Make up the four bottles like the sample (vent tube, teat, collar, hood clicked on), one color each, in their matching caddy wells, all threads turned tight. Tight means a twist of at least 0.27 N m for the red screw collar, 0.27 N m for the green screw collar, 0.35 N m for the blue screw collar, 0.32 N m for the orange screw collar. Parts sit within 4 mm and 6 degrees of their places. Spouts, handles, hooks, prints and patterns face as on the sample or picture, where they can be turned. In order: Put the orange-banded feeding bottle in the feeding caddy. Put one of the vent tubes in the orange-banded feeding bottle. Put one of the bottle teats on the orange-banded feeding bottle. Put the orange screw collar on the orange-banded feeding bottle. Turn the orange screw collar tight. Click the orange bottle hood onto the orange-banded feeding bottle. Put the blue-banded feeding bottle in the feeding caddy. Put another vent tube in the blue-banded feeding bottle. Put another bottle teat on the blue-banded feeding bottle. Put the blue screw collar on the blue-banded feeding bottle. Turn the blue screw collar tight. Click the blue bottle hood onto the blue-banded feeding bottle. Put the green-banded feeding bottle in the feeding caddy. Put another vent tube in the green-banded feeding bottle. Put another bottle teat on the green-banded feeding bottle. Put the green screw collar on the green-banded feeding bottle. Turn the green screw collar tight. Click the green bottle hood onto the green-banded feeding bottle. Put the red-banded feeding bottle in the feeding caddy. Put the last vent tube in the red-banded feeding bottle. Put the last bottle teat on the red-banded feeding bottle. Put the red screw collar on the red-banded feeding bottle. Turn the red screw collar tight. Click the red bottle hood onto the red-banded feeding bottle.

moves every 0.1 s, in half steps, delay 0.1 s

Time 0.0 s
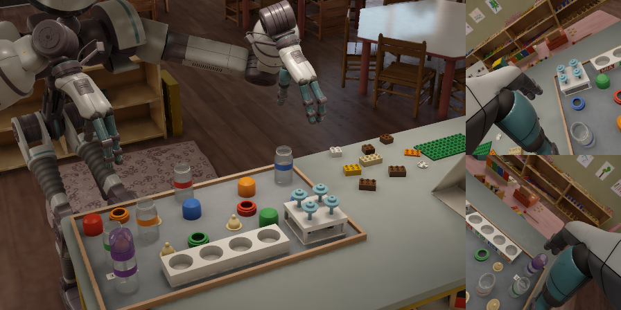C530 R422661546500600500557500418119t521486652i530630654m506630655e302654556 L540680627500600500442500582119t522514652i530370654m506370654e521692740

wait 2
Li501500500m501500500
Li503500500m502500500
Li503500500m503500500
hold
Li501500500
hold
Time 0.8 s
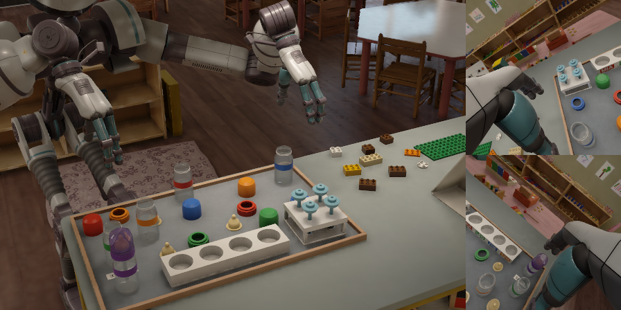C530 R422661546500600500557500418119t521486652i530630654m506630655e302654556 L540680627500600500442500582119t522514652i533371654m509370654e521692740

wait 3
Ri501500500m501500500
Ri503500500m502500500
Rm503500500
Ri503501500
hold
hold
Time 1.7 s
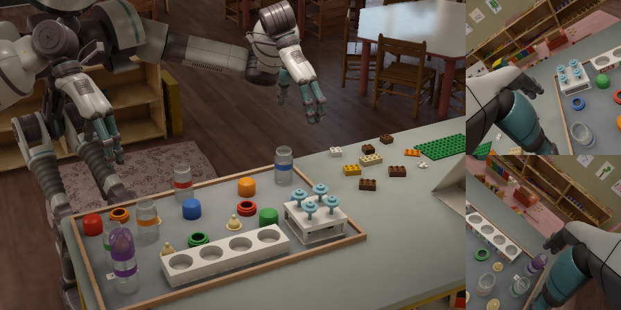C530 R422661547500600500557500418119t521486652i534630653m509630655e302654556 L540680627500600500442500582119t522514652i533371654m509370654e521692740

hold
hold
Le503488512
Le508466527
Le510452533
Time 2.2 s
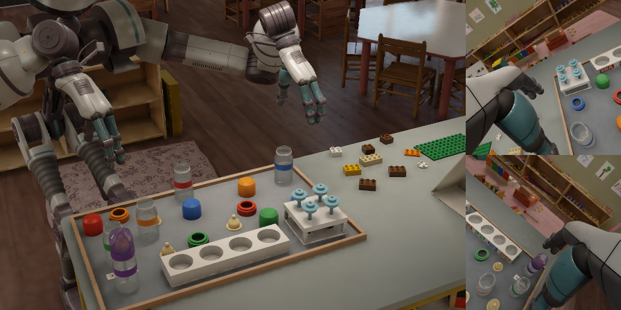C530 R422662546500600500557500418119t521486652i534630654m509630655e302654556 L540680626500600500442500582119t522514652i533371654m509370654e522688743

Le509452535
Le507450536
Le506450532
Le504454529
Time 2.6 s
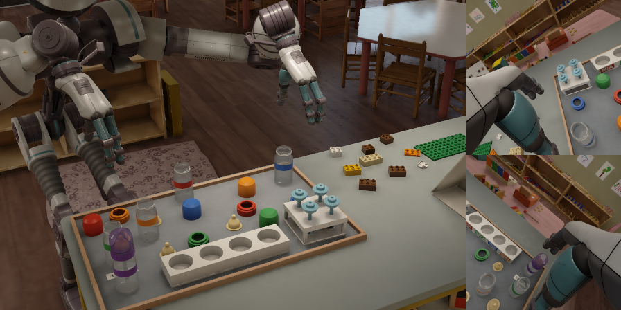C530 R422661546500600500557500418119t521486652i534630654m509630655e302654556 L540680626500600501442500582119t522514652i533371654m509370654e523678749

L501500502e502460525
Le502460523
Le502458523
Le501462517
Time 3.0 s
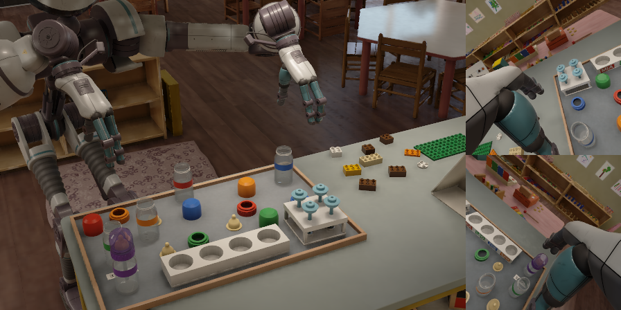C530 R422662547500600500557500418119t521486652i534630654m509630655e302654556 L540680627500600501442500582119t522514652i533371654m509370654e524669754

Le500468515
Le499464513
L503498501e498464516
Le499464512
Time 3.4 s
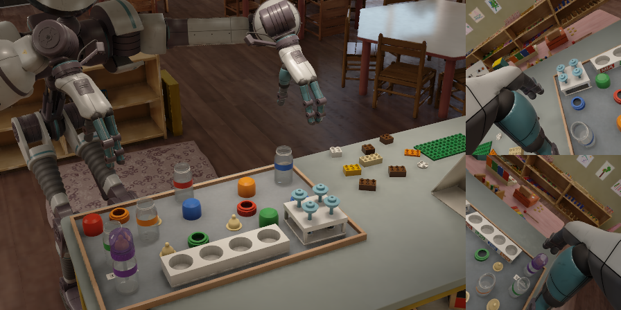C530 R422661546500600500557500418119t521486652i534630654m509630655e302654556 L540680626500600500442500582119t522514652i533371654m509370654e524662757

Le499466512
Le498468514
Le498470510
Le497470512
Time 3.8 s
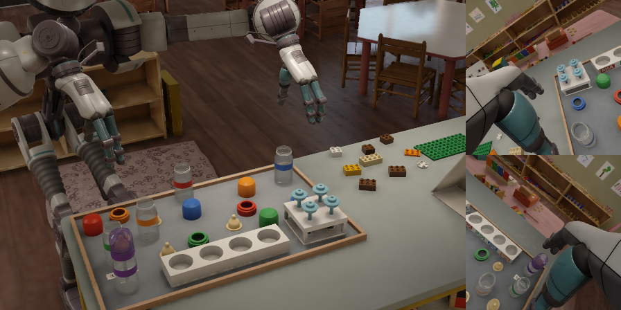C530 R422661546500600500557500418119t521486652i534630654m509630655e302654556 L540679626500600500443500582119t522514652i533371654m509370654e523654759

Le498474510
Le497468508
L501502502500498500500e498472510
Re498494501 Le495468509
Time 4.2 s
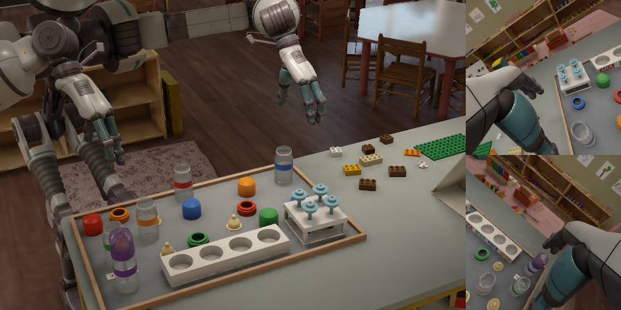C530 R422661546500600500557500418119t521486652i534630654m509630655e302653556 L540679626500600500442500581119t522514652i533371654m509370654e523648761

Le495474509
Le495472504
Le494468507
Le494470507
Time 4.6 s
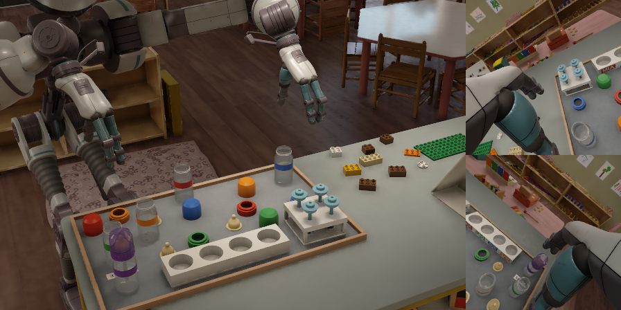C530 R422662546500600500557500418119t521486652i534630654m509630655e302654556 L540680626500600500442500581119t522514652i533371654m509370654e522642762

Le494472507
Le495470502
Le494468505
Le494470501
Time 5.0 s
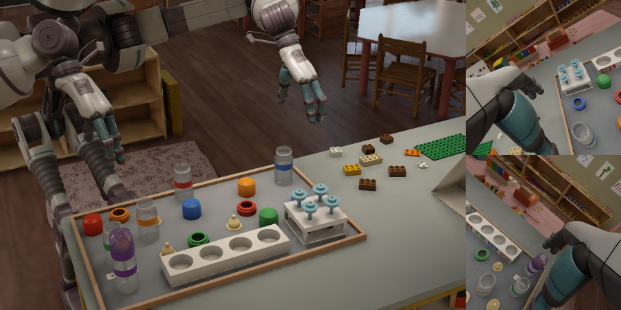C530 R422661547500600500557500418119t521486652i534630654m509630655e302653556 L540680627500600500442500581119t522514652i533371654m509370654e520636763

hold
hold
hold
R503500501i500499500 L502500499i500501500
R507506506t500503501i500496501m500496500 L503496488500496500500t500497501i500506501m500504500e504504485
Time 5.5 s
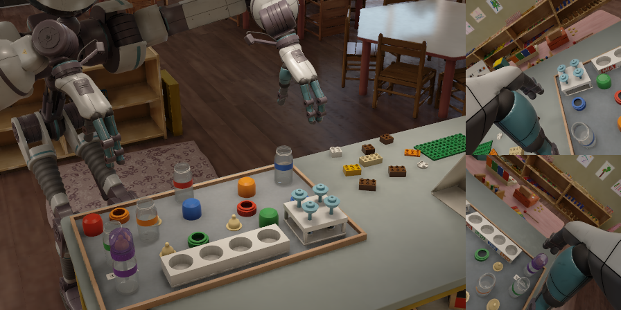C530 R422661547500600500557500418119t521486652i534630654m509630655e302654556 L540680626500600500442500581119t522514652i533371654m509370654e520634763

R515518513t500507501i500493501m500493500 L508496468500492500500t500493501i500510501m500507500e509508467
R527546521t500510501i500491501m500490500 L514510439500488500500t500490501i500511500m500510500e515512436
R537572525t500511500i500490500m500489500 L522524416500482500500t500489501i500511500m500511500
R540588526t500510500i500490500m500489500 L523534404500478500500t500490500i501510500m500511500
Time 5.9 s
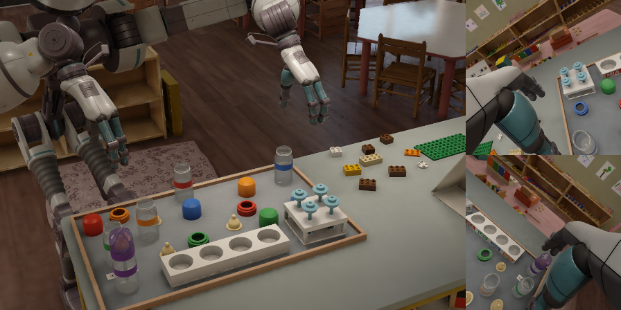C530 R426668550500600500557500418106t522495653i534621655m509622654e306657555 L542680618500600500437500577104t522505653i533383655m509378654e523635751

R540590526t500510500i500490500m500489500 L524534402499478498500t500489500i501510500m500511500
R538588531t500506500i500496500m500495500 L523536404499478498500t500489500i500511500m500511500e500488393
R535588530t500506500i500496500m500495500 L524536406499478498500t500489500i500511500m500511500e496492392
R534582527t500501500i500501500m500499500 L526538405499478498500t500489500i500505500m500511500e490494390
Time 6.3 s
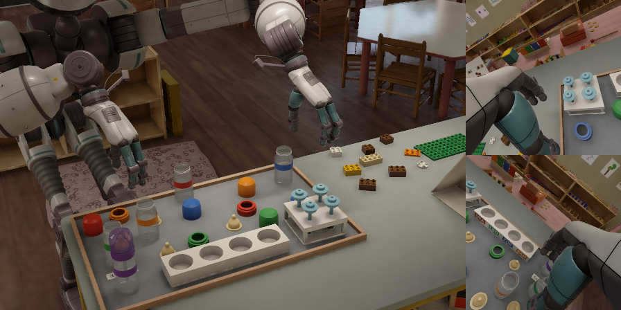C530 R434687556500600500557500418085t522505653i534611655m509611654e312667555 L547688597499600500425499566078t522492653i534396655m509392654e523633728

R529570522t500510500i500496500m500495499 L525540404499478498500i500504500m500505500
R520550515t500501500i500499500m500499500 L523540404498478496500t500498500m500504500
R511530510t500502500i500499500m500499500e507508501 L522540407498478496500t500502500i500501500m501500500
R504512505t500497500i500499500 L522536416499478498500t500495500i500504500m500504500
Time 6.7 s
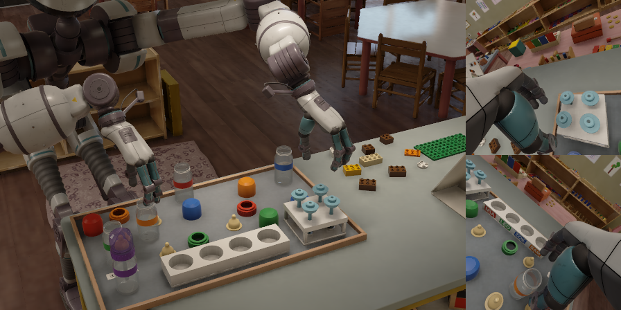C530 R440700560500600500557500418077t522511653i534608655m509607654e316672555 L552697577499600500415499553063t522484653i534401655m509400654e519635704

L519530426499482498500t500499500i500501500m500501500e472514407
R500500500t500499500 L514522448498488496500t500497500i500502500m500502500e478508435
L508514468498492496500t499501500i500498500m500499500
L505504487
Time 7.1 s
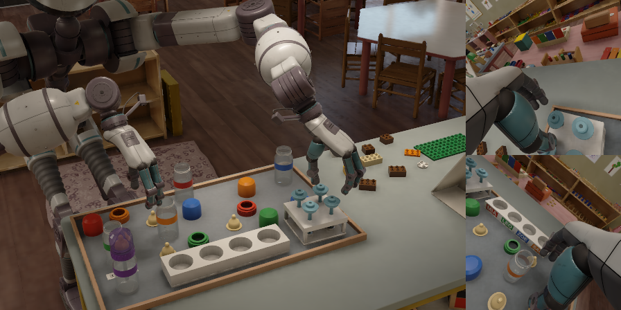C530 R440701560500600500557500418078t521509653i534608655m509608654e316672555 L556703563499600501410499543059t522482653i534403655m509402654e515637689

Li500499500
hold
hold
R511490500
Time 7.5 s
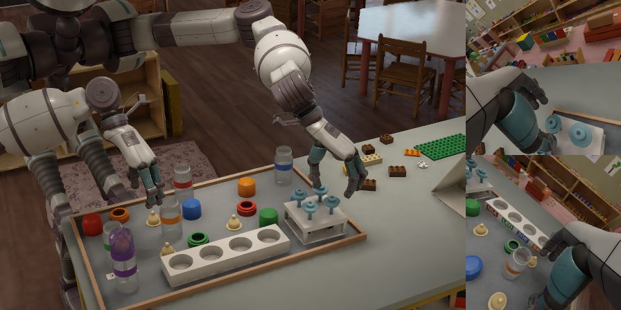C530 R440701561500600500557500418078t521509653i534608655m509608654e315672555 L556703563500600500409500542061t521483654i534402655m509401655e514637689

R524482500
R550490504
R569506507
R562514505
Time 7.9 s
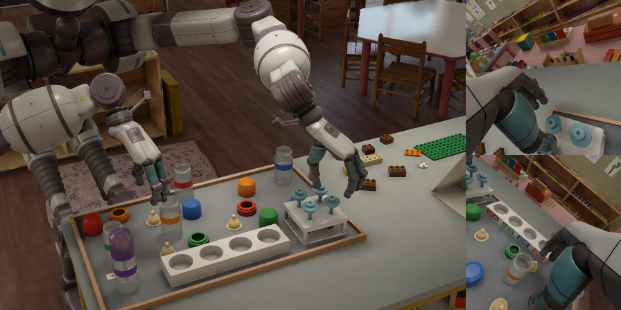C530 R447699561500600500557500418078t521509653i534608655m509608654e325672555 L556703563500600500409500542061t521483654i534402655m509401655e514637689

R540512502
R518508501
hold
hold
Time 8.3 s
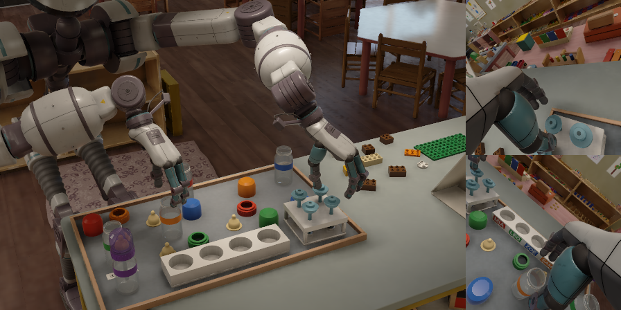C530 R455701561500600500557500418078t521509653i534608655m509608654e331673556 L556703562500600500409500542061t521483654i534402655m509401655e514637689

hold
R502526499t500502500i500499500m500498500e494506501
R501554497500498500500t500505500i500496500m500495500e490520502
R499568498e486534504
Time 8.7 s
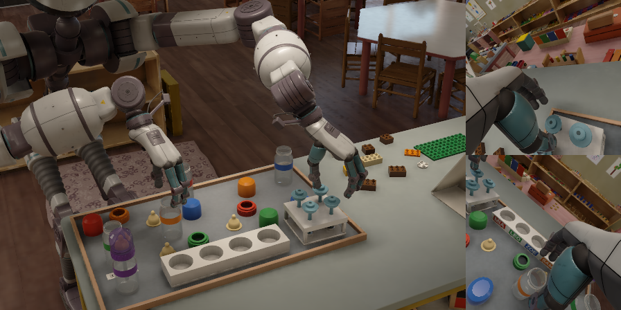C530 R455705561500600500557500418077t522510653i534607655m509607654e330674556 L556703563500600500409500542061t521483654i534402655m509401655e514637689

R499564498t500505500i500496500m500495500e491532504
R500550500t500504500i500496500m500495500
R501530502t500504500i500496500m500495500
R501512502t500504500i500495500m500495500
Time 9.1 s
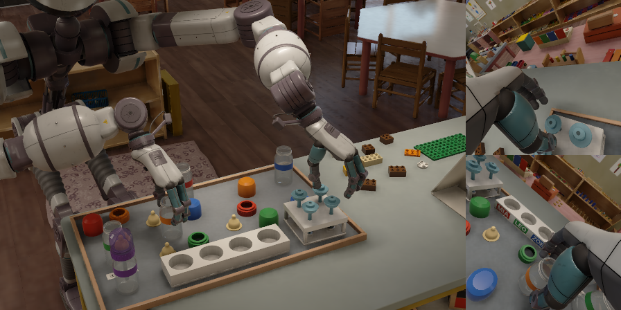C530 R455716561500600500558500418065t522516653i534602655m509600654e328680557 L556703562500600500409500542061t521483654i534402655m509401654e514637689

Rt500504500i500495500m500495500
R500500500i500495500m500495500
Rt500504500i500495500m500495500
Ri500494500m501495500
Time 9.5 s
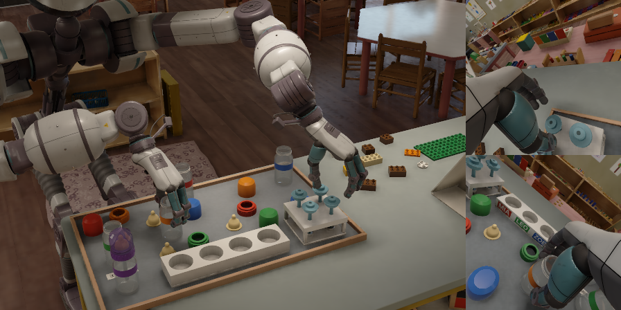C530 R455717561500600500558500418054t522520653i534595655m509593654e328680557 L556703562500600500409500542061t521483654i534402655m509401655e514637689

Rt500504500i500494500m501495500
Rt500504500i500494500m500495500
Rt500499500i500494500m499500500
Rt500504499i500498499m500498499
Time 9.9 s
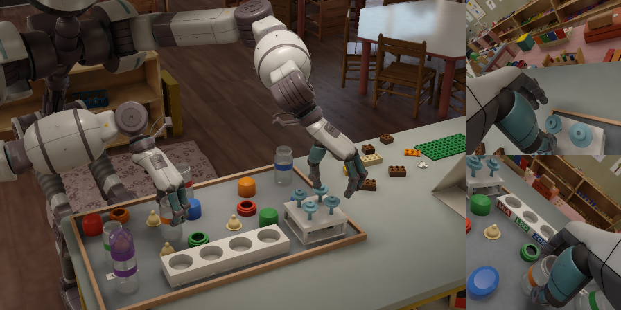C530 R455717561500600500558500418047t522522653i534590655m509589655e328680557 L556703562500600500409500542061t521483654i534402655m509401655e514637689

Rt500514497i499495498m500495498
R500498500t501524496i499491498m500490497
R499484498t502524496i499489498m499490497
R501464493t502523496i499488498m499488497
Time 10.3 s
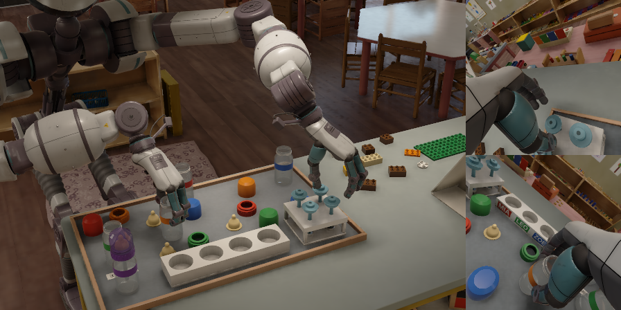C530 R455717561500600500558500418045t521524653i534589654m509589654e328680557 L556703562500600500409500542061t521483654i534402655m509401655e514637689

R505440478i498487498
R511428460i498487497e508458494
R516438434e506460495
R520458412e510472498
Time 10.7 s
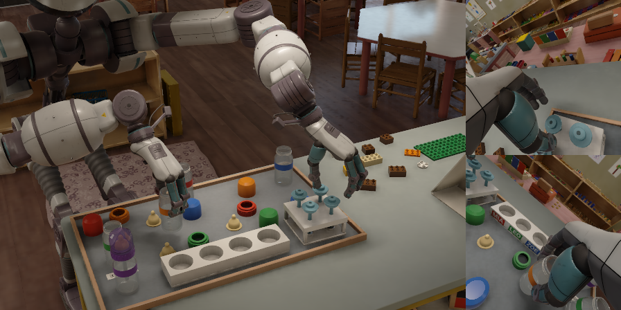C530 R457705555500600500558500418044t522524653i534589655m508588654e330672556 L556703563500600500409500542061t521483654i534402655m509401655e514637689

R523484400e511488500
R524500397e513496501
R521514405e516502502
R519516419e514504502
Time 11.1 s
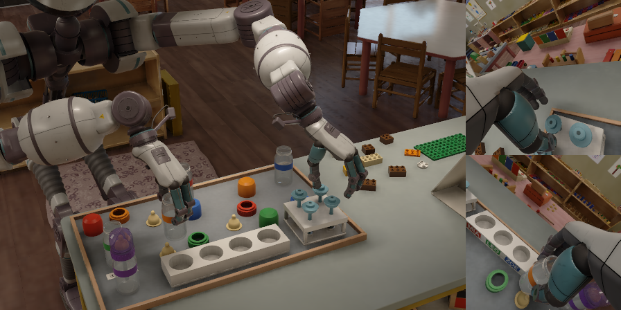C530 R461702534499600501558501418043t522524653i534588654m508588654e334671556 L556703562500600500409500542061t521483654i534402655m509401654e514637689

R514516443e510504502
R509512465
R502506484
R500502496
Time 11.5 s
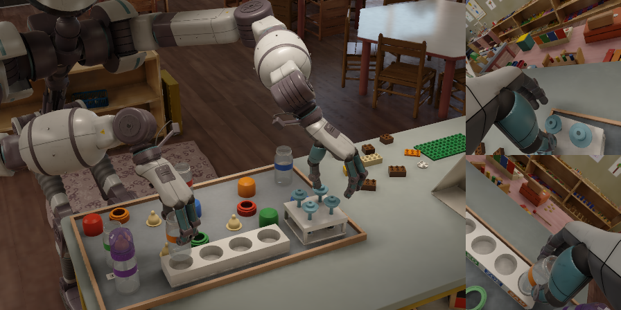C530 R464704523499600500558501418043t522524653i534588654m508588654e336671556 L556703562500600500409500542061t521483654i534402655m509401655e514637689

R500500500497500499500
hold
hold
R500518500496500502500
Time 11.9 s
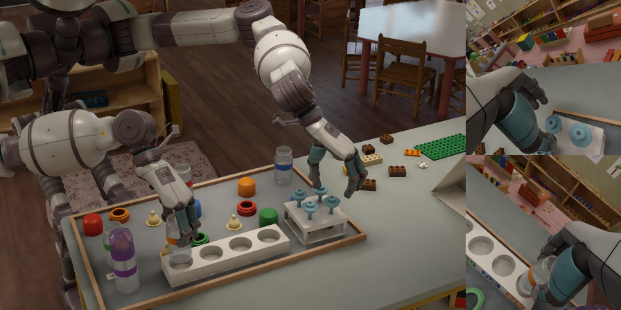C530 R464704523500600499558499418043t522524653i534588654m508588654e336671556 L556703562500600500409500542061t521483654i534402655m509401654e514637689

R502536499495500504500
R503544501495500504500
R503538501
R500530500
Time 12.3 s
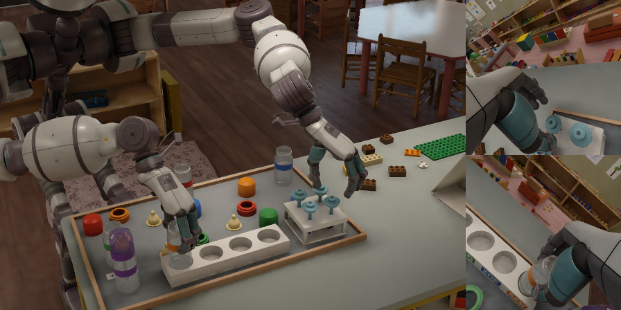C530 R464711523498600496558498418043t522524653i534588654m508588654e336675557 L556703562500600500409500542061t521483654i534402655m509401655e514637689

R498520501
R498514501
R500510500
hold
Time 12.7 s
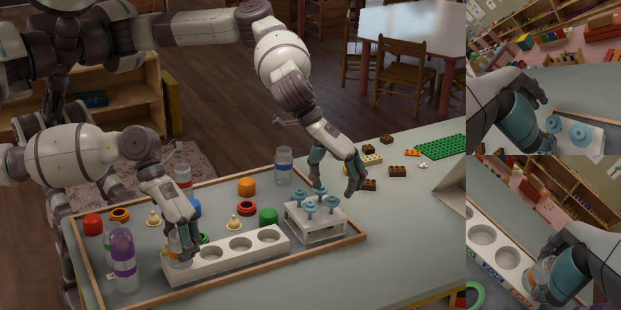C530 R464716523498600496558498418043t522524653i534588654m508588654e336677557 L556703562500600500409500542061t521483654i534402655m509401655e514637689

hold
R500502500501500502500t501518497i499492499m501492498 L501522497t500498500i500502500m500502500
Rt500506499i500497499m500497499 L500542496t500495500i500505500m500505500
Rt500500499i500500499m499500500 L500548496501500502500i500505500
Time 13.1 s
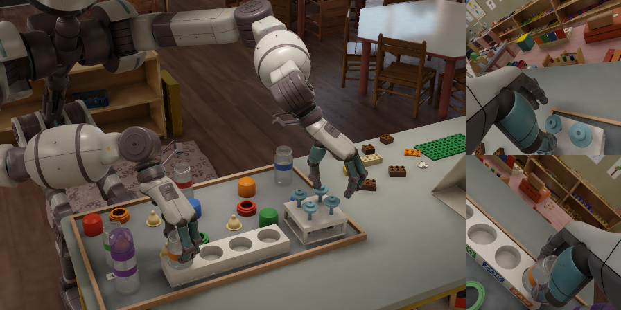C530 R464716523497600497558499418044t522524653i534589655m508588654e336677557 L556706562500600500409500542059t521482654i534403655m509402654e514640688

Rt500499500i499500500m499500500 L498534496t500495500i500505500m500505500
Ri500501500m500501500 L499516498t500495500i500505500m500505500
Rt501500500 L498506501i500505500m500505500
Rt500498500i500503500m500503500 Lt500496500i500505500m500505500
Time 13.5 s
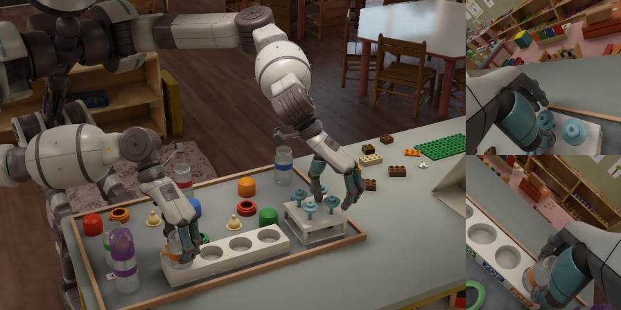C530 R464716523497600497558499418048t521521653i534590654m508589655e336677557 L556712562499600500409499542046t521476654i534409655m509409654e515642687

Rt500494500i500508500m501509500 Lt500495500i500505500m500505500
Rt500491500i500511500m501512500 Lt500495500i500505500m500505500
Rt500492500i500510500m501511500 Lt500495500i500505500m500505500
Rt500496500 Lt500499500i500501500m500501500
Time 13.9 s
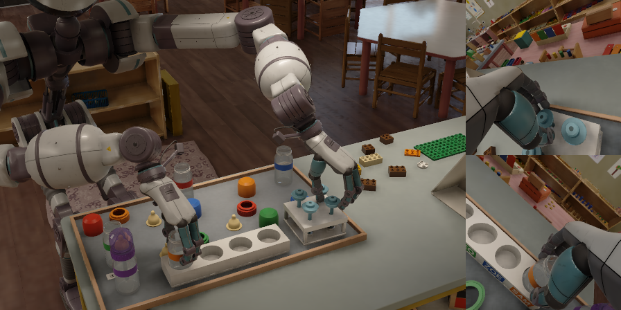C530 R464716523497600497558499418064t522515653i534599654m509600655e336677557 L556712562499600500409499542037t521472654i534415655m509415655e515642688

Rm500502500 Lt500495498i500502499m500501499
Lt501490498i499504499m500503499
Lt501487497i499506499m500505498
R500498500t500499500i500501500m500501500 L500496500
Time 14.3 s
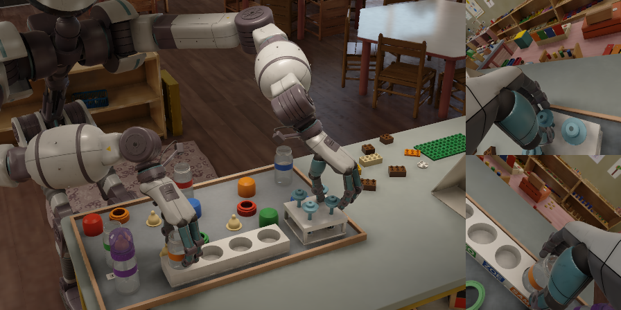C530 R464716523497600497558499418070t521512653i534603654m509603655e336677557 L556712562499600500409499542035t521470653i534416655m509415654e515642688

R501484502e499486498 L500478500i499507498m500506498e498484501
R501464502e501476497 L500452500e496474502
R498434501500498500500e498466496 L500420500e495464502
R493412503500494500500e496460495 L497398499t501488498e493458503
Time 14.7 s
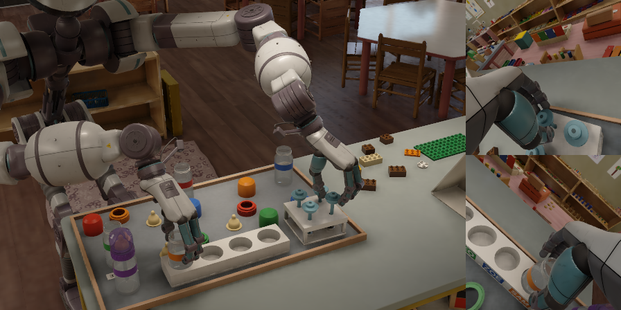C530 R464711523497600497558499418072t521512653i534603654m509604654e336672557 L556705562499600500409499542033t522470653i534416654m509416654e514637688

R475408513502488499500e475462494 L487396495500502500500e488454499
R454418525502486499500e452468491 L473404488500504500500e489458496
R431436533502486499500e429480492 L444422477500506500500e484462488
R418452541502484499500e414488494 L419440466500506500500e479466479
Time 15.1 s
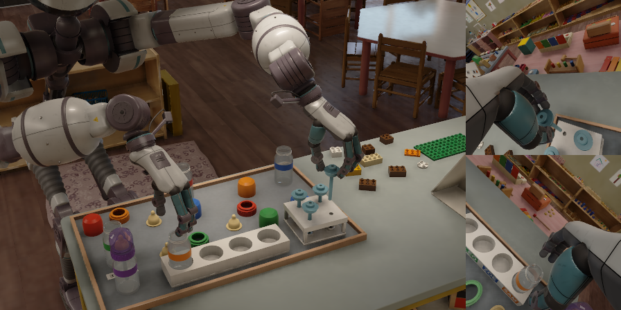C530 R456691528498600497566499424072t521512653i534604654m509604654e327666555 L550683559499600500411499545033t522470653i534416654m509416654e512628687

R410468544502484499500e405494499 L402458458502506499500e475470469
R406480549503484501500e402498502 L398474458502506499500e476478465
R406488549504484500500e402500506 L397480456e475480463
R406492549504484500500e400502512 L395488457501504502500e472486462
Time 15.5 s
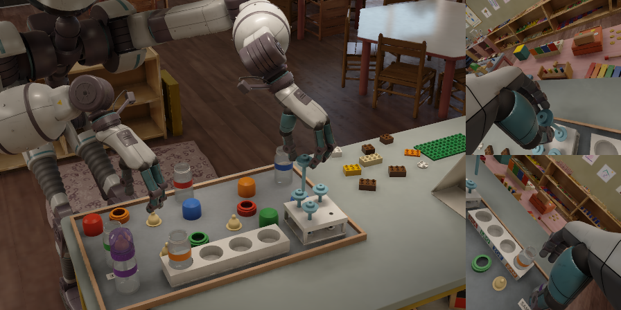C530 R439686537499600497573498432072t521512653i534604654m509604654e307665555 L532676552500600500412500548033t522470653i534416654m509416654e506623680

R406496549504486500500e400502516 L395492455501506502500e470488457
R405500551504484500500e400502521 L393498456500506500500e468488453
R405506551504484500500e398502526 L395500455500506500500e466490454
R406506549503484501500e400500531 L395502457e462490454
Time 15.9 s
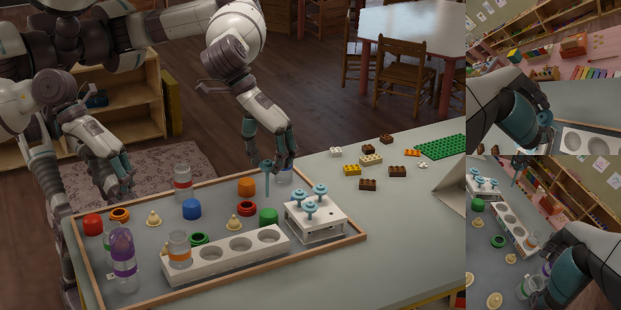C530 R419685548500600498580499441072t521512653i534604654m509604654e285665560 L509675542500600500414500551033t522470653i534416654m509416654e500620671

R415508545503486501500e407500533 L395504457501504502500e461494452
R428508539504488500500e420498531 L395506457500506500500e460498450
R449508527504492500500 L395508457500506500500e456498450
R467506515503494501500 L395510457500506500500e453500449
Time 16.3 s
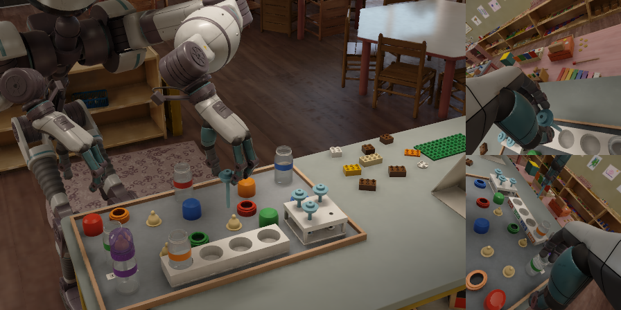C530 R402687557500600499586499448072t521512653i534604654m509604654e268665566 L487676533500600500416500554033t522470653i534416654m509416654e491620660

R484504507 L403510460e452498451
L416512463500504500500e455504454
L438508473e466502469
L460506483499502503500
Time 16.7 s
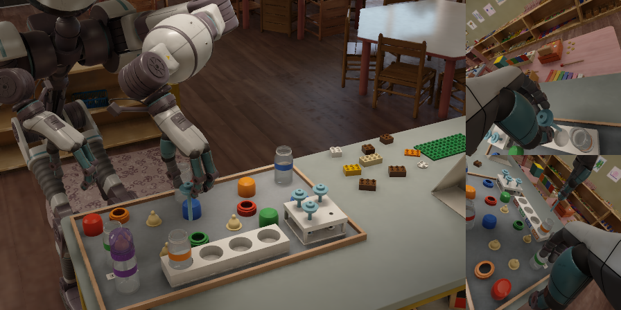C530 R399687558500600500587500450072t521512653i534604654m509604654e266665567 L466678525500600500418500557033t522470653i534416654m509416654e481620650

L482502493
L496500500500502500500
hold
L502500499
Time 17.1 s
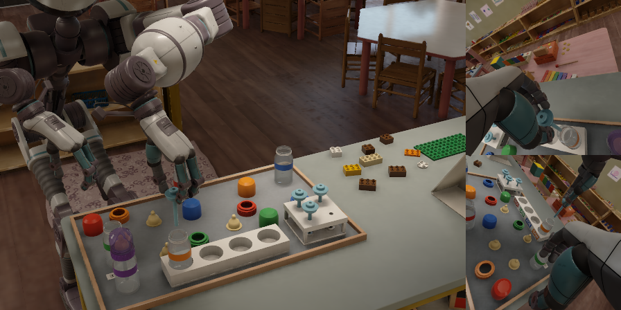C530 R399687558500600500587500450072t521512653i534604654m509604654e266665567 L464678524499600500418499558033t522470653i534416654m509416654e480620649

L500506500
L498536501
L499570503499500498500e508528494
L501592502e512536497
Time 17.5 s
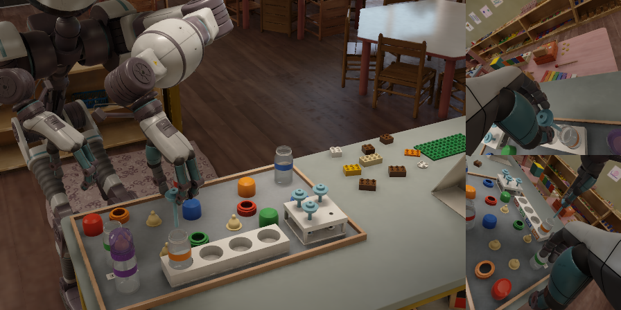C530 R399687558500600500587500450072t521512653i534604654m509604654e266665567 L463685524500600500418500558033t522470653i534416654m509416654e481623649

L500594500e510542493
L498582501e506534493
L498564501
L500538500
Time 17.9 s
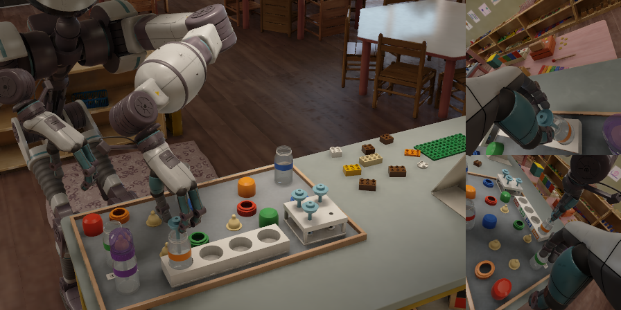C530 R399687558500600500587500450072t521512653i534604654m509604654e266665567 L463702524500600500419500558033t522470653i534416654m509416654e483630648

L500524500
L500510500
L500504500
hold
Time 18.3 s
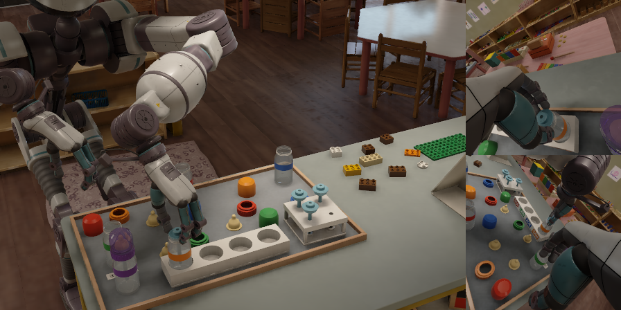C530 R399687558500600500587500450072t521512653i534604654m509604654e266665567 L463705524500600500418500558033t522470653i534416654m509416654e483632647

hold
R493502494500496500500 L500502500t500491498i500504499m500504499
R484500488500490500500 Lt500497500i500501500m500501500
R473500479500482500500 Lt500501500i500499500m500499500
R468500477500478500500
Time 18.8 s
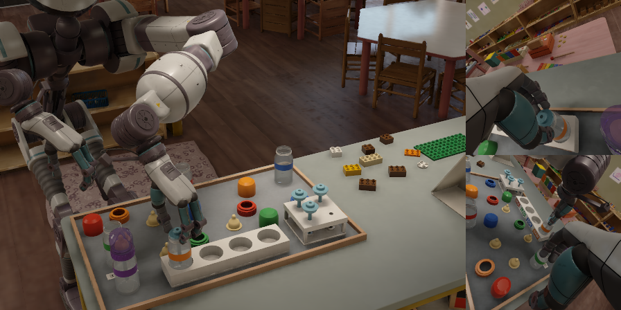C530 R396687556500600499590500457072t521512653i534604654m509604654e263665569 L463705524500600500418500558035t521471653i534416654m509415654e483632647

R474500481500482500500 Li500499500m500499500
R484500488500488500500 L500498500t500501500i500499500m500499500
R493500494 L500490500t500503500i500497500m500497500
L500478500t500507500i500493500m500492500
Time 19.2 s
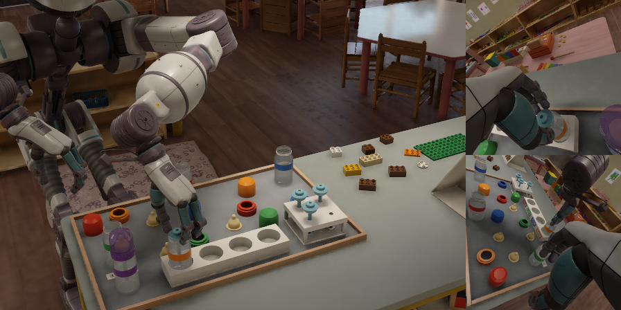C530 R392687553500600499594500466072t521512653i534604654m509604654e259665571 L463705524500600500419500558038t521472653i534414654m509414654e483632647

L500456500t500509500i500490500m500490500
L501438502e495470504
L500428504e496460511
L496428511t500501500e497458512
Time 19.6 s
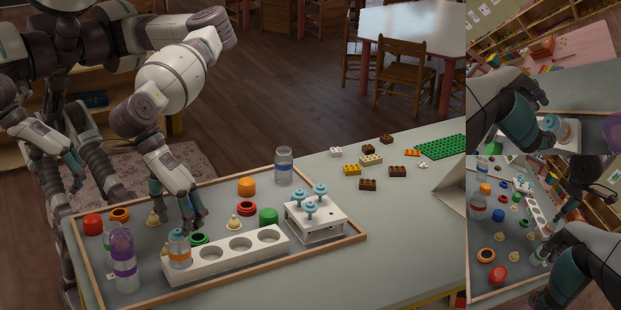C530 R392687553500600499594500466072t521512653i534604654m509604654e259665571 L463695524500600500418500558056t521481653i534404654m509404654e483626649

L486444533
L473462558
L466482581
L461498594e538476551
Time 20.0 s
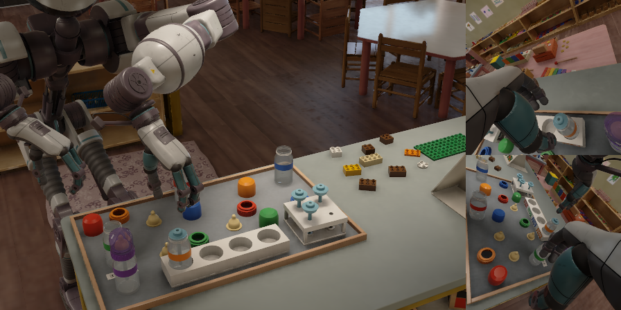C530 R392687553500600500594500466072t521512653i534604654m509604654e259665571 L458684535500600499419501558057t521481653i534404654m509403654e487620656

L459514599e535478550
L458524598e533488544
L459536595e530498537
L460544592e525500532
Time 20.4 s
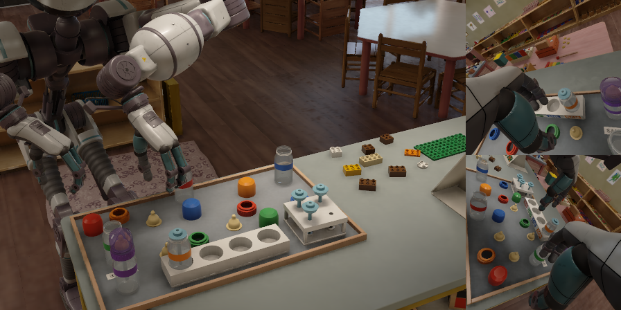C530 R392687553500600499594500466072t521512653i534604654m509604654e259665571 L451687554501600498419501558057t521481653i534404654m509403654e495617666

L463554589e523506527
L467564583
L471578568
L477588552e514538498
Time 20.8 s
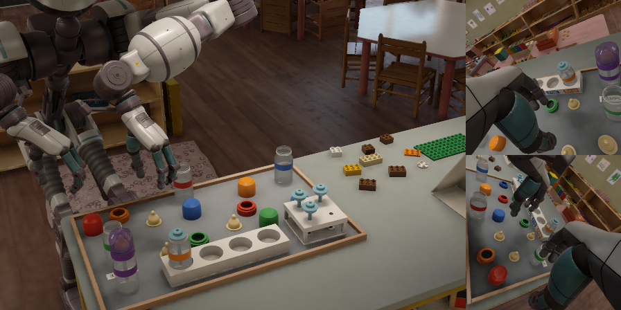C530 R392687553500600499594500466072t521512653i534604654m509604654e259665571 L443699572500600498419501558057t521481653i534404654m509403654e499620670

L487592530e505540487
L495584509e501538482
L498564501
R500500500 L500538500
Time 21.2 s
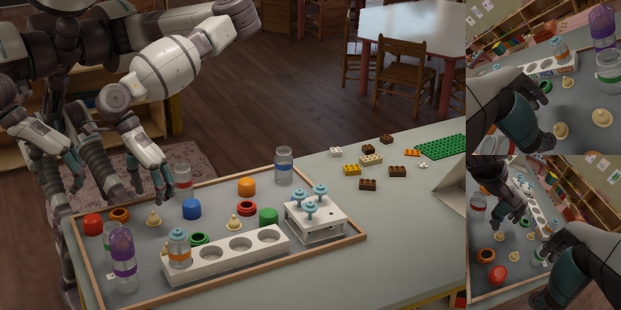C530 R392687553500600499594500465072t521512653i534604654m509604654e259664571 L441718577500600499419500558057t521481653i534404654m509403654e500628667

L501518502
hold
hold
L500518500t500497500i500502500m500502500
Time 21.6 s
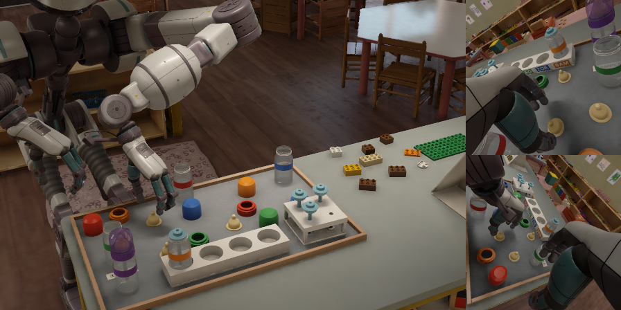C530 R392687553500600499594500466072t521512653i534604654m509604654e259664571 L441720577500600500419500558057t521481653i534404654m509403654e500630667

L502536499501500502500t500494500i500505500m500505500
L502546499e498522490
L501542497t500495500i500505500m500505500
L499530498t500496500i500505500m500505500
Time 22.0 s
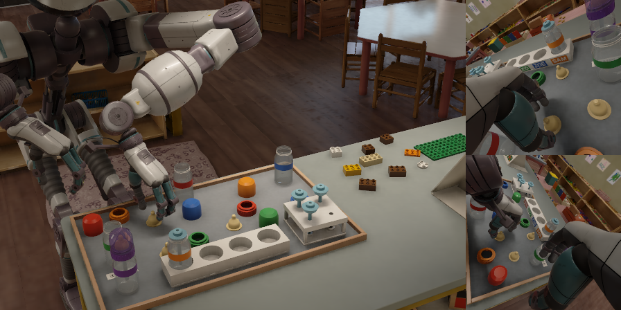C530 R392688553500600499594500465072t521512653i534604654m509604654e259665571 L441728577499600500419499558047t521476653i534409654m509408654e500634665

L500518500t500496500i500505500m500505500
L501508502t500496500i500505500m500505500
Lt500495500i500505500m500505500
Lt500495500i500505500m500505500
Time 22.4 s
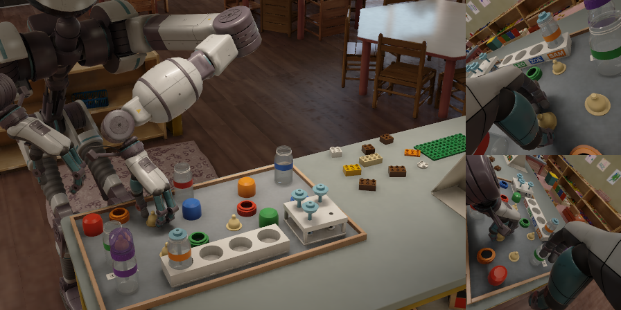C530 R392687553500600499594500466072t521512653i534604654m509604654e259665571 L441731577499600500419499558037t521472654i534414654m509414654e500636665

Lt500495500i500505500m500505500
Lt500495500i500505500m500505500
Lt500495500i500505500m500505500
Lt500495500i500505500m500505500
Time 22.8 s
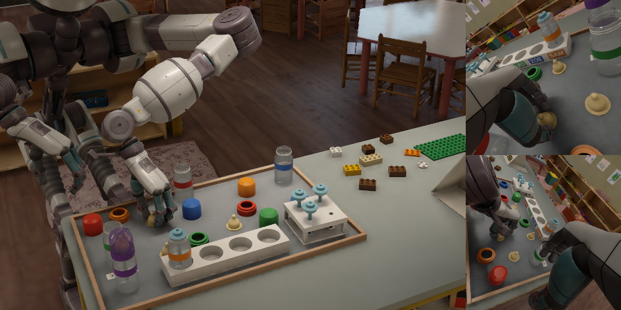C530 R392687553500600499594500465072t521512653i534604654m509604654e259665571 L441731577499600500419499558025t521466654i534420655m509420654e501636665

Lt500495500i500505500m500505500
Lt500497499i499501500m500501500
Lt501492498i499502499m500502499
L500498500t501488496i499504498m500504497
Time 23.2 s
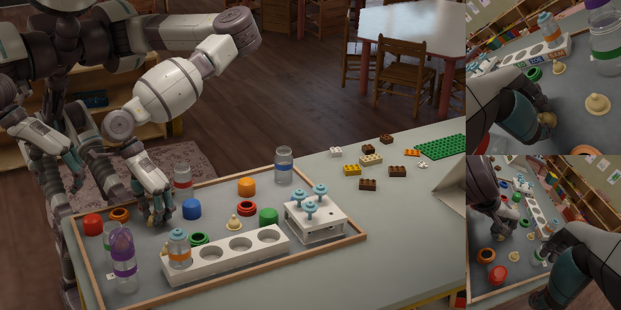C530 R392687553500600499594500465072t521512653i534604654m509604654e259665571 L441731577499600500419499558021t521464654i534423655m509423655e500636665

L499482498t501487496i499505498
L500458496i499507498m499506498
L505430487e495460509
L514410472e491446510
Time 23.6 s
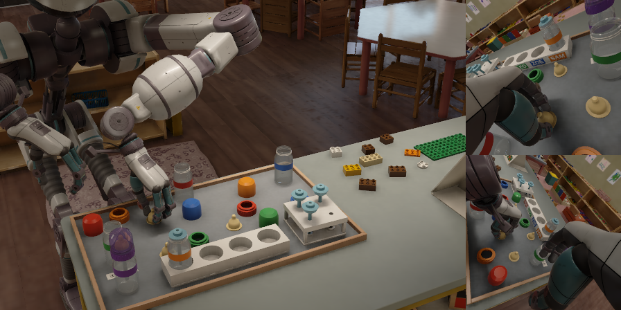C530 R392687553500600499594500466072t521512653i534604654m509604654e259665571 L441725576499600500419499558019t522462653i534423654m509423654e500632666

L522404451e486452502
L528416435e485466496
L534426419t500497500e477472484
L535440416t499509503i501496502m501498502
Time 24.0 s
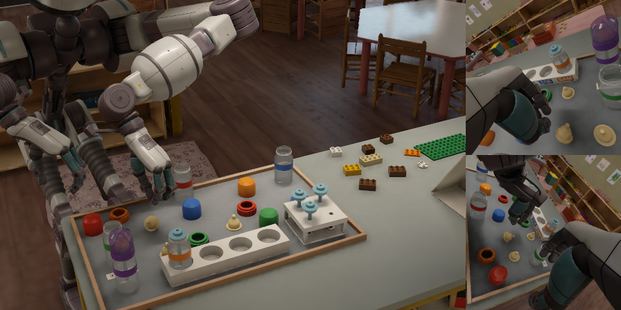C530 R392687553500600499594500465072t521512653i534604654m509604654e259665571 L446706565499600500419499558002t523451650i533429653m508428653e497623666

L523462444t499506503i501499502m501501502
Lt499503502i501500501m501502501
Lt500498501i500504500m500505500
L501500502500500500500t500496501i500505500m500505500
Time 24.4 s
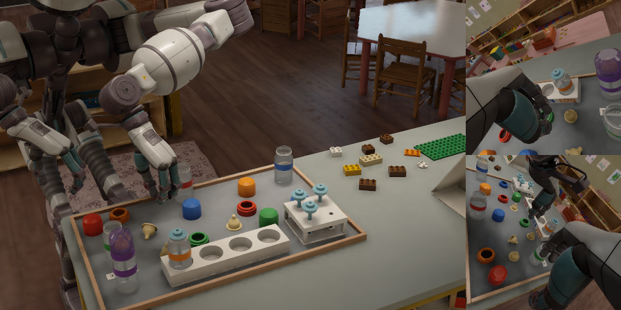C530 R392687553500600499594500466072t521512653i534604654m509604654e259665571 L450700555499600501419499558008t522456653i534428654m509429654e495622664

Lt500496500m500505500
L499500498t500498500m500501500
L504494505t500504500i500494500m500493500
L513482514500502500500t500509500i500490500m500488500
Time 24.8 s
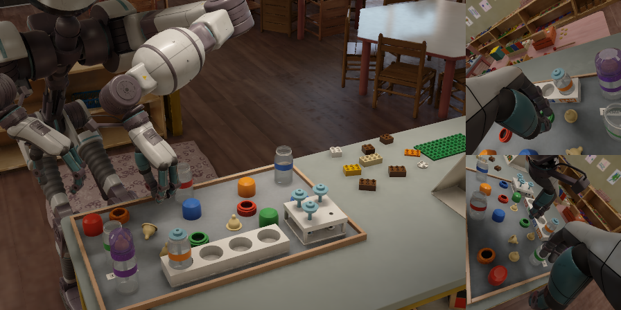C530 R392687553500600499594500465072t521512653i534604654m509604654e259665571 L450700555499600501419499558000t522453653i534432655m509433654e495622664

L529470535500504500500t500512500i500488500m500487500
L548464558500504500500t500512500i500488500m500488500e543480571
L560462572500506500500t500512500i500489500m500489500e550482587
L565462576500506500500t500511500i500488500m500489500e549482596
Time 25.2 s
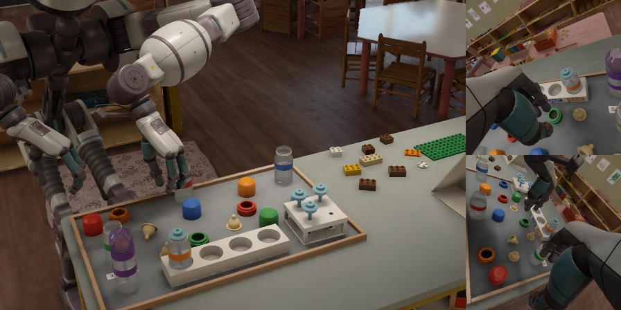C530 R392687553500600500594500466072t521512653i534604654m509604654e258665571 L458693564499600500420499560028t522466653i534418655m509418654e503619677

L566468578500506500500t500512500i500489500m500489500e549492601
L566468578500506500500t500512500i500489500m500489500e546498602
L566470578503506501500t500512500i500489500m500489500e542502604
L567468577503506501500t500511500i500489500m500489500
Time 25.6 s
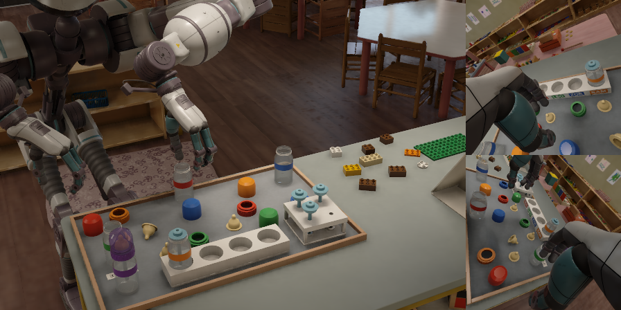C530 R392687553500600500594500466072t521512653i534604654m509604654e258665571 L471686581500600500423500564056t521480653i534404655m509404654e513618699

L567470577500506500500t500510500i500490500m500489500e539534603
L567472577500506500500t500507500i500493500m500493500
L568474579502506499500
L566470578502506499500
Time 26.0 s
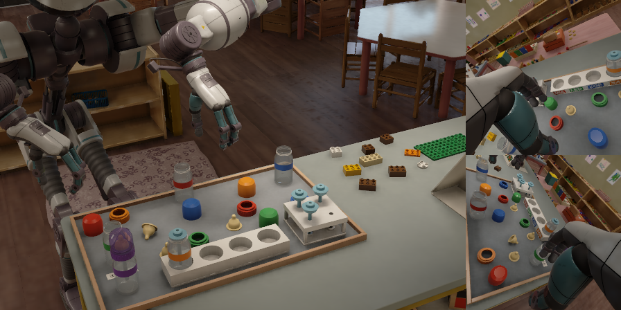C530 R392687553500600499594500466072t521512653i534604654m509604654e258665571 L488679599500600500426500568079t521492653i534392655m509392654e520624722

L561474573500506500500e516538596
L558478566500506500500e512540586
L545486552
L528488533502502499500
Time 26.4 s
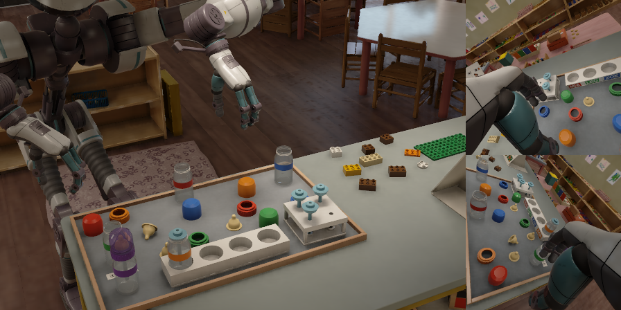C530 R392687553500600499594500465072t521512653i534604654m509604654e258665571 L499674612500600499429501571080t521492653i534392655m509392654e523631740

L514494516
hold
hold
hold
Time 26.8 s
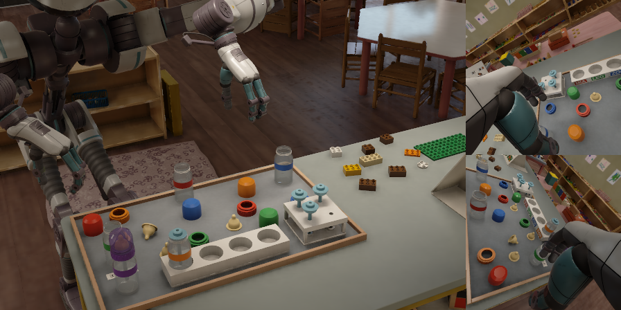C530 R392687553500600499594500465072t521512653i534604654m509604654e259665571 L501673615501600500430500571080t521492653i534392655m509392654e523632743

R504500500t500501500i500499500
R521504502504498498500t500505500i500496500m500496500
R542510501508496499500t500508500i500492500m500493500 L500500500
R569530502514494496500t500511500i500490500m500490500
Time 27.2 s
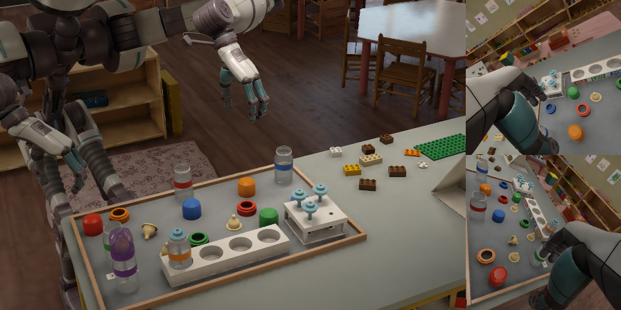C530 R395688554501600501594500466067t521514653i534601654m509602655e263666569 L501673616501600500429500571080t521492653i534392655m509392654e523632743

R589550502517492494500t500510500i500495500m500495500
R596562503520490496500t500503500i500495500m500495500e578538469
R593564502520490496500t500502500m500496500e578538474
R593564502519492494500t500499500i500499500m500499500e576542479
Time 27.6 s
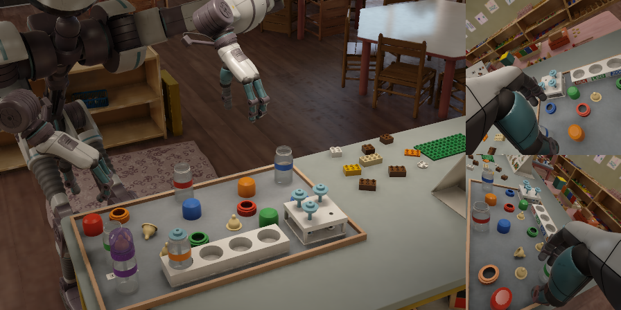C530 R413698555502599515596502473050t522523653i534593654m509594655e279673563 L501673615501600500429500571080t521492653i534392655m509392654e523631743

R591566503519492494500t500505499i500498500m500498499e578548483
R587562503516492493500t500502500i500499500m500499500e573546487
R576558503515492493500t500502500m500498500e565542493
R555542502511494495500t500505500i500497500m500496500e547530497
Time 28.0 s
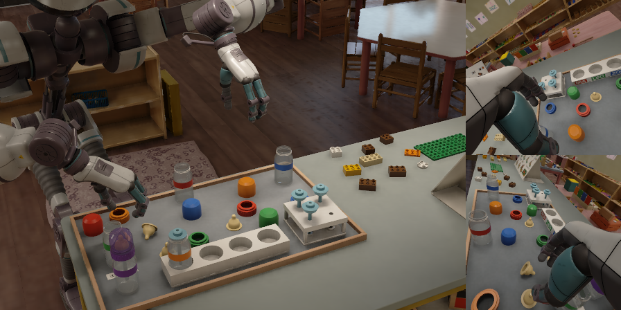C530 R432712556505596528598501479045t522526653i534591654m509592654e295683560 L501674615501600500429500571080t521492653i534392655m509392654e523632743

R536528502507498497500t500499500i500500501m501500500
R516512502503500497500i500501500m500501500
Ri500501500
hold
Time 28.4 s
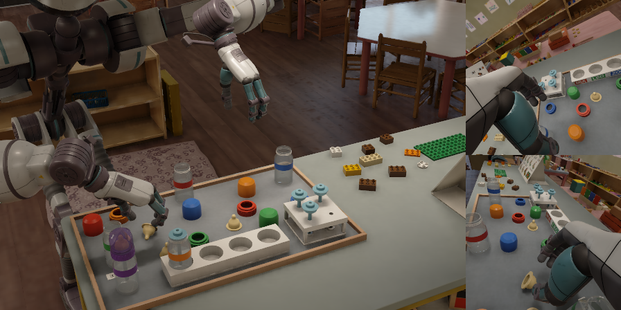C530 R439717556506594533598500481045t521526653i534591655m509591654e299686560 L501673615501600500429500571080t521492653i534392655m509392654e523631743

R499500498500500500500
hold
R501504502
R500516511
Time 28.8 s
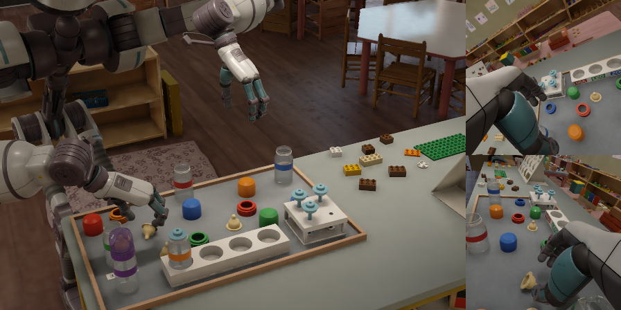C530 R439717556506594533598500481046t521525653i534591655m509591654e299686560 L501673615501600500429500571080t521492653i534392655m509392654e523632743

R501530517
R503540521
R504540520502500499500
R504536514
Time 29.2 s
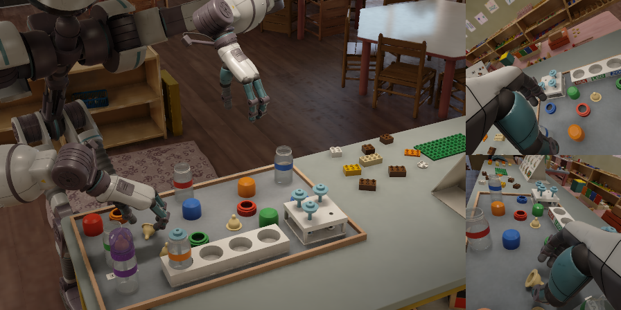C530 R439723560506594533598500481046t521525653i534591655m509591654e299689561 L501673615501600500429500571080t521492653i534392655m509392654e523632743

R502532504
R500524500
R500516500
hold
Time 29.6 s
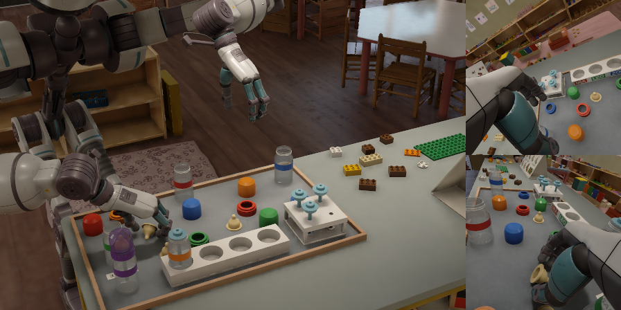C530 R440729561506594534598500481046t521525653i534591655m509591654e299692561 L501673615501600500429500571080t521492653i534392655m509392654e523632743

hold
hold
Rt500503500i500496500m500497500
Rt500505500i500495500m500495500
Ri500495500
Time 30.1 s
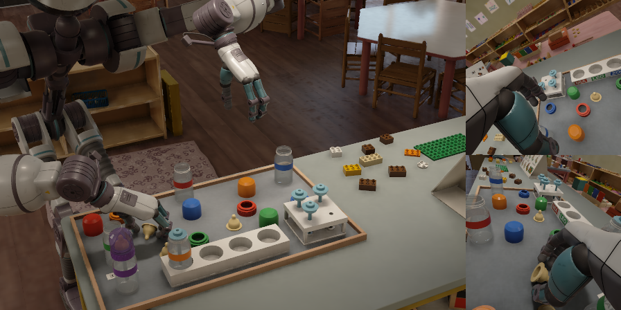C530 R440730561506594534598500481043t521526653i534589655m509590654e299692561 L501673615501600500429500571080t521492653i534392655m509392654e523632743

Rt500504500i500495500m500495500
Rt500503500i500495500m500495500
Rt500503500i500495500m500495500
Rt500499500i500499500m500495500
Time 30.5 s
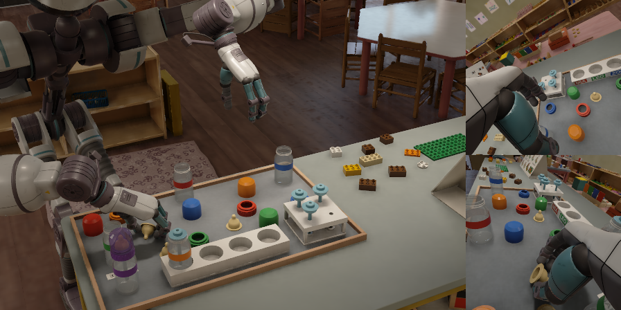C530 R440730561506594534598500481033t522530653i534583655m509583654e299692561 L501673615501600500429500571080t521492653i534392655m509392654e523632743

Rm500495500
Ri500501500m500495500
Rm500495500
Rm500495500
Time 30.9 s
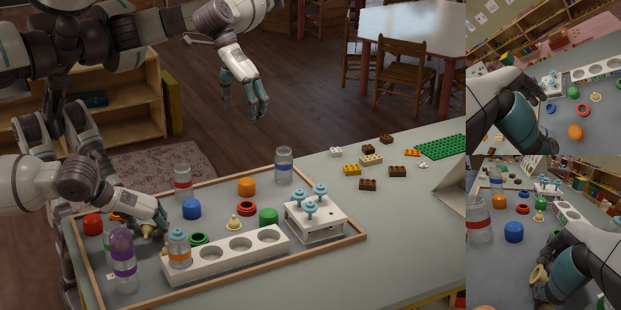C530 R440730561506594534598500481031t521529653i534583655m509577654e299692561 L501673615501600500429500571080t521492653i534392655m509392654e523632743

Rm500495500
Rm500495500
Rm500495500
Rm500495500
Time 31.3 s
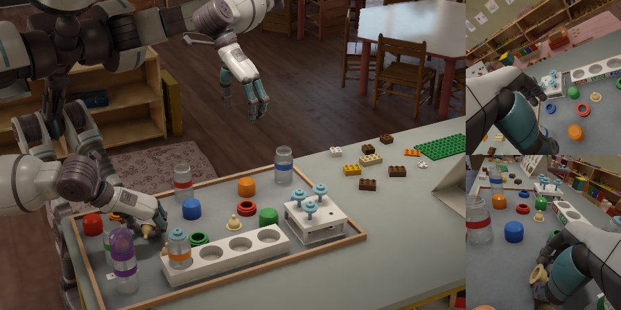C530 R440730561506594534598500481028t521529653i534584655m509571655e299692561 L501673615501600500429500571080t521492653i534392655m509392654e523632743

Rm500495500
Rt500502500i500498500m501500500
Rt500507499i499495499m500499499
Rt500502500i500497500m500498500
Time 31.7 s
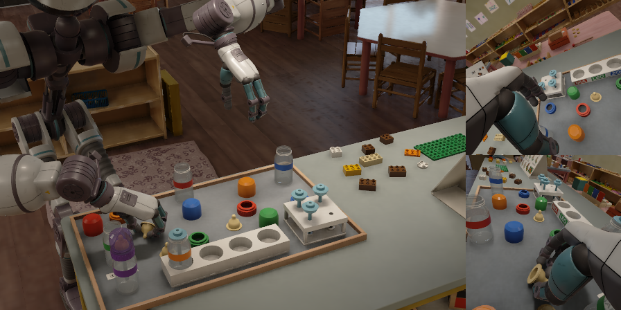C530 R440730561506594534598500481025t521530653i534583655m509567655e299692561 L501673615501600500429500571080t521492653i534392655m509392654e523632743

Rt500504500i500495500m500497500
Rt500501500i500499500m500501500
Rt500505499i499498499m500500499
Rt501509498i499498498m500498498
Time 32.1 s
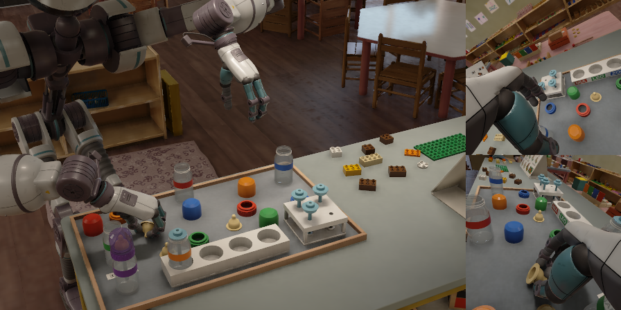C530 R440730561506594534598500481020t521532653i534579655m509567654e299692561 L501673615501600500429500571080t521492653i534392655m509392654e523632743

Ri500498499
Ri500497500m500496499
Ri500497500
Rt500503500
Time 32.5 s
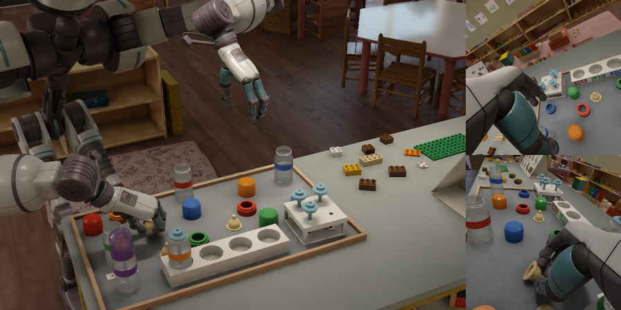C530 R440730561506594534598500481008t522541651i533576654m509563653e299692561 L501673615501600500429500571080t521492653i534392655m509392654e523632743

Rt499500501
Rt499496502i500501501m500502502
Rt499495502i500504501m500517502
Rt500493501i500507501m500520501
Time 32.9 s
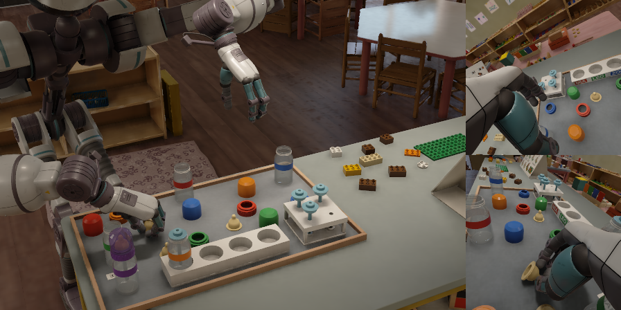C530 R440730561506594534598500481010t522539653i533576654m509564654e299692561 L501673615501600500429500571080t521492653i534392655m509392654e523632743

R499500503t500491500i500510500m500519500
R500500504503500501500t500489500i500511500m500514500
R501500506504500500500t500488500i500511500m500512500
R501500508506502499500t500488500i500511500m500512500
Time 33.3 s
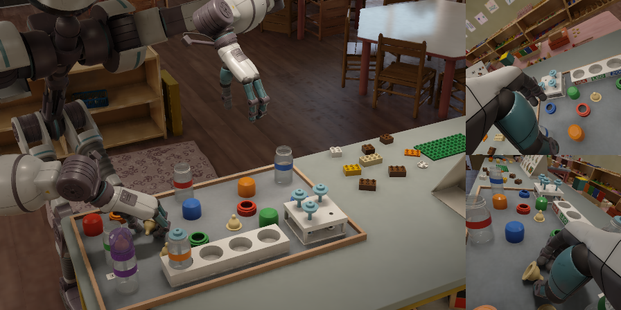C530 R440730561506594535598501481038t521529653i533588655m509587654e299692561 L501673615501600500429500571080t521492653i534392655m509392654e523632743

R500500515510502498500t500488500i500511500m500512500e494500501
R501500522514504496500t500490500i500510500m500510500
R502498523514504496500
R500500520512504497500
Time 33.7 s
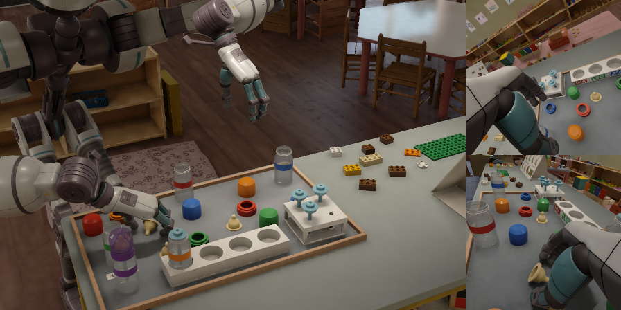C530 R440729565509590542598500479065t521515653i533601655m509601654e297693562 L501673615501600500429500571080t521492653i534392655m509392654e523632743

R499500513508502499500
R500502509506500499500
R501500506
R501500502
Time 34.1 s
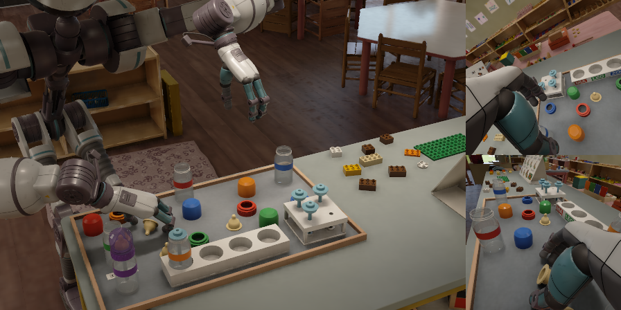C530 R440729568510588547598500478068t521514653i533602655m509603654e297695562 L501673615501600500429500571080t521492653i534392655m509392654e523632743

hold
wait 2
Rt501510500m497496501
Rt500507501m497497501
Rt500507501m498497501
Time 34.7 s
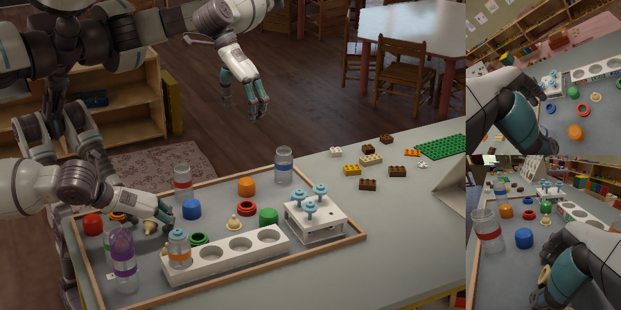C530 R440729568510588547598500478061t522520654i533602655m507600655e297695562 L501673615501600500429500571080t521492653i534392655m509392654e523632743

Rt500507501m498497501
Rt501508500m498497501
Rt501509500m498497501
Rt501509500m498497501
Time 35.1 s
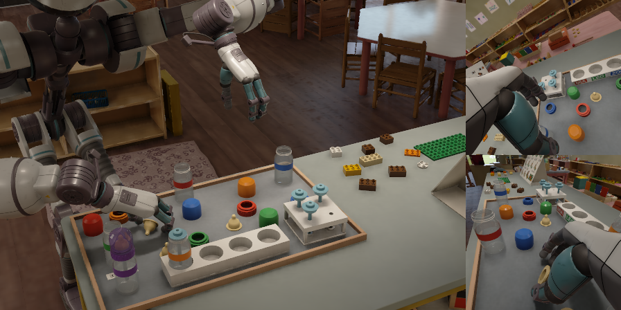C530 R440729568511588547598500478052t522528654i533602655m505599656e297694562 L501673616501600500429500571080t521492653i534392655m509392654e523632743

Rt501508500m498497501
Rt501508500m498497501
R497506499501502502500t501509499m498497501
Rt501509499
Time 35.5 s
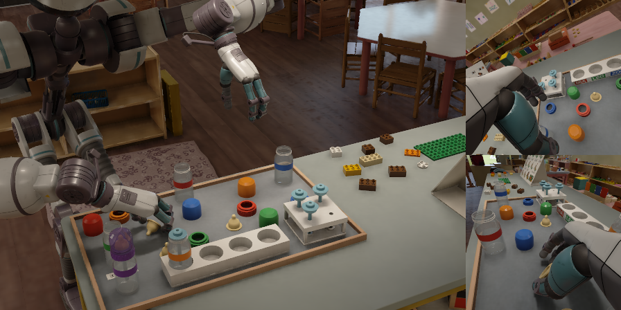C530 R440728569511588546598499478042t524538654i533602655m504597657e297694562 L501673616501600500429500571080t521492653i534392655m509392654e523632743

Rt501509499m499498500
Rt501508499
R500508500t500510498
Rt499511497
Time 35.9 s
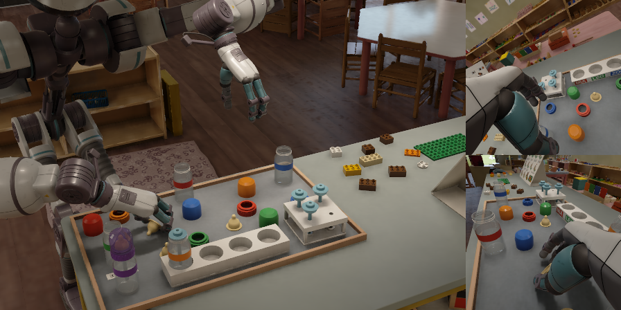C530 R440728569511588546597499478034t525545654i533602655m504598657e297695563 L501673616501600500429500571080t521492653i534392655m509392654e523632743

Rt499511497
Rt499511497
hold
Rt498509497
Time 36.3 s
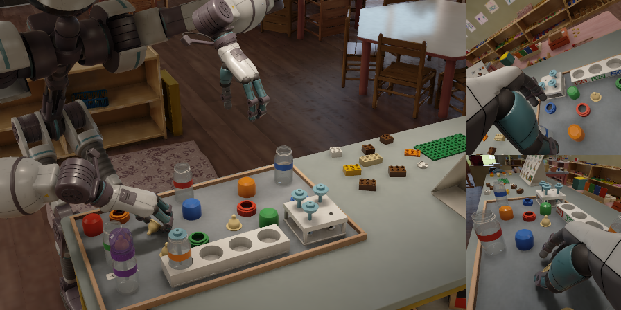C530 R440728569511588546597499478031t526549653i533602655m504599657e297694563 L501673616501600500429500571080t521492653i534392655m509392654e523632743

Rt498506498m500497500
R499506498t498505498
R499502498t498503499m500498500
R502500499t498502499
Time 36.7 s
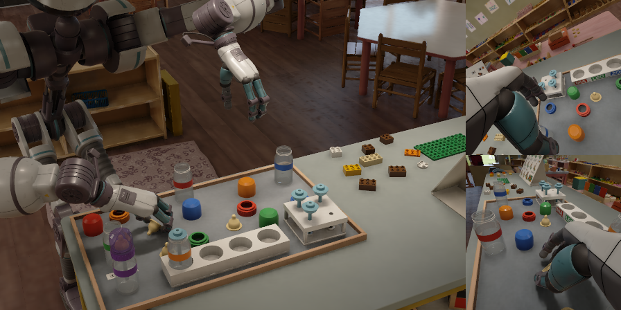C530 R440728569511588546597500478032t525549653i533602655m504600658e297694562 L501673616501600500429500571080t521492653i534392655m509392654e523632743

R502498499t498502499
R500498500t498502499
hold
Rt499504499
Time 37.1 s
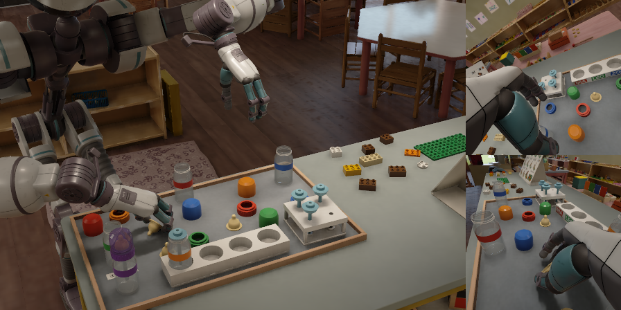C530 R440728568511588547597500478033t524547653i533602655m503600658e297694562 L501673615501600500429500571080t521492653i534392655m509392654e523632743

hold
Rt499506498
hold
hold
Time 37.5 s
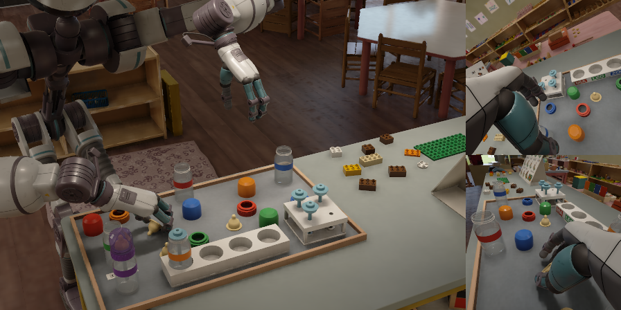C530 R440728568510588547597500478032t524549652i533602655m503601658e297694562 L501673615501600500429500571080t521492653i534392655m509392654e523632743

Rt497502499i498507500
Rt497504499m500497500
Rt496505498i498507500
Ri498507499
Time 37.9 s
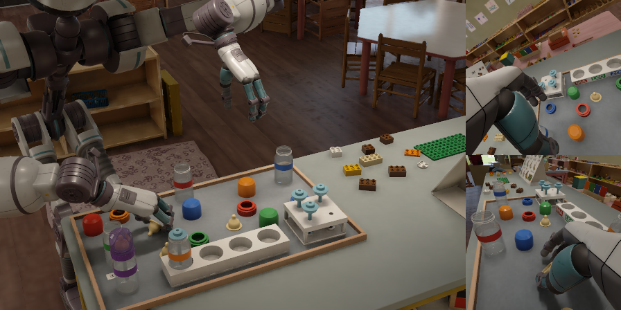C530 R440728568510588547597500478036t522549652i531609655m503602658e297694562 L501673615501600500429500571080t521492653i534392655m509392654e523632743

Ri499507499m500497500
R500500500t499506498i499507499
Rm500497500
Rt499506498i500503500
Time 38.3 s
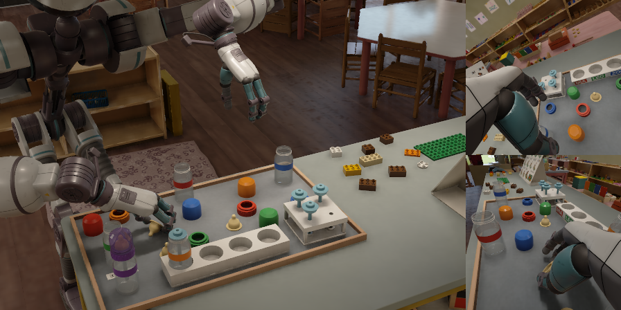C530 R440728568511588547597500478039t520551652i530617654m502603659e297694562 L501673615501600500429500571080t521492653i534392655m509392654e523632743

hold
hold
hold
R500492500
R500480500
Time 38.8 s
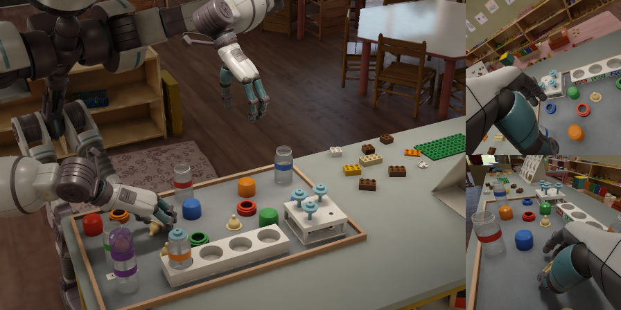C530 R440728568510588547597500478040t520551651i530619654m502604659e297694562 L501673615501600500429500571080t521492653i534392655m509392654e523632743

R503462497
R506452493
R507450490
R507460490
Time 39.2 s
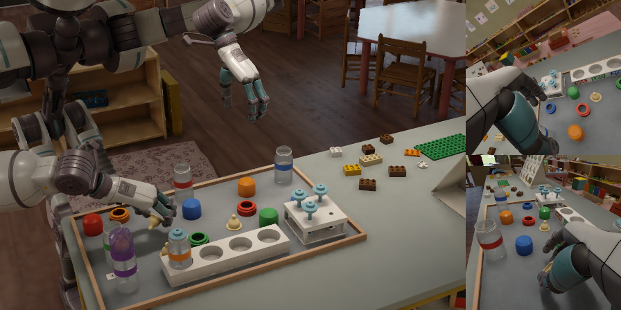C530 R441719567511588547597500477039t520552651i530619654m502604659e299691561 L501673615501600500429500571080t521492653i534392655m509392654e523632743

R506476493
hold
hold
hold
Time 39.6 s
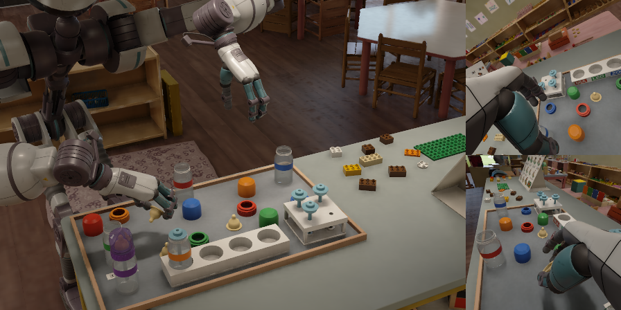C530 R442715566510588547597500477039t520552651i530619654m502604659e300690560 L501673615501600500429500571080t521492653i534392655m509392654e523632743

Rt499500500i500498501m503493499
hold
hold
Rt500501499i500501500
hold
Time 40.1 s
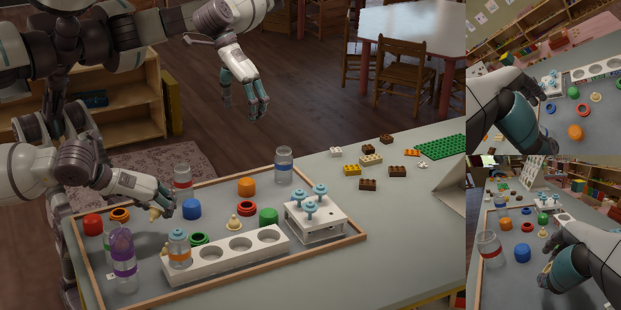C530 R442715566510588547597500478041t519549652i530617655m504602659e300690560 L501673615501600500429500571080t521492653i534392655m509392654e523632743

Rt500503499
Rt501507498i500501500m501495499
hold
hold
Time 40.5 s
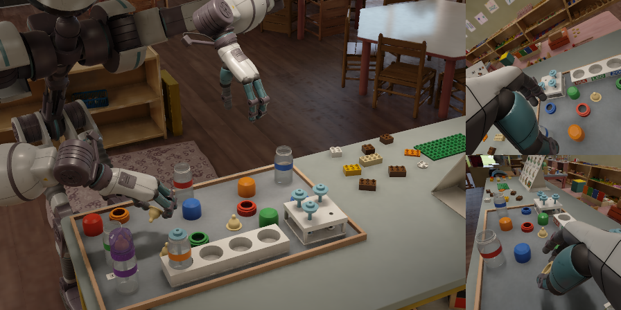C530 R442715566510588547597500478041t520548652i530619655m505602658e300690560 L501673615501600500429500571080t521492653i534392655m509392654e523632743

R500492500494498501500e498484496
R500484500486498502500
R504472498476496504500
R507466497468494508500
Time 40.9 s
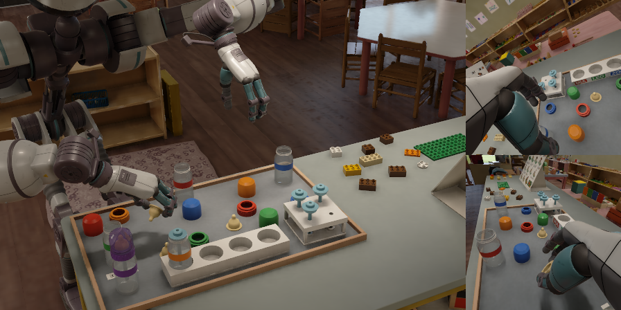C530 R442713566509591541598500479041t521549652i530619655m505602658e300685559 L501673615501600500429500571080t521492653i534392655m509392654e523631743

R509462491464494507500
R510464489464494507500
R511466484462494508500
R512468482462494508500
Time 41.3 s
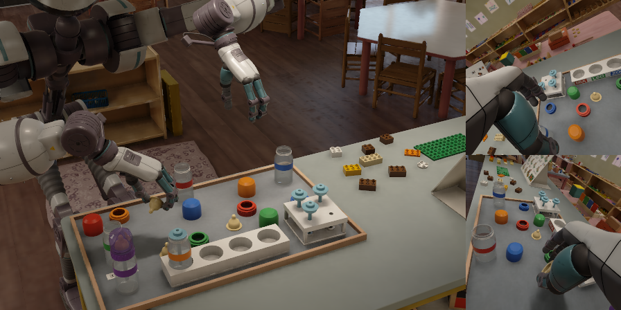C530 R443706563503599516599500483041t521549652i530619655m505602658e306677557 L501673615501600500429500571080t521492653i534392655m509392654e523631743

R513470481462494508500
R513472481462494508500
R513474481462494508500
R513474481463494506500e522464495
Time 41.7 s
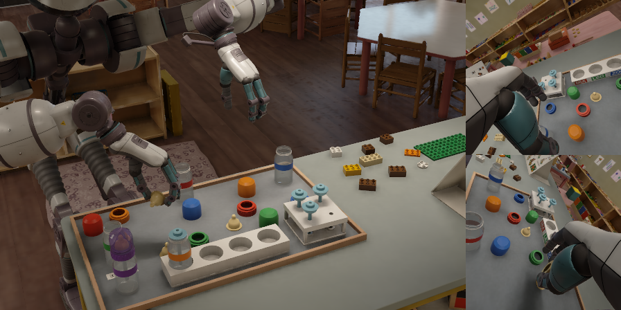C530 R446699557496599485599502487041t521549652i530619655m505602658e312670555 L501673615501600500429500571080t521492653i534392655m509392654e523631743

R514476478461494506500
R514478476462494508500
R514482476462494508500
R513482475462494508500
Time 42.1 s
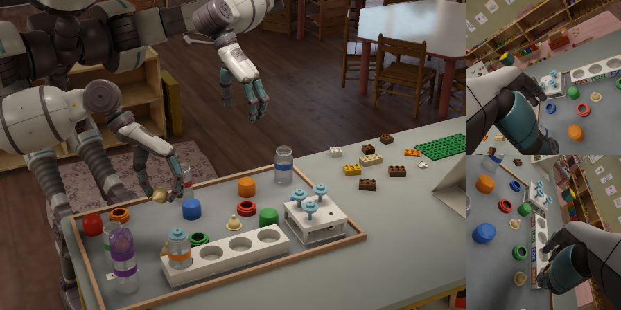C530 R448695551492592462599504490041t521549652i530619655m505602658e318664555 L501673615501600500429500571080t521492653i534392655m509392654e523632743

R515484474461494506500
R515484474461494506500
R515488474462494508500
R514490472462494508500e522482501
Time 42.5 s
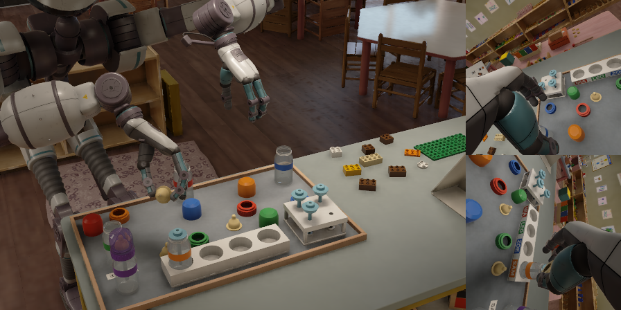C530 R451691545490578438599507493041t521549652i530619655m505602658e322660555 L501673615501600500429500571080t521492653i534392655m509392654e523632743

R516492471464494507500e518484501
R516494471463494506500e518490501
R515498469461494506500e513494501
R514502467462494508500
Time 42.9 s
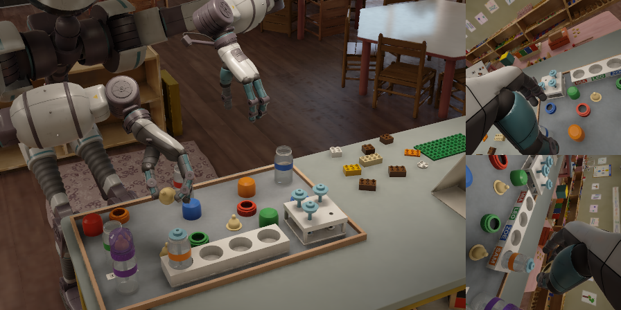C530 R454688538489557419599511494041t521549652i530619655m505602658e326658555 L501673615501600500429500571080t521492653i534392655m509392654e523632743

R514504467462494508500
R515514469462494508500
R515522469462494508500
R512530473462494508500
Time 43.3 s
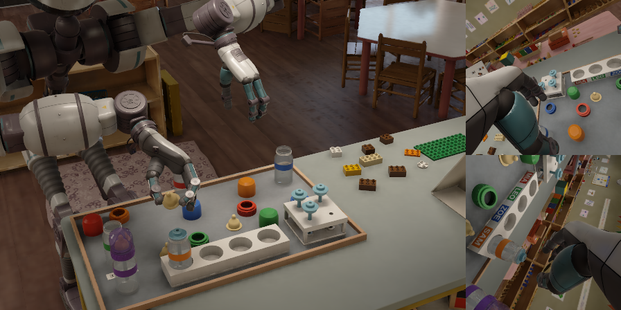C530 R458689530490532406599515495041t521549652i530619655m505602658e329660555 L501673615501600500429500571080t521492653i534392655m509392654e523631743

R507536482461494506500
R504542489463492506500e507524501
R502544495466494507500
R501540497470496507500
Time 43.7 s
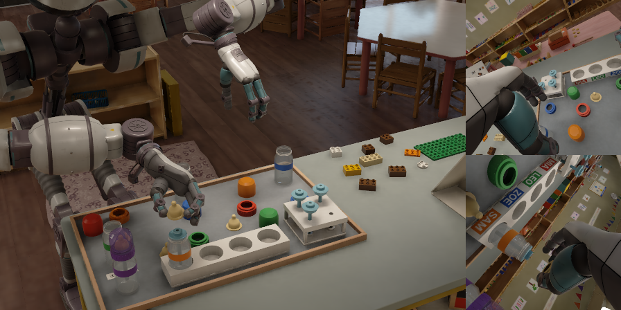C530 R459695526493505400598519494041t521549652i530619655m505602658e330665555 L501673615501600500429500571080t521492653i534392655m509392654e523632743

R500534500480496504500
R500528500490498502500
R497516499
R500506500
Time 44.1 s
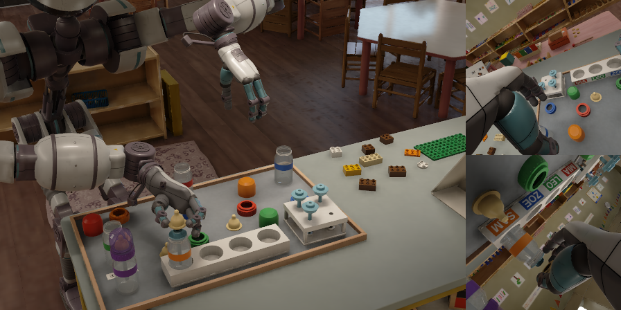C530 R459702526495492400598521493041t521549652i530619655m505603658e331669556 L501673615501600500429500571080t521492653i534392655m509392654e523632743

hold
hold
R498506501
R497514499503500501500
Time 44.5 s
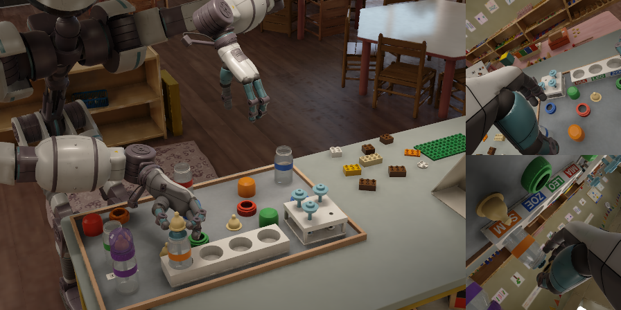C530 R459702526495492400598521494041t521549652i530619655m505603658e331669556 L501673615501600500429500571080t521492653i534392655m509392654e523632743

R497518499e503502501
R499516498
R500512500
R500512500
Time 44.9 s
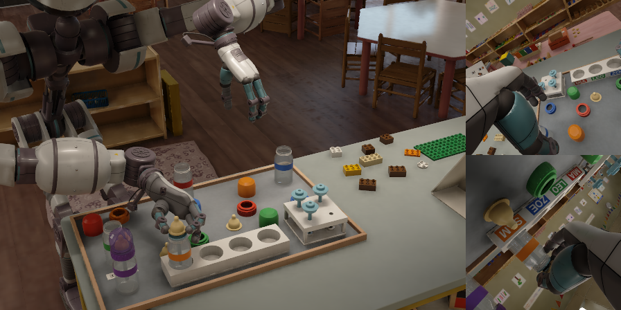C530 R459705526495494400598521494041t521549652i530619655m505602658e331670556 L501673615501600500429500571080t521492653i534392655m509392654e523632743

R500508500
hold
Rt500503499i500501500
R500502500t501506498
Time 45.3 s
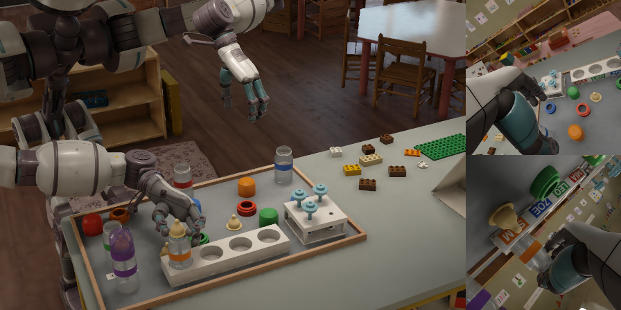C530 R459706526495493400598521494041t520549652i530619655m505602658e332671556 L501673615501600500429500571080t521492653i534392655m509392654e523632743

Rt502508498i500501500
Rt502509497i500501500
Rt501507498m500496499
Rt500502499m500498500
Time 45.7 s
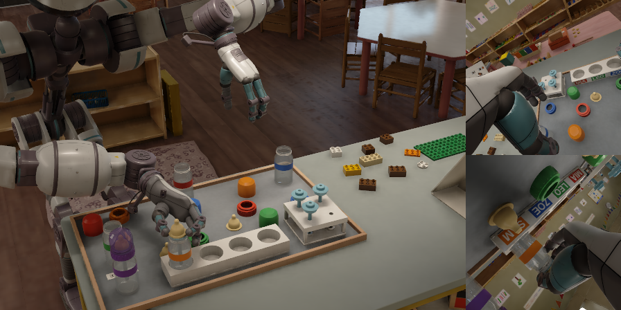C530 R459706526495493400598521494041t521550652i530621655m505603658e331671556 L501673615501600500429500571080t521492653i534392655m509392654e523632743

Rt499499500m500499500
Rt500498500m501500500
Rt500498500i500501500m500501500
hold
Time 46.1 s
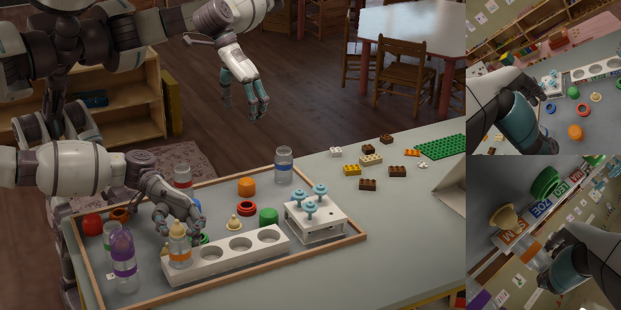C530 R459707526495494400598521494044t520548652i530621655m505604658e332671556 L501673615501600500429500571080t521492653i534392655m509392654e523632743

Rt500497500i500503500m500503499
Rt500489501i501505500m501505498
Rt501482501i502506499m503505497
Rt501476501i502504499m503505497
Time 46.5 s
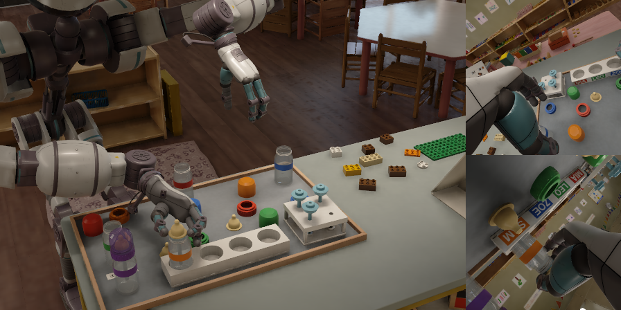C530 R459707526495494400598521494056t520541652i531626654m505608657e332671556 L501673615501600500429500571080t521492653i534392655m509392654e523632743

Rt501476501i502503499m503506498
Rt500473500i502501500m502508499
Rt500478500m501509500
Rt500483500i501500500m500510500
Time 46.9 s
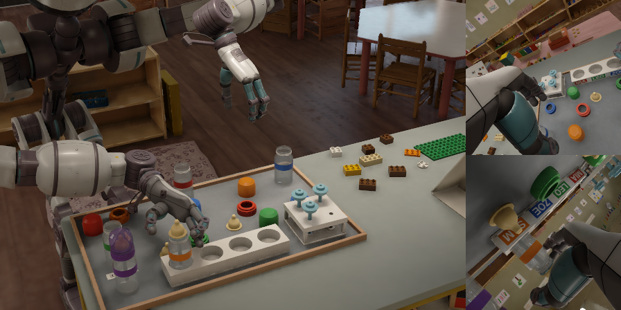C530 R459707526495494400598521494092t521510654i533630654m509615654e332671556 L501673615501600500429500571080t521492653i534392655m509392654e523632743

Rt501489500m500511500
Rt501493501m500510500
Rt501491499
Rt500490498
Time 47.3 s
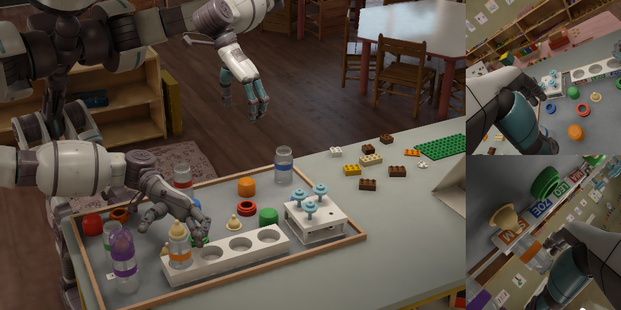C530 R459707526495494400598521494114t522495654i534630654m509628655e332671556 L501673615501600500429500571080t521492653i534392655m509392654e523632743

hold
Rt499500500i500499501
R500500511t500506501i500493501m500497500
R501502528t500510501i500489501m500493500
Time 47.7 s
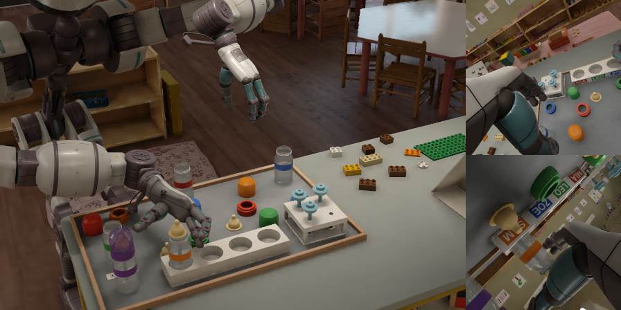C530 R459707526495494400598521494119t521488652i534630654m509630655e332671556 L501673615501600500429500571080t521492653i534392655m509392654e523632743

R503502545508500499500t500511500i500489500m500490500
R502500558521502497500t500510500m500489500e512498501
R497496563529502496500t500510500i500495499m500489500e509490500
R493494562535502495500t500511500i500493500m500489500
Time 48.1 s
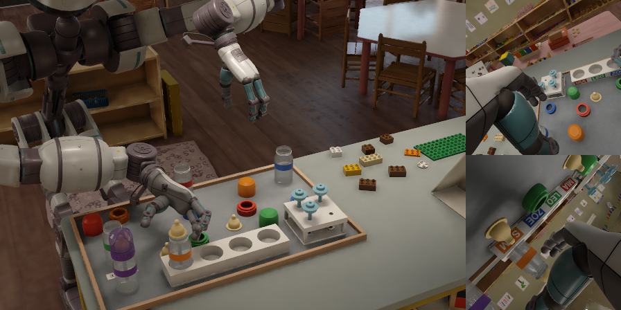C530 R459707536495503400598521495095t522502653i534616655m509618655e333671556 L501673615501600500429500571080t521492653i534392655m509392654e523631743

R484492557537504494500t500505500i500490500m500489500
R479492555537504494500t500504500i500495500m500495500
R474494551538504496500t500503500i500496500m500495500
R469492549538504496500t500501500i500499500m500499500e477494497
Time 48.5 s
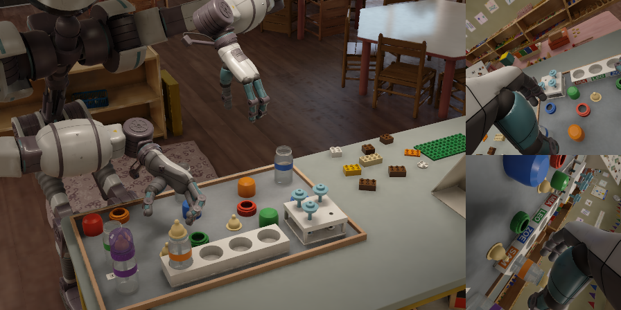C530 R456707549494529405598517499078t522509653i534607655m509607655e331671556 L501673615501600500429500571080t521492653i534392655m509392654e523632743

R466492546537504494500t500505500i500497500m500497499e470490496
R462494543537504494500t500501500m500498500
R461494539538504496500t500503500m500498500
R458494538540504495500t500499500m501500500
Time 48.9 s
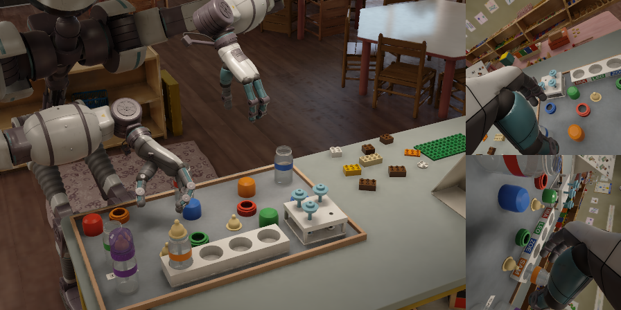C530 R448707559493554416599514501071t522513653i534605655m509604654e323670555 L501673615501600500429500571080t521492653i534392655m509392654e523632743

R456498535540504495500
R454500534538504496500
R453500532537504494500e444500503
R452502530537504494500m499500500e436502504
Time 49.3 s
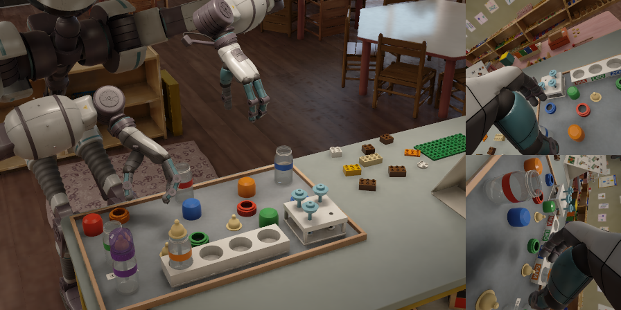C530 R438707569494577437600510502072t522512653i534604655m510604654e312671555 L501673615501600500429500571080t521492653i534392655m509392654e523632743

R451506528538504496500e435504507
R450510526540504495500
R452514524540504495500
R451520522538504496500
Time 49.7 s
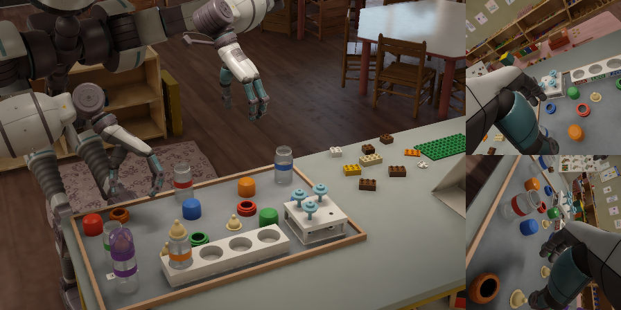C530 R429709575496590457600506502072t522512653i534604655m509604654e298673557 L501673615501600500429500571080t521492653i534392655m509392654e523631743

R455528518538504496500
R458538514540504495500
R467542508537502494500
R477544503532502494500
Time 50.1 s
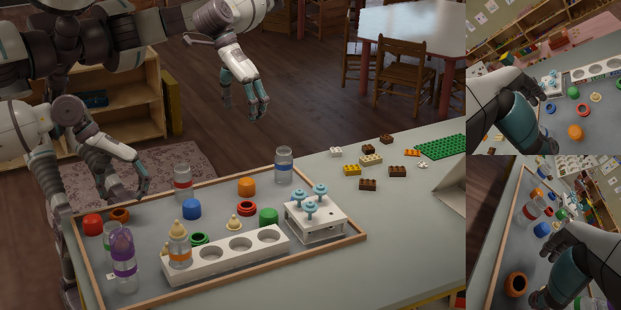C530 R420715580498599483600502501072t522512653i534604655m509604654e284677562 L501673615501600500429500571080t521492653i534392655m509392654e523631743

R488538499525502498500e468512512
R495528498517502499500
R499514498508502499500
R500506500
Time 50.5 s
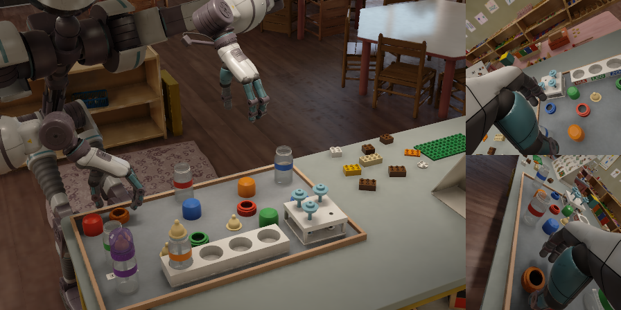C530 R417723581500600499600500500072t522512653i534604655m509604654e280680563 L501673615501600500429500571080t521492653i534392655m509392654e523631743

hold
hold
R500504500
R501518502t500503500i500496500m500496500
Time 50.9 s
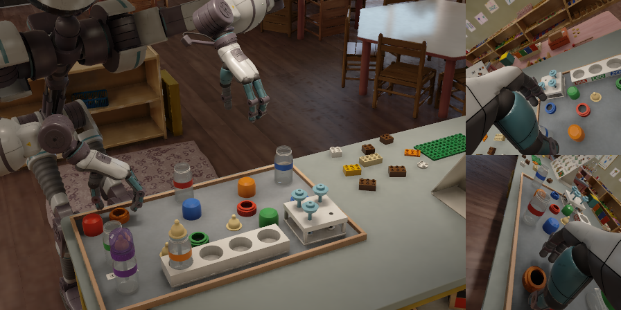C530 R417723581500600499600500500072t522512653i534604655m509604654e279680564 L501673615501600500429500571080t521492653i534392655m509392654e523631743

R503534501501500502500t500505500i500495500m500495500
R502538499i500495500
R502532499t500504500i500495500m500495500
R500518500t500504500i500495500m500495500
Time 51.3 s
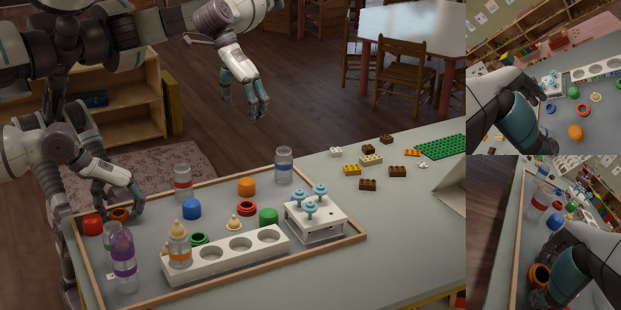C530 R418730581499600500600501500062t522517653i534599655m509599654e280683564 L501673615501600500429500571080t521492653i534392655m509392654e523631743

Ri500495500m500495500
Rt499504500i500495500m500495500
Rt499504500i500495500m500495500
Rt500504500i500495500m500495500
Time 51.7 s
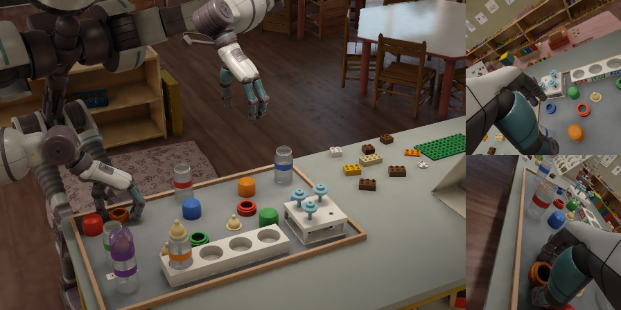C530 R418731581499600500600501500051t521521653i534592655m509593654e280683564 L501673615501600500429500571080t521492653i534392655m509392654e523631743

Rt500504500i500495500m501495500
Rt500499500i500495500m501495500
Rt500504499i500498499m500499499
Rt501514498i499495499m499496499
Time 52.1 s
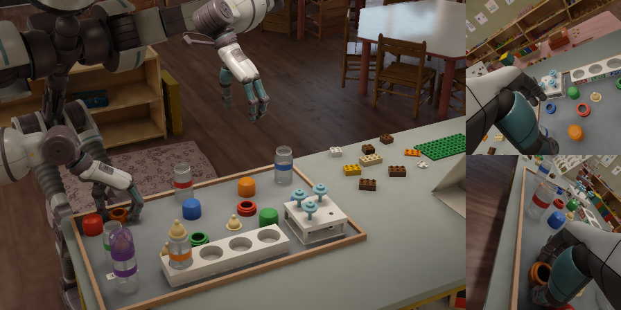C530 R418731581499600500600501500047t521521653i534588655m509588654e280683564 L501673615501600500429500571080t521492653i534392655m509392654e523631743

Rt502525495i499492498m499493497
R502496499t502525495i499489498m500490497 L499500498499500503500i500501500
R506478493500496500500t502524495i499487497m500488497 L499498487495500504500
R512454484500494500500 L498500470491500509500
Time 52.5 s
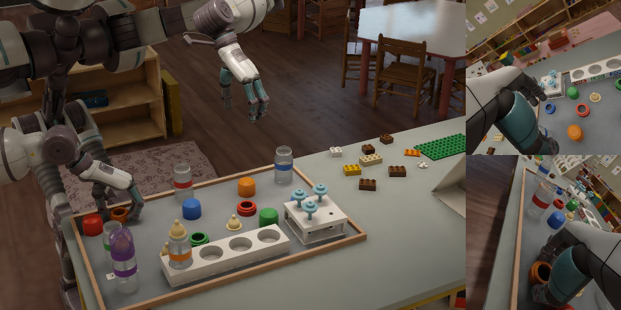C530 R418729581499600499600501501044t522525653i534589655m509589654e280683564 L501673614499600499429500571080t521492653i534392655m509392654e523632743

R527434466500490500500e528470483 L493514444483502516500
R542422451500488500500e545466478 L489530422477502523500
R551420438500488500500e556468477 L489542411475500527500
R554424434500488500500 L486546410473500527500
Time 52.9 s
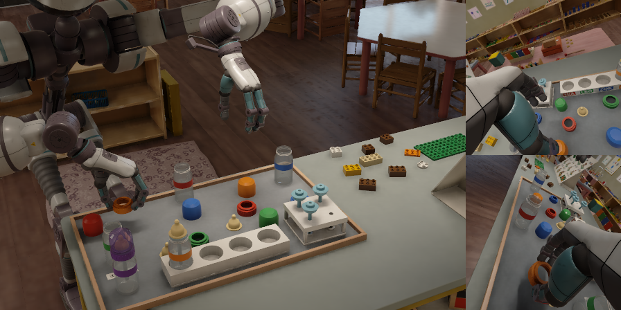C530 R426714571500600499600500509044t522524653i534588654m509589654e289676560 L498678599484598485430499571080t521492653i534393655m509392654e524636737

R555428432500486500500 L484548411471500528500
R556430429500486500500 L482548411471500528500e505542467
R560434427500488500500 L482550411470500526500
R561438425500488500500 L481552412470500526500
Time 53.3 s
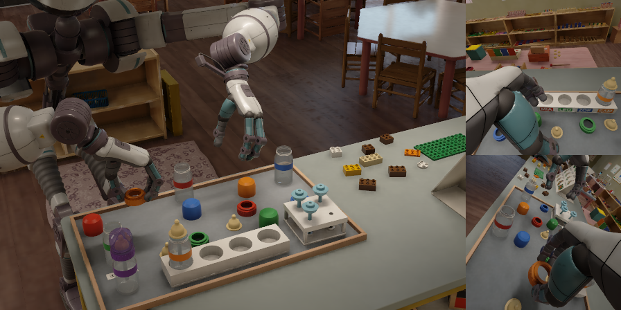C530 R438699556499600500598500519044t522524653i534588654m509589654e305672556 L494688580465588468430499572080t521492653i534393655m509392654e525645729

R562442424500488500500e587472490 L479554413471500528500
R562446422497488499500e584468493 L479554413471500528500
R563452421497488499500e595470497 L475554415470500526500
R564458419497488499500e597470502 L471554415470500526500
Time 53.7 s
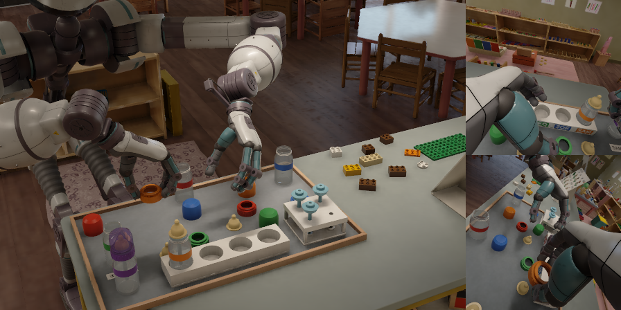C530 R453686538500600501596500529044t522524653i534588654m509589654e324666555 L487699559447569451431499573080t521492653i534393655m509392654e525658719

R563474421498488501500e600468508 L469556415471500528500
R559492426498490501500 L465556417471500528500
R544524447497490499500 L463550427474500525500
R526548469497492499500 L463544438477500523500
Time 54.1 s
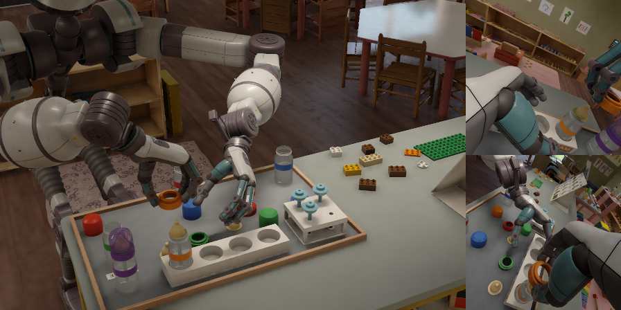C530 R463685525500600501593500536044t522524653i534588654m509589654e344662557 L481708543437550441432499573080t521492653i534393655m509392654e521675707

R507552486 L469530455483498516500
R500538496 L477518473487498510500
R498520501 L488506488
L497502497
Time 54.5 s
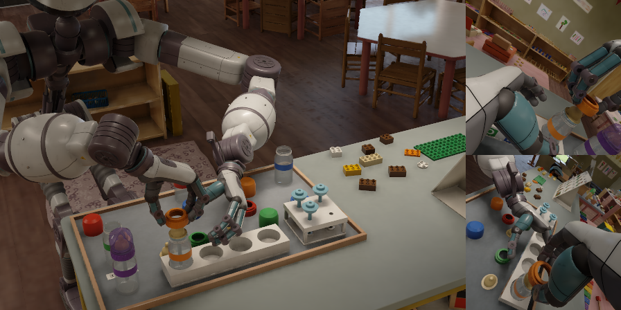C530 R464693523500600500593500538044t522524653i534588654m509589654e345666558 L476712536433539437432500573080t521492653i534393655m509392654e517687702

hold
hold
R500516500497498499500t502527494i498486497m500487496 L486510482t500498500i500502500m500502500e493504479
R500532500t502530493i498485497m499486495 L472518467t500495500i500505500m500505500e484518463
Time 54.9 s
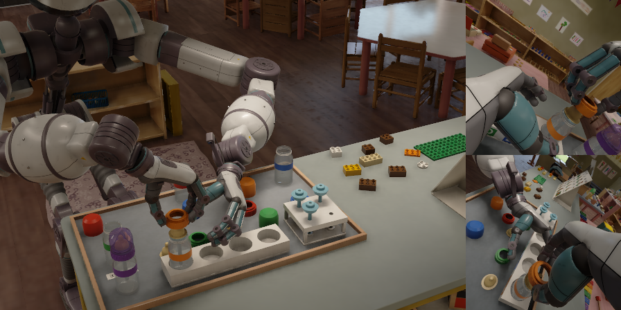C530 R464694524500600499592500538044t522525653i534588654m509589654e345666558 L475713536433539437431500573079t521492653i534393655m509392654e517688701

R499540498497500499500t502531492 L462524458
R501534497i498484496 L462524460t500495500i500505500m500505500
R500524500m500486495 L466520469t500496500i500505500m500505500
R501516502e497502499 L475514478t500496500i500505500m500505500
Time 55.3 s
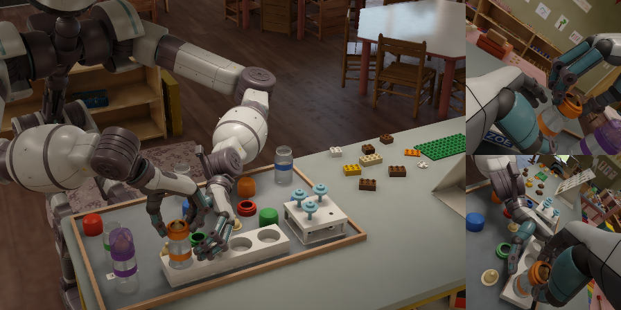C530 R464701523501600498592500538043t521525653i534588654m508588654e343670558 L467717527433539437432500573067t522486653i534399655m509399654e512694692

R500516500 L485510485t500496500i500505500m500505500
R499516498 L491506489t500496500i500505500m500505500
R499506498 L495504494t500496500i500505500m500505500
Lt500496500i500505500m500505500
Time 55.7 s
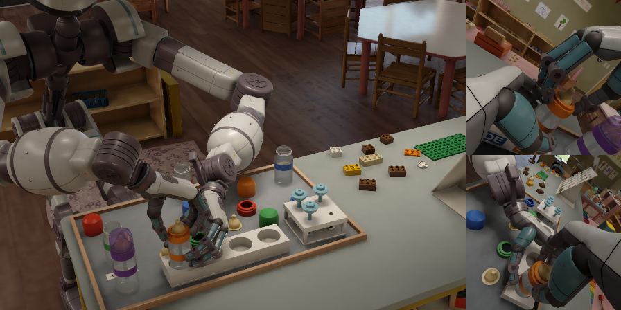C530 R464703523500600498592500538043t521525653i534588654m509588654e343670557 L465719525433539437431500573055t522481653i534406655m509406654e510697690

Lt500496500i500505500m500505500
Lt500496500i500505500m500505500
Lt500496500i500501500m500505500
Li500502500m500502500
Lt501485498i499508499m499506498
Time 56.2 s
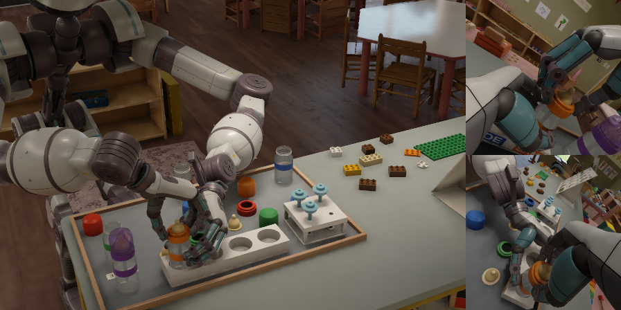C530 R464703523500600498592500538043t521525653i534588654m509588654e343670557 L465719525433539437431500573049t522478654i534409655m509409655e510697690

R500500500500516500500 Lt501474494i498514497m499512496
R500500500500548500500 Lt502470492i498515496m499514495
R499500498500572500500 Lt502469492i498517496m499516495
R500500500500580500500
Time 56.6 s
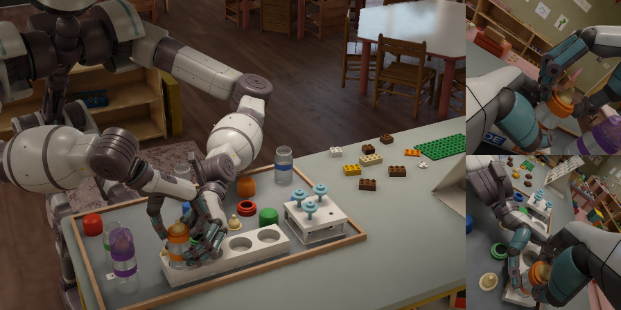C530 R464703523499600498600501509043t521525653i534588654m509588654e336670556 L465719525433539437431500573045t522476653i533410655m509410654e510697690

R500500500499582498500
R500500500499580498500 Li499517496
R498500501499580498500
R500500500500582500500
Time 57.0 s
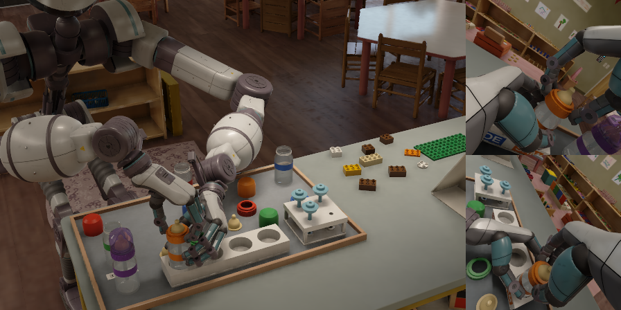C530 R464703523499600499588500452043t521525653i534588654m509588654e330668555 L465719525433539437431500573045t522476653i534411655m508411654e510697690

R501500502498586501500t504531492
R501502502498592501500
R500502500499600503500e570484510
R500500500499606503500
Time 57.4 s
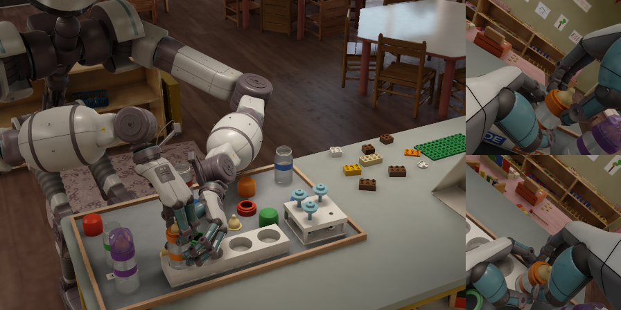C530 R464703523499600500530501404043t522525653i534588654m509588654e340666556 L465719525433539437431501573045t521476653i534411655m509411654e510697690

R503500501499610503500e609484524 L502500499501500502500
R503502501499612503500 L500502500
R501502502500612504500e617466537
R500502504500606504500e610434541
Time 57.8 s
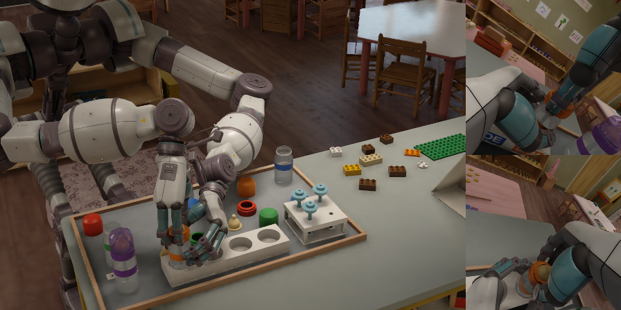C530 R464703523501600501460502408043t522524653i534588654m509588654e361662562 L465719525433539437431500573045t521476653i534411655m509411654e510696690

R502502504500596504500e599412546
R501500502502560504500e563436533
R500498500
R497500499501504502500
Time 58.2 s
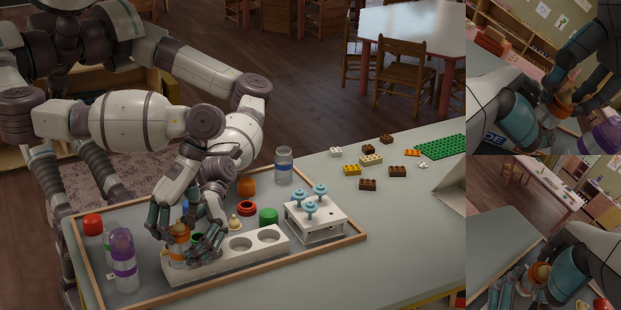C530 R464703523500600501424501435043t522524653i534588654m509588654e375650568 L465719525433539437431500573045t521476653i534411655m509411654e510696690

hold
hold
R501500502501498502500t502524495i498489498m500490497
Rt500508499i499496499m500496499e501486502
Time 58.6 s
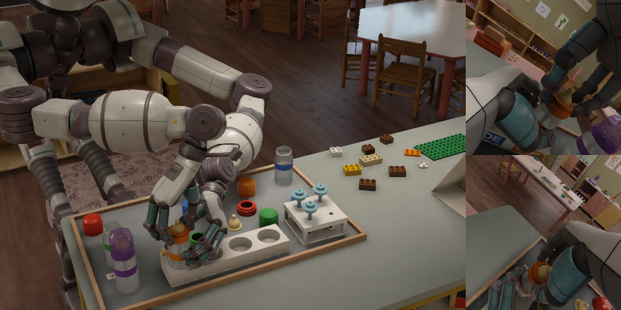C530 R464703523499600501424500435043t522524653i534588654m509588654e375650568 L465719525433539437432500573045t521477653i534411655m509411654e510696690

R500500500500498500500t500499500i500501500m500501500
R500500500500498500500e498480501
R500500500500496500500e500482500
R503500501500490500500t499500500i500501500m500501500e493480499
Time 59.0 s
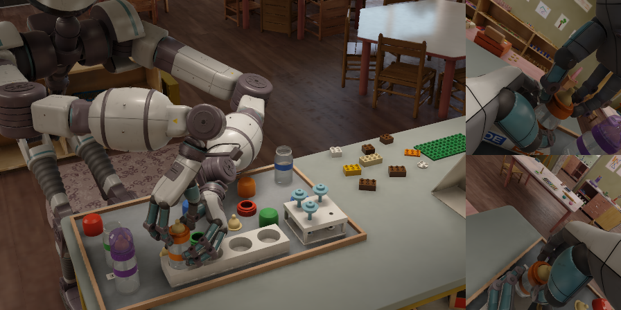C530 R464703523499600501425500434047t523522653i534590654m509590654e374646569 L465719525433539437431500573045t521477653i534411654m509411654e510697690

R500500500500456500500t499497500i500503500m500503500e454478481
R499500498500418500500t499494500i500507500m500507500
R497498499501396497500t499496500m500508500e389478458
R499498498501390497500t500499500i499504500m500504500
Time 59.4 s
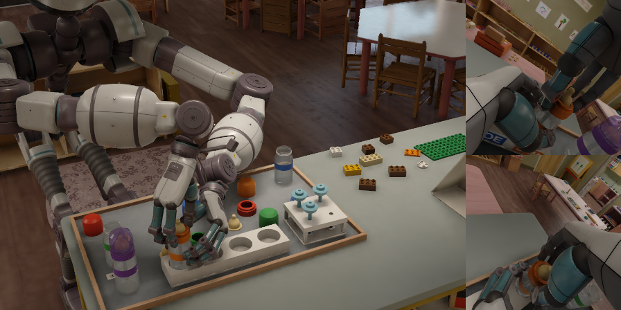C530 R464703523498600501466500406058t522518653i534596655m509596654e360642563 L465719525433539437431500573045t521477653i534411655m509411654e510697690

R500498500501388497500t500501500e382500465
R500500500501388497500e382508472
R499498498500394496500
R497500499502402495500e414524484
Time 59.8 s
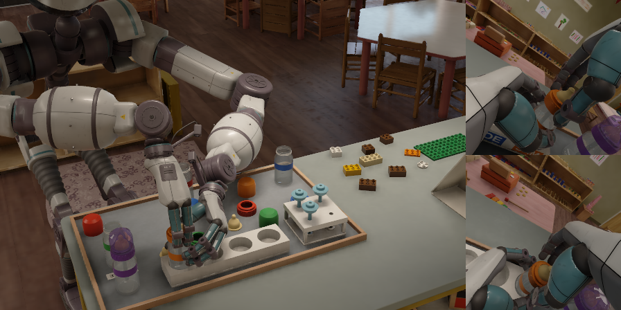C530 R464703523498600499544500410058t522519653i533597654m509597654e338643557 L465719525433539437431500573045t521477653i534411655m509411654e510696690

R500500500503412497500
R501498497503420497500
R502500499503426497500e472528495
R499500498501428497500
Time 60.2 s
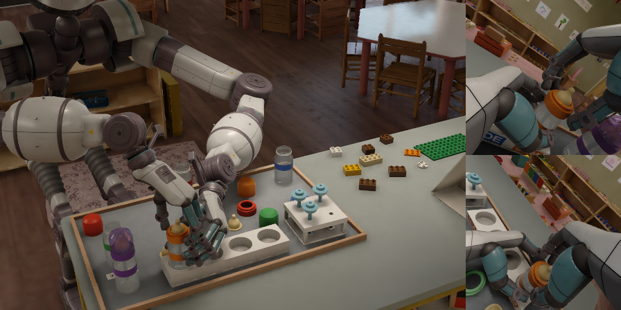C530 R464703523498600499587501451058t522519653i533597654m509597654e329648555 L465719525433539437431500573045t521477653i534411654m509411654e510696690

R501498497501428497500
R501500497502428499500
R502500499502426499500e534566502
R503500501502422499500e561586508
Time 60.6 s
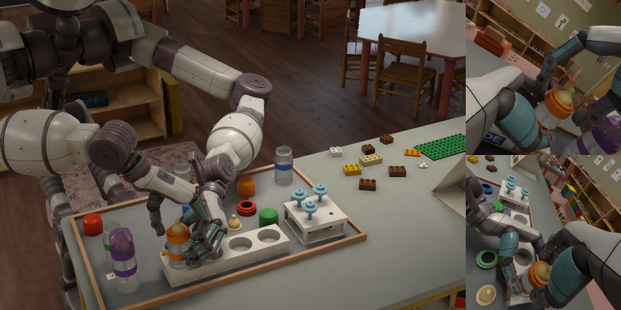C530 R464703523500600498600501502058t522519653i533597654m509597654e332657555 L465719525433539437431500573045t521477653i534411655m509411654e510697690

R500504500503424501500e579586515
R500502500503448501500
R501504502503478501500
Re511508504
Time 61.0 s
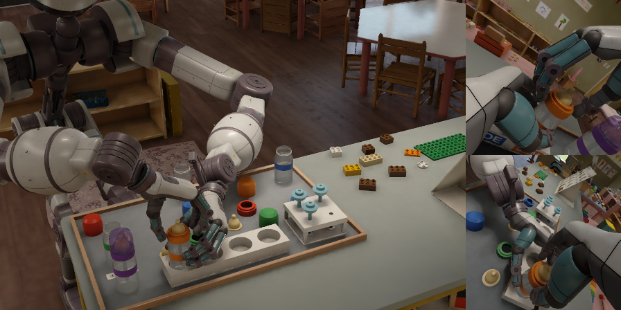C530 R464703523500600499592500539058t522519653i533597654m509597654e343668557 L465719525433539437431500573045t521477653i534411655m509411654e510696690

hold
hold
hold
hold
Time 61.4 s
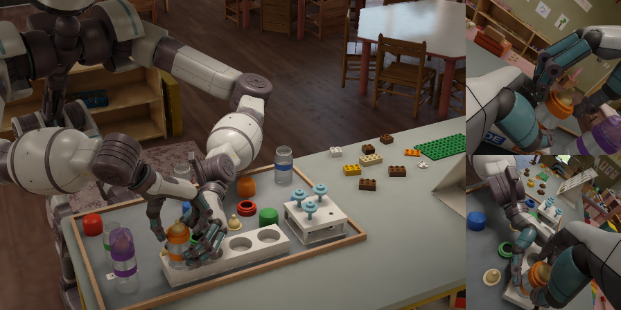C530 R464703524500600500592500539058t522519653i533597655m509597654e344670558 L465719525433539437431500573045t521477653i534411655m509411654e510696690

R500500500500502500500t500504500i500497500m500497500
Rt500505500i500495500m500496500
R499500498500502500500t500505500m500496500
R499500498500508500500t499500500i500495500m500496500
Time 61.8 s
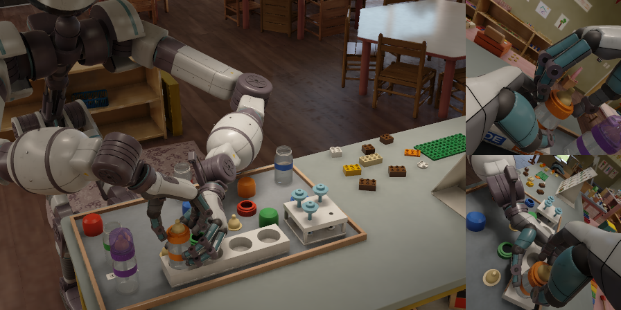C530 R464703523500600500593500538051t522522653i533593655m509594654e343670558 L465719525433539437431500573045t521477653i534411655m509411654e510696690

R500500500500536500500t500499500i500495500m500496500
R500500500500564500500i500495500m500496500
R499500498500578500500i500501500m500496500e439486490
R499500498499578498500i500501500m500496500
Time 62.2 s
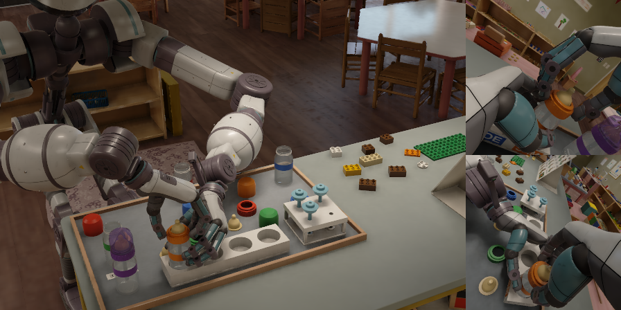C530 R464703523499600500600501500049t521520654i534589655m509589654e334668556 L464719525433539437432500573045t521477653i534411655m509411654e510696690

R500500500499578498500t500506499i500497500m500499500e465492496
R500500500499578498500t501518497i499490498m500494498
R500500500500580500500t502529494i499486497m500489496
R500500500500584500500t503531492i498485496m500486495
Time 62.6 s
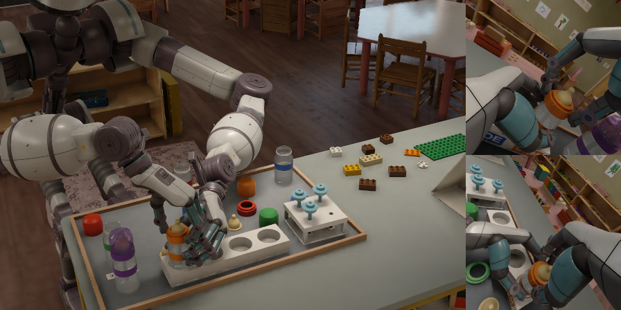C530 R464703523500600501579501439044t521524653i534589655m509589654e330666555 L465719525433539437432500573045t521477653i534411655m509411654e510696690

R500500500498590501500t503531492i498484496m499485495e532484503
R500500500498596501500i498483496
R500500500499604503500e577482511
R500500500499610503500
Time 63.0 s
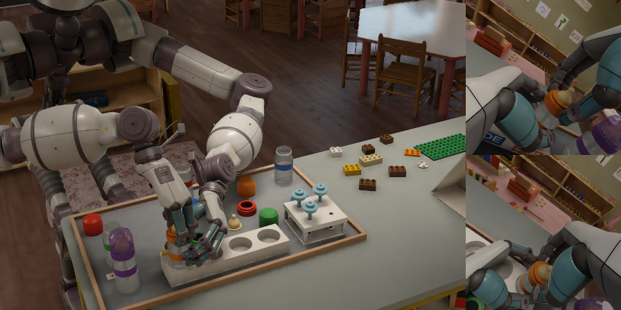C530 R464704523501600501530501404044t521524653i534588654m508588654e341664557 L465719525433539437432500573045t521477653i534411655m509411654e510696690

R500500500497612503500e611490527
R501502502500612504500e618482535
R499502503500610504500e614446539
R499502503500608504500e610424545
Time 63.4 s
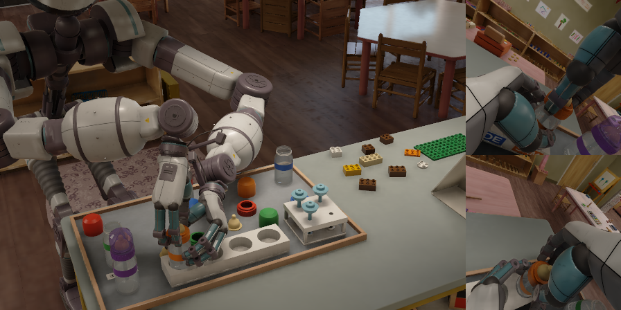C530 R464704523502600501451502413044t521524653i534588654m508588654e363658563 L465719525433539437431500573045t521477653i534411655m509411654e510696690

R498500501500580504500e585442539
R500500500499538503500
hold
hold
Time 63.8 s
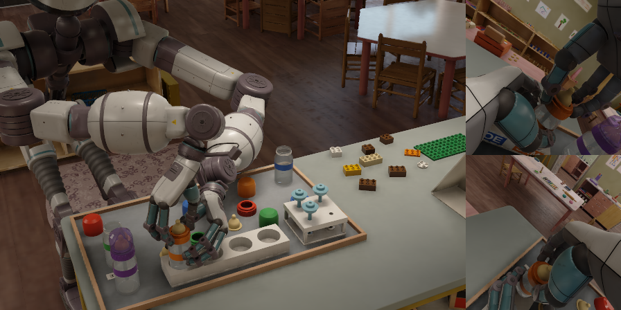C530 R463704523501600500424501436044t521524653i534588654m508588654e373651568 L465719525433539437432500573045t521477653i534411655m509411654e510696690

Rt503529493i498484496m500487496
Rt501514498i499492499m500493499e503490501
R500500500501498502500t499500500i500500501m500499500
Rt500499500i500501500m500501500e501482502
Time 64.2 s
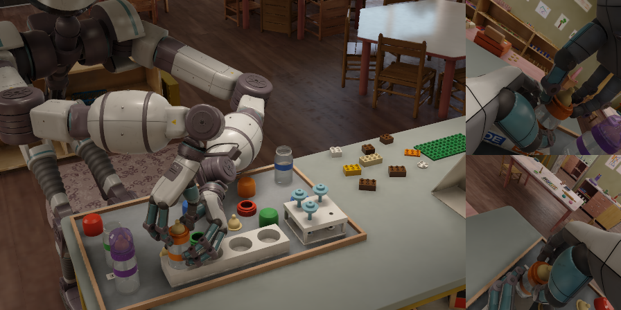C530 R463704523500600500424500435046t521522653i534589655m508589654e374650568 L465719525433539437431500573045t521477653i534411654m509411654e510696690

R500502500500498500500
R500500500500496500500t500501500i500501500m500501500e496480500
R500500500500490500500t500499500i500501500m500502500e488480497
R502498499500456500500t500496500i500506500m500506500e457478482
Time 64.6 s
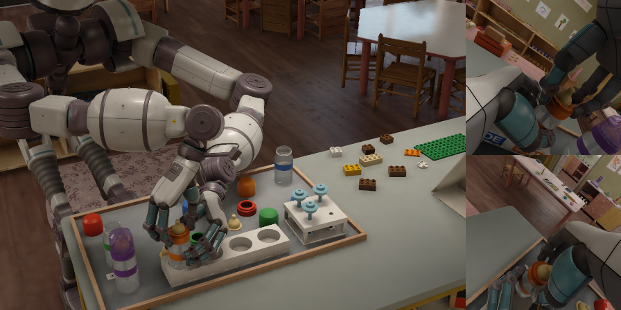C530 R463704523500600500427500432049t522521653i534591655m508590654e373646568 L465719525433539437431500573045t521477653i534411654m509411654e510696690

R501500497500418500500t500495500i499507500m500507500
R497498497500396500500t500498500i499505500e390478459
R497500499501390497500
R500498500501388497500m501501500e380500466
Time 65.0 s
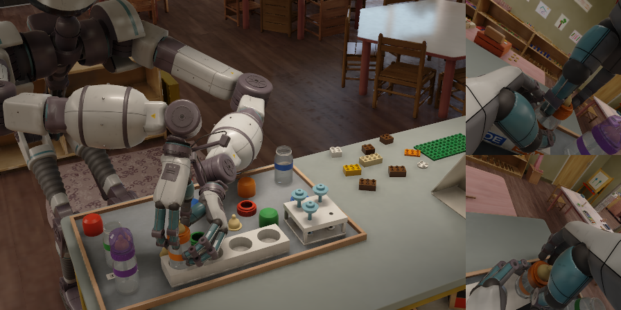C530 R464704523499600500486500401059t521518653i534597655m508597654e353642560 L465719525433539437431500573045t521477653i534411654m509411654e510697690

R500500500501388497500t500501500e389506473
R500498500501394497500
R500498500503402497500
R501498497503412497500e439526490
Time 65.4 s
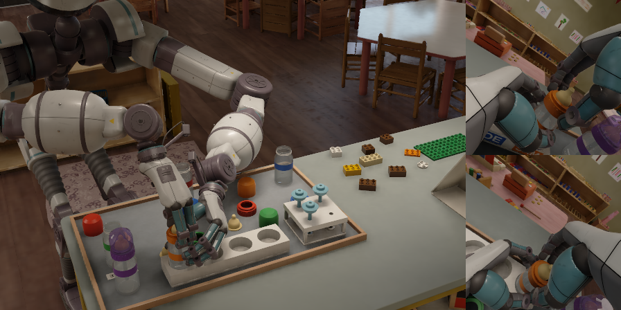C530 R464704523498600500559501419058t521518653i533597655m509597654e334645556 L465719525433539437431500573045t521477653i534411654m509411654e510696690

R501498497502420495500
R500498500501426497500
R500500500501428497500e488530497
R501500497501428497500
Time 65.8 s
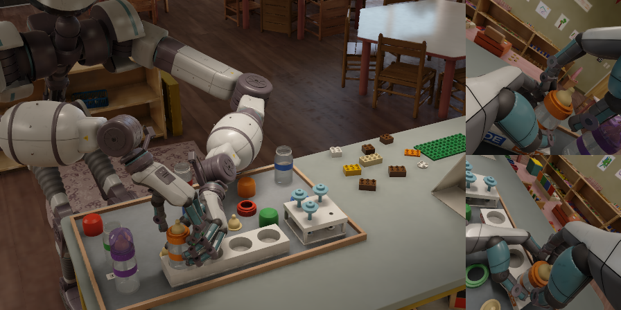C530 R464704524499600499593501463058t521519653i533597655m509597654e329651555 L465719525433539437431500573045t521477653i534411654m509411654e510696690

R500500496502428499500
R501500497502426499500
R503500501502422499500e556572508
R501500502502424499500e576586514
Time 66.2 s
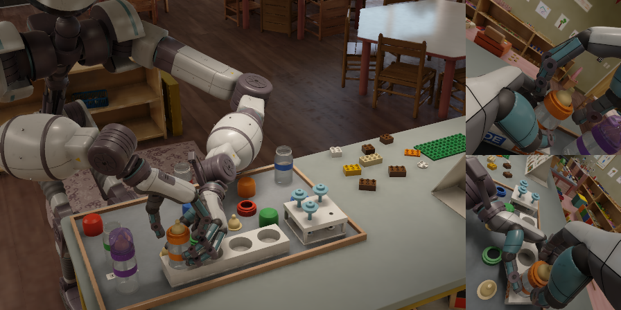C530 R464703524500600499597500524058t521519653i533597655m509597654e335661556 L465719525433539437431500573045t521477653i534411654m509411654e510697690

R500506500503448501500
hold
hold
hold
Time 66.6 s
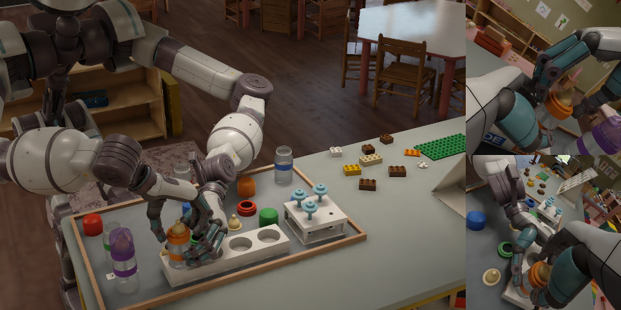C530 R464704524500600500592500539058t521519653i533597655m509597654e343668557 L465719525433539437431500573045t521477653i534411654m509411654e510696690

Rt500502500i500498500m500499500
R500502500500502500500t500505500i500494500m500495500
R500500500t500505500
R499500498500508500500t500505500i500494500m500495500
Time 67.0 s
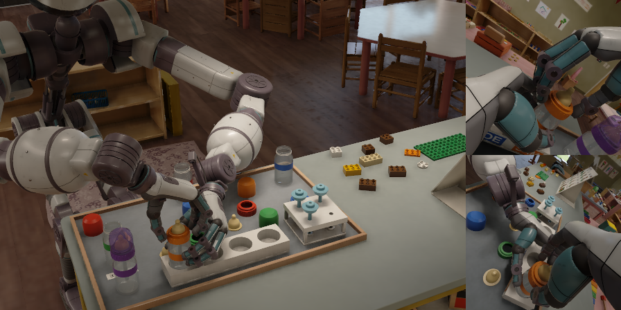C530 R464704524500600499593500538050t522522653i533592655m509593654e343668557 L465719525433539437431500573045t521477653i534411654m509411654e510696690

R499500498500536500500t500499500i500494500m500495500
R500500500500564500500i500499500m500495500
R500500500500578500500
R500500500499578498500t501512498i499494498m500497499
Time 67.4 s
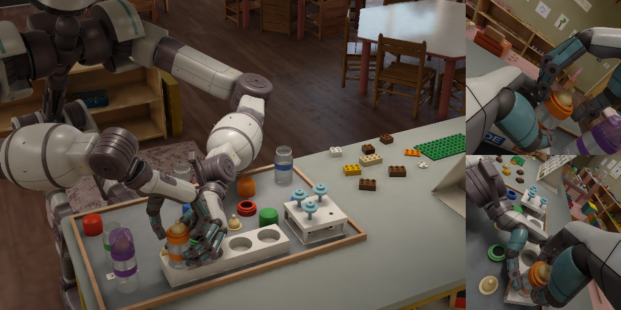C530 R464704523499600500600501500049t521520653i534590655m509589654e334667556 L464719525433539437432500573045t521477653i534411654m509411654e510696690

R500500500499578498500t502523496i499488497m499492497e465492496
R500500500499578498500t503532492i498483496m499487495
R500500500500580500500
R500500500500580500500t502530493i498483496m499486496
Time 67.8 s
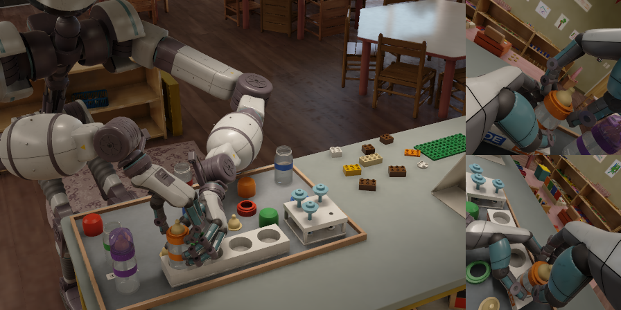C530 R464704523499600501584501446044t522525653i534589654m509589654e330664555 L465719525433539437432500573045t521477653i534411654m509411654e510696690

R500500500498584501500
R500500500498592501500e551482506
R502500499498600501500
R502500499499606503500e593486518
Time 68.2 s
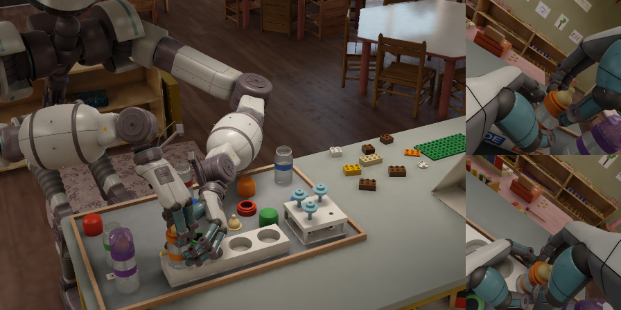C530 R464704523501600501533501406043t521524653i534588654m508588654e340662556 L465719525433539437432500573045t521477653i534411654m509411654e510696690

R500500500499610503500
R500500500497614503500e616496534
R501502502500612504500e623468539
R502502504501608506500e615434547
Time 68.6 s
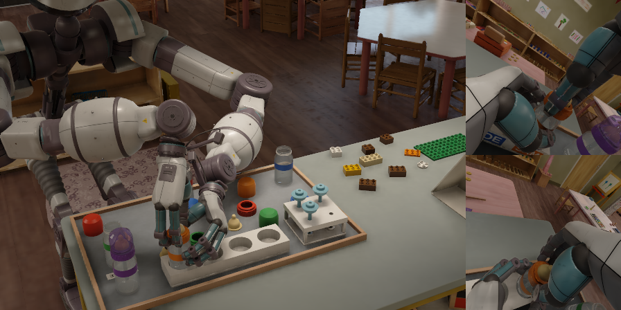C530 R464704523502600501446502416043t521524653i534588654m508588654e362659562 L465719525433539437431500573045t521477653i534411654m509411654e510696690

R499500503500586504500e589434541
R498500501499546503500
R497500499499514503500
hold
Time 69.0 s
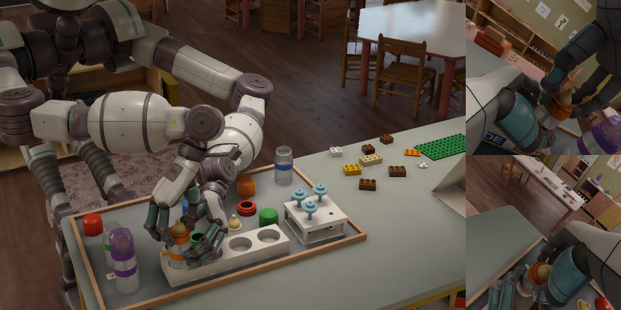C530 R464704523501600500424501435043t521524653i534588654m508588654e374651568 L465719525433539437432500573045t521477653i534411654m509411654e510696690

R500500500
Rt501517497i499491498m500493498
Rt500502500i500499500m500499500e501484502
R500500500500498500500t500499500i500501500m500501500
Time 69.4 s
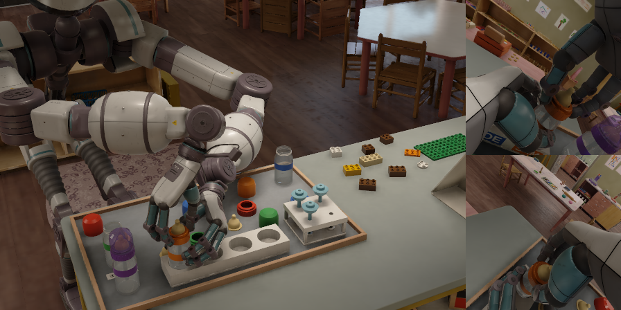C530 R464704523500600500424500435046t521523653i534589655m508589654e374650568 L465719525433539437431500573045t521477653i534411654m509411654e510696690

Re500482500
R500502500500498500500t500500499i500501500m500501500
R500500500500496500500i500501500m500501500e500480500 Lt504468492i497517496m500515495
R500500500500478500500t500496500i500504500m500505500e482470493
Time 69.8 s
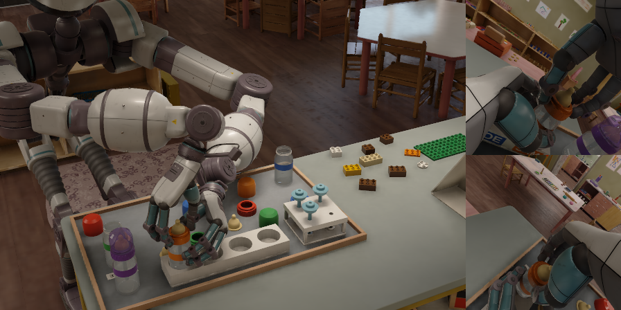C530 R464704523500600500425500434048t521521653i534590655m508590654e374647568 L465719525433539437431500573045t521477653i533411654m509411654e510696690

R500498500500440500500t500495501i500508500m500507500e439464477
R499500498500408500500t500496501e405472464
R497498497502392499500t500499500i500503500m501503500
R499498498501388497500t500502500
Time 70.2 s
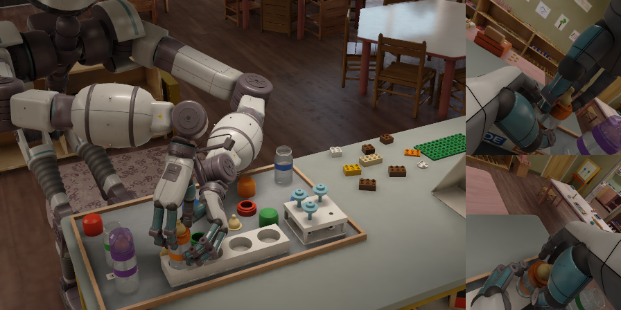C530 R464704523499600500474500404060t521517653i534598655m508597654e357641562 L465719525433539437431500573045t522477653i533411654m509411654e510696690

R500500500501388497500
R501500502501390497500e392520474
R500500500501398497500
R499498498502406495500e426520487
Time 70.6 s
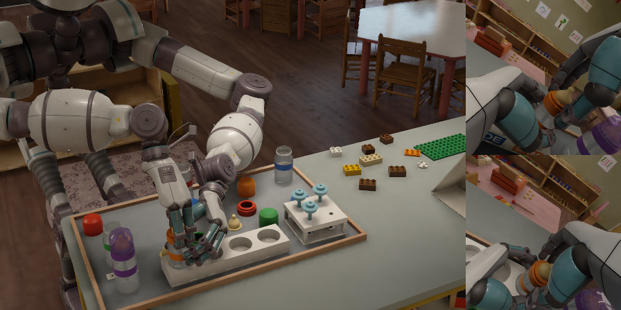C530 R464704523498600499550501413058t521519653i534597655m509597654e336644556 L465719525433539437431500573045t522477653i533411654m509411654e510697690

R501498497503414497500
R501496497501422497500
R499500498501428497500
R499500498503428497500 Lt502468492m500514496
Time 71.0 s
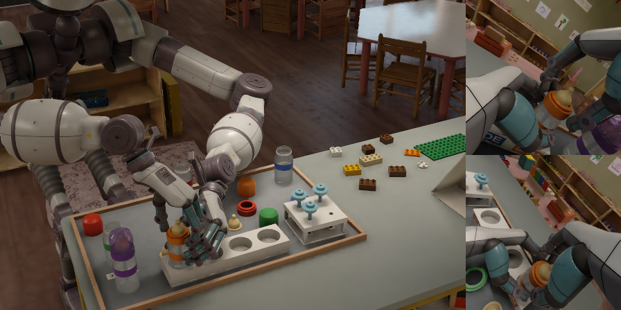C530 R464704524498600499590501456058t521519653i534597655m509597654e329649555 L465719525433539437431500573045t522477653i533411654m509411654e510696690

R499500498503428497500e504536498
R501500497502428499500e527544501
R502498499502426499500e548574505
R503500501502422499500e568590511
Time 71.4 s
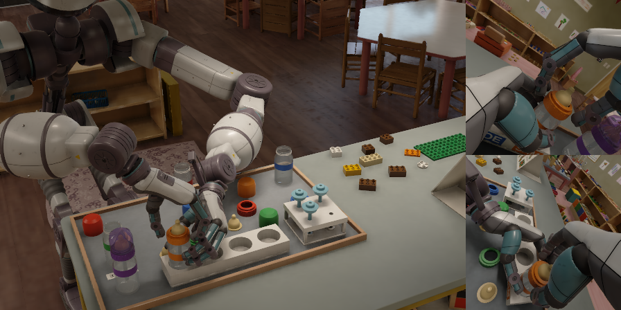C530 R464703524500600499600500508058t521519653i534597655m509597654e333660555 L465719525433539437431500573045t522477653i533411654m509411654e510696690

R499506498502432499500e575576515
R500504500503460501500
R500500500
hold
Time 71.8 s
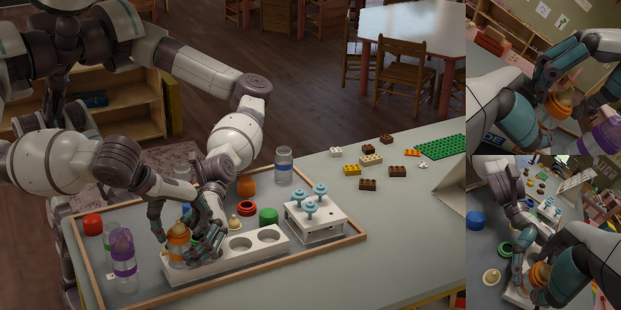C530 R464704524500600500592500539058t521519653i534597655m509597654e343669558 L465719525433539437431500573045t522477653i533411654m510411654e510696690

hold
R499502498500502500500t500503500i500497500m500497500
Rt500505500i500495500m500495500
R500500500500502500500t500505500i500495500
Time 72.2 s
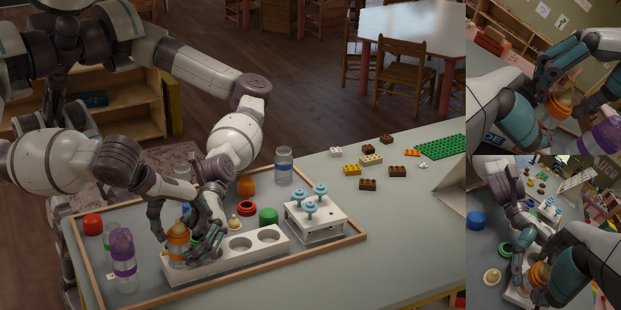C530 R464704524500600500592500538051t522522653i534593655m509593654e343669558 L465719525433539437431500573045t521477653i533411654m510411654e510696690

R500500500500508500500t500505500i500495500m500495500
R500500500500536500500t500499500i500495500m500495500
R500500500500564500500i500495500m500495500
R500500500500578500500t501506499i500498499m500499499
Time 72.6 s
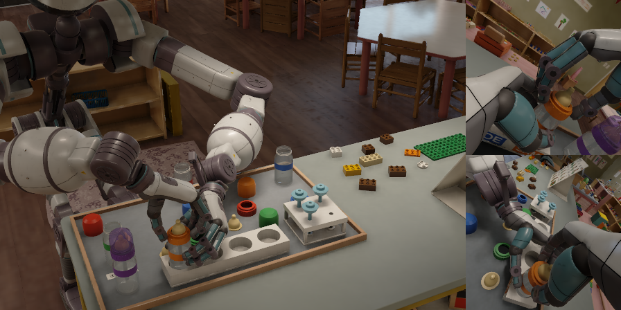C530 R464704523499600500599501514048t521521654i534589655m509589655e337669556 L465719525433539437432500573045t521477653i533411654m510411654e510696690

R500500500500578500500t502519497i499494499m499495498
R500502500499578498500t503530493i498490497m499490496e467492495
R501500502499578498500t503531492i498486497m499487496
R500500500499580498500t504531492i498484497m500485496
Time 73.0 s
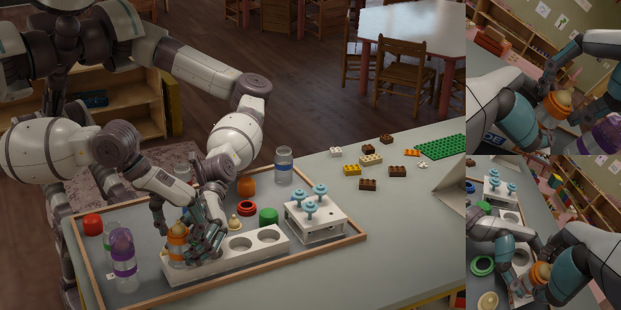C530 R464704524500600501591501458044t519526653i534589654m509590654e330667555 L465719525433539437432500573045t521476653i533411655m510410655e510696690

R502500499498584501500i498485497
R502500499498590501500t508530493
R502500499500500500500t512531493m498484495 L500500500500500500500t503470493i499518496m499517495
hold
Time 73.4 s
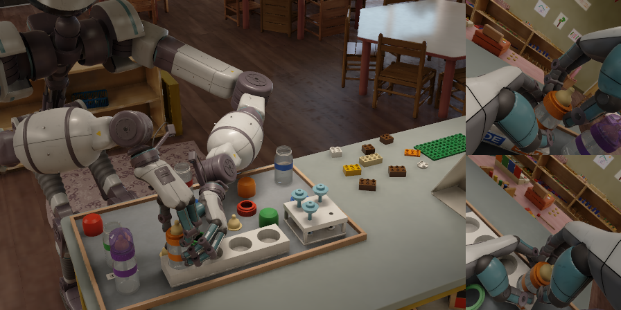C530 R465704524500600500568500427043t513525652i534587654m510591654e333666556 L465719525431539438433499574045t520475653i533410655m510409656e510694689

Rt515531492 L497502497
hold
hold
R501500502500506500500
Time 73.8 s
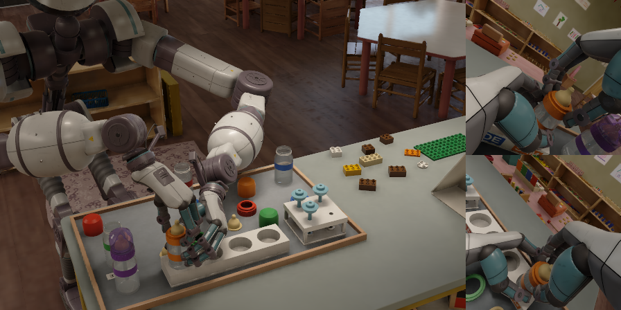C530 R464704523500600500576500434043t519525653i534588655m508589654e331667555 L464719525431539438433499574045t520475653i534410655m510409656e510694689

R500500500500520500500e504490500
R500500500500534500500
R502500499500528500500 Lt505471493m498518493
Rt513532492
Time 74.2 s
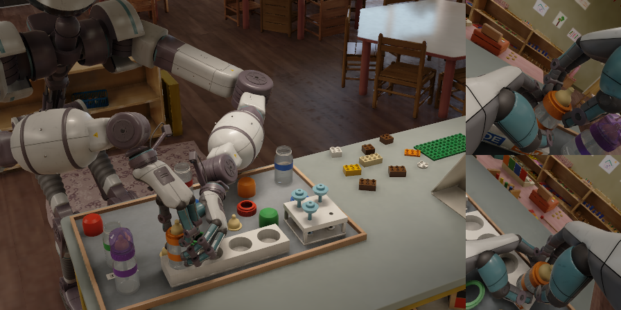C530 R464704524501600500565500424043t515525653i534587654m509590654e333666556 L464719525431539439433499575045t520475653i534410655m510408656e511693689

hold
Rt516532492
Rt512524495i498490497m499488496 Lt504478496i498514497m499515495
R500498500t504508499i499497499m500496499 L502500499t501493499i499505499m500505498
Rt499500500i500501500m500501500 L503500501t500501500i500499500m500499500
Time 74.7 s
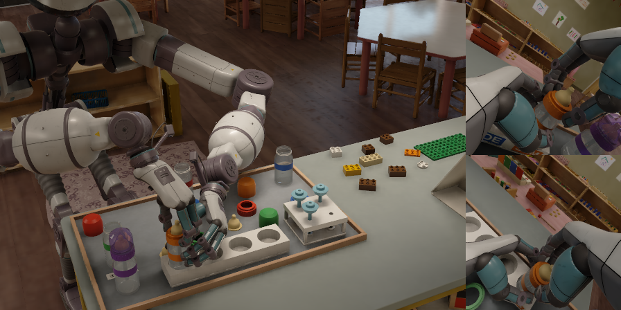C530 R464704524501600500565500424044t515525653i535587654m509591654e333666556 L464719525431539439434499575046t520475653i534410655m510408656e511693689

Rt500499500
Ri500501500 Li500499500m500499500
Rt501500500i500501500m500501500 Lt500500499i500499500
R500498500t501498500i500503500m500503500 L500500500t500502500i500497500m500497500
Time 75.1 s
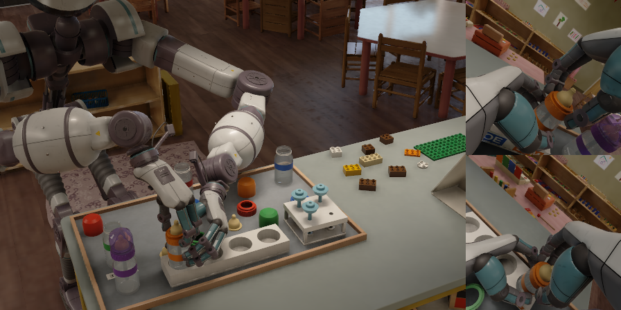C530 R464704523501600500563500423048t514523653i535589654m509592654e333666556 L465719525432539438433500574051t520478653i534408655m510406656e510695690

R500490500t504494500i499508500m500507500 L507496506t500506500i500492499m499493499
R500478500t506491500i499511500m500509500 L515490513t501511501i500491500m499491499
R501458502t505491500i499511500m500510500 L529482526t501511501i500490500m499491499
R501440502t503492500i500509500m500509500 L540474541503500497500t501510500i500492500m500492499
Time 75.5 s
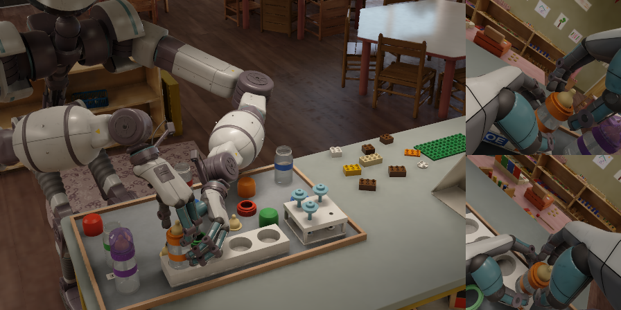C530 R464701523500600500563500422063t519516653i534598655m509600655e334664556 L467718527432539438432500573066t520485653i534399655m509398655e512693693

R502430504m500505500e509462500 L558468555510500489500t501504500m500496499e541414547
R504436509t501498500i500503500m500501500e512462501 L566462565520500480500e544384550
R513456529e516472502 L574462568524500476500e538376551
R523480551 L573466570526500475500e529386551
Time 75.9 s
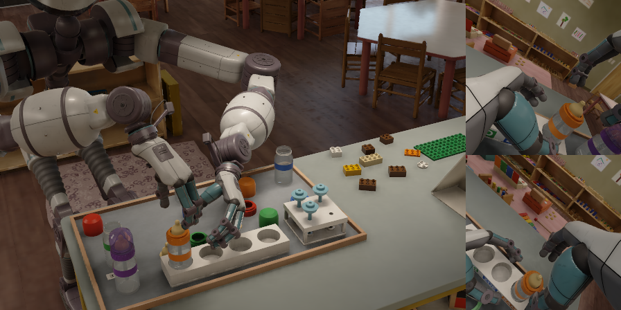C530 R465687525501600500563500422075t521510653i534605655m509606655e336657556 L479711539437551441432500573078t521491653i534393655m509393654e520674704

R534502572 L575466570525502473500
R542514589 L575466570525502473500
R545526596 L575468570526500475500e511430550
R544528594 L573468570528500474500e507434545
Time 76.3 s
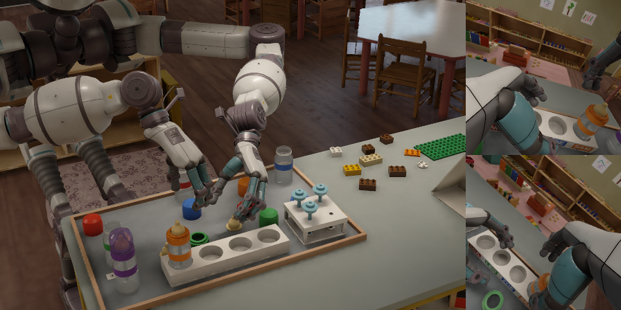C530 R472688541501600500563500422075t521510653i534605655m509606655e343658557 L495706554448571452432499573078t521491653i534393655m509393654e524657715

R542532593 L572466569527500473500e505448540
R543534592e552508514 L573466566525502473500e505454540
R543540592e555512515 L574472568526500475500e500458535
R543536592e558512518 L574468568526500475500e501458532
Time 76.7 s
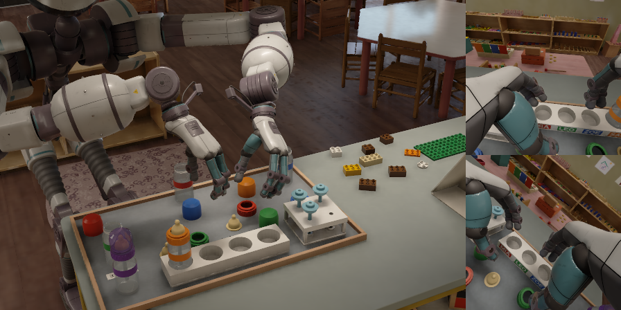C530 R481695561501600500563500422075t521510653i534605655m509606655e354660560 L512700569463587466431499573078t521491653i534393655m509393654e525647724

R542540593e559518520 L572472569525500473500e498464529
R543540592501498502500e561518523 L571468567525500473500e497466528
R543540591e562520527 L573470566525500473500e496470526
R543540591e563520529 L573472566525500473500e497472523
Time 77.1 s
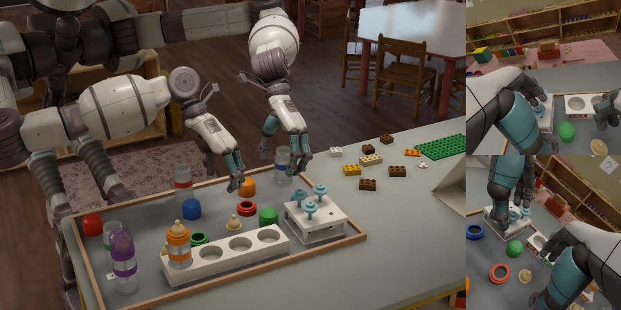C530 R491703580500600500563500423075t521510653i534605655m509606655e367664564 L528694585480596483431499572078t521491653i534393655m509393654e524640731

R541544591e562520531 L567476562524500476500e495476518
R542542589e563520533 L559478553521500479500e498480514
R539538581e559518533 L543484538515500485500
R532536571 L526492524510500489500
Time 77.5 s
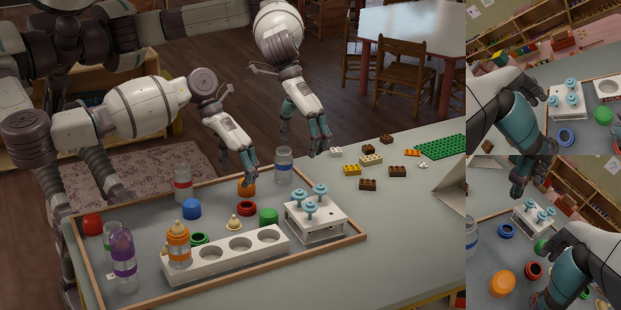C530 R500713602500600500563500423075t521510653i534605655m509606655e380668571 L542689599497600499431499572078t521491653i534393655m509393654e524636735

R522524549 L511494510
R514514531 L503498501
R506506513
R502502504
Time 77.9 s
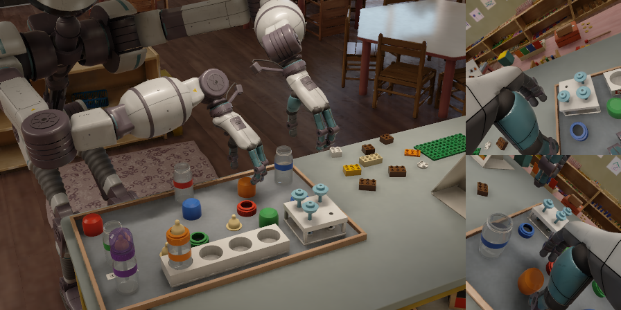C530 R504717609500600500564500423075t521510653i534605655m509606655e385671575 L544688600499600501431499572078t521491653i534393655m509393654e524636735

hold
hold
R501518497497500499500t500505500i500496500m500496500
R503536497t500507500i500495500m500495500
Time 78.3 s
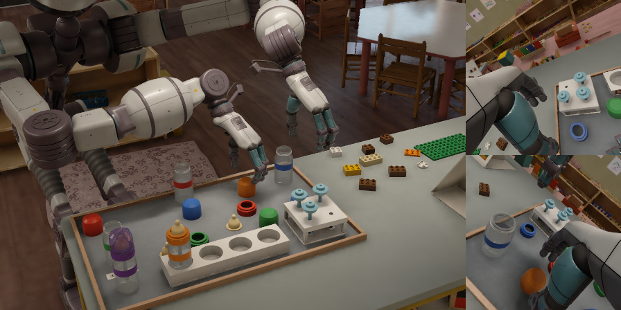C530 R504718609500600500564500423073t521511653i534605655m509605655e385671575 L544688600499600501431499572078t521491653i534393655m509393654e524636735

R501548497i500495500m500495500
R501544497t500505500i500495500m500495500e496518502
R499534498t500504500i500495500m500495500
R500520500500498500500t500504500i500495500m500495500
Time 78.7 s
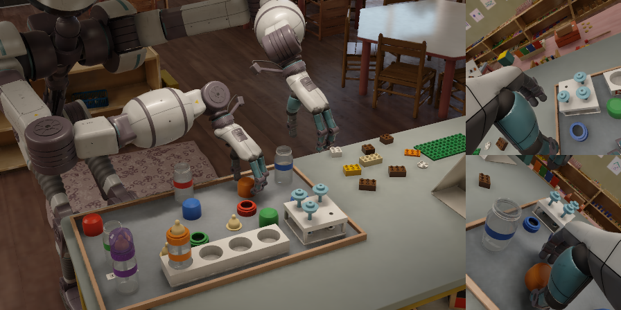C530 R504727608500600499563499423059t521518653i534598655m509598655e385675576 L544688600499600501431499572078t521491653i534393655m509393654e524635735

Rt500503500i500495500m500495500
R500502500t500503500i500495500m500495500
Rt500503500i500495500m500495500
Rt500504500i500495500m500495500
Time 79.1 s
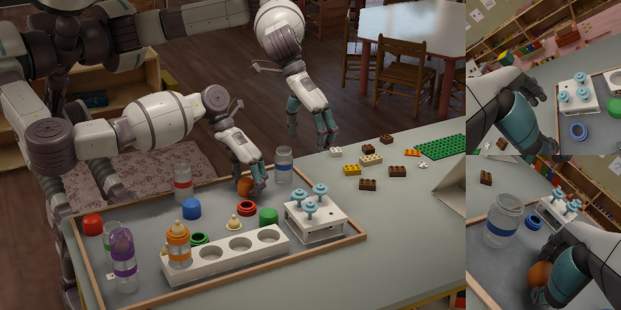C530 R504728609500600499564499423050t521522653i534592655m509592655e385676576 L544689600499600501431499572078t521491653i534393655m509393654e524636735

Ri500495500m500495500
Rt500499500i500495500m500499500
Rt501500500i500499500m500499500
Rt501505500i500499500m500498499
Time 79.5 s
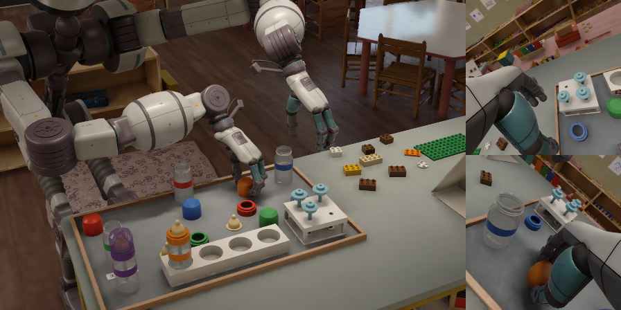C530 R504728609500600499564499423047t521521653i534588655m509590655e385676576 L544689600499600501431499572078t521491653i534393655m509393654e524636735

Rt501511499i499498499m500495498
Rt501513498i499496499m500494498
R499498498i499495499
R495478489t500512498i500494499m500493499
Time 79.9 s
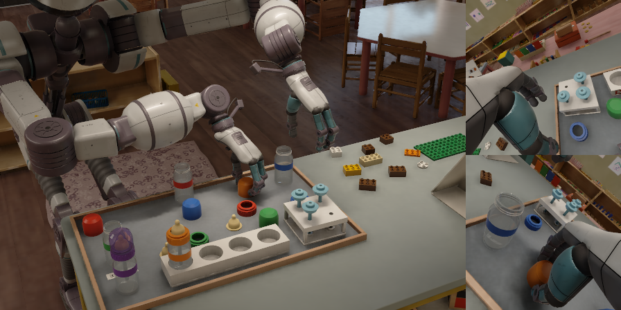C530 R504728609500600499564499423043t522525653i533588654m509589654e384676576 L544689600499600501431499572078t521491653i534393655m509393654e524636735

R489456474
R476438452e466464473
R467432431e452460467 L497500503
R463432416e444458464 L488500518
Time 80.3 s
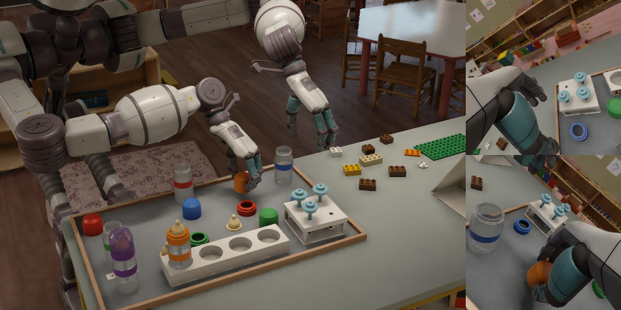C530 R500717599500600499564499423042t522525653i534587654m509588655e378670571 L544689600499600501431499572078t521491653i534393655m509393654e524636735

R459438413 L479502536500498500500
R458442411 L465522559
R458444411 L455542577e498520575
R457448409 L454554579
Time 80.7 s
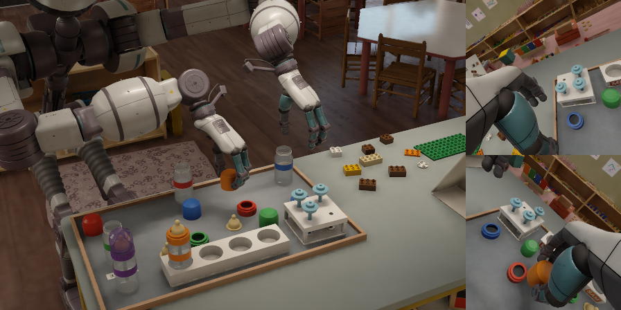C530 R491704580500600499564499423042t522525653i534587654m509588655e365664564 L537693612500600500430500572078t521491653i534393655m509393654e524639747

R458448407e442472478 L459552571
R458454405e443474480 L468542551503498501500
R458454405e444476481 L481528530
R455458404e447482484 L490512513
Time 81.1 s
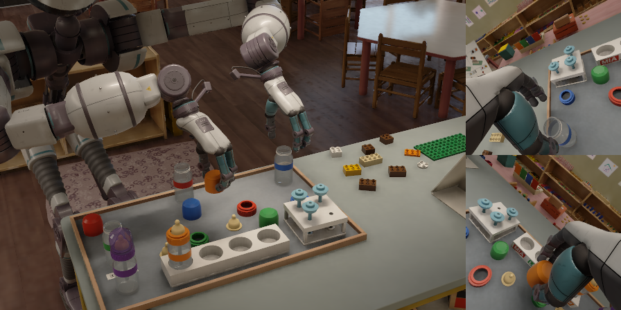C530 R482694561500600499564500423042t522525653i534587654m509588655e353659559 L530701623500600501430500571078t521491653i534393655m509393654e523643757

R454458402e450482487 L497504503
R456458401e451482489
R457462403e457484491
R455470404e459490492
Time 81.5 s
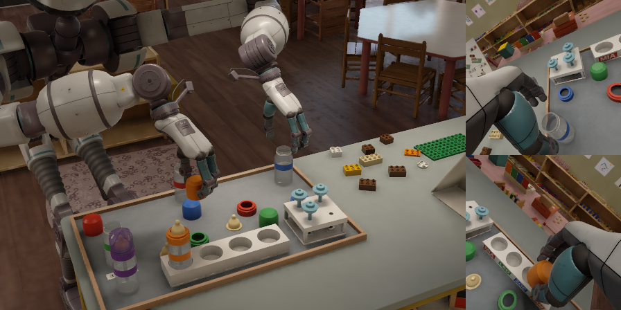C530 R472685540500600500564500423042t522525653i534587654m509588655e342655557 L530702624500600501430499571078t521491653i534393655m509393654e523644758

R457476408e464492494 L500500500
R467496427e470500496
R478514451
R489532476
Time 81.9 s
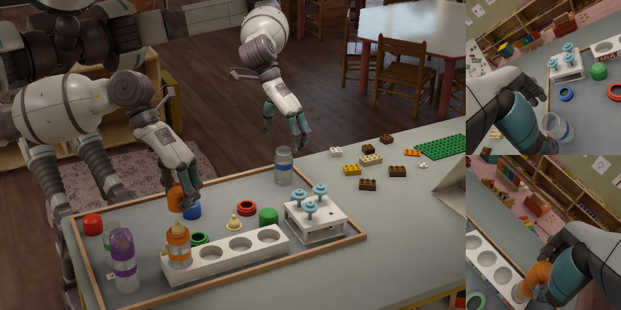C530 R465684524500600500564500423042t521525653i534587654m509588655e336655556 L530702624500600501430499571078t521491653i534393655m509393654e523643758

R497532493
R500522500
hold
hold
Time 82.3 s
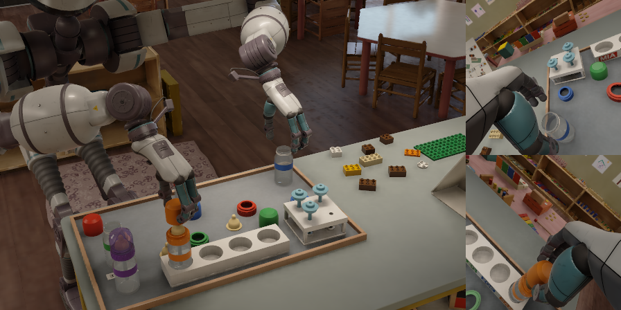C530 R464688523500600500564500423042t521525653i534587654m509588655e335657556 L530702624500600501430499571078t521491653i534393655m509393654e523643758

hold
R495514504489502496500
R491528509481502491500
R491534509483500490500
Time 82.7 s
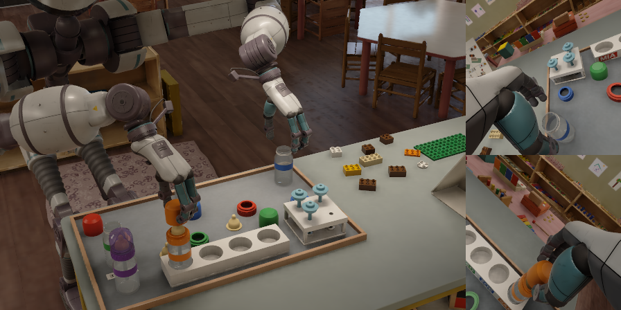C530 R464691524503600492563492423042t521525653i534587654m509588655e332659555 L530702624499600501430499571078t521491653i534393655m509393654e523643758

R495530504490498493500
R499524503497500497500
R502518499
R505510496501500502500
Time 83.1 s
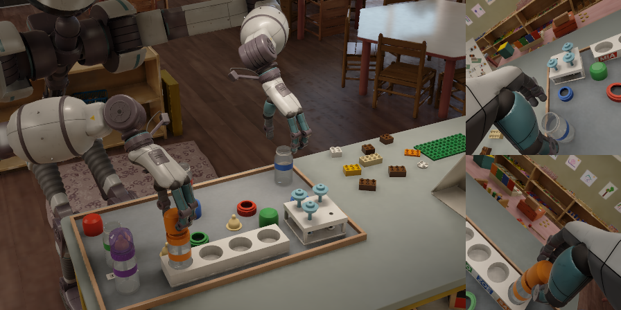C530 R463696524506599488563487424043t521524653i534587654m509588655e329663555 L530702624500600501430499571078t521491653i534393655m509393654e523643758

R506506493503500503500
R506504493510500509500e521486502
R506504493514500511500
R505502498510500509500
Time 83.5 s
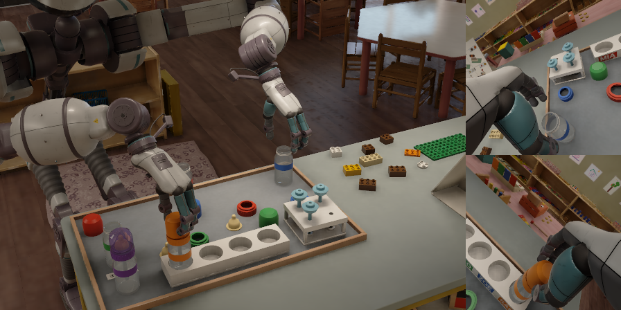C530 R464697523501600494564495423043t521524653i534587654m509588655e333661555 L530702624500600501430499571078t521491653i534393655m509393654e523643758

hold
hold
hold
R500510500t501519497i499491499m499490497
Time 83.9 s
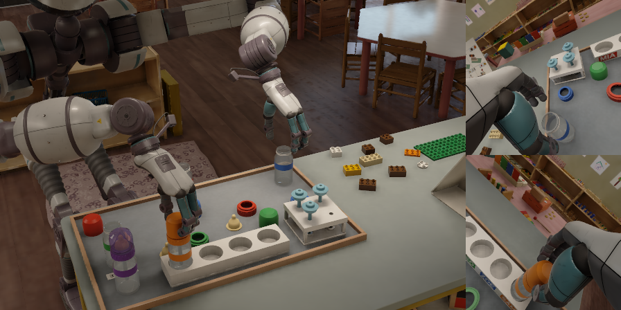C530 R464697523499600496564498423043t521524653i534587654m509588655e334661556 L530702624500600501430499571078t521491653i534393655m509393654e523643758

R500520500t502526494i498488497m499487495
R498526501
R499534498t502527494i498487497m500486496
R499538498
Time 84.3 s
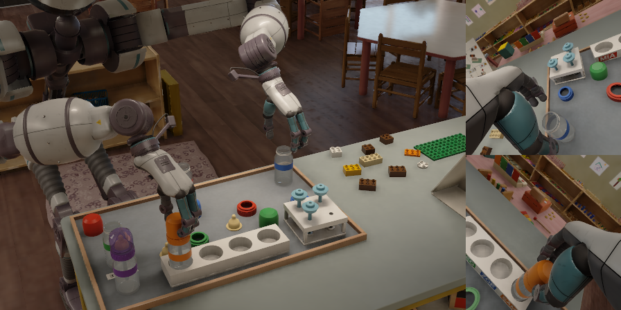C530 R464698523500600495564496423042t521525653i534587654m509588654e334662556 L530702624500600501430499571078t521491653i534393655m509393654e523643758

R499538498
R499530498
R499518498
R500502500
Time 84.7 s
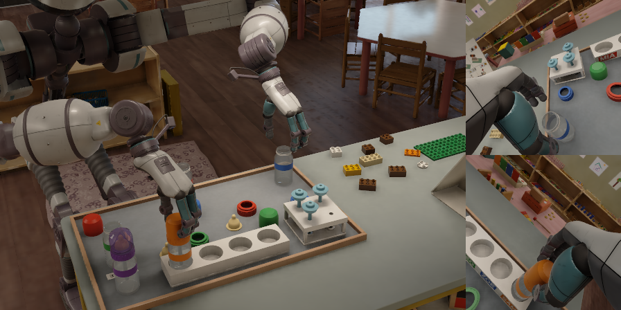C530 R464698523500600495564497423042t521525653i534587654m509588654e334663556 L530702624500600501430499571078t521491653i534393655m509393654e523643758

R501490502e502486499
R501488502
hold
hold
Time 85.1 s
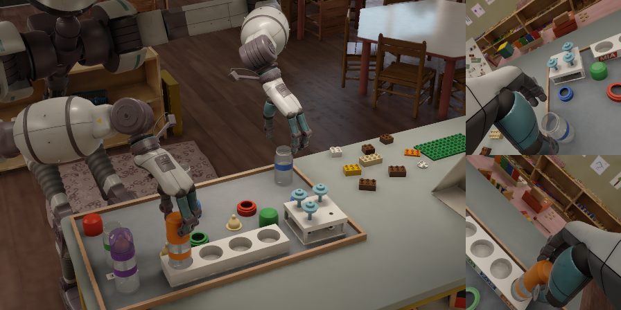C530 R464697523499600496564497423042t521525653i534587655m509588655e334661555 L530702624500600501430499571078t521491653i534393655m509393654e523643758

hold
hold
R502504499t501515498i499493499m500492498 L502528499t500496500i500503500m500503500
R502508499t500501500i500499500m500499500 L504554498498500501500t500494500i500504500m500505500
R502508499t500499500i500501500m500501500 L504570498t500494500i500504500
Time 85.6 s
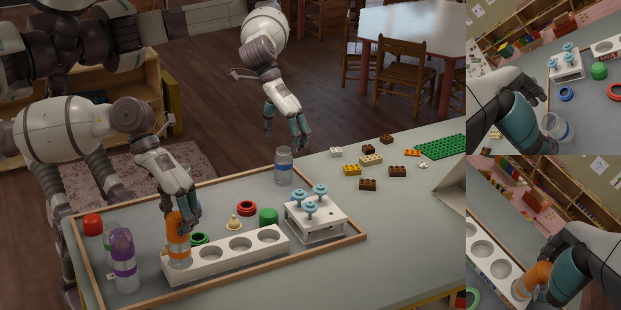C530 R464697523499600496564497423043t521524653i534587655m509588655e334661555 L530705624500600501430499571075t521490653i534394655m509394654e523645758

L504566498t500495500i500505500m500505500e505514496
Rt500500499i500501500m500501500 L500550500t500496500i500505500m500505500e501508497
Ri500501500m500501500 L498530501t500496500i500505500m500505500e500508496
Rt500496500i500505500m500505500 L498514501t500496500i500505500m500505500e501502502
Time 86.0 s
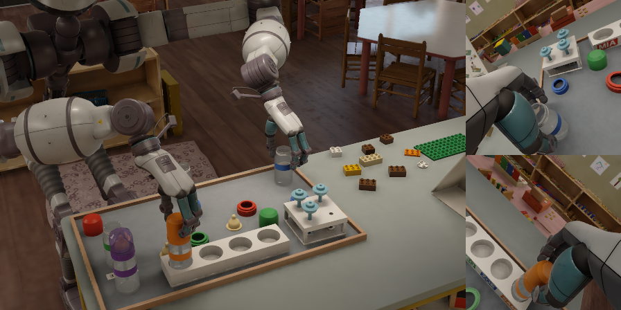C530 R465698523499600496564497423047t520522653i534588655m509590655e334661555 L530717623499600501430499571063t522483653i534400655m509401654e523648757

Rt501493500i499511499m500510499 Lt500496500i500505500m500505500
Rt501490501i500512500m500512500 Lt500496500i500505500m500505500
Rt501494501m500508500 L500502500t500496500i500506500m500505500
Rt500498500m500503500 Lt500496500i500506500m500505500
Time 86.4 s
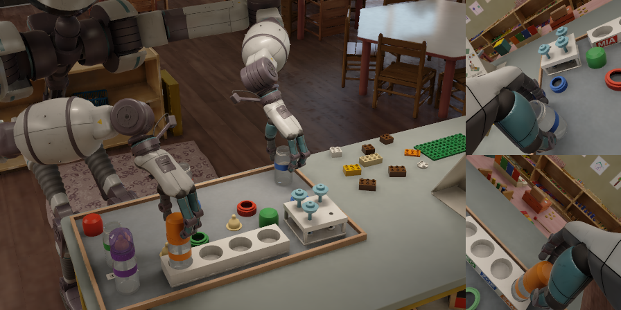C530 R465698523499600496564497423066t521514653i534600655m509601655e334661555 L530718623499600500430499571052t522479653i534406655m509407654e523648757

Rt500501500i500501500 Lt500496500i500506500m500505500
Lt500501500i500502500m500499500
Lt500492499i499504499m500503499
Lt501483497i499508498m500507498
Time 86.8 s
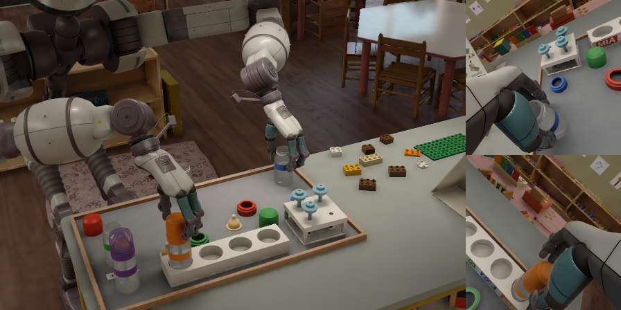C530 R465698523499600496564497423068t521514653i534602655m509602655e334661555 L530719623499600500430499571046t521477653i534411655m509410654e523648757

Lt502475495i499511497m500511497
R500496500t500502500i500498500m500498500 L499498498t502477495
R501476502t500505500i500495500m500495500 L496484491t502476495i499512498m500511497
R501450502500498500500m500495500 L489470481
R497424503500496500500t500505500i500495500m500495500 L475460454
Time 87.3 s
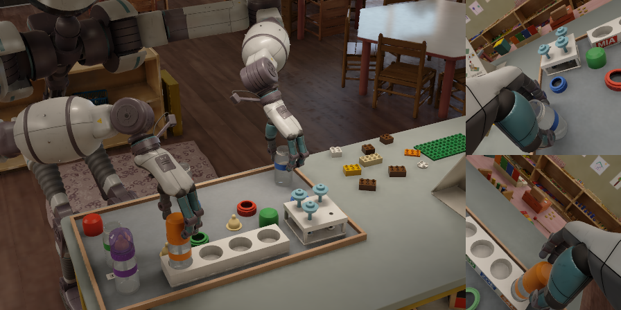C530 R465695523499600496564497423062t521517653i534599655m509599655e335659556 L530717622499600500430499571044t522475653i534411655m509411654e524647755

R488416508501492502500t500501500i500499500m500499500e496458500 L462456429
R471434519502490499500t500509499i499495499m500496499e472466497 L452460412
R452466535502490499500t500501500i500499500m500499500e452486495 L450468408e499470400
R435506551502488499500t500505500i500496500m500496500e428510495 L447474405e494472398
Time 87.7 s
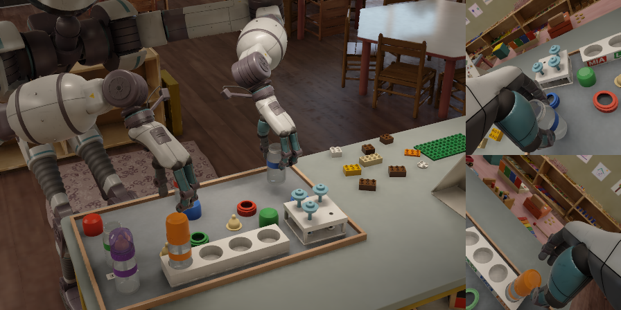C530 R461680527500600496568498427051t522523653i533594654m509595654e329653555 L522709607499600500430499571044t521475653i534412655m509411654e525641737

R425534562503486501500t500498500i500501500m500501500e415524496 L449478405499500498500e493476396
R423556563503486501500t500498500i500501500m500501500e412534500 L449484405e485480397
R426566559503486501500e414536503 L447486405e482482396
R431572557504486500500e416536507 L449486405e479486398
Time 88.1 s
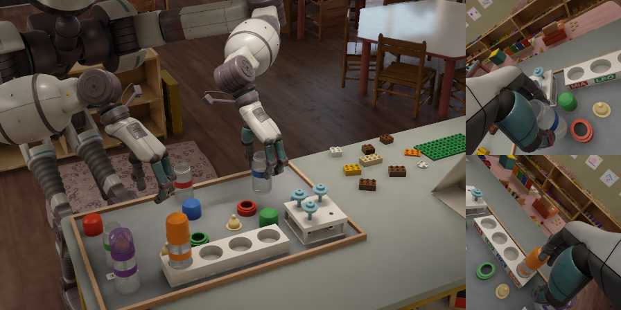C530 R446687539500600496575498434052t521522653i534594654m509595654e311659555 L511704587499600501430499571044t521475653i534412655m509411654e522637715

R433576556504486500500e417536511 L449488405e476488397
R435582555504484500500 L449490405e469488402
R438584552503484501500 L446492404e465492402
R445584544503486501500 L446496404e461498403
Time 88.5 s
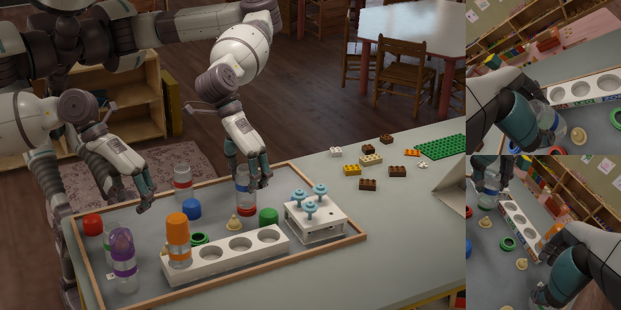C530 R432703551500600498582498443053t521521653i534595655m509595654e294667557 L500702567499600501430499571044t521475653i534412655m509411654e516634693

R456576535503488501500 L448496403e456500401
R471560524504492500500 L449502406e452500407
R486540513503494501500 L449504406e448502407
R494524507e495512502 L453512414e450512417
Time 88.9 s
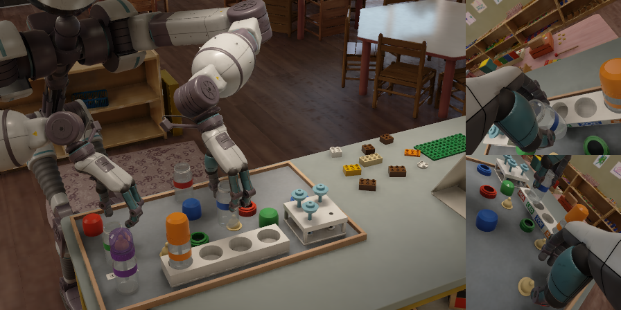C530 R424717558500600499586499449053t521521653i534595655m509595654e286672560 L489702546499600501430499571044t521475653i534412655m509411654e505635672

Re498498501 L460514426e456514430
R500498500 L474516450e469514455
L487518475t503476495i498513497m499511497e484514474
L498510490e494504492
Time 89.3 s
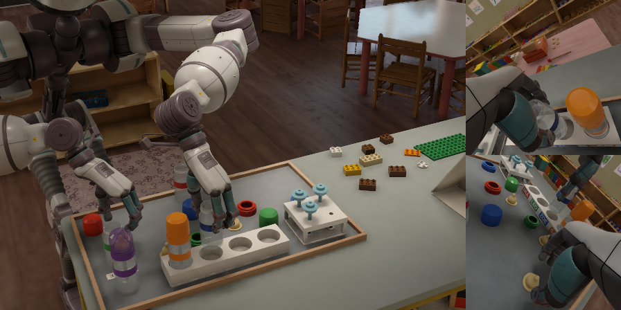C530 R423719558500600499586500450053t521521653i534595655m509595654e286672560 L481705532499600501430499571044t521475653i534412655m509411654e498637661

hold
R501494497499500498500
hold
hold
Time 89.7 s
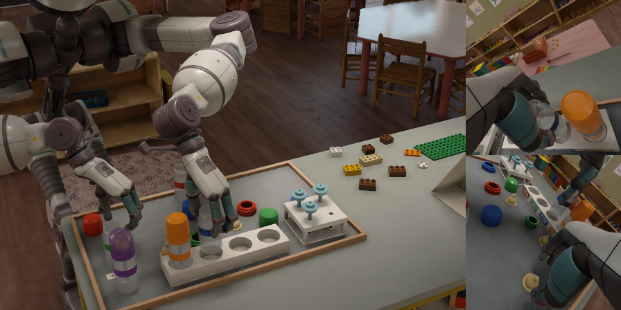C530 R423719558500600499586500450053t521521653i534595655m509595654e286672560 L481706532499600500430499571044t522476653i534412655m509411654e498637661

L500520500
L501538502498500501500
L501544502
L501536502
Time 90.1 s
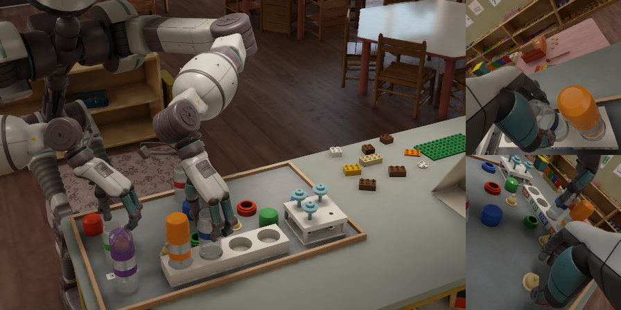C530 R423719558500600499586500450053t521521653i534595655m509595654e286672560 L481711532499600500430500571044t522476653i534412655m509411654e498641661

L498528501
L500522500
L500514500
L500508500
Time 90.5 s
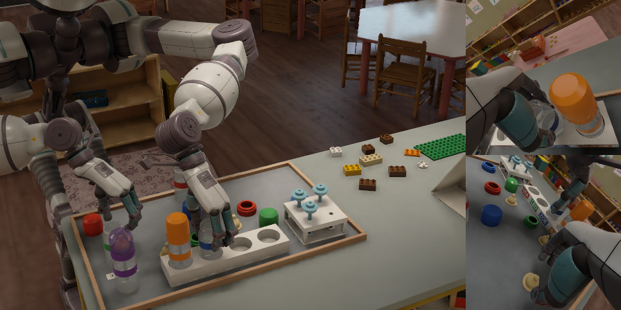C530 R423719558500600499586500450053t521521653i534595655m509595654e286672560 L481717532499600500430500571044t522476653i534412655m509411654e499644661

hold
L500502500
Le497492499
hold
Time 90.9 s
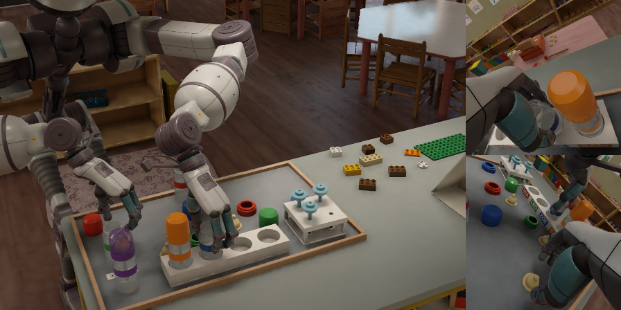C530 R423719558500600499586500450053t521521653i534595655m509595654e286672560 L481717532499600499430500571044t522476653i534412655m509411654e499643661

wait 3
Lt501488498i499506499m500505499
L500500500t500499500i500501500m500501500
Lt500501500i500499500m500499500
hold
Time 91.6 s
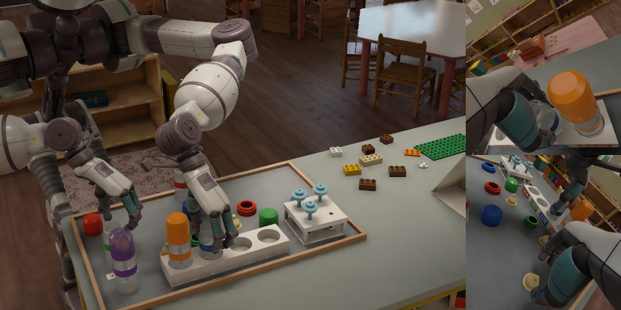C530 R423719558500600499586500450053t521521653i534595655m509595654e286672560 L481717532499600499430500571047t522478653i534410655m509410654e498643661

Lt500500499i500499500m500499500
L500500500t500501500i500499500m500499500
L500492500t500504500i500495500m500495500
L500478500t500508501i499489500m500490500
L500456500t500510500i499488500m500488500
L500438500t500506500
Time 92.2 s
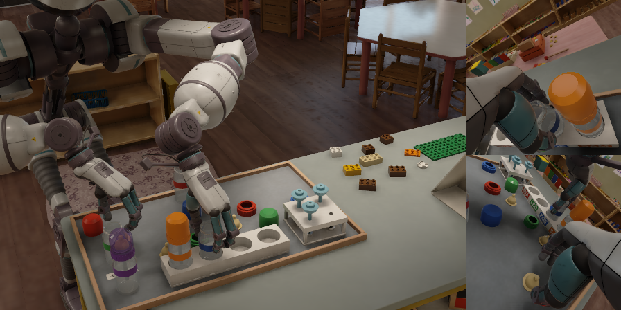C530 R423719558500600499586500450053t521521653i534595655m509595654e286672560 L481714532499600500430500571061t522483653i534402655m509403655e498641661

L503430501500498500500m500496500e496466502
L511432504501494502500e497460508
L533444514501490502500
L558456522500488500500
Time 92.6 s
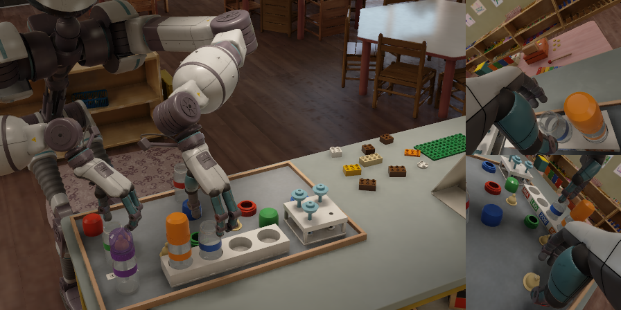C530 R423719558500600499586500450053t521521653i534595655m509595654e286672560 L482700532498600499428499569071t522488653i533397655m509397654e499634663

L581484534502488499500
L596494538502486499500e528500538
L601504540500484500500e528496542
L599508541500486500500
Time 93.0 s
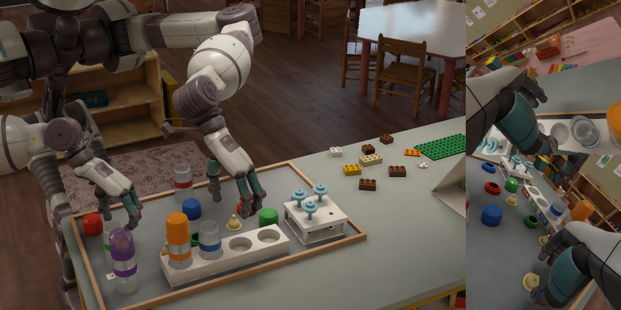C530 R423719558500600499586499450053t521521653i534595655m509595654e286672560 L500696540499600500421499561071t522488653i533397655m509397654e504633671

L598512542500486500500
L599512539500484500500e524510535
L599518539502484499500e519510533
L596520538501486497500e518510531
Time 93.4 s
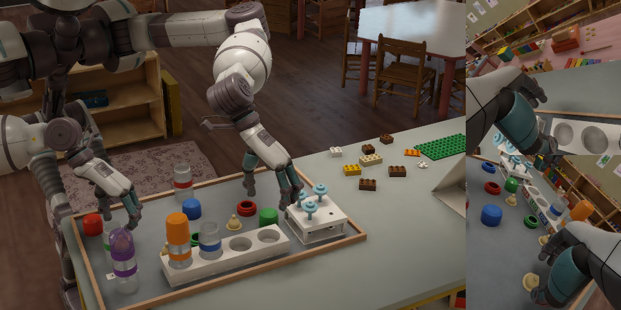C530 R423719558500600499586499450053t521521653i534595655m509595654e286672560 L521699548498600500415499552071t522488653i533397655m509397654e509636679

L589520537501486497500e516512526
L576520534500488500500e515516524
L556514523500492500500e510510517
L534508513499496498500
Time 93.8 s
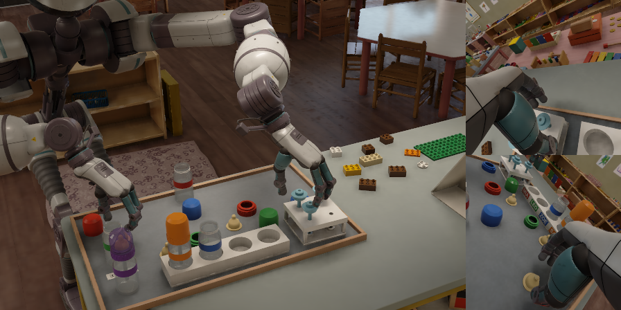C530 R423719558500600499586499450053t521521653i534595655m509595654e286672560 L539703556499600500410499544071t522488653i533397655m509397654e513639684

L513502505499498498500
hold
hold
hold
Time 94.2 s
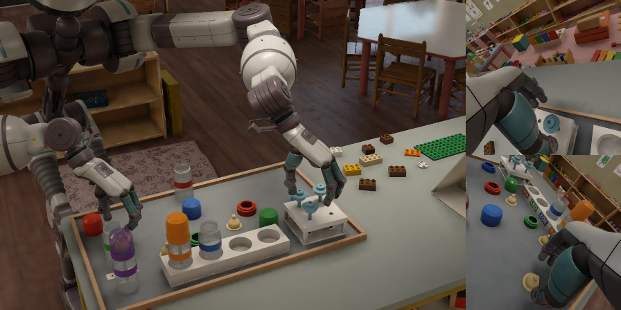C530 R423719558500600499586500450053t521521653i534595655m509595654e286672560 L542704557499600500410499543071t522488653i533397655m509397654e513639685

L502518499t500497500i500501500m500502500
L502536499502498499500t500494500i500504500m500505500
L502542499t500494500
L499532498t500495500i500504500m500505500
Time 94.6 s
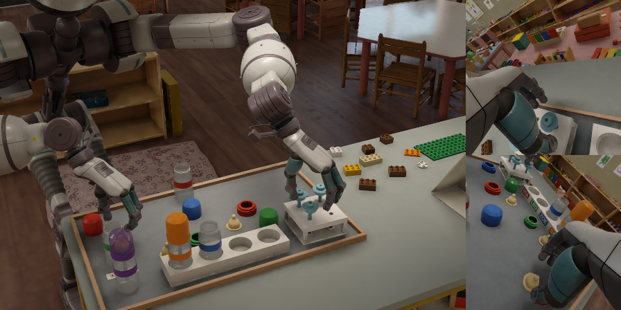C530 R423719558500600499586500450053t521521653i534595655m509595654e286672560 L542711557500600501409499542061t522482653i533400655m509401655e513642684

L500516500t500496500i500505500m500505500
Lt500497500i500505500m500505500
Lt500497500i500505500m500505500
Lt500497500i500506500m500505500
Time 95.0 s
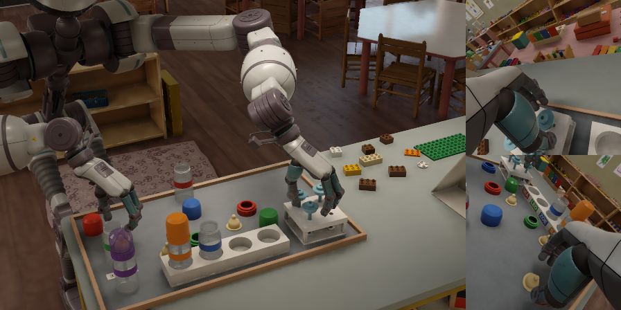C530 R423719558500600499586500450053t521521653i534595655m509595654e286672560 L542712557500600501409499542053t522479653i533405655m509406655e513643684

L499502498t500496500i500506500m500505500
Li500506500m500505500
Lt499496500i500506500m500505500
Lt499496500i500506500m501505500
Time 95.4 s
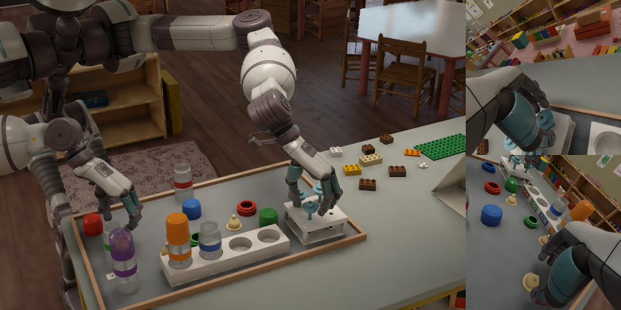C530 R423719558500600499586500450053t521521653i534595655m509595654e286672560 L542712557500600501409499542042t522475653i533413655m509413655e513643683

Lt500496500i500506500m501505500
Lt500496500i500506500m500505500
Lt500501500i500501500m500505500
Lt500496499i500502499m500501499
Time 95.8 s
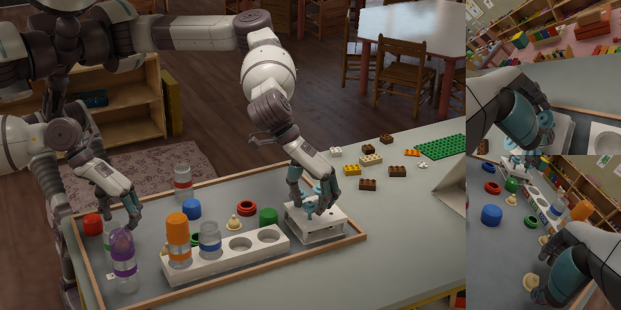C530 R423719558500600499586500450053t521521653i534595655m509595654e286672560 L542712557500600501409499542036t521474654i533418655m509418655e513643683

Lt501491498i500504498m500502498
Lt501487498i500505498m500502498
L500496500t501489498m499504499
L500480500i499506499e498486501
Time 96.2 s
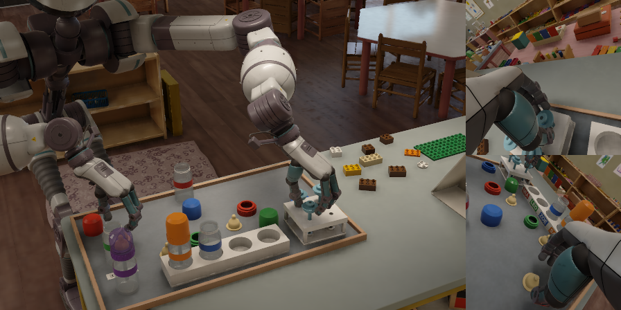C530 R423719558500600499586500450053t521521653i534595655m509595654e286672560 L542712557500600501409499542034t521471653i534418654m509417654e513643683

L500458500m500505499e497476503
L500426500500502500500e495462504
L496404500500504500500t501490498
L479394492500504500500t501489498
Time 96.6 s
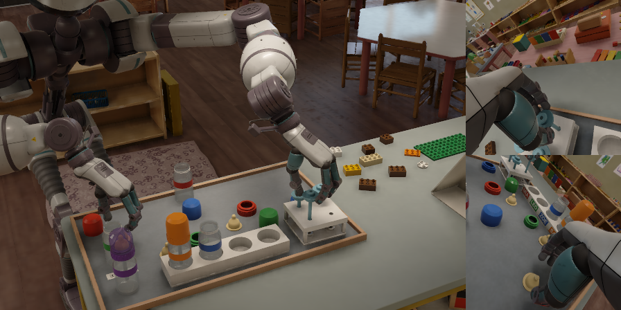C530 R423719558500600499586499450053t521521653i534595655m509595654e286672560 L542697556500600500410500544034t521472653i534418655m509417654e512636684

L456406485500506500500e485456491
L432424469500508500500e479460477
L413444462502508499500e474468466
L402464458502508499500e471476460
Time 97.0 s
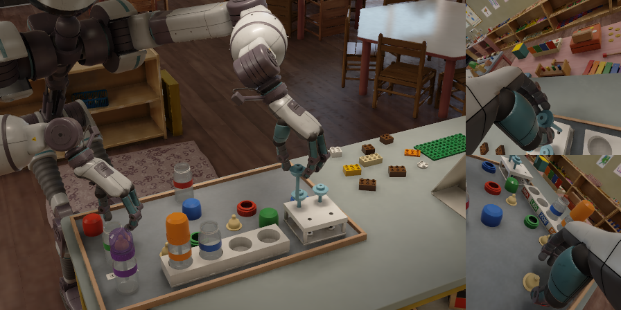C530 R423719558500600499586500450053t521521653i534595655m509595654e286672560 L529681551500600500412500548033t521471653i534418655m509417654e508628680

L398474458500506500500e470478463
L395486457501506502500e468486457
L395490457501508502500e466488454
L395498457500508500500e466494454
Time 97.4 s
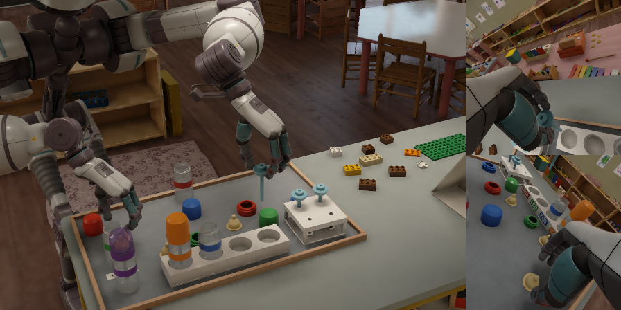C530 R423719558500600499586500450053t521521653i534595655m509595654e286672560 L507677542500600501415499552033t521471653i534418655m509417654e501624671

L397500456500508500500e463494451
L403506460500506500500e463494455
L415506466500506500500e465498456
L437508476e474498470
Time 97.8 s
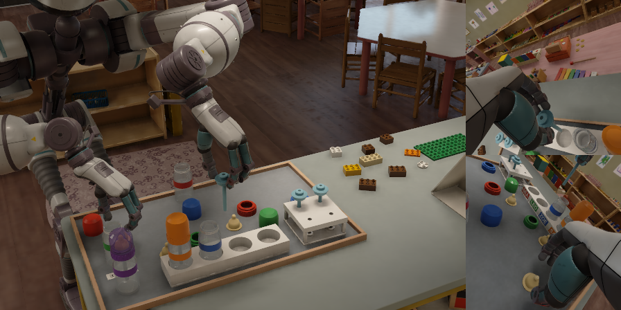C530 R423719558500600499586500450053t521521653i534595655m509595654e286672560 L486678534500600501418500557033t521471653i534418655m509417654e494623661

L462504484499504503500
L484502494
hold
L500500500
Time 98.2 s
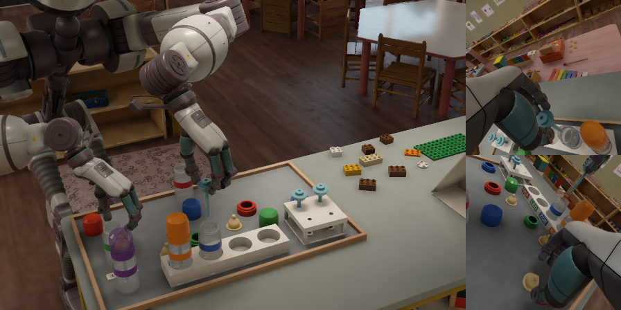C530 R423719558500600499586500450053t521521653i534595655m509595654e286672560 L481678532499600500418499558033t521471653i534418655m509417654e492623659

hold
R500500500 L499506498
L500536500501500497500
L500570500
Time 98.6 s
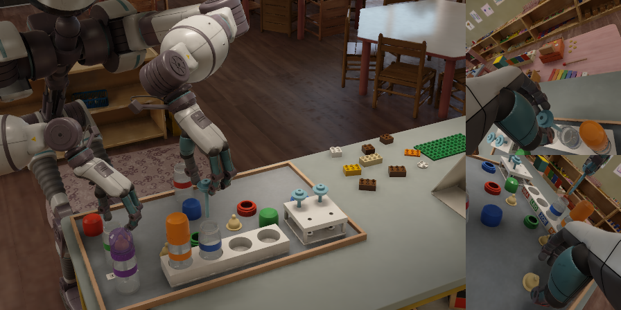C530 R423719558500600499586499450053t521521653i534595655m509595654e286672560 L481683532500600501419500558033t521471653i534418655m509417654e492624659

L500592500e508538494
Re500502500 L500594500499500498500e506538495
L500580500e508536494
L498560501e505528496
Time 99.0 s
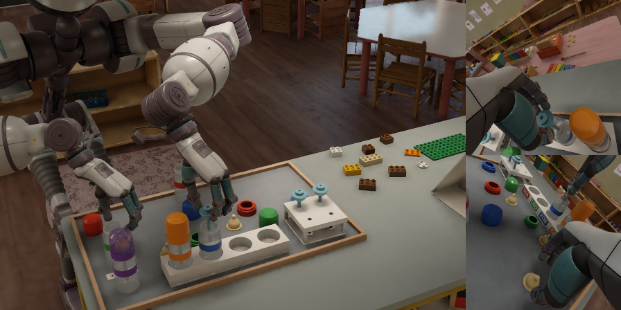C530 R423719558500600499586499450053t521521653i534595655m509595654e286672560 L481701531501600501419501558033t521471653i534418655m509417654e494633657

L501542502
L500526500
L502510499
L500504500
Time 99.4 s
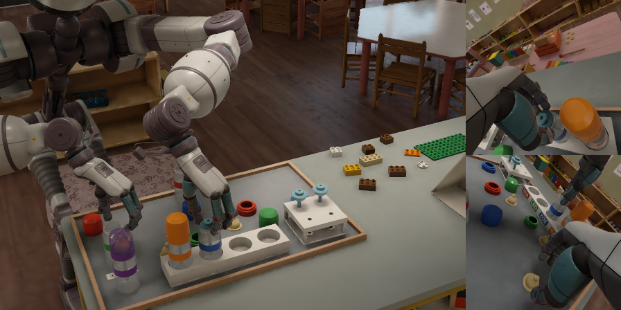C530 R423719558500600499586500450053t521521653i534595655m509595654e286672560 L481705532501600500419501558033t521471653i534418655m509417654e494636657

hold
hold
R502520499t500502500i500498500m500498500 Lt501492499i499505499m500504499
R501538497t500505500i500495500m500495500 Lt500497500i500502500m500501500
R501548497 Lt500501500i500499500m500499500
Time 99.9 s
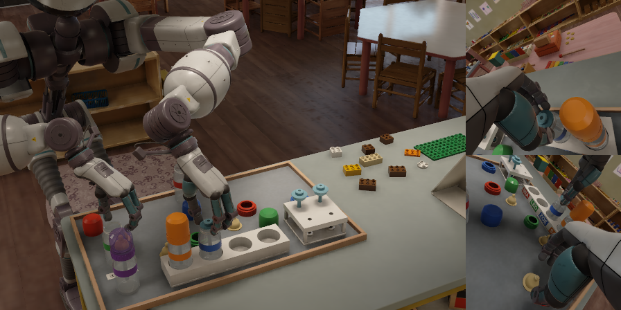C530 R423722558500600499586500450052t521522653i534594655m509594654e286674560 L481705532501600500419501558034t521472653i534418655m509417654e494636657

R501544497t500504500i500495500m500495500
R501536502t500504500i500495500m500495500 Li500499500m500499500
R500522500i500495500m500495500 Lt500501500i500499500m500499500
R500510500t500504500i500495500m500495500 Lt500503500i500497500m500497500
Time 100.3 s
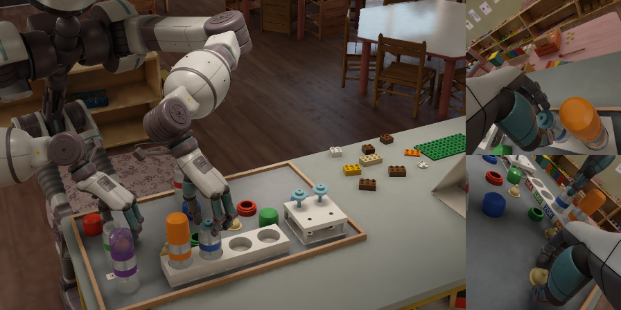C530 R423730558500600499586500450040t522527653i534587655m509587654e286678561 L481706532501600500419501558037t521473653i534416655m509416655e494636657

Rt500504500i500495500m500495500 Lt500507500i500490500m500490500
Rt500504500i500495500m500495500 Lt501510500i500487500m500488500
Rt500504500i500495500m500495500 Lt501507500
Rt500504500i500495500m500495500 Lt500502500
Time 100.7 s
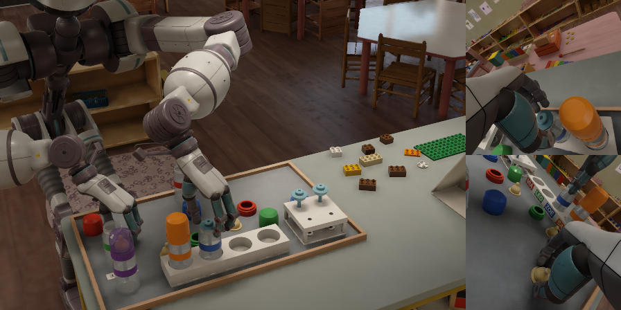C530 R423731558500600499586500450029t522531653i534581655m509581654e286678561 L481706532501600500419501558055t521481653i534405655m509405655e494636657

Rt500505500i500495500m500495500 Lt500499500i500499500
Rt499500500i500495500m500500499
Rt500502500i500499500m500498500
Rt500507498i500499499m500497498
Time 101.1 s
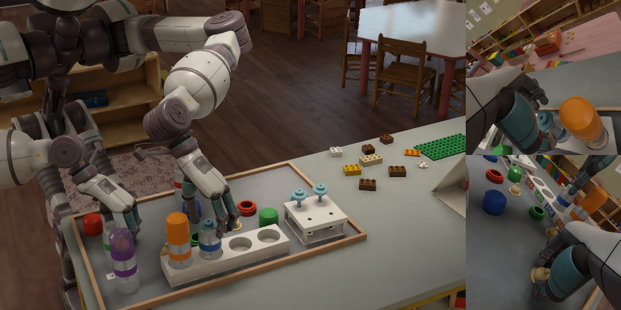C530 R423731558500600499586499450025t521532654i534576655m509579655e286678561 L481706532501600500419501558058t522482653i534403655m509403655e494636657

Rt501512497i499497498m500495498
R500498500t501508498i499498499m500496498 L500496500t500501500i500499500m500498500
R500482500t501508498i499497499m500494498 L503482503t500505500i500495500m500495500
R500462500i499496499e503476497 L510464507t500508500i500492500m500492500
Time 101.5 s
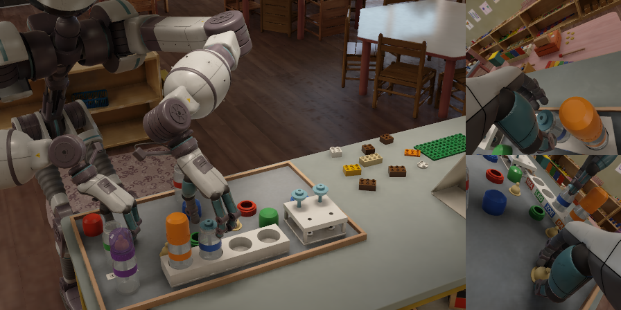C530 R423729558500600499586500450024t522534653i533577654m509580655e286677561 L481705532501600500419501558061t521483653i534402655m509401655e494635657

R500430500e504464494 L528444523500502500500t500509500i500491500m500491500
R504404498e508460492 L546432539501506502500
R515394495501502502500e523458488 L563434553501506502500
R532396488t501509498e541456484 L573444560500506500500e545472572
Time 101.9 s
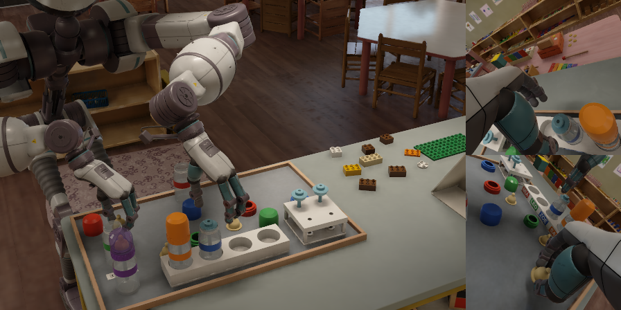C530 R424714557500600499586499450023t522534653i533577654m509579655e288669559 L488693537501600501420500560077t521491653i534393655m509393655e500629667

R551410477501504502500t501510498i500496499m499493497e560462482 L579458563500506500500e546482578
R567420468500504500500e575466482 L583464564501506502500e545488576
R579434465e585472484 L584470565501504502500e541494578
R586442462500502500500e593474487 L584472565501504502500e538498580
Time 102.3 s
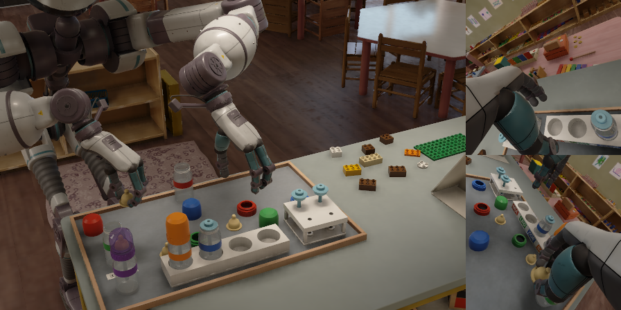C530 R435696552500600500585500447023t522535653i534577654m508579655e303662556 L505684551501600500423500563078t521491653i534393655m509392655e509626684

R591452459500504500500t501510498i499495499e596476490 L583476568500506500500e537502578
R595462458m500492497e596478494 L585480567500506500500e533504579
R597472457497504499500e598482500 L585480567500506500500e528504577
R598484454497504499500t501511498e598488504 L585482567501504502500e524506574
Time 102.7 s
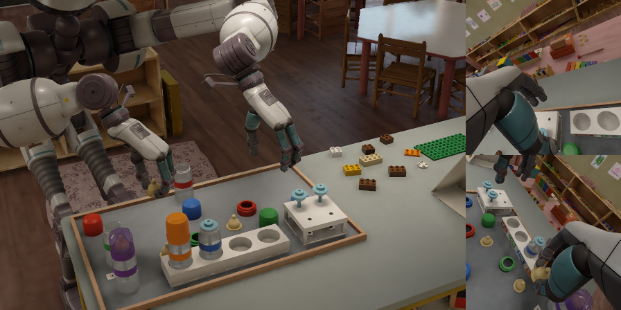C530 R455686544499600501584501446022t522535653i534576654m508579655e324657555 L522679565501600500425501566078t521491653i534393655m509392655e516627700

R600496453497504499500e598492509 L586484569501504502500e523510575
R596512455497504499500e595498512 L586488569500506500500e521512572
R581534461e578512513 L586488569500506500500e517514567
R561550470497502499500e555522510 L583490568500504500500e516512565
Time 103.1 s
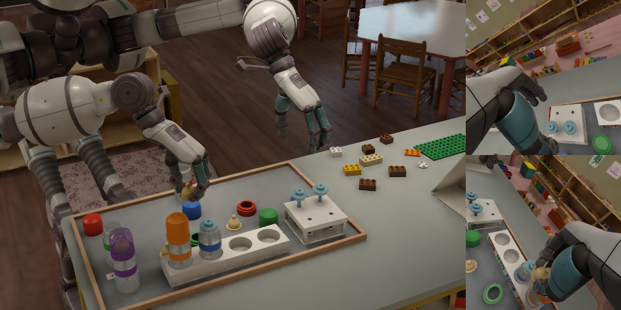C530 R475686534499600501583501444022t522535653i534576655m509579655e344656557 L541676580501600500428500569078t521491653i534393655m509392655e521629716

R533550481e527524506 L576492562500504500500e513512558
R514536492497502497500e507518501 L566492554500504500500e510508546
R501520497 L548492538
L528496525500502500500
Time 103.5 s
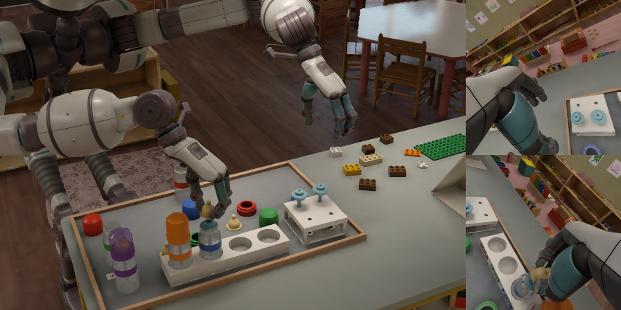C530 R482694531499600500582500443022t522535653i534576655m509579655e348660558 L556674592500600500430500571078t521491653i534393655m509392655e522632726

L511500510
L506502504
hold
L500500500
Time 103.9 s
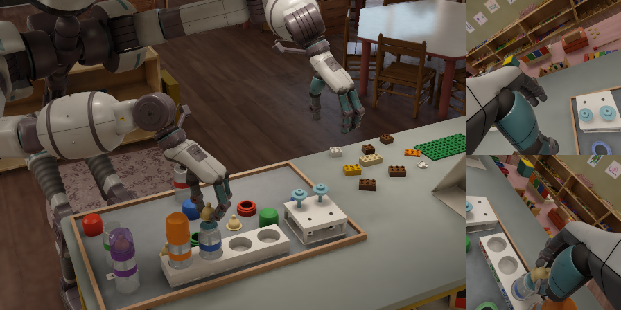C530 R482695531500600499582500443022t522535653i534576655m509579655e347660558 L559674594500600500431500572078t521491653i534393655m509392655e523632727

R500502500
R497512499
R497522499
R497526499501500497500
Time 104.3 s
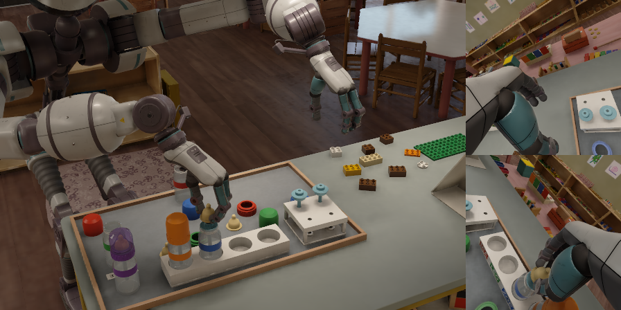C530 R481697531500600499582500443022t522535653i534576655m509579655e347662558 L559674594500600500431500572078t521491653i534393655m509392655e523632727

R500522500
R500516500500500500500
R501510502
hold
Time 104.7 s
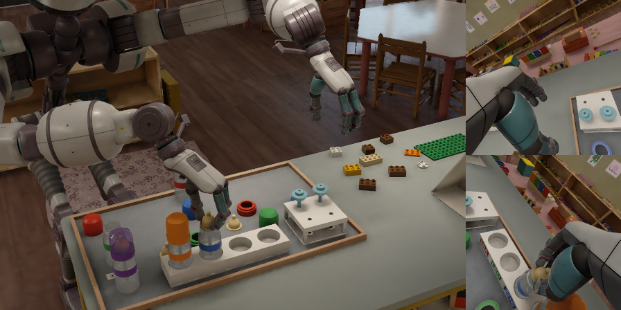C530 R481701531500600499582499443022t522535653i534576655m509579655e346664558 L559674594500600500431500572078t521491653i534393655m509392655e523632727

R500504500
hold
hold
Rt500505499i499498500m500496499 L516500511500506500500
R500502500t500501500i500501500m500500501 L532500523500512500500
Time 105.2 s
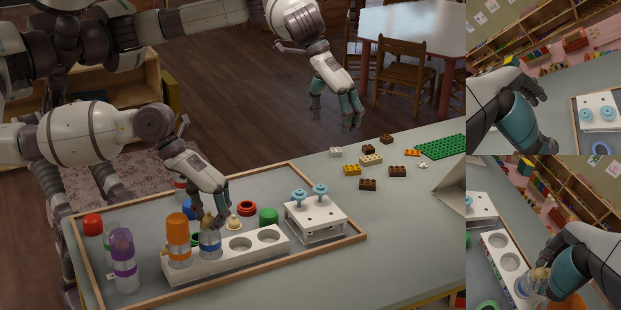C530 R481701531501600499582499443022t522535653i534576655m509579655e346664558 L559674594500600500431500572078t521491653i534393655m509392655e523632728

Rt500499500m500501500 L538502527500514500500
L530502519500512500500
Rt500499500i500501500m500501499 L516500511
R499498498t500499500m500502500
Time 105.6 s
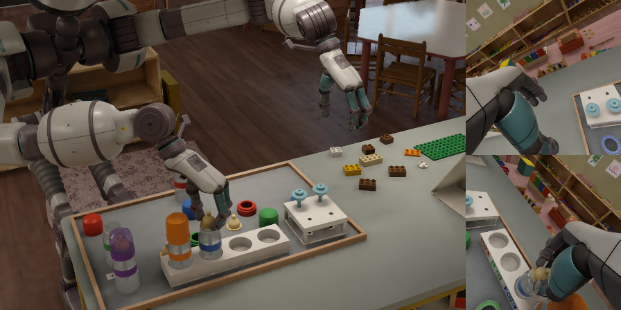C530 R481701531500600499582499443025t521533653i534578655m509580655e346664558 L566674599500600500438500578078t521491653i534393655m509392655e524635731

R499488498t500495500i500506500m500505500
R500476500t500492500i500511500m500508500
R500454500t500490500i500513500m500510500e500474500
R501436502t500490500i500512500m500511500e504462500
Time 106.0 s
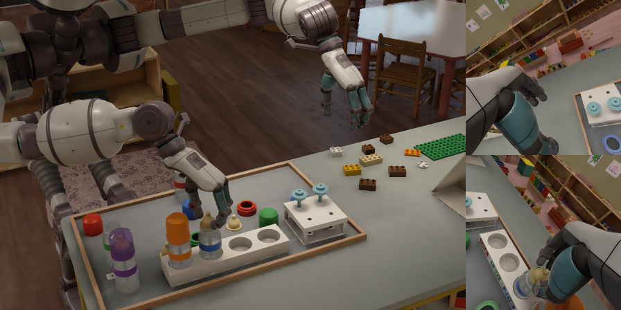C530 R481696531500600499582499443042t521526654i534588655m509588655e347661558 L566674599500600501438500578078t521491653i534393655m509392655e523635731

R502426505500496500500t500490500i500511500m500511500e512462501
R509434511500492500500t500489500i500511500m500511500e517466503
R530450528500486500500t500491500i500509500m500509500
R550472552500484500500t500495500
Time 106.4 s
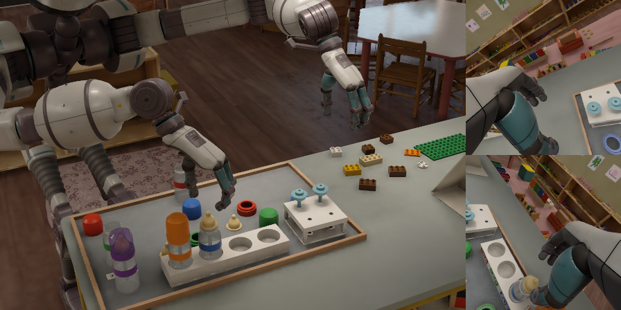C530 R483683532501600499584499446065t521515654i534600655m509600655e350654559 L566674599500600501438500578078t521491653i534393655m509392655e523635731

R567490571500482500500 L502502499
R574500578500480500500e566498521
R578510581500478500500e568500524
R576516582500478500500e564504526
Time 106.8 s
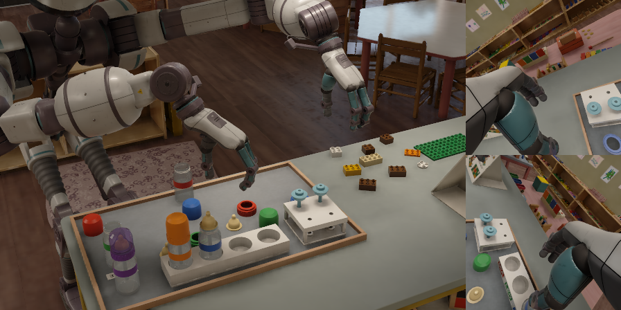C530 R497681548500600500591500458072t521512654i534604655m509604655e363654563 L566674599500600501438500578078t521491653i534393655m509392655e523635731

R575522580500480500500e568510529
R575528580500480500500e569514533
R575532580500480500500e568516535
R574534578500478500500e565518539
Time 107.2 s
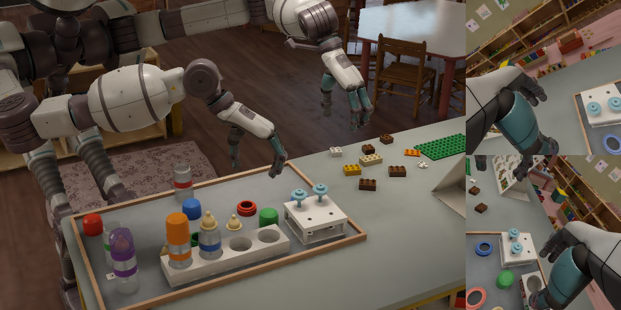C530 R513686565500600500596500473072t521512654i534604655m509604655e378656570 L566674599500600501438500578078t521491653i534393655m509392655e523635731

R572542577500478500500e569522542
R571544576499480498500e565522543
R568552575501480497500e562528545
R564558570501478497500e560532546
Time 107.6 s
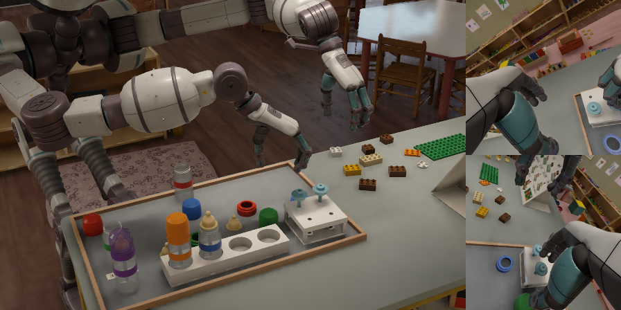C530 R528695581499600499599500488072t521512654i534604655m509604655e393661580 L566674599500600501438500578078t521491653i534393655m509392655e523635731

R557572560500478500500e553522544
R545582548500480500500e540506535
R527584527499484498500e522508519
R509582509499488498500e508524508
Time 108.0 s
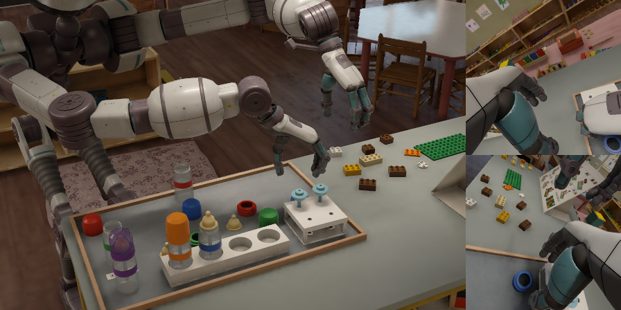C530 R540711593499600500600501504072t521512654i534604655m509604655e402664587 L566674599500600501438500578078t521491653i534393655m509392655e523635731

R500564500501492497500
R499540498
R499518498500500500500
hold
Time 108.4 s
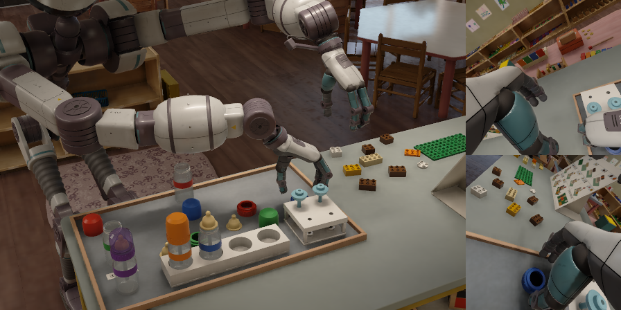C530 R540723593500600500600500509072t521512654i534604655m509604655e401669588 L566674599500600501438500578078t521491653i534393655m509392655e523635731

hold
hold
R499520498t500503500i500498500m500498500
R502538499t500506500i500495500m500494500
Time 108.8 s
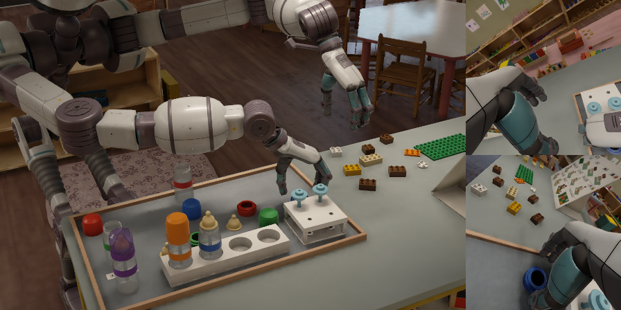C530 R540723593500600500600500509072t521512654i534604655m509604655e402670588 L566674599500600501438500578078t521491653i534393655m509392655e523635731

R502542499
R502528499t500504500i500495500m500494499
R498516501t500503500i500495500m500494499
Rt500503500i500495500m500494500
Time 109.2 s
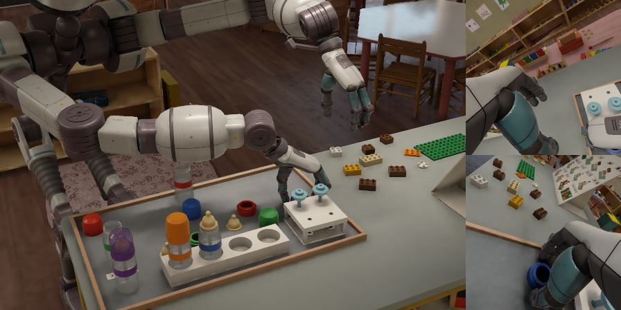C530 R540730593500600500600501509060t521517654i534598655m509597655e402674589 L566674599500600501438500578078t521491653i534393655m509392655e523635731

Rt500504500i500495500m500495500
Rt500504500i500494500m500495500
Rt500504500i500494500m500495500
Rt500505500i500494500m500495500
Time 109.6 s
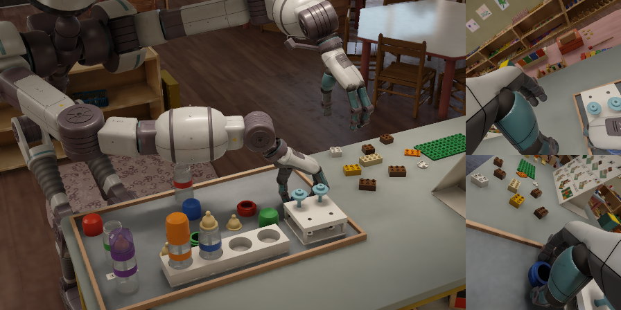C530 R540731593500600500600500508049t521521654i534591655m509591655e402674589 L566674599500600501438500578078t521491653i534393655m509392655e523635731

Rt500500499i500498500m501500500
Rt500509499i499496499m500497499
Rt501518497i499492498m500493497
Rt502525495i499489497m499489496
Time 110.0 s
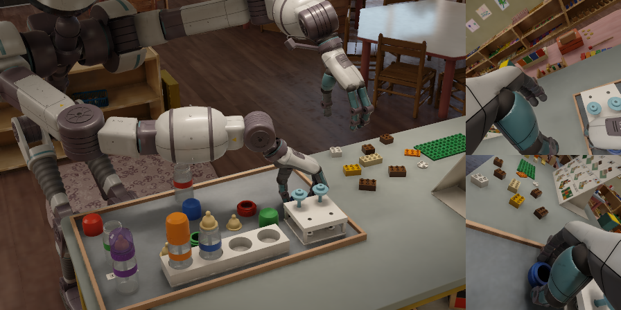C530 R540731593500600500600500508047t521522653i534589655m509589655e402674589 L566674599500600501438500578078t521491653i534393655m509392655e523635731

R500498500
R500482500t502525495i498488498m500488497
R500460500t502524495e500474496
R498428496e499456492
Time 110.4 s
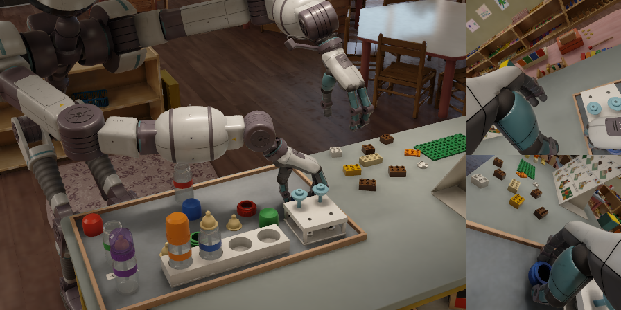C530 R540728593500600500600500508044t522524653i534588655m509589654e402671588 L566674599500600501438500578078t521491653i534393655m509392655e523635731

R492406492500502500500e492448488 Le498494501
R479398479500504500500e477446477
R463406462500506500500e466450467 L497498497498500501500
R450418446e453460459 L485502485494500507500
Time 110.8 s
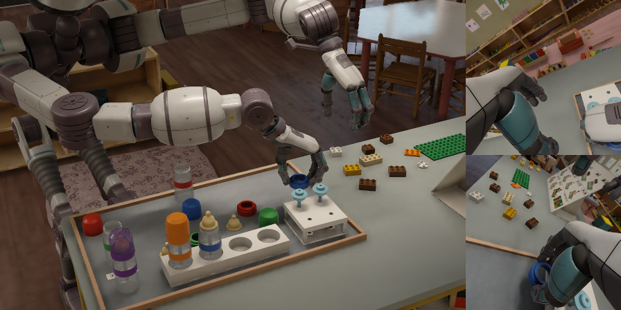C530 R537709590500600499600500506044t522524653i534588655m509589654e397660583 L566674599500600500438500578078t521491653i534393655m509392655e523634731

R442428438503504501500e444466457 L467506471491502515500
R438438434503506501500e444470457 L449520455484502523500
R436442430500506500500e440474459 L436534445480502529500
R432450427500504500500e441478461 L430544441477502532500
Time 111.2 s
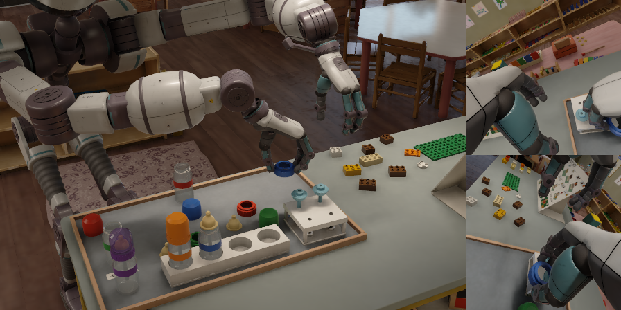C530 R523693575500600499600500502044t522524653i534588655m509589654e385654574 L555678590485598490439499579078t521491653i534393655m509392655e524638729

R430454426501504502500e438480464 L429546440475502533500
R428462423501506502500e439484466 L429550440475502533500
R428464423501506502500e436488469 L429550440475504533500
R426470422500504500500e436490469 L429550440475504533500
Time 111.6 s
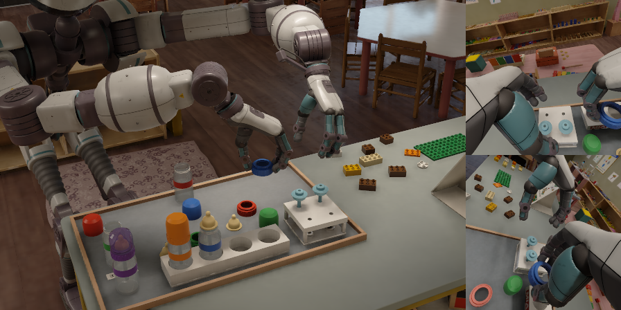C530 R508684559500600500600500498044t522524653i534588655m509589654e371650567 L539687577463589475441498581078t521491653i534393655m509392655e525647726

R426474422500504500500e435492472 L428550438475502533500
R425484420501506502500e437498476 L427556440475502533500
R425492420501506502500e442502478 L427554440475502533500
R426508423501504502500e441512480 L429554440475502533500
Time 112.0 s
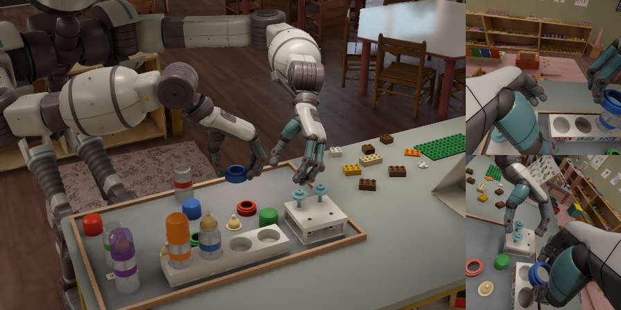C530 R494680545500600500600500495044t522524653i534588655m509589654e357650561 L525696565445575463443498582078t521491653i534393655m509392655e525658721

R434526431500504500500e442518482 L427556439475502533500
R453546449500504500500 L427556440475502533500
R474560472501504502500 L427558440477502532500
R491554491 L433554442477502532500e474602457
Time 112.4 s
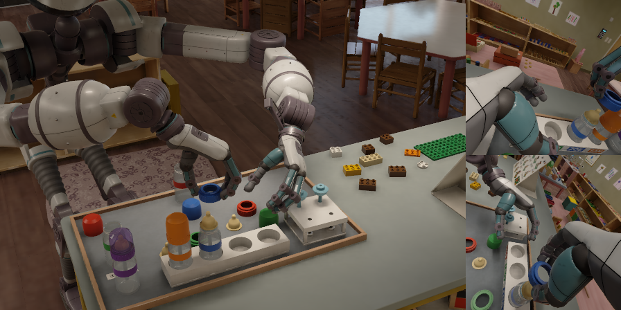C530 R481687532500600500600500492044t522524653i534588655m509589654e348655558 L508706552429553453444499583078t521491653i534393655m509392655e522676712

R499536498 L438548449478502529500e469602461
R500516500 L453532464484500523500e472584471
L466520478490500513500
L484506489494500507500
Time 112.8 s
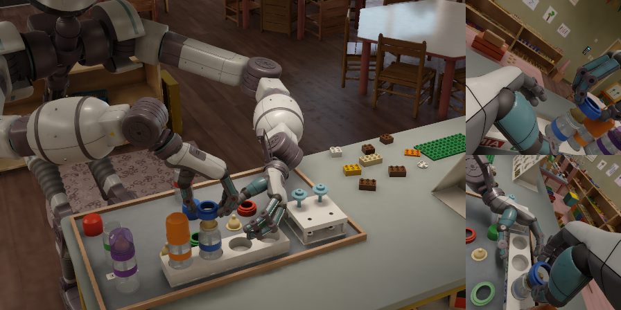C530 R481693531500600500600500491044t522524653i534588655m509589654e347657558 L497713543421533449446499584078t521491653i534393655m509392655e517693706

L495504498
hold
hold
R500518500501500497500t502528494i499486497m499486496 L481508487t500496500m500502500
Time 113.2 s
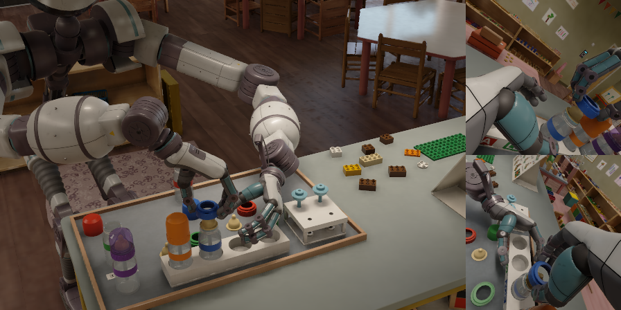C530 R481693531500600500600500491044t522524653i534588655m509589654e347657558 L495714542420531448446499584078t521491653i534393655m509392655e516694706

R502532499503500497500t502530493i499484496m499485495 L462514473t500493500i500504500m500505500
R501540497t502531492 L450520466t500493500
R499534498 L455518468t500495500m500505500
R500526500e496506500 L460516474t500496500i500504500m500505500
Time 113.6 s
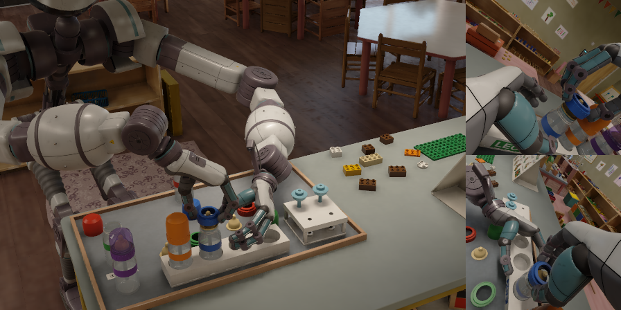C530 R481699531501600501600499491044t522524653i535587655m508588654e347662558 L488717537420531449446499584068t522485653i534396655m509397655e514696700

R500516500m500485495 L472510482t500497500i500504500m500505500
R500510500 L479506487t500497500i500505500m500505500
R500510500 L488504492t500497500i500505500m500505500
L494504496t500497500i500505500m500505500
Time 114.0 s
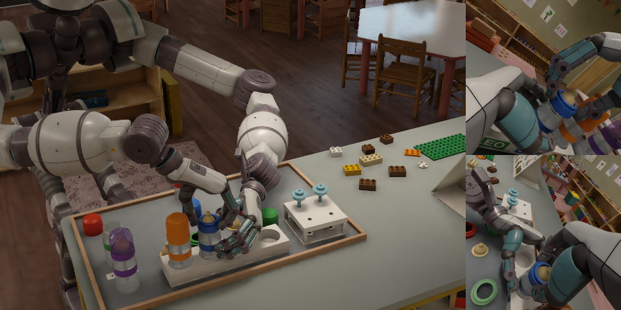C530 R481703531501600501600499491044t522524653i535587655m509588654e346663558 L482719533420531448446500584058t522481653i534402655m509403655e513696697

Lt500496500i500506500m500505500
Li500506500m500505500
Lt500496500i500506500m500505500
R500502500 Li500506500m500500499
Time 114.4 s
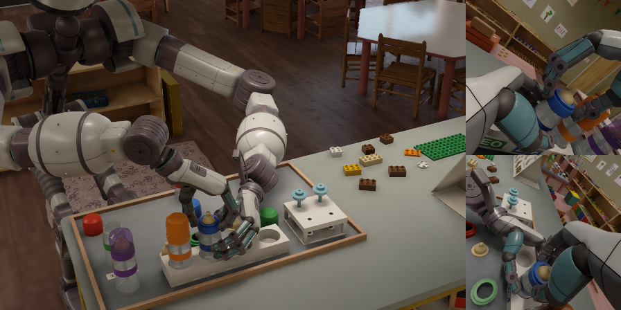C530 R481703531501600501600499491044t522524653i535587655m509588654e346663558 L481719533420531448446500584050t522478653i534408655m509407655e512696696

R500502500500502500500 L500500500t500501500i500503499
R500502500500508500500 Lt500490499i499506499m499507498
R500502500500532500500 Lt501478496i498511497m499513497
R499502498500558500500e485490496 Lt502469493i498515497m499516496
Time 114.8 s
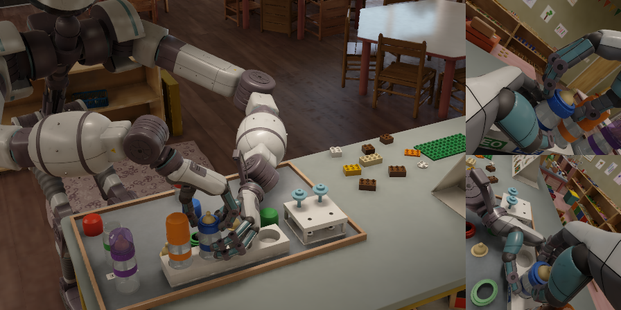C530 R481703531501600501599499486044t522524653i535587655m509589654e345662557 L481719533420531448446499584047t521477653i534411655m509408654e512696696

R500502500500572500500
R500502500500576500500 Lt503470493i499516497m499516496
R500502500500578500500
R500502500498586501500e537476510 Lt503470492
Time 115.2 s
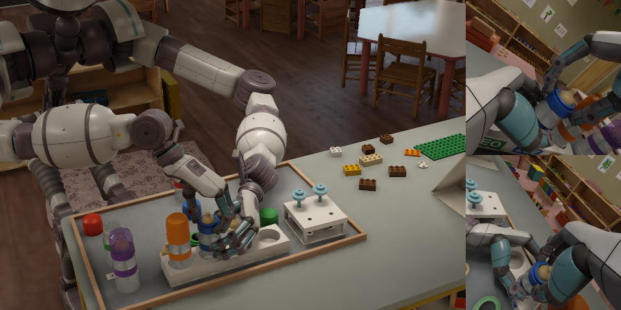C530 R481703531502600501579499439044t522524653i535587655m509589654e346659557 L481719533420531449446500584045t521476653i534412655m509409654e513696696

R500502500498594501500
R500502500498600501500e580480523
R501502502499606503500
R500500500499596503500e600490537
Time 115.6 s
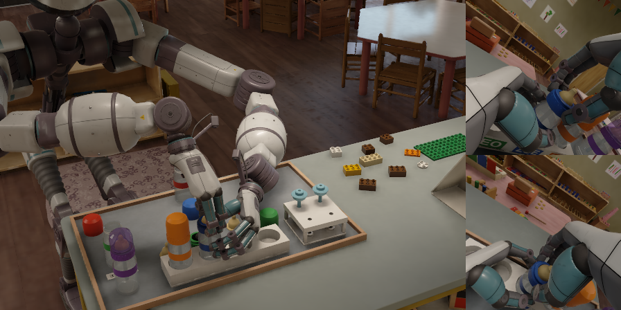C530 R481703531503600500521499402044t522524653i535587655m509588654e361655562 L481719533420531449446500584045t521475653i534412655m509409655e512696696

R501500502499576503500
R498500501499548503500
hold
R500500500
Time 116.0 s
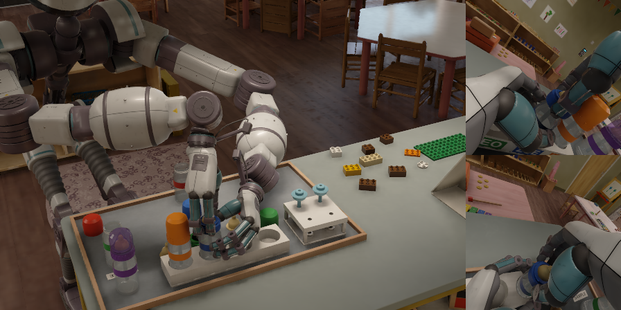C530 R481703531502600499474499404044t522524653i535587655m509588654e372655567 L481719533420531449446500584045t521476653i534412655m509410655e512696696

R500500500499500503500
hold
Rt503528494i497486497m499486496
Rt501513498i499494499m500494498
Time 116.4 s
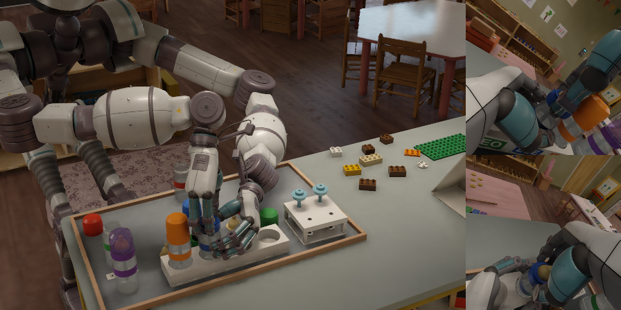C530 R481703531501600499474499404044t522524653i535588655m509588654e373655567 L481719533420531448446500584045t521476653i534412655m509410655e512696696

R500500500500498500500t499500500i501500500m501500500
Rt499500500i501500500m500501500
R500500500500496500500t499500500i500501500
Rt500500499m500501500
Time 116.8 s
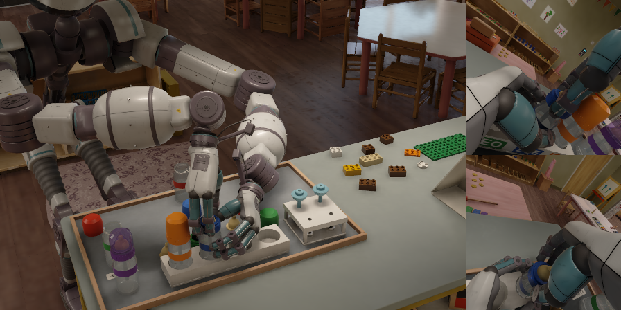C530 R481703531501600499475499403047t522522653i536589655m509590655e372655567 L481719533420531448446500584045t521476653i534412655m509410655e512696696

R500500500500496500500t500499500i499502500m500502500
R500500500500476500500t500495500i499506500m500506500
R500500500500448500500t499494500i499509499m500507500e443494475
R497500499500420500500t499497500i499506500m500505500
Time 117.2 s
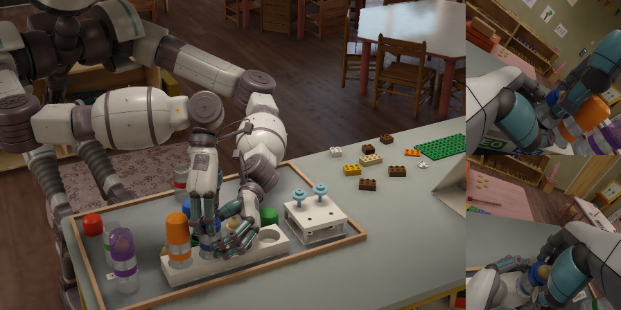C530 R481703531501600499487499401054t522519653i534593655m509594655e367655564 L482719533420531448446500584045t522476653i534412655m509410655e513696696

R497500499502400499500t500501500e405504464
R499500498502394499500i500499500
R500498500502400499500t500502500e422504478
R501500502502408499500
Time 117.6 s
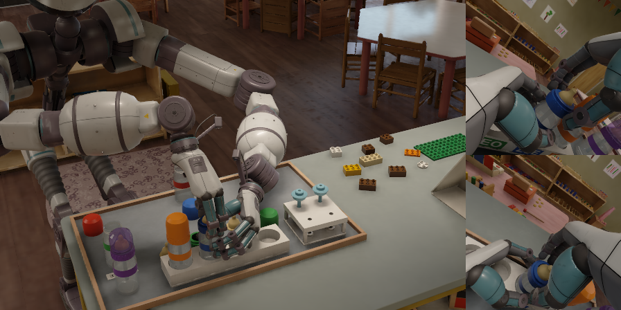C530 R481703531500600499554500416059t522518653i534597655m509597655e350656558 L481719533420531448446500584045t522476653i534412655m509410655e513696696

R502496499501416497500e463510490
R502500499501422497500
R501498497501428497500
R500502500502434499500
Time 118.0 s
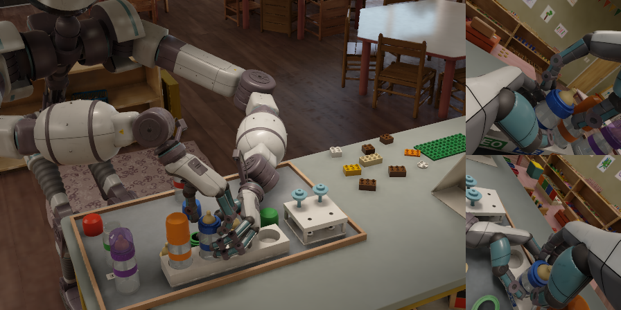C530 R481703531499600499595500467058t521519653i534597655m509597655e345659557 L481719533420531448446500584045t522476653i534412655m509410655e513696696

R500500500502448499500
R503500501502472499500
hold
R500500500
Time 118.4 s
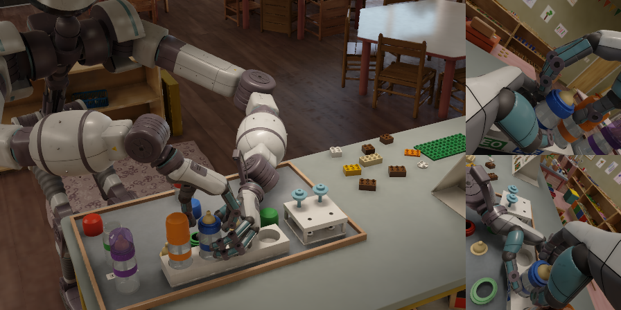C530 R481703531500600499600500491058t521519653i534597655m509597655e347662558 L481719533420531448446500584045t522476653i534412655m509410655e513696696

hold
hold
Rt500501500i500499500m500498500
R500500500500502500500t500504500i500495500m500495500e497492499
Rt500505500m500495500
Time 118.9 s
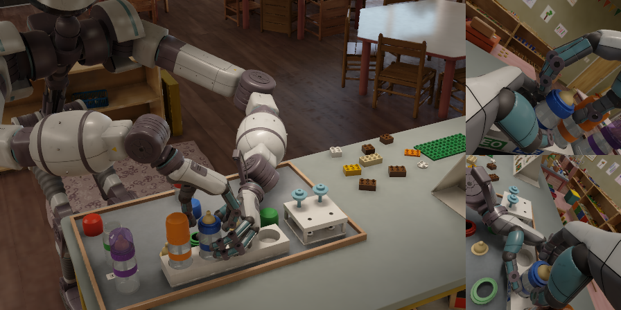C530 R481703531500600500600500491057t522519653i534596655m509596655e346662558 L481719533420531448446500584045t522476653i534412655m509410655e513696696

R500500500500508500500i500495500m500495500
R500500500500532500500t500504500i500495500m500494500
R500500500500558500500t500499500i500495500m500494500
R499500503500572500500t501500500i500499500m500499500e497484499
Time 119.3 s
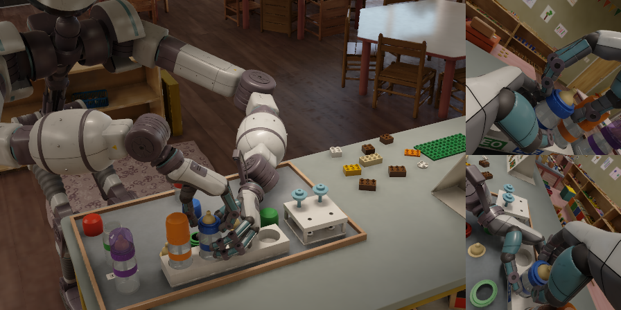C530 R481703531500600500597500475047t521523653i534590655m509590655e345659557 L481719533420531449446500584045t522476653i534412655m509410655e513696696

R501500502500578500500t501511498i499496499m500496498
R501500502498580501500t502524496i498491498m500491497
R501500502498588501500t503532492i498485496m499486495e544476511
R501500502498594501500t503529493m499486495
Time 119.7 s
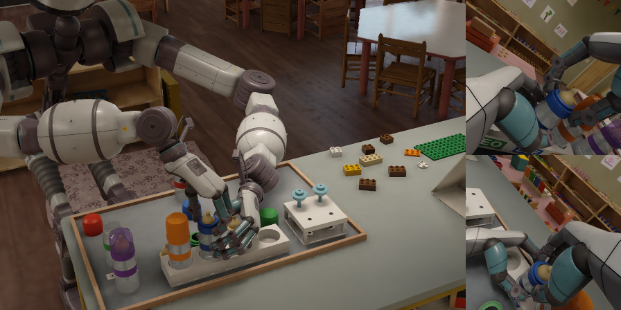C530 R481703531500600501568500426044t521525653i534590655m509590655e349656558 L481719533420531449446500584045t521476653i534412655m509410655e512696696

R501500502498602501500t503530492i498483496m499484495e584480526
R500500500499608503500
R501500502497594503500t502530492
R501502502498572505500e582496536
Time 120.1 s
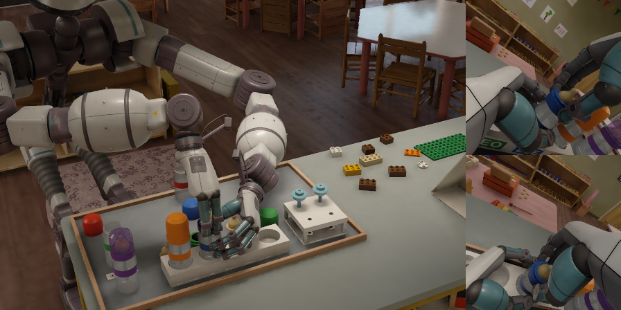C530 R481703531501600501500501400043t522525653i534589654m508589654e367654564 L481719533420531449446500584045t521476653i534412655m509410655e512696696

R501500502499544503500
R500500500499518503500 Lt502470493i497516496m500515496
hold
hold
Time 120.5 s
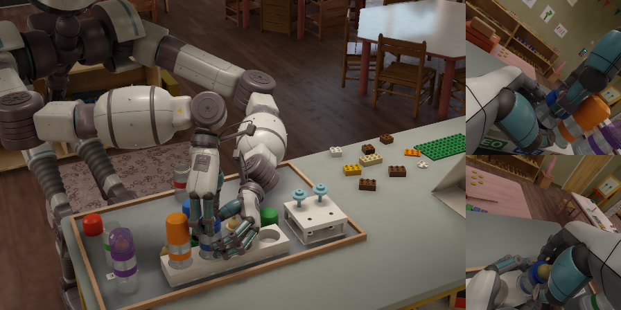C530 R481703531500600500474500404043t522525653i534589654m508589654e374654568 L481719533420531448446500584045t521476653i534412655m509409655e512696696

Rt502526494i499486497m500487496
R500500500500498500500t500511498i499494499m500494498
R500500500500496500500t500499500i499500500m500500501
Ri500501500m500501500
Ri500501500m500501500
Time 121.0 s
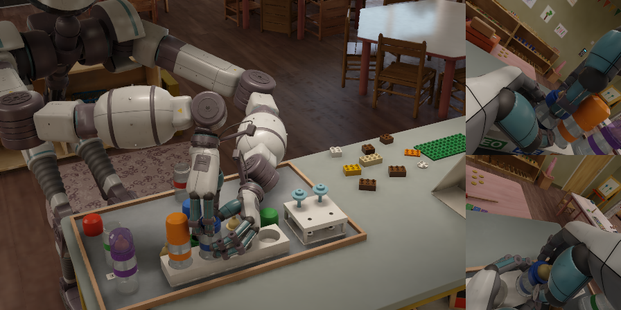C530 R481703531500600500475500403046t522523653i534590655m508590655e373653567 L481719533420531448446500584045t521476653i533412655m509410655e512696696

R500500500500492500500t499500500i500501500m500501500
R500500500500466500500t500499500i500502500m500502500
R499500498500438500500t500495500i500506500m500507500e437496471
R497500499500414500500t500494500i500506500
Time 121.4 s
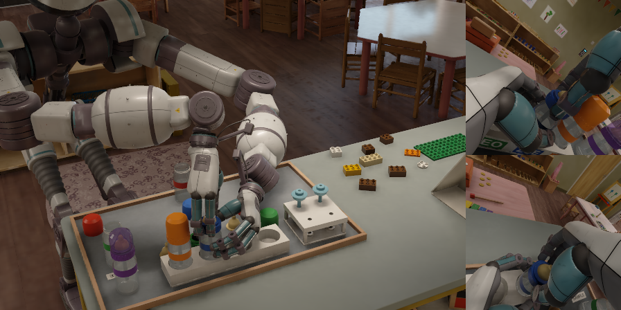C530 R481703531499600500491500400049t522522653i534592655m508592655e367653564 L482719533420531448446500584045t521476653i533412655m509410655e513696696

R499500498501398497500t500496500i500504500e400508463
R499500498501396497500t500499500i500501500m501501500
R499498498501402497500t500501500e427504478
R500498500501410497500
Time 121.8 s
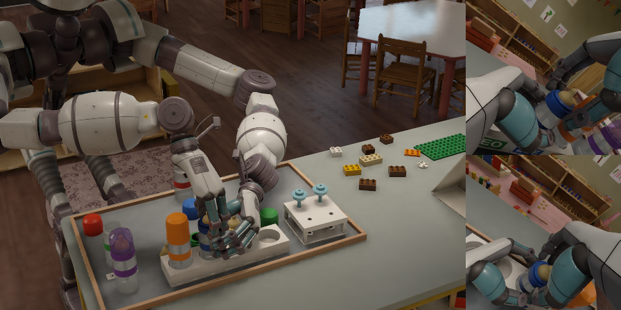C530 R481704531498600499559500419059t522518653i534597655m509597655e350655558 L481719533420531448446500584045t521476653i533412655m509410655e513696696

R502496499503418497500e461514491
R500502500503424497500
R501500497501430497500
R502500499502436499500
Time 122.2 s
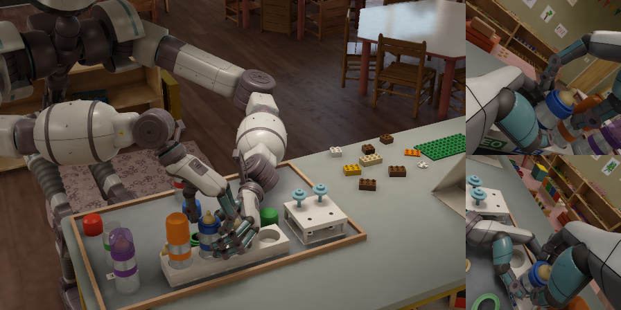C530 R481703531499600499594500465058t522519653i534597655m509597655e345659557 L481719533420531448446500584045t521476653i533412655m509410655e513696696

R503498501502456499500
R501500502502480499500
hold
R499498498
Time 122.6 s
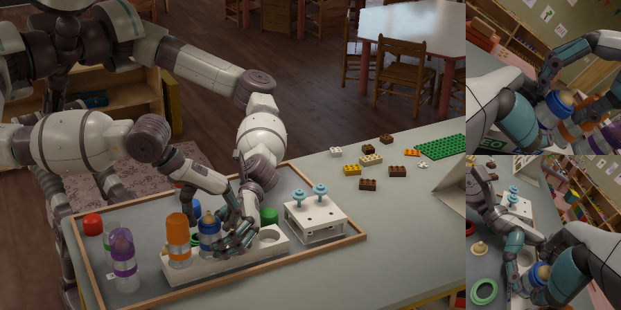C530 R481704532500600499600500491058t522519653i534597655m509597655e347662558 L481719533420531448446500584045t521476653i533412655m509410655e513696696

Rm500499500
Rt500504500i500496500m500496500
R500500500500502500500t500505500i500495500m500494500
Rt500505500i500495500m500494500
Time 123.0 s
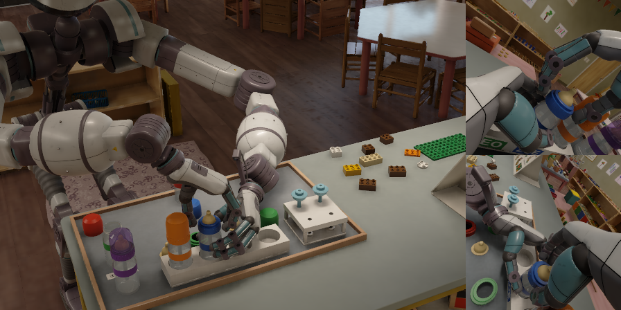C530 R481703531500600499600500491052t522521653i534594655m509594655e347662558 L481719533420531448446500584045t521476653i533412655m509410655e513696696

R500500500500502500500t500504500i500495500m500494500
R500502500500520500500t500499500i500495500m500494500e490484498
R500502500500548500500i500495500m500499500
R500500500500568500500t500501500i499500500m500498499e495480498
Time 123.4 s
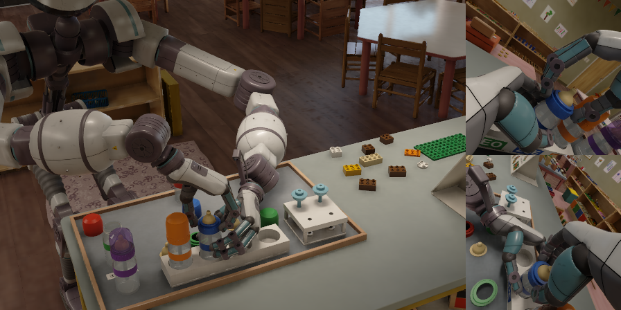C530 R481703531500600499598500480048t521521653i534589655m509589655e345659557 L481719533420531449446500584045t521476653i533412655m509410655e513696696

R500502500500578500500t501514498i499496499m499494498
R500502500500580500500t502525495i499491498m499488496
R501502502498586501500t503532492i499486497m499484495
R500500500498592501500i499486497e559478515
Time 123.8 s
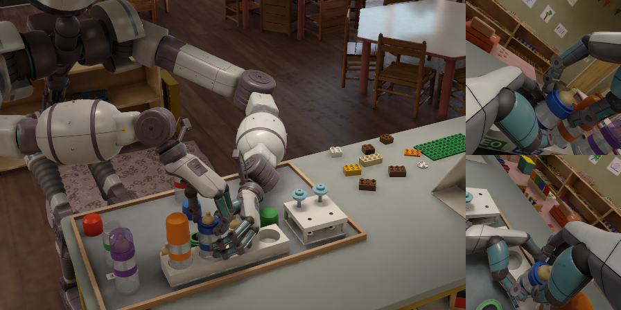C530 R481704531500600501572500431044t522525653i534589655m509589655e348656558 L481719533420531449446500584045t521476653i533412655m509410655e513696696

R502500499498598501500t502531492i498484496m500483494
R502502499499606503500e593486533
R500502500499602503500
R501500502497584503500e587494538
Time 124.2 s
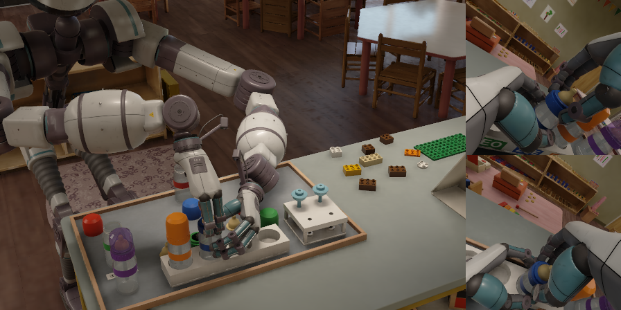C530 R481704531501600501508501400043t521525653i534588654m509588654e365653564 L481719533420531449446499584045t521476653i533412655m509410655e513696696

R501500502497556503500
R498500501499526503500
hold
hold
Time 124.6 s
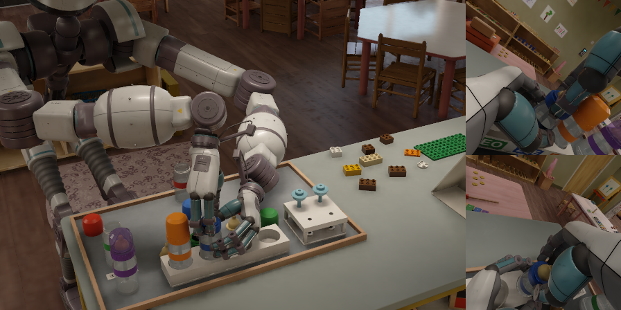C530 R481704531501600500474500403043t521525653i534588654m509588654e373653567 L481719533420531449446500584045t521476653i533412655m509410655e513696696

hold
Rt502518497i499492499m499491498
Rt500502500i500499500m500499500
R500500500500498500500t500499500i500501500m500501500
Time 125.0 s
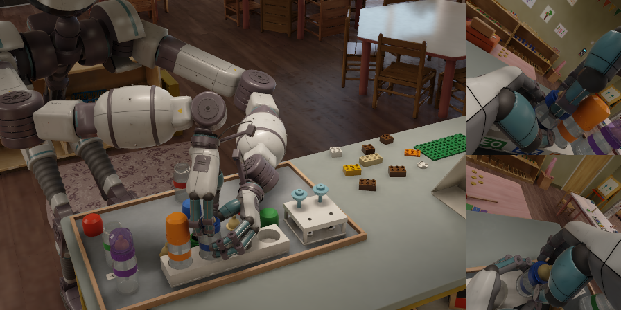C530 R481704531500600500474500403044t521524653i534588655m509589655e373653567 L481719533420531449446500584045t521476653i533412655m509410655e513696696

hold
R500500500500496500500t500500499i500501500m500501500
R500500500500492500500t500499500
R500500500500468500500t500496500i500504500m500504500
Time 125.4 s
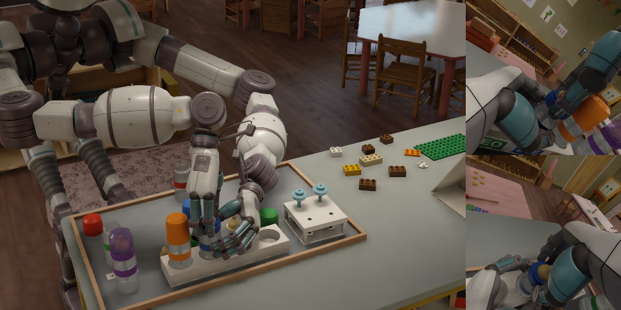C530 R481704531500600500477500403048t521522653i534590655m509591655e372653567 L481719533420531448446500584045t521476653i533412655m509410655e513696696

R500500500500438500500t500494500i499508499m500508499e439496472
R499500498500412500500t500497500i499507500
R499500498500398500500i499504500m500503500e401506465
R499500498502396499500t500501500
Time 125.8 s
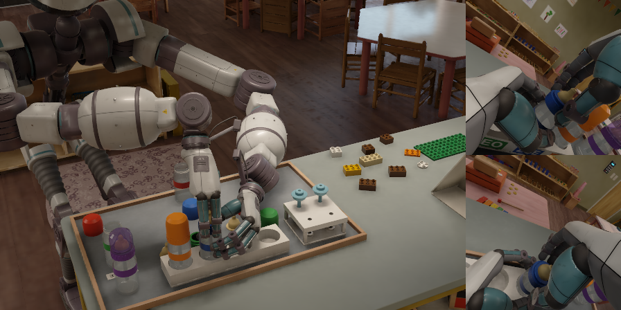C530 R481704531499600499525500403060t521518653i534597654m509598654e357653561 L481719533420531448446500584045t521476653i533412655m509410655e512696696

R500500500501402497500i500499500e422504478
R500502500503410497500t500501500
R500498500503418497500
R499500498503424497500e478524495
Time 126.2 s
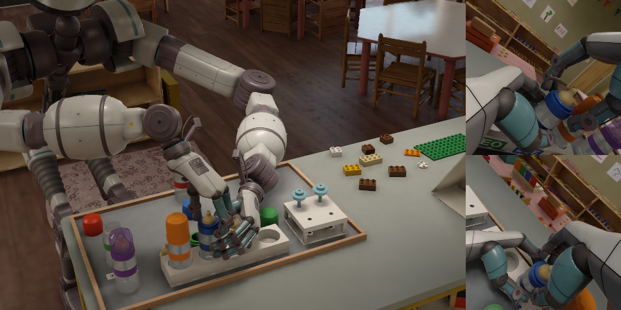C530 R481704532499600499585501448058t521519653i533597654m509597655e346656557 L481719533420531448446500584045t521476653i533412655m509410655e513696696

R499500498501430497500
R502500499502438499500
R502502499502456499500
R502500499502480499500
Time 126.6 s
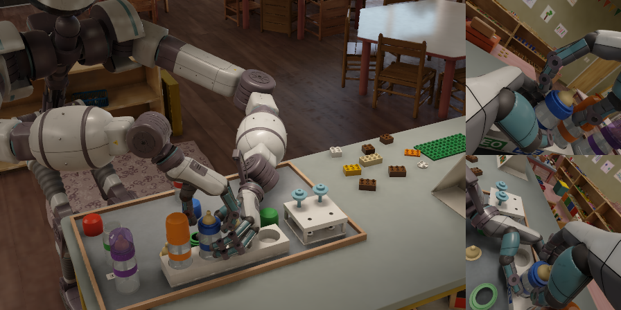C530 R481704531499600499599500486058t521519653i533597654m509597655e346660558 L481719533420531448446500584045t521476653i533412655m509410655e512696696

hold
hold
hold
Rt500504500i500496500m500496500
R500502500500502500500t500505500i500495500m500495500
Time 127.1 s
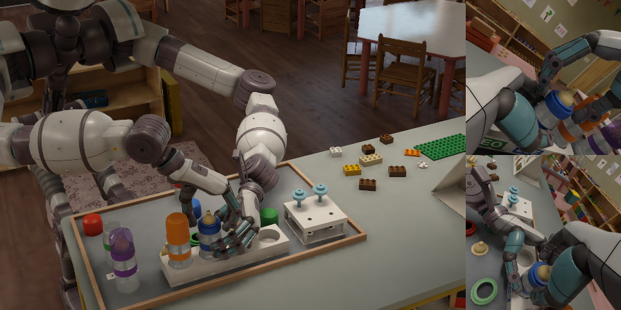C530 R482704531500600500600500491058t521519653i533597654m509597655e347661558 L481719533420531448446500584045t521476653i533412655m509410655e512696696

Ri500495500m500495500
R500500500500508500500t500499500i500495500m500495500
R500500500500532500500i500495500m500495500
R500502500500558500500i500495500m500495500
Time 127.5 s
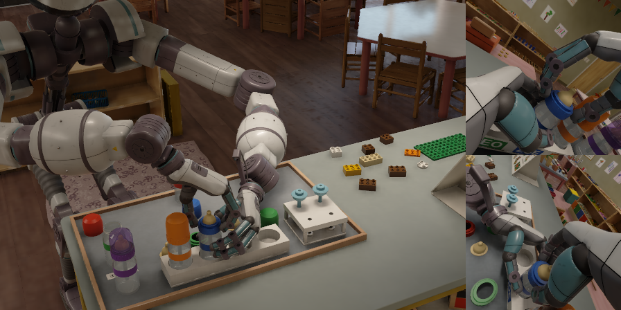C530 R481704531500600500599500485049t521521653i533591655m509591655e346660557 L481719533420531448446500584045t521476653i533412655m509410655e512696696

R500500500500572500500t500504500i500499500m500498500
R500500500500578500500t501516498i499495499m499494498
R500502500498580501500t502527495i499489498m499489496
R500500500498588501500t502530493i499486497m499486495
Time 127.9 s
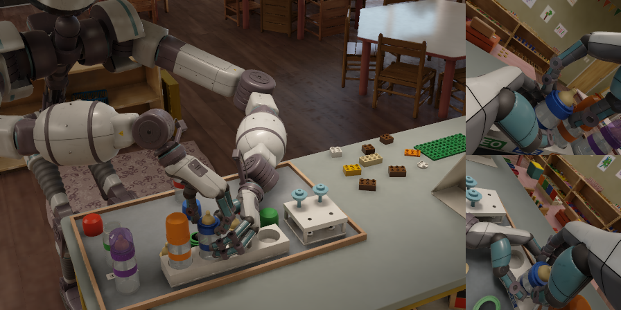C530 R481704531500600501578500437045t521523653i533588655m509589655e347655558 L481719533420531449446500584045t521476653i533412655m509410655e512696696

R500500500498594501500t502528493i499486496e565480517
R500500500499602503500t502530493i498483496m500483495
R500500500499608503500e604484537
R501500502497594503500 Li499515496
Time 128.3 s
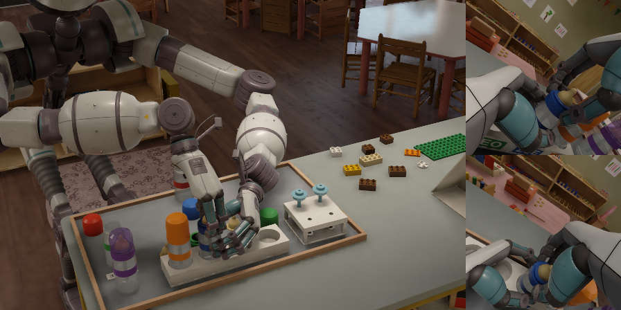C530 R481704531501600501509501400043t521524653i534587654m509588654e363652563 L481719533420531449446500584045t521476653i533412655m509410655e513696696

R501500502497572503500
R499500503499544503500
R498500501
hold
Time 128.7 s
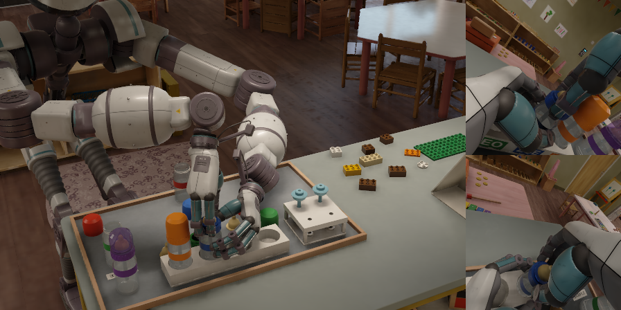C530 R481704531501600500474500403043t521524653i534587654m509588655e373653567 L482719533420531449446500584045t521476653i534412655m509410655e513696696

hold
Rt502527494i498487497m499486496
Rt501511498i499495499m500494498
R500500500500498500500t500499500i500501500m501500500
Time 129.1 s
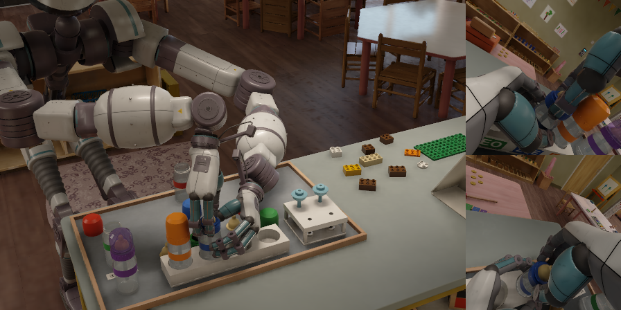C530 R481704531500600500474500403043t521524653i534587655m509588655e373652568 L481719533420531449446500584045t521476653i534412655m509410655e513696696

R500500500500496500500m500501500
hold
R500500500500492500500t499500500i500501500m500501500
R500500500500468500500t500498500i500502500m500502500e467492484
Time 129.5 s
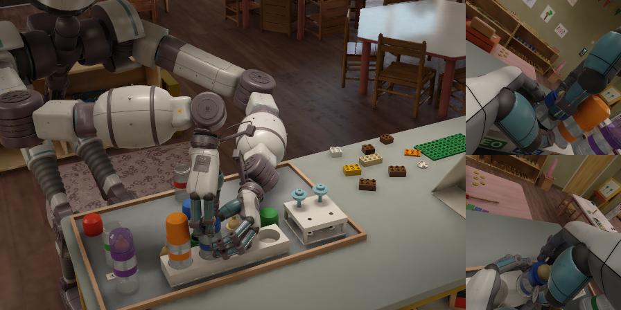C530 R481704531500600500476500403047t522522653i534589655m509590655e372652567 L481719533420531448446499584045t521476653i534412655m509410655e513696696

R500500500500438500500t500495500i500507500m500507500
R499500498500412500500t500495500i499508500m500509500e414502464
R499502498502398499500t500497500i499506500m500505500
R499500498502396499500t500501500i500502500e410512470
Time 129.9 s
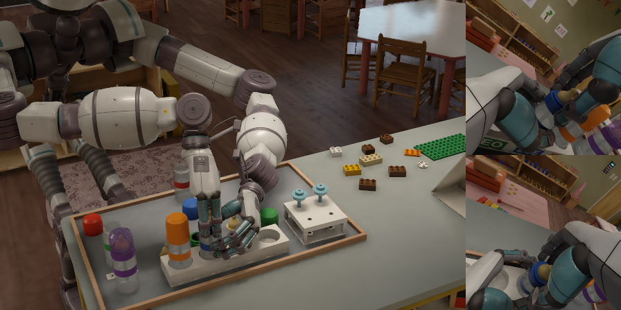C530 R481704531499600499525499403059t521517653i534596655m509597655e357653561 L481719533420531448446499584045t521476653i534412655m509410655e513696696

R500500500501402497500e420500479
R500498500501410497500
R499498498503418497500
R499500498503424497500e480528494
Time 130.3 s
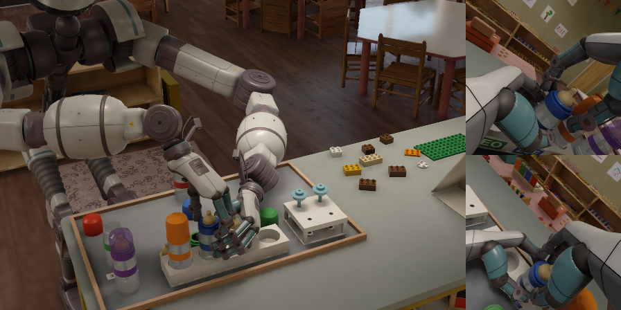C530 R481704532498600498581500442058t521519653i534597655m509597655e346655558 L481719533420531448446500584045t521476653i534412655m509410655e512696696

R499502498503430497500
R502500499501438497500
R502502499502456499500
R500500500502480499500 Lt503469492
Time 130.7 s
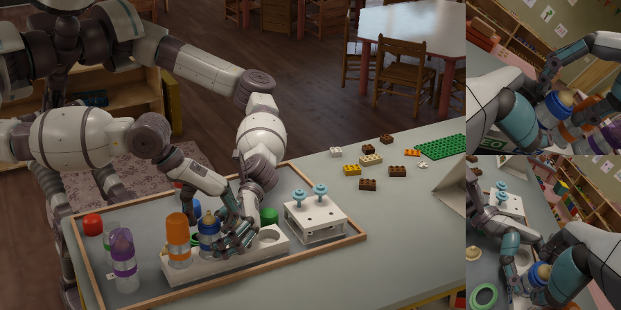C530 R481704531500600499599500486058t521519653i534597655m509597655e346660558 L481719533420531448446499584045t521476653i534412655m509410655e513696696

hold
R500500500500500500500
hold
Rt500501500i500499500m500499499
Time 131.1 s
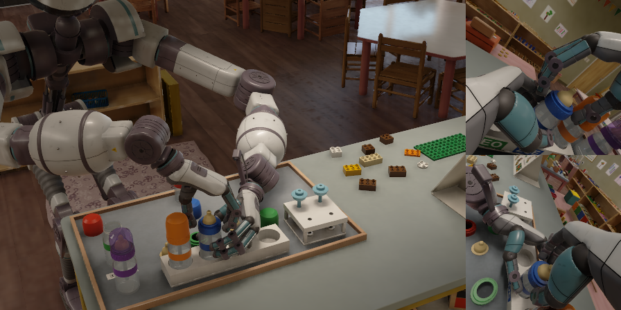C530 R482704532500600499600500491058t521519653i534597655m509597655e346661558 L481719533420531448446499584045t521476653i534412655m509410655e512696696

R499500498t500504500i500496500m500495499
R499500498500502500500t500505500i500495500m500494500
Rt500505500i500494500
R500500500500504500500t500499500i500494500m500495500
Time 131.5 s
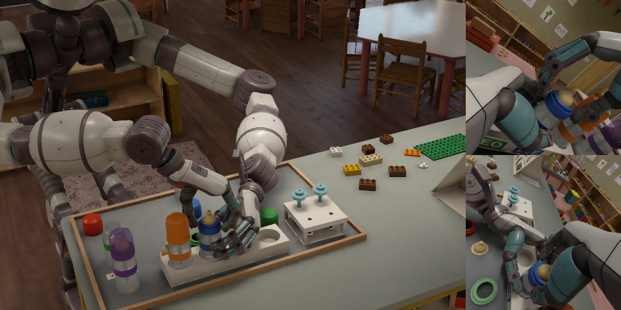C530 R481704531500600499600500490051t522522653i534593655m509593655e346660558 L481719533420531448446499584045t521476653i534412655m509410655e512696696

R500500500500520500500t500499500i500494500m500494500e490484498
R500502500500548500500i500499500
R498500501500568500500t501512498i499496499m499497499e490478498
R498500501500576500500t502524496i498491498m499492497
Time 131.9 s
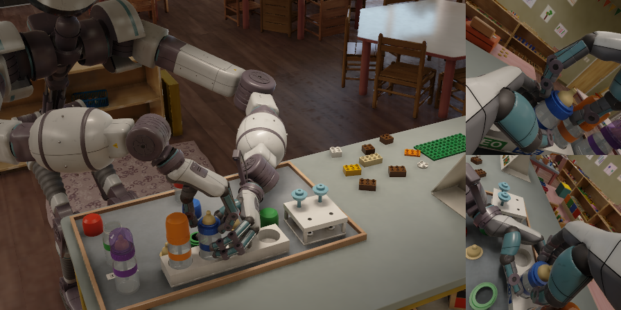C530 R481704531500600500595500468048t521521653i534589655m509589655e345657557 L481719533420531449446500584045t521476653i534412655m509410655e513696696

R500500500500580500500t503533492i498486496m499487495
R502500499498586501500t502530493
R503500501498592501500t502531492i498483496m500484495e557476516
R500500500499600503500
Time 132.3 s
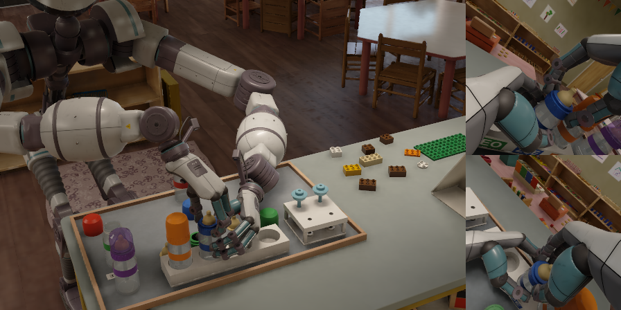C530 R481704531500600500560500420043t521525653i534588654m509589654e351653559 L481719533420531449446499584045t521476653i534412655m509410655e513696696

R500500500499606503500e593484533
R501500502499600503500
R501500502497582503500
R498500501497556503500e563498529
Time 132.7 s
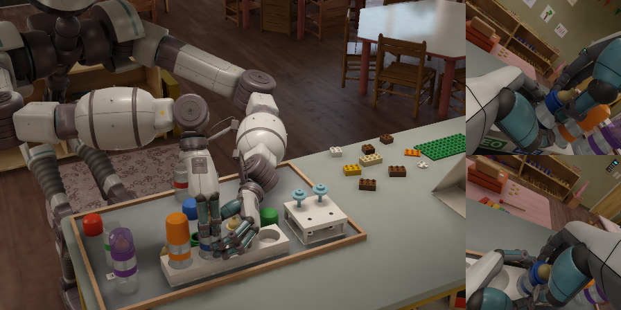C530 R481704531501600501492501400043t518525653i534587654m510589654e369652566 L481719533420531449446500584045t521476653i534412655m509410655e513696696

R498500501499528503500t507531492i498485497
hold
hold
hold
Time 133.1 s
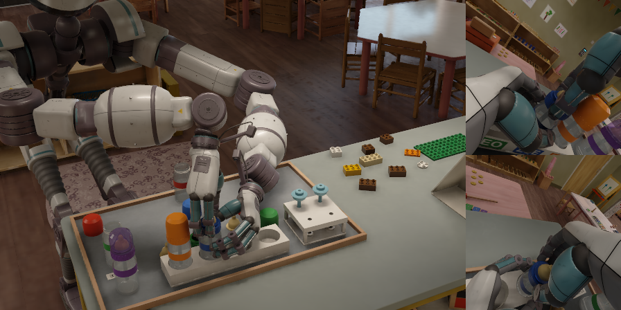C530 R481704531500600500474500403043t521525653i534588655m510589654e373651568 L481719533420531449446500584045t521476653i534412655m509410655e513696696

Rt502518497i499491498m499491498
Rt500502500i500499500m500499500
R500500500500498500500t500499500i500501500m500501500
R500500500500496500500
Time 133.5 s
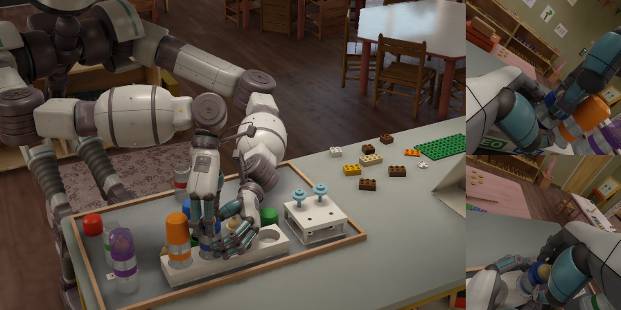C530 R481704531500600500475500403046t521523653i535589655m509590655e373651568 L481719533420531449446500584045t521476653i534412655m509410655e513696696

Rt500500499i500501500m500501500
R500500500500492500500t500499500
R500500500500468500500t500496500i500504500m500504500
R500500500500438500500t500494500i499509499m500508499e437498471
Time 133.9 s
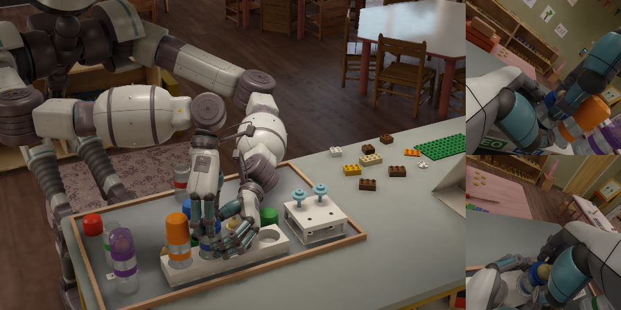C530 R481704531500600500480499402049t521521653i535590655m509591655e370651566 L482719533420531448446500584045t521476653i534412655m509410655e513696696

R499500498502412499500t500496500
R499500498502398499500t500499500i499504500m500503500e403506464
R497500499501398497500t500502500
R500500500501402497500i500499500e427506478
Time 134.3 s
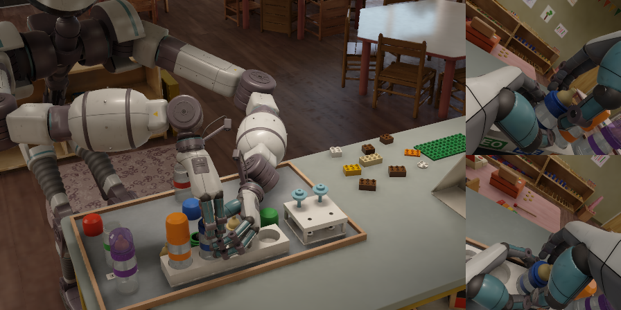C530 R481704531498600499543500410060t521517653i534598655m509598654e353652559 L481719533420531448446500584045t521476653i534412655m509410655e513696696

R500500500501410497500i500499500
R502496499501418497500e461514491
R499500498503424497500
R499498498503430497500
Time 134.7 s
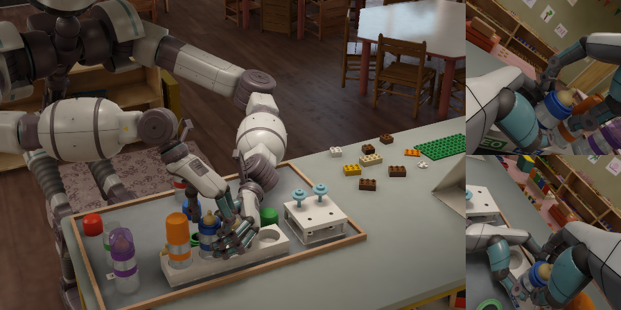C530 R482704531499600498588500453058t521519653i534597655m509597655e345655557 L481719533420531448446500584045t521476653i534412655m509410655e512696696

R500502500502436499500
R502500499502454499500
hold
hold
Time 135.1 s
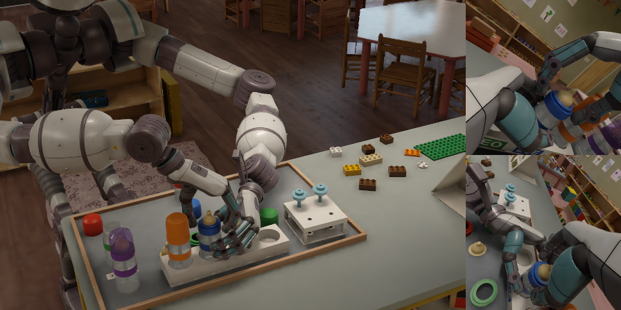C530 R482704531500600499600500491058t521519653i534597655m509597655e346660558 L481719533420531448446499584045t522476653i534412655m509410655e512696696

hold
Rt500502500i500498500m500498500
R500502500500502500500t500505500i500495500m500495500
Ri500495500m500495500
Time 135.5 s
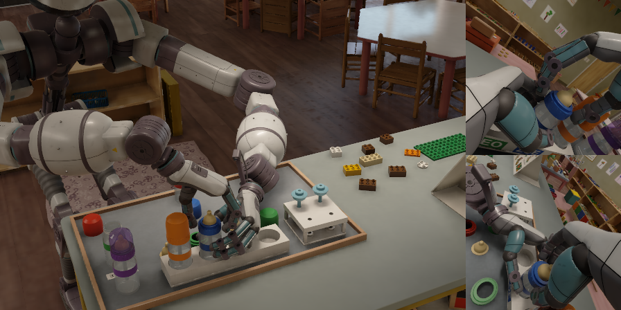C530 R481704531500600500600500490054t521521653i534595655m509595655e346660558 L481719533420531448446500584045t522476653i534412655m509410655e512696696

R500500500500508500500t500504500i500495500m500495500e499488498
R500500500500532500500t500498500i500495500m500495500
R500500500500558500500t500498500i500495500m500494500e492482497
R500498500500572500500t501504500i500498500m500498500
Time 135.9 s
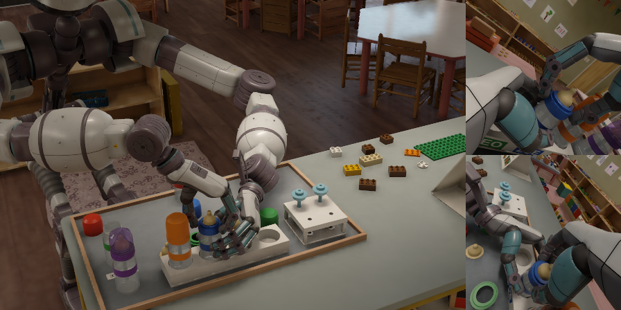C530 R481704531500600500595500469048t521521653i534589655m509590655e345657557 L481719533420531449446499584045t521476653i534412655m509410655e512696696

R500500500500576500500t501517498i499494499m499494498
R500500500498578501500t502528494i499489497m499489495
R500500500498584501500t504530492i498486496m499485494e544474511
R499502498498592501500t509531492i498484496m499482494 Lt504470493m498516495
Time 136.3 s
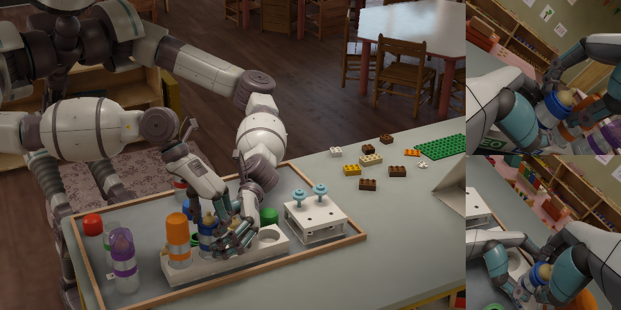C530 R481704531500600501563500422043t514525652i535588654m509590654e349653558 L481719533420531449447499585044t521475653i534411655m510409655e512696696

R499500498498582501500t512530493e565482519
R500500500500484500500t515529494 L502500499500500500500
Rt518529494i496486497
hold
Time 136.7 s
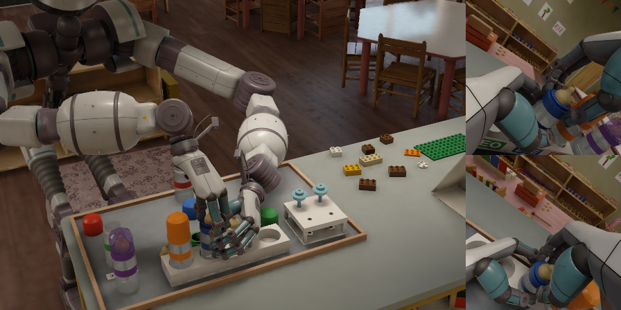C530 R481704531500600500555500417043t518525653i536588654m509588654e351653559 L481719533419531451448499586044t520475653i534412655m508409655e512697696

hold
Lt506471493
R503500501500506500500
R499500498500522500500t510531492i496483495m499485495e518488505
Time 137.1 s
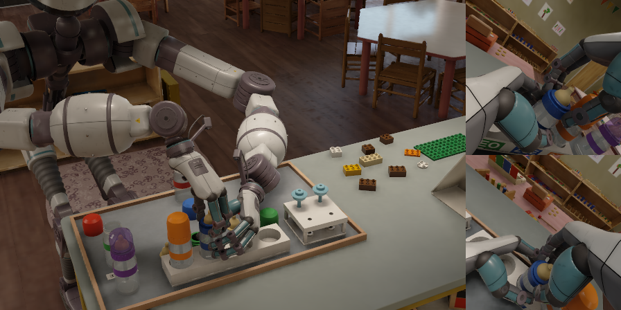C530 R482704532500600501555500416043t519525653i535588655m509588654e351653559 L481719533419531450448500585044t520475653i534412655m508409655e512697696

R497500499500538500500
R501500502498530501500
R500500500498514501500
Ri497482496m500487496
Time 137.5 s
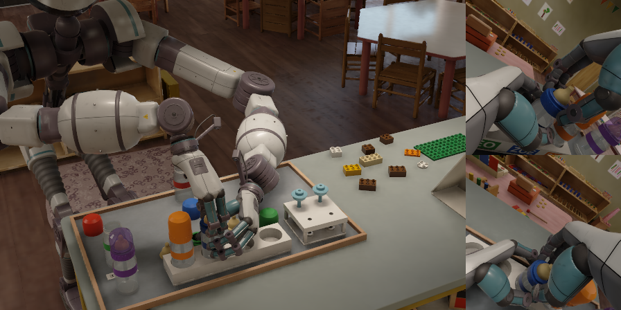C530 R482704532501600501540500408043t522525653i534589654m508587654e355651560 L480719533419531451448500585038t522471652i534415654m508411655e512697695

R497500497
R497500499500504500500
R498502501500522500500
R497502499498540501500
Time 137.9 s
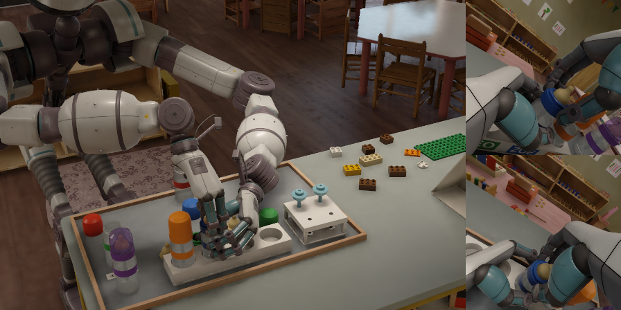C530 R481704532501600501534500406043t522525653i534589655m508587654e356652560 L480719532419531451448500585037t522471652i534415654m508411654e512697695

R499502498499532503500
R499502498499514503500t502531492i497480495 Lt502476493i499514497m500516495
hold
Rt499531492
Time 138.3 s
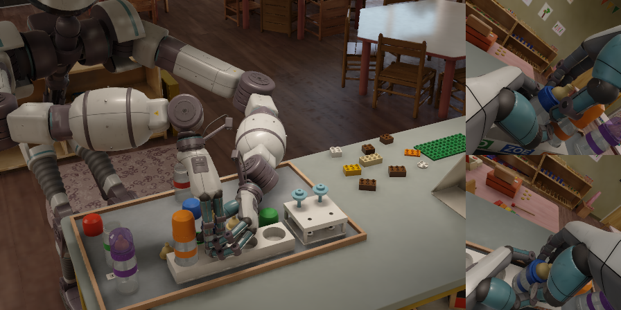C530 R482704532501600501520501402043t527525653i534590655m508585654e360651562 L480719532419531450448500585028t524465652i534419654m509415654e512697695

R497502497498504501500
R497504499499518503500e514490507
R497504499499532503500t498531492m501489496
R497504497499538503500
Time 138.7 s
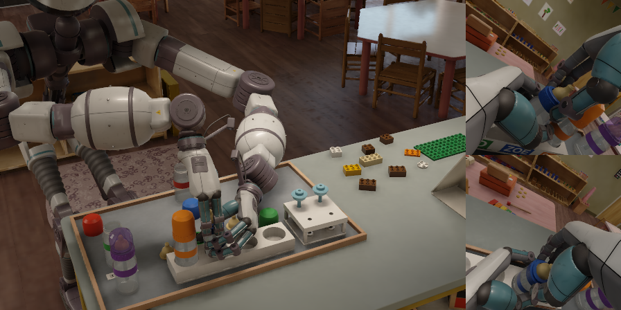C530 R482704532501600501509501400043t524525653i534590655m508586655e363650563 L480719532419531450448500585027t523465652i534420654m509416654e512697695

R497504497499538503500
R496504495499524503500 Lt501477493
hold
R494504496t507531493i496483496m499486495
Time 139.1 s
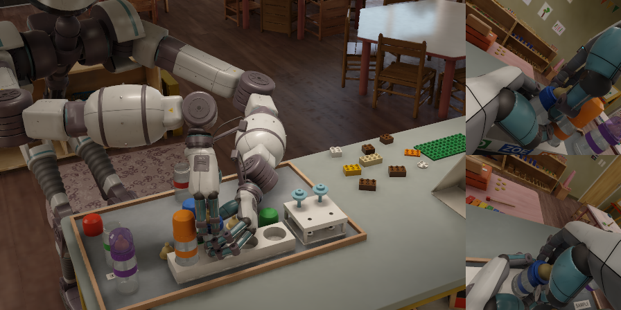C530 R482704532501600501493501400043t518525653i535588654m509588655e368651565 L479719532419532451448500585027t523465652i534420654m509416654e512697695

hold
R496504495498506501500
R496504495498516501500t508531493
R496504495501528502500
R496504495501532502500t510532492
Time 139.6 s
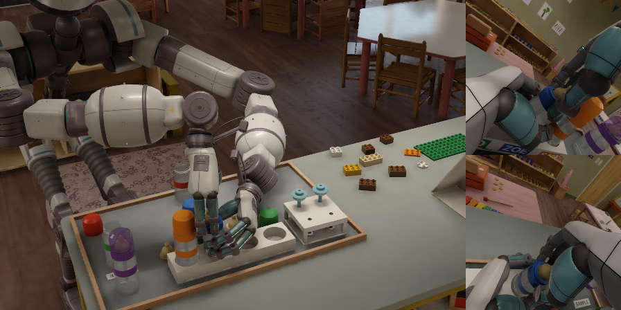C530 R482704532502600500486501401043t517524653i535588654m509587655e370651566 L479719532419532451448500585027t522465652i534420654m509416654e512697695

R497506497499528503500e528498514
R494506496497518503500 Lt501480495m500511497
hold
hold
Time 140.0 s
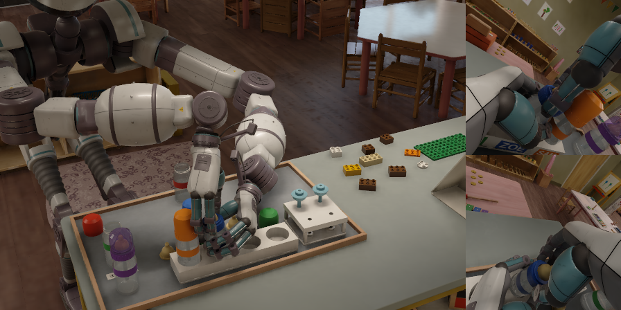C530 R482704533502600501471501404043t520524653i535588654m509586655e374651568 L479719532419531451448500585021t521461651i534421653m509419653e512697695

hold
R500502500500500500500
hold
Lt503478493i498515496m499513495
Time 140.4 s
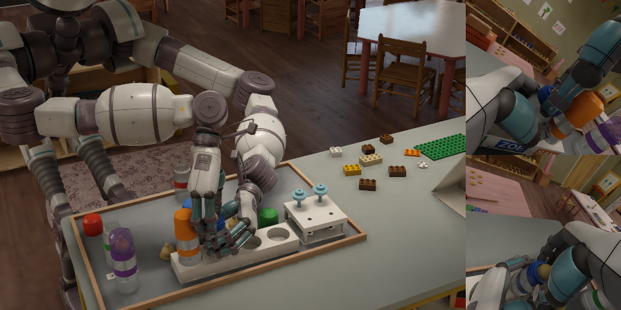C530 R483704533503600501472502404043t522524653i534588655m509586655e374651568 L480719532419532451448499585019t521460651i534422653m509421654e512697695

R497502497 L511500504
R500500500500500500500
hold
hold
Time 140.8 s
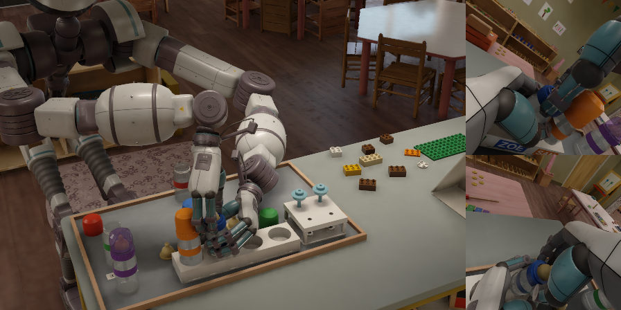C530 R483704533504600502472503404043t523523653i534588655m509586655e374651568 L480719532419531450448499585017t521460651i534423653m509422653e512697695

Rt504533492
Rt503531493m500489496
R493502494499502503500t501515497i498492498m500495498
R489504490498502505500t501500500i500500501m500501500
R489506490496500506500i500501500
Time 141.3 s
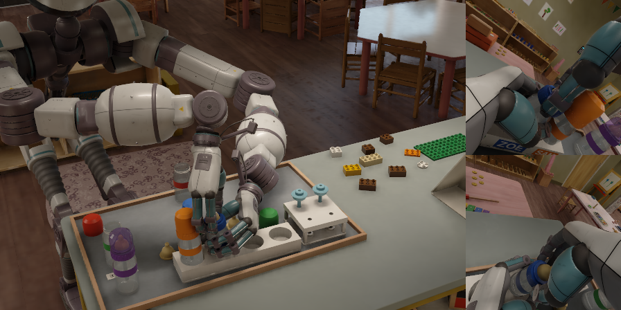C530 R482704533503600501472502404045t522521653i534588655m509586655e374651568 L480719532419531450448499585017t521460651i535423653m509423653e512697695

Rt500501500
R497508497499498503500t499503499i500502499m500502500 Lt504479493m499509496
Rt499503500i500503500m500503500
R498504496501476502500t499500500i500506500m500508500
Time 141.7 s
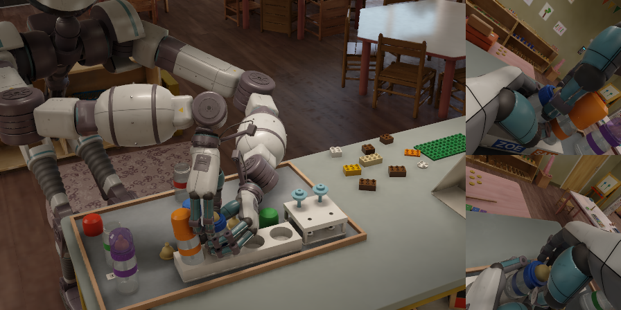C530 R482704532501600500474500403052t523517653i534591654m509588655e374651568 L480720532419531450447499585016t521460651i534423653m509424653e512697696

R500502496499442503500t498499500i500507500m500512500e445496474
R500502496498422501500m500508500
R502500499500420500500t498501500e425500470
R503500501500442500500
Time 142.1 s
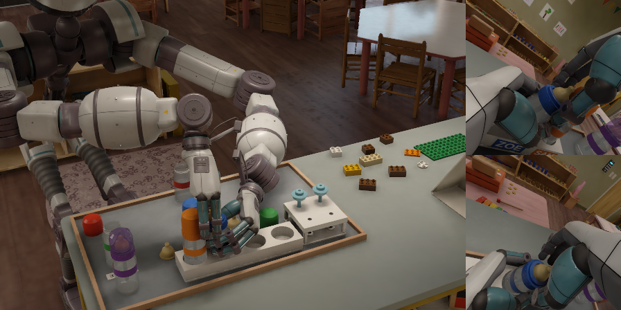C530 R482704531499600499525500403060t521517653i534597654m509598655e361651562 L481719533419531450447499585016t521459650i534423653m509424653e512697696

R503498501499472498500t500502500m500499500
Rt500502500
R500500500502498499500
hold
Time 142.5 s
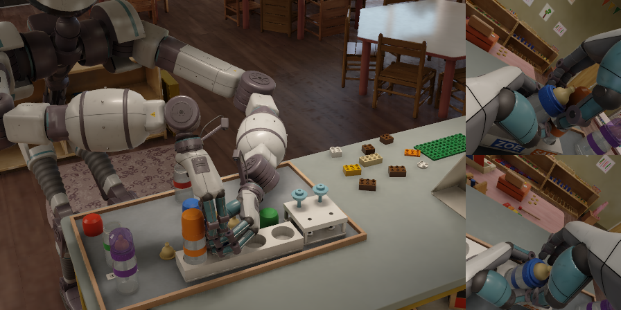C530 R482704532500600499531499405058t521518653i534597654m509597655e358651561 L481719533419531450447499585015t521459650i534423653m509424653e512697696

hold
Rt500504500i500496500m500496500
R500500500500502500500t500505500i500495500m500495500
Rt500505500m500495500
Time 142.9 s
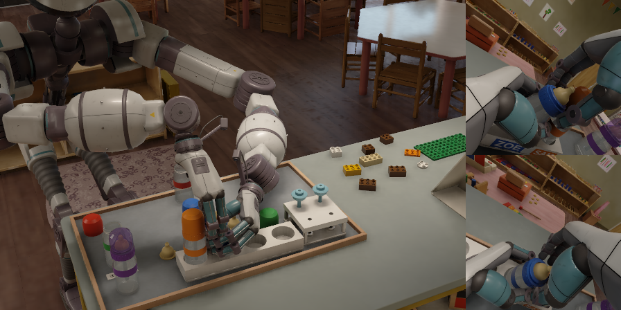C530 R482704531500600500531500405053t521521654i534594654m509594655e358651561 L481719533419531450447499585015t521459650i534423653m509425653e512697696

R500500500500502500500t500500499i500495500m500495500
R500500500500504500500t500499500i500496500m500495500
Ri500496500m500495500 Lt505480494i497515495m500507497
R500500500500514500500i500496500m500495500
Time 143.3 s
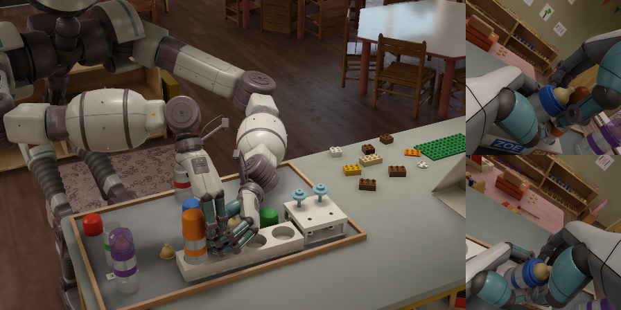C530 R482704532500600500529500404048t521520653i534589654m509588655e358651561 L481719533419531450447499585015t521459650i534423653m509425653e512697696

R500500500500532500500i499500500m500495500
R501500502500544500500m500495500
R503502501498546501500i500502500m500495500e548494520
R502502499499534503500m500494500
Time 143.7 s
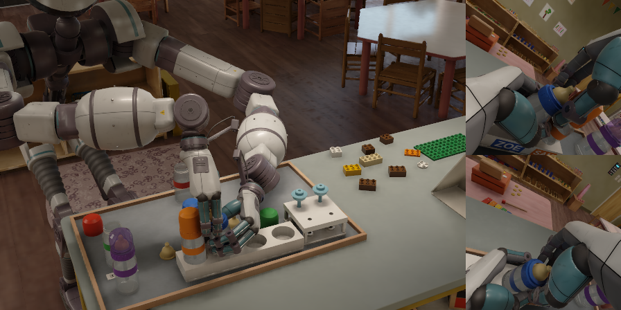C530 R482704531500600500502500400046t520519654i533589654m509582655e365651564 L481719533419531450447499585015t521459650i534423653m509425652e512697696

R500500500499516503500m500494500
R500500500500506500500m500494500
Rm500494500
Rm500494500
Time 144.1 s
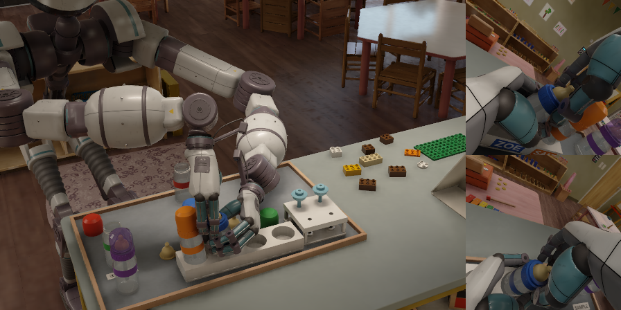C530 R482704531500600500494500400043t519519654i534589654m509575655e368651565 L481719533419531450447499585015t521459650i534423653m509425652e512697696

R500500500500502500500m500494500
R500500500500516500500m500494499
R500500500500530500500t502511499i499497500m500497498
R503500501498536501500t504524496i499491498m499493495
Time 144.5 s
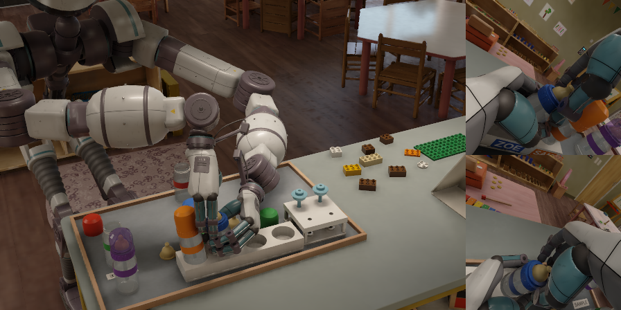C530 R481704531500600500484500401040t518519653i534589654m509569655e371651566 L481719533419531450447499585014t522459650i534423653m509425652e512697696

R503500501498532501500t506535492i498486497m499488493
R502500499500520500500t507535492i499487497m499487493
Rt509534492i499487497m499485494
R500500496498504501500 Lt502482495
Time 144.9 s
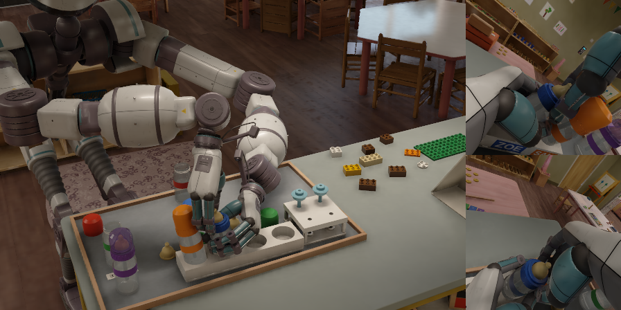C530 R482704532500600500469500405029t515526652i534583654m509567653e375652568 L481719532419531450447498585014t523458650i534422653m509425653e512697696

hold
Rt511533491
R500500500500500500500
hold
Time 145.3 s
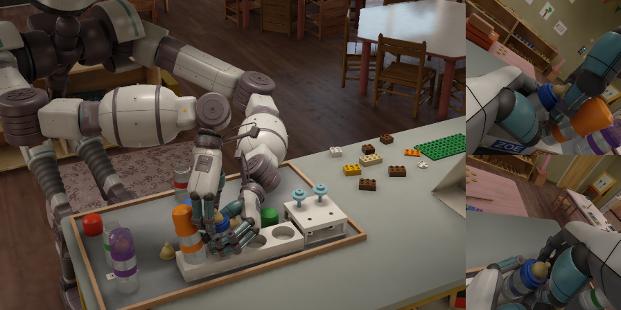C530 R481704532500600500469500405026t517527652i534584654m508564653e375652569 L481719532419531450447498585014t523458650i533422653m509425653e512697696

Rt510532492i498486496m499490494
Lt501482494
Rt509529493m500491495
R502500495t505515497i499493498m500496498
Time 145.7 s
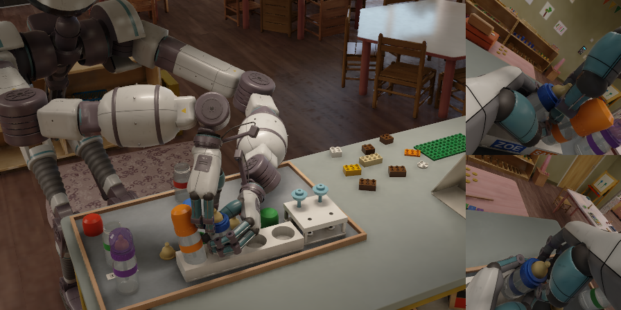C530 R481704533500600500469500405026t517527652i534584654m508563652e375652568 L481719532419531450447498585014t523458650i533422653m509425653e512697696

R501500493t500500499i499500500m500500501
R501500493500500500500t500499500i500501500m499501500
R502500495500498500500m500502500
Rt501501500i500502500
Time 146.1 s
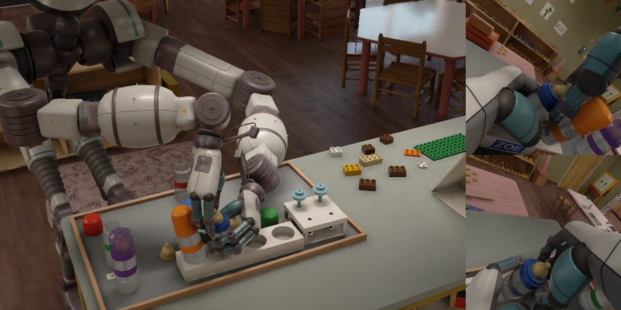C530 R482705532500600500470500405031t515523652i534585654m508563652e375652568 L481719532419531450447498585014t523457650i533422653m509425653e512697696

R503498497498498501500t501501500i500502500m500504501 Lt500483495
R501498497498476501500t502498500i500506500m500509501
R501500497500442500500t505496501i500509501m501519502
R498498496499424498500t506493500i500512500m501528501e423494464
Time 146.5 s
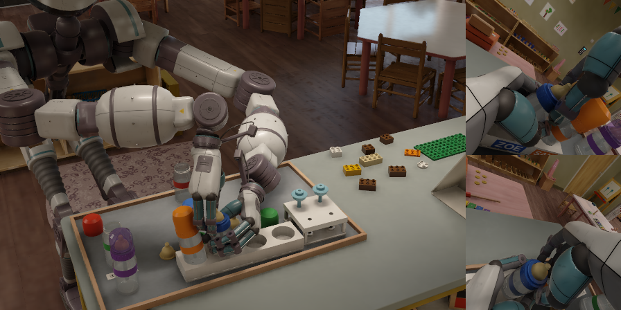C530 R482705532499600500497500400045t518519653i534592654m508577653e370652566 L481719533419531450447499585013t520458650i534423653m509425652e512697696

R499498498499422498500t506492500i500511500m501528500
R500498500501442497500t504494500m501517500
R501502502502472499500t501499501i500502501m500506501
Rt499503500i499499500
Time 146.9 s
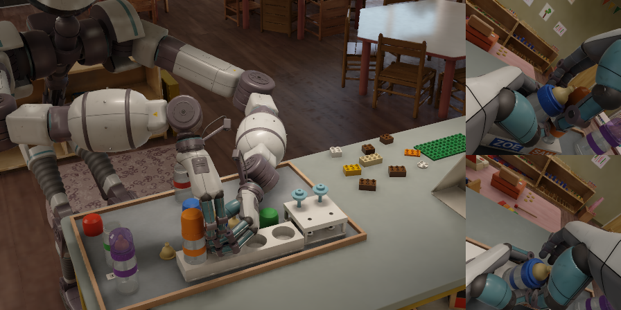C530 R482704531499600499529500404067t523513653i534601654m509598654e359652561 L481719533419531450447499585013t519458650i534423653m509426652e512697696

Rt499505500i499497500m500499501 Lt505482495m499506498
Rt499504500m500499500
Rt499502500i500499500
Rt500504500i500496500m500496500
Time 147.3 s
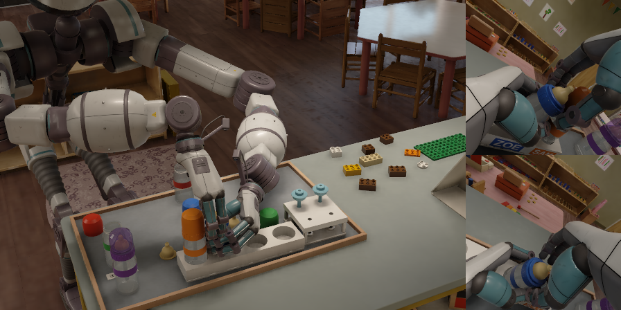C530 R482704532499600500529500404060t522518653i533598654m509597654e359652561 L481719533419531450447499585013t520458651i534423653m509426652e512697696

R500500500500502500500t500505500i500495500m500495500
Rm500495500
R500500500500502500500t500504500i500495500m500495500
R500500500500502500500t500499500i500495500m500495500
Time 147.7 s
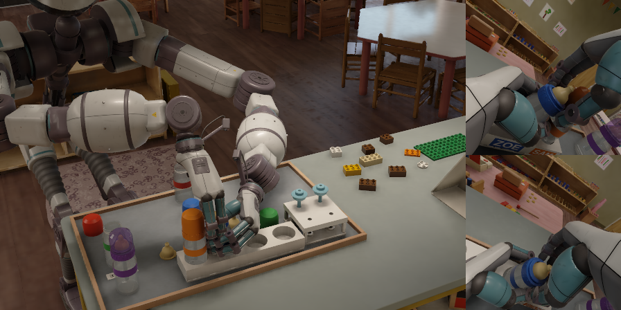C530 R482704532499600500528500404050t522522653i533593654m509592654e359652561 L481719533419531450447499585013t520458651i534423653m509426652e512697696

R500500500500504500500m500495500
R500500500500518500500i500496500m500495500
R500500500500536500500i500496500m500495500
R501500502500546500500i500496500m501500500e545492517
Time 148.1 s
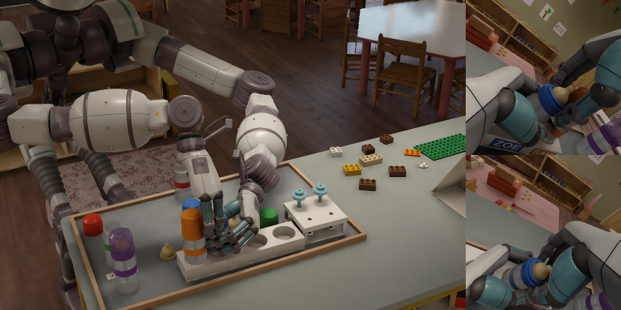C530 R482704531500600500515500401047t521520653i533588654m509586655e362652563 L481719533419531450447499585013t520458651i534423653m509426652e512697696

R501500502500546500500i500496500m500501500
R501500502498532501500i500496500
Ri500496500
Rt502505500i500499500m500498500
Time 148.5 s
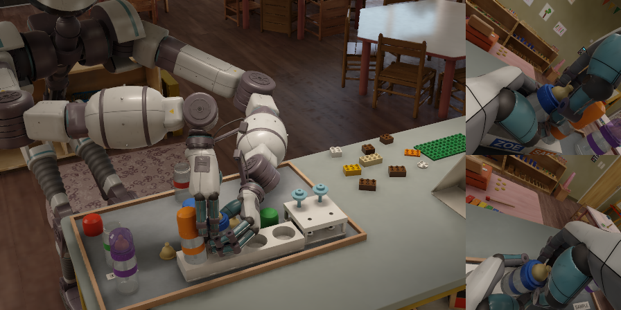C530 R482704532500600499493499400046t520518653i533584655m509587655e368652565 L481719533419531450447499585013t520458651i534423653m509426653e512697696

Rt503519498i499494499m500492498
Rt504531494i499489496m499487495
R502500499500506500500t505536491i498485495m499486494
R501500497500520500500t506532493i498483495m499491497
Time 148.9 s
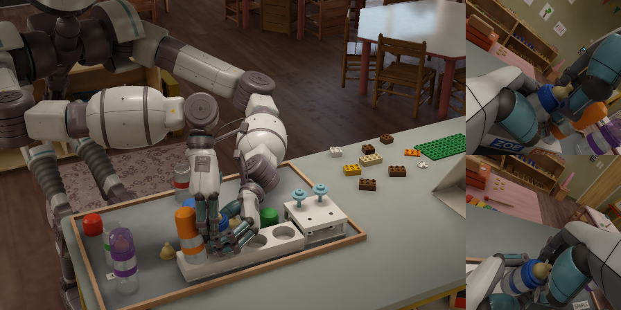C530 R482704532500600500491500400035t518525652i534586655m508575650e369652565 L481719532419531450447499585013t522458651i533423653m508426653e512697696

R500500496500530500500t507532492i498478494m500494499
R501500497500532500500
R498500496500528500500t511531492
Rt513532492
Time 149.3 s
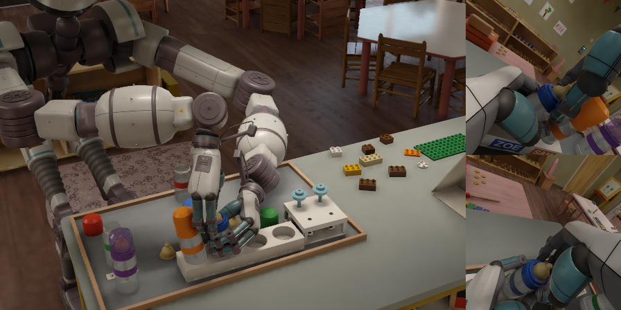C530 R482704532500600500471500404032t513526652i535583655m508573651e375653568 L481719532419531451448498585013t522458651i534422653m508426653e512697695

R500500496498506501500
R500500496498504501500t515531492
hold
Rt517532492i495480494
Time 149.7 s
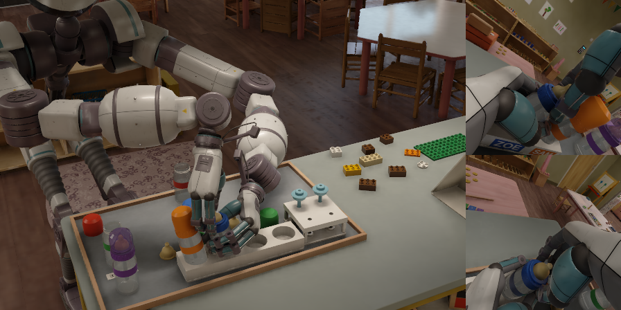C530 R482704532499600500469500405031t513527652i536583655m508573651e376653569 L481719532419531451448498585013t522457651i534422653m508426653e512697695

R500500500500500500500
hold
Rt517531492i497479493
hold
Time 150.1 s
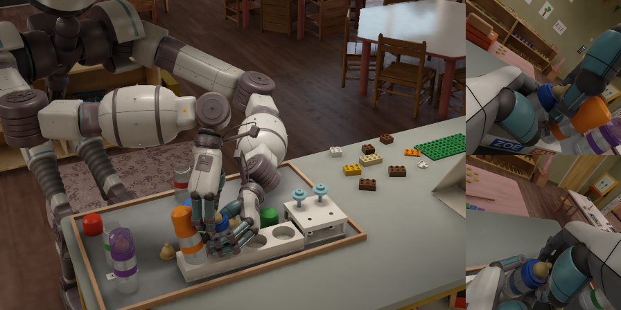C530 R482704533499600500470500404031t515527652i534584655m508572651e376653569 L481719533419531451448498585013t521457651i534422653m508426653e512697695

hold
R499500494t508516497i498489497m500499499
R500500491t499500500i499500500m500501500
Ri499501500
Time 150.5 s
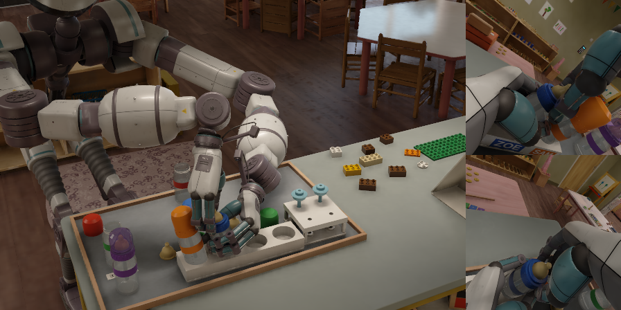C530 R482704532499600500470500404032t514525652i534584655m508572650e375653569 L481719532419531451448498585013t521457651i534422653m508426653e512697695

R500500496499500498500t501500500i500502500m500502500
R501500497i500502500
R501498497498494501500t503501500i500502500m500502500
R501498497498464501500t503498500i500505500m500506501
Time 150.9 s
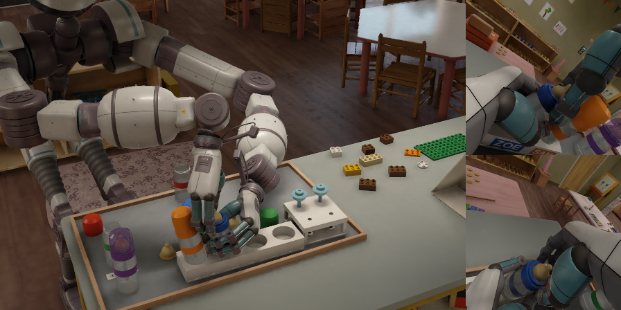C530 R482704532500600500472500404037t512522652i534586655m508574650e375653568 L481719532419531450447499585013t521457651i534422653m508426652e512697696

R501500497500434500500t507496501i500508500m500516503e433496468
R497500497502422499500t509493501i500510500m500520504
R497498499501426497500t509494501m501517503
R500498500499454498500t503498500
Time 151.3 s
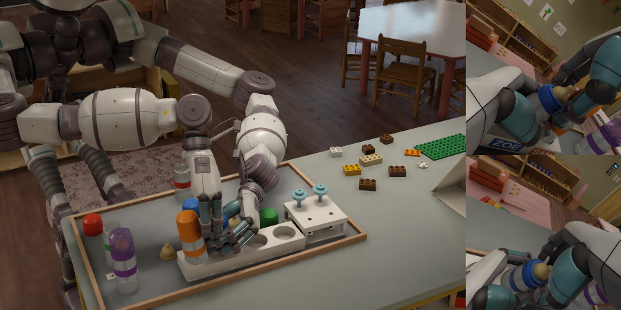C530 R482705531499600500522500402058t522516653i534596655m509593654e361653562 L481719533419531450447499585012t521458651i534423653m508427652e512697696

R500498500499482498500t500502500
Rt498504500m500501500
hold
hold
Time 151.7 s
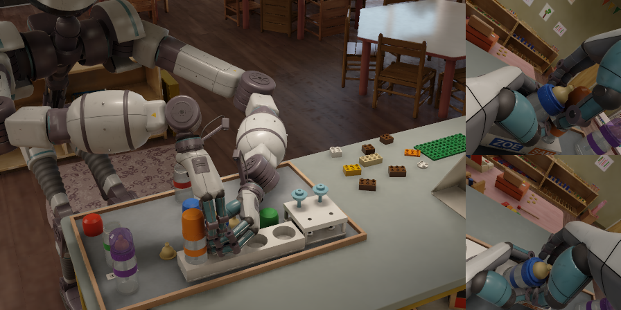C530 R482704532499600499529499404058t521518653i534597655m509597654e358654561 L481719533419531450447499585013t521458651i534423653m508427652e512697696

R500500500t500503500i500497500m500497500
R502500499502502499500t500505500i500495500m500495500e503494501
Rt500505500i500495500
R500500500500504500500t500505500i500495500m500495500
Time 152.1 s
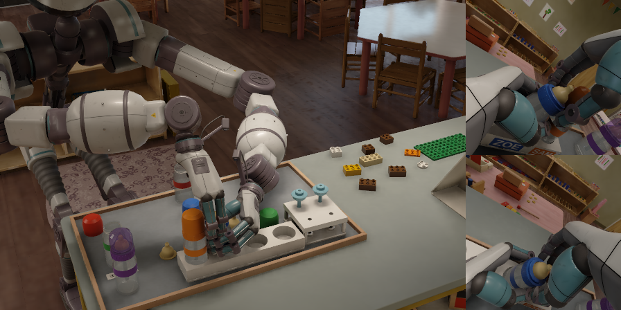C530 R482704531500600500528500404049t521522653i534592655m509592654e359653561 L481719533419531450447499585013t521458651i534423653m508427652e512697696

Rt500499500i500495500m500495500
R500500500500506500500i500495500m500495500
R500500500500522500500i500495500m500495500 Li497516495m500504498
R501500502500538500500i500500499m500495500
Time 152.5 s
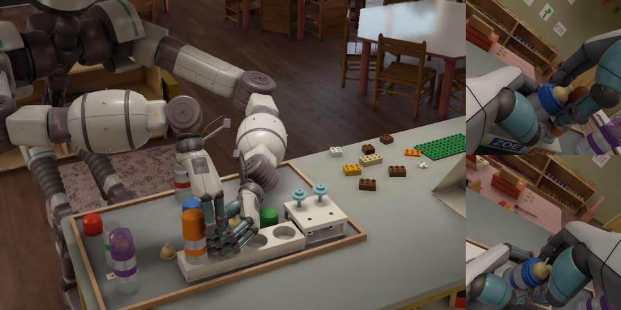C530 R482704531500600500521500402046t521521653i534587655m509587654e360653562 L481719533419531450447499585013t521458651i534423653m508427652e512697696

R501500502500544500500t501507499i500498499m500498499
R500500500498544501500t502520497i499492499m499494498e546492519
R500500500499528503500t503532493i498486497m499489496
Rt505534492i498485497m499488496
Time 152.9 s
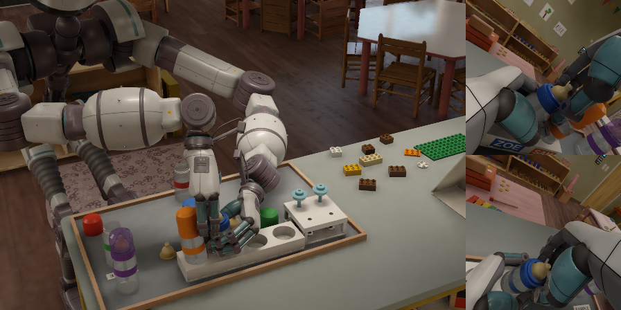C530 R482704532500600500493500400037t518526653i533585654m509580652e368652565 L481719532419531450447499585013t522458651i533423653m509427652e512697696

Rt507533491i498482495m500489496
Rt508531492i498480495
Ri498478494m500496499
R501500497500508500500t509530492
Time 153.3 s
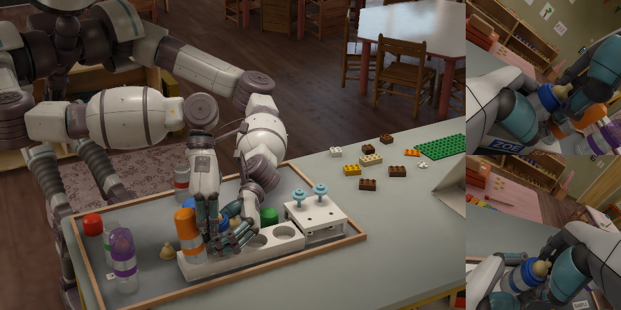C530 R482704532499600500493500400030t516528652i534586655m509571650e369652565 L481719532419531450447498585013t522458651i533422653m509427652e512696696

R501500497500522500500t509531492
R501500497500532500500m500499500
R501500497498532501500
R500500496498526501500t513531491
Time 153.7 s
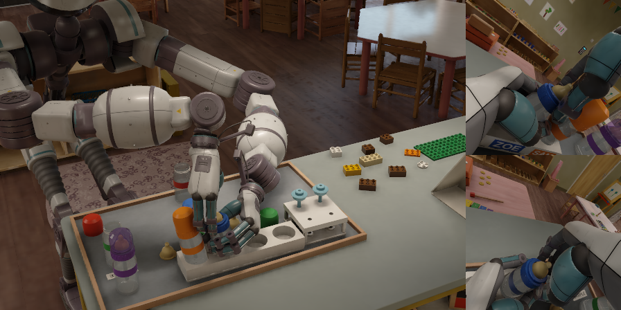C530 R482704532500600500474500403028t513529652i535584655m508571650e374653568 L481719532419531450447498585013t522457651i533422653m509427652e512697695

Lt501483495
R500500496t517531492m500497499
Li499516496
hold
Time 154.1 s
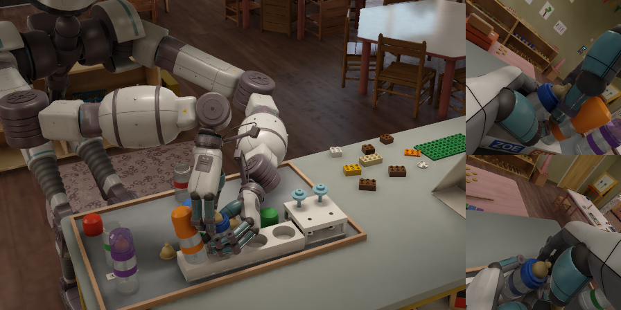C530 R482704532499600500470500405027t513530652i535584655m509571650e376653569 L481719532419531451448498585013t522457651i533421653m509426652e512697695

R500500500500500500500t518531491
hold
Li497518495m500504499
Rt518531491
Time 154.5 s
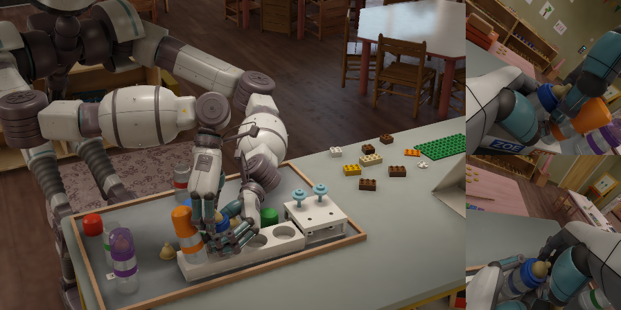C530 R482704533499600500470500404027t514530652i535584655m509570650e375653569 L481719532419531451448498585013t521457650i534421653m509426652e512697695

Rt516529493
R502500495t509514498i498490498m500499500
R501500493t499500500i500499500m500501500
R500500491499502498500i500501500
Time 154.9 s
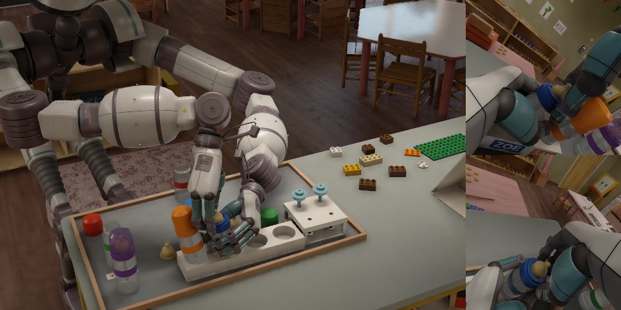C530 R482704532499600500470500405028t514528652i535584655m509570650e376653569 L481719532419531451448498585013t521457651i533421653m509426653e512697695

Rt501500500m500502500
R501500497500500500500i500502500
R501500497500498500500t503501499i500503500m500503500
R501500497500476500500t505499500i500506500m500507501
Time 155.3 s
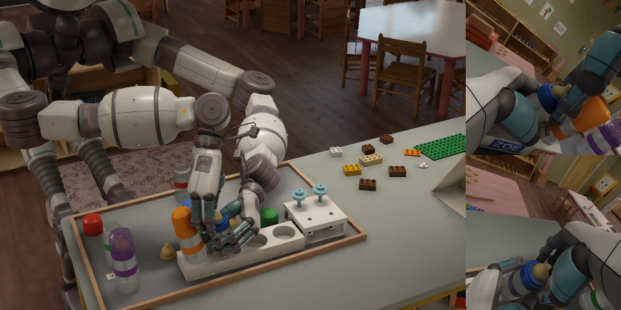C530 R482704532500600500471500404034t511525652i535586655m509572650e375653568 L481719532419531450447499585013t521457651i533422653m509426653e512697696

R501500497500444500500t509496500i499508500m500516503
R499500498499424498500t511494501i499510500m500519504e423496464
R497498499499422498500t511493501i499508500m500517503
R500498500499442498500t509495501i500504500m500510502
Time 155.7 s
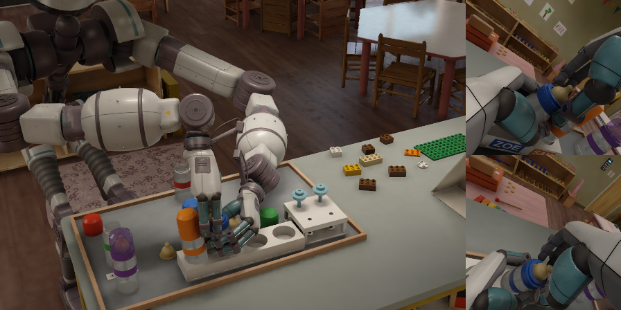C530 R482704531499600499517499402055t522518653i534596655m509591654e362653562 L481719533419531450447499585013t520458651i533423653m509427653e512697696

R500500500501472497500t502499501m500505501
Rt497502500i500499500
Rt496503500
R500500500500500500500
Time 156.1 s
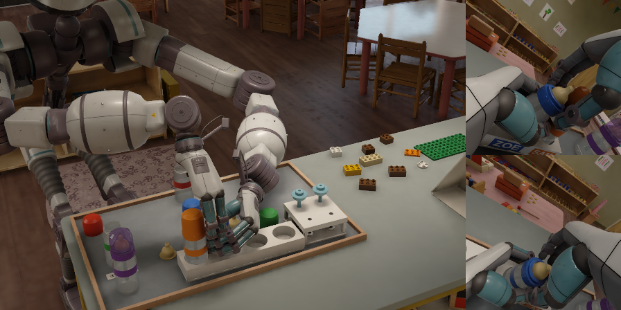C530 R482704532500600499529499404059t522518653i534597655m509596655e358654561 L481719533419531450447499585013t519458651i533423653m509427653e512696696

hold
Rt500502500i500498500m500498500
R499502498500502500500t500505500i500495500m500495500
Ri500494500m500495500
R500500500500502500500t500505500i500494500m500495500 Lt505482494
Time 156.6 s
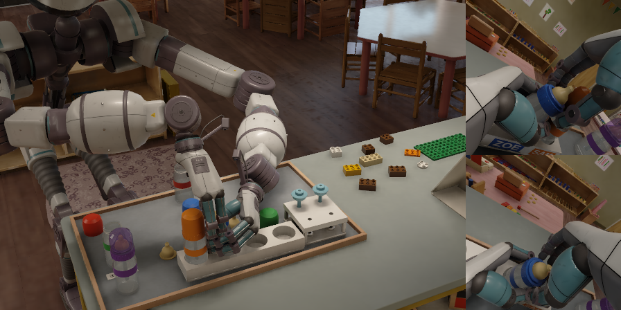C530 R482704531500600499529499404052t522521653i534594655m509593655e358654561 L481719533419531450447499585013t519458651i533423653m509427653e512697696

R502500499500502500500t500499500i500494500m500495500
R502500499500502500500t500499500i500494500m500495500
R500500500500508500500i500494500m500495500
R500500500500524500500i500499500m500495500
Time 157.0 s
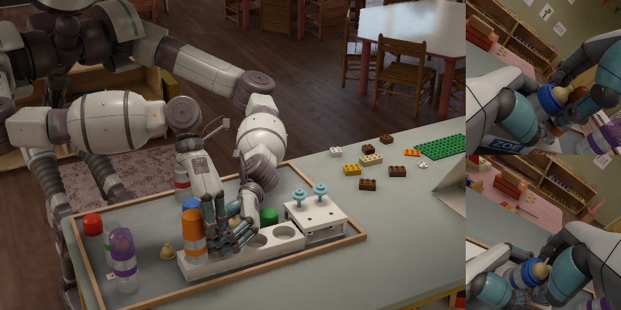C530 R482704531500600499527499404046t521521654i534587655m509587655e359654561 L481719533419531450447499585013t520458651i533423653m509427653e512697696

R501500502500538500500m500495500e541492514
R502502504501546502500t501509499i499495499m500497499
R501500502501542502500t502522497i499489498m500493497
R500500500500526500500t504533493i498484496m500489495
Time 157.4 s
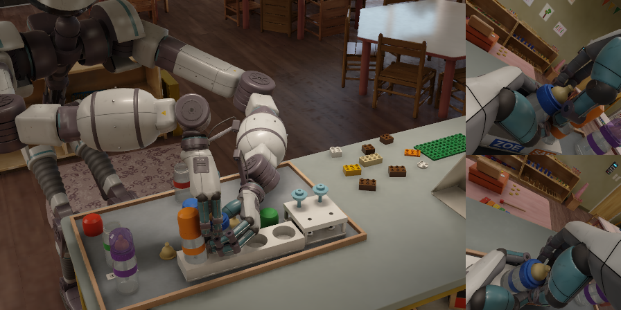C530 R482704532500600500500500400041t519522653i534584655m509582654e367653565 L481719533419531450447499585012t520458650i533423653m509427653e512697696

Rt506534491i498484495m499489495
Rt508533491i497480494m499490496
Ri497478494m500494499
Rt510530492i497476493
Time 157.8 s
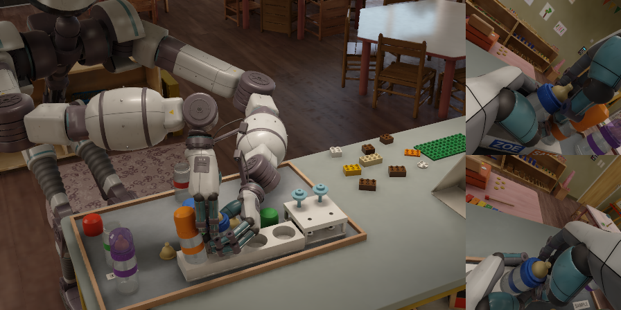C530 R481704532500600500493500400028t515529652i534585655m508570649e368654565 L481719532419531450447499585013t522458650i533423653m509427653e512697696

R503500497498508501500
R501500497498522501500t511530492
R501500497500532500500
R503500497500534500500t513534491i496475493m499495499e537496519
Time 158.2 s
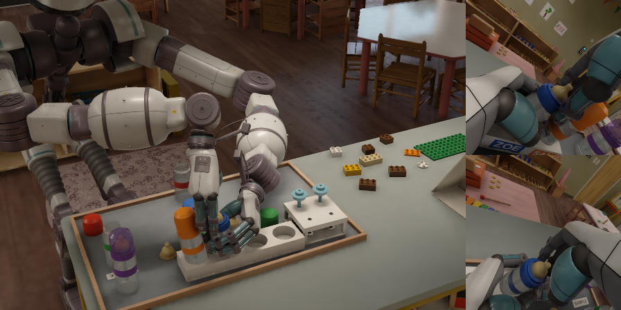C530 R482704532500600500480500402026t513529652i534583655m509568650e372654567 L481719532419531450447498585012t522458650i533422653m509427653e512697696

R503500497500526500500
R501498497498514501500t512535491i497478494m500495499 Lt502484495i498516495
Rt513536490i497477493m500494498
R500500496
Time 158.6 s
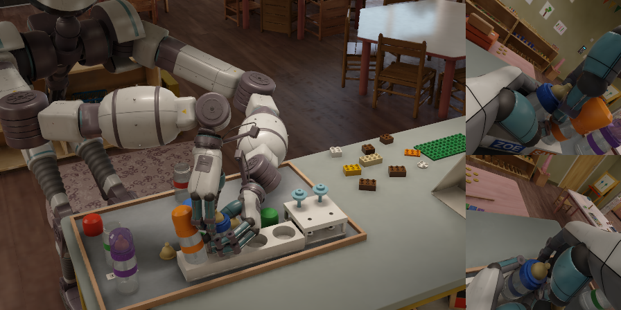C530 R482704532500600500469500405022t511531652i535582656m508566650e376653569 L481719532419531451448498585012t522457650i533422653m509427653e512697695

Li498518494
R500500500500500500500t514534490i495475492m500495498
hold
hold
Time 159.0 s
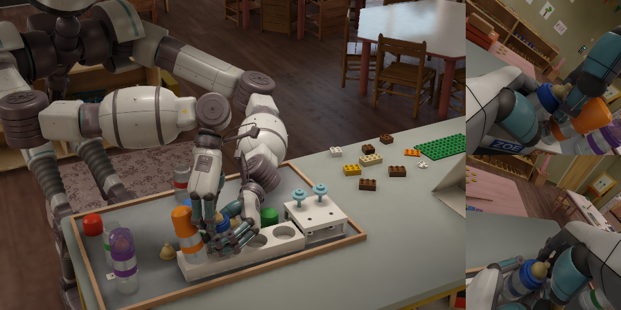C530 R481704532499600499470499405019t510534651i536582656m508564650e375653568 L481719532419531451448498585012t522457650i533423653m509427653e512697696

hold
Ri496478494m499495498
R503500497t513528493i496479494m500499500
R504500494t512510499i497494497m500514503 Lt500484495i499516495
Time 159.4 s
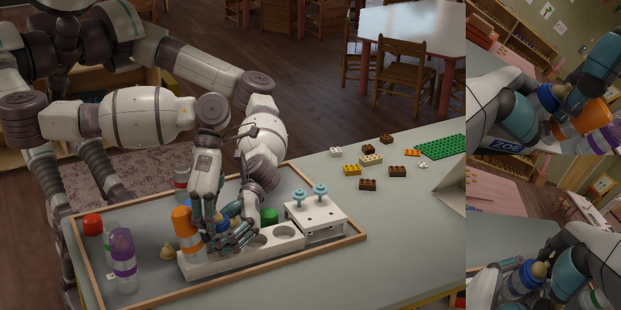C530 R481704532499600499470499405018t510534651i536582657m508564650e375653569 L481720532419531451447498585012t522457650i532423653m509428652e512697696

R502500495502500499500t510491501i498510498m501529504
R502500495502498499500t509486502i499514499m501526504
Rt511486501i500516499m500521502 Lt501485496i498517495
R503500497500494500500t513489501i500508500
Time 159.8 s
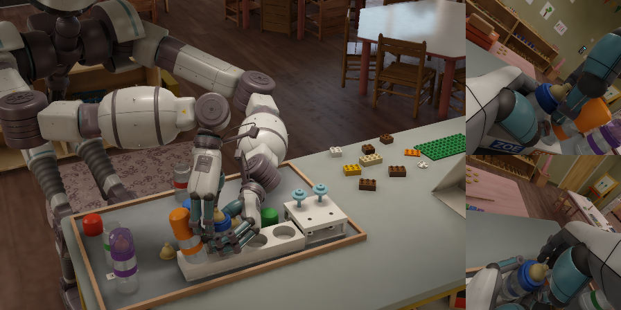C530 R481704532499600500471500404052t513521653i534595655m509592654e375654568 L482719533419531450447498585011t520457650i534424652m509427653e512697696

R502500499500464500500t514493500m500505500
R502498499500434500500t512497500e429496468
R499496498501422497500t507501500
R500496500501428497500t503502500 Lt504483495
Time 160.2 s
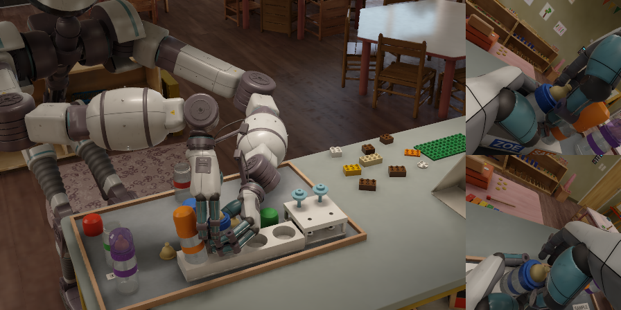C530 R482704531499600499509500400063t527514653i534597655m509597654e364653563 L481719533419531450447499585012t519458650i534425652m509427652e512697696

R500498500501454497500t497504500
Rt494504500
hold
R500500500500500500500 Lt506483495
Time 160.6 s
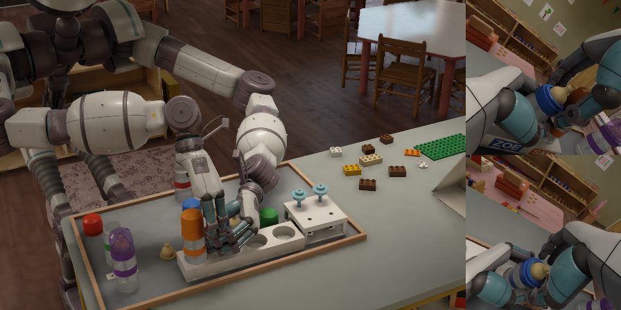C530 R482704532500600500529500404058t523518653i534597655m509597654e358655561 L481719533419531450447499585011t519458650i534425652m509427652e512697696

hold
Rt499503500i500496500m500497500
R500500500500502500500t499504500i500494500m500495500e503492501
Rt499504500
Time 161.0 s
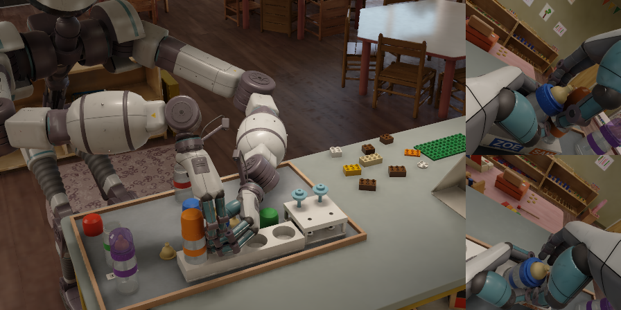C530 R482704531500600500529500404053t521521653i534594655m509594654e359654561 L481719533419531450447499585011t520458651i534425652m509428652e512697696

R500500500500502500500t500504500i500494500m500495500
R500502500500502500500i500494500m500495500
R500500500500502500500t500499500i500494500m500495500
R500500500500512500500i500494500m500495500
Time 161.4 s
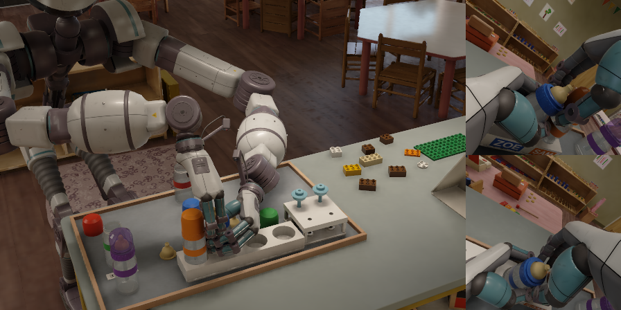C530 R482704531500600500526500404045t521522653i534587655m509587654e359654561 L481719533419531450447499585011t520458651i534425652m509428652e512697696

R500500500500532500500i500498500m500495500
R501500502500544500500m500495500
R503500501500546500500m500495500e546494519
R503500501500536500500m500495500
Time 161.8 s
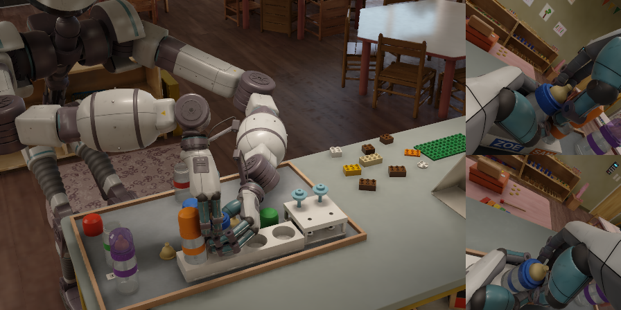C530 R482704531500600500497500400043t519520653i534585655m509582654e366653564 L481719533419531450447499585011t520458650i534425652m509427653e512697696

R500500500498518501500m500495500
Rm500495500
Rm500495500
Rm500495500
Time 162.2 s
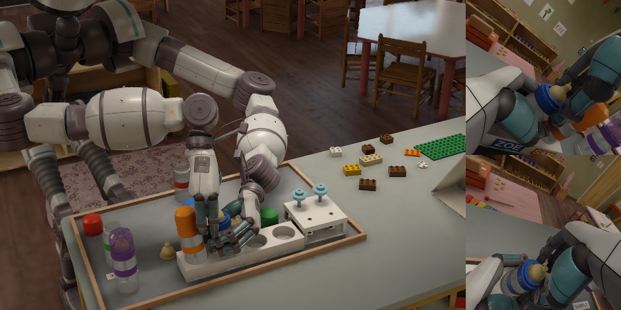C530 R482704532500600500493500400040t518520653i534585655m509576655e368653565 L481719533419531450447499585011t520458650i534425652m509427653e512697696

R502500499500502500500m500495500
R502500499500512500500m500495500
R502500499500526500500m500495500 Lt506483495m499503498
R503500501500532500500m500495500
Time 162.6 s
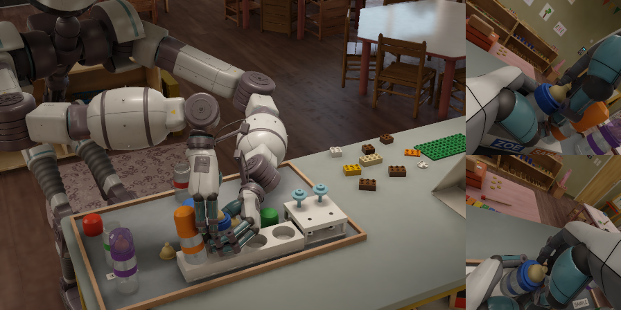C530 R481704531500600500484500401038t517519653i534585655m509570655e371653566 L481719533419531450447499585011t520458650i534425652m509427653e512697696

R503500501500532500500m500495500
R502500499498522501500t505512499i499495499m500497498
R502500499498510501500t506524496i498489497m499493495
Rt508535493i498484496m499489493
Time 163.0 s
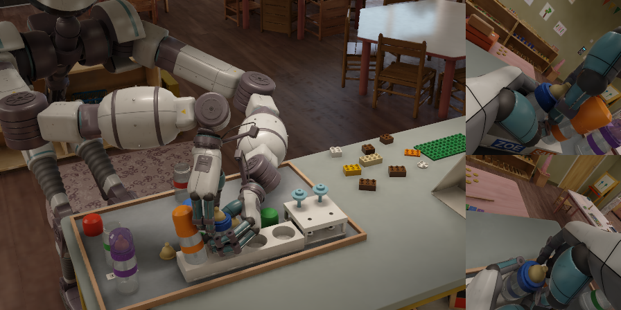C530 R482704532500600500469500405029t516523652i533580654m509565653e376654569 L481719532419531450447499585011t523457650i534424653m508428652e512697696

R500500496500502500500t508534492i498487496m499490494
Rt509533492i498484495m499492497 Lt502484495
R500500500500500500500i498482494
hold
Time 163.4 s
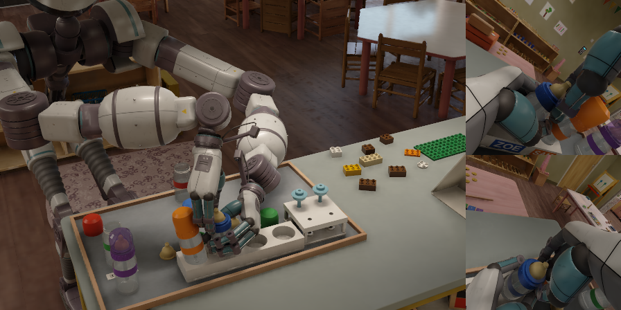C530 R482704533500600500469500405020t515529652i533581654m508557649e376654569 L481719532419531450447498585011t524457650i534423653m508428652e512697695

Ri498481494m500496498
Rm500498499 Lt501485495i497517494m500502499
R500500500
hold
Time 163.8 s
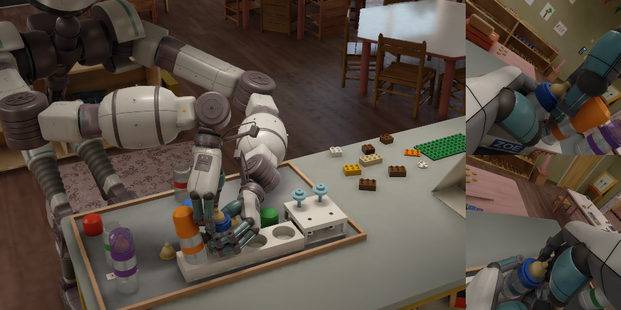C530 R481704533500600500469500405019t516529652i534581654m508556649e375654568 L481719532419531450447498585011t523457650i533424652m508428652e512697696

hold
hold
R501500493t507526494i497482495m500499500
R502502490t503512498i499492498
R502502490t501500500i501500500m500500499 Lt500485496
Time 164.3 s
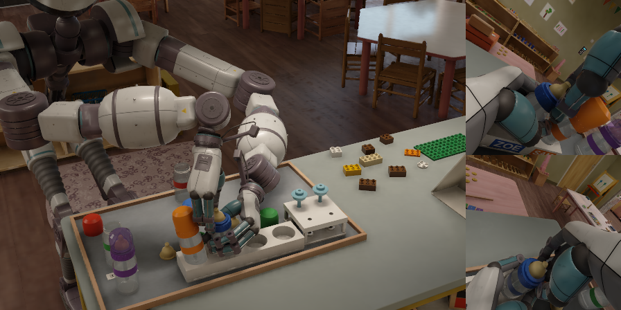C530 R482704533500600500469500405020t516529652i533582655m508556650e376654569 L481719532419531450447499585011t523457650i533424652m508428652e512697696

R501500493500498500500t501500500i500501500m500501500
Rt501501500i500502500m500502500
R500500496498492501500t501502500m500503501
R500500496497462499500t501501500i500503500m500504501
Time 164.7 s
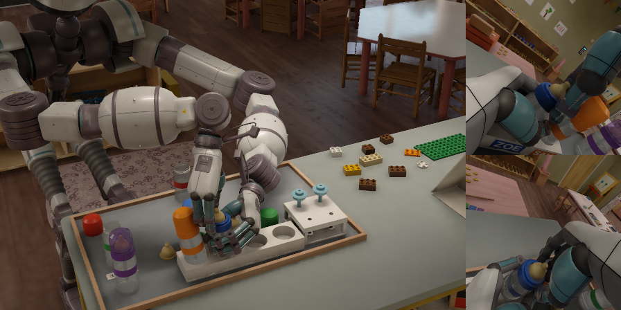C530 R482704532500600500470500404024t515525653i534583655m508556649e375654568 L481719532419531450447498585011t522457650i533424652m508427652e512696696

R500500496499432498500t502499499i500506500m501511502e425498465
R498500496502420499500t505497500i500509500m501523504
R499498498502426499500t506493500i500510500m501532504
R501500502499454498500t507490501i500511500m500531503e455502483
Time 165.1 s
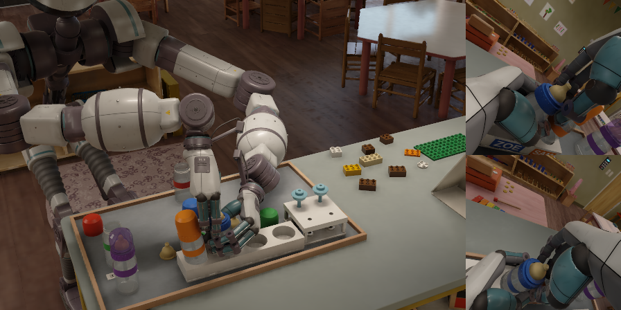C530 R482704531499600500516500401038t518522652i534590655m509572651e361655562 L481719532419531450447499585011t520457651i533425652m508427652e512697696

Rt503493501i500509500m500521502
Rt500497500i500505500m500509501
Rt499501500i500501500
Rt499503500i500498500
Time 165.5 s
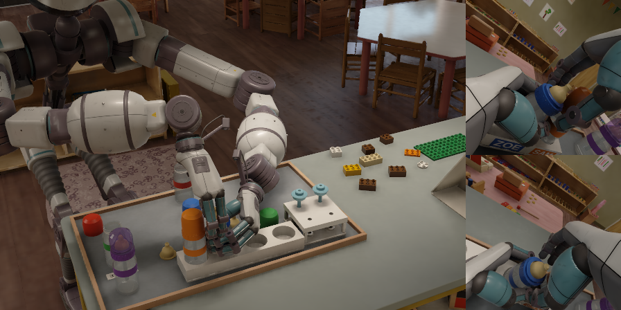C530 R482704532500600499529499404064t522515653i534600655m509598654e359654561 L481719533419531450447499585011t519457651i533425652m509427652e512697696

R499500498t500503500i500497500
R499500498t500503500 Lt504484495i498515496m500503499
hold
hold
hold
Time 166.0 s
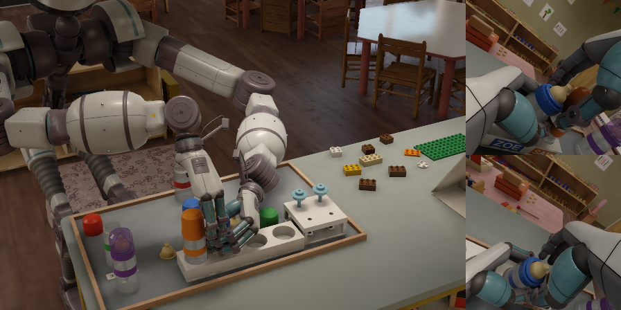C530 R482704531500600499529499404059t522518653i534597655m509597654e358654561 L481719533419531450447499585011t519458650i533425653m509428652e512697696

Rt499503500i500496500m500497500
Rt499504500i500495500m500496500
R500500500500502500500t500504500i500495500m500496500 Lt505483495
Rt500504500i500495500m500496500
R502500499500504500500t500504500i500495500m500496500
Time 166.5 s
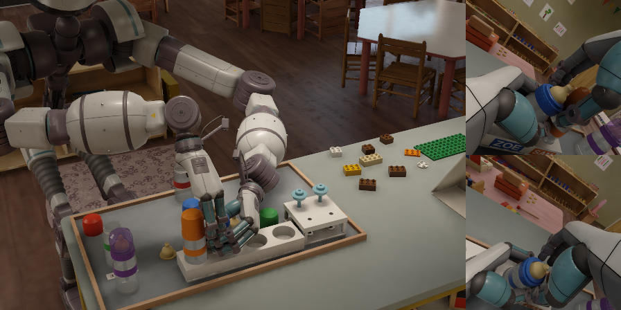C530 R482704531500600499528499404050t521522653i534592655m509593654e358654561 L481719533419531450447499585011t520458651i533425653m509428652e512697696

R500500500500506500500i500495500m500496500
R500500500500522500500t500499500i500495500m500496500
R500500500500538500500i500495500m500496501
R503502501500546500500i500495500m500496501
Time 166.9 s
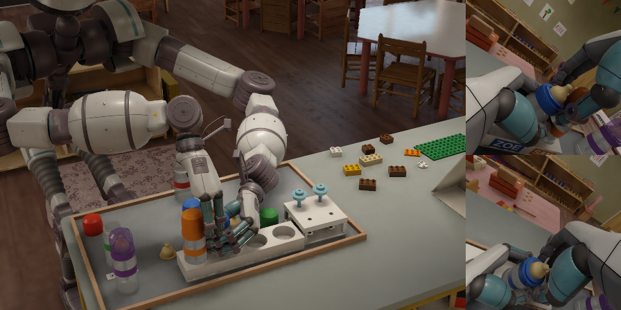C530 R481704531500600499517499401045t520522653i534586655m509589654e362655563 L481719533419531450447499585011t520458651i533425653m509428652e512697696

R503502501500544500500i500495500m500501500e546494519
R501500502501528502500i500495500
R500498500i500494500
Ri500494500
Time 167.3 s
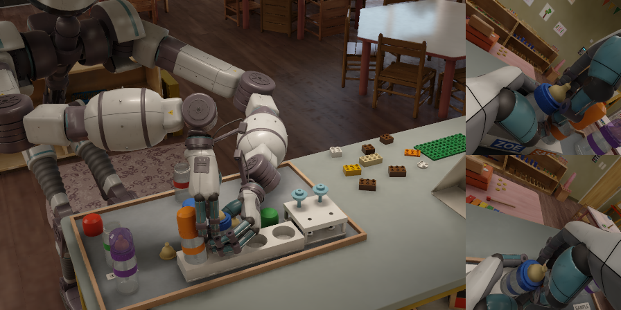C530 R482704531500600500493500400043t518521653i534580655m509589654e368654565 L481719533419531450447499585011t520458650i533425653m509427652e512697696

Ri500494500
Rt504510499i499497498m500497499
R503500501500508500500t505523496i498492496m500491497
R503500501500522500500t506535492i497486494m499486495
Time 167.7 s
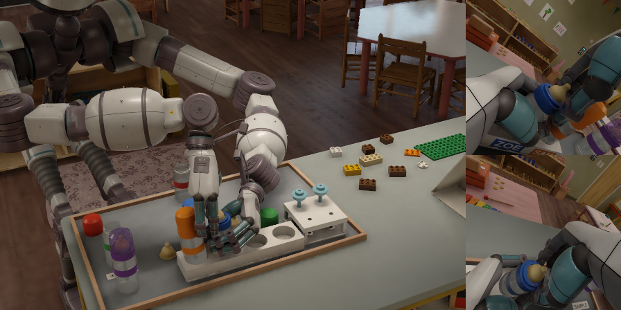C530 R481704531499600500492500400041t518521653i534577655m509588654e369654565 L481719533419531450447499585011t520458650i533425653m509427652e512697696

R502500499500532500500t507534492i498484495m499488496
R502500499498532501500t509532492i497481494m500491498
R501500497498526501500i497479493
Rt511531492i496479494m500496500
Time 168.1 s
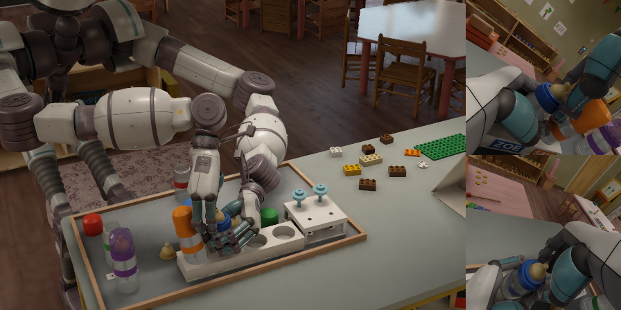C530 R482705532500600500473500404025t512530651i534578655m508573649e375655568 L481719532419531450447498585011t522457650i533423653m509428652e512697695

R500498496500506500500t513531492i496478493m500496499
Rt513532492i496477493m500496500
Rt514533491i496475492m500496499
R500500500500500500500
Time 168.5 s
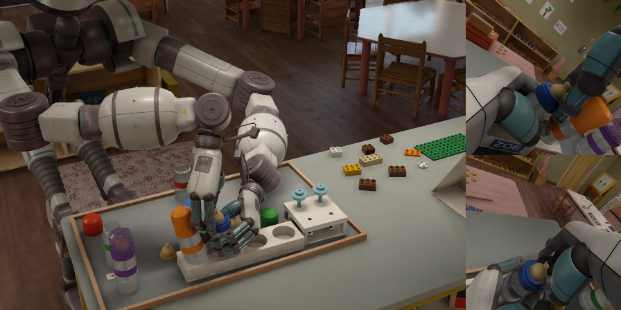C530 R481704532500600500469500405020t510533651i535578656m509569649e376655569 L481719532419531451448498585011t522457650i533423653m509428652e512696695

Rt514533491i495474492m499497500
Lt501484495i498517494m500501500
Rt514532491i494472491m500497500
Rt514532490i494475492m500496499
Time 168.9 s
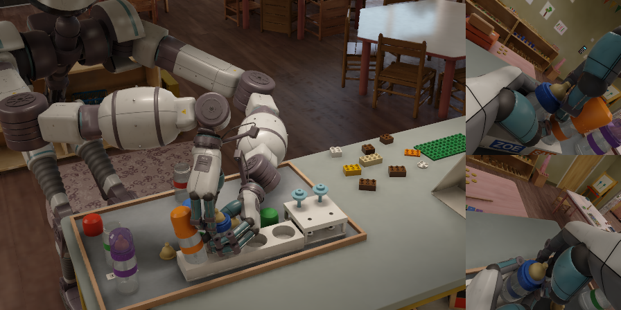C530 R481704532500600499469499405015t509536651i537578657m508566649e375655568 L481720533419531450447498585011t523458651i533424653m509428652e512696696

Rt514526493i495478493m500501500
R503500497t512507499i496495497m501516504
Rt509488502i497513498m501528506
R503502497502498499500t509483502i498517498
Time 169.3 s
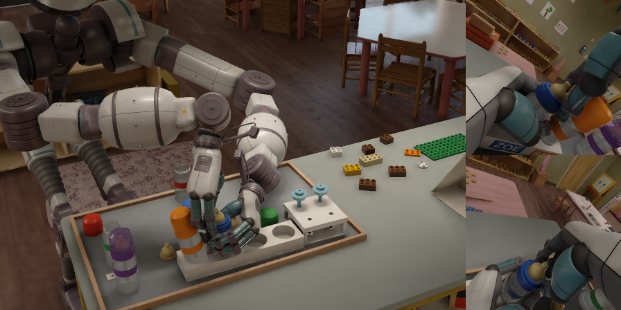C530 R481704532500600499469499405020t510535651i536578657m508573651e376655569 L481720532419531450447498585011t523457650i533424652m509428652e512696696

Rt511483502i498520498m500519502
R502500499500496500500t513486501i499511499
R502498499500476500500t513493500i499504499 Lt502484496i498515496m500505499
R501500497500444500500t510498500 Lt501487497m499507497
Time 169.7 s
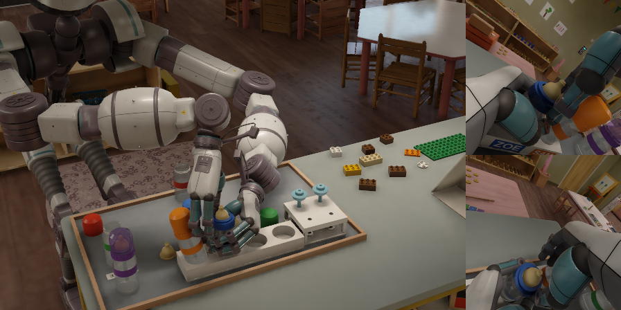C530 R482705532500600500473499404063t520514653i533598654m509596655e374655568 L481719533419531450447499585002t522452649i533431650m509429652e512697696

R499500498500424500500t507502500i500499500e421498465
R499498498502422499500t503504500 Lt502485495i498512496
R500496500501442497500t497505500 Lt502487496i498510497m500501499
R500500500501472497500t494504500 Lt502493499i499507499m500499501
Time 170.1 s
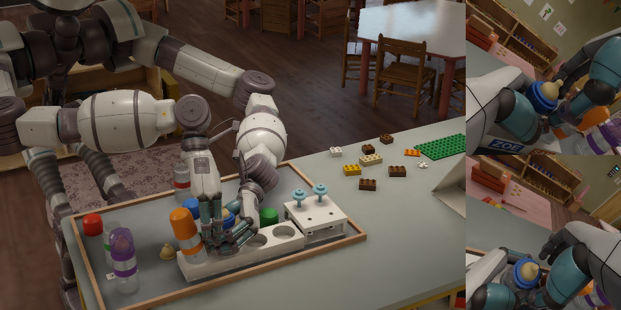C530 R482704531499600499523500403062t528515653i533597654m509597655e360656562 L481719533419531450447499585001t520453650i533432651m508433650e512696696

Rt494503500
Lt502492498
R500500500t499501500 Lt502490497i498508497
Rt500501500i500499500m500498500 Lt502492498i498506498m500499500
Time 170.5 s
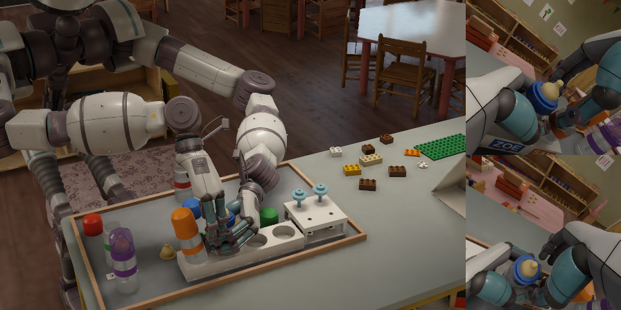C530 R482704531500600500529500404058t522518653i533597654m509597655e358656561 L481719533419531450447499585004t520456651i533431652m508432651e512696696

R500500500500502500500t500505500i500496500m500495500 Lt501497500i499503500m501497501
Lt501498500
R500500500500502500500t500504500i500496500m500495500
R500500500500502500500t500504500i500496500m500495500 Lt502494498i499505498m500500499
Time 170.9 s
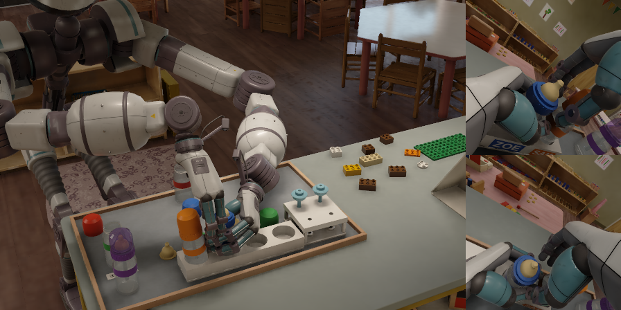C530 R482704531500600500529500404050t522522653i533593654m509593655e359656561 L481719533419531450447499585009t520458652i533428653m509429652e512696696

R500500500500502500500i500496500m500495500 Lt501495499m499500500
R500500500500506500500t500503500i500496500m500495500
R500500500500522500500t500504500i500496500m500495500e523492507
R500500500500538500500i500496500m500495500 Lt501494499m500502500
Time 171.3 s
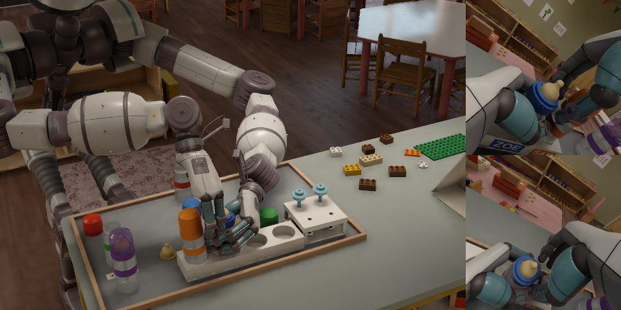C530 R482704531500600500524500403041t522526653i533588654m509587655e360655562 L481719533419531450447499585008t521458652i533430652m508429652e512696696

R503500501500546500500t499504500i500496500m500495500
R502500499500544500500t500504500i500496500m500495500
R500500500498528501500t501505500i500496500m500495500 Lt501493498i499506499
R500500500t502506500i500496500m500495500 Lt501490497i499507498m500502499
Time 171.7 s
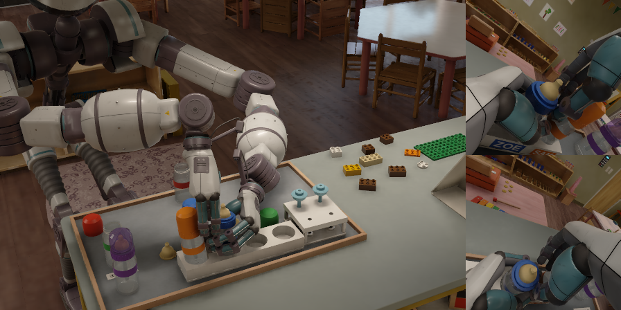C530 R482704531501600500494500400034t519528653i533583654m509581655e368656565 L481719533419531450447499585006t521457652i533429652m508431652e512697696

Rt502506500i500496500m500495500 Lt501488496i499509497m500503498
Rt502506500i500496500m500495500 Lt501486496i499511497m500504498
Rt502507500i500496500m500495500 Lt502484495i498512496m500505498
R501500497501508502500t503507500i500496501m500495500 Lt502482494i498513496m500505498
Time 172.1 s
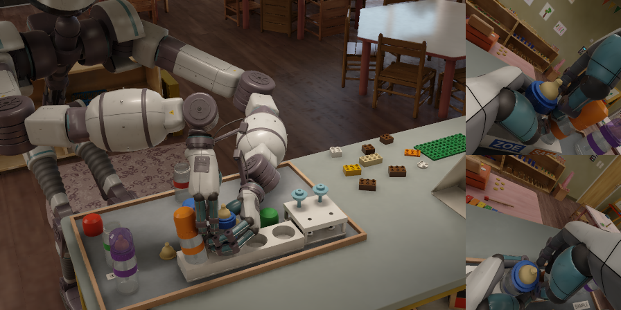C530 R482704532500600500493500400025t519531654i533579654m509575655e368655565 L481719533419531450447499585002t521454650i534430653m508433651e512697696

R501500497500524500500t503508500i500496501m500495500e523494512
R502500499500532500500t503508500i500495500m500494500
R502500499500532500500t503509499i500493499m500494499 Lt502484495
R501500497500524500500t504511499i500493499
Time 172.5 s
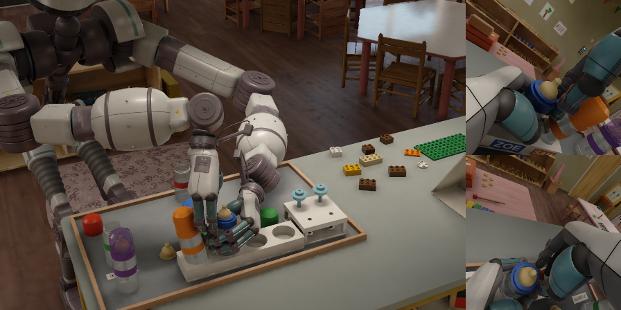C530 R482704532500600500477500403016t517534654i533573655m509568655e374655568 L481719533419531450447498585000t521453650i534430652m508434650e512697696

R501500497498514501500t505511499m500497500
Ri500495500
Rt506510499
Rt506510499i500497500
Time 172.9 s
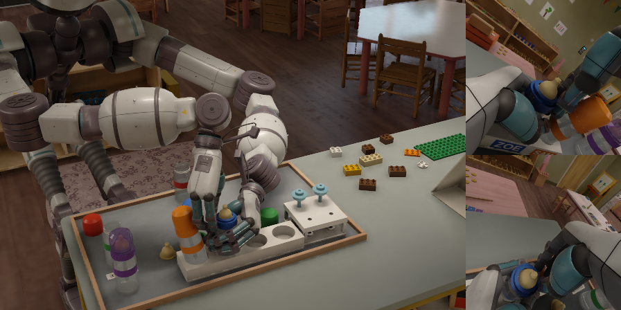C530 R482704532500600500469500405005t516540654i533566655m509564655e376655569 L481719532419531450447498585000t521453650i534430652m508435650e512697696

R500500500500500500500
Rt505509500 Li497511496m500504498
Rt505505499
Rt505507499i500498500m500498499
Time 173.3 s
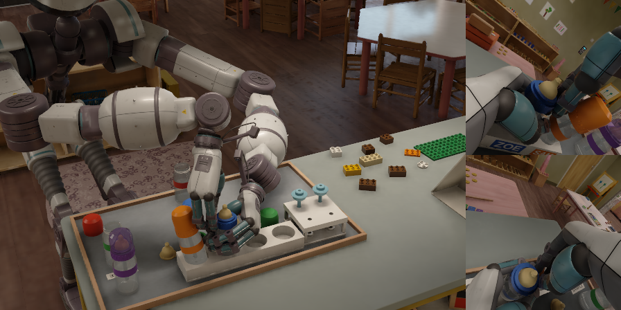C530 R481704532500600500469499405000t517545654i533564654m509564655e376655569 L481719533419531450447498585000t521453650i533431652m509435650e512697696

Rt505505499
Rt504505499
R500500500t504504499
hold
hold
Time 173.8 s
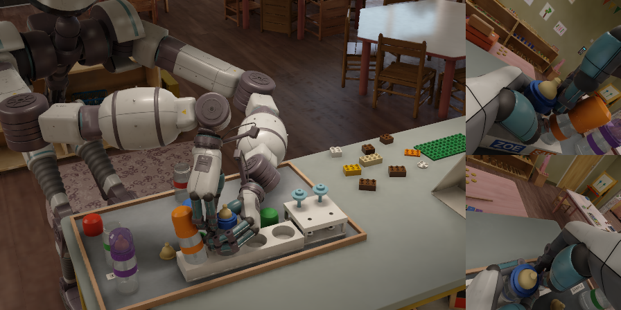C530 R481704532500600499469499405000t518549653i533562654m509564655e375655568 L481719533419531450447499585000t521453650i533431652m509435650e512697696

hold
R501500497
R502500495t503498500i501505500m500503500
R503500497500498500500t503485501i501516502m501517501
Rt503476501i502528501m501525501
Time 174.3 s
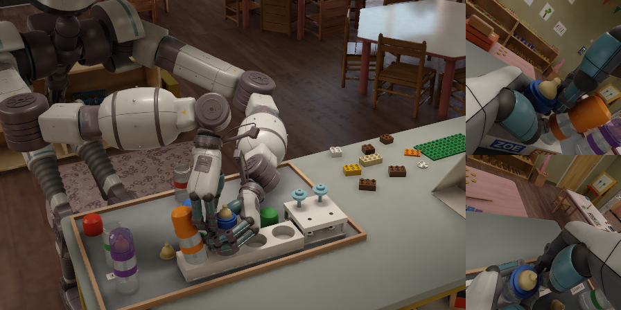C530 R481704531500600499469499405001t518547653i534568655m509569655e376655569 L481719533419531450447499585000t521453650i533431652m509436650e512697696

R502500499500496500500t503473501i501529501m500526500
R503502501500490500500t503472500i499520499m499518499 Lt503485495m499503498
R503502503500462500500t504474499m499510499
R505502502500434500500t505479499i499503499e432498469
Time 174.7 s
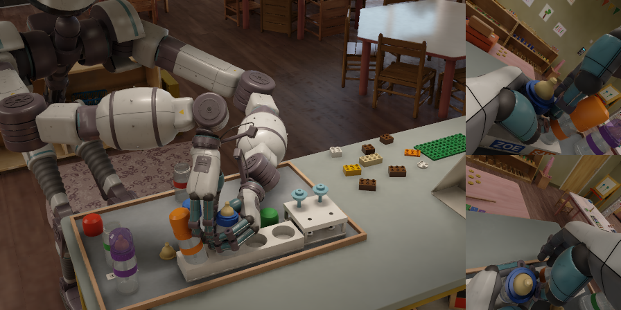C530 R482704531499600499488499401061t521515653i534597655m509596654e372656567 L481719533419531450447499585000t521453650i532433651m508437649e512697696

R500500500502422499500t504488499
R498498501502428499500t500503501
R500500500501454497500t498509501
R502500499t498510501
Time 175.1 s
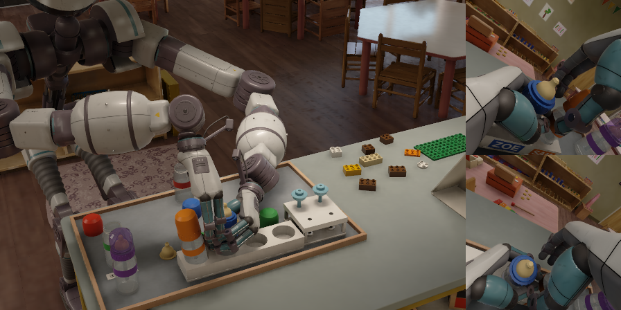C530 R482704531499600499528500404064t522513653i534597655m509597654e359656561 L481719533419531450447499585000t521453650i532433651m508437648e512696696

Rt499506500
R500500500500500500500t500503500 Lt503484495i499507498
R499500498
Rt500502500i500497500m500497500
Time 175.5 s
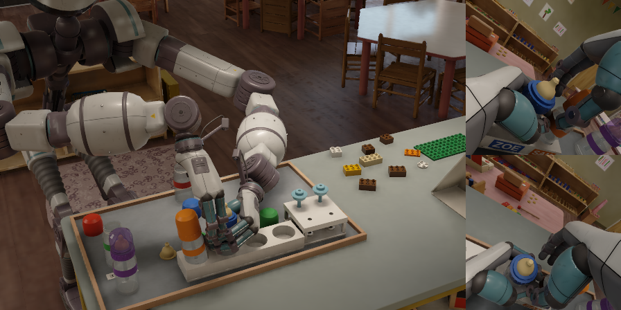C530 R482704531500600499530500404058t522518653i534597655m509597654e358657561 L481719533419531450447499585000t521453650i533433651m508437648e512696696

R500500500500502500500t500504500i500495500m500495500
R500502500t500504500i500495500m500495500e503492501
R502502499500502500500t500504500i500495500m500495500
R502500499500504500500t500504500i500495500m500495500
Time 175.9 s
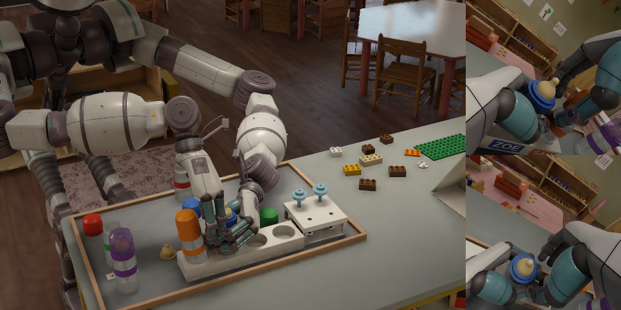C530 R482704531500600499528500404048t522523653i534591655m509591654e359655561 L481719533419531450447499585000t521453650i533433651m508437648e512696696

Rt500504500i500495500m500495500
R500500500500510500500t500504500i500495500m500495500
R500500500500526500500t500504500i500495500m500495500
R500500500500540500500t500504500i500495500m500495500
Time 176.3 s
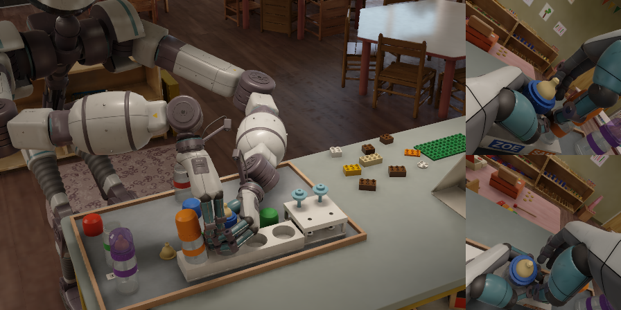C530 R482704531500600500519500402038t522527653i534585655m509585654e361656562 L481719533419532450447499585000t521453650i533433651m508437648e512696696

R501500502500546500500t500504500i500495500m500495500
R500500500500540500500t499504500i500494500m500495500e542494516
R500502500499522503500t499504500i500494500m500495500
Rt500505500i500494500m500495500
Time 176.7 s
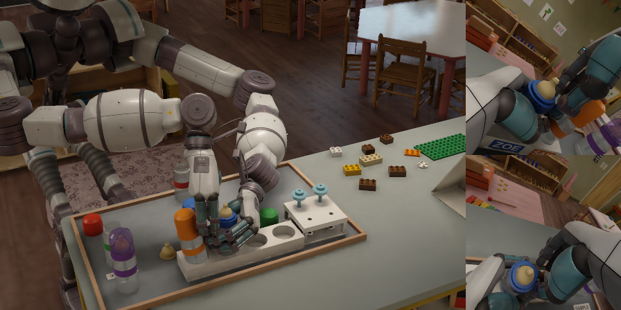C530 R482704532500600500493500400028t520531653i534578655m509579655e368655565 L481719533419531450447499585000t521453650i533433651m508437648e512696696

Rt501505500i500494500m500495500
R499500498500500500500t501506500i500494500m500495500
Rt501506500i500494500m500495500
R502500499500510500500t501506500i500494500m500495500
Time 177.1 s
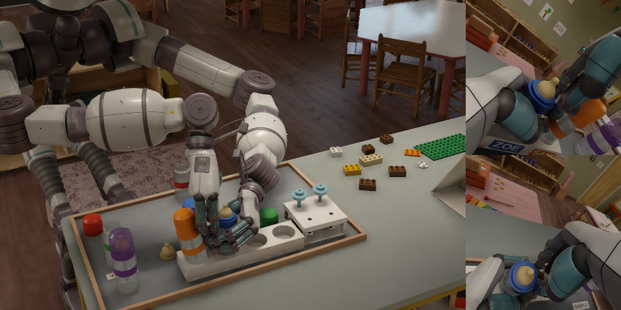C530 R481704531500600500493500400017t520535653i534571655m509573655e368655565 L481719533419531450447499585000t521452650i533432651m508437648e512696696

R502500499500526500500t501506500i500494500m500495500
R502502499500532500500t501507500i500495500m500495500
R503502501500532500500t502507500m500495500
R502500499500524500500t503507500m500496500
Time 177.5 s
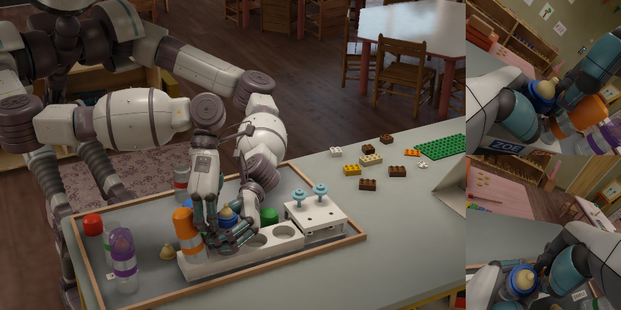C530 R481704531500600500473500404003t519542653i534565655m509567655e374656568 L481719533419531450447499585000t521452650i533432652m508437649e512696696

R503500501t502506500
Rt503506500
hold
Rt503509497i499496498m500496498
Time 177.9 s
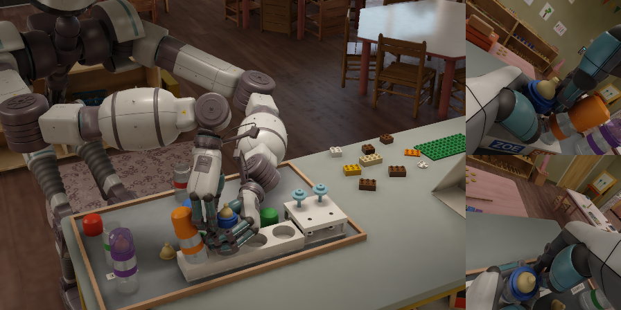C530 R482704531500600500468500405000t519548654i534564655m509565655e376656569 L481719533419531450447499585000t522452650i533432652m508437649e512696696

Rt503503498i499500499m500500499
R500502500500498500500t502488500i501516501m501514500
Rt502474502i502529502m501524501
R500500500500498500500t501471502i501528501m500527500
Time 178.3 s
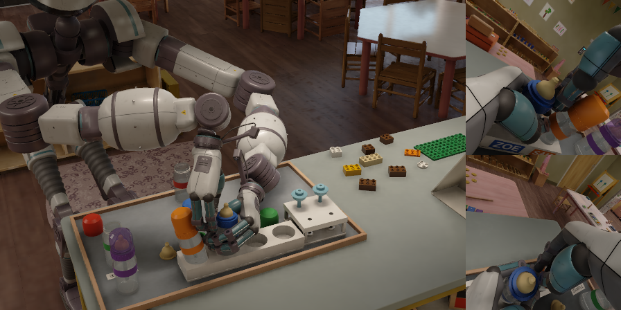C530 R481704531500600500469500405023t520539653i535583656m510581655e375656568 L481719533419531450447499585000t521452650i533432652m508437649e512696696

Rt502470501i499519499m499520500
R506502504501496502500t503473500i499509499m499512500 Li499507498m500503498
R506502504500474500500t504478498m500506500e477492488
R504502500500444500500t505486498m500502500
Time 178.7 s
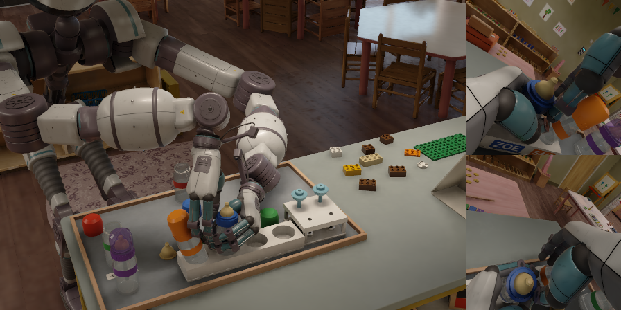C530 R482704532500600500477500403063t520513653i534596655m509597655e373655567 L481719533419531450447499585000t522452650i533432652m508437648e512697696

R499500498500426500500t504493499
R497500499500422500500t500506501e420502468
R500500500501442497500t499511502
R500498500501472497500t498511501
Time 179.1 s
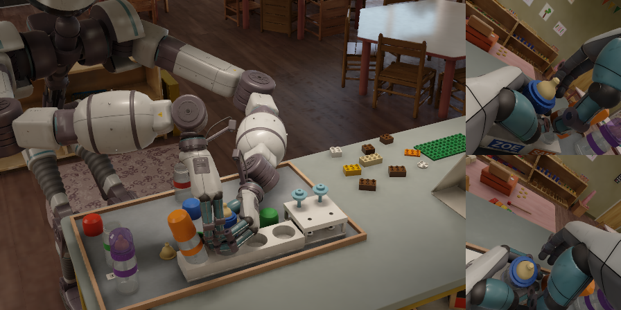C530 R482704531499600499526499404064t522513653i534597655m509598655e360655562 L481719533419532450447499585000t521452650i533432652m508438648e512696696

Lt501488496i499505499m500501500
Lt501492498i499504500m500499501
Rt500499500i500499500 Lt501488496i499506498m500501500
Rt500502500i500495500m500496500 Lt502484495i498509497m499503499
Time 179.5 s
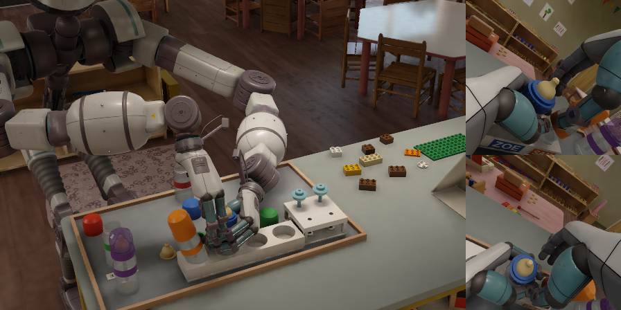C530 R482704531500600499530500404058t521518653i534596655m509598655e358656561 L481719533419531450447499585000t521453650i534430653m508437649e512696696

R500502500500502500500t500504500i500494500m500495500 Lt502483494
R502502499500504500500t500505500i500494500m500495500 Lt502482494i498510497m500504498
Rt500504500i500494500m500495500 Lm500504499
R500500500500502500500t500504500i500494500m500495500
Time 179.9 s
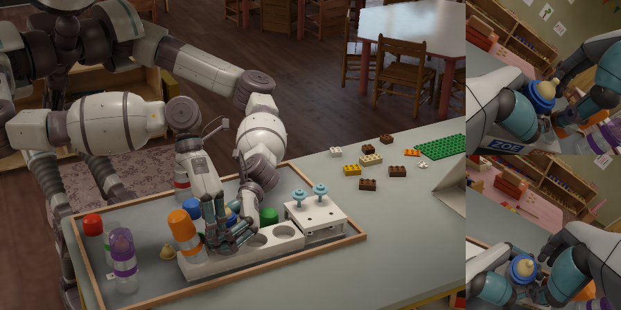C530 R482704531500600500528500404046t522523653i534588655m509591655e359656561 L481719533419531450447499585000t521453650i533432652m508438649e512696696

R500500500500502500500t500504500i500494500m500495500
R500500500500514500500t500504500i500494500m500495500
R500500500500532500500t500504500i500494500m500495500
R503502501500544500500t500504500i500494500m500495500e542494516
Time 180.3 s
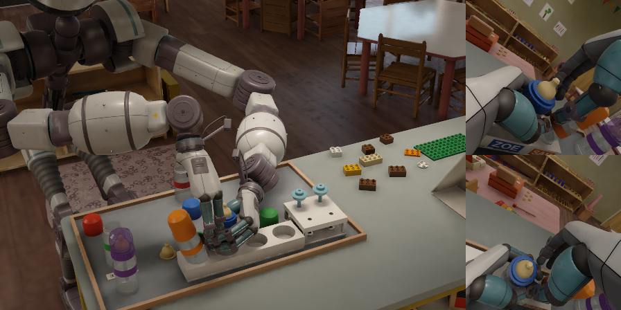C530 R481704531500600500517500401036t522527653i534582655m509585655e361656562 L481719533419532450447499585000t521453650i533432652m508438649e512696696

R503502501500546500500t500504500i500494500m500495500
R500500500499534503500t500505500i500494500m500495500
R500498500499518503500t500505500i500494500m500495500
Rt501506500i500494500m500495500
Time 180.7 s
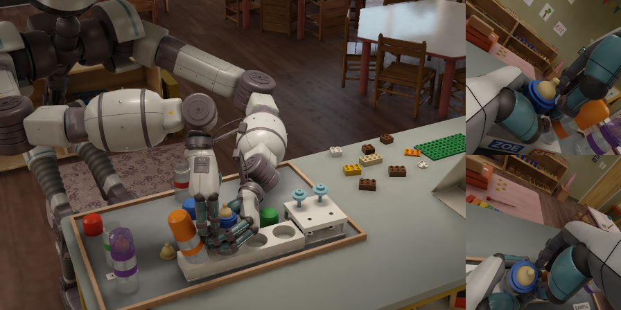C530 R482704532500600500492500400026t520530653i534574655m509579655e369655565 L481719533419531450447499585000t521453650i533432652m508438649e512696696

R499500498500500500500t501506500i500494500m500495500
Rt501507500i500493500m500495500
Rt501507500i500493500m500495500
R502500499500502500500t501507500m500495500
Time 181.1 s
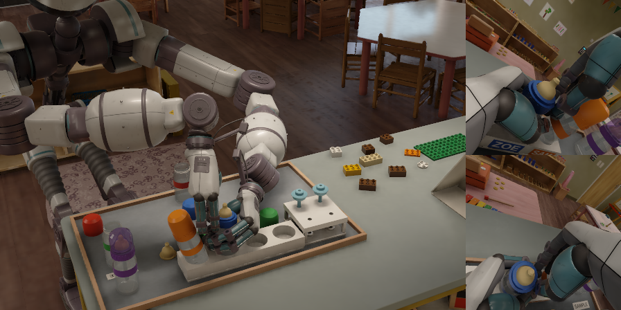C530 R482704532500600500493500400014t520535654i534567655m509573655e368655565 L481719533419531450447499585000t521453650i533432652m508438649e512696696

R502500499500516500500t501508499m500495500
R502500499500530500500t502508499m500495499
R502502499500534500500t502507500m500495500
R502502499498528501500t502505500i500500499m500496500
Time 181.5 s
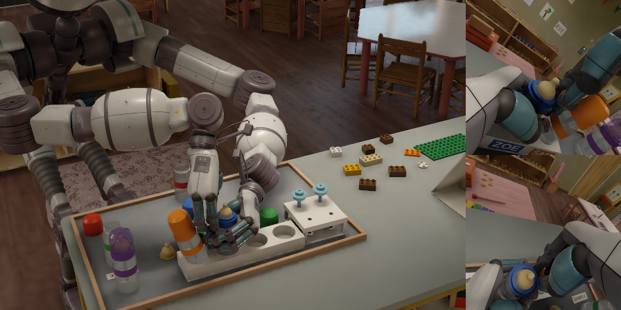C530 R481704531500600500476500403002t519543653i534564655m509567654e373656567 L481719533419531450447499585000t521452650i533432652m508438649e512696696

R502502499498518501500t502505500
Rt502507500e511492506
R502502499501502502500
Rt503504499i499499500m500498499
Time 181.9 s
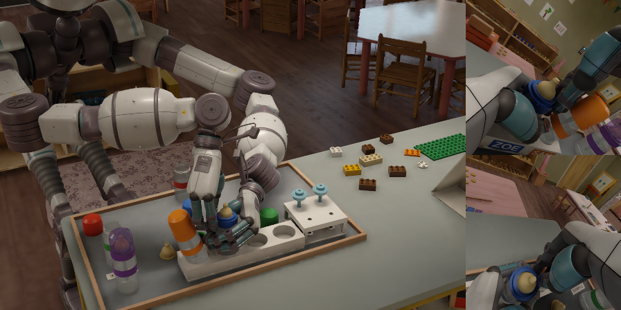C530 R481704531500600500468500405000t519549654i534564654m509565655e376655569 L481719533419531450447499585000t521452650i533432652m508438649e512696696

Rt504512496i498495498m499494497
Rt504519493i497491497m499490495
Rt504519492i498493497m499491495
R501500502500498500500t503502498i501507501m500506499
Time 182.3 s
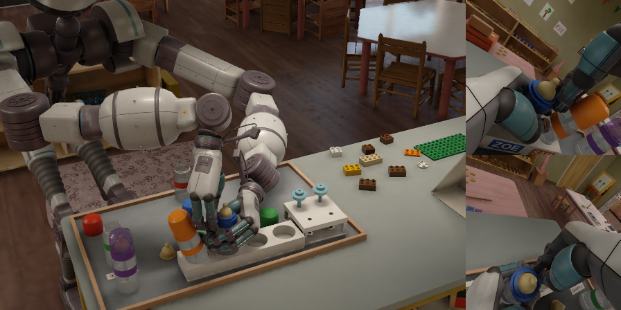C530 R482704531500600500468500405000t520552652i533562654m509564654e376655569 L481719533419531450447499585000t521453650i533432652m508438649e512696696

Rt502476502i503524502m501525501
R500500500500498500500t502467501i503533501m501531501
R502500499500498500500t501463502i500523500m500525501
R503504503500496500500t502469500i499515499m499513500
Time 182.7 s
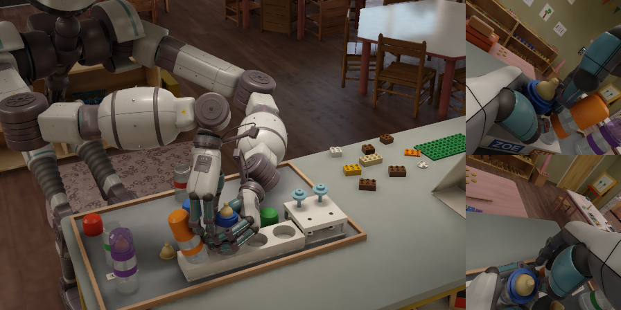C530 R481704531500600500470499405042t519530652i535592655m509594655e375655568 L481719533419531450447499585000t520452650i533433652m508438649e512697696

R504504505500484500500t503473500
R506504504500452500500t504477500 Lt504482494i499508498m500505497
R504502498500428500500t505488499m500501500e426498467
R499500498502422499500t501503501
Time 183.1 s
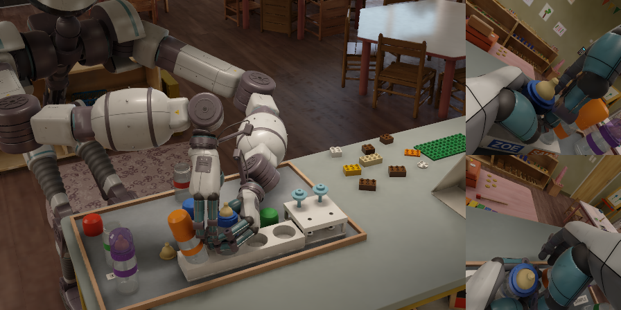C530 R482705531499600499500499400071t523506652i534597655m509597655e367655564 L481719533419531450447499585000t521453650i534432653m508439648e512696696

R497498499501436497500t499511501
R499500498501464497500t498513501
hold
hold
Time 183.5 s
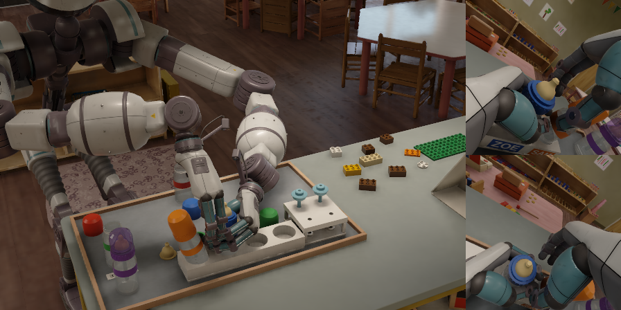C530 R482704531500600499529500404059t521517653i534597655m509597655e359656561 L481719533419532450447499585000t521453650i534432653m508439648e512696696

hold
Rt500501500i499497500m500497500
R500502500500502500500t500504500i499495500m500495500
Ri500495500m500495500
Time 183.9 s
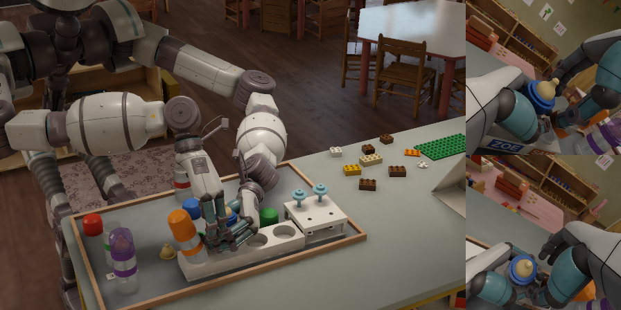C530 R482704531500600500529500404053t521520653i533594655m509594655e358656561 L481719533419532450447499585000t521453650i534432653m508439648e512696696

R500500500500502500500t500504500i500495500m500495500
R500500500500504500500t500504500i500495500m500495500
R500500500500506500500t500504500i500495500m500495500
R502502499500522500500t500504500i500495500m500495500 Lt504482494m499503499
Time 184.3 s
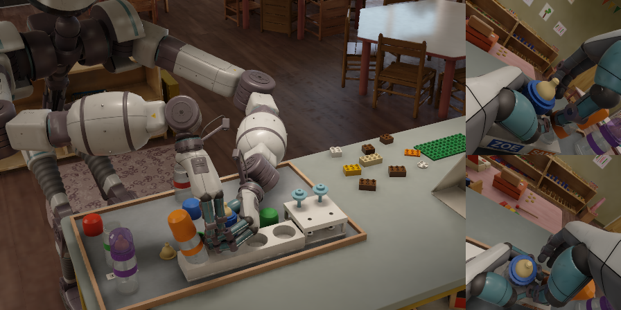C530 R482704531500600500526500403044t521524653i533588655m509589655e359656561 L481719533419532450447499585000t521453650i534432653m508439648e512696696

R502500499500538500500t500504500i500495500m500495500e537490514
R503500501500546500500t500504500i500495500m500495500
R500500500499544503500t500504500i500495500m500495500
R500502500499528503500t500504500i500495500m500495500
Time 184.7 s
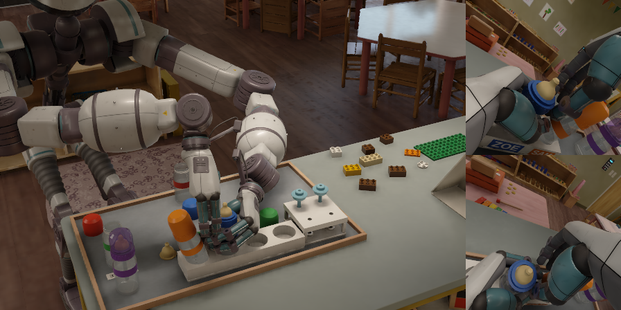C530 R482704531500600500497500400034t521528653i534582655m509582655e367655565 L481719533419531450447499585000t522453650i534432653m508439649e512696696

Rt500505500i500495500m500495500
Rt501505500i500495500m500495500
R500500500t501506500i500495500m500495500
Rt501506500i500495500m500495500
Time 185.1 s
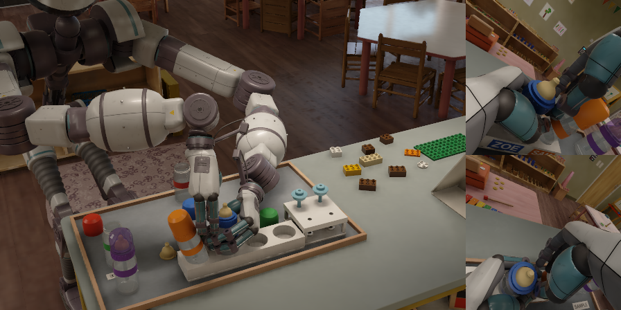C530 R482704531500600500492500400024t520532653i534576655m509576655e369655565 L481719533419531450447499585000t522453650i534432653m508439649e512696696

R502500499500506500500t501507500i500495500m500494500
R500500500500522500500t501507500i500494500m500494500
R500502500500532500500t502507500i500494500m500494500
R503502501500532500500t502507500i500494500m500494500e536496517 Li497510496m500502499
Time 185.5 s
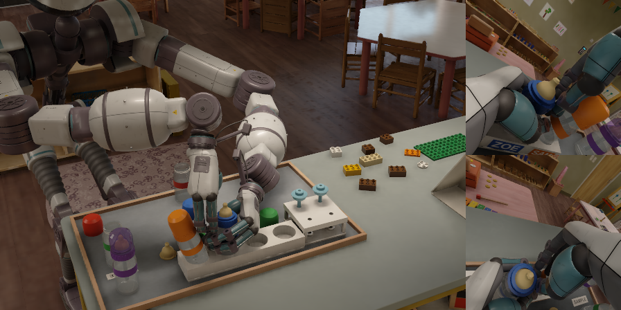C530 R481704531500600500479500402010t519539654i534569655m509569655e372656567 L481719533419531450447499585000t522453650i534432653m508439649e512696696

R502502499500524500500t502507500i500495500m500495500
R503500501500514500500t502506500
Rt502507499
Rt503507499
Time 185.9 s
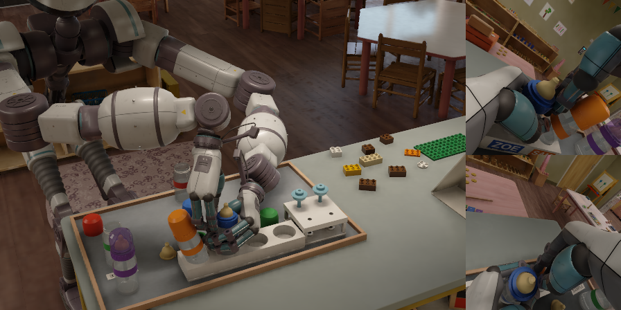C530 R482704531500600500468500405000t519545653i534565655m509564655e376655569 L481719533419531450447499585000t522452650i533433652m508439649e512697696

Rt503504499i500498499m500499499
R500498500t503512496i498493497m500494496 Lt501490497i499505499m500501499
R502492499t504523491i497489495m499489494 Lt500499500i500501500m500501500
R502482499t505527489i497488495m499487493 Lt500501500i500499500m500499500
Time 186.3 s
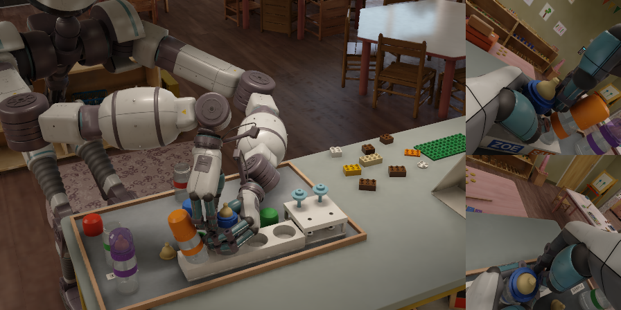C530 R482703531500600500468500405000t520551652i533562654m509563654e376655569 L481719533419531450447499585000t522454651i534432653m508439649e512696696

R500472500t503519493i498492497m499491496 L500500500
R500462500t502511496i499495498m499494497 Lt501499499i500500499m500498500
R500454500t501503498i500499499m498498499 Lt501500500i500499500
R501452502t501498500i501502500m499501500 Lt500503500i500496500m500495500
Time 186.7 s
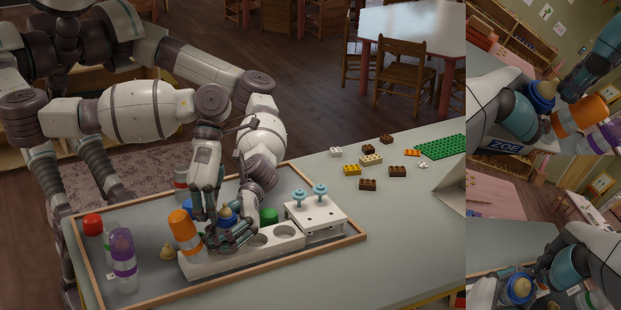C530 R482696531500600500468500405000t521552652i534562654m509563654e376652569 L481719533419531450447499585001t522455651i534430652m508437649e512696696

R500456500m499501500e502472504 Lt500512501i501488501m500485503
R500468500t501499500 L503500501t499519502i500481502m501480505
R500478500 Lt500518502i499480502m501479504
R500488500t501500500 L503502501t500514501i499486501m501483502
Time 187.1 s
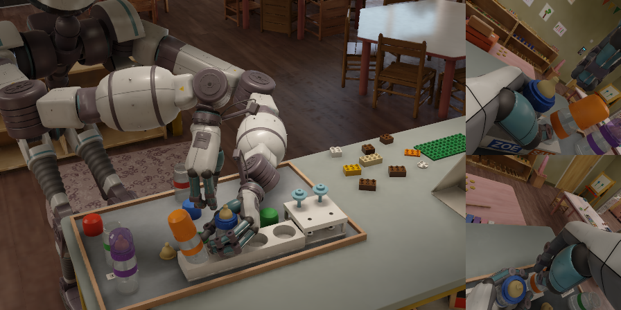C530 R482689531500600500468500405000t522550652i534564654m508564654e377647570 L481719533419531450447499585037t521472653i534412654m508417653e512697696

Rt502510497i498495499m500495498 L503500501t500511501i500490501m500485501
Rt503522492i497489496m499489495 L508500503t500511500i500491500m500487500
Rt504526488i496486494m499487493 L514498507t500510500i500492500m500489500
Rt503518493i497490496m499492496 L523500512t500506500i500494500
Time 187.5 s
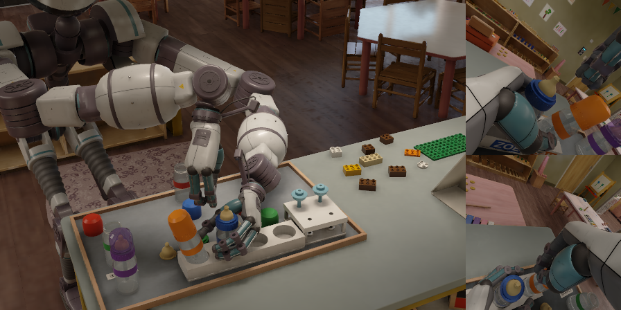C530 R481688531500600500468500405000t522554651i534563654m508561653e377647570 L483719533419531450447499585065t521485653i534400655m509400654e512697697

Rt502509496i498495498m500496498 L531500515t500502500
Rt501502499i499498500m500500499 L533500514
Rt500496500i500501500m500503501 L528500514
Rt500496500 L522498510
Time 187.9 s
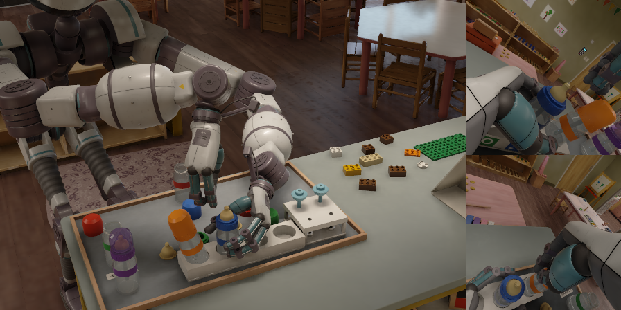C530 R482688531500600500468500405000t522552651i534564655m508563653e377647570 L489719536419531450447499585070t521487653i534397655m509397654e513699700

L515498509
L509500505m500500501
Rt501510497i499495498m500495498
Rt503522492i498489496m499490495
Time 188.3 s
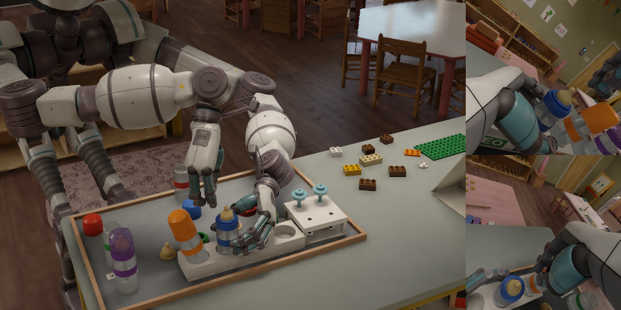C530 R482688531500600500468500405000t522550651i534564654m508563654e377647570 L491719538419531450447499585070t521487653i534397655m509396655e513699701

Rt504528488i497486494m499487493
Rt503520492i497490496m500491495
Rt501510496i497494498m501496498
Rt500500499i497498499m502501500
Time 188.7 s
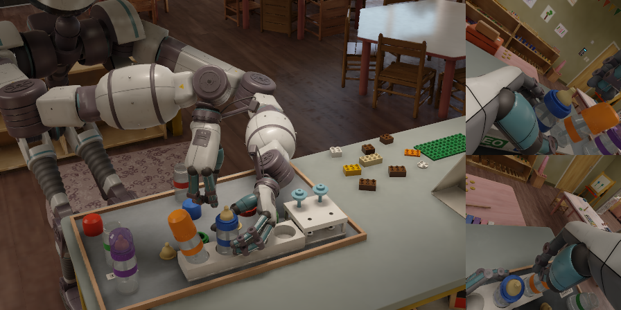C530 R482688531500600500468500405000t522558649i536564655m507559652e377647570 L491719538419531450447499585070t521487653i534397655m509397655e513699701

R501500502t499493501i499500500m501504502
Rt498491502i500501500m501505502
R501500502t499492502
Rm500505502
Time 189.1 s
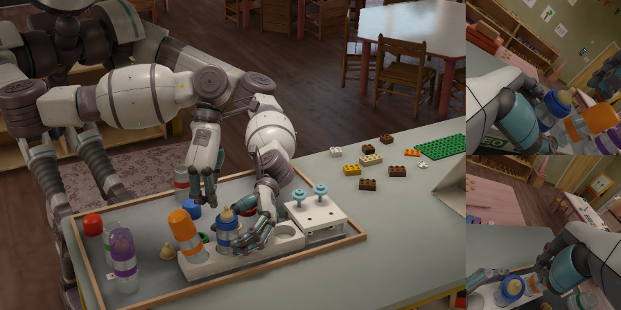C530 R482688532500600500468500405000t523554649i535565655m508561653e377647570 L491719538419531450447499585070t521487653i534397655m509397655e513699701

hold
Rt499497501m499502501 Lt500498500i500501500m500502500
Rt499492502i500507502m501508502 L502500499t500494500i500505500m500505500
R500498500t499477502i503523502m501522502 L506500499m500505500
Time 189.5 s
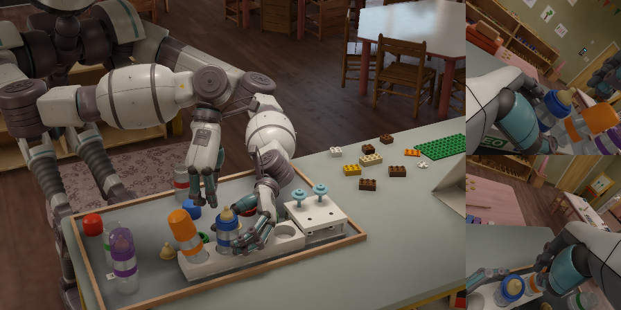C530 R482688532500600500468500405000t521547651i535566655m507566655e377647570 L491719538419531450447499585067t521486653i534398655m509398655e513699701

Rt500467501i501529501m501535500 Lt500495500i500505500m500505500
Rt500472500i500525499m500527499 L504500498t500496500i500505500m500506500
Ri498518498m500517499 Li500505500m500506500
Rt500494500i497510498 Lt500497500i500505500m500506500
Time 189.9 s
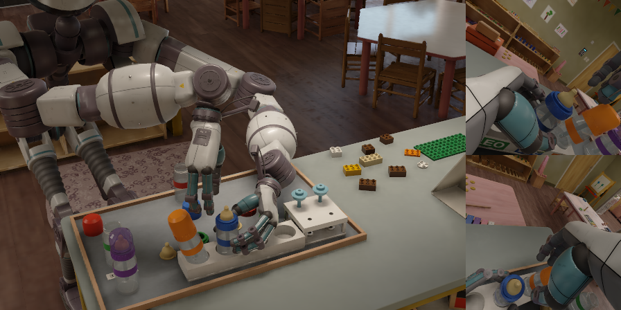C530 R482688532500600500468500405063t521515653i536597656m508600655e377647570 L492719537419531450447499585054t522480653i534405655m509406655e512700700

R500492500i498505499 Lt500497500i500505500m500506500
R500480500500498500500 Lt500496500i500506500m500501500
R500462500499494498500t500501500m501500499 Lt500501500i500506500
R498448501500490496500 Lt499500500i500501500m500502499
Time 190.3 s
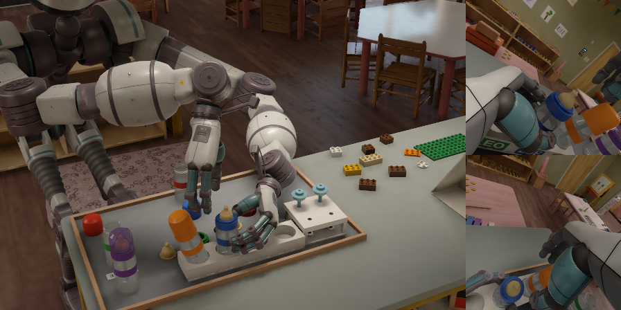C530 R482684532501600500470500405068t521513653i534602655m509602655e376645570 L492719537419531450447499585050t522479653i534410655m509408655e512700700

R493438499500480491500e462472484 Lt500491499i499503499m500506498
R487436495499472487500e443474475 Lt501481497i499507498m500510497
R474452490501470487500e423484469 Lt502474495i499511497m500512496
R463474486501472487500e415500466 L500500500
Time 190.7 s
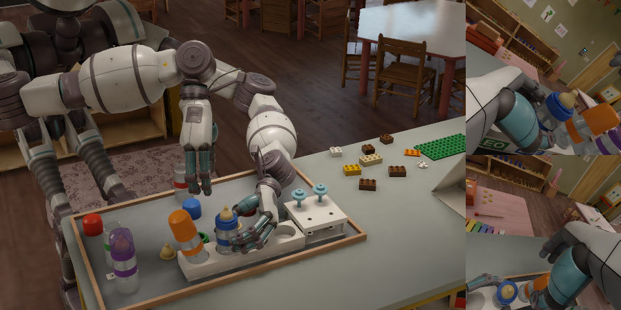C530 R479672531508600500487501401067t521514653i534602655m509602654e366640565 L492719537419531450447499585047t522478653i533411654m509410654e513700700

R452504482500472485500 Li499512498m499513497
R448534482500468485500 Li499511498
R450550481502466484500
R453556484502466484500
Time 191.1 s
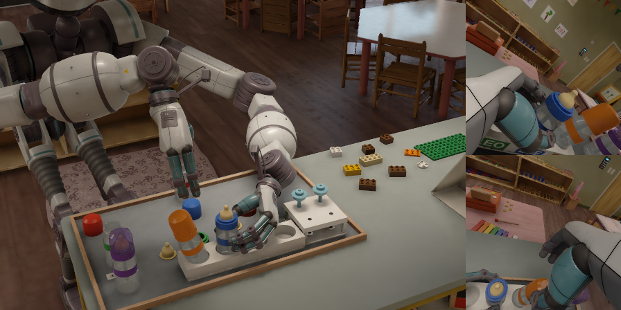C530 R470676527518598502510500401067t521514653i534602655m509602654e344648558 L492719537419531450447499585046t522478653i534412654m509411654e513700700

R459554486500468485500
R466550487501470487500e414546488
R476538491501478488500
R484526494501488493500
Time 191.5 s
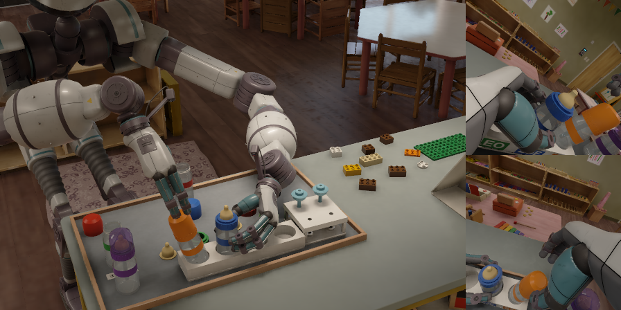C530 R463686525526596507531498405067t521514653i534602655m509602654e327657555 L492719537419531450447499585046t522478653i534412654m509411654e513700700

R493514499501494497500
R500504500
hold
hold
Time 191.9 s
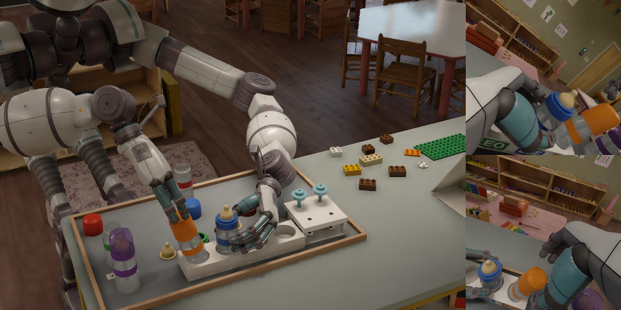C530 R462687525527596508533498406067t521514653i534602655m509602654e325659555 L492719537419531450447499585046t522478653i534412654m509411654e513700700

R511520500501500502500t500502500i500498500m500499500
R521536502t500506500i500495500m500496500
R519548503501500502500
R509544500501500502500i500495500m500495500
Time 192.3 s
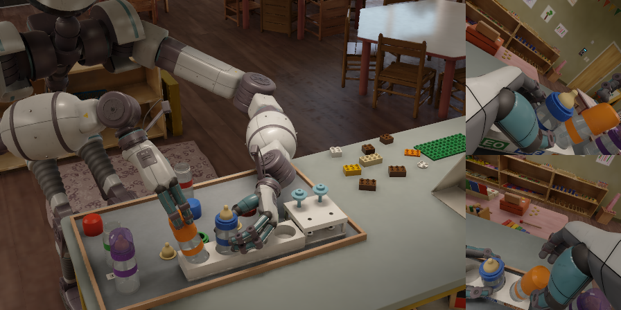C530 R465694525526596508534499406060t521518653i534598655m509599654e328662555 L492719537419531450447499585046t522478653i534412654m509411654e513700700

R502532499t500504500i500495500m500495500e498508501
R500520500i500495500
Rt500503500i500495500m500496500
Rt500503500i500495500m500496500
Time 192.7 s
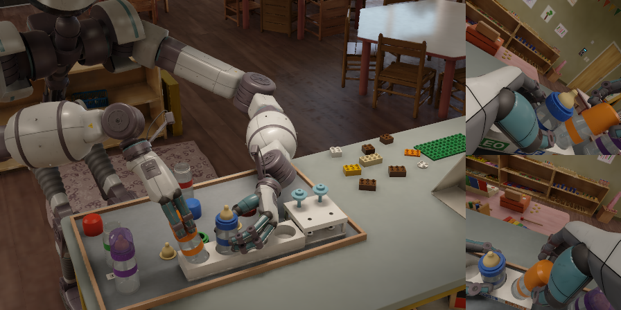C530 R465698525525596508534499406050t521522653i534592655m509593654e328663555 L492719537419531450447499585046t522478653i534412654m509411654e513700700

Rt500503500i500495500m500496500
Rt500503500i500495500m500496500
Rt500499500i499500500m500496500
Ri499499500m500501500
Rt501505500i499497500m500499500
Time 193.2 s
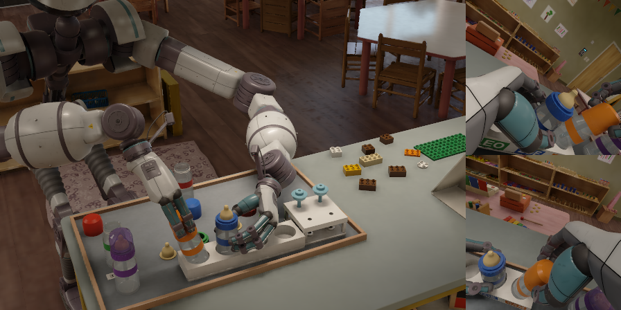C530 R465698525526596508534499406047t521522653i533589655m509589654e328663555 L492719537419531450447499585046t522478653i534412654m509411654e513700700

Rt501511499i500495499m500498499 L497500497
R499500498499500503500t501513499i500494499m500495499 L491500495
R499498498497500508500 L486500493
R499498498496500511500t501512498i499492498m500494498 L486500493
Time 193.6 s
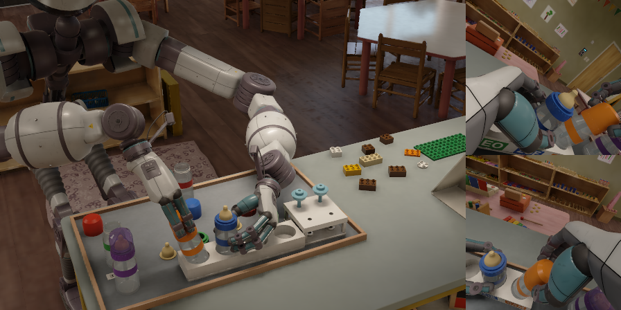C530 R465698525523597508534499406044t521524653i534588655m509589654e329662555 L491719537419531450447499585046t522478653i534412654m509411654e512700700

R500498500495500513500 L483500492e501490493
R500498500496500515500 L481500491
R500498500496500515500i499493499m499495499 L478500490
R499500498494500516500 L479500492
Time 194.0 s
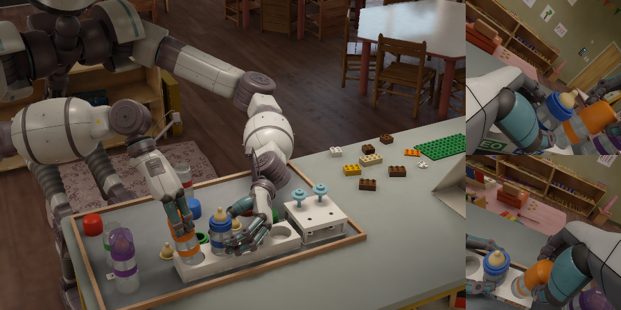C530 R465698525514599505534500406044t521524653i534588654m509588654e334659555 L487719535419531450447499585046t522478653i534412654m509411654e512698698

R499500498493500514500 L481500491t500475495m500511497
R499500498495500513500 L482500493
R498500496496500511500 L484500494
R500502500496500511500 L489500494
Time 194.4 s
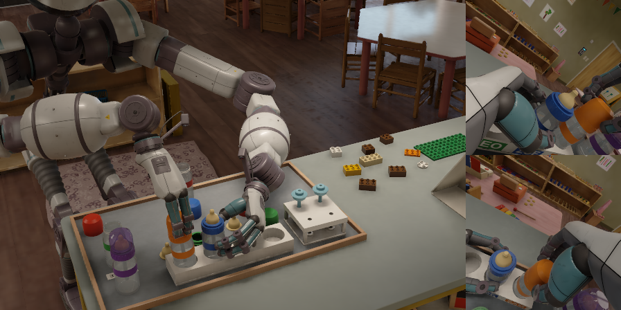C530 R464698524505600501534500406044t521524653i534588655m509589654e338657556 L483719533419531450447499585046t521478653i534412654m509411654e512697697

hold
R500502500499500503500 L500500500
R499500498499500503500
hold
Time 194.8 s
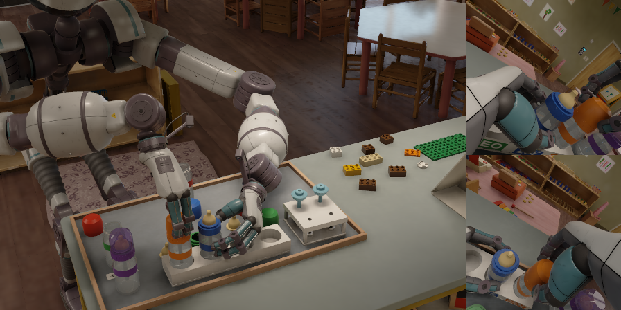C530 R464699524501600500534500406044t521524653i534588655m509589654e340656556 L483719533419531450447499585046t521478653i534412654m509410655e512697696

R500500500500500500500
hold
Rt500509499i499494499m500496499 Lt502471493i499513497m499514496
Rt500503500i500498500m500499500 Lt503463490i498517496m499517494
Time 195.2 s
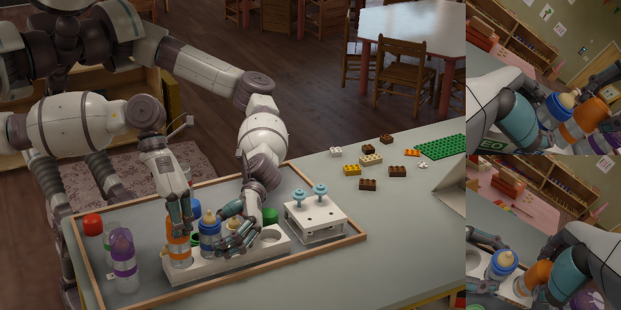C530 R464699524500600500534500406044t521524653i534588655m509589654e340656556 L483719533419531450447499585046t521478653i534412654m509411655e512697696

R502500499t500499500i500501500m500501500 Lt503462490m499518494
Lt503461489i498519496m499519494
Rt500499500i500501500m500501500
Ri500501500m500501500
Rt500497500i500503500m500503500
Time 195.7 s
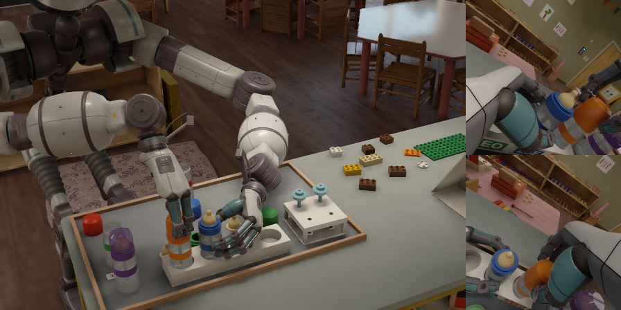C530 R464699524500600500534500406048t521522653i534590655m509590654e340656556 L483719533419531450447499585046t521477653i534412655m509411654e512697696

Rt500493500i500508500m500507500
Rt500491500i500511500m500510500
Ri500510500m500509500
Rm500506500
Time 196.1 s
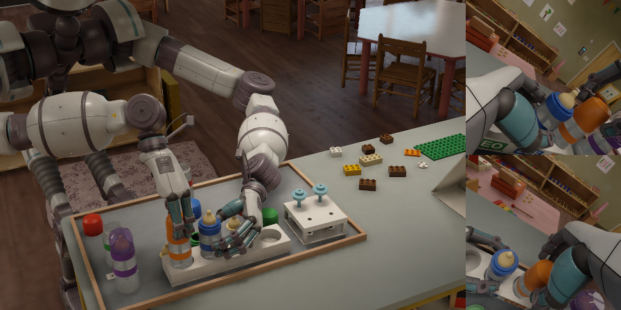C530 R464699524500600500534500406066t521514653i534600655m509600654e340656556 L483719533419531450447499585046t521477653i534412655m509411655e512697696

Rt501499500
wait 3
L503500501
hold
hold
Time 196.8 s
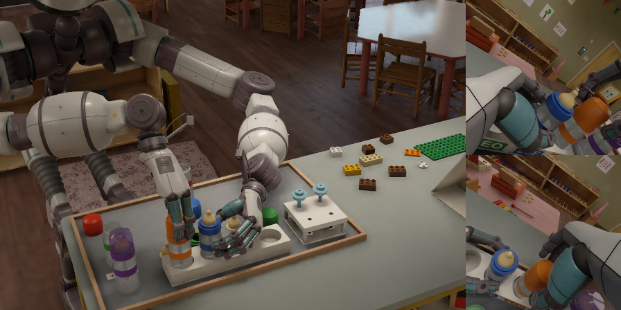C530 R464699524500600500534500406069t522513653i534603655m509602654e340656556 L483719533419531450447499585046t521477653i534412655m509411655e512697696

R500498500
R500490500
R500476500
R500454500e503472501
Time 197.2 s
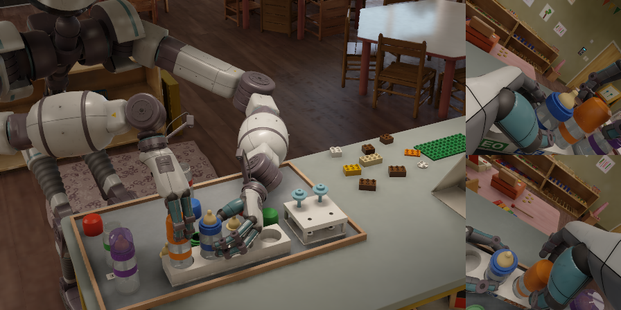C530 R464697524500600500534500406069t522513653i534603655m509602654e340655556 L483719533419531450447499585046t521477653i534412655m509411655e512697697

R502434499500498500500e505464502
R505428502500490500500e499464503
R514436507500480500500e503470503
R536454517500472500500e518478505
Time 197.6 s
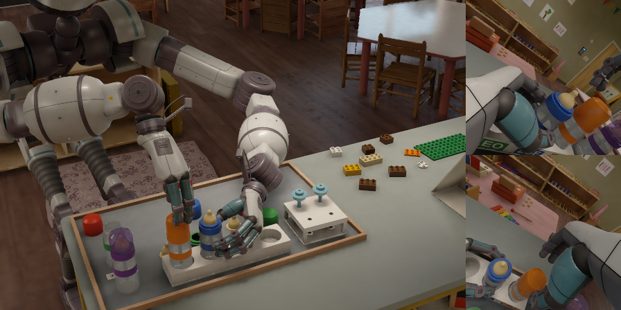C530 R465683524500600500540500409069t522513653i534603655m509602654e340648557 L483719533419531450447499585046t521477653i534412655m509411655e512697697

R560474526500466500500
R570510530500462500500
R564544526500462500500
R543566518500464500500
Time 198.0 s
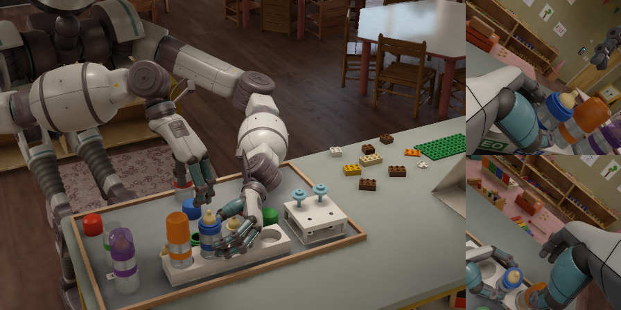C530 R477682530499600500560500420069t522513653i534603655m509603654e348650558 L483719533419531450447499585046t521477653i534412655m509411655e512697697

R524568509501470497500e501540497
R509554505501478497500e489530496
R501536502499486498500
R501518502499492498500
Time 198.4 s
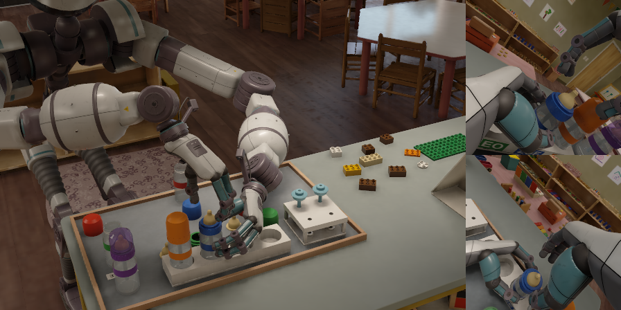C530 R481694531500600500575500434069t522513653i534603655m509603654e348656558 L483719533419531450447499585046t521477653i534412655m509411655e512697696

hold
hold
hold
R499520498t500504500i500497500m500497500
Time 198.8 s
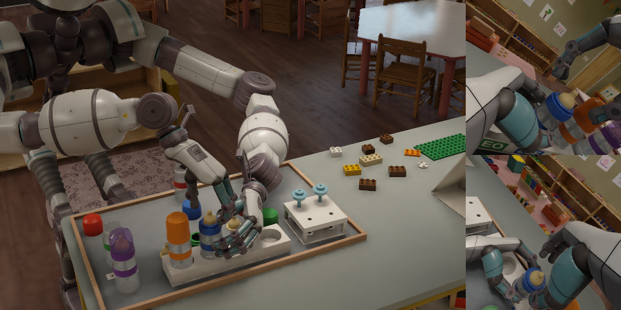C530 R482695531500600499577499436069t522513653i534603655m509603654e348657558 L483719533419531450447499585046t521477653i534412655m509411655e512697697

R500538500501500502500t500506500i500496500m500495500
R502542499i500496500
R502530499t500504500i500495500m500495500
R500522500t500504500i500495500m500495500
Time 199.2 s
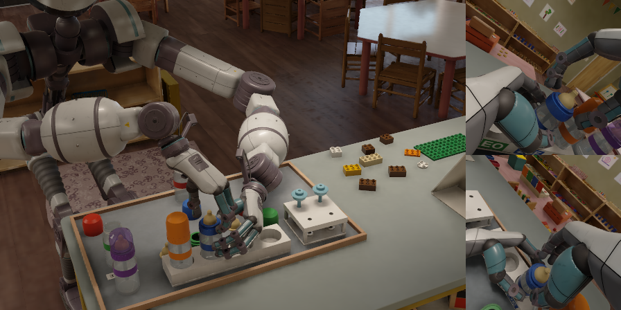C530 R482702531499600500577500436059t522518653i534598655m509597654e348661558 L483719533419531450447499585046t521477653i534412655m509411655e512697696

R500514500i500494500m500495500
Rt500504500i500494500m500495500
Rt499504500i500494500m500495500
Rt499504500i500493500m500495500
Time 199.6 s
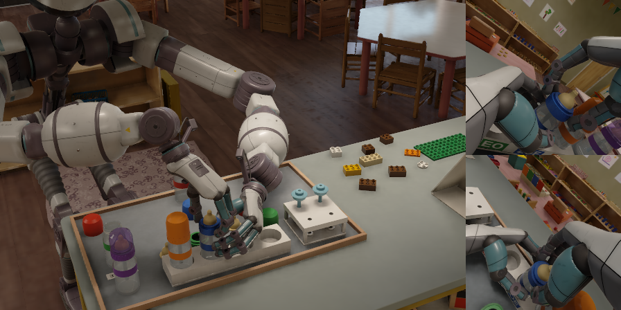C530 R482704531500600500577500436048t522522653i534591655m509591654e348662558 L483719533419531450447499585046t521477653i534412655m509411655e512697697

Rt500499500i500493500m500495500
Rt500504499i500497499m500499499
Rt501514498i499494498m500496498
Rt502525495i499490497m500492497
R498500501500502500500t503534491i498484496m500486495
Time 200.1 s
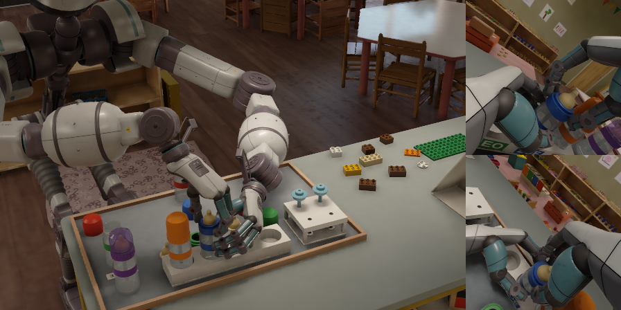C530 R482704531500600500577500436045t521523653i534588655m509589654e348662558 L483719533419531450447499585046t521477653i534412655m509411655e512697697

R500498500500504500500t503535490i498483495m500485495
R500498500500516500500t503535490i497481495m499483495e507488501
R500498500500528500500
R500498500500534500500
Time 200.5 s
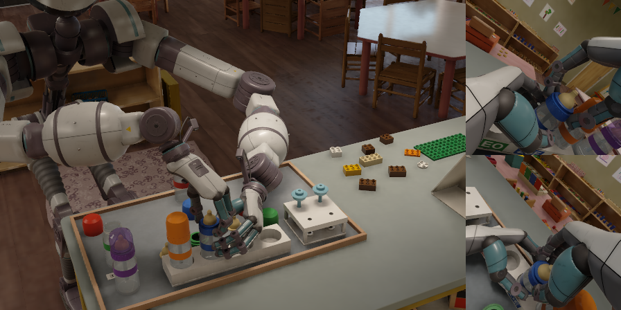C530 R482704531500600500571500430043t519525653i534588654m509589654e349660558 L483719533419531450447499585046t521477653i534412655m509411655e512697696

R500500500500532500500
R499500498500522500500t510535491
Rt513535491m499481494
hold
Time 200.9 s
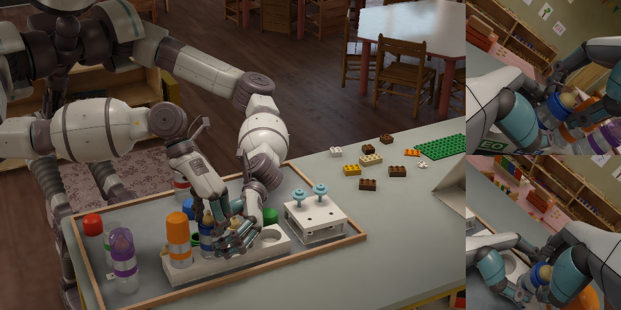C530 R482704531500600500558500419042t514525652i534586654m509590654e351660559 L483719533419531451448499585046t521476653i534411655m509410655e512698696

Rt515535491
Rt511527494i498487497m500486496 Lt503471493i498515496m499516495
R500498500t504509499i499496499m500495499 Lt501490499i499505499m500506499
Rt499500500i499500500m499500500 L503502501t500501500i500499500m500500499
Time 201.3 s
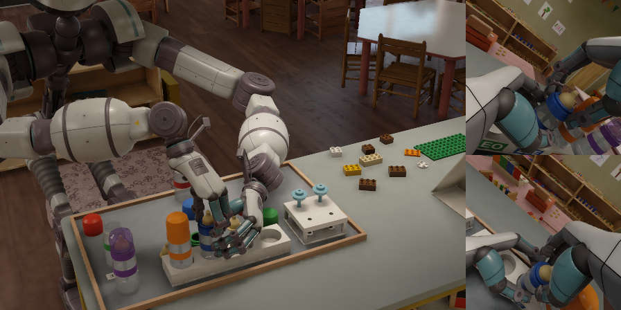C530 R482704531500600500558500419043t515524653i535587654m509590655e351660559 L483719533419531451448499586047t521477653i534411655m509409656e512698696

Rt499500500i500501500m499501500 Lm500499500
Rt500500499i500501500 Li500499500
Rt501500500i500501500m500501500 Lt499500500m500499500
R500498500t501498500i500503500m500503500 L503500501t500502500i500497500m500497500
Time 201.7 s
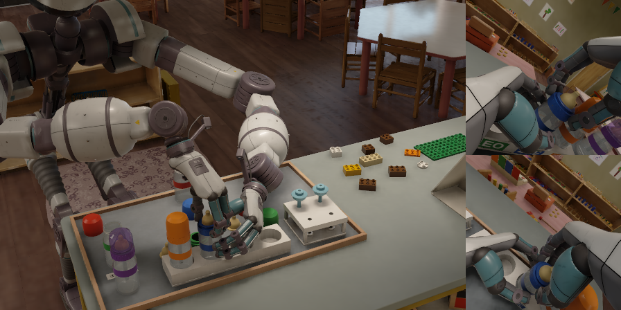C530 R482704531500600500557500418047t514522652i535588655m508592655e351660559 L483719533419531450447499585051t521479653i534409655m509408656e512698697

R500490500t503494500i499508500m500507500 L509496505t500505499i500493499m500494499
R500478500t505493501i499511500m501509500 L518492512t500508500i500490499m500492499
R500458500t505492501i499511500m501510500 L534484522502498499500t500508500i500490499m500491499
R500438500500498500500t504492501i500510500m500510500e503464501 L548480533505498496500t500507501i500492500m500492500
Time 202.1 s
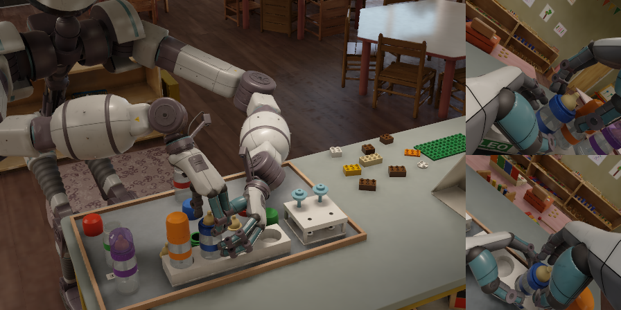C530 R482698531500600500557500418067t519514653i534601655m509602655e352658559 L488717536420532449446499584069t521487653i534398654m509398655e513697699

R496418502500492500500t503493500i500508500m500508500e498454501 L548474540514496487500m500495500e532434536
R488408503500486500500m500504500e488456499 L543472542521492479500e537404538
R465418505500482500500e464468494 L528470549526488475500e538386540
R441440505500480500500m500499500e439480486 L513474558527488473500e530386543
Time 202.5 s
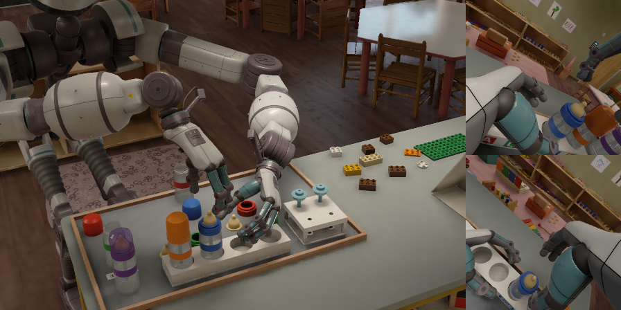C530 R477680532500600500565500424078t521509653i534607655m509608655e348649558 L496713546429551451440494580076t521490654i534395655m509394655e520679707

R417470504500478500500e411498483 L495478563529488472500t500499500
R399494505500476500500e392510483 L481482561530490474500
R393516506503474501500 L469488558530490474500
R396528507503474501500 L461492555530490474500
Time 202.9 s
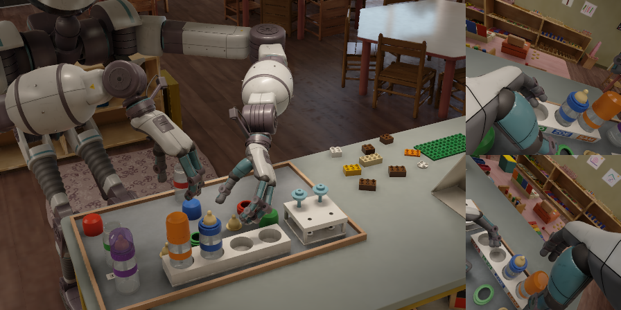C530 R459679533500600499576499435078t521508653i534607655m509607655e327651555 L494710558443570457433492574075t521490654i534394655m509394655e524661715

R398538508503474501500 L455496551530488474500
R400544507503474501500 L450498549530488474500e497456484
R404552506503476501500e395528510 L445498544530490474500e494454472
R408560506503476501500 L443500543530490474500e491454465
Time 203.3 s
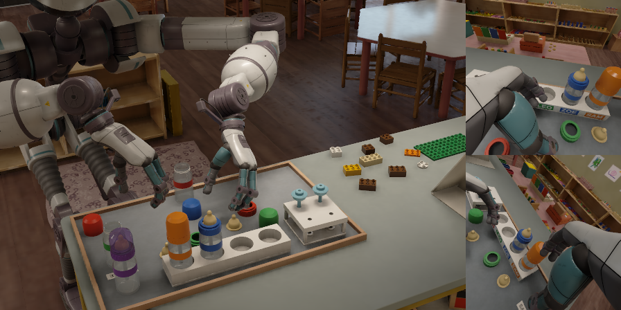C530 R438688535500600499587500451078t521508653i534607655m509607655e304658555 L485710569462586468425491566075t521490654i534394655m509394655e524652714

R421556505503478501500 L441502539530490474500e486456449
R434560505503480501500 L439512540530490474500e480458436
R460548503501486502500 L439516536531490475500
R481532502500490500500 L442516532531490475500
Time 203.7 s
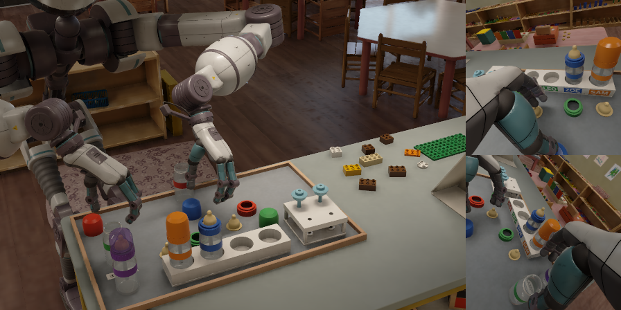C530 R424699536500600499593500464078t521508653i534607655m509607655e289662559 L473712580483597485418495557075t521490654i534394655m509394655e520643704

R495520502 L446526531529490476500
L453526523525492478500e466476419
L467526515521494484500
L482520508515496489500
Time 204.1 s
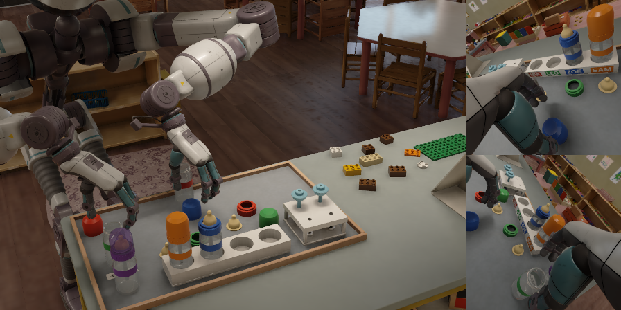C530 R424701536500600500594500466078t521508653i534607655m509607655e288664559 L466717584497600498414498551075t521490654i534394655m509394655e515639689

L492510501
hold
hold
hold
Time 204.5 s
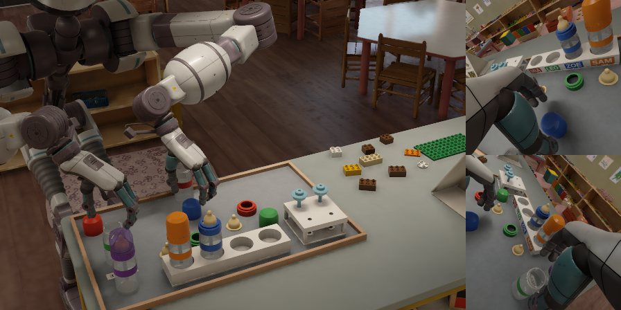C530 R424701536500600500594500466078t521508653i534607655m509607655e288664559 L465718585499600501414499550075t521490654i534394655m509394655e514639686

hold
hold
L502518499t500498500i500503500m500504500
L504536498t500497500i500505500m500505500
L502546499t500497500m500505500
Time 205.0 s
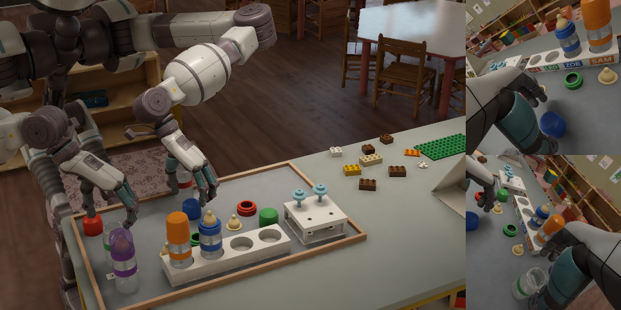C530 R424701536500600499594500466078t521508653i534607655m509607655e288664559 L465722585499600501414498551071t521488654i534397655m509397655e514641686

L502544499t500497500i500505500m500505500e499520492
L500532500t500497500i500505500m500505500e500512496
L500520500t500497500i500505500m500505500e498506495
Lt500496500i500505500m500505500e499504498
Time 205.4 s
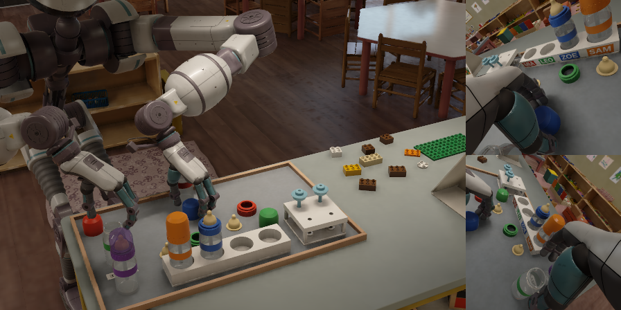C530 R424701536500600500594500466078t521508653i534607655m509607655e288664559 L465729585499600501414498551061t521485654i534403655m509403655e514644685

Lt500496500i500505500m500505500
L501502502t500496500i500505500m500505500
Lt500496500i500506500m500505500
Lt500495500i500506500m500505500
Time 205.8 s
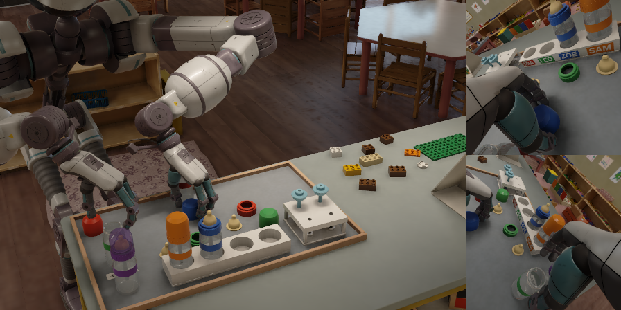C530 R424701536500600500594500466078t521508653i534607655m509607655e288664559 L466729585499600501414498551051t521480654i534409655m509409655e514644685

Lt500495500i500506500m500505500
Lt500499500i500506500m500506500
Lt500497499i500501499m500501499
Lt501491499i499502499m500502499
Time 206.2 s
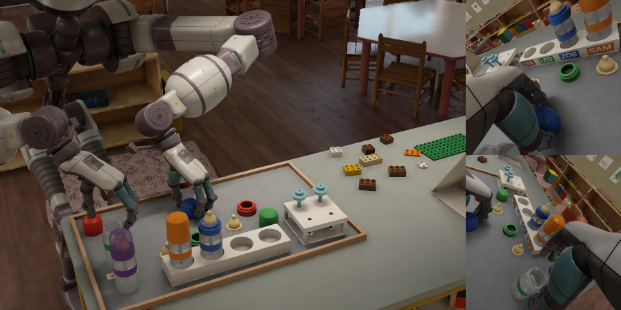C530 R424701536500600500594500466078t521508653i534607655m509607655e288664559 L465729585499600501414498551046t521480654i534414655m509414655e514644685

Lt501485498i499503499m500503498
L500498500i499505499m500505498
L501486497499502498500t501487498i499507499m500507498
L502468490i499508499
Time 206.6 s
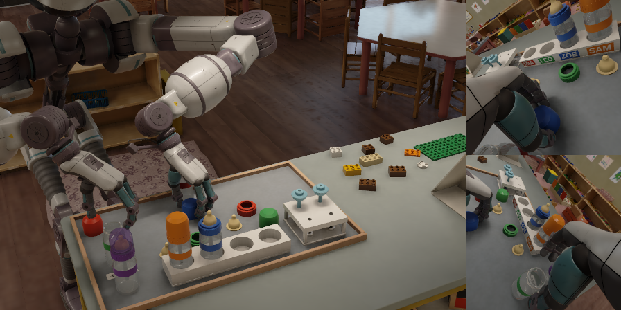C530 R424701536500600500594500466078t521508653i534607655m509607655e288664559 L466728584499600501414499551043t521476653i534413655m509413654e514644685

R500500500 L506442475500506500500e496472500
L512424458500508500500e491458495
L516416443500510500500e489454490
L518420437500510500500e484462483
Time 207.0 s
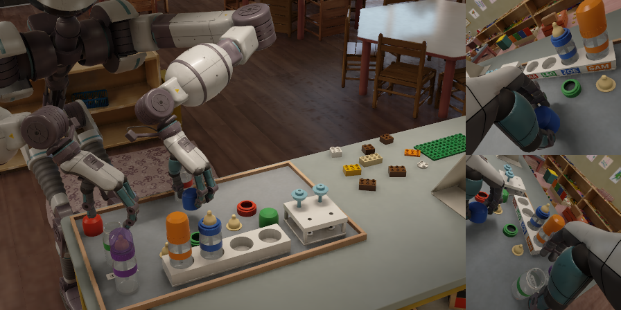C530 R424701536500600500594500466078t521508653i534607655m509607655e288664559 L468714576499600501417499555042t522476653i534414655m509414654e512637684

L519420430500510500500
L521426429498510501500
L519430426498510501500
L522432422500510500500e475474469
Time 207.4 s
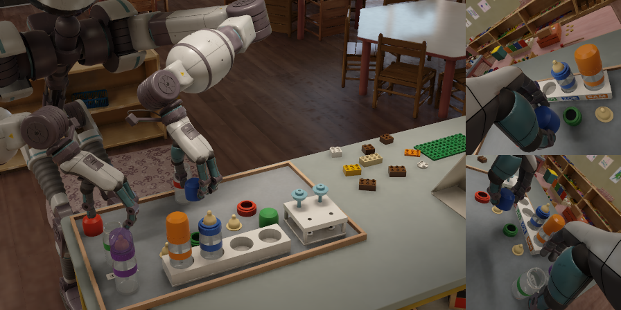C530 R424701536500600499594500466078t521508653i534607655m509607655e288664559 L472698561499600501421498561042t522476653i534414655m509414654e508631678

L523436420499510498500e469474461
L522442418497510499500e469480461
L523454415497510499500
L524468417497508499500
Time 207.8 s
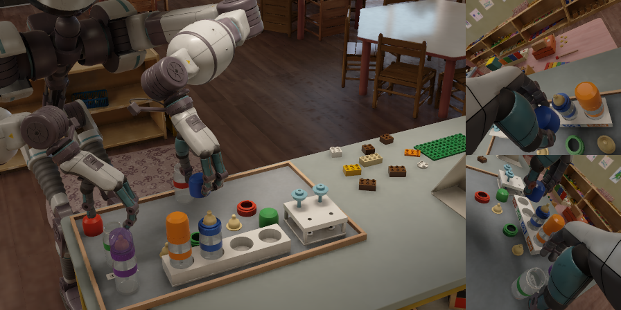C530 R424701536500600499594500465078t521508653i534607655m509607655e288664559 L477686544499600502426498567042t522476653i534414655m509414654e501627669

L519496430497508499500
L515520450497506499500
L510530474497504499500e493516484
L504528489e498508496
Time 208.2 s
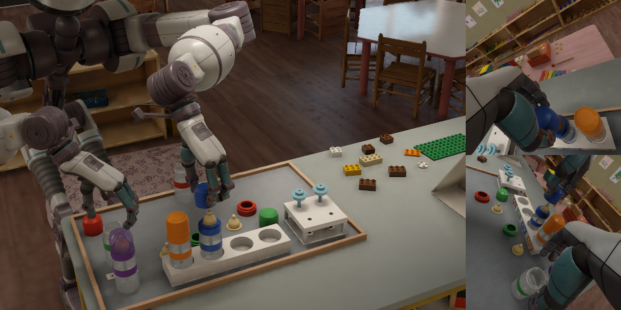C530 R424701536500600500594500465078t521508653i534607655m509607655e288664559 L480688532499600502429498571042t522476653i534414655m509414654e497630662

Re500498500 L502516499
L500506500500500500500
L500496500
hold
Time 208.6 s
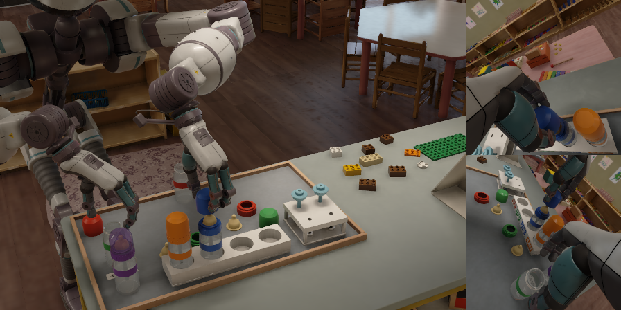C530 R424701536500600500594500466078t521508653i534607655m509607655e288664559 L480690532499600501429499571043t522477653i534414655m509413654e496630662

hold
hold
L499512503491500495500
L500524504484500489500
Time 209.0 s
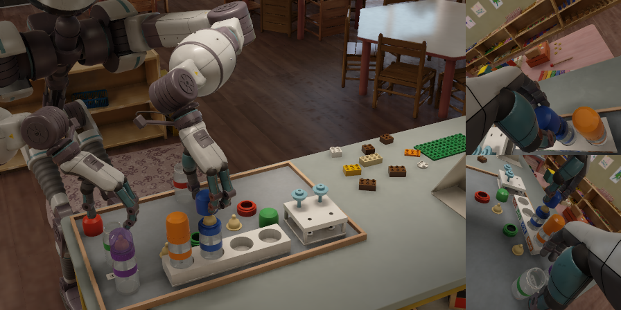C530 R424701536500600500594500466078t521508653i534607655m509607655e288664559 L481691532501600499429501571043t521477653i534414655m509413654e497630663

L498532505487502490500
L497530503492502492500
L498524501
L499518498
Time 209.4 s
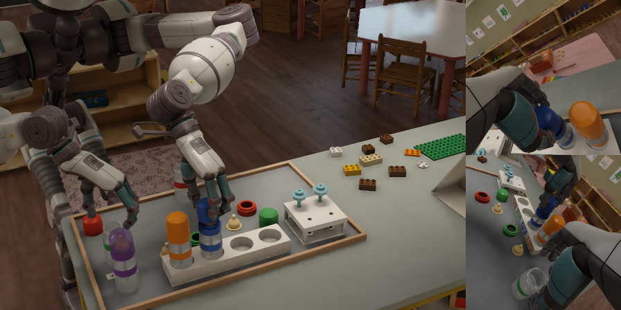C530 R424701536500600500594500466078t521508653i534607655m509607655e288664559 L480697533506599492430510571043t521477653i534414655m509413654e500633665

L505510496501500502500
L506506495504500505500
L508504492509500509500t500487498
L506506493513500514500
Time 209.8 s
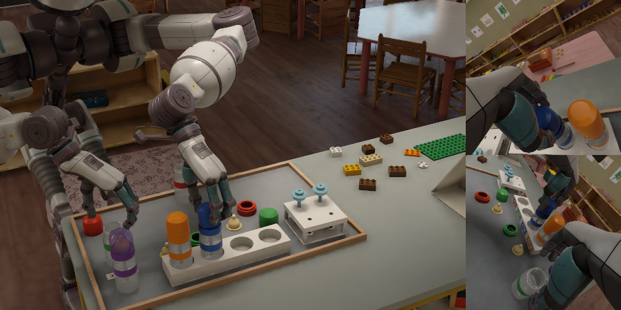C530 R424701536500600499594500466078t521508653i534607655m509607655e288664559 L481698532503600495430505571043t521477653i534414655m509413654e499635663

L503504497509500511500
hold
hold
L500508500t501483497i500508498m499507498
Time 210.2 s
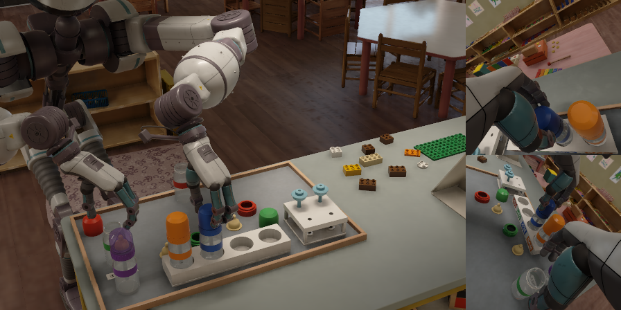C530 R424701536500600499594500466078t521508653i534607655m509607655e288664559 L482699531498600499430499571043t521477653i534414655m509413654e498636662

L500520500t501475495i499512497m499511497
L500528500t502472494i499513496m499512496
L500534500
L500538500502500499500
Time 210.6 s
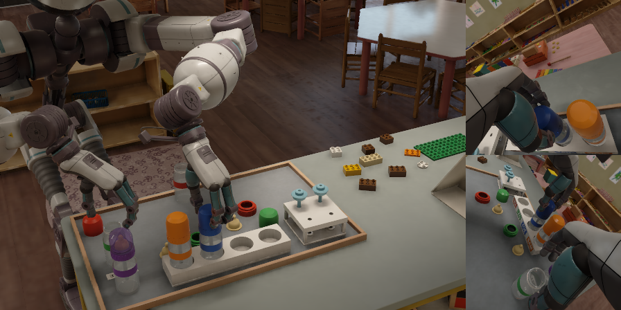C530 R424701536500600499594500466078t521508653i534607655m509607655e288664559 L481700531498600498430500571042t520477653i535415654m508414654e498637662

L500538500i498513497m500512496
L500528500
L502516499e499500498
L504502500e499488503
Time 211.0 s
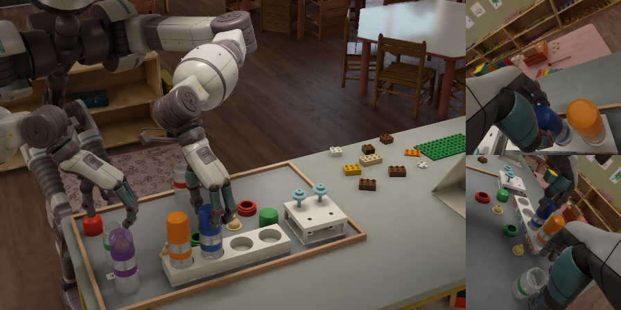C530 R424701536500600499594500466078t521508653i534607655m509607655e288664559 L482700531499600499430500571042t521477653i535415654m509414653e498637662

L504488500e498486501
L503486501e500494500
Re502502499 L501492502e500498500
hold
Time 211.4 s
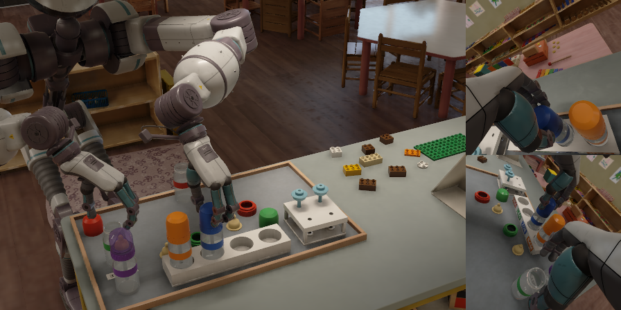C530 R424701536500600500594500466078t521508653i534607655m509607655e288665559 L482699532499600500430499571042t520477653i535415654m509414654e498636662

hold
hold
hold
hold
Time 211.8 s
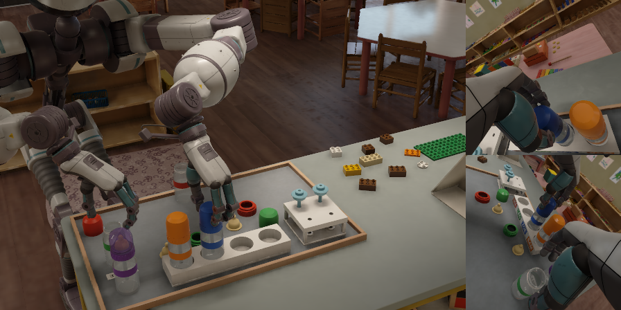C530 R424701536500600500594500466078t521508653i534607655m509607655e288664559 L482698531499600500430499571042t520477653i535415654m509414654e498635662

L500498500
hold
R500514500t500504500i500497500m500496500 L500502500t501486498i499506499m500506499
R502540499t500505500i500495500m500495500 L499510498t500499500i500501500m500501500
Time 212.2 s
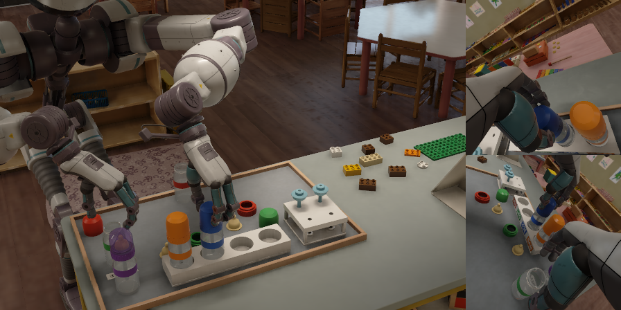C530 R424702536500600499594500466077t521509653i534607655m509606655e288664559 L482698531499600499430499571043t520477653i535414654m509413654e498635662

R502562499t500505500m500495500 L501512497t500501500i500499500m500499500
R500568500t500504500i500495500m500495500
R500558500t500504500i500495500m500495500 Lt500500499i500499500m500499500
R501540502t500504500i500495500m500495500e496508502 Li500499500m500499500
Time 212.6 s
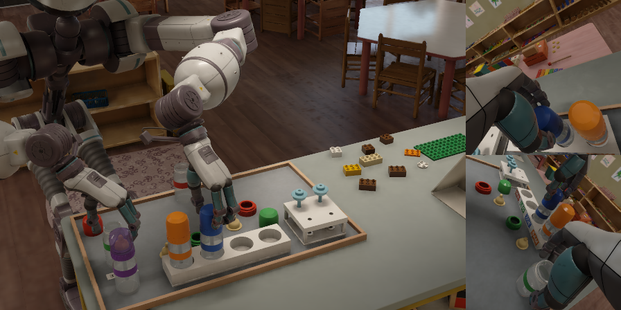C530 R424715536500600500594500466065t521514653i534600655m509600655e287670560 L482700531499600499430499571047t520479653i535413655m509412654e498636662

R500520500t500504500i500495500m500494500e498502501 Lt500504500i500495500m500495500
R500508500t500504500i500495500m500494500 Lt501507501i499487500m500489500
Rt500504500i500495500m500494500 Lt501509501i499486500m500487500
Rt500504500i500495500m500494500 Lt501505500i499491500m500491500
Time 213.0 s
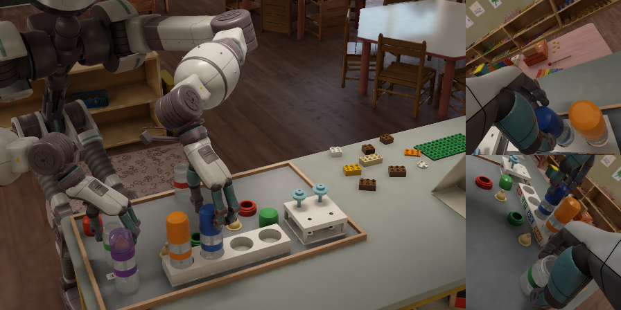C530 R424718536500600499594500466052t522520653i534593655m509592655e287670560 L482700531499600499430499571066t521487654i534400655m509400654e498636662

Rt500504500i500495500m500494500 Lt500501500
Rt500504500i500495500m500494500
Rt500499500i500495500m500499500 Lt500499500
Ri500498500m500500499
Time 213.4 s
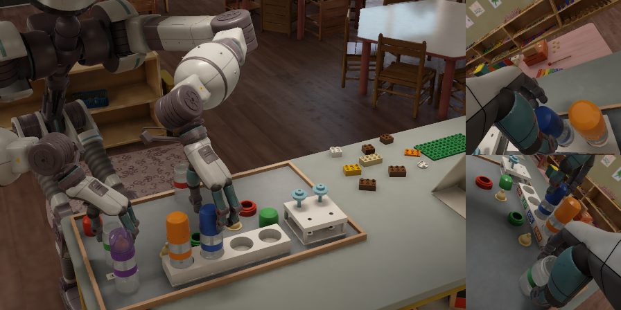C530 R424717536500600499594500466047t522520654i534589655m509588655e287670560 L482700531499600499430499571068t521487653i534399655m509398654e498636662

Rt500510499i500497499m500495498
Rt501520497i499493498m500490497
Rt502527495i499490498m500488497
R500490500t502525495i499489498m499488496 L500488500t500496500i500503500m500503500
R500474500i499488498m499487496 L500464500i500502500m500502500
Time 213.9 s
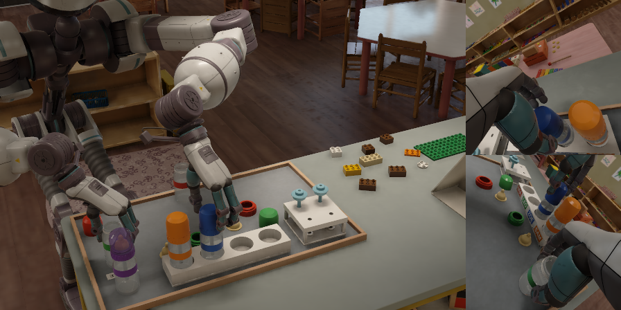C530 R424717536500600500594500466044t522523653i534588655m509587655e287670560 L482700531499600500430499571068t521486653i534399655m509398654e498636662

R500446500 L501442502t501489499i500505499m500505499
R503416501500502500500i498488497e503488497 L504430505t500499500i500501500m500502500e495466504
R516398502500504500500e525456491 L523436516t500494500i500504500m500504500e502468519
R537402503501506502500e544446487 L553450531t500504500i500499500m500500501e519478538
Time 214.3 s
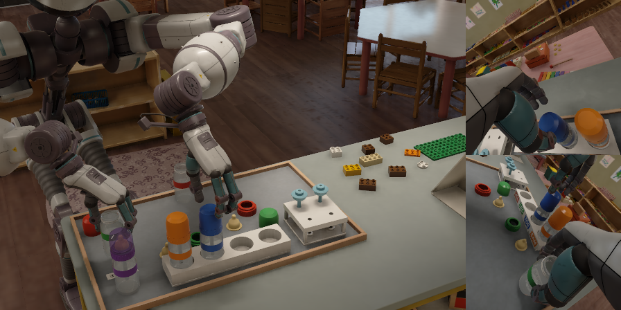C530 R424704536500600500594500465044t522523653i534587655m508587654e289665559 L483688532499600499430500571057t522479653i534402654m509402654e498630664

R558406503501508502500e565452484 L580472547t500503500i500499500e535488554
R574420504501508502500e580464484 L595490556
R582426503498506501500e590462486 L599500559
R587432503497506499500e596462490 L597504560502500499500
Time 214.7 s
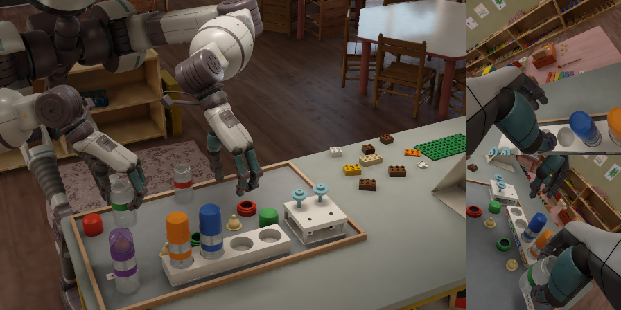C530 R437685537499600500592501460044t522523653i534587654m508586654e305656555 L500682542499600499430500571060t521482653i534402654m509402655e507629677

R591438503499508498500e596464494 L597508560
R596444503500508500500e600466499 L594512559
R598452504500508500500e605468504 L597518560
R601458505497506499500e603468509 L597518560
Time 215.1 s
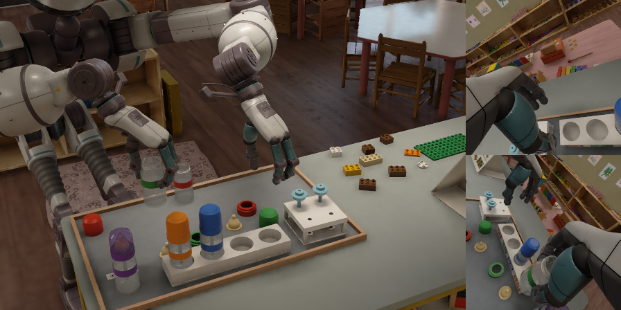C530 R457673537499600501589501455044t522523653i534587654m508586654e327649555 L520684554499600500430499571060t521482653i534402654m509402655e514632691

R603464505497506499500e603466515 L593516557
R605468504497508499500 L585516552
R607478505499508498500 L570514543
R607492505499508498500 L549514531
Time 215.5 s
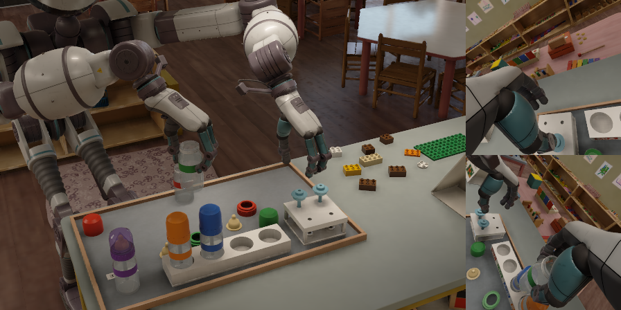C530 R479665538499600500587501450044t522523653i534587654m508586654e350643559 L539688566499600500430499571060t521482653i534402654m509402655e519636702

R597510502497506499500 L528506514
R580532502497506499500e573500526 L511502504
R551560501499506498500t500525495
R523584498499506498500
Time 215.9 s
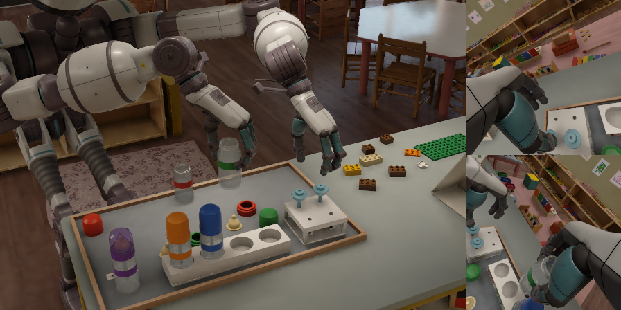C530 R498668539499600501584501446044t522523653i534587654m508586654e366643565 L545689569499600500430499571060t521482653i534402654m509402655e520637704

R505604496497506499500
R499610498497506499500e489552490
R500606500e488548492
R500596500e489546494 L501498502
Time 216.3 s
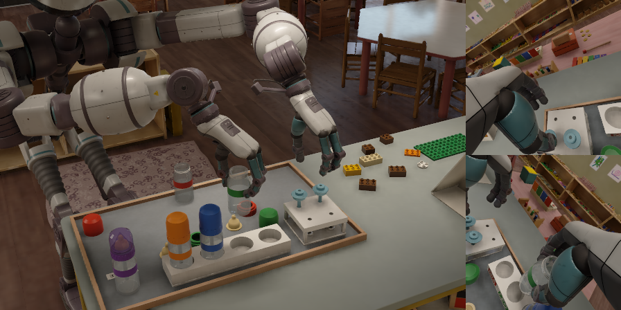C530 R499690539499600500582501443044t521523653i534587654m508587654e365654564 L544689569499600500430499571060t521482653i534402654m509402655e520637704

R498574501e489538496
R498550501
R500526500
hold
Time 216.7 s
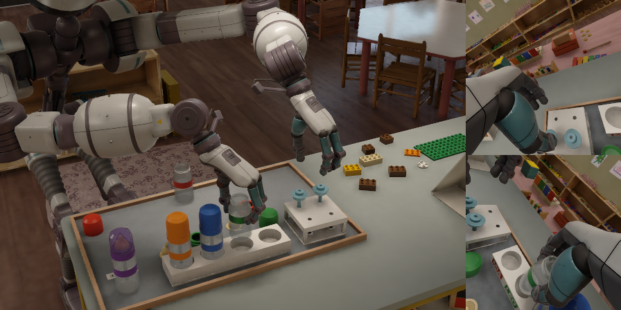C530 R500704539499600499582500443044t521523653i534587654m508587654e364660563 L544689569499600500430499571060t521482653i534402654m509402655e520637704

R500502500
hold
hold
R502518499
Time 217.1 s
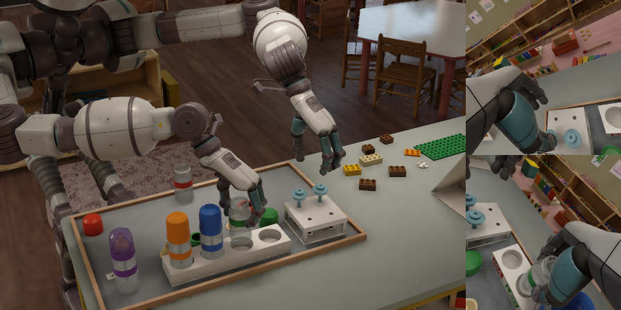C530 R500705539499600499582500443044t521523653i534587654m508587654e364660563 L544689569499600500430499571060t521482653i534402654m509402655e520637704

R502536499498500501500
R502544499496500502500
R502536499
R500528500
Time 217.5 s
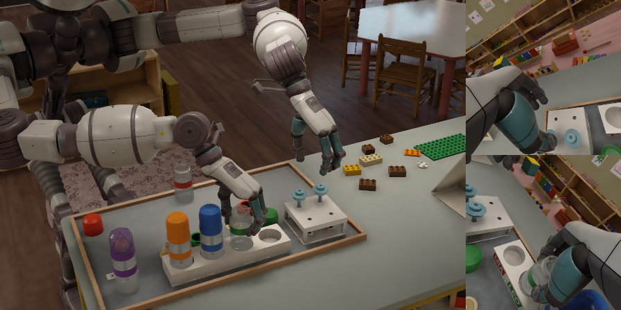C530 R500712538499600498582500443044t521523653i534587654m508587654e364664563 L544689569499600500430499571060t521482653i534402654m509402655e520637704

R498520501e502502499
R500514500
R500506500
R500506500
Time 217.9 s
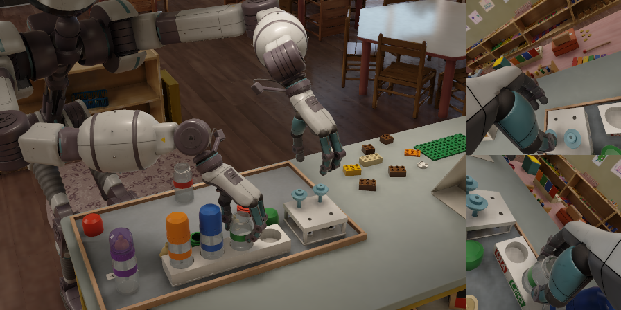C530 R500716539499600498582500443044t521523653i534587654m508587654e364665563 L544689569499600500430499571060t521482653i534402654m509402655e520637704

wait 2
R500500500t502519496i499492498m500490497
Rt500506499i500497499m500497499
Rt500499500i500501500m500501500
hold
Ri500501500m500501500
R500498500t500499500i500501500m500501500
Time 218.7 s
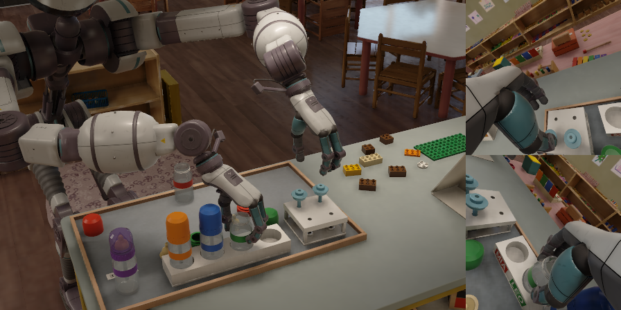C530 R500716538499600498582500443048t521520653i534589654m508588655e364665563 L544689569499600500430499571060t521482653i534402654m509402655e520637704

R500488500t500498500i500503500m500503500
R500476500t500494500i499508500m500509500 L498504501
R500454500t500492500i500511500m500512500 L492516501
R500432500t500491500i500512500m501512500 L482532504
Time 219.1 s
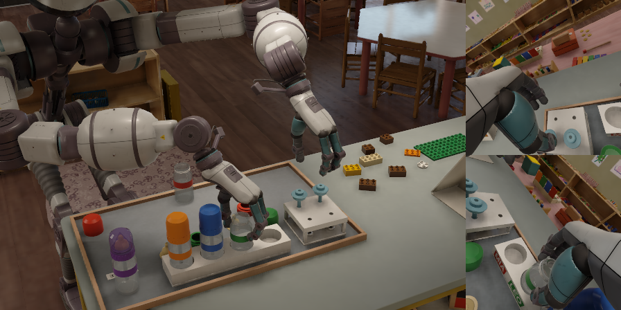C530 R500711538499600498582500443060t521516653i534596655m508597655e364663563 L544690569499600500430499571060t521482653i534402654m509402655e520638704

R500408500500498500500t500495500e504452500 L472552506e503512507
R495398502500496500500t500499500e502444499 L467564508e507516506
R474400505500492500500e479452492 L470556507e502516504
R449414509502490499500e453464484 L480536504
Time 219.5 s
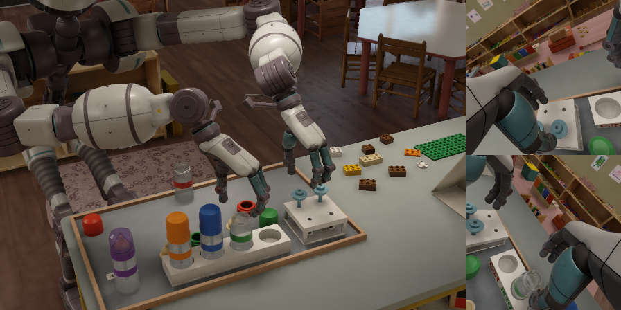C530 R496688539499600498584499446072t521512653i534604655m509604655e363653563 L537703571499600500430499571060t521482653i534402654m509402655e521641706

R421438515503490501500e426478476 L491514500
R402462520503490501500e405490473
R392482522503490501500e394502473
R390494523503488501500e387506478
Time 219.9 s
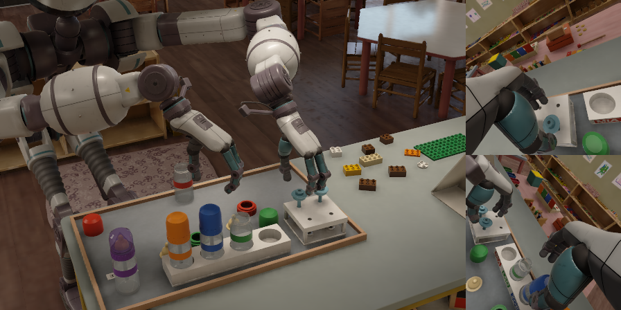C530 R479681543500600498587499451072t521512653i534604655m509604655e344650557 L536704571499600500430500571060t521482653i534402654m509402655e521641706

R388506524503488501500
R388510524503488501500
R389518526503490501500
R392522524503490501500e393516500
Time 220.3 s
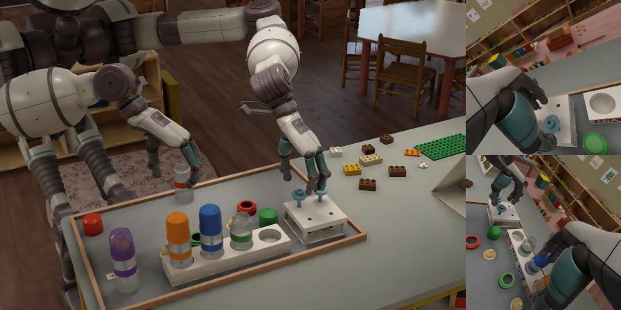C530 R456682548500600498591499459072t521512653i534604655m509604655e320654555 L536704571499600500430499571060t521482653i534402654m509402655e521641706

R398524521503490503500e397514504
R410522520503490503500e409514508
R437518515503492501500e438512508
R460512509503496501500e457508506
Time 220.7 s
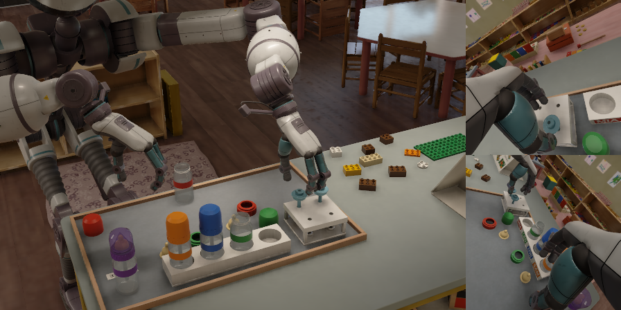C530 R437686552500600499594499465072t521512653i534604655m509604655e301656556 L536703571499600500430499571060t521482653i534402654m509402655e521642706

R482508504
hold
hold
hold
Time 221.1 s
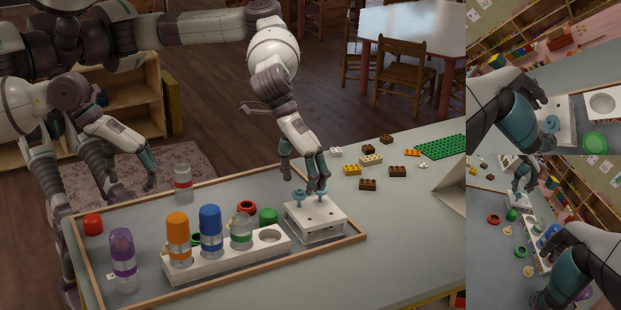C530 R435687553500600500594500465072t521512653i534604655m509604655e299657556 L537704571499600500430499571060t521482653i534402654m509402655e521642706

L498518501t500498500i500502500m500502500
L498536501t500495500i500505500m500505500
L500542500502500499500t500495500m500505500
L502532499t500495500i500505500m500505500
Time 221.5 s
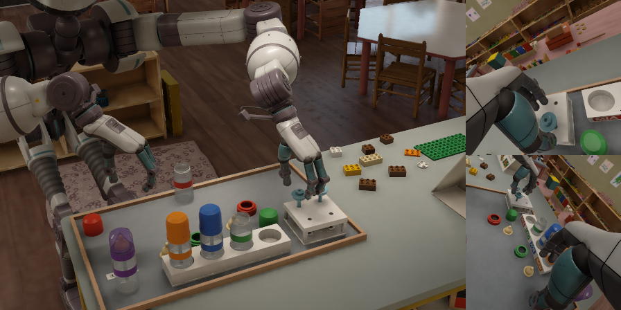C530 R435687553500600500594500465072t521512653i534604655m509604655e299657556 L536709571500600501430499571053t522479653i534406654m509406655e521644705

L500516500t500496500i500505500m500505500
Lt500496500i500505500m500505500
Lt500496500i500505500m500505500
Lt500496500i500505500m500505500
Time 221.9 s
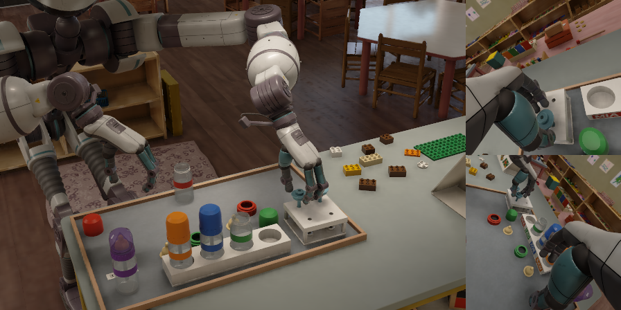C530 R435687553500600500594500465072t521512653i534604655m509604655e299657556 L536711571500600501430499571041t522474653i534412654m509413655e521645705

Lt500496500i500504500m500505500
Lt500496500i500504500m500505500
Lt499500500i500505500m500501500
Lt500499500i499500500m500501500
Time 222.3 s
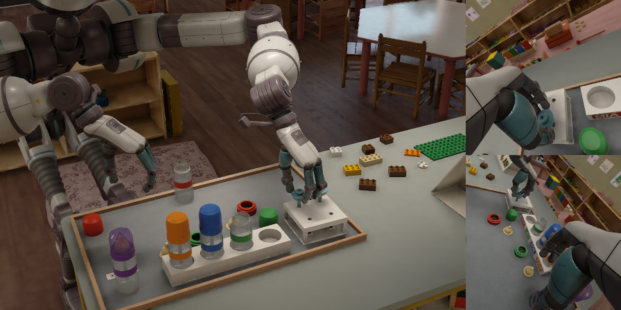C530 R435687553500600500594500465072t521512653i534604655m509604655e299657556 L536711571500600501430499571036t522472654i534416655m509416655e521645705

Lt500494499i500501500m500503499
Lt501489498i500502499m500505498
L500498500i500503499
L500484500i499505499m500506498
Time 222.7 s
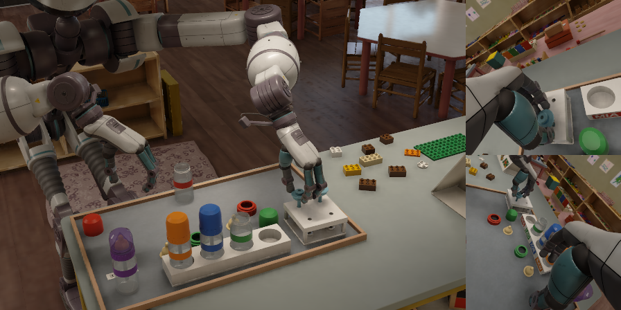C530 R435687553500600500594500465072t521512653i534604655m509604655e299657556 L536711571500600501430499571034t522471653i534416654m509417655e521645705

L500462500t500491498
L500430500t500490498e496466502
L498406496e494456501
L488394488t500489498e489452490
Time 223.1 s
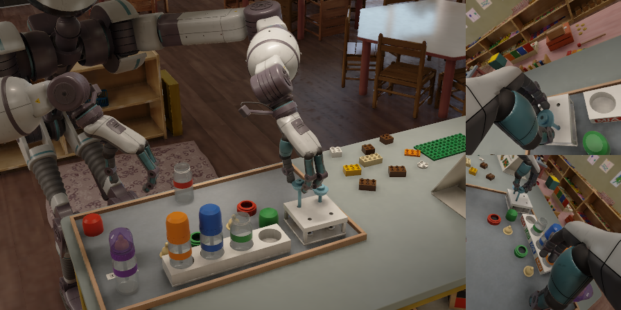C530 R435687553500600500594500465072t521512653i534604655m509604655e299657556 L537698571500600501430499571034t522471653i533416655m509417655e521639706

L473400479e485454476
L454418461t501489498m500506498
L437438447
L423458436t501488498i500505499e470472432
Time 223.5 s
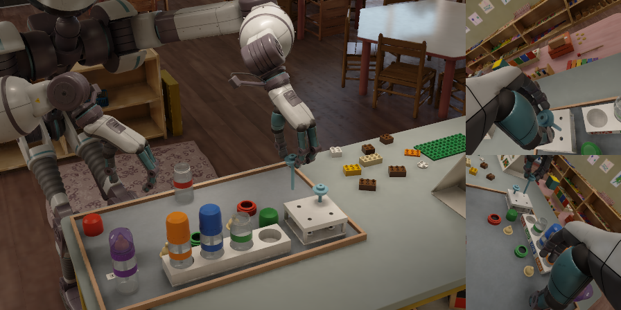C530 R435687553500600500594500465072t521512653i534604655m509604655e299657556 L528680563500600501430499571033t522471653i533416655m509417655e517631698

L420474433e466476430
L417486432499500498500m500507498e464480429
L417496432e463492427
L423500436e463494431
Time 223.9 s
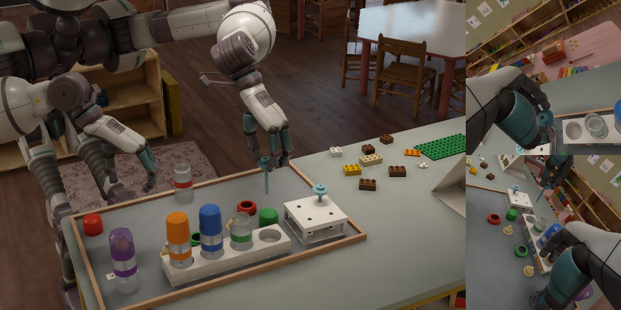C530 R435687553500600500594500465072t521512653i534604655m509604655e299657556 L510677549500600501430500571033t522470653i534417655m509417655e509627682

L434506444e465494441
L454506461
L472504477
L487502490
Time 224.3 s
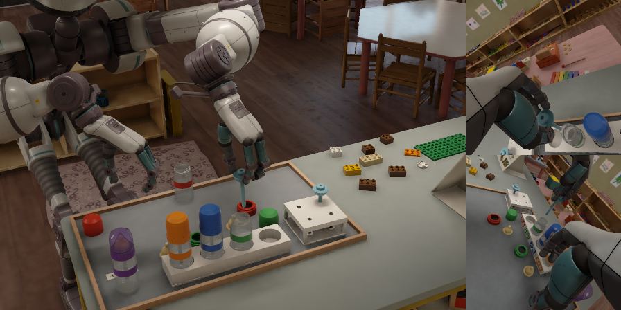C530 R435687553500600500594500465072t521512653i534604655m509604655e299657556 L500678540500600501430500571033t522470653i534417655m509417655e503627673

hold
hold
hold
L502536499502500504500
L504572498504500505500
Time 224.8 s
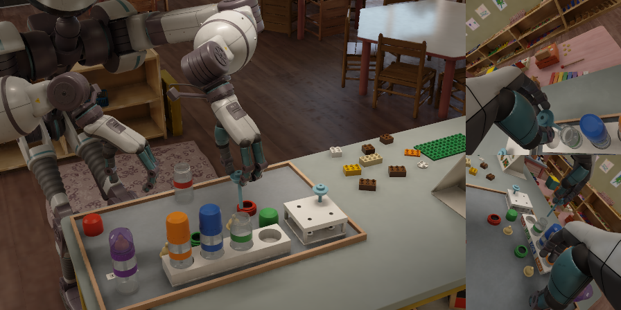C530 R435687553500600500594500465072t521512653i534604655m509604655e299657556 L499678539500600501430500571033t522470653i534417655m509417655e503628672

L504598500e508542494
L502596499e508538499
L500582500e507532501
L498562501
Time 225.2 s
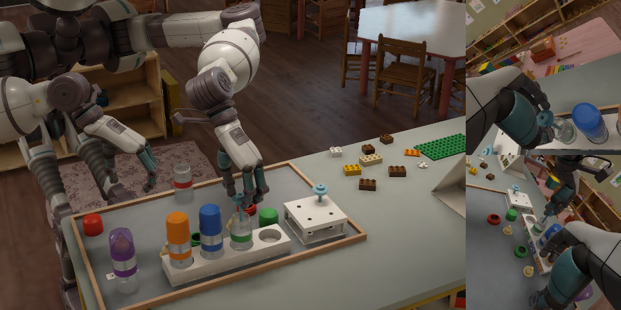C530 R435687553500600500594500465072t521512653i534604655m509604655e299657556 L499700540498600503430497571033t522470653i534417655m509417655e505637671

L500540500
L500524500
L501512502
hold
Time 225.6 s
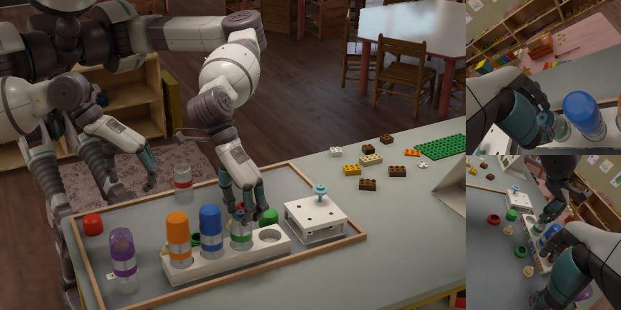C530 R435687553500600500594500465072t521512653i534604655m509604655e299657556 L499705540498600502430497571033t522470653i534417654m509417654e505640671

L500504500
hold
Lt501491498i499504499m500505499
L500502500t500497500i500501500m500502500
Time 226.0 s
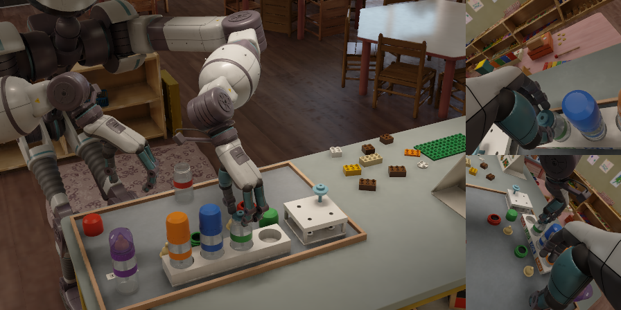C530 R435687553500600500594500465072t521512653i534604655m509604655e299657556 L499705540498600502430497571033t522470653i534417654m509417655e505640671

Lt500501500i500499500m500499500
L500502500
Li500499500m500499500
Lt500501500i500499500m500499500
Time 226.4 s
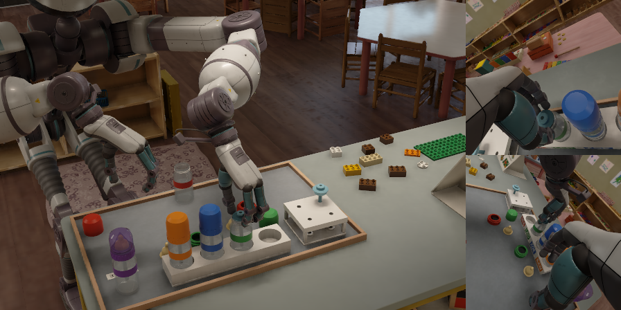C530 R435687553500600500594500465072t521512653i534604655m509604655e299657556 L499705540498600502430497571037t522472653i534415655m509416655e505640671

L500498500t500503500i500497500m500497500
L500492500t500506500i500492500m500491500
L500480500t500509500i500490500m500488500
L500458500i500491500
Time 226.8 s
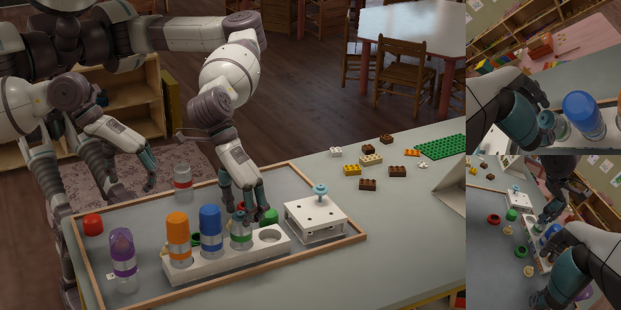C530 R435687553500600500594500465072t521512653i534604655m509604655e299657556 L499704540498600502430497571049t522478654i534408655m509408655e505639671

L500442500t500504500e495468504
L499434503t500501500
L498438510
L496470530
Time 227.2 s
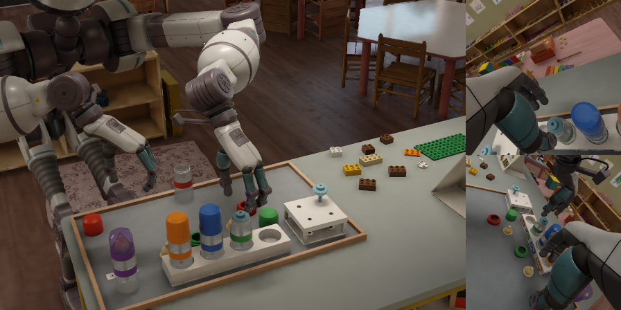C530 R435687553500600500594500465072t521512653i534604655m509604655e299657556 L499691540498600502430497571058t522482653i534403655m509403655e505633672

L492498552
L491526572e534498561
L487540584497500499500
L486552587
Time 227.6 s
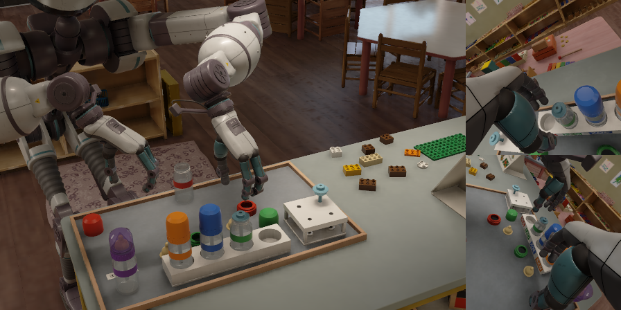C530 R435687553500600500594500465072t521512653i534604655m509604655e299657556 L497694554499600501430499571058t522482654i534403655m509403655e512633685

L487562583
L488572567e525524552
L492576550500500500500
L495574528
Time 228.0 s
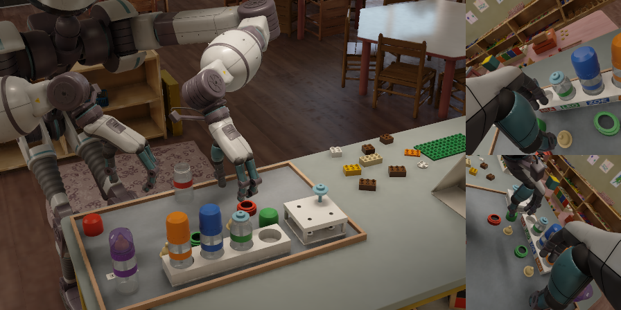C530 R435687553500600500594500465072t521512653i534604655m509604655e299656556 L494710570500600500430500571058t522482654i534403655m509403655e517638696

L498572510
L500554500e500522491
L500536500e499512494
L500516500e499502498
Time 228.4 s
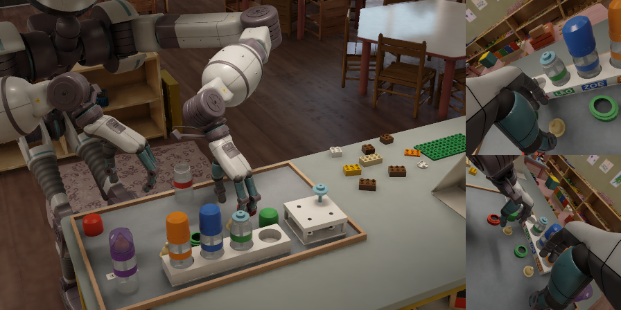C530 R435688553500600500594500465072t521512653i534604655m509604655e299657556 L494720570499600500430499571058t522482654i534403655m509403655e518644696

Le498500496
hold
hold
hold
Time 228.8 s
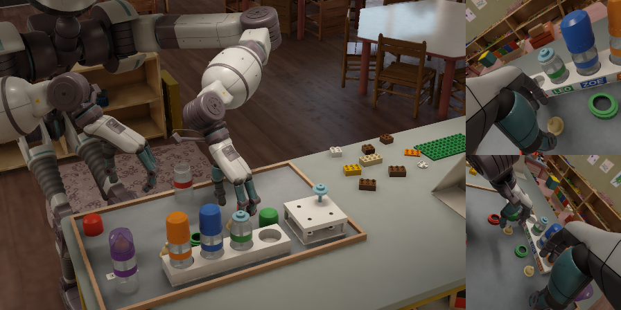C530 R435687553500600500594500465072t521512653i534604655m509604655e299657556 L494720570499600500430500571058t522482654i534403655m509403655e518644696

hold
L500518500t500496500i499504500m500504500
L502536499t500494500i499505500m500506500
L502548499t500494500i500505500
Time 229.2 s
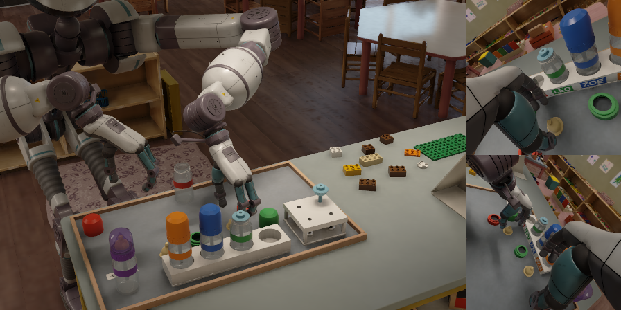C530 R435687553500600500594500465072t521512653i534604655m509604655e299657556 L494724570499600500430499571052t522479654i534406655m509406655e518646695

L502544499t500495500i500505500m500506500e498518490
L500532500t500496500i500505500m500506500e498508496
L498520501t500496500i500505500m500506500
L500510500t500495500i500505500m500506500
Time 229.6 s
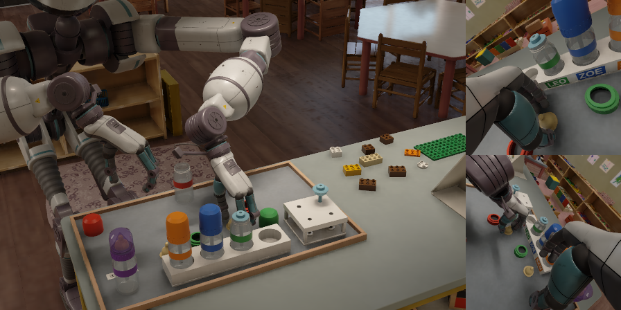C530 R435687553500600500594500465072t521512653i534604655m509604655e299656556 L494731570499600500430500571040t522473654i534412655m509413655e518649694

Lt500495500i500505500m500506500
Lt499495500i500505500m500506500
Lt499495500i500505500m500506500
Lt500495500i500505500m500506500
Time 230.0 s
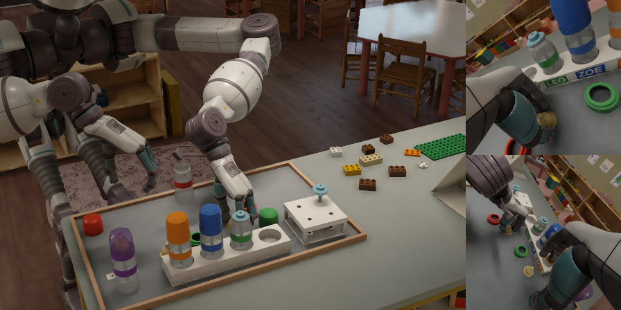C530 R435687553500600500594500465072t521512653i534604655m509604655e299656556 L494732570499600500430499571028t521468654i534418655m509420655e518650694

Lt500499500i500505500m500501500
Li500506500m500501499
Li500506500
Lt500496499i500501500m500503499
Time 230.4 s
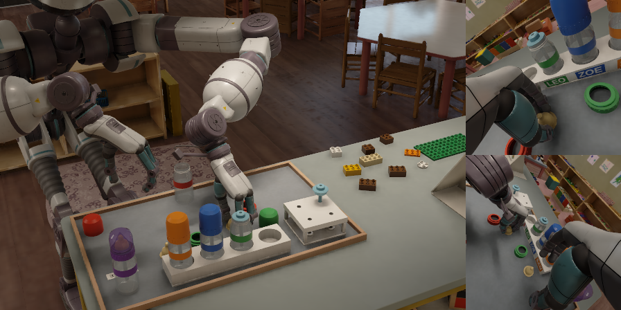C530 R435687553500600500594500465072t521512653i534604655m509604655e299656556 L494732570499600500430500571025t521468654i534424655m509421655e518650694

Lt501491498i500501499m500504499
Lt501487497i499502498m500505498
Lt501489498m500506498
L500498500i499504499
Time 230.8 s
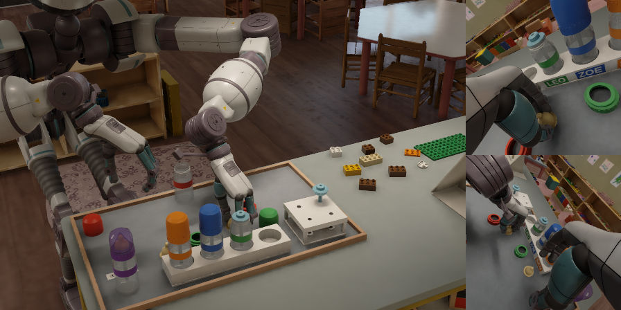C530 R435687553500600500594500465072t521512653i534604655m509604655e299656556 L494731570499600500430500571023t522465653i534424654m509421655e518649694

L500484500
L500466500m499507497
L501434497e498470501
L500410491e495454498
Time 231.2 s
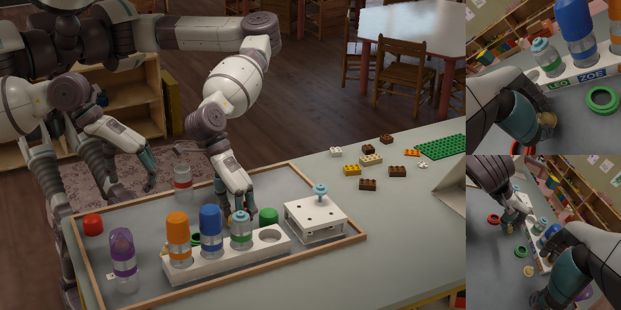C530 R435687553500600500594500465072t521512653i534604655m509604655e299657556 L494724570499600500430500571020t521464653i534424655m509424654e518646695

R498500501 L502400479i499505498m500503499e491454489
Re498498501 L504400465e484454479
L508412450e481464462
L511414432t501491498e472460451
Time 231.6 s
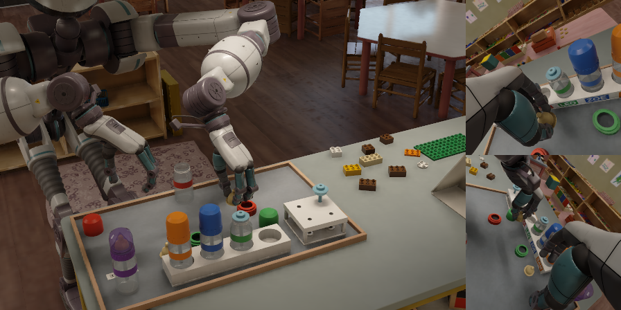C530 R435687553500600499594500465072t521512653i534604655m509604655e299657556 L496703563499600500430500571020t521464653i533424654m509424654e515637692

L511440423t501490498i499506499m500504499
L514448413
L512474418t501489497
L510496430t501488497i499507498m500505498e467502440
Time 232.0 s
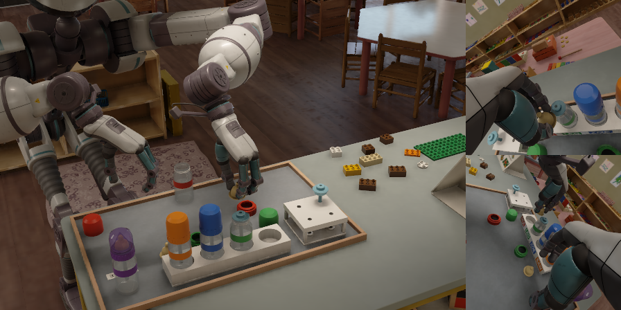C530 R435687553500600500594500465072t521512653i534604655m509604655e299657556 L498693546499600501430499571020t521464653i533424655m509424655e508634678

L508514455
L505518478
L503516497
hold
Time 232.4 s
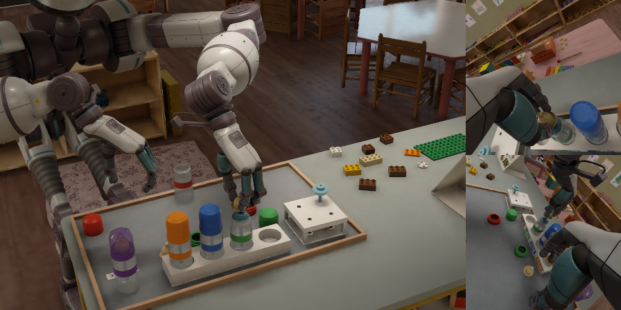C530 R435687553500600500594500465072t521512653i534604655m509604655e299657556 L499696539499600501430499571020t521464653i534424655m509424655e505635672

L501502502
L500502500
hold
hold
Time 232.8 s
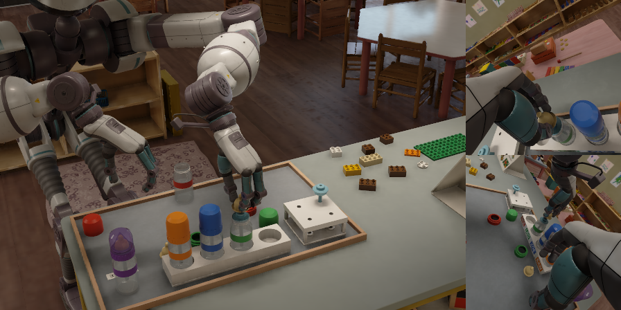C530 R435687553500600500594500465072t521512653i534604655m509604655e299657556 L499696539499600500430499571020t521464653i534424655m509424655e505635672

L500512500
L500524500498500501500
L500528500
L502522499
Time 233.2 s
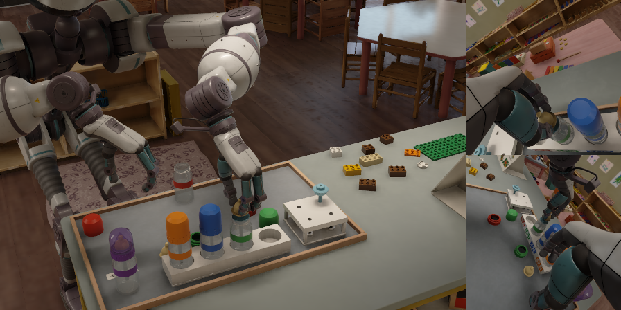C530 R435687553500600500594500465072t521512653i534604655m509604655e299657556 L499700539499600500430500571020t521464653i534424655m509424655e506638672

L500516500
L500512500
hold
hold
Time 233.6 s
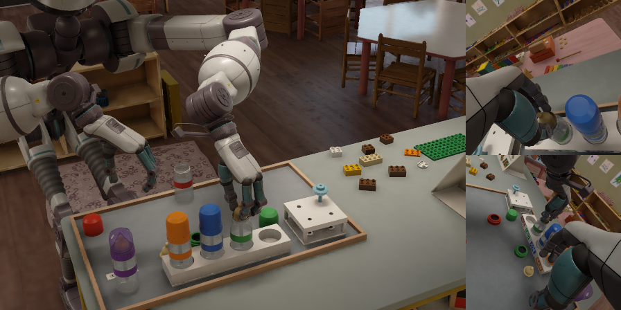C530 R435687553500600500594500465072t521512653i534604655m509604655e299657556 L499702539499600499430500571019t521464653i534424655m509424654e506639672

hold
L500502500t500494499i500503499m500502500
Lt500499500i500499500m500500501
Lt500501500m500499500
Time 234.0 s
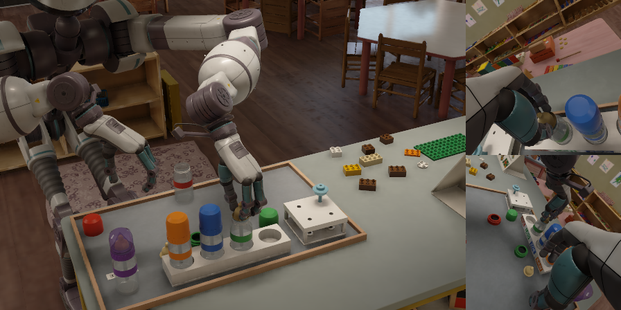C530 R435687553500600500594500465072t521512653i534604655m509604655e299657556 L499702539499600499430500571021t521465654i534424655m509424655e506639672

R502500499
R515504500500494500500 Lt500501500i500499500m500499500
R532514499500488500500 L500500500i500498500m500498500
R554538498500480500500 L500492500t500505500i500494500m500494500
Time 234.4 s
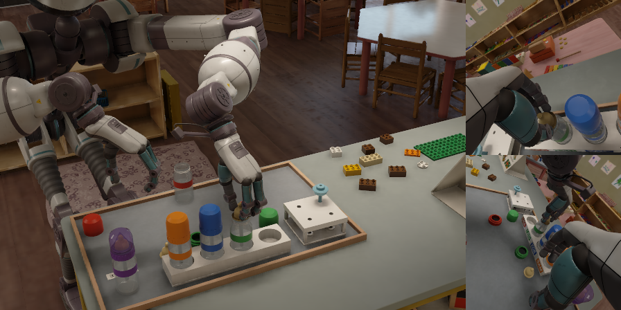C530 R438688553500600500595500469072t521512653i534604655m509604655e302658556 L499702539499600499430500571024t521466654i534422655m509422655e506639672

R572562499500474500500 L502482499t500508500i500490500m500488500
R578576498500470500500e570536495 L503472501494500507500t500510500i500488500m500488500e507488515
R578578498500468500500e569536498 L503468503489502514500t500510500i500489500m500489500
R579578500499468498500e572540500 L508462508483504521500t500510500i500489500m500490500
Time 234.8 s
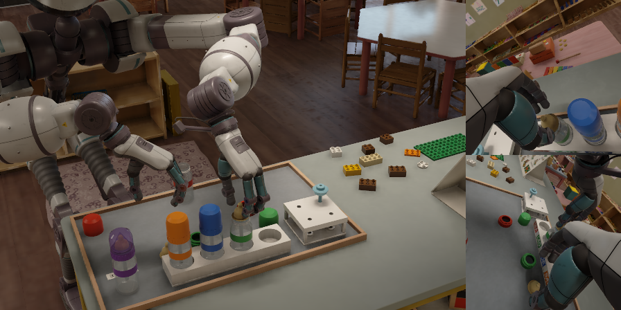C530 R453703552499600500600501490072t521512653i534604655m509604655e316665555 L499697539495600496430499572046t521476654i534410655m509409655e508637675

R577580501499468498500e579546504 L513460510479506527500t500510500i500489500m500490500
R570576499499472498500e571544508 L524464514476506530500t500511500i500489500m500489500
R561568499499476498500e568538509 L530474519476506530500t500511500i500489500m500489500
R543548498499482498500e550530508 L536496526476506530500t500507500i500493500
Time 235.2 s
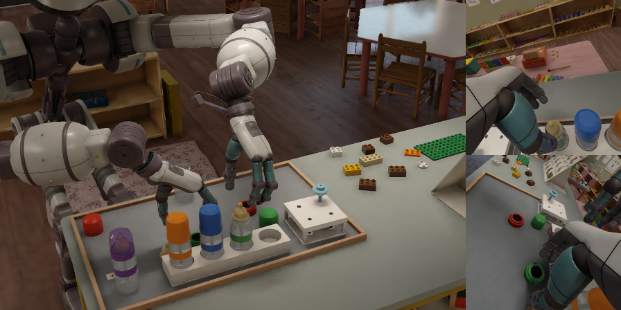C530 R468719552499600500599501512072t521512653i534604655m509604655e332674556 L502689542475595481434497575073t521489654i534396655m509396655e514642687

R526528499499488498500e531516506 L538514527476506530500
R513512499 L537530525476506530500
L532536523476506530500
R499502498500500500500 L529544520476506530500
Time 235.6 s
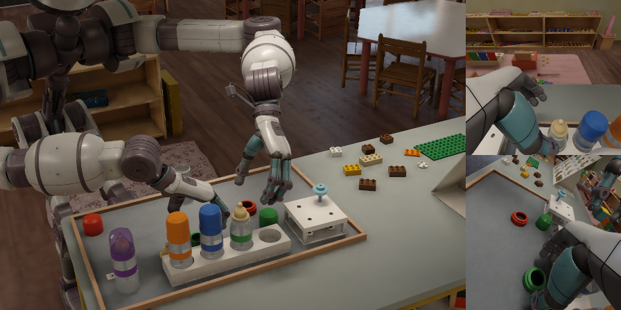C530 R472723552500600500599500517072t521512653i534604655m509604655e336676557 L509693546455583468438496578080t521492654i534393655m509392655e520655700

L527546516475506528500
R500500500 L524548515475504528500
L522548514476504530500e502576534
L518552512476506530500e496584526
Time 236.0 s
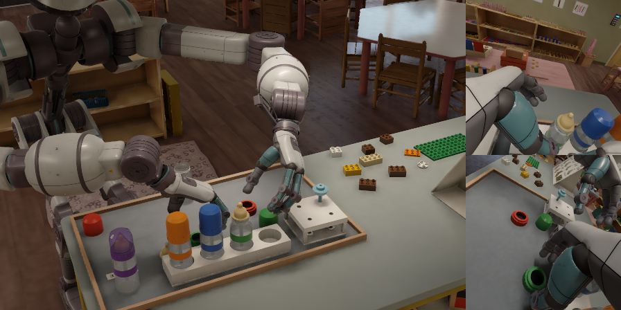C530 R472723552500600500599500517072t521512653i534604655m509604655e336676557 L513702549438565457441497581080t521492654i534393655m509392655e522670709

L512552508476506530500
L505550502479504527500
L497542499482504523500
L494528496486504517500
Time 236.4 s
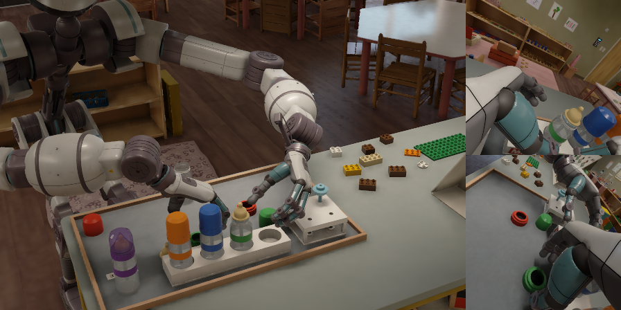C530 R472723552500600500599500517072t521512653i534604655m509604655e336676557 L515711550426546451445499583080t521492654i534393655m509392655e519689711

L491516495490502513500
hold
hold
L497500499
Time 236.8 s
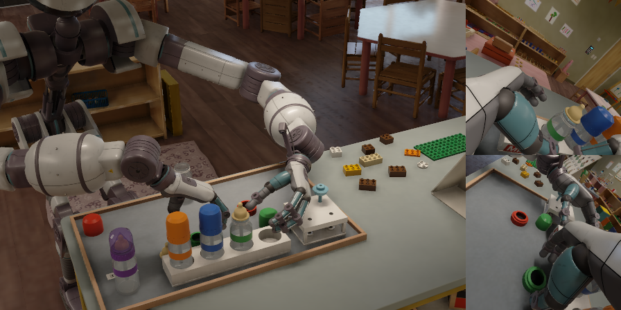C530 R472723552500600500599500517072t521512653i534604655m509604655e336676557 L514712549423539450445500584080t521492654i534393655m509392655e517694710

hold
hold
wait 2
L497500499
hold
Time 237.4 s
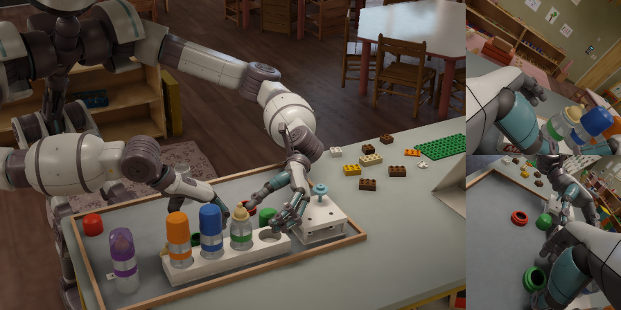C530 R472723552500600500599500517072t521512653i534604655m509604655e336676557 L513713549423539450445499584080t521492654i534393655m509392655e517694710

hold
hold
R500518500t501504500i500496500m500496500
R500536500t501506500i500495500m500495500
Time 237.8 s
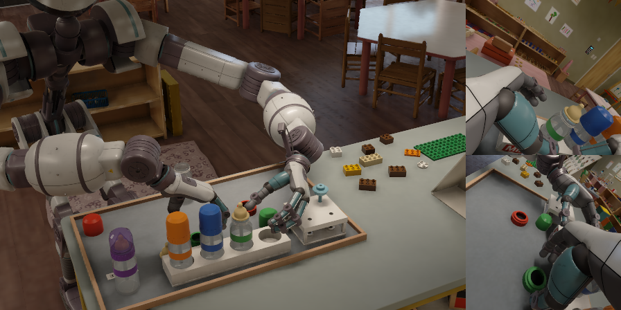C530 R472724552500600500599500517071t521512653i534603655m509603655e336677557 L513712549423539450445499584080t521492654i534393655m509392655e517694710

R500542500i500495500m500495500
R502530499t500504500i500495500m500494500
R501516502t500504500i500495500m500494500
Ri500495500m500494500
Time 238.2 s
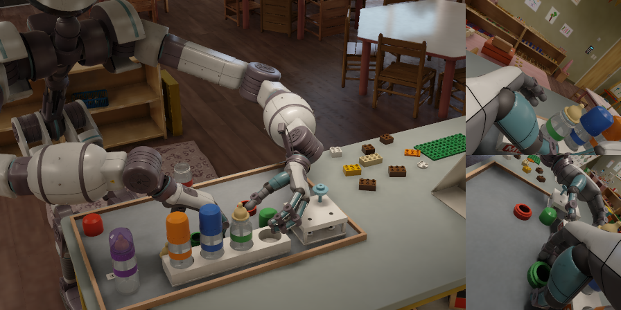C530 R472731552500600500599500517057t522518653i534597655m509596655e336680558 L513713549423539450445499584080t521492654i534393655m509392655e517694710

Rt500504500i500495500m500494500
Rt500504500i500495500m500494500
Rt500504500i500495500m500494500
Rt500499500i500495500m500499500
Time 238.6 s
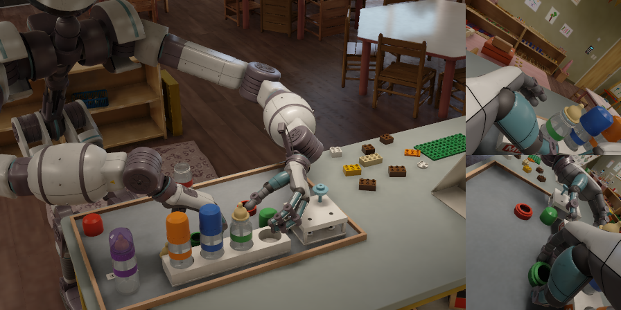C530 R472731552500600500599500517048t522522654i534590655m509589655e336680558 L513713549423539450445499584080t521492654i534393655m509392655e517694710

Ri500495500
Ri500495500
Rt500505499i500499500m500497499
Rt501515498i499496499m500493498
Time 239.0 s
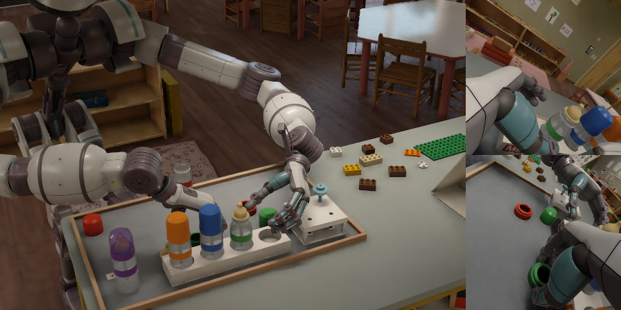C530 R472731552500600500599500517047t522520653i534587655m509589655e336680558 L513713549423539450445499584080t521492654i534393655m509392655e517694710

R500496500t501524496i499492498m499489497
R500476500t502525495i498489497m499488496
R500450500t502525495i498487497m499487496e502470495
R500420500e506454493
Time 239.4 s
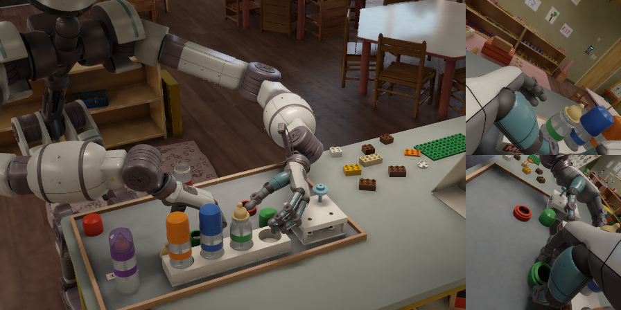C530 R472726552500600500599500517044t522523653i533587654m509588654e336678557 L513713549423539450445499584080t521492654i534393655m509392655e517694710

R500398500e506448493
R502386499500506500500i499488497e508444494
R505388498501510502500e507442497
R518390492500514500500e526438499
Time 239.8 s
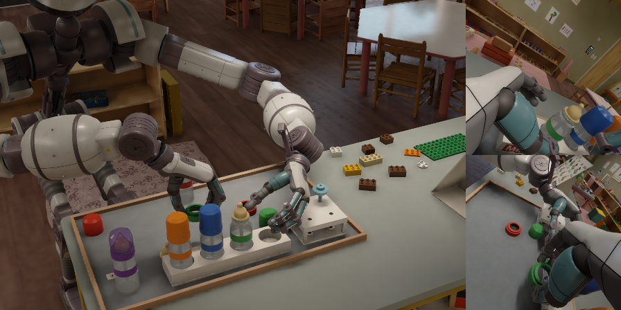C530 R473703552500600500599500513043t522523653i534587654m508587654e337666556 L513713549423539450446499584080t521492654i534393655m509392655e517694710

R537396484500516500500e544442505
R558412474500516500500e562448512
R576436464500516500500e581456519
R591468457498514501500e595470527
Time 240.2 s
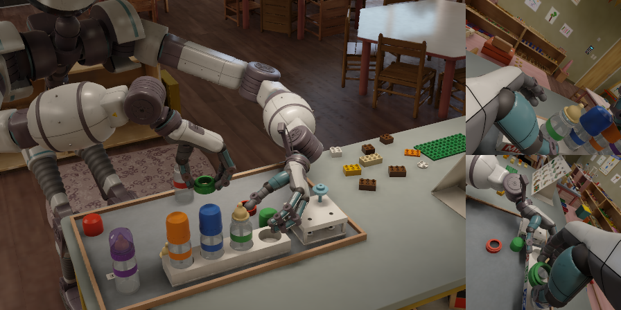C530 R484684547500600500600500502043t522523653i534586654m508587654e350655558 L513712549423539450445499584080t521492654i534393655m509392655e517694710

R592498457498514501500e595484532
R570530466497514499500e570502524
R543548479497512499500e539516513
R517550488e511522504
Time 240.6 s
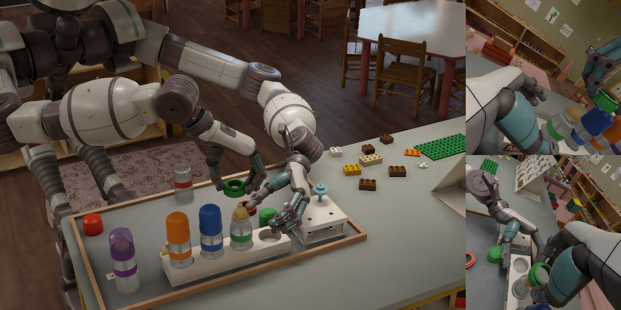C530 R499688540499600500600501493043t522523653i534586654m508587654e365654564 L513713549423539450445499584080t521492654i534393655m509392655e517694710

R505540496
R500522500499502498500
hold
R500502500
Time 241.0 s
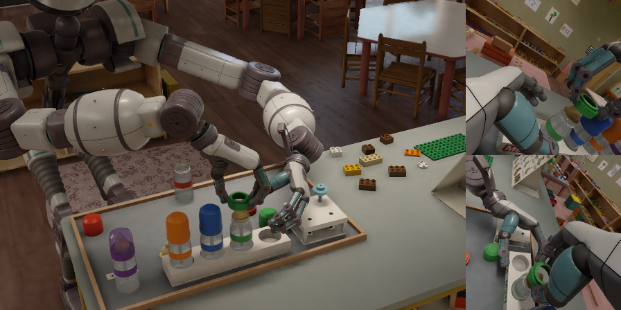C530 R499693539500600500600500491043t522523653i534586654m508587654e365657564 L513713549423539450445499584080t521492654i534393655m509392655e517694710

hold
hold
hold
R502516499t502535491i498483496m500483494 L484510489t500499500i500503500m500504500
R502532499499500498500t502538490i498482495m500482494 L468520477t500497500i500504500m500505500
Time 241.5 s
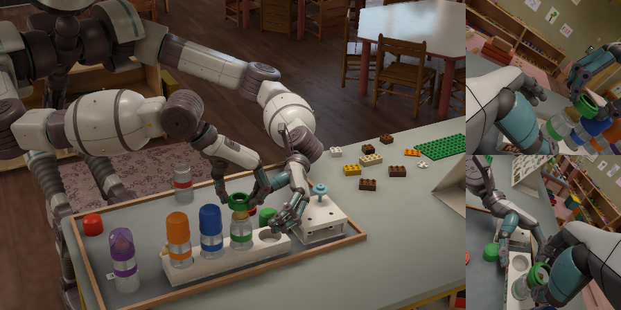C530 R500695539500600500600500491043t521523653i534586654m509587654e365658564 L511714548423539450445499584078t521492654i534394655m509394655e517694710

R501540497t503539489i498481495m500481493 L458526469i500504500m500505500e491508475
R500534496 L458522470i500505500m500505500e494504476
R500524500t503536490i497482495m499482494 L465516476t500498500i500505500m500505500e494504481
R501516502t503529493i497486496m499485495 L473514484t500498500i500505500m500505500e495504485
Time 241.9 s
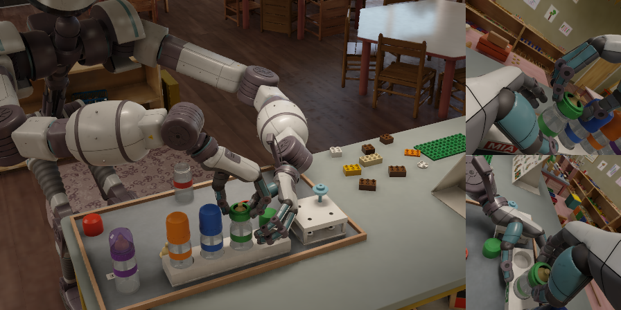C530 R500701539500600500600500491043t521523653i534586654m509587654e364662563 L503718542423539450446499584070t521490654i534399655m509400655e515696705

R501510502t503528494i498487497m499486496 L484508489t500497500i500505500m500505500e496502491
R500510500 L488506492i500505500m500505500e498502495
L494504496t500497500i500505500m500505500e499500498
Lt500497500i500506500m500505500
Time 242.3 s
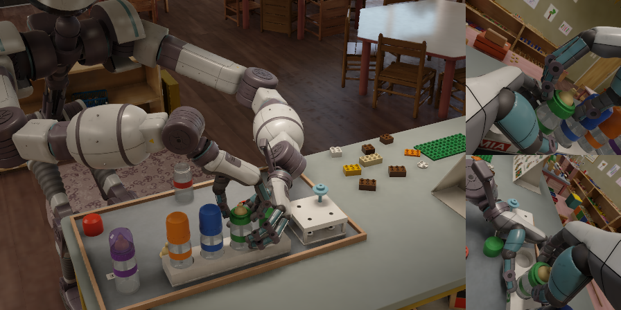C530 R500703539500600500600500491043t521523653i534586655m509588655e364663563 L501719541423539450446499584061t521487654i534405655m509406655e515697703

Rt503532492i497484496m499484495 Lt500496500i500506500m500505500
Rt503528493i498486496m499485495 Lt500496500i500506500m500505500
Lt500495500i500501500m500500499
Rt503532492i498484496m500484495 Lt500495500
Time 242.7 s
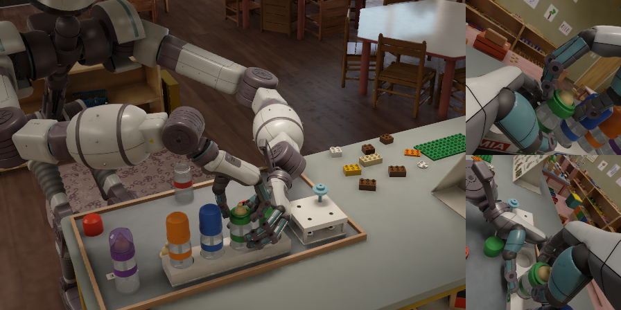C530 R500703539500600500600500491043t522523653i534586654m509587655e364663563 L501719541423539450445499584052t521482654i534410655m509409655e515696703

Rt503536491i497483496m500483494 Lt500494500m500499500
Rt503537489i497482495m500482493 Lt500494499
Rt503533492i498484496m499484495 Lt500497499i500502499
R500502500500510500500t502526495i499487497m499487496 Lt501484497i499510498m499507498
R499502498500538500500t502525495 Lt502471493i498517496m499514495
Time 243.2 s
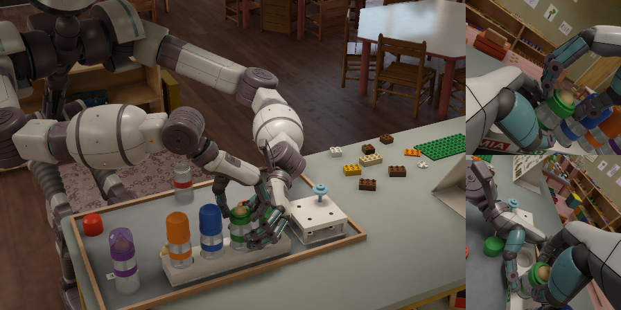C530 R500703539500600500600500490043t522523653i534586655m509587655e364662563 L501719541423539450445499584049t521478653i534409655m509408655e515696703

R499502498500564500500t502529493i498486496m500485495 Lt504462490i498520496m499518494
R499502498500576500500t503532492i497484496m500484495 Li498520495
R500502500500578500500t503533492 Li498520495
R500502500500582500500 Lt504463489
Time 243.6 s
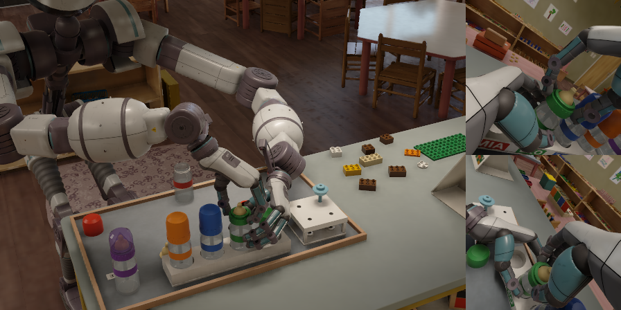C530 R500703539501600500581500441043t522523653i534586655m509587655e364658563 L500719541423539450446499584045t521476653i534411655m509410654e515696703

R500502500499590503500
R500502500499598503500e572478534
R500502500499604503500
R500502500499608503500e603486559
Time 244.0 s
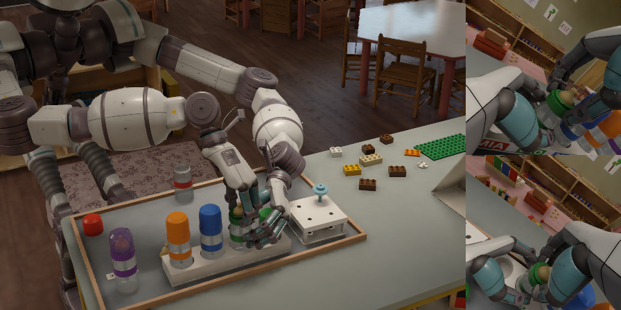C530 R499703538501600500533500406043t522523653i534586655m509587655e377655569 L501719541423539450446499584045t521476653i534411655m509410654e515696703

R499502503499598503500
R499502503499580503500
R499502503500548504500
R499502503500520504500
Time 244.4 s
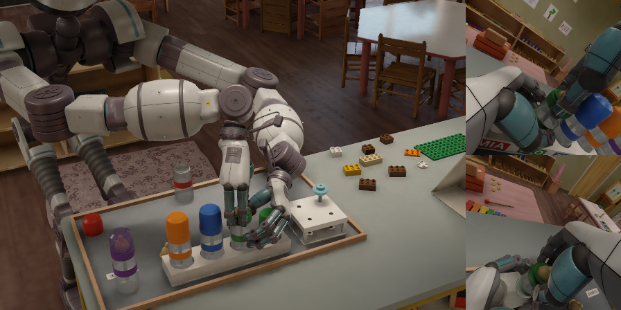C530 R499703538502600500469500405043t522523653i534586655m509587655e393654580 L501719541423539450446500584045t521476653i534411654m509410654e515696703

R498500501499504503500
hold
Rt502526495i499487497m500487496 L500502500500500500500
Rt501510499i499495499m500495499
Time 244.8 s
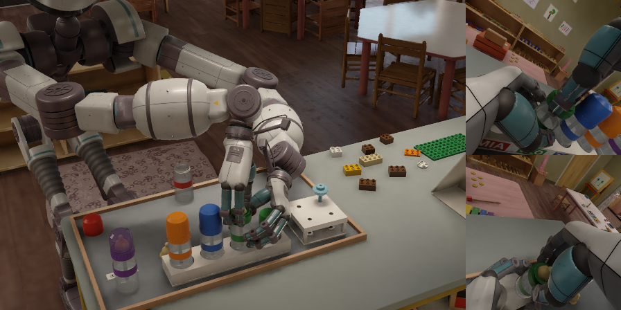C530 R499703538500600500466500406043t522523653i534586655m509587655e394654581 L501719541423539450446500584045t521476653i534411654m509410654e515697703

R500502500500498500500t500499500i500501500m500501500
hold
R500502500500496500500i500501500m500501500
Rt499500500i500501500m500501500
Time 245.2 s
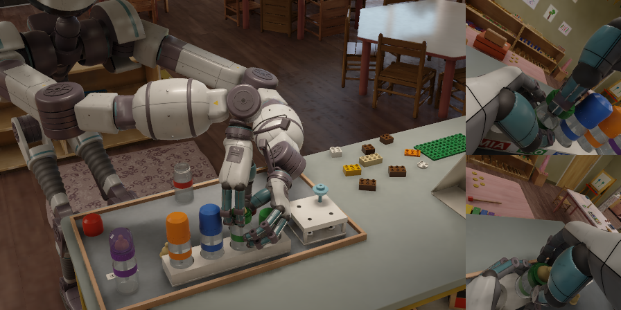C530 R499703538500600500467500406047t522521653i534588655m509589655e394654581 L501719541423539450446500584045t521476653i534411654m509410654e515697703

R500502500500494500500t499498500i499502500m500503500
R502500499500468500500t499495500i499508500m500508500e464492474
R502500499500434500500t499494499i499510499m500509499 L499500498
R499498498500408500500t500498500i500506500m500505500
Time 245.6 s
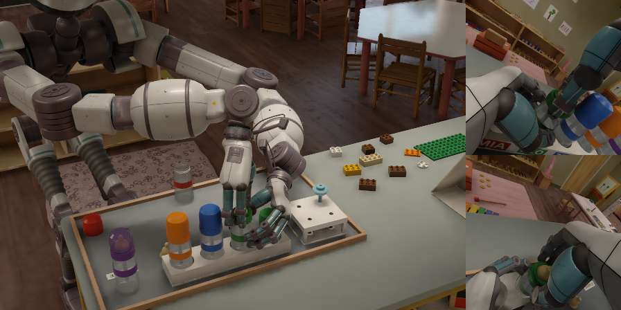C530 R500703538500600499483499401055t521518653i533593655m509594655e387654576 L501719541423539450446500584045t521476653i534411654m509410654e515697703

R498500501502396499500t500501500m500501500e396506439
R501498502502394499500t500503500
R501498502502398499500e417506461
R501500502503406497500e434508470
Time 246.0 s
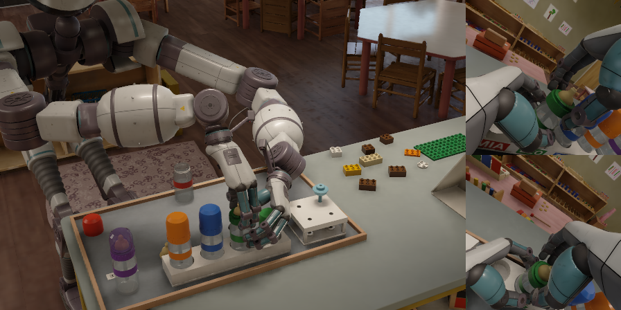C530 R499703539498600499554500416059t521518653i533597655m509597655e369655565 L500719541423539450446500584045t521476653i534411654m509410654e515697703

R500496500503416497500t500501500
R500498500503420497500
R499500498501424497500
R500500500502428499500
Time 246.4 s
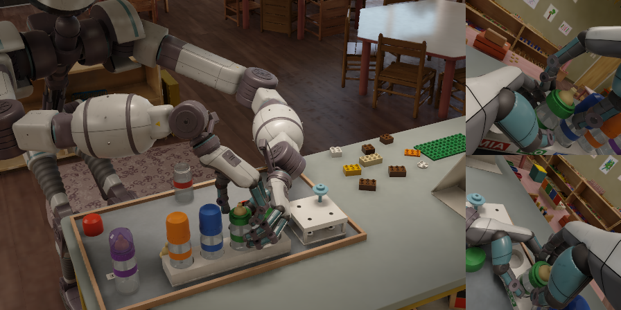C530 R499703539499600499593500462058t521519653i533597655m509597655e363660563 L501719541423539450446500584045t521476653i534411654m509410654e515697703

R502498499502448499500e513516505
hold
hold
R500498500502500499500
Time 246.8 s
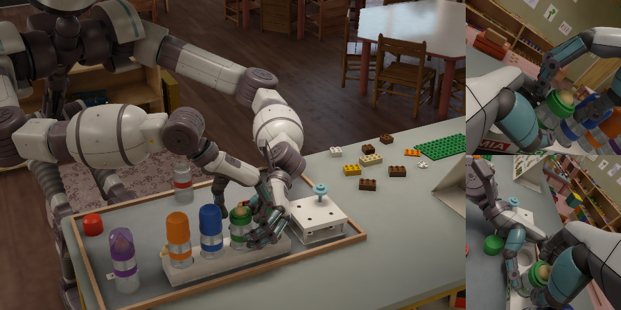C530 R500703539500600499600500491058t521519653i533597655m509597655e364662563 L501719541423539450446500584045t521476653i534411654m509410654e515697703

hold
hold
Ri500499500m500498500
R501500502500502500500t500504500i500496500m500495500
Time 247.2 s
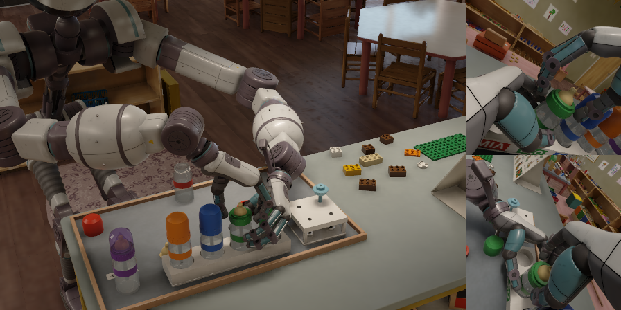C530 R500703539500600500600500491058t521519653i533597655m509597655e364662563 L501719541423539450446500584045t521476653i534411654m509410654e515697703

Rt500505500i500495500m500494500
R500500500500508500500i500495500m500494500
R499500498500532500500t500499500i500494500m500494500
R499500498500558500500i500494500m500494500e491486495
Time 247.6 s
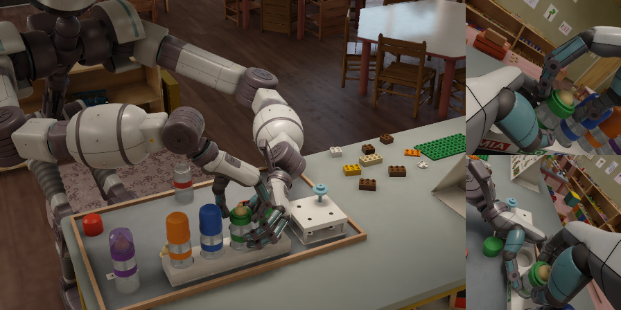C530 R500703539500600500598500481049t521522653i533591655m509590655e363661563 L501719541423539450446500584045t521476653i534411654m509410654e515697703

R498500501500574500500i500494500m500499499
R500502500498578501500t501510499i500497499m500496498
R500502500498580501500t502522497i499493498m499491497
R501502502498588501500t503532493i499488497m499485495e548474520
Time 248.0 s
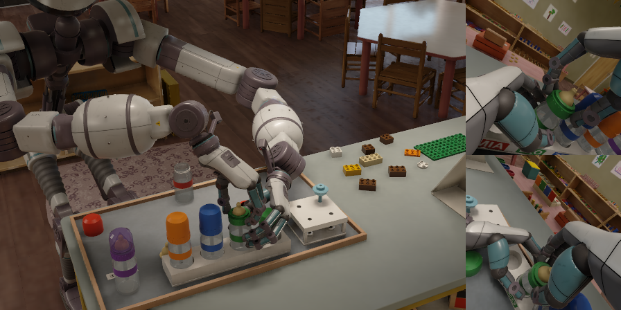C530 R499703539500600500568500426045t522523653i534588655m509589655e365657564 L500719541423539450446500584045t521476653i534411654m509410654e515697703

R500502500498598501500t502531493i499486497
R500500500499604503500t502531492i498484496m499483494e588480544
R500502500499608503500
R500500500499602503500e605492565
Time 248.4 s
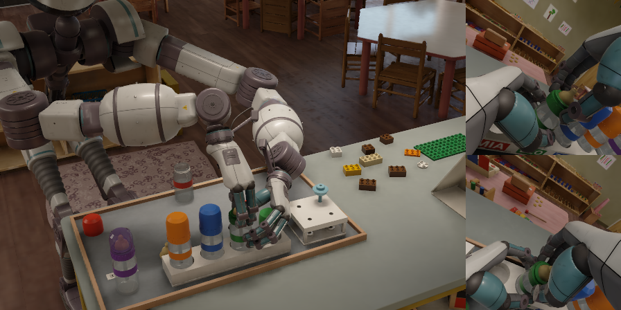C530 R499703538501600501508501400044t521524653i534588655m508589654e381654572 L500719541423539450446500584045t521476653i534411654m509410654e515697703

R500500500497586503500m500483495
R498500501497556503500 Lt503463489
hold
hold
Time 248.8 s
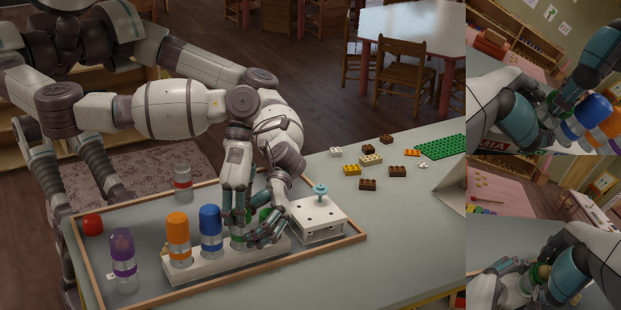C530 R499703539500600500466501406044t521524653i533588655m509589655e394654581 L501719541423539450446500584045t521476653i534411654m509410654e515697703

hold
Rt502528494i499486497m500484495
Rt501513498i499494499m500493498
R500500500500498500500t499500500i499500500m499500500
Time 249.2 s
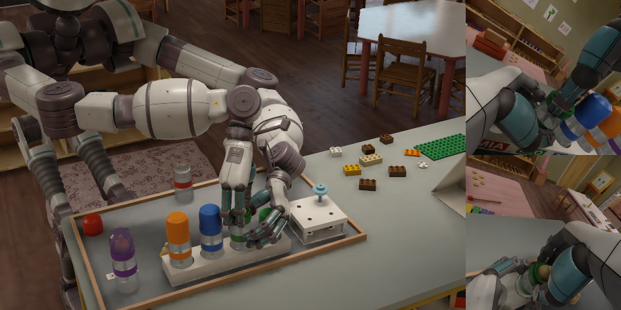C530 R499703539500600500466500406045t522523653i534588655m509589655e394654581 L501719541423539450446500584045t521476653i534411654m509410654e515697703

Rt500499500i499501500m500501500
R499500498500498500500i500501500m500501500
R500500500498492501500t500500499i500501500m500501500
R500502500498464501500t500499500i500502500m500502500
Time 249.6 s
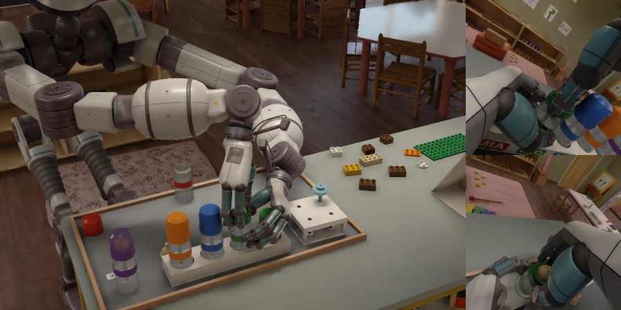C530 R499703538500600500469500405049t522521653i533590655m509591655e393654580 L501719541423539450446500584045t521476653i534411654m509410654e515697703

R500502500500430500500t499496500i500506500m500506500e424494447
R497500499502406499500t499495500i500507499m500506499
R498498501502394499500t499497500i500505500e396504439
R501500502502394499500t500501500
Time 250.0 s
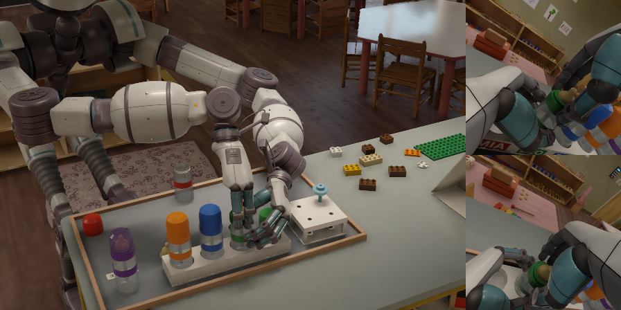C530 R499703538499600499530500405059t521517653i533597654m509596654e376654569 L501719541423539450446500584045t521476653i534411654m509410654e515697703

R500500500501400497500e421508461
R500500500503408497500
R500496500503416497500e459516481
R501500502503420497500
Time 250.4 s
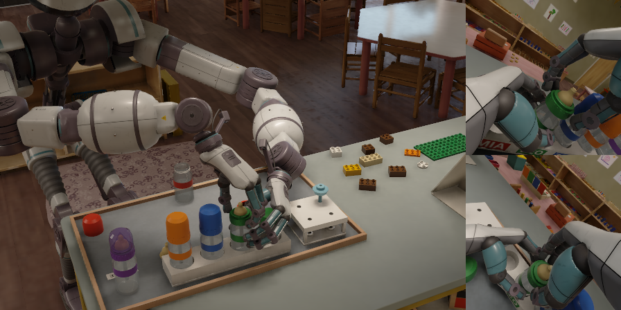C530 R499703539498600499583501445058t521519653i533597655m509597654e364656563 L501719541423539450446500584045t521476653i534411654m509410654e515697703

R502498499501424497500
R502500499501428497500
R502500499502452499500e513516505
R500502500502480499500
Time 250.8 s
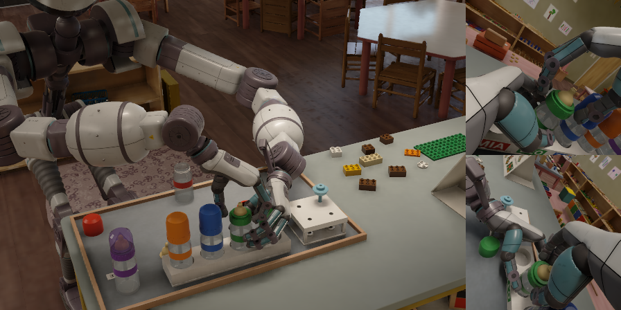C530 R499703539500600499599500489058t521519653i533597655m509597654e364661563 L501719541423539450446500584045t521476653i534411654m509410654e515697703

hold
R500500500502500499500
hold
Rt500501500i500499500m500499500
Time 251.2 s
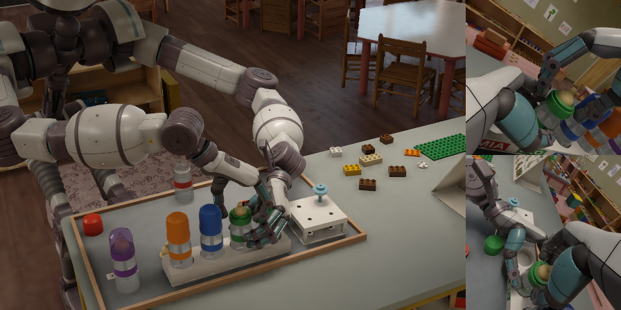C530 R499703539500600500600500491058t521519653i533597655m509597654e364662563 L501719541423539450446500584045t521476653i534411654m509410654e515697703

Rt500505500i500495500m500496500
R500500500500502500500m500495500
Rt500505500i500494500m500495500
R500500500500504500500t500499500i500494500m500495500
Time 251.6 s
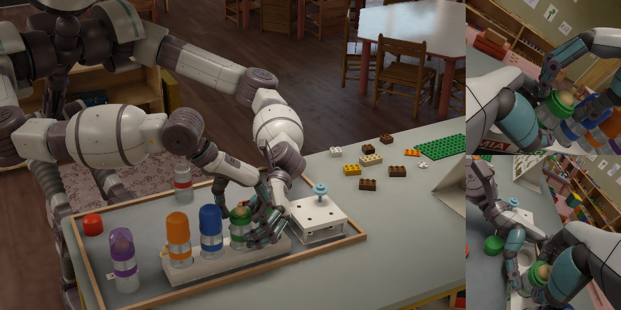C530 R499703539500600500600500490049t522523653i533592655m509592654e364662563 L501719541423539450446500584045t521476653i534411654m509410654e515697703

R500500500500526500500i500494500m500496500
R500500500500554500500i500499500m500495500e491488495
R500500500500572500500t500507499i500497499m500499499
R500502500500578500500t502520497i499493498m500494498
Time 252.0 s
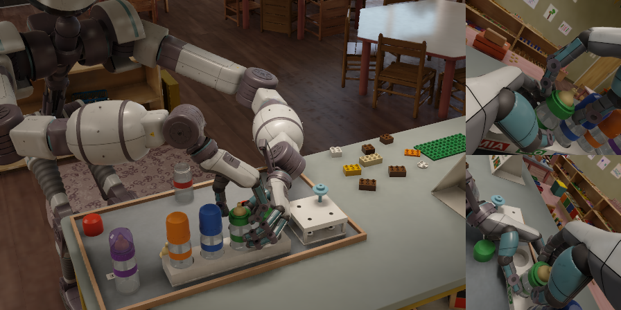C530 R499703539500600500591500459047t521521653i534589655m509589654e362659563 L500719541423539450446500584045t521476653i534411654m509410654e515697703

R500502500498580501500t503530493i499487497m500489496
R500500500498586501500t503531493i498485497m500487496e540472517
R500500500498596501500i498484497m499486496
R500500500499604503500i498483496m499485496e582478542
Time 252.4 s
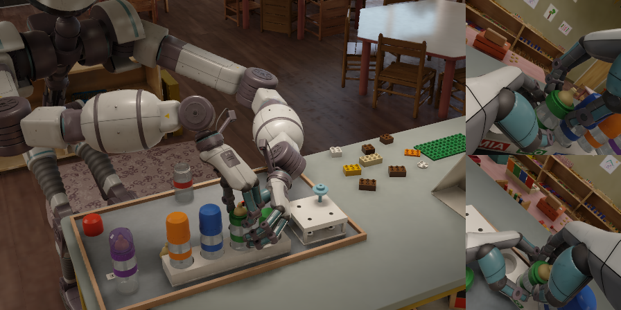C530 R499703539501600501549500413043t522525653i534589655m509589654e370655566 L500719541423539450446500584045t521476653i534411654m509410654e515697703

R500502500499608503500
R500502500497602503500t502530492e607490564
R500502500497590503500
R500500500497562503500
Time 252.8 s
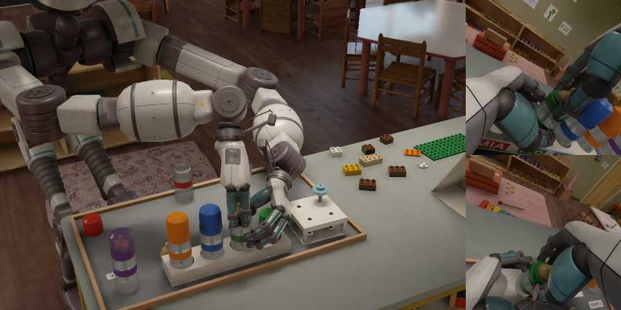C530 R499703539501600501478501402043t521525653i534588655m508589654e390653577 L501719541423539450446500584045t521476653i534411654m509410654e515697703

R498500501499530503500
hold
R497500499
hold
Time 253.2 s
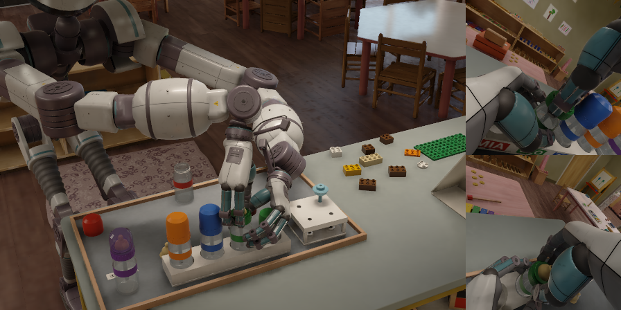C530 R499703539500600500466501406043t521525653i534588655m508589654e394653581 L500719541423539450446500584045t521476653i534411654m509410654e515697703

Rt501516497i499492498m500493498
Rt500501500i500499500m500499500
R499500498498498501500t500499500i500501500m500501500
hold
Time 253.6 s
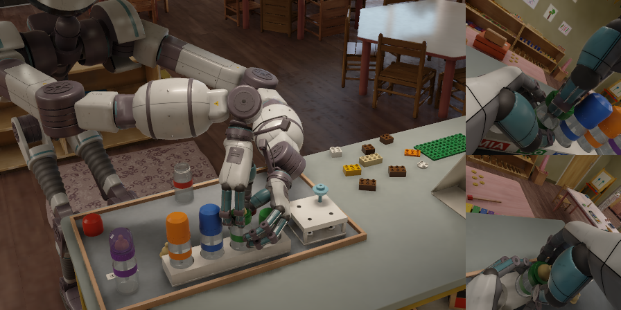C530 R499703539500600500467500406047t522522653i534589655m509590655e394653581 L501719541423539450446500584045t521476653i534411654m509410654e515697703

R500502500500496500500t500501500i500501500m500501500
Rt499500500i500501500m500501500
R500500500500480500500t500496500i500505500m500505500
R500500500500448500500t500495500i499508500m500507500e444494459
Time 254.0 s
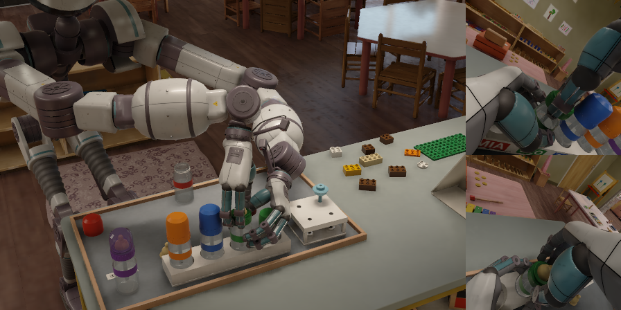C530 R499703539500600500473500404050t522521653i534591655m509592655e392653579 L501719541423539450446500584045t521476653i534411654m509410654e515697703

R499500498500418500500t500496500i499506500
R499500498502398499500t500499500e397502436
R500500500502392499500t500501500
R500498500501396497500e412510454
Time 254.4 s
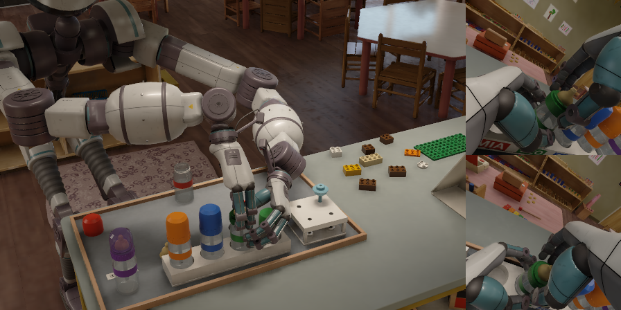C530 R499704538498600499539500408059t521518653i534597655m509597655e374654568 L501719541423539450446500584045t521476653i534411654m509410654e515697703

R501498502503402497500e428504466
R501498502503412497500
R500498500503420497500
R500500500503424497500e483532492
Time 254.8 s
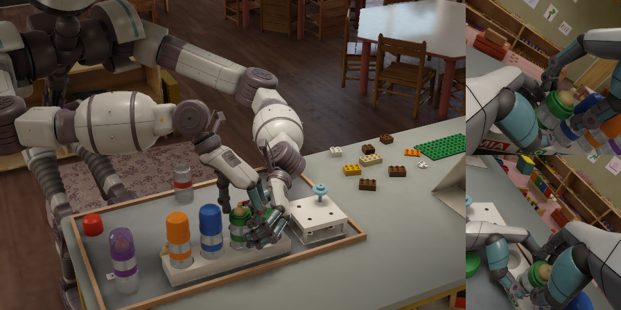C530 R499704539499600499587501451058t522519653i534597655m509597655e363656563 L501719541423539450446500584045t521476653i534411654m509410654e515697703

R502500499501424497500
R502500499501438497500
R502500499502466499500
hold
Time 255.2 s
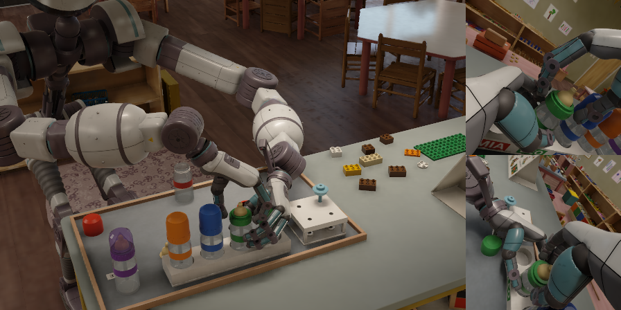C530 R499704539500600499600500491058t522519653i534597655m509597655e364662563 L501719541423539450446500584045t521476653i534411654m509410654e515696703

hold
hold
R500500500t500503500i500497500m500497500
R500500500500502500500t500505500i500495500m500495500
Rt500505500i500495500m500495500
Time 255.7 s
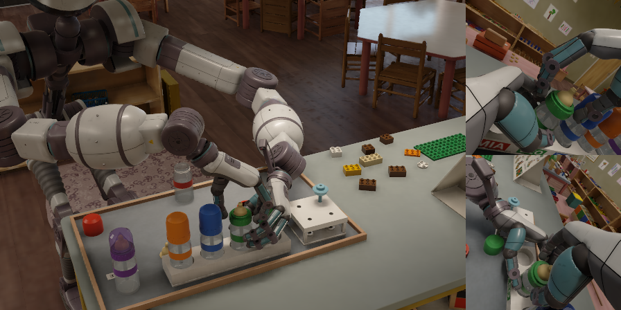C530 R499704539500600499600500491056t522520653i533596655m509596655e364662563 L501719541423539450446500584045t521476653i534411654m509410654e515697703

R500500500500508500500t500504500i500494500m501495500
R500500500500532500500t500499500i500494500m501495500
R500500500500558500500i500499500m500495500
R501500502500574500500t501508499i500496499m500497499
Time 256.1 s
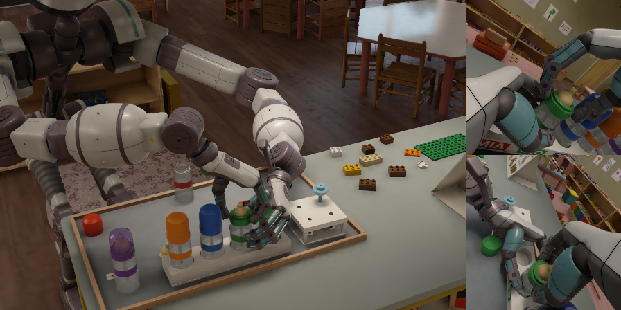C530 R499704539499600500597500475048t521522653i534590655m509591655e362659563 L501719541423539450446500584045t521476653i534411654m509410654e515697703

R500502500500578500500t502521496i499492498m499493497
R500502500500580500500t503532493i499486497m499488496
R501502502498588501500t503531493i498486497m499487496
R501500502498598501500t503531492i498484496m500485495e564474531
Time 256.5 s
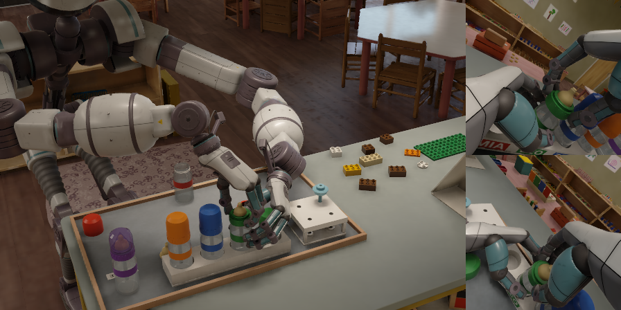C530 R499704539500600501568501426044t521525653i534589655m509590654e367655565 L501719541423539450446500584045t521476653i534411654m509410654e515697703

R503500501498604501500
R502500499499608503500e605486558
R500500500497600503500
R501500502497586503500
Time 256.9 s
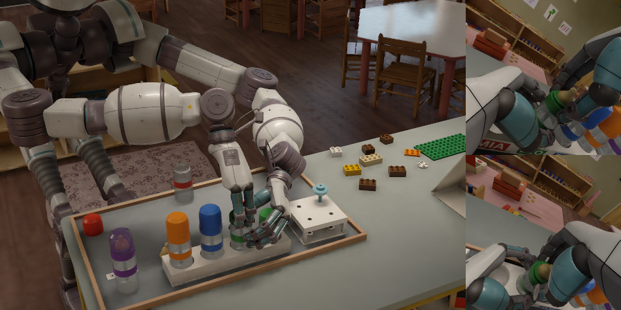C530 R499704539501600501490501400043t521526653i534589654m509590654e386653575 L501719541423539450446500584045t521476653i534411654m509410654e515696703

R498500501497556503500
R498500501497524503500
hold
hold
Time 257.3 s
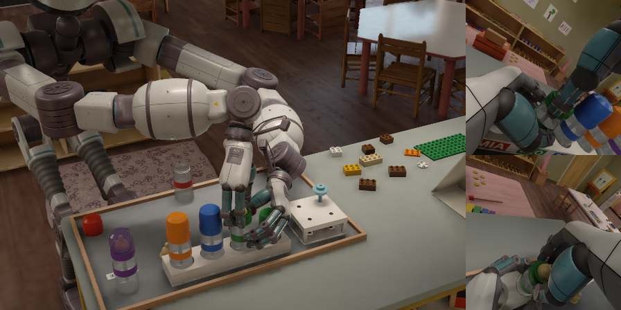C530 R499704539500600500466500406043t521526653i534589654m509590654e394653581 L501719541423539450446500584045t521476653i534411654m509410654e515697703

Rt503527493i498486497m499486496
R500500500500498500500t501512498i499493499m500494499
Rt500499500i500501500m501500500
R499500498500498500500m500501500
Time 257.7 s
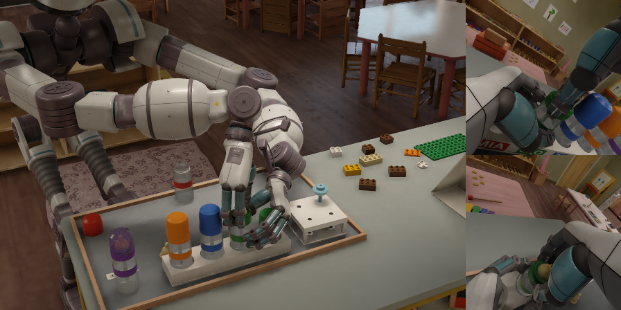C530 R499704539500600500467500406044t521525653i534590655m509590655e394653581 L501719541423539450446500584045t521476653i534411654m509410654e515697703

Ri500501500
R500500500498492501500t500501500i500501500m500501500e490492493
R500500500498462501500t500499500i500502500m500502500e460490470
R500500500500430500500t500495500i500506500m500506500
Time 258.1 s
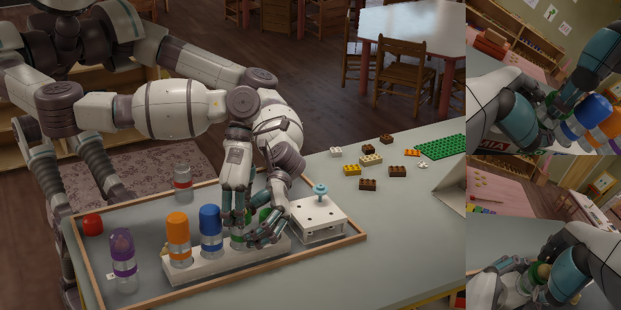C530 R499704539500600499472499404048t522523653i534591655m509592655e391652578 L501719541423539450446500584045t521476653i534411654m509410654e515697703

R499500498502408499500t499494500m500506500e407500439
R499500498502396499500t500496500m500504500
R500498500501394497500t500499500i499501500e402512447 Lt504463490i497521495m500517494
R500500500501398497500t500501500e419506460
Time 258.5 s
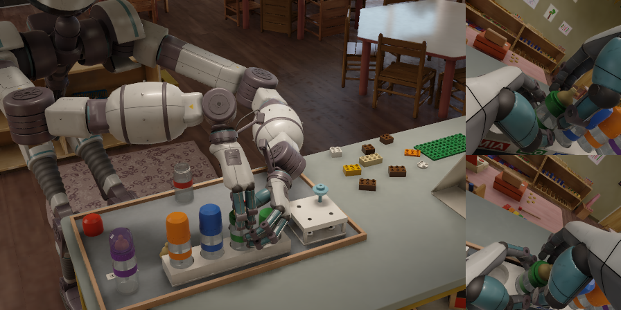C530 R499704539498600499539500408059t521518653i534597655m509597655e372653567 L501719541423539450446500584045t521476653i534411654m509410654e515697703

R500498500503406497500
R502496499503416497500e457518482
R502500499503422497500
R502498499501424497500
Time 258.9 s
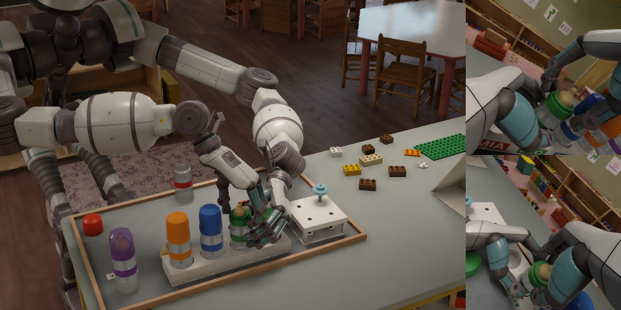C530 R499704539499600499587500451058t521519653i533597655m509597655e363656563 L501719541423539450446500584045t521476653i533411655m510410654e515696703

R502500499502428499500
R502500499502450499500
R503500501
hold
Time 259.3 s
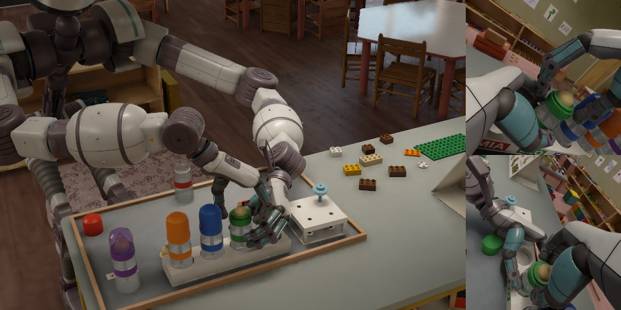C530 R499704539499600499600500491058t521519653i533597655m509597655e364661563 L501719541423539450446500584045t521476653i533411655m510410654e515696703

R500498500502500499500
hold
hold
R500500500500502500500t500501500i500499500m500498500
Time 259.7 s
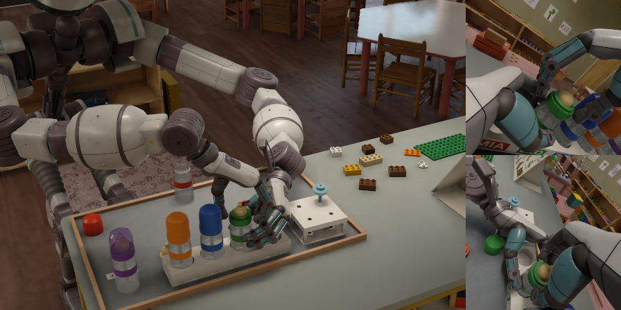C530 R499704539500600500600500492058t521519653i533597655m509597655e364662563 L501719541423539450446500584045t521476653i533411655m510410654e515697703

Rt500505500i500495500m500495500
R500500500500502500500m500494500
R500500500500508500500t500505500i500495500m500494500
R500502500500532500500t500499500i500495500m500494500
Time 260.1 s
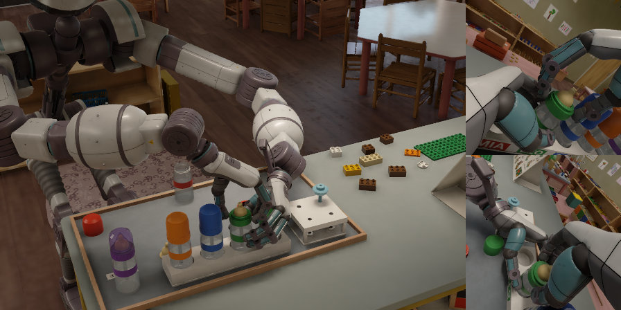C530 R499704539500600500599500490050t521522653i533593655m509592655e364661563 L501719541423539450446500584045t521476653i533411655m510410654e515697703

R500500500500556500500i500495500m500494500
R501500502500570500500t501501500i500499500m500499500
R500502500500576500500t502515498i500496499m499495498
R500502500498580501500t503528495i499491498m499490496
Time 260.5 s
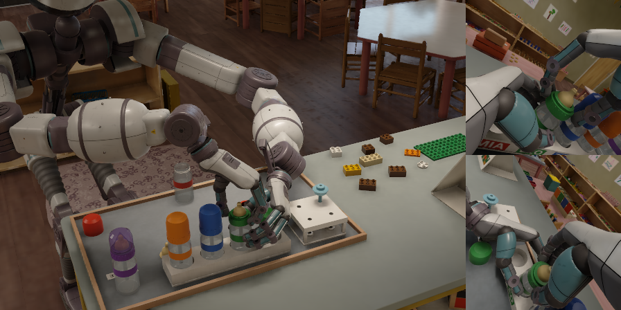C530 R499704539500600500583500445047t521522653i534589655m509589655e363657563 L500719541423539450446500584045t521476653i533411655m510410654e515697703

R500502500498588501500t503533492i499487497m499486495e546474519
R500502500498596501500t502530493
R502502499498604501500t503531492i498484496m500484494e582480542
R502502499499610503500
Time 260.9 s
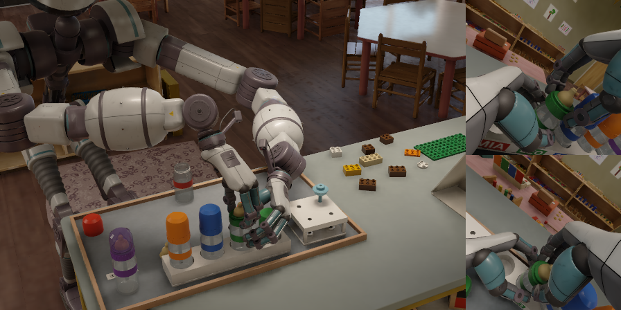C530 R499704539501600501539500408044t520525653i534589654m509589655e375653568 L501719541423539450446500584045t521476653i533411655m510410654e515697703

R500500500497602503500i498485497m499483495
R500502500497588503500t507531492i498486497e597494566
R498502501497560503500t512531492
R498500501500478500500t517531493i497489497m499482494 L500500500500500500500
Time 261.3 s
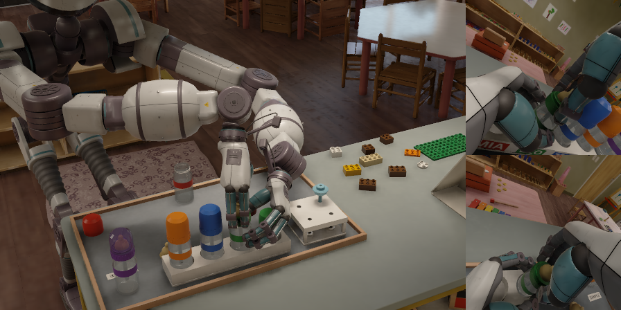C530 R499704538501600500473500404042t510526652i535585654m509590655e393652580 L500719541422539451447500585045t519475653i533411655m510409654e514697703

L499500498500498500500
Rt516531492i497488497
hold
Lt507464490m498517494
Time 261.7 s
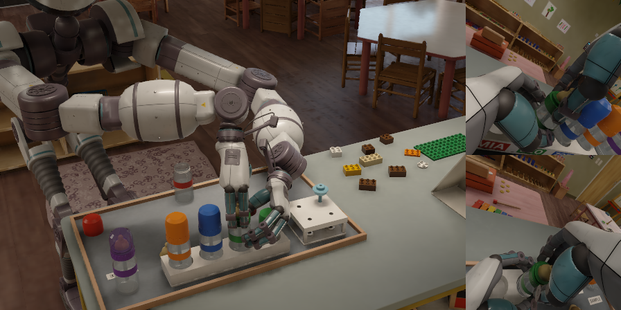C530 R499704538501600500489500401043t518525653i534587654m509589654e386652575 L500719540422539452447499585045t520475653i533410655m510410654e514697702

R503500501500506500500
R499500498502514499500
R498500501502518499500
R501502502500514500500t513532492i497486497m499484495
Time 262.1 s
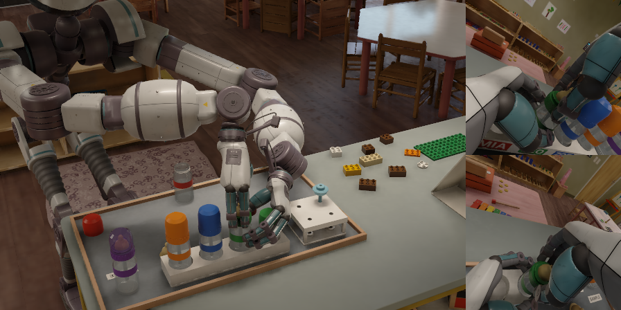C530 R499704538501600501484501401043t517525653i534587654m509589654e388652576 L500719541422539452448499585045t520475653i533410655m509410654e514697702

hold
R500500500
Rt515532492
Rt510520497i498491498m499490497 Lt505478496i499513497m500511497
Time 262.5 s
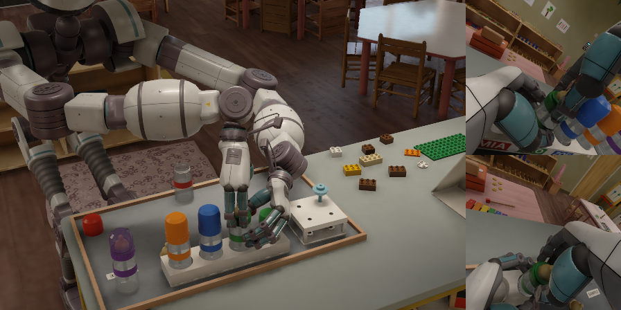C530 R499704539501600500481500402043t516525653i534587655m509589655e389652577 L500719541421539452448499585045t519475653i533410655m509410654e514697702

Rt502503500i500499500m500498500 L502500499t501496500i500502500m500502500
Rt500499500i500501500m500501500 Lt500501500i500499500m500499500
hold
R501500502t501500500i500501500m500501500 Lt500500499i500499500m500499500
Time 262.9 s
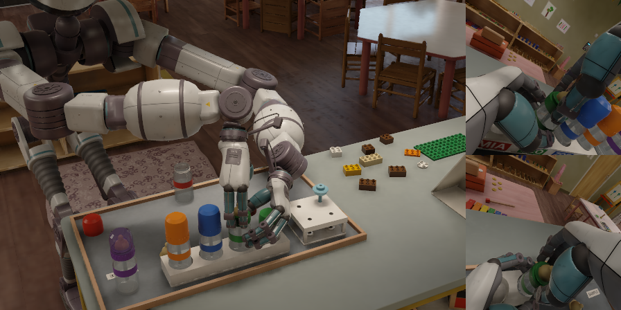C530 R499704539501600500481500402046t516523653i535588655m509591655e389652577 L500719541422539452447499585049t519478653i533409655m509409654e514697703

Rt501500500i500501500 Li500499500m500499500
R500496500t501496500i500504500m500503500 L503500503t501503500i500496500m500496500
R500488500t503493500i499509500m500507500 L510496507t502506500i500493499m500492500
R500472500t504492500i499512499m500511499 L522490514t502509500i500491499m500490500
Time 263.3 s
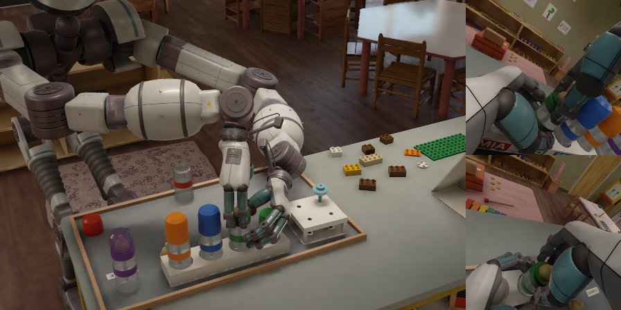C530 R499703539501600500480500402051t517521653i535591655m509593655e389652577 L501719541422539451446500584053t519479653i533406655m509406654e515696704

R500450500t504492500i499511499m500511499 L537482523499502498500i500492499m500491500
R500436500500498500500t502492500i500510500m500510500 L543476527499506494500t501504500m500495500
R500432504500494500500t501494500m500505500 L537478523497516484500m500499500
R493440514500490500500 L526482515498524477500
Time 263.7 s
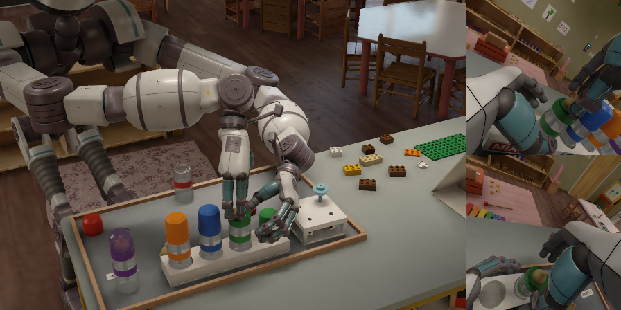C530 R499693539501600500481501402074t521511653i534605654m509606654e389646578 L508715546422542453449502586070t521487653i533397654m509396654e515696705

R477456532501486502500e462472480 L521484513499526472500
R463478554501484502500e449482468 L519480513497526473500e503474477
R453492576500480500500e437494462 L516480517497526473500
R448506589500476500500e437506462 L514478518497528473500
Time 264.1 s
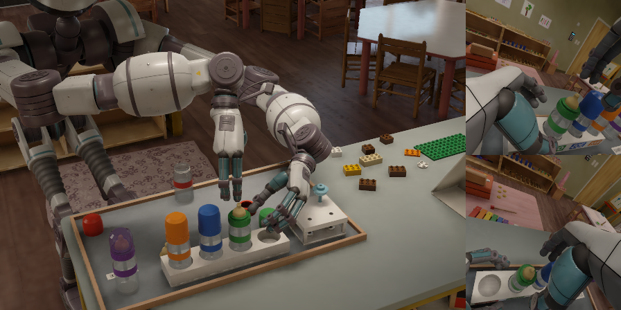C530 R494685547501600500491500400078t521509653i534607655m509607654e379643572 L513712549424556467468512594071t521488653i533397654m509397654e516691701

R444516591501476502500e441510467 L513480520498528470500
R444524591503476503500e448512473 L512482521499526472500
R447526592503476503500e452516476 L510482522499526472500
R447528592501476502500e458518479 L506482524499526472500
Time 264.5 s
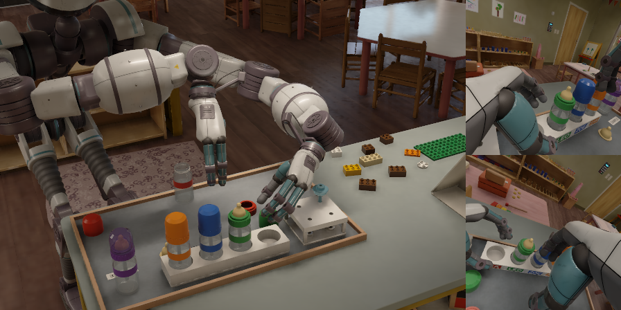C530 R482688567501600499509499400078t521509653i534607655m509607654e367645565 L516709554432570479490519598070t521488653i533397654m509397654e516686697

R446532590501476502500e461518482 L502484525499528472500
R446530590503476503500e465514485 L503484527497528473500
R446534590503476503500e467518486 L501488526497526473500
R450534588503476501500e476516491 L499494527499526472500
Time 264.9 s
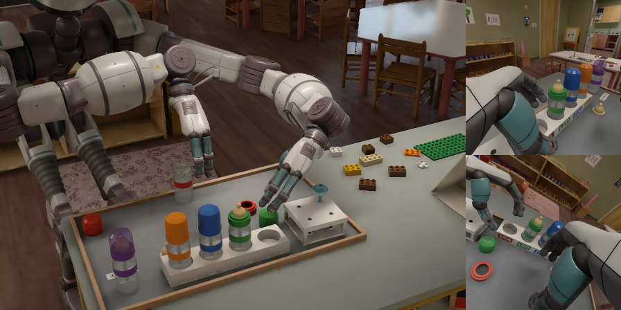C530 R471694586501600499526499403078t521509653i534607655m509607654e360648562 L517706560445583490513521597070t521488653i533397654m509397654e517680695

R453532580501478502500 L498498529499526472500
R461526565502482504500 L497504528499526472500
R474520545503488503500 L496512526499528472500
R485512526503494501500 L494518520499528472500
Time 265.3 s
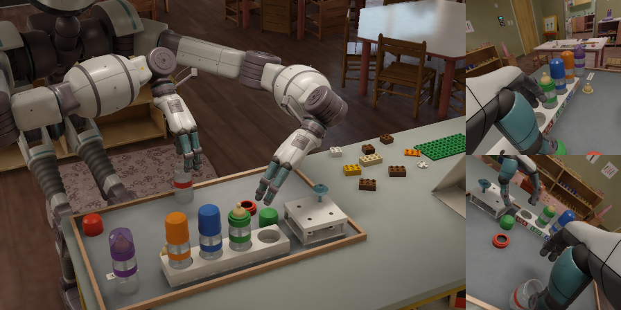C530 R462700601500600499540499408078t521509653i534607655m509607654e357651561 L517707567462592497535517592070t521488653i533397654m509397654e517677696

R493508510 L494524516497526473500
R499502503 L494526511497526473500
L495528509499526472500
L494528505499526474500
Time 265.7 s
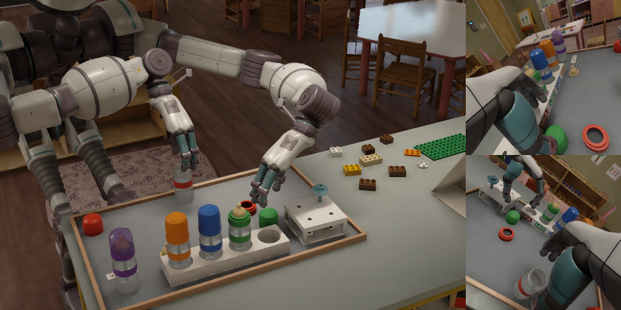C530 R461701603500600500541500409078t521509653i534607655m509607654e357652561 L517712570481598501556510582070t521488653i533397654m509397654e517676696

L495526502498522477500
R500500500 L496522500498518481500
L496516502498514486500
L496510502500510491500
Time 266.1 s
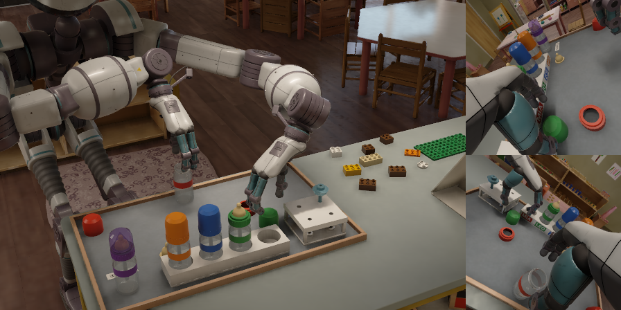C530 R461701603500600500541500409078t521509653i534607655m509607654e357652561 L517717571497600501569501573070t521488653i533397654m509397654e517676694

L498504501500504496500
L499500498
L500500500500500500500
hold
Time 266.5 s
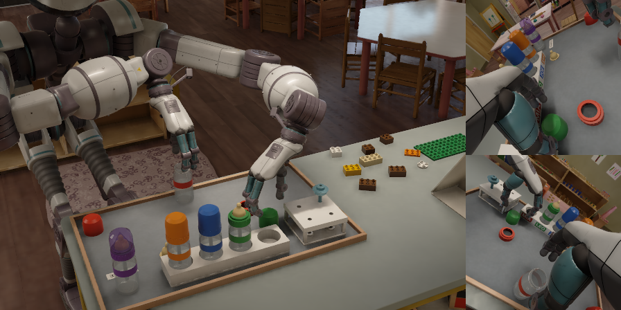C530 R461701603500600500541500409078t521509653i534607655m509607654e357652561 L517718571501600501571499571070t521488653i533397654m509397654e517676694

hold
Lt500498500i500501500m500501500
Lt500494500i500505500m500504500
Lm500505500
Lt500495500i500505500m500505500
Lt500496500i500505500m500505500
Lt500501500i501500500m500500501
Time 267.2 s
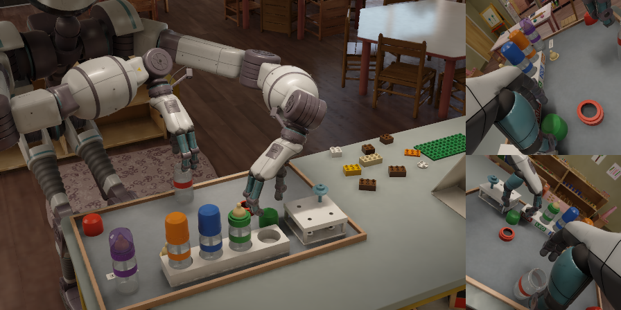C530 R461701603500600500541500409078t521509653i534607655m509607654e357652561 L517718571500600501571499571059t522482653i533402654m509402654e517676694

Lt500494500i500503500m500503499
Lt500501500i500500501m500501500
Lt500498500i500502500m500502499
Lt500490499i500505499m500506499
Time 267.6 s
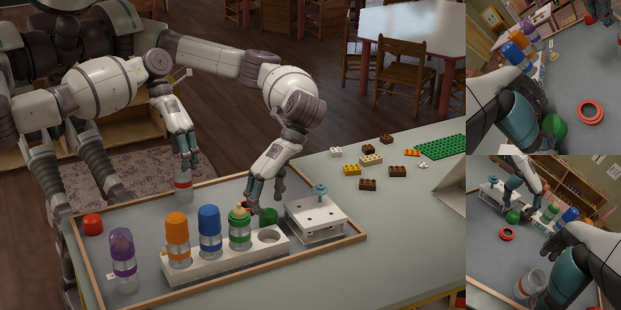C530 R461701603500600500541500409078t521509653i534607655m509607654e357652561 L517718571500600501571499571055t522479653i534404655m509405654e517676694

Lt500500501i500501499m500500501
Lt500501501m500499501
Li500498501
hold
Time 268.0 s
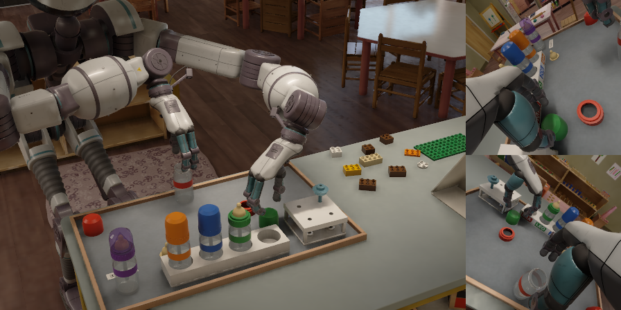C530 R461701603500600500541500409078t521509653i534607655m509607654e357652561 L517718571500600501571499571053t521478654i534405654m509405655e517676694

hold
L503510501e502498504
L505520502e502502504
L505528502e500510504
L502530499e497514503
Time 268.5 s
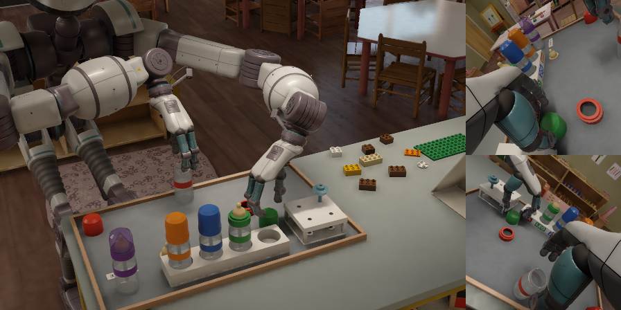C530 R461701603500600500541500409078t521509653i534607655m509607654e357652561 L517721571500600501571499571053t521478654i534405655m509405655e517677695

L500532500e498512501
L500530500
L500528500
L500522500
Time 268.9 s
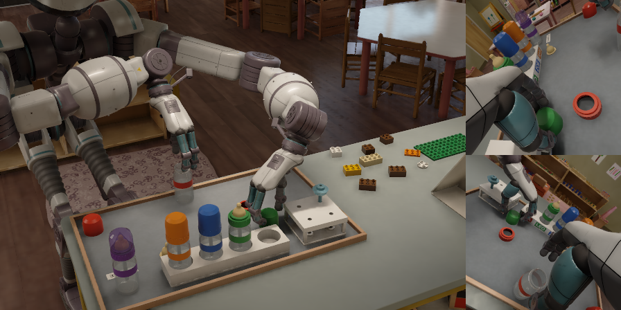C530 R461701603500600500541500409078t521509653i534607655m509607654e357652561 L517727571500600501571499571053t521478654i534405655m509405655e516680695

L500512500
L500504500498500501500
hold
hold
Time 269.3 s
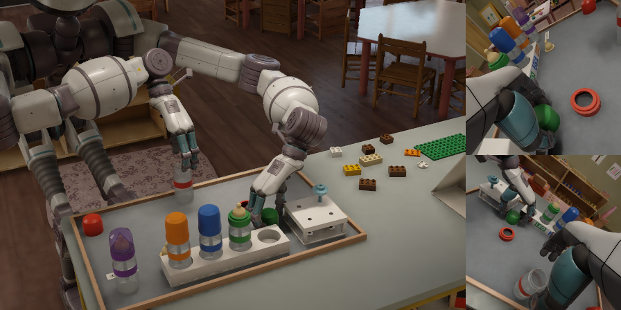C530 R461701603500600500541500409078t521509653i534607655m509607654e357652561 L517730571500600500571500571053t521478654i534405655m509405655e516681695

hold
hold
L500498500
hold
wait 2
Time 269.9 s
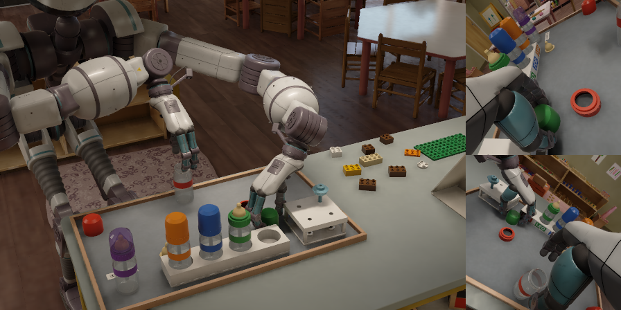C530 R461701603500600500541500409078t521509653i534607655m509607654e357652561 L517730571500600500571500571053t521478654i534405655m509405655e516681695

Lt500495500i500504500m500504500
Lt500493500i500506500m500506500
hold
L499500498t500499500i500501500m500502500
Lt500495499i500502499m500502499
Lt501490498i499504499m500504498
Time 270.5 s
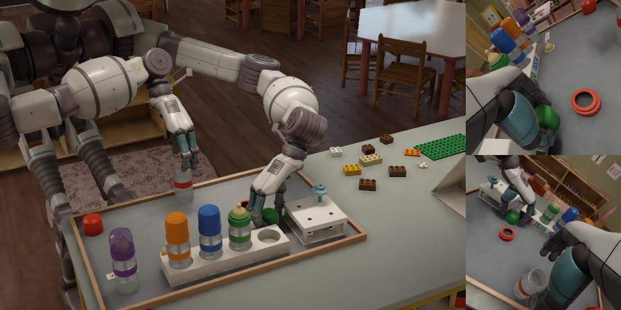C530 R461701603500600500541500409078t521509653i534607655m509607654e357652561 L517730571500600500571500571045t521475654i534409655m509410655e516681695

L500498500t501486497i499506499m500505498
L500482500
L500460500500498500500i500507499m500506499
L498428496500486500500t500489498
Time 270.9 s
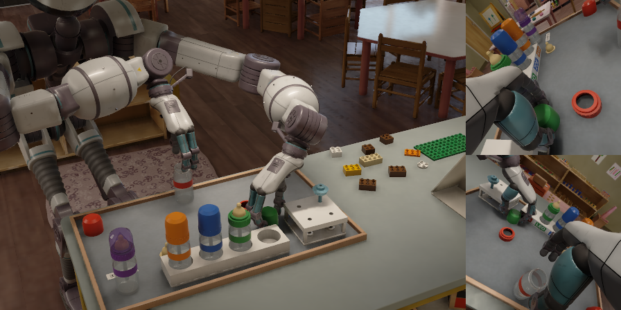C530 R461701603500600500541500409078t521509653i534607655m509607654e357652561 L517726571500600500570500571042t522472653i534409655m509410654e517679695

L494406492500474500500e513454514
L489394481500466500500e511442506
L482394471500464500500
L474400457500464500500
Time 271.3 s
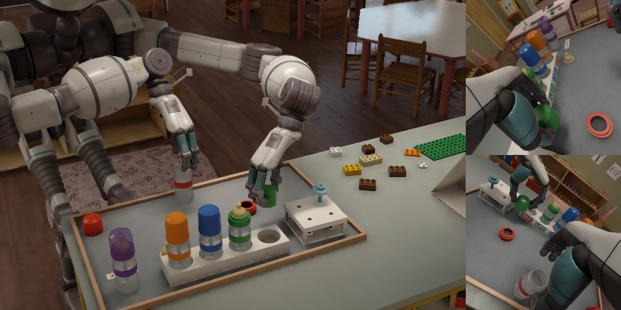C530 R461701603500600500541500409078t521509653i534607655m509607654e357652561 L514702566500600500550500587042t521472653i534410655m509410655e518669696

L470408448500462500500
L466416439500462500500
L461424432500462500500e481446452
L458442425499464498500e475450443
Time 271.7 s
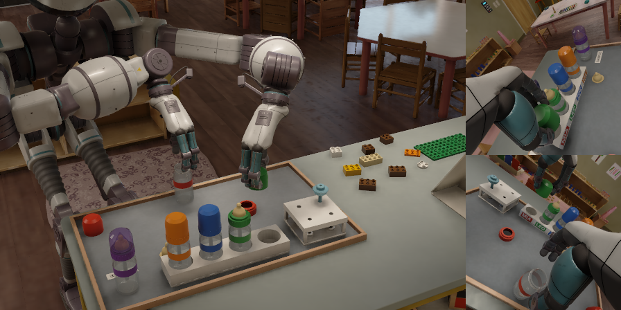C530 R461701603500600500541500409078t521509653i534607655m509607654e357652561 L507685552500600501524499597042t521472653i534410655m509410655e516658687

L457464423497466499500e472462442
L465502437497472499500
L478532455499476498500
L489542476500482500500
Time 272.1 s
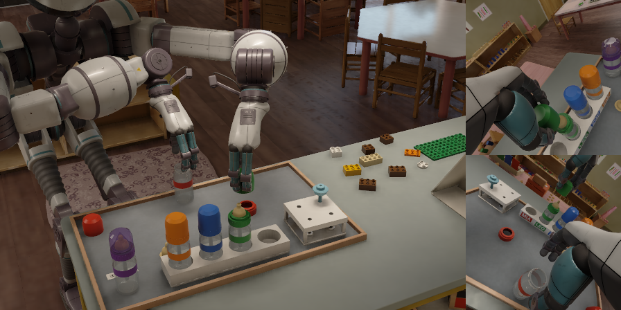C530 R461701603500600500541500409078t521509653i534607655m509607654e357652561 L501685541500600501506499600042t521472653i534410655m509410655e510654677

L496534491498488501500
L500518500
L499508503499498498500
hold
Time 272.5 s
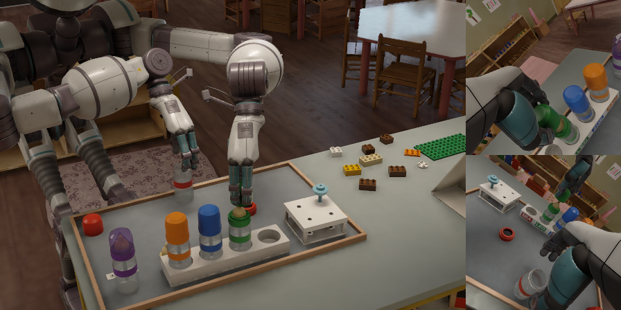C530 R461701603500600500541500409078t521509653i534607655m509607654e357652561 L500689540500600500500500600042t521472653i534410655m509410655e511656677

hold
L495514504489500500500
L491528510480500500500
L494536511482500499500t502489498i499507499
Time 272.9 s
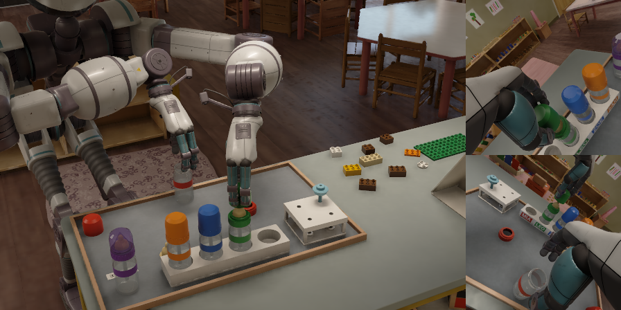C530 R461701603500600500541500409078t521509653i534607655m509607654e357652561 L499692540500600494500506600042t521473653i534410655m509410655e513659681

L497530508487500499500
L496524502
L499518498e502504504
L499510494503502501500
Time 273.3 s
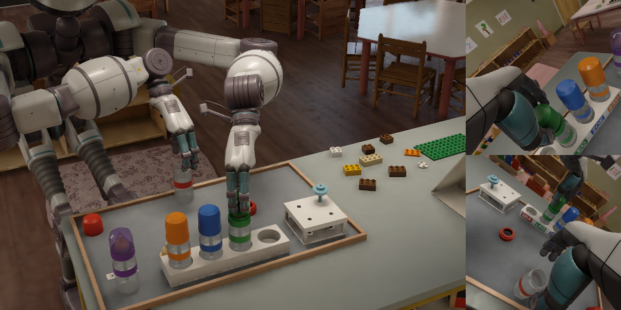C530 R461701603500600500541500409078t521509653i534607655m509607654e357652561 L498697541501599488500512599043t522473653i534410655m509410655e515663685

L500504491506500499500
L500504489513500501500
L500504491518500501500
L499504494515500500500
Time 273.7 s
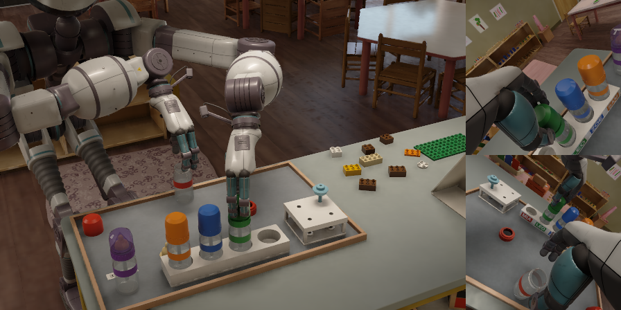C530 R461701603500600500541500409078t521509653i534607655m509607654e357652561 L498699539500600498500502600044t522474653i534410655m509410655e512661680

hold
hold
hold
hold
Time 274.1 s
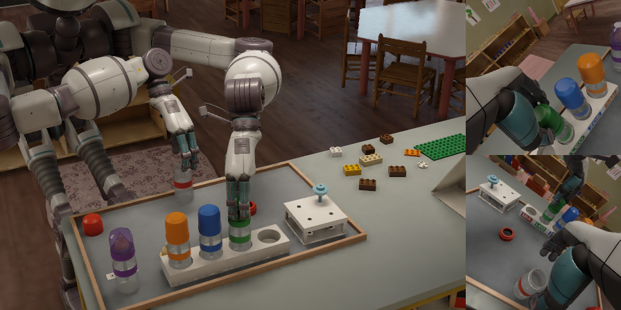C530 R461701603500600500541500409078t521509653i534607655m509607654e357652561 L499699539500600499500501600044t522474653i534410655m509410655e511660678

L498510501t501485497i499508498m500507497
L499522503t501477495i498512498m499511497
L501528502t502474494i498514497m499512496
L503534501
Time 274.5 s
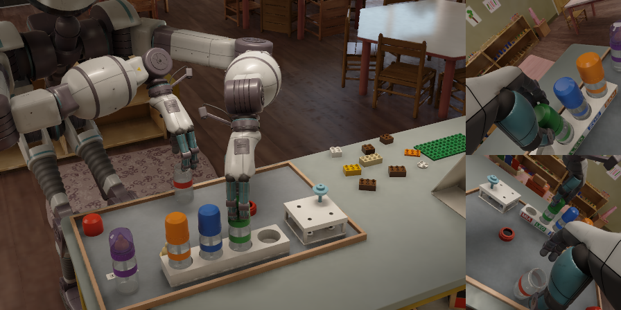C530 R461701603500600500541500409078t521509653i534607655m509607654e357652561 L498699540500600498500502600043t521473653i534410654m508410654e511661678

L502538499t502474494
L502540499
L502530499
L502518499
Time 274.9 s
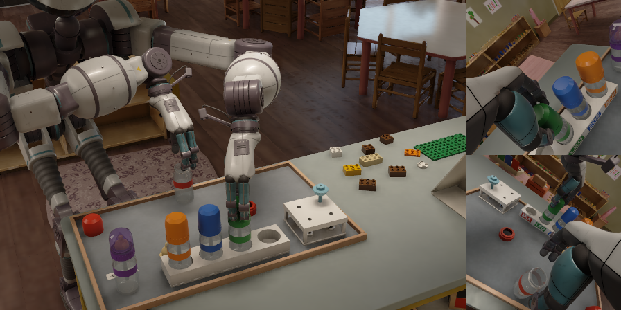C530 R460701604500600500541500409078t521509653i534607655m509607654e357652561 L498700540501600498500502600042t521473653i534410654m508410653e511662678

L504502498e500492500
L504488498e499484498
L502486499
hold
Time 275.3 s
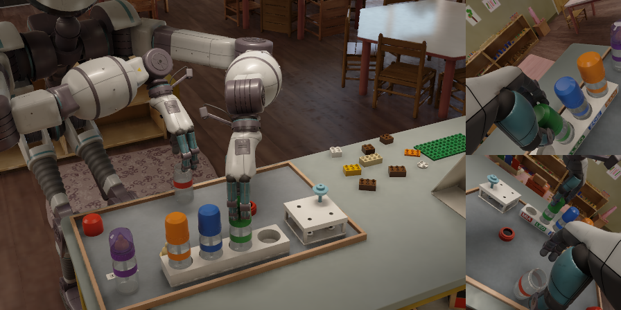C530 R461701603500600500541500409078t521509653i534607655m509607654e357652561 L499698539500600499500501600042t521473653i534410654m508410654e511660678

hold
hold
hold
R498528496500498500500t501505500i500496500m500497500e495510498 L502506499t501487498i499507499m500506499
R496554495t501507500i500495500m500495500e492524497 L502512499t500501500i500501500m500501500
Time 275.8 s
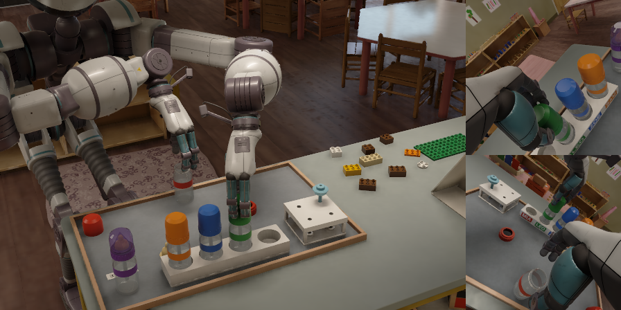C530 R461703603500600500542500409077t521510653i534607655m509607654e356653560 L499698539500600499500501600043t521473653i534410654m508410654e511660678

R496568495i500495500m500495500e495534498 Li500499500m500499500
R499564498t500505500i500495500m500495500e497534499
R500550500t500504500i500495500m500495500 L500502500t500499500i500499500m500499500
R500532500t500504500i500495500m500495500 Lt500501500i500499500m500499500
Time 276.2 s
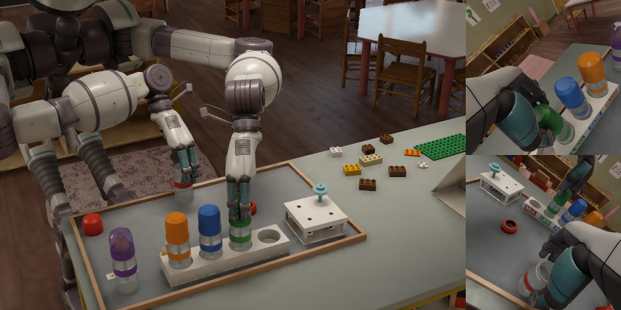C530 R460715602499600500542500409064t522516653i534601655m509601654e356659560 L499699539500600499500501600046t521475653i534409655m508409654e511660678

Rt500504500i500495500m500495500 Lt500505500i500495500m500495500
R500504500i500495500m500495500 Lt500510500i500490500m500489500
Rt500503500i500495500m500495500 Lt500511500i500490500
Rt500503500i500495500m500495500 Lt500506500i500495500m501494500
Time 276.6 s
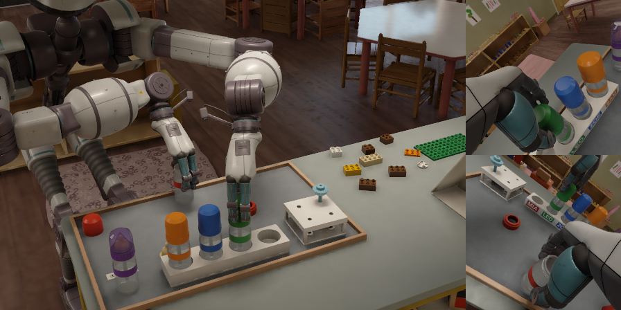C530 R460718602500600500542500409054t522520653i534594655m509595654e355661560 L499700539500600499500501600060t521482653i534402655m508401654e511661678

Rt500504500i500495500m500495500 Lm501499500
Ri500495500m500495500
Rt500499500i500495500m500501500
Rt500504500i499498500m500498500
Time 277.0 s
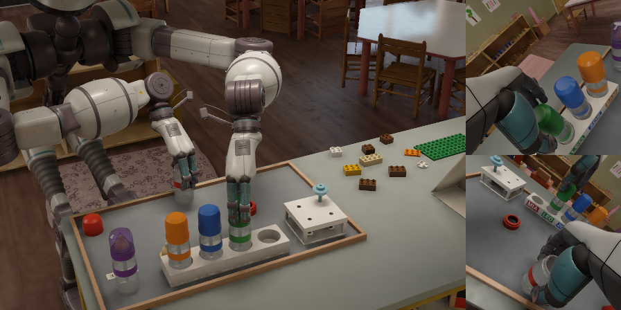C530 R460718602500600500542500409047t522522653i534589655m509590655e355661560 L499700539500600499500501600067t521486653i534399655m509398654e511661678

Rt501514498i499495499m500495498
Rt502524496i499491498m500490497
Rt502524495i499489497m500489496 L500496500t501498500i500502500m500501500
Rt501524495i499487497m499488497 L500482500i500501500m500500501
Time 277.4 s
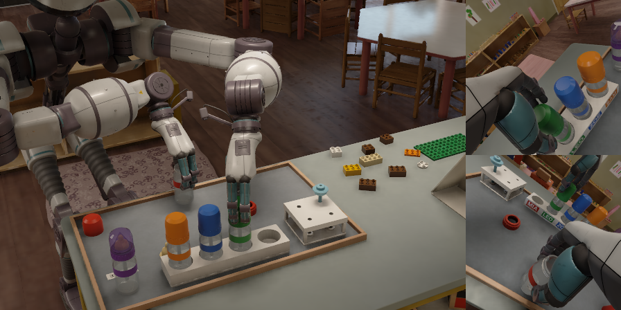C530 R460718602500600500542500409044t522524653i534588655m509590654e355661560 L499700539500600499500501600067t521486653i534399655m509398654e511660678

R500498500 L500462500t501492500i499503500m500503500
R503484497t502524495m499488497 L500442500t500499500i500501500m500501500
R510466489 L504434505t500497500i500502500m500502500
R529448472 L523446518500498500500t499501500m500501500e507474515
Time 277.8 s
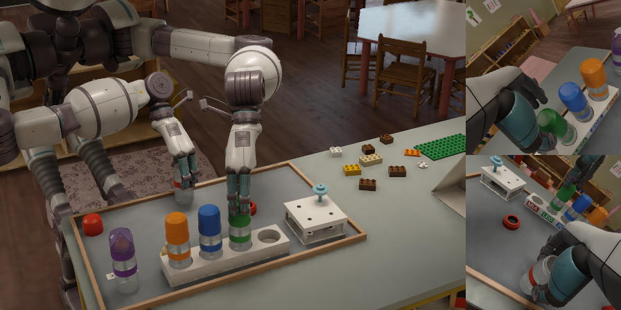C530 R461715602500600500542500409044t521524653i534588655m509589654e356659560 L499691539500600499500501600061t522482653i534401655m509400654e511656677

R547440453 L548466533500496500500e516482532
R560438443e516462506 L572494549m500501500e525498550
R565444436e521464508 L585514558501496502500t500501500e528510558
R568448432e525470511 L591526562e529518564
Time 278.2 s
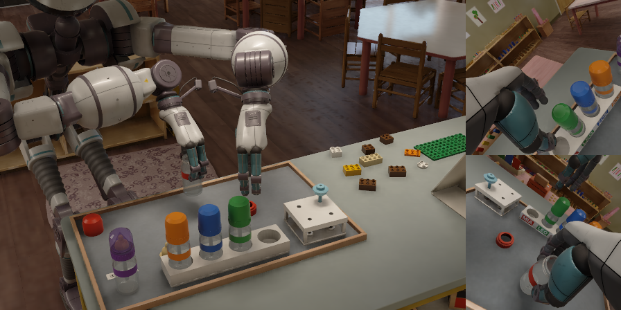C530 R471703592499600500542500409044t521524653i534588655m509589654e359652562 L510685547501600499498501600060t521482653i534402655m509401654e515655686

R568454432e530478513 L587532562501496502500e525520557
R569460430e533480514 L584536561502496499500e522520558
R570464427e536482517 L583538559502496499500e519518553
R570466427e541486519 L583540559e517520552
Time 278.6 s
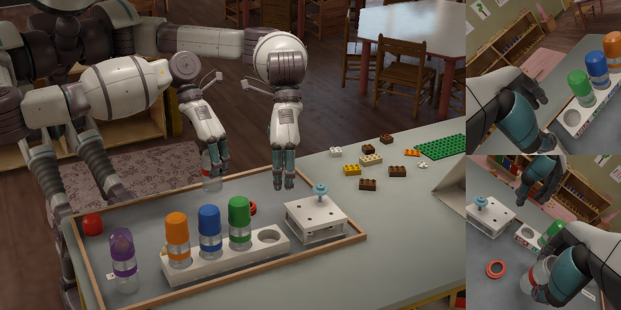C530 R487693575499600501542501409044t521524653i534588655m509589654e367647565 L531693562500600500495500600060t521482653i534402655m509402654e520659699

R573470428e545488522 L583542559501496502500e514520551
R575478427e551490526 L579540554e510518548
R576482425e555494530 L567536547500496500500
R573494424e559500533 L548526533
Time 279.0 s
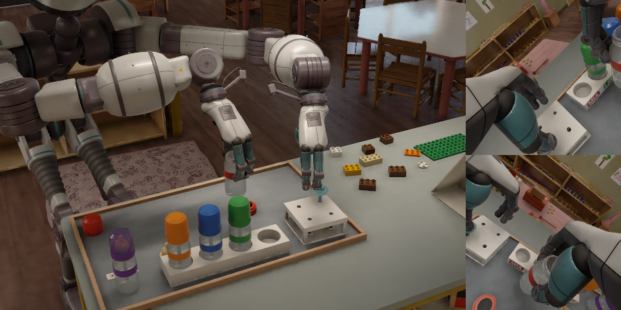C530 R501688562498600501542501409044t521524653i534588655m509589654e378645571 L545701572499600500493500600060t521482653i534402655m509402654e523663709

R572506426e563504538 L529516520
R559528441 L513508510502500499500
R542548457497500497500
R523568477
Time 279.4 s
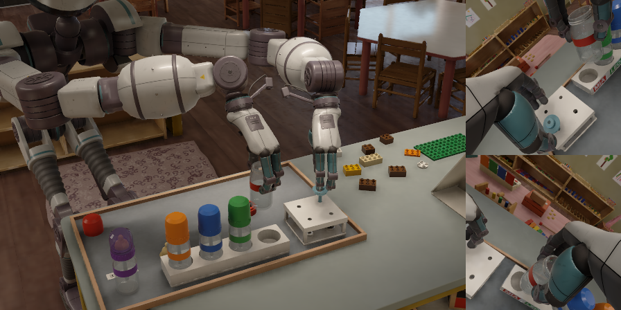C530 R515690548499600501542502409044t521524653i534588655m509589654e389647578 L551704576500600500492500600060t521482653i534402655m509402654e523664710

R509574491
R502560499
R498540501
R498518501
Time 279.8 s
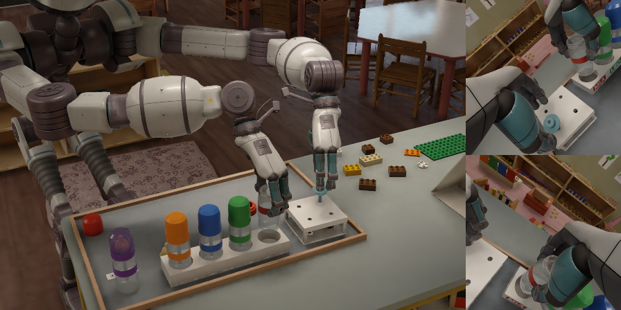C530 R517703545499600500542500409044t521524653i534588655m509589654e390655577 L551704576500600500492499600060t521482653i534402655m509402654e523664710

hold
hold
R501518502498500501500e503500501
R503536501497500503500
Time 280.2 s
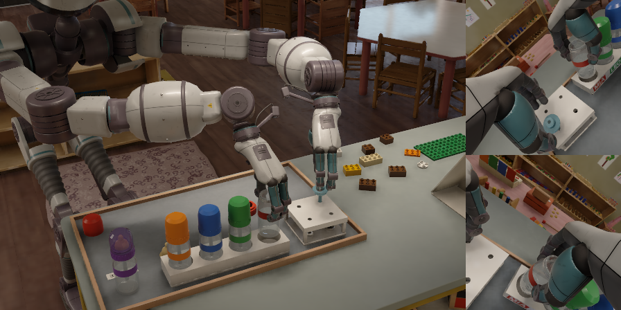C530 R517705546500600499542500409044t521524653i534588655m509589654e390655577 L551704576500600500492500600060t521482653i534402655m509402654e523664710

R503542501
R502536499
R499526498
R497520499
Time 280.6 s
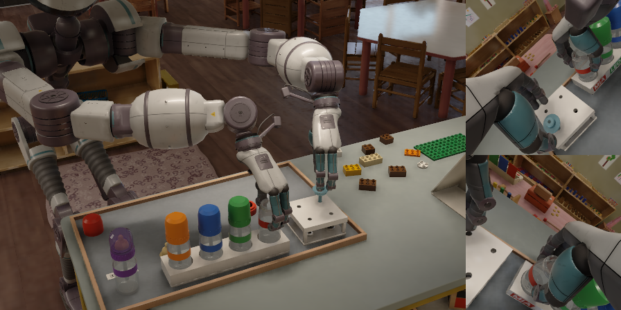C530 R517713546498600498542499409044t521524653i534588655m509589654e391659578 L551704576500600500492499600060t521482653i534402655m509402654e523664710

R498514501
R500510500
hold
hold
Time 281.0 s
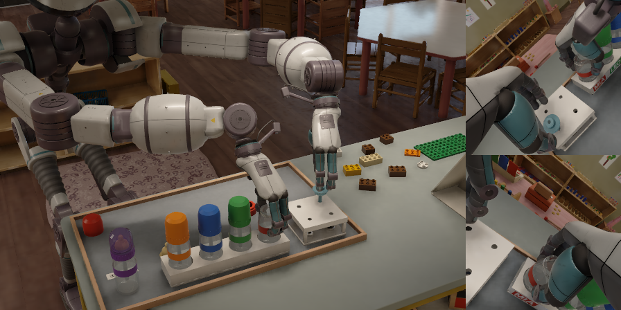C530 R517716546498600498542499409044t521524653i534588654m509589654e391660578 L551704576500600500492500600060t521482653i534402655m509402654e523664710

Rt503519496i499491498m500491497 L501518497t500498500i500502500m500502500
Rt501506499i499497499m500497499 L501536497t500495500i500505500m500505500
Rt500499500i500501500m500501500 L499542498i500505500
L500530500t500495500i500505500m500505500
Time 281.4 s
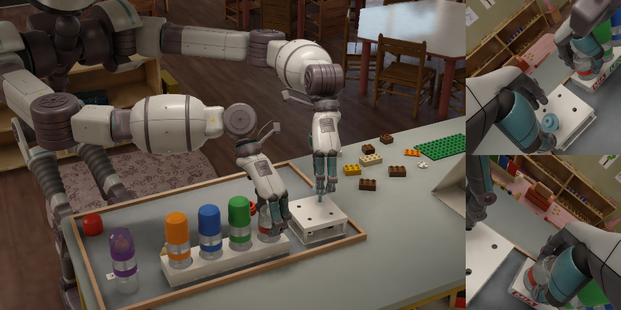C530 R517716546498600498542499409045t522523653i534588654m509590654e391660578 L551708576500600501492499600055t521480653i534405655m509405654e523666710

Ri500501500m500501500 L500516500t500496500i500505500m500505500
Rt500499500i500501500m500501500 Lt500496500i500505500m500505500
Rt500498500i500503500m500503500 Lt500496500i500505500m500505500
Rt500494500i500509500m500507500 L500500500t500496500i500505500m500505500
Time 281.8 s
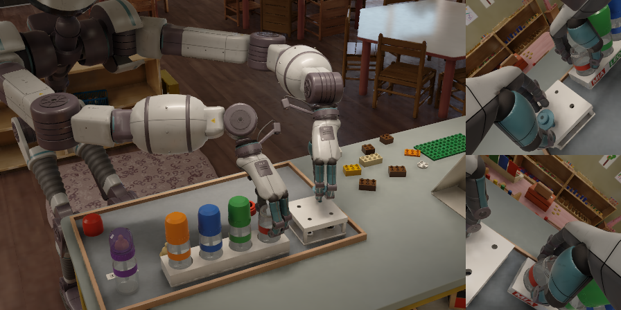C530 R517716546498600498542499409050t521521653i534591655m509592654e391660578 L551711576500600500492500600042t521474653i534412655m509411654e523667711

Rt500491500i500511500m500510500 Lt500495500i500505500m500505500
Rt500492500i500510500m500509500 Lt500495500i500505500m500505500
Rt500496500 Lt500499500i500502500m500505500
Lt500496499m500501499
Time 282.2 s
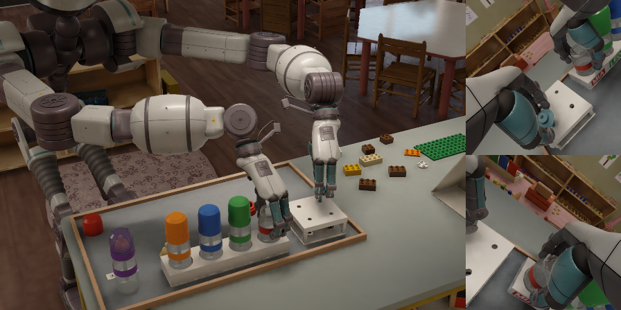C530 R517716546498600498542499409068t521513653i534602655m509602655e391660578 L551711576500600500492500600036t522472654i534416655m509416655e523667711

Lt500491498i499503499m500502499
Lt501488497i499504498m500503498
R500496500t500504500i500498500m500498500 L500498500t501492498i499504499m500503499
R500482500t500507500i500495500m500495500 L500482500t501491499i500506499m500505499
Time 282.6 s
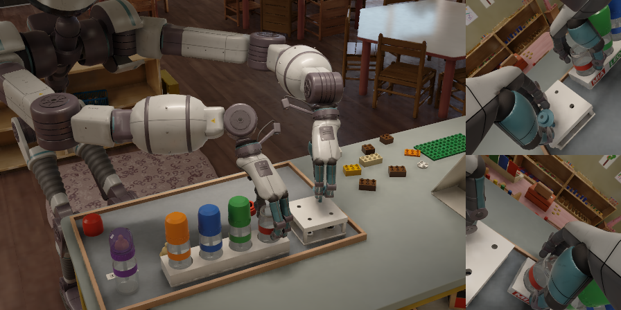C530 R517716546498600498542499409070t521513653i534603655m509603654e391660578 L551711576500600500492500600034t521470653i534416654m509416654e523667711

R500460500 L500462500
R498428501t500505500i500495500m500495500e500458500 L500432500
R498404501501496502500t500501500i499499500m500499500e496444502 L498410501500498500500t501490498i499505499
R496398500500482500500t500505500i499497500m500497500e488446492 L494402496500496500500
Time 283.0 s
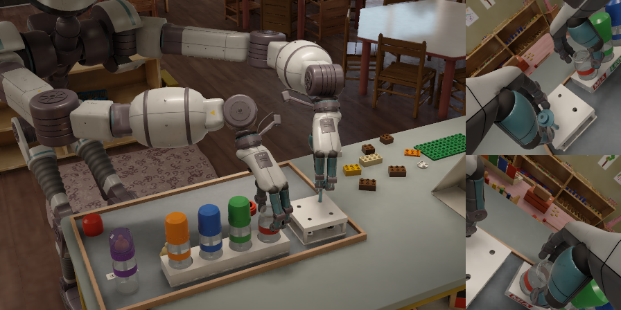C530 R517705546498600498542499409057t521520653i534597655m509597655e390652578 L551701576500600500492500600034t521470654i534416655m509416655e523662710

R489410500500468500500t500501500i500498500 L487414490500494500500
R472424495500462500500t500502500i500498500 L467430471500492500500e494458476
R454434494502462499500t500499500 L445444450500490500500t501489498
R434446494502462499500 L428460436502490499500i499506499
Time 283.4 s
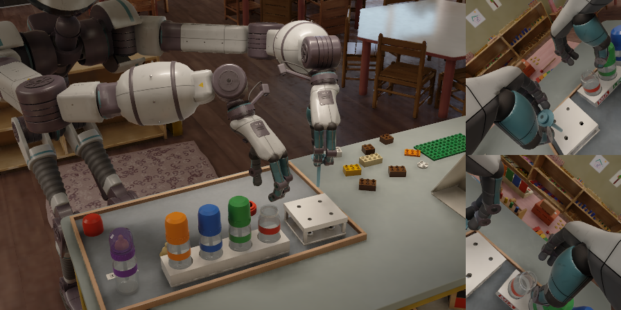C530 R513686546498600497562499421053t521522653i534595655m509595655e381646572 L546684572499600500487500599034t521470653i534416655m509416655e522654704

R422462493502460499500 L422472432502490499500
R416478494503460501500e403506454 L418482429500490500500m500505498
R416488494503460501500e401510459 L421488430500490500500t501488497e477482443
R414496494503460501500e403516464 L426494437499492498500e477482444
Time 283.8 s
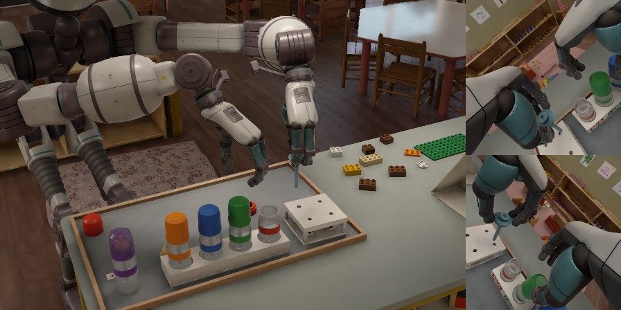C530 R495678544499600497584499445054t521521653i533595655m509595655e360646562 L528678556499600501479499598033t521470653i534416655m509417654e517650691

R412504493504462500500e405524468 L435494443499494498500e477488453
R412512493504462500500e407530474 L452500460500494500500t501488498i499507498e483494466
R414518494503460501500e414532479 L472502475
R417526495503460501500e418536484 L489500490498498501500
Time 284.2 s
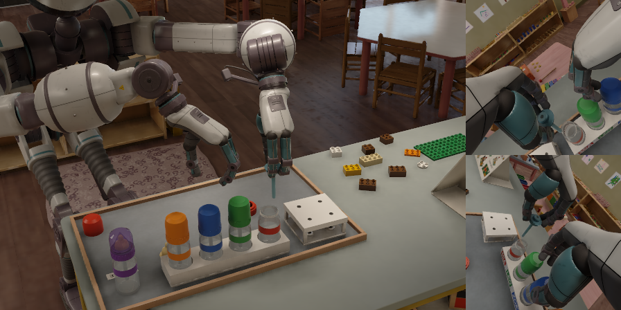C530 R478680543500600497595499467054t521521653i533595655m509595655e341652557 L517678547500600501475499597033t521470653i534416655m509416654e513648683

R419532495503462501500e424538488
R423542495503462501500e429544492
R430552494503460501500e441544496 L500500500
R441566496503460501500e453546499
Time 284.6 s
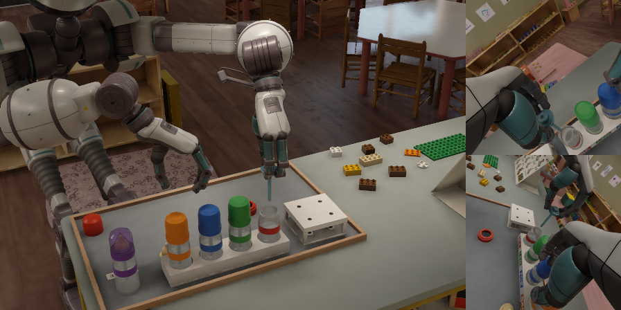C530 R462686542500600497600500496054t521521653i533595655m509595655e326660555 L517678546500600500474500597033t521470653i534417655m509417654e513648683

R455576496503460503500e468546501
R475584498503462503500
R493588499503464501500
R500590500503472501500
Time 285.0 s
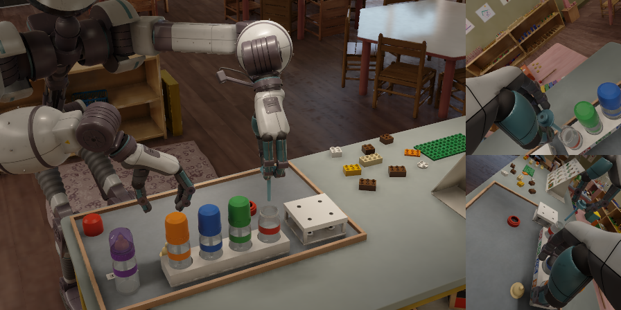C530 R454702542500600499597500524054t521521653i533595655m509595655e322670555 L516678546500600500474500597033t521470653i534417655m509417654e513648683

R500584500501484502500
R500564500e502526504
R500540500500498500500e501512502
R500518500
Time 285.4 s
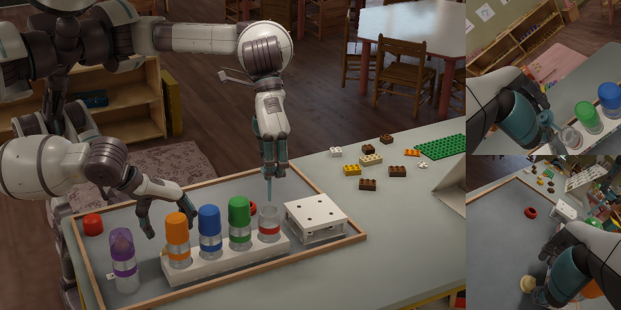C530 R454718542500600499594500534054t521521653i533595655m509595655e323677556 L517678546500600500474500597033t521470653i534417655m509417654e513648683

hold
hold
hold
L500536500
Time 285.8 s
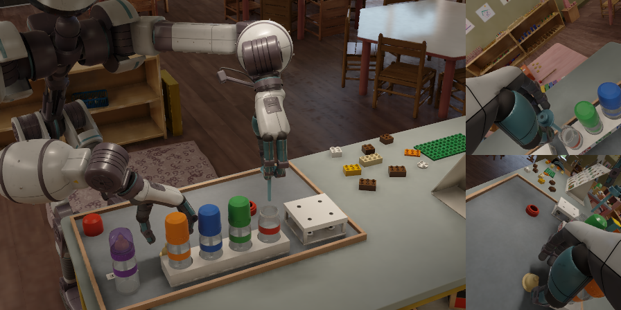C530 R454719542500600499594500535054t521521653i533595655m509595655e323677556 L517678546500600500474500597033t521470653i534417655m509417654e513648683

L499572503499500503500
L502598504
L503596501e507542516
L500582500
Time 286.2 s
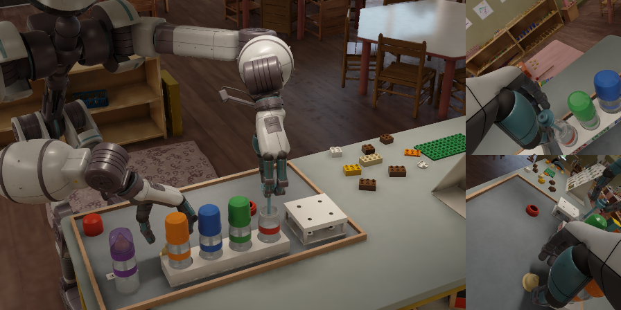C530 R454719542500600499594500535054t521521653i533595655m509595655e323677556 L517695547499600500474500597033t521470653i534417655m509417654e515657686

L497562499
R498500501 L498542501
L500526500
L500510500
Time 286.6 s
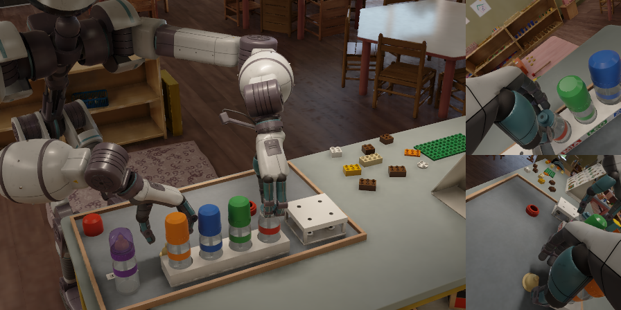C530 R454719542500600499594500535054t521521653i533595655m509595655e323677556 L516705547499600499474500597033t521470653i534417655m509417654e515662686

L500504500
hold
hold
R502520499t500502500i500498500m500498500 Lt502491498i499504499m499504499
R502538499t500505500i500495500m500495500 Lt501497500i500502500m500501500
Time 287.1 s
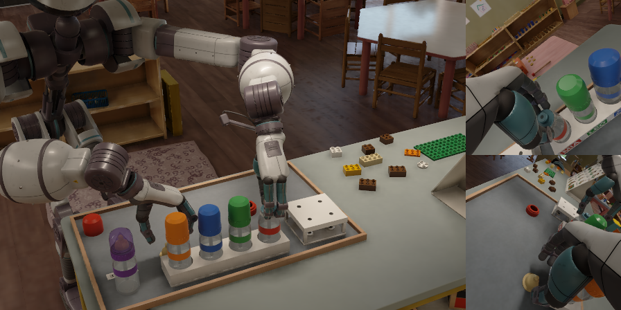C530 R454720542500600499594500535053t521521653i533595655m509595654e323678556 L516705547499600499474500597033t521470653i534417655m509417654e515662686

R500548500i500495500 Lt500501500i500499500m500499500
R500542500500502500500t500504500i500495500m500495500
R500534500t500504500i500495500m500495500 Li500499500m500499500
R500520500t500504500i500495500m500495500 Lt500501500i500499500m500499500
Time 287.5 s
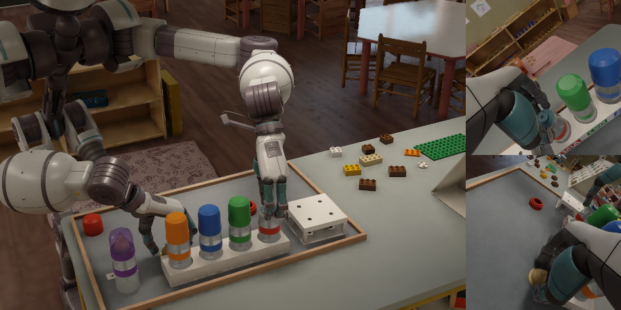C530 R454729542500600500594500534042t522526653i533588655m509588655e323683557 L516706547499600499474500597037t522472654i534415655m509415654e515662686

R500508500t500504500i500495500m500495500 Lt500503500i500497500m500497500
Rt500504500i500495500m500495500 Lt500506500i500492500m500492500
Rt500504500i500495500m500495500 Lt500509500i500490500m500490500
Rt500505500i500495500m500495500 Lt500507500i500491500m500491500
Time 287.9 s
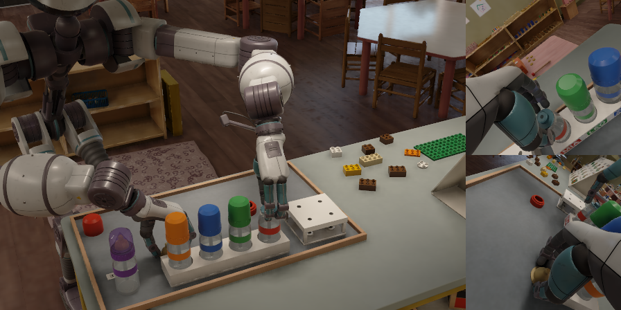C530 R454730542500600499594500534031t522531653i533582655m509582655e323683557 L516706547499600499474500597049t521477654i534408655m509408654e515662686

Rt500505500i500495500m500495500 Lt500504500
Rt500505500i500495500m500498500 Lt500501500
Rt499500500i500495500m500500499
Ri500494500m500500499
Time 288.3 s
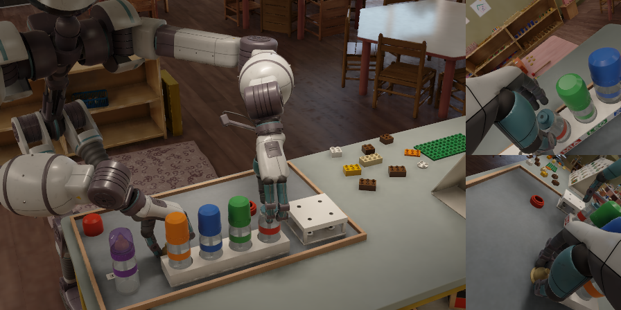C530 R454730542500600499594500534025t521533654i534576655m509580655e323683557 L516706547499600499474500597058t521481653i534403655m509403654e515662686

Rt500505499i500499499m500497499
Rt501511498i500498499m500495499
R500498500t502510498i500500499m500496499 L501496502t500501500i500499500m500499500
R502484499t501507499i499497499 L508478503t500504500i500495500m500495500
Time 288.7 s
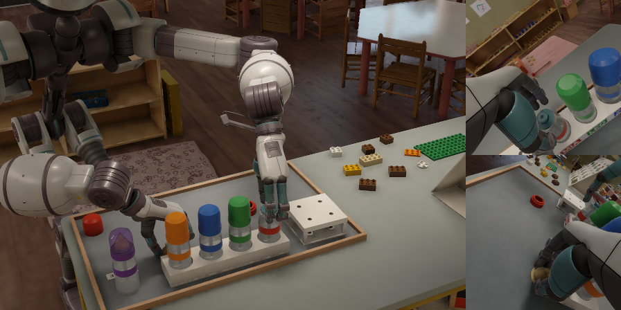C530 R454730542500600499594500534021t521536653i534577655m509577654e323683557 L516705547499600499474500597059t521482654i534402655m509403654e515662686

R500460500t501507498i499495498e502476495 L520458506t500508500i500492500m500492500
R500428500t501508498m500497499e503460492 L547444516t500509500i500491500m500491500
R501402502e503452492 L573442526499498498500
R503390501500510500500t502509498i499495499e503450492 L594450535
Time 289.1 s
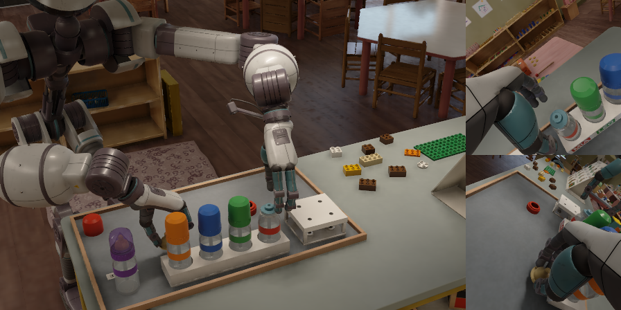C530 R454717542500600499594500534020t521536653i534577654m509577654e323676556 L526695550499600499474500596076t521490654i534393655m509394654e516658688

R507388501500520500500m500496499e501444493 L601464536502498499500
R522394501500528500500i499494499e513442494 L599478535502498499500
R543402503500532500500t501510498e531440497 L587484529
R566416506501534502500t501511497i499493498 L567494523502498499500
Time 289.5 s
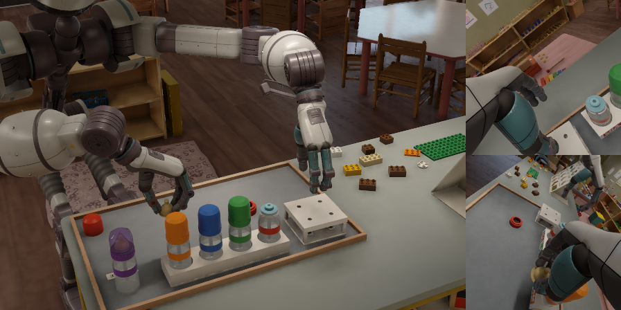C530 R460692542500600499599500512020t522536653i534576655m509577654e326664555 L548689557499600500473500596078t521491654i534393655m509393654e517655691

R584428506500534500500t501512497m500496498 L544496515
R595442506500534500500t502512497 L520500506
R601454505499536498500e588452515
R608466507497536499500
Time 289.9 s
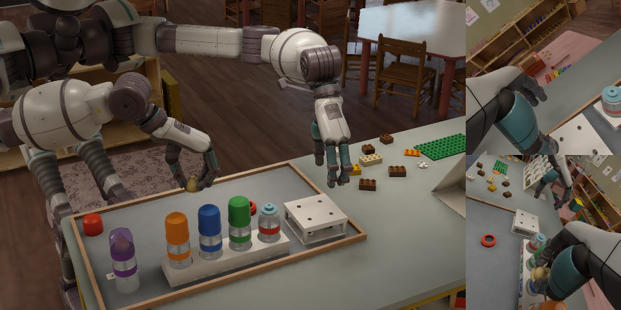C530 R478681543499600501599501490019t522537653i534576655m509577654e344654557 L552689559499600501472499596078t521491654i534393655m509393654e517655691

R611476508497534499500
R613490509497534499500
R613502509497534499500e606474542
R607524509497534499500e601482545
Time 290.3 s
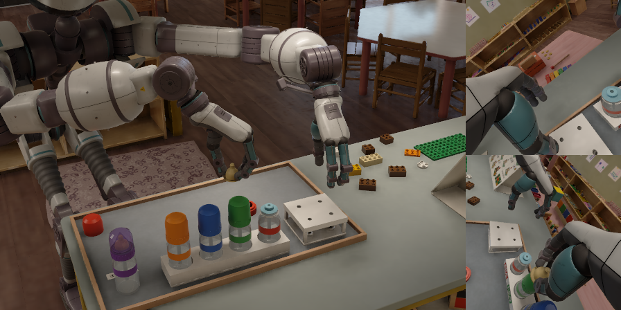C530 R501678545499600501594501465019t522537653i534576655m509577654e366647565 L552689559500600501472499596078t521491654i534393655m509393654e517655691

R595542508497534499500 Le501494502
R565564504497532499500
R538572501497526497500
R514564498497516497500
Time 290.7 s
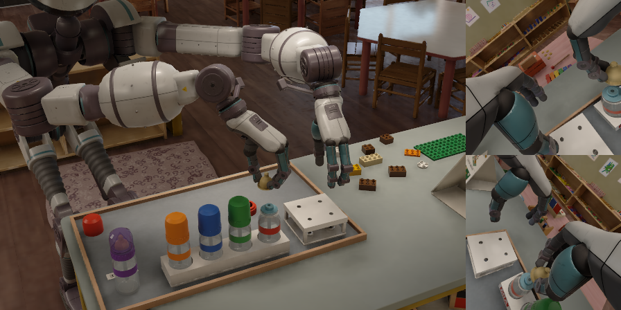C530 R516690546499600500583500444019t522537653i534576655m509577654e381649572 L552689559500600501472499596078t521491654i534393655m509393654e517654692

R504542498499506498500
R497520499500502500500
R498508501
hold
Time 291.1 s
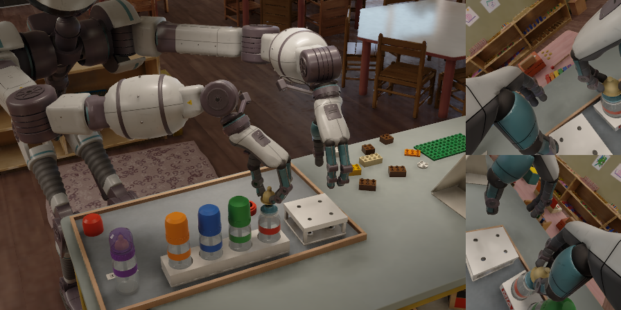C530 R516694546500600500582500442019t522537653i534576655m509577654e381652572 L552689559500600501472499596078t521491654i534393655m509393654e517654692

hold
R499512498
R499524498501500497500
R499528498
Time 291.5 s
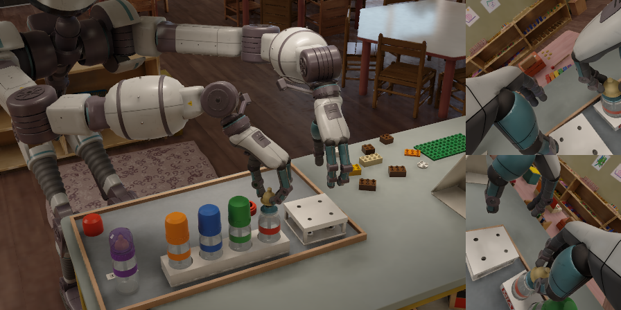C530 R516697546500600500582500442019t522537653i534576655m509577654e381653571 L552689559500600501472499596078t521491654i534393655m509393654e517654692

R500524500
R501516502
R501510502t503511497
hold
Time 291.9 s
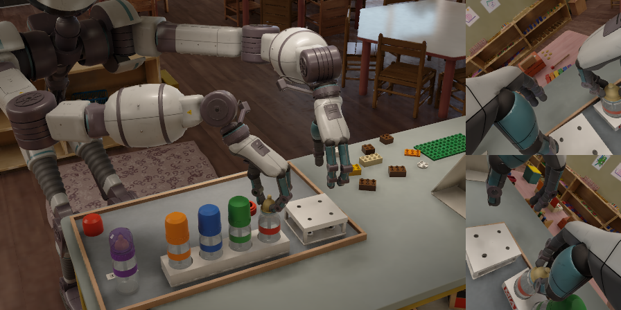C530 R516700545501600500582499442019t522536653i534576655m509577654e380656571 L552689559500600501472499596078t521491654i534393655m509393654e517654692

R500502500
hold
hold
hold
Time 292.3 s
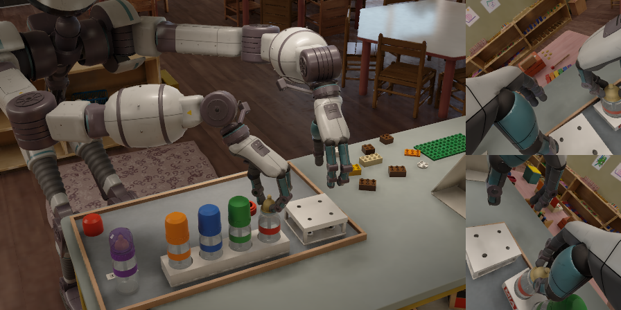C530 R516700545501600500582499442019t523536653i534576655m509576653e380656571 L552689559500600501472499596078t521491654i534393655m509393654e517654692

Rt502509498i499494498m500497499 L498498501498500505500
R500500500t501503500i500498500m500499500 L495496498496500511500
Rt500499500i500501500m500501500 L491504495492500521500
L484516494490500531500
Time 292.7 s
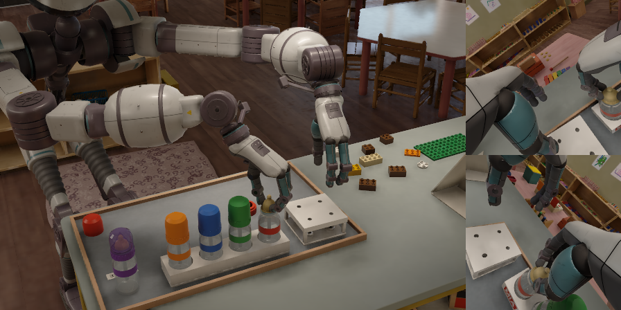C530 R516700546501600500582499442021t523535654i534577655m509577654e380656571 L550688558492600498472500596078t521491654i534393655m509393654e517656692

Ri500501500m500501500 L484528494489498535500
R502498499t500499500i500501500m500501500 L483530492489498535500
R500490500t500497500i500503500m500504500 L482532493490500537500
R500478500t500493499i499509499m500508500e498482501 L484532494488500538500
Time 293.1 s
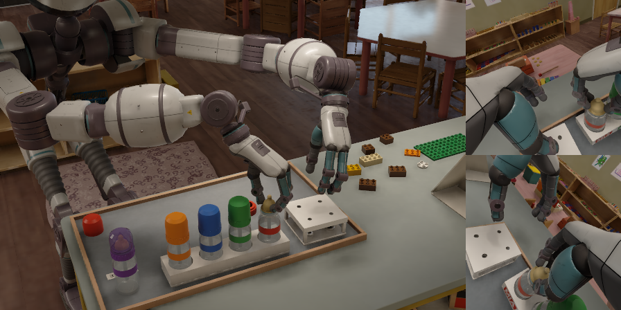C530 R516700545501600500582500442025t523533653i534579655m509579654e380655571 L545694557466594490471500596078t521491654i534393655m509393654e517664691

R500458500t499491500i499512500m500511501e501472502 L484532494488498536500
R500440500t499490500i500512500m500512501e504466505 L484534494488498536500
R499430503t499489500i500511500m500511500e507464506 L484534494488500536500
R497430508t500489500i500511500m500511500e504464505 L484534494488500538500
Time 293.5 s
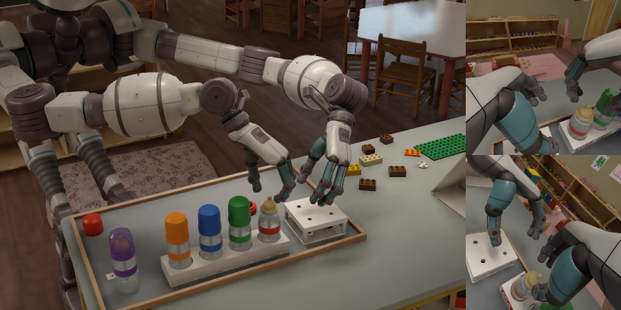C530 R516688546501600500582499443050t521522653i534593655m509593654e381648572 L541700555443580482471500596078t521491654i534393655m509393654e516674690

R492454526t500489500i500511500m500511500e490478498 L482536495490500537500
R485480546i500508500m500508500e478486490 L484536494489498535500
R477514567e476504485 L482538493489498535500
R474532579t500499500e470512483 L482536493488500536500
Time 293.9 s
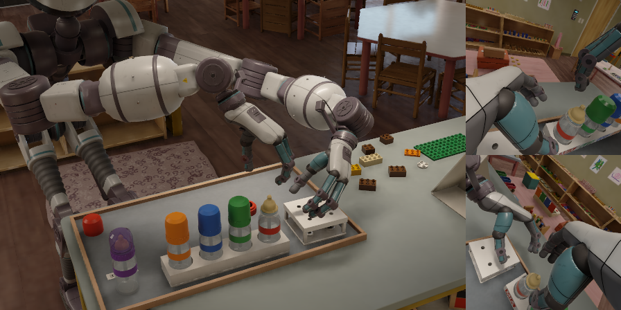C530 R513684557501600500582499442071t521512653i534604655m509604654e377646570 L536708553422558476470500595078t521491654i534393655m509393654e513684688

R471554583e473518484 L484536494489500535500
R472564580501500502500 L487532495492500530500
R475572577 L489520496494500520500
R478578573 L493514499497500512500
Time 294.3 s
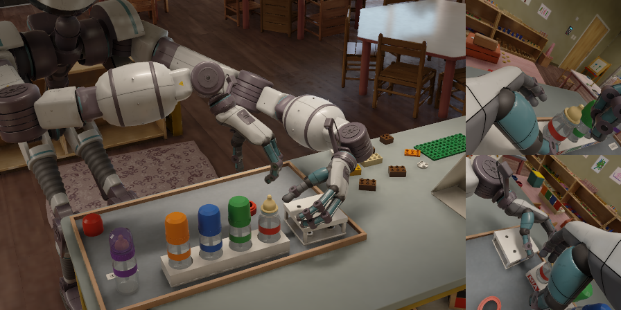C530 R508696572501600499582499442072t521512653i534604655m509604654e372651567 L533712552413542473470500595078t521491654i534393655m509393654e509692684

R481584565e496536495 L497506499499500507500
R481586556501500502500e497534497 L499502498
R484584542e497538499
R489576529e500538500
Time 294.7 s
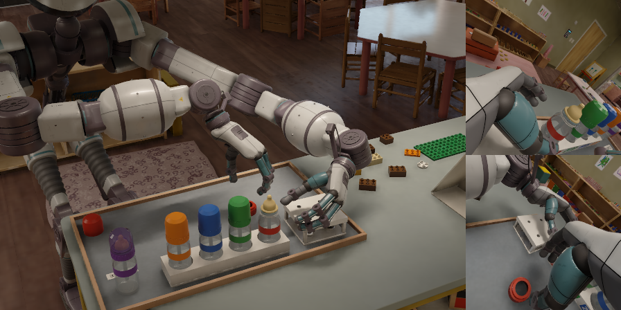C530 R504714584500600499582499442072t521512653i534604655m509604654e371659566 L533713552412539473470499595078t521491654i534393655m509393654e508693684

R496558515
R499540507
R501516502
hold
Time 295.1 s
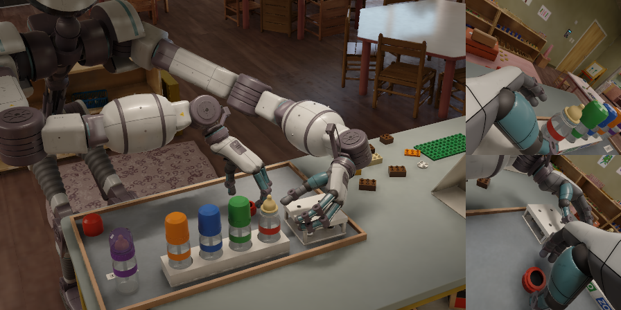C530 R503723586500600500582500442072t521512653i534604655m509604654e371664566 L533713552412539473470499595078t521491654i534393655m509393654e508693684

R500498500
hold
R500504500t500503500i500498500m500498500
R502518499t500506500i500495500m500495500
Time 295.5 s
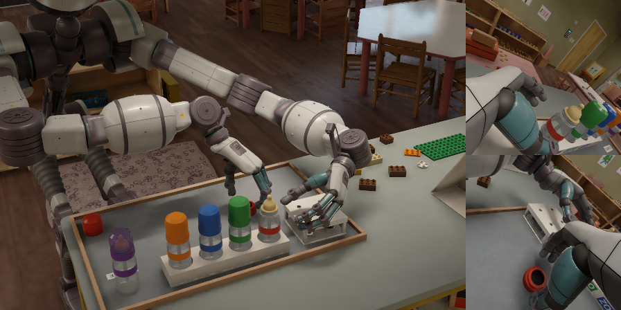C530 R503723586500600500582500442071t521512653i534604655m509604654e371664566 L533713552412539473470499595078t521491654i534393655m509393654e508693684

R501534497498498501500
R502538499t500505500i500495500m500495500
R500532500500500500500t500504500i500495500m500495500
R500518500i500495500m500495500
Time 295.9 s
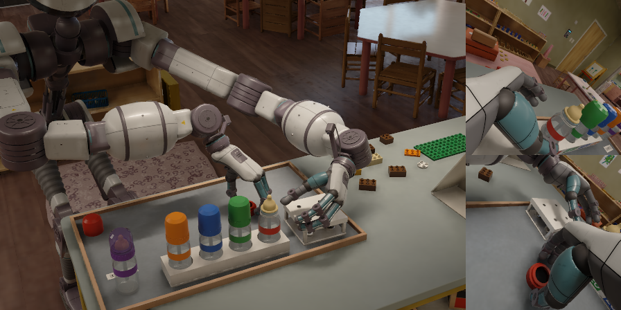C530 R504730586500600499582500443058t521519653i534597655m509597654e372668567 L533713552412539473470499595078t521491654i534393655m509393654e508693684

Rt500503500i500495500m500495500e500496500
Rt500504500i500495500m500495500
Rt500504500i500495500m500495500
Rt500504500i500495500m500495500
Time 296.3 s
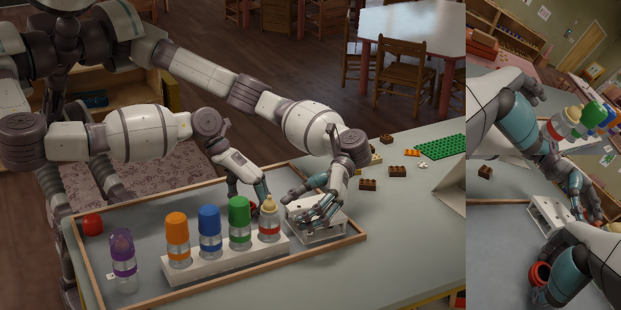C530 R504730586500600499582500443049t522522653i534591655m509591654e372668567 L533713552412539473470499595078t521491654i534393655m509393654e508693684

Rt500499500i500495500m499500500
Rt500504500i500498500m500499500
Rt501514498i499495499m500495498
Rt502523496i499491498m500490497
Rt502524495i499489498m499489497
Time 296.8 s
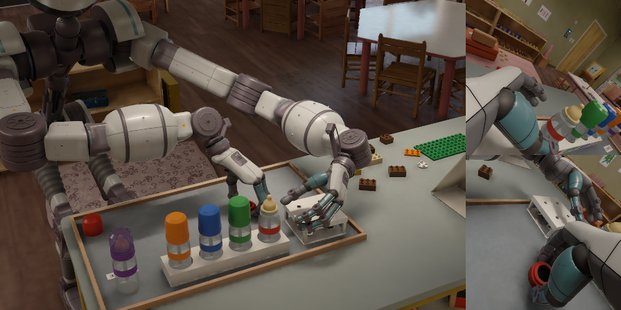C530 R504730586500600499582500443045t522524653i534589655m509590654e372668567 L533713552412539473470499595078t521491654i534393655m509393654e508693684

R499498498t502524495i499487497m499487497
R502484495500498500500
R505468487500494500500t501524495
R509444472500488500500
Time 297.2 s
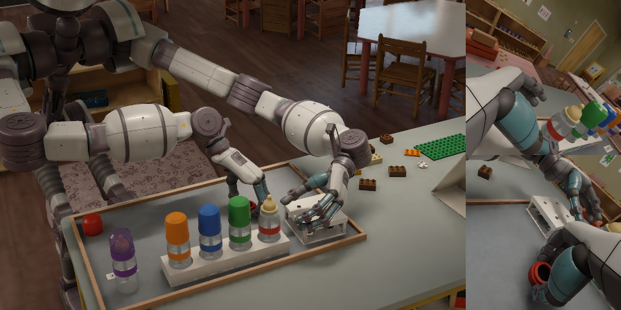C530 R504728585500600499583500444044t522524653i534588655m508589654e371666567 L533713552412539473470499595078t521491654i534393655m509393654e508693684

R512426458500484500500e493460494
R517414449500482500500e494454496
R519412445500482500500e497458499
R520416443500482500500e505464502
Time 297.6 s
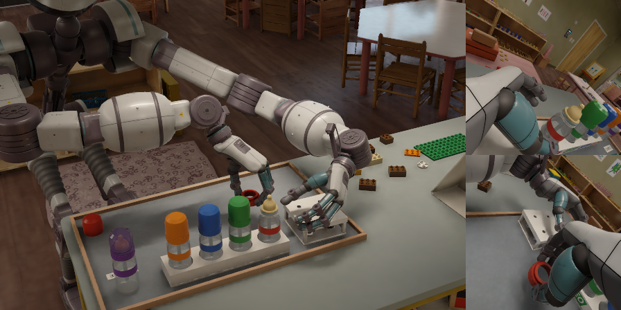C530 R507713576499600499589500454044t522524653i534588655m508589654e370658566 L533713552412539473470499595078t521491654i534393655m509393654e508693684

R521418438500482500500e509468505
R522420436500482500500e512470508
R523420433499482498500e520472511
R523428433499484498500e524478514
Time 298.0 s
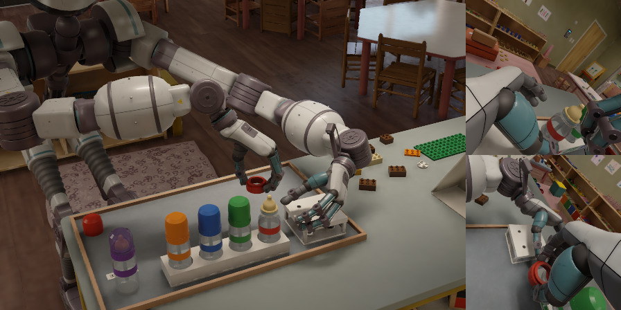C530 R511695563499600499594500466044t522524653i534588655m508589654e373651568 L533713552412539473470499595078t521491654i534393655m509393654e508693684

R524436432499484498500e532480518
R521462438500486500500e533490520
R518486446500488500500e532500518
R511522465500490500500e520518511
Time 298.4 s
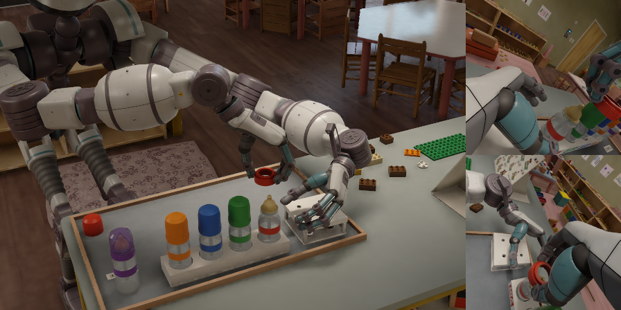C530 R516684549500600500597500477044t522524653i534588655m508589654e381649572 L533713552412539473470500595078t521491654i534393655m509393654e508693684

R505546482499490498500e509528500
R501548493
R499534498
R500516500
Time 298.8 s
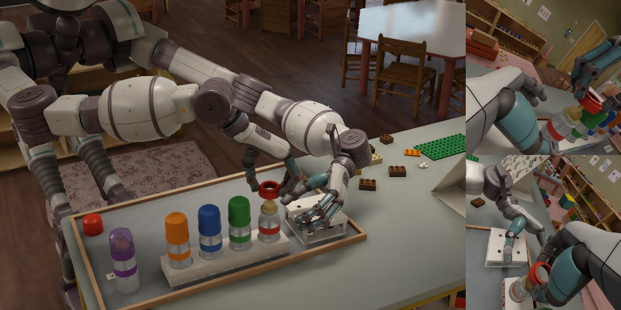C530 R517692546500600500598500483044t522524653i534588655m508589654e381654572 L533713552412539473470499595078t521491654i534393655m509393654e508693684

R500504500
hold
hold
R500516500498500501500t501529493i498486497m500486496 L482510493t500498500i499501500m500502500
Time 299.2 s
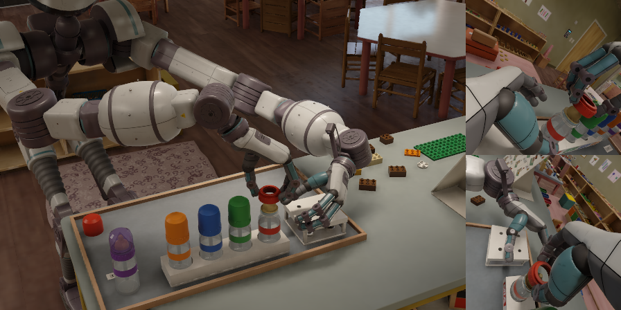C530 R517693546500600499598500482044t522524653i534588655m508589654e381654572 L533713552412539473470499595078t521491654i534393655m509393654e508693684

R500530500496500502500t502537489i497482495m500483494 L463520486t500495500i499505500m500505500
R500538500497500503500t503538489i497481495m500482494 L451526483e499526518
R500532500t503539488i498480495m499481493 L453524484t500496500i500504500m500505500e499522518
R500526500 L459518487t500497500i500505500m500505500e498518514
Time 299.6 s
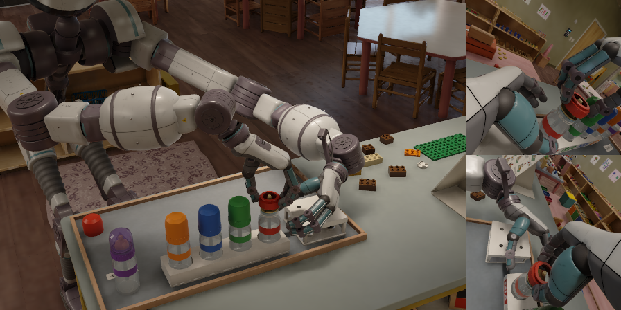C530 R517700546499600498598501482043t521525653i534588655m509589654e381657572 L524717549412539473470499595069t521487654i533397655m509398654e508698686

R500516500 L467512491t500497500m500505500
R498510501 L477510493t500497500i500505500m500505500
R500510500 L487506495t500497500i500505500m500505500
L494504496t500496500i500505500m500505500
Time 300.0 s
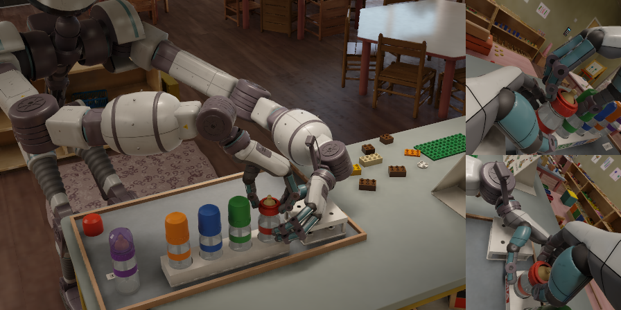C530 R517702546499600498598501482043t521525653i534588655m508589654e381658572 L519719547412539473470500595061t521484654i533402655m509403654e507700687

Lt500496500i500505500m500505500
Lt500496500i500505500m500505500
Lt500496500i500506500m500505500
Lt500495500i500506500m500499500
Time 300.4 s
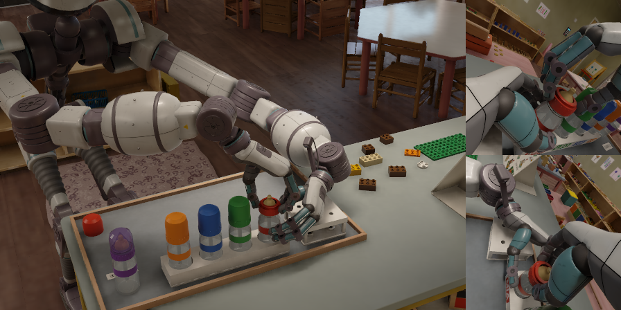C530 R517702546498600498598501483043t521525653i534588655m508589654e381658572 L518720547412539472470500595051t522479654i533408655m509409655e507700687

Lt500499500i500501500m500501500
R499506498 Lt501485497i500507498m500508497
R499500498 Lt502471493i499514496m499515495
R499496498 Lt503462489i498519495m499518494
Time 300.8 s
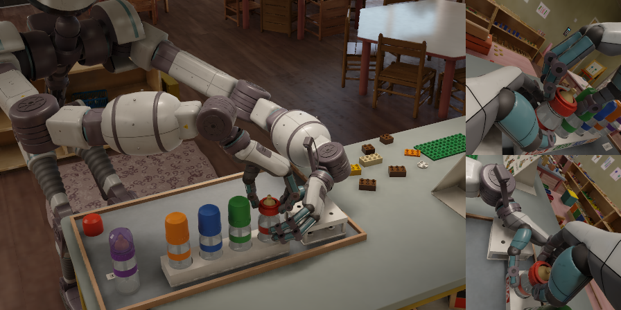C530 R517702546498600498598501483043t521525653i534588655m508589654e381658572 L518720547412539473470500595046t522477653i534411654m509410654e507700687

R500492500
R500490500 Lt503463489i498520495m499518494
hold
hold
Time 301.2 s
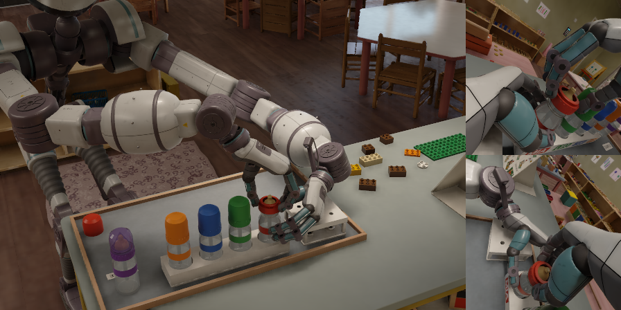C530 R517700546499600498598501482043t521525653i534588655m508589654e381658572 L518720547412539473470500595045t522476653i534411654m509410654e507700687

hold
R501506502499500498500
R499510503
R499514503
R501510502
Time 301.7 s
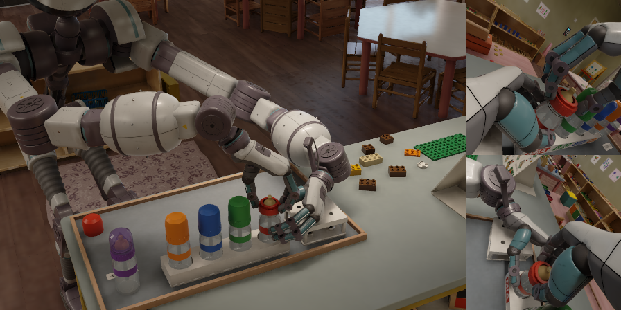C530 R516702546499600497598500482043t521525653i534588655m508589654e380659571 L518720547412539473470500595045t522476653i534411654m509410654e507700687

R501508502
hold
R500500500
hold
Rt504537489i497480495
Rt504535490i497481495m500482494
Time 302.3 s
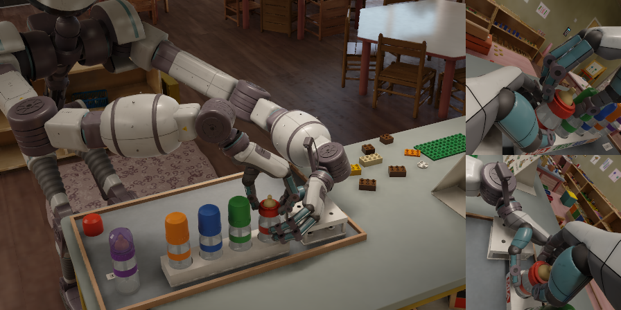C530 R517703546500600497598500482043t521525653i534588655m508589654e380660571 L518720547412539473470500595045t522476653i534411654m509410654e507700687

R500500500500506500500t503534490
R500500500500532500500t503534491i497482496
R500500500500558500500t503533491m500483494
R501500502498574501500i498482496
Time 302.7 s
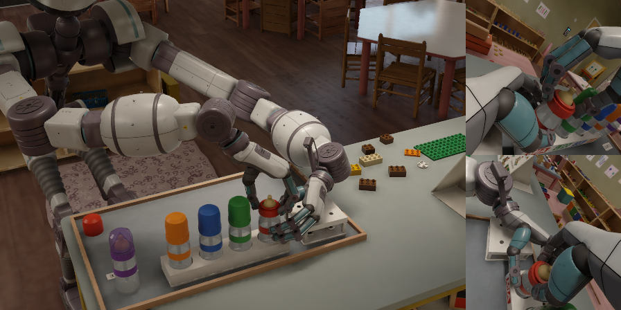C530 R517703546499600498595500468043t522525653i533589655m509589655e380657571 L518720547412539473470500595045t522476653i534411654m509410654e507700687

R501502502498582501500
R501502502498586501500
R503502501498596501500t502532492e569474546
R503502501499606503500
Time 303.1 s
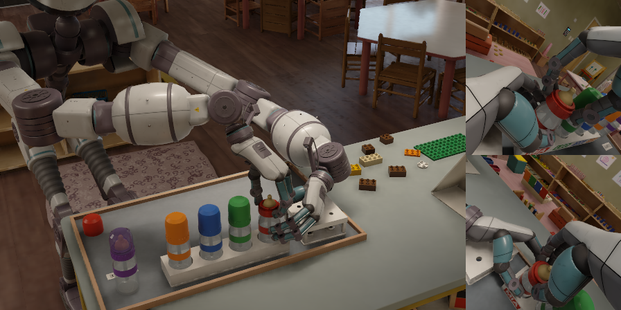C530 R517703546499600498560500420043t522525653i534588655m509589654e388653576 L518720547412539473470500595045t522476653i534411654m509411654e507700687

R503500501499608503500
R503500501499602503500e612494603
R501500502497584503500t503533491i497483496m499484495
R501500502497564503500 L500500500
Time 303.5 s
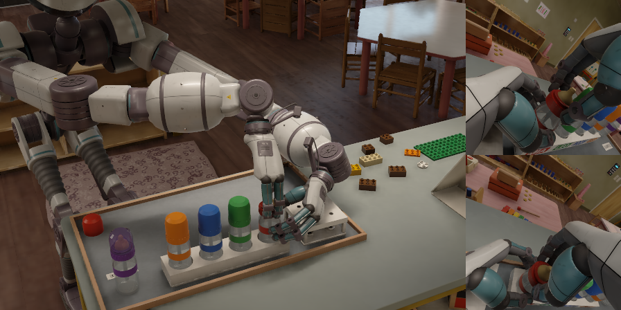C530 R517703546498600501489501401043t521524653i534588655m509588654e409651595 L518720547412539473470499595045t522476653i534411654m509411654e507700687

R499500503499548503500
R499500503499526503500
R499500503
hold
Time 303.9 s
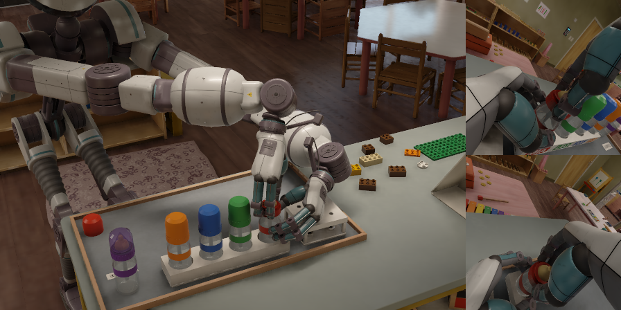C530 R517703546497600501462500407043t521525653i533588655m508588654e419652608 L519720547412539473470499595045t522476653i534411654m509411654e507700687

hold
hold
Rt501517497i499491498m500492498
Rt499500500i500499500m500499500
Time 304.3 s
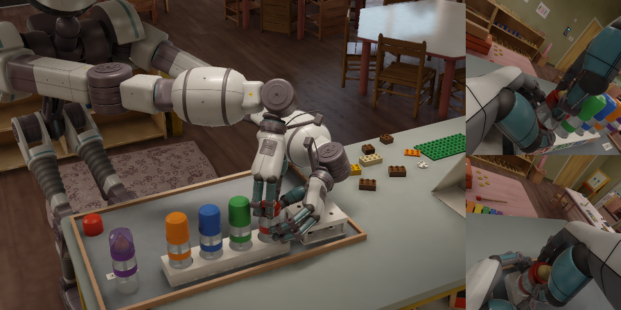C530 R517703546497600500462499407044t521524653i533588655m508589655e419652608 L518720547412539473470500595045t521476653i534411654m509411654e507701688

R500500500500498500500t500499500i500501500m500501500
hold
R500502500500498500500t500500499i500501500m500501500
R500502500502494499500t500499500
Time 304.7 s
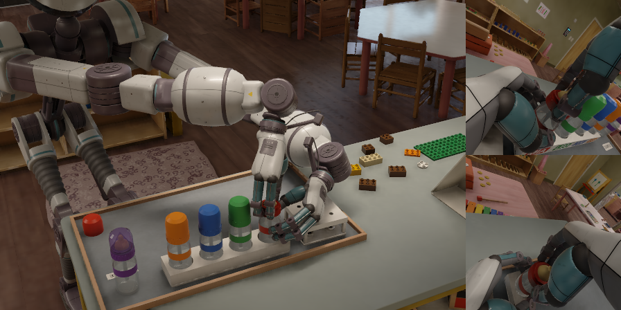C530 R517703546497600500463499407048t522522653i533590655m508590655e418652607 L518720547412539472470500595045t522476653i534411654m509411654e507701688

R500500500502476499500t500496500i499505500m500504500
R500500500500456500500t500494500i500508499m500508499
R497500497499440498500t500497500e417492403
R497500499501420497500i501503500m501503500
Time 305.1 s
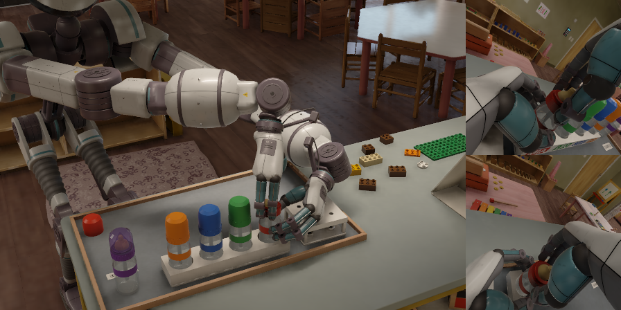C530 R517703546497600499485499401058t522518653i533596655m508596654e407652593 L518720547412539472470500595045t522476653i534411654m509411654e507700687

R497498499503400497500t500501500e388500397
R497500499504392498500i500499500
R498498496504394498500e409514433
R501500497505404496500i500499500e430510452
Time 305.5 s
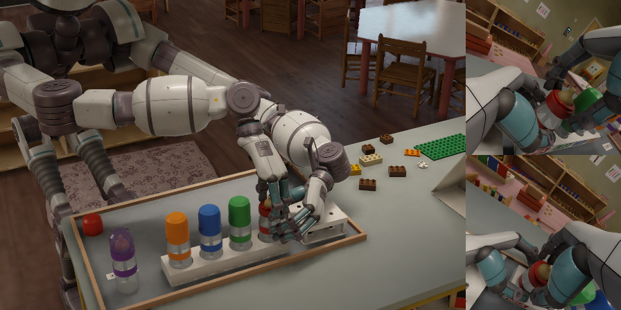C530 R517703546497600498553500415059t522518653i534598655m509597655e387653575 L518720547412539473470500595045t522476653i534411654m509411654e507700687

R502498499505414496500
R500498500503422497500
R501500497503428497500
R500500496504440498500
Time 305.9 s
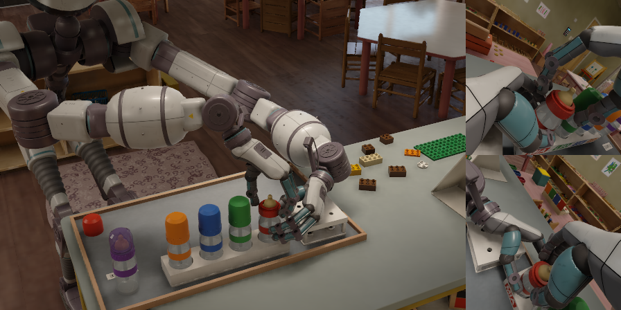C530 R517703546499600498595500467058t522519653i534597655m509597655e380658571 L518720547412539472470500595045t522476653i534411654m509411654e507700687

R502500499504464498500e506512504
hold
hold
R499500498500500500500
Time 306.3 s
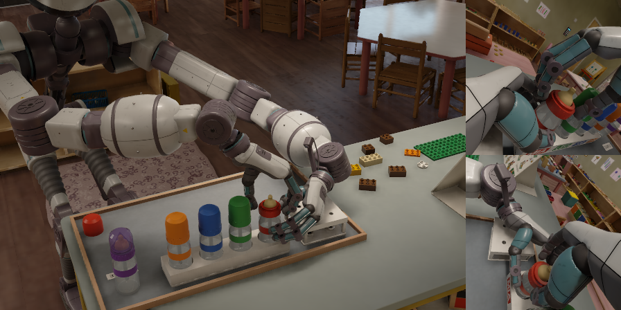C530 R517703546500600499599500483058t522519653i534597655m509597655e381659572 L518720547412539473470499595045t522476653i534411654m509411654e507700687

hold
hold
R500500500500502500500t500502500i500498500m500497500
Rt500505500i500495500m500495500
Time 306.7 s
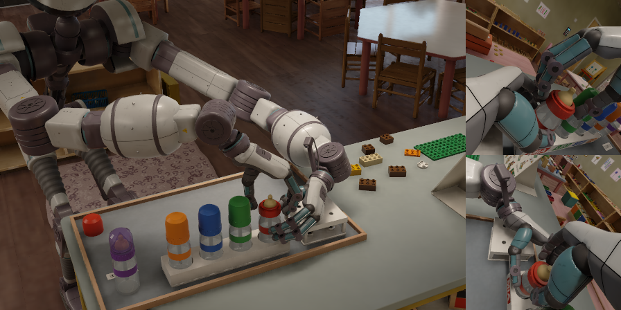C530 R517703546500600499598500482056t522519653i534596655m509596655e381659571 L518720547412539473470499595045t522476653i534411654m509411654e507700687

R500500500500502500500i500495500m500494500
R500500500500508500500t500504500i500494500m500494500
R500500500500532500500t500499500i500494500m500494500e494494496 Lm499517495
R500500500500558500500i500494500m500494500
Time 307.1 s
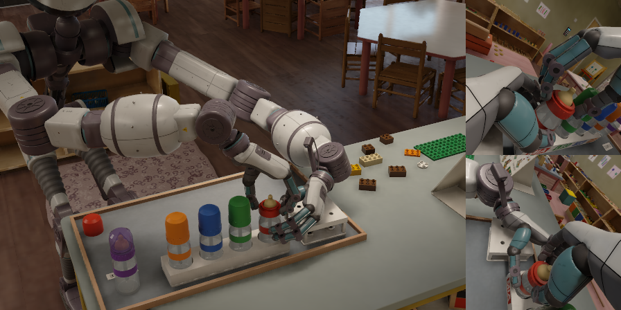C530 R517703546500600500596500473048t521522653i534590655m509590655e380659571 L518720547412539473470499595045t522476653i534411654m509411654e507700687

R501500502500574500500t500504499i500498499m500498499
R501502502498580501500t501517498i499495499m499494498
R501502502498586501500t503529494i498490497m499490496
R500502500498596501500t503531493i498486497m499486495e560472541
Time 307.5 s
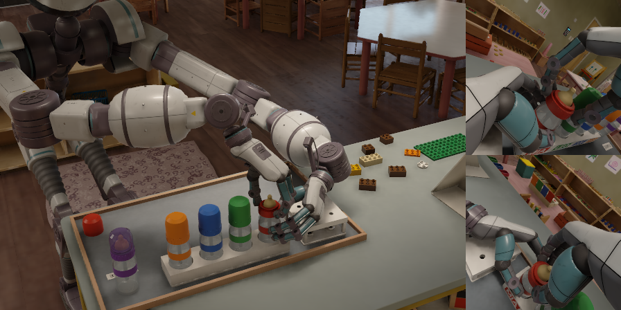C530 R517703546500600500566500425044t521524653i534589655m509589655e384654573 L518720547412539473470500595045t521476653i534411654m509410654e507700687

R500502500498606501500t503531492i498484496m499484494
R500500500499612503500m500484495
R501502502499610503500
R501502502497592503500
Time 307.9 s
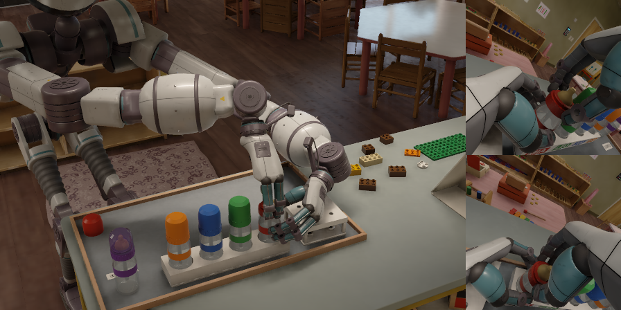C530 R517703545501600501494501400043t521525653i534588654m509588654e403652589 L518720547412539473470499595045t521476653i534411654m509410654e507700687

R499500503497570503500
R498500501497540503500
hold
hold
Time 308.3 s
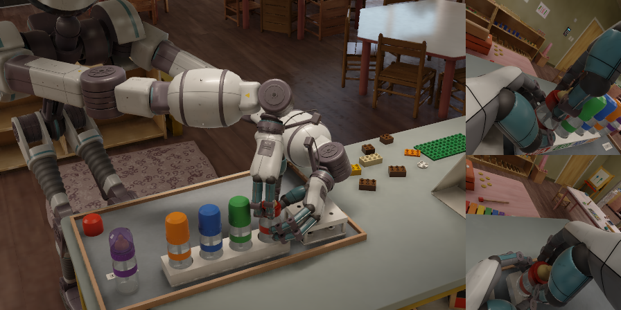C530 R517703546500600500462500408043t521525653i534588654m509589654e416653604 L519720547412539473470500595045t521476653i534411654m509410654e507700687

hold
Rt502523495i499488498m499488497
R501500502500498500500t501508499i500496499m500496499
Rt500499500i500501500m500501500
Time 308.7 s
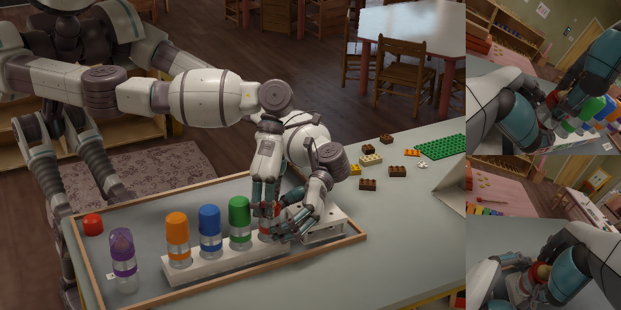C530 R517703546500600500462500407044t521525653i534589655m509589655e416653604 L518720547412539473470500595045t521476653i534411654m509410654e507700687

R500502500500498500500
R500502500500498500500i499501500
R500502500500492500500t500499500m500501500e488490483
R500500500500470500500t500497500i500503500m500503500e458490446
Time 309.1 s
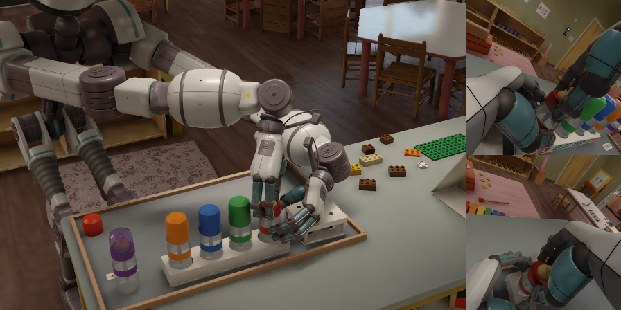C530 R517703546500600500465500406048t522523653i534591655m509591655e415652602 L518720547412539472470500595045t521476653i534411654m509410654e507700687

R499500498500448500500t500494500i500507500m500507500
R498502496502424499500i500507500m500507500
R499500498502404499500t500498500i500504500m500504500e396500400
R500498500502392499500t500501500
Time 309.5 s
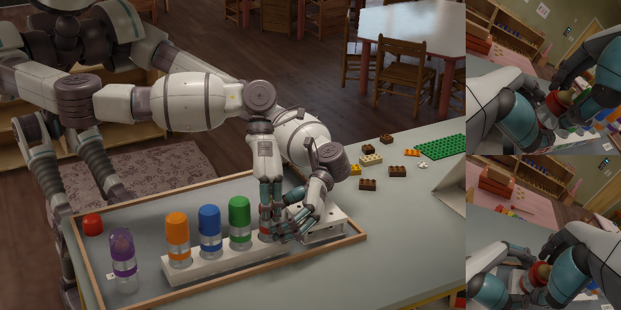C530 R517704545499600499516499401060t521517653i534597655m509598655e398651584 L518720547412539472470500595045t521476653i534411654m509410654e507700687

R500498500504388498500m500499500e401508426
R500500500503396497500e420508444
R499498498503410497500
R502498499503420497500
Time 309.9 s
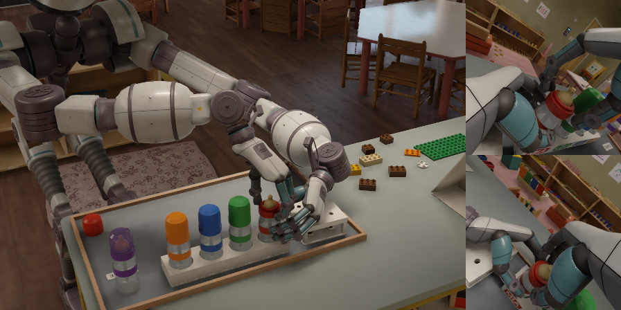C530 R517704546498600499579501439058t522519653i534597655m509597655e382653572 L518720547412539473470500595045t521476653i534411654m509410654e507700687

R502498499503426497500
R501500497501432497500e497528497
R501500497501452497500
R502500499
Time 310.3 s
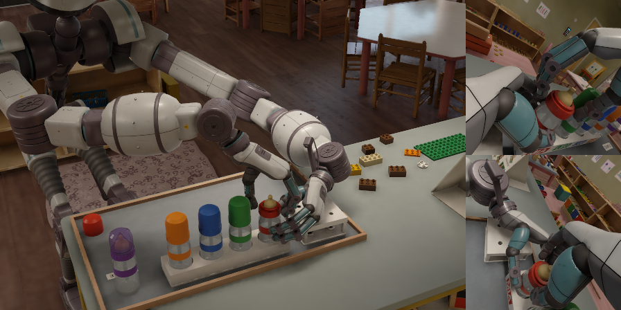C530 R517703546500600499598500481058t522519653i534597655m509597655e381659571 L518720547412539473470500595045t521476653i534411654m509410654e507700687

R501500502502496499500
hold
Ri500499500m500499500
Rt500504500i500496500m500495500
R499500498500502500500t500505500i500495500m500494500
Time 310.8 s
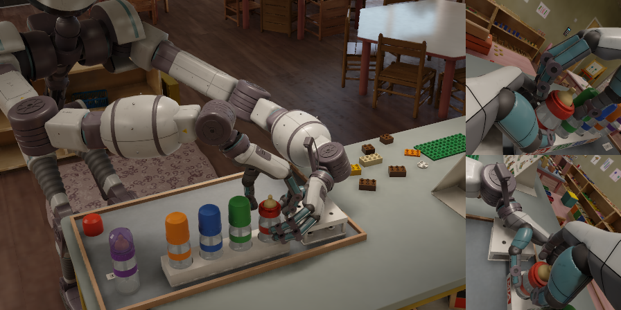C530 R517703546500600499599500483056t522519653i534596655m509595655e381659571 L518720547412539473470500595045t521476653i534411654m509410654e507700687

Ri500495500m500494500
R500500500500504500500t500499500i500495500m500494500
R500500500501524502500i500495500m500498500
R500500500501552502500i500495500m500500499
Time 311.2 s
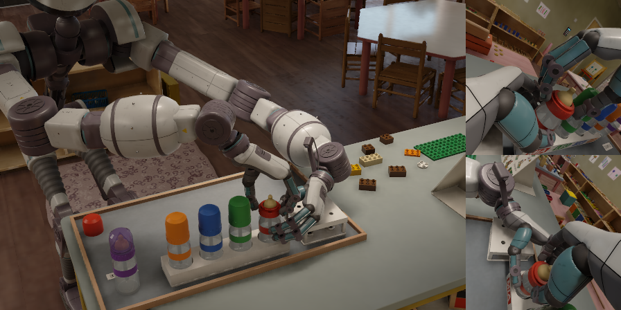C530 R517703546500600500597500475049t522521653i534590655m509590655e380659571 L518720547412539473470499595045t521476653i534411654m509410654e507700687

R500500500500570500500t500501500i499500500m500498499
R500502500498578501500t501512499i499496499m500493498
R500502500498582501500t501524496i499490498m499487497
R502500499498594501500t502531493i499485497m499484495
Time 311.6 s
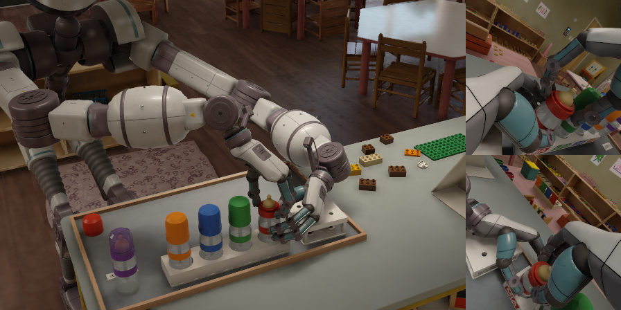C530 R517704546500600500570501428045t522524653i534588654m509589654e383654573 L518720547412539473470500595045t521476653i534411654m509410654e507700687

R500500500498604501500t502529493
R500500500498610501500t502531492i498485496m499483494e597484575
R500500500499612503500
R501500502497598503500m500483495
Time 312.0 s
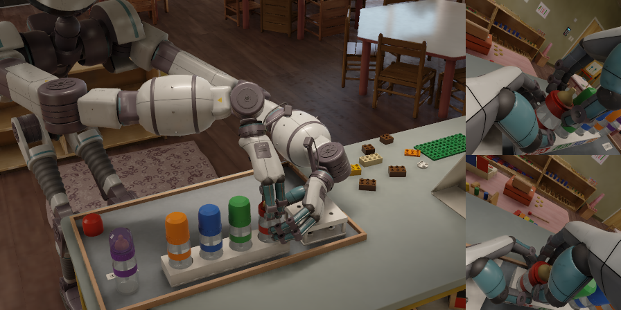C530 R517703545501600501499501400043t521524653i534587654m508588654e402651588 L518719547412539473470500595045t522476653i534411654m509410654e507700687

R501500502497578503500
R499500503497548503500
R497500503499520503500
hold
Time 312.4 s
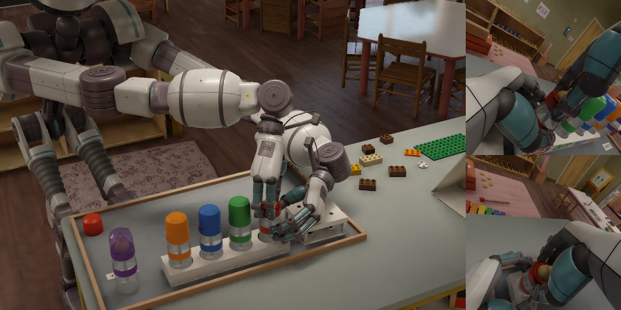C530 R517704546500600501462501408043t521524653i534587654m509588655e416652604 L519720547412539473470500595045t521476653i534411654m509410654e507700687

hold
Rt503527494i498486497m499484495
R501500502498498501500t501513498i499494499m500493498
R500500500t499500500i500501500m500500501
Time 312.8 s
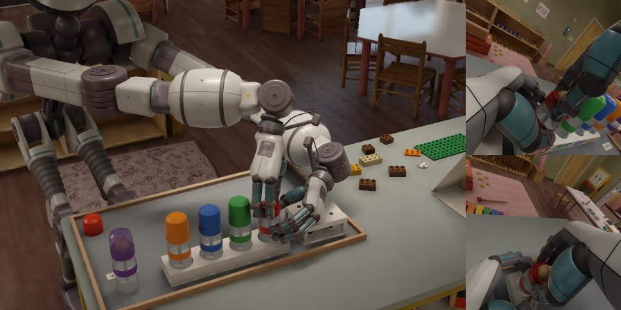C530 R517703546500600500462500407044t522524653i534588655m509589655e416652604 L518720547412539473470500595045t521476653i534411654m509411654e507700687

R500500500500498500500t499499500m500501500
hold
R500502500500492500500t499500500i500500499m500501499
R500502500500470500500t500499500i500501500m500501500e458492444
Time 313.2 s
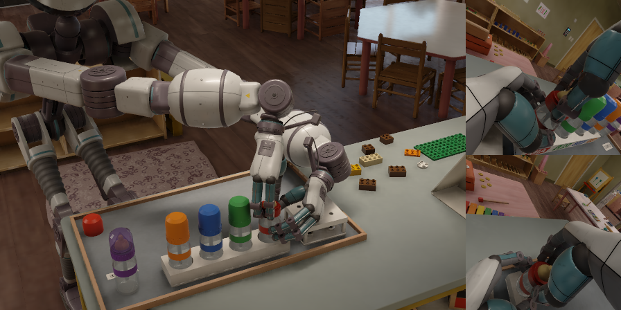C530 R517704546500600500465499406048t522522653i534590654m509591655e415652602 L519720547412539472470500595045t521476653i534411654m509411654e507700688

R499500498500446500500t500495500i500506500m500506500
R498500496502424499500t500494499i499508500m500508499
R499500498502404499500t500496500e392500399
R500500500502392499500t499500500i500502500m500502500
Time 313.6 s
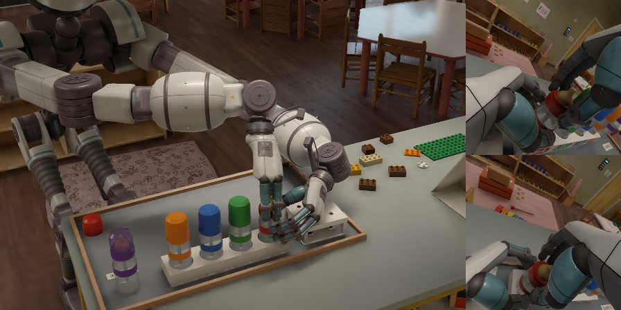C530 R517704546499600499516499401060t521517653i534597654m509598654e398651584 L518720547412539472470500595045t521476653i534411654m509411654e507700687

R500498500504388498500t500502500e401510426
R500500500504396498500t500502500e421510446
R499498498503410497500m500499500
R502500499503420497500
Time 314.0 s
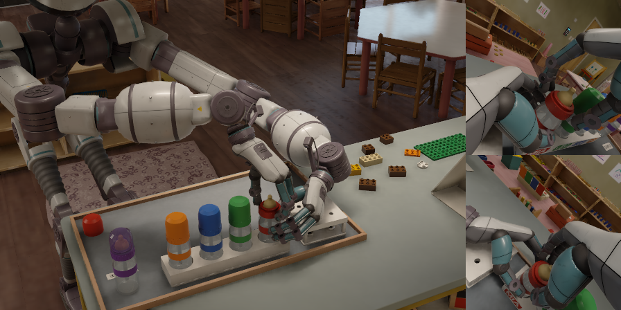C530 R517704546498600498579501439058t521519653i534597654m509598655e382654572 L518720547412539473470500595045t521476653i534411654m509410654e507700687

R502498499503426497500e482528488
R501500497502432499500
R501498497501452497500
hold
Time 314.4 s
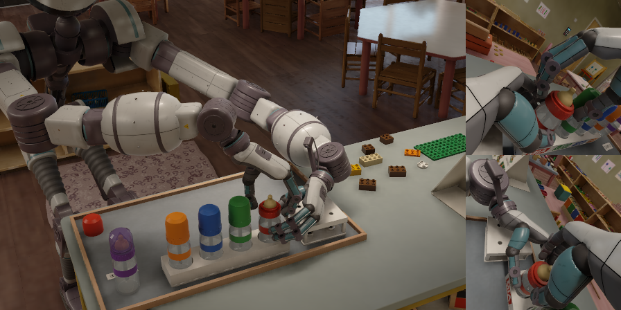C530 R517704546500600499599500483058t521519653i534597654m509597654e381659571 L518720547412539473470500595045t522476653i534411654m509410654e507700687

R500500500502496499500
hold
Rm500499500
Rt500504500i500496500m500496500
R502500499500502500500t500505500i500495500m500495500
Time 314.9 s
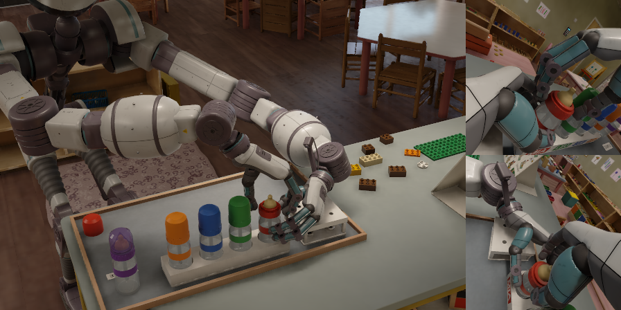C530 R517704546500600499599500483057t521519653i534597654m509597654e381659571 L518720547412539473470500595045t521476653i534411654m509410654e507700687

R500500500500504500500i500495500m500495500
R500500500500504500500t500499500i500495500m500495500
R499502498500522500500i500495500m500495500
R502502499500552500500i500495500m500499500
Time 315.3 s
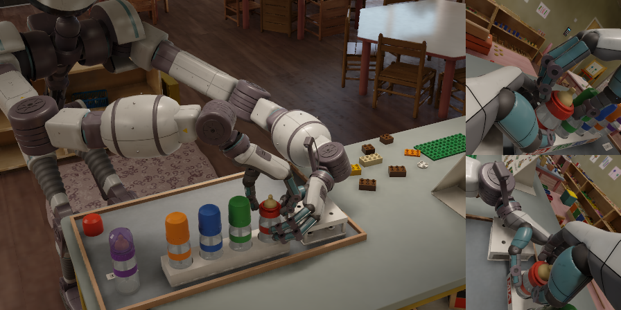C530 R517704546500600499597500476049t521521653i534590654m509590655e380659571 L518720547412539473470500595045t521476653i534411654m509411654e507700687

R500500500500572500500t500501500i499500500
R500498500500578500500t501512498i499496499m500495498
R500500500498582501500t502524496i499491498m499489497
R500500500498592501500t503531493i499486497m499485495
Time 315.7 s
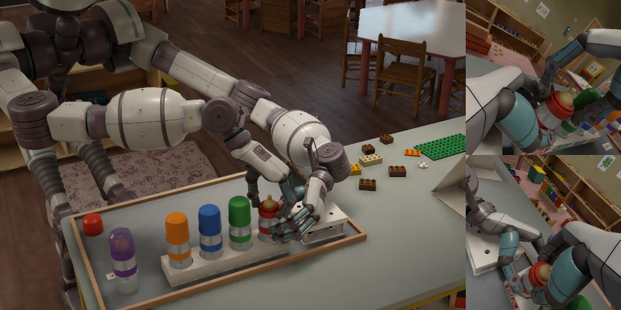C530 R517704546500600500575500434046t521523653i534588654m509590654e383654573 L518720547412539473470500595045t522476653i534411654m509410654e507700687

R500500500498604501500e577476555
R500500500499608503500t502530493i498484496m499484495
R502500499497608503500
R501500502497596503500
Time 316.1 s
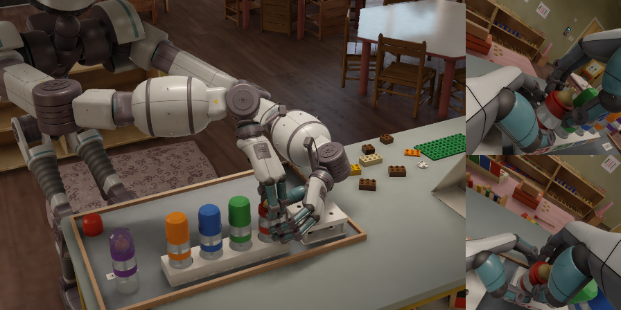C530 R517704545501600501500501400043t521524653i534587654m508588654e402652587 L518720547412539473470499595045t522476653i534411654m509410654e507700687

R501500502497578503500
R498500501499550503500
R496498502499522503500
hold
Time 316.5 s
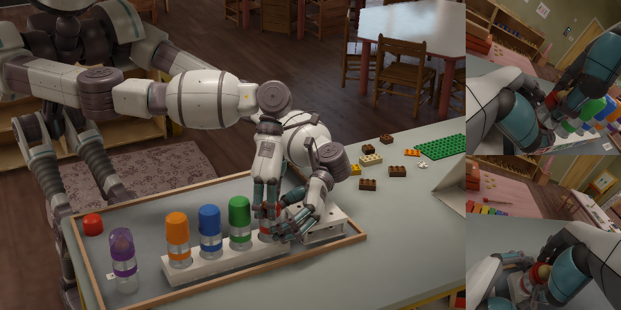C530 R517704546500600501462501407043t521524653i534587654m508588654e416653604 L519720547412539473470500595045t521476653i534411654m509410654e507700687

hold
R501500502t502529493i498486497m500486496
Rt501514498i499493499m500493499
R501500502500498500500t500499500i500499500m500499500
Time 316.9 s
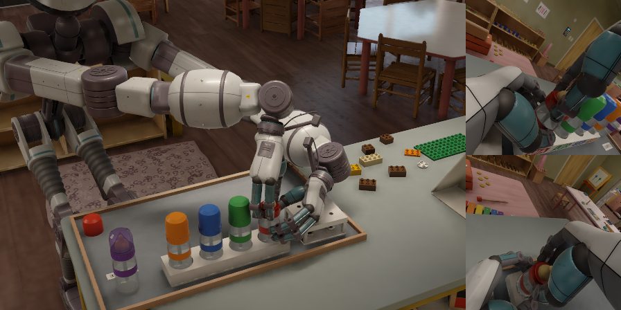C530 R517704545500600500462500408043t521524653i534587654m508588654e417653605 L518720547412539473470500595045t521476653i534411654m509411654e507700687

Ri500500499m500500499
R499500498500498500500i500501500m500500499
R500500500500496500500t499500500i500501500m500501500
R500500500500492500500t500499500i500501500m500501500
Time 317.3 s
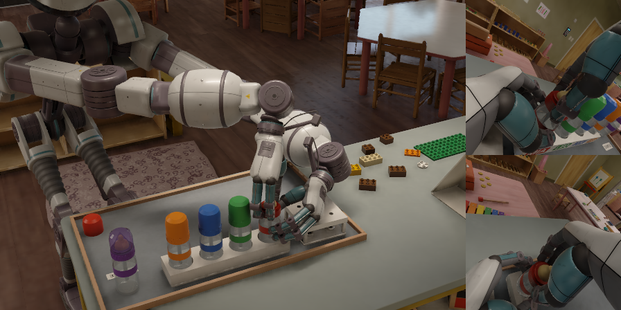C530 R517704545500600500463500407047t521522653i534589654m508590654e416653603 L518720547412539472470500595045t522476653i534411654m509411654e507700687

R500500500500472500500t500495500i500505500m500506500e457490449
R500500500500448500500i499508500m500508500
R497500499500424500500t500498500 Li497521495m500517495
R499500498502404499500i500503500m500502500e396500400
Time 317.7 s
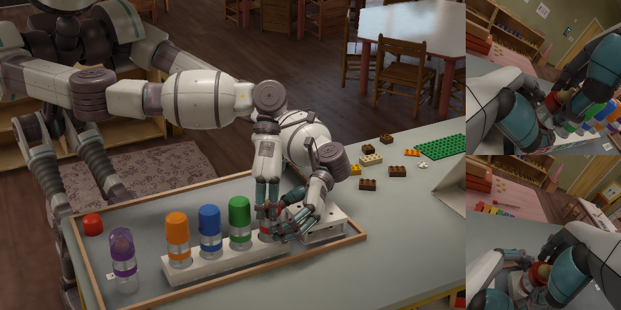C530 R517704546499600499490499401058t521518653i534596654m508596654e403651589 L518720547412539472470500595045t521476653i534411654m509410654e507700687

R499500498502392499500
R500500500504388498500e403510425
R498500501504396498500e423508445
R499498498503410497500
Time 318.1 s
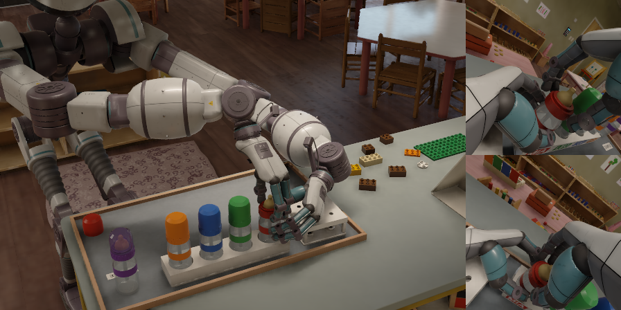C530 R517704546498600499562500422058t521518653i534597654m508597654e385652574 L518720547412539472470500595045t521476653i533411655m510410654e507700687

R500500500503420497500m501500500
R502500499503426497500e482530488
R501500497503432497500
R501498497501452497500
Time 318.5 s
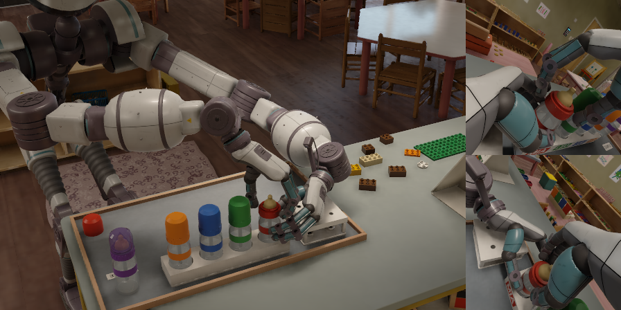C530 R517704546499600499595500468058t521518653i534597654m509597654e380657571 L518720547412539472470500595045t521476653i533411655m510410654e507700687

hold
R503500501502496499500
hold
Rt500501500m500499500
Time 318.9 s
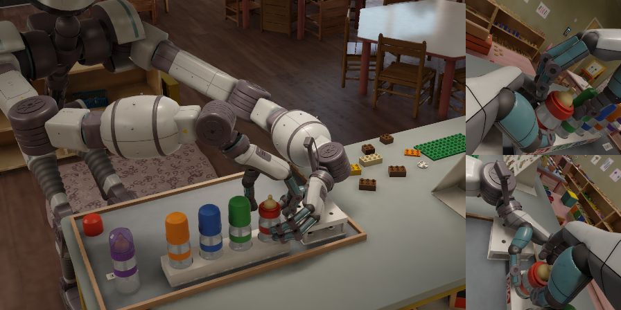C530 R517704546500600499599500483058t521518653i534597654m509597654e381659572 L518720547412539473470500595045t521476653i533411655m510410654e507700687

Rt500504500i500496500m500496500
R499500498500502500500t500505500i500495500m500495500
Rt500505500i500495500m500495500
R500500500500504500500t500499500i500495500m500495500
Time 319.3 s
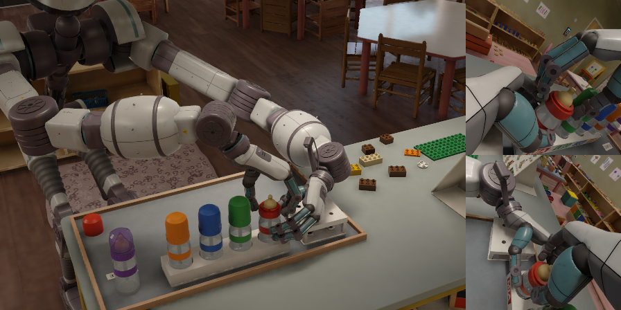C530 R517704546500600499598500482050t522522653i534593654m509593654e381659571 L518720547412539472470500595045t522476653i533411655m510410654e507700687

R500502500500522500500i500495500m500495500
R500500500500548500500i500495500m500495500e498498496
R500500500500568500500i500495500m500501500e505504502
R500500500500580500500t500502500i499500500m500499500
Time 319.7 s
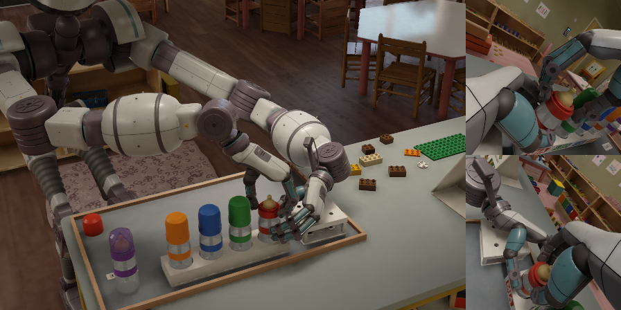C530 R517704546500600500588500453048t521520653i534588655m509589655e380659571 L518719547412539473470500595045t521476653i533411655m510410654e507700687

R500500500498586501500t501512498i499496499m499495498
R500500500499594503500t502523496i498491498m499488497
R500500500499604503500t502531493i498485496m499484495
R500500500499610503500e597480575
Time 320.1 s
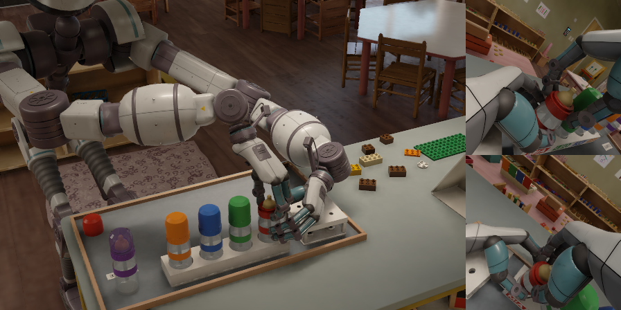C530 R517704545500600501539501408044t522524653i533587654m509588654e391656578 L518719547412539473470500595045t522476653i533411655m510411654e507700687

R501500502497608503500t501530493i498484496m500484495
R501500502497596503500
R501500502497578503500
R499500503497550503500
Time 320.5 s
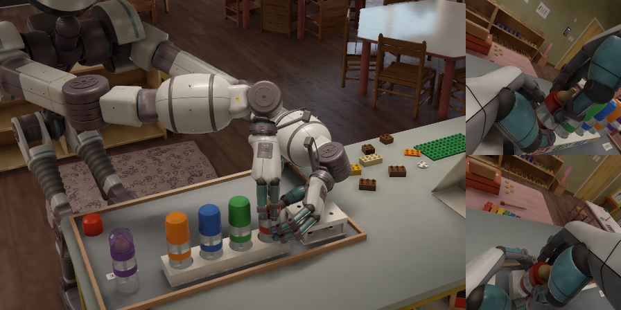C530 R517704545501600501471501404043t521523653i533586654m509588654e412655598 L519720547412539473470500595045t522476653i533411655m510411654e507700687

R497500503499522503500
hold
hold
Rt502529493i499486497m499485495
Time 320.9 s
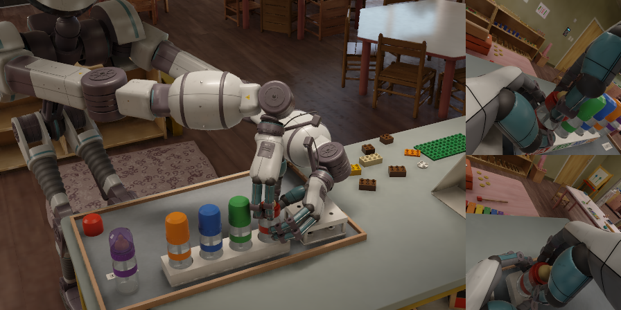C530 R516704545500600501462501408043t521523653i534586654m509588654e416654604 L518719547412539473470500595045t521476653i533411655m510411654e507700688

R501500502t501514498i499493499m500493498
R501500502498498501500t500499500i499500500m500499500
Ri499500500m500501500
R500500500500496500500i500501500
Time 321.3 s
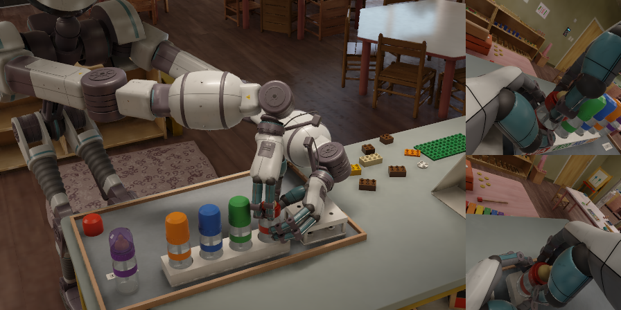C530 R517704546500600499463499407047t522521653i534588655m509590655e416655604 L518719547412539473470500595045t521476653i533411655m510411654e507701688

Rt499500500m500501500
R500500500500492500500t500499500i500501500m500501500
R500500500500472500500t499495500i500506500m500506500e460496450
R499500498500448500500t500495500i499509499m500508499
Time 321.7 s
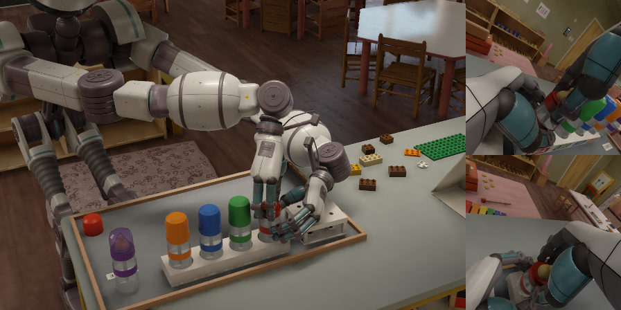C530 R517704546499600499477499403053t521519653i534592655m509593655e412654599 L519719547412539472470500595045t521476653i533411655m510411654e507700687

R498500496503424501500t500497500
R499502498503404501500t500501500i500503500m500502500e392506401
R500500500502392499500
R498498501504392498500e401516426
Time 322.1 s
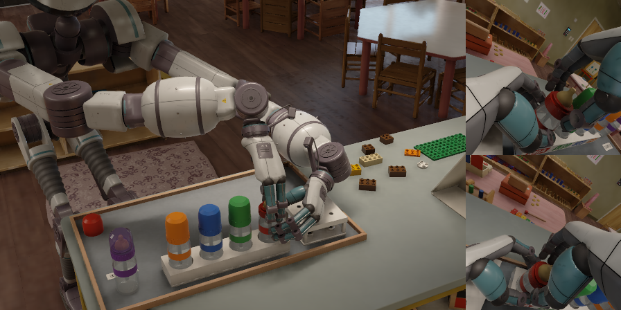C530 R517704546498600499536500407059t521518653i534597654m509597654e393655580 L518720547412539473470499595045t521476653i533411655m510411654e507700687

R500498500503398497500e418510444
R500498500503406497500
R500500500503414497500e461502476
R502500499504422498500
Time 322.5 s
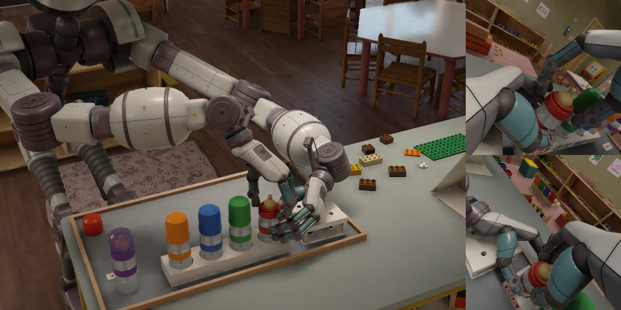C530 R517704546499600499591500458058t521519653i534597655m509597655e381657571 L518720547412539473470500595045t521476653i533411655m510411654e507700687

R500496496501432497500e497510497
R502502499501456497500
hold
R501500502502496499500
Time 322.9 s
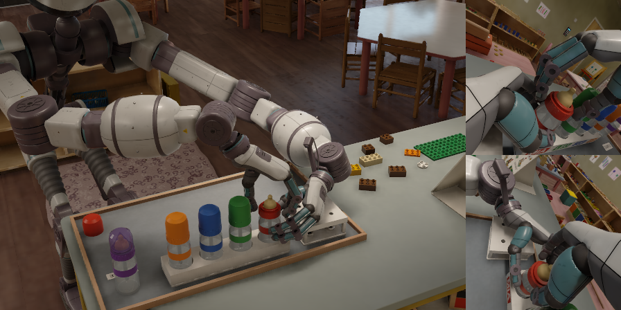C530 R517704546500600499598500483058t521519653i534597655m509597655e381659571 L518720547412539473470499595045t521476653i533411655m510411654e507700687

hold
hold
R499500498500502500500t500502500i500499500m500499500
Rt500505500i500495500m500495500
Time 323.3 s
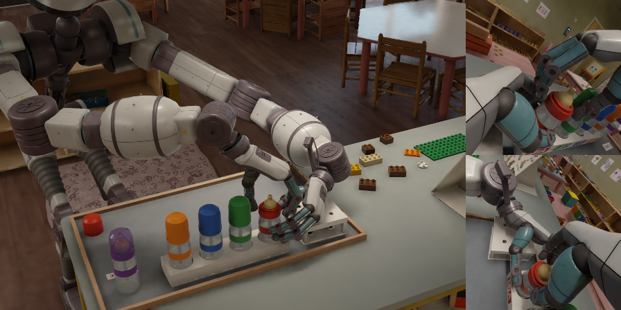C530 R517704546500600499599500483057t521519653i534597655m509597655e380659571 L518720547412539473470500595045t521476653i533411655m510411654e507700687

R500500500500502500500t500506500m500495500
R502500499500508500500i500495500m500495500
R502500499500530500500t500499500i500495500m500495500e497502499
R500500500500556500500i500495500m500495500e502504499
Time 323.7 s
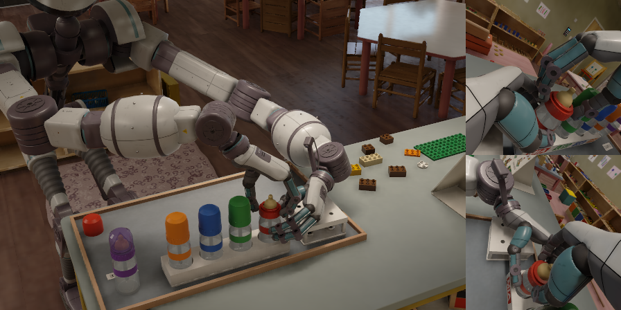C530 R517704546500600499596500473048t521522653i534591655m509591655e380659571 L519719547412539473470499595045t521476653i533411655m510411654e507700687

R501502502500574500500i500499500m500495500
R501502502500582500500t501504500i500499500m500499500
R500500500500588500500t501516498i499495499m500495498
R500502500499598503500t502527494i499488497m499489496
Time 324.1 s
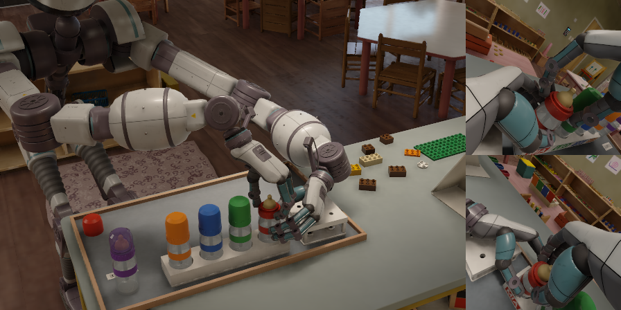C530 R517704546500600501566500425046t521523653i534589655m509589655e384657573 L518720547412539473470500595045t521476653i533411655m510411654e507700687

R500502500499608503500t503531492i498485496m499486494
R500500500499612503500m499486495
R500500500497608503500t504531493i498485497m499484495e614488604
R500500500497592503500t507531493 Lt505463490m499518494
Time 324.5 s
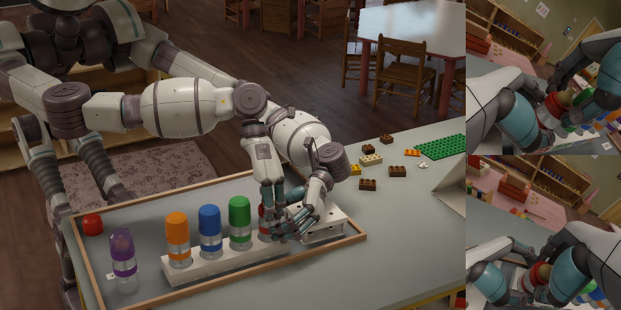C530 R517704545501600501487501401043t513525652i534586654m509590654e403655589 L518719547412539474471499596045t520476653i533411655m510410655e507700687

R500500500500496500500t511531493m499483495 L500500500500500500500
Rt516531493i498488497
hold
hold
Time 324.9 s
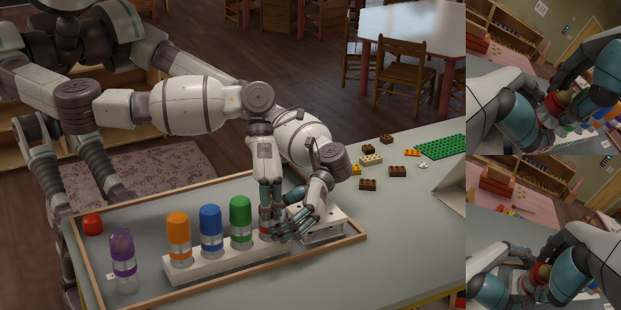C530 R516704545501600501497501400043t518524653i534586654m509588654e402655588 L517719547412539475472499596045t521476653i533411655m510410655e507700686

hold
R501502502500516500500
R497502499500528500500
R500502500500522500500
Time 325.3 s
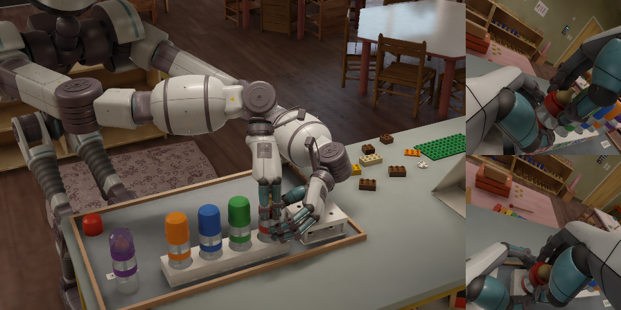C530 R517704545501600501489501401043t516524653i534586654m509589654e405655591 L518719547411539475472499596045t521476653i533411655m510410655e507700686

Rt513532492i497487497
hold
Lt506464490i499521494m498520493
Rt515532492 Lt505472494i499516496m499515495
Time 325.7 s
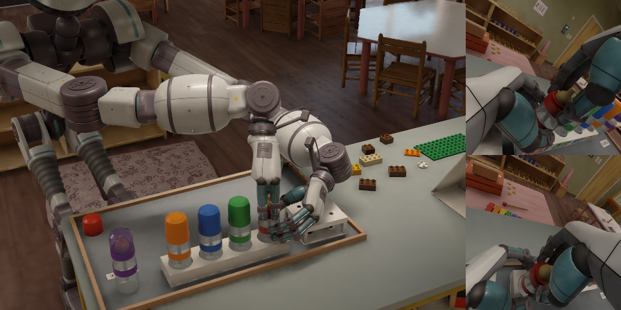C530 R517704546501600501486501401043t515524653i534586654m509589654e406655592 L518719547411539475473499596045t520475653i533411655m510409655e507700686

L502500499t502491499i499505499m500505499
Lt500501500i499500500m501500500
Rt515532492 L502500499i499499500m500499500
R500502500i498485496
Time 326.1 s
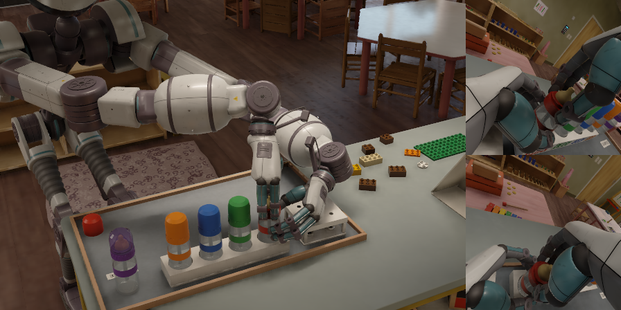C530 R517704546501600501486501401043t525524653i534588655m508587654e406655592 L518719547412539475472499596049t520478653i533409655m510408656e507700686

Rt504532492m500486496 Lt501500500i500499500m500499500
L504500500t500502500i500497500m500497500
Rt500532492m500488496 L510498502t501506500i500494499m500494499
L520492506t501509500i501490499m499492499
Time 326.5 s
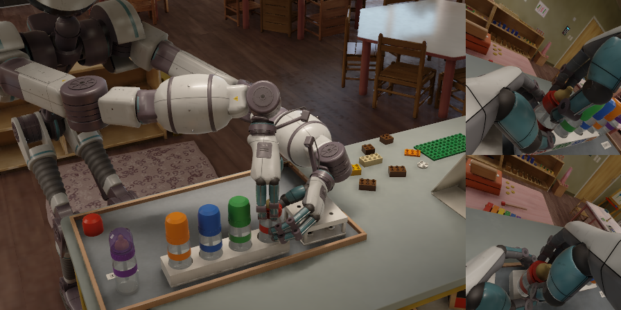C530 R517704545501600501485501401043t528524653i534588655m508586654e406655592 L519719548412539474471499596054t520480653i533406655m510405656e507700687

Rt499532492 L539484513t501509500i501490499m499491499
L554474518t500509500i501490500m499491499
L560470521503498492500t500507500i500493500m500492499
Rt499532492 L552466527506498484500t500504500m500495500
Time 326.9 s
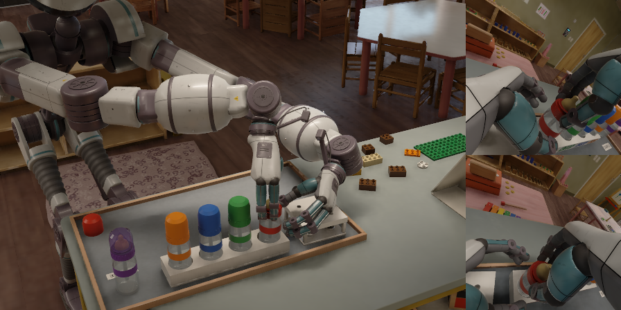C530 R517704545501600501484501401043t526524653i534588655m508586654e407655592 L529714551413541473470499596077t521491653i534393654m509394654e508695685

L530458548510498478500e539462559
L505452566512498473500e549466601
Rt499532492 L483446580512496468500e553464628
L465446588513496466500e548456632
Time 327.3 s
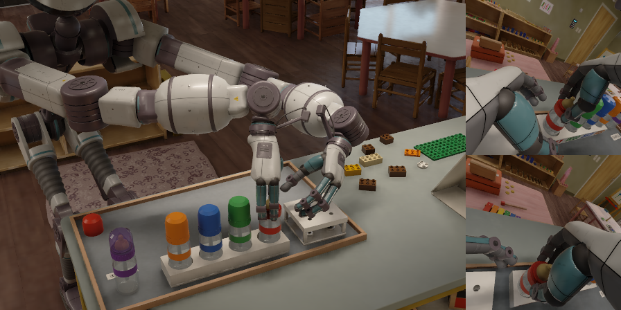C530 R517704546501600501484501401043t525524653i534588655m508587654e407655592 L532705564423559475468498595080t521492653i533392654m509391655e518687703

L455446590513496466500e540446624
L450446588516496467500
L447450587516498467500
L446450585515498465500
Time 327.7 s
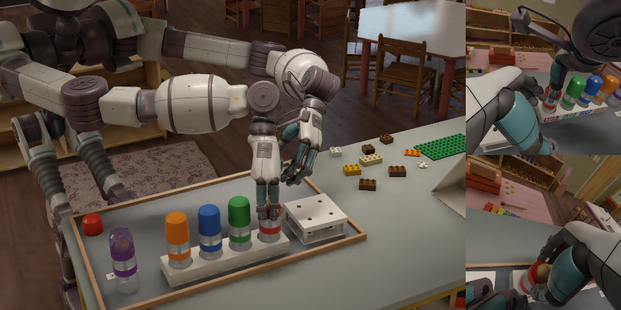C530 R517704545501600501484501401043t523524653i534588655m508587654e407655592 L521694585444581481464497593080t521492653i533392654m509391655e524676728

Rt500531491 L443452584515498465500
L442452585516498467500e505444566
L441454583516498467500
L441454583515498465500
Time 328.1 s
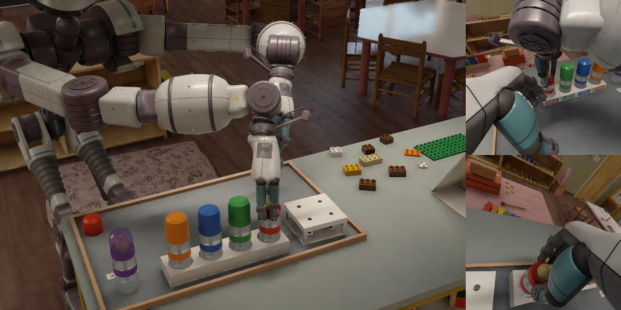C530 R517704545501600501484501401043t522524653i534588655m508587654e407655592 L511686601464593487460497592080t521492653i533392654m509391655e525665743

L438454582515496465500
L437456581516496467500
L441460574517498468500e498462516
L450466564516498473500e500462509
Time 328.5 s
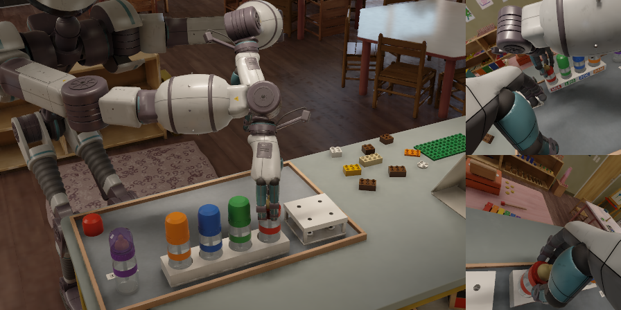C530 R517704546501600501484501401043t522524653i534588655m508588654e407655592 L499677618489599496457499590080t521492653i533392654m509391655e525657751

Rt501531492 L464474547511498480500e499476498
L477484528508500488500e500486496
L490492511e500494491
L497498503e499496494
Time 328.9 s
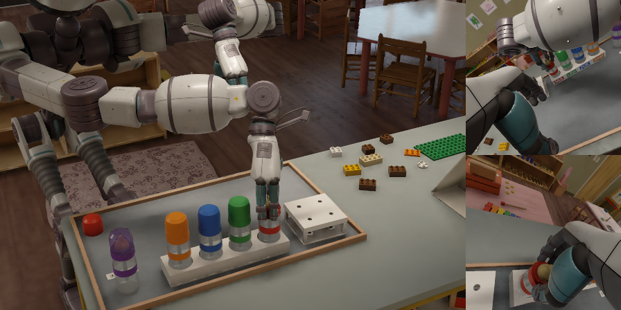C530 R517704546501600501484501401043t521524653i534587654m508588654e407655592 L494673626500600501456499590080t521492653i533392654m509391655e525654751

L500502500
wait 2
Rt501520496i499490498m500490497
R502500499t500505500i500498500m500498500
Rt500499500i500501500m500501500
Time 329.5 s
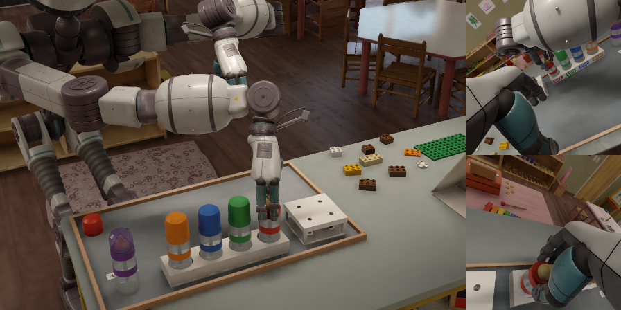C530 R517704546501600501484501401043t521524653i534587655m508588654e407655592 L494673626499600501456499590080t521492653i533392654m509391655e525654751

R500500500
Ri500501500m500501500
R500498500t500500499i500501500m500501500
R500490500t500497500i500504500m500504500
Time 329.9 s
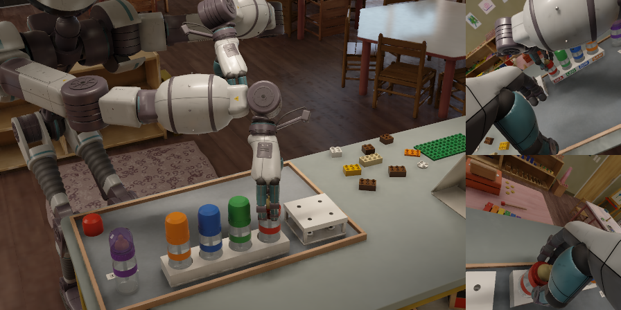C530 R517704545501600501484501401047t520522653i534589655m508590655e407655592 L494673626499600501456499590080t521492653i533392654m509391655e525654751

R500478500t501494500i499509500m500509500
R500456500t501492501i499511500m500511500
R500434500t501491500i500511500m500511500e503458507
R500416500500498500500i500508500m501508500
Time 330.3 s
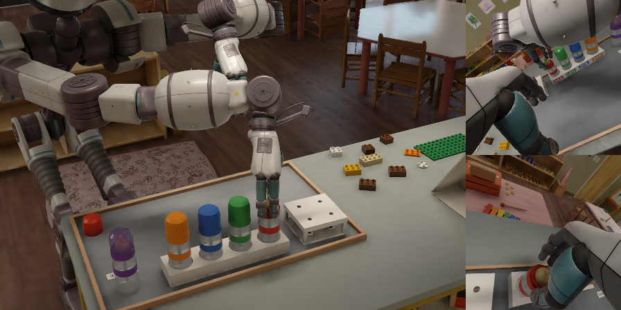C530 R517698546501600501484501401064t521515653i533599655m508600655e407650593 L494673626499600501456499590080t521492653i533392654m509391655e525654751

R496406500500496500500t500496500
R478420505500494500500e473452479
R456440509500492500500e443452451
R426470511501490502500e412468425
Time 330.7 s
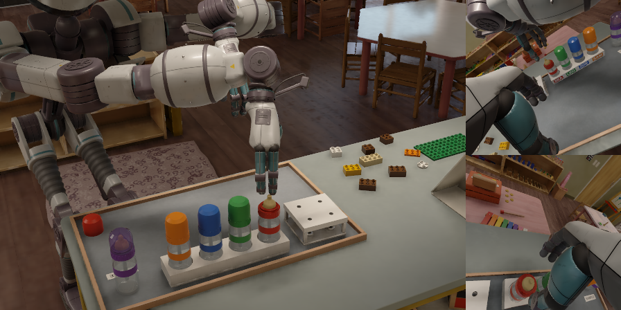C530 R514680547501600500488501401075t521510653i533605655m509606655e401640589 L494673626499600501456499590080t521492653i533392654m509391655e525654751

R404490516503488501500e391486413
R393512519503488501500e380504413
R392520522503488501500
R392532522503488501500
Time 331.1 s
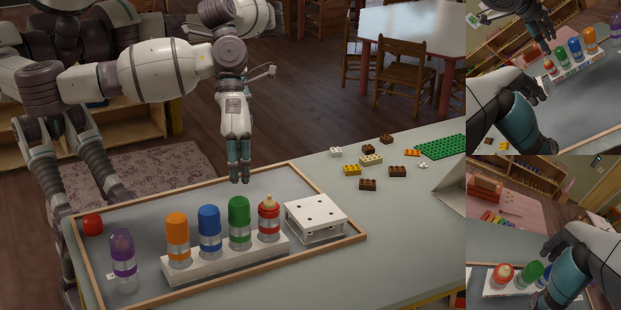C530 R492679551501600500497500400075t521510653i533605655m509606655e377639571 L494673626499600501456499590080t521492653i533392654m509391655e525654751

R393536521503488501500
R393538521502488504500e394520453
R396540522502488504500e400520462
R396542522503488503500e398520467
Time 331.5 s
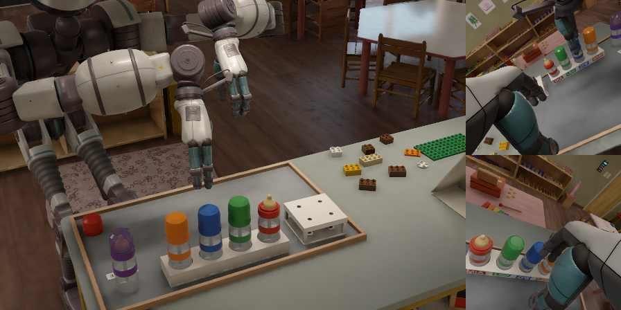C530 R472685555501600499505499400075t521510653i533605655m509606655e355644561 L494673626499600501456499590080t521492653i533392654m509391655e525654751

R396544522503488503500
R397544520503490501500
R398546521503488501500
R398548521501488502500e396524487
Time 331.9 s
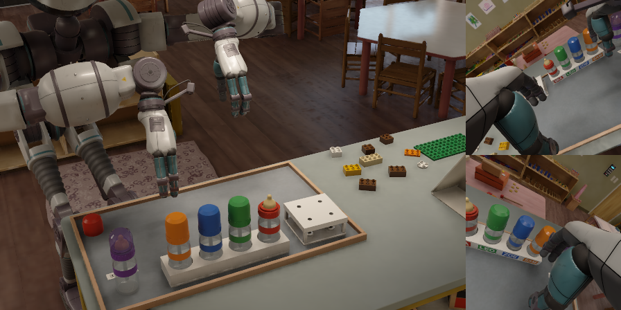C530 R448695560501600500515500401075t521510653i533605655m509606655e333650556 L494673626499600501456499590080t521492653i533392654m509391655e525654751

R400548521501488502500e401520494
R400548521502488504500e398524497
R400548521503488503500e399524504
R400548521501488502500e390522508
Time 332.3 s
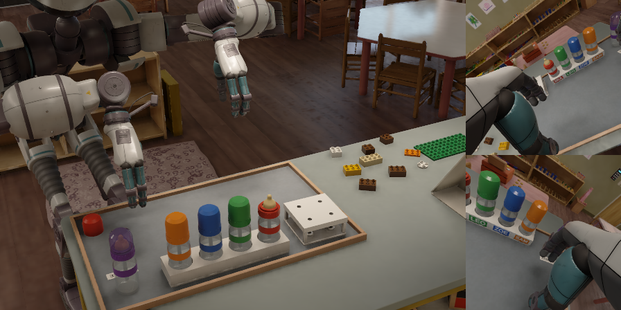C530 R430704564500600499523499403075t521510653i533605655m509606655e311654555 L494673626499600501456499590080t521492653i533392654m509391655e525654751

R402548522500488500500e390522514
R410548520501490502500e400522516
R421540515503492501500e415518520
R444530512503494501500
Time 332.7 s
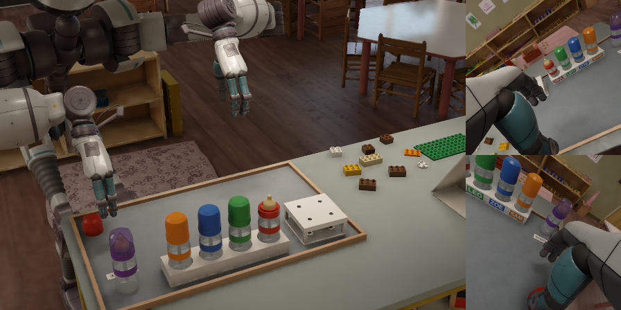C530 R410714568500600499531499405075t521510653i533605655m509606655e290659558 L494673626499600501456499590080t521492653i533392654m509391655e525654751

R466518507501496502500
R486508502
hold
R500502500
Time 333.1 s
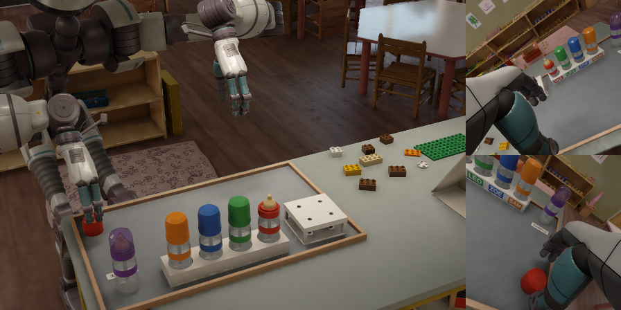C530 R403717569500600499533500406075t521510653i533605655m509606655e284660560 L494673626499600501456499590080t521492653i533392654m509391655e525654751

hold
R500502500t500503500i500499500m500498500
R499516498500498500500t500506500i500495500m500495500
R498534496
R498546495t500505500i500495500m500495500
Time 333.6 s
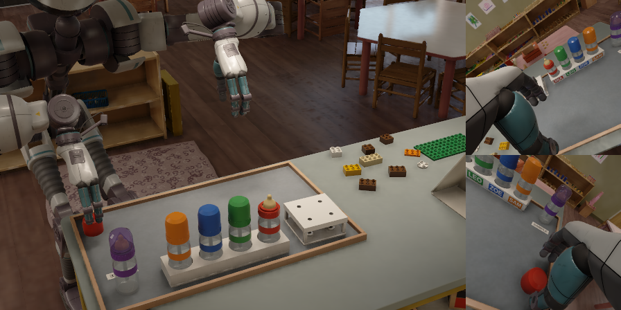C530 R403720569499600500534500406069t521513653i533602655m509603655e284662560 L494673626499600501456499590080t521492653i533392654m509391655e525654751

R498542496t500504500i500495500m500495500
R500532500t500504500i500495500m500494500e496512500
R500520500t500503500i500495500m500494500e497500499
R500510500t500504500i500495500m500494500e497500499
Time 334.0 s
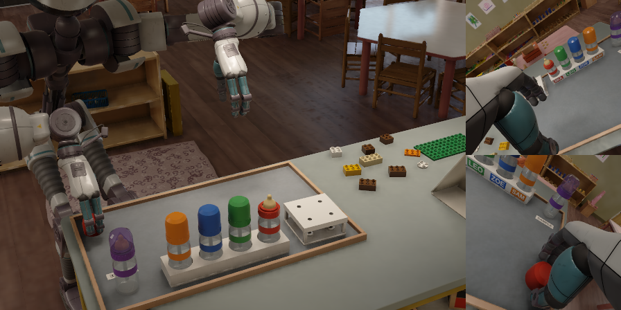C530 R403728569499600500534500406058t521518653i533596655m509596655e284664560 L494673626499600501456499590080t521492653i533392654m509391655e525654751

Rt500504500i500495500m500494500
Rt500504500i500494500m500494500
Rt500504500i500494500m500494500
Rt500499500i500494500m500499500
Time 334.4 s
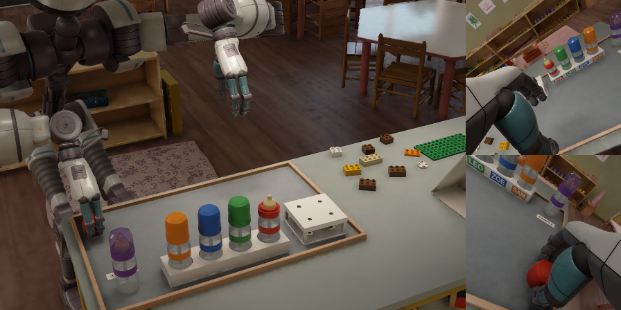C530 R403728569500600500534500406047t522522653i533590655m509589655e284665560 L494673626499600501456499590080t521492653i533392654m509391655e525654751

Ri500494500
Rt500504499i500499499m500497499
Rt501511499i500498499m500495499
Rt501515498i499497499m499493498
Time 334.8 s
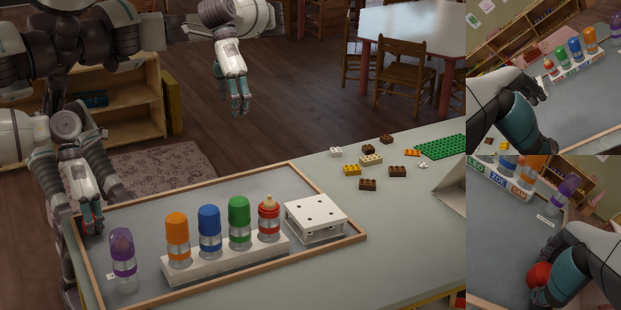C530 R403728569500600500534500406046t521521653i534587655m509588655e284665560 L494673626499600501456499590080t521492653i533392654m509391655e525654751

Ri499495499
R502496499i499494499m500493498
R513478499i500493499
R528458494m500493498
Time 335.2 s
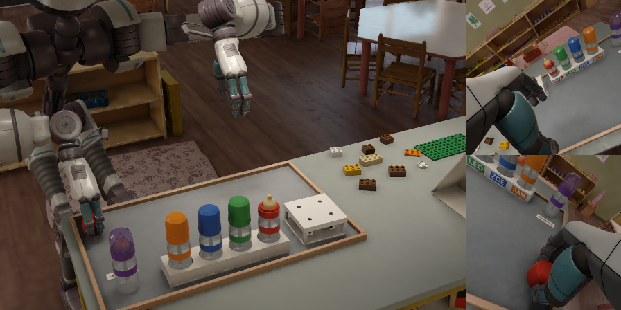C530 R403728568499600500534500406043t522524653i533587655m509587655e285664560 L494673626499600501456499590080t521492653i533392654m509391655e525654751

R554442489
R577434485e574468480
R591434483e585464480
R595438482e591466483
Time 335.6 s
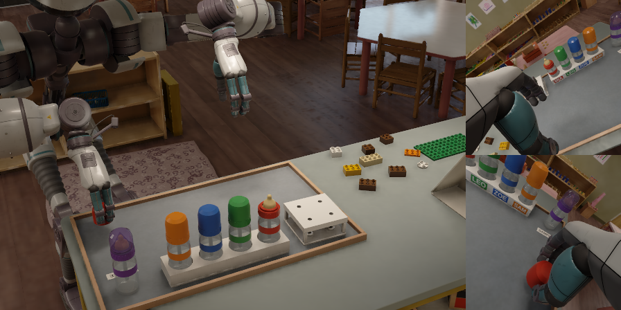C530 R416715566500600500534500406042t522524653i534586655m509587655e299658556 L494673626499600501456499590080t521492653i533392654m509391655e525654751

R597442481e591470488
R597444481e591474492
R598446480499500498500e591474497
R598452480e590474501
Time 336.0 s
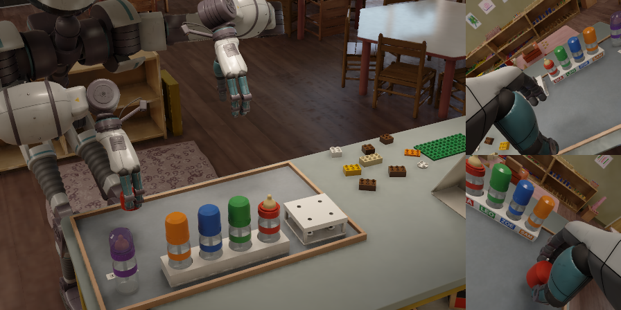C530 R436703562499600500534501406042t522524653i534586655m509587655e319652555 L494673626499600501456499590080t521492653i533392654m509391655e525654751

R602450479
R601452481
R603454480
R603456480e591472518
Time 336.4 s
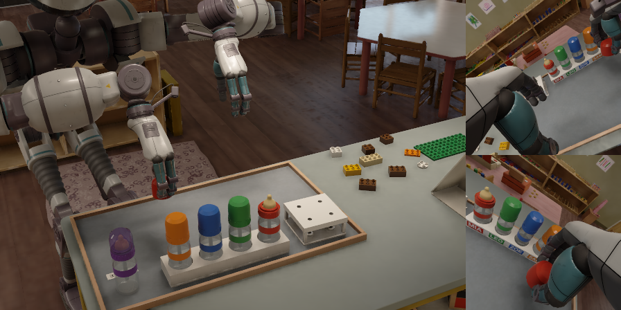C530 R458692558499600501534501406042t522524653i534586655m509587655e339647557 L494673626499600501456498590080t521492653i533392654m509391655e525654751

R605460480
R604462478
R606464477
R607468479e596482538
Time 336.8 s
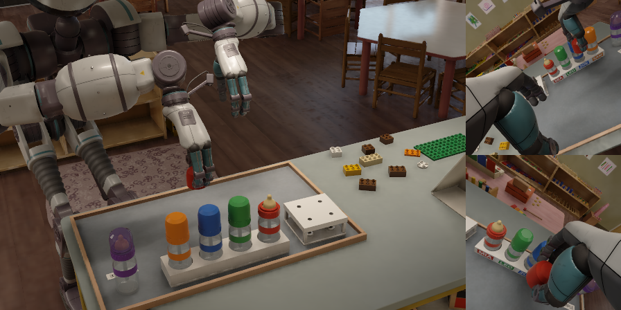C530 R480684553499600501534501406042t522524653i534586655m509587655e360643563 L494673626499600501456499590080t521492653i533392654m509391655e525654751

R608472478e599480546
R608478478e600484552
R607488479
R598504480
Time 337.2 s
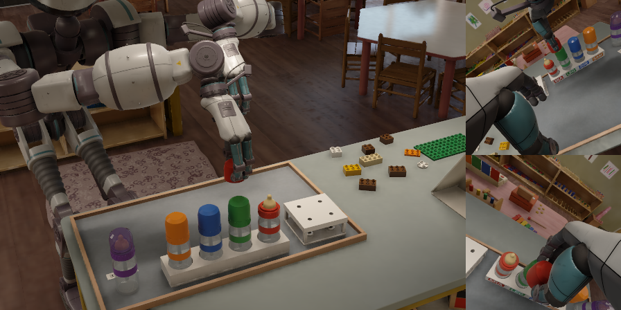C530 R503678549499600501534501406042t522524653i534586655m509587655e382639574 L494673626499600501456499590080t521492653i533392654m509391655e525654751

R573526483
R545546489
R518550492
R505540496
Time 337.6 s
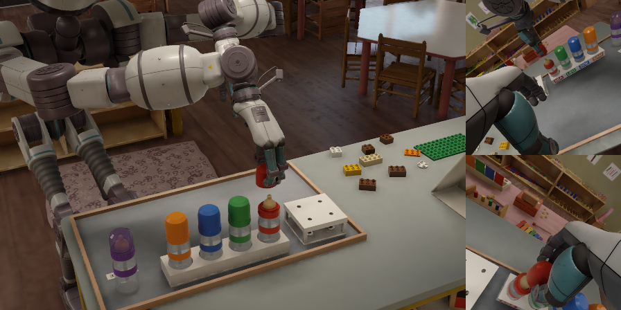C530 R517684546499600501534501406042t522524653i534586655m509587655e393644581 L494673626499600501456499590080t521492653i533392654m509391655e525654751

R498522496
hold
hold
hold
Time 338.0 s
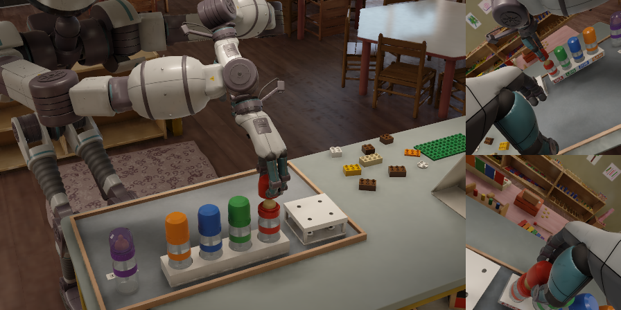C530 R517688546500600500534500406042t522524653i534586655m509587655e393646580 L494673626499600501456499590080t521492653i533392654m509391655e525654751

R497514508490500498500e490498491
R495528513480500496500e480502485
R496532511483500497500
R497528503490500498500
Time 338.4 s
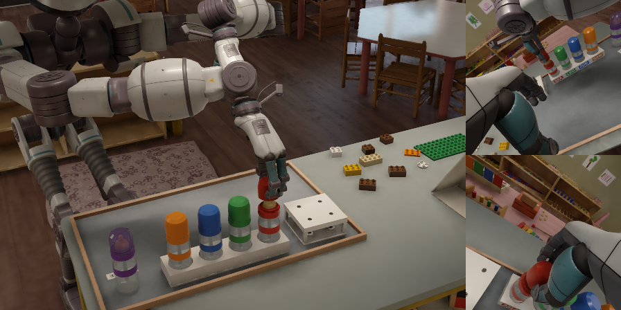C530 R516692547502600491534491406043t522523653i534586655m509587655e390646578 L494673626499600501456499590080t521492653i533392654m509391655e525654751

R498524501
R500520500
R502510495503500501500
R503504492505500502500
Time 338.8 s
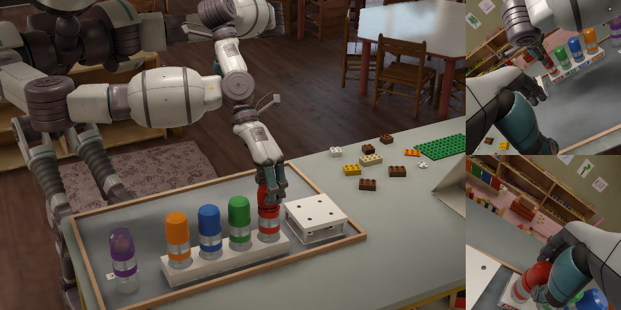C530 R516696547502599489534488407043t522523653i534586655m509587655e390649578 L494673626499600501456499590080t521492653i533392654m509391655e525654751

R505502491512500503500
R503506492518500505500
R502504495513500505500
hold
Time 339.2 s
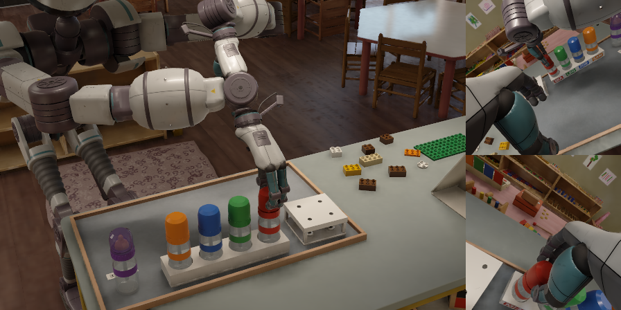C530 R517697546499600498534498406043t522523653i534586655m509587655e393650580 L494673626499600501456499590080t521492653i533392654m509391655e525654751

hold
hold
R500510500t500520496i498491498m500491497
R500522500t501527494i498488497m500488496
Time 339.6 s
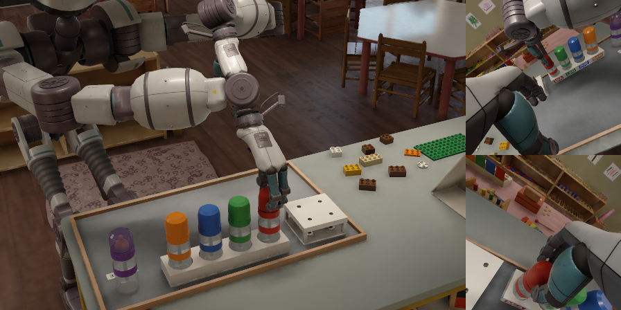C530 R517697546499600499534499406043t522523653i534586655m509587655e393650580 L494673626499600501456499590080t521492653i533392654m509391655e525654751

R500528500t501528494m500487496
R500534500
R500538500t502527494i499488497m499487496e497510497
R501540497
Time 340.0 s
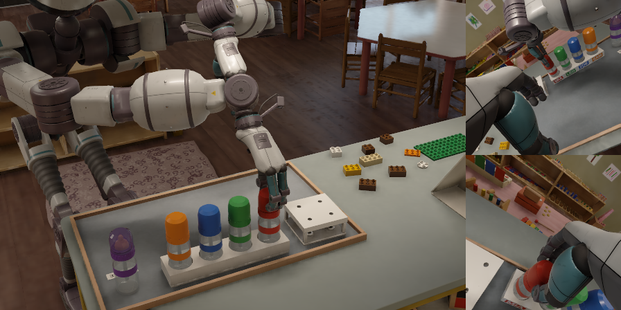C530 R517698546500600498534498406042t521524653i534586654m509587654e393650580 L494673626499600501456499590080t521492653i533392654m509391655e525654751

R502532499
R502518499
R500500496
R500488496
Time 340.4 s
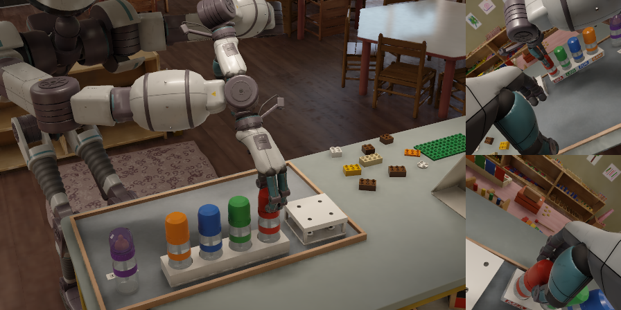C530 R517698546499600498534499406042t521524653i534586654m509586654e393650580 L494673626499600501456499590080t521492653i533392654m509391655e525654751

R498486496
hold
hold
hold
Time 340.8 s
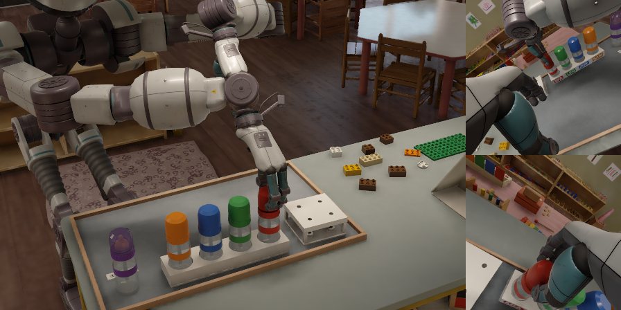C530 R516696545499600499534499406042t521524653i534586654m509587654e392649580 L494673626499600501456499590080t521492653i533392654m509391655e525654751

R503520501t503531492i498486496m500485495
R502538504t503535491i497484496m500483494
R502542504
R502552504t504535491e499518498
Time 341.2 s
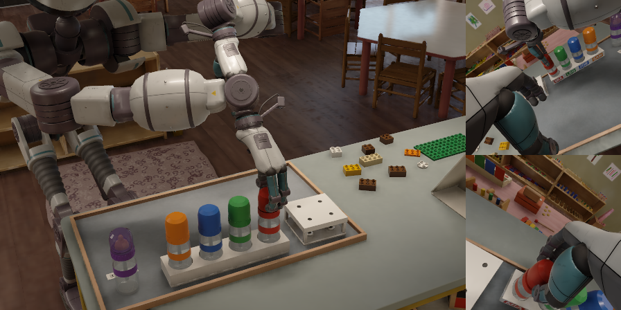C530 R516698545499600498534499406042t521525653i534586654m509587654e392651580 L494673626499600501456499590080t521492653i533392654m509391655e525654751

R504550500
R502546499
R502536499
R504520498
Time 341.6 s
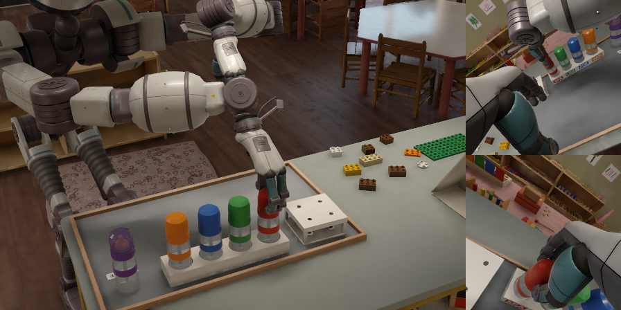C530 R516700546500600498534498406042t521524653i534586654m509586653e392651580 L493673626499600501456499590080t521492653i533392654m509391655e525654751

R504502498
R503486501
R501484502
hold
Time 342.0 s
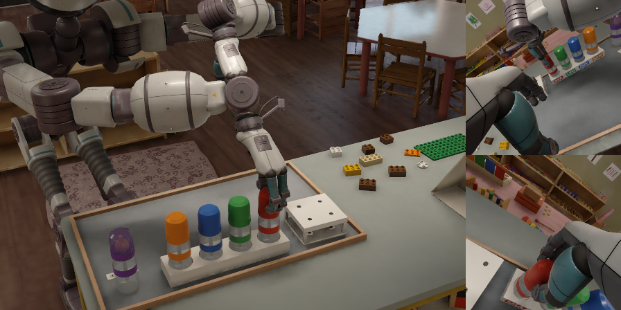C530 R517698546499600499534499406042t521524653i534586654m509586654e393650580 L494673625499600501456498590080t521492653i533392654m509391655e525654751

hold
R500498500
hold
R500504500t501520496i499490498m500490497
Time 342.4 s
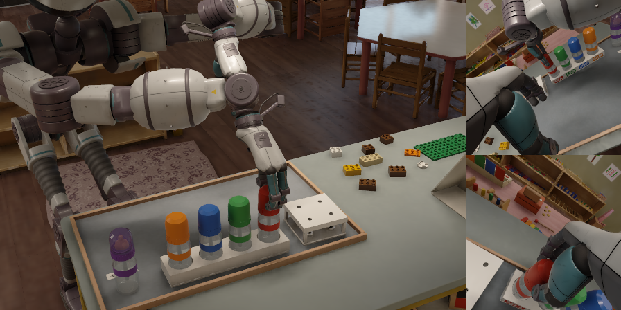C530 R517697546499600498534499406042t521524653i534586654m509586654e393650580 L494673626499600501456499590080t521492653i533392654m509391655e525654751

R499510498t500502500i500499500m500499500
R499512498t500499500i500501500m500501500
R501508497
Rt500500499i500501500m500501500
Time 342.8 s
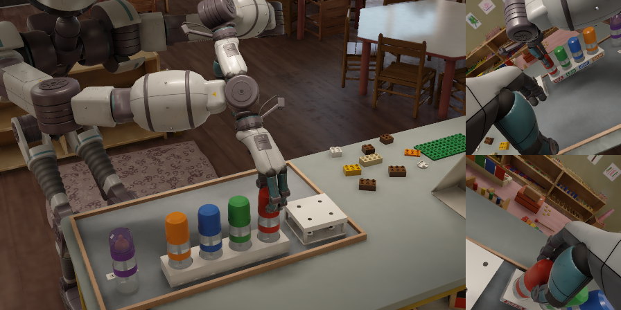C530 R517699545499600499534499406046t521522653i534588655m509588654e393651580 L494673626499600501456499590080t521492653i533392654m509391655e525654751

Ri500501500m500501500
R500498500t500497500i500505500m500504500
R500488500t500494500i499510500m500509500
R500472500t500492500i499512500m500512500
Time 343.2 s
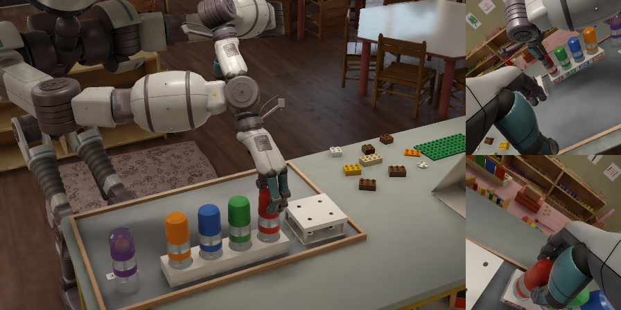C530 R517697545499600499534499406057t521517653i534595655m509595654e393650580 L494673626499600501456499590080t521492653i533392654m509391655e525654751

R500452500t500492500i500511500m500512500e500470504
R498434501t500491500i500510500m500511500e498460505
R496422502t500491500i500510500m500510500e501458506
R484428507e488462497
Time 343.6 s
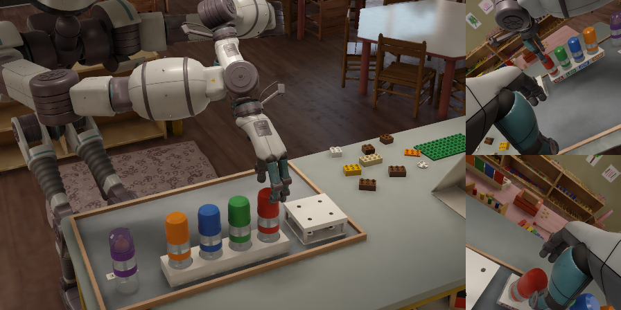C530 R516686545499600499534499406078t521508653i534607655m509607654e393643581 L494673626499600501456499590080t521492653i533392654m509391655e525654751

R460438518
R435458527t500499500
R414474532
R404490536e412488450
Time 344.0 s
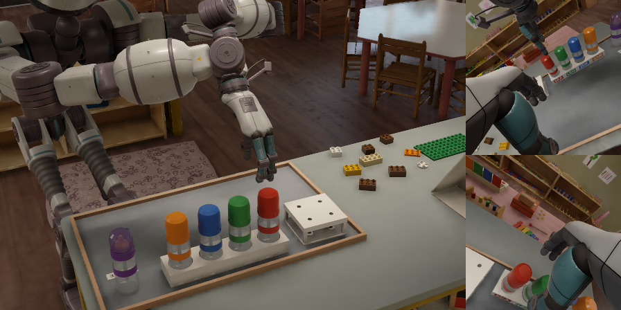C530 R502675552500600498534498406085t521505653i533610655m509610654e381638573 L494673626499600501456499590080t521492653i533392654m509391655e525654751

R402500540
R406506540
R415508536
R433510528
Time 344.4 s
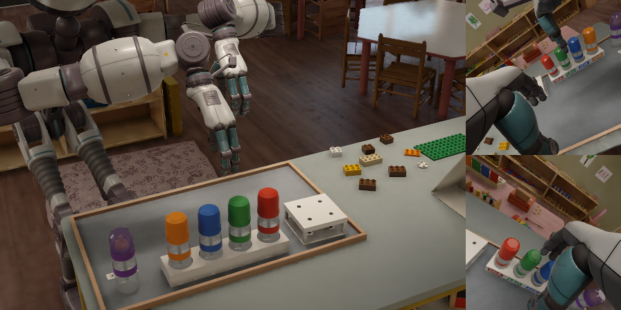C530 R485676559500600498534498406085t521505653i533610655m509610654e363638564 L494673626499600501456499590080t521492653i533392654m509391655e525654751

R455510518e466500487
R474508511
hold
hold
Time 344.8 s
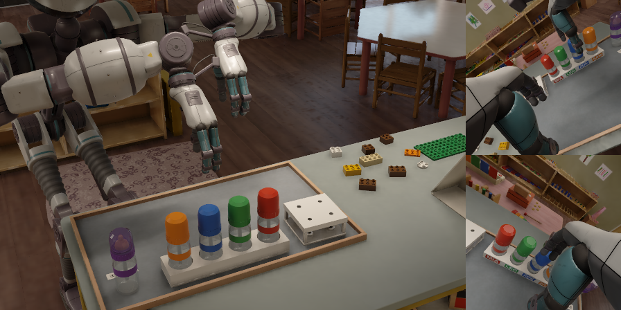C530 R478677562499600498534499406085t521505653i533610655m509610654e358639562 L494673626499600501456499590080t521492653i533392654m509391655e525654751

hold
hold
hold
hold
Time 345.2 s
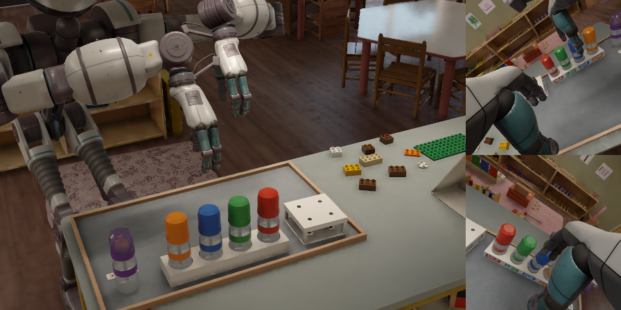C530 R478677562499600499534499406085t521505653i533610655m509610654e358638563 L494673626499600501456499590080t521492653i533392654m509391655e525654751

hold
hold
hold
hold
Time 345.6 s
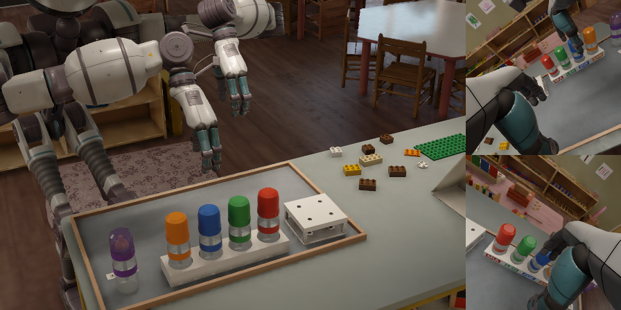C530 R478677562499600499534499406085t521505653i533610655m509610654e358638562 L494673626499600501456499590080t521492653i533392654m509391655e525654751

done
